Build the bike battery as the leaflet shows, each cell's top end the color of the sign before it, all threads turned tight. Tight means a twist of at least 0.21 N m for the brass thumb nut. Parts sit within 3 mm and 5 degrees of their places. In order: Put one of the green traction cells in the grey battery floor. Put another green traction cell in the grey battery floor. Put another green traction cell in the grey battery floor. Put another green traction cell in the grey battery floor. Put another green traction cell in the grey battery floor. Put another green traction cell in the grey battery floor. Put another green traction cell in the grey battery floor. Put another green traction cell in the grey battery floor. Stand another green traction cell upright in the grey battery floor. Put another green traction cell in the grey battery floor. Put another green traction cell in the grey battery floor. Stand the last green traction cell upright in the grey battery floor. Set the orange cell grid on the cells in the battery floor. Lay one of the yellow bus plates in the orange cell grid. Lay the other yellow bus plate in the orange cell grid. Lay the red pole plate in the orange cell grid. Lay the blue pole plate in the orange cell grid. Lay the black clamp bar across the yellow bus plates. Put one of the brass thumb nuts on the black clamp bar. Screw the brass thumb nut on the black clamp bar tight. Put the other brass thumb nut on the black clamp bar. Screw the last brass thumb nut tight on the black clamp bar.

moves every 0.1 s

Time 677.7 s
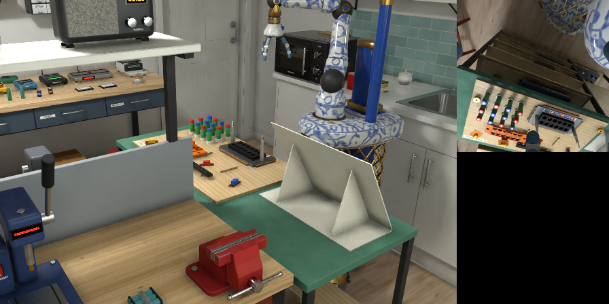C523 R553605804500600501549500413142t500418647i571541647m429541647e633553812

hold
B503496504
B510485513
B519471524
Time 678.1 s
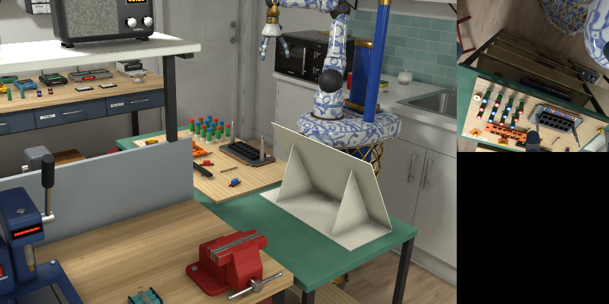C523 R549605804500600501552501414142t500418647i571541647m429541647e630553813

B525462532
B527461533
B523467529
B515478519
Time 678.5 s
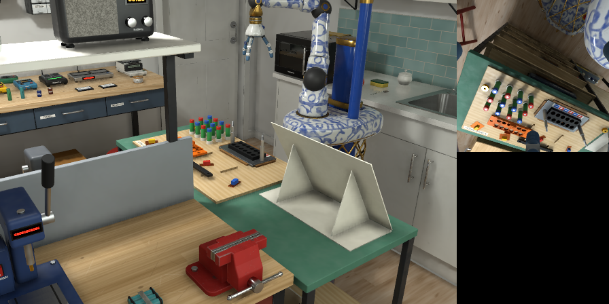C523 R532605804501600501558500419142t500418647i571541647m429541647e611553820

hold
hold
hold
hold
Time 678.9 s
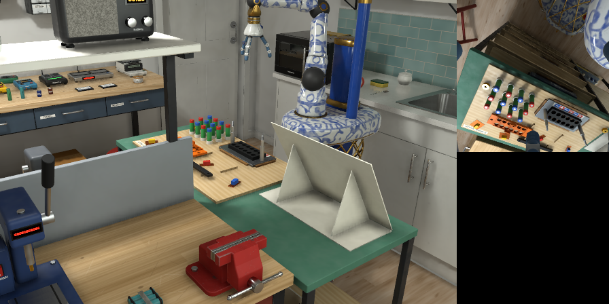C523 R529605804500600501559500420142t500418647i571541647m429541647e608553821

hold
hold
hold
hold
R497498495t500504500i496498500m504498500
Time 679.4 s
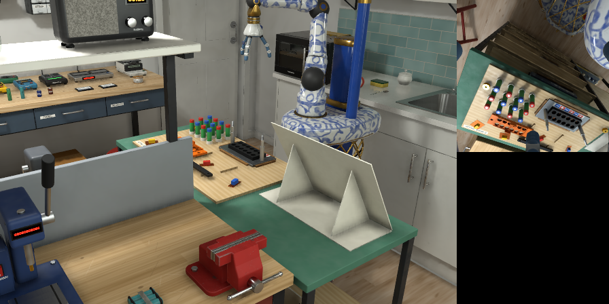C523 R529605804500600501559500420142t500418647i571541647m429541647e608553821

R496497491t500510500i492495500m508495500
R496498492t500512500i490494500m510494500
Rt500510500i491495500m509495500
Rt500507500i491495500m509495500
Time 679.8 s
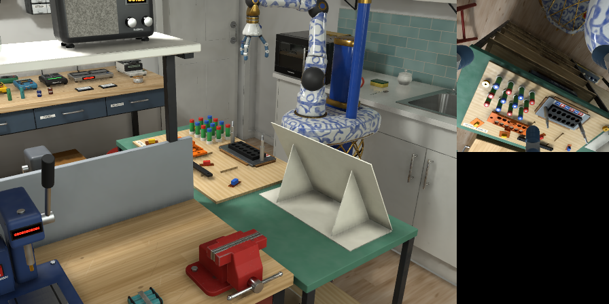C523 R528604801500600501559500420124t500430647i561535647m439535647e606552820

Rt500506500i491495500m509495500
Rt500505500i491495500m509495500
R500499498t500506500i491495500m509495500
R497497492501500502500t500507500i491495500m509495500e501497492
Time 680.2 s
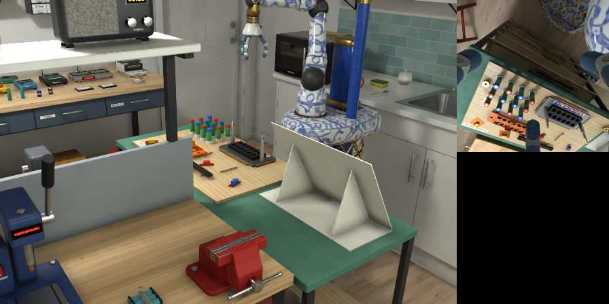C523 R528604801500600501559500420103t500437647i550529647m450529647e606552820

R492495481503500505500t500508500i490495500m510494500e501492479
R485495467505499507500t500508500i490494500m510494500e499487465
R479500454507498508500t500508500i490494500m510494500e494485454
R473510444507497507500t500508500i490494500m510494500e487487446
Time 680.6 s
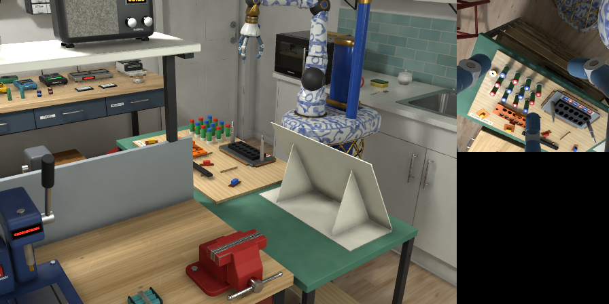C523 R522603789492599508560511421080t500447647i539523647m461523647e605548806

R468525438505496505500t500508500i489494500m511494500e477491441
R465542435503495503500t500509500i489494500m511494500e467496442
R466558437501495500500t500512500i490494500m510494500e458502448
R471569443498497496500t500512500i495497500m505497500e451508457
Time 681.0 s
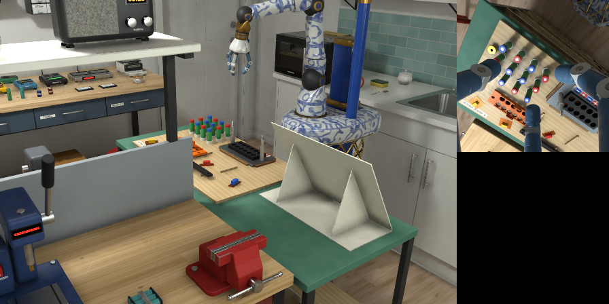C523 R508619763488598513565518426054t500458647i527516647m473516647e592546781

R478573452494498494500t500513499i496497499m504498499e450513468
R485570460492499494500t500504499i497498499m503498499e454515479
R492559469492500494500t500509497i487492495m513492495e461515489
R497543478492501495500t500502500i499500500m501499500e471512495
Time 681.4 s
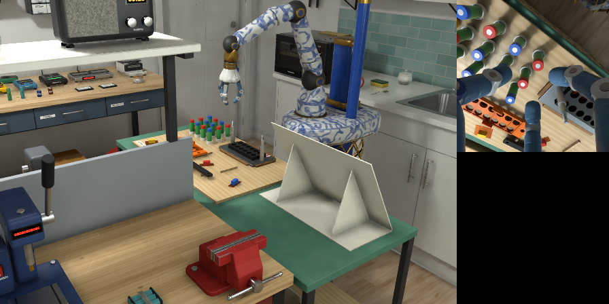C523 R502648745498600506567506426038t500468646i522512646m478512646e571552771

R499525487494501498500t500503501e484507499
R500510495497501500500t500502501
R500502499t500507497i491495496m509495496
R500500500t500502500i501501500m499501500
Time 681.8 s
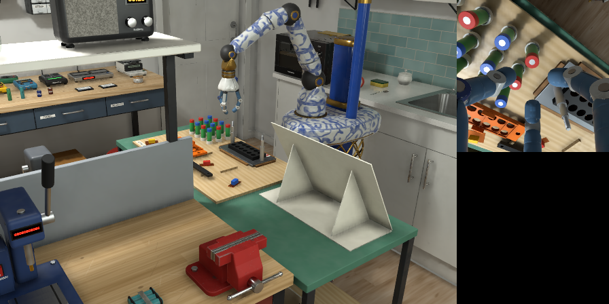C523 R501655741500600501566500425034t500473646i521512646m479512646e567554770

Ri502501501
R500501500
R500511500
R500522500
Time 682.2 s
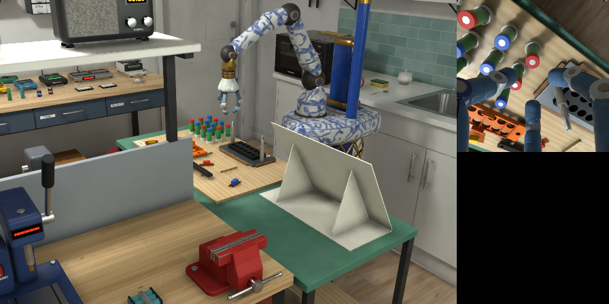C523 R501657741500600500566500425036t500473646i523513647m478513646e566554770

R501528500
R501527501
R500518501
hold
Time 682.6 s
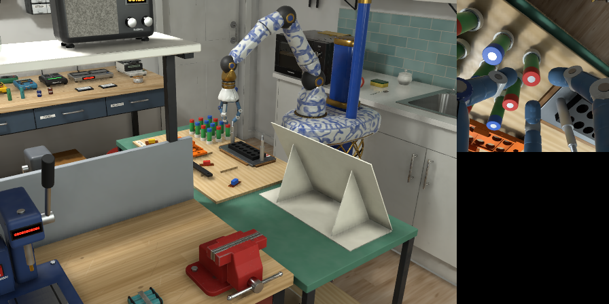C523 R501667742500600501566500425037t500473646i523513647m477513646e562557768

hold
hold
R500500500500499499500
Rt500502500i498499500m501499501
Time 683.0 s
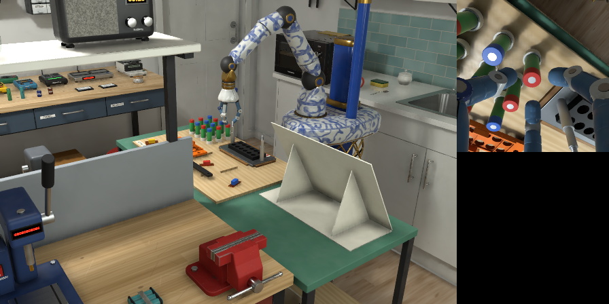C523 R501667742501600501566500425037t500473646i523513647m477513646e562557768

R500505500500500500500t500505500i495497500m503498501
R500511500m504498500
R499511500t500505500i495497500m505497500
R499508500t500505500i495497500m505497500
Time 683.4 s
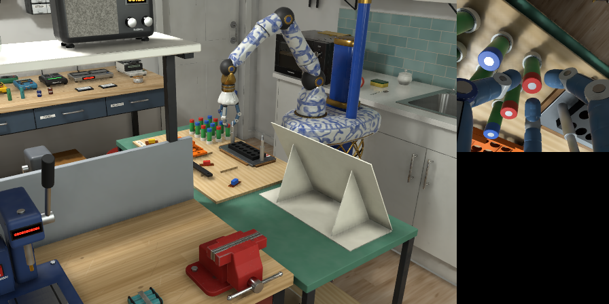C523 R501671742501600501566500425028t500478646i518511647m481511647e560558767

Rt500505500i495497500m505497500
Rt500505500i495497500m505497500
Rt500505500i495497500m505497500
R500500500t500501500i498499499m501499499
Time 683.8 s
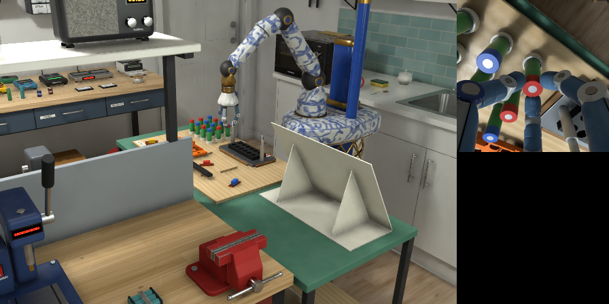C523 R501672742501600501566500425018t500483647i514509648m485509648e560558767

Rt500507497i490494495m509495495
Rt500514493i482489488m518490489
Rt500519489i475485483m524486484
R500496500i476486483
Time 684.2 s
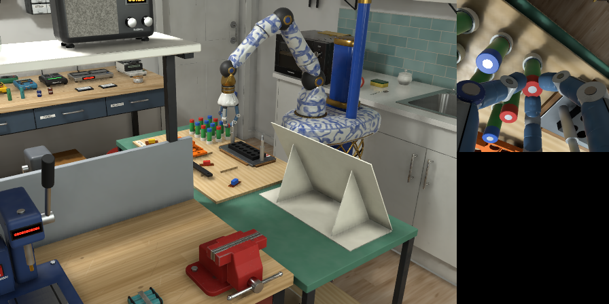C523 R501672742501600501566500425015t500484646i513508647m487508646e559559767

R500491500
R502484498
R506478495i477486484
R518478486
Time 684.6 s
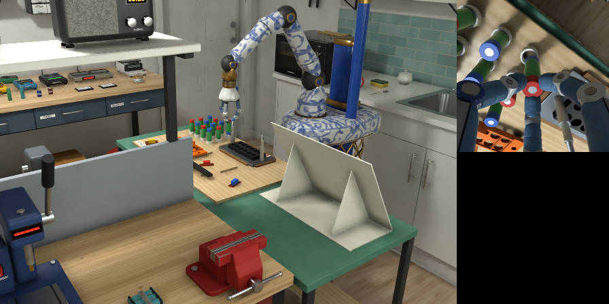C523 R503665740500600500566500425014t500485646i513508646m486508646e563556768

R530483476
R536491468
R536496464500500499500
R531498459
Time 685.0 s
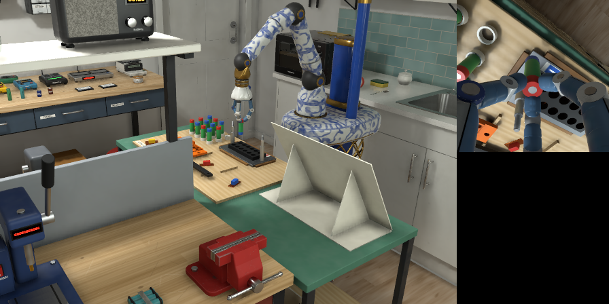C523 R518661726500600501566500425014t500485646i513508646m487508646e571553766

R525499454
R518499451
R514499450
R511499449
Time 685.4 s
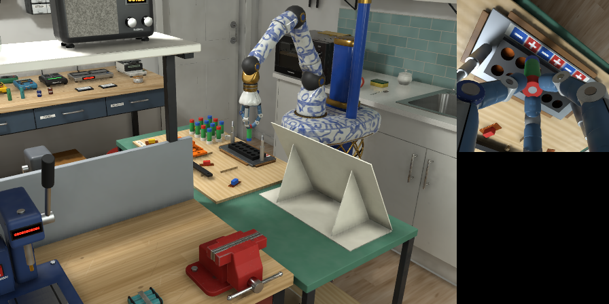C523 R525661705501600501566500425014t500485646i513508646m487508646e571555758

R509499448
R507501449
R507503452
R506507462
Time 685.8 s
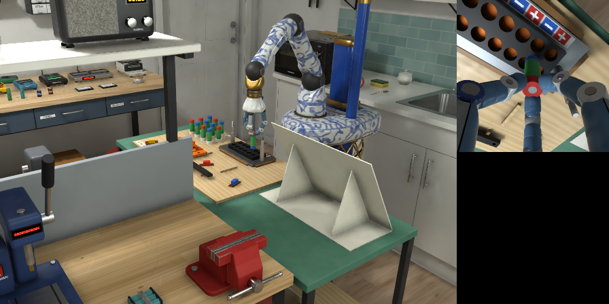C523 R528662684501600501566500425014t500485646i513508646m486508646e568562746

R504510475i478485484m523488485
R501508488
hold
hold
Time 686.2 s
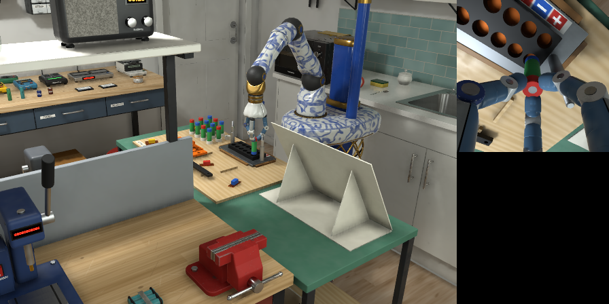C523 R528664680501600501566500425014t500485646i513508646m487508646e567566742

R500499501499500500500
hold
hold
R499500500
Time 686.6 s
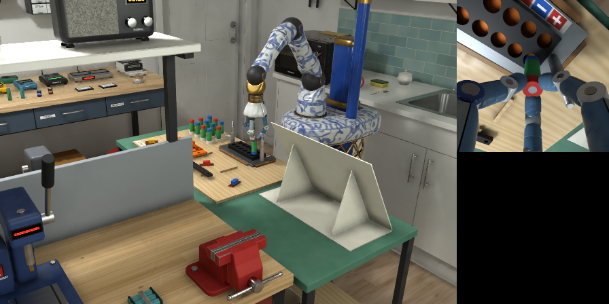C523 R529664680501600500566500425014t500485646i513508646m487508646e567566742

R498501500
hold
R499502500
R500504500
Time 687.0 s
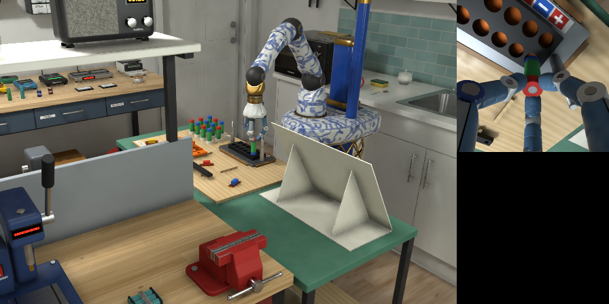C523 R528665680501600500566500425014t500485646i513508646m487508646e566566742

R500505501
R500505501
R500507500
R500500500
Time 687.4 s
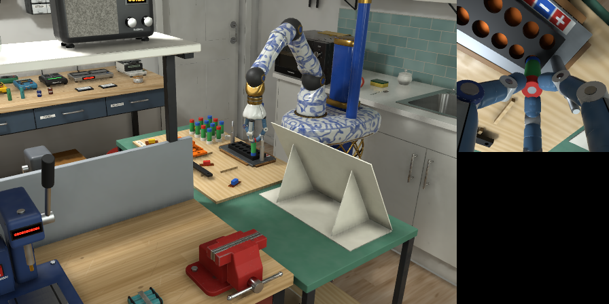C523 R528666680501600500566499425014t500484646i513507646m487507645e566567742

hold
hold
hold
Rm521488486
hold
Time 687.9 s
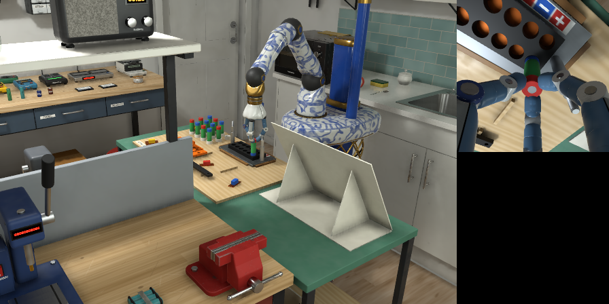C523 R528666680501600500566500425014t500484646i513507646m487507646e566567742

R500499500
R500496500
R500493500
R500494500
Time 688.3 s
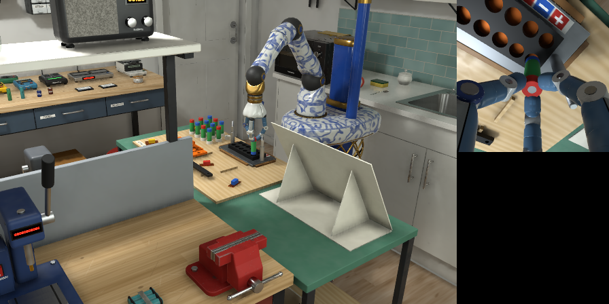C523 R528664680501600500566500425014t500484646i513507646m487507646e566566742

hold
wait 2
R500501500
R500503501
R499504501
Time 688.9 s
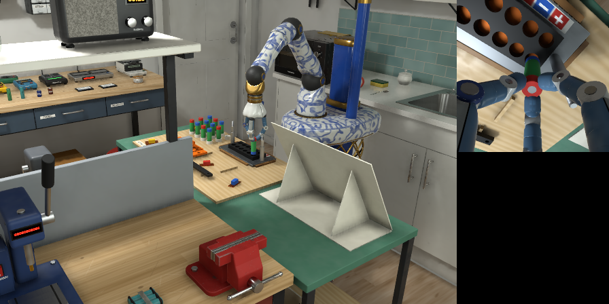C523 R528665680501600500566500425014t500484646i513507646m487507646e566566742

R499504501
R500505500
R500506500
R500505500
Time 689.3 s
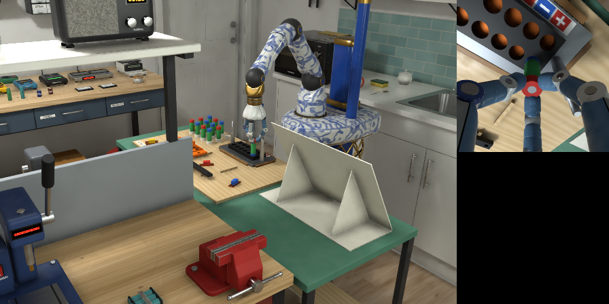C523 R528667680501600500566500425014t500484646i513507646m487507646e566567741

R500505500
R500505500
R500504500
R500503500
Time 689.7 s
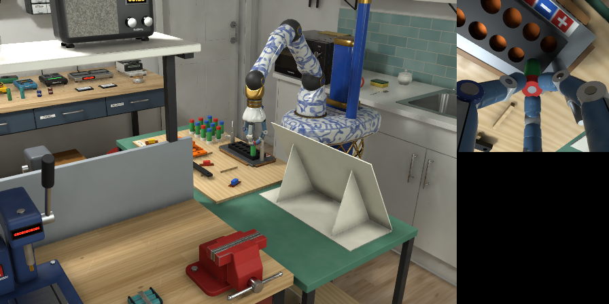C523 R528669680501600500566500425014t500484646i513507646m487507646e565568741

hold
hold
hold
R500501500t500512494i486491492m513492493
Rt500502499i497498499m502499499
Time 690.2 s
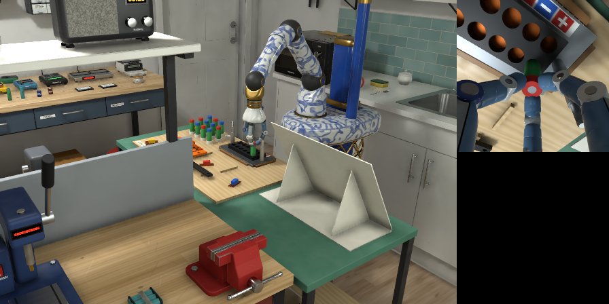C523 R528670680501600500566500425015t500484646i513507646m487507646e565568741

Rt500499500i501500500m499500500
Rt500498500i501501500m499501500
Rt500498500i501501500m499501500
R500499501t500498500i502501500m498501500
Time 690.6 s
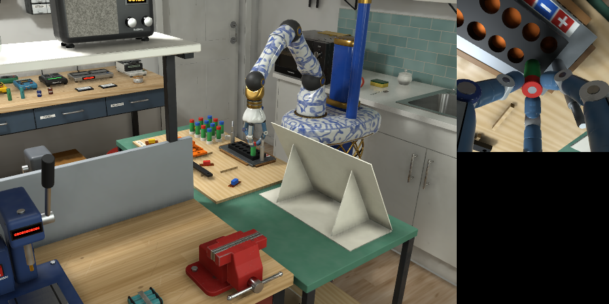C523 R528670680501600500566500425020t500481646i515509647m485509646e565568741

R500488501t500492500i508504500m493504500
R498476504i508505499m492504500
R490468515500502500500i507504500
R481468527500503500500i503502500m496502500
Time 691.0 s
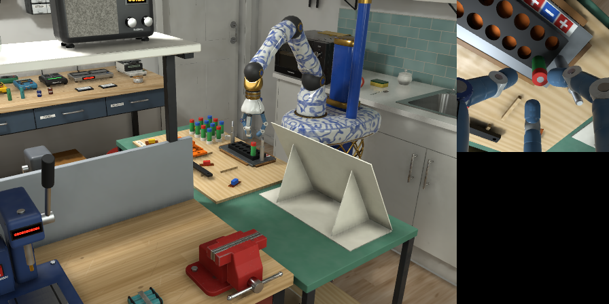C523 R525660684501600500565499424036t500474646i523513646m478512646e566564744

R474477536500503500500
R471488541501503500500
R469495544501504500500
R468498545501504500500
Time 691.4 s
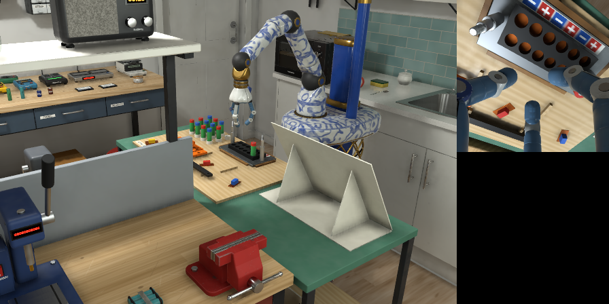C523 R513655702501600500561500421037t500473646i523513646m477513646e565560754

R468499546500504500500
R469501545500504500500
R469502545501504500500
R469504544501504501500
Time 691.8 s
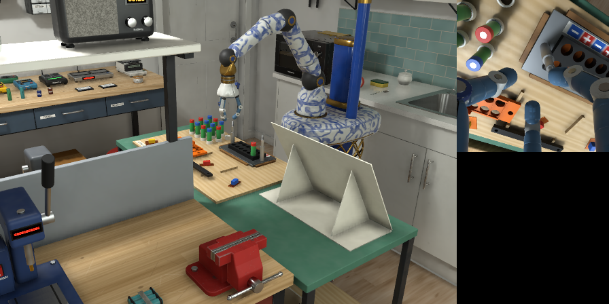C523 R499655721501600500556500417037t500473646i523513646m477513646e561559761

R470513541500504501500
R474521537500503500500
R483525525501502500500
R492524512501502501500
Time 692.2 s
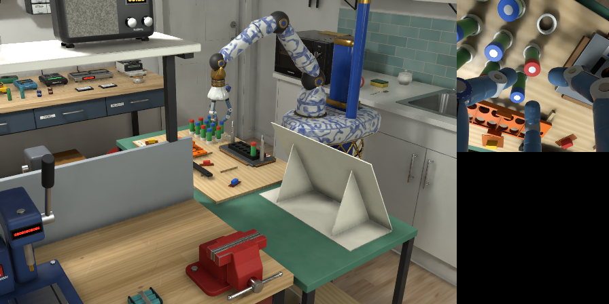C523 R490664734501600500553500415037t500473646i523513646m477513646e555562765

R498515503
R500506501
hold
hold
hold
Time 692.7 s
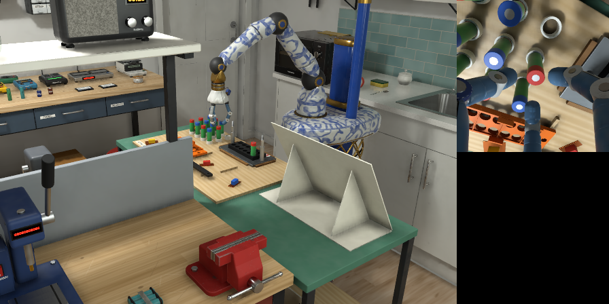C523 R490667734500600501552501415037t500473646i523513646m477513646e554563765

hold
R502507500t500504500i496498500m504498500
R503513500
R502512500t500504500i496498500
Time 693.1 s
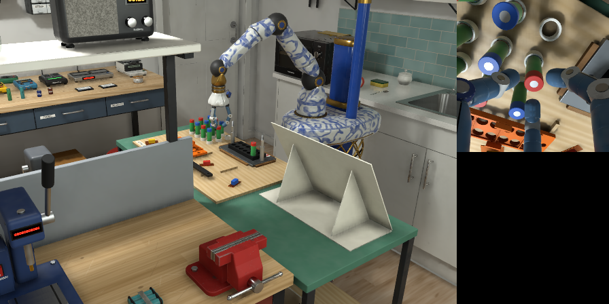C523 R491670734500600501552501415031t500477646i520512646m479511646e553564764

R502508500t500504500i496498500m504498500
Rt500504500i496498500m504498500
R500501500t500504500i496498500
Rt500504500i496498500m504498500
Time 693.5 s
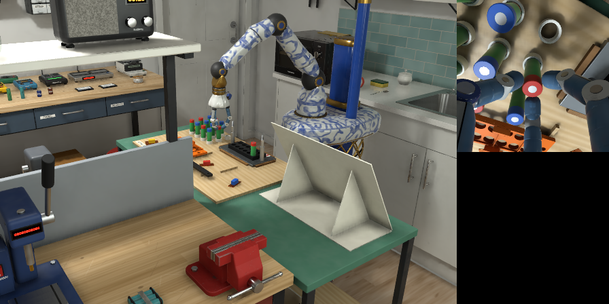C523 R491672734500600501552501415022t500481646i516509647m483509646e552564764

Rt500504500i496498500m504498500
Rt500504500i496498500
Rt500499500i499499500m501500500
R500499500t500507497i490494495m509495495
R500496500t500514493i482489488m518490489
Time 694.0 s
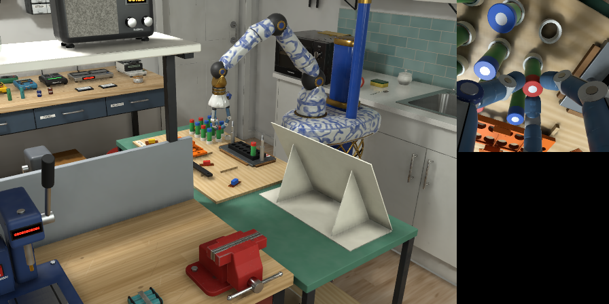C523 R491672734500600501552501415018t500483646i514508647m485509647e552564764

R500491500t500519489i476486483m523487484
R501482499t500518490i478487484m522487485
R504473498
R517468494i479487485
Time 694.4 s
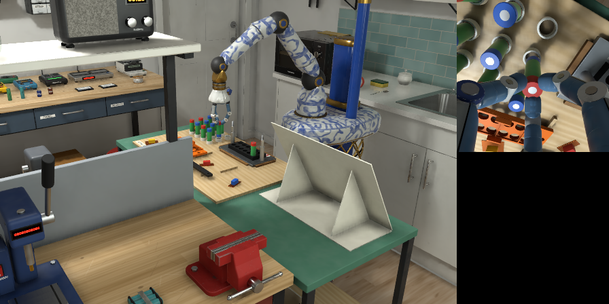C523 R492665734500600500552501415014t500485646i513507646m486508645e555562765

R530468489
R542478483
R547490478500500499500
R545498471
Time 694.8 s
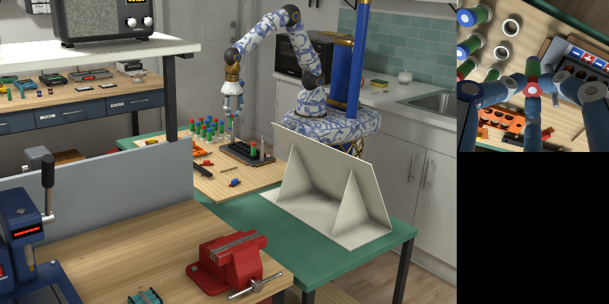C523 R507656727499600500552501415014t500485646i513507646m486508645e568554766

R540500464
R535500458
R531500454
R527500452
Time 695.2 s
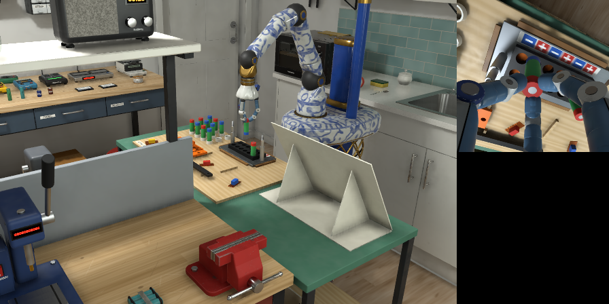C523 R523656710500600501552501415014t500485646i513507646m486508645e572554761

R525502451
R524506451e500511473
R522512455e500513472
R516518468
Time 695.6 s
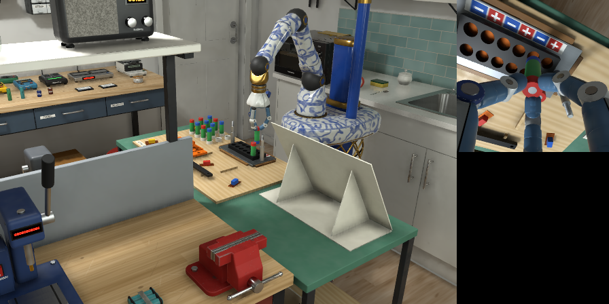C523 R533658690500600501552501415014t500485646i513507646m486508645e572559750

R508520483
R503513494
hold
hold
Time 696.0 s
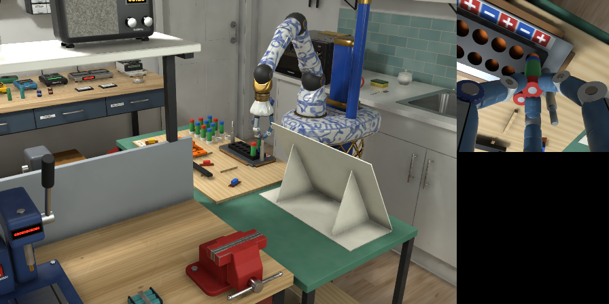C523 R535664685500600501552501415014t500485646i513507646m486508645e571561746

hold
R499501500
R500502500i479488486m521486486
R500503501
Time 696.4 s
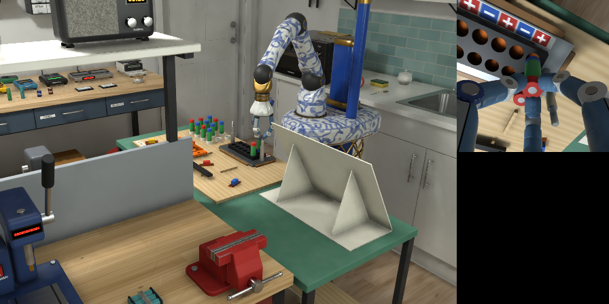C523 R535664685500600500552500415014t500485646i513507646m486508645e571561746

R500504501
R499505500
R500506500
R500505500
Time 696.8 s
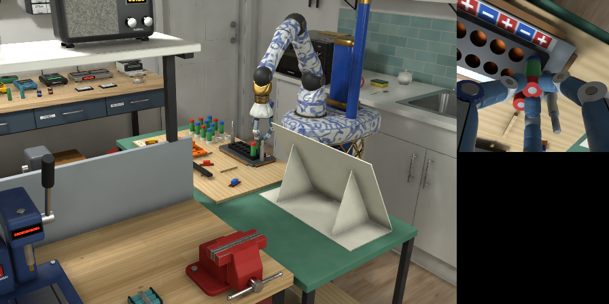C523 R535667685500600501552500415014t500485646i512508646m486508645e570562745

R500505500
R500505500
R500505500
R500504500
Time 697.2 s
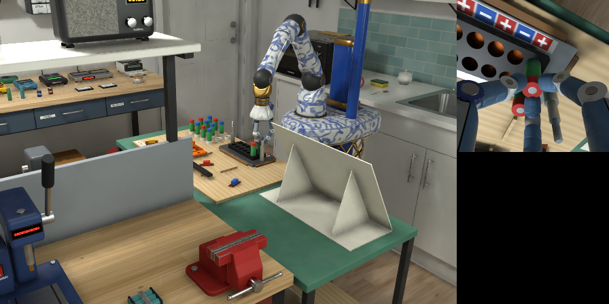C523 R535669685500600500552500415014t500485646i512508646m486508645e570563745

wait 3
R500500500t500509496i489493494m511493494
R500501500t500501500i499500500m501500500
Rt500499500i501500500m499500500
Rt500498500i501501500m499501500
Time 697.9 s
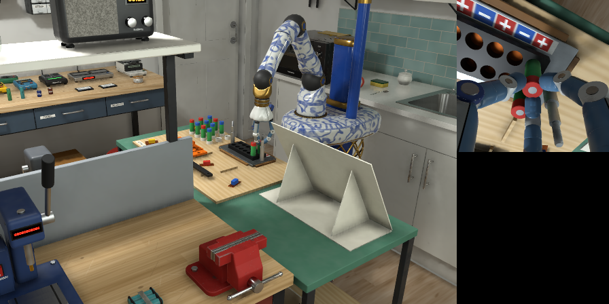C523 R535670685500600500552500415017t500483646i514509646m485509646e570563744

Rt500498499i501501499m498500499
R500498501t500498500i502501500m498501500
R499487501t500491500i509505500m492504500
R496475503m492505501
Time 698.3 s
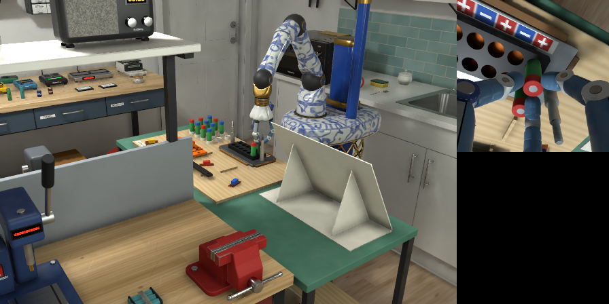C523 R535668685500600500552500415024t500480646i516510646m482510646e570562745

R485468512m494503501
R473469522t500498501
R463478531
R459488534
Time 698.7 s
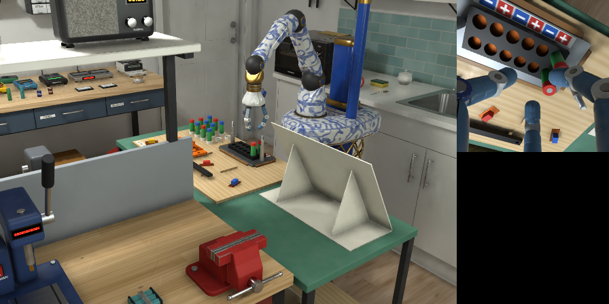C523 R525656694500600500552500415038t500473647i523514646m476513647e570559752

R457495535
R456499536
R456500537
R456500536
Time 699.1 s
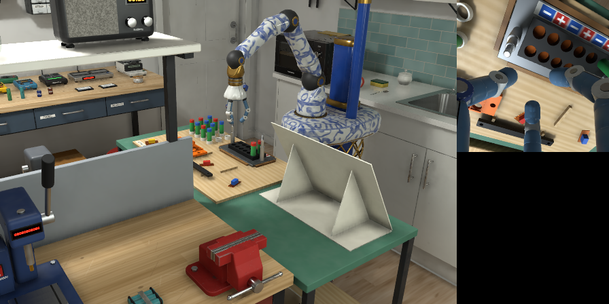C523 R506655709501600500552500415038t500473647i523514646m476513647e563560758

R457500536
R456500536
R456502536
R457505535
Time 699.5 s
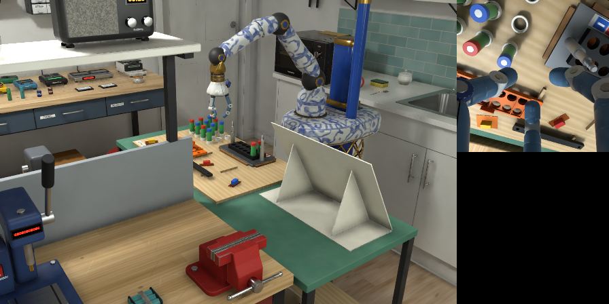C523 R488655724501600500552500415038t500473647i523514646m476513647e554564762

R459512533
R464520530
R476525521
R488525510
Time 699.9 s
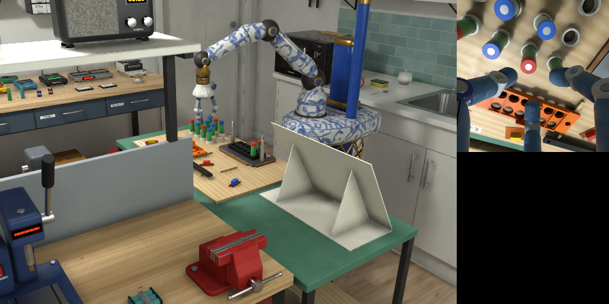C523 R473663736501600500552500415038t500473647i523514646m476513647e544571765

R497516503
hold
R500500500
hold
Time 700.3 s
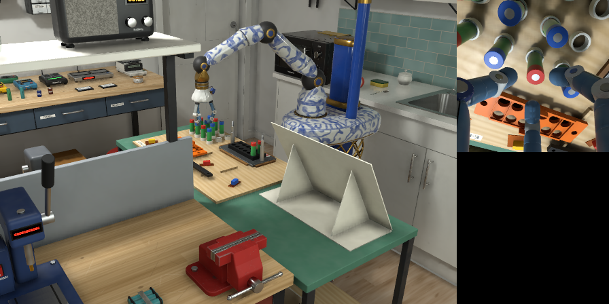C523 R473667737501600500552500415038t500473647i523514646m476513647e542573765

R500501499t500504500i499499501m503499500
R502507500t500506500i497498501m505498500
R504513500
R503513501t500506500i495497500m505498500
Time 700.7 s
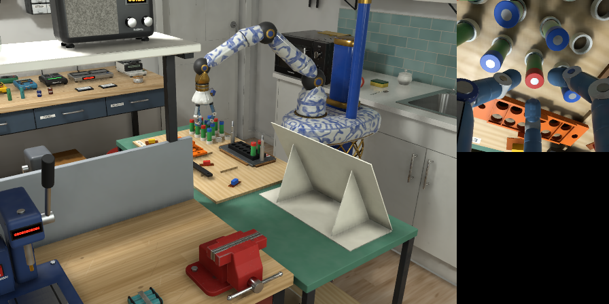C523 R473670737500600500552500415030t500478647i522513647m480512647e542573765

R501508500t500506500i495497500m505497500
Rt500506500i495497500
R501501500t500506500i495497500m505497500
Rt500506500i495497500m505497500
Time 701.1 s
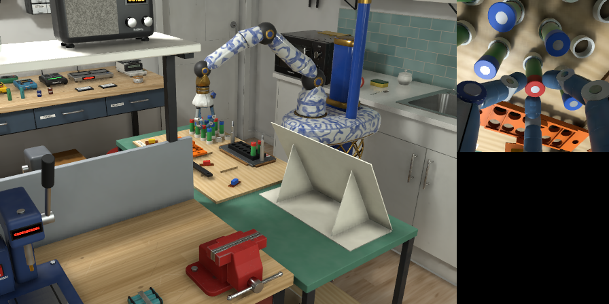C523 R474672737500600500552500415019t500485647i517510647m484509647e541574765

R500500500t500502499i498499499m501499499
Rt500508495i489494494m510494494
Rt500515491i481488488m518489488
R500499500t500520488i475485483m524486483
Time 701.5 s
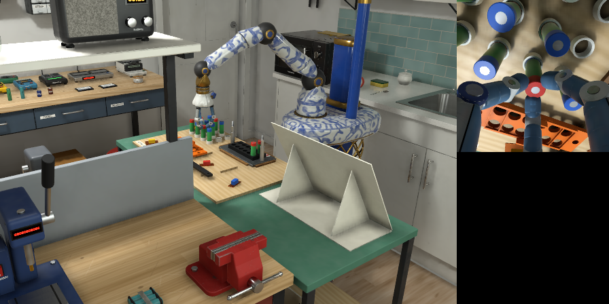C523 R474672737500600500552500415015t500487646i515509647m486508646e541574765

R500496500t500518490
R500491500i476486484m523487485
R500481500
R501470500
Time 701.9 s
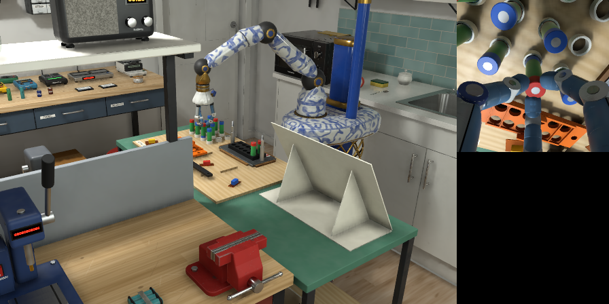C523 R474668737500600500552500415014t500487646i515508646m486508646e543573765

R501457499
R504452496
R517464483
R531482470
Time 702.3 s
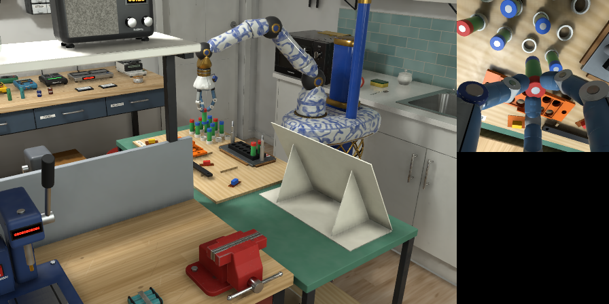C523 R476651734500600500552500415014t500487646i515508646m486508646e548567766

R538494462500500500500
R540498461e522488485
R540500460
R540500460
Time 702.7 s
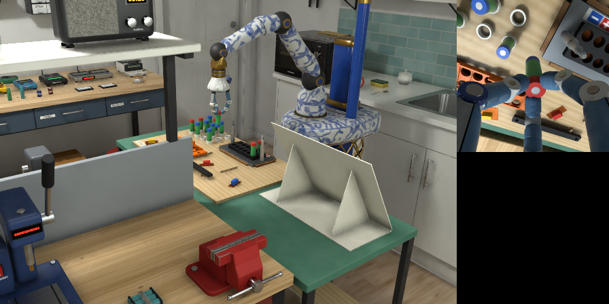C523 R491650720499600500552501415014t500487646i515508646m486508646e558561760

R540500460
R540500460
R540499460
R539502462
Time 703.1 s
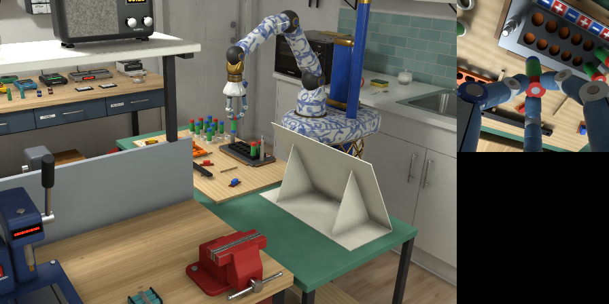C523 R510650700499600500552501415014t500487646i515508646m487508646e565560755

R531515469i475487484
R521529479
R510533489
R504529497
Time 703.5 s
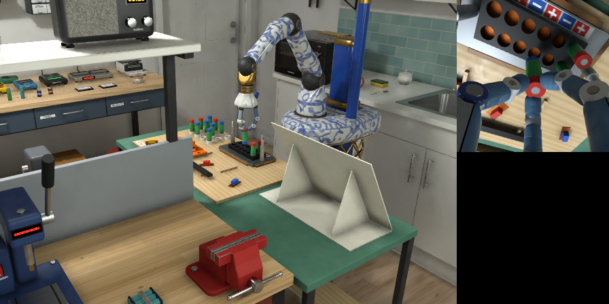C523 R519660691500600501552501415014t500487646i515509646m486508646e565562749

R501517501
R500506501
hold
hold
hold
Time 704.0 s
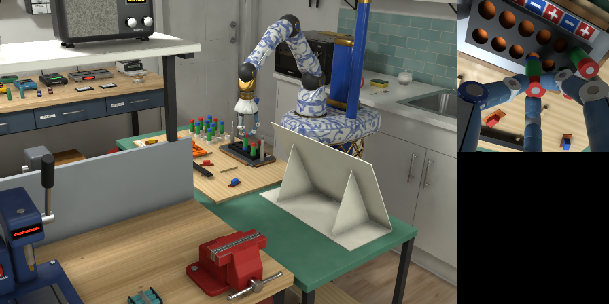C523 R520664691500600500552500415014t500487646i515509646m486508646e564564748

hold
R499500501499500498500
R499501502499500497500
R499502501499500498500
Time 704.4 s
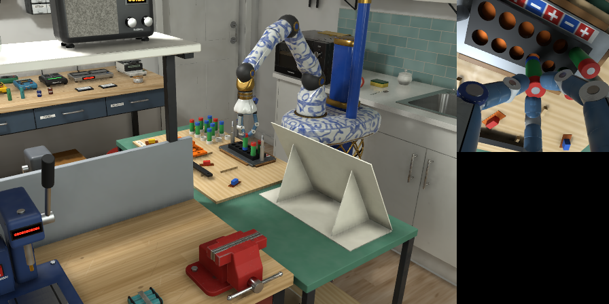C523 R519664691502600499552498415014t500487646i515509646m486508646e563564748

R500503500
R500504500
R500505500
R500505500
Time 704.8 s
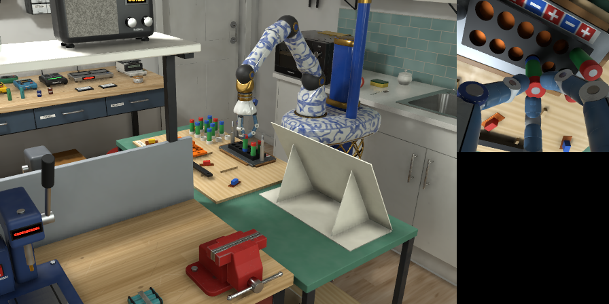C523 R519666691502600499552498415014t500487646i515509646m487508646e563564748

R501506501
R500500500
hold
hold
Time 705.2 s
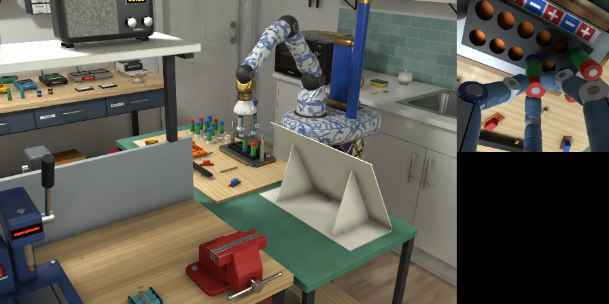C523 R519666691502600499552498415014t500488646i515509646m487508646e563564748

hold
hold
Ri475488484m522487486
hold
R500498500
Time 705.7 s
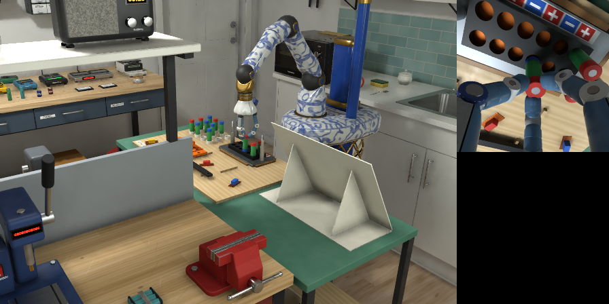C523 R519666691502600499552498415014t500488646i515509646m486508646e563564748

R500496501
R500495500
hold
hold
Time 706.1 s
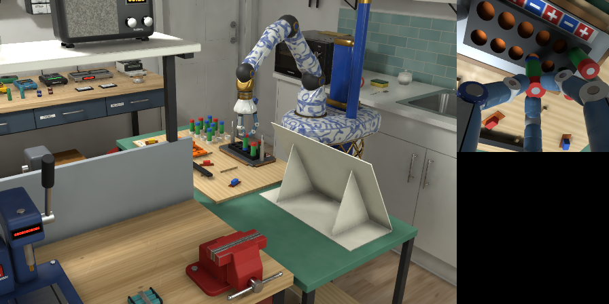C523 R519665691502600499552498415014t500488646i514509646m486508646e563564748

hold
R500500501
R500501501
R501503501
R501505501
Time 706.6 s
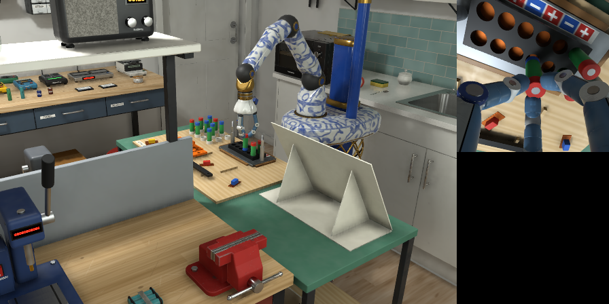C523 R520665691502600499552498415014t500488646i514509646m486508646e563564748

R500505500
R500505500
R500506500
R500506500
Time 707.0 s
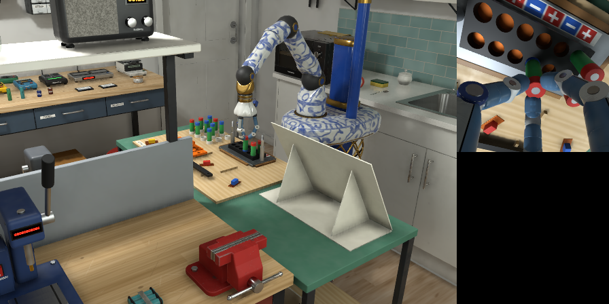C523 R520668691502600499552498415014t500488646i514509646m486508646e562565748

R500505500
R500504500
R500503500
hold
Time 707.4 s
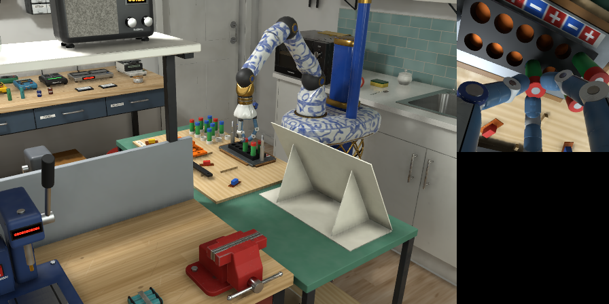C523 R519670691502600499552498415014t500488646i514509646m486508646e562566747

hold
R501501500t500512494i481491489m517491491
Rt500504499i494497498m505497498
R500501500t500499500i501500500m499500500
Rt500499500i501501500m499501500
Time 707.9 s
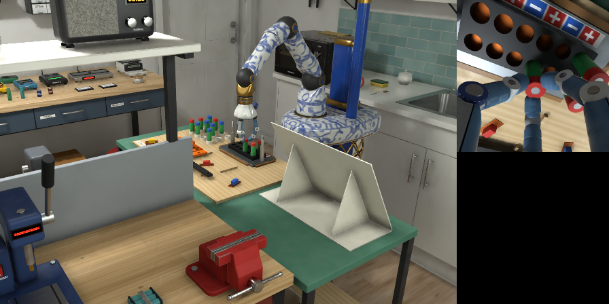C523 R520670691502600499552498415016t500486646i515509647m485508646e562565747

Rt500498499i502501499m499501499
R500499501t500498500i502501500m499501500
R500487501t500492500i505503500m495503500
R498475503t500489500i508504500m491505500
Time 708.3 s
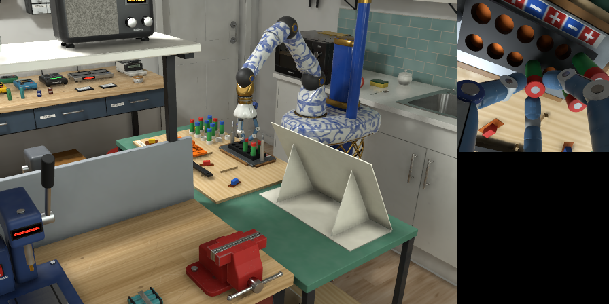C523 R520668691502600499552498415022t500483646i518511647m483510646e562565748

R490467512i505503500m493504500
R480466524m496502500
R471476535
R468490541
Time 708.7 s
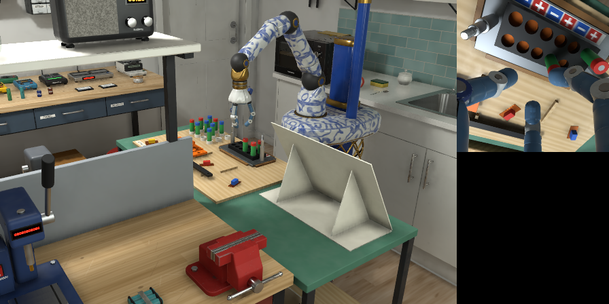C523 R512655700502600498552498415037t500474646i523514646m477513646e563561755

R469498545501500501500
R471499548
R474499550
R477501552
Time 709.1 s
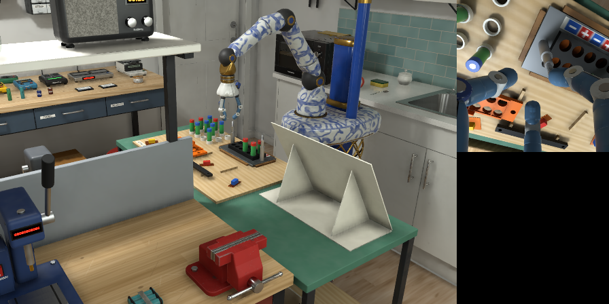C523 R500655720502600499552498415037t500474646i523514646m477513646e560559763

R480500552501500501500
R482500553
R482501553
R482505553
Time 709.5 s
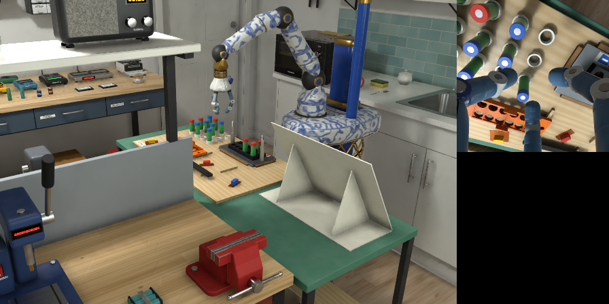C523 R492655743501600499552499415037t500474646i523514646m477513646e559558771

R484512550501501501500
R486520544
R490525530
R495525515
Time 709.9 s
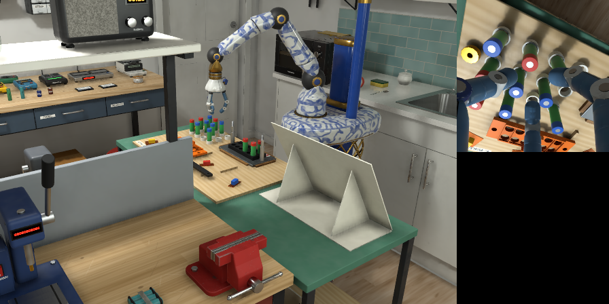C523 R486661760500600500551499414037t500474646i523514646m477513646e555560777

R499516505
hold
hold
hold
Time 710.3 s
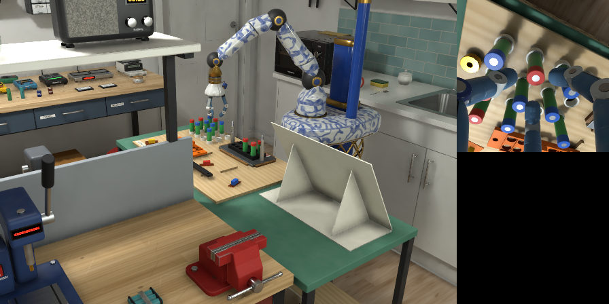C523 R486667762500600500551500414037t500474646i523514646m477513646e553561777

R502507499t500501500i498498500m502499500
R503513499t500503500i496497500m503498500
R503513500
R501508500t500503501i496498500m503498501
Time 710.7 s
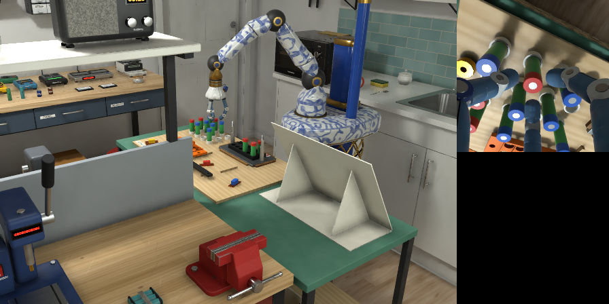C523 R487671762500600500551500414032t500476646i520511647m479512646e552562777

Rt500503501i496498500m504498501
R500501500t500504500i496498500m504498500
Rt500505500i496498500m505498500
Rt500505500i496497500m505497500
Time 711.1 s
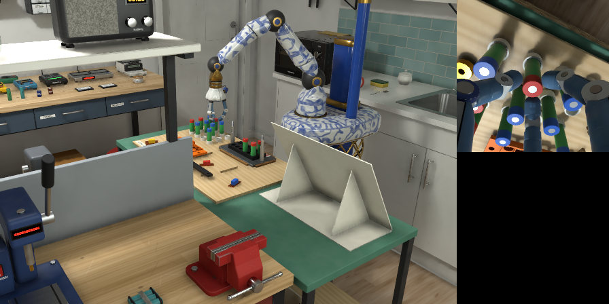C523 R487672762500600500551500414023t500480646i516509647m483510647e551562777

Rt500505500i496497500m505498500
Rt500505500i496497500m505497500
Rt500504498i494497497m506497497
Rt500511494i485492491m515491491
R500500500t500518490i477487484m523487484
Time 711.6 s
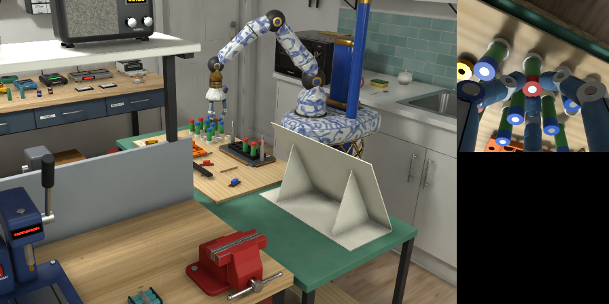C523 R487672762500600500551500414016t500483647i513508647m486508647e551562777

Rt500519489i477487483m524486483
Rt500518490i477487484
R500499500
R500496500i478487485
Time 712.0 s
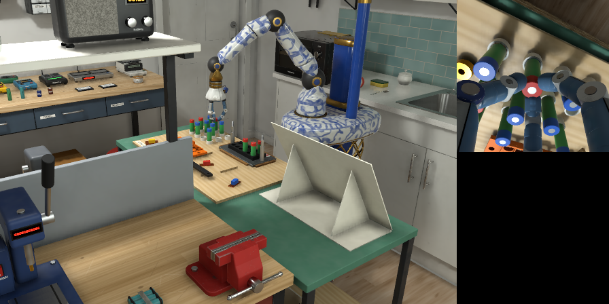C523 R487672762500600500551500414014t500484646i512507646m487508646e551562777

R500491500
R500482500
R500472500
R501460499
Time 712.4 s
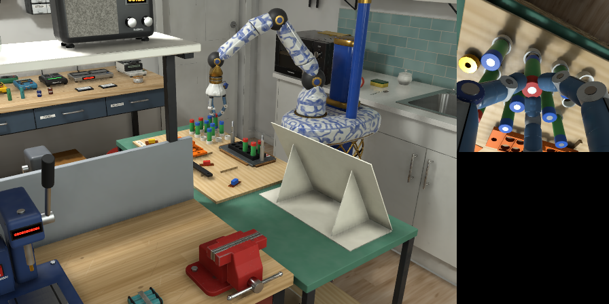C523 R487665762500600500551500414014t500484646i513507646m487508646e555559777

R503452496
R512462481
R522480464
R528493454
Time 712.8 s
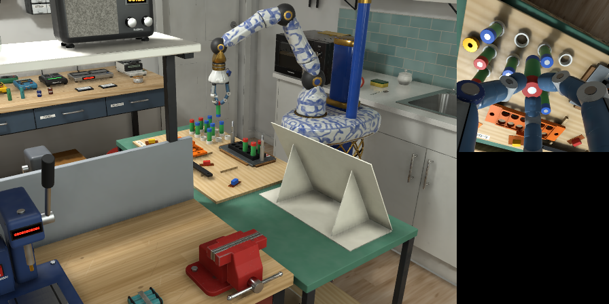C523 R490650757500600500551500414014t500484646i513507646m487508646e563555776

R530498452
R530500452
R530500452
R530500453
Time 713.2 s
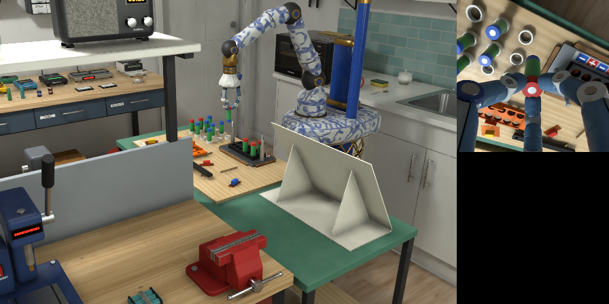C523 R504650734500600500551501414014t500484646i513507646m487508646e568553771

R530500452
R530500452
R530500452
R530499452
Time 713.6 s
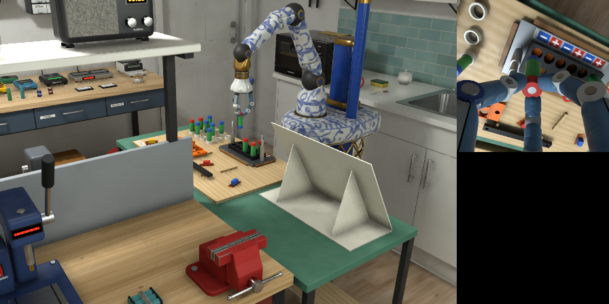C523 R517650713500600501551501414014t500484646i513507646m487508646e571554764

R529501454
R523514462
R516529473
R508534486e494510482
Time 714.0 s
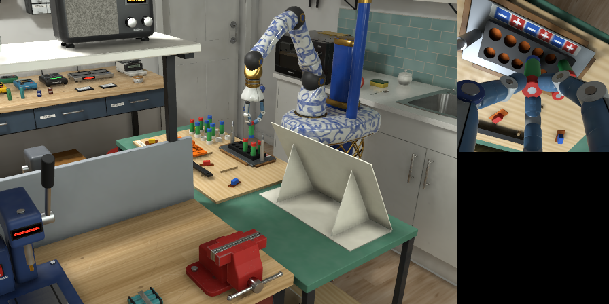C523 R526656697500600501551501414014t500484646i513507646m487508646e570557756

R503530496
R501518500
hold
Ri478488485m522485484
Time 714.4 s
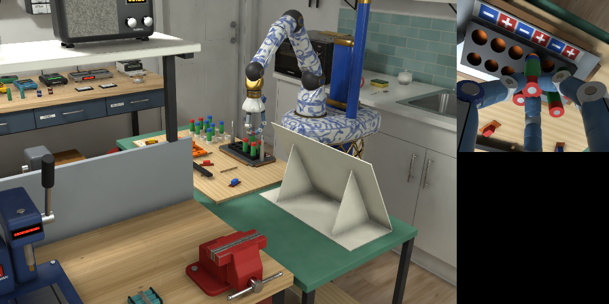C523 R527664696500600500551500414014t500484646i513507646m487508646e568559752

hold
hold
R499502501
R499504501
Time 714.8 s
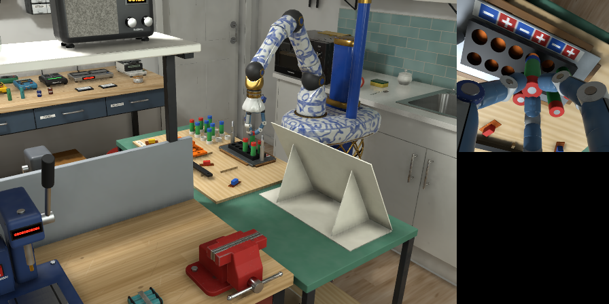C523 R527664696500600500551500414014t500484646i512507646m486508646e568559753

R499505500
R500505500
R500505500
R500505500
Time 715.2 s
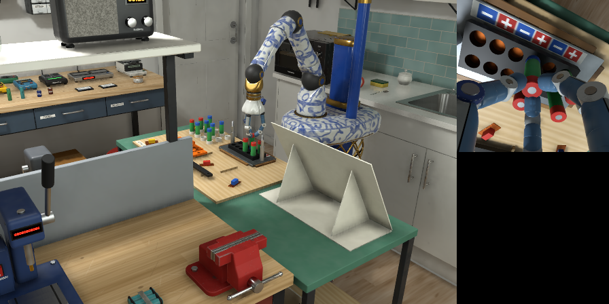C523 R527667696500600500551500414014t500484646i512507646m486508646e567560752

R500505500
R500505500
R500505500
R500504500
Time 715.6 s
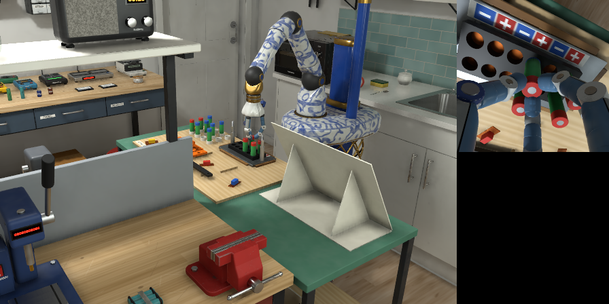C523 R527669696500600500551500414014t500484646i512507646m486508646e567561751

hold
hold
hold
R500501500t500510495i488493493m514492492
Rt500501500i499499500m501499500
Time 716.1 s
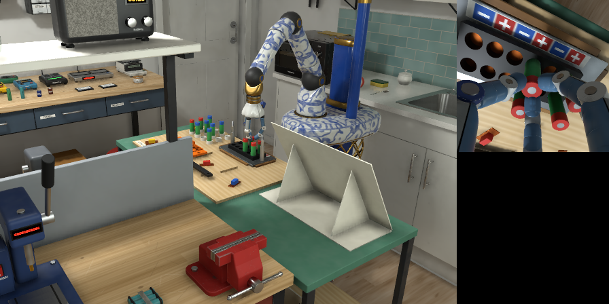C523 R527670696500600500551500414015t500484646i513507646m486508646e566561751

Rt500499500i501500500m499500500
Rt500499500i501501500m499501500
Rt500498499i501501499m498501499
R500498501t500498500i502501500
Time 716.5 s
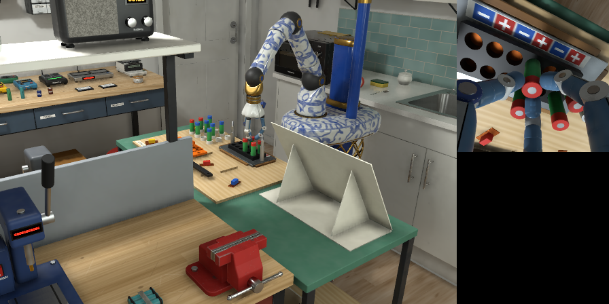C523 R527670696500600500551500414020t500481646i515508646m484509646e566561751

R499488501500499500500t500491500i508505500m492504500
R497476504i509505500m492505500
R489469514500499500500t500494500i507504500m494504500
R479469525500498500500m497502500
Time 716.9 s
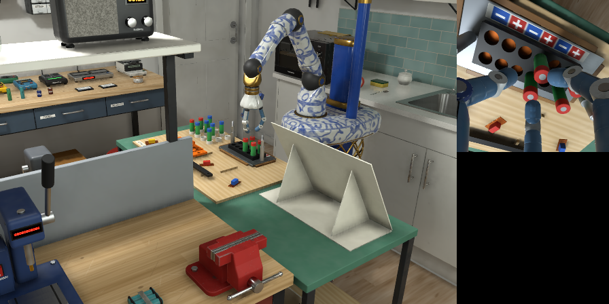C523 R524660700499600500553500415036t500473646i523513646m477513646e568558755

R470477534
R465487539501498500500
R463495541501497500500
R464498542500496500500
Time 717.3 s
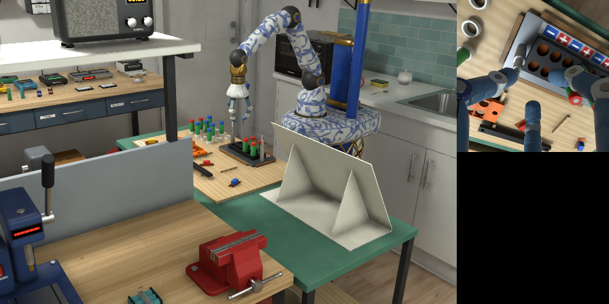C523 R509655716500600500556500417037t500473646i523513646m477513646e566556762

R464500542500497500500
R464500542501497500500
R463500542501497500500
R464500542500497501500
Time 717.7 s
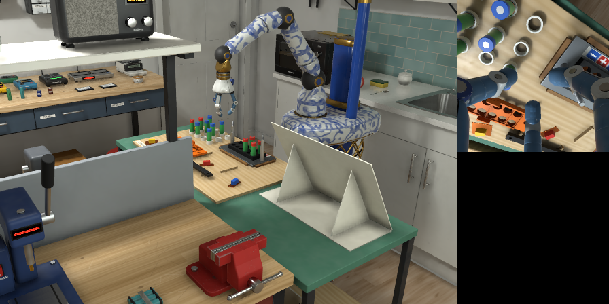C523 R494655734500600500560500420037t500473646i523513646m477513646e560558768

R464500542500497501500
R464500541500497500500
R464502541501497500500
R465505541501497501500
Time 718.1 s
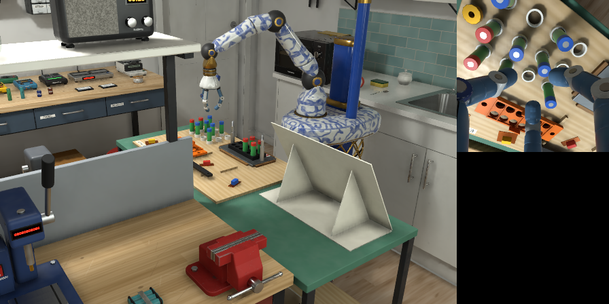C523 R481655750501600500563500422037t500473646i523513646m477513646e552562774

R466512539500498501500
R470520535500498501500
R480526523
R491525511500499501500
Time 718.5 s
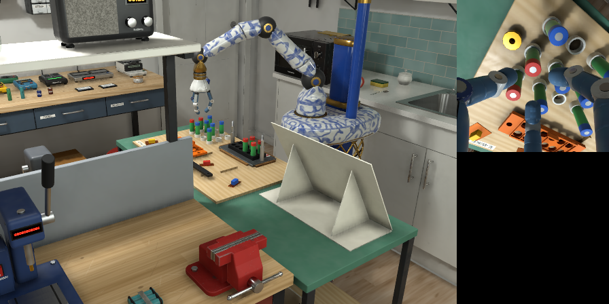C523 R469663764501600500565500424037t500473646i523513646m477513646e542569779

R497515503
hold
hold
hold
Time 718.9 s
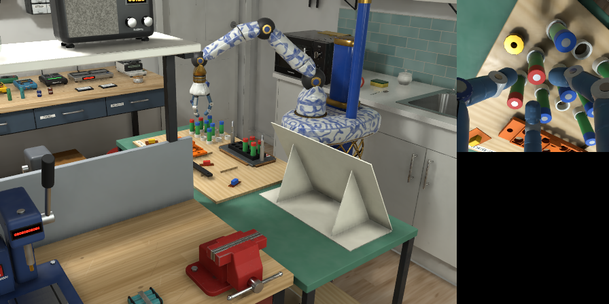C523 R468667765500600500566500425037t500473646i523513646m477513646e541571779

hold
R502508500t500502500i499499500m502499500
R504514500t500504500i497498500m504498500
R504513500t500504500
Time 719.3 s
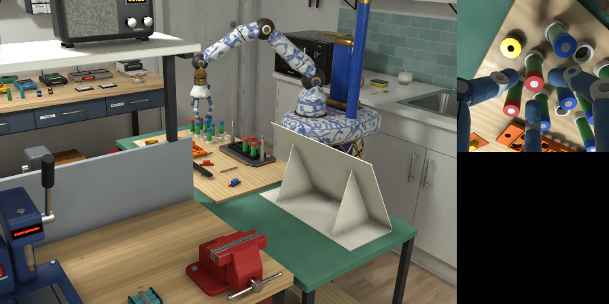C523 R469670765500600500566500425033t500476646i522512646m479512646e541571779

R501508500t500504500i497498500m504498500
R500504500t500504500i497498500m504498500
Rt500504500i497498500m504498500
Rt500504500i497498500m504498500
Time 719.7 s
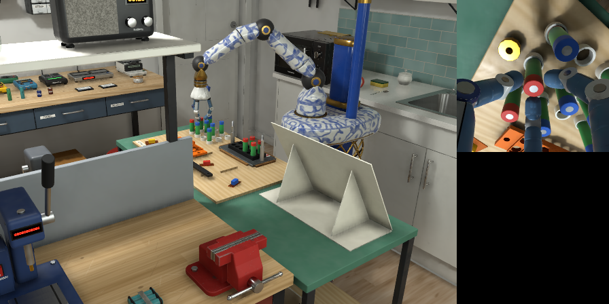C523 R469672765500600500566500425024t500481646i518510646m483510646e540572779

Rt500504500i496498500m504497500
Rt500504500m504497500
Rt500504500i496498500m504497500
Rt500500499i500501500m501499500
Rt500506497i492495496m509495495
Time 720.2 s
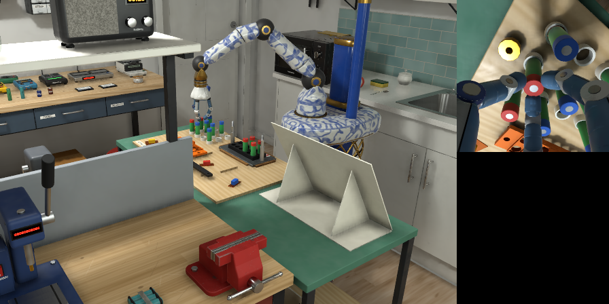C523 R469672765500600500566500425018t500484647i516509647m486508647e540572779

Rt500513493i483490490m517490489
Rt500519490i477486484m523486483
Ri477487485m522487485
Rt500513493i483491490m516491490
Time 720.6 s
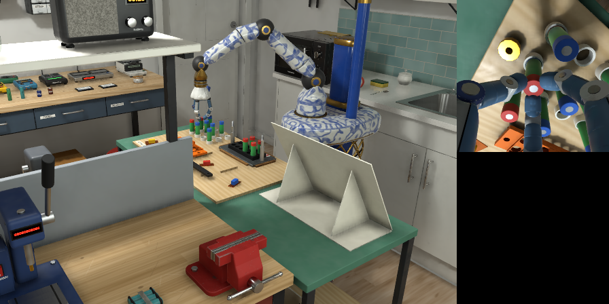C523 R469672765500600500566500425014t500485646i514508645m488507645e540572779

R500496500t500512494i485491491m515492491
R501491500
R501483500
R501474499
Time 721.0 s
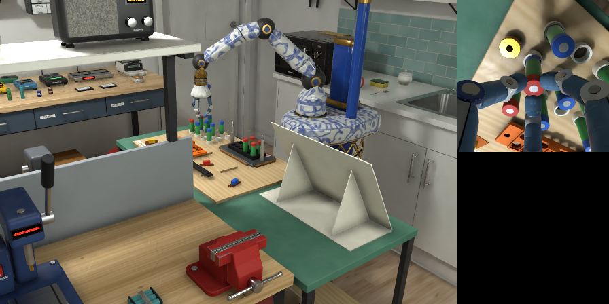C523 R469668765500600500566500425015t500485646i515508646m488508646e541570779

R502462495t500513494i483490491m516490491
R504454489t500515493i481489489m518489489
R508457477t500517491i479488487m520488487
R513467465i478487485m521487485
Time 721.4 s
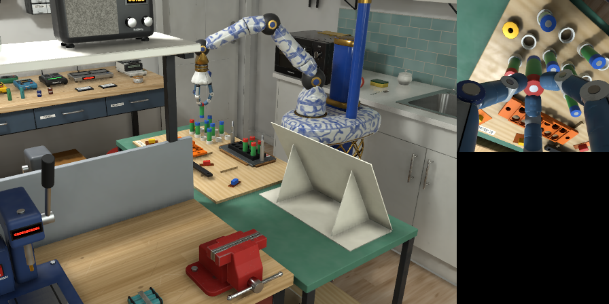C523 R471651759499600500566500425015t500485646i515508646m488508646e547565778

R518481456
R521493452m521487486
R525499452
R529500454
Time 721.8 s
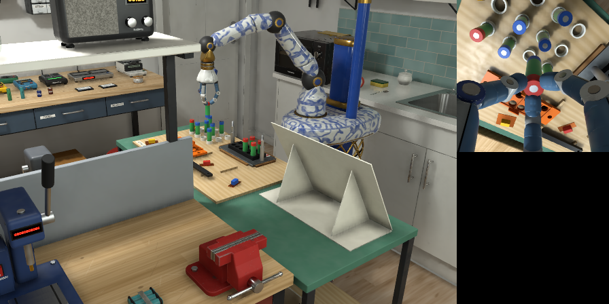C523 R478647743499600500566501425014t500485646i514508645m488507646e552562771

R532499456
R534499457
R535500458
R536501460
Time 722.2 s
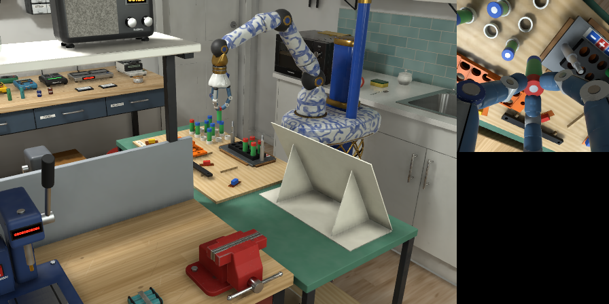C523 R493647722499600500566501425014t500485646i514508645m488507646e559560765

R536505461500500499500
R535511462
R530523467
R525533474
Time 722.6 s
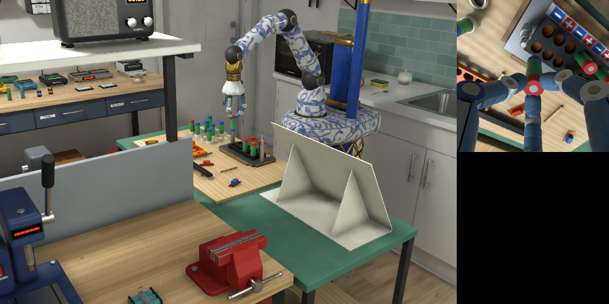C523 R508652706500600501566501425014t500485646i514508645m488507646e562560759

R515534484
R506529493
R502517499
R500506500
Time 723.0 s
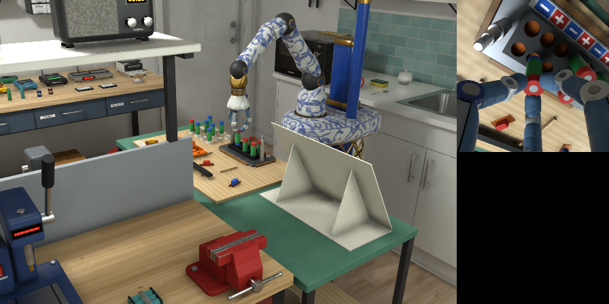C523 R512664702500600501566501425014t500485646i514508645m488507646e560563755

hold
hold
hold
R500500501
R499501502
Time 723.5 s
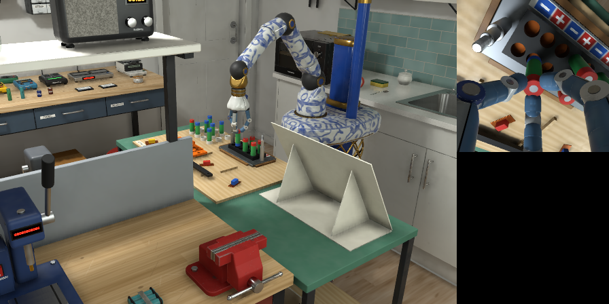C523 R512664702500600500566500425014t500485646i514508645m488507646e560563755

R499502502
R499502501
R500503500
R500505500
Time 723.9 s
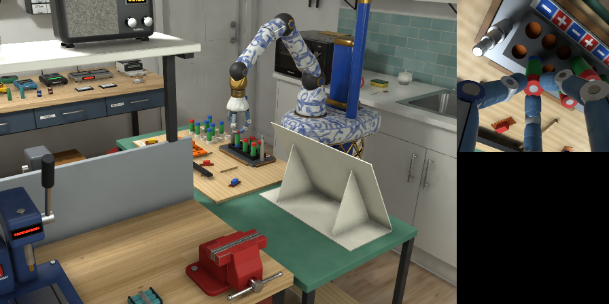C523 R512666702500600501566500425014t500485646i514508645m488507646e559563755

R500505500
R500505500t500518490i479486486e501501496
R500505500
R500505500
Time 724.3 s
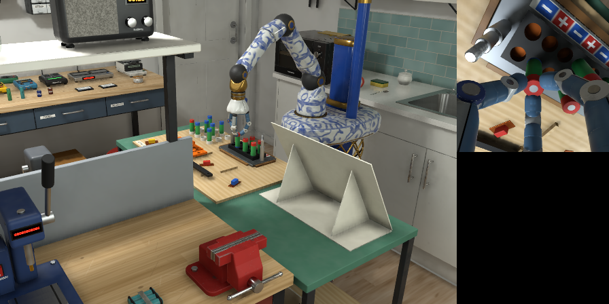C523 R512668702500600501566500425014t500485646i515508645m488507645e559564753

R499504500
R500503500
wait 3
R500501500t500510495i488492493m512493494
Rt500501500i499499500m501499500
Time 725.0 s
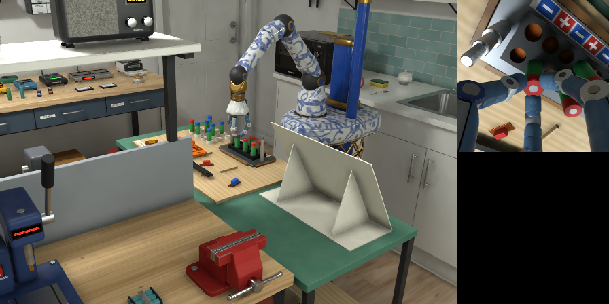C523 R511669702500600500566500425015t500485646i515508646m488507646e559564753

Rt500499500i501500500m499500500
Rt500498500i501501500m499501500
Rt500498499i501501499m499501499
R500498501t500498500i502501500m498501500
R498489501t500492500i507504500m491505500
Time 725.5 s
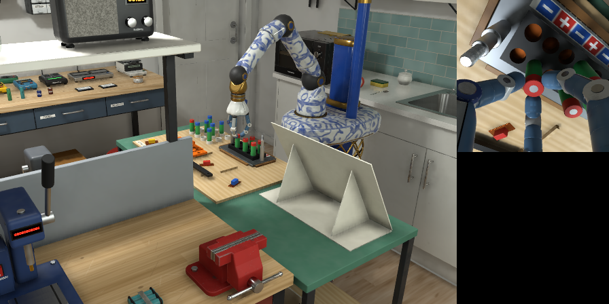C523 R511669702500600501566500425020t500482646i517509646m485509646e559564753

R494479502t500492501i507505501
R479478508500501500500i505503500
R464483514500502500500t500497500i502501500
R455491519500503500500
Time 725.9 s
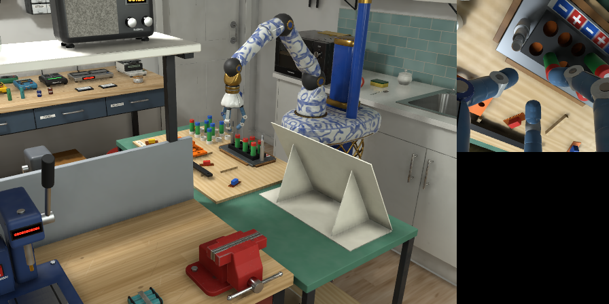C523 R506662704500600500565500424036t500474647i523513646m478513646e557564755

R453496522500503500500t500499500
R455499527500503500500
R459500532500503501500
R463500537500504501500
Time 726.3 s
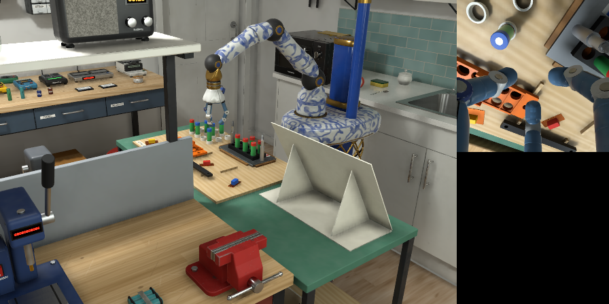C523 R484660716500600500561500421037t500473647i523513646m477514646e548570759

R467500540500504501500
R469500542500504501500
R472500544500504500500
R473501544500503500500
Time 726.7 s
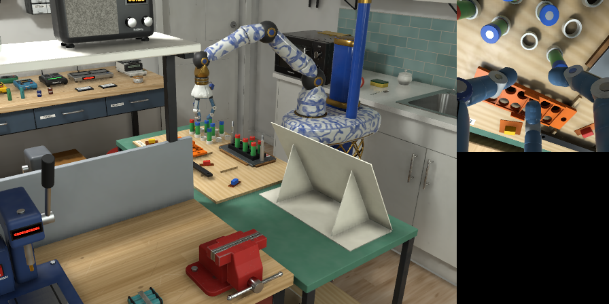C523 R471661734500600500557500418037t500473647i523513646m477514646e542573766

R474501544500503501500
R474504544500503501500
R476508542500503500500
R482514531
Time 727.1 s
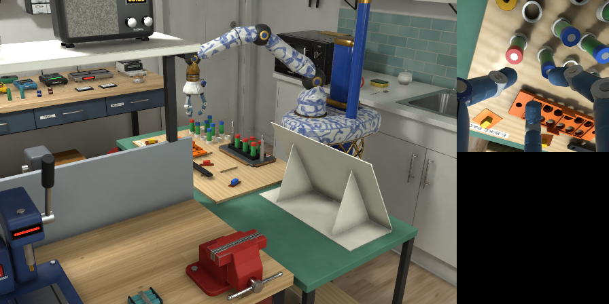C523 R461662752500600500553500415037t500473647i523513646m477514646e536577773

R490516518
R496510507501501501500
hold
R500500500
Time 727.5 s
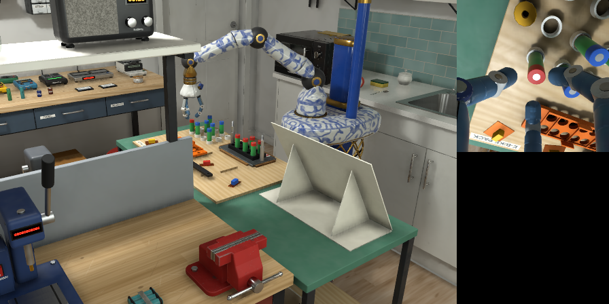C523 R458667757500600501552500415037t500473647i523513646m477514646e534580775

hold
R500501500t500503500i499500500m501499500
R502507500t500505500i497499500m503498500
R504514500t500505500
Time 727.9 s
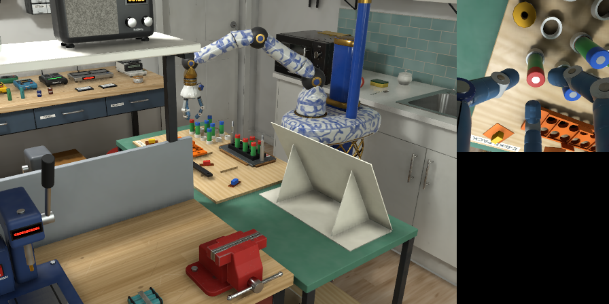C523 R458669757500600501552501415033t500477647i522513646m478513646e533580775

R504513500t500505500i497498500m503498500
R502508500t500505500i497498500m503498500
Rt500505500i497498500m503498500
Rt500505500i497498500m503498500
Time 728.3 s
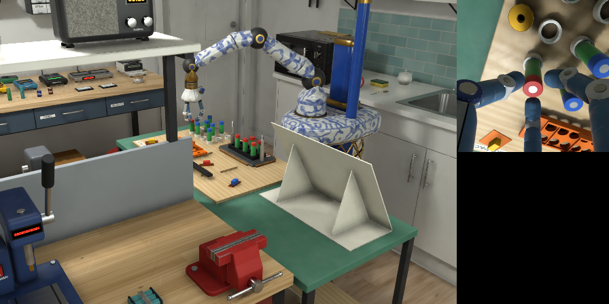C523 R459672757500600501552501415024t500482647i519511646m482511646e533581775

Rt500505500i497498500m503498500
R500500500t500505500i497498500m503498500
Rt500505500i497498500m504498500
Rt500500499i499500500m501499500
R500499500t500507496i492495496m508495496
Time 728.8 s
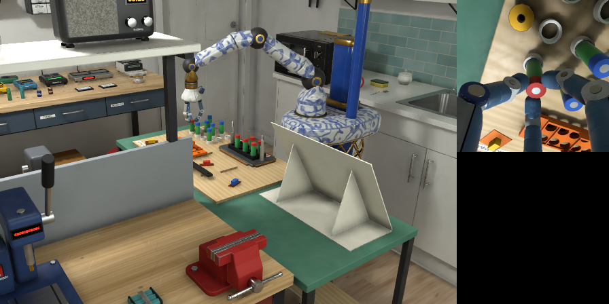C523 R459672757500600501552501415018t500487647i517509647m484509647e533581775

R500496500t500513492i483490490m517490490
R500491500t500519490i477487485m523487485
R500481500t500518490
R501471499
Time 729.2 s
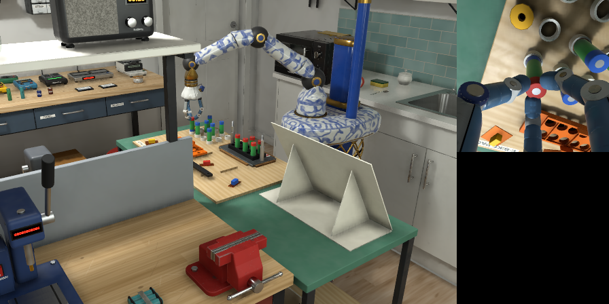C523 R459668757500600501552501415014t500489645i515508645m485509646e534579775

R505459498t500516491
R513454494
R527464487
R541480480
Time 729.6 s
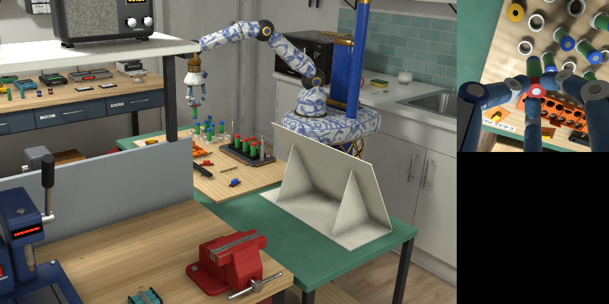C523 R465652754499600501552501414014t500489645i515508645m485509646e542571775

R549492476
R551498475
R552500475
R552500475
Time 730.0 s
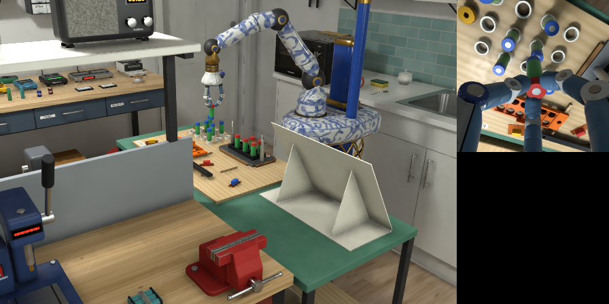C523 R485650744499600501552501415014t500489645i515508645m485509646e557559773

R551500474
R548500471
R542500464
R536500458
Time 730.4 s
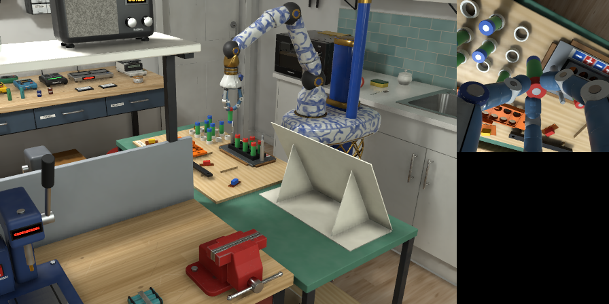C523 R505650732499600501552501414014t500489645i515508645m485509646e569553771

R530500453
R526503451
R522515456499500499500
R517528466
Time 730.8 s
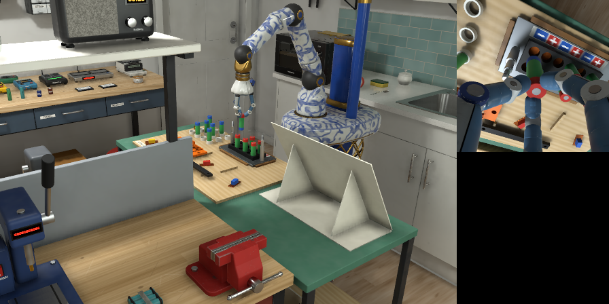C523 R517652712500600501552501414014t500489645i515508645m485509646e569554764

R509533481
R503530493
R500518500
Ri477489486m522487485
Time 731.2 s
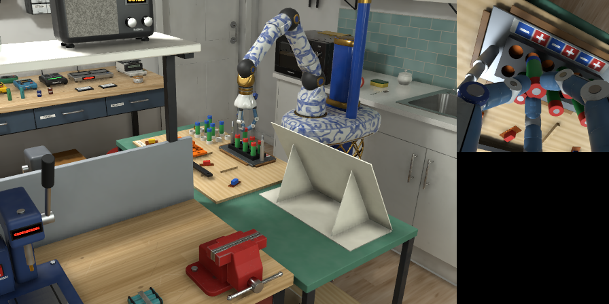C523 R519664707500600501552500415014t500489645i515508645m485509646e565558759

hold
hold
R500500500
R500502500
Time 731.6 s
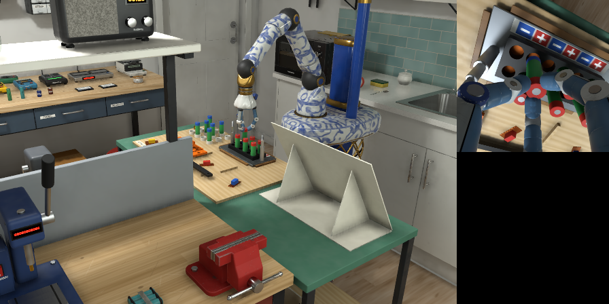C523 R519664707500600500552500415014t500489645i515509645m485508646e565558759

R499504500
R499505500
R499505500
R500505500
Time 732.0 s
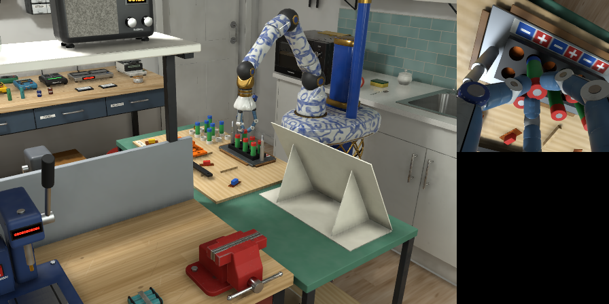C523 R519666707500600500552500415013t500490645i515508645m485508645e564559758

R500507500t500514492m523489485
R499500500
R499499500
hold
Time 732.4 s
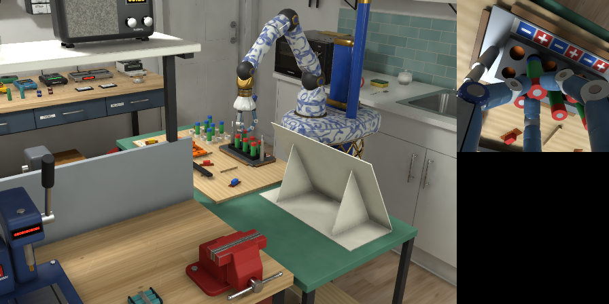C523 R519666707500600500552500415013t500490645i515508645m485508645e564559758

hold
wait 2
R500499500
R500498500t500514493m524490486
hold
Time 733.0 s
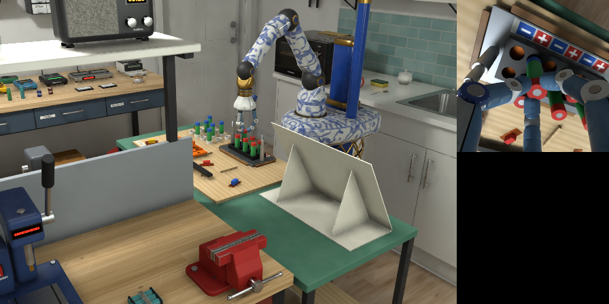C523 R519666707500600500552500415013t500490645i515508645m485508645e564559758

hold
Rm525490485
hold
hold
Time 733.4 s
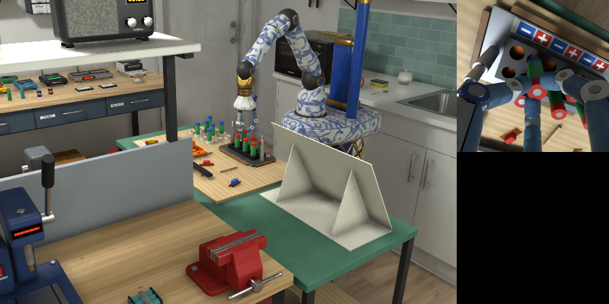C523 R519665707500600500552500415014t500490645i515508645m485508645e564559759

R500499502i476490485
R500499503499500499500
R500501503
R500503501
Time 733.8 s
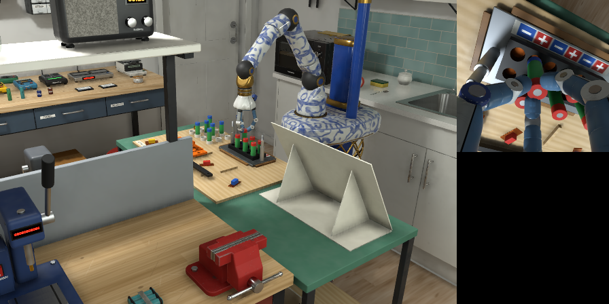C523 R519666708501600499552499415013t500490645i515509645m485508646e564558759

R500505500
R500505500
R500506500
R500506500
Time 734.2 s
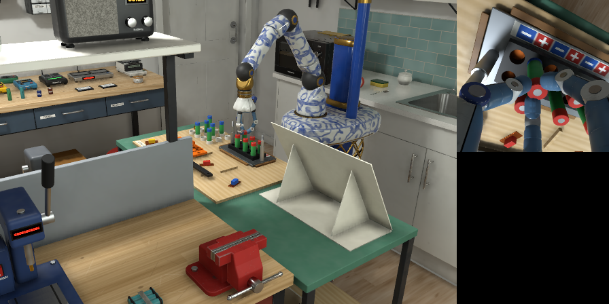C523 R519668708501600499552499415013t500490645i515509645m485508646e563559759

R500505500
R500504500
Rt500513493m525491485
R500501500
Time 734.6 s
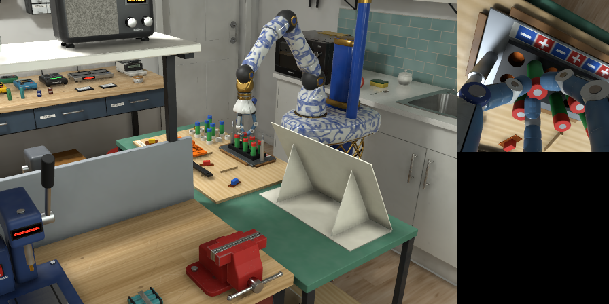C523 R519670708501600499552499415013t500490645i515509645m485508646e562560758

hold
hold
R500501500t500508496i484494492m516494492
Rt500501499i497499499m503499499
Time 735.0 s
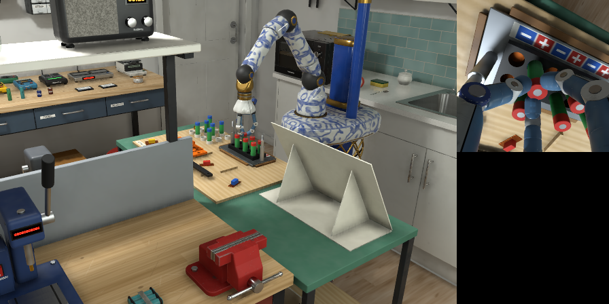C523 R519670708501600499552499415014t500490645i515509645m485509646e562560758

Rt500499500i501500500m499500500
Rt500498500i501501500m499501500
Rt500498500i501501500m499501500
R500499500t500498500i501501500m498501500
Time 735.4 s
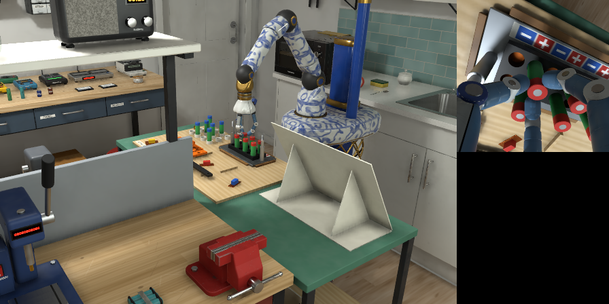C523 R519670708501600499552499415019t500487646i517510646m483510646e562560758

R500489500t500489500i507504500m493504500
R499478501t500487501i509506500m490506500
R495468507i507504501m492505501
R489464515i502501501m497502501
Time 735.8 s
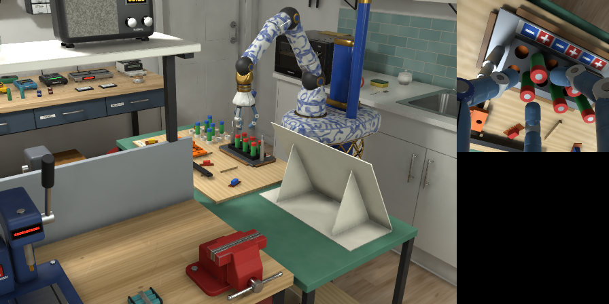C523 R517660710501600499552499415039t500475646i525514646m475515646e565557761

R478475525t500498500m501499500
R469489530t500499500i498499500
R460498528501500500500m502499500
R455499522
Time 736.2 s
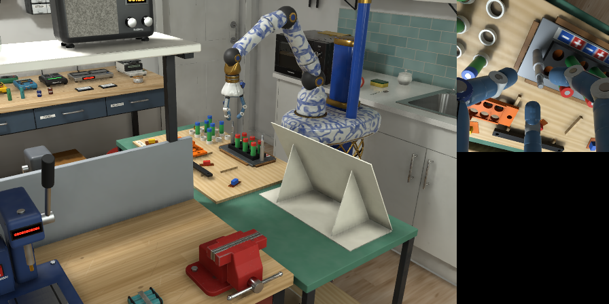C523 R503655721501600500552499415038t500474646i524514647m476514646e563557766

R453500516
R453503512
R458515509
R466526507
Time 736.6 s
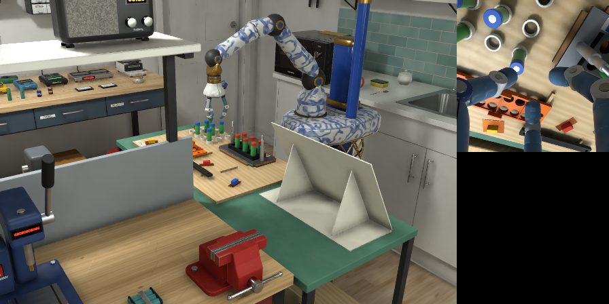C523 R485659726502600500552499415038t500474646i523514647m477514647e551565765

R481529504500500502500
R493524502
R500514500
hold
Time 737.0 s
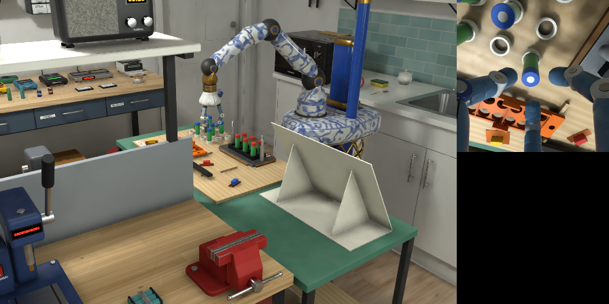C523 R481667727500600500552500415037t500474646i523514647m477514647e545570764

hold
hold
R500500500
R500501500t500502500i497499500m502499500
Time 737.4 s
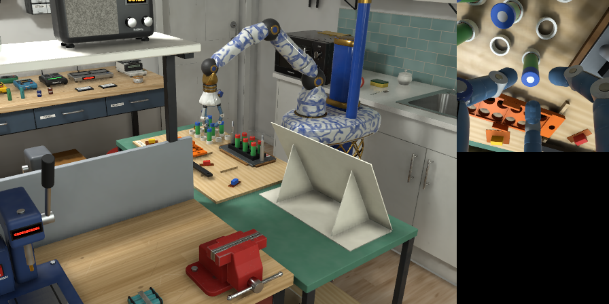C523 R481667727500600500552500415037t500474646i523513647m477513647e545570764

R499507501t500505500i496497500m504497500
R498512501i496497500
R498512500t500505500i496497500m504497500
R500507500t500505500i495498500m505498500
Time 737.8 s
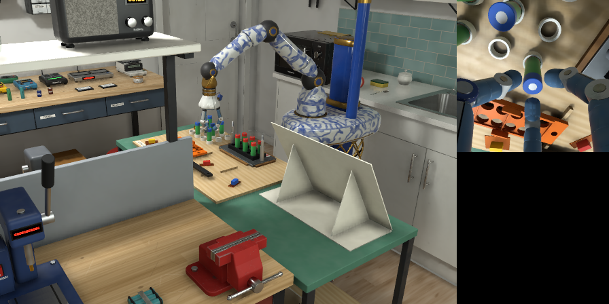C523 R481671727500600500552500415027t500479646i519511647m481511647e544571764

R501503500501500500500i495498500m505498500
R500501500t500505500i495498500m505498500
Rt500505500i495497500m505497500
Rt500502500i495497500m505497500
Rt500503498i495497497m505497497
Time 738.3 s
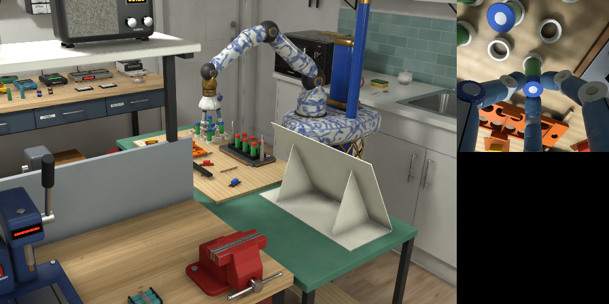C523 R481672727500600501552501415018t500483647i514509648m485509648e544572763

Rt500511494i486492491m514491491
R500500500t500518490i478487485m522487485
R500496500t500519490i477487484m523487484
R500490500
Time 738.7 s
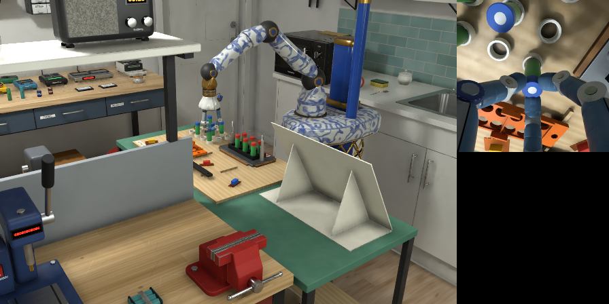C523 R481672727500600501552501415015t500484646i513507646m486508646e544572763

R500480500
R500471501
R500458500
R501448500
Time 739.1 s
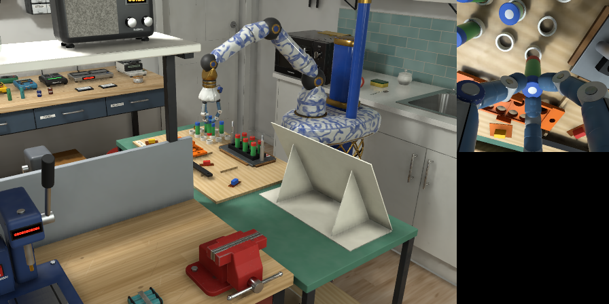C523 R481660727500600501552501415014t500484646i513508646m487508646e547568765

R501443500
R502445498
R512458487
R525473475
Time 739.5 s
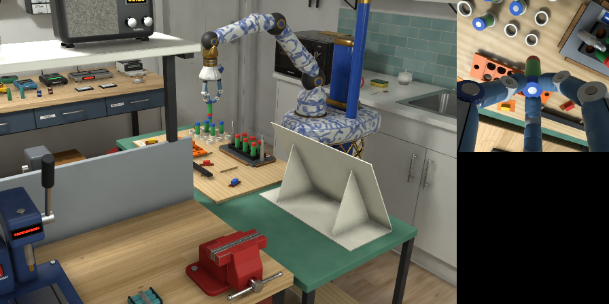C523 R483638725499600501552501414014t500484646i513507646m487508646e553563766

R535487466
R540495463
R541499461
R542500460
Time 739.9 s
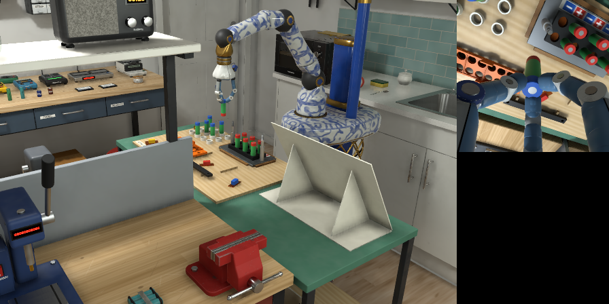C523 R499635710499600501552501414014t500484646i513508646m487508646e560560761

R541500460
R541500461499500499500
R541500461
R539504463
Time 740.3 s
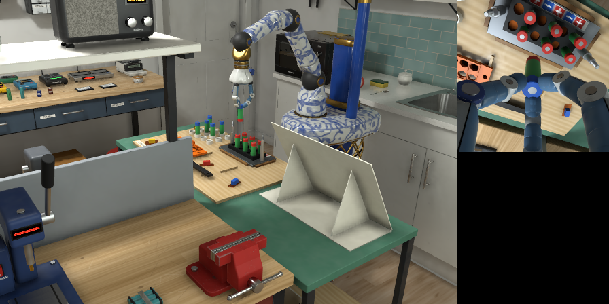C523 R516635693500600501552501414014t500484646i513508646m487508646e566559756

R527522474
R514541486i479487485m522486485
R505552495
R501553499
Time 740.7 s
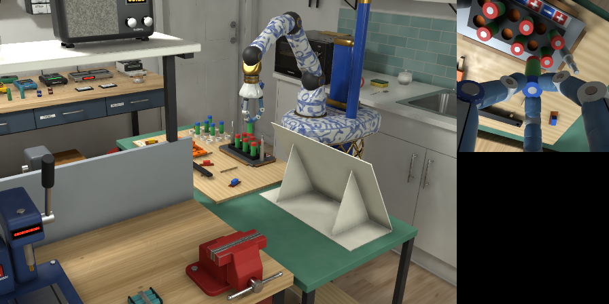C523 R524650685500600501552501415014t500484646i513507646m487508646e565562750

R500544501
R500533501
R500517501
hold
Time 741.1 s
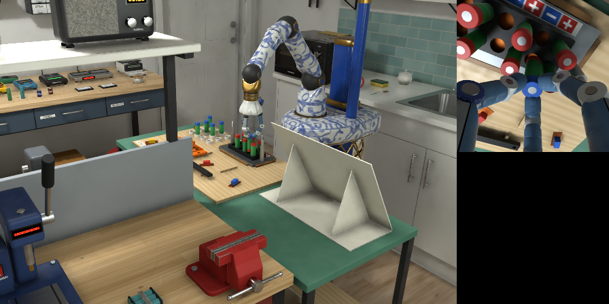C523 R524664685500600501552500415014t500484646i513507646m487508646e562565747

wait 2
R500500500
hold
R499501500
R498502501
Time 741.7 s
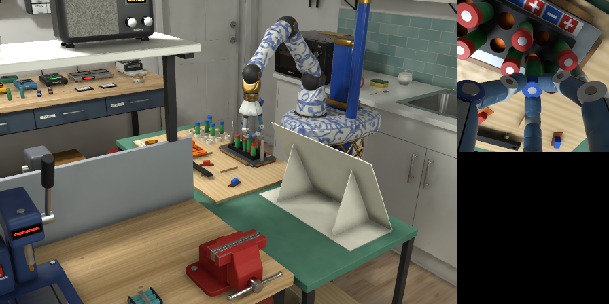C523 R524664685500600500552500415014t500484646i513507646m487508646e562565747

R498504501
R499505501
R500505500
R500505500
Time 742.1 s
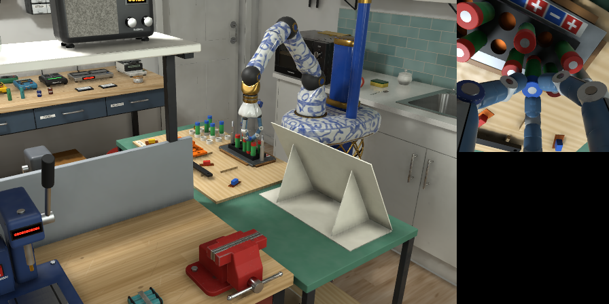C523 R523666685500600500552500415014t500484646i513507646m487508646e561566747

R501505500
R501506500
R500500500
hold
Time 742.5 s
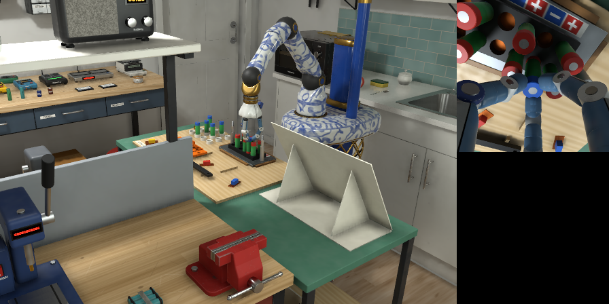C523 R524667685500600500552501415014t500485646i513508646m487508646e561566747

hold
hold
hold
hold
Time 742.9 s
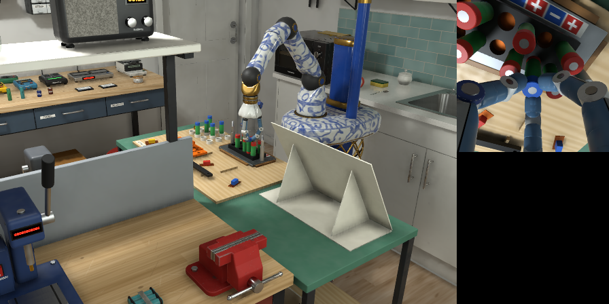C523 R523667685500600500552500415014t500485646i513507646m487508646e561566747

R500494500
R500490500
R500492500
hold
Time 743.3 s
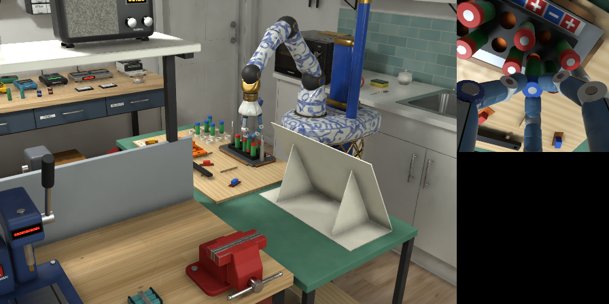C523 R523664685500600500552500415014t500485646i513507646m487508646e562565747

R500499500t500518490i479487486m521485485
hold
hold
R500501501
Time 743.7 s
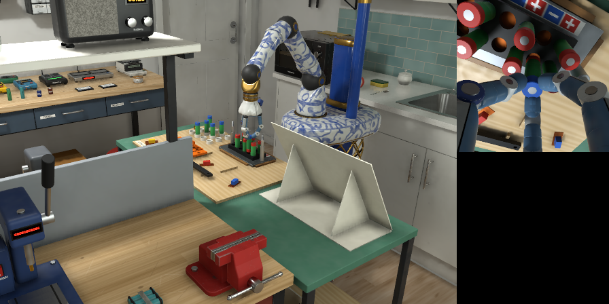C523 R524664685500600500552500415014t500484646i513507646m486508646e562565747

R500503501
R500505501
R500505500
R500505500
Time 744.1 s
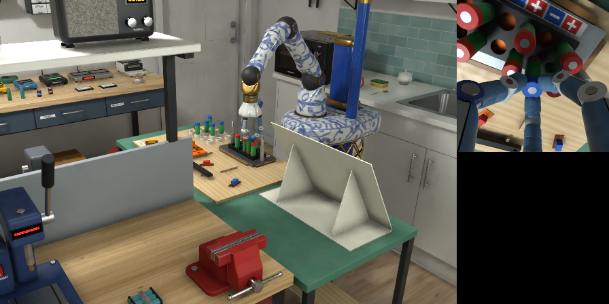C523 R523666686500600500552500415014t500484646i513507646m486508646e562566747

R500505500
R501505500
R501505500
R500500500
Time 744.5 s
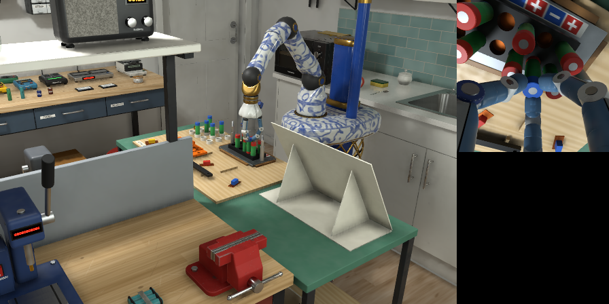C523 R524667685500600500552500415014t500485645i512508646m486508646e561566747

hold
hold
hold
hold
hold
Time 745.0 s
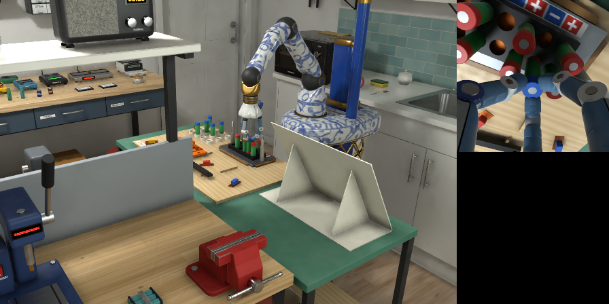C523 R524667685500600500552500415014t500485646i512508646m486508646e561566747

R500494501
R500490501
R500492500
hold
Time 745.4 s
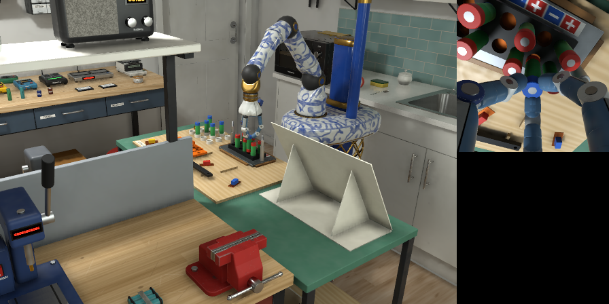C523 R524664686500600500552500415014t500485646i512508646m486508646e562565747

R500499500
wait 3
R500500500
R500502500
R500504500i480486486m522485484
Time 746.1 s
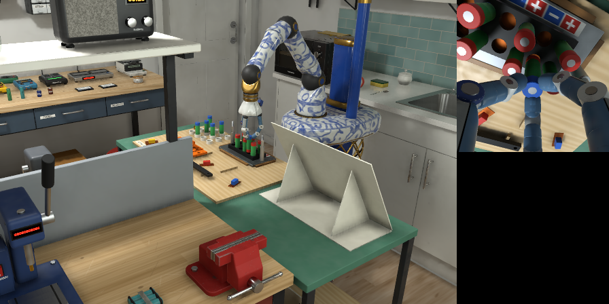C523 R524665686500600500552500415014t500485646i513508646m486508646e562565747

R500505500
R501505500
R501505500
R500505500
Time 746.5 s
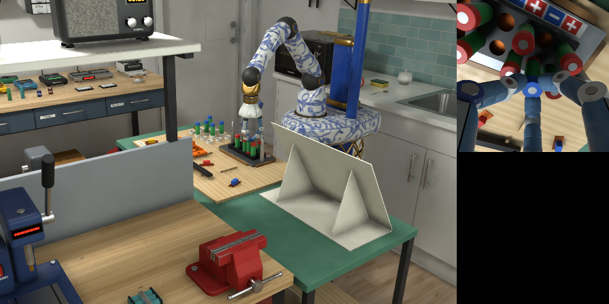C523 R524667685500600500552500415014t500485646i513507646m486508646e561566747

R500504500
R500503500
hold
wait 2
Rt500509496i489493494m512492493
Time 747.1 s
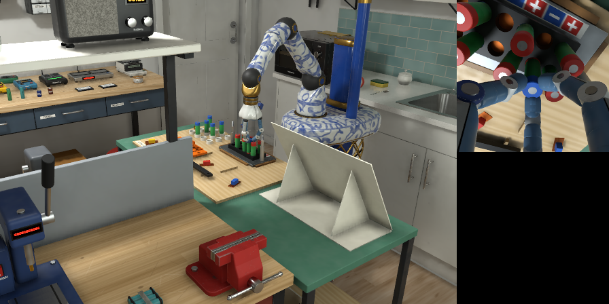C523 R524668685500600500552500415014t500485646i513507646m486508646e561566746

R499501501t500499500i499500500m501500500
Ri501500500m499500500
Rt500498500i501500500m499500500
Rt500497500i501500499m499500499
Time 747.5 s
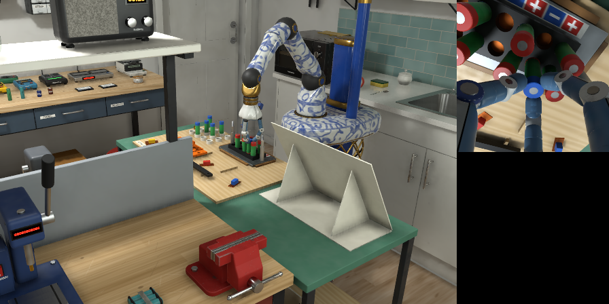C523 R524668685500600500552500415018t500485645i515509647m484510647e561566746

R499499501t500495500i502500499m498500499
R498488502500501500500t500488501i509504499m492503499
R494478506500502500500t500485502i510505500m491504500
R481478517500504500500t500490502i507504501m494503501
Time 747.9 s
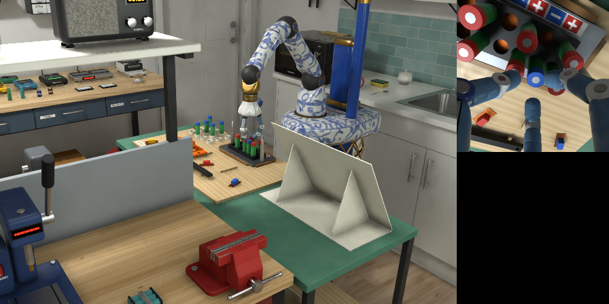C523 R523664687500600500551500414033t500475646i521512646m479512646e562565748

R466486528500506500500t500498501
R458494535500508500500
R457498537500509500500m501500500
R457499537500509500500
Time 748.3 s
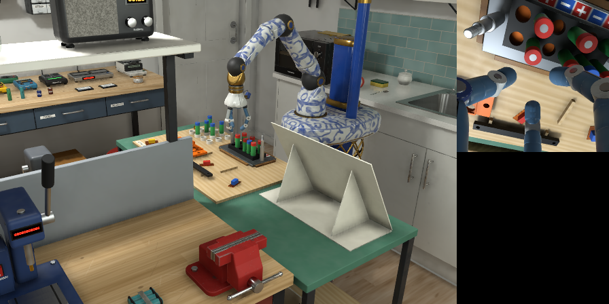C523 R507660700500600500541500409039t500473647i524514647m476513647e558564754

R457500538501510500500
R460500540501510500500
R465500543500510500500
R474500548500510501500
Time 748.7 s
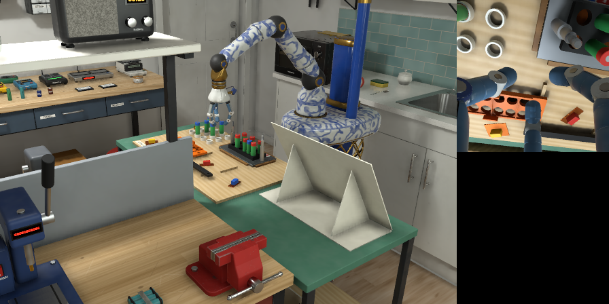C523 R490660717501600500528500404038t500473647i524514647m477514647e551566760

R482500553500510501500
R489502555500509501500
R492506552500508500500
R495515536501506500500
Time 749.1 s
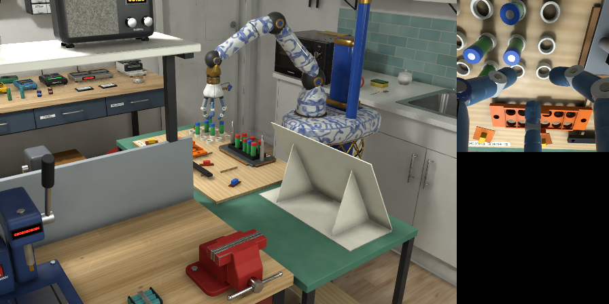C523 R485661739500600500515500401038t500473647i524514647m477514647e551563770

R497520519501504500500
R499515507
hold
hold
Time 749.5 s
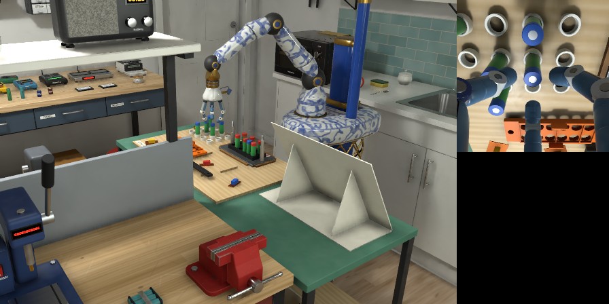C523 R484667744500600500511500401038t500473647i524514647m477514647e550564771

hold
R500507500t500503500i497498500m503498500
R500513500t500505500i495497500m505497500
R500512500t500505500
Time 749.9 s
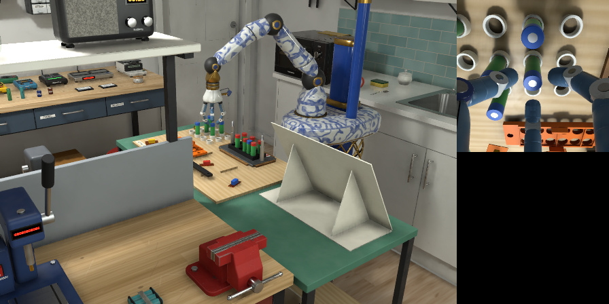C523 R484670744500600501511501401034t500475647i522513647m479512647e549565770

R500507500t500505500i495497500m505497500
Rt500505500i495497500m505497500
R500501500t500505500i495497500m505497500
Rt500505500i495497500m505497500
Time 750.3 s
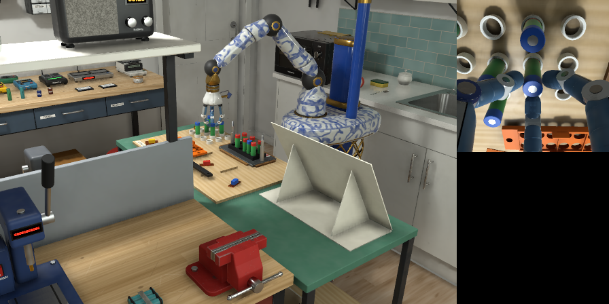C523 R484672744500600501511501401021t500481647i516509647m484509647e548566770

Rt500505500i495497500m505497500
Rt500501500i498499499m502499499
Rt500507496i490494494m511494494
Rt500514492i481489488m519489487
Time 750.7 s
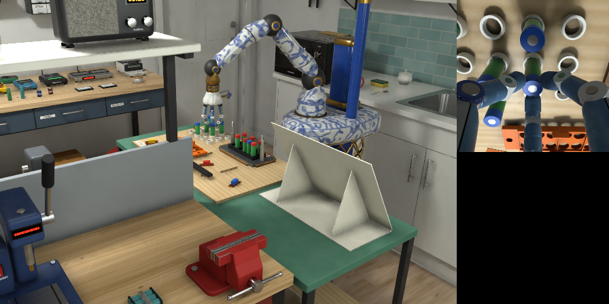C523 R484672744500600501511501401016t500483647i514508647m486508647e548566770

R500496500t500520489i476486484m525486483
R500491500t500518490i477487484
R500481500m523486484
R500471500
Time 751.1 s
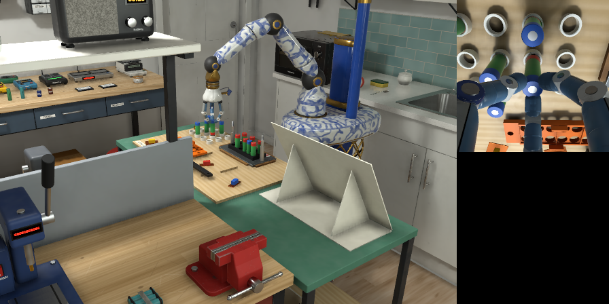C523 R484666744500600501511501401014t500484646i513507646m487508646e549565771

R501457500
R501448500
R500444500
R502446498
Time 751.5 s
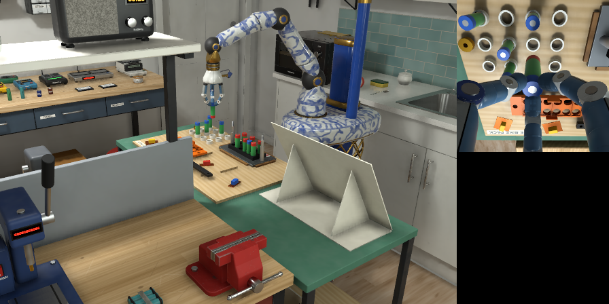C523 R484645744499600501511501401014t500484646i513507646m487508646e556559773

R512458487
R523471473
R532486463
R536495459
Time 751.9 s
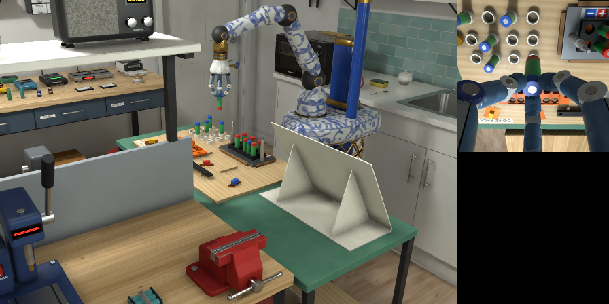C523 R494635732499600501511501401014t500484646i513507646m487508646e563555771

R538500458
R538500458
R537500458
R537499458
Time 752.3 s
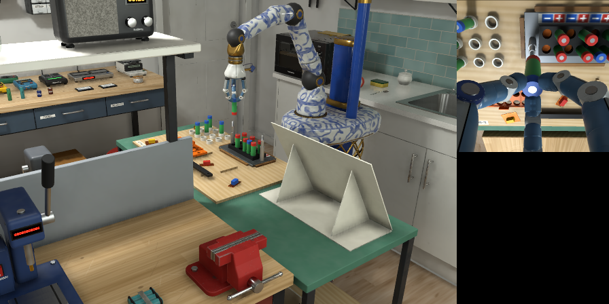C523 R510635715499600501511501401014t500484646i513507646m487508646e570553767

R538499458
R538500458
R538501458
R535504460
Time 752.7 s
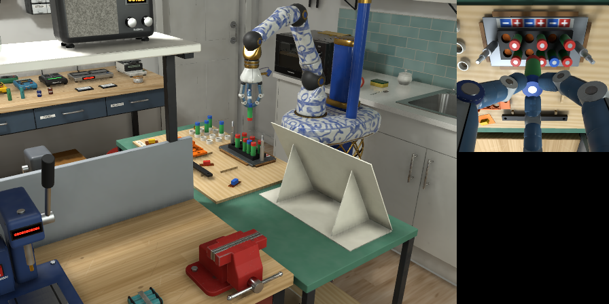C523 R526635697499600501511501401014t500484646i513507646m487508646e573554761

R525521471
R513541485
R504552495
R501553499
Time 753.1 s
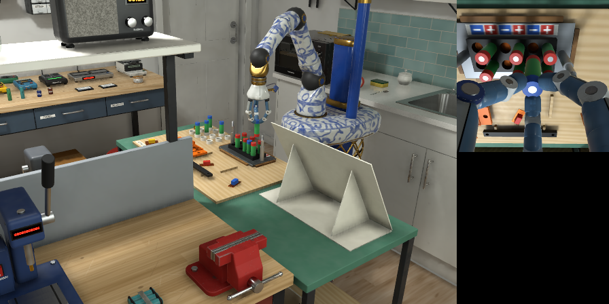C523 R531652690500600501511501401014t500484646i513507646m487508646e571557755

R500544501
R499533501
R499517501
R500506501
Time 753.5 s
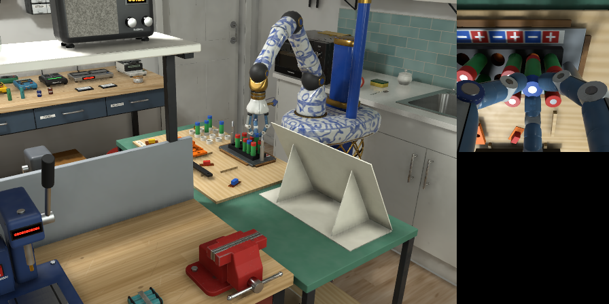C523 R531664691500600501511501401014t500484646i513507646m487508646e567560751

hold
hold
hold
R499501500t500518490i478488486m523486484
R499503500
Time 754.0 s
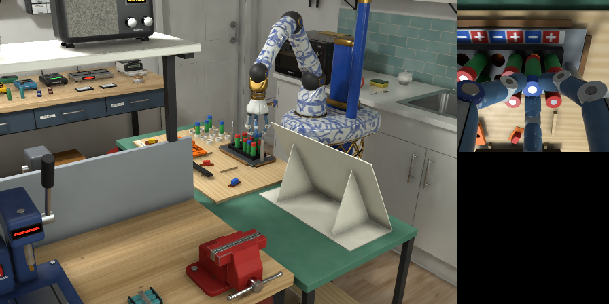C523 R531664691500600501511501401014t500484646i513508646m487508646e567560751

R499505500
R500505500
R500505500
R500505500
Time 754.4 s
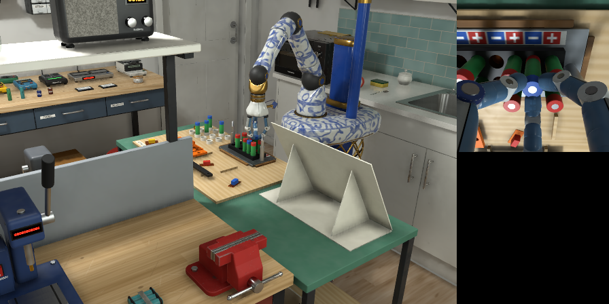C523 R531667691500600501511501401014t500484646i513508646m487508646e566561750

R500505500
R500504500
hold
hold
hold
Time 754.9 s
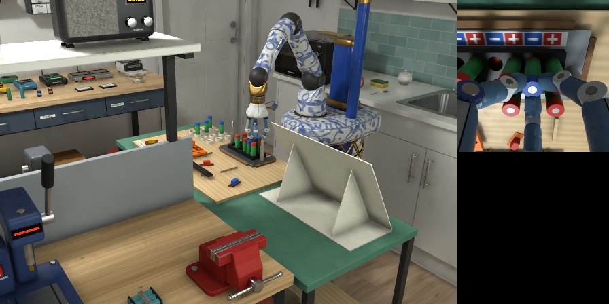C523 R531668691500600501511501401014t500484646i513508646m487508646e566562749

R500500501t500509496i488493494m512492493
R500501501t500499500i499500500m501500500
Ri501500500m499500500
Rt500499500i501501500m499501500
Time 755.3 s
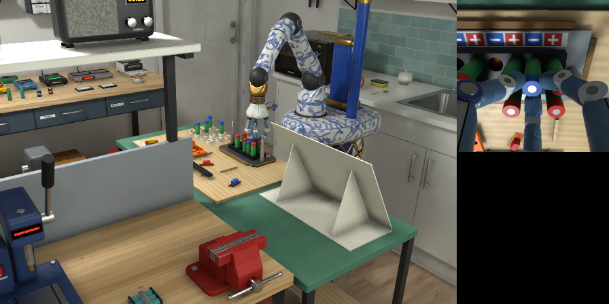C523 R531669691500600501511501401018t500482646i515508647m485508647e566562750

Rt500499499i501501499m499501499
R500497500t500498499i502502499m498501499
R499488503t500491500i508505500m491505500
R497480510t500490500i509505500m491505500
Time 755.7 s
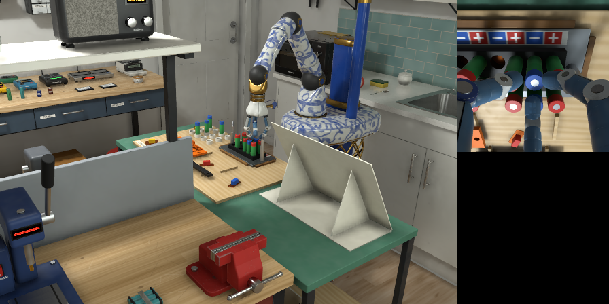C523 R530665692499600501511501401028t500477646i519511646m481511646e567561750

R493480527t500493501i507504501m493504501
R488485542t500498500m497502500
R485492551
R484497553t500501500
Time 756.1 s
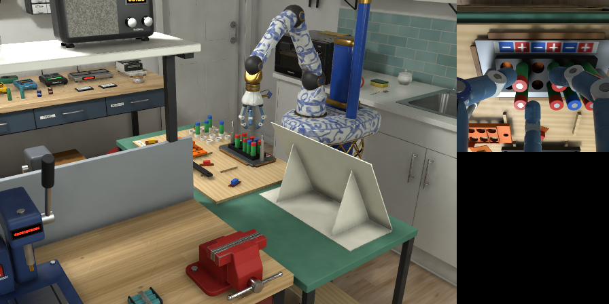C523 R526660709500600500511500401038t500473646i524514647m476514646e570555761

R483499553
R481499553
R478500551
R474500548
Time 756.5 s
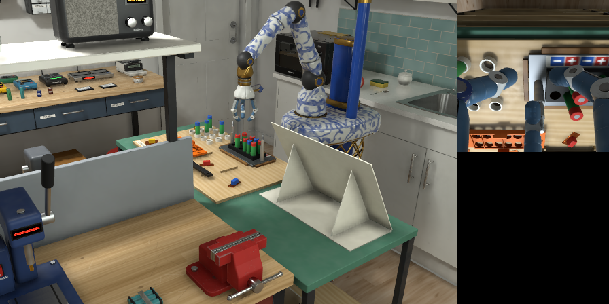C523 R517660731500600500511500401038t500473646i524514647m476514646e572552770

R467500544
R462500540
R458504535
R458508529
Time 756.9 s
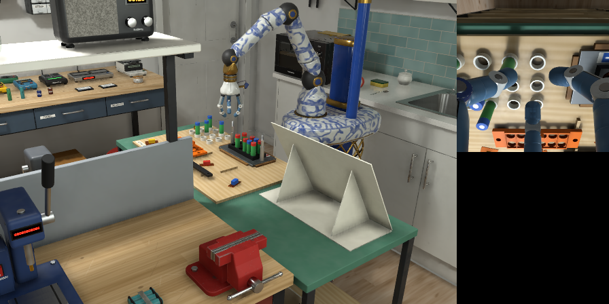C523 R501661747501600500511500401038t500474646i524514647m476514646e565554774

R468515520
R482519511
R494514504
hold
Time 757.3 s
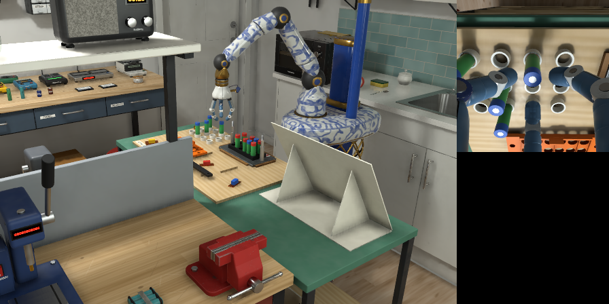C523 R494667752501600500511500401038t500474646i524514647m476514646e557558775

hold
hold
R499507499t500502500i497498500m502499500
R499513499t500504500i495497500m504498500
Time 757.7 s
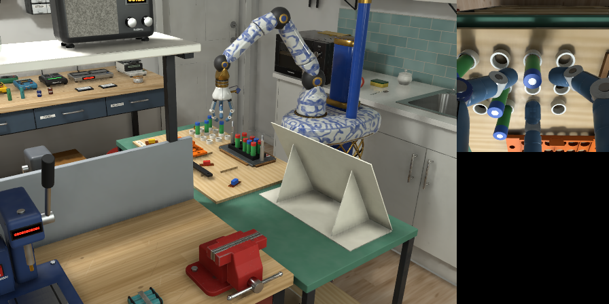C523 R494669752500600501511501401036t500474646i523513647m477513646e557559775

R500512500t500504500
R501507500t500504500i495497500m504498500
R500503500t500504500i495497500m504498500
Rt500504500i495497500m504498500
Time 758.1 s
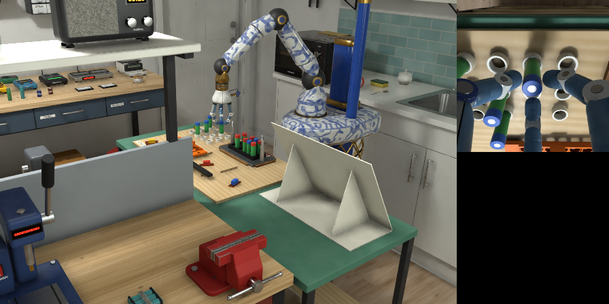C523 R494672751500600501511501401025t500480646i517510647m481511646e555560774

R500500500t500504500i495497500m504498500
Rt500504500i495497500m504497500
Rt500504500i495497499m504497500
Rt500499500i499500499m504497500
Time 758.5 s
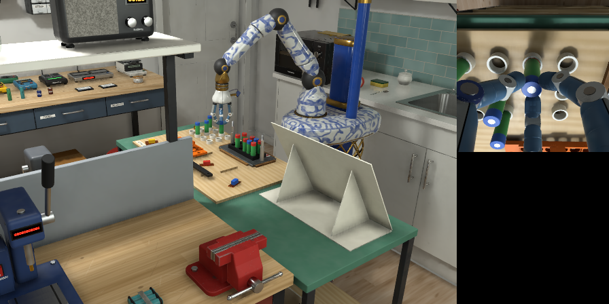C523 R494672751500600501511501401018t500483647i513508647m484509647e555560774

Rt500506497i491495495m508495496
R500496500t500514493i482490489m517491490
R500491500t500515493i481489489m517491489
R500481500i483490490
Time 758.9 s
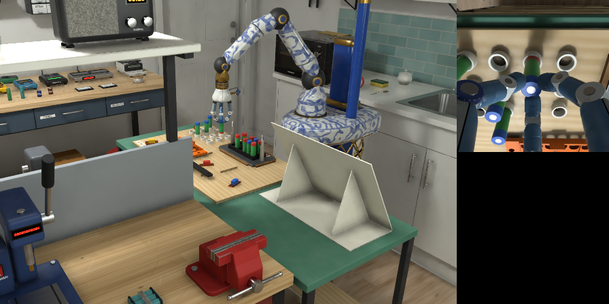C523 R494669751500600501511501401015t500483646i512507646m486508646e556559774

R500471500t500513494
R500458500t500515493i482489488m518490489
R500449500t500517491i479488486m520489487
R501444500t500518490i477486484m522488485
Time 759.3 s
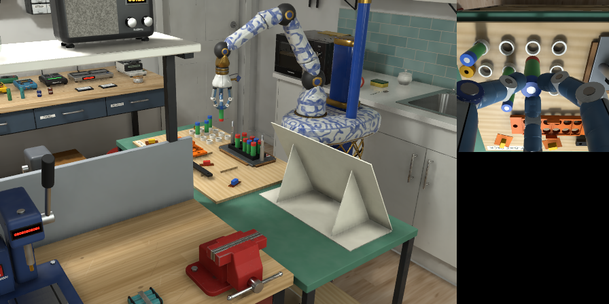C523 R494651752500600501511501401014t500484646i512507646m486508646e563555776

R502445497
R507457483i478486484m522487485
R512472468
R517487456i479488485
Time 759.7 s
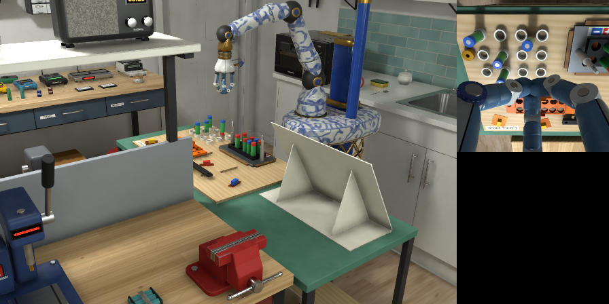C523 R497635743500600501511501401000t500491642i505501642m494503641e569552776

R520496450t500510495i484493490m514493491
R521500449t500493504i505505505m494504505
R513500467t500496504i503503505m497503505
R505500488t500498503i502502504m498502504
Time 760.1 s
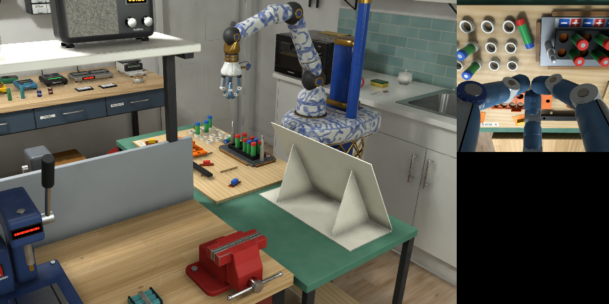C523 R504634726500600501511501401005t500487646i507504646m491505646e570553770

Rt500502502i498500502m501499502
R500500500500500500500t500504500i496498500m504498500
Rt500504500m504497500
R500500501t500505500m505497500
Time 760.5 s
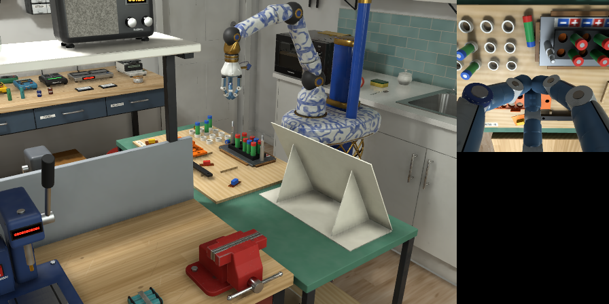C523 R504635726500600501511501401001t500490647i506503647m492504647e570553770

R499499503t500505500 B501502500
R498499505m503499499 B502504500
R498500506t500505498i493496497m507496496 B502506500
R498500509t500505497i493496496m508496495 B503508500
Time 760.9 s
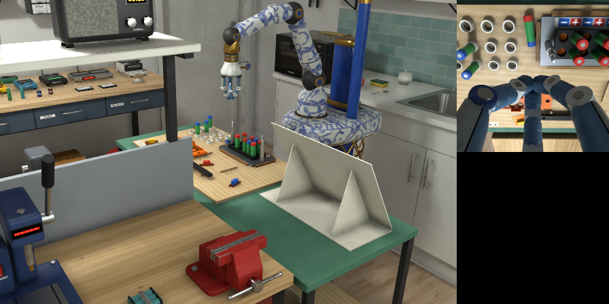C523 R504635726500600501511501401000t500492648i506504648m493504648e570552769

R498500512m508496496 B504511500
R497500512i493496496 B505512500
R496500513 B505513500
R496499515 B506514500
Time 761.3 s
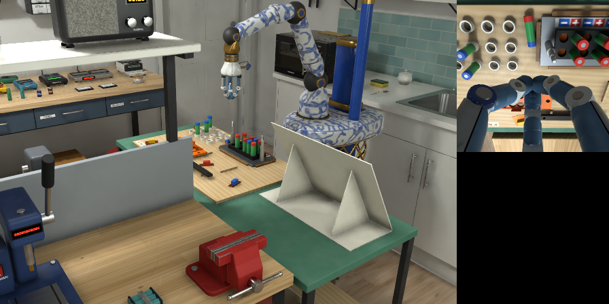C523 R504635726500600501511501401000t500492647i506504648m493504648e572552766

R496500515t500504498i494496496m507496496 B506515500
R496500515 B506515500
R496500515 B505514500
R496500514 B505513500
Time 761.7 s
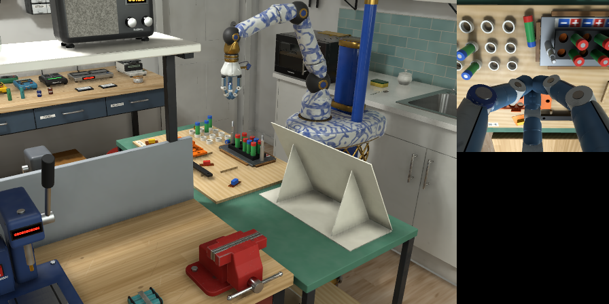C523 R504635726500600501511501401000t500492647i506503647m493503648e574551762

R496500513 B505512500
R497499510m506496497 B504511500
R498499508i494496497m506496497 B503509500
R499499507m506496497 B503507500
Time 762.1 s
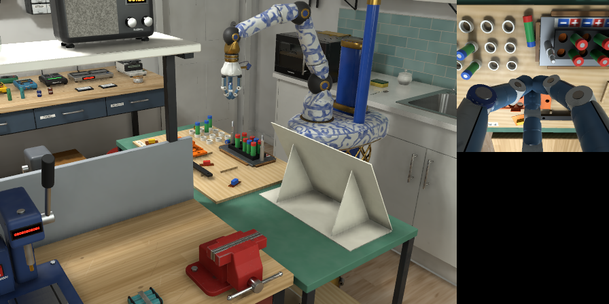C523 R504634726500600501511501401000t500492647i506503647m493503648e576551758

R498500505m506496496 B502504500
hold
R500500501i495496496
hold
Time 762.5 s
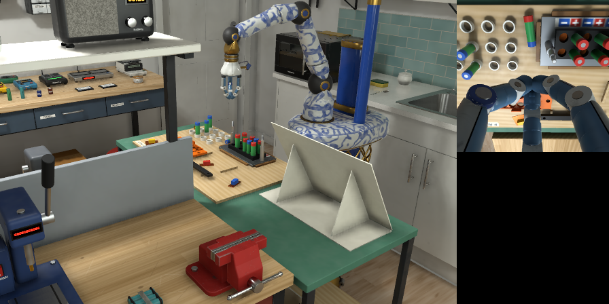C523 R504634726500600501511501401000t500492647i506503647m493503648e576551757

hold
hold
hold
R501499503499503500500t500502498i497498498m503498497
R501500505499507499500t500493499i505503499m495503499
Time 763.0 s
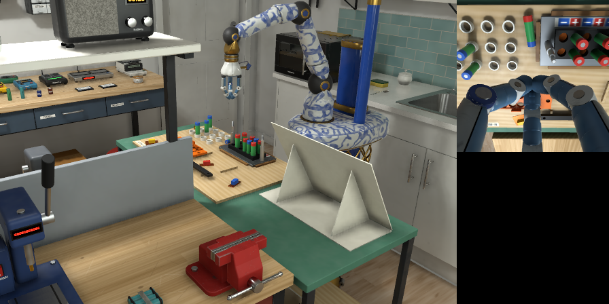C523 R504634726500600501509501400000t500492647i506503647m493503647e577551757

R502512509497513497500t500484500i515508500m486508500
R502526511496520496500t500482500i517510500m483510500
R502533512495525495500t500487500m486508500
R503533511494528495500m493505500
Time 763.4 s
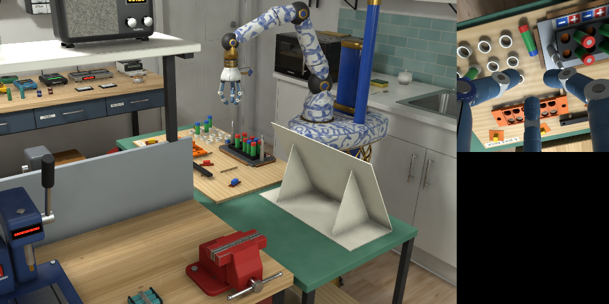C523 R505641730504600496488497401028t500476647i519510647m481510647e574552758

R503533511494530495500t500499500
R502533511494530495500
R502533511494528495500
R502533510494525496500i499500500m501500500
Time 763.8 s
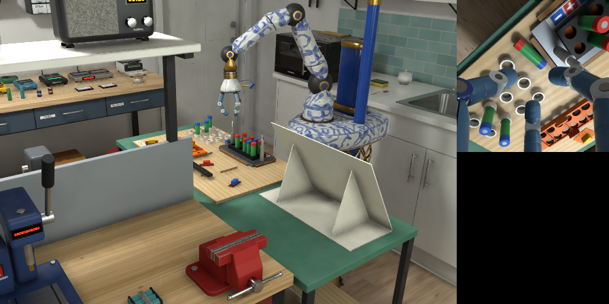C523 R506658734508598484443491418037t500474647i524513647m477513647e570554760

R502530508496519497500
R501525505497513498500
R501514502499507499500
R500505501
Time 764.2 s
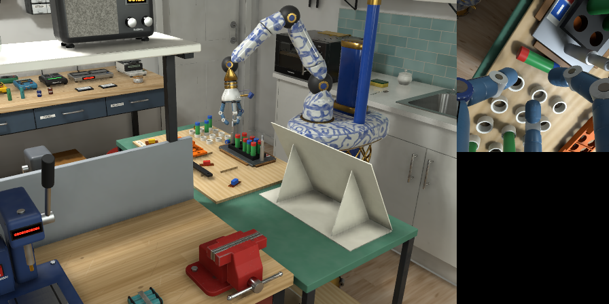C523 R507668736507597478427490433036t500474647i523513647m478513647e566556761

hold
hold
R500499500t500489500
Rt500488500
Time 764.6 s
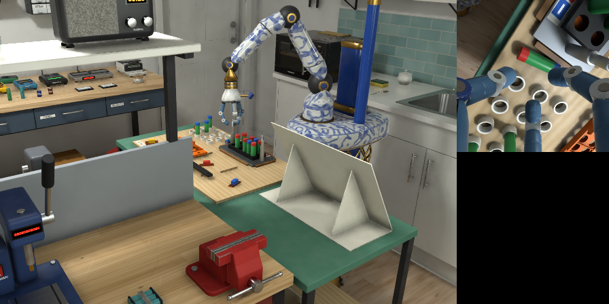C523 R507668737507597478427490433039t500469647i523513647m478513647e565556761

Rt500488500
Rt500491500
hold
hold
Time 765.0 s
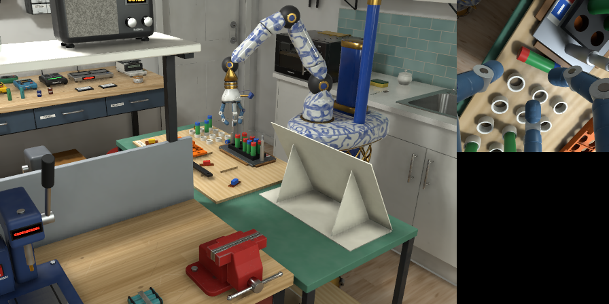C523 R507668737507597478427490433047t500457647i523513647m478513647e566556761

hold
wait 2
R500500500499500500500
R501501499499500501500
R501503498499500501500
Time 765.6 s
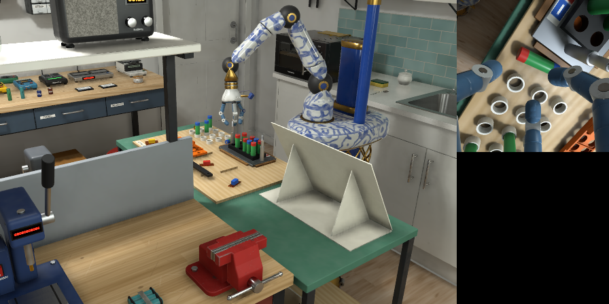C523 R507668736506597477427489433047t500457647i523513647m478513647e566556761

R501504498
R500505498
R500506499
R500506499
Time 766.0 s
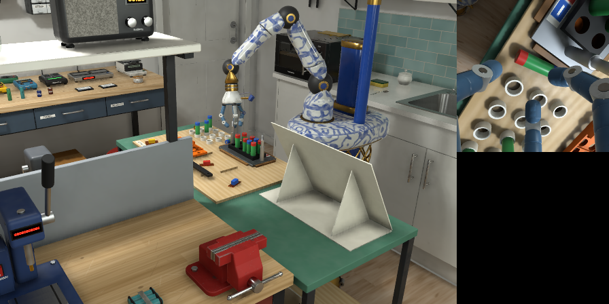C523 R507671736506597477427489433047t500457647i523513647m478513647e565556761

R500505499
R501505498
R501505498
R500505499
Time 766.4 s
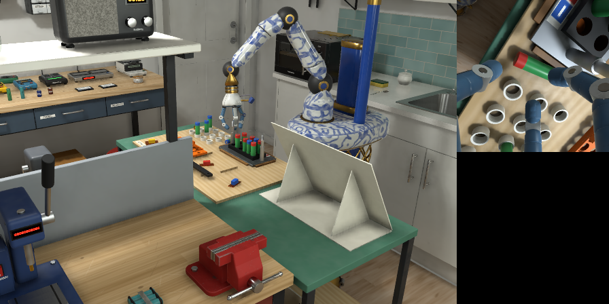C523 R508673735506597477427488433047t500457647i523513647m478513647e563557761

R500505499
R500506499
R501506499
R501505499
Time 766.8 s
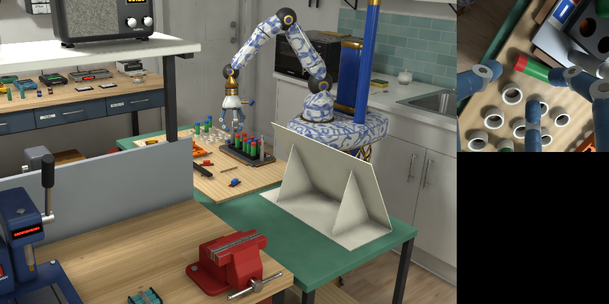C523 R508675734506597477427488433047t500457647i523513647m478513647e562558760

R500505499
R500505499
R500505499
R501505499
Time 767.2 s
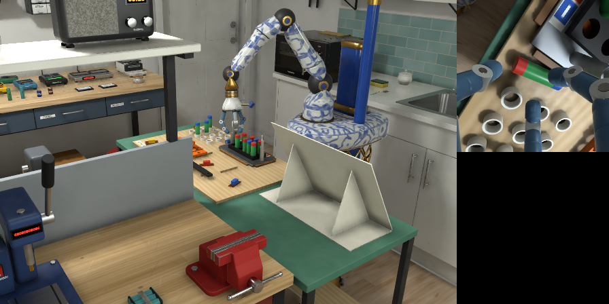C523 R508678734506597477427488433047t500457647i523513647m478513647e561559760

R501505498
R500505498
R500506499
R500506499
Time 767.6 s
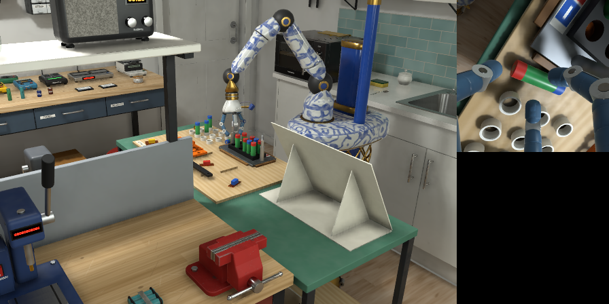C523 R508680733506597477427489433047t500457647i523513647m478513647e559560760

R500505499
R500505499
R500505499
R501505499
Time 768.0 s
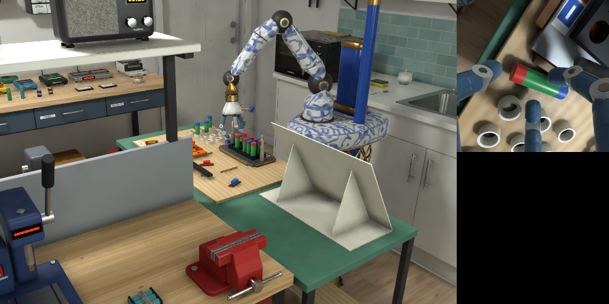C523 R508682733506597477427489433047t500457647i523513647m478513647e558561759

R501505498
R500505498
R500506499
R500505499
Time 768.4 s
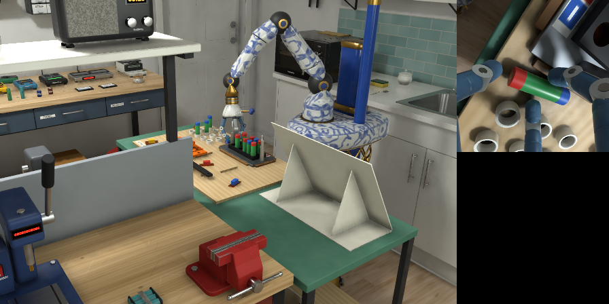C523 R508685732506597477427489433047t500457647i523513647m478513647e556562759

R501505499
R501504499
R500500500
Rt500498500
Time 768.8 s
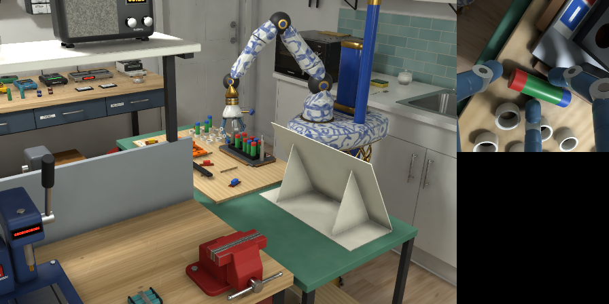C523 R508685732506597477427489433047t500457647i523513647m478513647e556562759

Rt500497501
Rt500498500
hold
R500500500t500498500
hold
R500500500502499498500t500498501
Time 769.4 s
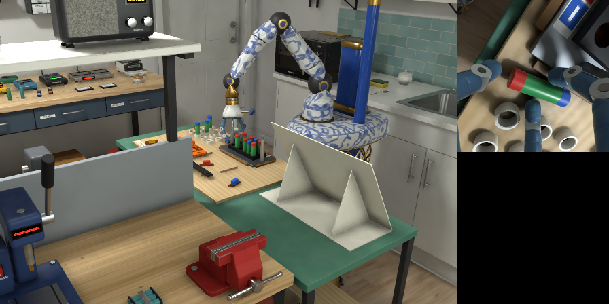C523 R508685732506597477427489433048t500456647i523513647m478513647e556562759

R500500500503499497500
Rt500501500
R500500500501500499500
R500500500
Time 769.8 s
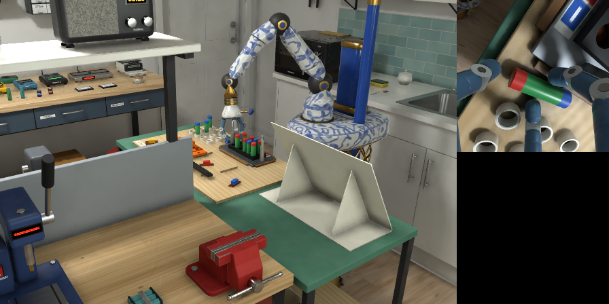C523 R508685732509598480427493432048t500456647i523513647m478513647e555563757

hold
hold
Ri497498500m502498500
Ri492495502m508495502
Ri492495501m508495501
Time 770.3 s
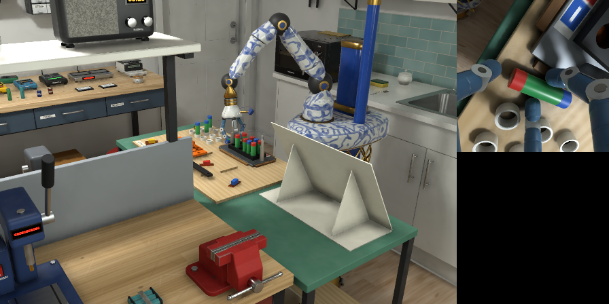C523 R508685732509598480427493432042t500456647i519511648m481511648e555563757

Ri491495501m509495501
Ri489494498m511494498
Ri488494498m511494498
Ri486493496m514494496
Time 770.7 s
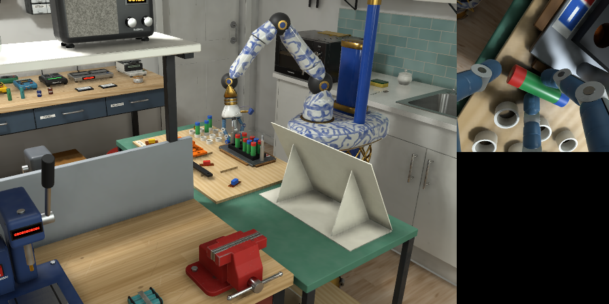C523 R508685732509598480427493432036t500456647i516508650m485507650e555563757

hold
Rm513497495
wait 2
R501501501
R501498501
R500494502
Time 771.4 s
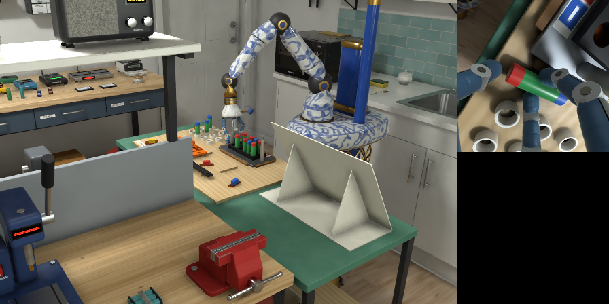C523 R508684732509597480427493432035t500457647i516506650m485505650e556563757

R499490502i487498495
R499486503
R498482504
R498479505
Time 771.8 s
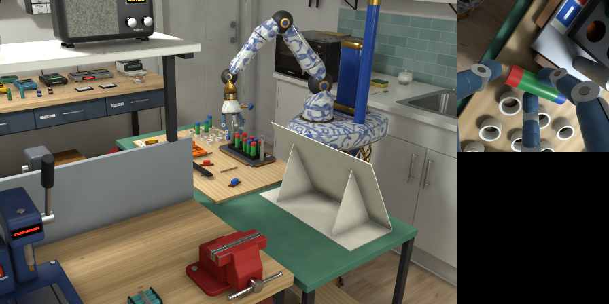C523 R508679733509598480427493432034t500457647i516505650m485505650e559560758

R498477505
R498477505
R498477505
R498480504
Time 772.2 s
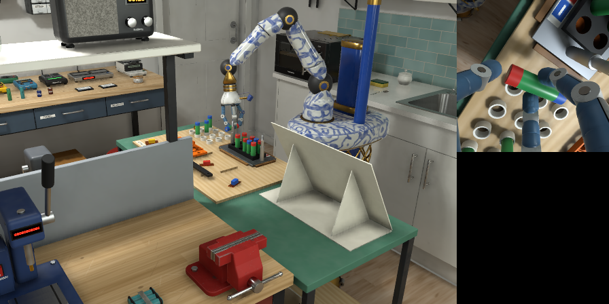C523 R507669736509598480427493432034t500457647i516505650m485505650e564557760

R498483503
R499490502
hold
hold
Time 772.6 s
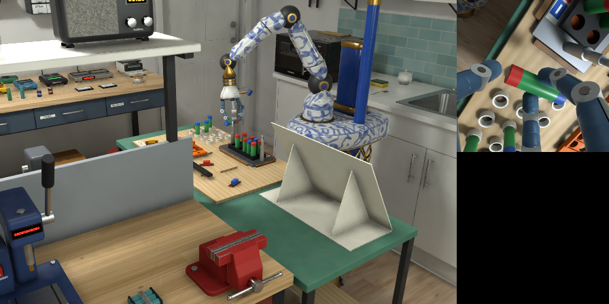C523 R506665737509598480427493432034t500457647i516505650m485505650e566556760

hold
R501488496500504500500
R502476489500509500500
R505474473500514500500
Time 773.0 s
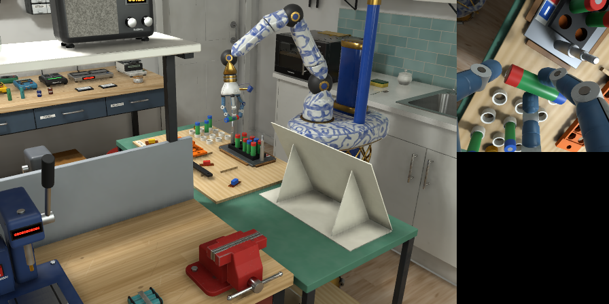C523 R507658733507598479421493439034t500457647i516505650m485505650e569554760

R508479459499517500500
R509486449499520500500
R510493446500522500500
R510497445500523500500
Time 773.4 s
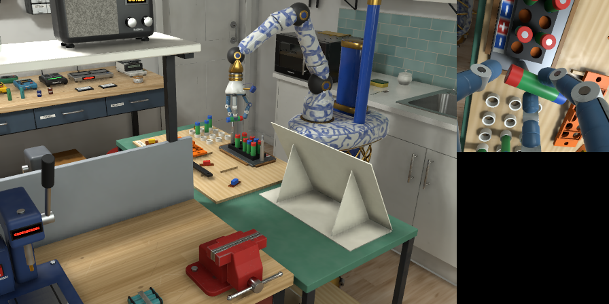C523 R510654712501598479407493465034t500457647i516505650m485505650e575552754

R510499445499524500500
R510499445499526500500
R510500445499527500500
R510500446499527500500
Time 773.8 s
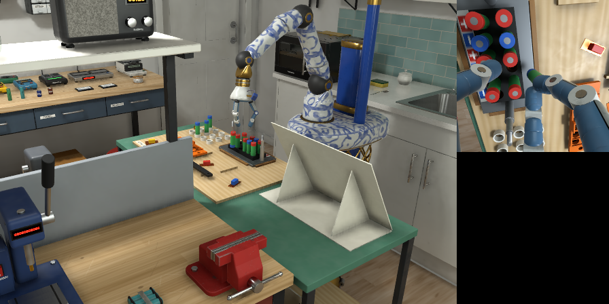C523 R514654688493598480400493501023t500456647i507505647m494504647e577553745

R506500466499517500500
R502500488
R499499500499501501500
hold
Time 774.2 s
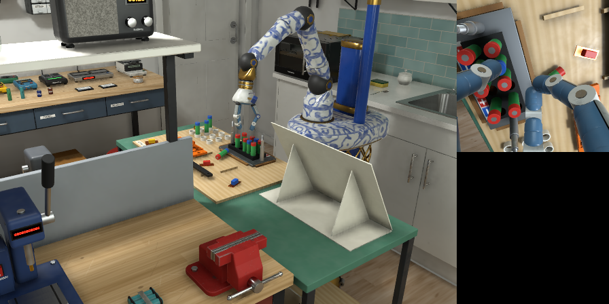C523 R515653683490597480401492512023t500456647i507505647m494504647e577555740

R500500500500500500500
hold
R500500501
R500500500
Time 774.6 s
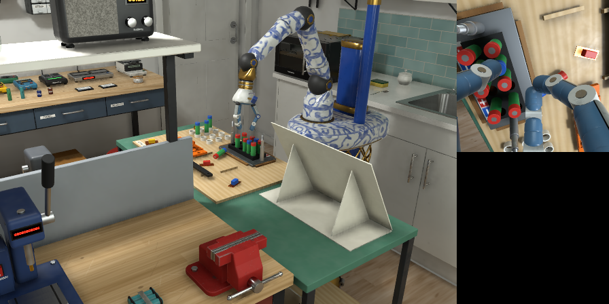C523 R515653683490597480401492512023t500456647i507505647m494504647e577555740

hold
R498499501501498500500t500518500i515508500m483509500
R492498503502493499500
R486500505503487499500i514508500
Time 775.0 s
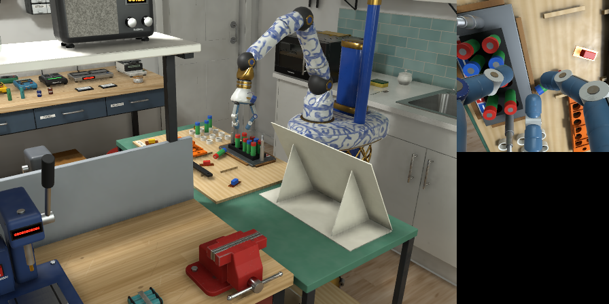C523 R514653683491598481401493508028t500469647i515509647m485509646e576555740

R482508506505480498500
R481514506507474498500
R480517507508470497500
R480518507509467497500
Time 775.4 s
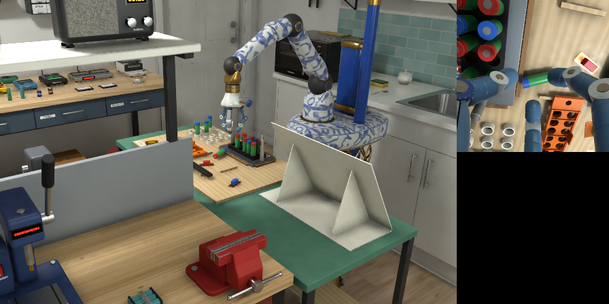C523 R505659686502600490406498466035t500474647i522513647m478513647e566562737

R480519506509467497500
R481520506508468498500
R482520506508470498500
R484520505507474498500
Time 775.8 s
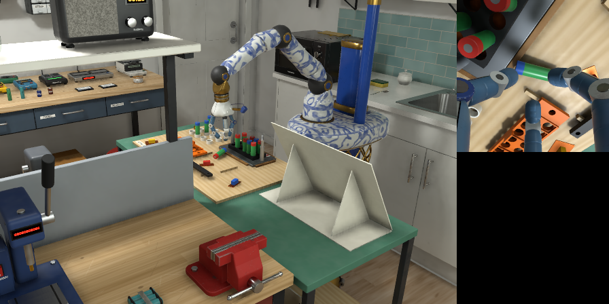C523 R497667689507600505431508428036t500474647i522513647m477513647e554573732

R488521504505480499500
R492518502503487500500
R497509501502494500500
hold
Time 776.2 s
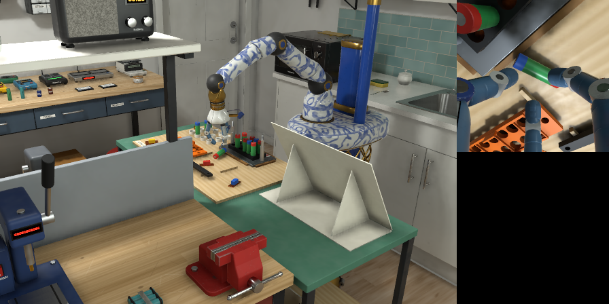C523 R494673690508599510444513418036t500474647i522513647m477513647e550579729

R500500500
hold
Rt500483500
hold
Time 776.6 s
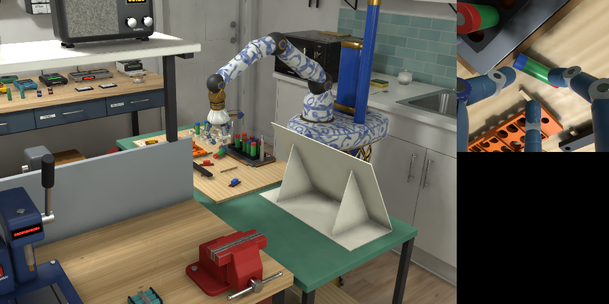C523 R494673690507599510444513418040t500467647i522513647m477513647e550579729

Rt500485500
hold
hold
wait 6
R500503501499499501500
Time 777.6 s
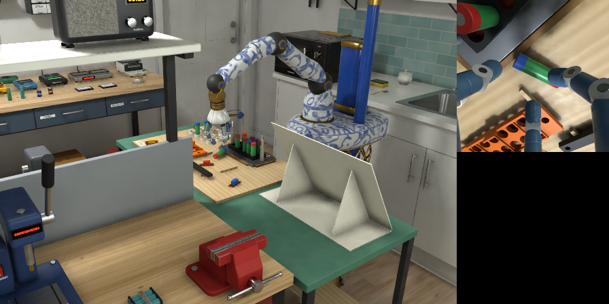C523 R494673690507599510444512418047t500457647i522513647m477513647e550579729

R500505501
R501505501
R501505500
R500506500
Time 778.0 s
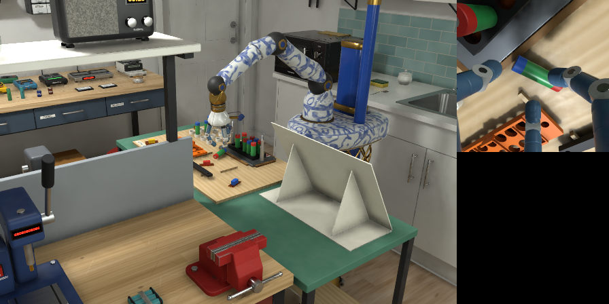C523 R495676690506599510444511418047t500457647i522513647m477513647e550579729

R500506501
R500506501
R501506501
R501506501
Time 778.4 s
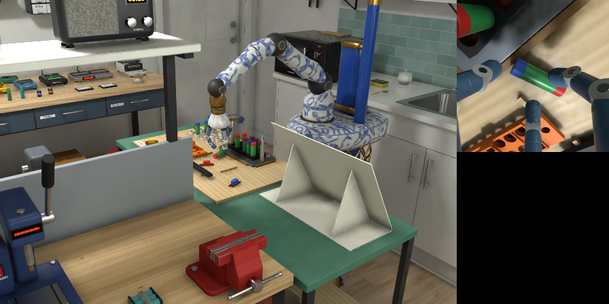C523 R495678691506599510444512418047t500457647i522513647m477513647e549580729

R500505501
R500505501
R500505501
R500506500
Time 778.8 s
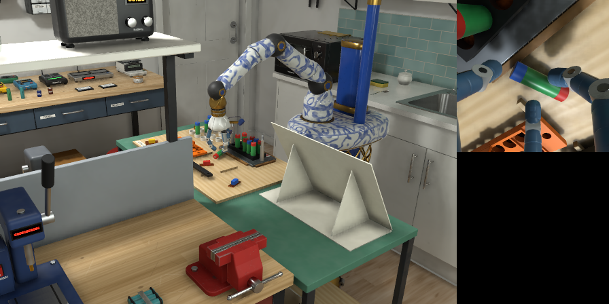C523 R495681691506599510444512418047t500457647i522513647m477513647e549581729

R500506500
R501505500
R501505501
R500506501
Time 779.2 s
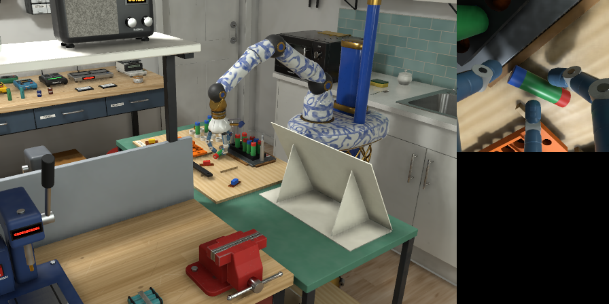C523 R495683691506599510444511418047t500457647i522513647m477513647e548582728

R500506501
hold
R501502500
hold
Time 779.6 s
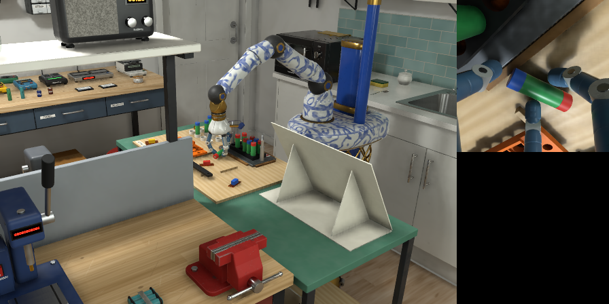C523 R495685691506599510444511418047t500457647i522513647m477513647e548582728

R500500500
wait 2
Ri492495501m508495501
hold
Ri492495501m508495501
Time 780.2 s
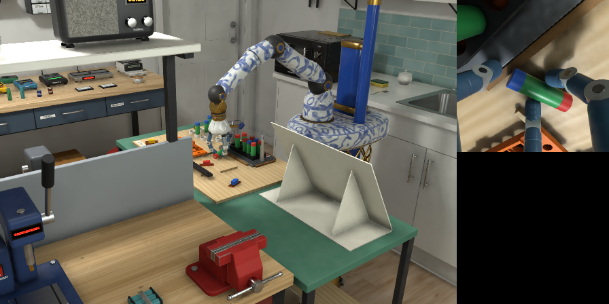C523 R495685691506599510444511418043t500457647i520512648m480512647e548582728

Ri489493498m510494499
Ri488493498m511494499
Ri487493496m512494498
Rm514495496
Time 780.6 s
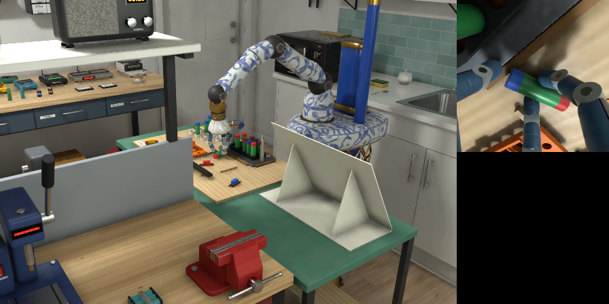C523 R495685691506599509444511418036t500457647i515507650m483508651e548582728

hold
Ri488496495
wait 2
R501499502
R501497502
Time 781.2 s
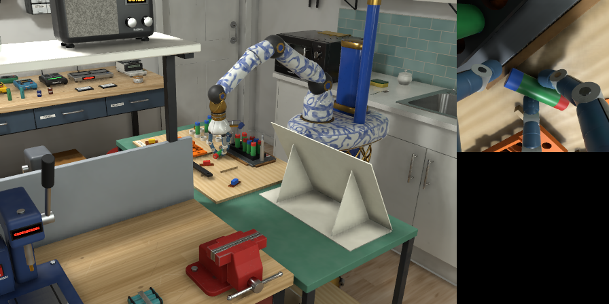C523 R495684691506599509444511418035t500457647i515505650m483507651e548582728

R501494501
R500491500
R500490500
R500490500
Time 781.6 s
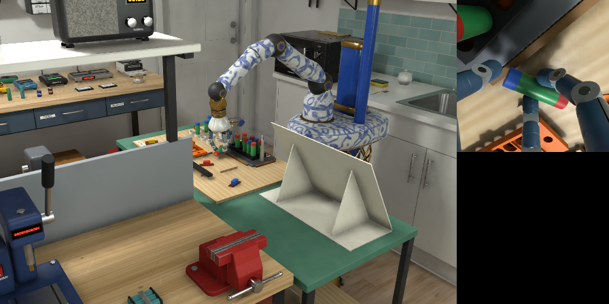C523 R495681692506599510444511418035t500457647i515505650m483506651e549581729

hold
R500497500
hold
hold
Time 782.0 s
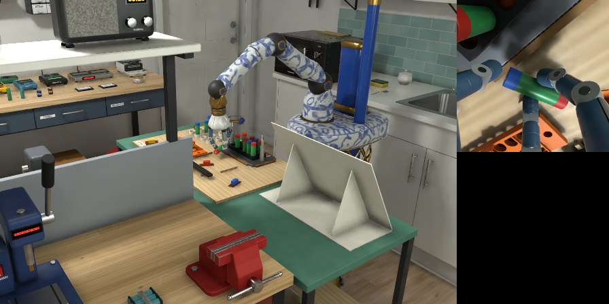C523 R495680692506599509444511418035t500457647i515505650m483506651e549580729

R501495497500494500500
R502492493499488500500
R503493489498481500500
R503496487497477500500
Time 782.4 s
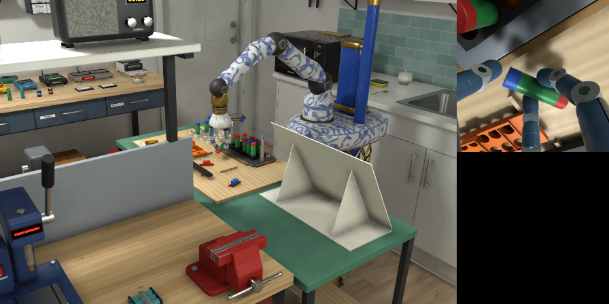C523 R496677688505600509462510408035t500457647i515505650m483506651e550579729

R503498485497473500500
R503499485497471500500
R503501486497469500500
R503502486496469500500
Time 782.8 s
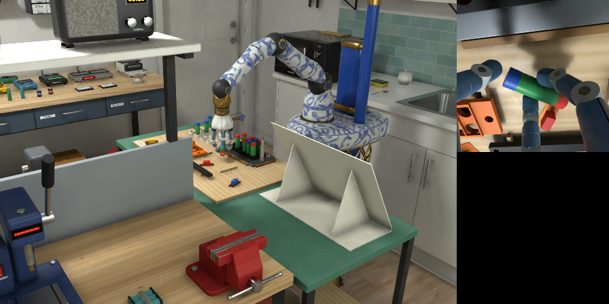C523 R497678682502600506505506400035t500457647i515505650m483506651e549580729

R503502486496470500500
R503502486497471500500
R503504486497473500500
R503506487497476501500
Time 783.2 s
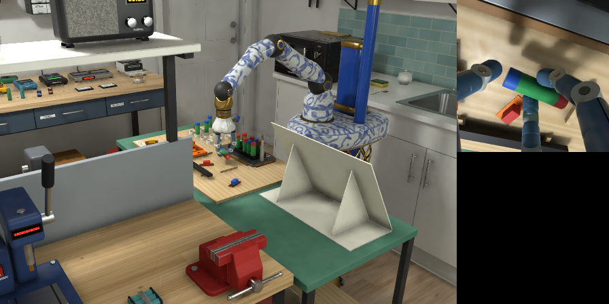C523 R498679676501600502541502409035t500457647i515505650m483506651e547582730

R502509491498481501500
R502510494498487500500
R501507497499494500500
hold
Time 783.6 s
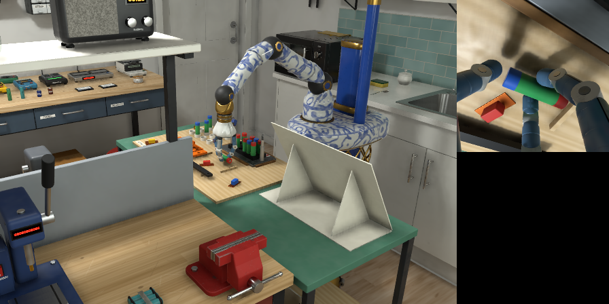C523 R499683673500600500558500419035t500457647i515505650m483506651e546584730

R500500500500500500500
hold
hold
hold
R500500501
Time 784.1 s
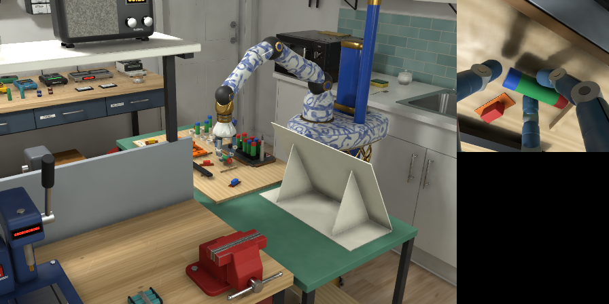C523 R499683673500600500558500419035t500457647i515505650m483506651e546584730

R500502501
R500503500
R501503500
R500503500
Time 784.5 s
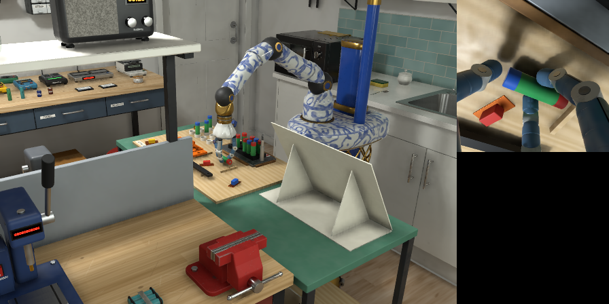C523 R499684673500600500558500419035t500457647i515504650m483506651e545584729

R500503500
R500503500
R500503500
R500503500
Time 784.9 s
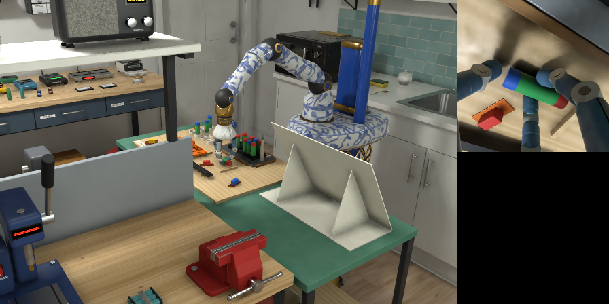C523 R499686674500600500558500419035t500457647i515504650m483506651e545585729

R500503500
R500499500
hold
R500500500
hold
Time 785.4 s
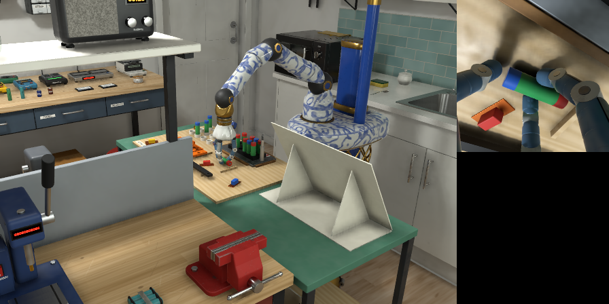C523 R499686673500600500558500419035t500457647i515504650m484506651e545585729

hold
hold
Ri504503500m497503500
Ri508505499m491505500
Ri508505499m492505499
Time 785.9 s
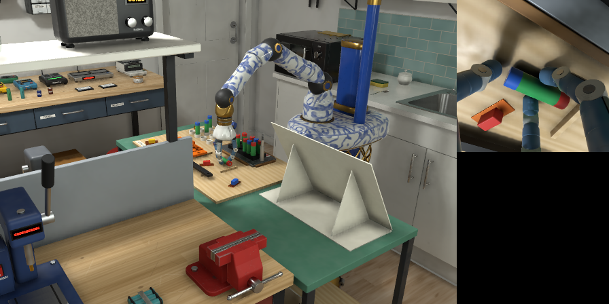C523 R499686673500600500558500419041t500457647i519507649m480509650e545585729

Ri509505499m492504499
Ri509506500m493505499
Ri505506500m496504499
Ri503505499m498504498
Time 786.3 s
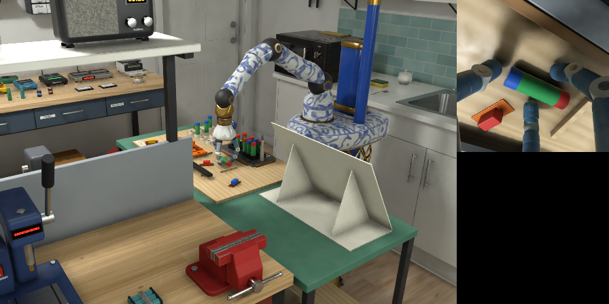C523 R499686673500600500558500419053t500457647i528513649m473514649e545585729

hold
hold
Ri500501499m499501499
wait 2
R500492500
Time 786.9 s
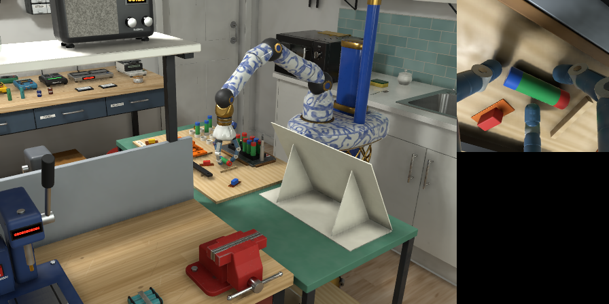C523 R499685673500600500558500419055t500457647i528515647m472515647e545585729

R501485500
R501481501
R500484501
R499490500
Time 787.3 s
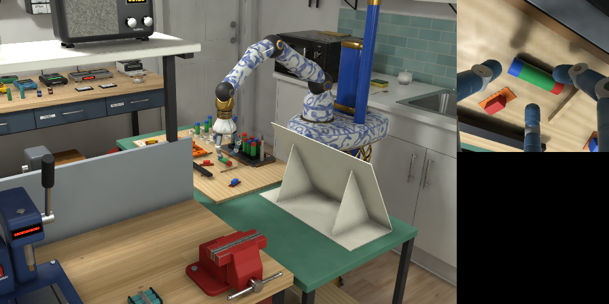C523 R499679674500600500558500419055t500457647i528516647m472516647e547582730

R500496500
hold
hold
R499495500499503497500t500503500i497499500m503499500
R498491501498507494500t500509500i496498500m504498500
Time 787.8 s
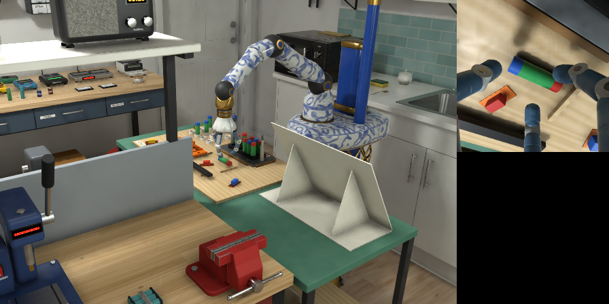C523 R499677673502600499557498418055t500457647i527515647m472515647e546582731

R497491504496512490500t500513500
R495493506494517487500t500513500
R493495507492521484500t500507498i490494496m510494496
R493498509492524481500t500502500i499500500m501500500
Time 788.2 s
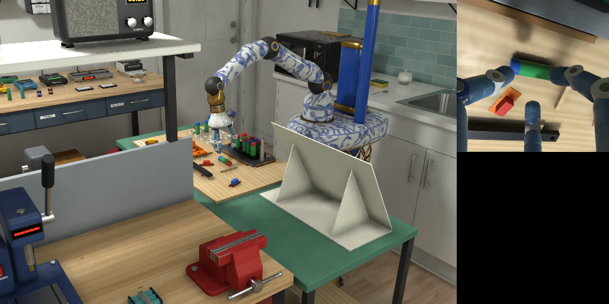C523 R497674675518598489535483408038t500471647i523513646m477513647e541585735

R493500510491525480500t500502500i501501500
R492501509491526479500
R492502510491526480500
R493504509491525480500
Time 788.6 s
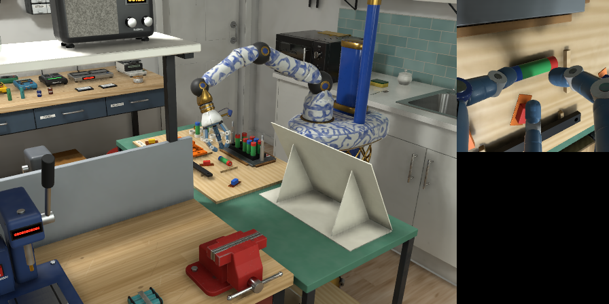C523 R495674678537587467492468406038t500473647i523514646m477513647e534592744

R495505508491522482500m499500500
R495507507492520484500
R497508505494515488500
R499509504496510492500
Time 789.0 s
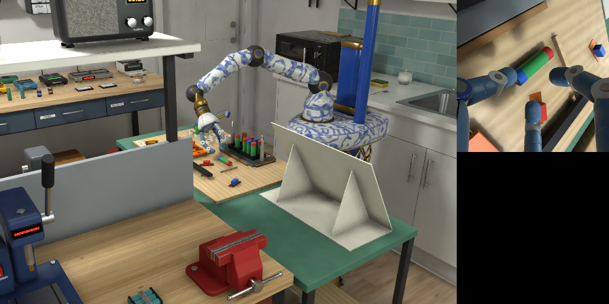C523 R493676680542574448460464416038t500473647i524514646m476513647e529597753

R500507502498506496500
hold
R500500500500500500500
hold
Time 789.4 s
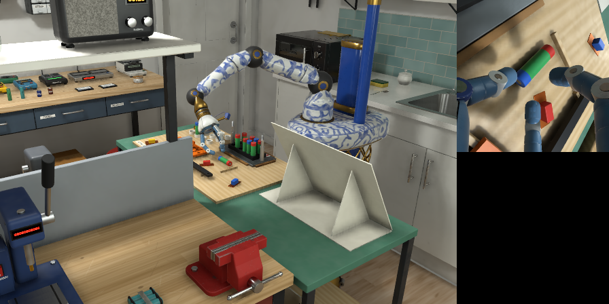C523 R493678681542571443452464420038t500473647i524514646m476513647e529598755

hold
hold
R502501498
R503502497
R503503496
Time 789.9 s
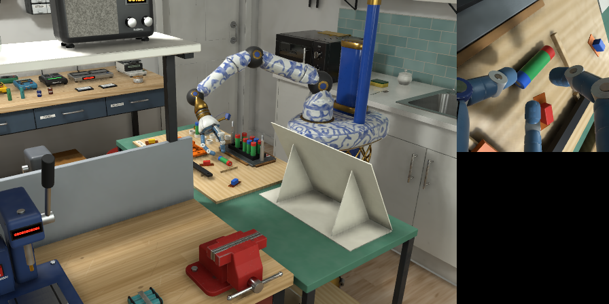C523 R494679680542571444452465420038t500473647i524514646m476513647e529598755

R503503496
R503504496
R503504497
R502504497
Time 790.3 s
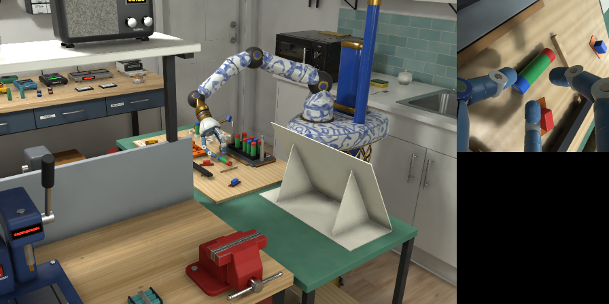C523 R495681679543571444452465420038t500473647i524514646m476513647e529599754

R502504497
R503504497
R503504497
R503504497
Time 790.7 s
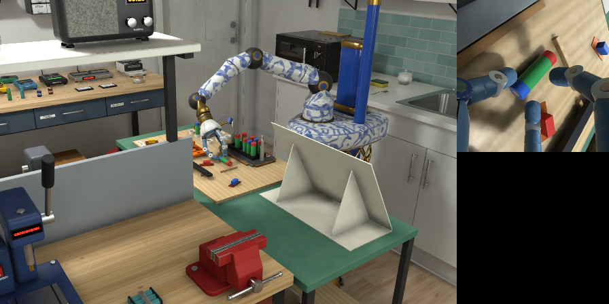C523 R496682677542571444452464420038t500473647i524514646m476513647e528599754

R502504497
R502504497
R502504497
R502504498
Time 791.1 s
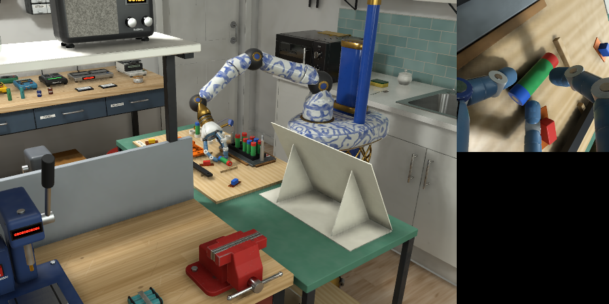C523 R497684676542571444452465420038t500473647i524514646m476513647e528600753

R501503499
R500502500
R500499500t500499500
hold
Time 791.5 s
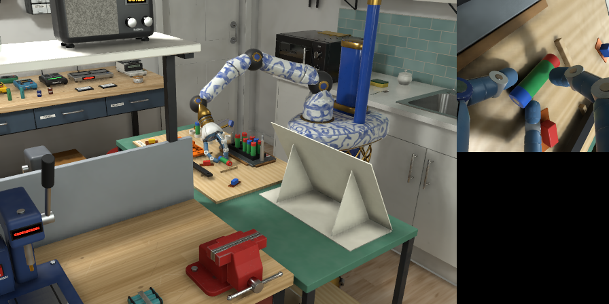C523 R497685676543571444452465420038t500474646i524514646m476513647e528600753

hold
R500500500
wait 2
Rt500499500m508496501
Rt500512501
Rt500511502m508495501
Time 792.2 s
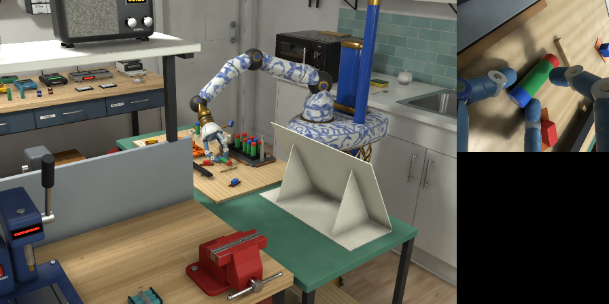C523 R497685676542571444452465420037t500473646i524514646m479512648e528600753

Rm510494499
Rt500505501m511493498
Rm511492497
Rt500504499m512491495
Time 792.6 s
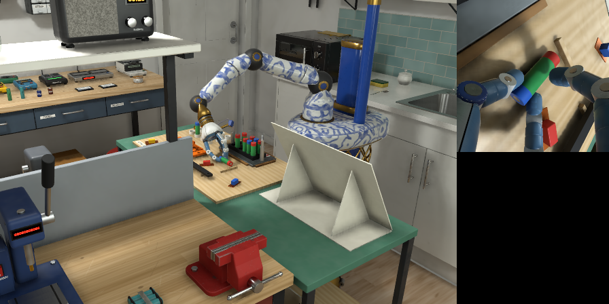C523 R497685676542571444452465420026t500480650i524514646m487510649e528600753

Rm509491496
Rt500505498m507491496
Rt500506498m504491497
hold
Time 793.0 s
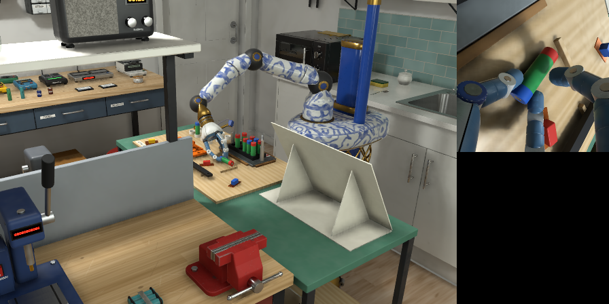C523 R497685676542571444452465420025t500480650i524514646m489510649e528600753

hold
R501492500
R501484500501500501500
R500478499503499503500
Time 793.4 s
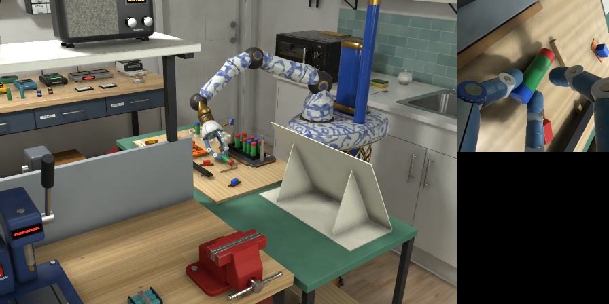C523 R497682676542571444452465419026t500479650i524514646m489510649e529598753

R500477498506499506500
R500480497510498509500
R501483496513498512500
R502486494515498514500
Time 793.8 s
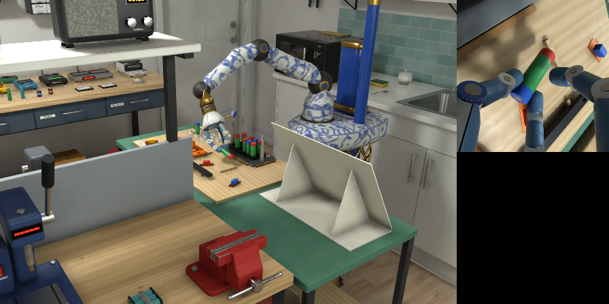C523 R497674675534583455458470414026t500479650i524514646m489509649e535588748

R503488494516498516500
R504490493517497517500
R504490492518497519500
R506491491519497520500
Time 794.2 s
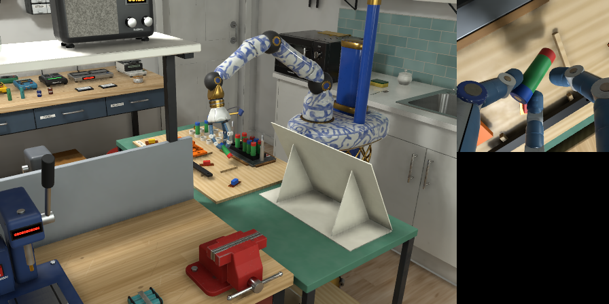C523 R497670673516595474467481408026t500479650i524514646m489509649e546578737

R507492490519497520500
R508494490519497521500
R508495490519497521500
R509497490518497521500
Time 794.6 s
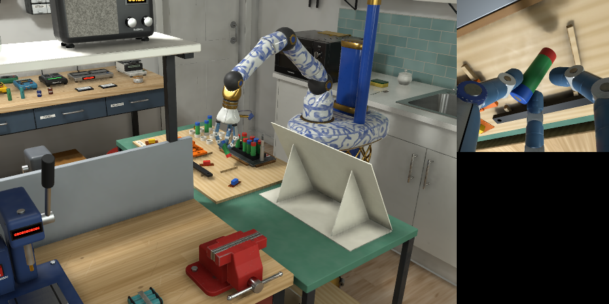C523 R499667670484599504475500403026t500479650i524514646m489509649e560574723

R509499490517497521500
R509501491516498520500
R509502492516498519500
R508503492514498517500
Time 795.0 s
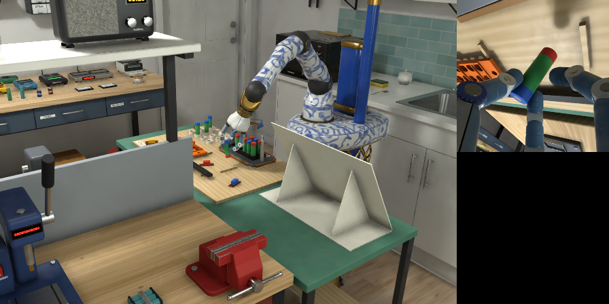C523 R502666667457587524476515404026t500479650i524514646m489510649e572576711

R507504493513498516500
R506507495510498513500
R505511496508498510500
R503515498505499506500
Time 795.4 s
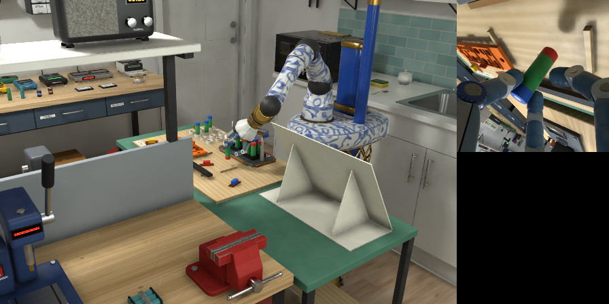C523 R504669664441573534476524406026t500479650i524514646m489510649e580582702

R501517499
R500511501
R500504501
hold
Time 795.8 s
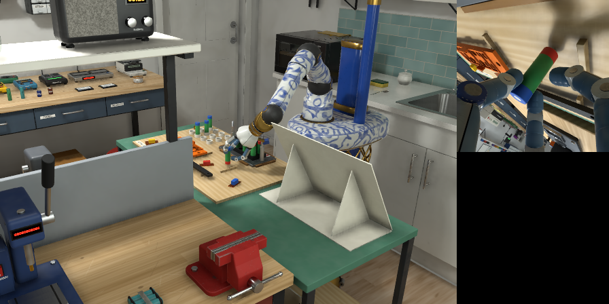C523 R504673664440571535475526407026t500479650i524514646m489510649e580585700

R500500500
hold
hold
R500499501499500500500
R500500501
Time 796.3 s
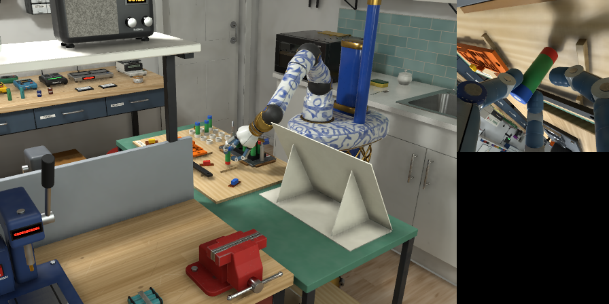C523 R504673664440572535475525406026t500479650i524514646m489510649e580585700

R500502500
R500504500
R500504500
R500503500
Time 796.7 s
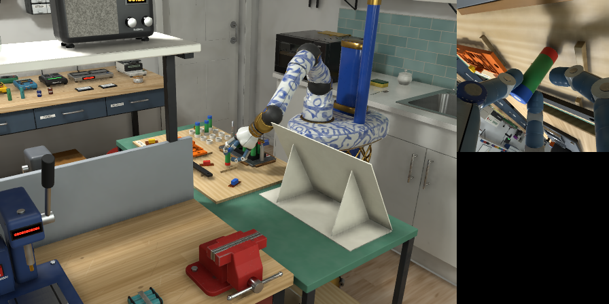C523 R504675664440572535475525406026t500479650i524514646m489510649e580585700

R500503500
R500503500
R500503500
R500503500
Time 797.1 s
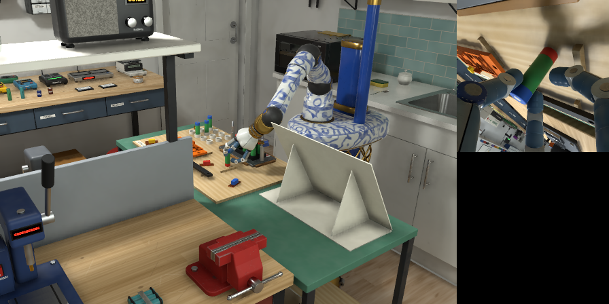C523 R504676664440572535475525406026t500479650i524514646m489509649e580586699

R500499500
hold
hold
hold
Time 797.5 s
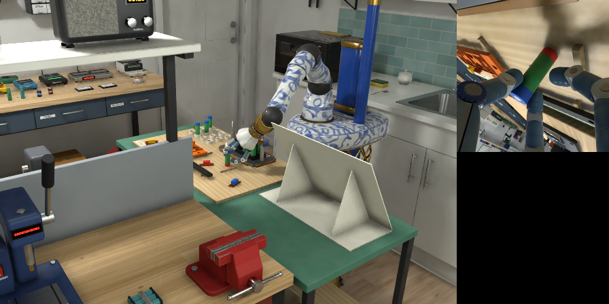C523 R504676664440572535475525406026t500479650i524514646m489509649e580586699

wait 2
R500500501t500505499m504494498
Rt500502499m501498499
Rt500499500m499500500
Ri501501500m499501500
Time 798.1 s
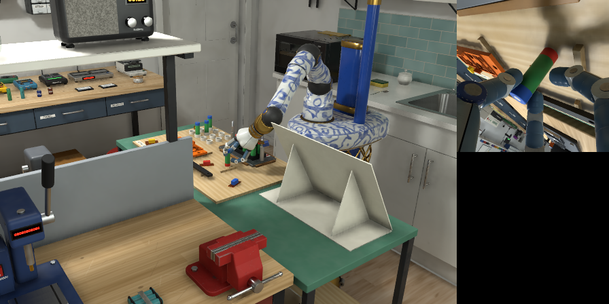C523 R504676664440572535475525406027t500479650i524514646m488510649e580586699

Rt500498500i502501500m498501500
Rt500497499i503502500m498501499
Rt500494499i506503500m494502499
Rt500491497i510506500m488505498
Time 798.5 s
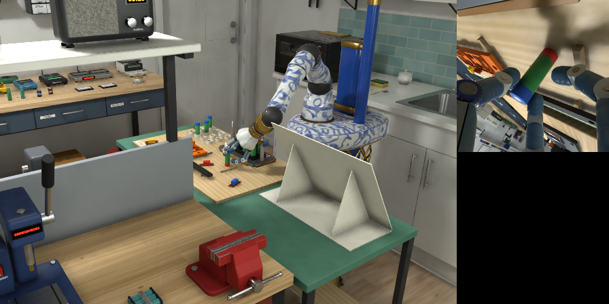C523 R504676664440572535475525406033t500475650i526516646m486511649e580586699

Ri509505500m488504498
Rt500497498i506503500
Rt500500499i501500500m496501499
Ri498499500
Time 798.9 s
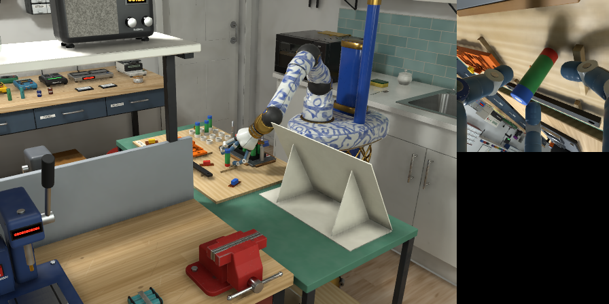C523 R504676664440572535475525406050t500470647i534519647m474515647e580586699

Rt500501499i497498500
Ri496498500
Rt500501500i496497500
Ri495497500
Ri495497500
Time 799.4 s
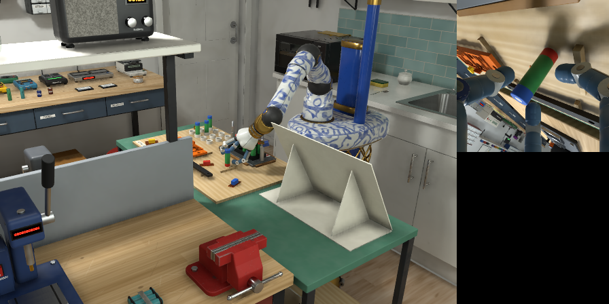C523 R504676664440572535475525406045t500471647i529516647m474515646e580586699

Ri496498500
hold
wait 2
R502498499
R503496498
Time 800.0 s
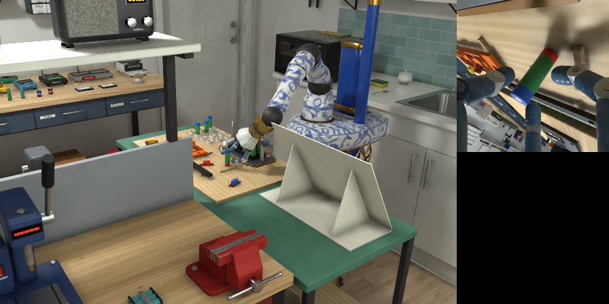C523 R504676664440572535475525406043t500471647i526515646m474515646e580586699

R506493497
R509490495
R511487494
R511486494
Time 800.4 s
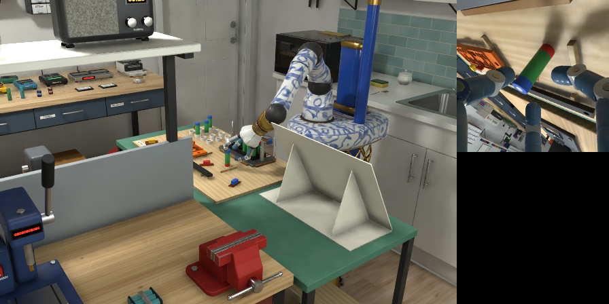C523 R507672663440572535476525406043t500471647i526515646m474515646e582584700

R506491496
R502497499
R500500500
hold
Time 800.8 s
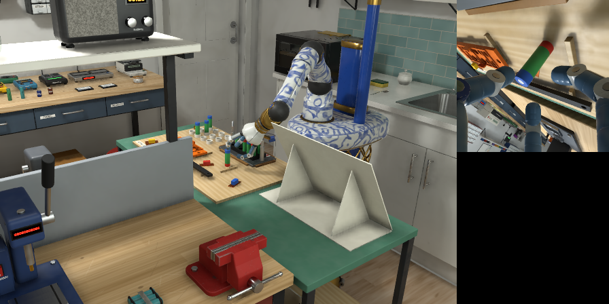C523 R509670661440572535475525406043t500471647i526515646m474515646e583583700

R500498500t500502500i498499500m502498500
R500492500499500498500t500504499i496497499m504497499
R499485501498498495500t500512495i485492494m514491494
R495485504495496487500t500503499i497498499m503498499
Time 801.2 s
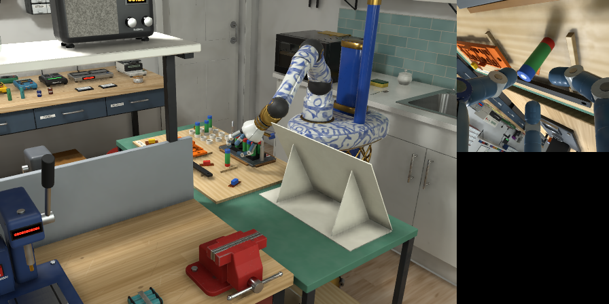C523 R509666661442574533477524406033t500475646i521512645m479512645e582581702

R490488507492493480500t500498501i502501501m498501501
R486492509490491474500
R486495510488489471500
R485499510488489471500
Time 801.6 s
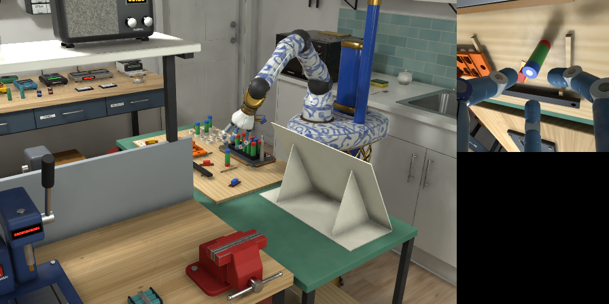C523 R506664664467593517496516401036t500474646i523513646m477513646e569574715

R485502509488490472500
R489508506490492477500
R493511504492495484500
R497508502496497492500
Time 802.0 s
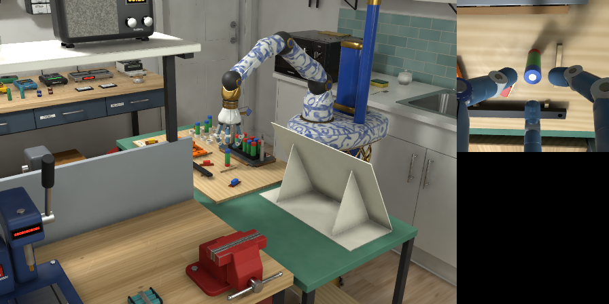C523 R502667666498600501510502401037t500473646i523513646m477513646e555578724

hold
hold
R500507500t500502500i498499500m502499500
R500513500500501499500t500505500i496498500m504498500
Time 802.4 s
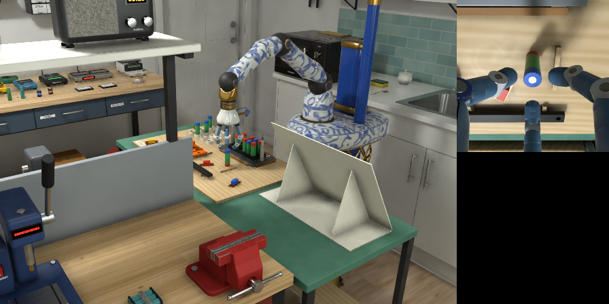C523 R502668666500600500511500401037t500474646i523513646m477513646e553579724

R500513500
R500507500t500505500i496498500m504498500
R500503501t500505500i496498500m504498500
Rt500505500
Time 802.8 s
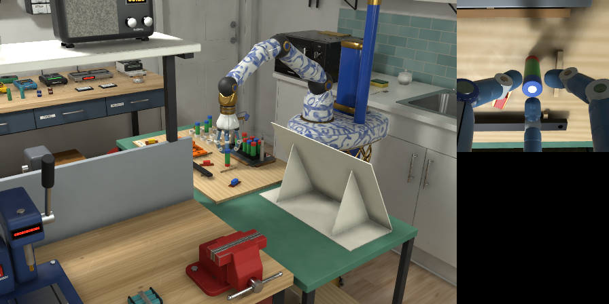C523 R502672666501600500510500401026t500480646i519511646m482510646e552581723

Rt500505500i496498500m504498500
Rt500505500i496498500m504498500
Rt500505500i496498500m504498500
Rt500501500i500499500m501500500
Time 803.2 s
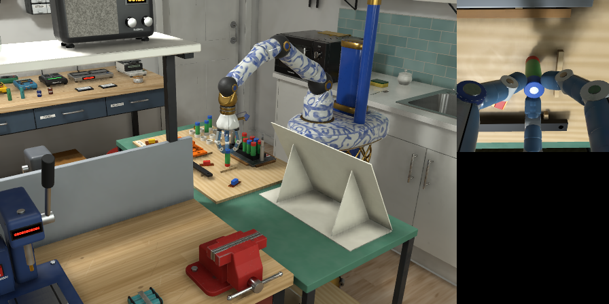C523 R502672666501600500510500401018t500485647i515509647m484509647e552581723

R500499500t500507496i491495495m509494495
R500496500t500514492i482490489m518489489
R500491500t500519489i476487484m524486484
R499485504m523486485
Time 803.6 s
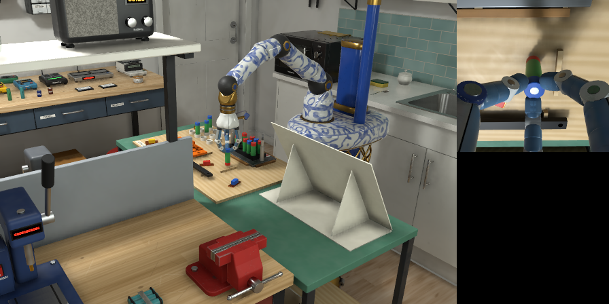C523 R502671666501600500510500401015t500486646i514508646m486509646e553580724

R496480512
R492483527t500517491i478488486
R491488541m522487485
R503491546
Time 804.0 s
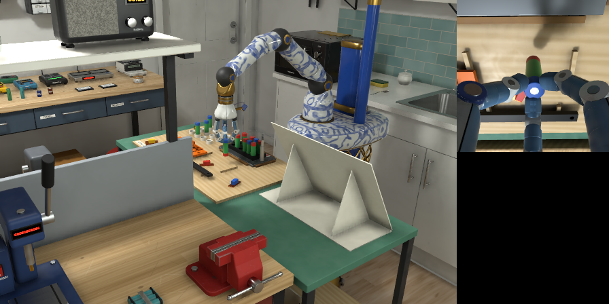C523 R499664677500600500510500401014t500487646i514508646m486508646e554574731

R520492544500500500500
R534493537
R539496531
R531503522
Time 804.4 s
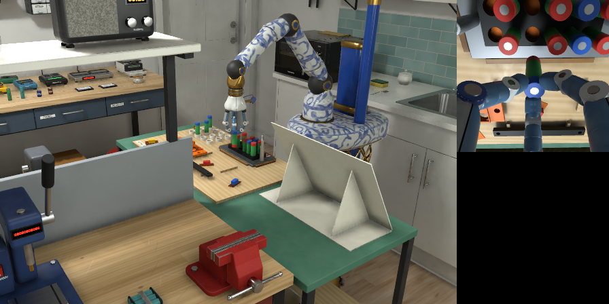C523 R511662693500600499510499401014t500487646i514508646m486508646e564561742

R520509514
R510508506
hold
hold
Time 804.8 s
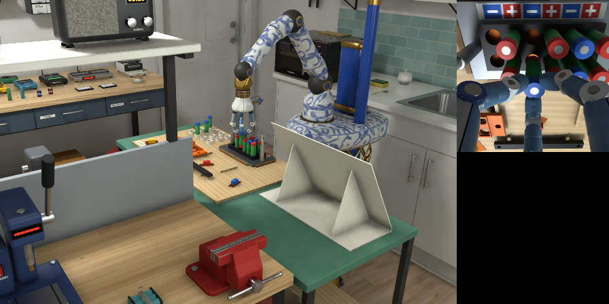C523 R516664697500600500510500401014t500487646i514508646m486508646e567558744

hold
hold
R499501501
R499503501
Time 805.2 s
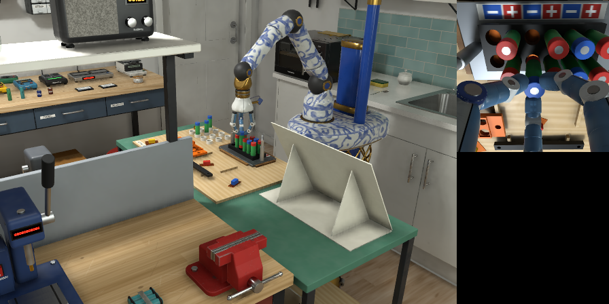C523 R516664697501600500510500401014t500487646i514508646m486508646e567558744

R499505501
R500505500
R500505500
R500505500
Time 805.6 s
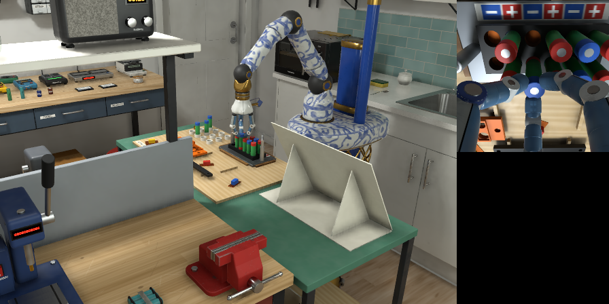C523 R516667697501600500510500401014t500487646i514508646m486508646e566559743

R500505500
R500504500
Ri477489486
R500501500
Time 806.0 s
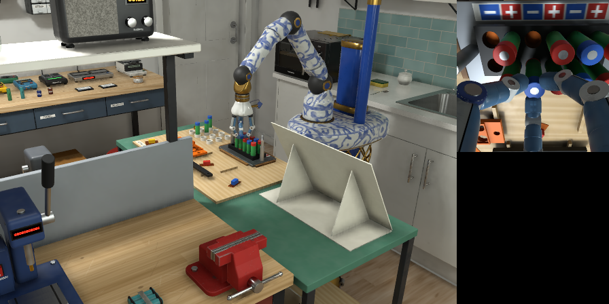C523 R516668697501600500510500401014t500487646i514508646m486508646e565560743

hold
hold
R500500500t500512494i482491490m517489490
Rt500504498i494497497m506496497
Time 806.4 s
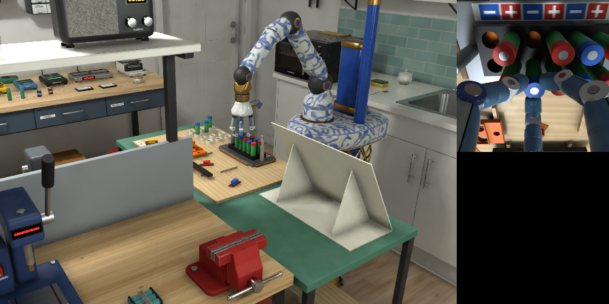C523 R516669697501600500510500401015t500486646i514508646m486508646e565560743

Rt500499500i501500500m499500500
Rt500499500i501501500m499501500
Rt500499500i501501500m499501500
R500497501t500498500i501501500m499501500
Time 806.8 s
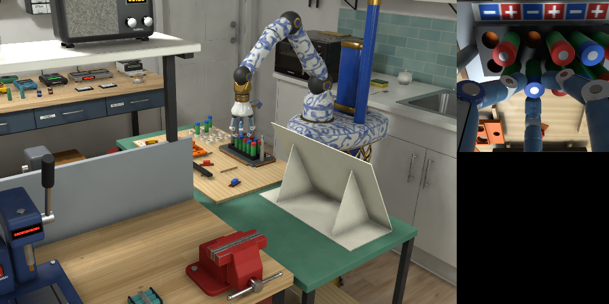C523 R516669697501600500510500401019t500484646i516509646m484510647e565560743

R499486501t500493500i505503500m495503500
R495476503t500489500i508505500m493504500
R480473511t500491500i506504500
R463477520m496502500
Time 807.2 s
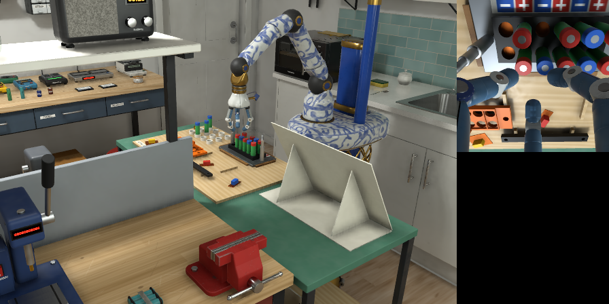C523 R510659700500600500510500401036t500474646i523513646m478513646e566558745

R454487528
R454496534
R460500540
R465500545
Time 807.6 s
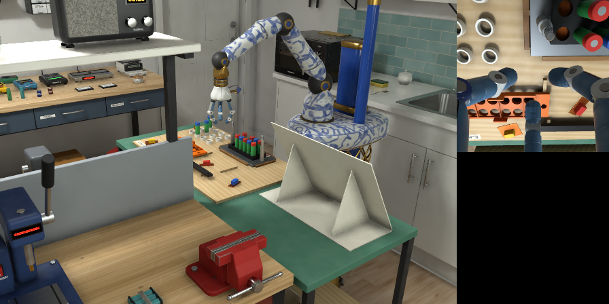C523 R492657715501600500510500401037t500473646i523513646m477514646e558562750

R470499550
R475500552
R478501553
R480503553501499501500
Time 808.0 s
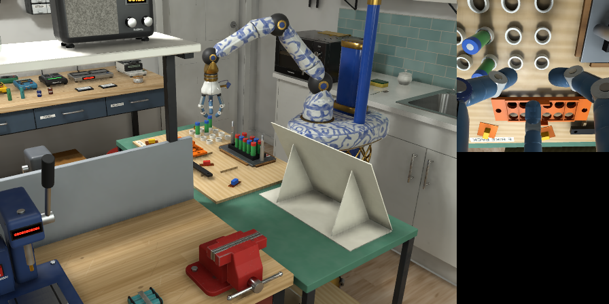C523 R482657737501600500511500401037t500473646i523513646m477514646e554564758

R481508553
R482515549
R488521534
R494523517
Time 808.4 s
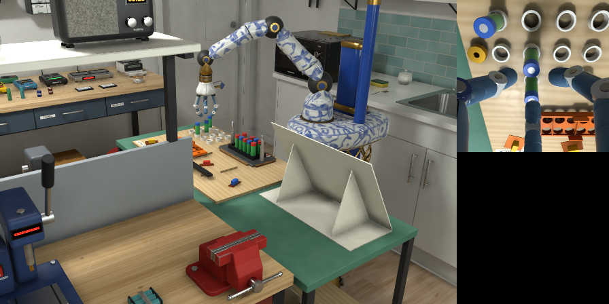C523 R476664754501600500511500401037t500473646i523513646m477514646e549567766

R498515506
R500506502
hold
hold
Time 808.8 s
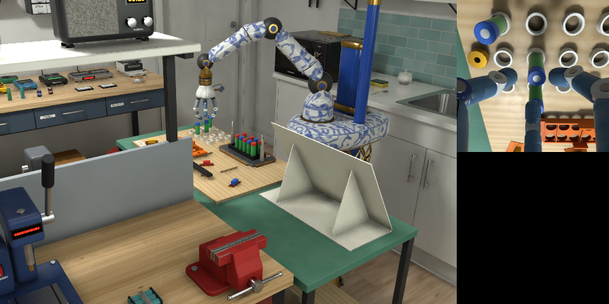C523 R476667755500600500511500401037t500473646i523513646m477514646e548569766

R502501498
R504501498
R504501498
hold
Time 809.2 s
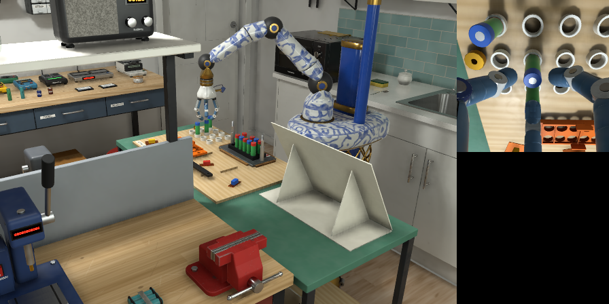C523 R477668754500600500511500401037t500473646i523513646m477514646e548568766

hold
hold
R500505500t500504500i497498500m504498500
R500511500
R500511500t500504500m504497500
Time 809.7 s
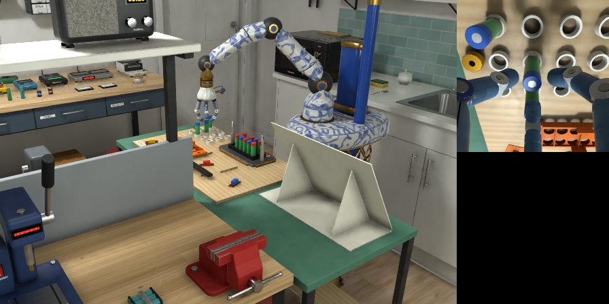C523 R477670754500600500511500401032t500476646i521512646m479512647e547569766

R500507500t500504500i497498500m504497500
R500503500t500504500i497498500m504497500
Rt500504500i497498500m504498500
Rt500504500i497498500m504498500
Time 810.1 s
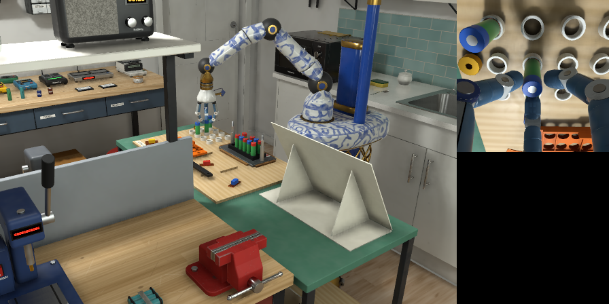C523 R477672754500600500511500401023t500481646i518510646m483509647e547570766

Rt500504500i497498500m504498500
Rt500504500i497498500m504498500
Rt500499500i496498500m500500499
Ri499499500m500500499
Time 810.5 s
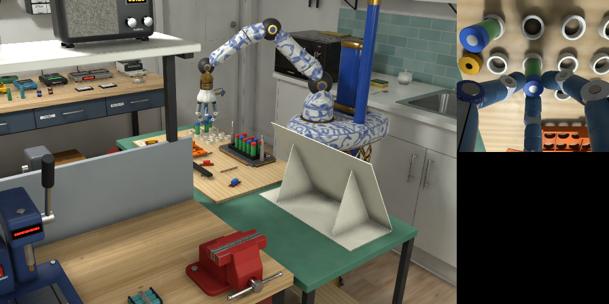C523 R477672754500600500511500401018t500483647i516509647m485509647e547569766

Rt500507497i493496496m509494495
Rt500514494i486492492m517490491
hold
Rt500513494i485491491m517490490
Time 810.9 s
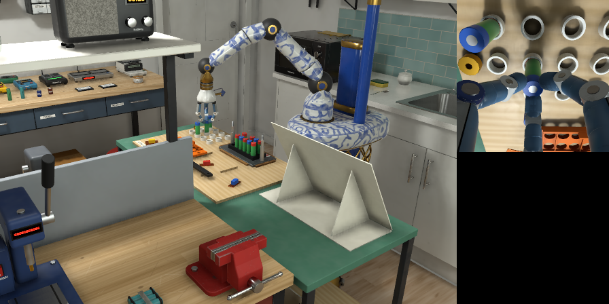C523 R477672754500600500511500401016t500484646i514508646m487508646e547570766

Rm517489490
R500496500
R500491500i484492491
R500482500
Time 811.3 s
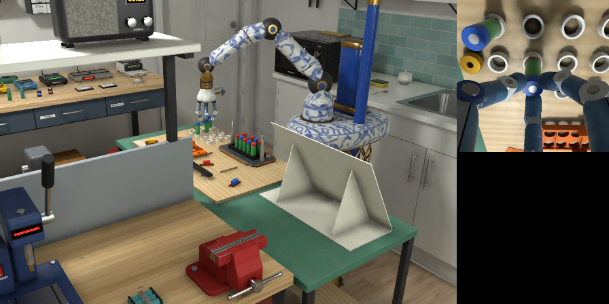C523 R477670754500600500511500401015t500484646i514507646m487508646e547569766

R501472500
R500459500t500514493i483491490m518489489
R500449500t500516492i481490488m520487487
R500445500t500517491i479489487m522486485
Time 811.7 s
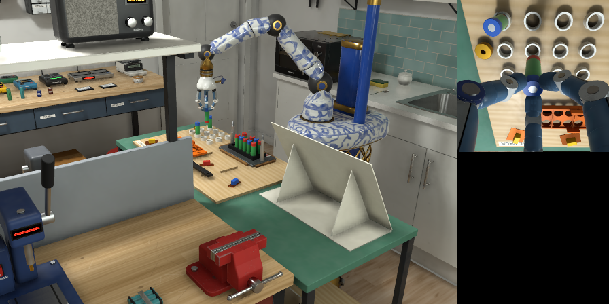C523 R477654754500600500511500401015t500484646i514508645m487508646e553564766

R502446499t500518490i478488486m523486484
R510456489
R521470476
R531485465
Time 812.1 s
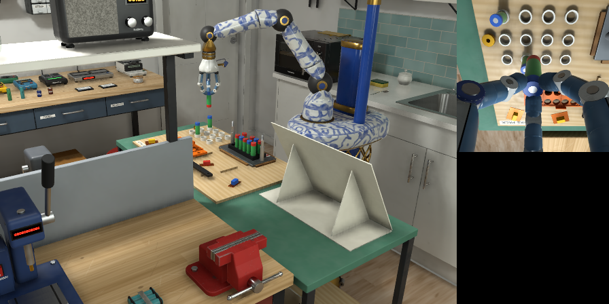C523 R481636750500600500511500401014t500485646i513508645m487508646e560559764

R536494460
R537499458
R537500458
R537500458
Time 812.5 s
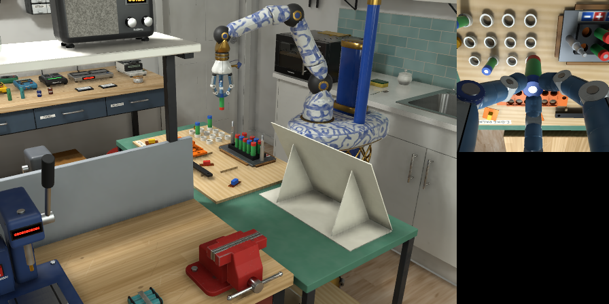C523 R496635732500600501511501401014t500485646i513508645m487508646e571553760

R537499458
R538499458
R538500459
R537500459
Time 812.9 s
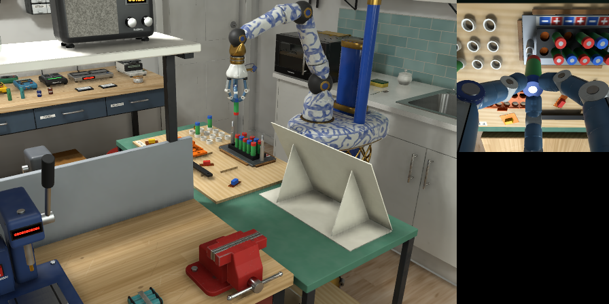C523 R512635715500600501511501401014t500485646i513508645m487508646e579550756

R536503460
R526520470
R514540484
R504551494i479489487m523485484
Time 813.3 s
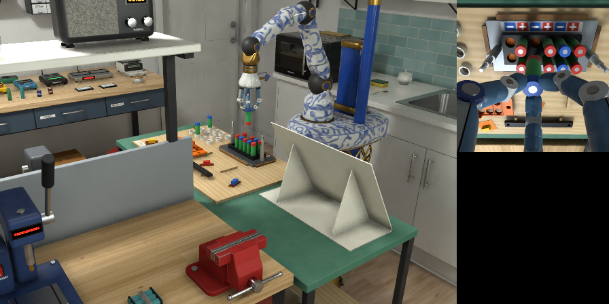C523 R523643702500600501511501401014t500485646i513508645m487508646e579551752

R501553499
R500545501499500500500
R500534501
R500518501
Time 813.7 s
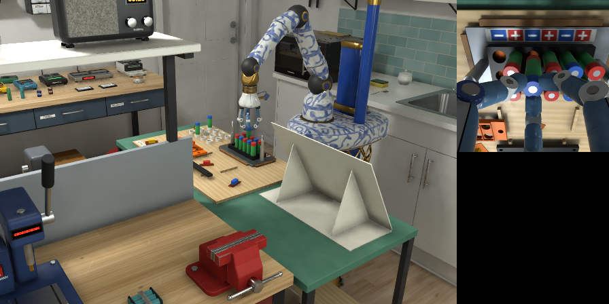C523 R523662702501600500511500401014t500485646i513508645m487508646e572554749

R500506500
hold
hold
hold
R499500501
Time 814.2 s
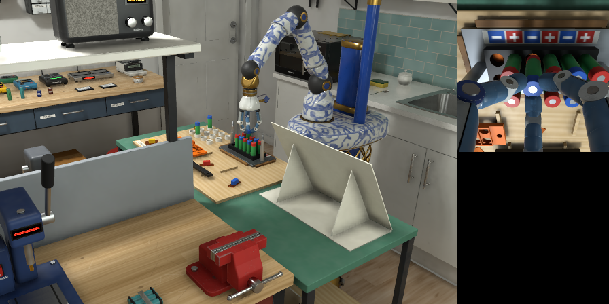C523 R524664702500600500511500401014t500485646i513508645m487508646e572555748

R498500501
R498501501
R499503500
R500504500
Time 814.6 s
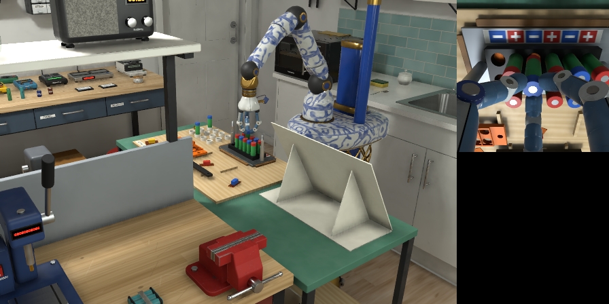C523 R523665702500600500511500401014t500485646i513508645m487508646e571555748

R500505500
R501505500
R501505500
R500505500
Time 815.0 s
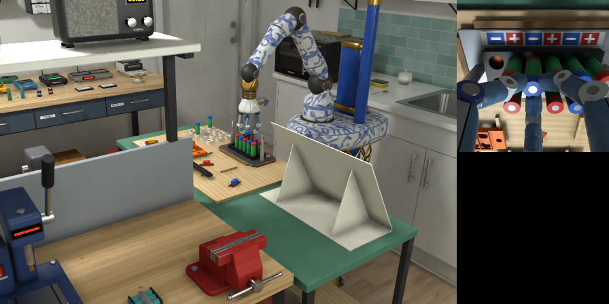C523 R523667702500600500511500401014t500485646i513508645m487508646e570556747

R499504500
R500502500
R500501500
hold
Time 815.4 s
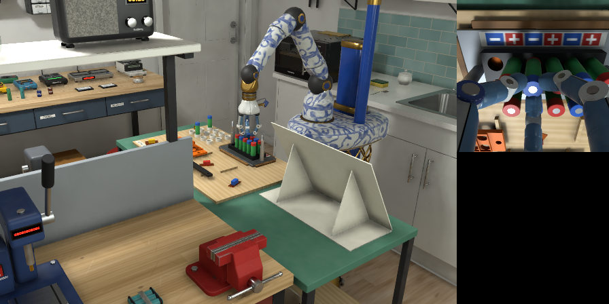C523 R523668702500600500511500401014t500485646i513508645m487508646e569556747

hold
Rt500515492i483491490m520488487
R500501500t500506497i493497497m508495496
Rt500499500i501500500m499500500
R500500500t500499500i501501500m499500500
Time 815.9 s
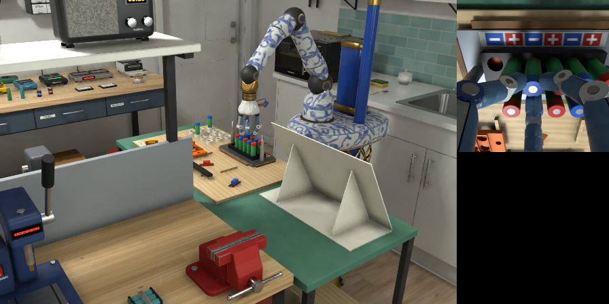C523 R523669702500600500511500401016t500484646i514508646m486509646e569556747

Rt500498500i501501500m499501500
R500497501t500498500i501501500m498501500
R498487503500499500500t500495500i504503500m495503500
R494478506500498500500t500491500i508505500m492504500
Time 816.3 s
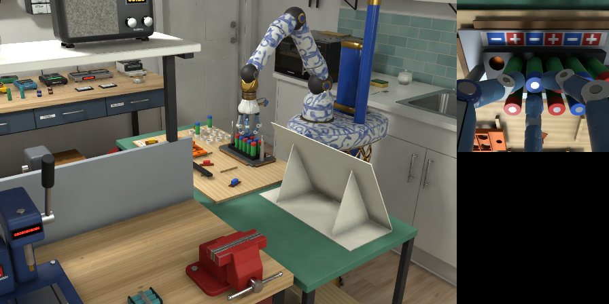C523 R523666702500600500512500401022t500481646i516509646m484510646e570555748

R482479519500495500500i507504500
R470487532500492500500
R462494540500489500500
R461498541500488500500
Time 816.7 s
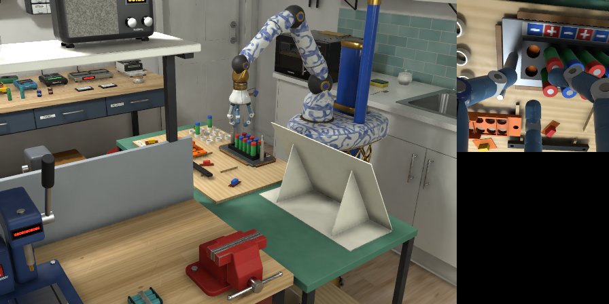C523 R512660714500600500522500403037t500473646i523513646m478513647e569555754

R461500541501487500500
R461500541501486501500
R460500540500485501500
R458500537500486501500
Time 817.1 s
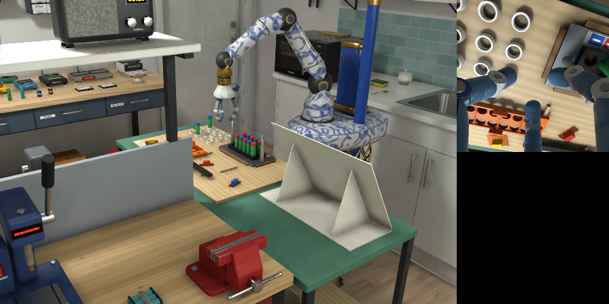C523 R495660731501600500542500409037t500473646i523513646m477514647e561559760

R454500533500486501500
R452500528500487501500
R450503524500488501500
R453507521501490501500
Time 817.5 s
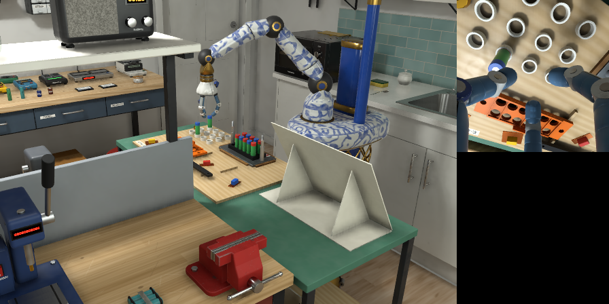C523 R475660743501600499559499419037t500473646i523513646m477514647e548569765

R466515514501492501500
R482520507500494501500
R493515502
R498505500500499501500
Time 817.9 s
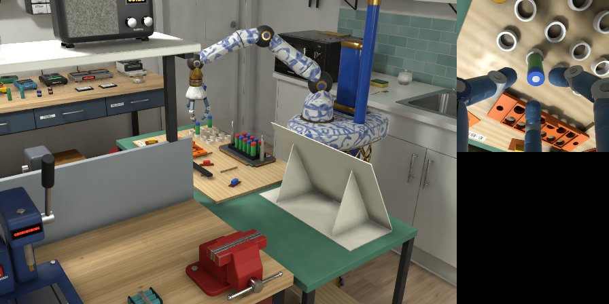C523 R465667748501600500566499425037t500473646i523513646m477514647e540578767

hold
hold
R502501499
R504502498
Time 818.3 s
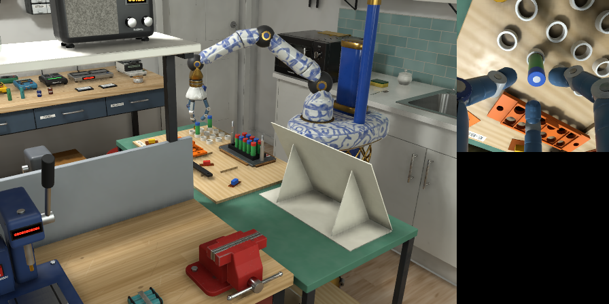C523 R466667747500600500566500425037t500473646i523513646m477514647e540577766

hold
hold
R500500500
hold
R501501500t500502500i499499500m502498500
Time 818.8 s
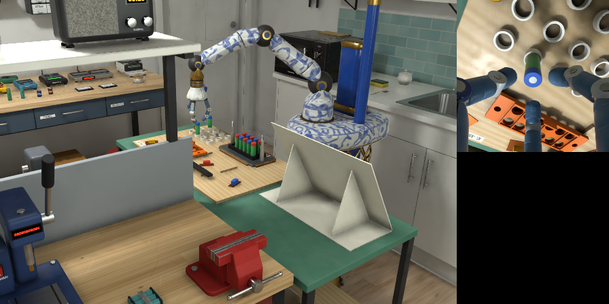C523 R466668747500600500566500425037t500473646i523513646m477514647e540577766

R500506500t500504500i497498500m504497500
R500510500
R500510500t500504501i497498501m504498500
R500507500t500504501i497498501m504498500
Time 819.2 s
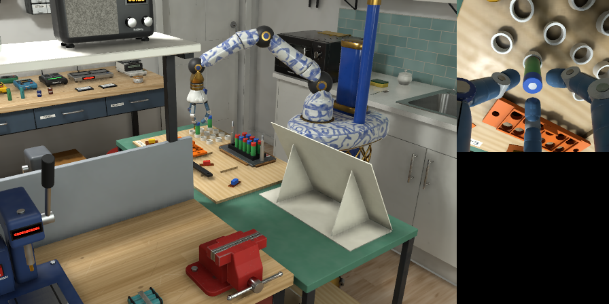C523 R466671747500600500566500425030t500477646i520512646m481511647e539578766

R500503500t500504500i497498500m504498500
R500501500t500506500i495498500m504498500
Rt500506500i495497500m504497500
Rt500505500m504497500
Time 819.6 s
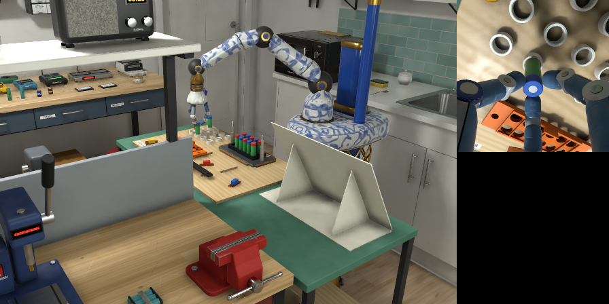C523 R466672747500600500566500425021t500482647i517510647m485509647e539578766

Rt500501500i495497500m502499500
Rt500505497i494497497m506497497
R500499500t500513493i485492491m515492491
R500496500t500520489i478487484m523487484
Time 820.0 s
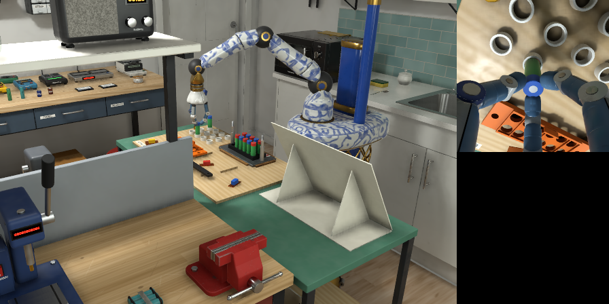C523 R466672747500600500566500425016t500484647i514509647m486508647e539578766

R500491499i477486484m524486484
R502484497t500519490
R505478491m523487485
R513479477
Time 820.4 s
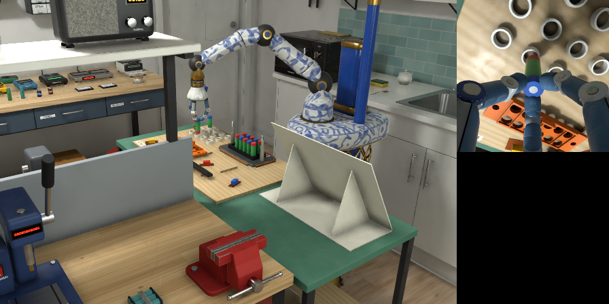C523 R467666745500600500566500425014t500485646i514508646m487507646e541576766

R520483463
R524490455
R526495453
R529497455
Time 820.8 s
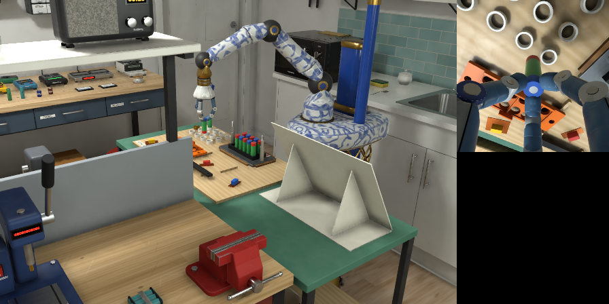C523 R477661728500600500566500425014t500485646i514508646m487508646e547570758

R532497457
R537498462
R541498469
R546499478
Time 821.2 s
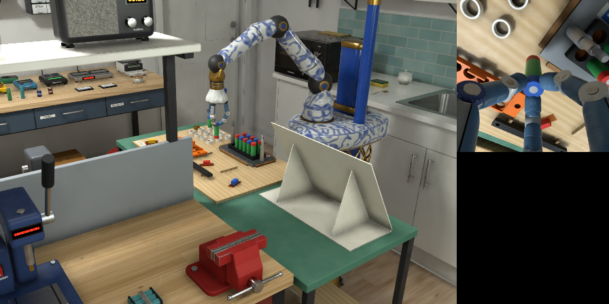C523 R492661712500600500566500425014t500485646i514508646m487508646e554564753

R547501485
R537507491
R523511496
R510508498
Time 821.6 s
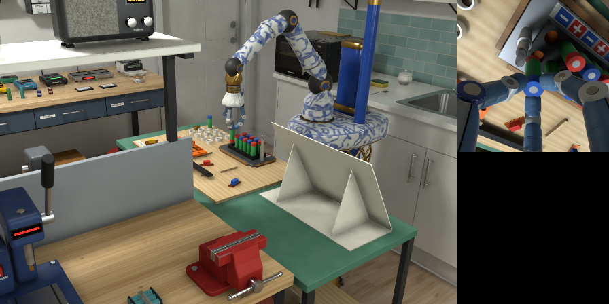C523 R507663707499600500566500425014t500485646i514508646m487508646e562559752

R504503499
R501500500
hold
hold
hold
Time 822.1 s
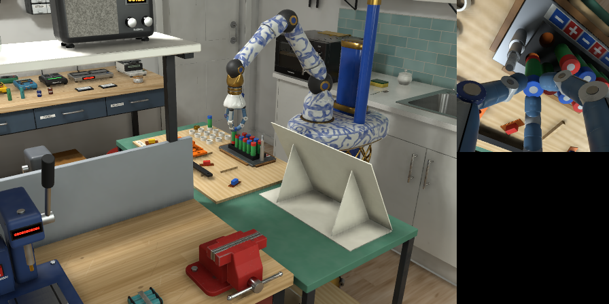C523 R508664707500600500566500425014t500485646i514508646m487508646e562559751

R499501500
R499503500
R500505500
R500505500
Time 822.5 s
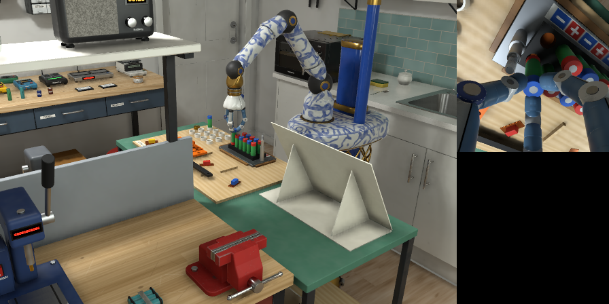C523 R508666707500600500566500425014t500485646i514508646m487508646e562559751

R500505500
R500505500
R500505500
R500505500
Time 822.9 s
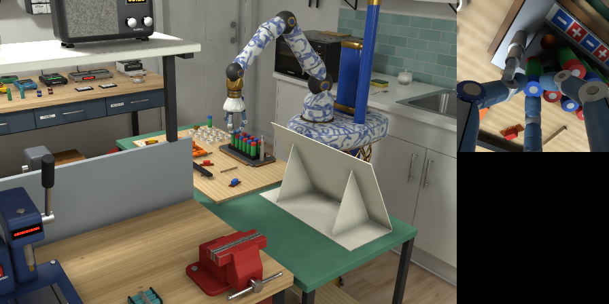C523 R508668707500600500566500425014t500485646i514508646m487508646e561560751

R500505500
R500504500i478485485m522486485
R500503500
hold
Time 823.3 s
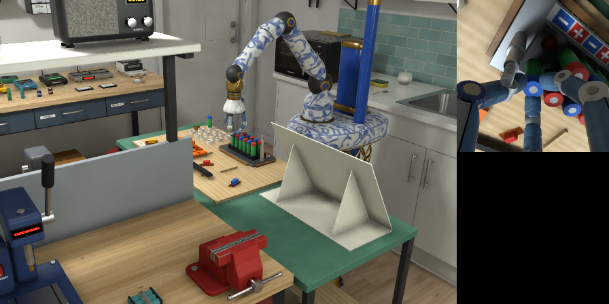C523 R508670707500600500566500425014t500485646i514508646m487507646e560561750

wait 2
R500500500t500510495i488492493m512493493
R500501500t500501500i499500500m501500500
Rt500499500i501500500m499500500
Rt500498500i501501500m499501500
Rt500498500i501501500m498501500
R500498501t500498500i502501500
R500487501t500491500i508504500m492505500
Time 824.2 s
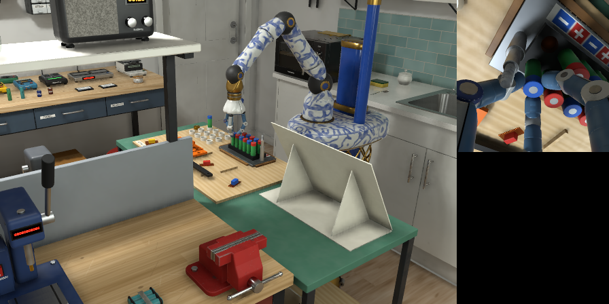C523 R508670707500600500566500425021t500482647i516510647m484509647e560561750

R500474502500501500500
R497465509i506503500
R491464519500502500500
R484477533500503500500
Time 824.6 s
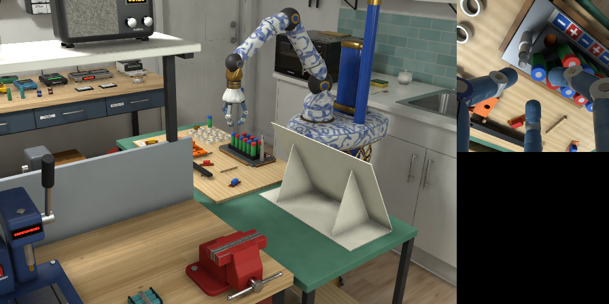C523 R506657711500600500565500424037t500474647i523513647m478513647e565557754

R479492545501503500500m499500500
R477500551501503499500
R476500551500503500500
R477500551500504500500
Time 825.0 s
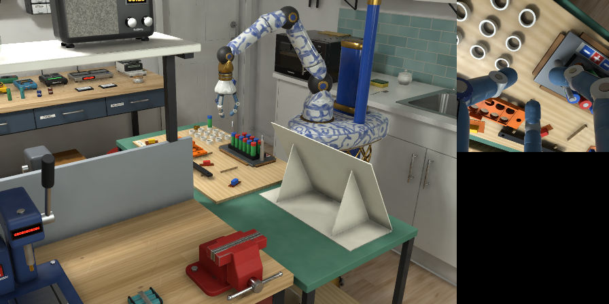C523 R497655731500600500561500421037t500473647i524513647m477513647e564556761

R477500551500504500500
R476500551501503500500
R476500552501503500500
R477500551501504500500
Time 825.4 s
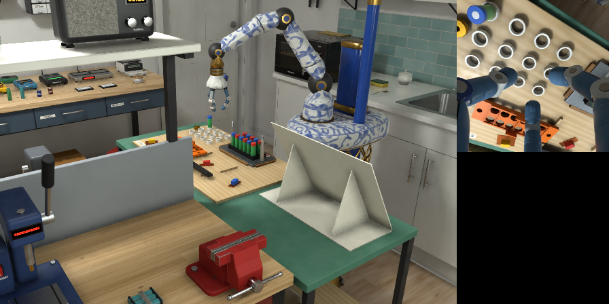C523 R487655753501600500557499418037t500473647i524513647m477513647e560559768

R478502550500504501500
R481512543500503501500
R485523534e484514517
R491528519501502500500
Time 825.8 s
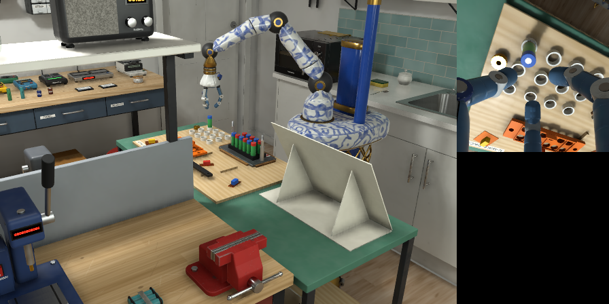C523 R479660771501600500553499415037t500473647i524513647m477513647e553564776

R497527506
R500517499
hold
hold
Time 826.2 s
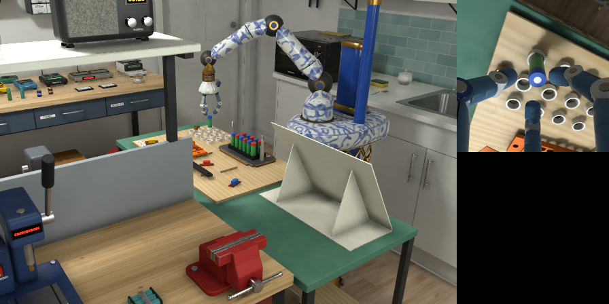C523 R478667773501600500552500415038t500473647i524513647m477513647e550567777

hold
R502501498
R504502497
hold
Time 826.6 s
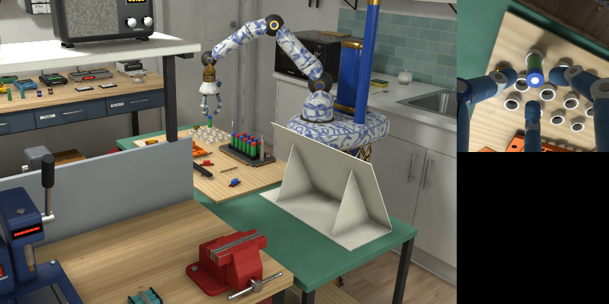C523 R479668772500600500552500415038t500473647i524513647m477513647e551567776

hold
R501500500
hold
hold
R500505500t500503500i497499500m502499500
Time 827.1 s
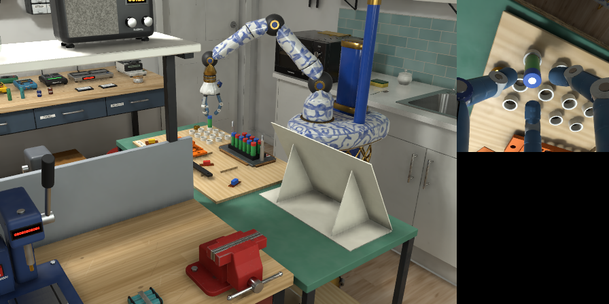C523 R479668772500600500552500415037t500473647i524513647m477513647e551566776

R500511500t500505500i495498500m504498500
R500511500t500505500
R500507500t500505500i495497500m504498500
R500503500t500505500i496497500m504498500
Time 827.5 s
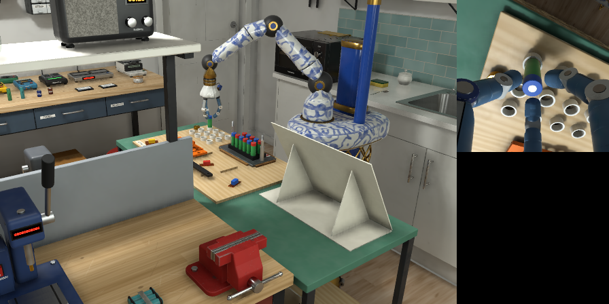C523 R480672772500600500552500415027t500479647i518511647m481511647e549568777

Rt500505500i496497500m504498500
Rt500505500i495497500m504497500
R500500500t500505500i495497500m504497500
Rt500505500i495497500m504497500
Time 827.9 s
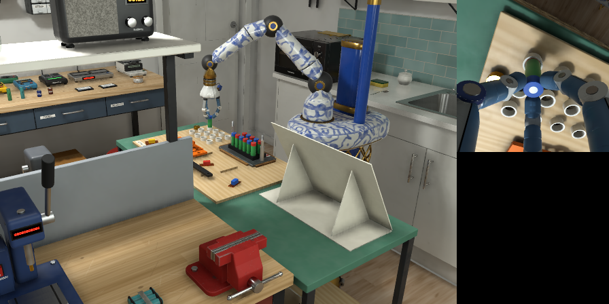C523 R479672772500600500552500415018t500484647i514508648m484509647e549568776

Rt500504498i495497497m505497497
R500500500t500511494i486492491m514492492
R500497500t500517489i478487484m522488485
R500491500t500519489i476486483m524487484
R502481499i477487484
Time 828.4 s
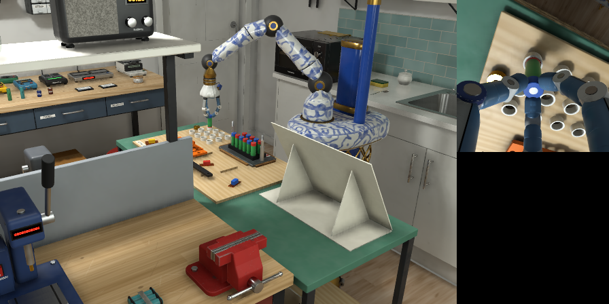C523 R479670772500600500552500415014t500486646i513508646m486508646e550567776

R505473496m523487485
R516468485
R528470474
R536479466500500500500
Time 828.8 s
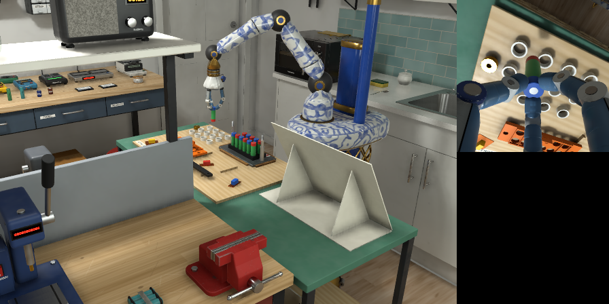C523 R486658766500600500552500415014t500486646i513508646m486508646e559560773

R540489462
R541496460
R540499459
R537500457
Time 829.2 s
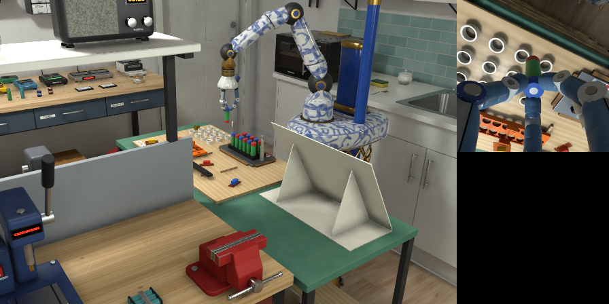C523 R502656750499600501552501415011t500488645i512506646m486507645e571552767

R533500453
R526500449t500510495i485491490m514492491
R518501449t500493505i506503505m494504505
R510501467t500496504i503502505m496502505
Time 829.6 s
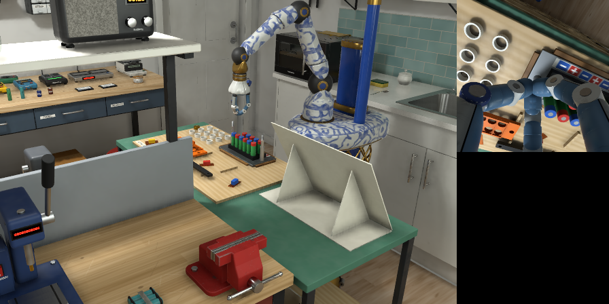C523 R514656729499600501552501415000t500493643i506503643m493504643e576551761

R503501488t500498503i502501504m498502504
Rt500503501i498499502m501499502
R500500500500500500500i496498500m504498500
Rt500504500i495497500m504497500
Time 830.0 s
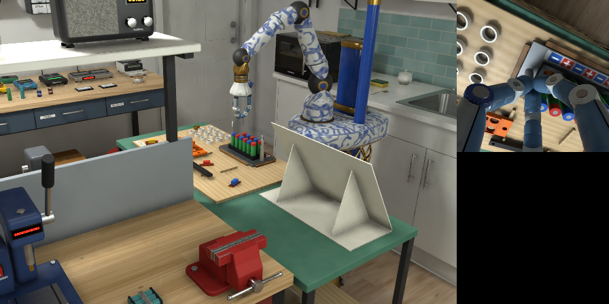C523 R514656726500600501552501415001t500492647i507504647m492505647e575551760

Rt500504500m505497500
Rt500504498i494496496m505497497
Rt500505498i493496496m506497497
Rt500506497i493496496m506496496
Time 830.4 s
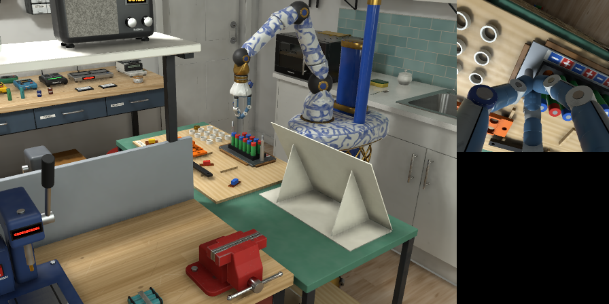C523 R515656726500600501552501415000t500493647i506504647m493504647e575551760

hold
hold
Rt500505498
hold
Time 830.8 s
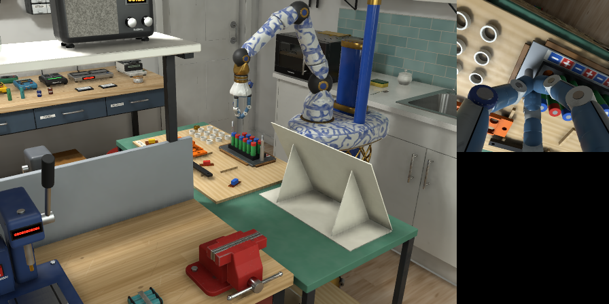C523 R515656726500600501552501415000t500493647i506504648m493504647e575551760

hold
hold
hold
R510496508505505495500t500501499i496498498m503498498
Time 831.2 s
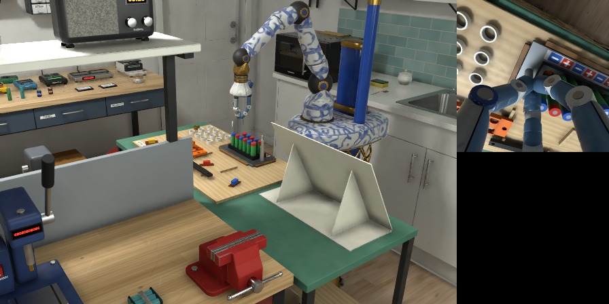C523 R515656726500600501552501415000t500493647i506504648m493504647e575551760

R521493516511510490500t500480503i515509503m485509503
R533494523516514486500t500456503i536521503m460523503
R541499528518516484500t500445500i548528500m455526501
R544505532519517483500t500460498i542524497m459524497
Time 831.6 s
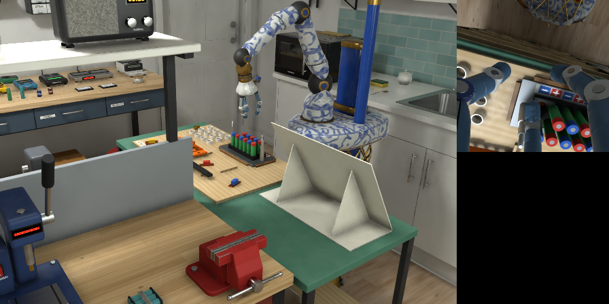C523 R528654735519597518537511408066t500456651i533520652m465520651e576551759

R543509532519517482500t500476495
R536509526518515483500t500490497
R526507519515513487500i505502498
R515504511509508492500
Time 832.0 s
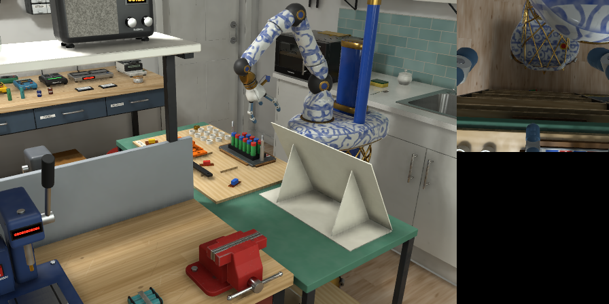C523 R543657746544583534520527406119t500432646i558534647m441534647e571553757

R506502504
hold
hold
R495500512498505503500t500505500i498499500m502499500
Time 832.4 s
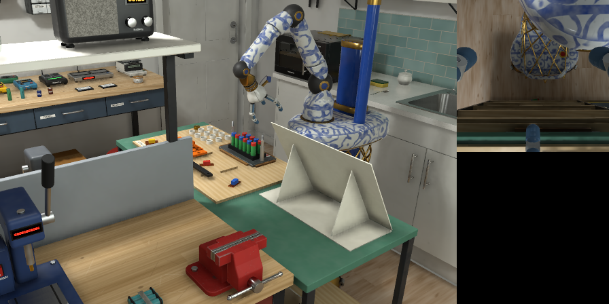C523 R545657747547581535518529406120t500432646i559534647m441534647e569554757

R490501526495510508500t500510500i493496500m506496500
R485502540493514511500t500512500i489494500m510494500
R482504548493517513500m510494500
R479508551492519515500t500500501i495497501m505497501
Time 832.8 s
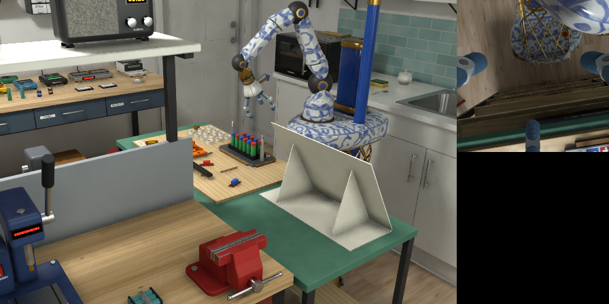C523 R539659762541589519496522403099t500443646i550529647m449529647e575551764

R478512551491520517500t500493500i499499500m501500500
R478516548491521517500t500498500i499499500m501499500
R477520546491522518500t500502499
R477525544490523518500t500503500i498499500m501499500
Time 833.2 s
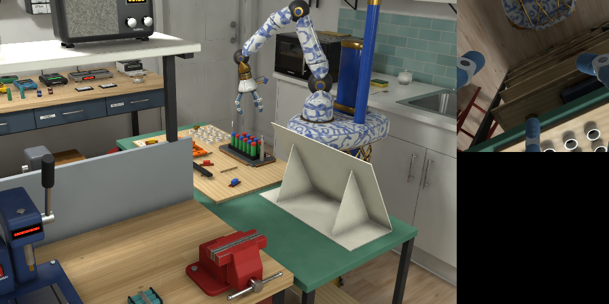C523 R529666781520598496463504407098t500440647i548527647m451528647e576551773

R477529542490523518500t500511500i487493499m512493499
R477531540491522518500t500503500i499500500m501500500
R477532539492522518500t500507500i494497500m507496500
R478532539492520517500t500497500i506504500m495503500
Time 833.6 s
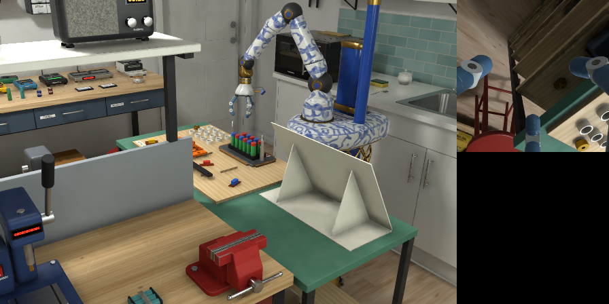C523 R519679798492598480437479425086t500447647i543525647m456525647e570555786

R479532538492518515500t500498500
R482527531493516513500i505503500
R486519522495514511500
R493510511497508507500
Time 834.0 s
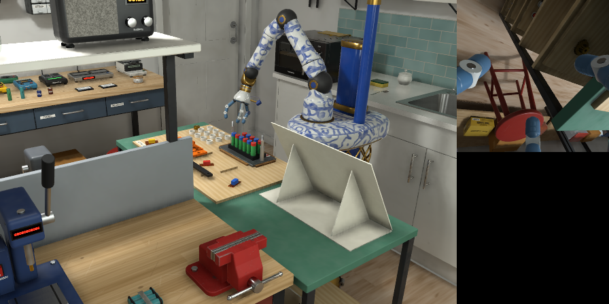C523 R511690811470592475427461444093t500445647i547527647m453527647e568564804

R497503503
hold
R499499499500500501500
R500500499
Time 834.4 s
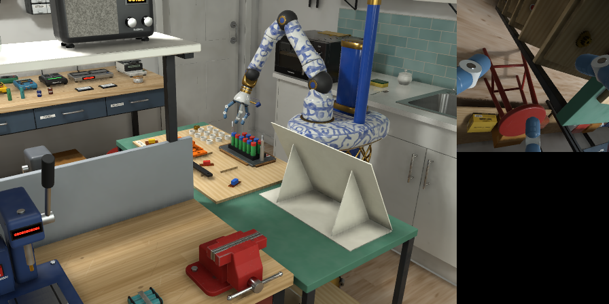C523 R510691812467591475427458446093t500445647i547528647m453527647e569565807

hold
hold
B500504500
B500512500
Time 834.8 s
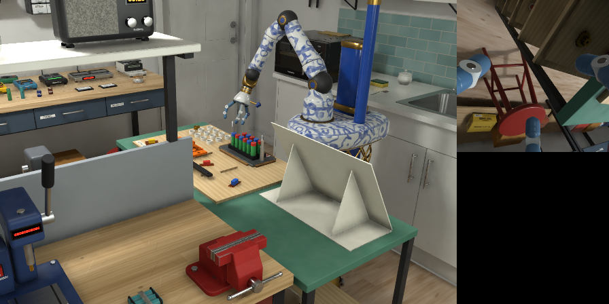C523 R510691812466591475427458446093t500445647i547528647m453527647e570565806

B500521500
B500529500
B500537500
B500544500
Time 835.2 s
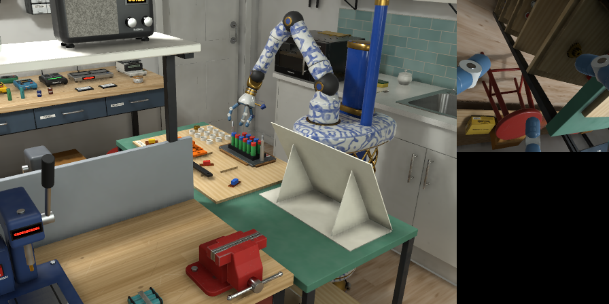C523 R517691802466591474427458446093t500445647i547528647m453527647e577565797

B500549500
B500553500
B500556501
B500557501
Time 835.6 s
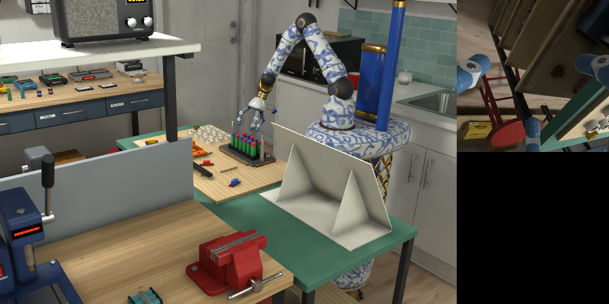C523 R530691784466591475427458446093t500445647i547528647m453527647e590565779

B500557500
B501556500
B501553500
B500549500
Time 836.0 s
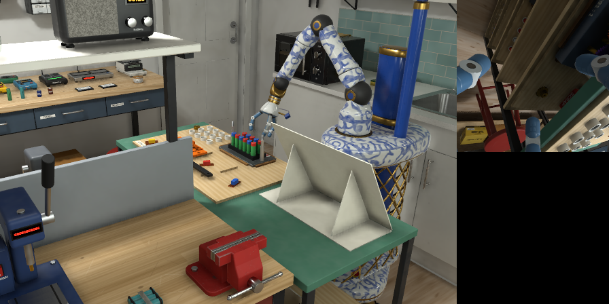C523 R544691765466591475427458446093t500445647i547528647m453527647e603565760

B500543500
B500537500
B500529500
B500521500
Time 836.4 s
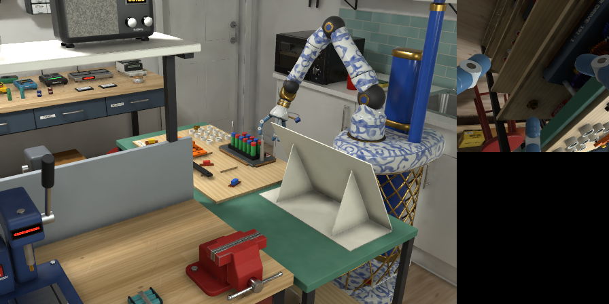C523 R553691752466591475427458446093t500445647i547528647m453527647e613565748

B500511500
hold
hold
hold
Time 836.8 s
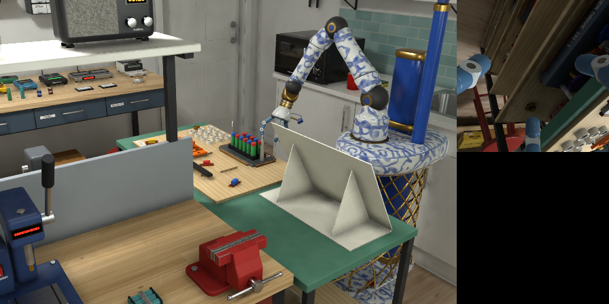C523 R555691750466591475427458446093t500445647i547528647m453527647e614565745

hold
hold
R500503500
R500506500e500506500
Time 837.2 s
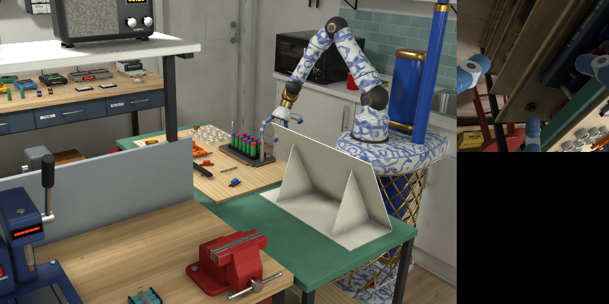C523 R555691750466591475427458446093t500445647i547528647m453527647e614565746

R500509500e501510499
R500512500e501513498
R500515500e500516499
R500519500e500519500
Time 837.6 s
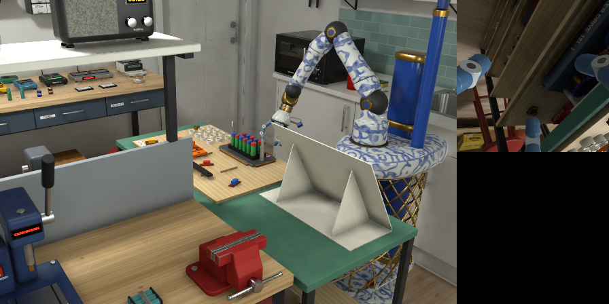C523 R555697750466591475427458446093t500445647i547528647m453527647e614571745

R500522500e500521501
R500525500e499523502
R500526500e499524503
R500524500e500523502
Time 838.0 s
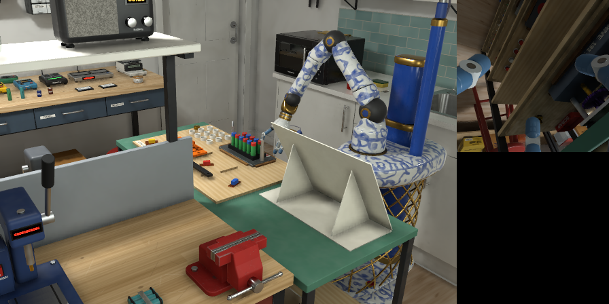C523 R555707750466591475427458446093t500445647i547528647m453527647e614580746

R500522500e500522501
R500521499e500521500
R500521499e500521500
R500521500e500521500
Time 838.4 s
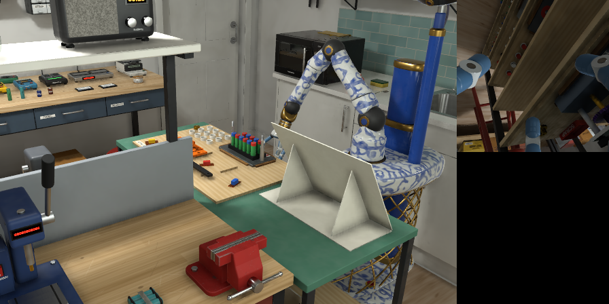C523 R555716750466591475427458446093t500445647i547528647m453527647e614590747

R500520500e500520499
R500520500e500521499
R500522500e500522500
R500521500e500522500
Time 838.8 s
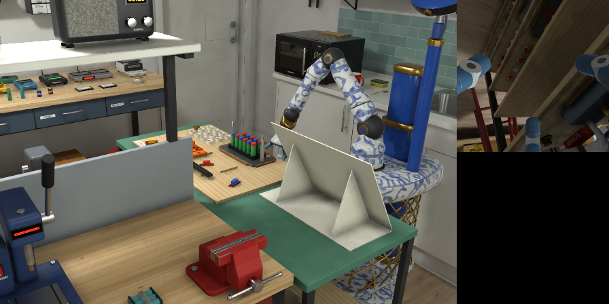C523 R555725750466591475427458446093t500445647i547528647m453527647e614599747

R500521500e500521500
R500521500e500521500
R500521500e500521500
R500520500e501520499
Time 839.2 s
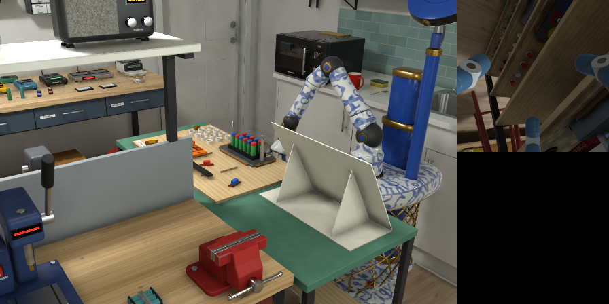C523 R555734750466591475427458446093t500445647i547528647m453527647e614608747

R500521500e500521500
R500522500e500521500
R500521500e500521500
R500520500e501520499
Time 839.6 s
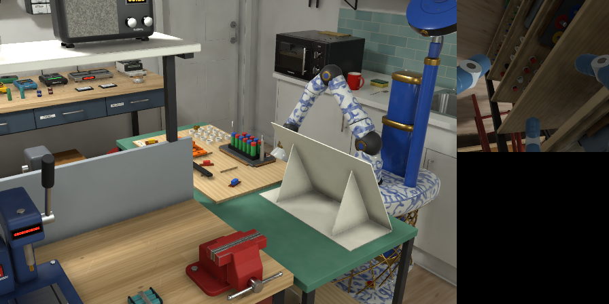C523 R555743750466591475427458446093t500445647i547528647m453527647e614617747

R500520500e501520499
R500522500e500522500
R500521500e500521500
R500520500e500520500
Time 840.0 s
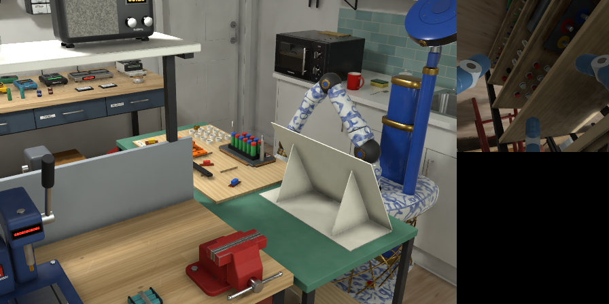C523 R555752750466591475427458446093t500445647i547528647m453527647e614626747

R500519500e500519499
R500521499e500521500
R500522500e500522501
R501521500e501521500
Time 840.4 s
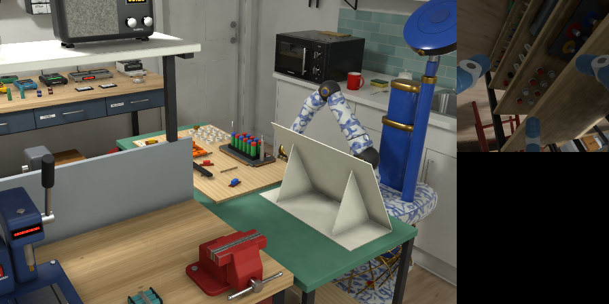C523 R555761750466591475427458446093t500445647i547528647m453527647e614635747

R500521500e500521500
R500520500e500520499
R500521500e500521500
R500520500e501521500
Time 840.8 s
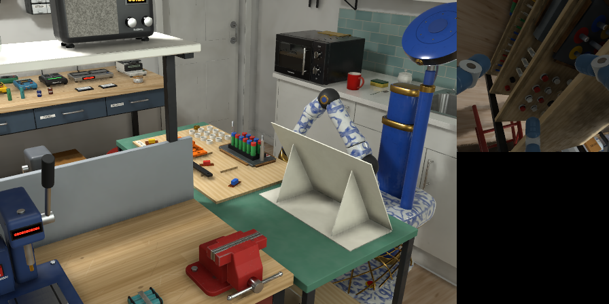C523 R555770750466591475427458446093t500445647i547528647m453527647e614643747

R500521500e500521500
R500520500e500520499
R500521500e500521500
R500521500e500521500
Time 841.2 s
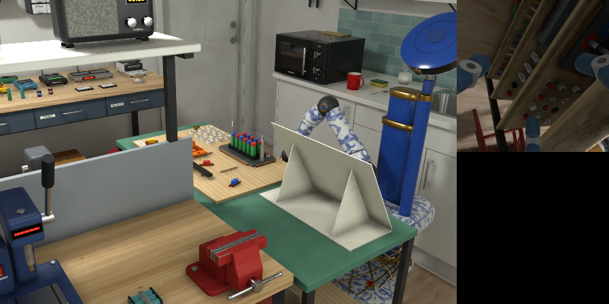C523 R555779750466591475427458446093t500445647i547528647m453527647e614652746

R500521500e500521500
R500520500e500520499
R500518500e501519498
R500514500e502517496
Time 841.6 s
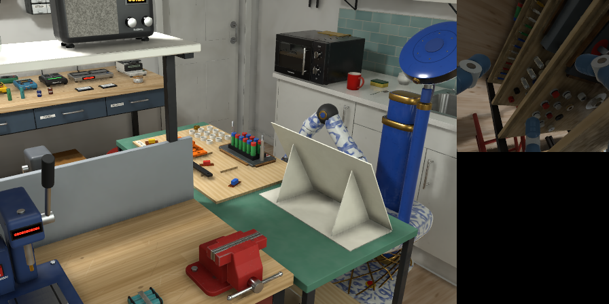C523 R555787750466591475427458446093t500445647i547528647m453527647e614661746

R500511500e502513497
R500508500e501508499
hold
R500502500
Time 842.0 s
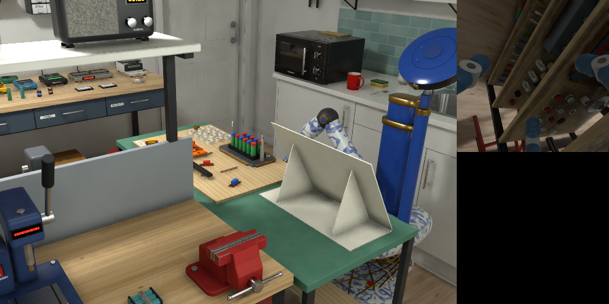C523 R555791750466591475427458446093t500445647i547528647m453527647e615665745

hold
hold
hold
R500513500
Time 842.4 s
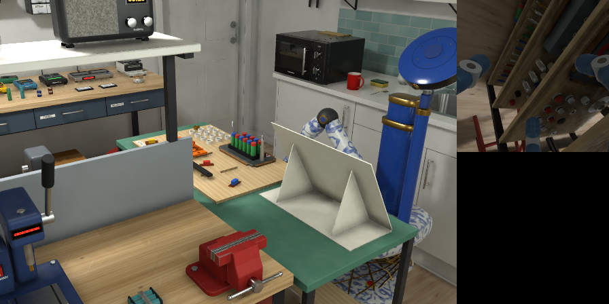C523 R555791750466591475427458446093t500445647i547528647m453527647e614665746

R500529500
R499544499
R499552499
R499556500
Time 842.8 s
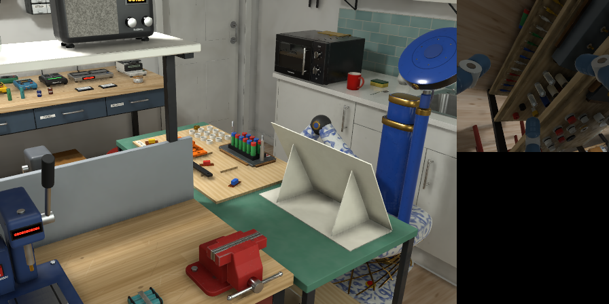C523 R555810750467591474427458446093t500445647i547528647m453527647e610677757

R500557500
R500557499
R499557499
R498557499
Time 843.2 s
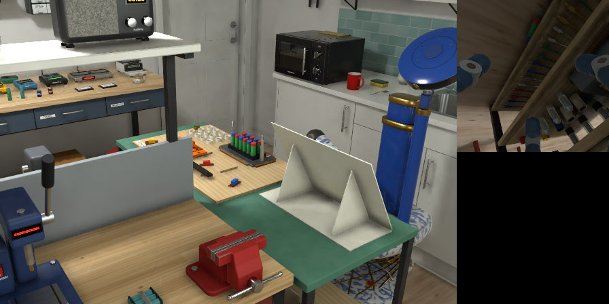C523 R554835749467591474427458446093t500445647i547528647m453527647e608700771

R497558499501501501500
R494557496
R492556494
R488555491
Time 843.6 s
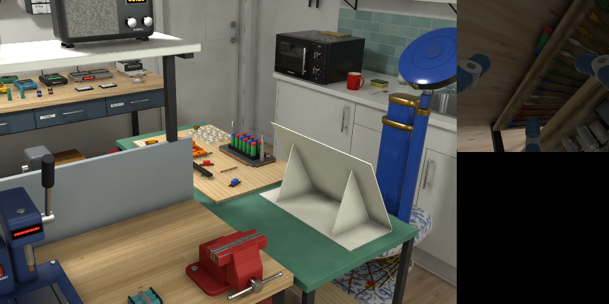C523 R552859747466590474427457446093t500445647i547528647m453527647e606725776

R486553490
R486545490501501500500
R488535491
R489527492
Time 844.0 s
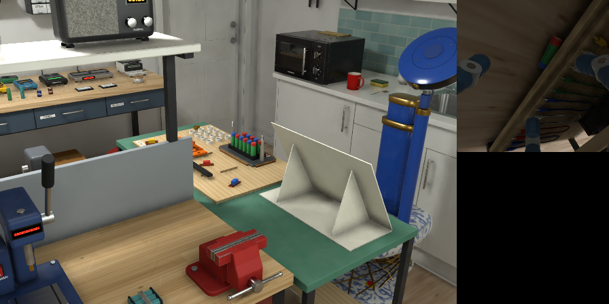C523 R546876743466591475427458446093t500445647i547528647m453527647e600744771

R491522494
R494513496
hold
hold
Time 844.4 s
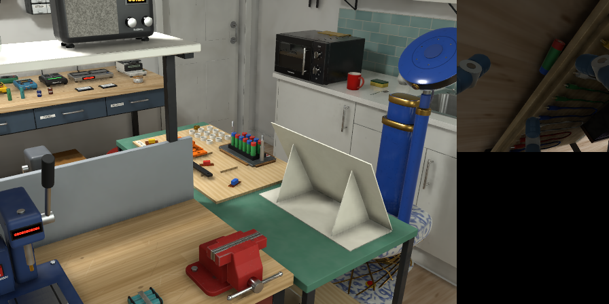C523 R544881742466591475427458446093t500445647i547528647m453527647e598750767

hold
Rt500516500i507504500m493504500
Rt500507503i512507498m488507498
Rt500514500i512507498m488507498
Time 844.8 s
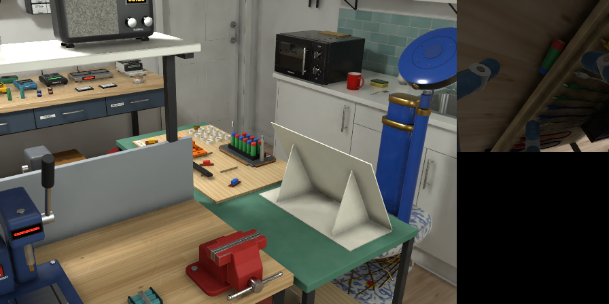C523 R544881742466591475427458446098t500454648i555532646m446531646e598750768

Rt500520496i512507497m488507497
Rt500522495i512506497m488507497
Rt500519495i510505497
Rt500515496i507504498m493504498
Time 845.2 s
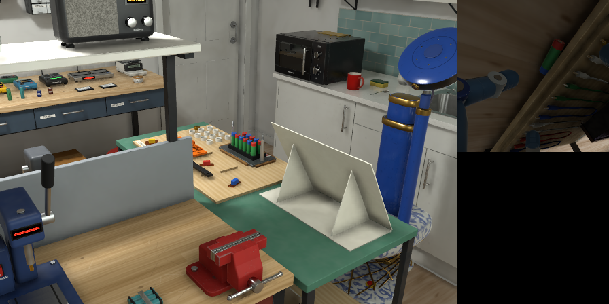C523 R544881742466591475427458446102t500477643i567539643m433539643e598750768

Rt500514495i505503499m494503499
Rt500513495i504503499m495503499
Rt500513495i504502499m496502499
Rt500512495i504502499m496503499
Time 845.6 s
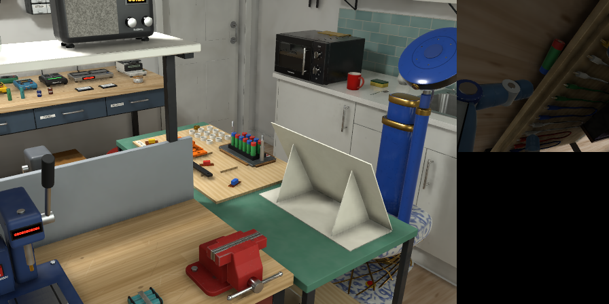C523 R544881742466591475427458446099t500494637i572542642m428542642e598750768

Rt500511495m496502499
Rt500504503i492495504m509495504
Rt500508499i488493505
Rt500513490i488493504m511494504
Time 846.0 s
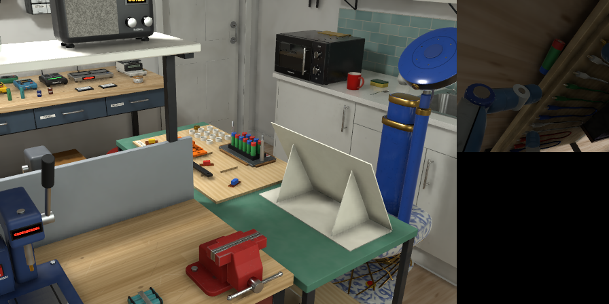C523 R544881742466591475427458446088t500503636i566538645m433538645e598750768

Rt500516484i488493503m505497502
Rt500515483i487493503
Rt500511487i487493502
Rt500510489i487493501
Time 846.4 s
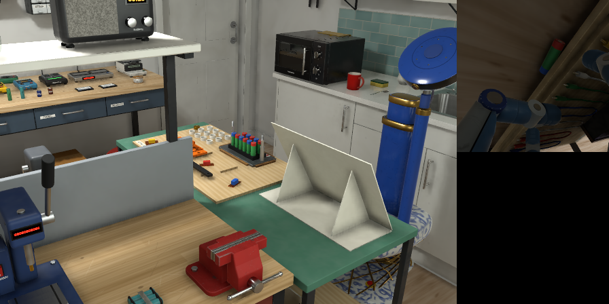C523 R544881742466591475427458446087t500521617i552530648m437537646e598750768

Rt500509491i488493501
Rt500506490i488493500
Rt500502495i488493499
Rt500499499i490494499
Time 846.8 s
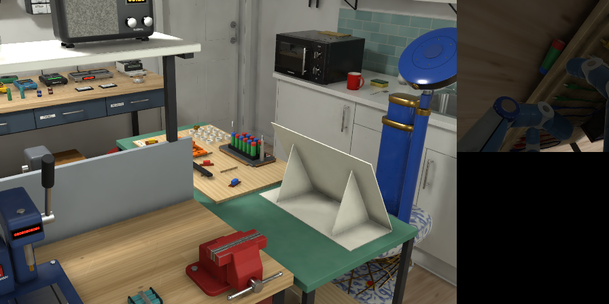C523 R544881742466591475427458446081t500529607i538522648m437537646e598750768

Rt500498500i493496499
Ri496498499
Rt500499498
R500505500t500500497e500505500
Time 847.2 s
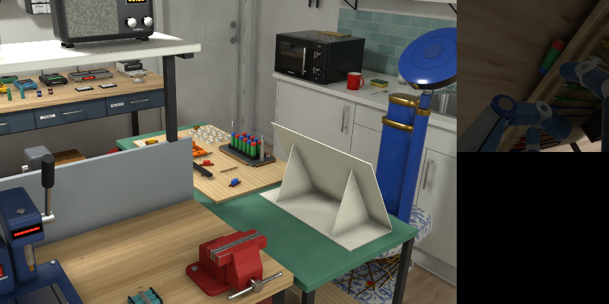C523 R544881742466591475427458446076t500527607i533519647m437537646e598750768

R500513500t500500497e500513500
R500521500t500501496e500521500
R500523500t500500496e500524500
R500522500t500500496e500523500
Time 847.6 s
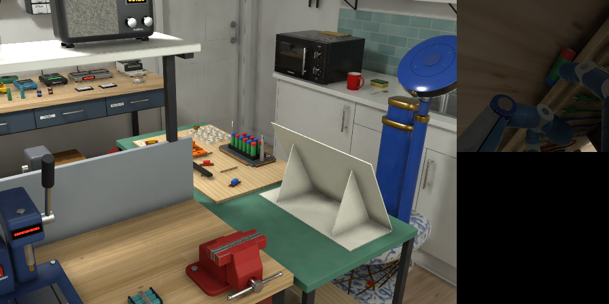C523 R544890742466591475427458446076t500527602i533519647m437537646e598758767

R500517500t500500497e500518501
R500509500
Rt500501500
Rt500501501
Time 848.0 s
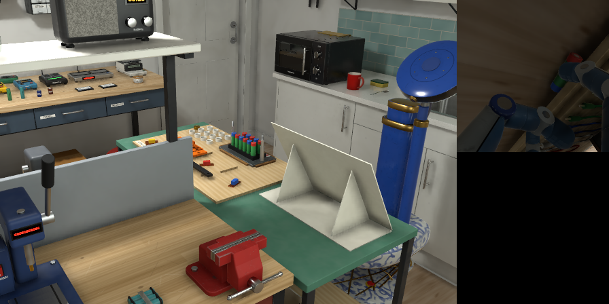C523 R544893742466591475427458446076t500528600i533519647m437537646e598762768

Rt500501502
Rt500500502
Rt500500502
R498504498498500502500
R496510494496500504500
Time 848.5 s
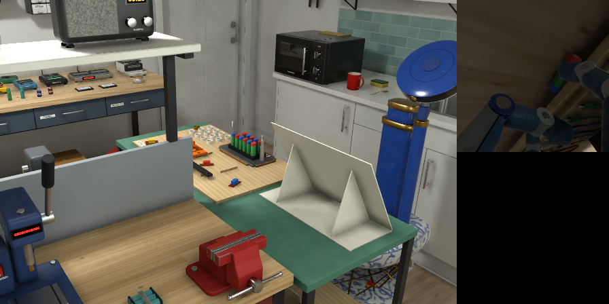C523 R544894741464590473428455447077t500528603i533519647m437536646e599763768

R495513493494501505500
R495514492493501506500
R495514492493500507500
R494514492492500508500
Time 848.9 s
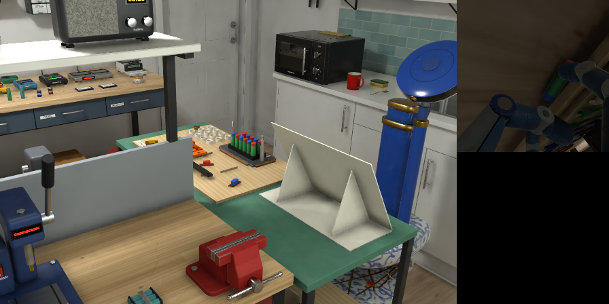C523 R541900737457583465432445452077t500528603i533519647m437536646e604774768

R495514492493501507500
R496513493494501506500
R497508495496501504500
hold
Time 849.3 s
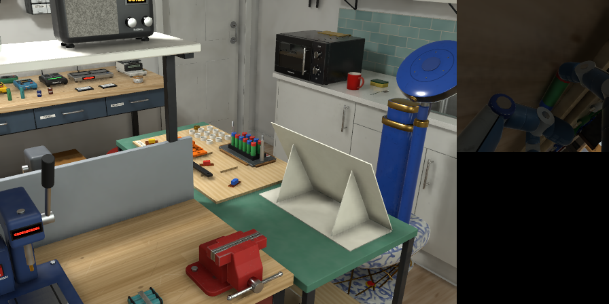C523 R539904734451577459435437458077t500528603i533519647m437536646e609785765

hold
R500500500
Ri506503500m505497500
Ri508504500m506497501
Rm506497501
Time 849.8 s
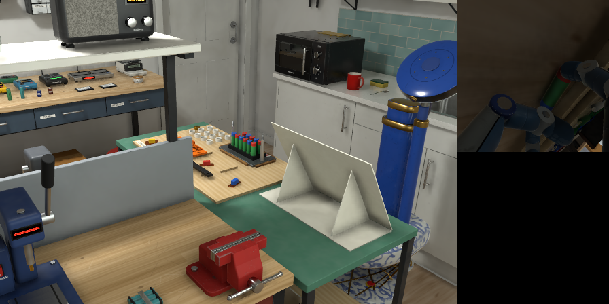C523 R539904734451577459435436458077t500528603i536521647m440535646e609785765

Rm505497500
hold
hold
hold
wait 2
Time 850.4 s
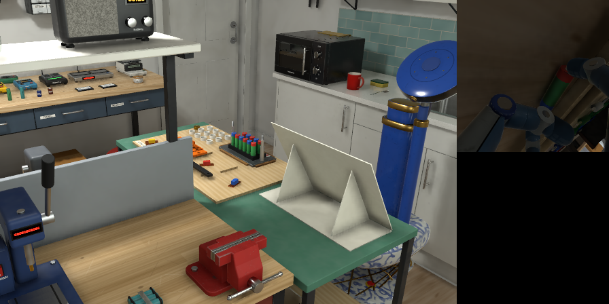C523 R539904734451577459435436458076t500528603i540523647m445532647e609785765

hold
R499501500
R497502500499500500500
R495503499498499500500
R496503498
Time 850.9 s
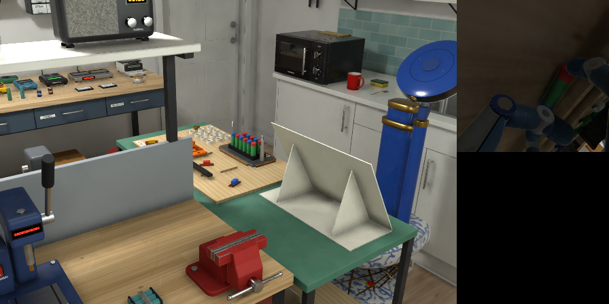C523 R538905734451576458436436458076t500528603i540523647m445532647e608786763

R497503497499500500500
R497503497
R497504496
R497503496
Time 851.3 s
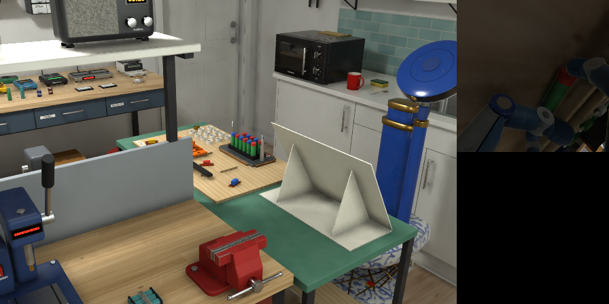C523 R537907733451576457436435459076t500528603i540523647m445532647e607788760

R497503496
R496502497e493501494
R496502497e492499494
R497501497e494499495
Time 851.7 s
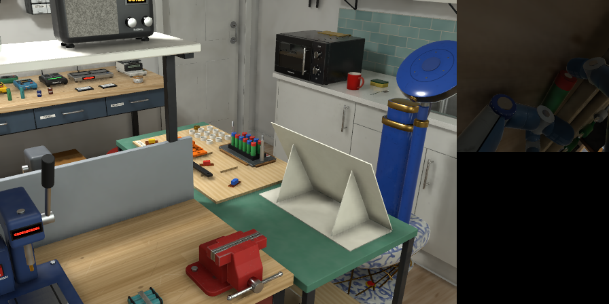C523 R535908731451576457436435459076t500528603i540523647m445532647e604788758

R498501497e495500496
R498501497e496500496
R497501497e497501497
Re497500497
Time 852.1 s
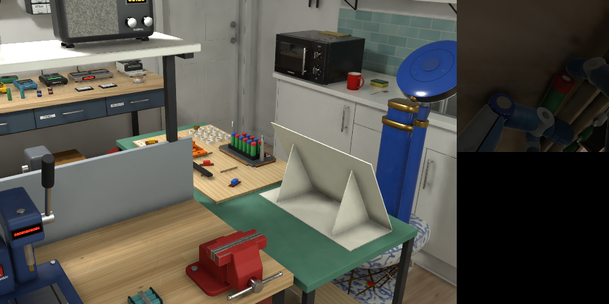C523 R534908730451576457436436459076t500528603i540523647m445532647e603788756

R498500498
hold
Rm500501500
Rm500502500
Rm500503500
Ri499500500m500504500
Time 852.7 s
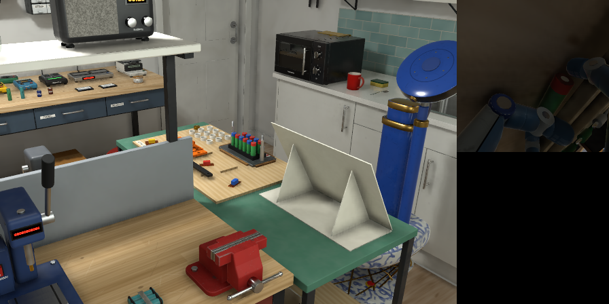C523 R534908730451576457435436459076t500528603i540523647m445531647e602788756

Ri488493501m502501500
Rm515493500
Ri488493501
Ri487493499
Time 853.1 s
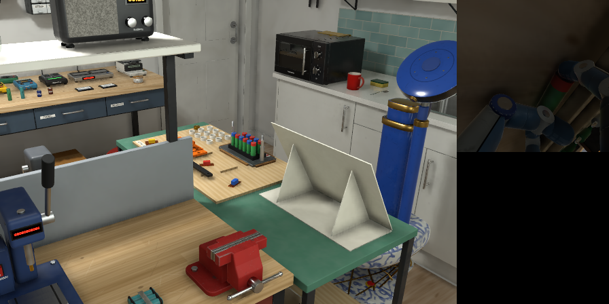C523 R534908730451576457436435459065t500528603i533518648m452527647e602788756

Ri485493498
Rm508498500
hold
Rm509499500
hold
Rm510499500
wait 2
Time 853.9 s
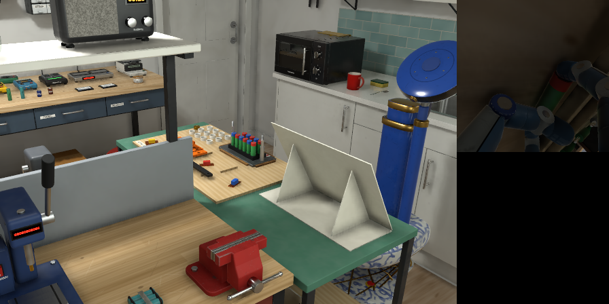C523 R534908730451576457436435459064t500528603i532517649m451527647e602788756

R501501501
R502500502
R503500503
R504500504
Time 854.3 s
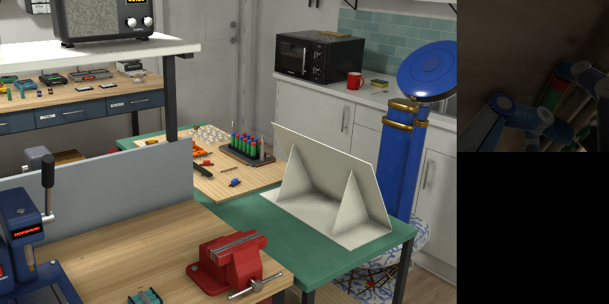C523 R534908730451576457436435459064t500528603i532517649m451527647e602788757

R506500505
R508499507
R511499509
R513498510
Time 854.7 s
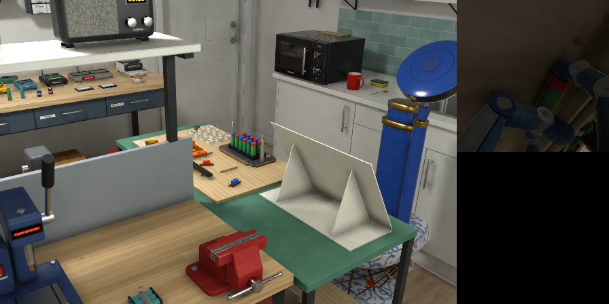C523 R538907733451576457436435459064t500528603i531515649m450528647e605787760

R516497511
R518496513
R519495514
R518495514
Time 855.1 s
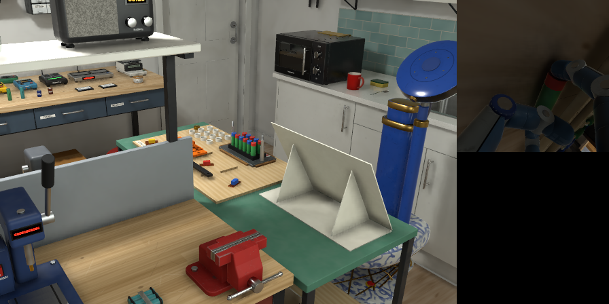C523 R545906738451576458436435459062t500528603i530512649m450528647e611784766

R517495512
R515496510
R510497508
R506498505
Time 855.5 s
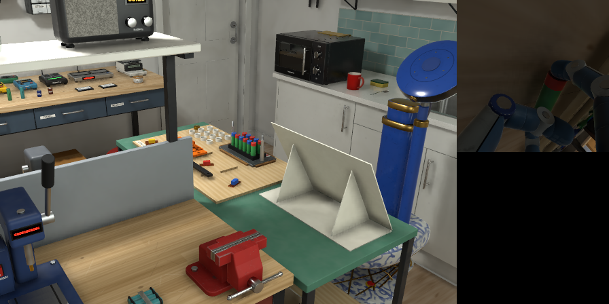C523 R551904742451576457436435459062t500528603i530512649m450528647e615782770

R503499503
hold
R500500500
hold
R500499499
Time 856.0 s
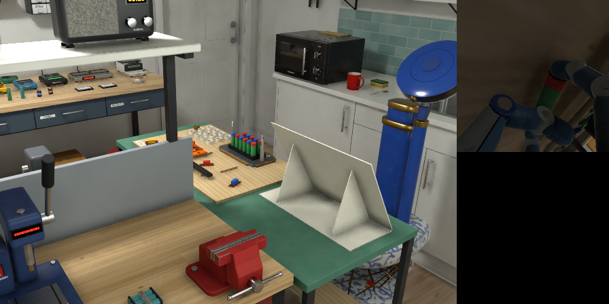C523 R552904743451576457436435459062t500528603i530512649m450528647e616782771

R500494500e499494500
R500486500e498486500
R500479500e499479500
R500476500e500477501
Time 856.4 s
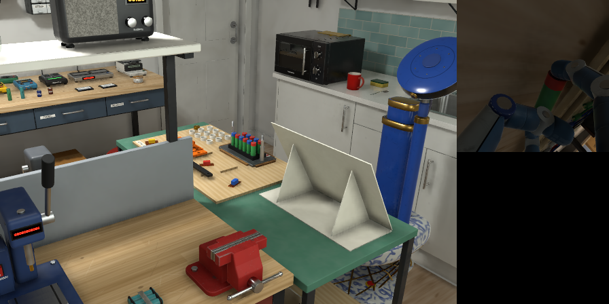C523 R552899743451576457436435459062t500528603i530512649m450528647e615776771

R500477500e500478500
R500483500e500483498
R500491500e499491498
hold
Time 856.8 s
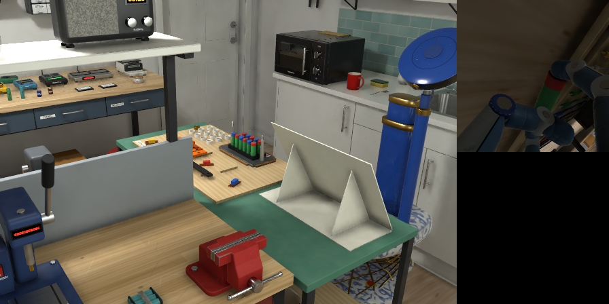C523 R552892743451576457436435459062t500528603i530512649m450528647e615769770

hold
hold
R500499500
hold
R501492501501500499500
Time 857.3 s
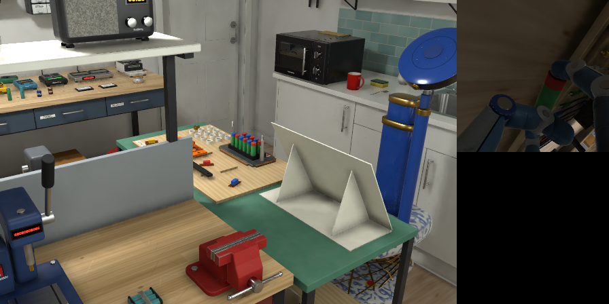C523 R552892743451576457436435459062t500528603i530512649m450528647e615769771

R503482502502501498500
R504470503502501497500
R505461504502501496500
R506454505503502495500
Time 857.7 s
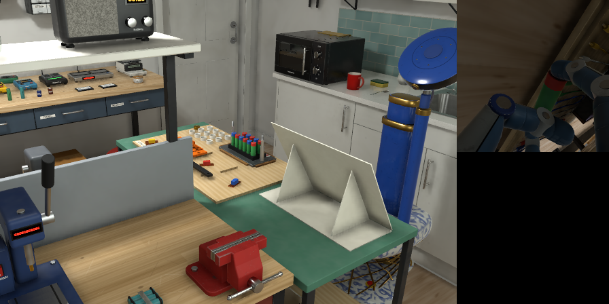C523 R554880744453579461432440458062t500528603i530512649m450528647e617757778

R506451504503502494500
R506449503503502494500
R505449503504502494500
R504448503504502494500
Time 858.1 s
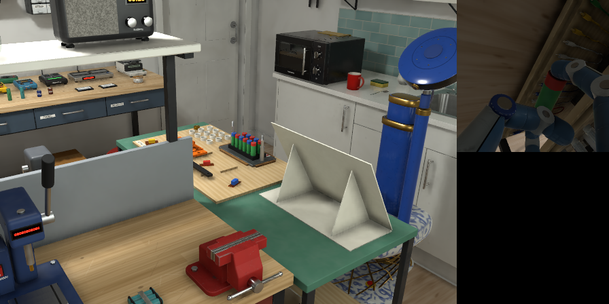C523 R556862746458584466427447457062t500528603i530512649m450528647e619735783

R502447501504502493500
R501447500503502493500
R500447499504502493500
R499448499504502492500
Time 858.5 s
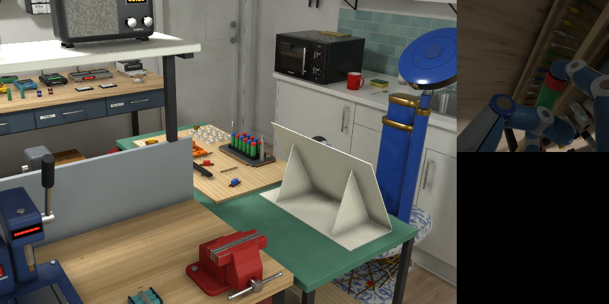C523 R557838747466590475420458457062t500528603i530512649m450528647e612708777

R498448498504502492500e463428440
R497447498504502493500e466432428
R497447498505502493500
R497446498505502493500
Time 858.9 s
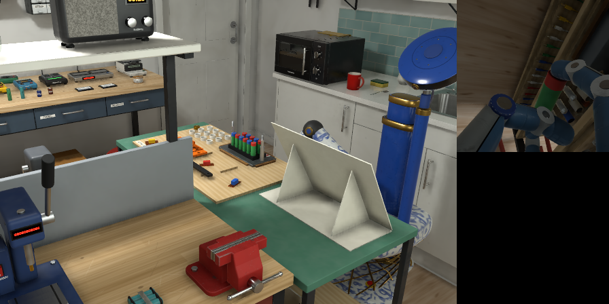C523 R557816747475595482415469457062t500528603i530512649m450528647e600680750

R497446498504503493500
R497447498504503493500
R498448498504502493500
R498447498504502493500
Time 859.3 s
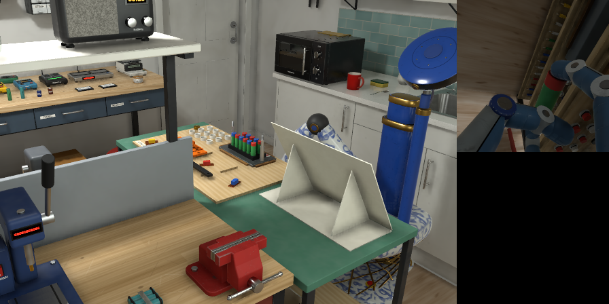C523 R557794747483598488411479459062t500528603i530512649m450528647e601664725

R498447498504502493500
R498450499504502494500
R498454500504502494500
R499462500503502495500
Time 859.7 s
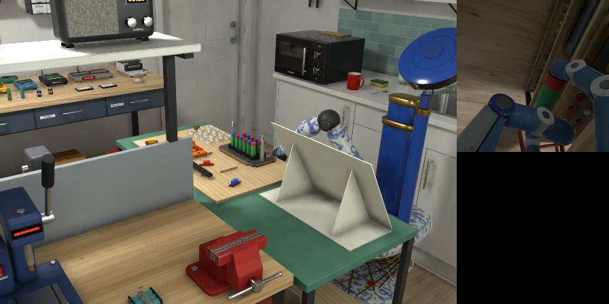C523 R557776747489599494409488460062t500528603i530512649m450528647e610656712

R499472499502501496500
R499484500502501497500
R499494500
hold
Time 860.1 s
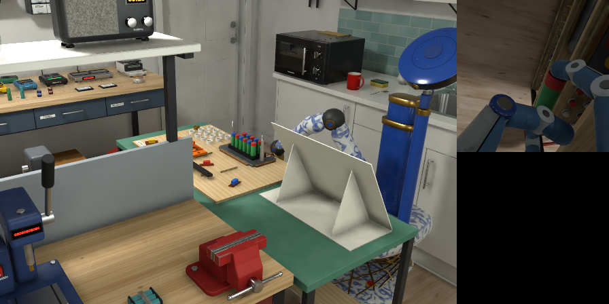C523 R557766746494600497408494462062t500528603i530512649m450528647e613654709

hold
hold
R500498500
R500495500e499496498
R500492500e498492498
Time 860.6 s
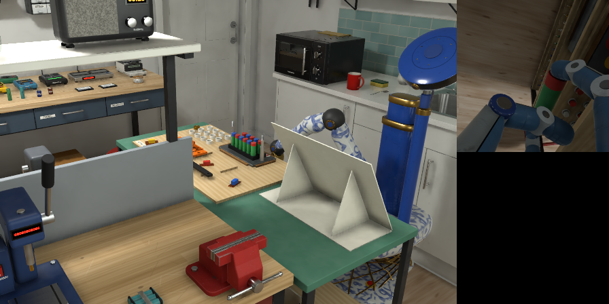C523 R556765746494600497408494462062t500528603i530512649m450528647e613654709

R500489500e499489500
R500486500e500486500
R500482500e500483500
R500479500e500480500
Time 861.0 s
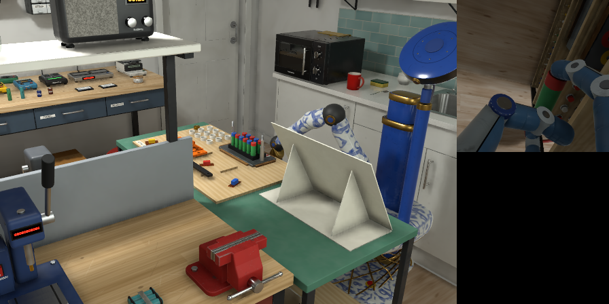C523 R556759747494600497408494462062t500528603i530512649m450528647e613648709

R500477500e501479500
R500474500e502478500
R500474500e502478500
R500477500e501478500
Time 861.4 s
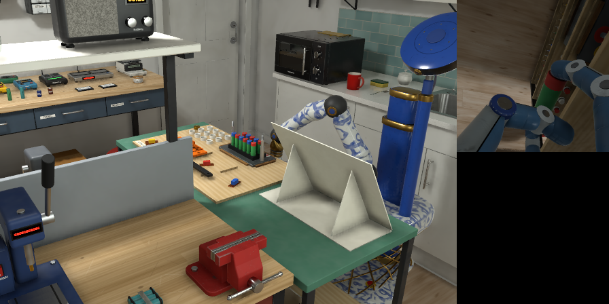C523 R556749747494600497408494462062t500528603i530512649m450528647e613639709

R500478500e500479500
R500479500e500479500
R500479500e500479500
R500480500e499479500
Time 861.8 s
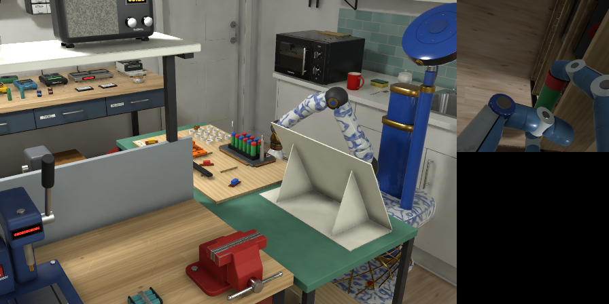C523 R556740747494600497408494462062t500528603i530512649m450528647e613630709

R500479499e499479500
R500478500e500478500
R500477500e501478500
R500478500e500479500
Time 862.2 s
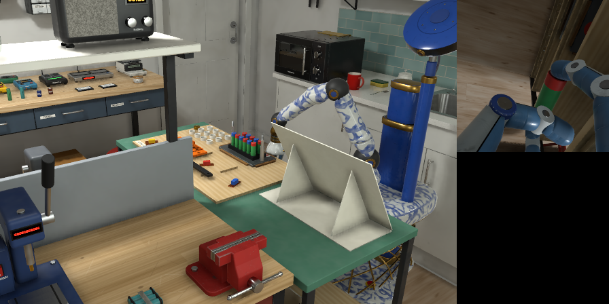C523 R556730747494600497408494462062t500528603i530512649m450528647e613620709

R500479500e500479500
R500480500e499479501
R500478500e500478501
R500478500e500478500
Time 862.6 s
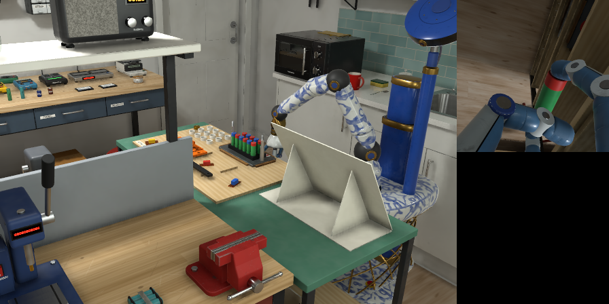C523 R556722747494600497408494462062t500528603i530512649m450528647e613611709

R500477500e501478500
R500478500e500479500
R500478500e500479500
R500479500e500479500
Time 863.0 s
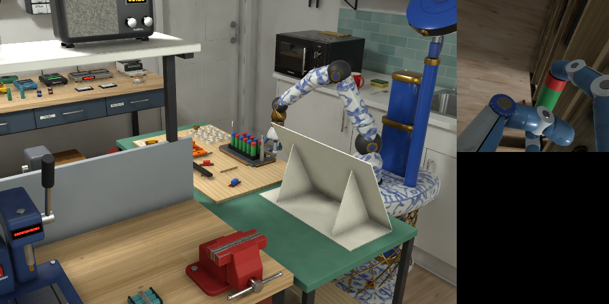C523 R556712747494600497408494462062t500528603i530512649m450528647e613602709

R500480500e500479500
R500478500e500479500
R500478500e500479500
R500479500e500479500
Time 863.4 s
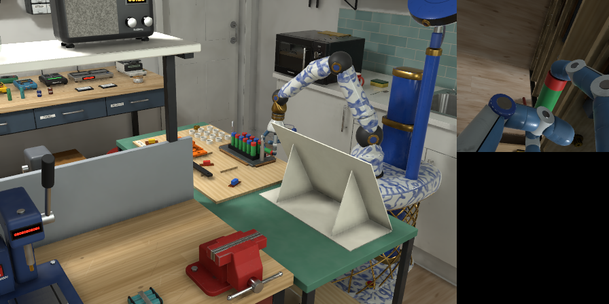C523 R556703747494600497408494462062t500528603i530512649m450528647e613593709

R500479500e500479500
R500479500e500479500
R500478500e500479500
R500478500e500479500
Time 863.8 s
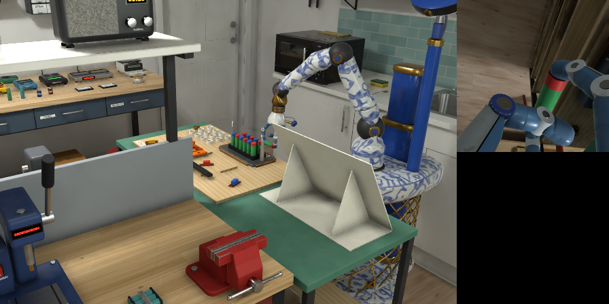C523 R556695747494600497408494462062t500528603i530512649m450528647e613585709

R500478500e501479500
R500480500e500480500
R500481500e499480500
R500479499e500479500
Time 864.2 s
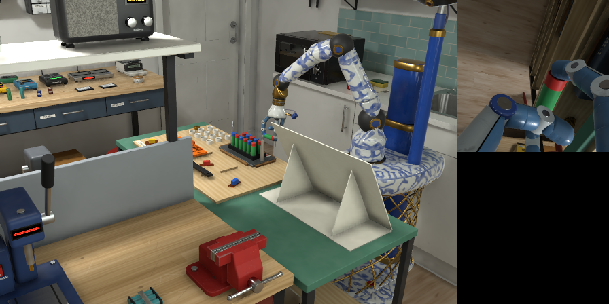C523 R556686747494600497408494462062t500528603i530512649m450528647e613576709

R501478500e500478500
R501478500e500478500
R500478500e500478500
R500477500e500478500
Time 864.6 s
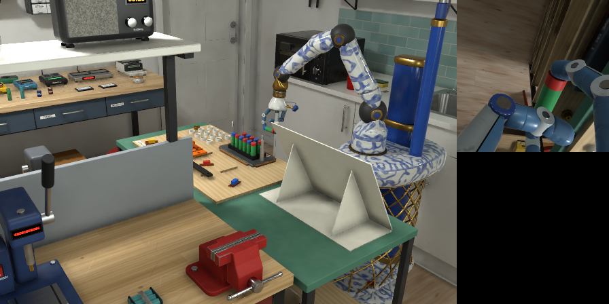C523 R556677747494600497408494462062t500528603i530512649m450528647e613567709

R500478500e500478500
R500480500e499479501
R500483500e497480501
R500486500e497483501
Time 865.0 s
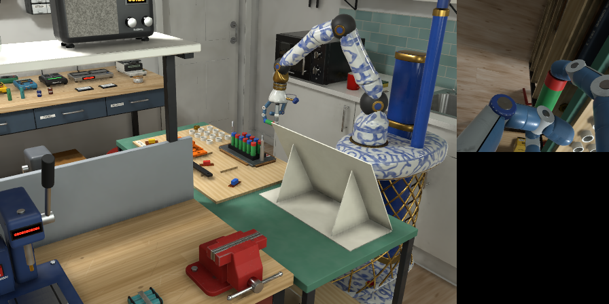C523 R556669747494600497408494462062t500528603i530512649m450528647e613558709

R500490500e498489500
R500494500e500494500
hold
R500498500
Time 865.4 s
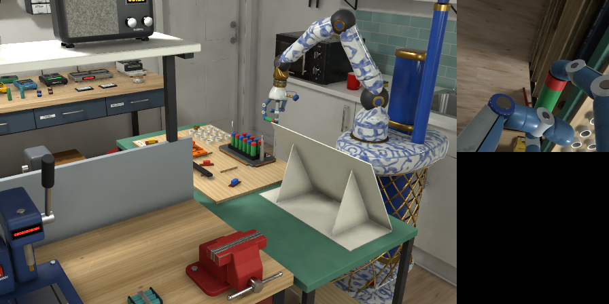C523 R556666746494600497408494462062t500528603i530512649m450528647e612554709

hold
hold
hold
R495496492
R490493482
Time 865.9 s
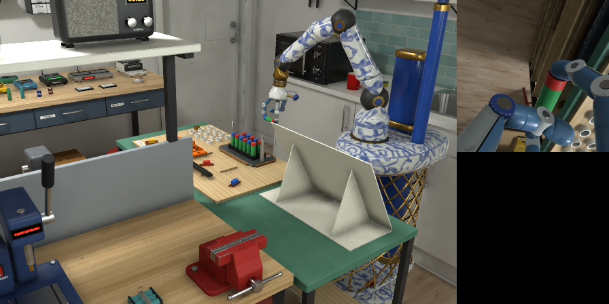C523 R556665745494600497408494462062t500528603i530512649m450528647e612554708

R484489471
R480486463
R476485458
R473486455
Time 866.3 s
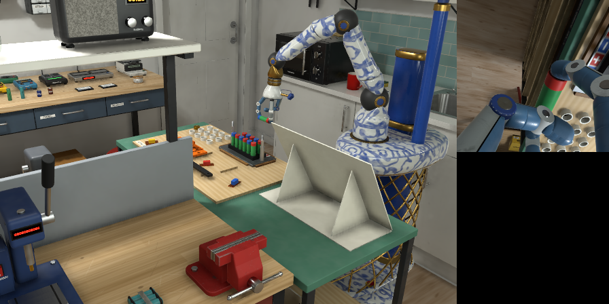C523 R548660731494600498408494462062t500528603i530512649m450528647e613554703

R470489454
R469493455
R468496456
R467498456
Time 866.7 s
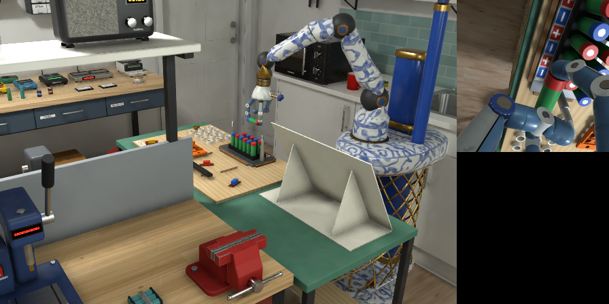C523 R534657712495600498408494462062t500528603i530512649m450528647e608557696

R466501456
R466502457499500501500
R465502458
R466503458e477525480
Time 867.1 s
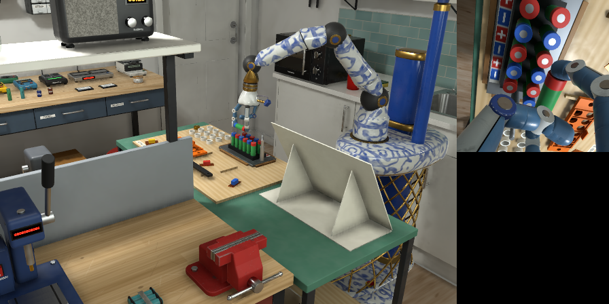C523 R520658694495600498408494462062t500528603i530512649m450528647e599565688

R467509458
R470516460
R478528468
R487538476
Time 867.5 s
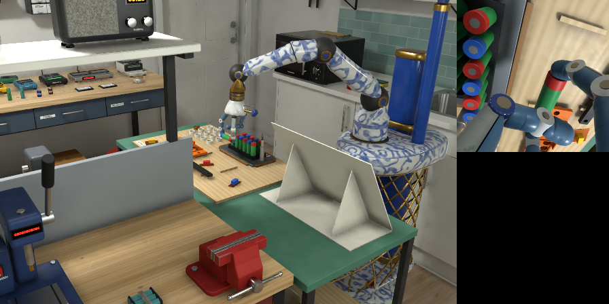C523 R508665677495600498408494462062t500528603i530512649m450528647e589578681

R494539484
R498533491
R500526497
R501520500
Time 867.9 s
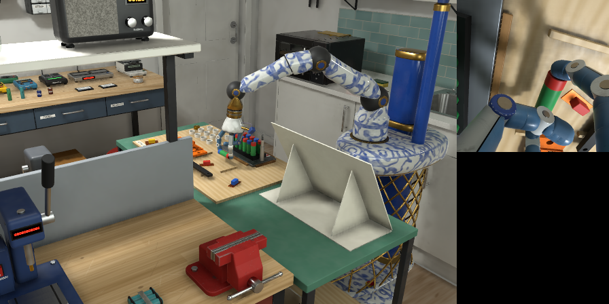C523 R506679673494600498408494462062t500528603i530512649m450528647e585585678

R500511501
hold
hold
hold
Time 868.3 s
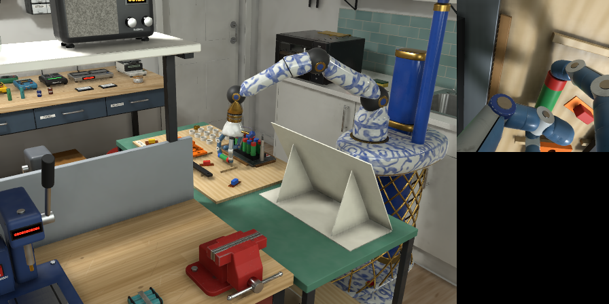C523 R506682673494600497408493462062t500528603i530512649m450528647e584586678

hold
R500501500
R500503500500501500500
R500504500
R500504500
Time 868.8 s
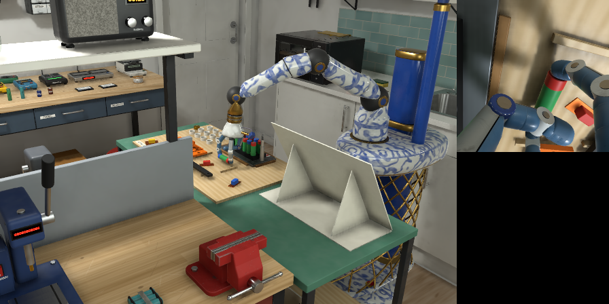C523 R506683673494600497407493463062t500528603i530512649m450528647e584587678

R501504500
R501503500
R500502500
R500502500
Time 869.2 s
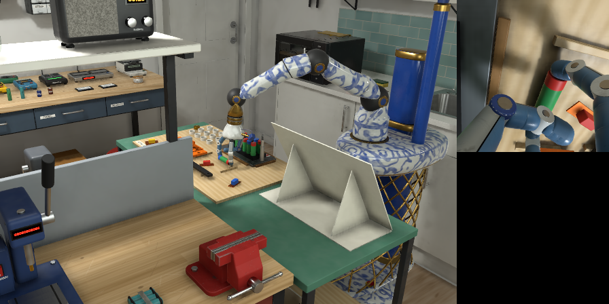C523 R506685673494600497407493463062t500528603i530512649m450528647e584587677

R500502500
R500502500
hold
R500502500
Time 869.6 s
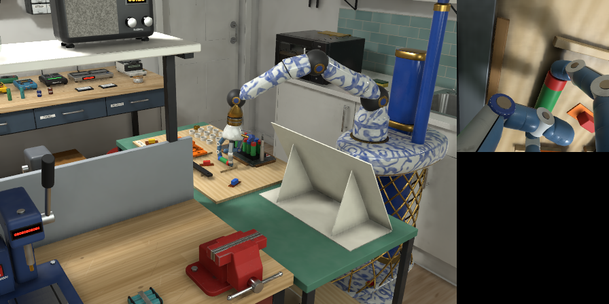C523 R506686673494600497407493463062t500528603i530512649m450528647e583588677

hold
hold
R500499500
hold
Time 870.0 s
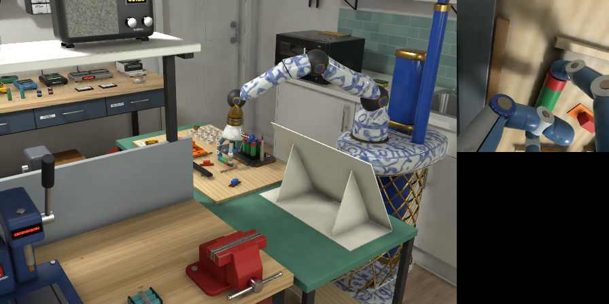C523 R506686673494600498407493463062t500528603i530512649m450528647e584588677

hold
hold
hold
hold
Ri508505500m489506500
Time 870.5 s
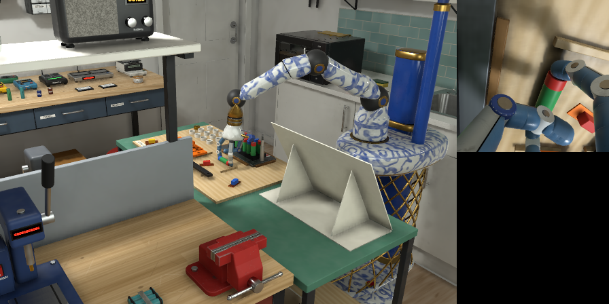C523 R506686673494600497407493463062t500528603i530512649m450528647e584588677

Ri513507500m486508499
Ri513507500m484510497
Ri506505499m491505498
Ri497502499m500501500
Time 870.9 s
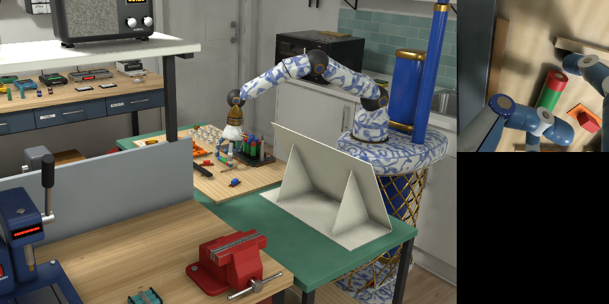C523 R506686673494600497407493463081t500528603i541518649m437536646e583588677

Ri494501499m504498502
Ri494500499
Rt500500499m503498501
Rt500500497i498500499
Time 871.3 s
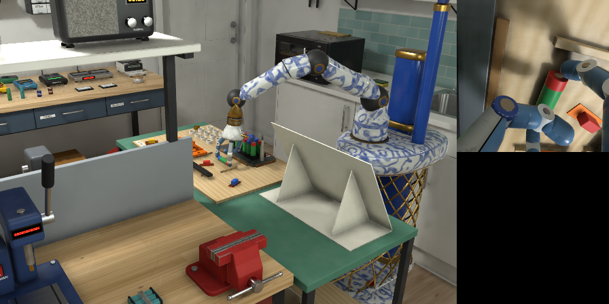C523 R506686673494600497407493463076t500528602i535519647m439535647e583588677

hold
hold
hold
R500498500t500500501
R500496500
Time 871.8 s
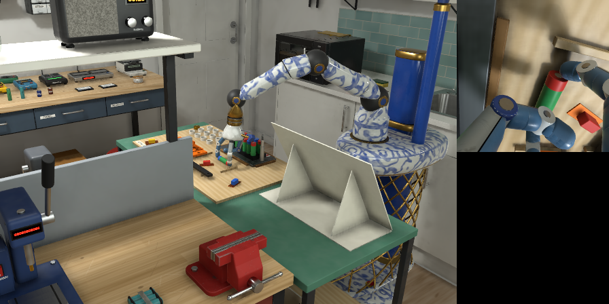C523 R506685673494600497407493463075t500528600i534519647m440535647e584588677

R500491500t500500502
R500487500t500500502
R501483500
R501481500
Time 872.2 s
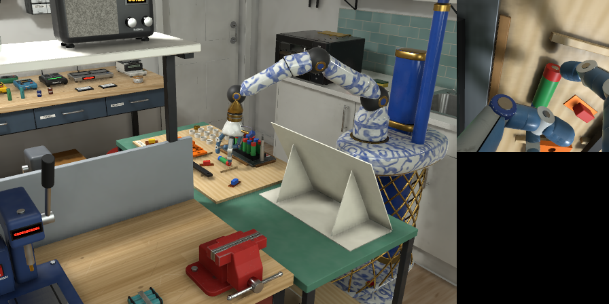C523 R506680673494600497407493463075t500528602i534519647m440535647e585585678

R500482500
R500485500
R500492500
hold
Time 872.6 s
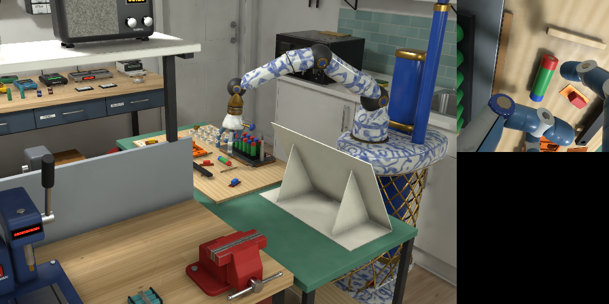C523 R506675673494600497407493463075t500528602i534519647m440535647e586583678

hold
hold
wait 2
R501500499 B500499500
R501500498 B500498500
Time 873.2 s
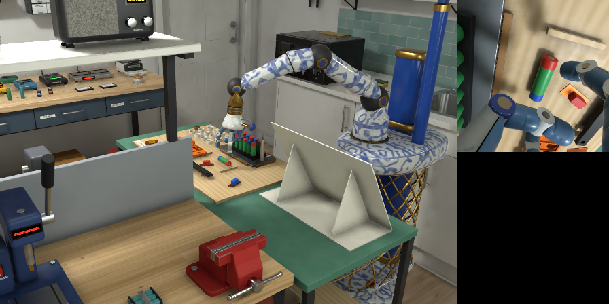C523 R506675673494600497407493463075t500528602i534519647m440535647e586583678

R502500498 B500497500
R503500497 B500496500
R503499496 B500495500
R503499495 B500494500
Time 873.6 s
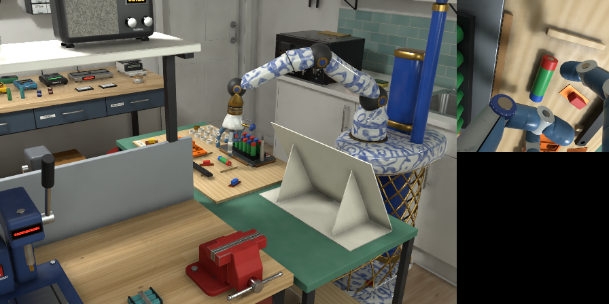C523 R506675672494600497407493463075t500528602i534519647m440535647e586582679

R504500495 B500493500
R505500494 B500493500
R505500494 B500492500
R505500493 B500491500
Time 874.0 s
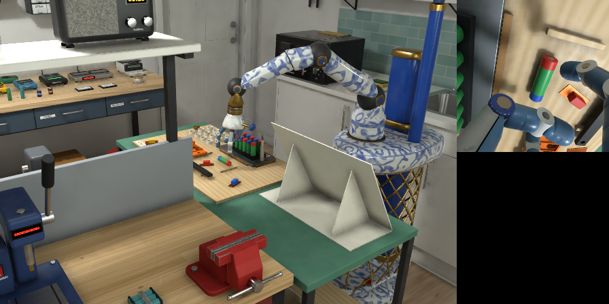C523 R506675672494600497407493463075t500528602i534519647m440535647e586581680

R505500492 B500490500
R506499491 B500490500
R507499491 B500489500
R507500491 B500488500
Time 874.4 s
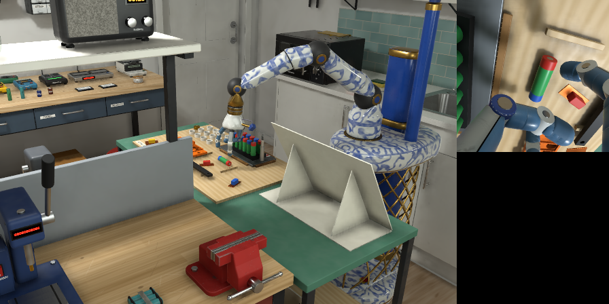C523 R506674672494600497407493463075t500528602i534519647m440535647e585580682

R507500490 B499487500
R508500489 B499487500
R509500489 B500486500
R509500488 B500485500
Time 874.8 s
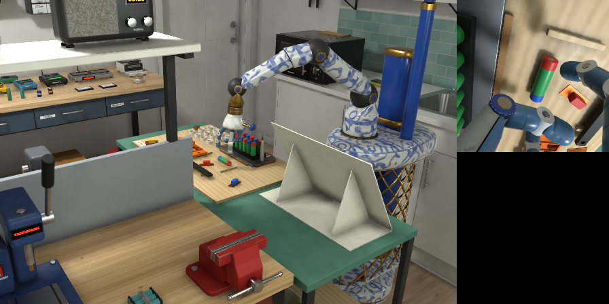C523 R507675672494600497407493463075t500528603i534519647m440535647e584578684

R508500488 B500485500
R510499488 B500485500
R510499488 B500484500
R509500487 B500484500
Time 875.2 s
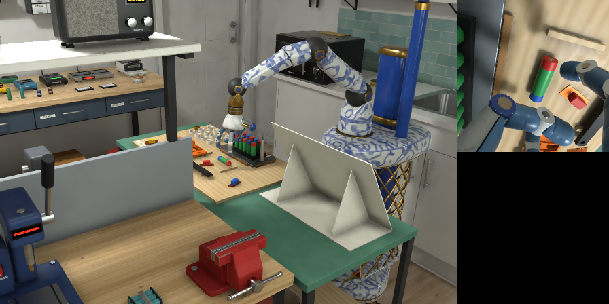C523 R506675672494600497407493463075t500528602i534519647m440535647e583577687

R509500487 B500483500
R510500486 B500483500
R510500486 B500483500
R510499486 B500483500
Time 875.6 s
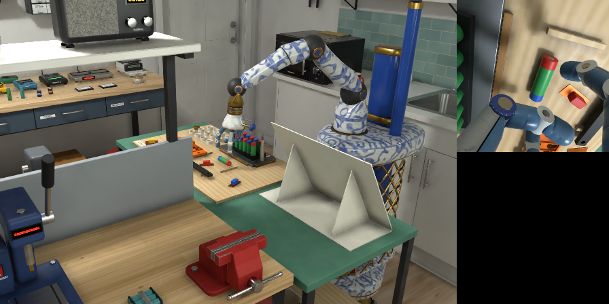C523 R506675673494600497407493463075t500528603i534519647m440535647e581576691

R511499485 B499482500
R511500486 B499482500
R511500486 B500482500
R510500486 B500482500
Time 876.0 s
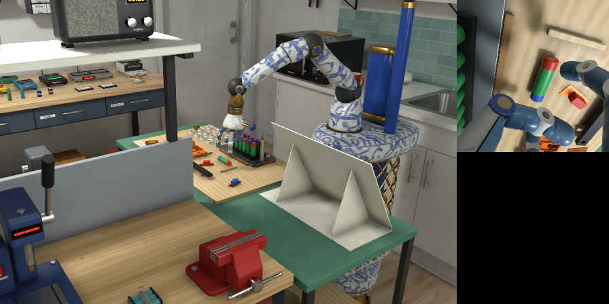C523 R506674673493600497407493463075t500528602i534519647m440535647e580575694

R510500486 B500482500
R511499486 B500482500
R511500485 B500482500
R510500485 B500482500
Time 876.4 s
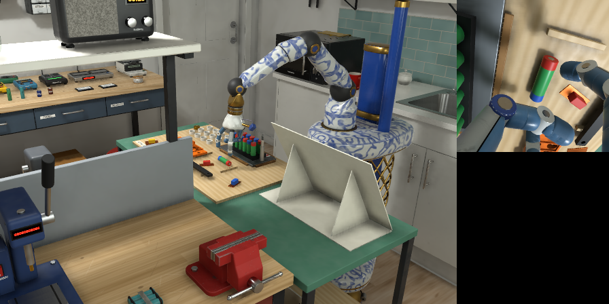C523 R506675672494600498407493463075t500528602i534519647m440535647e578574698

R510499486 B500483500
R510500486 B500483500
R511500487e508501491 B500483500
R510500487e508501491 B499483500
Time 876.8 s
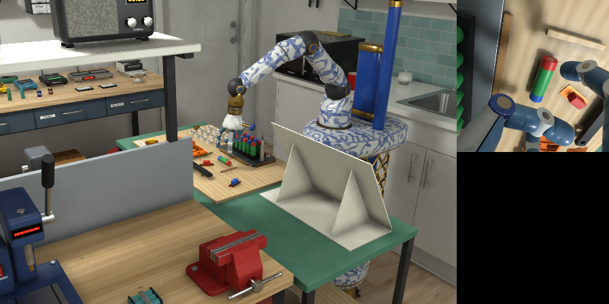C523 R506675672494600498407493463075t500528602i534519647m440535647e577574701

R510500487 B499483500
R510499487 B500484500
R509500488 B500485500
R509500488 B500485500
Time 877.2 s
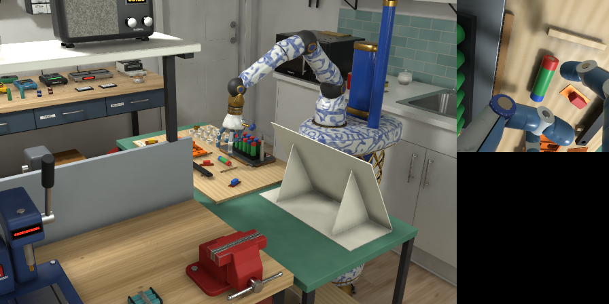C523 R506675673493600498407493463075t500528602i534519647m440535647e576574704

R509500488 B500485500
R508499489 B500486500
R508500489 B500486500
R508500490 B500487500
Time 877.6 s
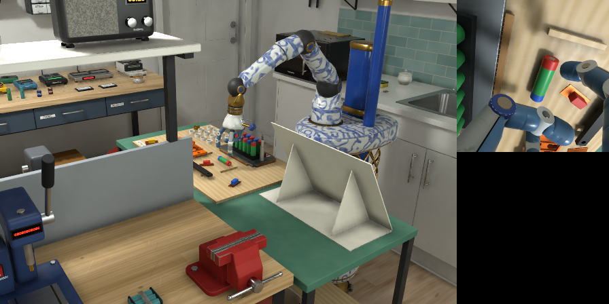C523 R506675673493600498407493463075t500528603i534519647m440535647e574574707

R507500490 B500488500
R507500490 B500489499
R507499491 B500489500
R506500493 B500489500
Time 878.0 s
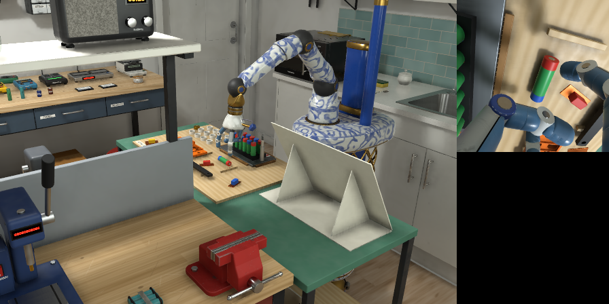C523 R506675673493600498407493463075t500528602i534519647m440535647e573574710

R505500493 B500490500
R505500493 B499492500
R505499493 B499493500
R504499494 B500493500
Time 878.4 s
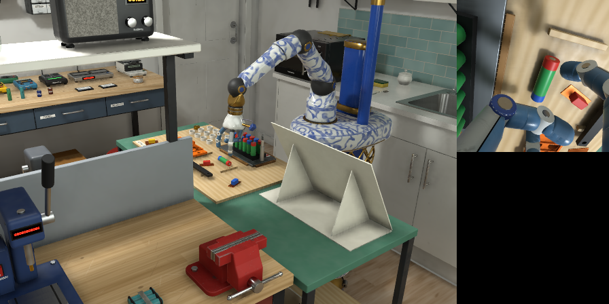C523 R506675673493600498407493463075t500528603i534519647m440535647e572574712

R503500496 B500493500
R502500496 B500494500
R503499497 B500496500
R502500497 B500497500
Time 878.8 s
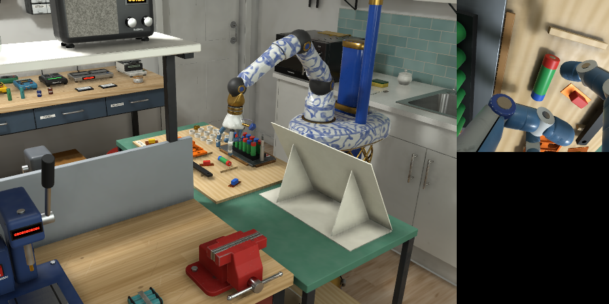C523 R506674673493600497407493463075t500528602i534519647m440535647e572574713

B500497500
R501500499
hold
R501500499
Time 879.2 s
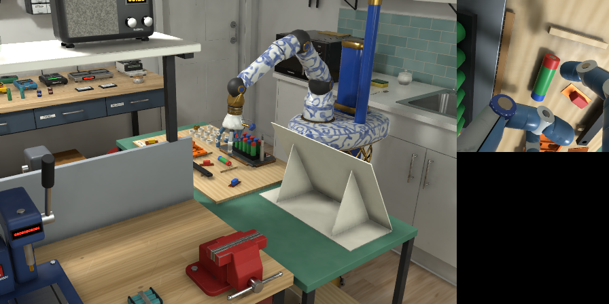C523 R506675673493600497407493463075t500528602i534519647m440535647e571574713

hold
hold
Rt500494516i490495500m511494501
Rt500482528m519489502
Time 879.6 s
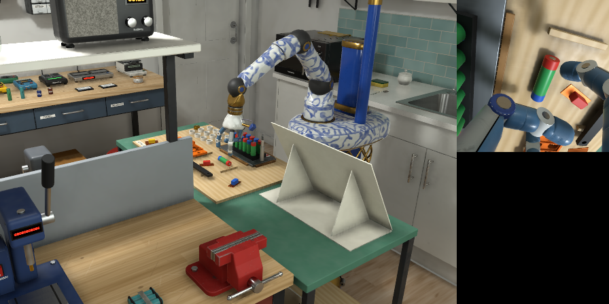C523 R506675673493600497407493463073t500528605i533519647m441534647e571574713

Rt500481528m519489501
Rt500483517m519489500
Rt500484510i499499500m518490499
Rt500485506m516491498
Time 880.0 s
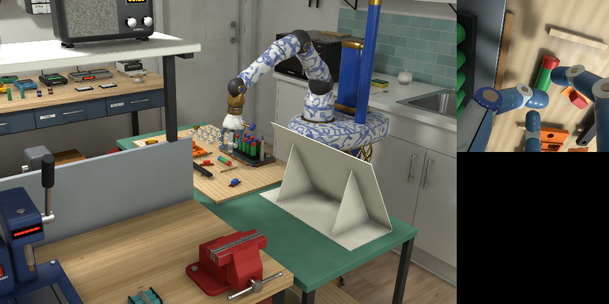C523 R506675673493600497407493463035t500506633i525515647m464521648e571574713

Rt500488503
Rt500488502m506496499
Rt500488502
Rt500488501m501499500
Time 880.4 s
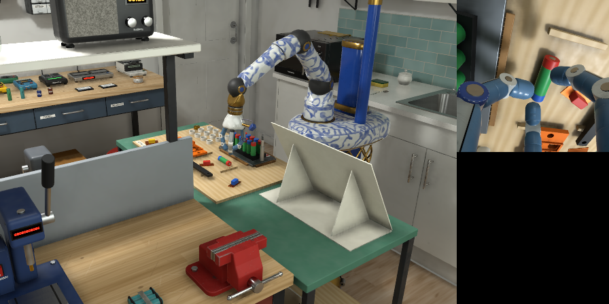C523 R506675673493600497407493463028t500491638i525514647m475514647e571574713

Rt500489501
Rt500486507
R500499500499499500500t500489508i499499500m501500500
R497495502496496499500t500495505i491495497m508495497
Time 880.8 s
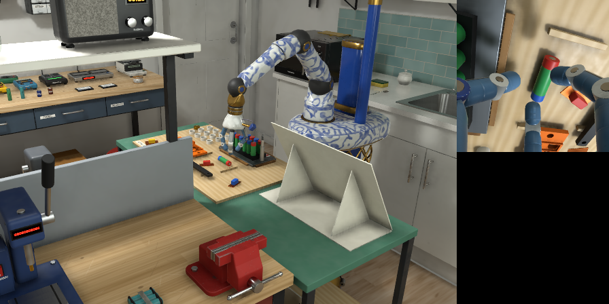C523 R506675673493600497407493463037t500477642i525514647m475514647e571574713

R493491505491491497500t500496502i499499500m501499500
R489493509486486495500t500503500i493496498m506496498
R487498511483482494500t500499501i504502501m497502501
R485500510480479493500i503502501
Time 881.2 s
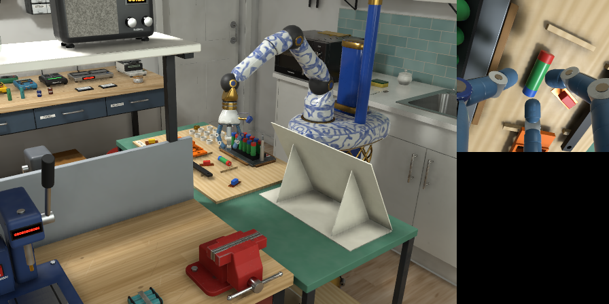C523 R503672675502598479416490447031t500474646i520511645m480511645e563571724

R484502510478478493500
R483503511477477493500
R484504511477477493500
R485506509478479493500
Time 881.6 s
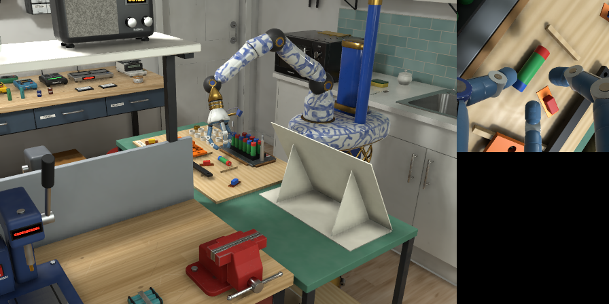C523 R497673679522586454435478427038t500473646i523514647m477513646e547578737

R486508508480481493500
R490511507484485494500
R494513505489490496500
R497509502494495498500
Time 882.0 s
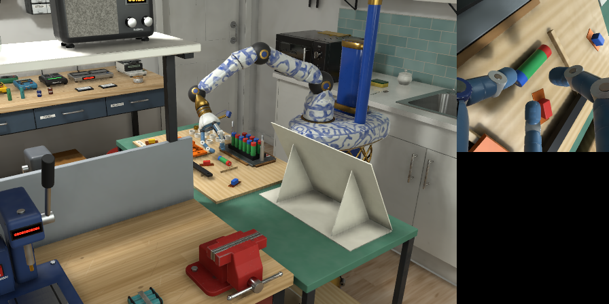C523 R493677681540572443449466421038t500473646i524514647m477514646e534593744

hold
hold
hold
R501501500
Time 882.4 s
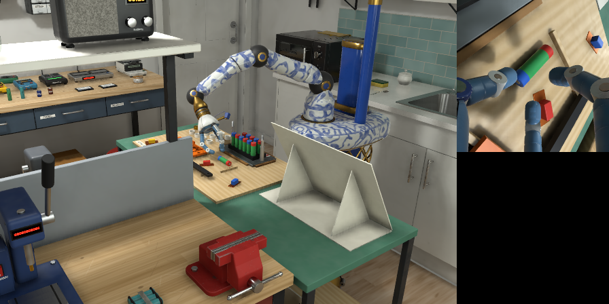C523 R493678681541570442450464421038t500473646i524514647m477514646e533595744

R502502499
R503503497501500501500
R503504497
R503504497
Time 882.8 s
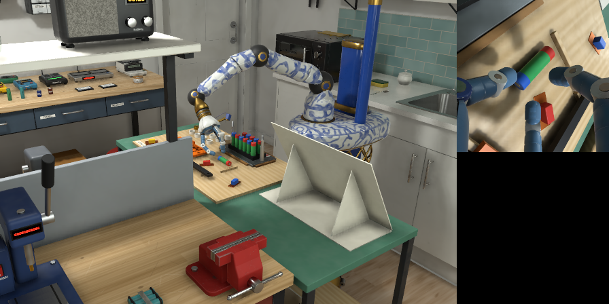C523 R494679680541571443451465421038t500473646i524514647m477514646e534595744

R503504497
R503504496
R503504496
R503504497
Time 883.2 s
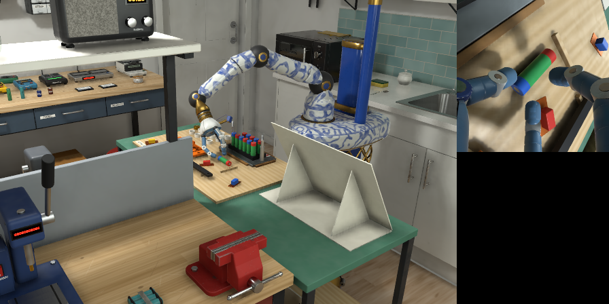C523 R495681679541571443451465420038t500473646i524514647m477514646e534595743

R502504497
R502504497
R502504496
R503504496
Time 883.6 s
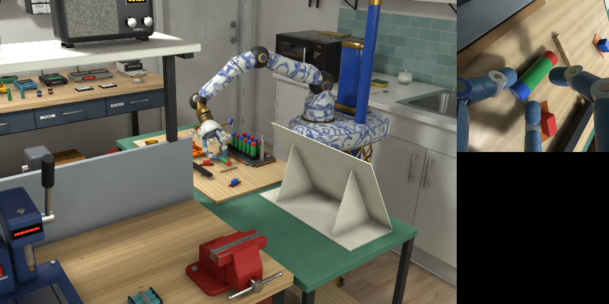C523 R496683677541571443451465420038t500473646i524514647m477514646e534596742

R503504497
R502504498
R501503499
R500503499
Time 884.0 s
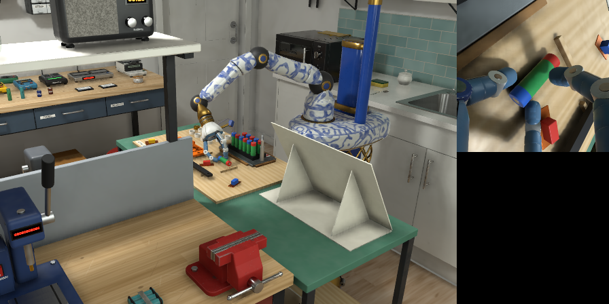C523 R497685676541571443451465420038t500473646i524514647m477514646e533596742

hold
R500499500
hold
hold
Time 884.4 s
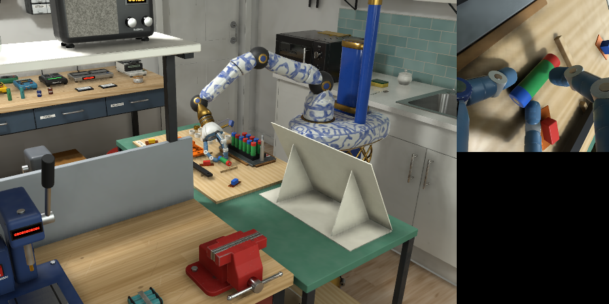C523 R497685676541571443451465420038t500473646i524514647m477514646e534596742

R500500500
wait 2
Rt500499500m508495501
Rt500512502
Rt500511502m508495501
Rm509495500
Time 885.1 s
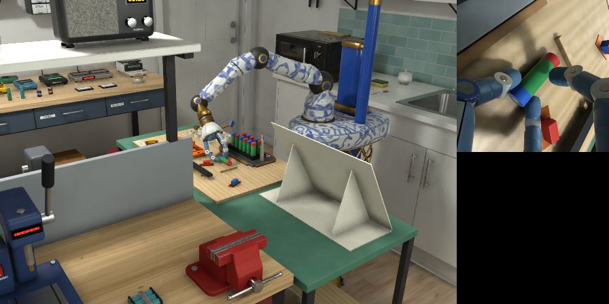C523 R497685676541571443451465420028t500480648i524514647m483510647e533596742

Rm510495499
Rm509494500
Rm510492498
Rt500504499m509490497
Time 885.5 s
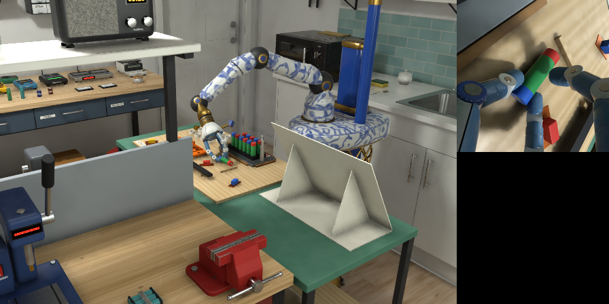C523 R497685676541571443451465421026t500480650i524514647m487510650e533596742

hold
Rm506491497
hold
hold
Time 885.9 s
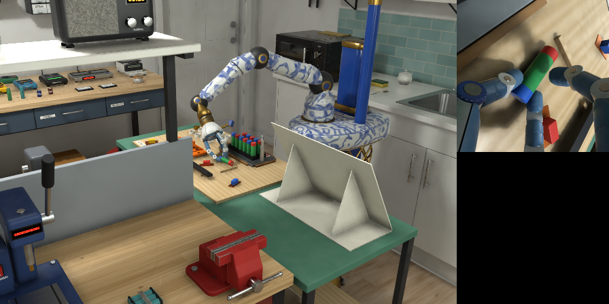C523 R497685676541571443451465421026t500480650i524514647m488509651e533596742

R500492500
R500483499
R500477499503500503500
R500476498506499506500
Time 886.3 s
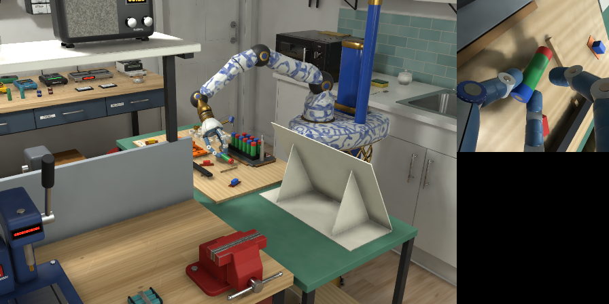C523 R496680676540572443451465420026t500479650i524514647m488509651e535592742

R501479496510498509500
R500484495513498512500
R501487494515498514500
R502488493516497516500
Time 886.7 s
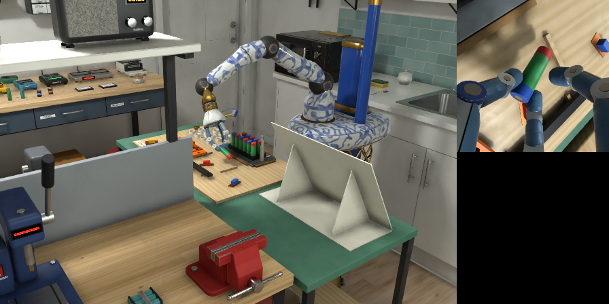C523 R496672675528587459458472413026t500479650i524514647m488509651e544583735

R503489492517497518500
R503490491518497519500
R505491490519498520500
R506492489519498520500
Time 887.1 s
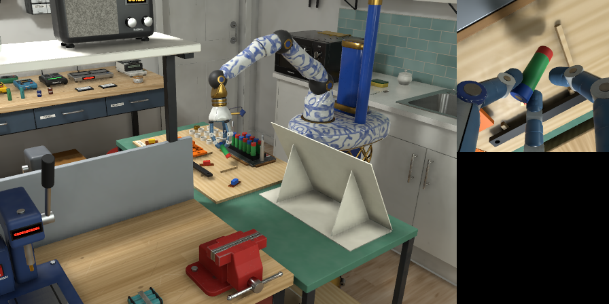C523 R497668672504598483468485406026t500479650i524514647m488509651e557576725

R506493488519497521500
R507496488519497521500
R508498489519497521500
R508499489518497521500
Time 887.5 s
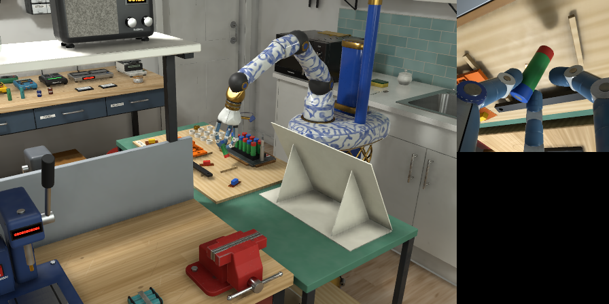C523 R498666668475597509474502403026t500479650i524514647m488509651e571575712

R508501489517498521500
R508502490515498520500
R507504492514498518500
R506505493513498516500e529523474
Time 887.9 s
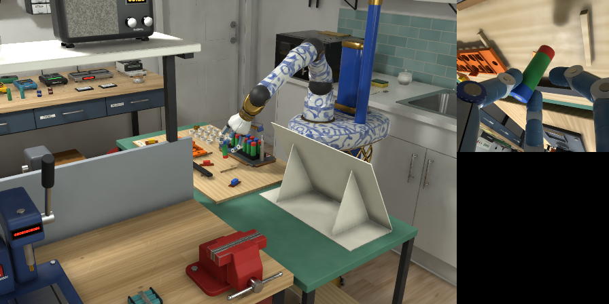C523 R500666664450582527475516404026t500479650i524514647m488509651e585581701

R505507494511498513500
R505510495508499510500
R503515498504499506500
R501517500
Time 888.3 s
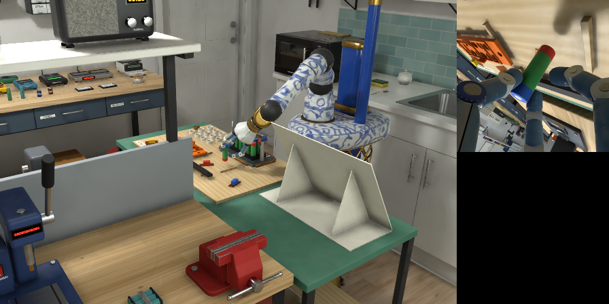C523 R502670662438571534475523406026t500479650i524514647m488509651e592590693

R500512501501500501500
hold
R500500500
hold
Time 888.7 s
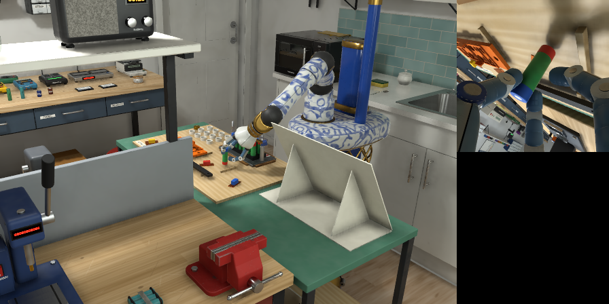C523 R502673663437570535474524406026t500479650i524514647m488509651e592592692

R499499501499500499500
R499499502496500498500
R498499503494500497500
R499500503
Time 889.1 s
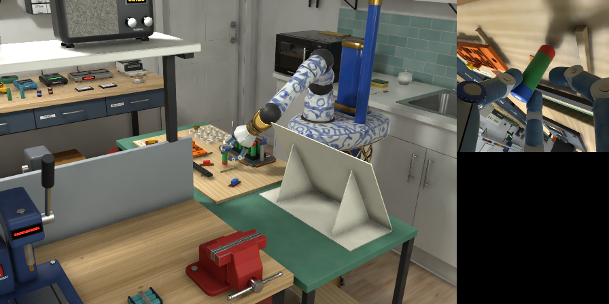C523 R501673663439573531475520405026t500479650i524514647m488509651e591589694

R500502501
R501503499
R500503500
R500503500
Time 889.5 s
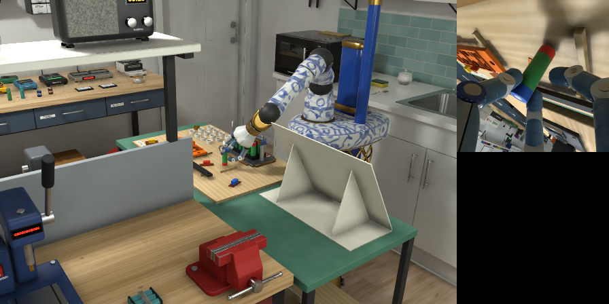C523 R501674663439573531475519405026t500479650i524514647m488509651e591589694

R500503500
R500503500
R500503501
R500503500
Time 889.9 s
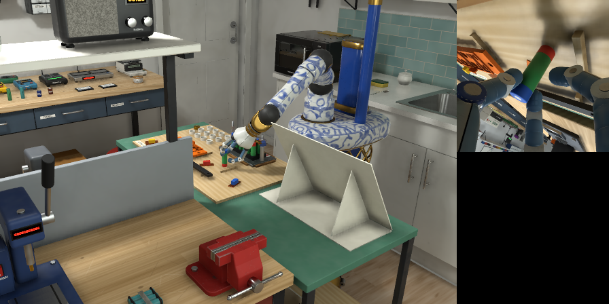C523 R501675663439573531475519405026t500479650i524514647m488509651e591590694

R500499500
hold
hold
hold
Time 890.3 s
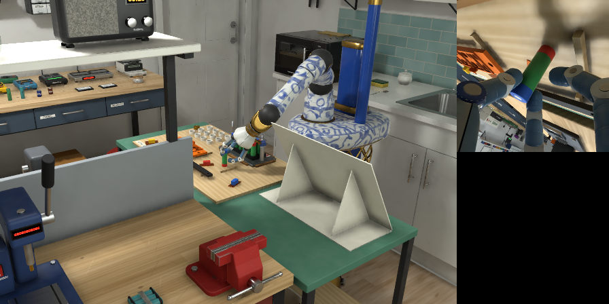C523 R501675663439573531475519405026t500479650i524514647m488509651e591590694

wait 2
Rt500504499m504494498
Rt500501499m501498499
Rt500499500m499500500
Rt500499500i501501500m499501500
Rt500498500i502501500m498501500
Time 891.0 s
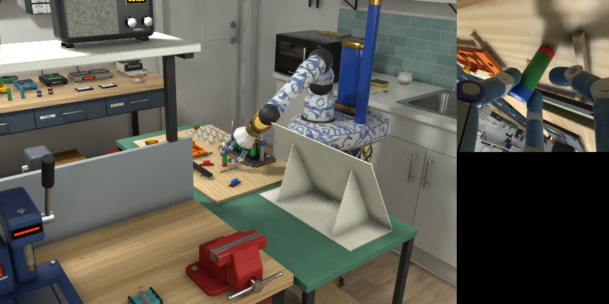C523 R501675663439573531475519405028t500477650i524514647m487510651e591590694

Rt500498500i503502500m498501500
Rt500494499i506503500m495502499
Rt500493497i510505500m488505497
Rt500493497i510506500m487505497
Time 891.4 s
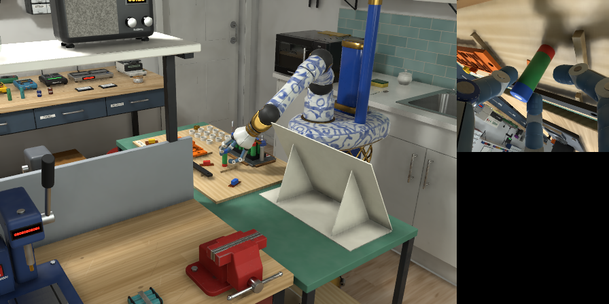C523 R501675663439573531475519405038t500472649i529517647m483512650e591590694

Rt500497497i506504500m490504497
Rt500500499i501501500m495502499
Ri498499500m499500499
Rt500501500i497498500
Ri496498500
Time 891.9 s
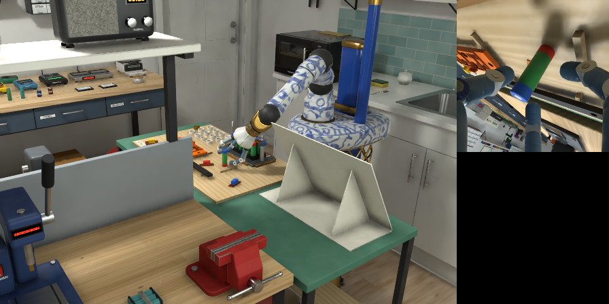C523 R501675663439573531475519405049t500470647i533519647m474515647e591590694

Ri496497500
Ri496497500
Ri496497500
Ri495498500
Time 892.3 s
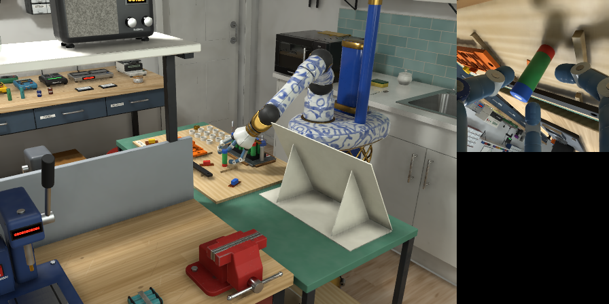C523 R501675663439573531475519405046t500470647i529516647m475515647e591590694

hold
R501499500i498499500
R503497499
R506493497
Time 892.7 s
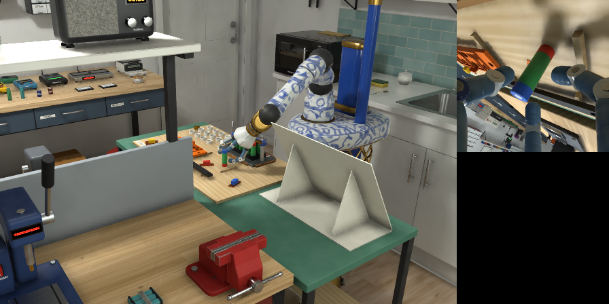C523 R502675663439573531475519405043t500470647i526515647m475515647e591589694

R509489496
R511486495
R511486495
R507492496
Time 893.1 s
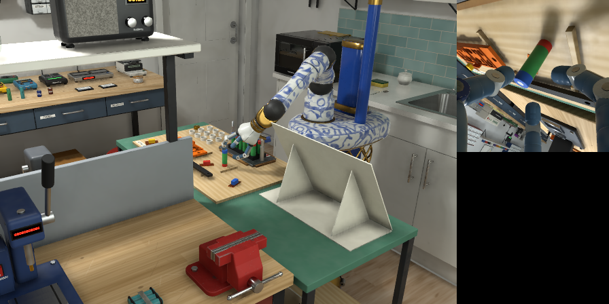C523 R506669661439573530475519405043t500470647i526515647m475515647e594586695

R502497499
hold
hold
R500492500499499498500t500503500i498499500m502499500
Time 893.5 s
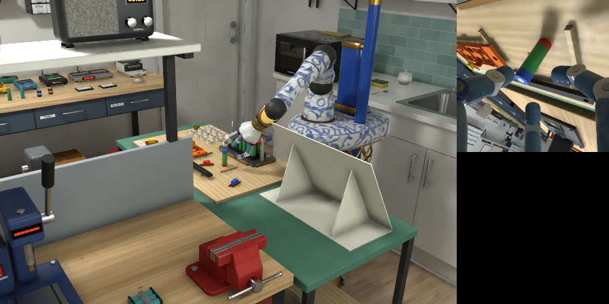C523 R507669661439573531475519405043t500470647i526515647m475515647e594586695

R499486501499497496500t500507498i492495497m508496497
R497485503499491491500t500502500i498499500m502499500
R494489504499486485500t500507498i491495497m509495497
R490493507498481479500t500498500i502501501m498501501
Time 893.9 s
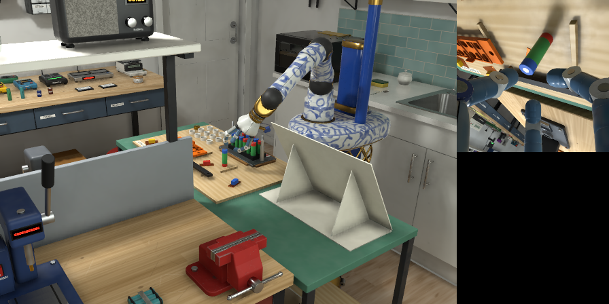C523 R506664661446581523489520403033t500475646i521512646m479512646e589578701

R488496508497479476500t500498501
R488498508497477475500
R488499507497477475500
R488502506496478475500
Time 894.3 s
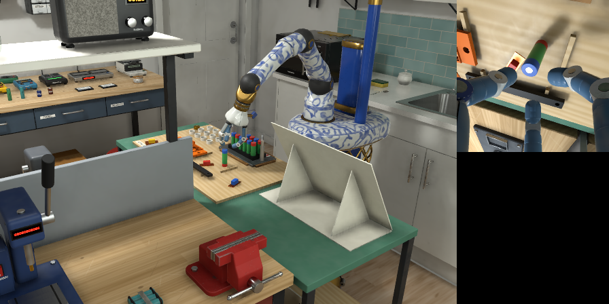C523 R502664664473596507526515405037t500473647i523513646m478513646e572574714

R489505506496480477500
R492508504497484482500
R495510503498489488500
R498508501499494493500
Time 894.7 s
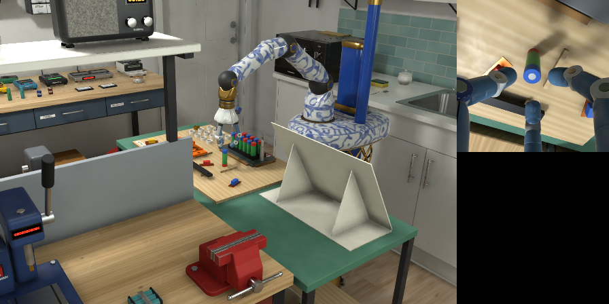C523 R499667665498600500550501413037t500473647i523513646m477513646e558580718

hold
hold
hold
R500507501t500506499i496498500m503498500
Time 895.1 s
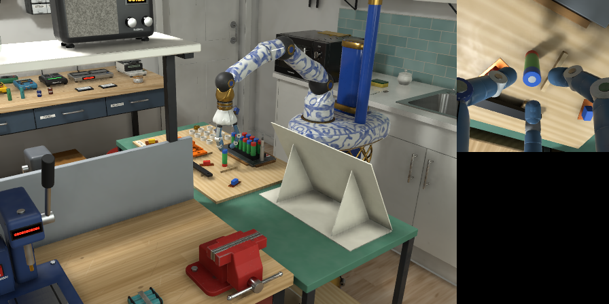C523 R499668665501600500552500414037t500473647i523513646m477513646e556582719

R500514501500500501500
R501513501t500506499m503498500
R501507500t500505500i496498500m504498500
R500503500t500504500i496498500m504498500
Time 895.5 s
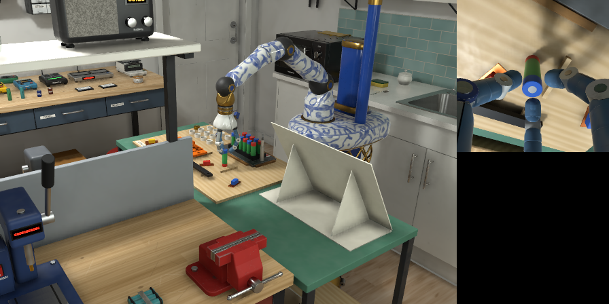C523 R499672666500600500552500414027t500479646i519511646m481511646e556583718

Rt500504500i496498500
Rt500504500i496498500m504498500
Rt500504500i496498500m504498500
Rt500504500i496498500m504498500
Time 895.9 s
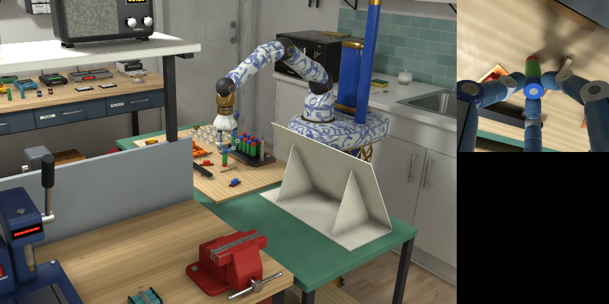C523 R499673666500600500552500414018t500484647i515509647m484509647e556583718

Rt500503499i496497498m504497498
R500499500t500510495i487492493m512492493
R500496500t500516490i479487485m521487486
R500491500t500518489i477487484m523487485
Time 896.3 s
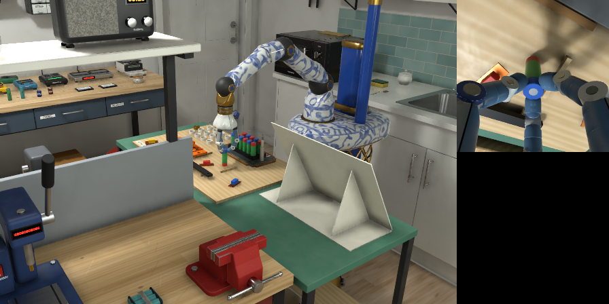C523 R499672666500600500552500414015t500485646i513508646m486508646e556583718

R501481501m522487485
R501470501t500517491i479488486
R500457500
R500449502
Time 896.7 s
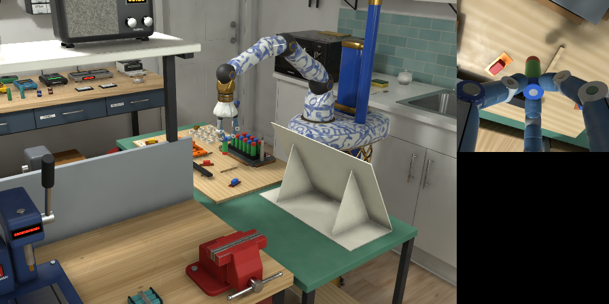C523 R499657666499600500552500414014t500486646i513508646m486508646e558579720

R500453513
R499462527
R498479542
R498493552
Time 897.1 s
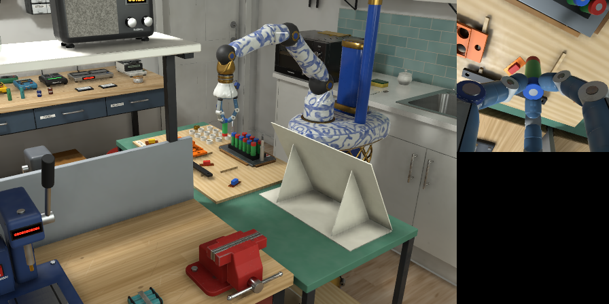C523 R499644679499600499551500414014t500486646i513508646m486508646e561570728

R497499557
R500499557
R513499551
R527500545
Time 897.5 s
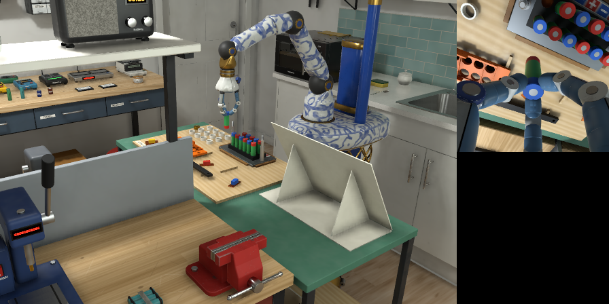C523 R502644701499600499551499414014t500486646i513508646m486508646e568559741

R538503538
R540509532
R527527519
R511544507
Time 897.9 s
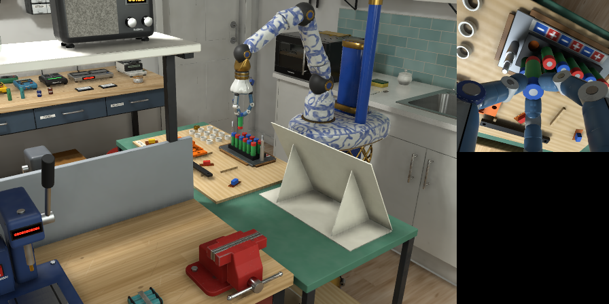C523 R515652713499600499551500414014t500486646i513508646m486508646e579552750

R501545501e486509486
R500533500e489508488
R502517500
hold
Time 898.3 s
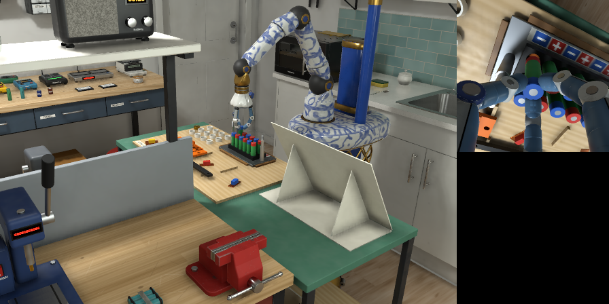C523 R515664713500600500552500414014t500486646i513508646m486508646e574555745

R500500500
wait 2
R500502500
R500504500
R500505500
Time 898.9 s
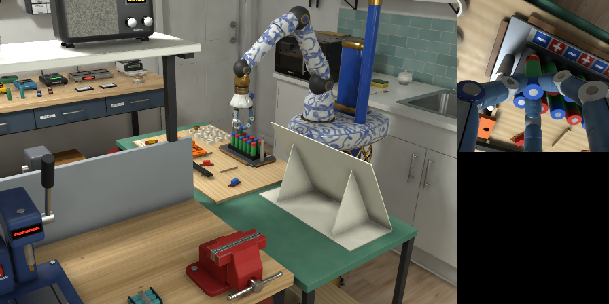C523 R515665713500600500552500414014t500486646i513508646m486508646e574555745

R500505500
R501506500
R500506500
R500505500
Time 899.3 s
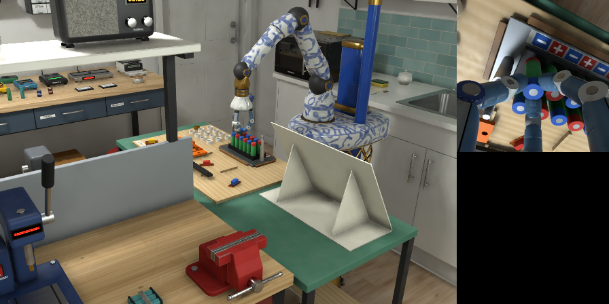C523 R516668713500600500552500414014t500486646i513508646m486508646e572556744

R500505500
R500504500m521486486
hold
R500500500
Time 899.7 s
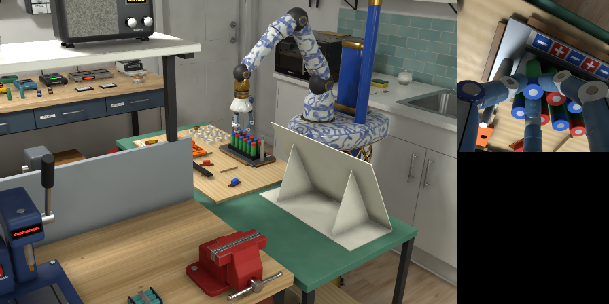C523 R515670713500600500552500414014t500485646i513508646m486508646e572556744

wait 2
R500500500t500514493i483490489m517489489
R500501500t500505498i493496497m507495497
Rt500499500i501500500m499500500
Rt500499500i501501500m499501500
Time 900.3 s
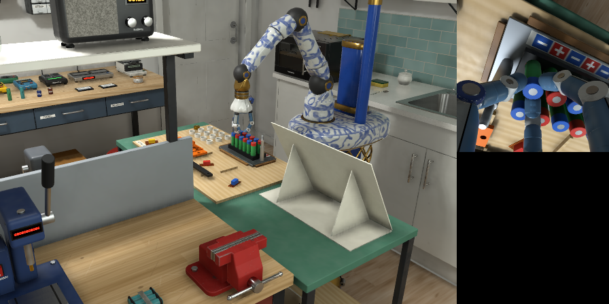C523 R515670713500600500552500414016t500484646i514508646m485508646e571556744

Rt500499500i501501500m499501500
R500497500t500498499i501501499m498501499
R500489500t500495500i504503500m496502500
R500479500t500491500i507504500m492504500
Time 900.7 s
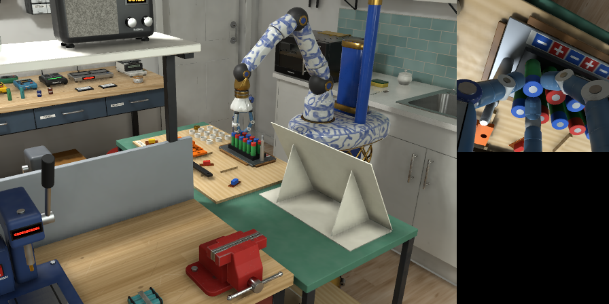C523 R515668713500600500552500414022t500481646i516509646m483510646e572556744

R500468500m494503501
R501463500
R500469500
R500481500
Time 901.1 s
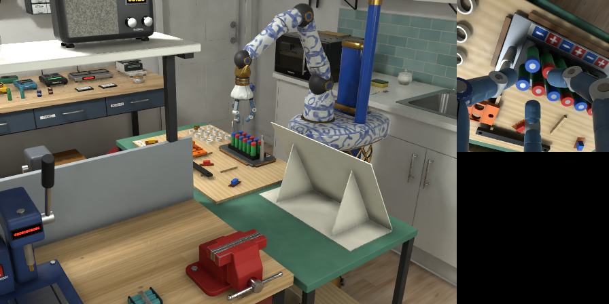C523 R516655713499600499551500414036t500474646i522513646m477513647e578552748

R499492500
Ri501500500
hold
hold
B502498500
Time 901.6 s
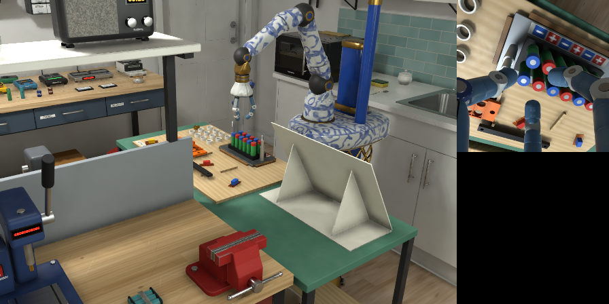C523 R515653713500600500551500414036t500474646i523513646m477513647e579552748

B509490500
B519480500
R498500501 B528471500
B534465499
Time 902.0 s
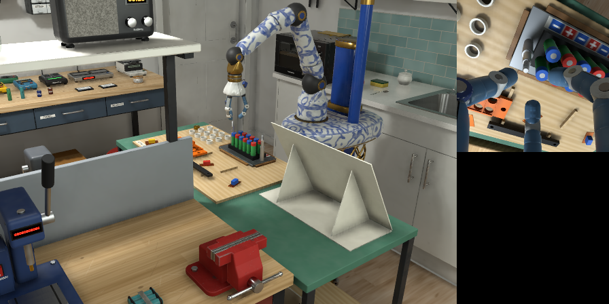C523 R505653715500600500551500414036t500474646i523513646m477513647e568552750

R500500500 B538461499
B539459500
B537461500
B532467500
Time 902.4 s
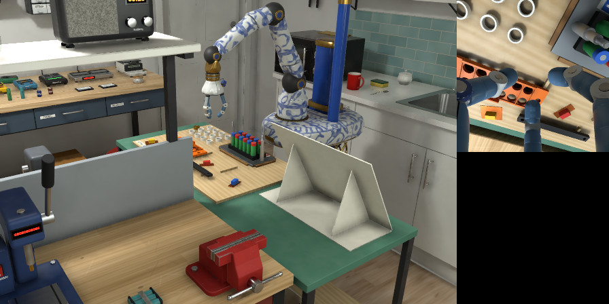C523 R482653719500600500551500414036t500474646i523513646m477513647e546552754

B525475500
B515484500
hold
hold
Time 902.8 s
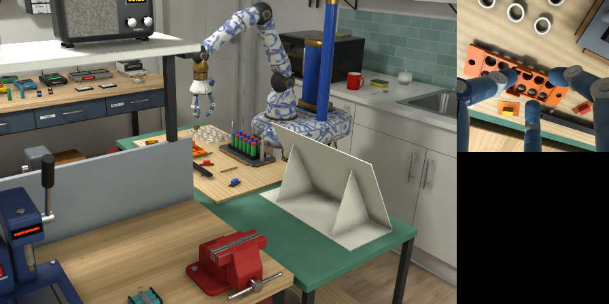C523 R472653720500600500551500414036t500474646i523513646m477513647e536552756

hold
hold
hold
hold
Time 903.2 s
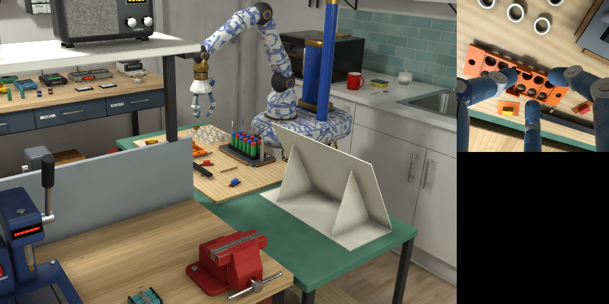C523 R473653720500600500551500414036t500474646i523513646m477513647e536552756

hold
hold
R497495498500502500500t500495500i504503500m496503500
R493494495500505500500t500489500i509506500m491506500
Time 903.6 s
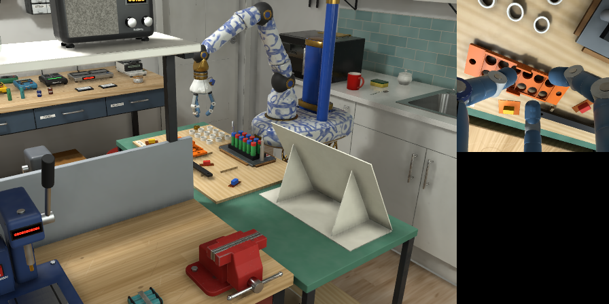C523 R472651720500600500550500413040t500471646i524514646m476514647e536552756

R486512490500511500500t500485500i513508500m486508500
R480534486500517499500t500483500i516509500m484509500
R477547484500521499500t500482500i517509500m483509500
R479548485500522500500t500481500i517510500m483510500
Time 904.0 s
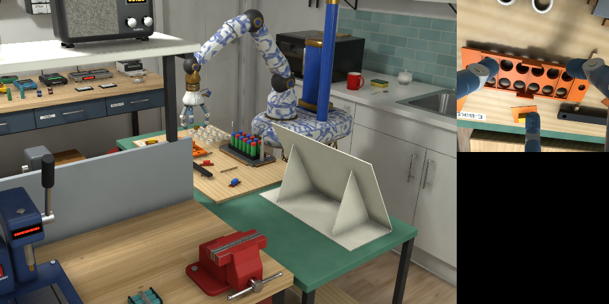C523 R464666714501600500526500404081t500451647i542524647m458524647e526559748

R485541489500518500500t500483500i515509500m485509500
R491531494499513500500
R496517498499507501500
R499505500
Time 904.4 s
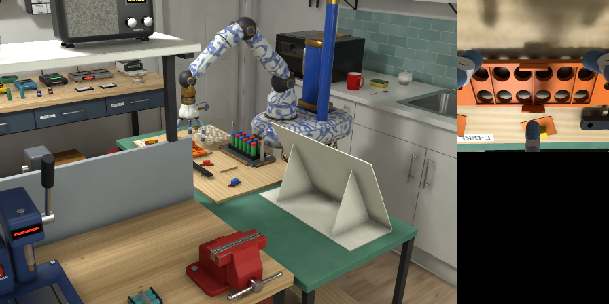C523 R461677712501600500511500401109t500437647i554531647m446531647e518566742

hold
hold
R499511499t500506500i498498500m502499500
R498521497t500507500i496497500m504498500
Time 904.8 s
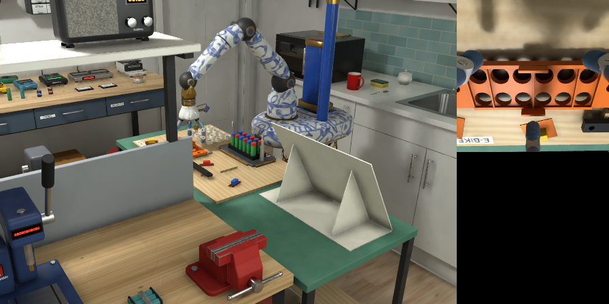C523 R461680711501600500511500401106t500440647i553531647m447531647e518567742

R498521497
R499514499t500502500i495498500m504498500
R500506501i495498500m504498500
Ri495498500m504498500
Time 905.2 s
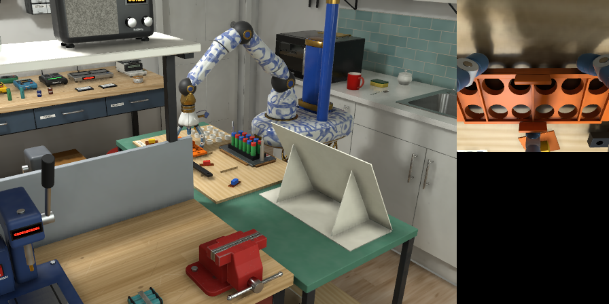C523 R460685711501600500511500401097t500443647i548528646m451529647e515570740

R500500500t500502500i496497500m504497500
Rt500503500i496497500m499500500
Rt500504500i499500500m499500500
Ri500501500
Rt500503500
Rt500504500
hold
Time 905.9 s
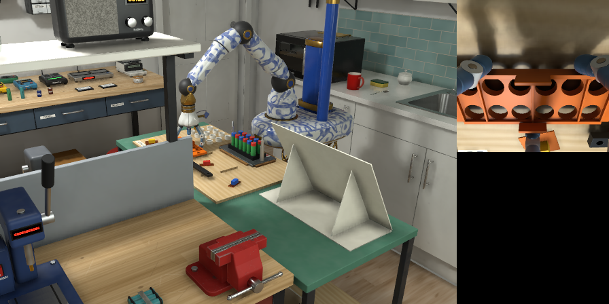C523 R460685711501600500511500401093t500448647i546527646m450529647e515570740

Rt500505500
Rt500505500
Rt500502500i496497500m504497500
Rt500506499i489493499m512493499
Rt500511499i482489498m519489499
Rt500513498i483491498m520489498
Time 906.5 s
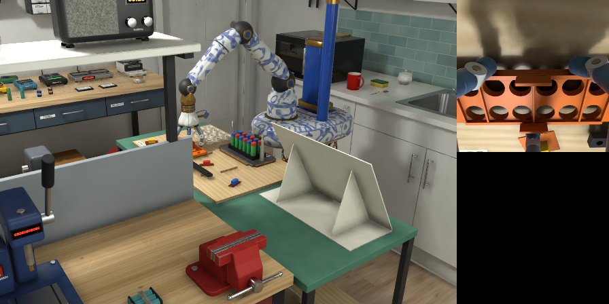C523 R460685711501600500511500401084t500452646i541522646m452528646e515570740

Rt500516497i484494497m522486497
Ri486498498m523484497
Rt500513498i486500498m520485498
R500499500t500513498i484500498m522483497
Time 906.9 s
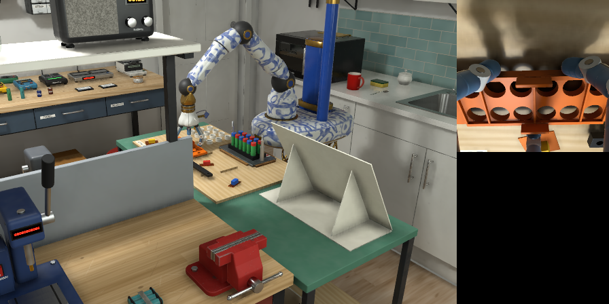C523 R460685711501600500511500401079t500456646i538518646m452529646e515570740

R500496500t500513498
R501492500i484500498
R503483499t500512498i486501498m522483497
R508475498t500511498i487494497m523487497
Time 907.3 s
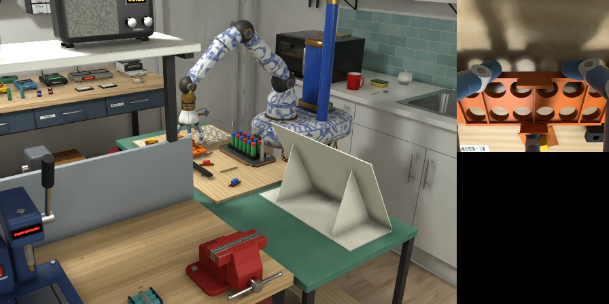C523 R460681711501600500511500401079t500457646i536520646m450529647e517568741

R520470493i488494497m522488497
R533469488t500510498i489494497
R542472485t500509499i489498498m520488498
R546477484t500507499i491501499m517488499
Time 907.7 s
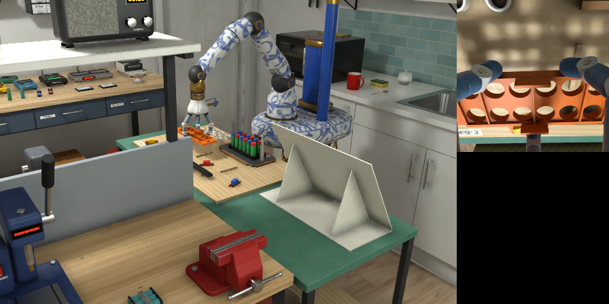C523 R473669706500600499511499401077t500457646i537516646m451529646e528560744

R548481483t500505499i492503499m514489499
R550483483t500504500i494504500m513490500
R550484485t500503500i495505500m512491500
R550484488t500505499i494503499m514490499
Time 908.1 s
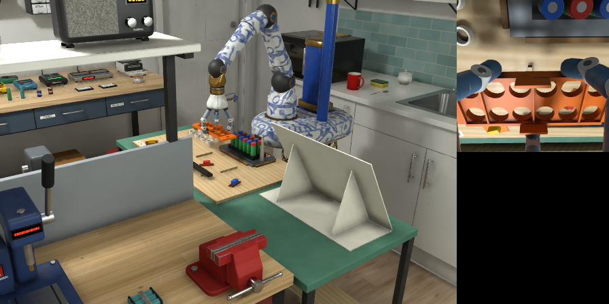C523 R493662699500600500511500401079t500456646i537518646m450529647e541553747

R551484491t500507499i491501499m517489499
R552484495500500500500i491500498m518489498
R552485500t500507499
R549488503t500506499m517489499
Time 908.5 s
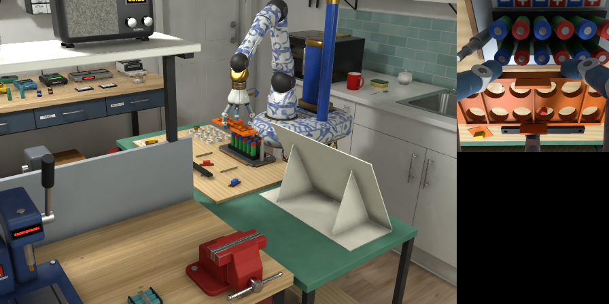C523 R515655697499600499511499401078t500457646i536518646m450529646e553548755

R538496503t500505499i493502499m516489499
R525504502i494503499m515490499
R512506501t500504499
hold
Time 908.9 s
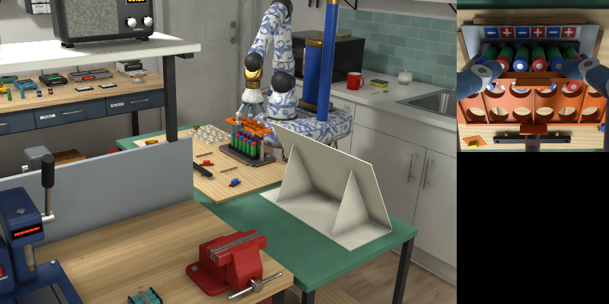C523 R526655698500600500511500401079t500457646i537519646m449529646e557547759

Rt500505499i493502499m516490499
Rt500507499i491501499m518489499
Rt500508499i490500499m519488499
R498500502
R496500503500500501500t500507499i491501499
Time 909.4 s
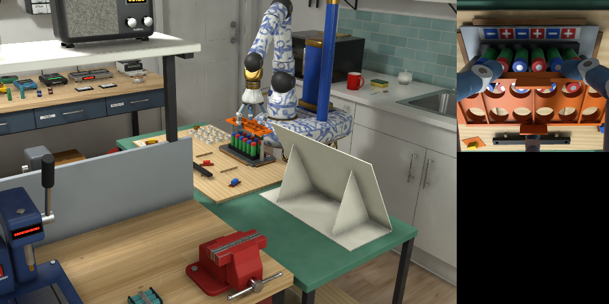C523 R526656698500600500511500401078t500458646i536519646m449529646e557547759

R496502502t500505499i492502499m517489499
R498504501t500504499i494503499m515490499
R500508500t500503499m514491499
R500512500i495504500
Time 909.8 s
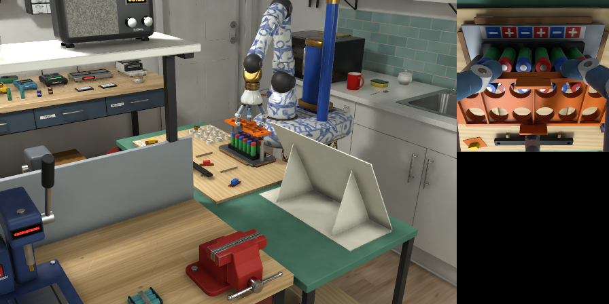C523 R525658699499600500511500401079t500457646i536519646m449529646e556547758

R500513500t500506499i492502499m517489499
R500511501t500508499i490500499m520488499
R501507501t500509499i488499498m522487498
R501504501i489500498m521488498
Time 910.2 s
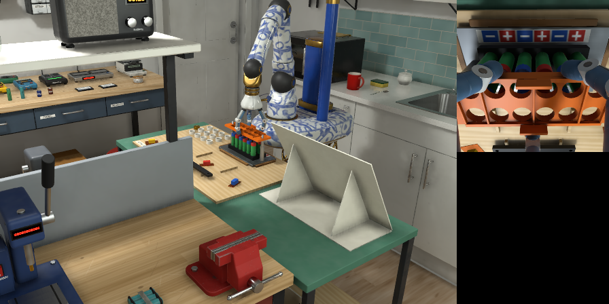C523 R525662699499600500511500401078t500458646i536519646m449529646e555548755

R500502501499500500500t500506499i491501499m519488499
R498501501t500503499i494503499m516490499
R498500500t500501500i496504500m513491500
R499500499t500500499i498504500m511492500
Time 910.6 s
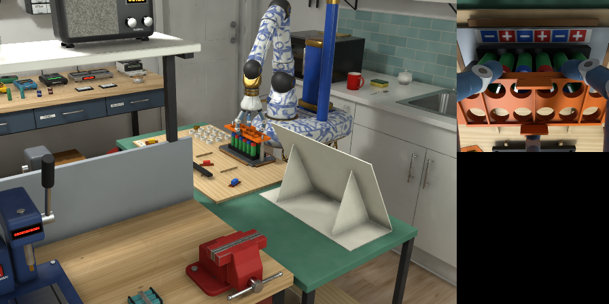C523 R525663699499600499511499401079t500458646i537520646m449530646e554548755

R500500498t500502500i495503500m513491500
Rt500506499i491501499m518489499
R501500499t500510498i487498497m522487498
R502500500t500511498i486498497m523487498
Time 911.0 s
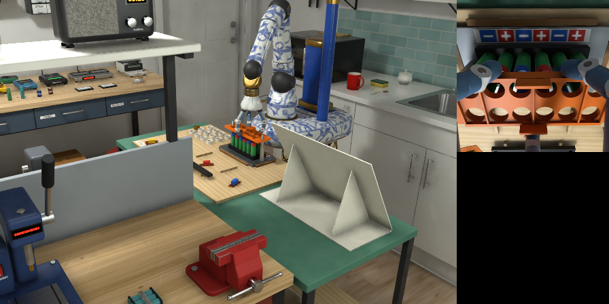C523 R525663699499600499511499401078t500457646i536519646m449529646e554548755

R501501501t500509498i488499498m522487498
R499501501t500507499i491501499m520488499
Rt500505499i493503499m517489499
Rt500503500i494503500m516490500
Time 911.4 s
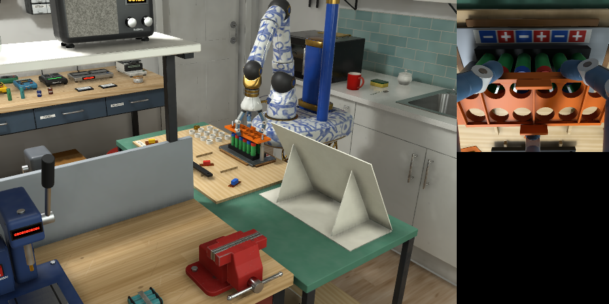C523 R525664699499600499511499401079t500458646i536519646m449529646e554548755

R500500500t500502500i495504500m515491500
Rt500503500
Rt500505499i491502499m518489499
R500501501t500507499i490501498m520488498
R500503501499500500500m519489499
R500505501t500505499i491502499m518489499
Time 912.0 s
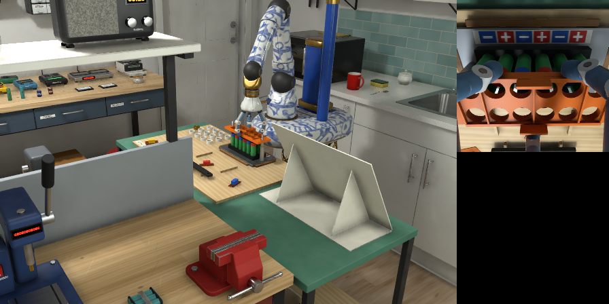C523 R525664699499600499511499401078t500458646i536519646m449529646e554548754

R500505500t500504499i493503499m517490499
R500505500t500503499i495503499m515491499
R500505500t500502499
R500505500i494503499
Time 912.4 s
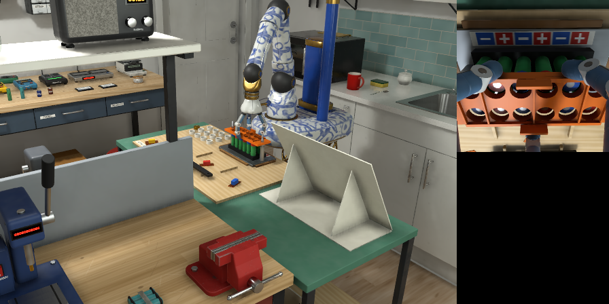C523 R525667699499600498511498401079t500457646i536520646m449530646e553548753

R500505500t500506499i490501498m520488498
R500504500t500509499i487499498m523486498
R500504500t500510499i486499498m524486498
Rt500509499m523487498
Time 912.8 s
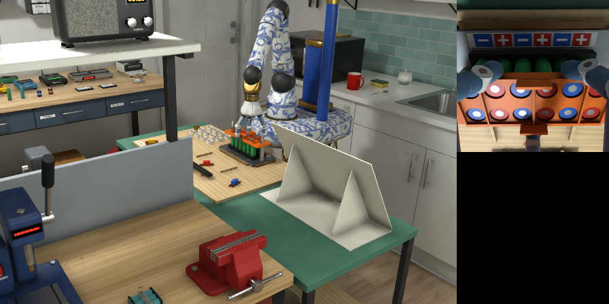C523 R525669699499600498511498401077t500458646i535519646m449529646e552549752

Rt500506499i490501499m520488499
Rt500503499i493503499m517490499
Rt500501500i497504500m514492500
R500500500t499500500i499503500m510494500
R500501501i499501500m503498500
Ri499500500m499500500
Rt500499500i500501500m499500500
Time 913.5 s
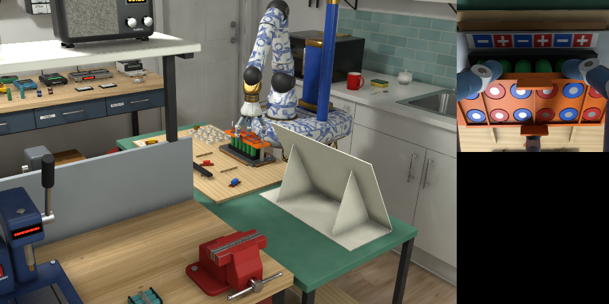C523 R525670699499600498511498401080t500457646i537520646m448530646e552549751

Rt500498500i501501500m499500500
Rt500497500i502501500m499501500
R500499500t500492500i507504500m496502500
R500495500t500483500i515510500m491505500
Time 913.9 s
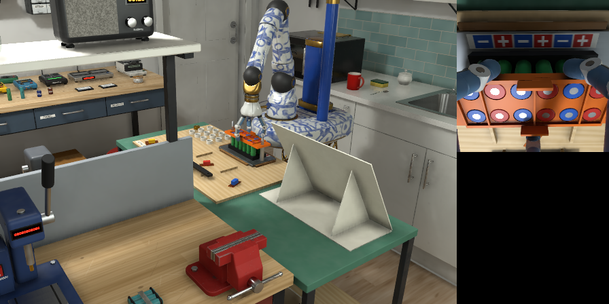C523 R525670699499600498511498401085t500454646i539521646m446532646e552549751

R500491500t500487500i512508500m493504500
R500485500t500492500m497501500
R500481500t500499500i502502500m501499500
R500486500m503498500
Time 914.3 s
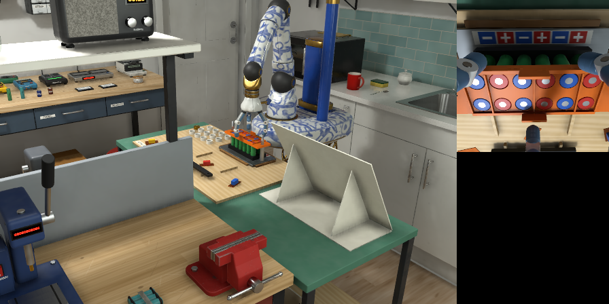C523 R525664699499600498511498401107t500442646i550529646m440535646e554548755

Rm504498500
Rm504497500
Rm504497500
Rm504497500
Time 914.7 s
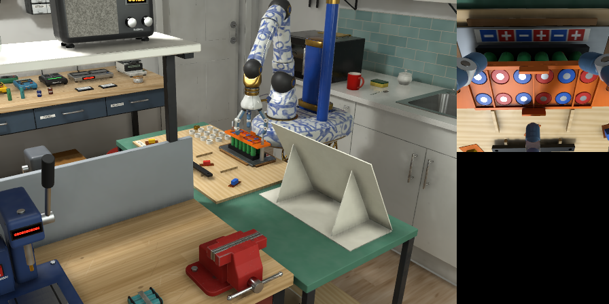C523 R525663699499600498511498401104t500442646i550529647m444532646e555547756

R499498500i498499500m503499500
R495489500500503500500t500506500i493496500m507497500
R488480499500507500500t500510500i490494500m510494500
R471482498500510500500i490494500m511493500
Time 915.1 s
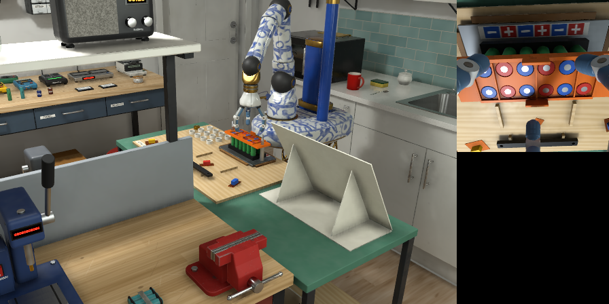C523 R523658699499600498506498400092t500447646i545526647m451529646e555547758

R455489496500513499500t500507500i490494500m511493500
R447496495501515499500t500504500i490494500m511494500
R445499496501516500500t500506500i490494500m511494500
R446500496500517501500t500510500i490494500m510494500e479511478
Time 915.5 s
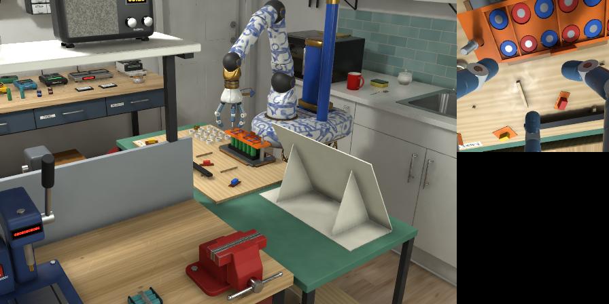C523 R502655697500600499485499401069t500454646i534519647m464521646e547550751

R446500496500518501500t500512500i489494500m510494500
R445500496500519501500t500511500i495498500m510494500
R445500496500520501500t500511500i495497500m504498500
R445500496500521501500t500504500m504498500
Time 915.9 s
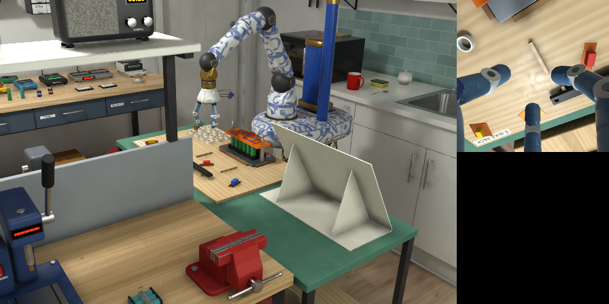C523 R479655696500600500459500409045t500468646i525515647m474515646e536557742

R446500496500521501500t500504500m503499500
R446500496500520501500i496498499m504498499
R446500495500519501500t500512496i485491493m515491494
R445501496500519501500t500503500i499500500m501499500
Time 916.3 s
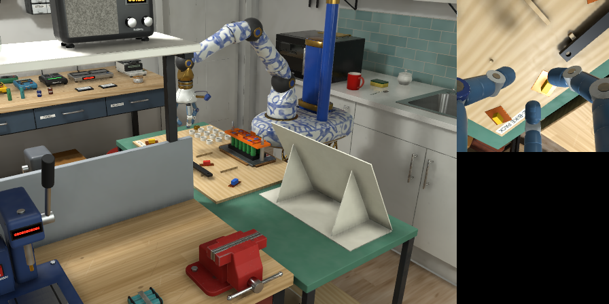C523 R456655694500600501434501425033t500473646i520512645m479512645e523568734

R446503496499519500500t500508497i490494496m510494496
R453515497499518501500t500496502i508505503m493504503
R463530497500517501500
R479543497500515501500m493504503
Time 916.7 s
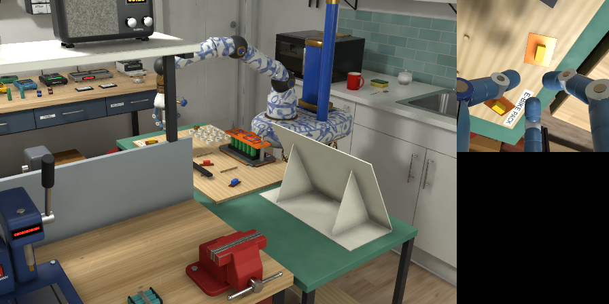C523 R437661693500600501416501445030t500475646i519511645m480511645e508586729

R492549498499513501500
R499543499499510501500
R501532500500508501500
R501517500
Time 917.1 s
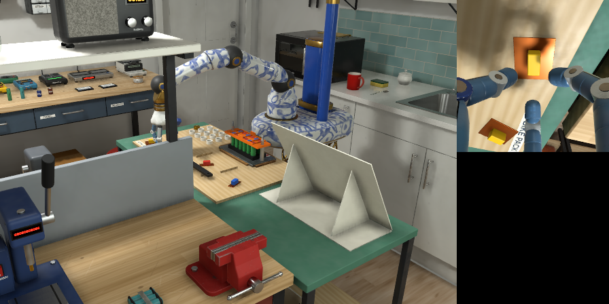C523 R434679693500600501409501459036t500474646i523513646m477513646e504593727

hold
hold
R500500500
hold
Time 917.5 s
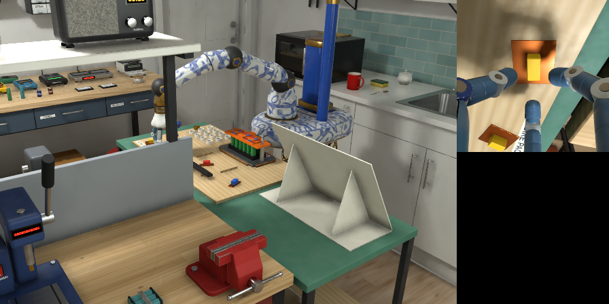C523 R435680692500600501408500460036t500474646i523513646m477513646e505593726

R502501498
R504501496500501499500
R503501497
R501500499500500500500
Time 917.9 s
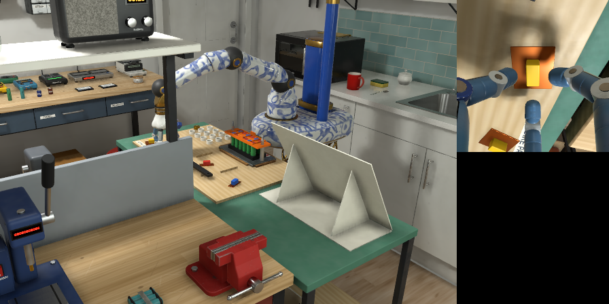C523 R436681691501600501408501461036t500474646i523513646m477513646e505594726

hold
hold
R500506500t500502500i499499500m502499500
R500512500t500508500i494496500m507496500
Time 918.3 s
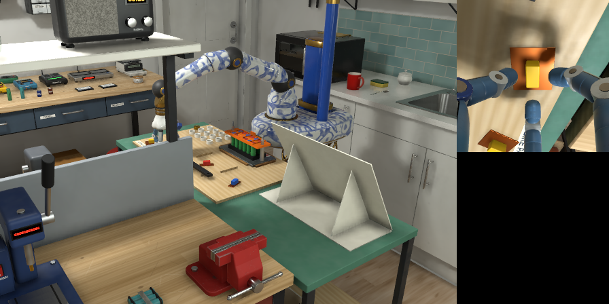C523 R436683691500600501408501460035t500474646i523513646m478513647e505594726

R500512500t500511500i491494500m510495500
R500508501t500505500i495497500m504498500
R500504501t500504498i494497497m506496497
R500502500t500509496i488493494m513492493
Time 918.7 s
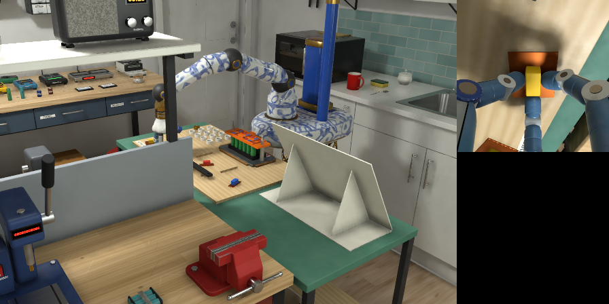C523 R436686692500600501408501460019t500482646i516509646m485509646e504596725

Rt500515493i482490490m519489489
Rm516491491
Rm514492492
Ri486490491
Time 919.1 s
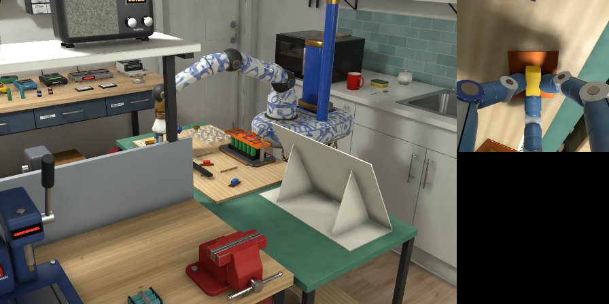C523 R436686691500600501408501460011t500485645i512508644m490506644e504596725

hold
hold
R500496500
R500491500
R500481500500497500500m512493493
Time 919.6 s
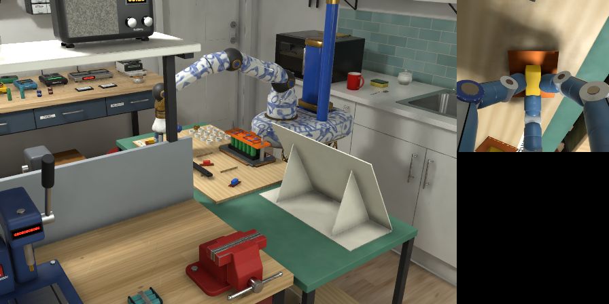C523 R436685691500600501408501460011t500485645i512508644m490505644e504595725

R500471500500494500500
R500458501500490500500
R502449501500486500500i486489492
R512448501500483500500
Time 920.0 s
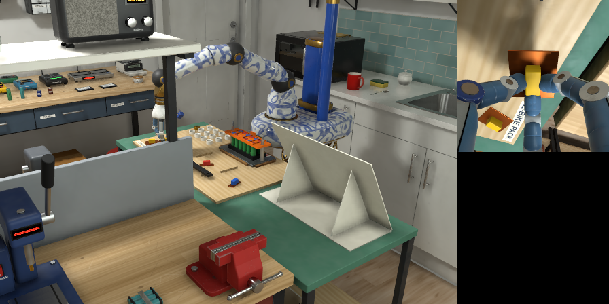C523 R436671691500600501413500450011t500485645i512508644m490505644e506588728

R525456502500482499500
R540472504500480499500e532459508
R551488506500479499500
R557497506500478500500i487488490m512494493
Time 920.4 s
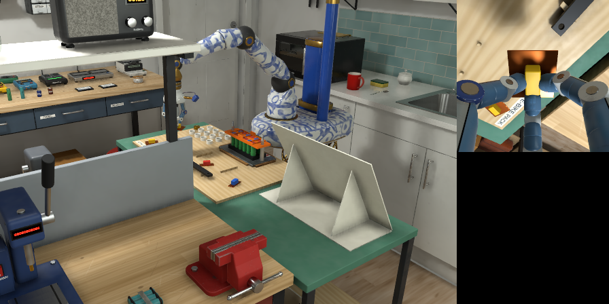C523 R448656693500600500430500429011t500485645i512507645m490505644e519571732

R557500507501477500500
R557500507501477499500
R558500507501477499500
R558500507501477499500
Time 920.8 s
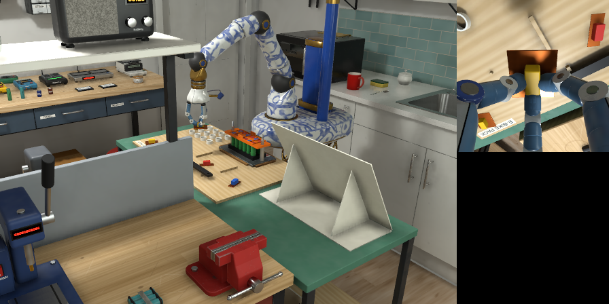C523 R474655696499600500461500408011t500485645i513507645m490505644e534558741

R557500506501478499500
R557500506500479499500
R558500507500480498500
R557502507501482499500
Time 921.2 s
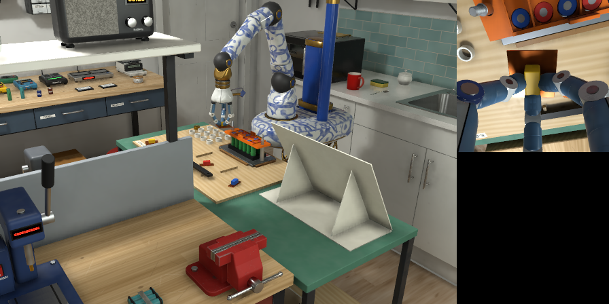C523 R498655699499600500491500400011t500485645i513507645m491505644e546550750

R554505506501484499500t500513493i487488491m511494494
R539512504501488499500
R523517503500491499500
R510513501
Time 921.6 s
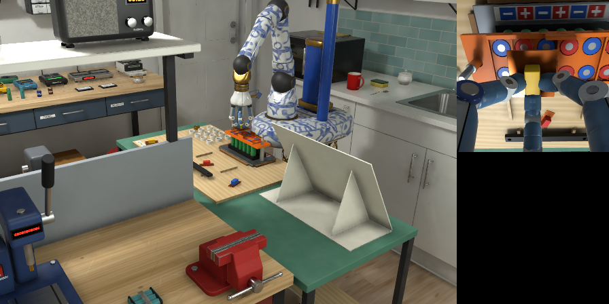C523 R515660700499600500510500400011t500485645i513507645m491505644e552548754

hold
R501500500500500499500
hold
hold
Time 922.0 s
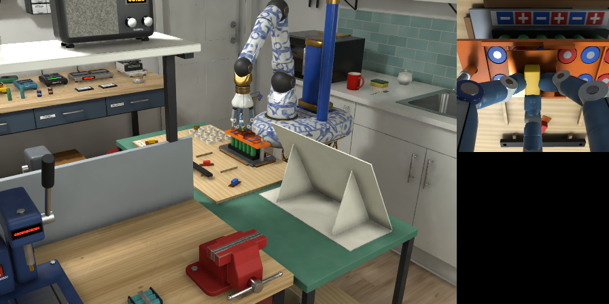C523 R516661700500600500511500401011t500485645i513507645m491505644e552548754

R499500500
R498501499502501499500
R498501499503502498500
R499503499t501514493i487487490m510494494
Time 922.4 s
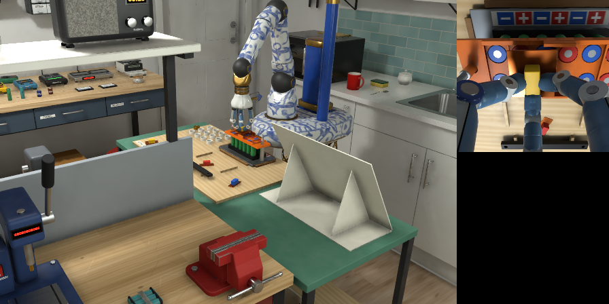C523 R516661700502600502510502401011t500485645i513507645m491505644e551549752

R500504500
R500505500
R500505500497500500500
R500504500493500501500
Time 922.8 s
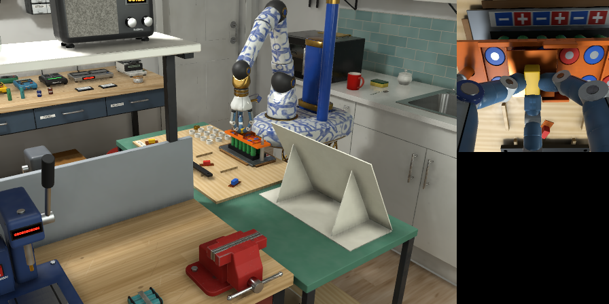C523 R516664700502600501509501400011t500485645i513507645m491505644e550549751

R500502501494500501500
R500502501t501514493i486487490m509494495
R500503501
R500502503502500500500
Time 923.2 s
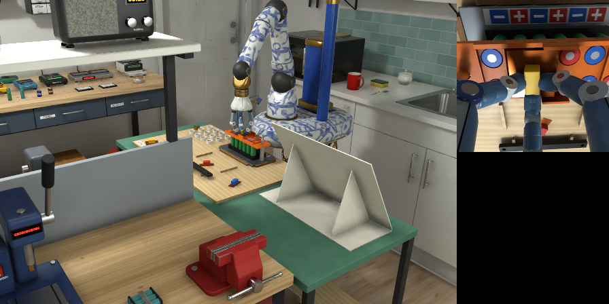C523 R516665700501600496510496401011t500485645i513507645m490505644e550549753

R500502502504500499500
R500502499505500499500
R500502498504500500500
hold
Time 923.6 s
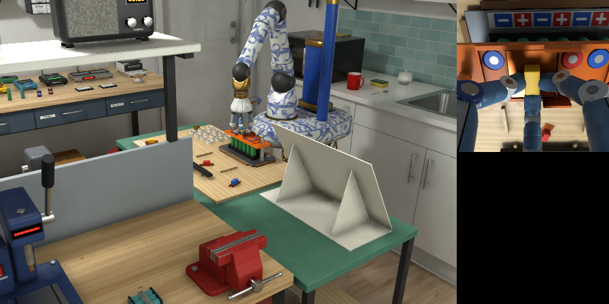C523 R516666701502600502510501400011t500485645i513507645m490505644e549550750

Rt501515492m508495495
hold
Rt501513493i488489491m507496496
R500501500t500505498i495495497m503498499
R500502500t500499500i501500500m499500500
Rt500499500i501500500
Rt500498500i501501500m498501500
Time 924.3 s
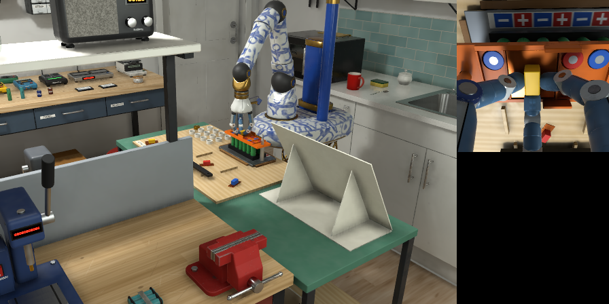C523 R516666700502600502510502400014t500483646i514508645m489505645e549550750

Rt500498500i502501500m498501500
R500499500t500496500i504502500m495503500
R499489501t500491500i508505501m491506501
R497477501500501500500i507504501m491506501
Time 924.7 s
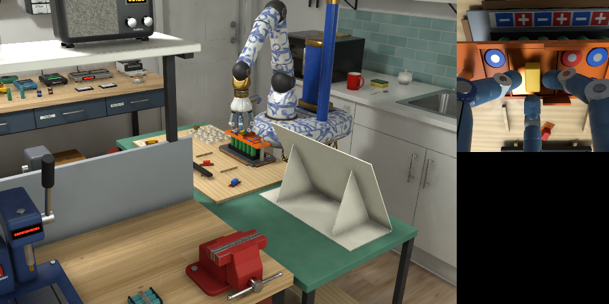C523 R515663701502600502509502400027t500477646i519511645m483509645e550549751

R483471504500502500500t500495501i505503501m493505502
R466473508500502500500m496503501
R452481511500503500500
R447490513500504500500m498501500
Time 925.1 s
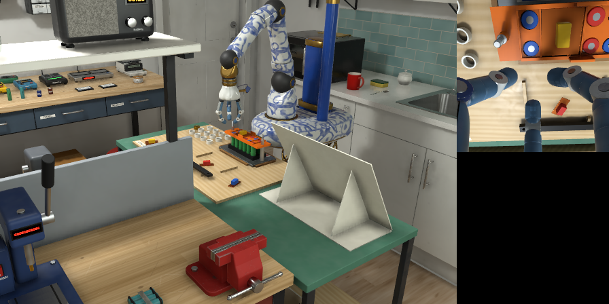C523 R500653704502600502506502400035t500474647i522512646m478513646e549549754

R445496513500504500500
R445499513500504501500
R444500514500504501500i501501501
R445500514500505501500
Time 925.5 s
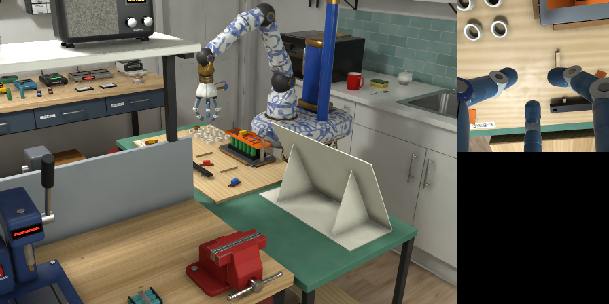C523 R477653710503600502500502400037t500474647i523513646m477513646e538553750

R445500513500505501500
R445500513500505502500
R444500513500505502500
R444500514499505501500e467523492
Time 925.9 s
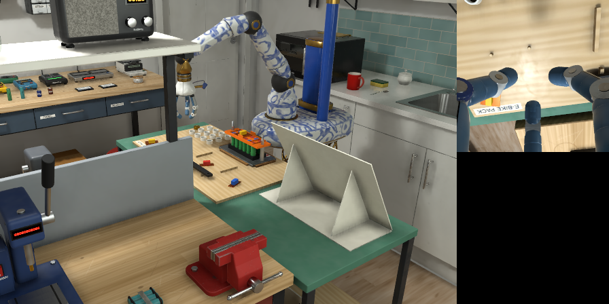C523 R454653715502600502492502400037t500474647i523513647m477513646e524561746

R444500514499505501500
R445501513500505502500
R446504513500505502500
R446508513499505501500
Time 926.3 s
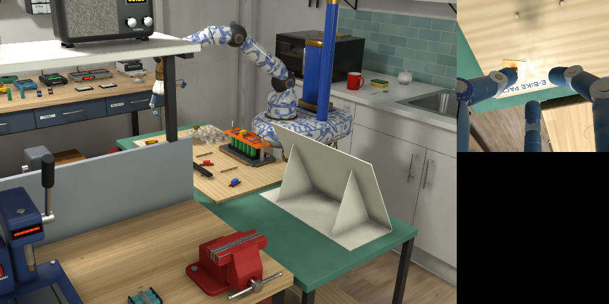C523 R431654721502600502485502401037t500474647i523513647m477513646e508574744

R450519511499505501500
R457532509499505501500
R469543506499504502500
R480550504499503502500
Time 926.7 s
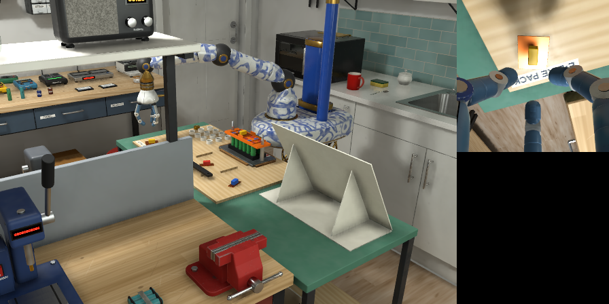C523 R415668725501600501479501402037t500474647i523513647m477513646e493594746

R490546501500503501500
R496536499500502501500
R499521498
R500508499
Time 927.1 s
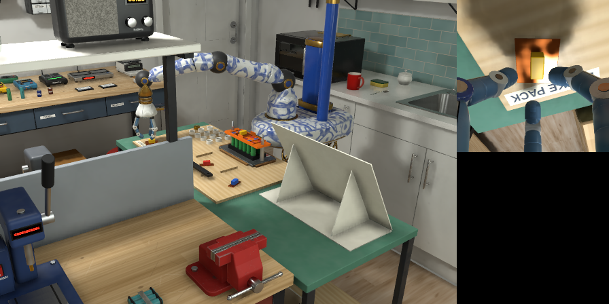C523 R413681725501600501477501403037t500474647i523513647m477513646e490602745

hold
hold
R504500499500501500500
R508501498
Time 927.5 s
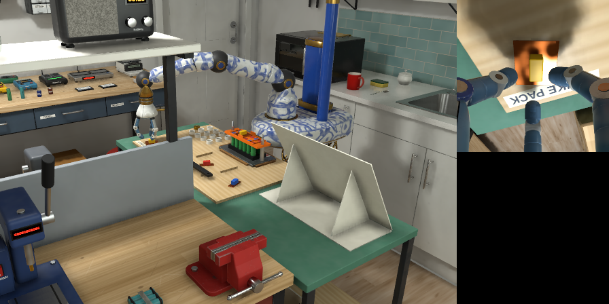C523 R414681725501600501476501403037t500474647i523513647m477513646e490602745

R507501498
hold
hold
hold
R500505500t500506500i494497500m504498501
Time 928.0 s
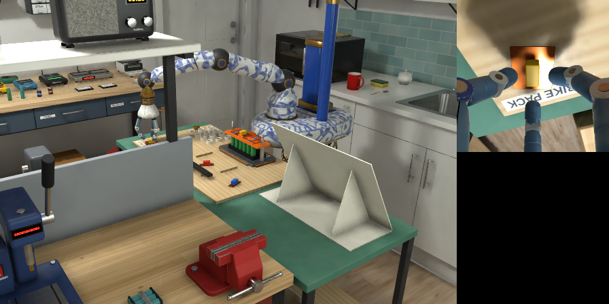C523 R415681724501600501476501403037t500474647i523513647m477513646e491599745

R500510500t500511500i490494500m509495501
R500511500t500511500m510494500
R500508501t500504499i494496498m506497498
Rt500501500i497499499m502499499
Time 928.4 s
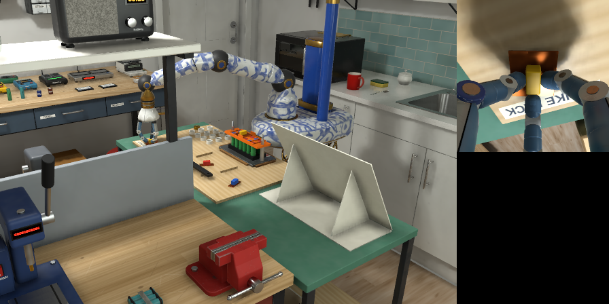C523 R415685724501600501476501403018t500484647i515509647m485509647e491601744

R500501500t500503499i495497498m504498499
Rt500508497i490494495m509495496
hold
Rt500508496i491494495m508495496
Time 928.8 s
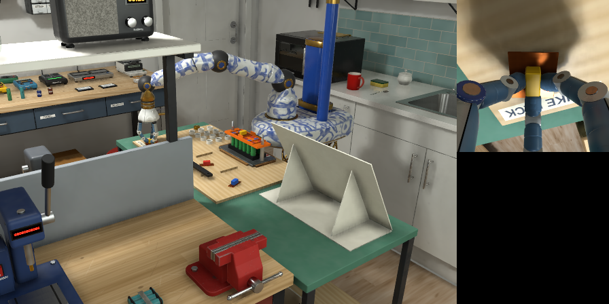C523 R415686724501600501476501403013t500485646i513508646m488507645e491601744

Rt500509496i489493494m508495495
Rt500510495i487491493m510494494
hold
R500499500i488491493m510494495
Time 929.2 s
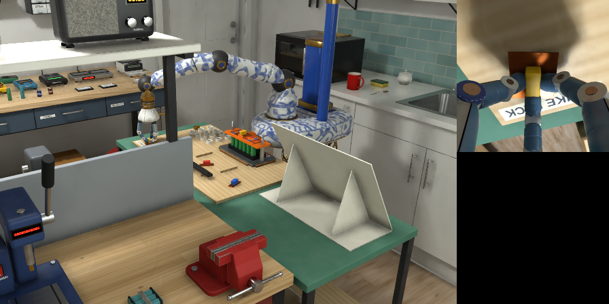C523 R415686724501600501476501403012t500485646i512508646m489507645e491601744

R500496500
R500492500
R500482500
R500472500500499500500
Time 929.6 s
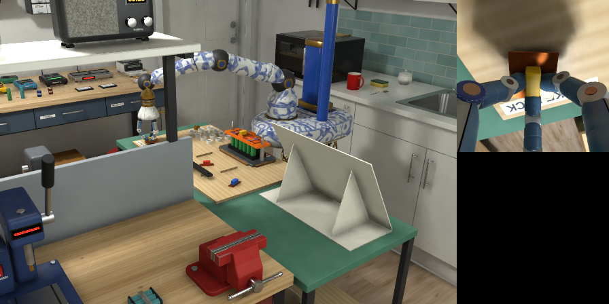C523 R415682724501600501476501403012t500485646i512508646m489506645e491600745

R501459501500498500500
R502450500500497500500i489491493m509495495
R510448497500497500500
R522455493500497500500t500512495i487490492m511494494
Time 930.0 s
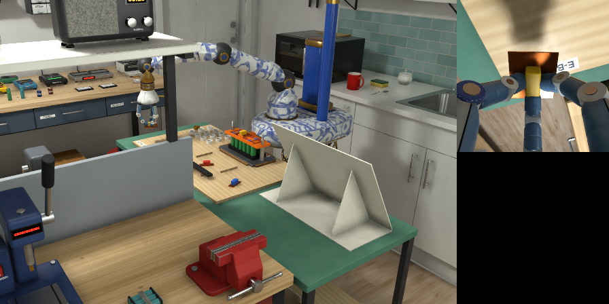C523 R416663724500600500480500402012t500485646i512508646m489506645e495591746

R537472488500496499500t500513494i485489491m513493493
R548488485501496499500i484488490m514493492
R553497483501496499500i485489490m513493492e540460492
R554499483500495499500t500512494i487489491m511494493e539466494
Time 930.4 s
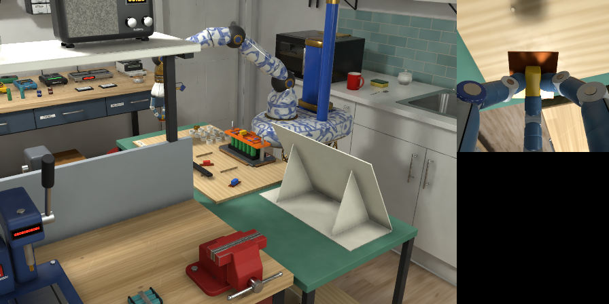C523 R435656718500600501485501401012t500485646i512508646m489506645e509573744

R553499483500495499500t500511494i488490492m510494494
R553500483500495499500t500510495i488490493m509495495
R554500483501495499500
R554500483501495499500t500511495i488490492
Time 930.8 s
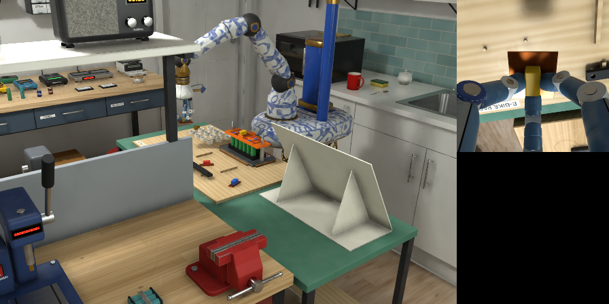C523 R457656711500600500492500400012t500485646i513507646m489506645e525561744

R553499483500495499500
R553499483500495499500
R553500483500495499500
R553500483500495499500
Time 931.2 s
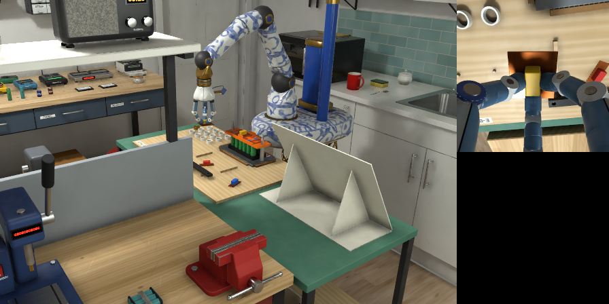C523 R480656704500600500500500400012t500485646i513507646m489506645e537554746

R553499483500496499500
R553499483500496499500
R553500483500496499500
R553500483500496499500
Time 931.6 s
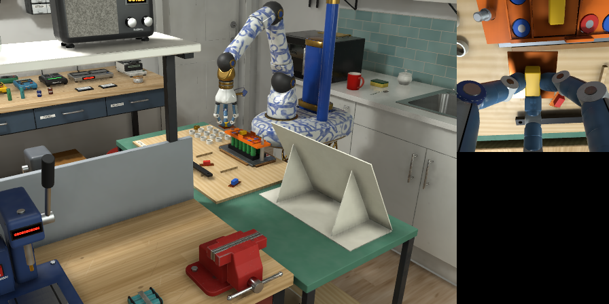C523 R502656697500600500506500400012t500485646i513507646m489506645e547550750

R553501484500497499500
R550504485500497499500
R536511489500497500500m508495496
R520517493
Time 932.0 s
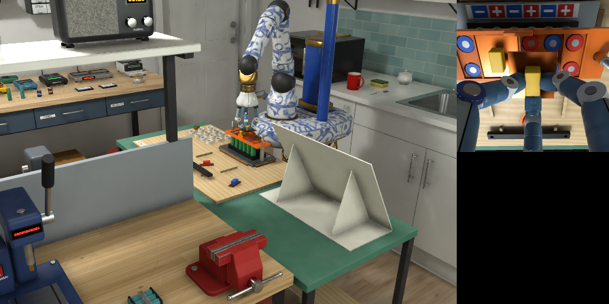C523 R521657691500600500510500400012t500485646i513507646m489506645e553549750

R508513497500499499500
Ri489490493
Rt500509496i491491494m506496497
R500499500t500507496i493493495m503498498
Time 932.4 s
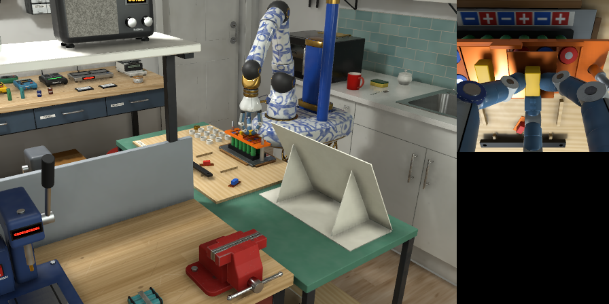C523 R524661690500600500511500401012t500485646i513507646m489506645e553550748

Rt500507497
R500502500501500499500
R499505500502501499500t501509496i491491494m506496497
R499506499502501498500t501511495i489490493m508495496
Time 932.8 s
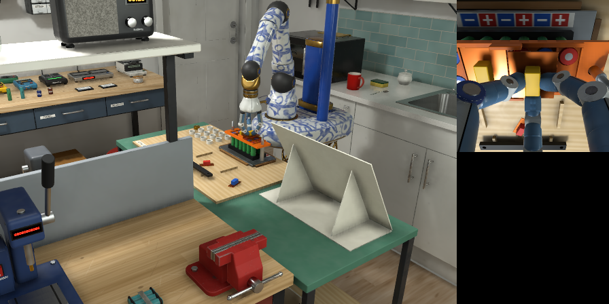C523 R524662690501600502511502401013t500485646i513507646m489507645e552550747

R499504500498500499500
R499503501494500500500m507496496
R500503501m506496497
R500503500498500500500t501510495i490491494
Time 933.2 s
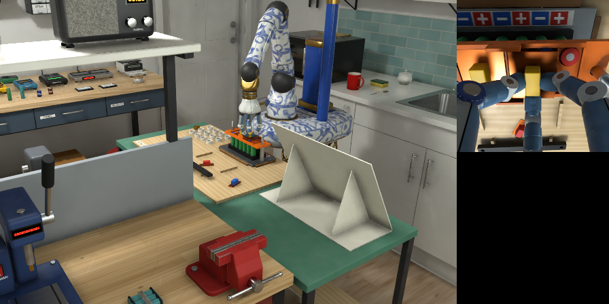C523 R524664690502600497510497401012t500485646i513507646m489506645e552550748

R500503501500500500500
R501501503502500500500
R501501502504500500500
R500502499506500500500m505496497
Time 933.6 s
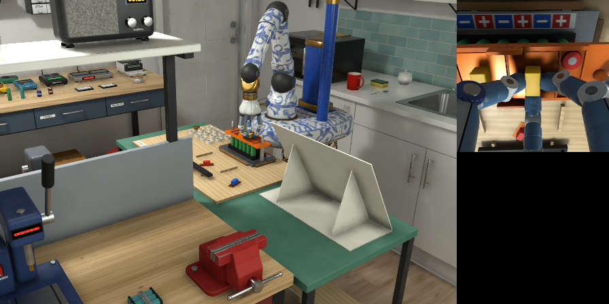C523 R524665690502600500511499401012t500485646i513507646m489507645e551550747

R499502499
hold
R500500501
hold
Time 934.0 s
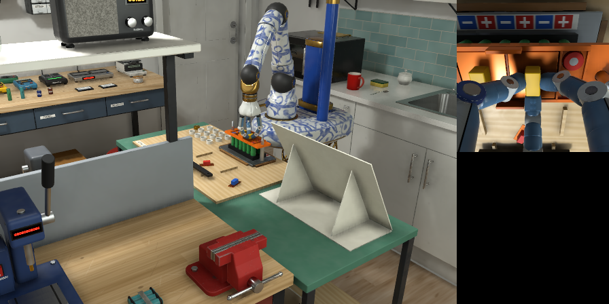C523 R524666690502600503510503401012t500485646i513507646m489507645e551551745

Rt501508496i492493495m504497498
R500500500t500503499i497497499m502499500
R500501500t500499500i501500500m499500500
Rt500499500i501500500m499501500
Rt500498500i502501500m498501500
Rt500498500i502501500m498501500
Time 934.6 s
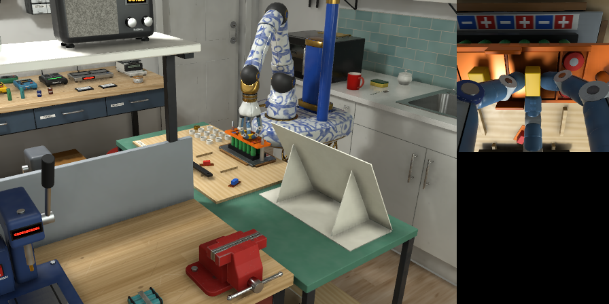C523 R524666690502600503510503401016t500483647i515509646m488507646e551551745

R500498500t500495500i505502500m495503500
R499490499t500489500i509505500m490506501
R496482495t500488500i511506500m487507501
R485485482500499500500
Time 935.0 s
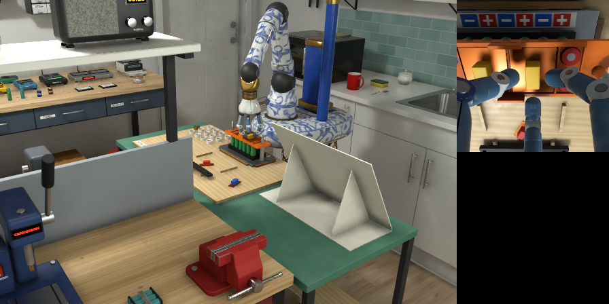C523 R523662689502600503510503401034t500473647i522512646m480512646e551551746

R474493469t500495500
R464501464500499501500
R459504468499499501500i501501500
R455505474498499501500
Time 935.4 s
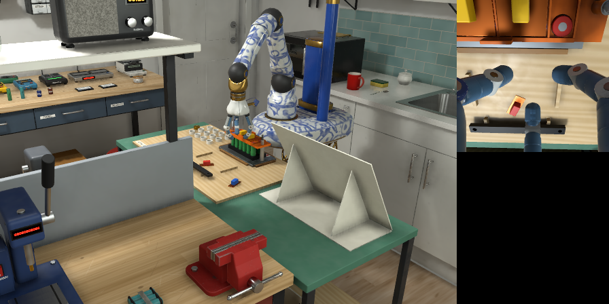C523 R510661676502600504512504401046t500469647i527515646m474515647e543557735

R451505478498498501500
R450508481e477523479
R452514484499499502500
R460525487499499502500
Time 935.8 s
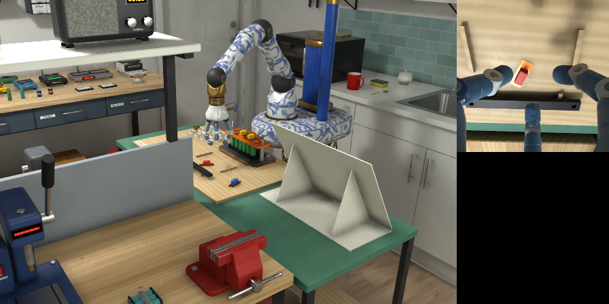C523 R489665668501600503514503401046t500469647i527516646m473515647e533568725

R468535490498499502500
R481535494
R492529497499499501500
R498517499
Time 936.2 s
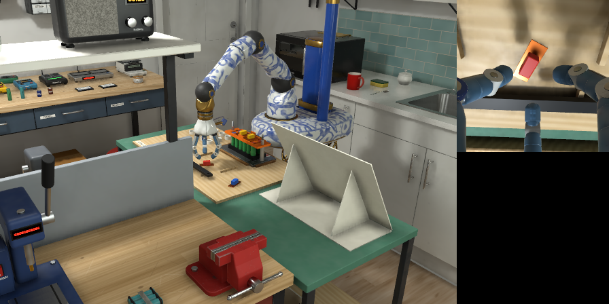C523 R480678665500600502516502401046t500469647i527516646m473515647e525577720

R500507500
hold
hold
R503500499499499500500
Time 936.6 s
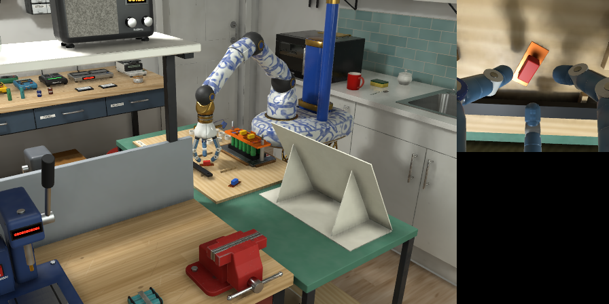C523 R480680665499600502516502401046t500469647i527516646m473515647e525578720

R506501498499498500500
hold
hold
hold
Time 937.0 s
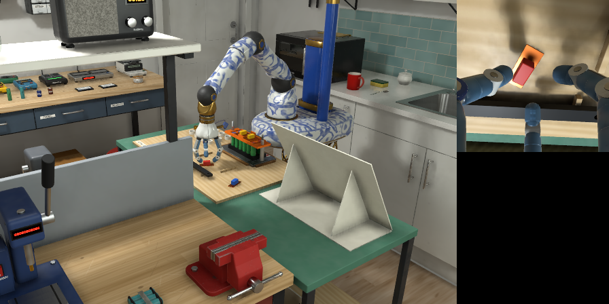C523 R482680664499600501518501402046t500469647i527516646m473515647e526577720

hold
R500500500
Ri496498501m504498501
hold
Ri496498501m504498501
Ri496497501m504498501
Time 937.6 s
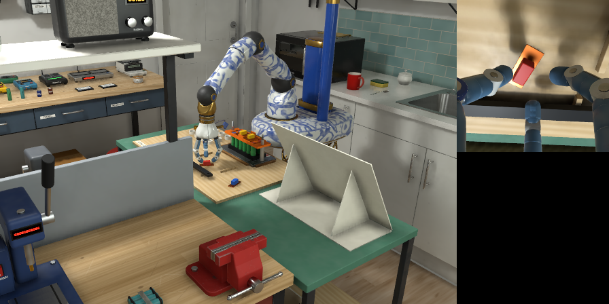C523 R482680664499600501518501402041t500469647i524514647m477513648e526577720

Ri496497501m504498501
Ri496497501m504498501
Ri495497500m505497500
Ri494497500m506497499
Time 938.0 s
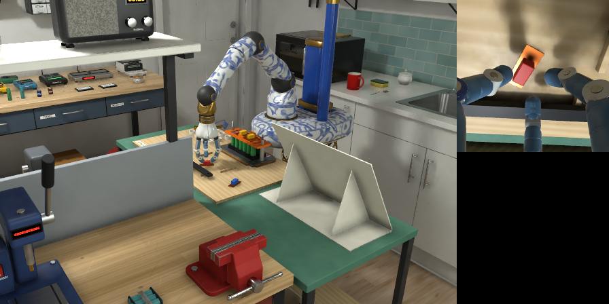C523 R482680664499600501517501402034t500469647i519511648m481511649e526577720

Ri494497499m506496499
Ri494497499m506496499
Ri494497498m506496498
Rm504498499
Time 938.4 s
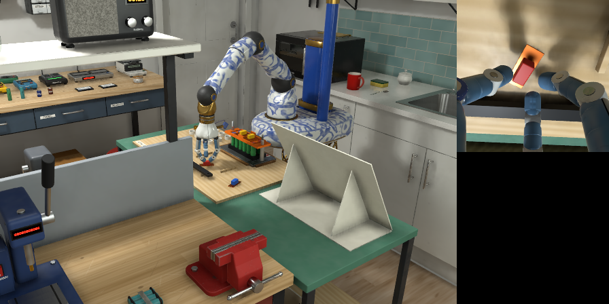C523 R482680664499600501517501402023t500469647i512507647m488507647e526577720

Ri497498499
R500503500
R500509500
R500512500
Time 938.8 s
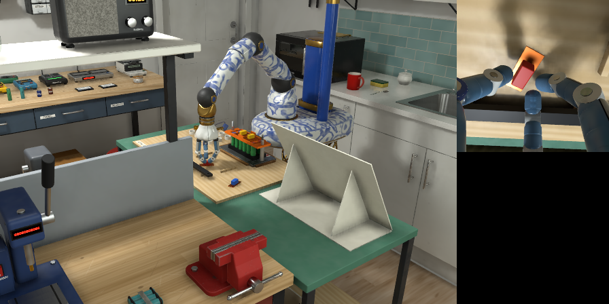C523 R482683664499600501518501402021t500469647i510506647m490506647e525578719

R500510500
R500506500
hold
hold
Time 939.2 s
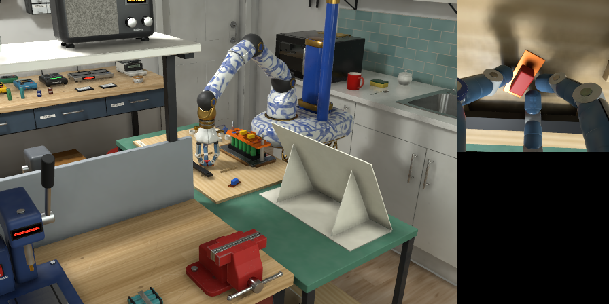C523 R482685664499600501518501402021t500469647i510506647m490506647e525580718

hold
Rt500505502
hold
Rt500506502
Rt500509500
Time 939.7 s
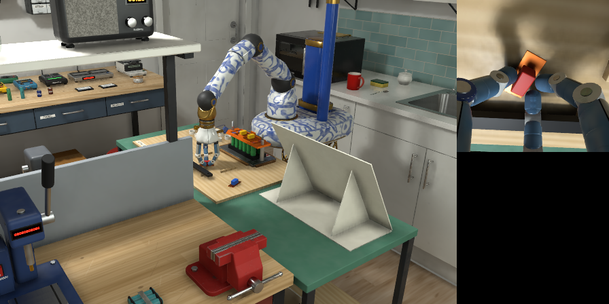C523 R482685664499600501518501402017t500474649i510506647m490506647e525580718

Rt500511499
Rt500511498
Rt500513497m500499500
Rt500515495i500498500m500497499
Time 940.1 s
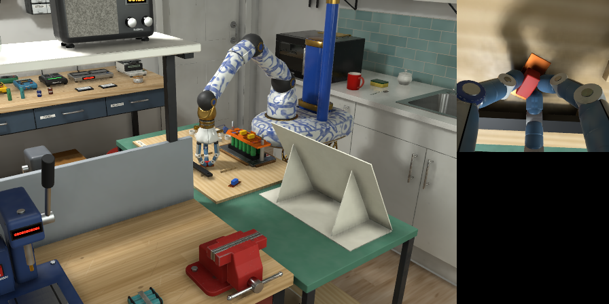C523 R482685664499600501518501402014t500481649i510508647m490508647e525579718

Rt500516493i500496499m500495498
Rt500518491i501493499m500492498
Rt500518491i500490498m501489497
Rt500518490i499489497m503488496
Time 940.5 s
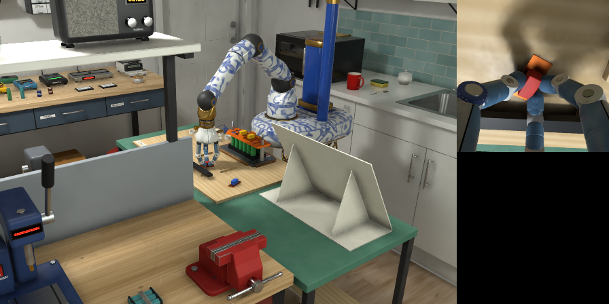C523 R482685664499600501518501402013t500484648i510509647m489509647e525579718

hold
R500497500
R500492501
R502483501500499500500
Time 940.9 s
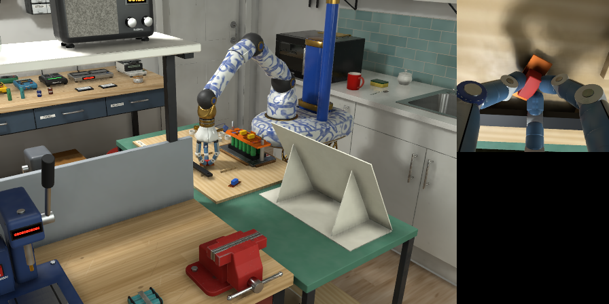C523 R482683664499600501518501402013t500484648i510509647m490509647e525579719

R505476502500497500500
R515469505500494500500
R527467509501491500500
R537471513501490500500
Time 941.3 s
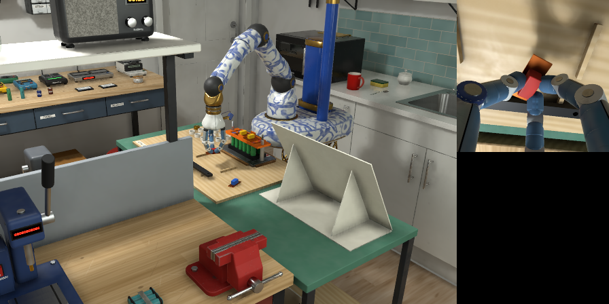C523 R490670667499600501527501404013t500484648i510509647m490509647e530570724

R543478515501489500500
R546483516501488500500
R548486517501487500500
R548489517501488499500
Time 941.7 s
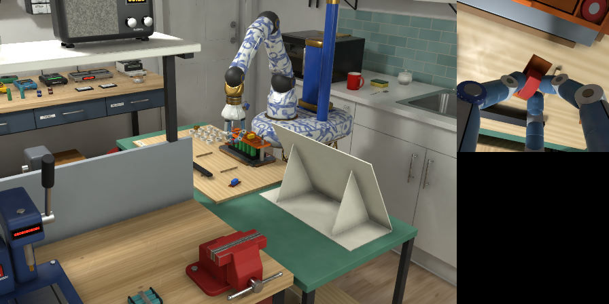C523 R509664674498600501543502410013t500484648i510509647m490509647e541559733

R548490517501488499500
R548491516501489500500
R546494516501490500500
R535501512501493499500
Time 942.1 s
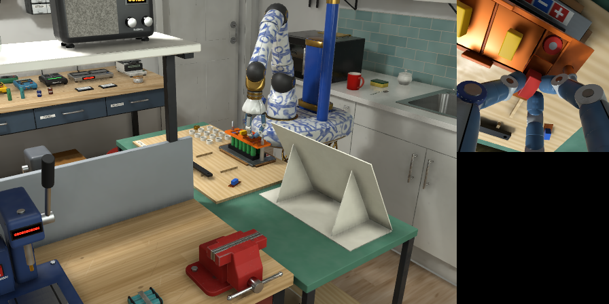C523 R528661680497600501557502418013t500484648i510509647m490509647e550552743

R522506508501495499500
R510506503
R504502501
hold
hold
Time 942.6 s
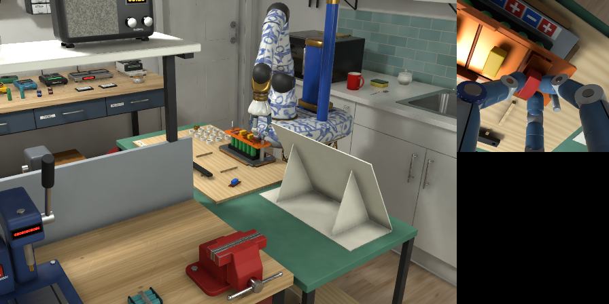C523 R532663682498600502559502419013t500484648i510509647m490509647e552551744

R499500500499500499500
R499502501495500498500
R498503502490500497500
R498504502492500497500
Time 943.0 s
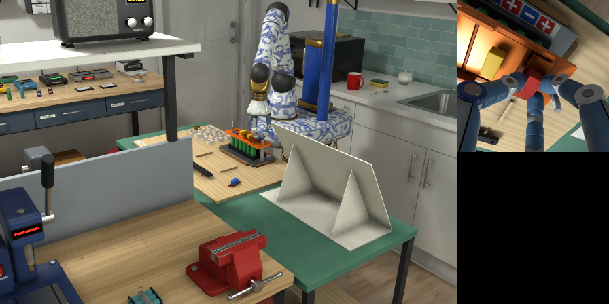C523 R532663682501600494559495419013t500484648i510509647m490509647e552550746

R499503501
R500503501501500500500
R501502503503500501500
R501502502505500501500
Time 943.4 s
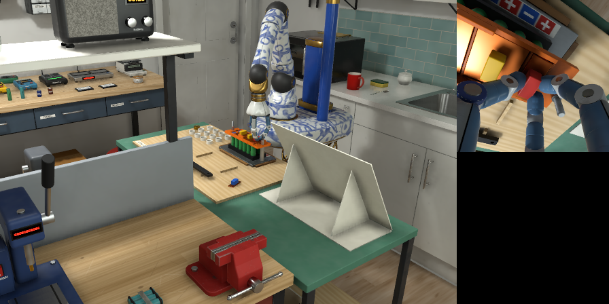C523 R532665682501600493559494419013t500484648i510509647m490509647e551550746

R501502499507501500500
hold
hold
R500500500
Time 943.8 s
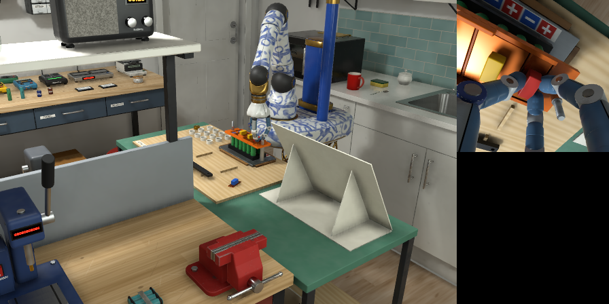C523 R532665682501600500558499419013t500484647i510509647m490509647e551552743

hold
Rt500502499i499492498m502491497
Rt500501500i500497500m501497500
R500501501t500500499i500501500m499501500
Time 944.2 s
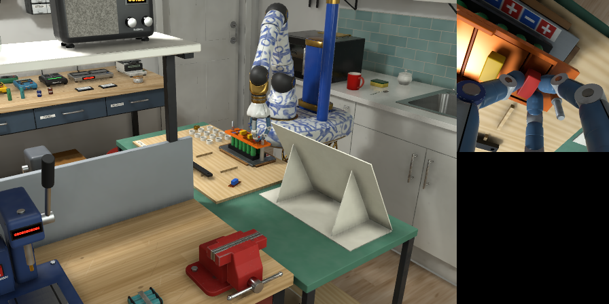C523 R532665682501600499558499419014t500481648i510508647m490508646e551552743

Rt500501499i501502500
Rt500500499i502502500m498501500
R500500500t500498500i503501500m497501500
R500498500t500495500i508502500m493502500
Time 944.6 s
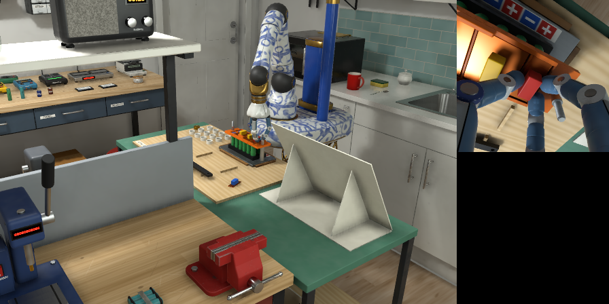C523 R532665682501600500558499419018t500481648i511511647m489511647e551552743

R500488500t500490500i512504500m487504500
R498477498500501500500t500488499i515505500m485505500
R490469490500505500500i511504500m489504500
R480469479500508500500t500496499m494502500
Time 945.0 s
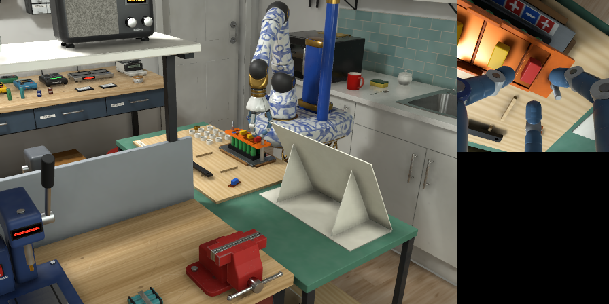C523 R530657681501600499556499417043t500469647i525515647m475515647e552551746

R472480469501509500500
R468492462501511500500
R469499456500512500500e485522462
R473500453500513501500
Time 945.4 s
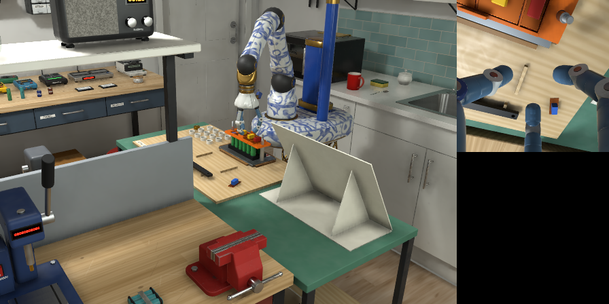C523 R518652666502600500543500410047t500469646i527516647m473516647e546557735

R478500450500514501500
R481501449499514501500
R483506449499514501500
R485512450499514500500
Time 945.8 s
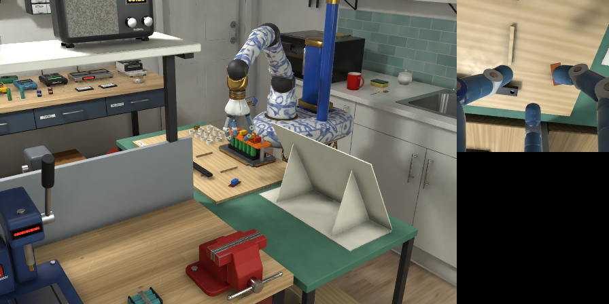C523 R510652645501600501524501403047t500469646i527516647m473516647e540571717

R488525456499513500500
R490537465499512501500
R493546477499511501500
R495549487499510501500
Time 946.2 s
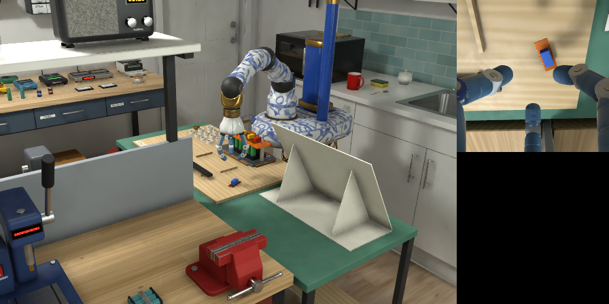C523 R506666630501600501506501400047t500469646i527516647m473516647e536592704

R498543495499508500500
R500532498499506500500
R500517500
hold
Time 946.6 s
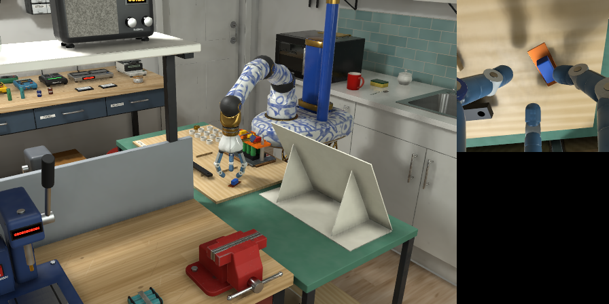C523 R505680629501600501497501400047t500469646i527516647m473516647e536598701

hold
hold
R503501497500501500500
R505502495
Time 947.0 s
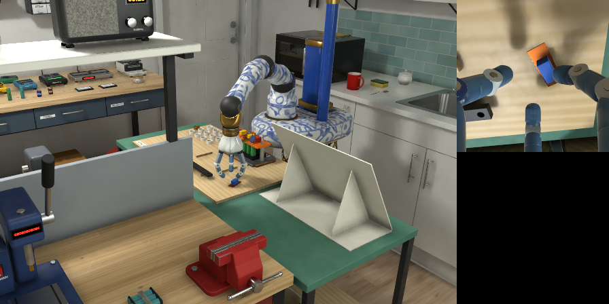C523 R505680628501600501497501400047t500469646i527516647m473516647e536598701

R504502496
hold
hold
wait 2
R499499500
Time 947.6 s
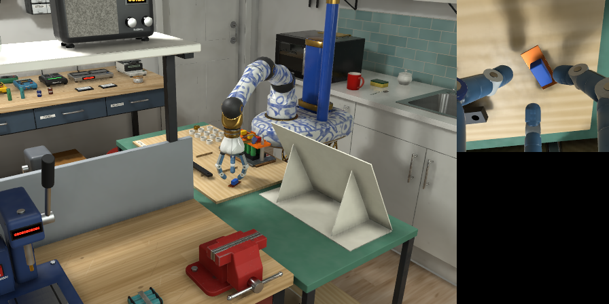C523 R506680627501600501497501400047t500469646i527516647m473516647e536599700

hold
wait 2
Rt500505502m504497501
hold
Rt500506502m504497501
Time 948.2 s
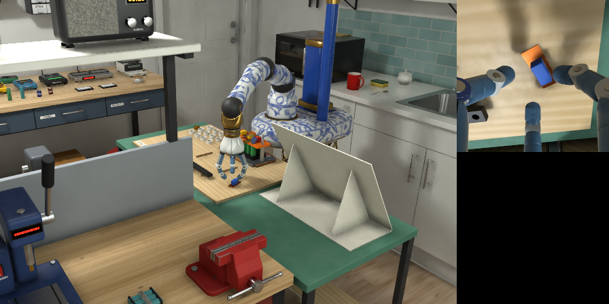C523 R506680627501600501497501400043t500472648i527516647m475514648e536599700

Rt500508501m505497501
Rt500509500m505498501
Rt500511499m505497501
Rt500510498m506497500
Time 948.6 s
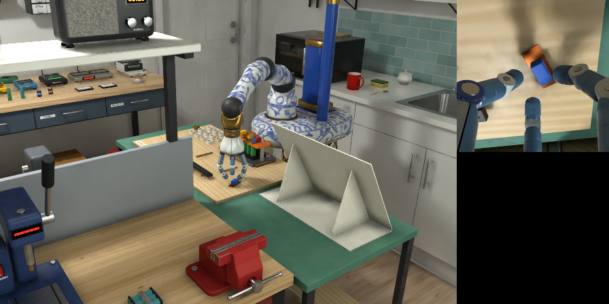C523 R506680627501600501497501400033t500482649i527516647m480512649e536599700

Rm507496499
Rm508495498
hold
hold
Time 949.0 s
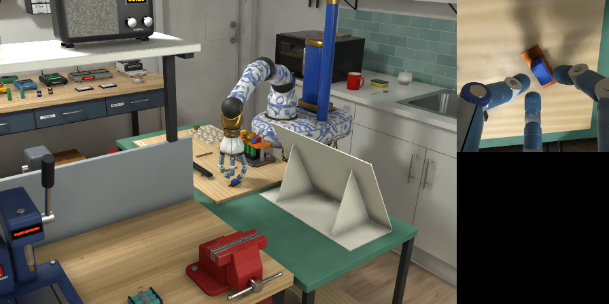C523 R506680627501600501497501400022t500488647i527516647m488507647e536599700

R500506500m502499499
R500511500
R500512500
R500509500
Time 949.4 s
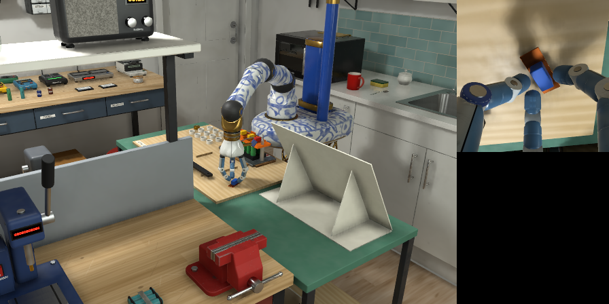C523 R506684627501600501497501400021t500488647i527516647m490506647e536601700

hold
hold
hold
Ri492495502
hold
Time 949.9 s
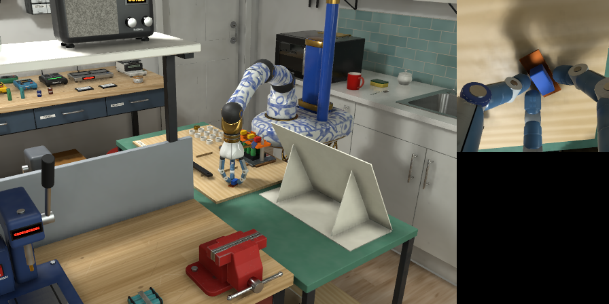C523 R506685627501600501497501400020t500488647i526516647m490506647e536601699

Ri491494501
Ri488493498
Ri489493497
Ri486492495
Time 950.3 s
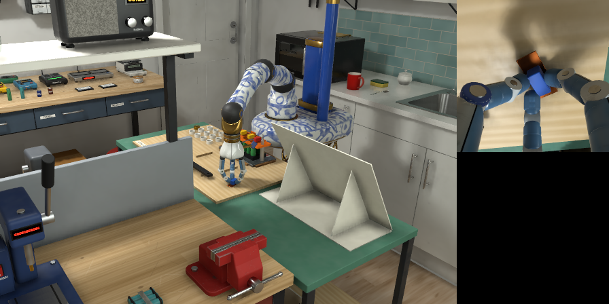C523 R506685627501600501497501400014t500488647i518511649m489505647e536601699

Rt500501499i485491494m502501500
Rt500502498m503503500
Rt500503497m505505499
Rt500504497m507506499
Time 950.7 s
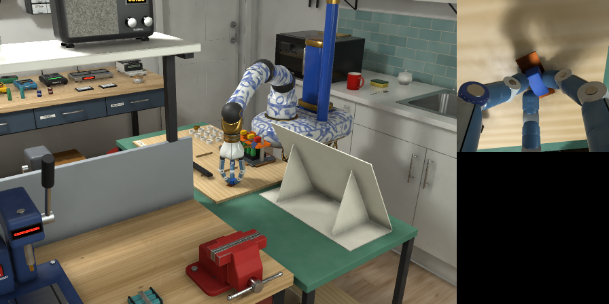C523 R506685627501600501497501400014t500487647i516510649m488504647e536601699

Rt500506497m509508498
hold
hold
R500497500t500500502m501500500
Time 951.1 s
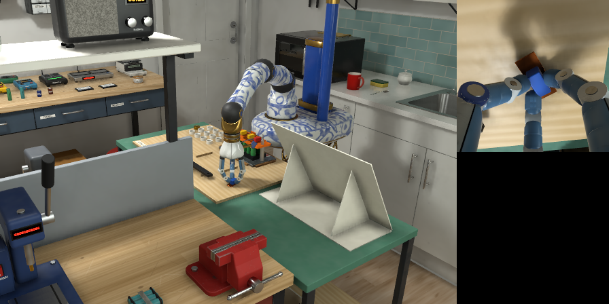C523 R506685627501600501496501400013t500489646i517510650m490507647e536601700

R500493500t500499503m501499500
R500483501500501500500t500499503m501498499
R500473502500502500500m503500498
R500461507499503500500t500503499m506503498
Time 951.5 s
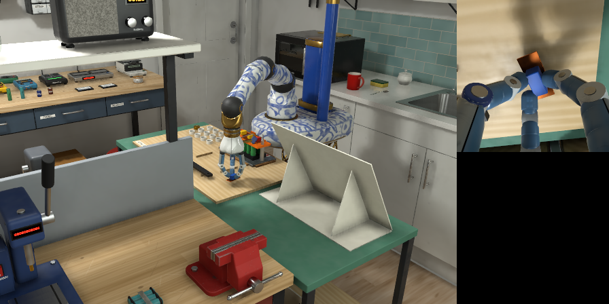C523 R506678627501600500495500400014t500486649i516509649m487503647e536598701

R499454515499504500500t500505496m508506498
R498456528499505499500
R497465538500506499500
R496477547500506499500
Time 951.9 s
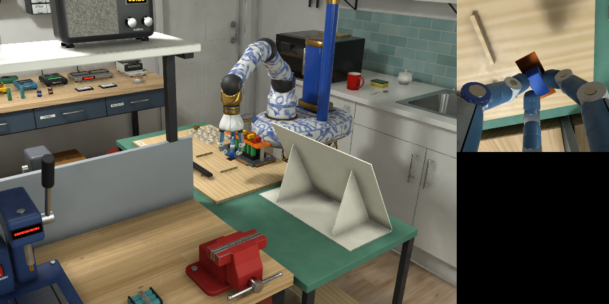C523 R506661638501600498488498401013t500488647i517510650m489505647e538580711

R496487552500506499500
R496495555500506499500
R495498555500507499500
R496500555500507499500
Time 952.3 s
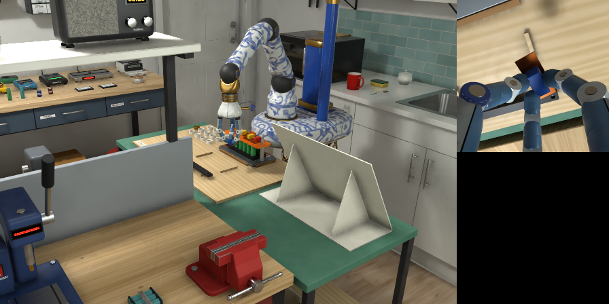C523 R504658660502600496479497402013t500488647i517510650m489506646e540563727

R497500555500507499500
R500500555500506498500
R503500555500506498500
R506500555500506499500
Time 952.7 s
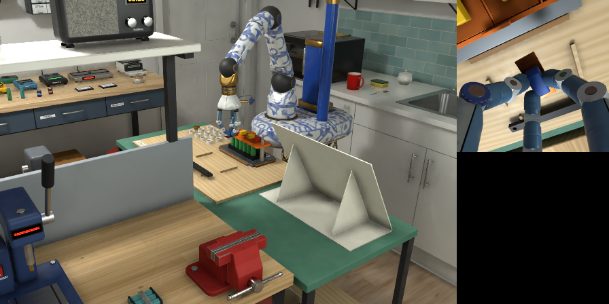C523 R504658680503600495471496404013t500488647i517510650m489506646e544554743

R508500554501506499500
R511502553501506499500
R513504550500505499500
R511509538500504499500
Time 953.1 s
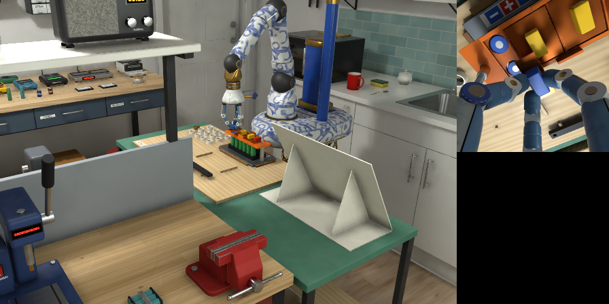C523 R508659705503600493462495408013t500488647i517510650m489506646e551548757

R507513523
R502510510
hold
R500500501
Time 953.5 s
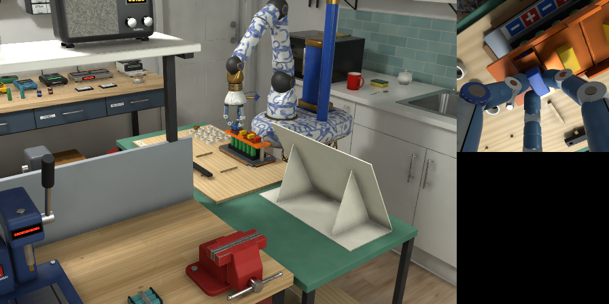C523 R510662711504600493460495408013t500488647i517510650m489506646e552547759

hold
hold
R500500501500499499500
R499500501499497498500
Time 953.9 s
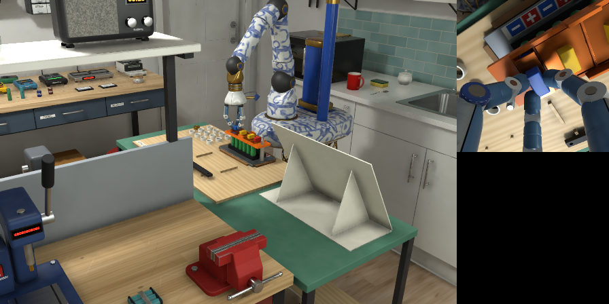C523 R510662711505600493461496408013t500488647i517510650m489506646e552547759

R499501500501497502500
R500502500502499506500
R501503500502500506500
R501503500
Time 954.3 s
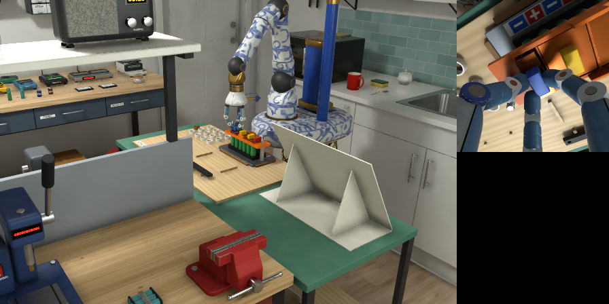C523 R510663712500600495463495407013t500488647i517510650m489506646e553547759

R502503499500500499500
R503502499499500497500
R501502501498500495500
R498502501497500494500
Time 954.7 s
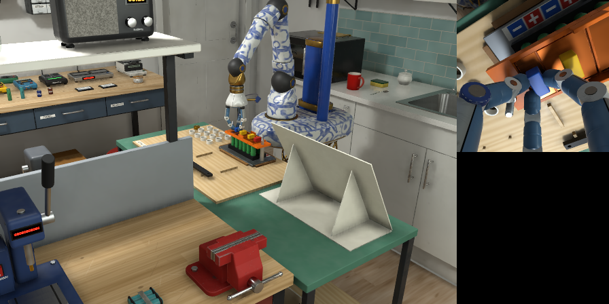C523 R511664711503600494463496407013t500488647i517510650m489506646e552547758

hold
hold
hold
hold
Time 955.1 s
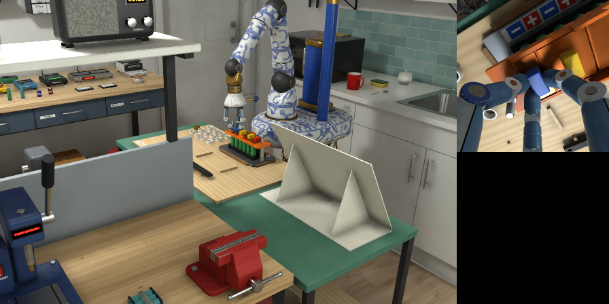C523 R511665711506600492463495407013t500488647i517510650m489506646e550548758

R500501500t500501500i489494495m501500500
Rt500501500i496498499m501500500
Rt500499500i501500500m500501500
Rt500499500i501501500m499502500
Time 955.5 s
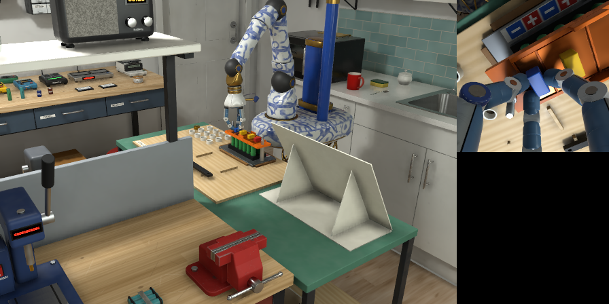C523 R511665711506599492463495407015t500487647i518511650m489505647e550548758

Rt500498500i502501500m498502500
R500498500t500497500i502501499m497502500
R500488499t500493500i503502499m495504500
R498478495500502500500t500489500i505503498m491506500
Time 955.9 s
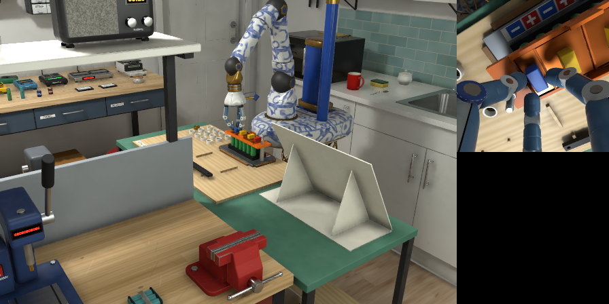C523 R511662711506599492462495407023t500482647i521512649m485508646e551547759

R492477480501504500500t500485500i508504498m487508500
R484482463501506500500m489507500
R478491453502508500500
R475497452502509501500i502501499e482515461
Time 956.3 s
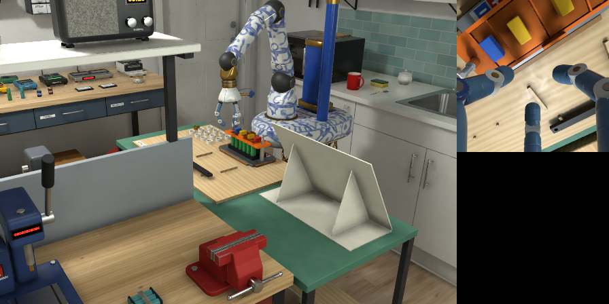C523 R505655698506600494455497411045t500470647i527516647m474515646e548549753

R471500454501510501500i500500499
R467500455501511501500
R463500458501512501500
R461501460501512502500
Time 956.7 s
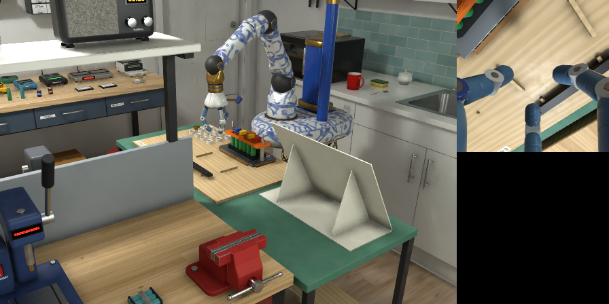C523 R489655678504600497440500420046t500469647i527516647m473516646e539558736

R461503462501512502500
R461508463501511501500
R462518466501511501500
R466529470501511502500
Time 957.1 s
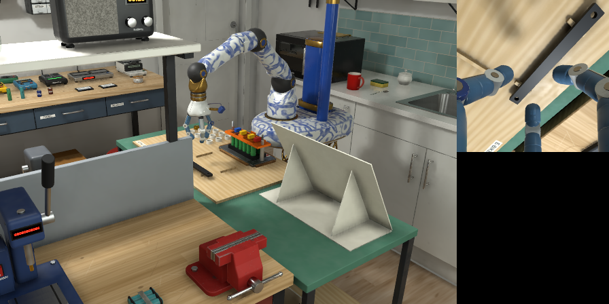C523 R473660663503600500428502431046t500469647i527516646m473516646e528574721

R475540478501510502500
R484546486501508502500
R491542493500507501500
R496532498500505501500
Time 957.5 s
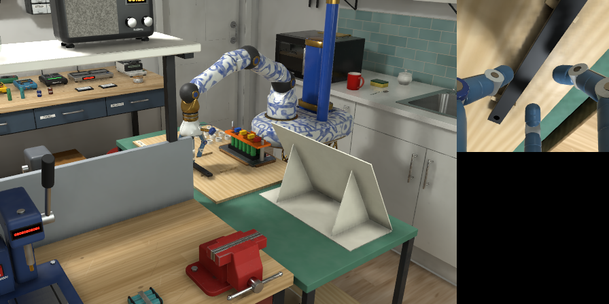C523 R467678657502600502420502440046t500469647i527516646m473516646e521590713

R499518500
hold
hold
hold
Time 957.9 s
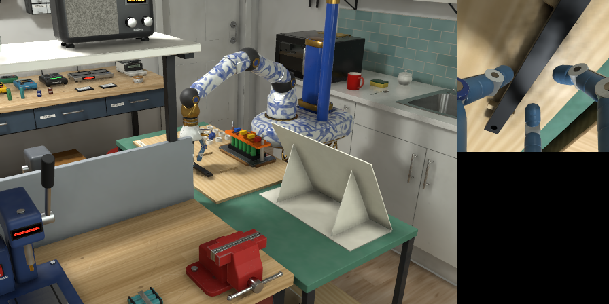C523 R467681657501600502419502441046t500469647i527516646m473516646e521592712

R502501499499500501500
R504501498
R504500499499500501500
hold
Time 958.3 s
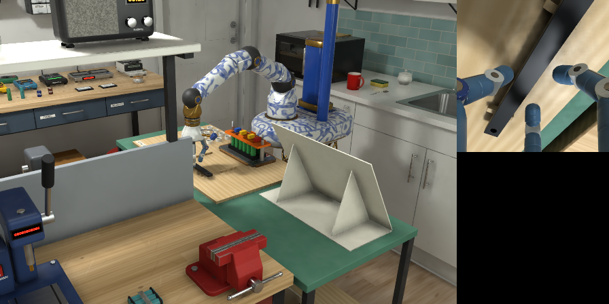C523 R469681657499600500419500441046t500469647i527516646m473516646e522591712

hold
hold
R500506500t500504499i498499500m502499500
R500511500t500510499i493496500m507496500
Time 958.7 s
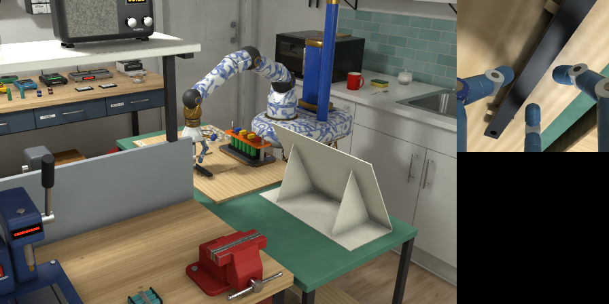C523 R469683657499600500419500441044t500471647i526515646m473515646e522591712

R499511500t500513500i490494500m510494500
R500507500t500512500i490494500m510494500
R500503500t500501500i492496500m508496500
Rt500505497i495496497m505496497
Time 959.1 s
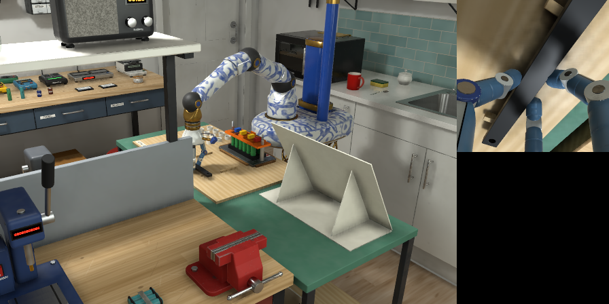C523 R468685657499600500419500441028t500478648i518512648m482512648e522592711

Rt500511493i489491492m511491492
Rt500516492i486488490m514489490
Ri488489492m512489492
Rt500518493i492488495m508489495
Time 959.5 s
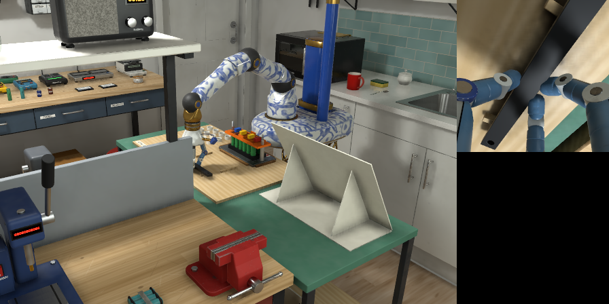C523 R468685657499600500420500441018t500478646i510510643m489510642e522592711

Rt500516493i491490494m509491494
hold
hold
R500497500
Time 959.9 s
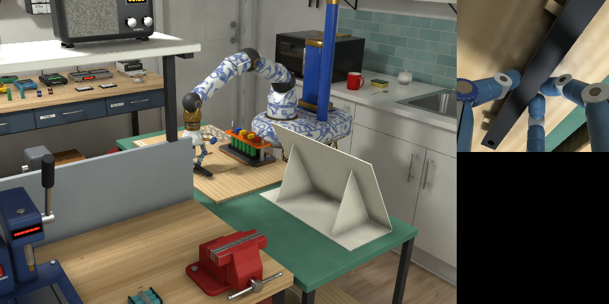C523 R468685657500600500420500441017t500478646i510510643m491511642e522592711

R501492501m507490495
R504483503
R510475507501500499500
R523471517
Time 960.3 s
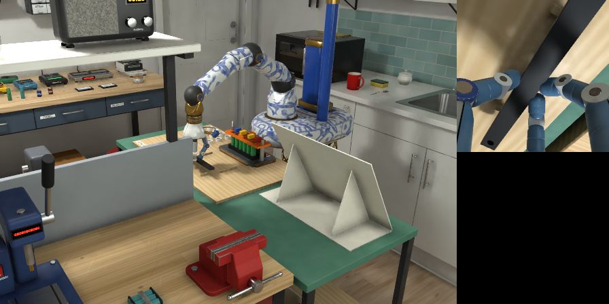C523 R471677659500600501419501441017t500478646i510510643m491510642e524588713

R534471525502500498500
R542473530502500497500
R543477532502500497500
R544479533503500497500
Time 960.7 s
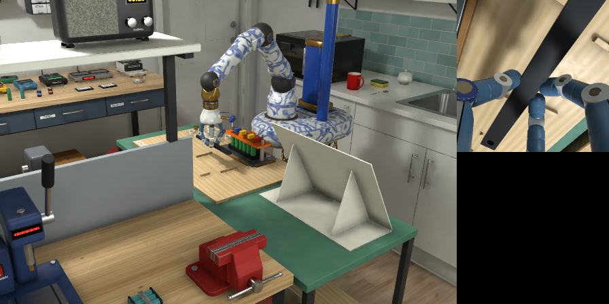C523 R489667672503600502420503441017t500478647i510510643m491510642e535569723

R544479533503500497500
R544479532503500496500
R544480533503500496500
R544481533503500497500
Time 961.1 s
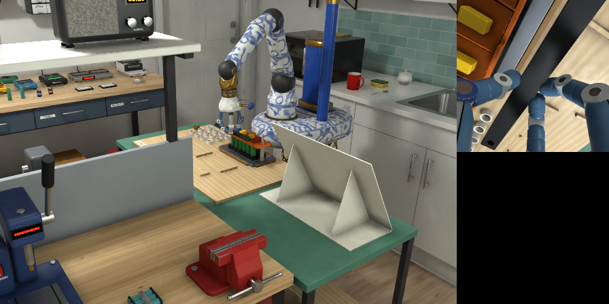C523 R505659683506600505420508441017t500478647i510510643m491510642e546556736

R543484532503500497500
R535492525
R523501517502500498500
R512503509
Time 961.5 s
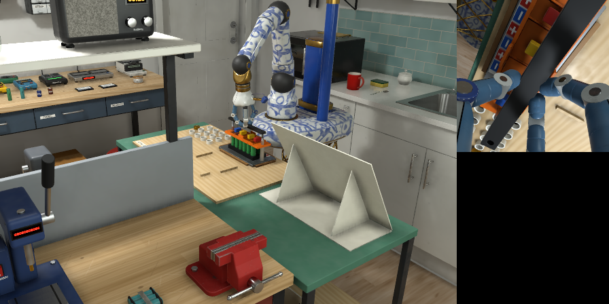C523 R520656695509599507420511441017t500478647i510510643m491510642e553550747

R504501503
hold
hold
R500500499
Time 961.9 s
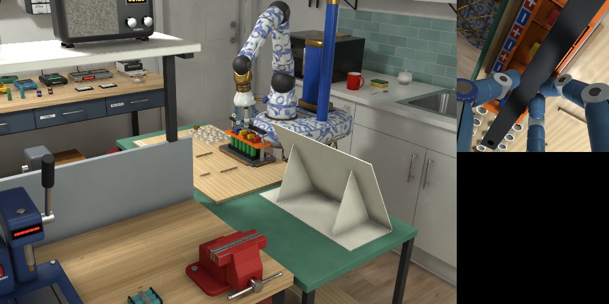C523 R520656695509599508420512441017t500478647i510510643m491510642e553550747

R501500499501501500500
R501502499
R500504499
R500504500
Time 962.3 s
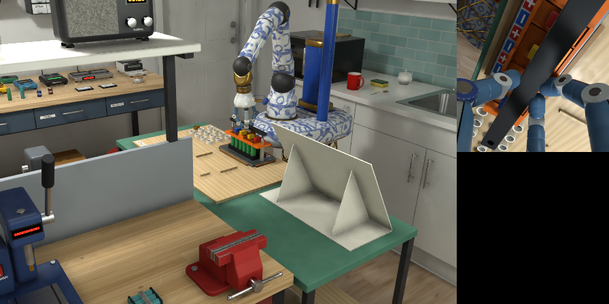C523 R521658695509599508420512442017t500478647i510510643m491510642e553550746

R501503501
R500502501
R499501501
R499501500
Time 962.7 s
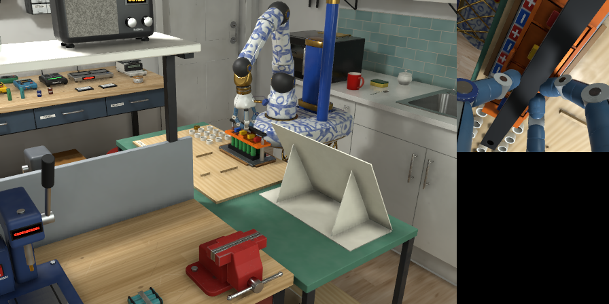C523 R521658695509599508420512442017t500478647i509510642m491510642e552551746

R499500499
R500500498
hold
R502501499
R502501500
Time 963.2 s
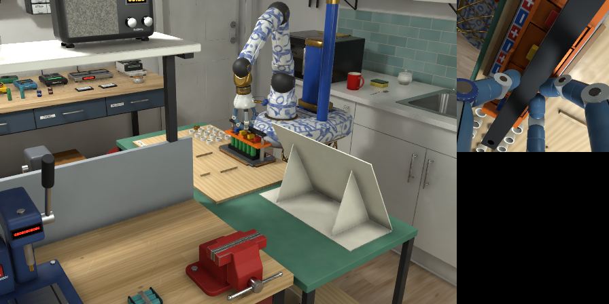C523 R521659695509599508420512442017t500478647i509510642m491510642e552551745

R501501500
R500501500
R500501500
R500501500
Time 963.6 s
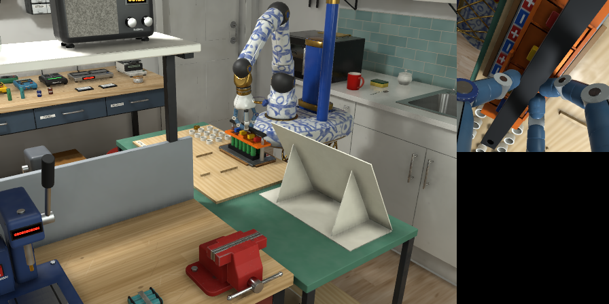C523 R521659695509599508420512442017t500478647i509510642m491510642e552551745

hold
hold
hold
R500502500500500501500
R500504500500499501500
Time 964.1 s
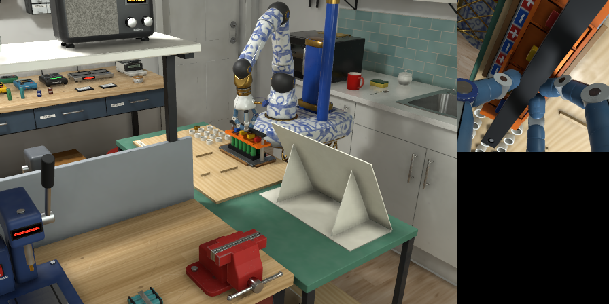C523 R521660695508599508420512442017t500478647i509510642m491510642e552551745

R500505500
R500504500
R500504500
R500504500e502502495
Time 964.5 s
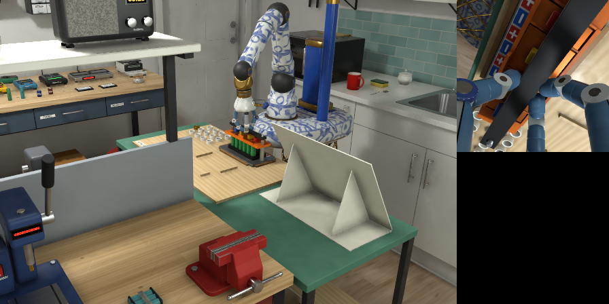C523 R521662695508599509420512441017t500478647i509510642m491510642e552551744

R500505500
R500504500
R500502500
hold
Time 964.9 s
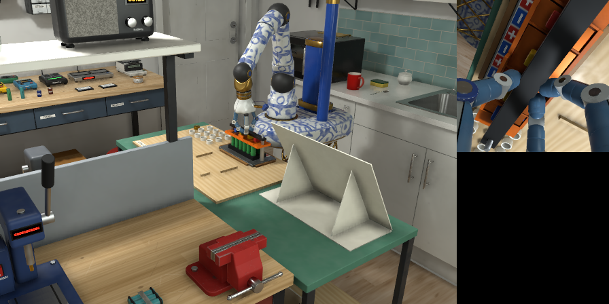C523 R521663695508599509420512441017t500478647i509510642m491510642e552552743

hold
R500501500t500509497i496495498m504495498
R500502500t500499500i499500500m501500500
Ri501500500m499500500
Rt500498500i502500500m498500500
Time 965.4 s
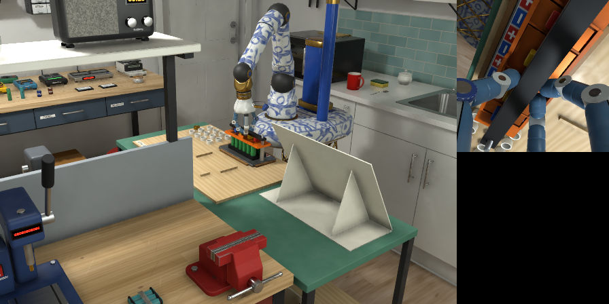C523 R520663695508599509420512441018t500477647i509511643m491511642e552552743

Rt500498500i503501500m497501500
R500498500i504501500m497501500
R500488499500499500500t500492499i513504502m487505502
R501477496500496500500t500493499i514504503m486504503
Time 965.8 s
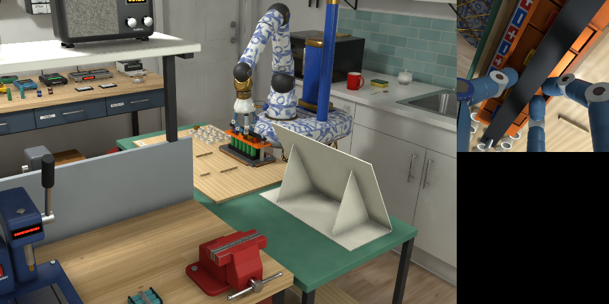C523 R520662694508599509420512441026t500473647i513512643m487512643e553552743

R506475481499490500500t500495500i512503504m487503504
R511479464499484500500t500499500i508502502
R516488454499479500500i504501501m496501501
R522495452498475500500
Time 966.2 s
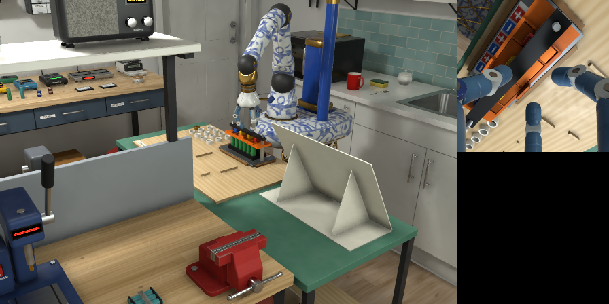C523 R524653682506599509435511425045t500468646i526516646m475515646e554553740

R529499457497473500500
R536500462497472500500m499500500
R542500466497471500500
R546501470496470500500
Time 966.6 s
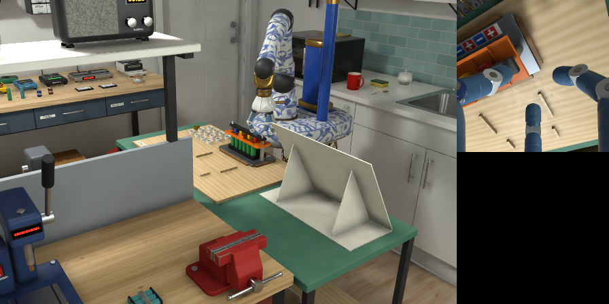C523 R539653665503600508470508405046t500468646i526516646m473516646e556557732

R547505474496470500500
R546510476497470499500
R540523479497471499500
R533535483497473500500
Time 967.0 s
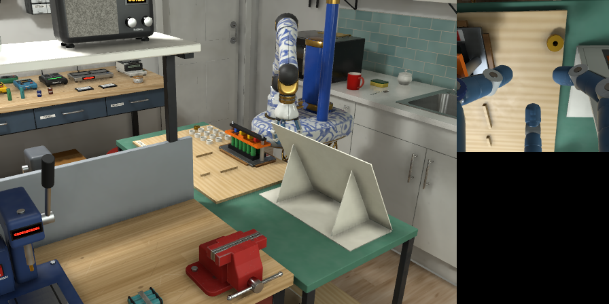C523 R558658654501600505514504401046t500468646i526516646m473516646e560561725

R522544490497476500500
R512548495497478500500
R504542498498483499500
R500531500498488499500
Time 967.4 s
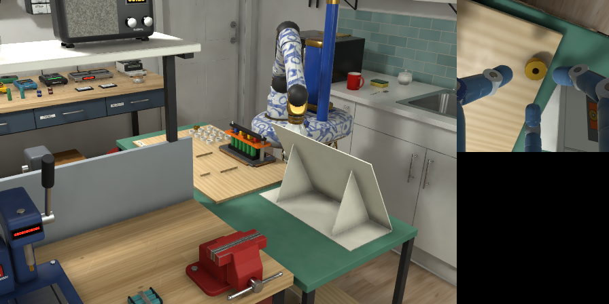C523 R564677651500600502544502410046t500468646i526516646m473516646e560568717

R499517501498494500500
hold
R500500501500500500500
hold
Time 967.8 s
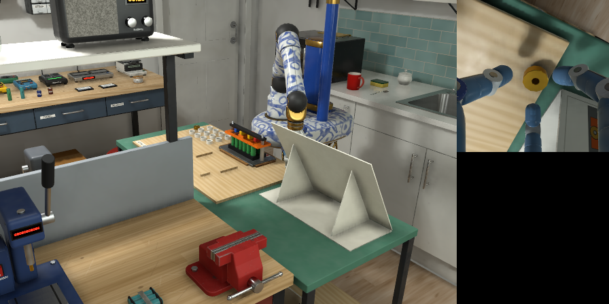C523 R564681651500600501549501413046t500468646i526516646m473516646e560569715

hold
R501506499t500502500i499499500m501499500
R502512497t500504500i497498500m503498500
R501512497t500504500
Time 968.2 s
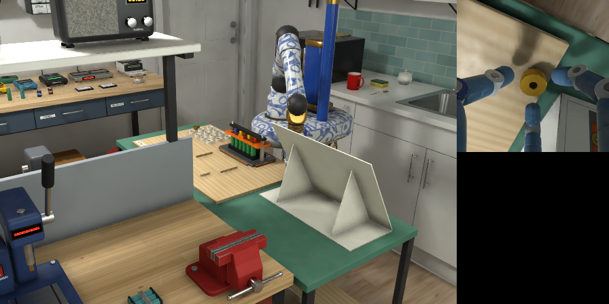C523 R565684650500600501549501413042t500471646i525515646m475515646e560570714

R500508499t500504500i497498500m503498500
Rt500504500i497498500m503498500
Rt500504500m503498500
Rt500504500i497498500m503498500
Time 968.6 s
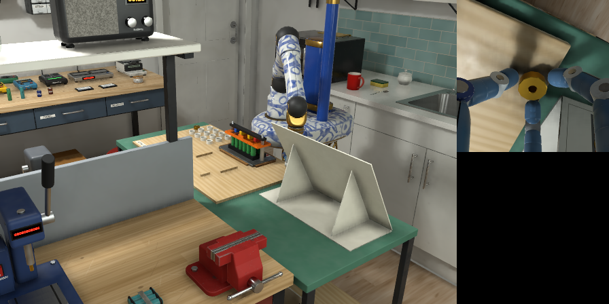C523 R565686650500600501549501413034t500476646i522513646m478513646e560571713

Rt500504500m503498500
Rt500504500i497498500m503498500
R500500500t500504500m503498500
Rt500499500i497498500m503498500
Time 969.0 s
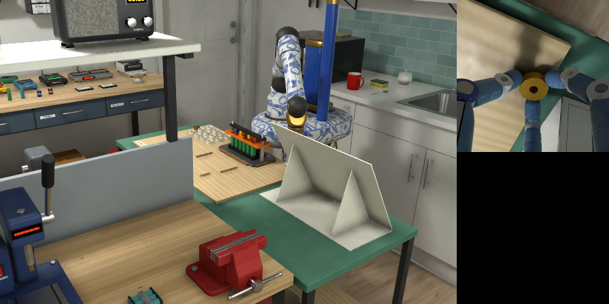C523 R565686650500600501549501413028t500478647i519511646m481510646e560571713

Ri501500500m503498500
Rt500502499i499499499m502499499
Rt500509497i492495496m508496496
Rt500511496i488493495m511494494
Rt500508497i491495496m509495496
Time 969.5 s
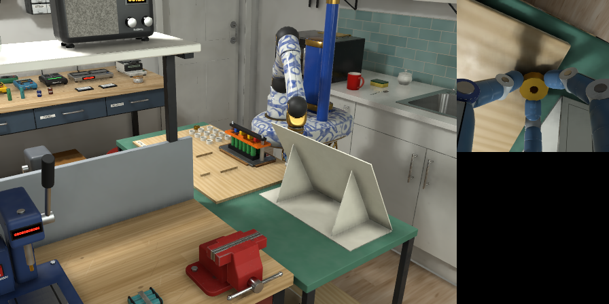C523 R565686650500600501549501413024t500480646i519511646m483510646e560571713

R500498500t500508497i489494496m510494496
R500495500
R500489501500498500500
R498482501500494500500m510494495e502491509
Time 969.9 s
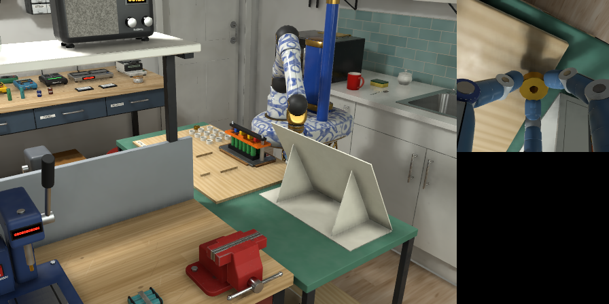C523 R565683650500600501551501414024t500480646i518511646m483510646e560570714

R495478503500488500500
R493477507500482500500
R489479510500477500500t500510496i488494494m511493494
R487481512500474500500t500511495i486493493m513492493
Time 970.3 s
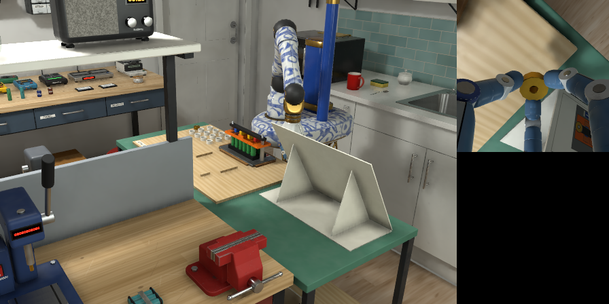C523 R561674653500600501573500432024t500481646i518511646m483510646e558565719

R485483513500471500500t500512495i484492492m514491492
R484484514500469500500
R484485514500468500500
R484486514500467500500
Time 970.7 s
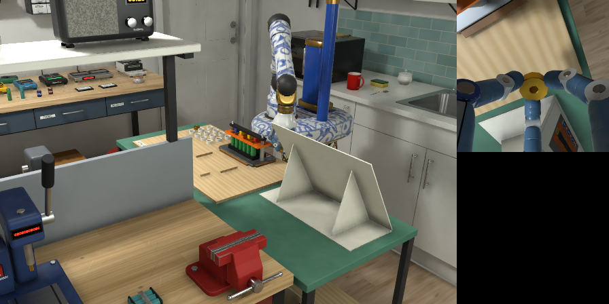C523 R555667659500600500596500471024t500481646i518511646m483510646e552561727

R484486515501466500500
R484485514501465500500
R484485514500465500500
R484485514500467500500
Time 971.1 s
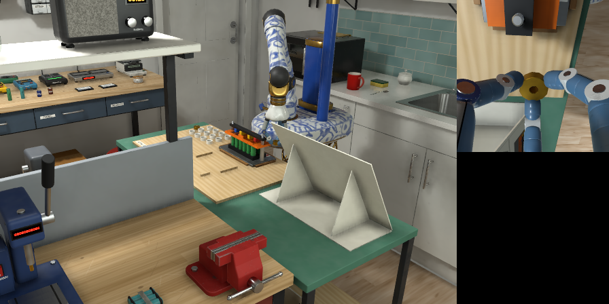C523 R548661665500600500598500521024t500481646i518511646m483510646e548557734

R484485515500468500500
R484485514501470500500
R484486514501472500500
R484487514500475500500
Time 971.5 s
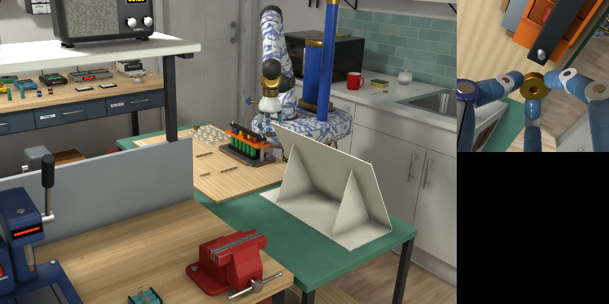C523 R542656670500600501583499556024t500481646i518511646m483510646e545554741

R485491514500479500500
R487499512500484500500
R492504508501489500500
hold
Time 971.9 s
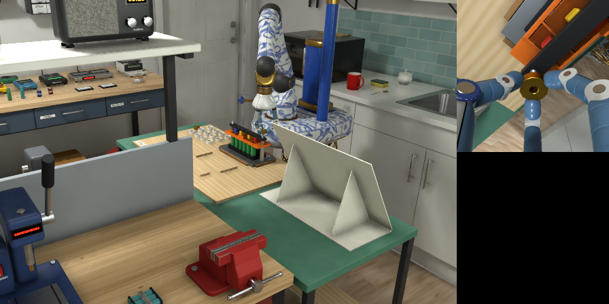C523 R536655675500600501566499576024t500481646i518511646m483510646e544552746

R499500501
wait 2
R500500500
R500502500
R499503500
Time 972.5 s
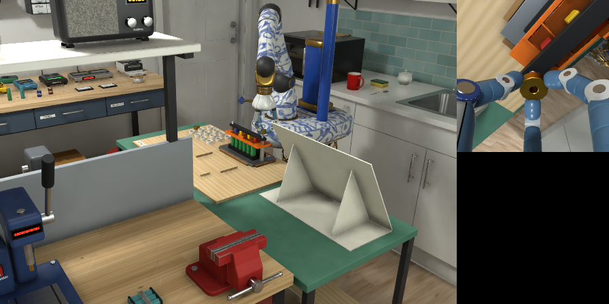C523 R536655675500600501566499575024t500481646i518511646m483510646e544553745

R499504500
R500504500
R500504500m514493493
R500503500
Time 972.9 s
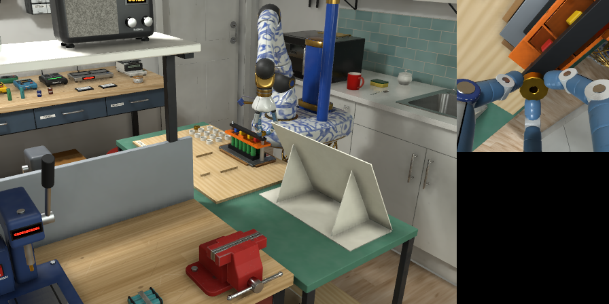C523 R536657675500600501566499575024t500481646i518511646m483510646e543553745

R500502500
R500501500
hold
hold
R500500500499509500500
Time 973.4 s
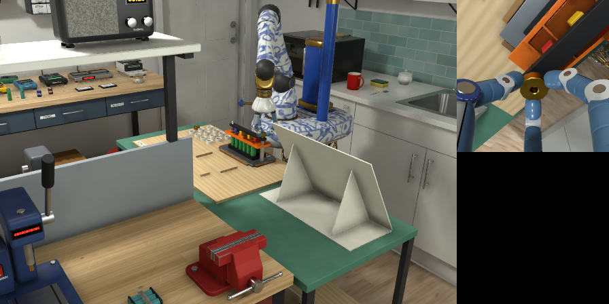C523 R536657675500600501566499575024t500481646i518511646m483510646e543553744

R500500500499520500500
R500500500500531500500
R500500500500540500500
R500500500500550500500
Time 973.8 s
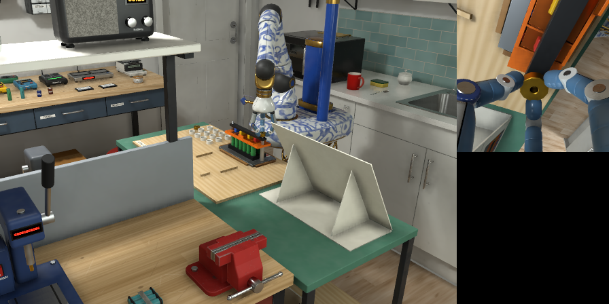C523 R536658675500600501591500542024t500481646i518511646m484511646e545553744

R500500500500556500500
R500500500500558500500
R500500500500559500500i483493492m513491493
R500500499500559500500
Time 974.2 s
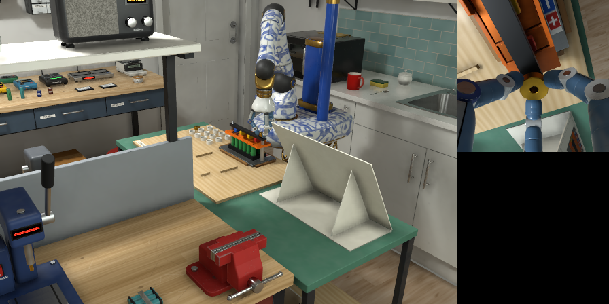C523 R536658676500600500592500461024t500481646i518510646m484510646e548552744

R500500499500559500500
R500500499500558500500
R500500499500558500500
R500500499500559500500
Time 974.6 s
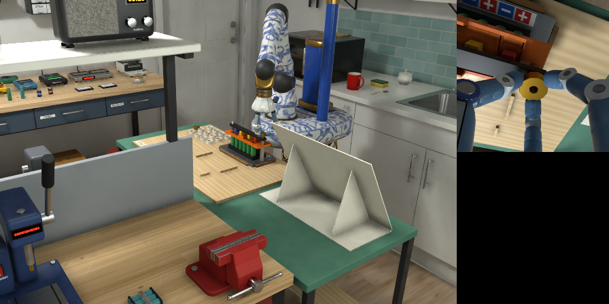C523 R536658676500600501531501405024t500481646i518510646m483510646e551552743

R500501499500559500500
R500501499500559500500
R499500500500559500500
R499500500500559500500
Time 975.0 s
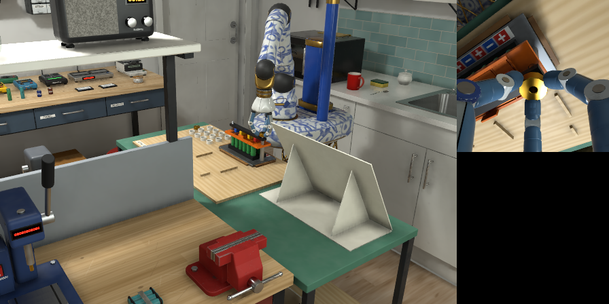C523 R536658676500600501447501415023t500480646i518510646m483510646e554552742

R500501499500559500500
R500501499500559500500
R500500500500559500500e510500497
R499500500500559500500
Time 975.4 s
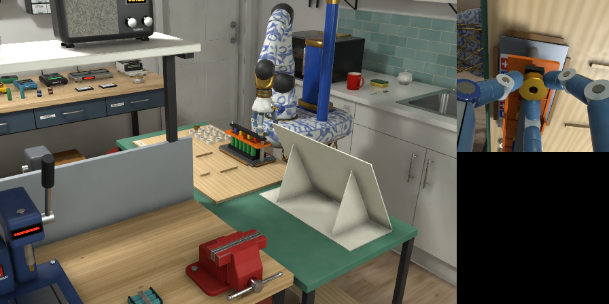C523 R536658676501600501401501485023t500480646i517511646m483509646e557552741

R500501500500559501500
R500501500500559501500
R500501500500559500500
R500501500500558500500
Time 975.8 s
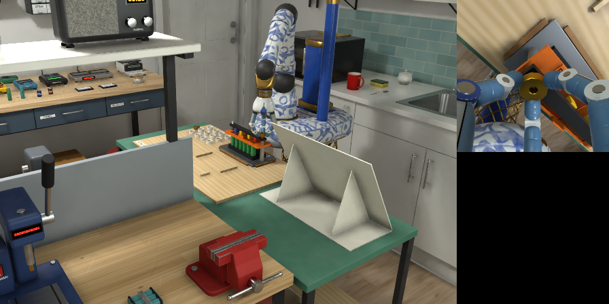C523 R536658676500600500424500565023t500481646i517511646m483510646e560552740

R500501500500557500500
R500500499500547500500
R500500500500535500500
R500501500501519500500
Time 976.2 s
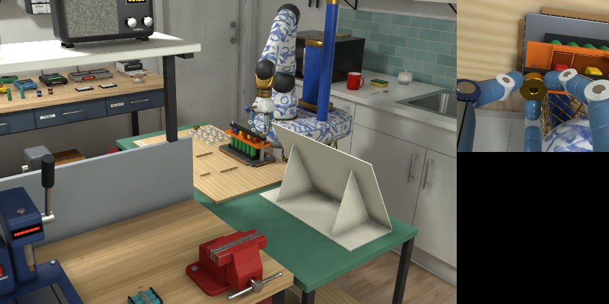C523 R536658676500600500483500598024t500481646i517511646m483510646e563552740

hold
R500500500500501500500
hold
hold
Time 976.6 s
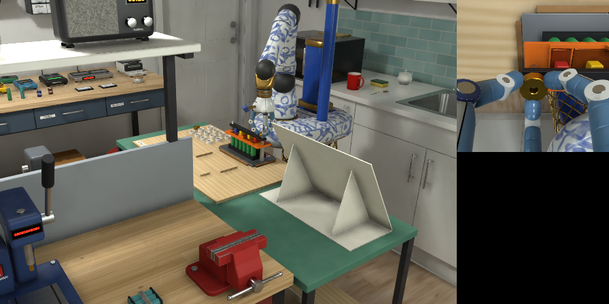C523 R536658675500600500489500599024t500481646i517511646m483510646e563552740

R499501500500497500500t500509496i488494494m511494495
R499500500500495500500t500503499i496498499m504498499
R499500500500489500500t500499500i501500500m500501500
R499500500500482500500t500499500i501500500m499501500
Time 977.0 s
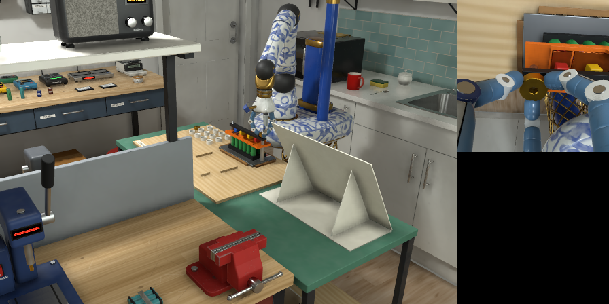C523 R536658675500600500481500598026t500480647i517512646m481510647e562552740

R500500500500472500500t500498500i502500500
R499501500500462500500t500498500i502501500m499501500
R500500500500451500500t500496500i504502500m498502500
R500500500500444500500i503501500m497503499
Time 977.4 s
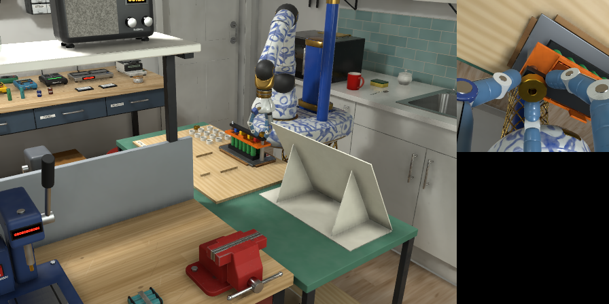C523 R536658675500600501433500575031t500477647i520513646m479511647e560552740

R500499500500441500500i502501500
R500500500500440500500t500498500i501500500m499501500
R499500500500440500500
R500500500500440500500i501500501m500500501
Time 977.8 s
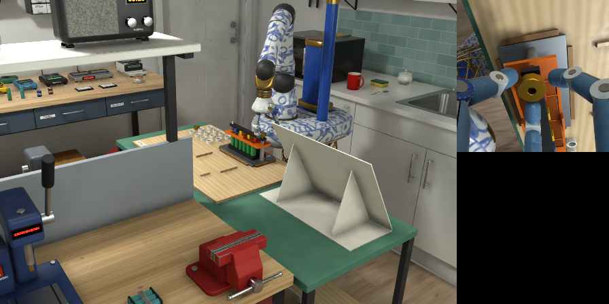C523 R536658675500600501400500497036t500474647i522514646m477513646e558552741

R500499500500440500500i501500500
R500500501500440500500
R500500500500440500500
R500500500500440500500
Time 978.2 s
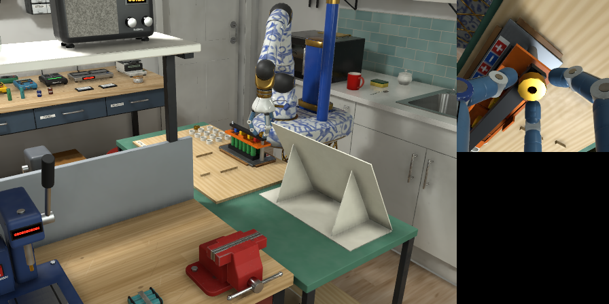C523 R536658675499600500439500421037t500474647i523514646m477513647e555552742

R500500500500440500500
R500500500500440500500
R500500500500440500500
R500500500500440500500
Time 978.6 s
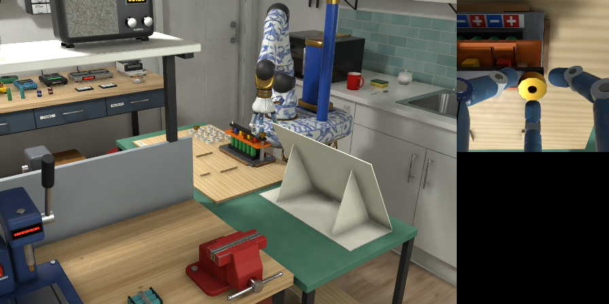C523 R536658675500600500511500401037t500474647i523514646m477513647e552552743

R500500500500440500500
R500499500500440500500
R500499500500440501500
R499500501500440501500
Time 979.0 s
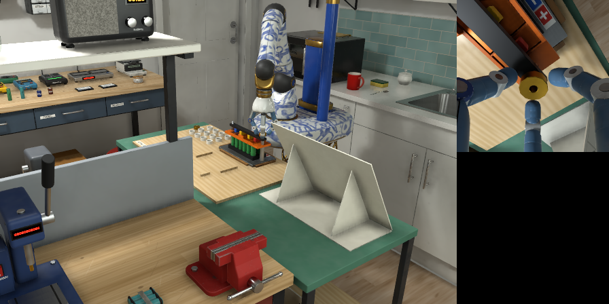C523 R536658675500600500589500455037t500474647i523514646m477513647e548552744

R500500501500440500500e495501501
R500500500500440500500
R500500500500440500500
R499500500500442500500
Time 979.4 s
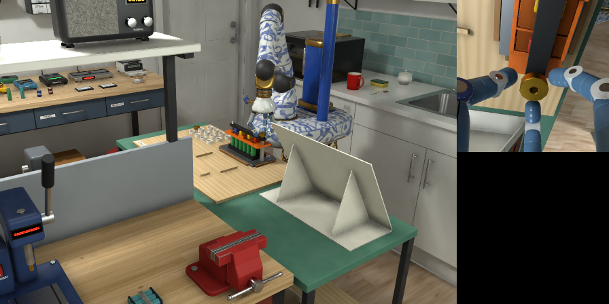C523 R536658675500600500592500540037t500474647i523514646m477513647e546553744

R500500500500452500500
R500499500500465501500
R500499500500481500500
R500500500500493500500
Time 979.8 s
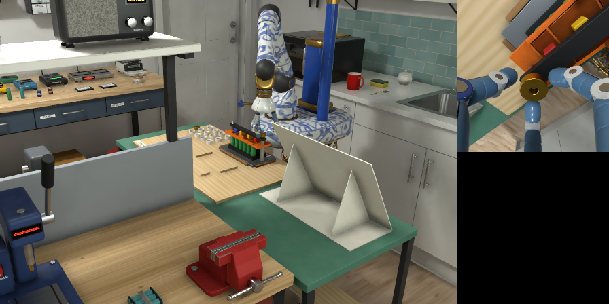C523 R536658675500600501559500581037t500474647i523514646m477513647e543553745

hold
hold
R500500500500502500500t500503500i499499500m503498500
R500500500500504500500t500505500i497498500m505497500
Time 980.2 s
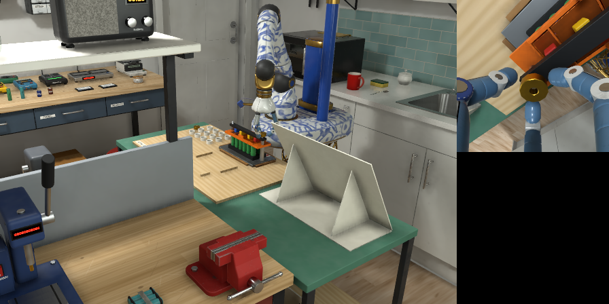C523 R536658675500600501559500581036t500474647i523514646m477513647e543553745

R501500500500507500500t500505500
R501499500500511500500t500505500i497498501m505497500
R500499500500520500500t500505500i497498501m505497500
R499500500500530500500t500501500i496497500m501499500
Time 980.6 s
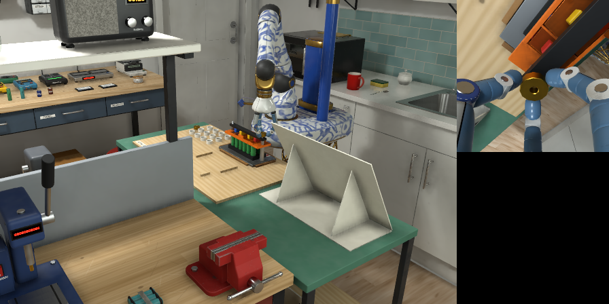C523 R536658675500600501572500569027t500479647i520512647m482511647e544553744

R500500500500542500500t500503499i496498498m504497498
R500500500500551500500t500508496i490495495m511493494
R500500500500556500500t500513493i484493491m517489490
R500500500500557500500t500515493i481492490m518488489
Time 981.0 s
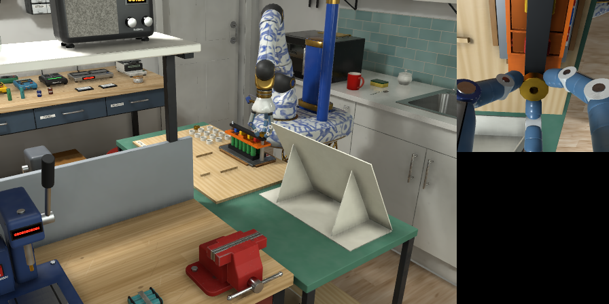C523 R536658675500600501600500507024t500481646i519510646m484511647e547553744

R500499500500557500500
R501499500500556500500t500513494m517488490
R501499500500557500500
R501499500500557500500i482493491
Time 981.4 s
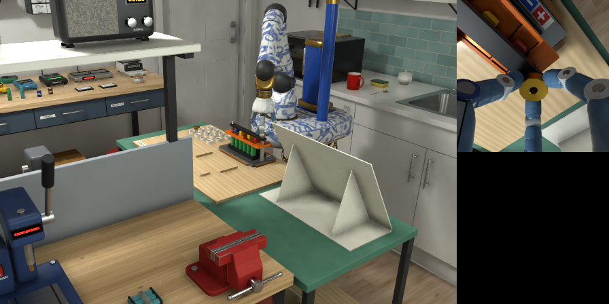C523 R536658676500600501579501439023t500481646i519509646m484510646e550552743

R501499499500556500500
R501499499500556500500
R500499499500557500500
R500499499500557500500
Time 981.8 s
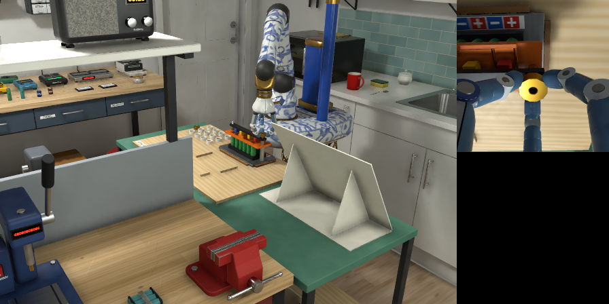C523 R536658676500600501498501400023t500480646i518509646m483509646e553552742

R500499499499557500500
R500499499499557500500
R500499499500557500500
R500499499500557500500
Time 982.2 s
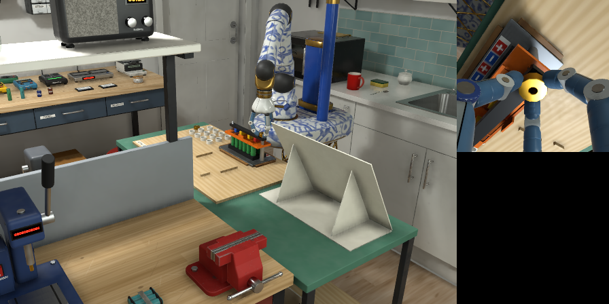C523 R536658676500600501425500434023t500480646i518510646m483509646e555552741

R500499499500557500500
R500499499499557500500
R500499499500557500500
R500499499500557500500t500514494i484493492e510500497
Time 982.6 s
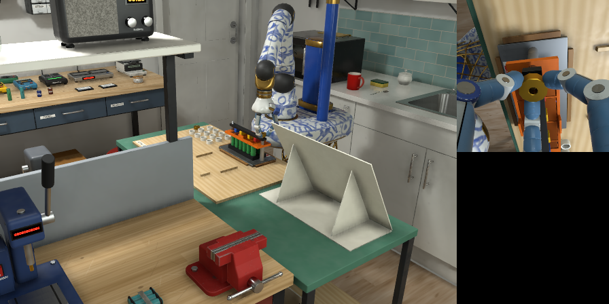C523 R536658676500600501401500512023t500481646i517510646m483509647e558552741

R500499499500556500500
R500499499500557500500
R499500499500557500500
R499499500500555501500
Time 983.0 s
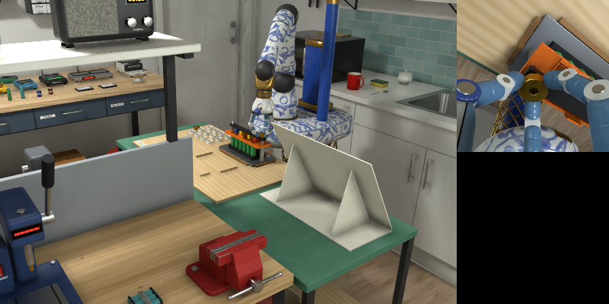C523 R536658675501600501442500581023t500481646i517511646m482510647e561552739

R500499500500545501500
R500500500500533500500
R500499500500518500500
Rt500511495i487493493m515490491
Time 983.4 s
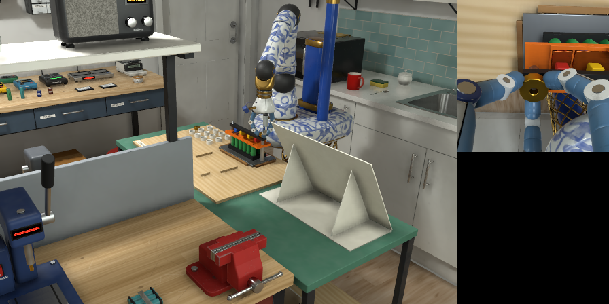C523 R536658675500600501488499599023t500481646i517511646m483510647e563552739

R500499500500501500500t500509496i489495495m513491493
hold
Rt500507497i491496496m510493495
R499499500500498500500t500502499i497499499m504498499
R499499500500495500500t500499500i501500500m499500500
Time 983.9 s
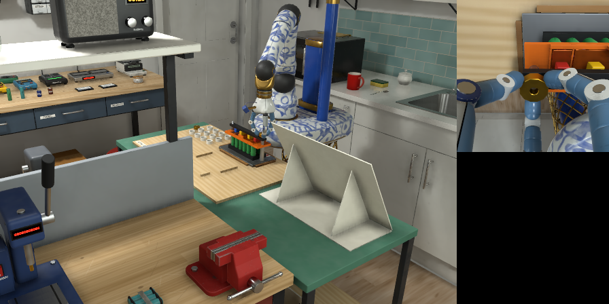C523 R536658675500600501488499599024t500481646i518511646m482510647e563552739

R499499500500490500500t500499500i501500500m499500500
R500499500500483500500t500498500i502501500m499501500
R500500500500472500500t500498500i502501500m499501500
R500500500499461500500t500496500i504502500m498503499
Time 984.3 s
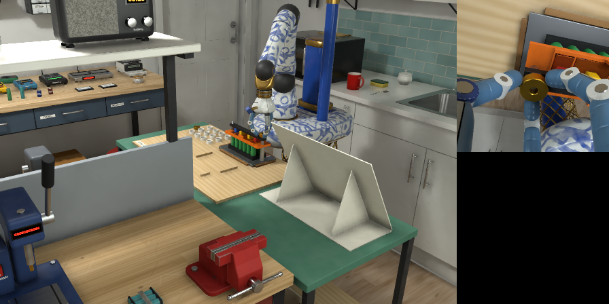C523 R536658675500600501463499593029t500478646i520512646m480511647e562552739

R499500501499451500500m497503499
R500499501500444500500i501500500m498502499
R500499500500441500500t500498500
R500500500500441500500
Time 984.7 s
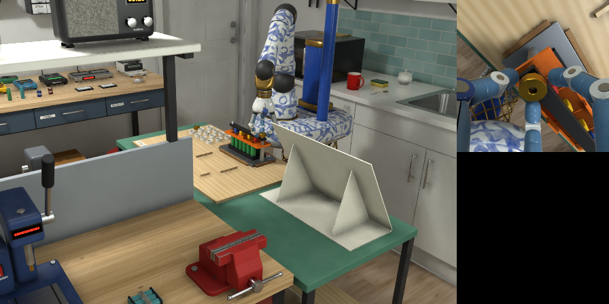C523 R536658675500600501408500540035t500475647i522513646m477513646e559552740

R500500500500441500500i501500500
R500500500500440500500
R499500500500440500500
R500500500500440500500
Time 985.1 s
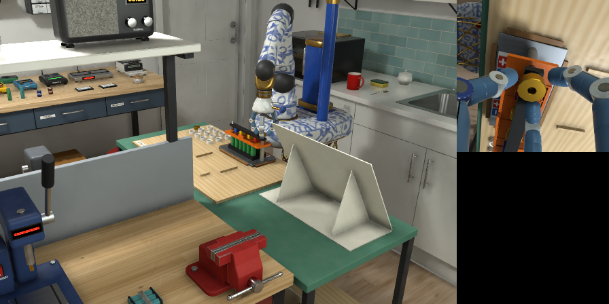C523 R536658675500600501410500456036t500474647i523513646m477513646e556552741

R500500500500440500500
R500500500500440500500
R499500501500440500500
R500499500500440500500
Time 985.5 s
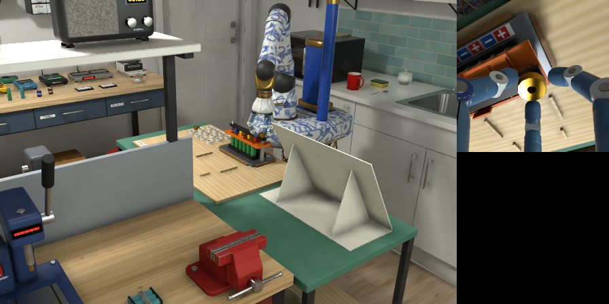C523 R536658675500600501477500403036t500474647i523513646m477513646e553552742

R500499500500440500500
R500500500500441500500
R500500500500440500500
R500500500500440500500
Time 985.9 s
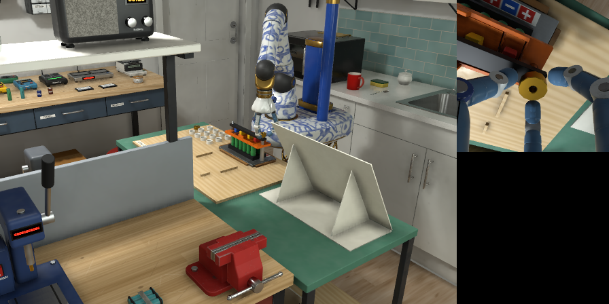C523 R536658675500600500560500420036t500474647i523513646m477513646e550552743

R500500500500440500500
R500500501500440500500
R500499501500440500500e496501502
R500499500500440500500
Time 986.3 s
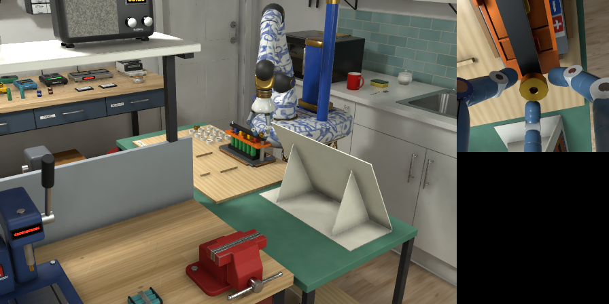C523 R536658676500600500600500496036t500474647i523513646m477513646e547552744

R500500500500441500500
R499500500500443500500
R500500500500452500500
R500500500499464500500
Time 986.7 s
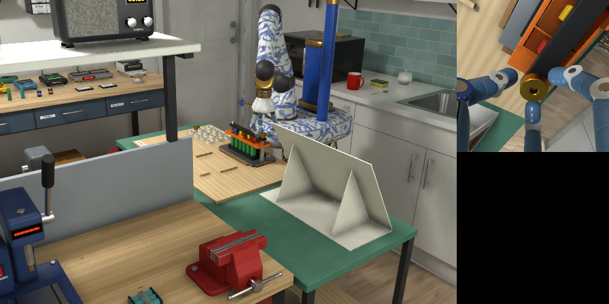C523 R536658675500600501572499569036t500474647i523513646m477513646e544553744

R500500500499481500500
R500499500500494500500
hold
R500500500500500500500
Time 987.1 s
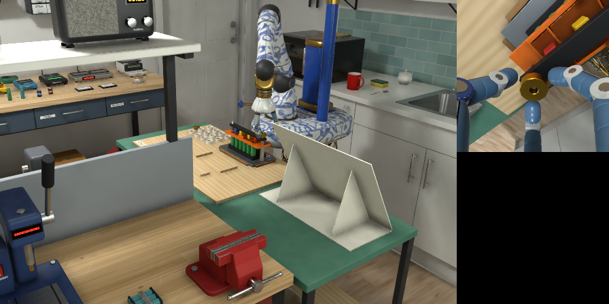C523 R536658675500600500559499580036t500474647i523513646m477513646e543553745

hold
Rt500503500i498499500m502499500
R500500500500502500500t500505500i496498500m504498500
R500500500500503500500
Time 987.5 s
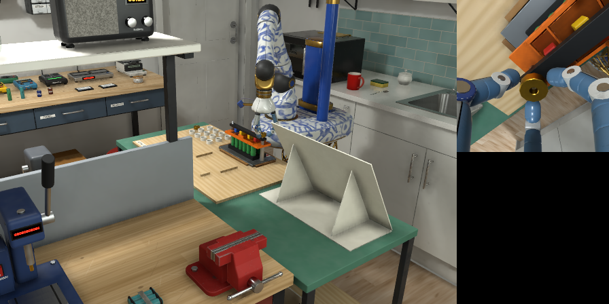C523 R536658675500600500561500579031t500477647i521512647m479512646e543553745

R500500500500506500500t500505500i496498500m504498500
R500500500500511500500t500505500i496498500m504498500
R500500500500520500500t500502500i499500500m500499500
R500500500500530500500t500504498i493497497m506496497
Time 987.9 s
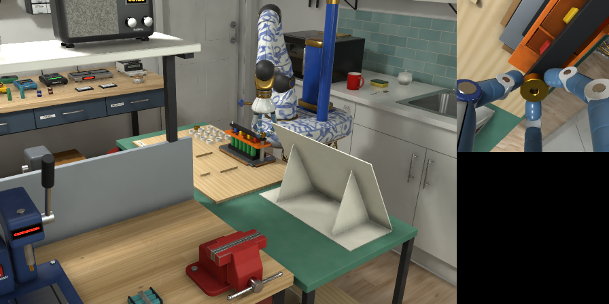C523 R536658675500600500577500564027t500480647i520511647m481512647e544553744

R500500501500542500500t500509495i486493493m513492493
R500499501500551500500t500513493i481490490m518489490
R500499500500556500500m516490491
R500499500500557500500i482492491
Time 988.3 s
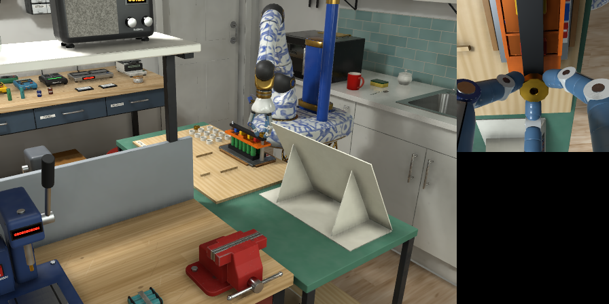C523 R536658676500600500600500495023t500482646i519509646m483511646e547553744

R500499500500557500500
R500499500500557500500
R500499499500556500500
R500499499500556500500
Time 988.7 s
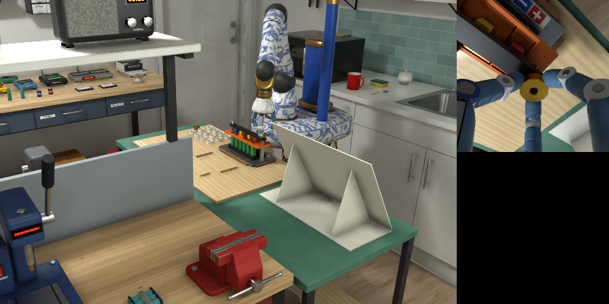C523 R536659676500600500564500423023t500481646i519509646m483510646e550552743

R500499499500557500500
R500499499500557500500
R500499499500557500500
R500499499500556500500
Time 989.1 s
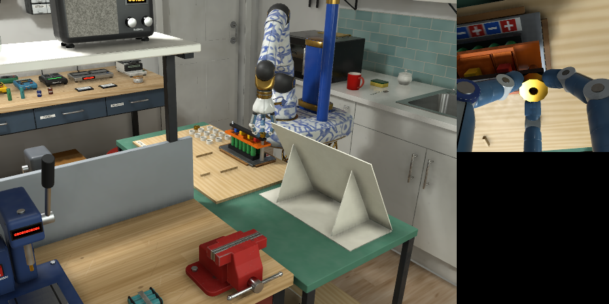C523 R536659676500600501486501401023t500481646i518509646m483510646e553552742

R499499499500556500500
R499499499499556500500
R499499499499557500500
R499499499500557500500
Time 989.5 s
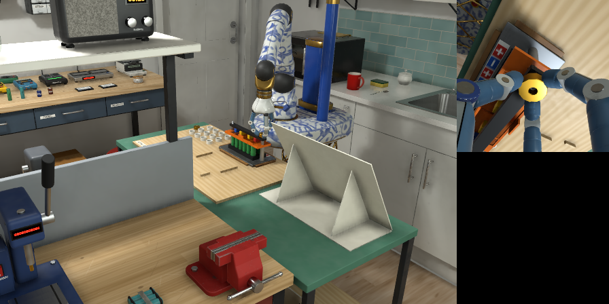C523 R536659676500600500424500435023t500480646i518509646m483509646e555552742

R499499499500557500500
R499499499500557500500
R499499500500556500500
R499499500500557500500
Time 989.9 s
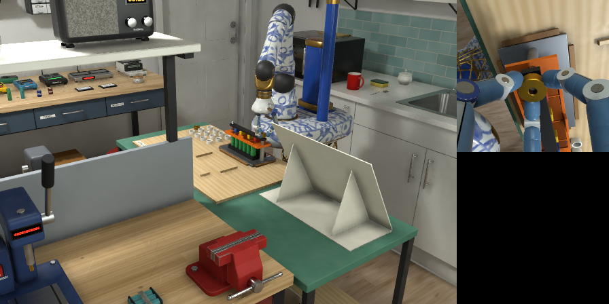C523 R536659676500600501402500522023t500480646i517509646m482509646e558552741

R499499500500557500500e510500497
R499499500500557500500
R499499500500556500500
R499499500500554500500
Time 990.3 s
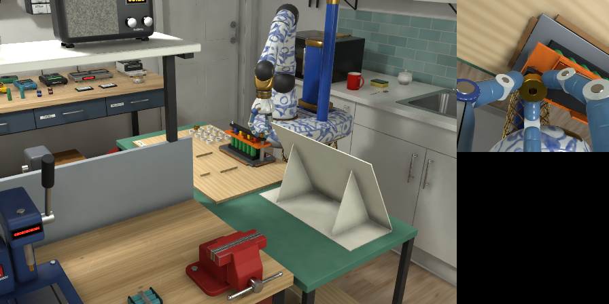C523 R536659676501600500450500587023t500481646i517509646m482509646e561552740

R500499500500545500500
R500499500501534500500
R500499500501518500500
R500499500500506501500
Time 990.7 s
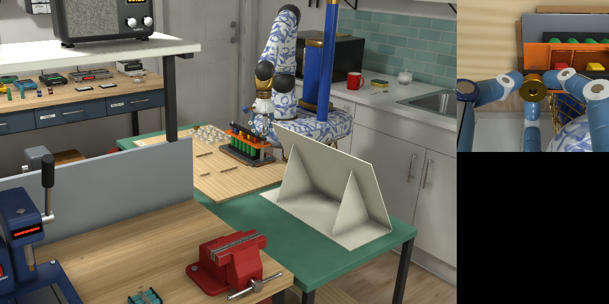C523 R536659675500600501489499599023t500481646i517509646m482510646e563553739

hold
R500499500500500500500
Rt500510496i487494494m512494495
R500499500500498500500t500503498i496498498m504498498
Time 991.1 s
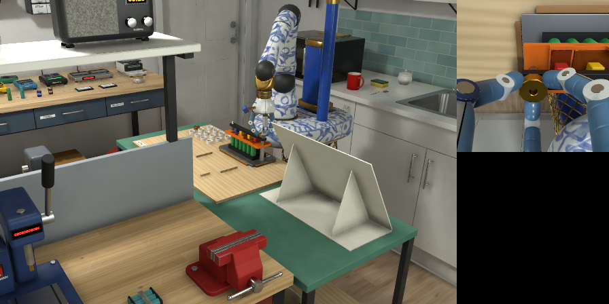C523 R536659675500600500489500599024t500481646i517510646m482510646e563553739

R500499500500495500500t500499500i501500500m499500500
R500499500500489500500t500498500i501500500m499500500
R500499500500483500500t500498500i501500500m499501500
R500499500500472500500t500498500i502501500m499501500
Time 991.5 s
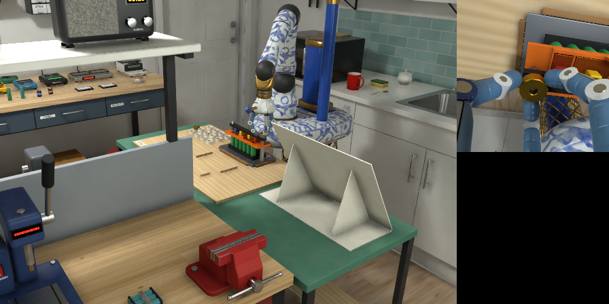C523 R536658675500600501470499595028t500478646i519511647m480510646e563552739

R500500500500462500500t500495500i505502500m496503500
R499500500500452500500i505503500m496504500
R500500500500444500500t500496500m497503500
R500499501500441500500
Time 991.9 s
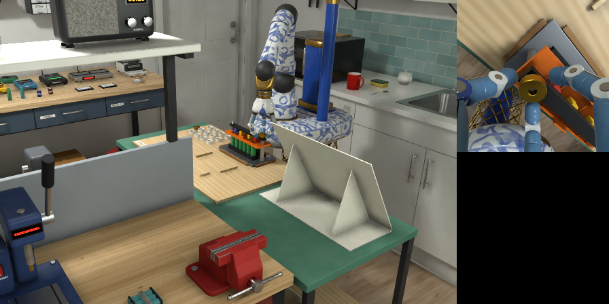C523 R536658675500600501413499550038t500474646i524514647m476514646e560552740

R500499501500440500500t500498500
R500500500500440500500t500499501
R500500500500440500500
R500500500500440500500
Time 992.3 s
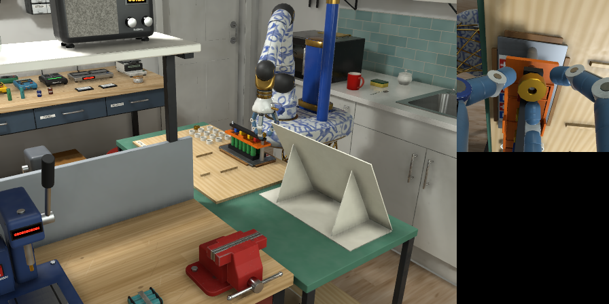C523 R536658675499600501406500465040t500472647i525514647m476514646e557552741

R500499500500440499500
R500500500500440500500
R499500500500441500500
R500500500500440500500
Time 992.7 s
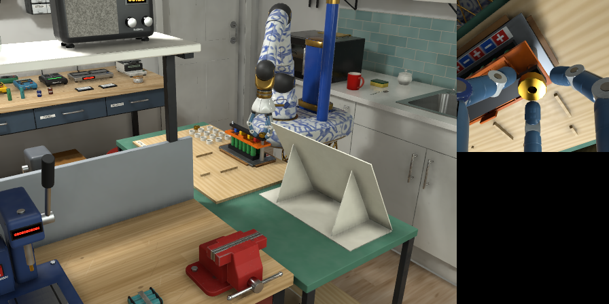C523 R536658675500600500466500406040t500472647i525514647m476514646e554552742

R500500500500440500500
R500500500500440500500
R500500500500440500500
R500500500500440500500
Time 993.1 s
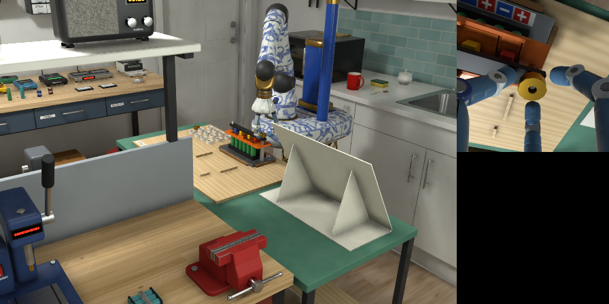C523 R536659675500600500552500414040t500472647i525514647m476514646e551552743

R500499500500440501500
R500499500500441501500
R500500501500440500500
R499500501500440500500
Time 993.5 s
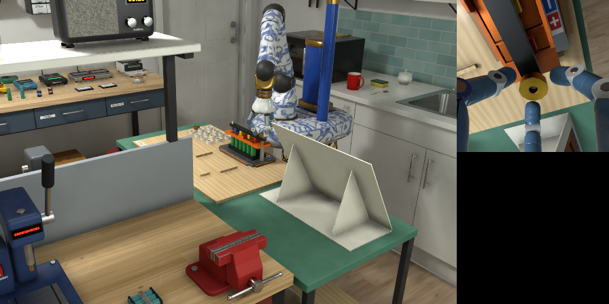C523 R536658675500600500599500485040t500472647i525514647m476514646e548552744

R500500500500440500500
R500500500500440500500e495501501
R500500500500442500500
R500499500500452500500
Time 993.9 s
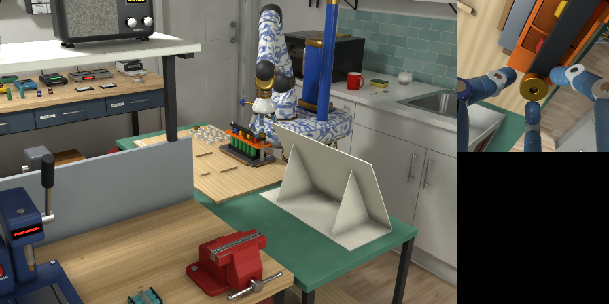C523 R536658675500600500577500564040t500472647i525514647m476514646e545553744

R499499500500465500500
R500500500500481500500
hold
hold
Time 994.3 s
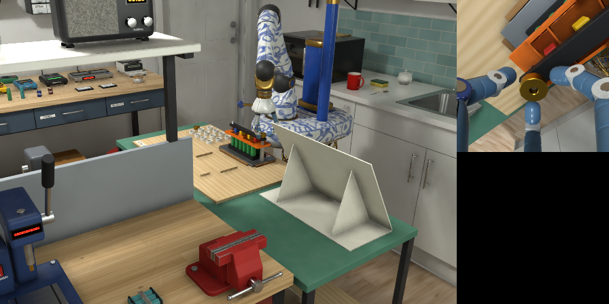C523 R536658675500600501559499581040t500472647i525514647m476514646e543553744

hold
R500500500500502500500t500506500i495498500m504498500
R500500500500503500500
R500500500500506500500t500506500i496498500
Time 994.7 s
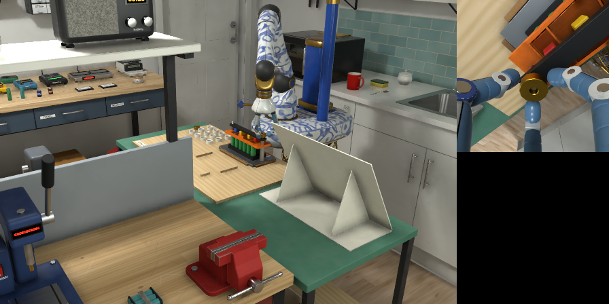C523 R536659675500600501562499579032t500477647i521513647m479512646e543553744

R500499500500511500500t500506500i496497500m504498500
R500499500500520500500t500506500i496497500m504498500
R500500500500530500500t500501499i496497500m504498500
R500500500500542500500t500500499i500500499m501499500
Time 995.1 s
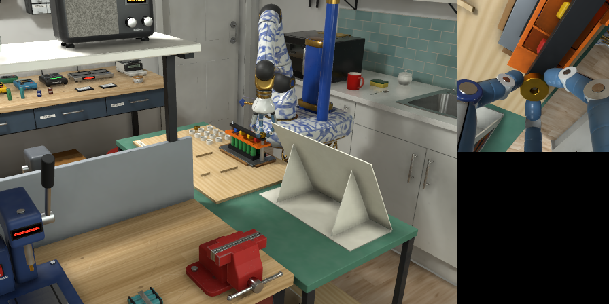C523 R536658675500600500585500552026t500480647i520510647m482511647e545553744

R500500501500551500500t500507497i492497496m506496497
R500500500500556500500t500513495i485494493m512492494
R500500500500557500500t500517493i480491490m517489490
R501500500500557500500m516489491
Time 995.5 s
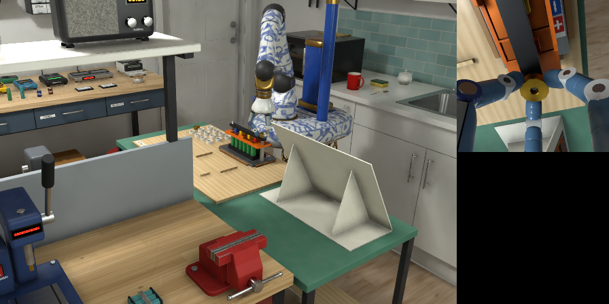C523 R536659676500600500597500474024t500482647i518510646m483511646e548552743

R501499500500556500500
R501499499500556500500
R501500499500557500500
R500499499500557500500
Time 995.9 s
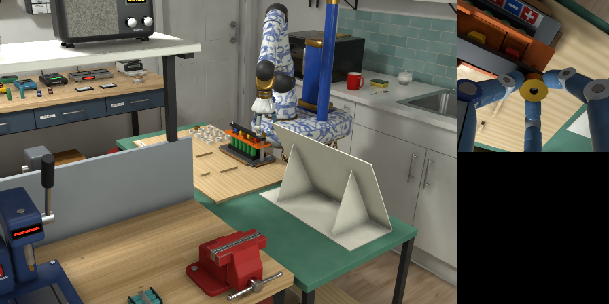C523 R536659676499600501547501412023t500481647i518510646m483510646e551552743

R500499499500557500500
R500500498500557500500
R500500498499556500500
R500499498499556500500
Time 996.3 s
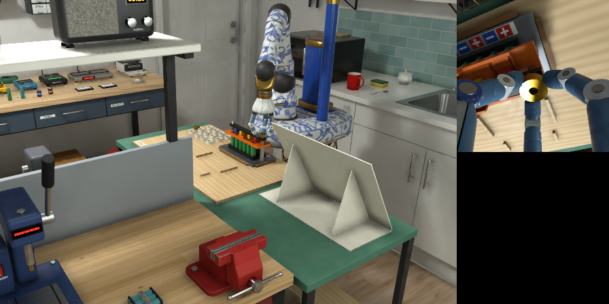C523 R536659676500600501467501406023t500481647i518510646m482510646e554552742

R499499499499557500500
R499500499500557500500
R499500499500557500500
R499500499500557500500
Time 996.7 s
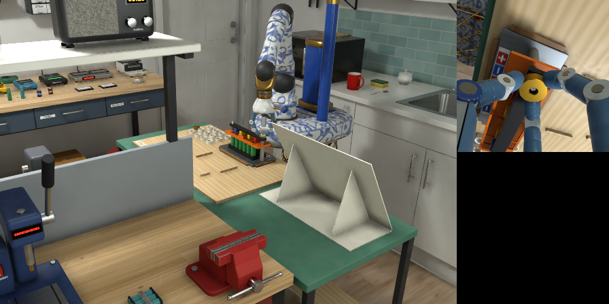C523 R536659676500600501408501462023t500481647i517510646m482510646e556552741

R499500499499556500500i484491492
R499500499499556500500
R499500499500557500500
R499500499500557500500
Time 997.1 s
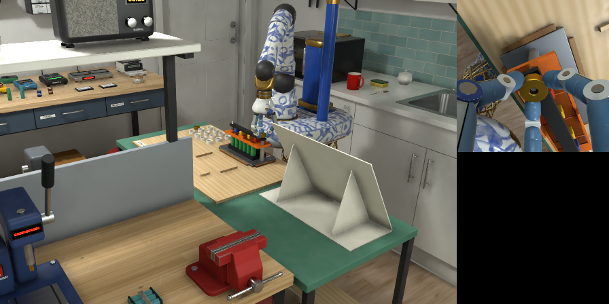C523 R536659675501600501409500542023t500481647i517510646m482510646e558552740

R499500500500557500500
R499500500500557500500e511501497
R499500500501554500500
R499500500501545501500
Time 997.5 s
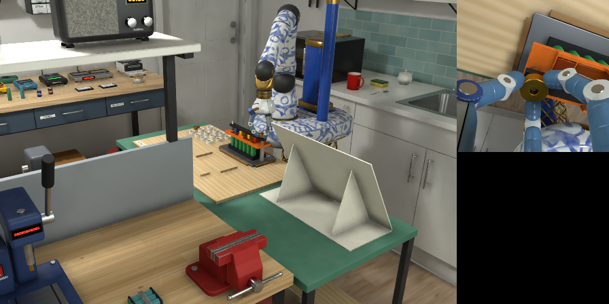C523 R536659675501600500467500594023t500482647i517510646m482510646e562553739

R499500500500534501500
R499500500500518500500
R500500500500506500500i484489491m517489490
Rt500511496i489492495m512492494
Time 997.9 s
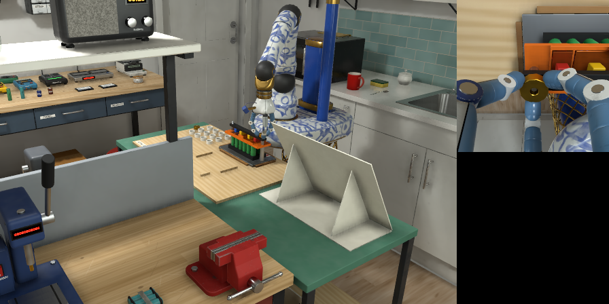C523 R536659675500600500489500599023t500482647i518510646m482510646e564553739

Rt500512495i488491494m513491493
Rt500508497i492494496m509494496
R499500501500498500500t500503499i497498499m503498499
R499499501500495500500t500500499i500501500m499500500
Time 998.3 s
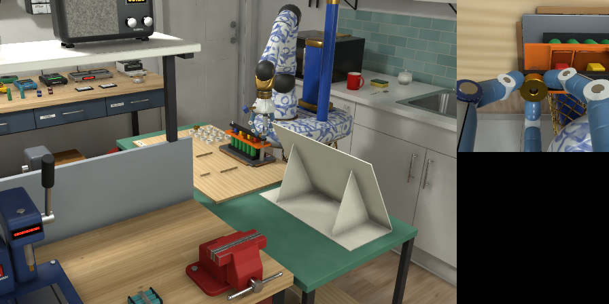C523 R536659675500600500487500599025t500481647i518510647m481510647e564553739

R500500500500490500500t500499500i501501500m499501500
R500500500500483500500t500499499i502501499
R500500500500472500500t500498500i503501500m499502500
R500499501500461500500t500494500i504502500m497503500
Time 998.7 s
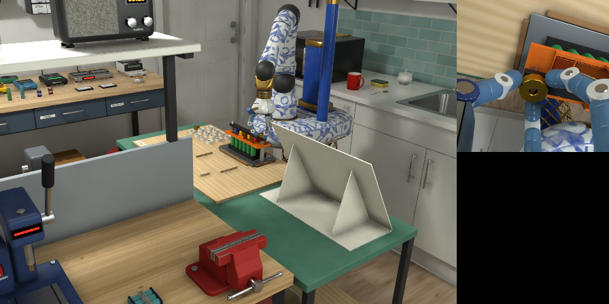C523 R536659675500600500457500590030t500478647i520512646m479512647e563553739

R500499500500451500500t500494499m496503499
R500500500500445500500t500496500i502501500m497502500
R500500500500441500500m499500500
R500500500500440500500m501499500
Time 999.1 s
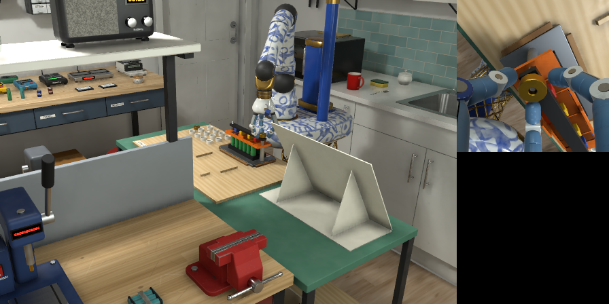C523 R536659675500600500405500530037t500473647i523513647m476514646e560552740

R500499500500440500500t500501500
R499499500500440500500
R500500500500441500500
R500500500500441500500
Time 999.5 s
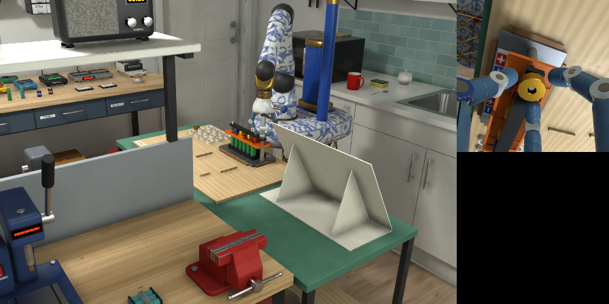C523 R536659675500600500415500447036t500474647i523513647m477513646e557552741

R500500500500440500500
R500500500500440500500
R500500500500440500500
R500500500500440500500
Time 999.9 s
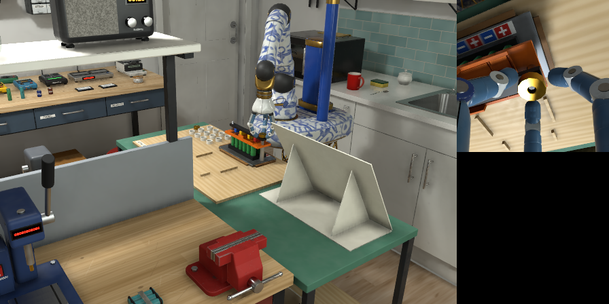C523 R536659675500600500487500401036t500474647i523513647m477513646e554552742

R500500500500440500500
R500500501500440500500
R500499500500441500500
R499499500500440501500
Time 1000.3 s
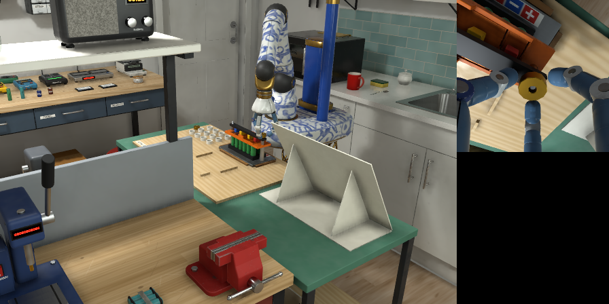C523 R536659675500600500568500427036t500474647i523513647m477513646e550552743

R500500500500440501500
R500500501500440500500
R500500500500440500500
R500500500500441500500
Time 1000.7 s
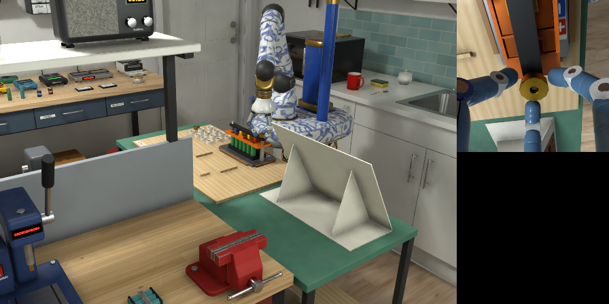C523 R536659675500600500600500506036t500474647i523513647m477513646e547553744

R500500500500441500500
R500500501500442500500
R500500501500452501500
R500499500500465501500e498500500
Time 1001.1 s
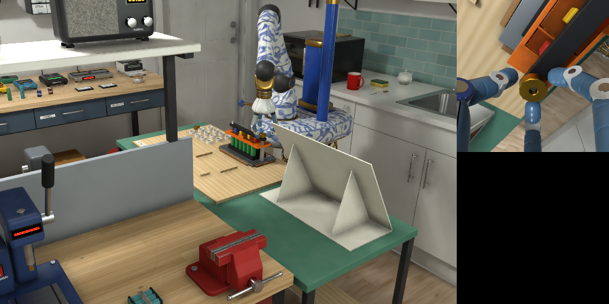C523 R536659675500600500569500573036t500474647i523513647m477513646e543553745

R500499500500481500500
hold
R500500500500499500500
R500500500
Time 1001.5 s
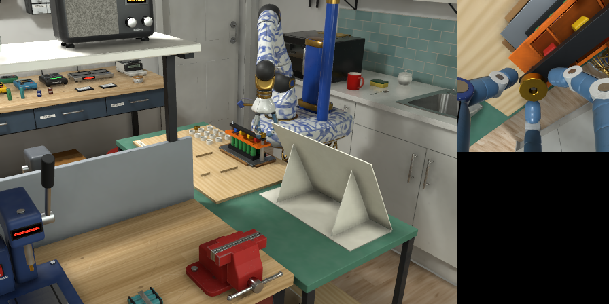C523 R536659675500600500560500580036t500474647i523513647m477513646e543553744

Rt500503500i498499500m502499500
R500500500500502500500t500506500i496497500m504498500
R500500500500503500500
R500500500500503500500t500504500i496497500m504498500
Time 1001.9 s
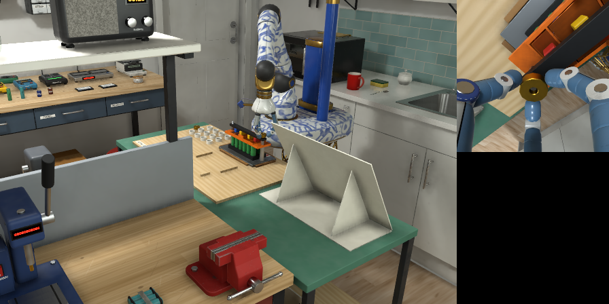C523 R536659675500600500562500578028t500479647i520511647m480511646e543553744

R500500500500503500500i499499500m501500500
R500500500500507500500t500509496i489494495m511494495
R500500500500511500500t500516491i480489488m519489489
R500500500500518500500t500516492i479489488m519488489
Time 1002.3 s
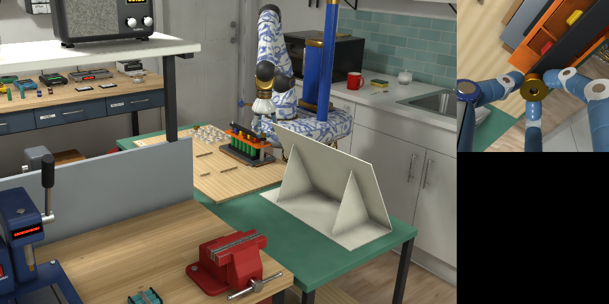C523 R536659675500600500571500570024t500481646i518510646m483511645e544553744

R500499501500526500500t500514493i481490489m516489490
R500499501500539500500t500514493i480490489m517488490
R500499500500551500500t500516492i478489487m519487488
R500499500500557500500t500519490i475487485m522485486
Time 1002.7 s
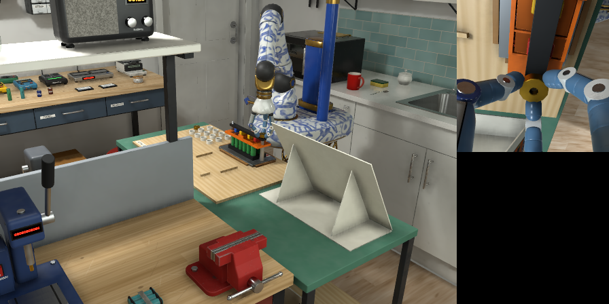C523 R536659675500600501599500515023t500482646i518510646m483511645e546553744

R500499500500559500500t500522488i472486482m525484483
R500499500500559500500
R500499500500558500500t500521488
R500499500500558500500m524484483
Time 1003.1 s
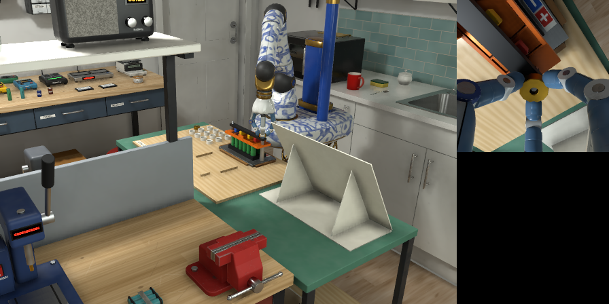C523 R536659676500600501576501436023t500482646i518509646m484511645e549552743

R500499499500559500500
R500499499499559500500
R500499499499557500500
R500499499500547500500
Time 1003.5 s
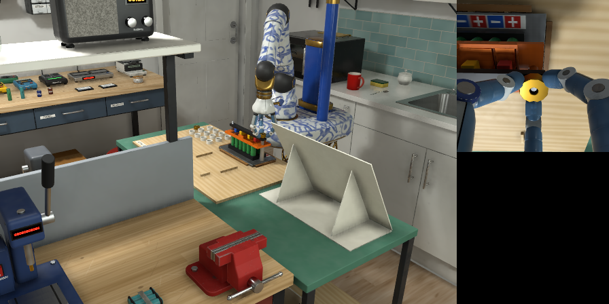C523 R536659676500600501504501400023t500482646i518509646m484510645e552552742

R500499499500538500500t500522488i471487481m524483483
R500499499500533500500
R500499499500532500500
R499499499500532500500
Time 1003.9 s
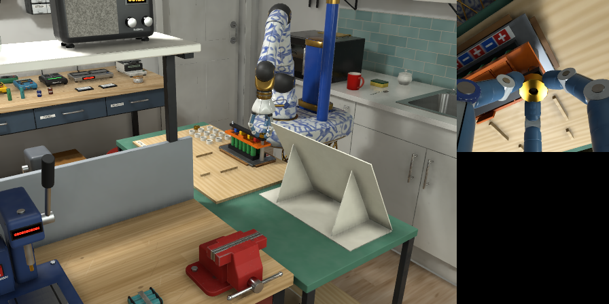C523 R536659676500600501456501410022t500481646i517510645m483510645e554552741

R499499499499532500500
R499499499499532500500
R499499499500532500500
R499499499500532500500
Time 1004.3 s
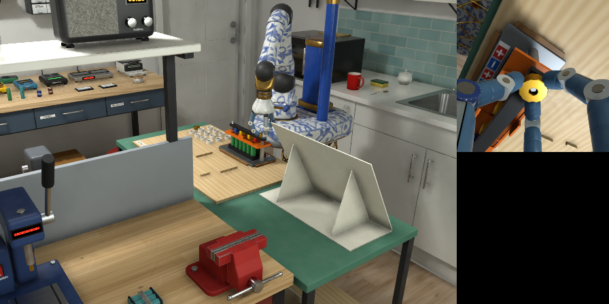C523 R536659676500600501420501440022t500481646i517510645m483509645e555552741

R499499499500532500500
R499498499500532501500
R499499499500532501500
R499499499499532500500
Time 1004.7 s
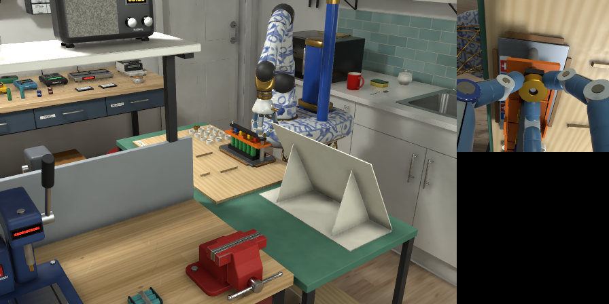C523 R536659676500600501403500477022t500481646i517510645m482509645e557552740

R499498500499532500500
R499499500500532500500i473486482m526484482
R499499500500532500500
R499498500500532500500
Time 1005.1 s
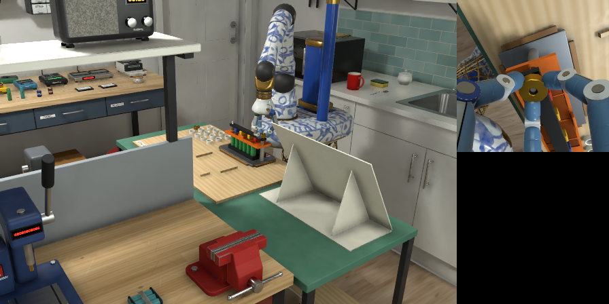C523 R536659675500600500404500530022t500482646i517510645m483509645e558552740

R499499500500532500500
R499499500500532500500t500519490i476487485m523486485e508501498
R499498500500532500500t500521489i475486484m524485484
R499498500500532500500t500519490i477488486m522486486
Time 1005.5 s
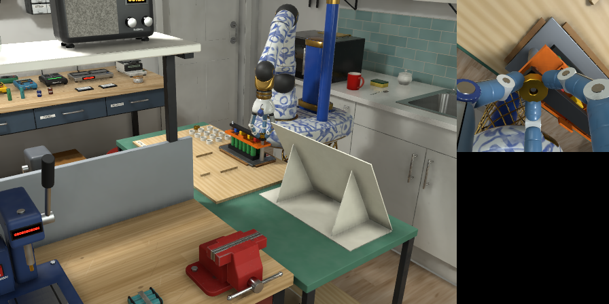C523 R536659675501600500428500570023t500481646i517509645m483510645e561552739

R499499500500532500500t500515493i480491489m517488490
R499499500500532501500t500517491i478490487m520486487
R499499500500532501500t500520490i475489485m522484485
R499499500500531500500t500522488i472488482m524483483
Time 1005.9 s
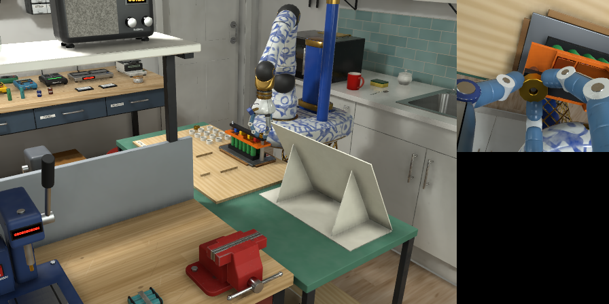C523 R536659675500600500467500594023t500481646i518508645m484512645e563553739

R499499500500528500500i472489483m523482483
R500500500500499500500t500521489i471490483m522480484
Ri471492483m521478483
hold
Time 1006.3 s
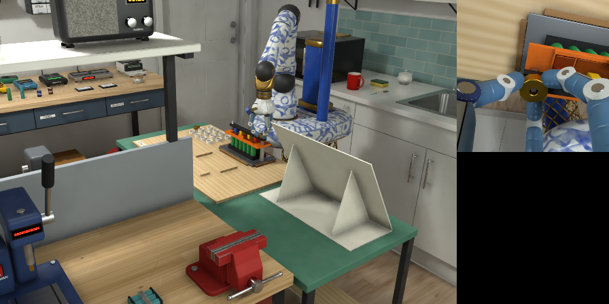C523 R536659675500600500471500596022t500482646i518508645m483511645e563553739

hold
hold
R500500500500503500500
R500499500500506500500
R500499500501507500500t500520489i472491484m521480484
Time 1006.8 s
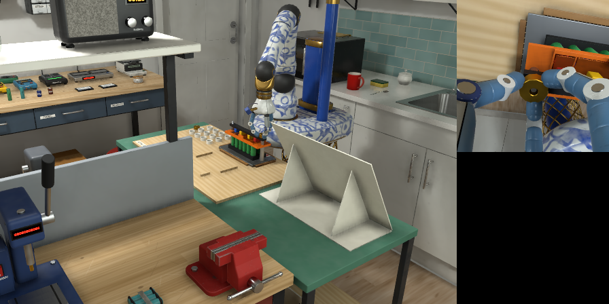C523 R536659675500600500475500597022t500482646i518508645m484512645e563553739

R500500500501508500500
R500500500500508500500
R500499501500507500500i471493484m520478484
R500499501500506500500
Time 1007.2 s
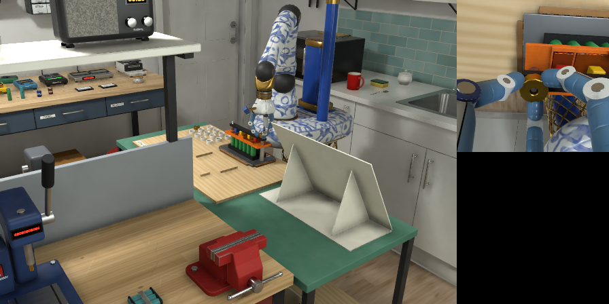C523 R536659675500600500485500599023t500482646i518508645m484512645e563553738

R500500500500504500500
R500500500500498500500i470494483m519477483
hold
hold
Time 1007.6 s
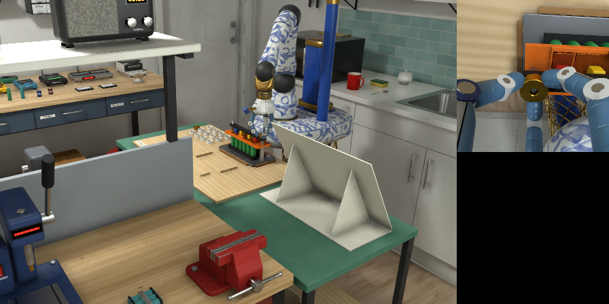C523 R536659675500600501484500599022t500482646i518508645m484512645e563553738

hold
Ri470494483m519476483
R500499500t500510495i485495493m512490493
Rt500500501i499500500m501500500
R500498500t500499500i501500500m499500500
Rt500498500i501501500m498500500
R500493501t500498499i501502499
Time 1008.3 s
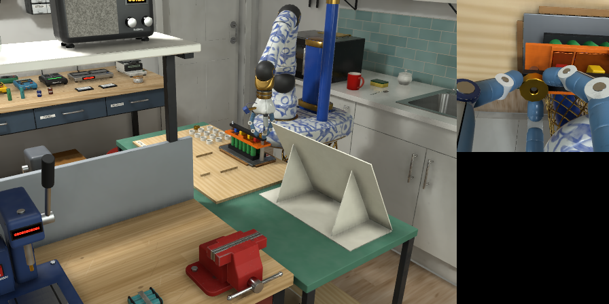C523 R536659675500600501484500599027t500480646i520508646m482514646e563553739

R500482501t500498499m498500499
R491479507500498500500t500491500i507506500m492503500
R475486518500493500500t500491501m492503501
R462496527500489500500
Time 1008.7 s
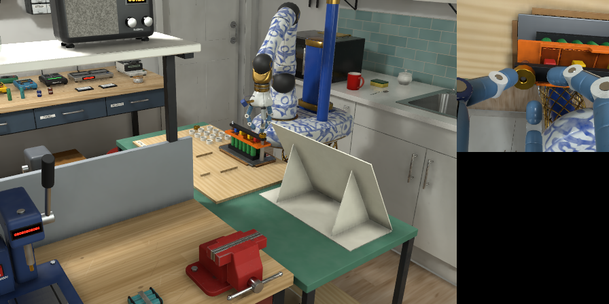C523 R532652679500600500480500598039t500472646i525513646m477515646e562551744

R457502531500487500500
R456505532500485500500t500498500m498500500
R456507534500483501500t500499500i500501501m499500500
R457508536501482501500
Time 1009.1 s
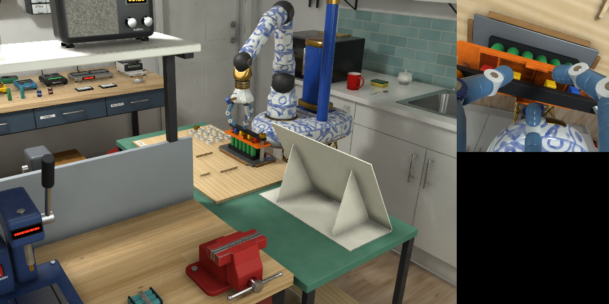C523 R516654690501600500462500593046t500469647i527515646m474516646e556550748

R460507538501481501500
R462507540500480501500
R465507542500480501500
R467508544500479501500
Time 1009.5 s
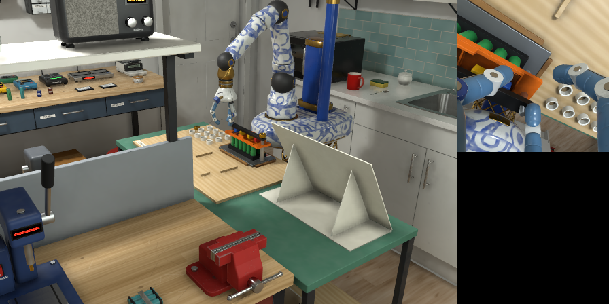C523 R499657707500600500438500579046t500469647i527516647m473516646e551549751

R469508546501478501500
R471507547501478501500
R473507548501478500500
R474507548500478500500
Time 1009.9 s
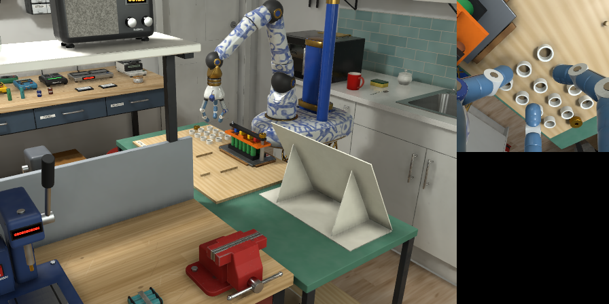C523 R485660729500600500415500552046t500469647i527516647m473516646e546550754

R473508548500479501500
R473508548501480501500
R473507548501480501500
R473508548501481501500
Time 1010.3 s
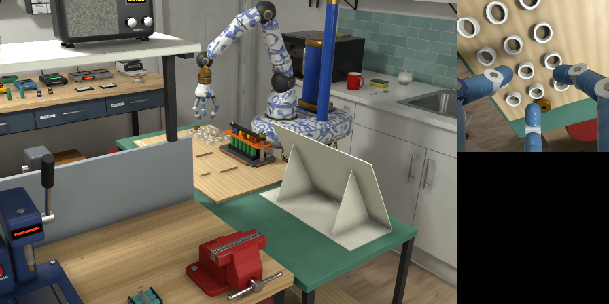C523 R474664749500600500403500524046t500469647i527516647m473516646e538551757

R474511548501482501500
R476518545501483500500
R477526541500485500500
R483530530500488501500
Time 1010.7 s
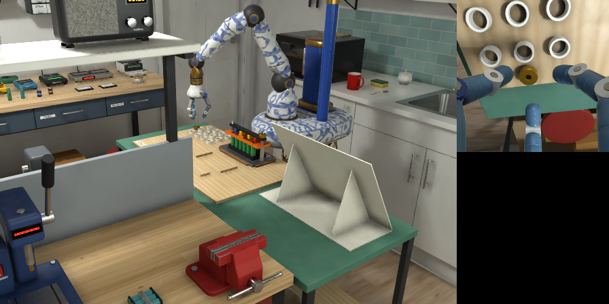C523 R464671768501600500400501500046t500469647i527516647m473516646e525556760

R491530517501491501500
R497522506501494501500
R499510501
R500501500500499501500
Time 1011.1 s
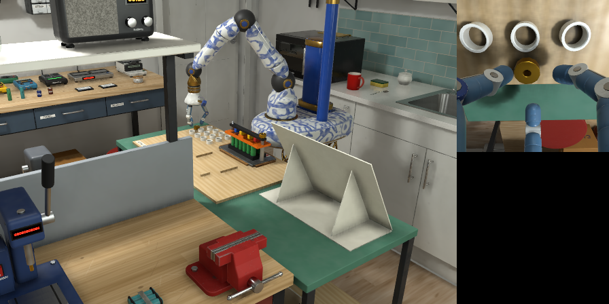C523 R461681773500600500400500491046t500469647i527516647m473516646e518560761

hold
hold
R505501498
R509502497
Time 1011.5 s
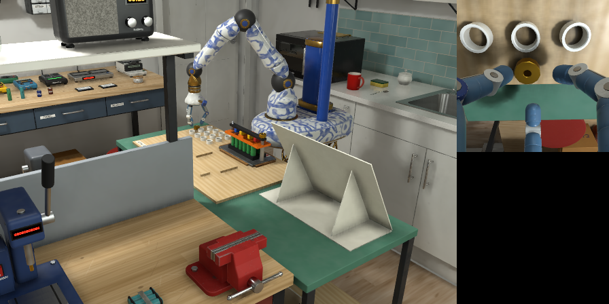C523 R462681773500600500400500490046t500469647i527516647m473516646e519560761

R507501498
R503500499
hold
hold
R500500500
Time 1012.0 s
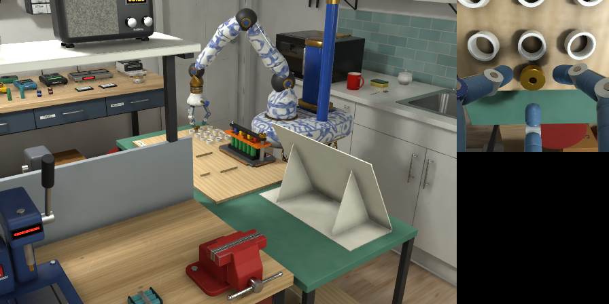C523 R464681772499600500400499490046t500469647i527516647m473516646e520559761

hold
R500503500t500505500i495497500m504498500
R500509500
R500512500500500499500t500505500i495497500
R500510500t500505500i495497500m504498500
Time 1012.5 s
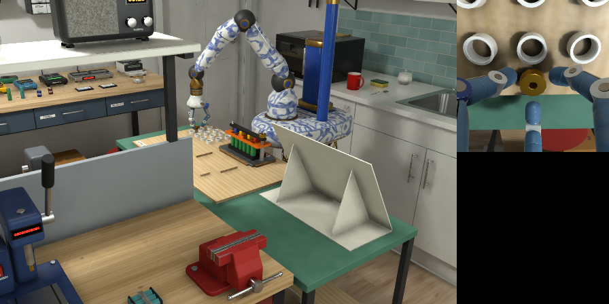C523 R464684772500600500400500490037t500473647i523513647m477514646e517561761

R500506500t500505500i495497500m503498500
Rt500505500i495497500m503498500
Rt500505500i495497499m503497500
Rt500505500i495497499m503498500
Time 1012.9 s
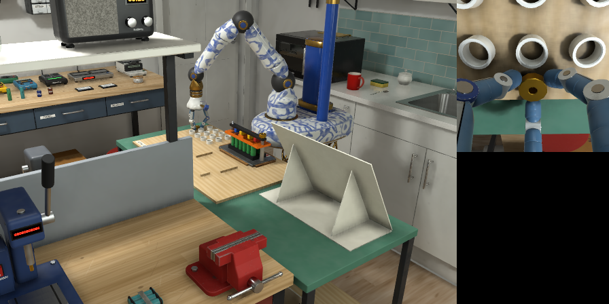C523 R464686772500600500400500490028t500479647i518510647m480512646e516562761

Rt500499500i499500499m504498500
Rt500503499i496498498m503499499
Rt500508496i490494495m509495496
R500498500t500511495i487492493m511494494
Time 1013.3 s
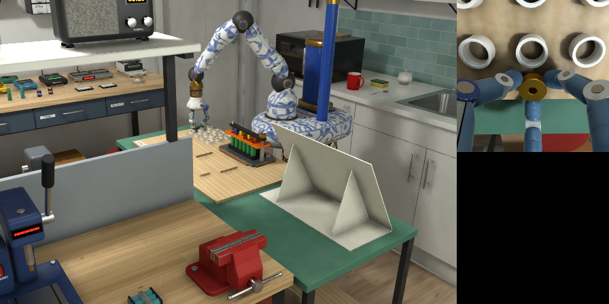C523 R464686772500600500400500490025t500480647i517510647m481511647e516561761

R500495500i488492494
R500489499500498500500t500509496
R501483498500494500500m510494495
R503480496500489500500
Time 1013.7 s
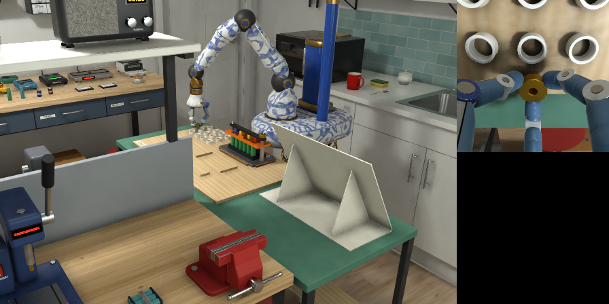C523 R464681772500600500401500486024t500481646i517510646m482511646e519560761

R506480493500484500500t500510496i487492494m512493495
R508482489500480500500t500511495i485491492m513492493
R511484487500478500500t500513494i484490491m515491492
R511486486501476500500
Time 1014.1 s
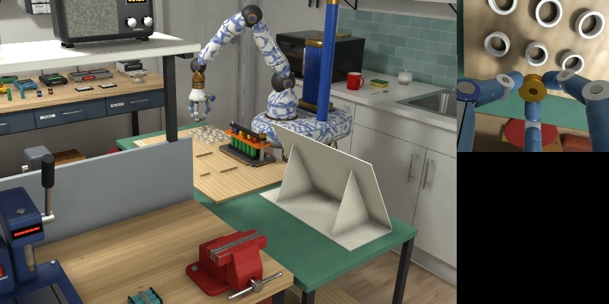C523 R467674768500600500408500460024t500481646i516510646m482510646e526555763

R512488485501474500500
R512489484500473499500
R513490483500472499500
R513491483500470500500
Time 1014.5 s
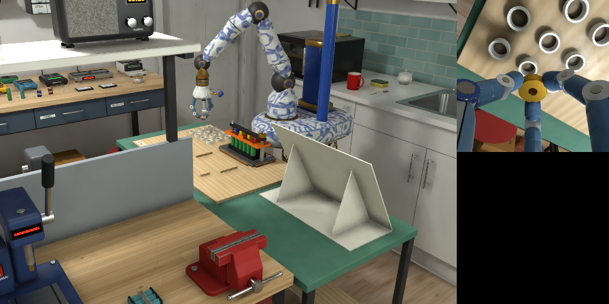C523 R472669761500600501431500428023t500481646i516510646m482510646e533552764

R513491483500469500500
R513492483500468500500
R513493483500467499500
R513492483500466499500
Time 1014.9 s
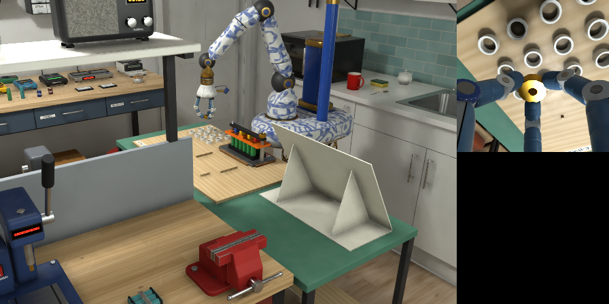C523 R478666754500600501471500404023t500481646i516510646m482510646e538550765

R513492483500466500500
R514492483500466500500
R514493483500465500500
R513493482500465499500
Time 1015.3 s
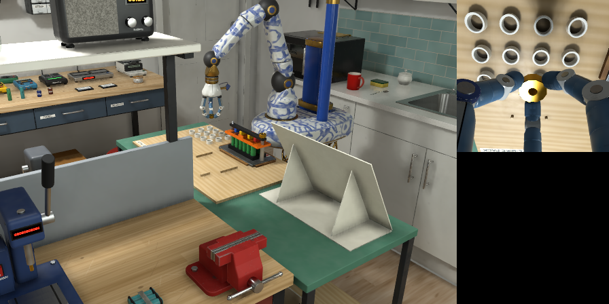C523 R483663746499600501522501402023t500481646i516510646m482510646e544548766

R513493482500465499500i485489492
R513492482500466500500
R514492483500466500500
R513492483500467500500
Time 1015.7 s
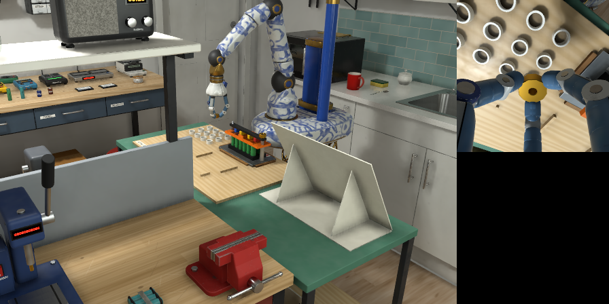C523 R489660739500600501567501426023t500481646i516509646m482510646e548547766

R513493483500467499500
R513493483500468499500
R513492483500469500500
R513492483500471500500
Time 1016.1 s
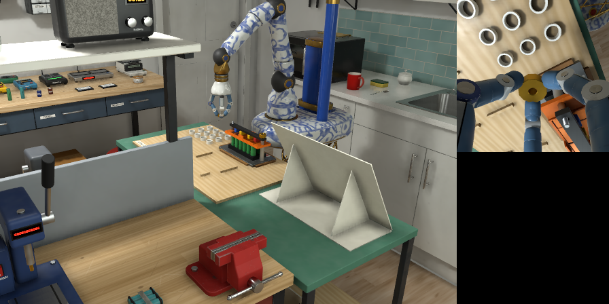C523 R494656731500600501593501464023t500481646i516509646m482510646e551546766

R514493483500472500500
R514494482499473500500
R514494482499475499500
R513494483500477499500
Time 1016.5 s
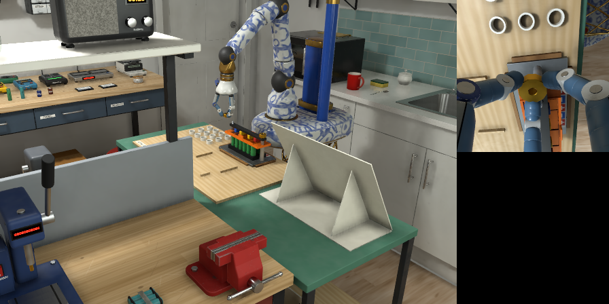C523 R500654724500600500600500503023t500481646i517509646m482510646e554546766

R513495482500479500500
R513498484500482500500
R511503487500486500500
R507506491500491500500
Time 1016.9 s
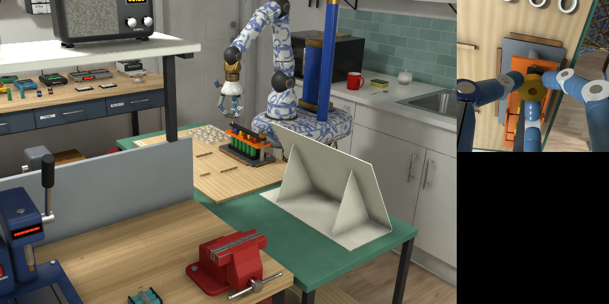C523 R505653717499600501595500530023t500481646i517509646m482510646e554546765

hold
hold
R500499500499500499500
hold
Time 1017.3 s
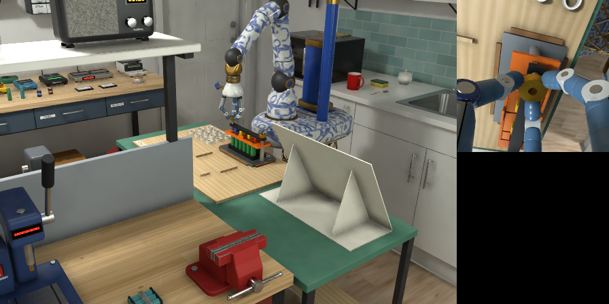C523 R506654716500600500594500533023t500481646i517509646m482510646e554546765

hold
hold
R500500501
R501500502
R501501502
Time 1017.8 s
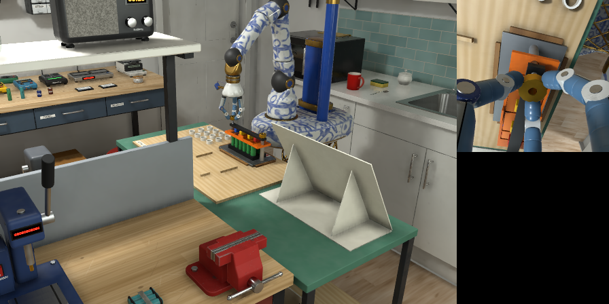C523 R506654717500600500594500533023t500481646i517509646m482510646e554546765

R501501501
R500503501
R500504500
R500504500
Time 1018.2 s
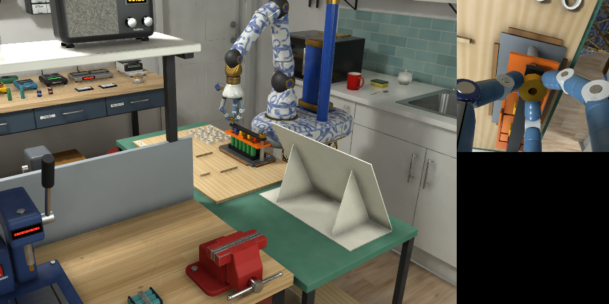C523 R507656717500600500594500533023t500481646i517509646m482510646e553546765

R500504500
R500504500
R500504500
hold
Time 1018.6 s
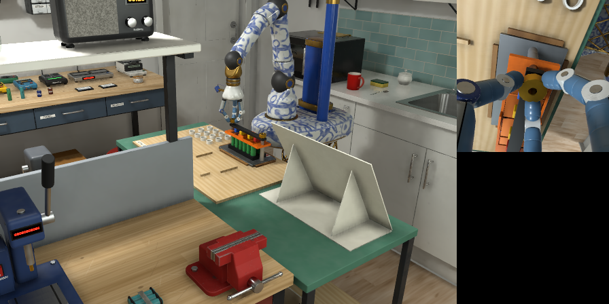C523 R507658717500600500594500533023t500481646i516509646m482510646e552547764

hold
hold
R500500500500509501500
R500500500500520501500
R501500500500530500500
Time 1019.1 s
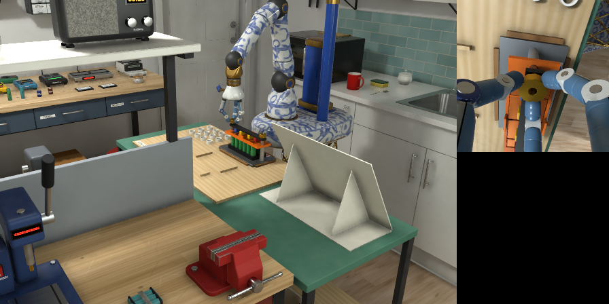C523 R507658717499600500598501520023t500481646i517509646m482511646e553546764

R500500500500538500500
R500500500500547500500
R501500500499553500500
R501500500499556499500
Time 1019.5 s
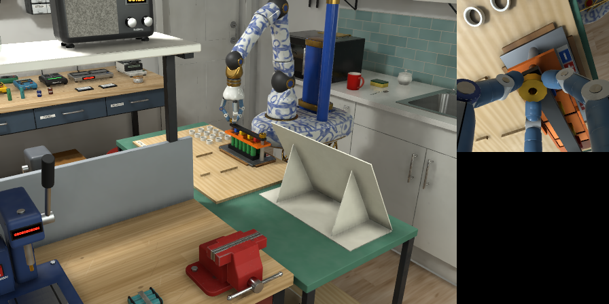C523 R507658717499600500590501457023t500481646i517509646m482511646e553546764

R500500500500557499500
R500500500500557500500
R500500499500556500500
R500500499499556500500
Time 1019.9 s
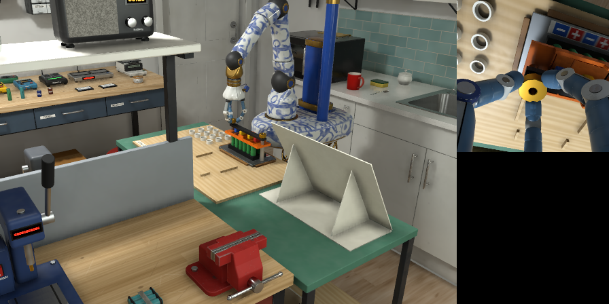C523 R507658717500600501529501404023t500481646i517509646m482511646e553547763

R500500499499557500500
R500500499499557500500
R500500499499556499500
R500500499500556499500
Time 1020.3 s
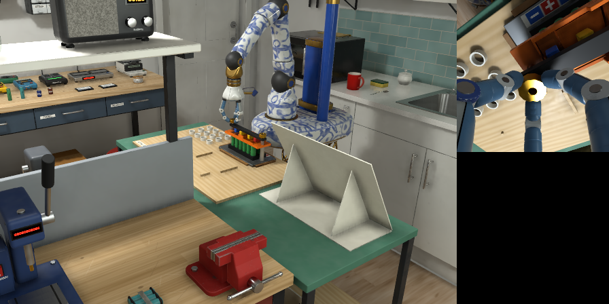C523 R507658716500600500449500414023t500480646i517509646m482511646e553547763

R499500499500557500500
R499500499500557500500i484491491m513490492
R499500500499556500500
R499500500499556500500
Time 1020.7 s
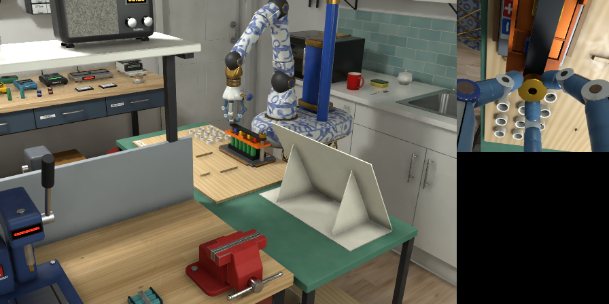C523 R507658716500600500402500479023t500480646i517509646m482510645e553547763

R499500500500557500500
R499500500500557500500
R499500500500556500500
R500500500499556500500
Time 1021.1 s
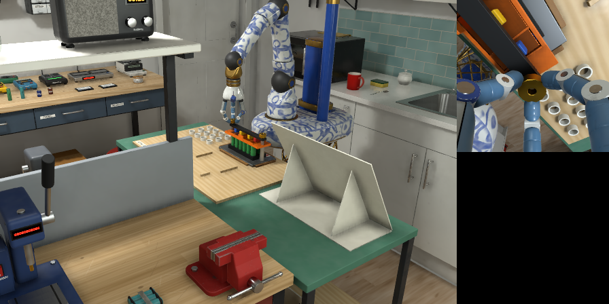C523 R507658716500600500418500557023t500480646i516509646m481510645e553547762

R499500501499556500500
R500500501500557500500
R500500501500557500500m515492493
R500500501500557500500
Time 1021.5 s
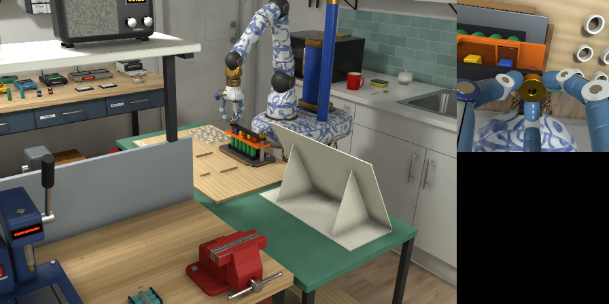C523 R506658716499600500487500599023t500480646i516509646m481510645e554547763

R500500500500554500500
R500500500500545500500
R500500500500533500500
R500500500500518500500
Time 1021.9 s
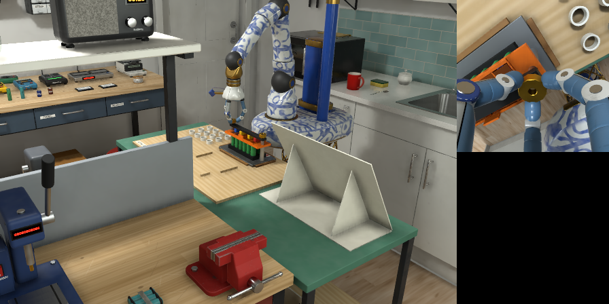C523 R506658717499600500550500586023t500480646i516509646m482510645e554547762

hold
R500500500500501500500
hold
Rt500510496i488493494m511493495
R500499500500498500500t500503499i496497499m504497499
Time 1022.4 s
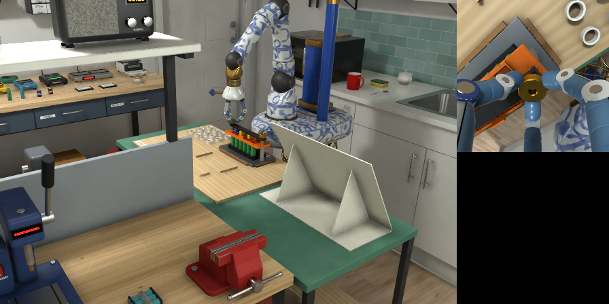C523 R506658717499600500555500583023t500480646i516509646m482510646e554547762

R500499499500496500500t500499500i501500500m499500500
R500499499500490500500t500499500i501500500m499501500
R500500499500483500500t500498499i501500499m499501499
R500500500500472500500t500498499i502500499m498501499
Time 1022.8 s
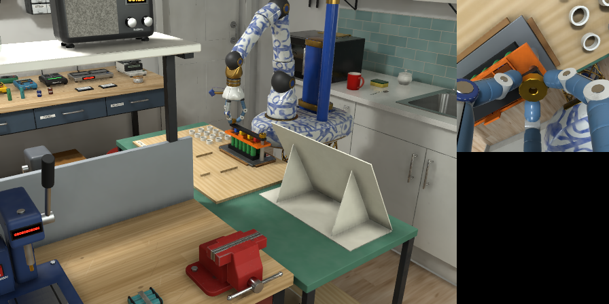C523 R506658716499600500543500590028t500479646i518511647m480511646e554547762

R500500500500462500500t500494500i505503499m495503500
R500500500500452500500i506503500m495503501
R500500500501446500500
R500500500501442500500i502501501m500501501
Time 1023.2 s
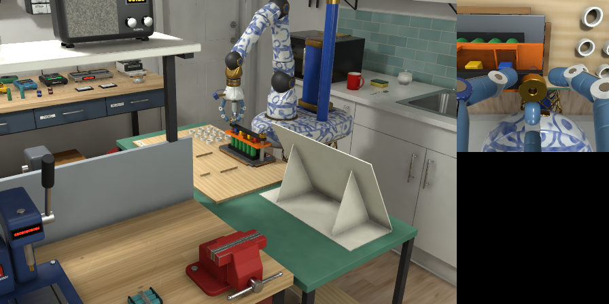C523 R507658716500600500478500598039t500473646i524513646m475514646e553547762

R500499500500441500500t500499500
R500499501500441500500m501500500
R500500501500441500500
R500500500500441500500
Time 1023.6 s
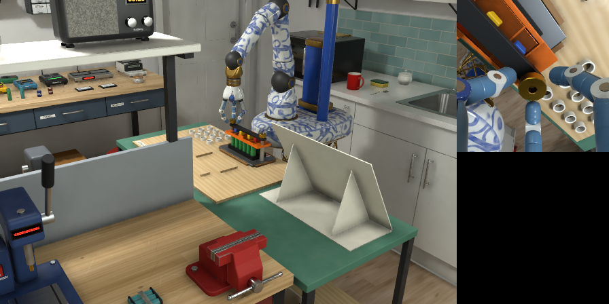C523 R507658717500600500411500547039t500472646i524514647m476514647e553547763

R500500500500441500500
R500500500501441500500
R500500500501442500500
R500500500500441500500
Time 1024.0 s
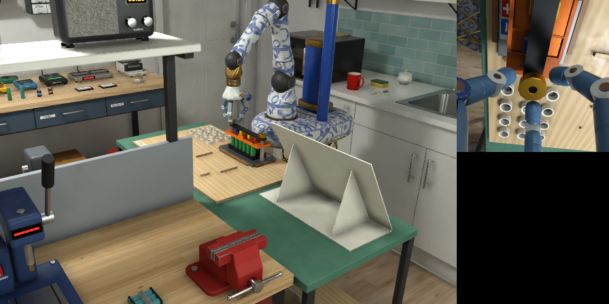C523 R507658716500600501407500463039t500472646i524514647m476514646e553547763

R500500500500441500500
R500500500500441500500
R500500500501441500500
R500499500501441501500
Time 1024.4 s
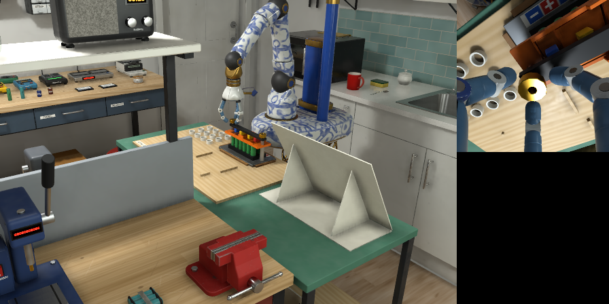C523 R507658716500600501467501405039t500472646i524514647m476514646e553547763

R500499500500441500500
R500500500500441500500
R500500500500441500500
R500500500501441500500
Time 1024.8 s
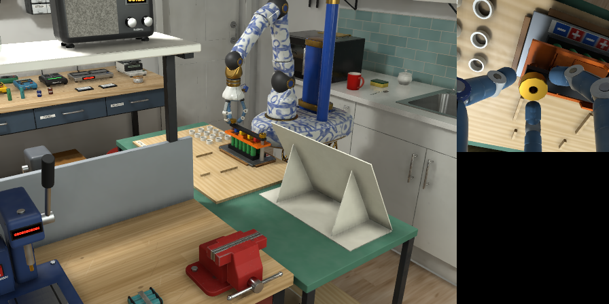C523 R507658716500600500551500414039t500472646i524514647m476514646e553547763

R500500500501441501500
R500500500500441500500
R501499500500441500500
R500500501500441500500
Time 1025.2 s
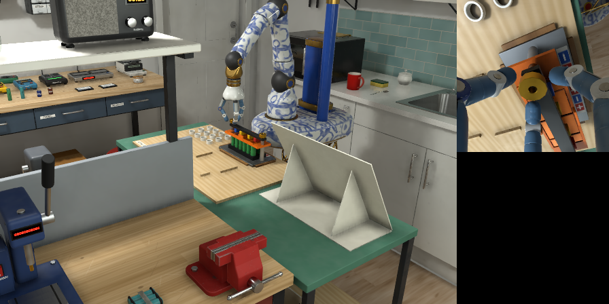C523 R507658716500600500598500482039t500472646i524514647m476514646e552547764

R500500501500443500500
R500500500500453500500
R500500500500466501500
R500500500500481501500
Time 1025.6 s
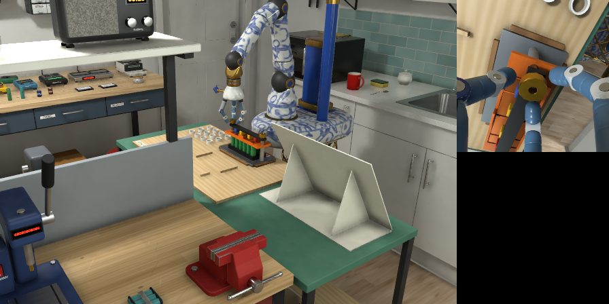C523 R507658716499600500587500549039t500472646i524514647m476514646e552547764

hold
hold
hold
R500499500500502500500t500504500i495497499m504497500
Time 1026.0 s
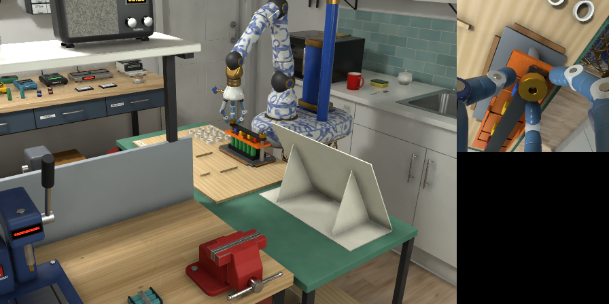C523 R507658717499600500584501554039t500472646i524514647m476514646e553546764

R500499500500503499500
R500500500500507499500t500504500
R500500500500512500500t500504500i496498500m504498500
R500500500500521500500t500504500i496498500m504498500
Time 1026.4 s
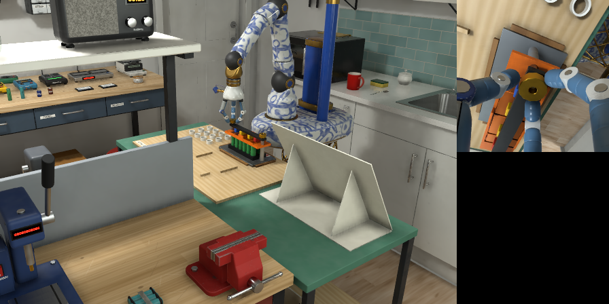C523 R507658717500600500589500545029t500477646i519511646m480511646e552547764

R500500500500531500500t500504500m504498500
R500500499500544500500t500501500i499500500m501499500
R500500500500554500500t500505497i492496496m507495496
R500500500500559500500t500510495i485492492m513491492
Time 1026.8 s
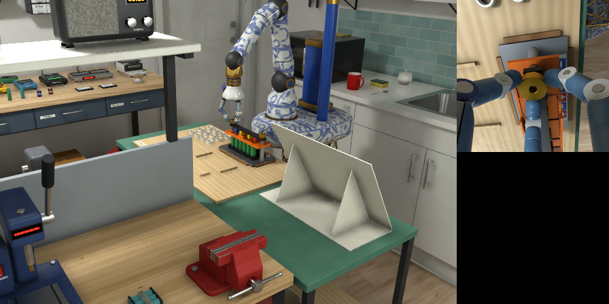C523 R507658716500600500599501486026t500479646i519510647m482511647e553547764

R499500500500560500500t500513494i481490490m517489490
R499500500500561500500i482491491m516490491
R499500500499560500500
R499499500499560500500
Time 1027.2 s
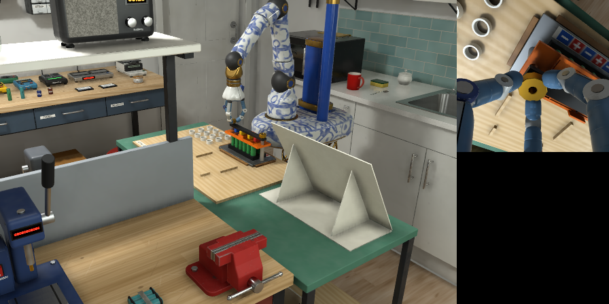C523 R507658716500600501553501415024t500480646i518509646m483510646e553547763

R500499500499560500500
R499500500500560500500
R499500500500560500500
R499499500499560500500
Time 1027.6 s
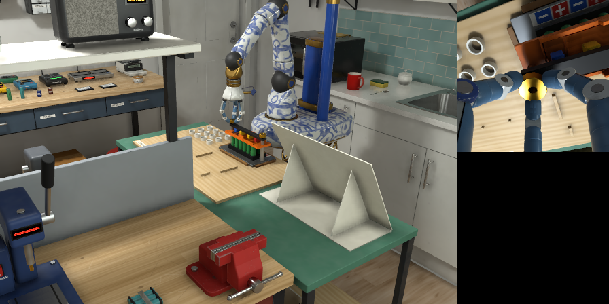C523 R507658716500600501468501405024t500480646i518509646m483510646e553547763

R499499500499561500500
R500500500500560500500
R500500500500560500500
R499499500499560500500
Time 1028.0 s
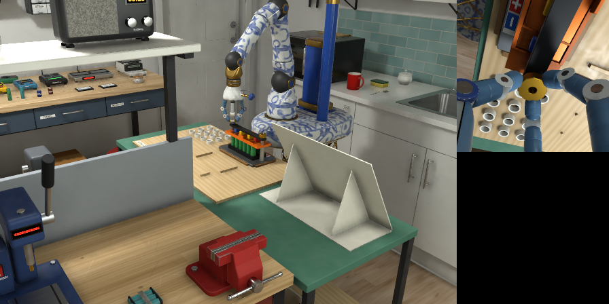C523 R507658716500600501407500464024t500480646i517509646m483510646e553547763

R499500500499560500500
R500500500499560500500
R500499499500560500500
R500500499500560500500
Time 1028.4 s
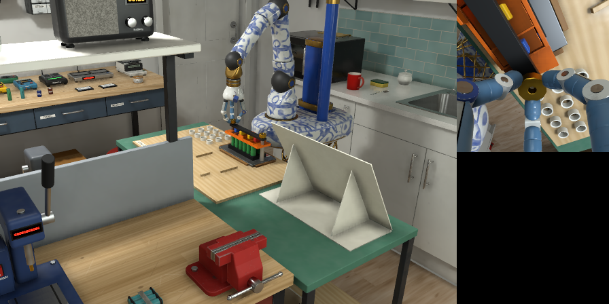C523 R507658716500600500413500549024t500480646i517509646m483510646e553547762

R499500499500560500500
R500499500499560500500
R500500499499560500500
R500500499500560500500
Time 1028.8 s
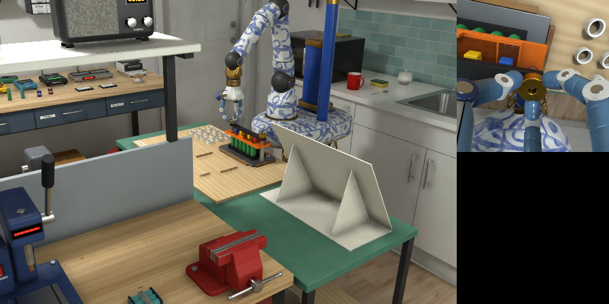C523 R507658716500600500482500598024t500480646i517510646m482510646e553547762

R499500499500558500500
R499500499500548500500
R500499499500535500500
R500499499500520500500
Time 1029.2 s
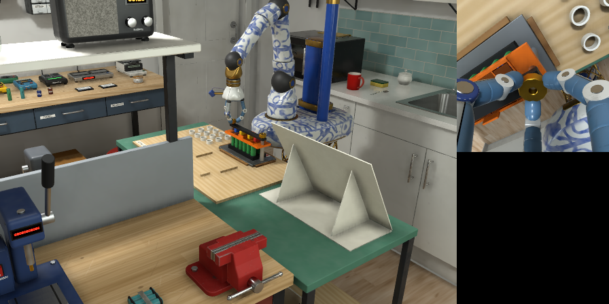C523 R507658716500600500549500587024t500480646i517510646m482510646e553547762

hold
hold
R499500499
Rt500509496i487493493m512492493
R500500499500498500500t500503499i496497498m504497498
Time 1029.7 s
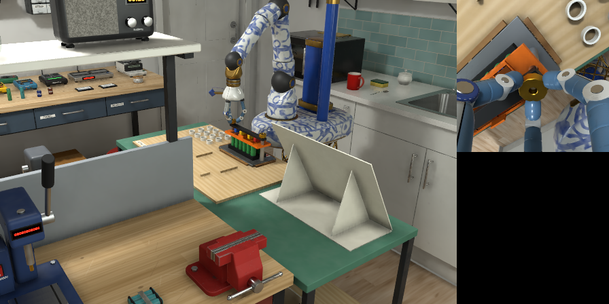C523 R507658716500600500555500583024t500480646i517510646m482511646e553547762

R500500500500495500500t500499500i501500500m499500500
R500500500500489500500t500498500i501500500m499501500
R500500500500482500500t500498500i501500500m499501500
R500500500500472500500t500498500i502501500m499501500
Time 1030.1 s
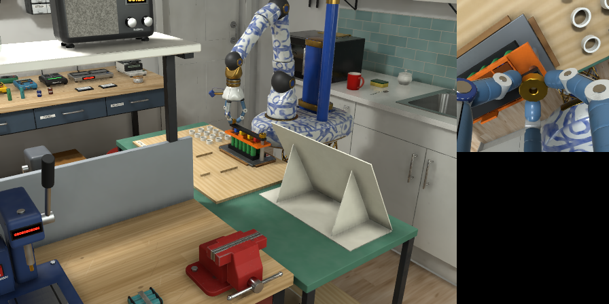C523 R507658716500600500537500593028t500478646i519512647m480511646e553547762

R500500500500462500500t500496500i503501500m497502500
R500500500500452500500t500497500i503501500
R500500500500445500500
R500500500500442500500t500499500i502501500
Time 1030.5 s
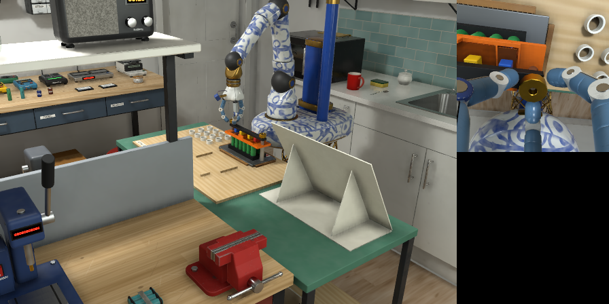C523 R507658716500600500467500594034t500475646i522513647m478513646e553547762

R500500500500442500500t500499501i502501500
R500500500500441500500t500498501m499500500
R500500501500441500500
R500499500500441500500
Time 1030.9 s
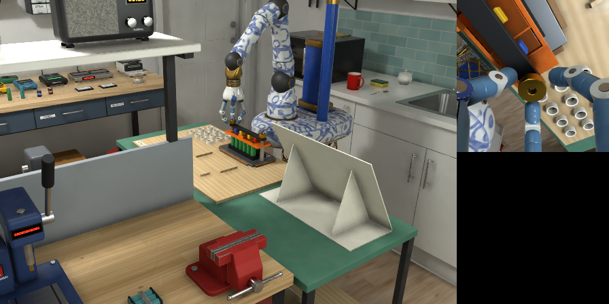C523 R507658716500600500407500536037t500473647i523513647m477513646e553547762

R500499500500441500500
R500500500501441500500
R500500500501441500500
R500500500500441500500
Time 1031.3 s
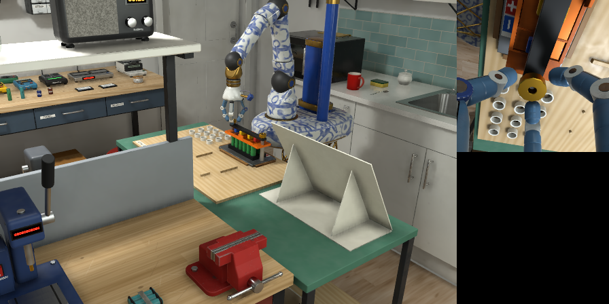C523 R507658716500600501412500453037t500473647i523514647m477513646e553547762

R500500500500441500500
R500500500500442500500
R500500500500441500500
R500500500500441500500
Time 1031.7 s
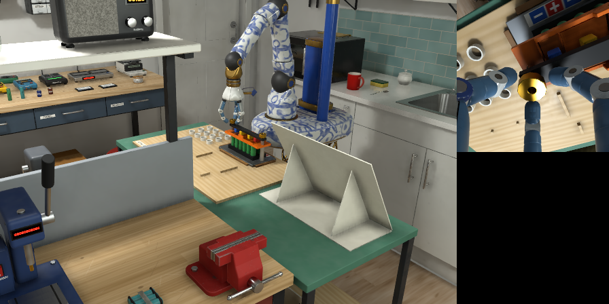C523 R507658716500600500478500402038t500473647i523514647m477513646e553547763

R500499501501441500500
R500499500501441500500
R499500500500441500500
R500500500500441500500
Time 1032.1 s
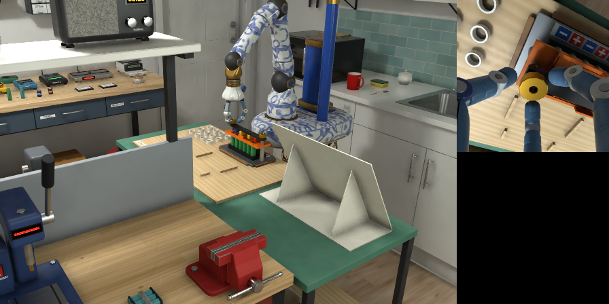C523 R507658716500600501560500420038t500473647i523514647m477513646e552547763

R500500500500441500500
R500500500500441500500
R500500500500441500500
R500500500500442501500
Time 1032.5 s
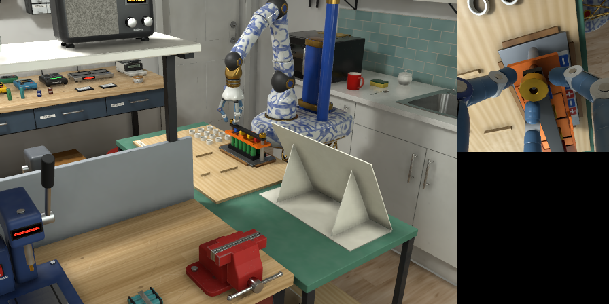C523 R507658716500600501600500493038t500473647i523514647m477513646e552547763

R500499500500444501500
R500499500500453500500
R500500500501465500500
R500500500500481500500
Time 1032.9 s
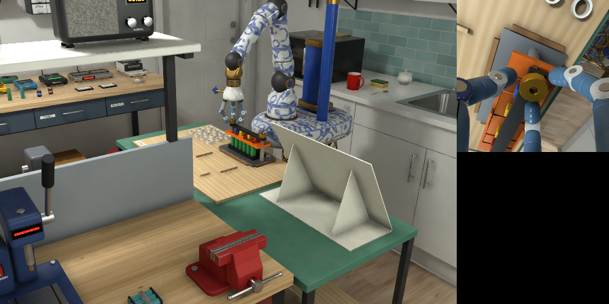C523 R507658716500600501585500553038t500473647i523514647m477513646e552547763

R500500500500493500500
hold
hold
R500499500500502500500t500503500i497498500m502499500
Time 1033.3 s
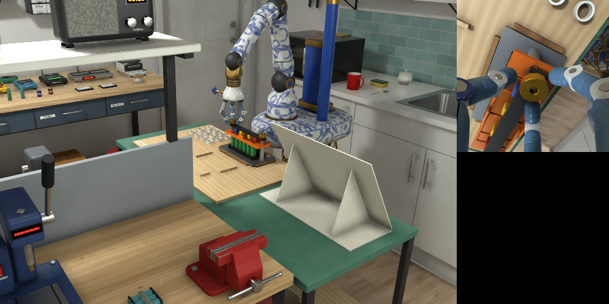C523 R507658716500600501584500555037t500473647i523514647m477513646e552547763

R500499501500504500500t500505500i496497500m504498500
R500500501500507500500t500505500i496497500
R500500500500512500500t500505500i495497500m504498500
R500500500500521500500t500505500i495498500m504498500
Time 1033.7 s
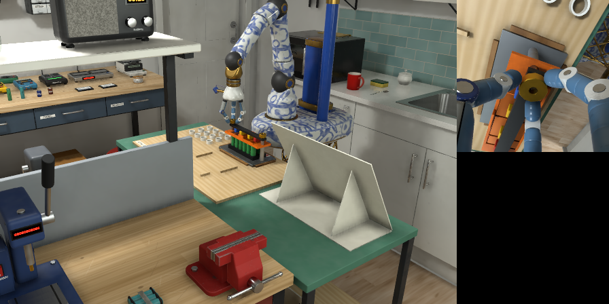C523 R507658716500600501591500542028t500479647i519510647m480511647e552547764

R500500500500532500500t500505500i495498500m504498500
R500500500500545500500t500503498i495498497m504497498
R500500500500554500500t500508496i488494494m510493495
R500500500500559500500t500513493i482491490m516490491
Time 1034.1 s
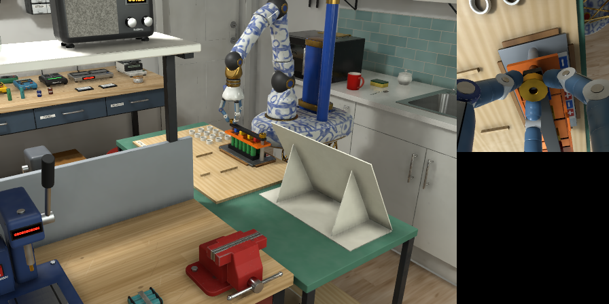C523 R507658717500600501597500476025t500480646i518510647m482511646e552547763

R500500499499560500500t500514493i482490490m517489490
R500500499499560500500m516490491
R500499499500560500500t500513494i482491490
R500499500500560500500
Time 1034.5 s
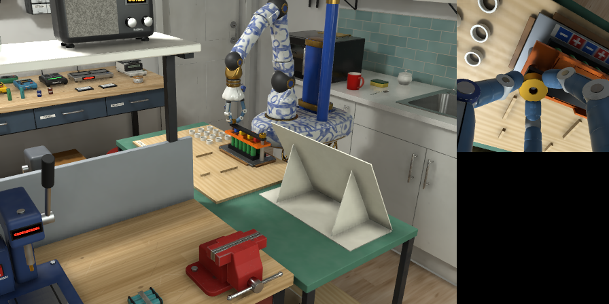C523 R507658717500600501543501410024t500481646i518509646m483510646e552547763

R500499500500560500500
R499499499500560500500
R499500499500560500500
R499499500500560500500
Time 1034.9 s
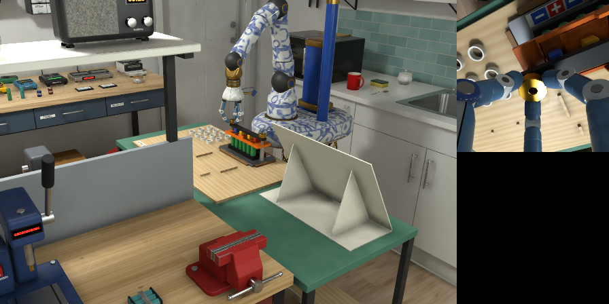C523 R507658717500600501458501409024t500480646i517509646m482510646e552547762

R499499500499560500500
R499499500499560501500
R499499500500560501500
R499499500500560500500
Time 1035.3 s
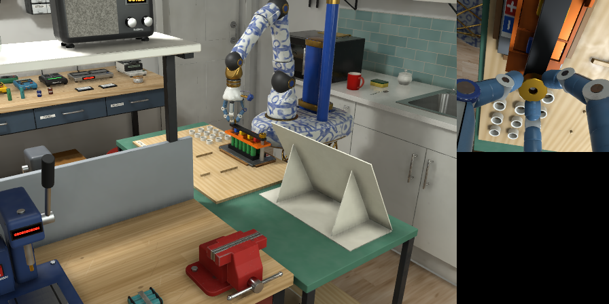C523 R507658716500600501404500474024t500480646i517509646m482510646e553547762

R499499500500560500500
R499499500500560500500
R499499500500560500500
R499499500499560501500
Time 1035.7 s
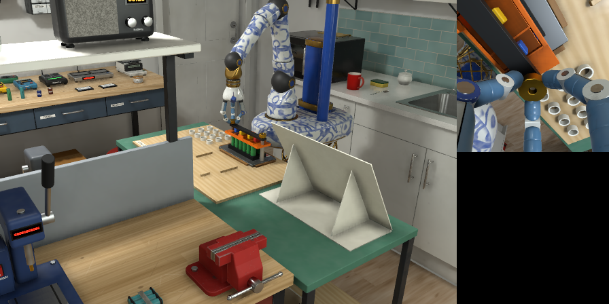C523 R507658716500600501418500557024t500480646i517509646m482510646e553547762

R500499500500560501500
R500499500500561500500
R500500500500561500500
R500499500500560500500
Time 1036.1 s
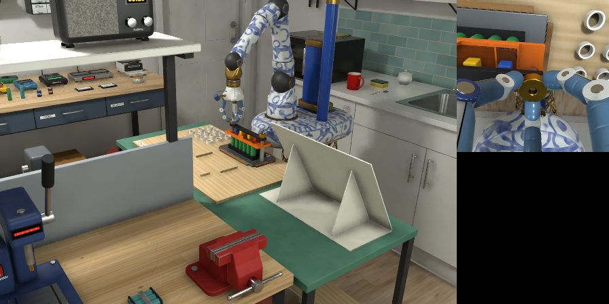C523 R507658716500600501482499598024t500481646i517510646m482510646e553547762

R500499500500558500500
R500499500500548500500
R500499500500535501500
R500499500500519501500
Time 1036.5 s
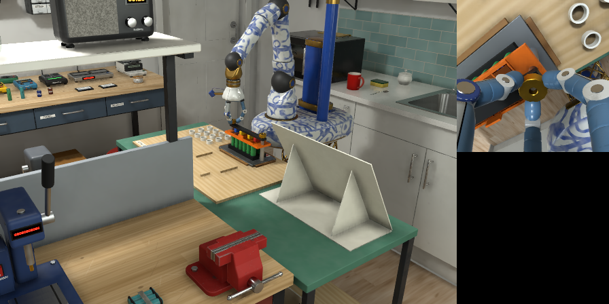C523 R507658716500600501552500585024t500481646i517510646m482510646e553547762

R500499500500507500500
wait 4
R501499500
hold
hold
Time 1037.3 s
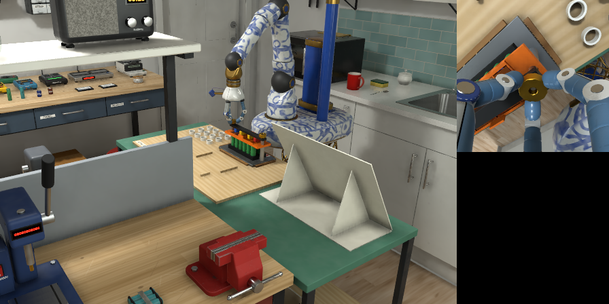C523 R507658716500600500554500584023t500481646i517510646m482510646e553547762

R501499500500498500500t500507497i491495496m508495496
R501499499500495500500t500501500i499500500m501500500
R500499499500490500500t500499500i501500500m499501500
R500499500500483500500t500498500i501500500m499501500
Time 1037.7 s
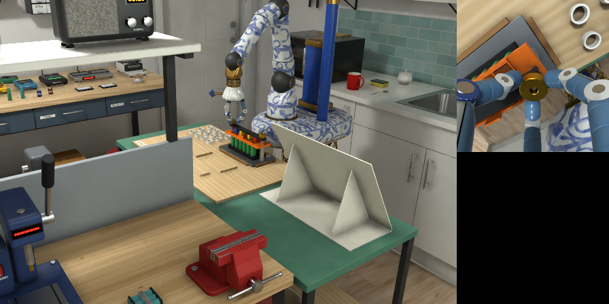C523 R507658716500600500545500589027t500479647i519511647m481511646e553547762

R500500500500473500500t500498499i501500499m498501499
R500500500500463500500t500497500i502500500m498501500
R500500500500452500500t500496500i503501499m497502500
R500500500500445500500t500497500i503501499
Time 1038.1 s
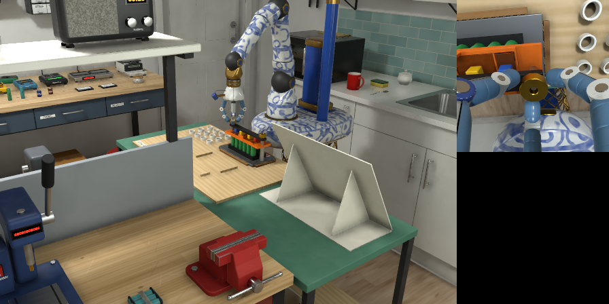C523 R507658716500600500487500599032t500476646i521512646m479512646e553547762

R500500500500442500500t500498500i502501500
R500500500501442500500t500498500
R500499500501441500500i501501501
R500499500500441500500
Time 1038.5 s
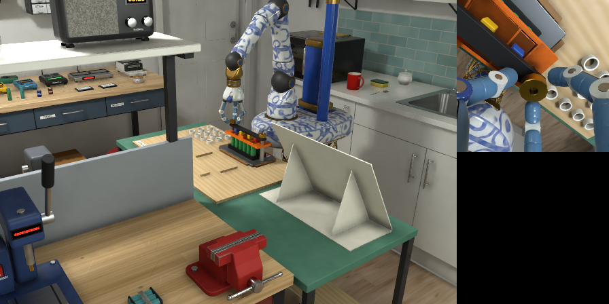C523 R507658716500600501416499555036t500473646i523513647m477513646e553547762

R500500501500441499500
R500500500500442499500
R499500500500442500500
R500500500500441500500
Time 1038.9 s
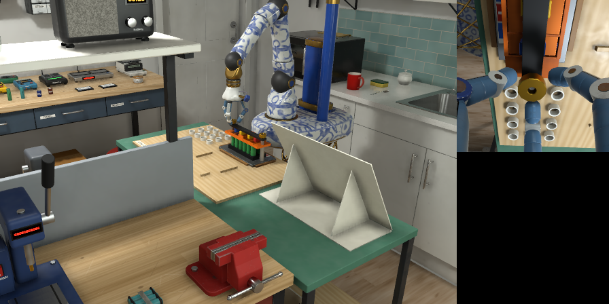C523 R507658716500600501404500473037t500473646i523513647m477513646e553547762

R500500500500441500500
R500500500500441500500
R500499500500441500500
R500499501501441500500
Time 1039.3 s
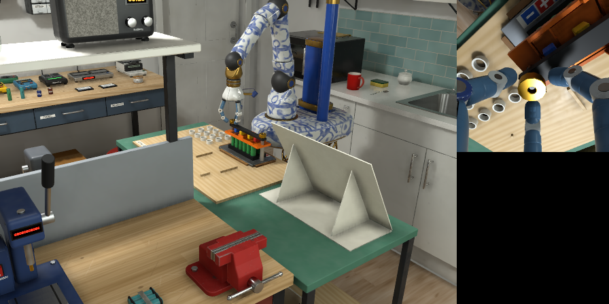C523 R507658716500600500458500409037t500473646i523513647m477513646e553547763

R500500500501441500500
R500500500500441500500
R500500500500442500500
R500500500500442500500
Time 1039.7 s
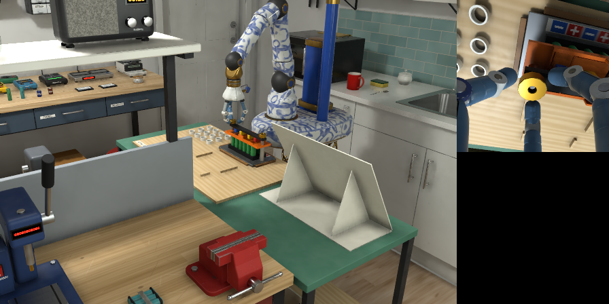C523 R507658716500600501541501409037t500473646i523513647m477513646e552547763

R500500500501441500500
R500500500501441500500
R500500500500441500500
R500499500500441500500
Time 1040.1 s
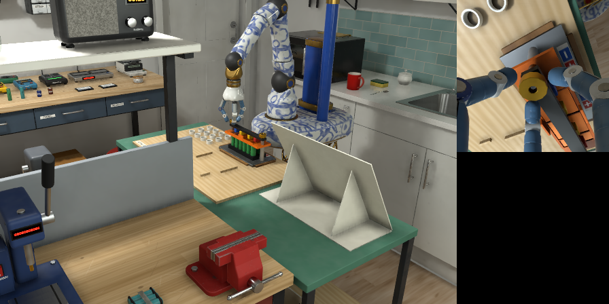C523 R507658716500600501596500472037t500473646i523513647m477513646e552547763

R500499500500442500500
R500500500500444500500
R500500500500453500500
R500500501500465500500
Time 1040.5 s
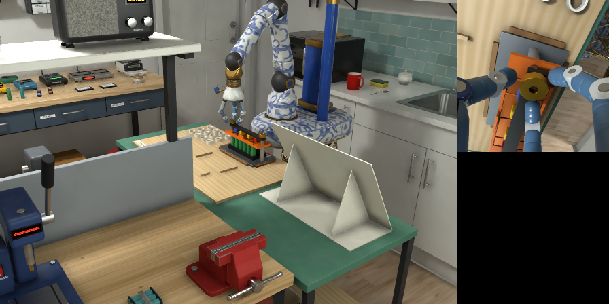C523 R507658716500600501590500544037t500473646i523513647m477513646e552547763

R500500500500481500500
R500500500
hold
R500499500500500500500
hold
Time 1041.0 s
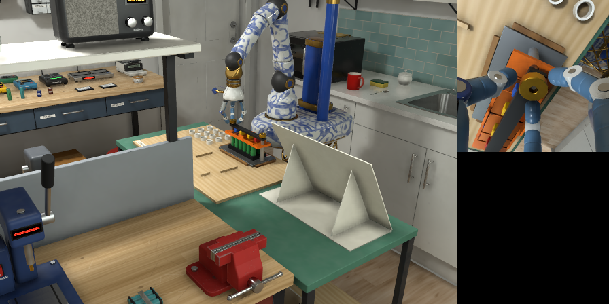C523 R507658716500600501584500554037t500473646i523513647m477513646e552547763

R500500500t500502501i497498500m502499501
R500500500500502500500t500504501i495497500m503498501
R500500500500504500500t500505500m504498500
R500500500500507500500t500506500i495497500m505497500
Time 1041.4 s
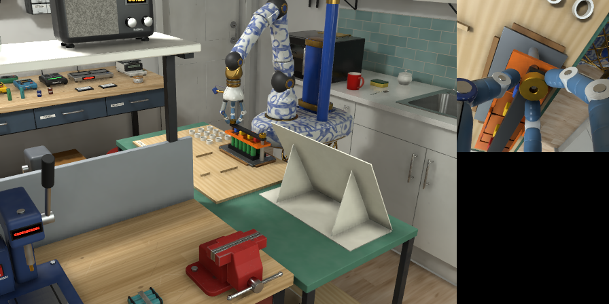C523 R507658716500600501586500551029t500477647i520511647m480511647e552547763

R500500500500511500500t500506500i499500500m505497500
R500499500500521500500t500505500m505498500
R500500500500531500500t500503498i494497497m504497497
R500500500500544500500t500508496i486493494m510493494
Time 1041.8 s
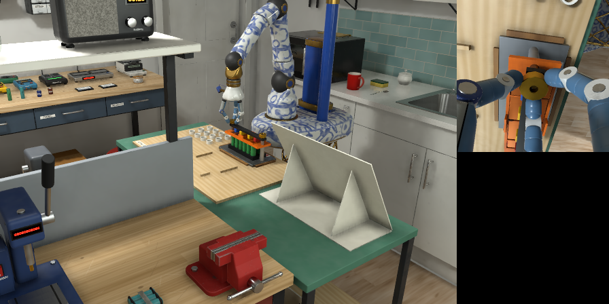C523 R507658716500600501597500525026t500480648i520511647m483511647e552547763

R500500501500554500500t500513493i481490490m515490490
R500500500500559500500t500514493i480490489m517489490
R500499500500560500500t500514493i481490490
R500499500500560500500
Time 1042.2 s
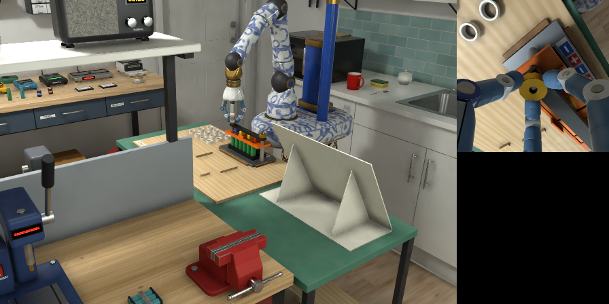C523 R507658716500600501577501437023t500480646i518510646m483510646e552547763

R500499500500560500500
R500499500500561500500m517491491
R500499499500560500500
R500499500499560500500
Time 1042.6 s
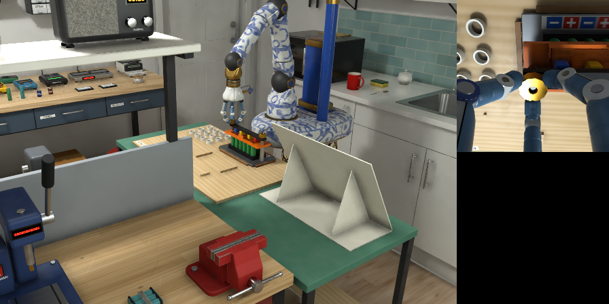C523 R507658716500600501500501400023t500480646i518510646m483510646e552547762

R500499499499560500500
R500499499500560500500
R500499499500560500500
R500499500500559500500
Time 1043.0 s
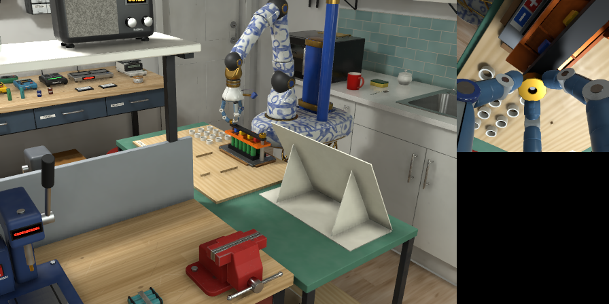C523 R507659716500600501423501436023t500480646i517509646m483509646e552547762

R500499500500560500500
R500499499500560500500
R500499499500560500500
R500499499500560500500
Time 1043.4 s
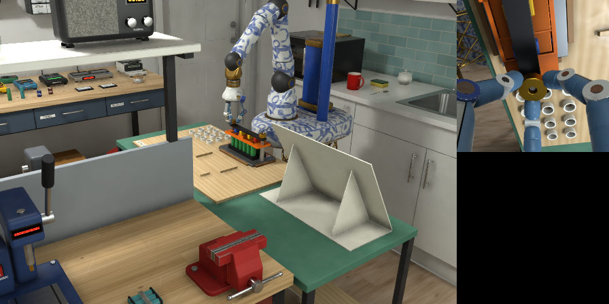C523 R507659716501600501402501517023t500480646i517510646m482510646e553547762

R500499500500560501500
R500499500500560501500
R500499499500560500500i483490491
R500499499500560500500
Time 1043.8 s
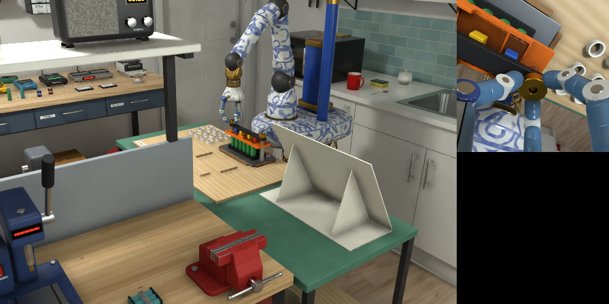C523 R507659716500600501451500587023t500481646i517510646m482510646e553547762

R500499500500560500500
R500499500500560500500
R500499500500558500500
R500499500500548501500
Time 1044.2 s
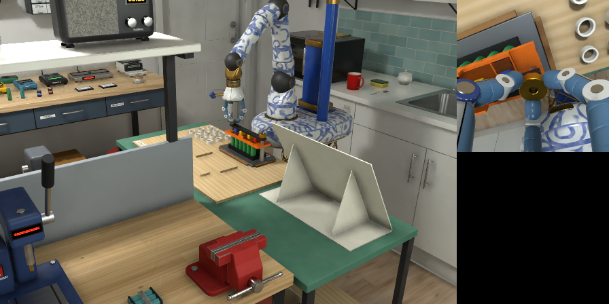C523 R507659716500600501533499595023t500481646i517510646m483510646e553547761

R500499500500535501500
R500499500500519500500
hold
R500499500500501500500
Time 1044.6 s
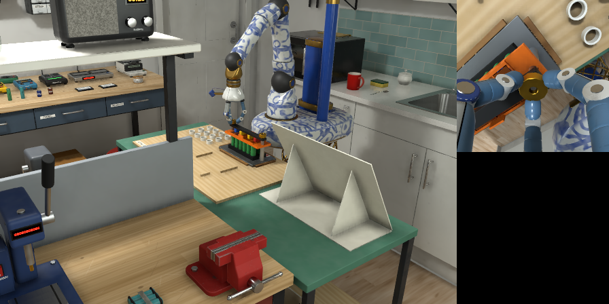C523 R507659716500600501554499584023t500481646i518510647m483510646e553547761

hold
hold
R500500500500498500500t500510495i486492493m513492493
R500500500500495500500t500503499i495497498m505497498
R500499500500490500500t500499500i501500500m500501500
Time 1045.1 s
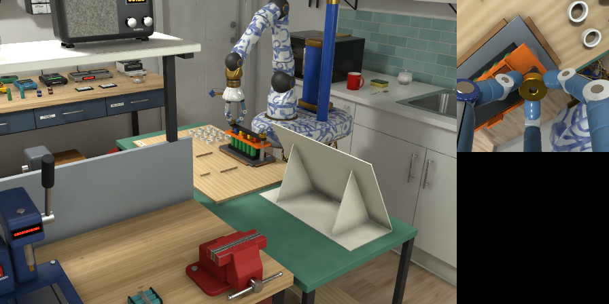C523 R507659716500600501550499587025t500480646i518511647m482510646e553547761

R500500500500483500500t500499500i501500500m499501500
R500500500500472500500t500498500i502500500m499502500
R500500500500462500500t500498500i502501500m499502500
R500500500500452500500t500495500i504502500m497503500
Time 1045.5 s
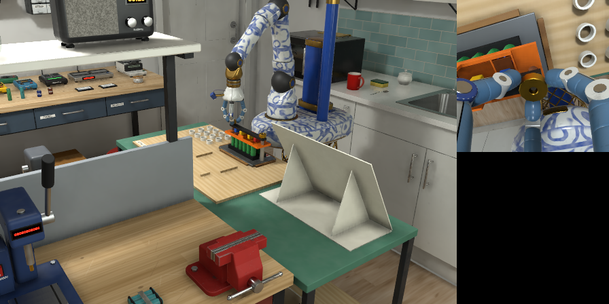C523 R507659716500600501507499600030t500477646i520512647m480512647e553547762

R500500500500445500500t500496500i504502500m496503500
R500500500500442499500m497501500
R500499500500441499500i501501500
R500500500500441500500
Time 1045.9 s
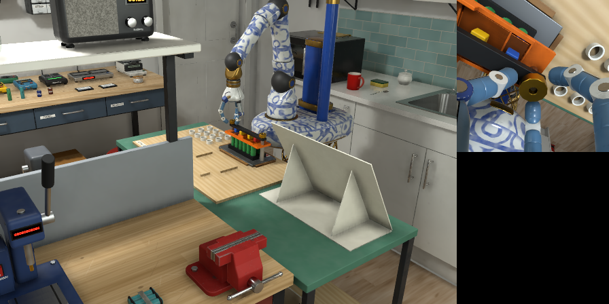C523 R507659716500600501430500571037t500474646i523513647m477513647e553547762

R500500500500440500500
R500500500500440500500
R500499500500441500500
R500499500500441500500
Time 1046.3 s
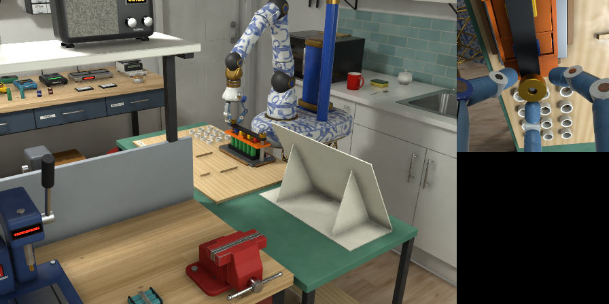C523 R507659716500600501400500492037t500474646i523514647m477513647e553547762

R500500501500441499500
R500500500500440499500
R500500500500441500500
R500500500500441500500
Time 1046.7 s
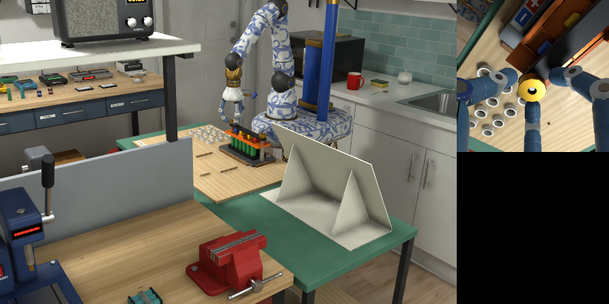C523 R507659716500600501442501419037t500474646i523514647m477513647e552547762

R500500500500440500500
R500500500500440500500
R500500500500441500500
R500500500500441500500
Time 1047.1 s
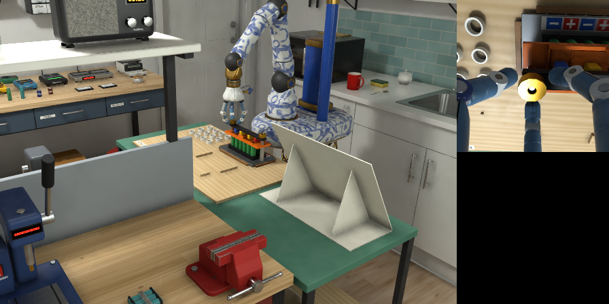C523 R507659716501600501525500403037t500474646i523514647m477513647e552547763

R499500500500441500500
R500499500500441500500
R500499500500442500500
R500500500500452500500
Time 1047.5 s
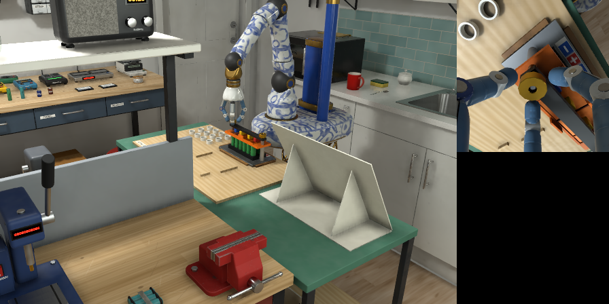C523 R507659716501600501589500454037t500474646i523514647m477513647e552547763

R500500500500465500500
R500500500500481500500
hold
hold
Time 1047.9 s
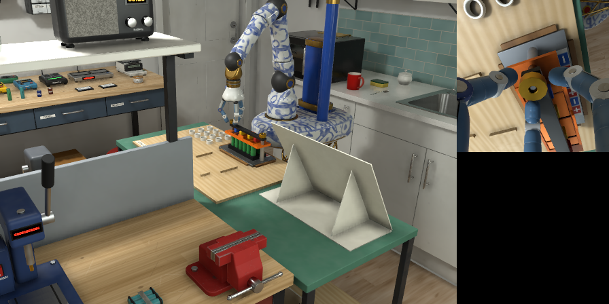C523 R507659716501600501597500477037t500474646i523514647m477513647e551547763

hold
R500499501500502500500t500505500i495497500m505498500
R500499501500503500500
R500499500500503500500i495497500m505497500
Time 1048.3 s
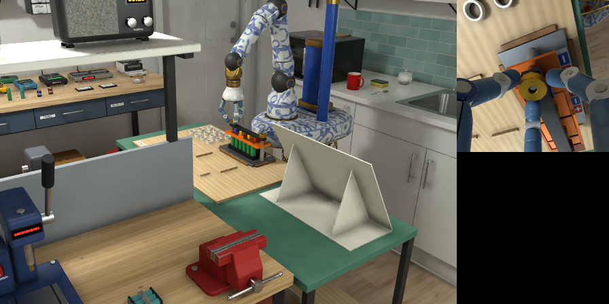C523 R507658716501600501597500474029t500478647i519512647m480512647e552547763

R500500500500504500500t500502499i496497498m504498498
R500500500500507500500t500512495i485491492m515491492
R500500500500511500500t500521489i474485482m525485483
R500499500500518500500t500526485i468482476m531482477
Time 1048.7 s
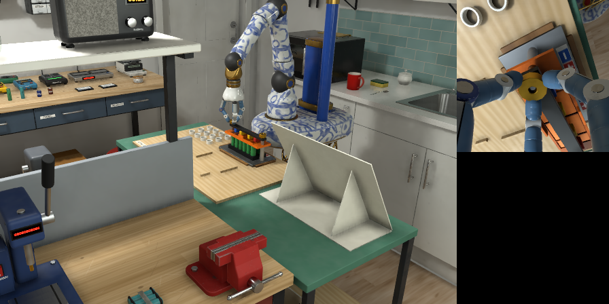C523 R507659716501600501592500462023t500480645i517509646m484510645e552547763

R500499500500526500500t500526485i468483476m530482477
R500499500500540501500t500526485i467483476m530481477
R500498500500552500500t500526485i466482475m531480476
R500498500500558500500t500526484i466482474
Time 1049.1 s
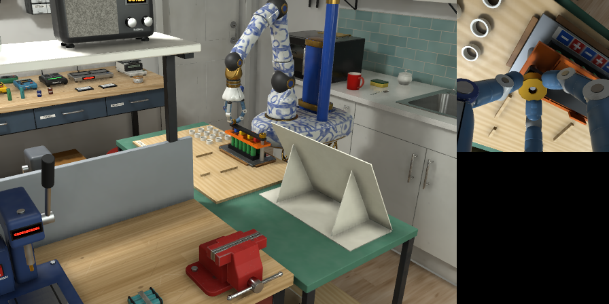C523 R507659716501600501552500415022t500481645i517509645m484510645e552547763

R500499500500558500500
R500498500500549500500
R500498500500539500500
R500498500500534500500
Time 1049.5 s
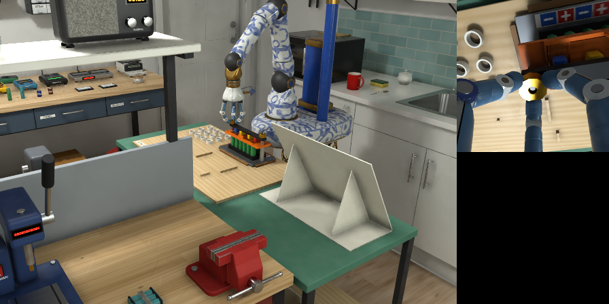C523 R507659716501600501487501401022t500481645i517509645m484510645e552547762

R500498500500533500500
R500498500500532500500t500527484i466483474m531479475
R500498500500532500500
R501498500500533500500
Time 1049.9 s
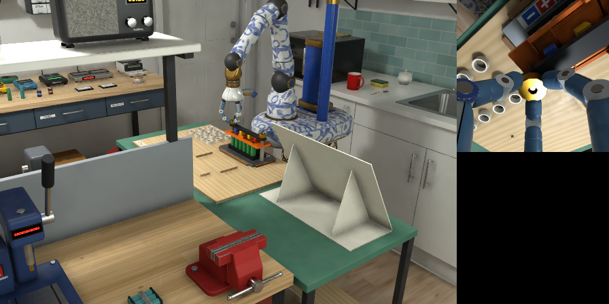C523 R507659716501600501448501414022t500481645i517509645m484510645e552547762

R500498500500533500500
R500498500500533500500
R500498500500533500500
R500498500500532500500
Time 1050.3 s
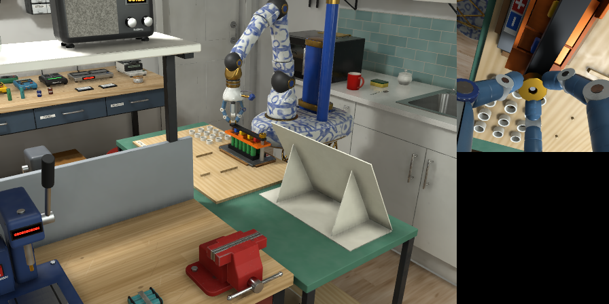C523 R507659716501600501414501449022t500481645i517509645m484510645e552547762

R500498500500532500500
R500498500500533500500i467483475m530480476
R500498500500533501500
R500498500500532501500
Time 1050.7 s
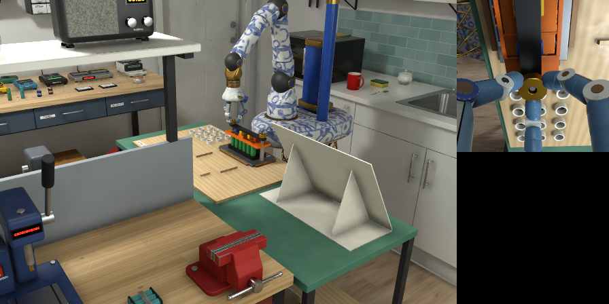C523 R507659716500600501400500500022t500481645i517509645m484510645e552547762

R500498500500532500500
R500498500500533500500
R500498500500533500500
R500498500500533500500
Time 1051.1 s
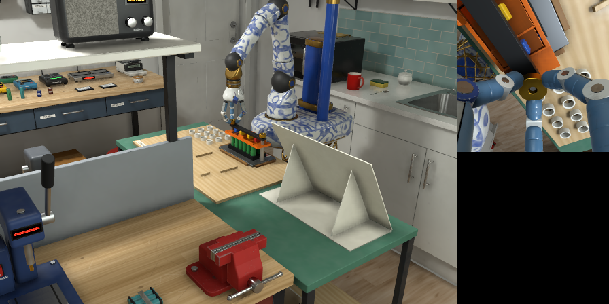C523 R507659717500600501408500540022t500481645i517509645m484511645e553547762

R500498499500533500500
R500498499500533500500i465485475m529477476
R500498500500531500500
R500500500500488500500t500526485i463488475m526474476
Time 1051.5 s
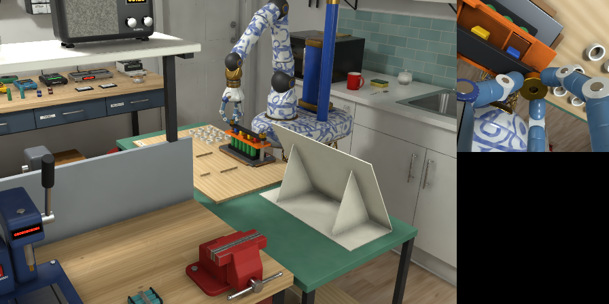C523 R507659717501600501436500577022t500481645i519506645m487513645e553547762

hold
hold
hold
hold
R501500501500503500500t500525485i467486476m529477476
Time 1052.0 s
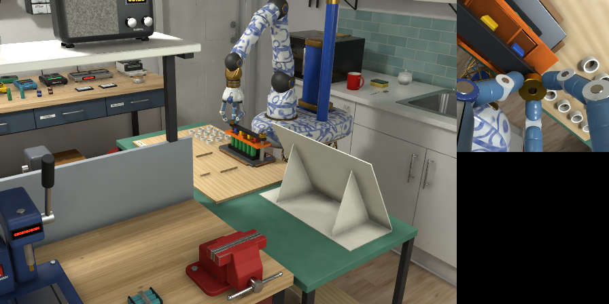C523 R507659716500600501421500562022t500481645i516509645m484510645e553547762

R501500501500506500500
R501499500500508500500
R500499500500508500500
R500500500500507500500
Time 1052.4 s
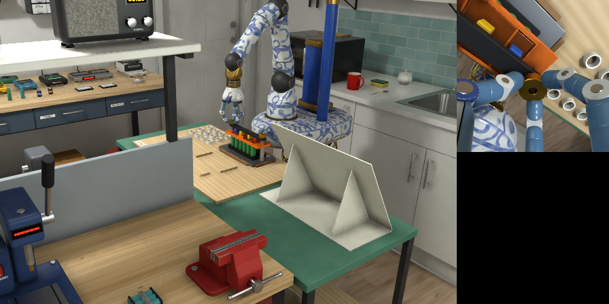C523 R507659716500600501427500568022t500481645i517508645m484511645e553547762

R500500500500507500500i465488476m527475476
R500499500500506500500
R500499500500505500500
R500500500500499500500i464489476m526473476
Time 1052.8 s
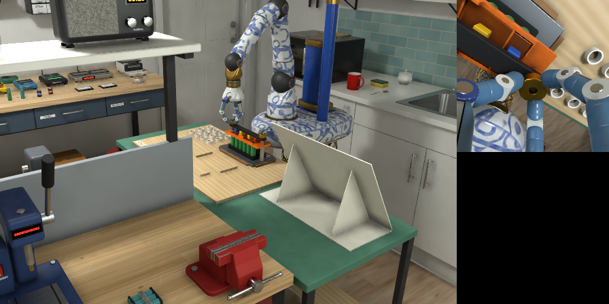C523 R507659716500600501432500574022t500481645i517508645m485512645e553547762

hold
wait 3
R500499500t500516492i476493487m519485488
Rt500503499i495499499m503497499
R500498500t500499500i501500500m499500500
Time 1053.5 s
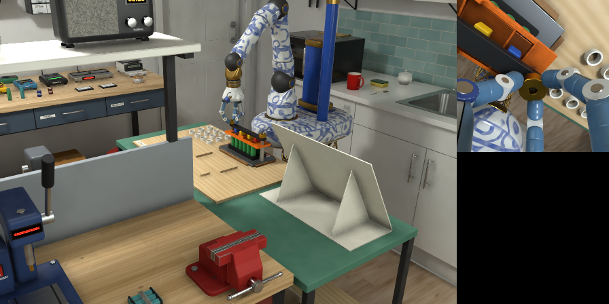C523 R507659716500600501430500572023t500480645i518508646m485512646e553547762

R500497500t500498500i501501500m498500500
R500488500t500498499i501501499
R500476500t500498499i501501499m498500499
R500464500t500492500i507505500m493503500
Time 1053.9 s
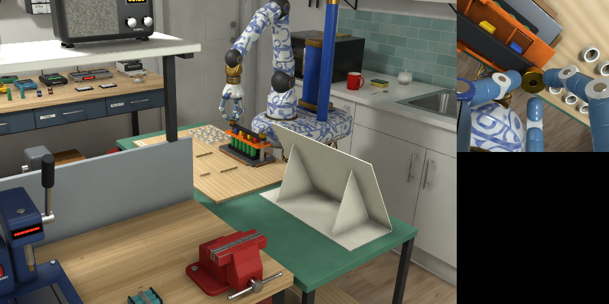C523 R507654716500600501431500572028t500478645i520509646m482513646e555546764

R500458500t500486502i512508501m487506501
R500461500t500482502i516511501m483508501
R500469500t500486501m486507501
R500483500i508506500
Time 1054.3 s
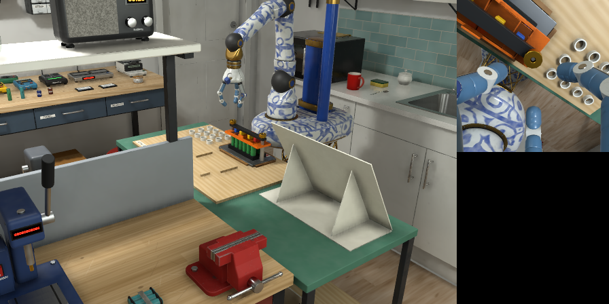C523 R507638716500600500431500572061t500461647i534519647m467520647e560545770

Rt500496500m495502500
R500500500
hold
hold
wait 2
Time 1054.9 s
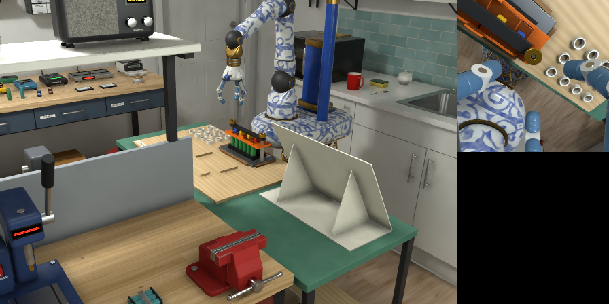C523 R507637716500600501431500572070t500457647i537522646m463522647e561545770

hold
R499501500
hold
R500500500
hold
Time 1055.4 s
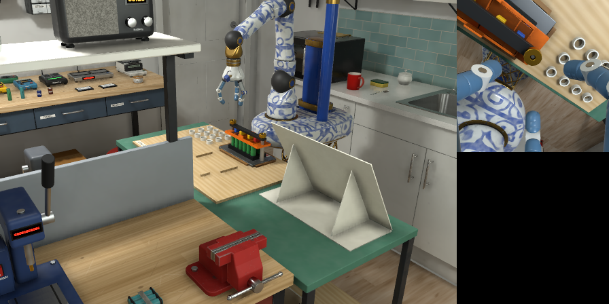C523 R507637716500600501431500572070t500457647i537522646m463522647e560545770

hold
hold
hold
hold
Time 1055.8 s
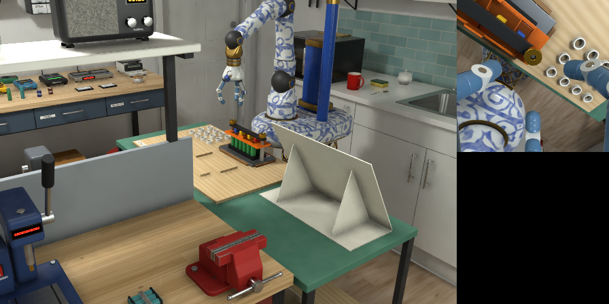C523 R507637716500600501431500572070t500457647i537522646m463522647e561545770

hold
hold
hold
hold
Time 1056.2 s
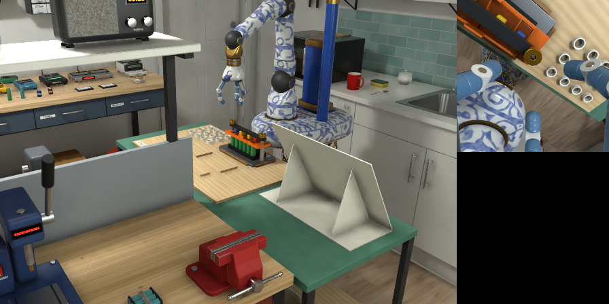C523 R507637716500600501431500572070t500457647i537522646m463522647e561545770

done
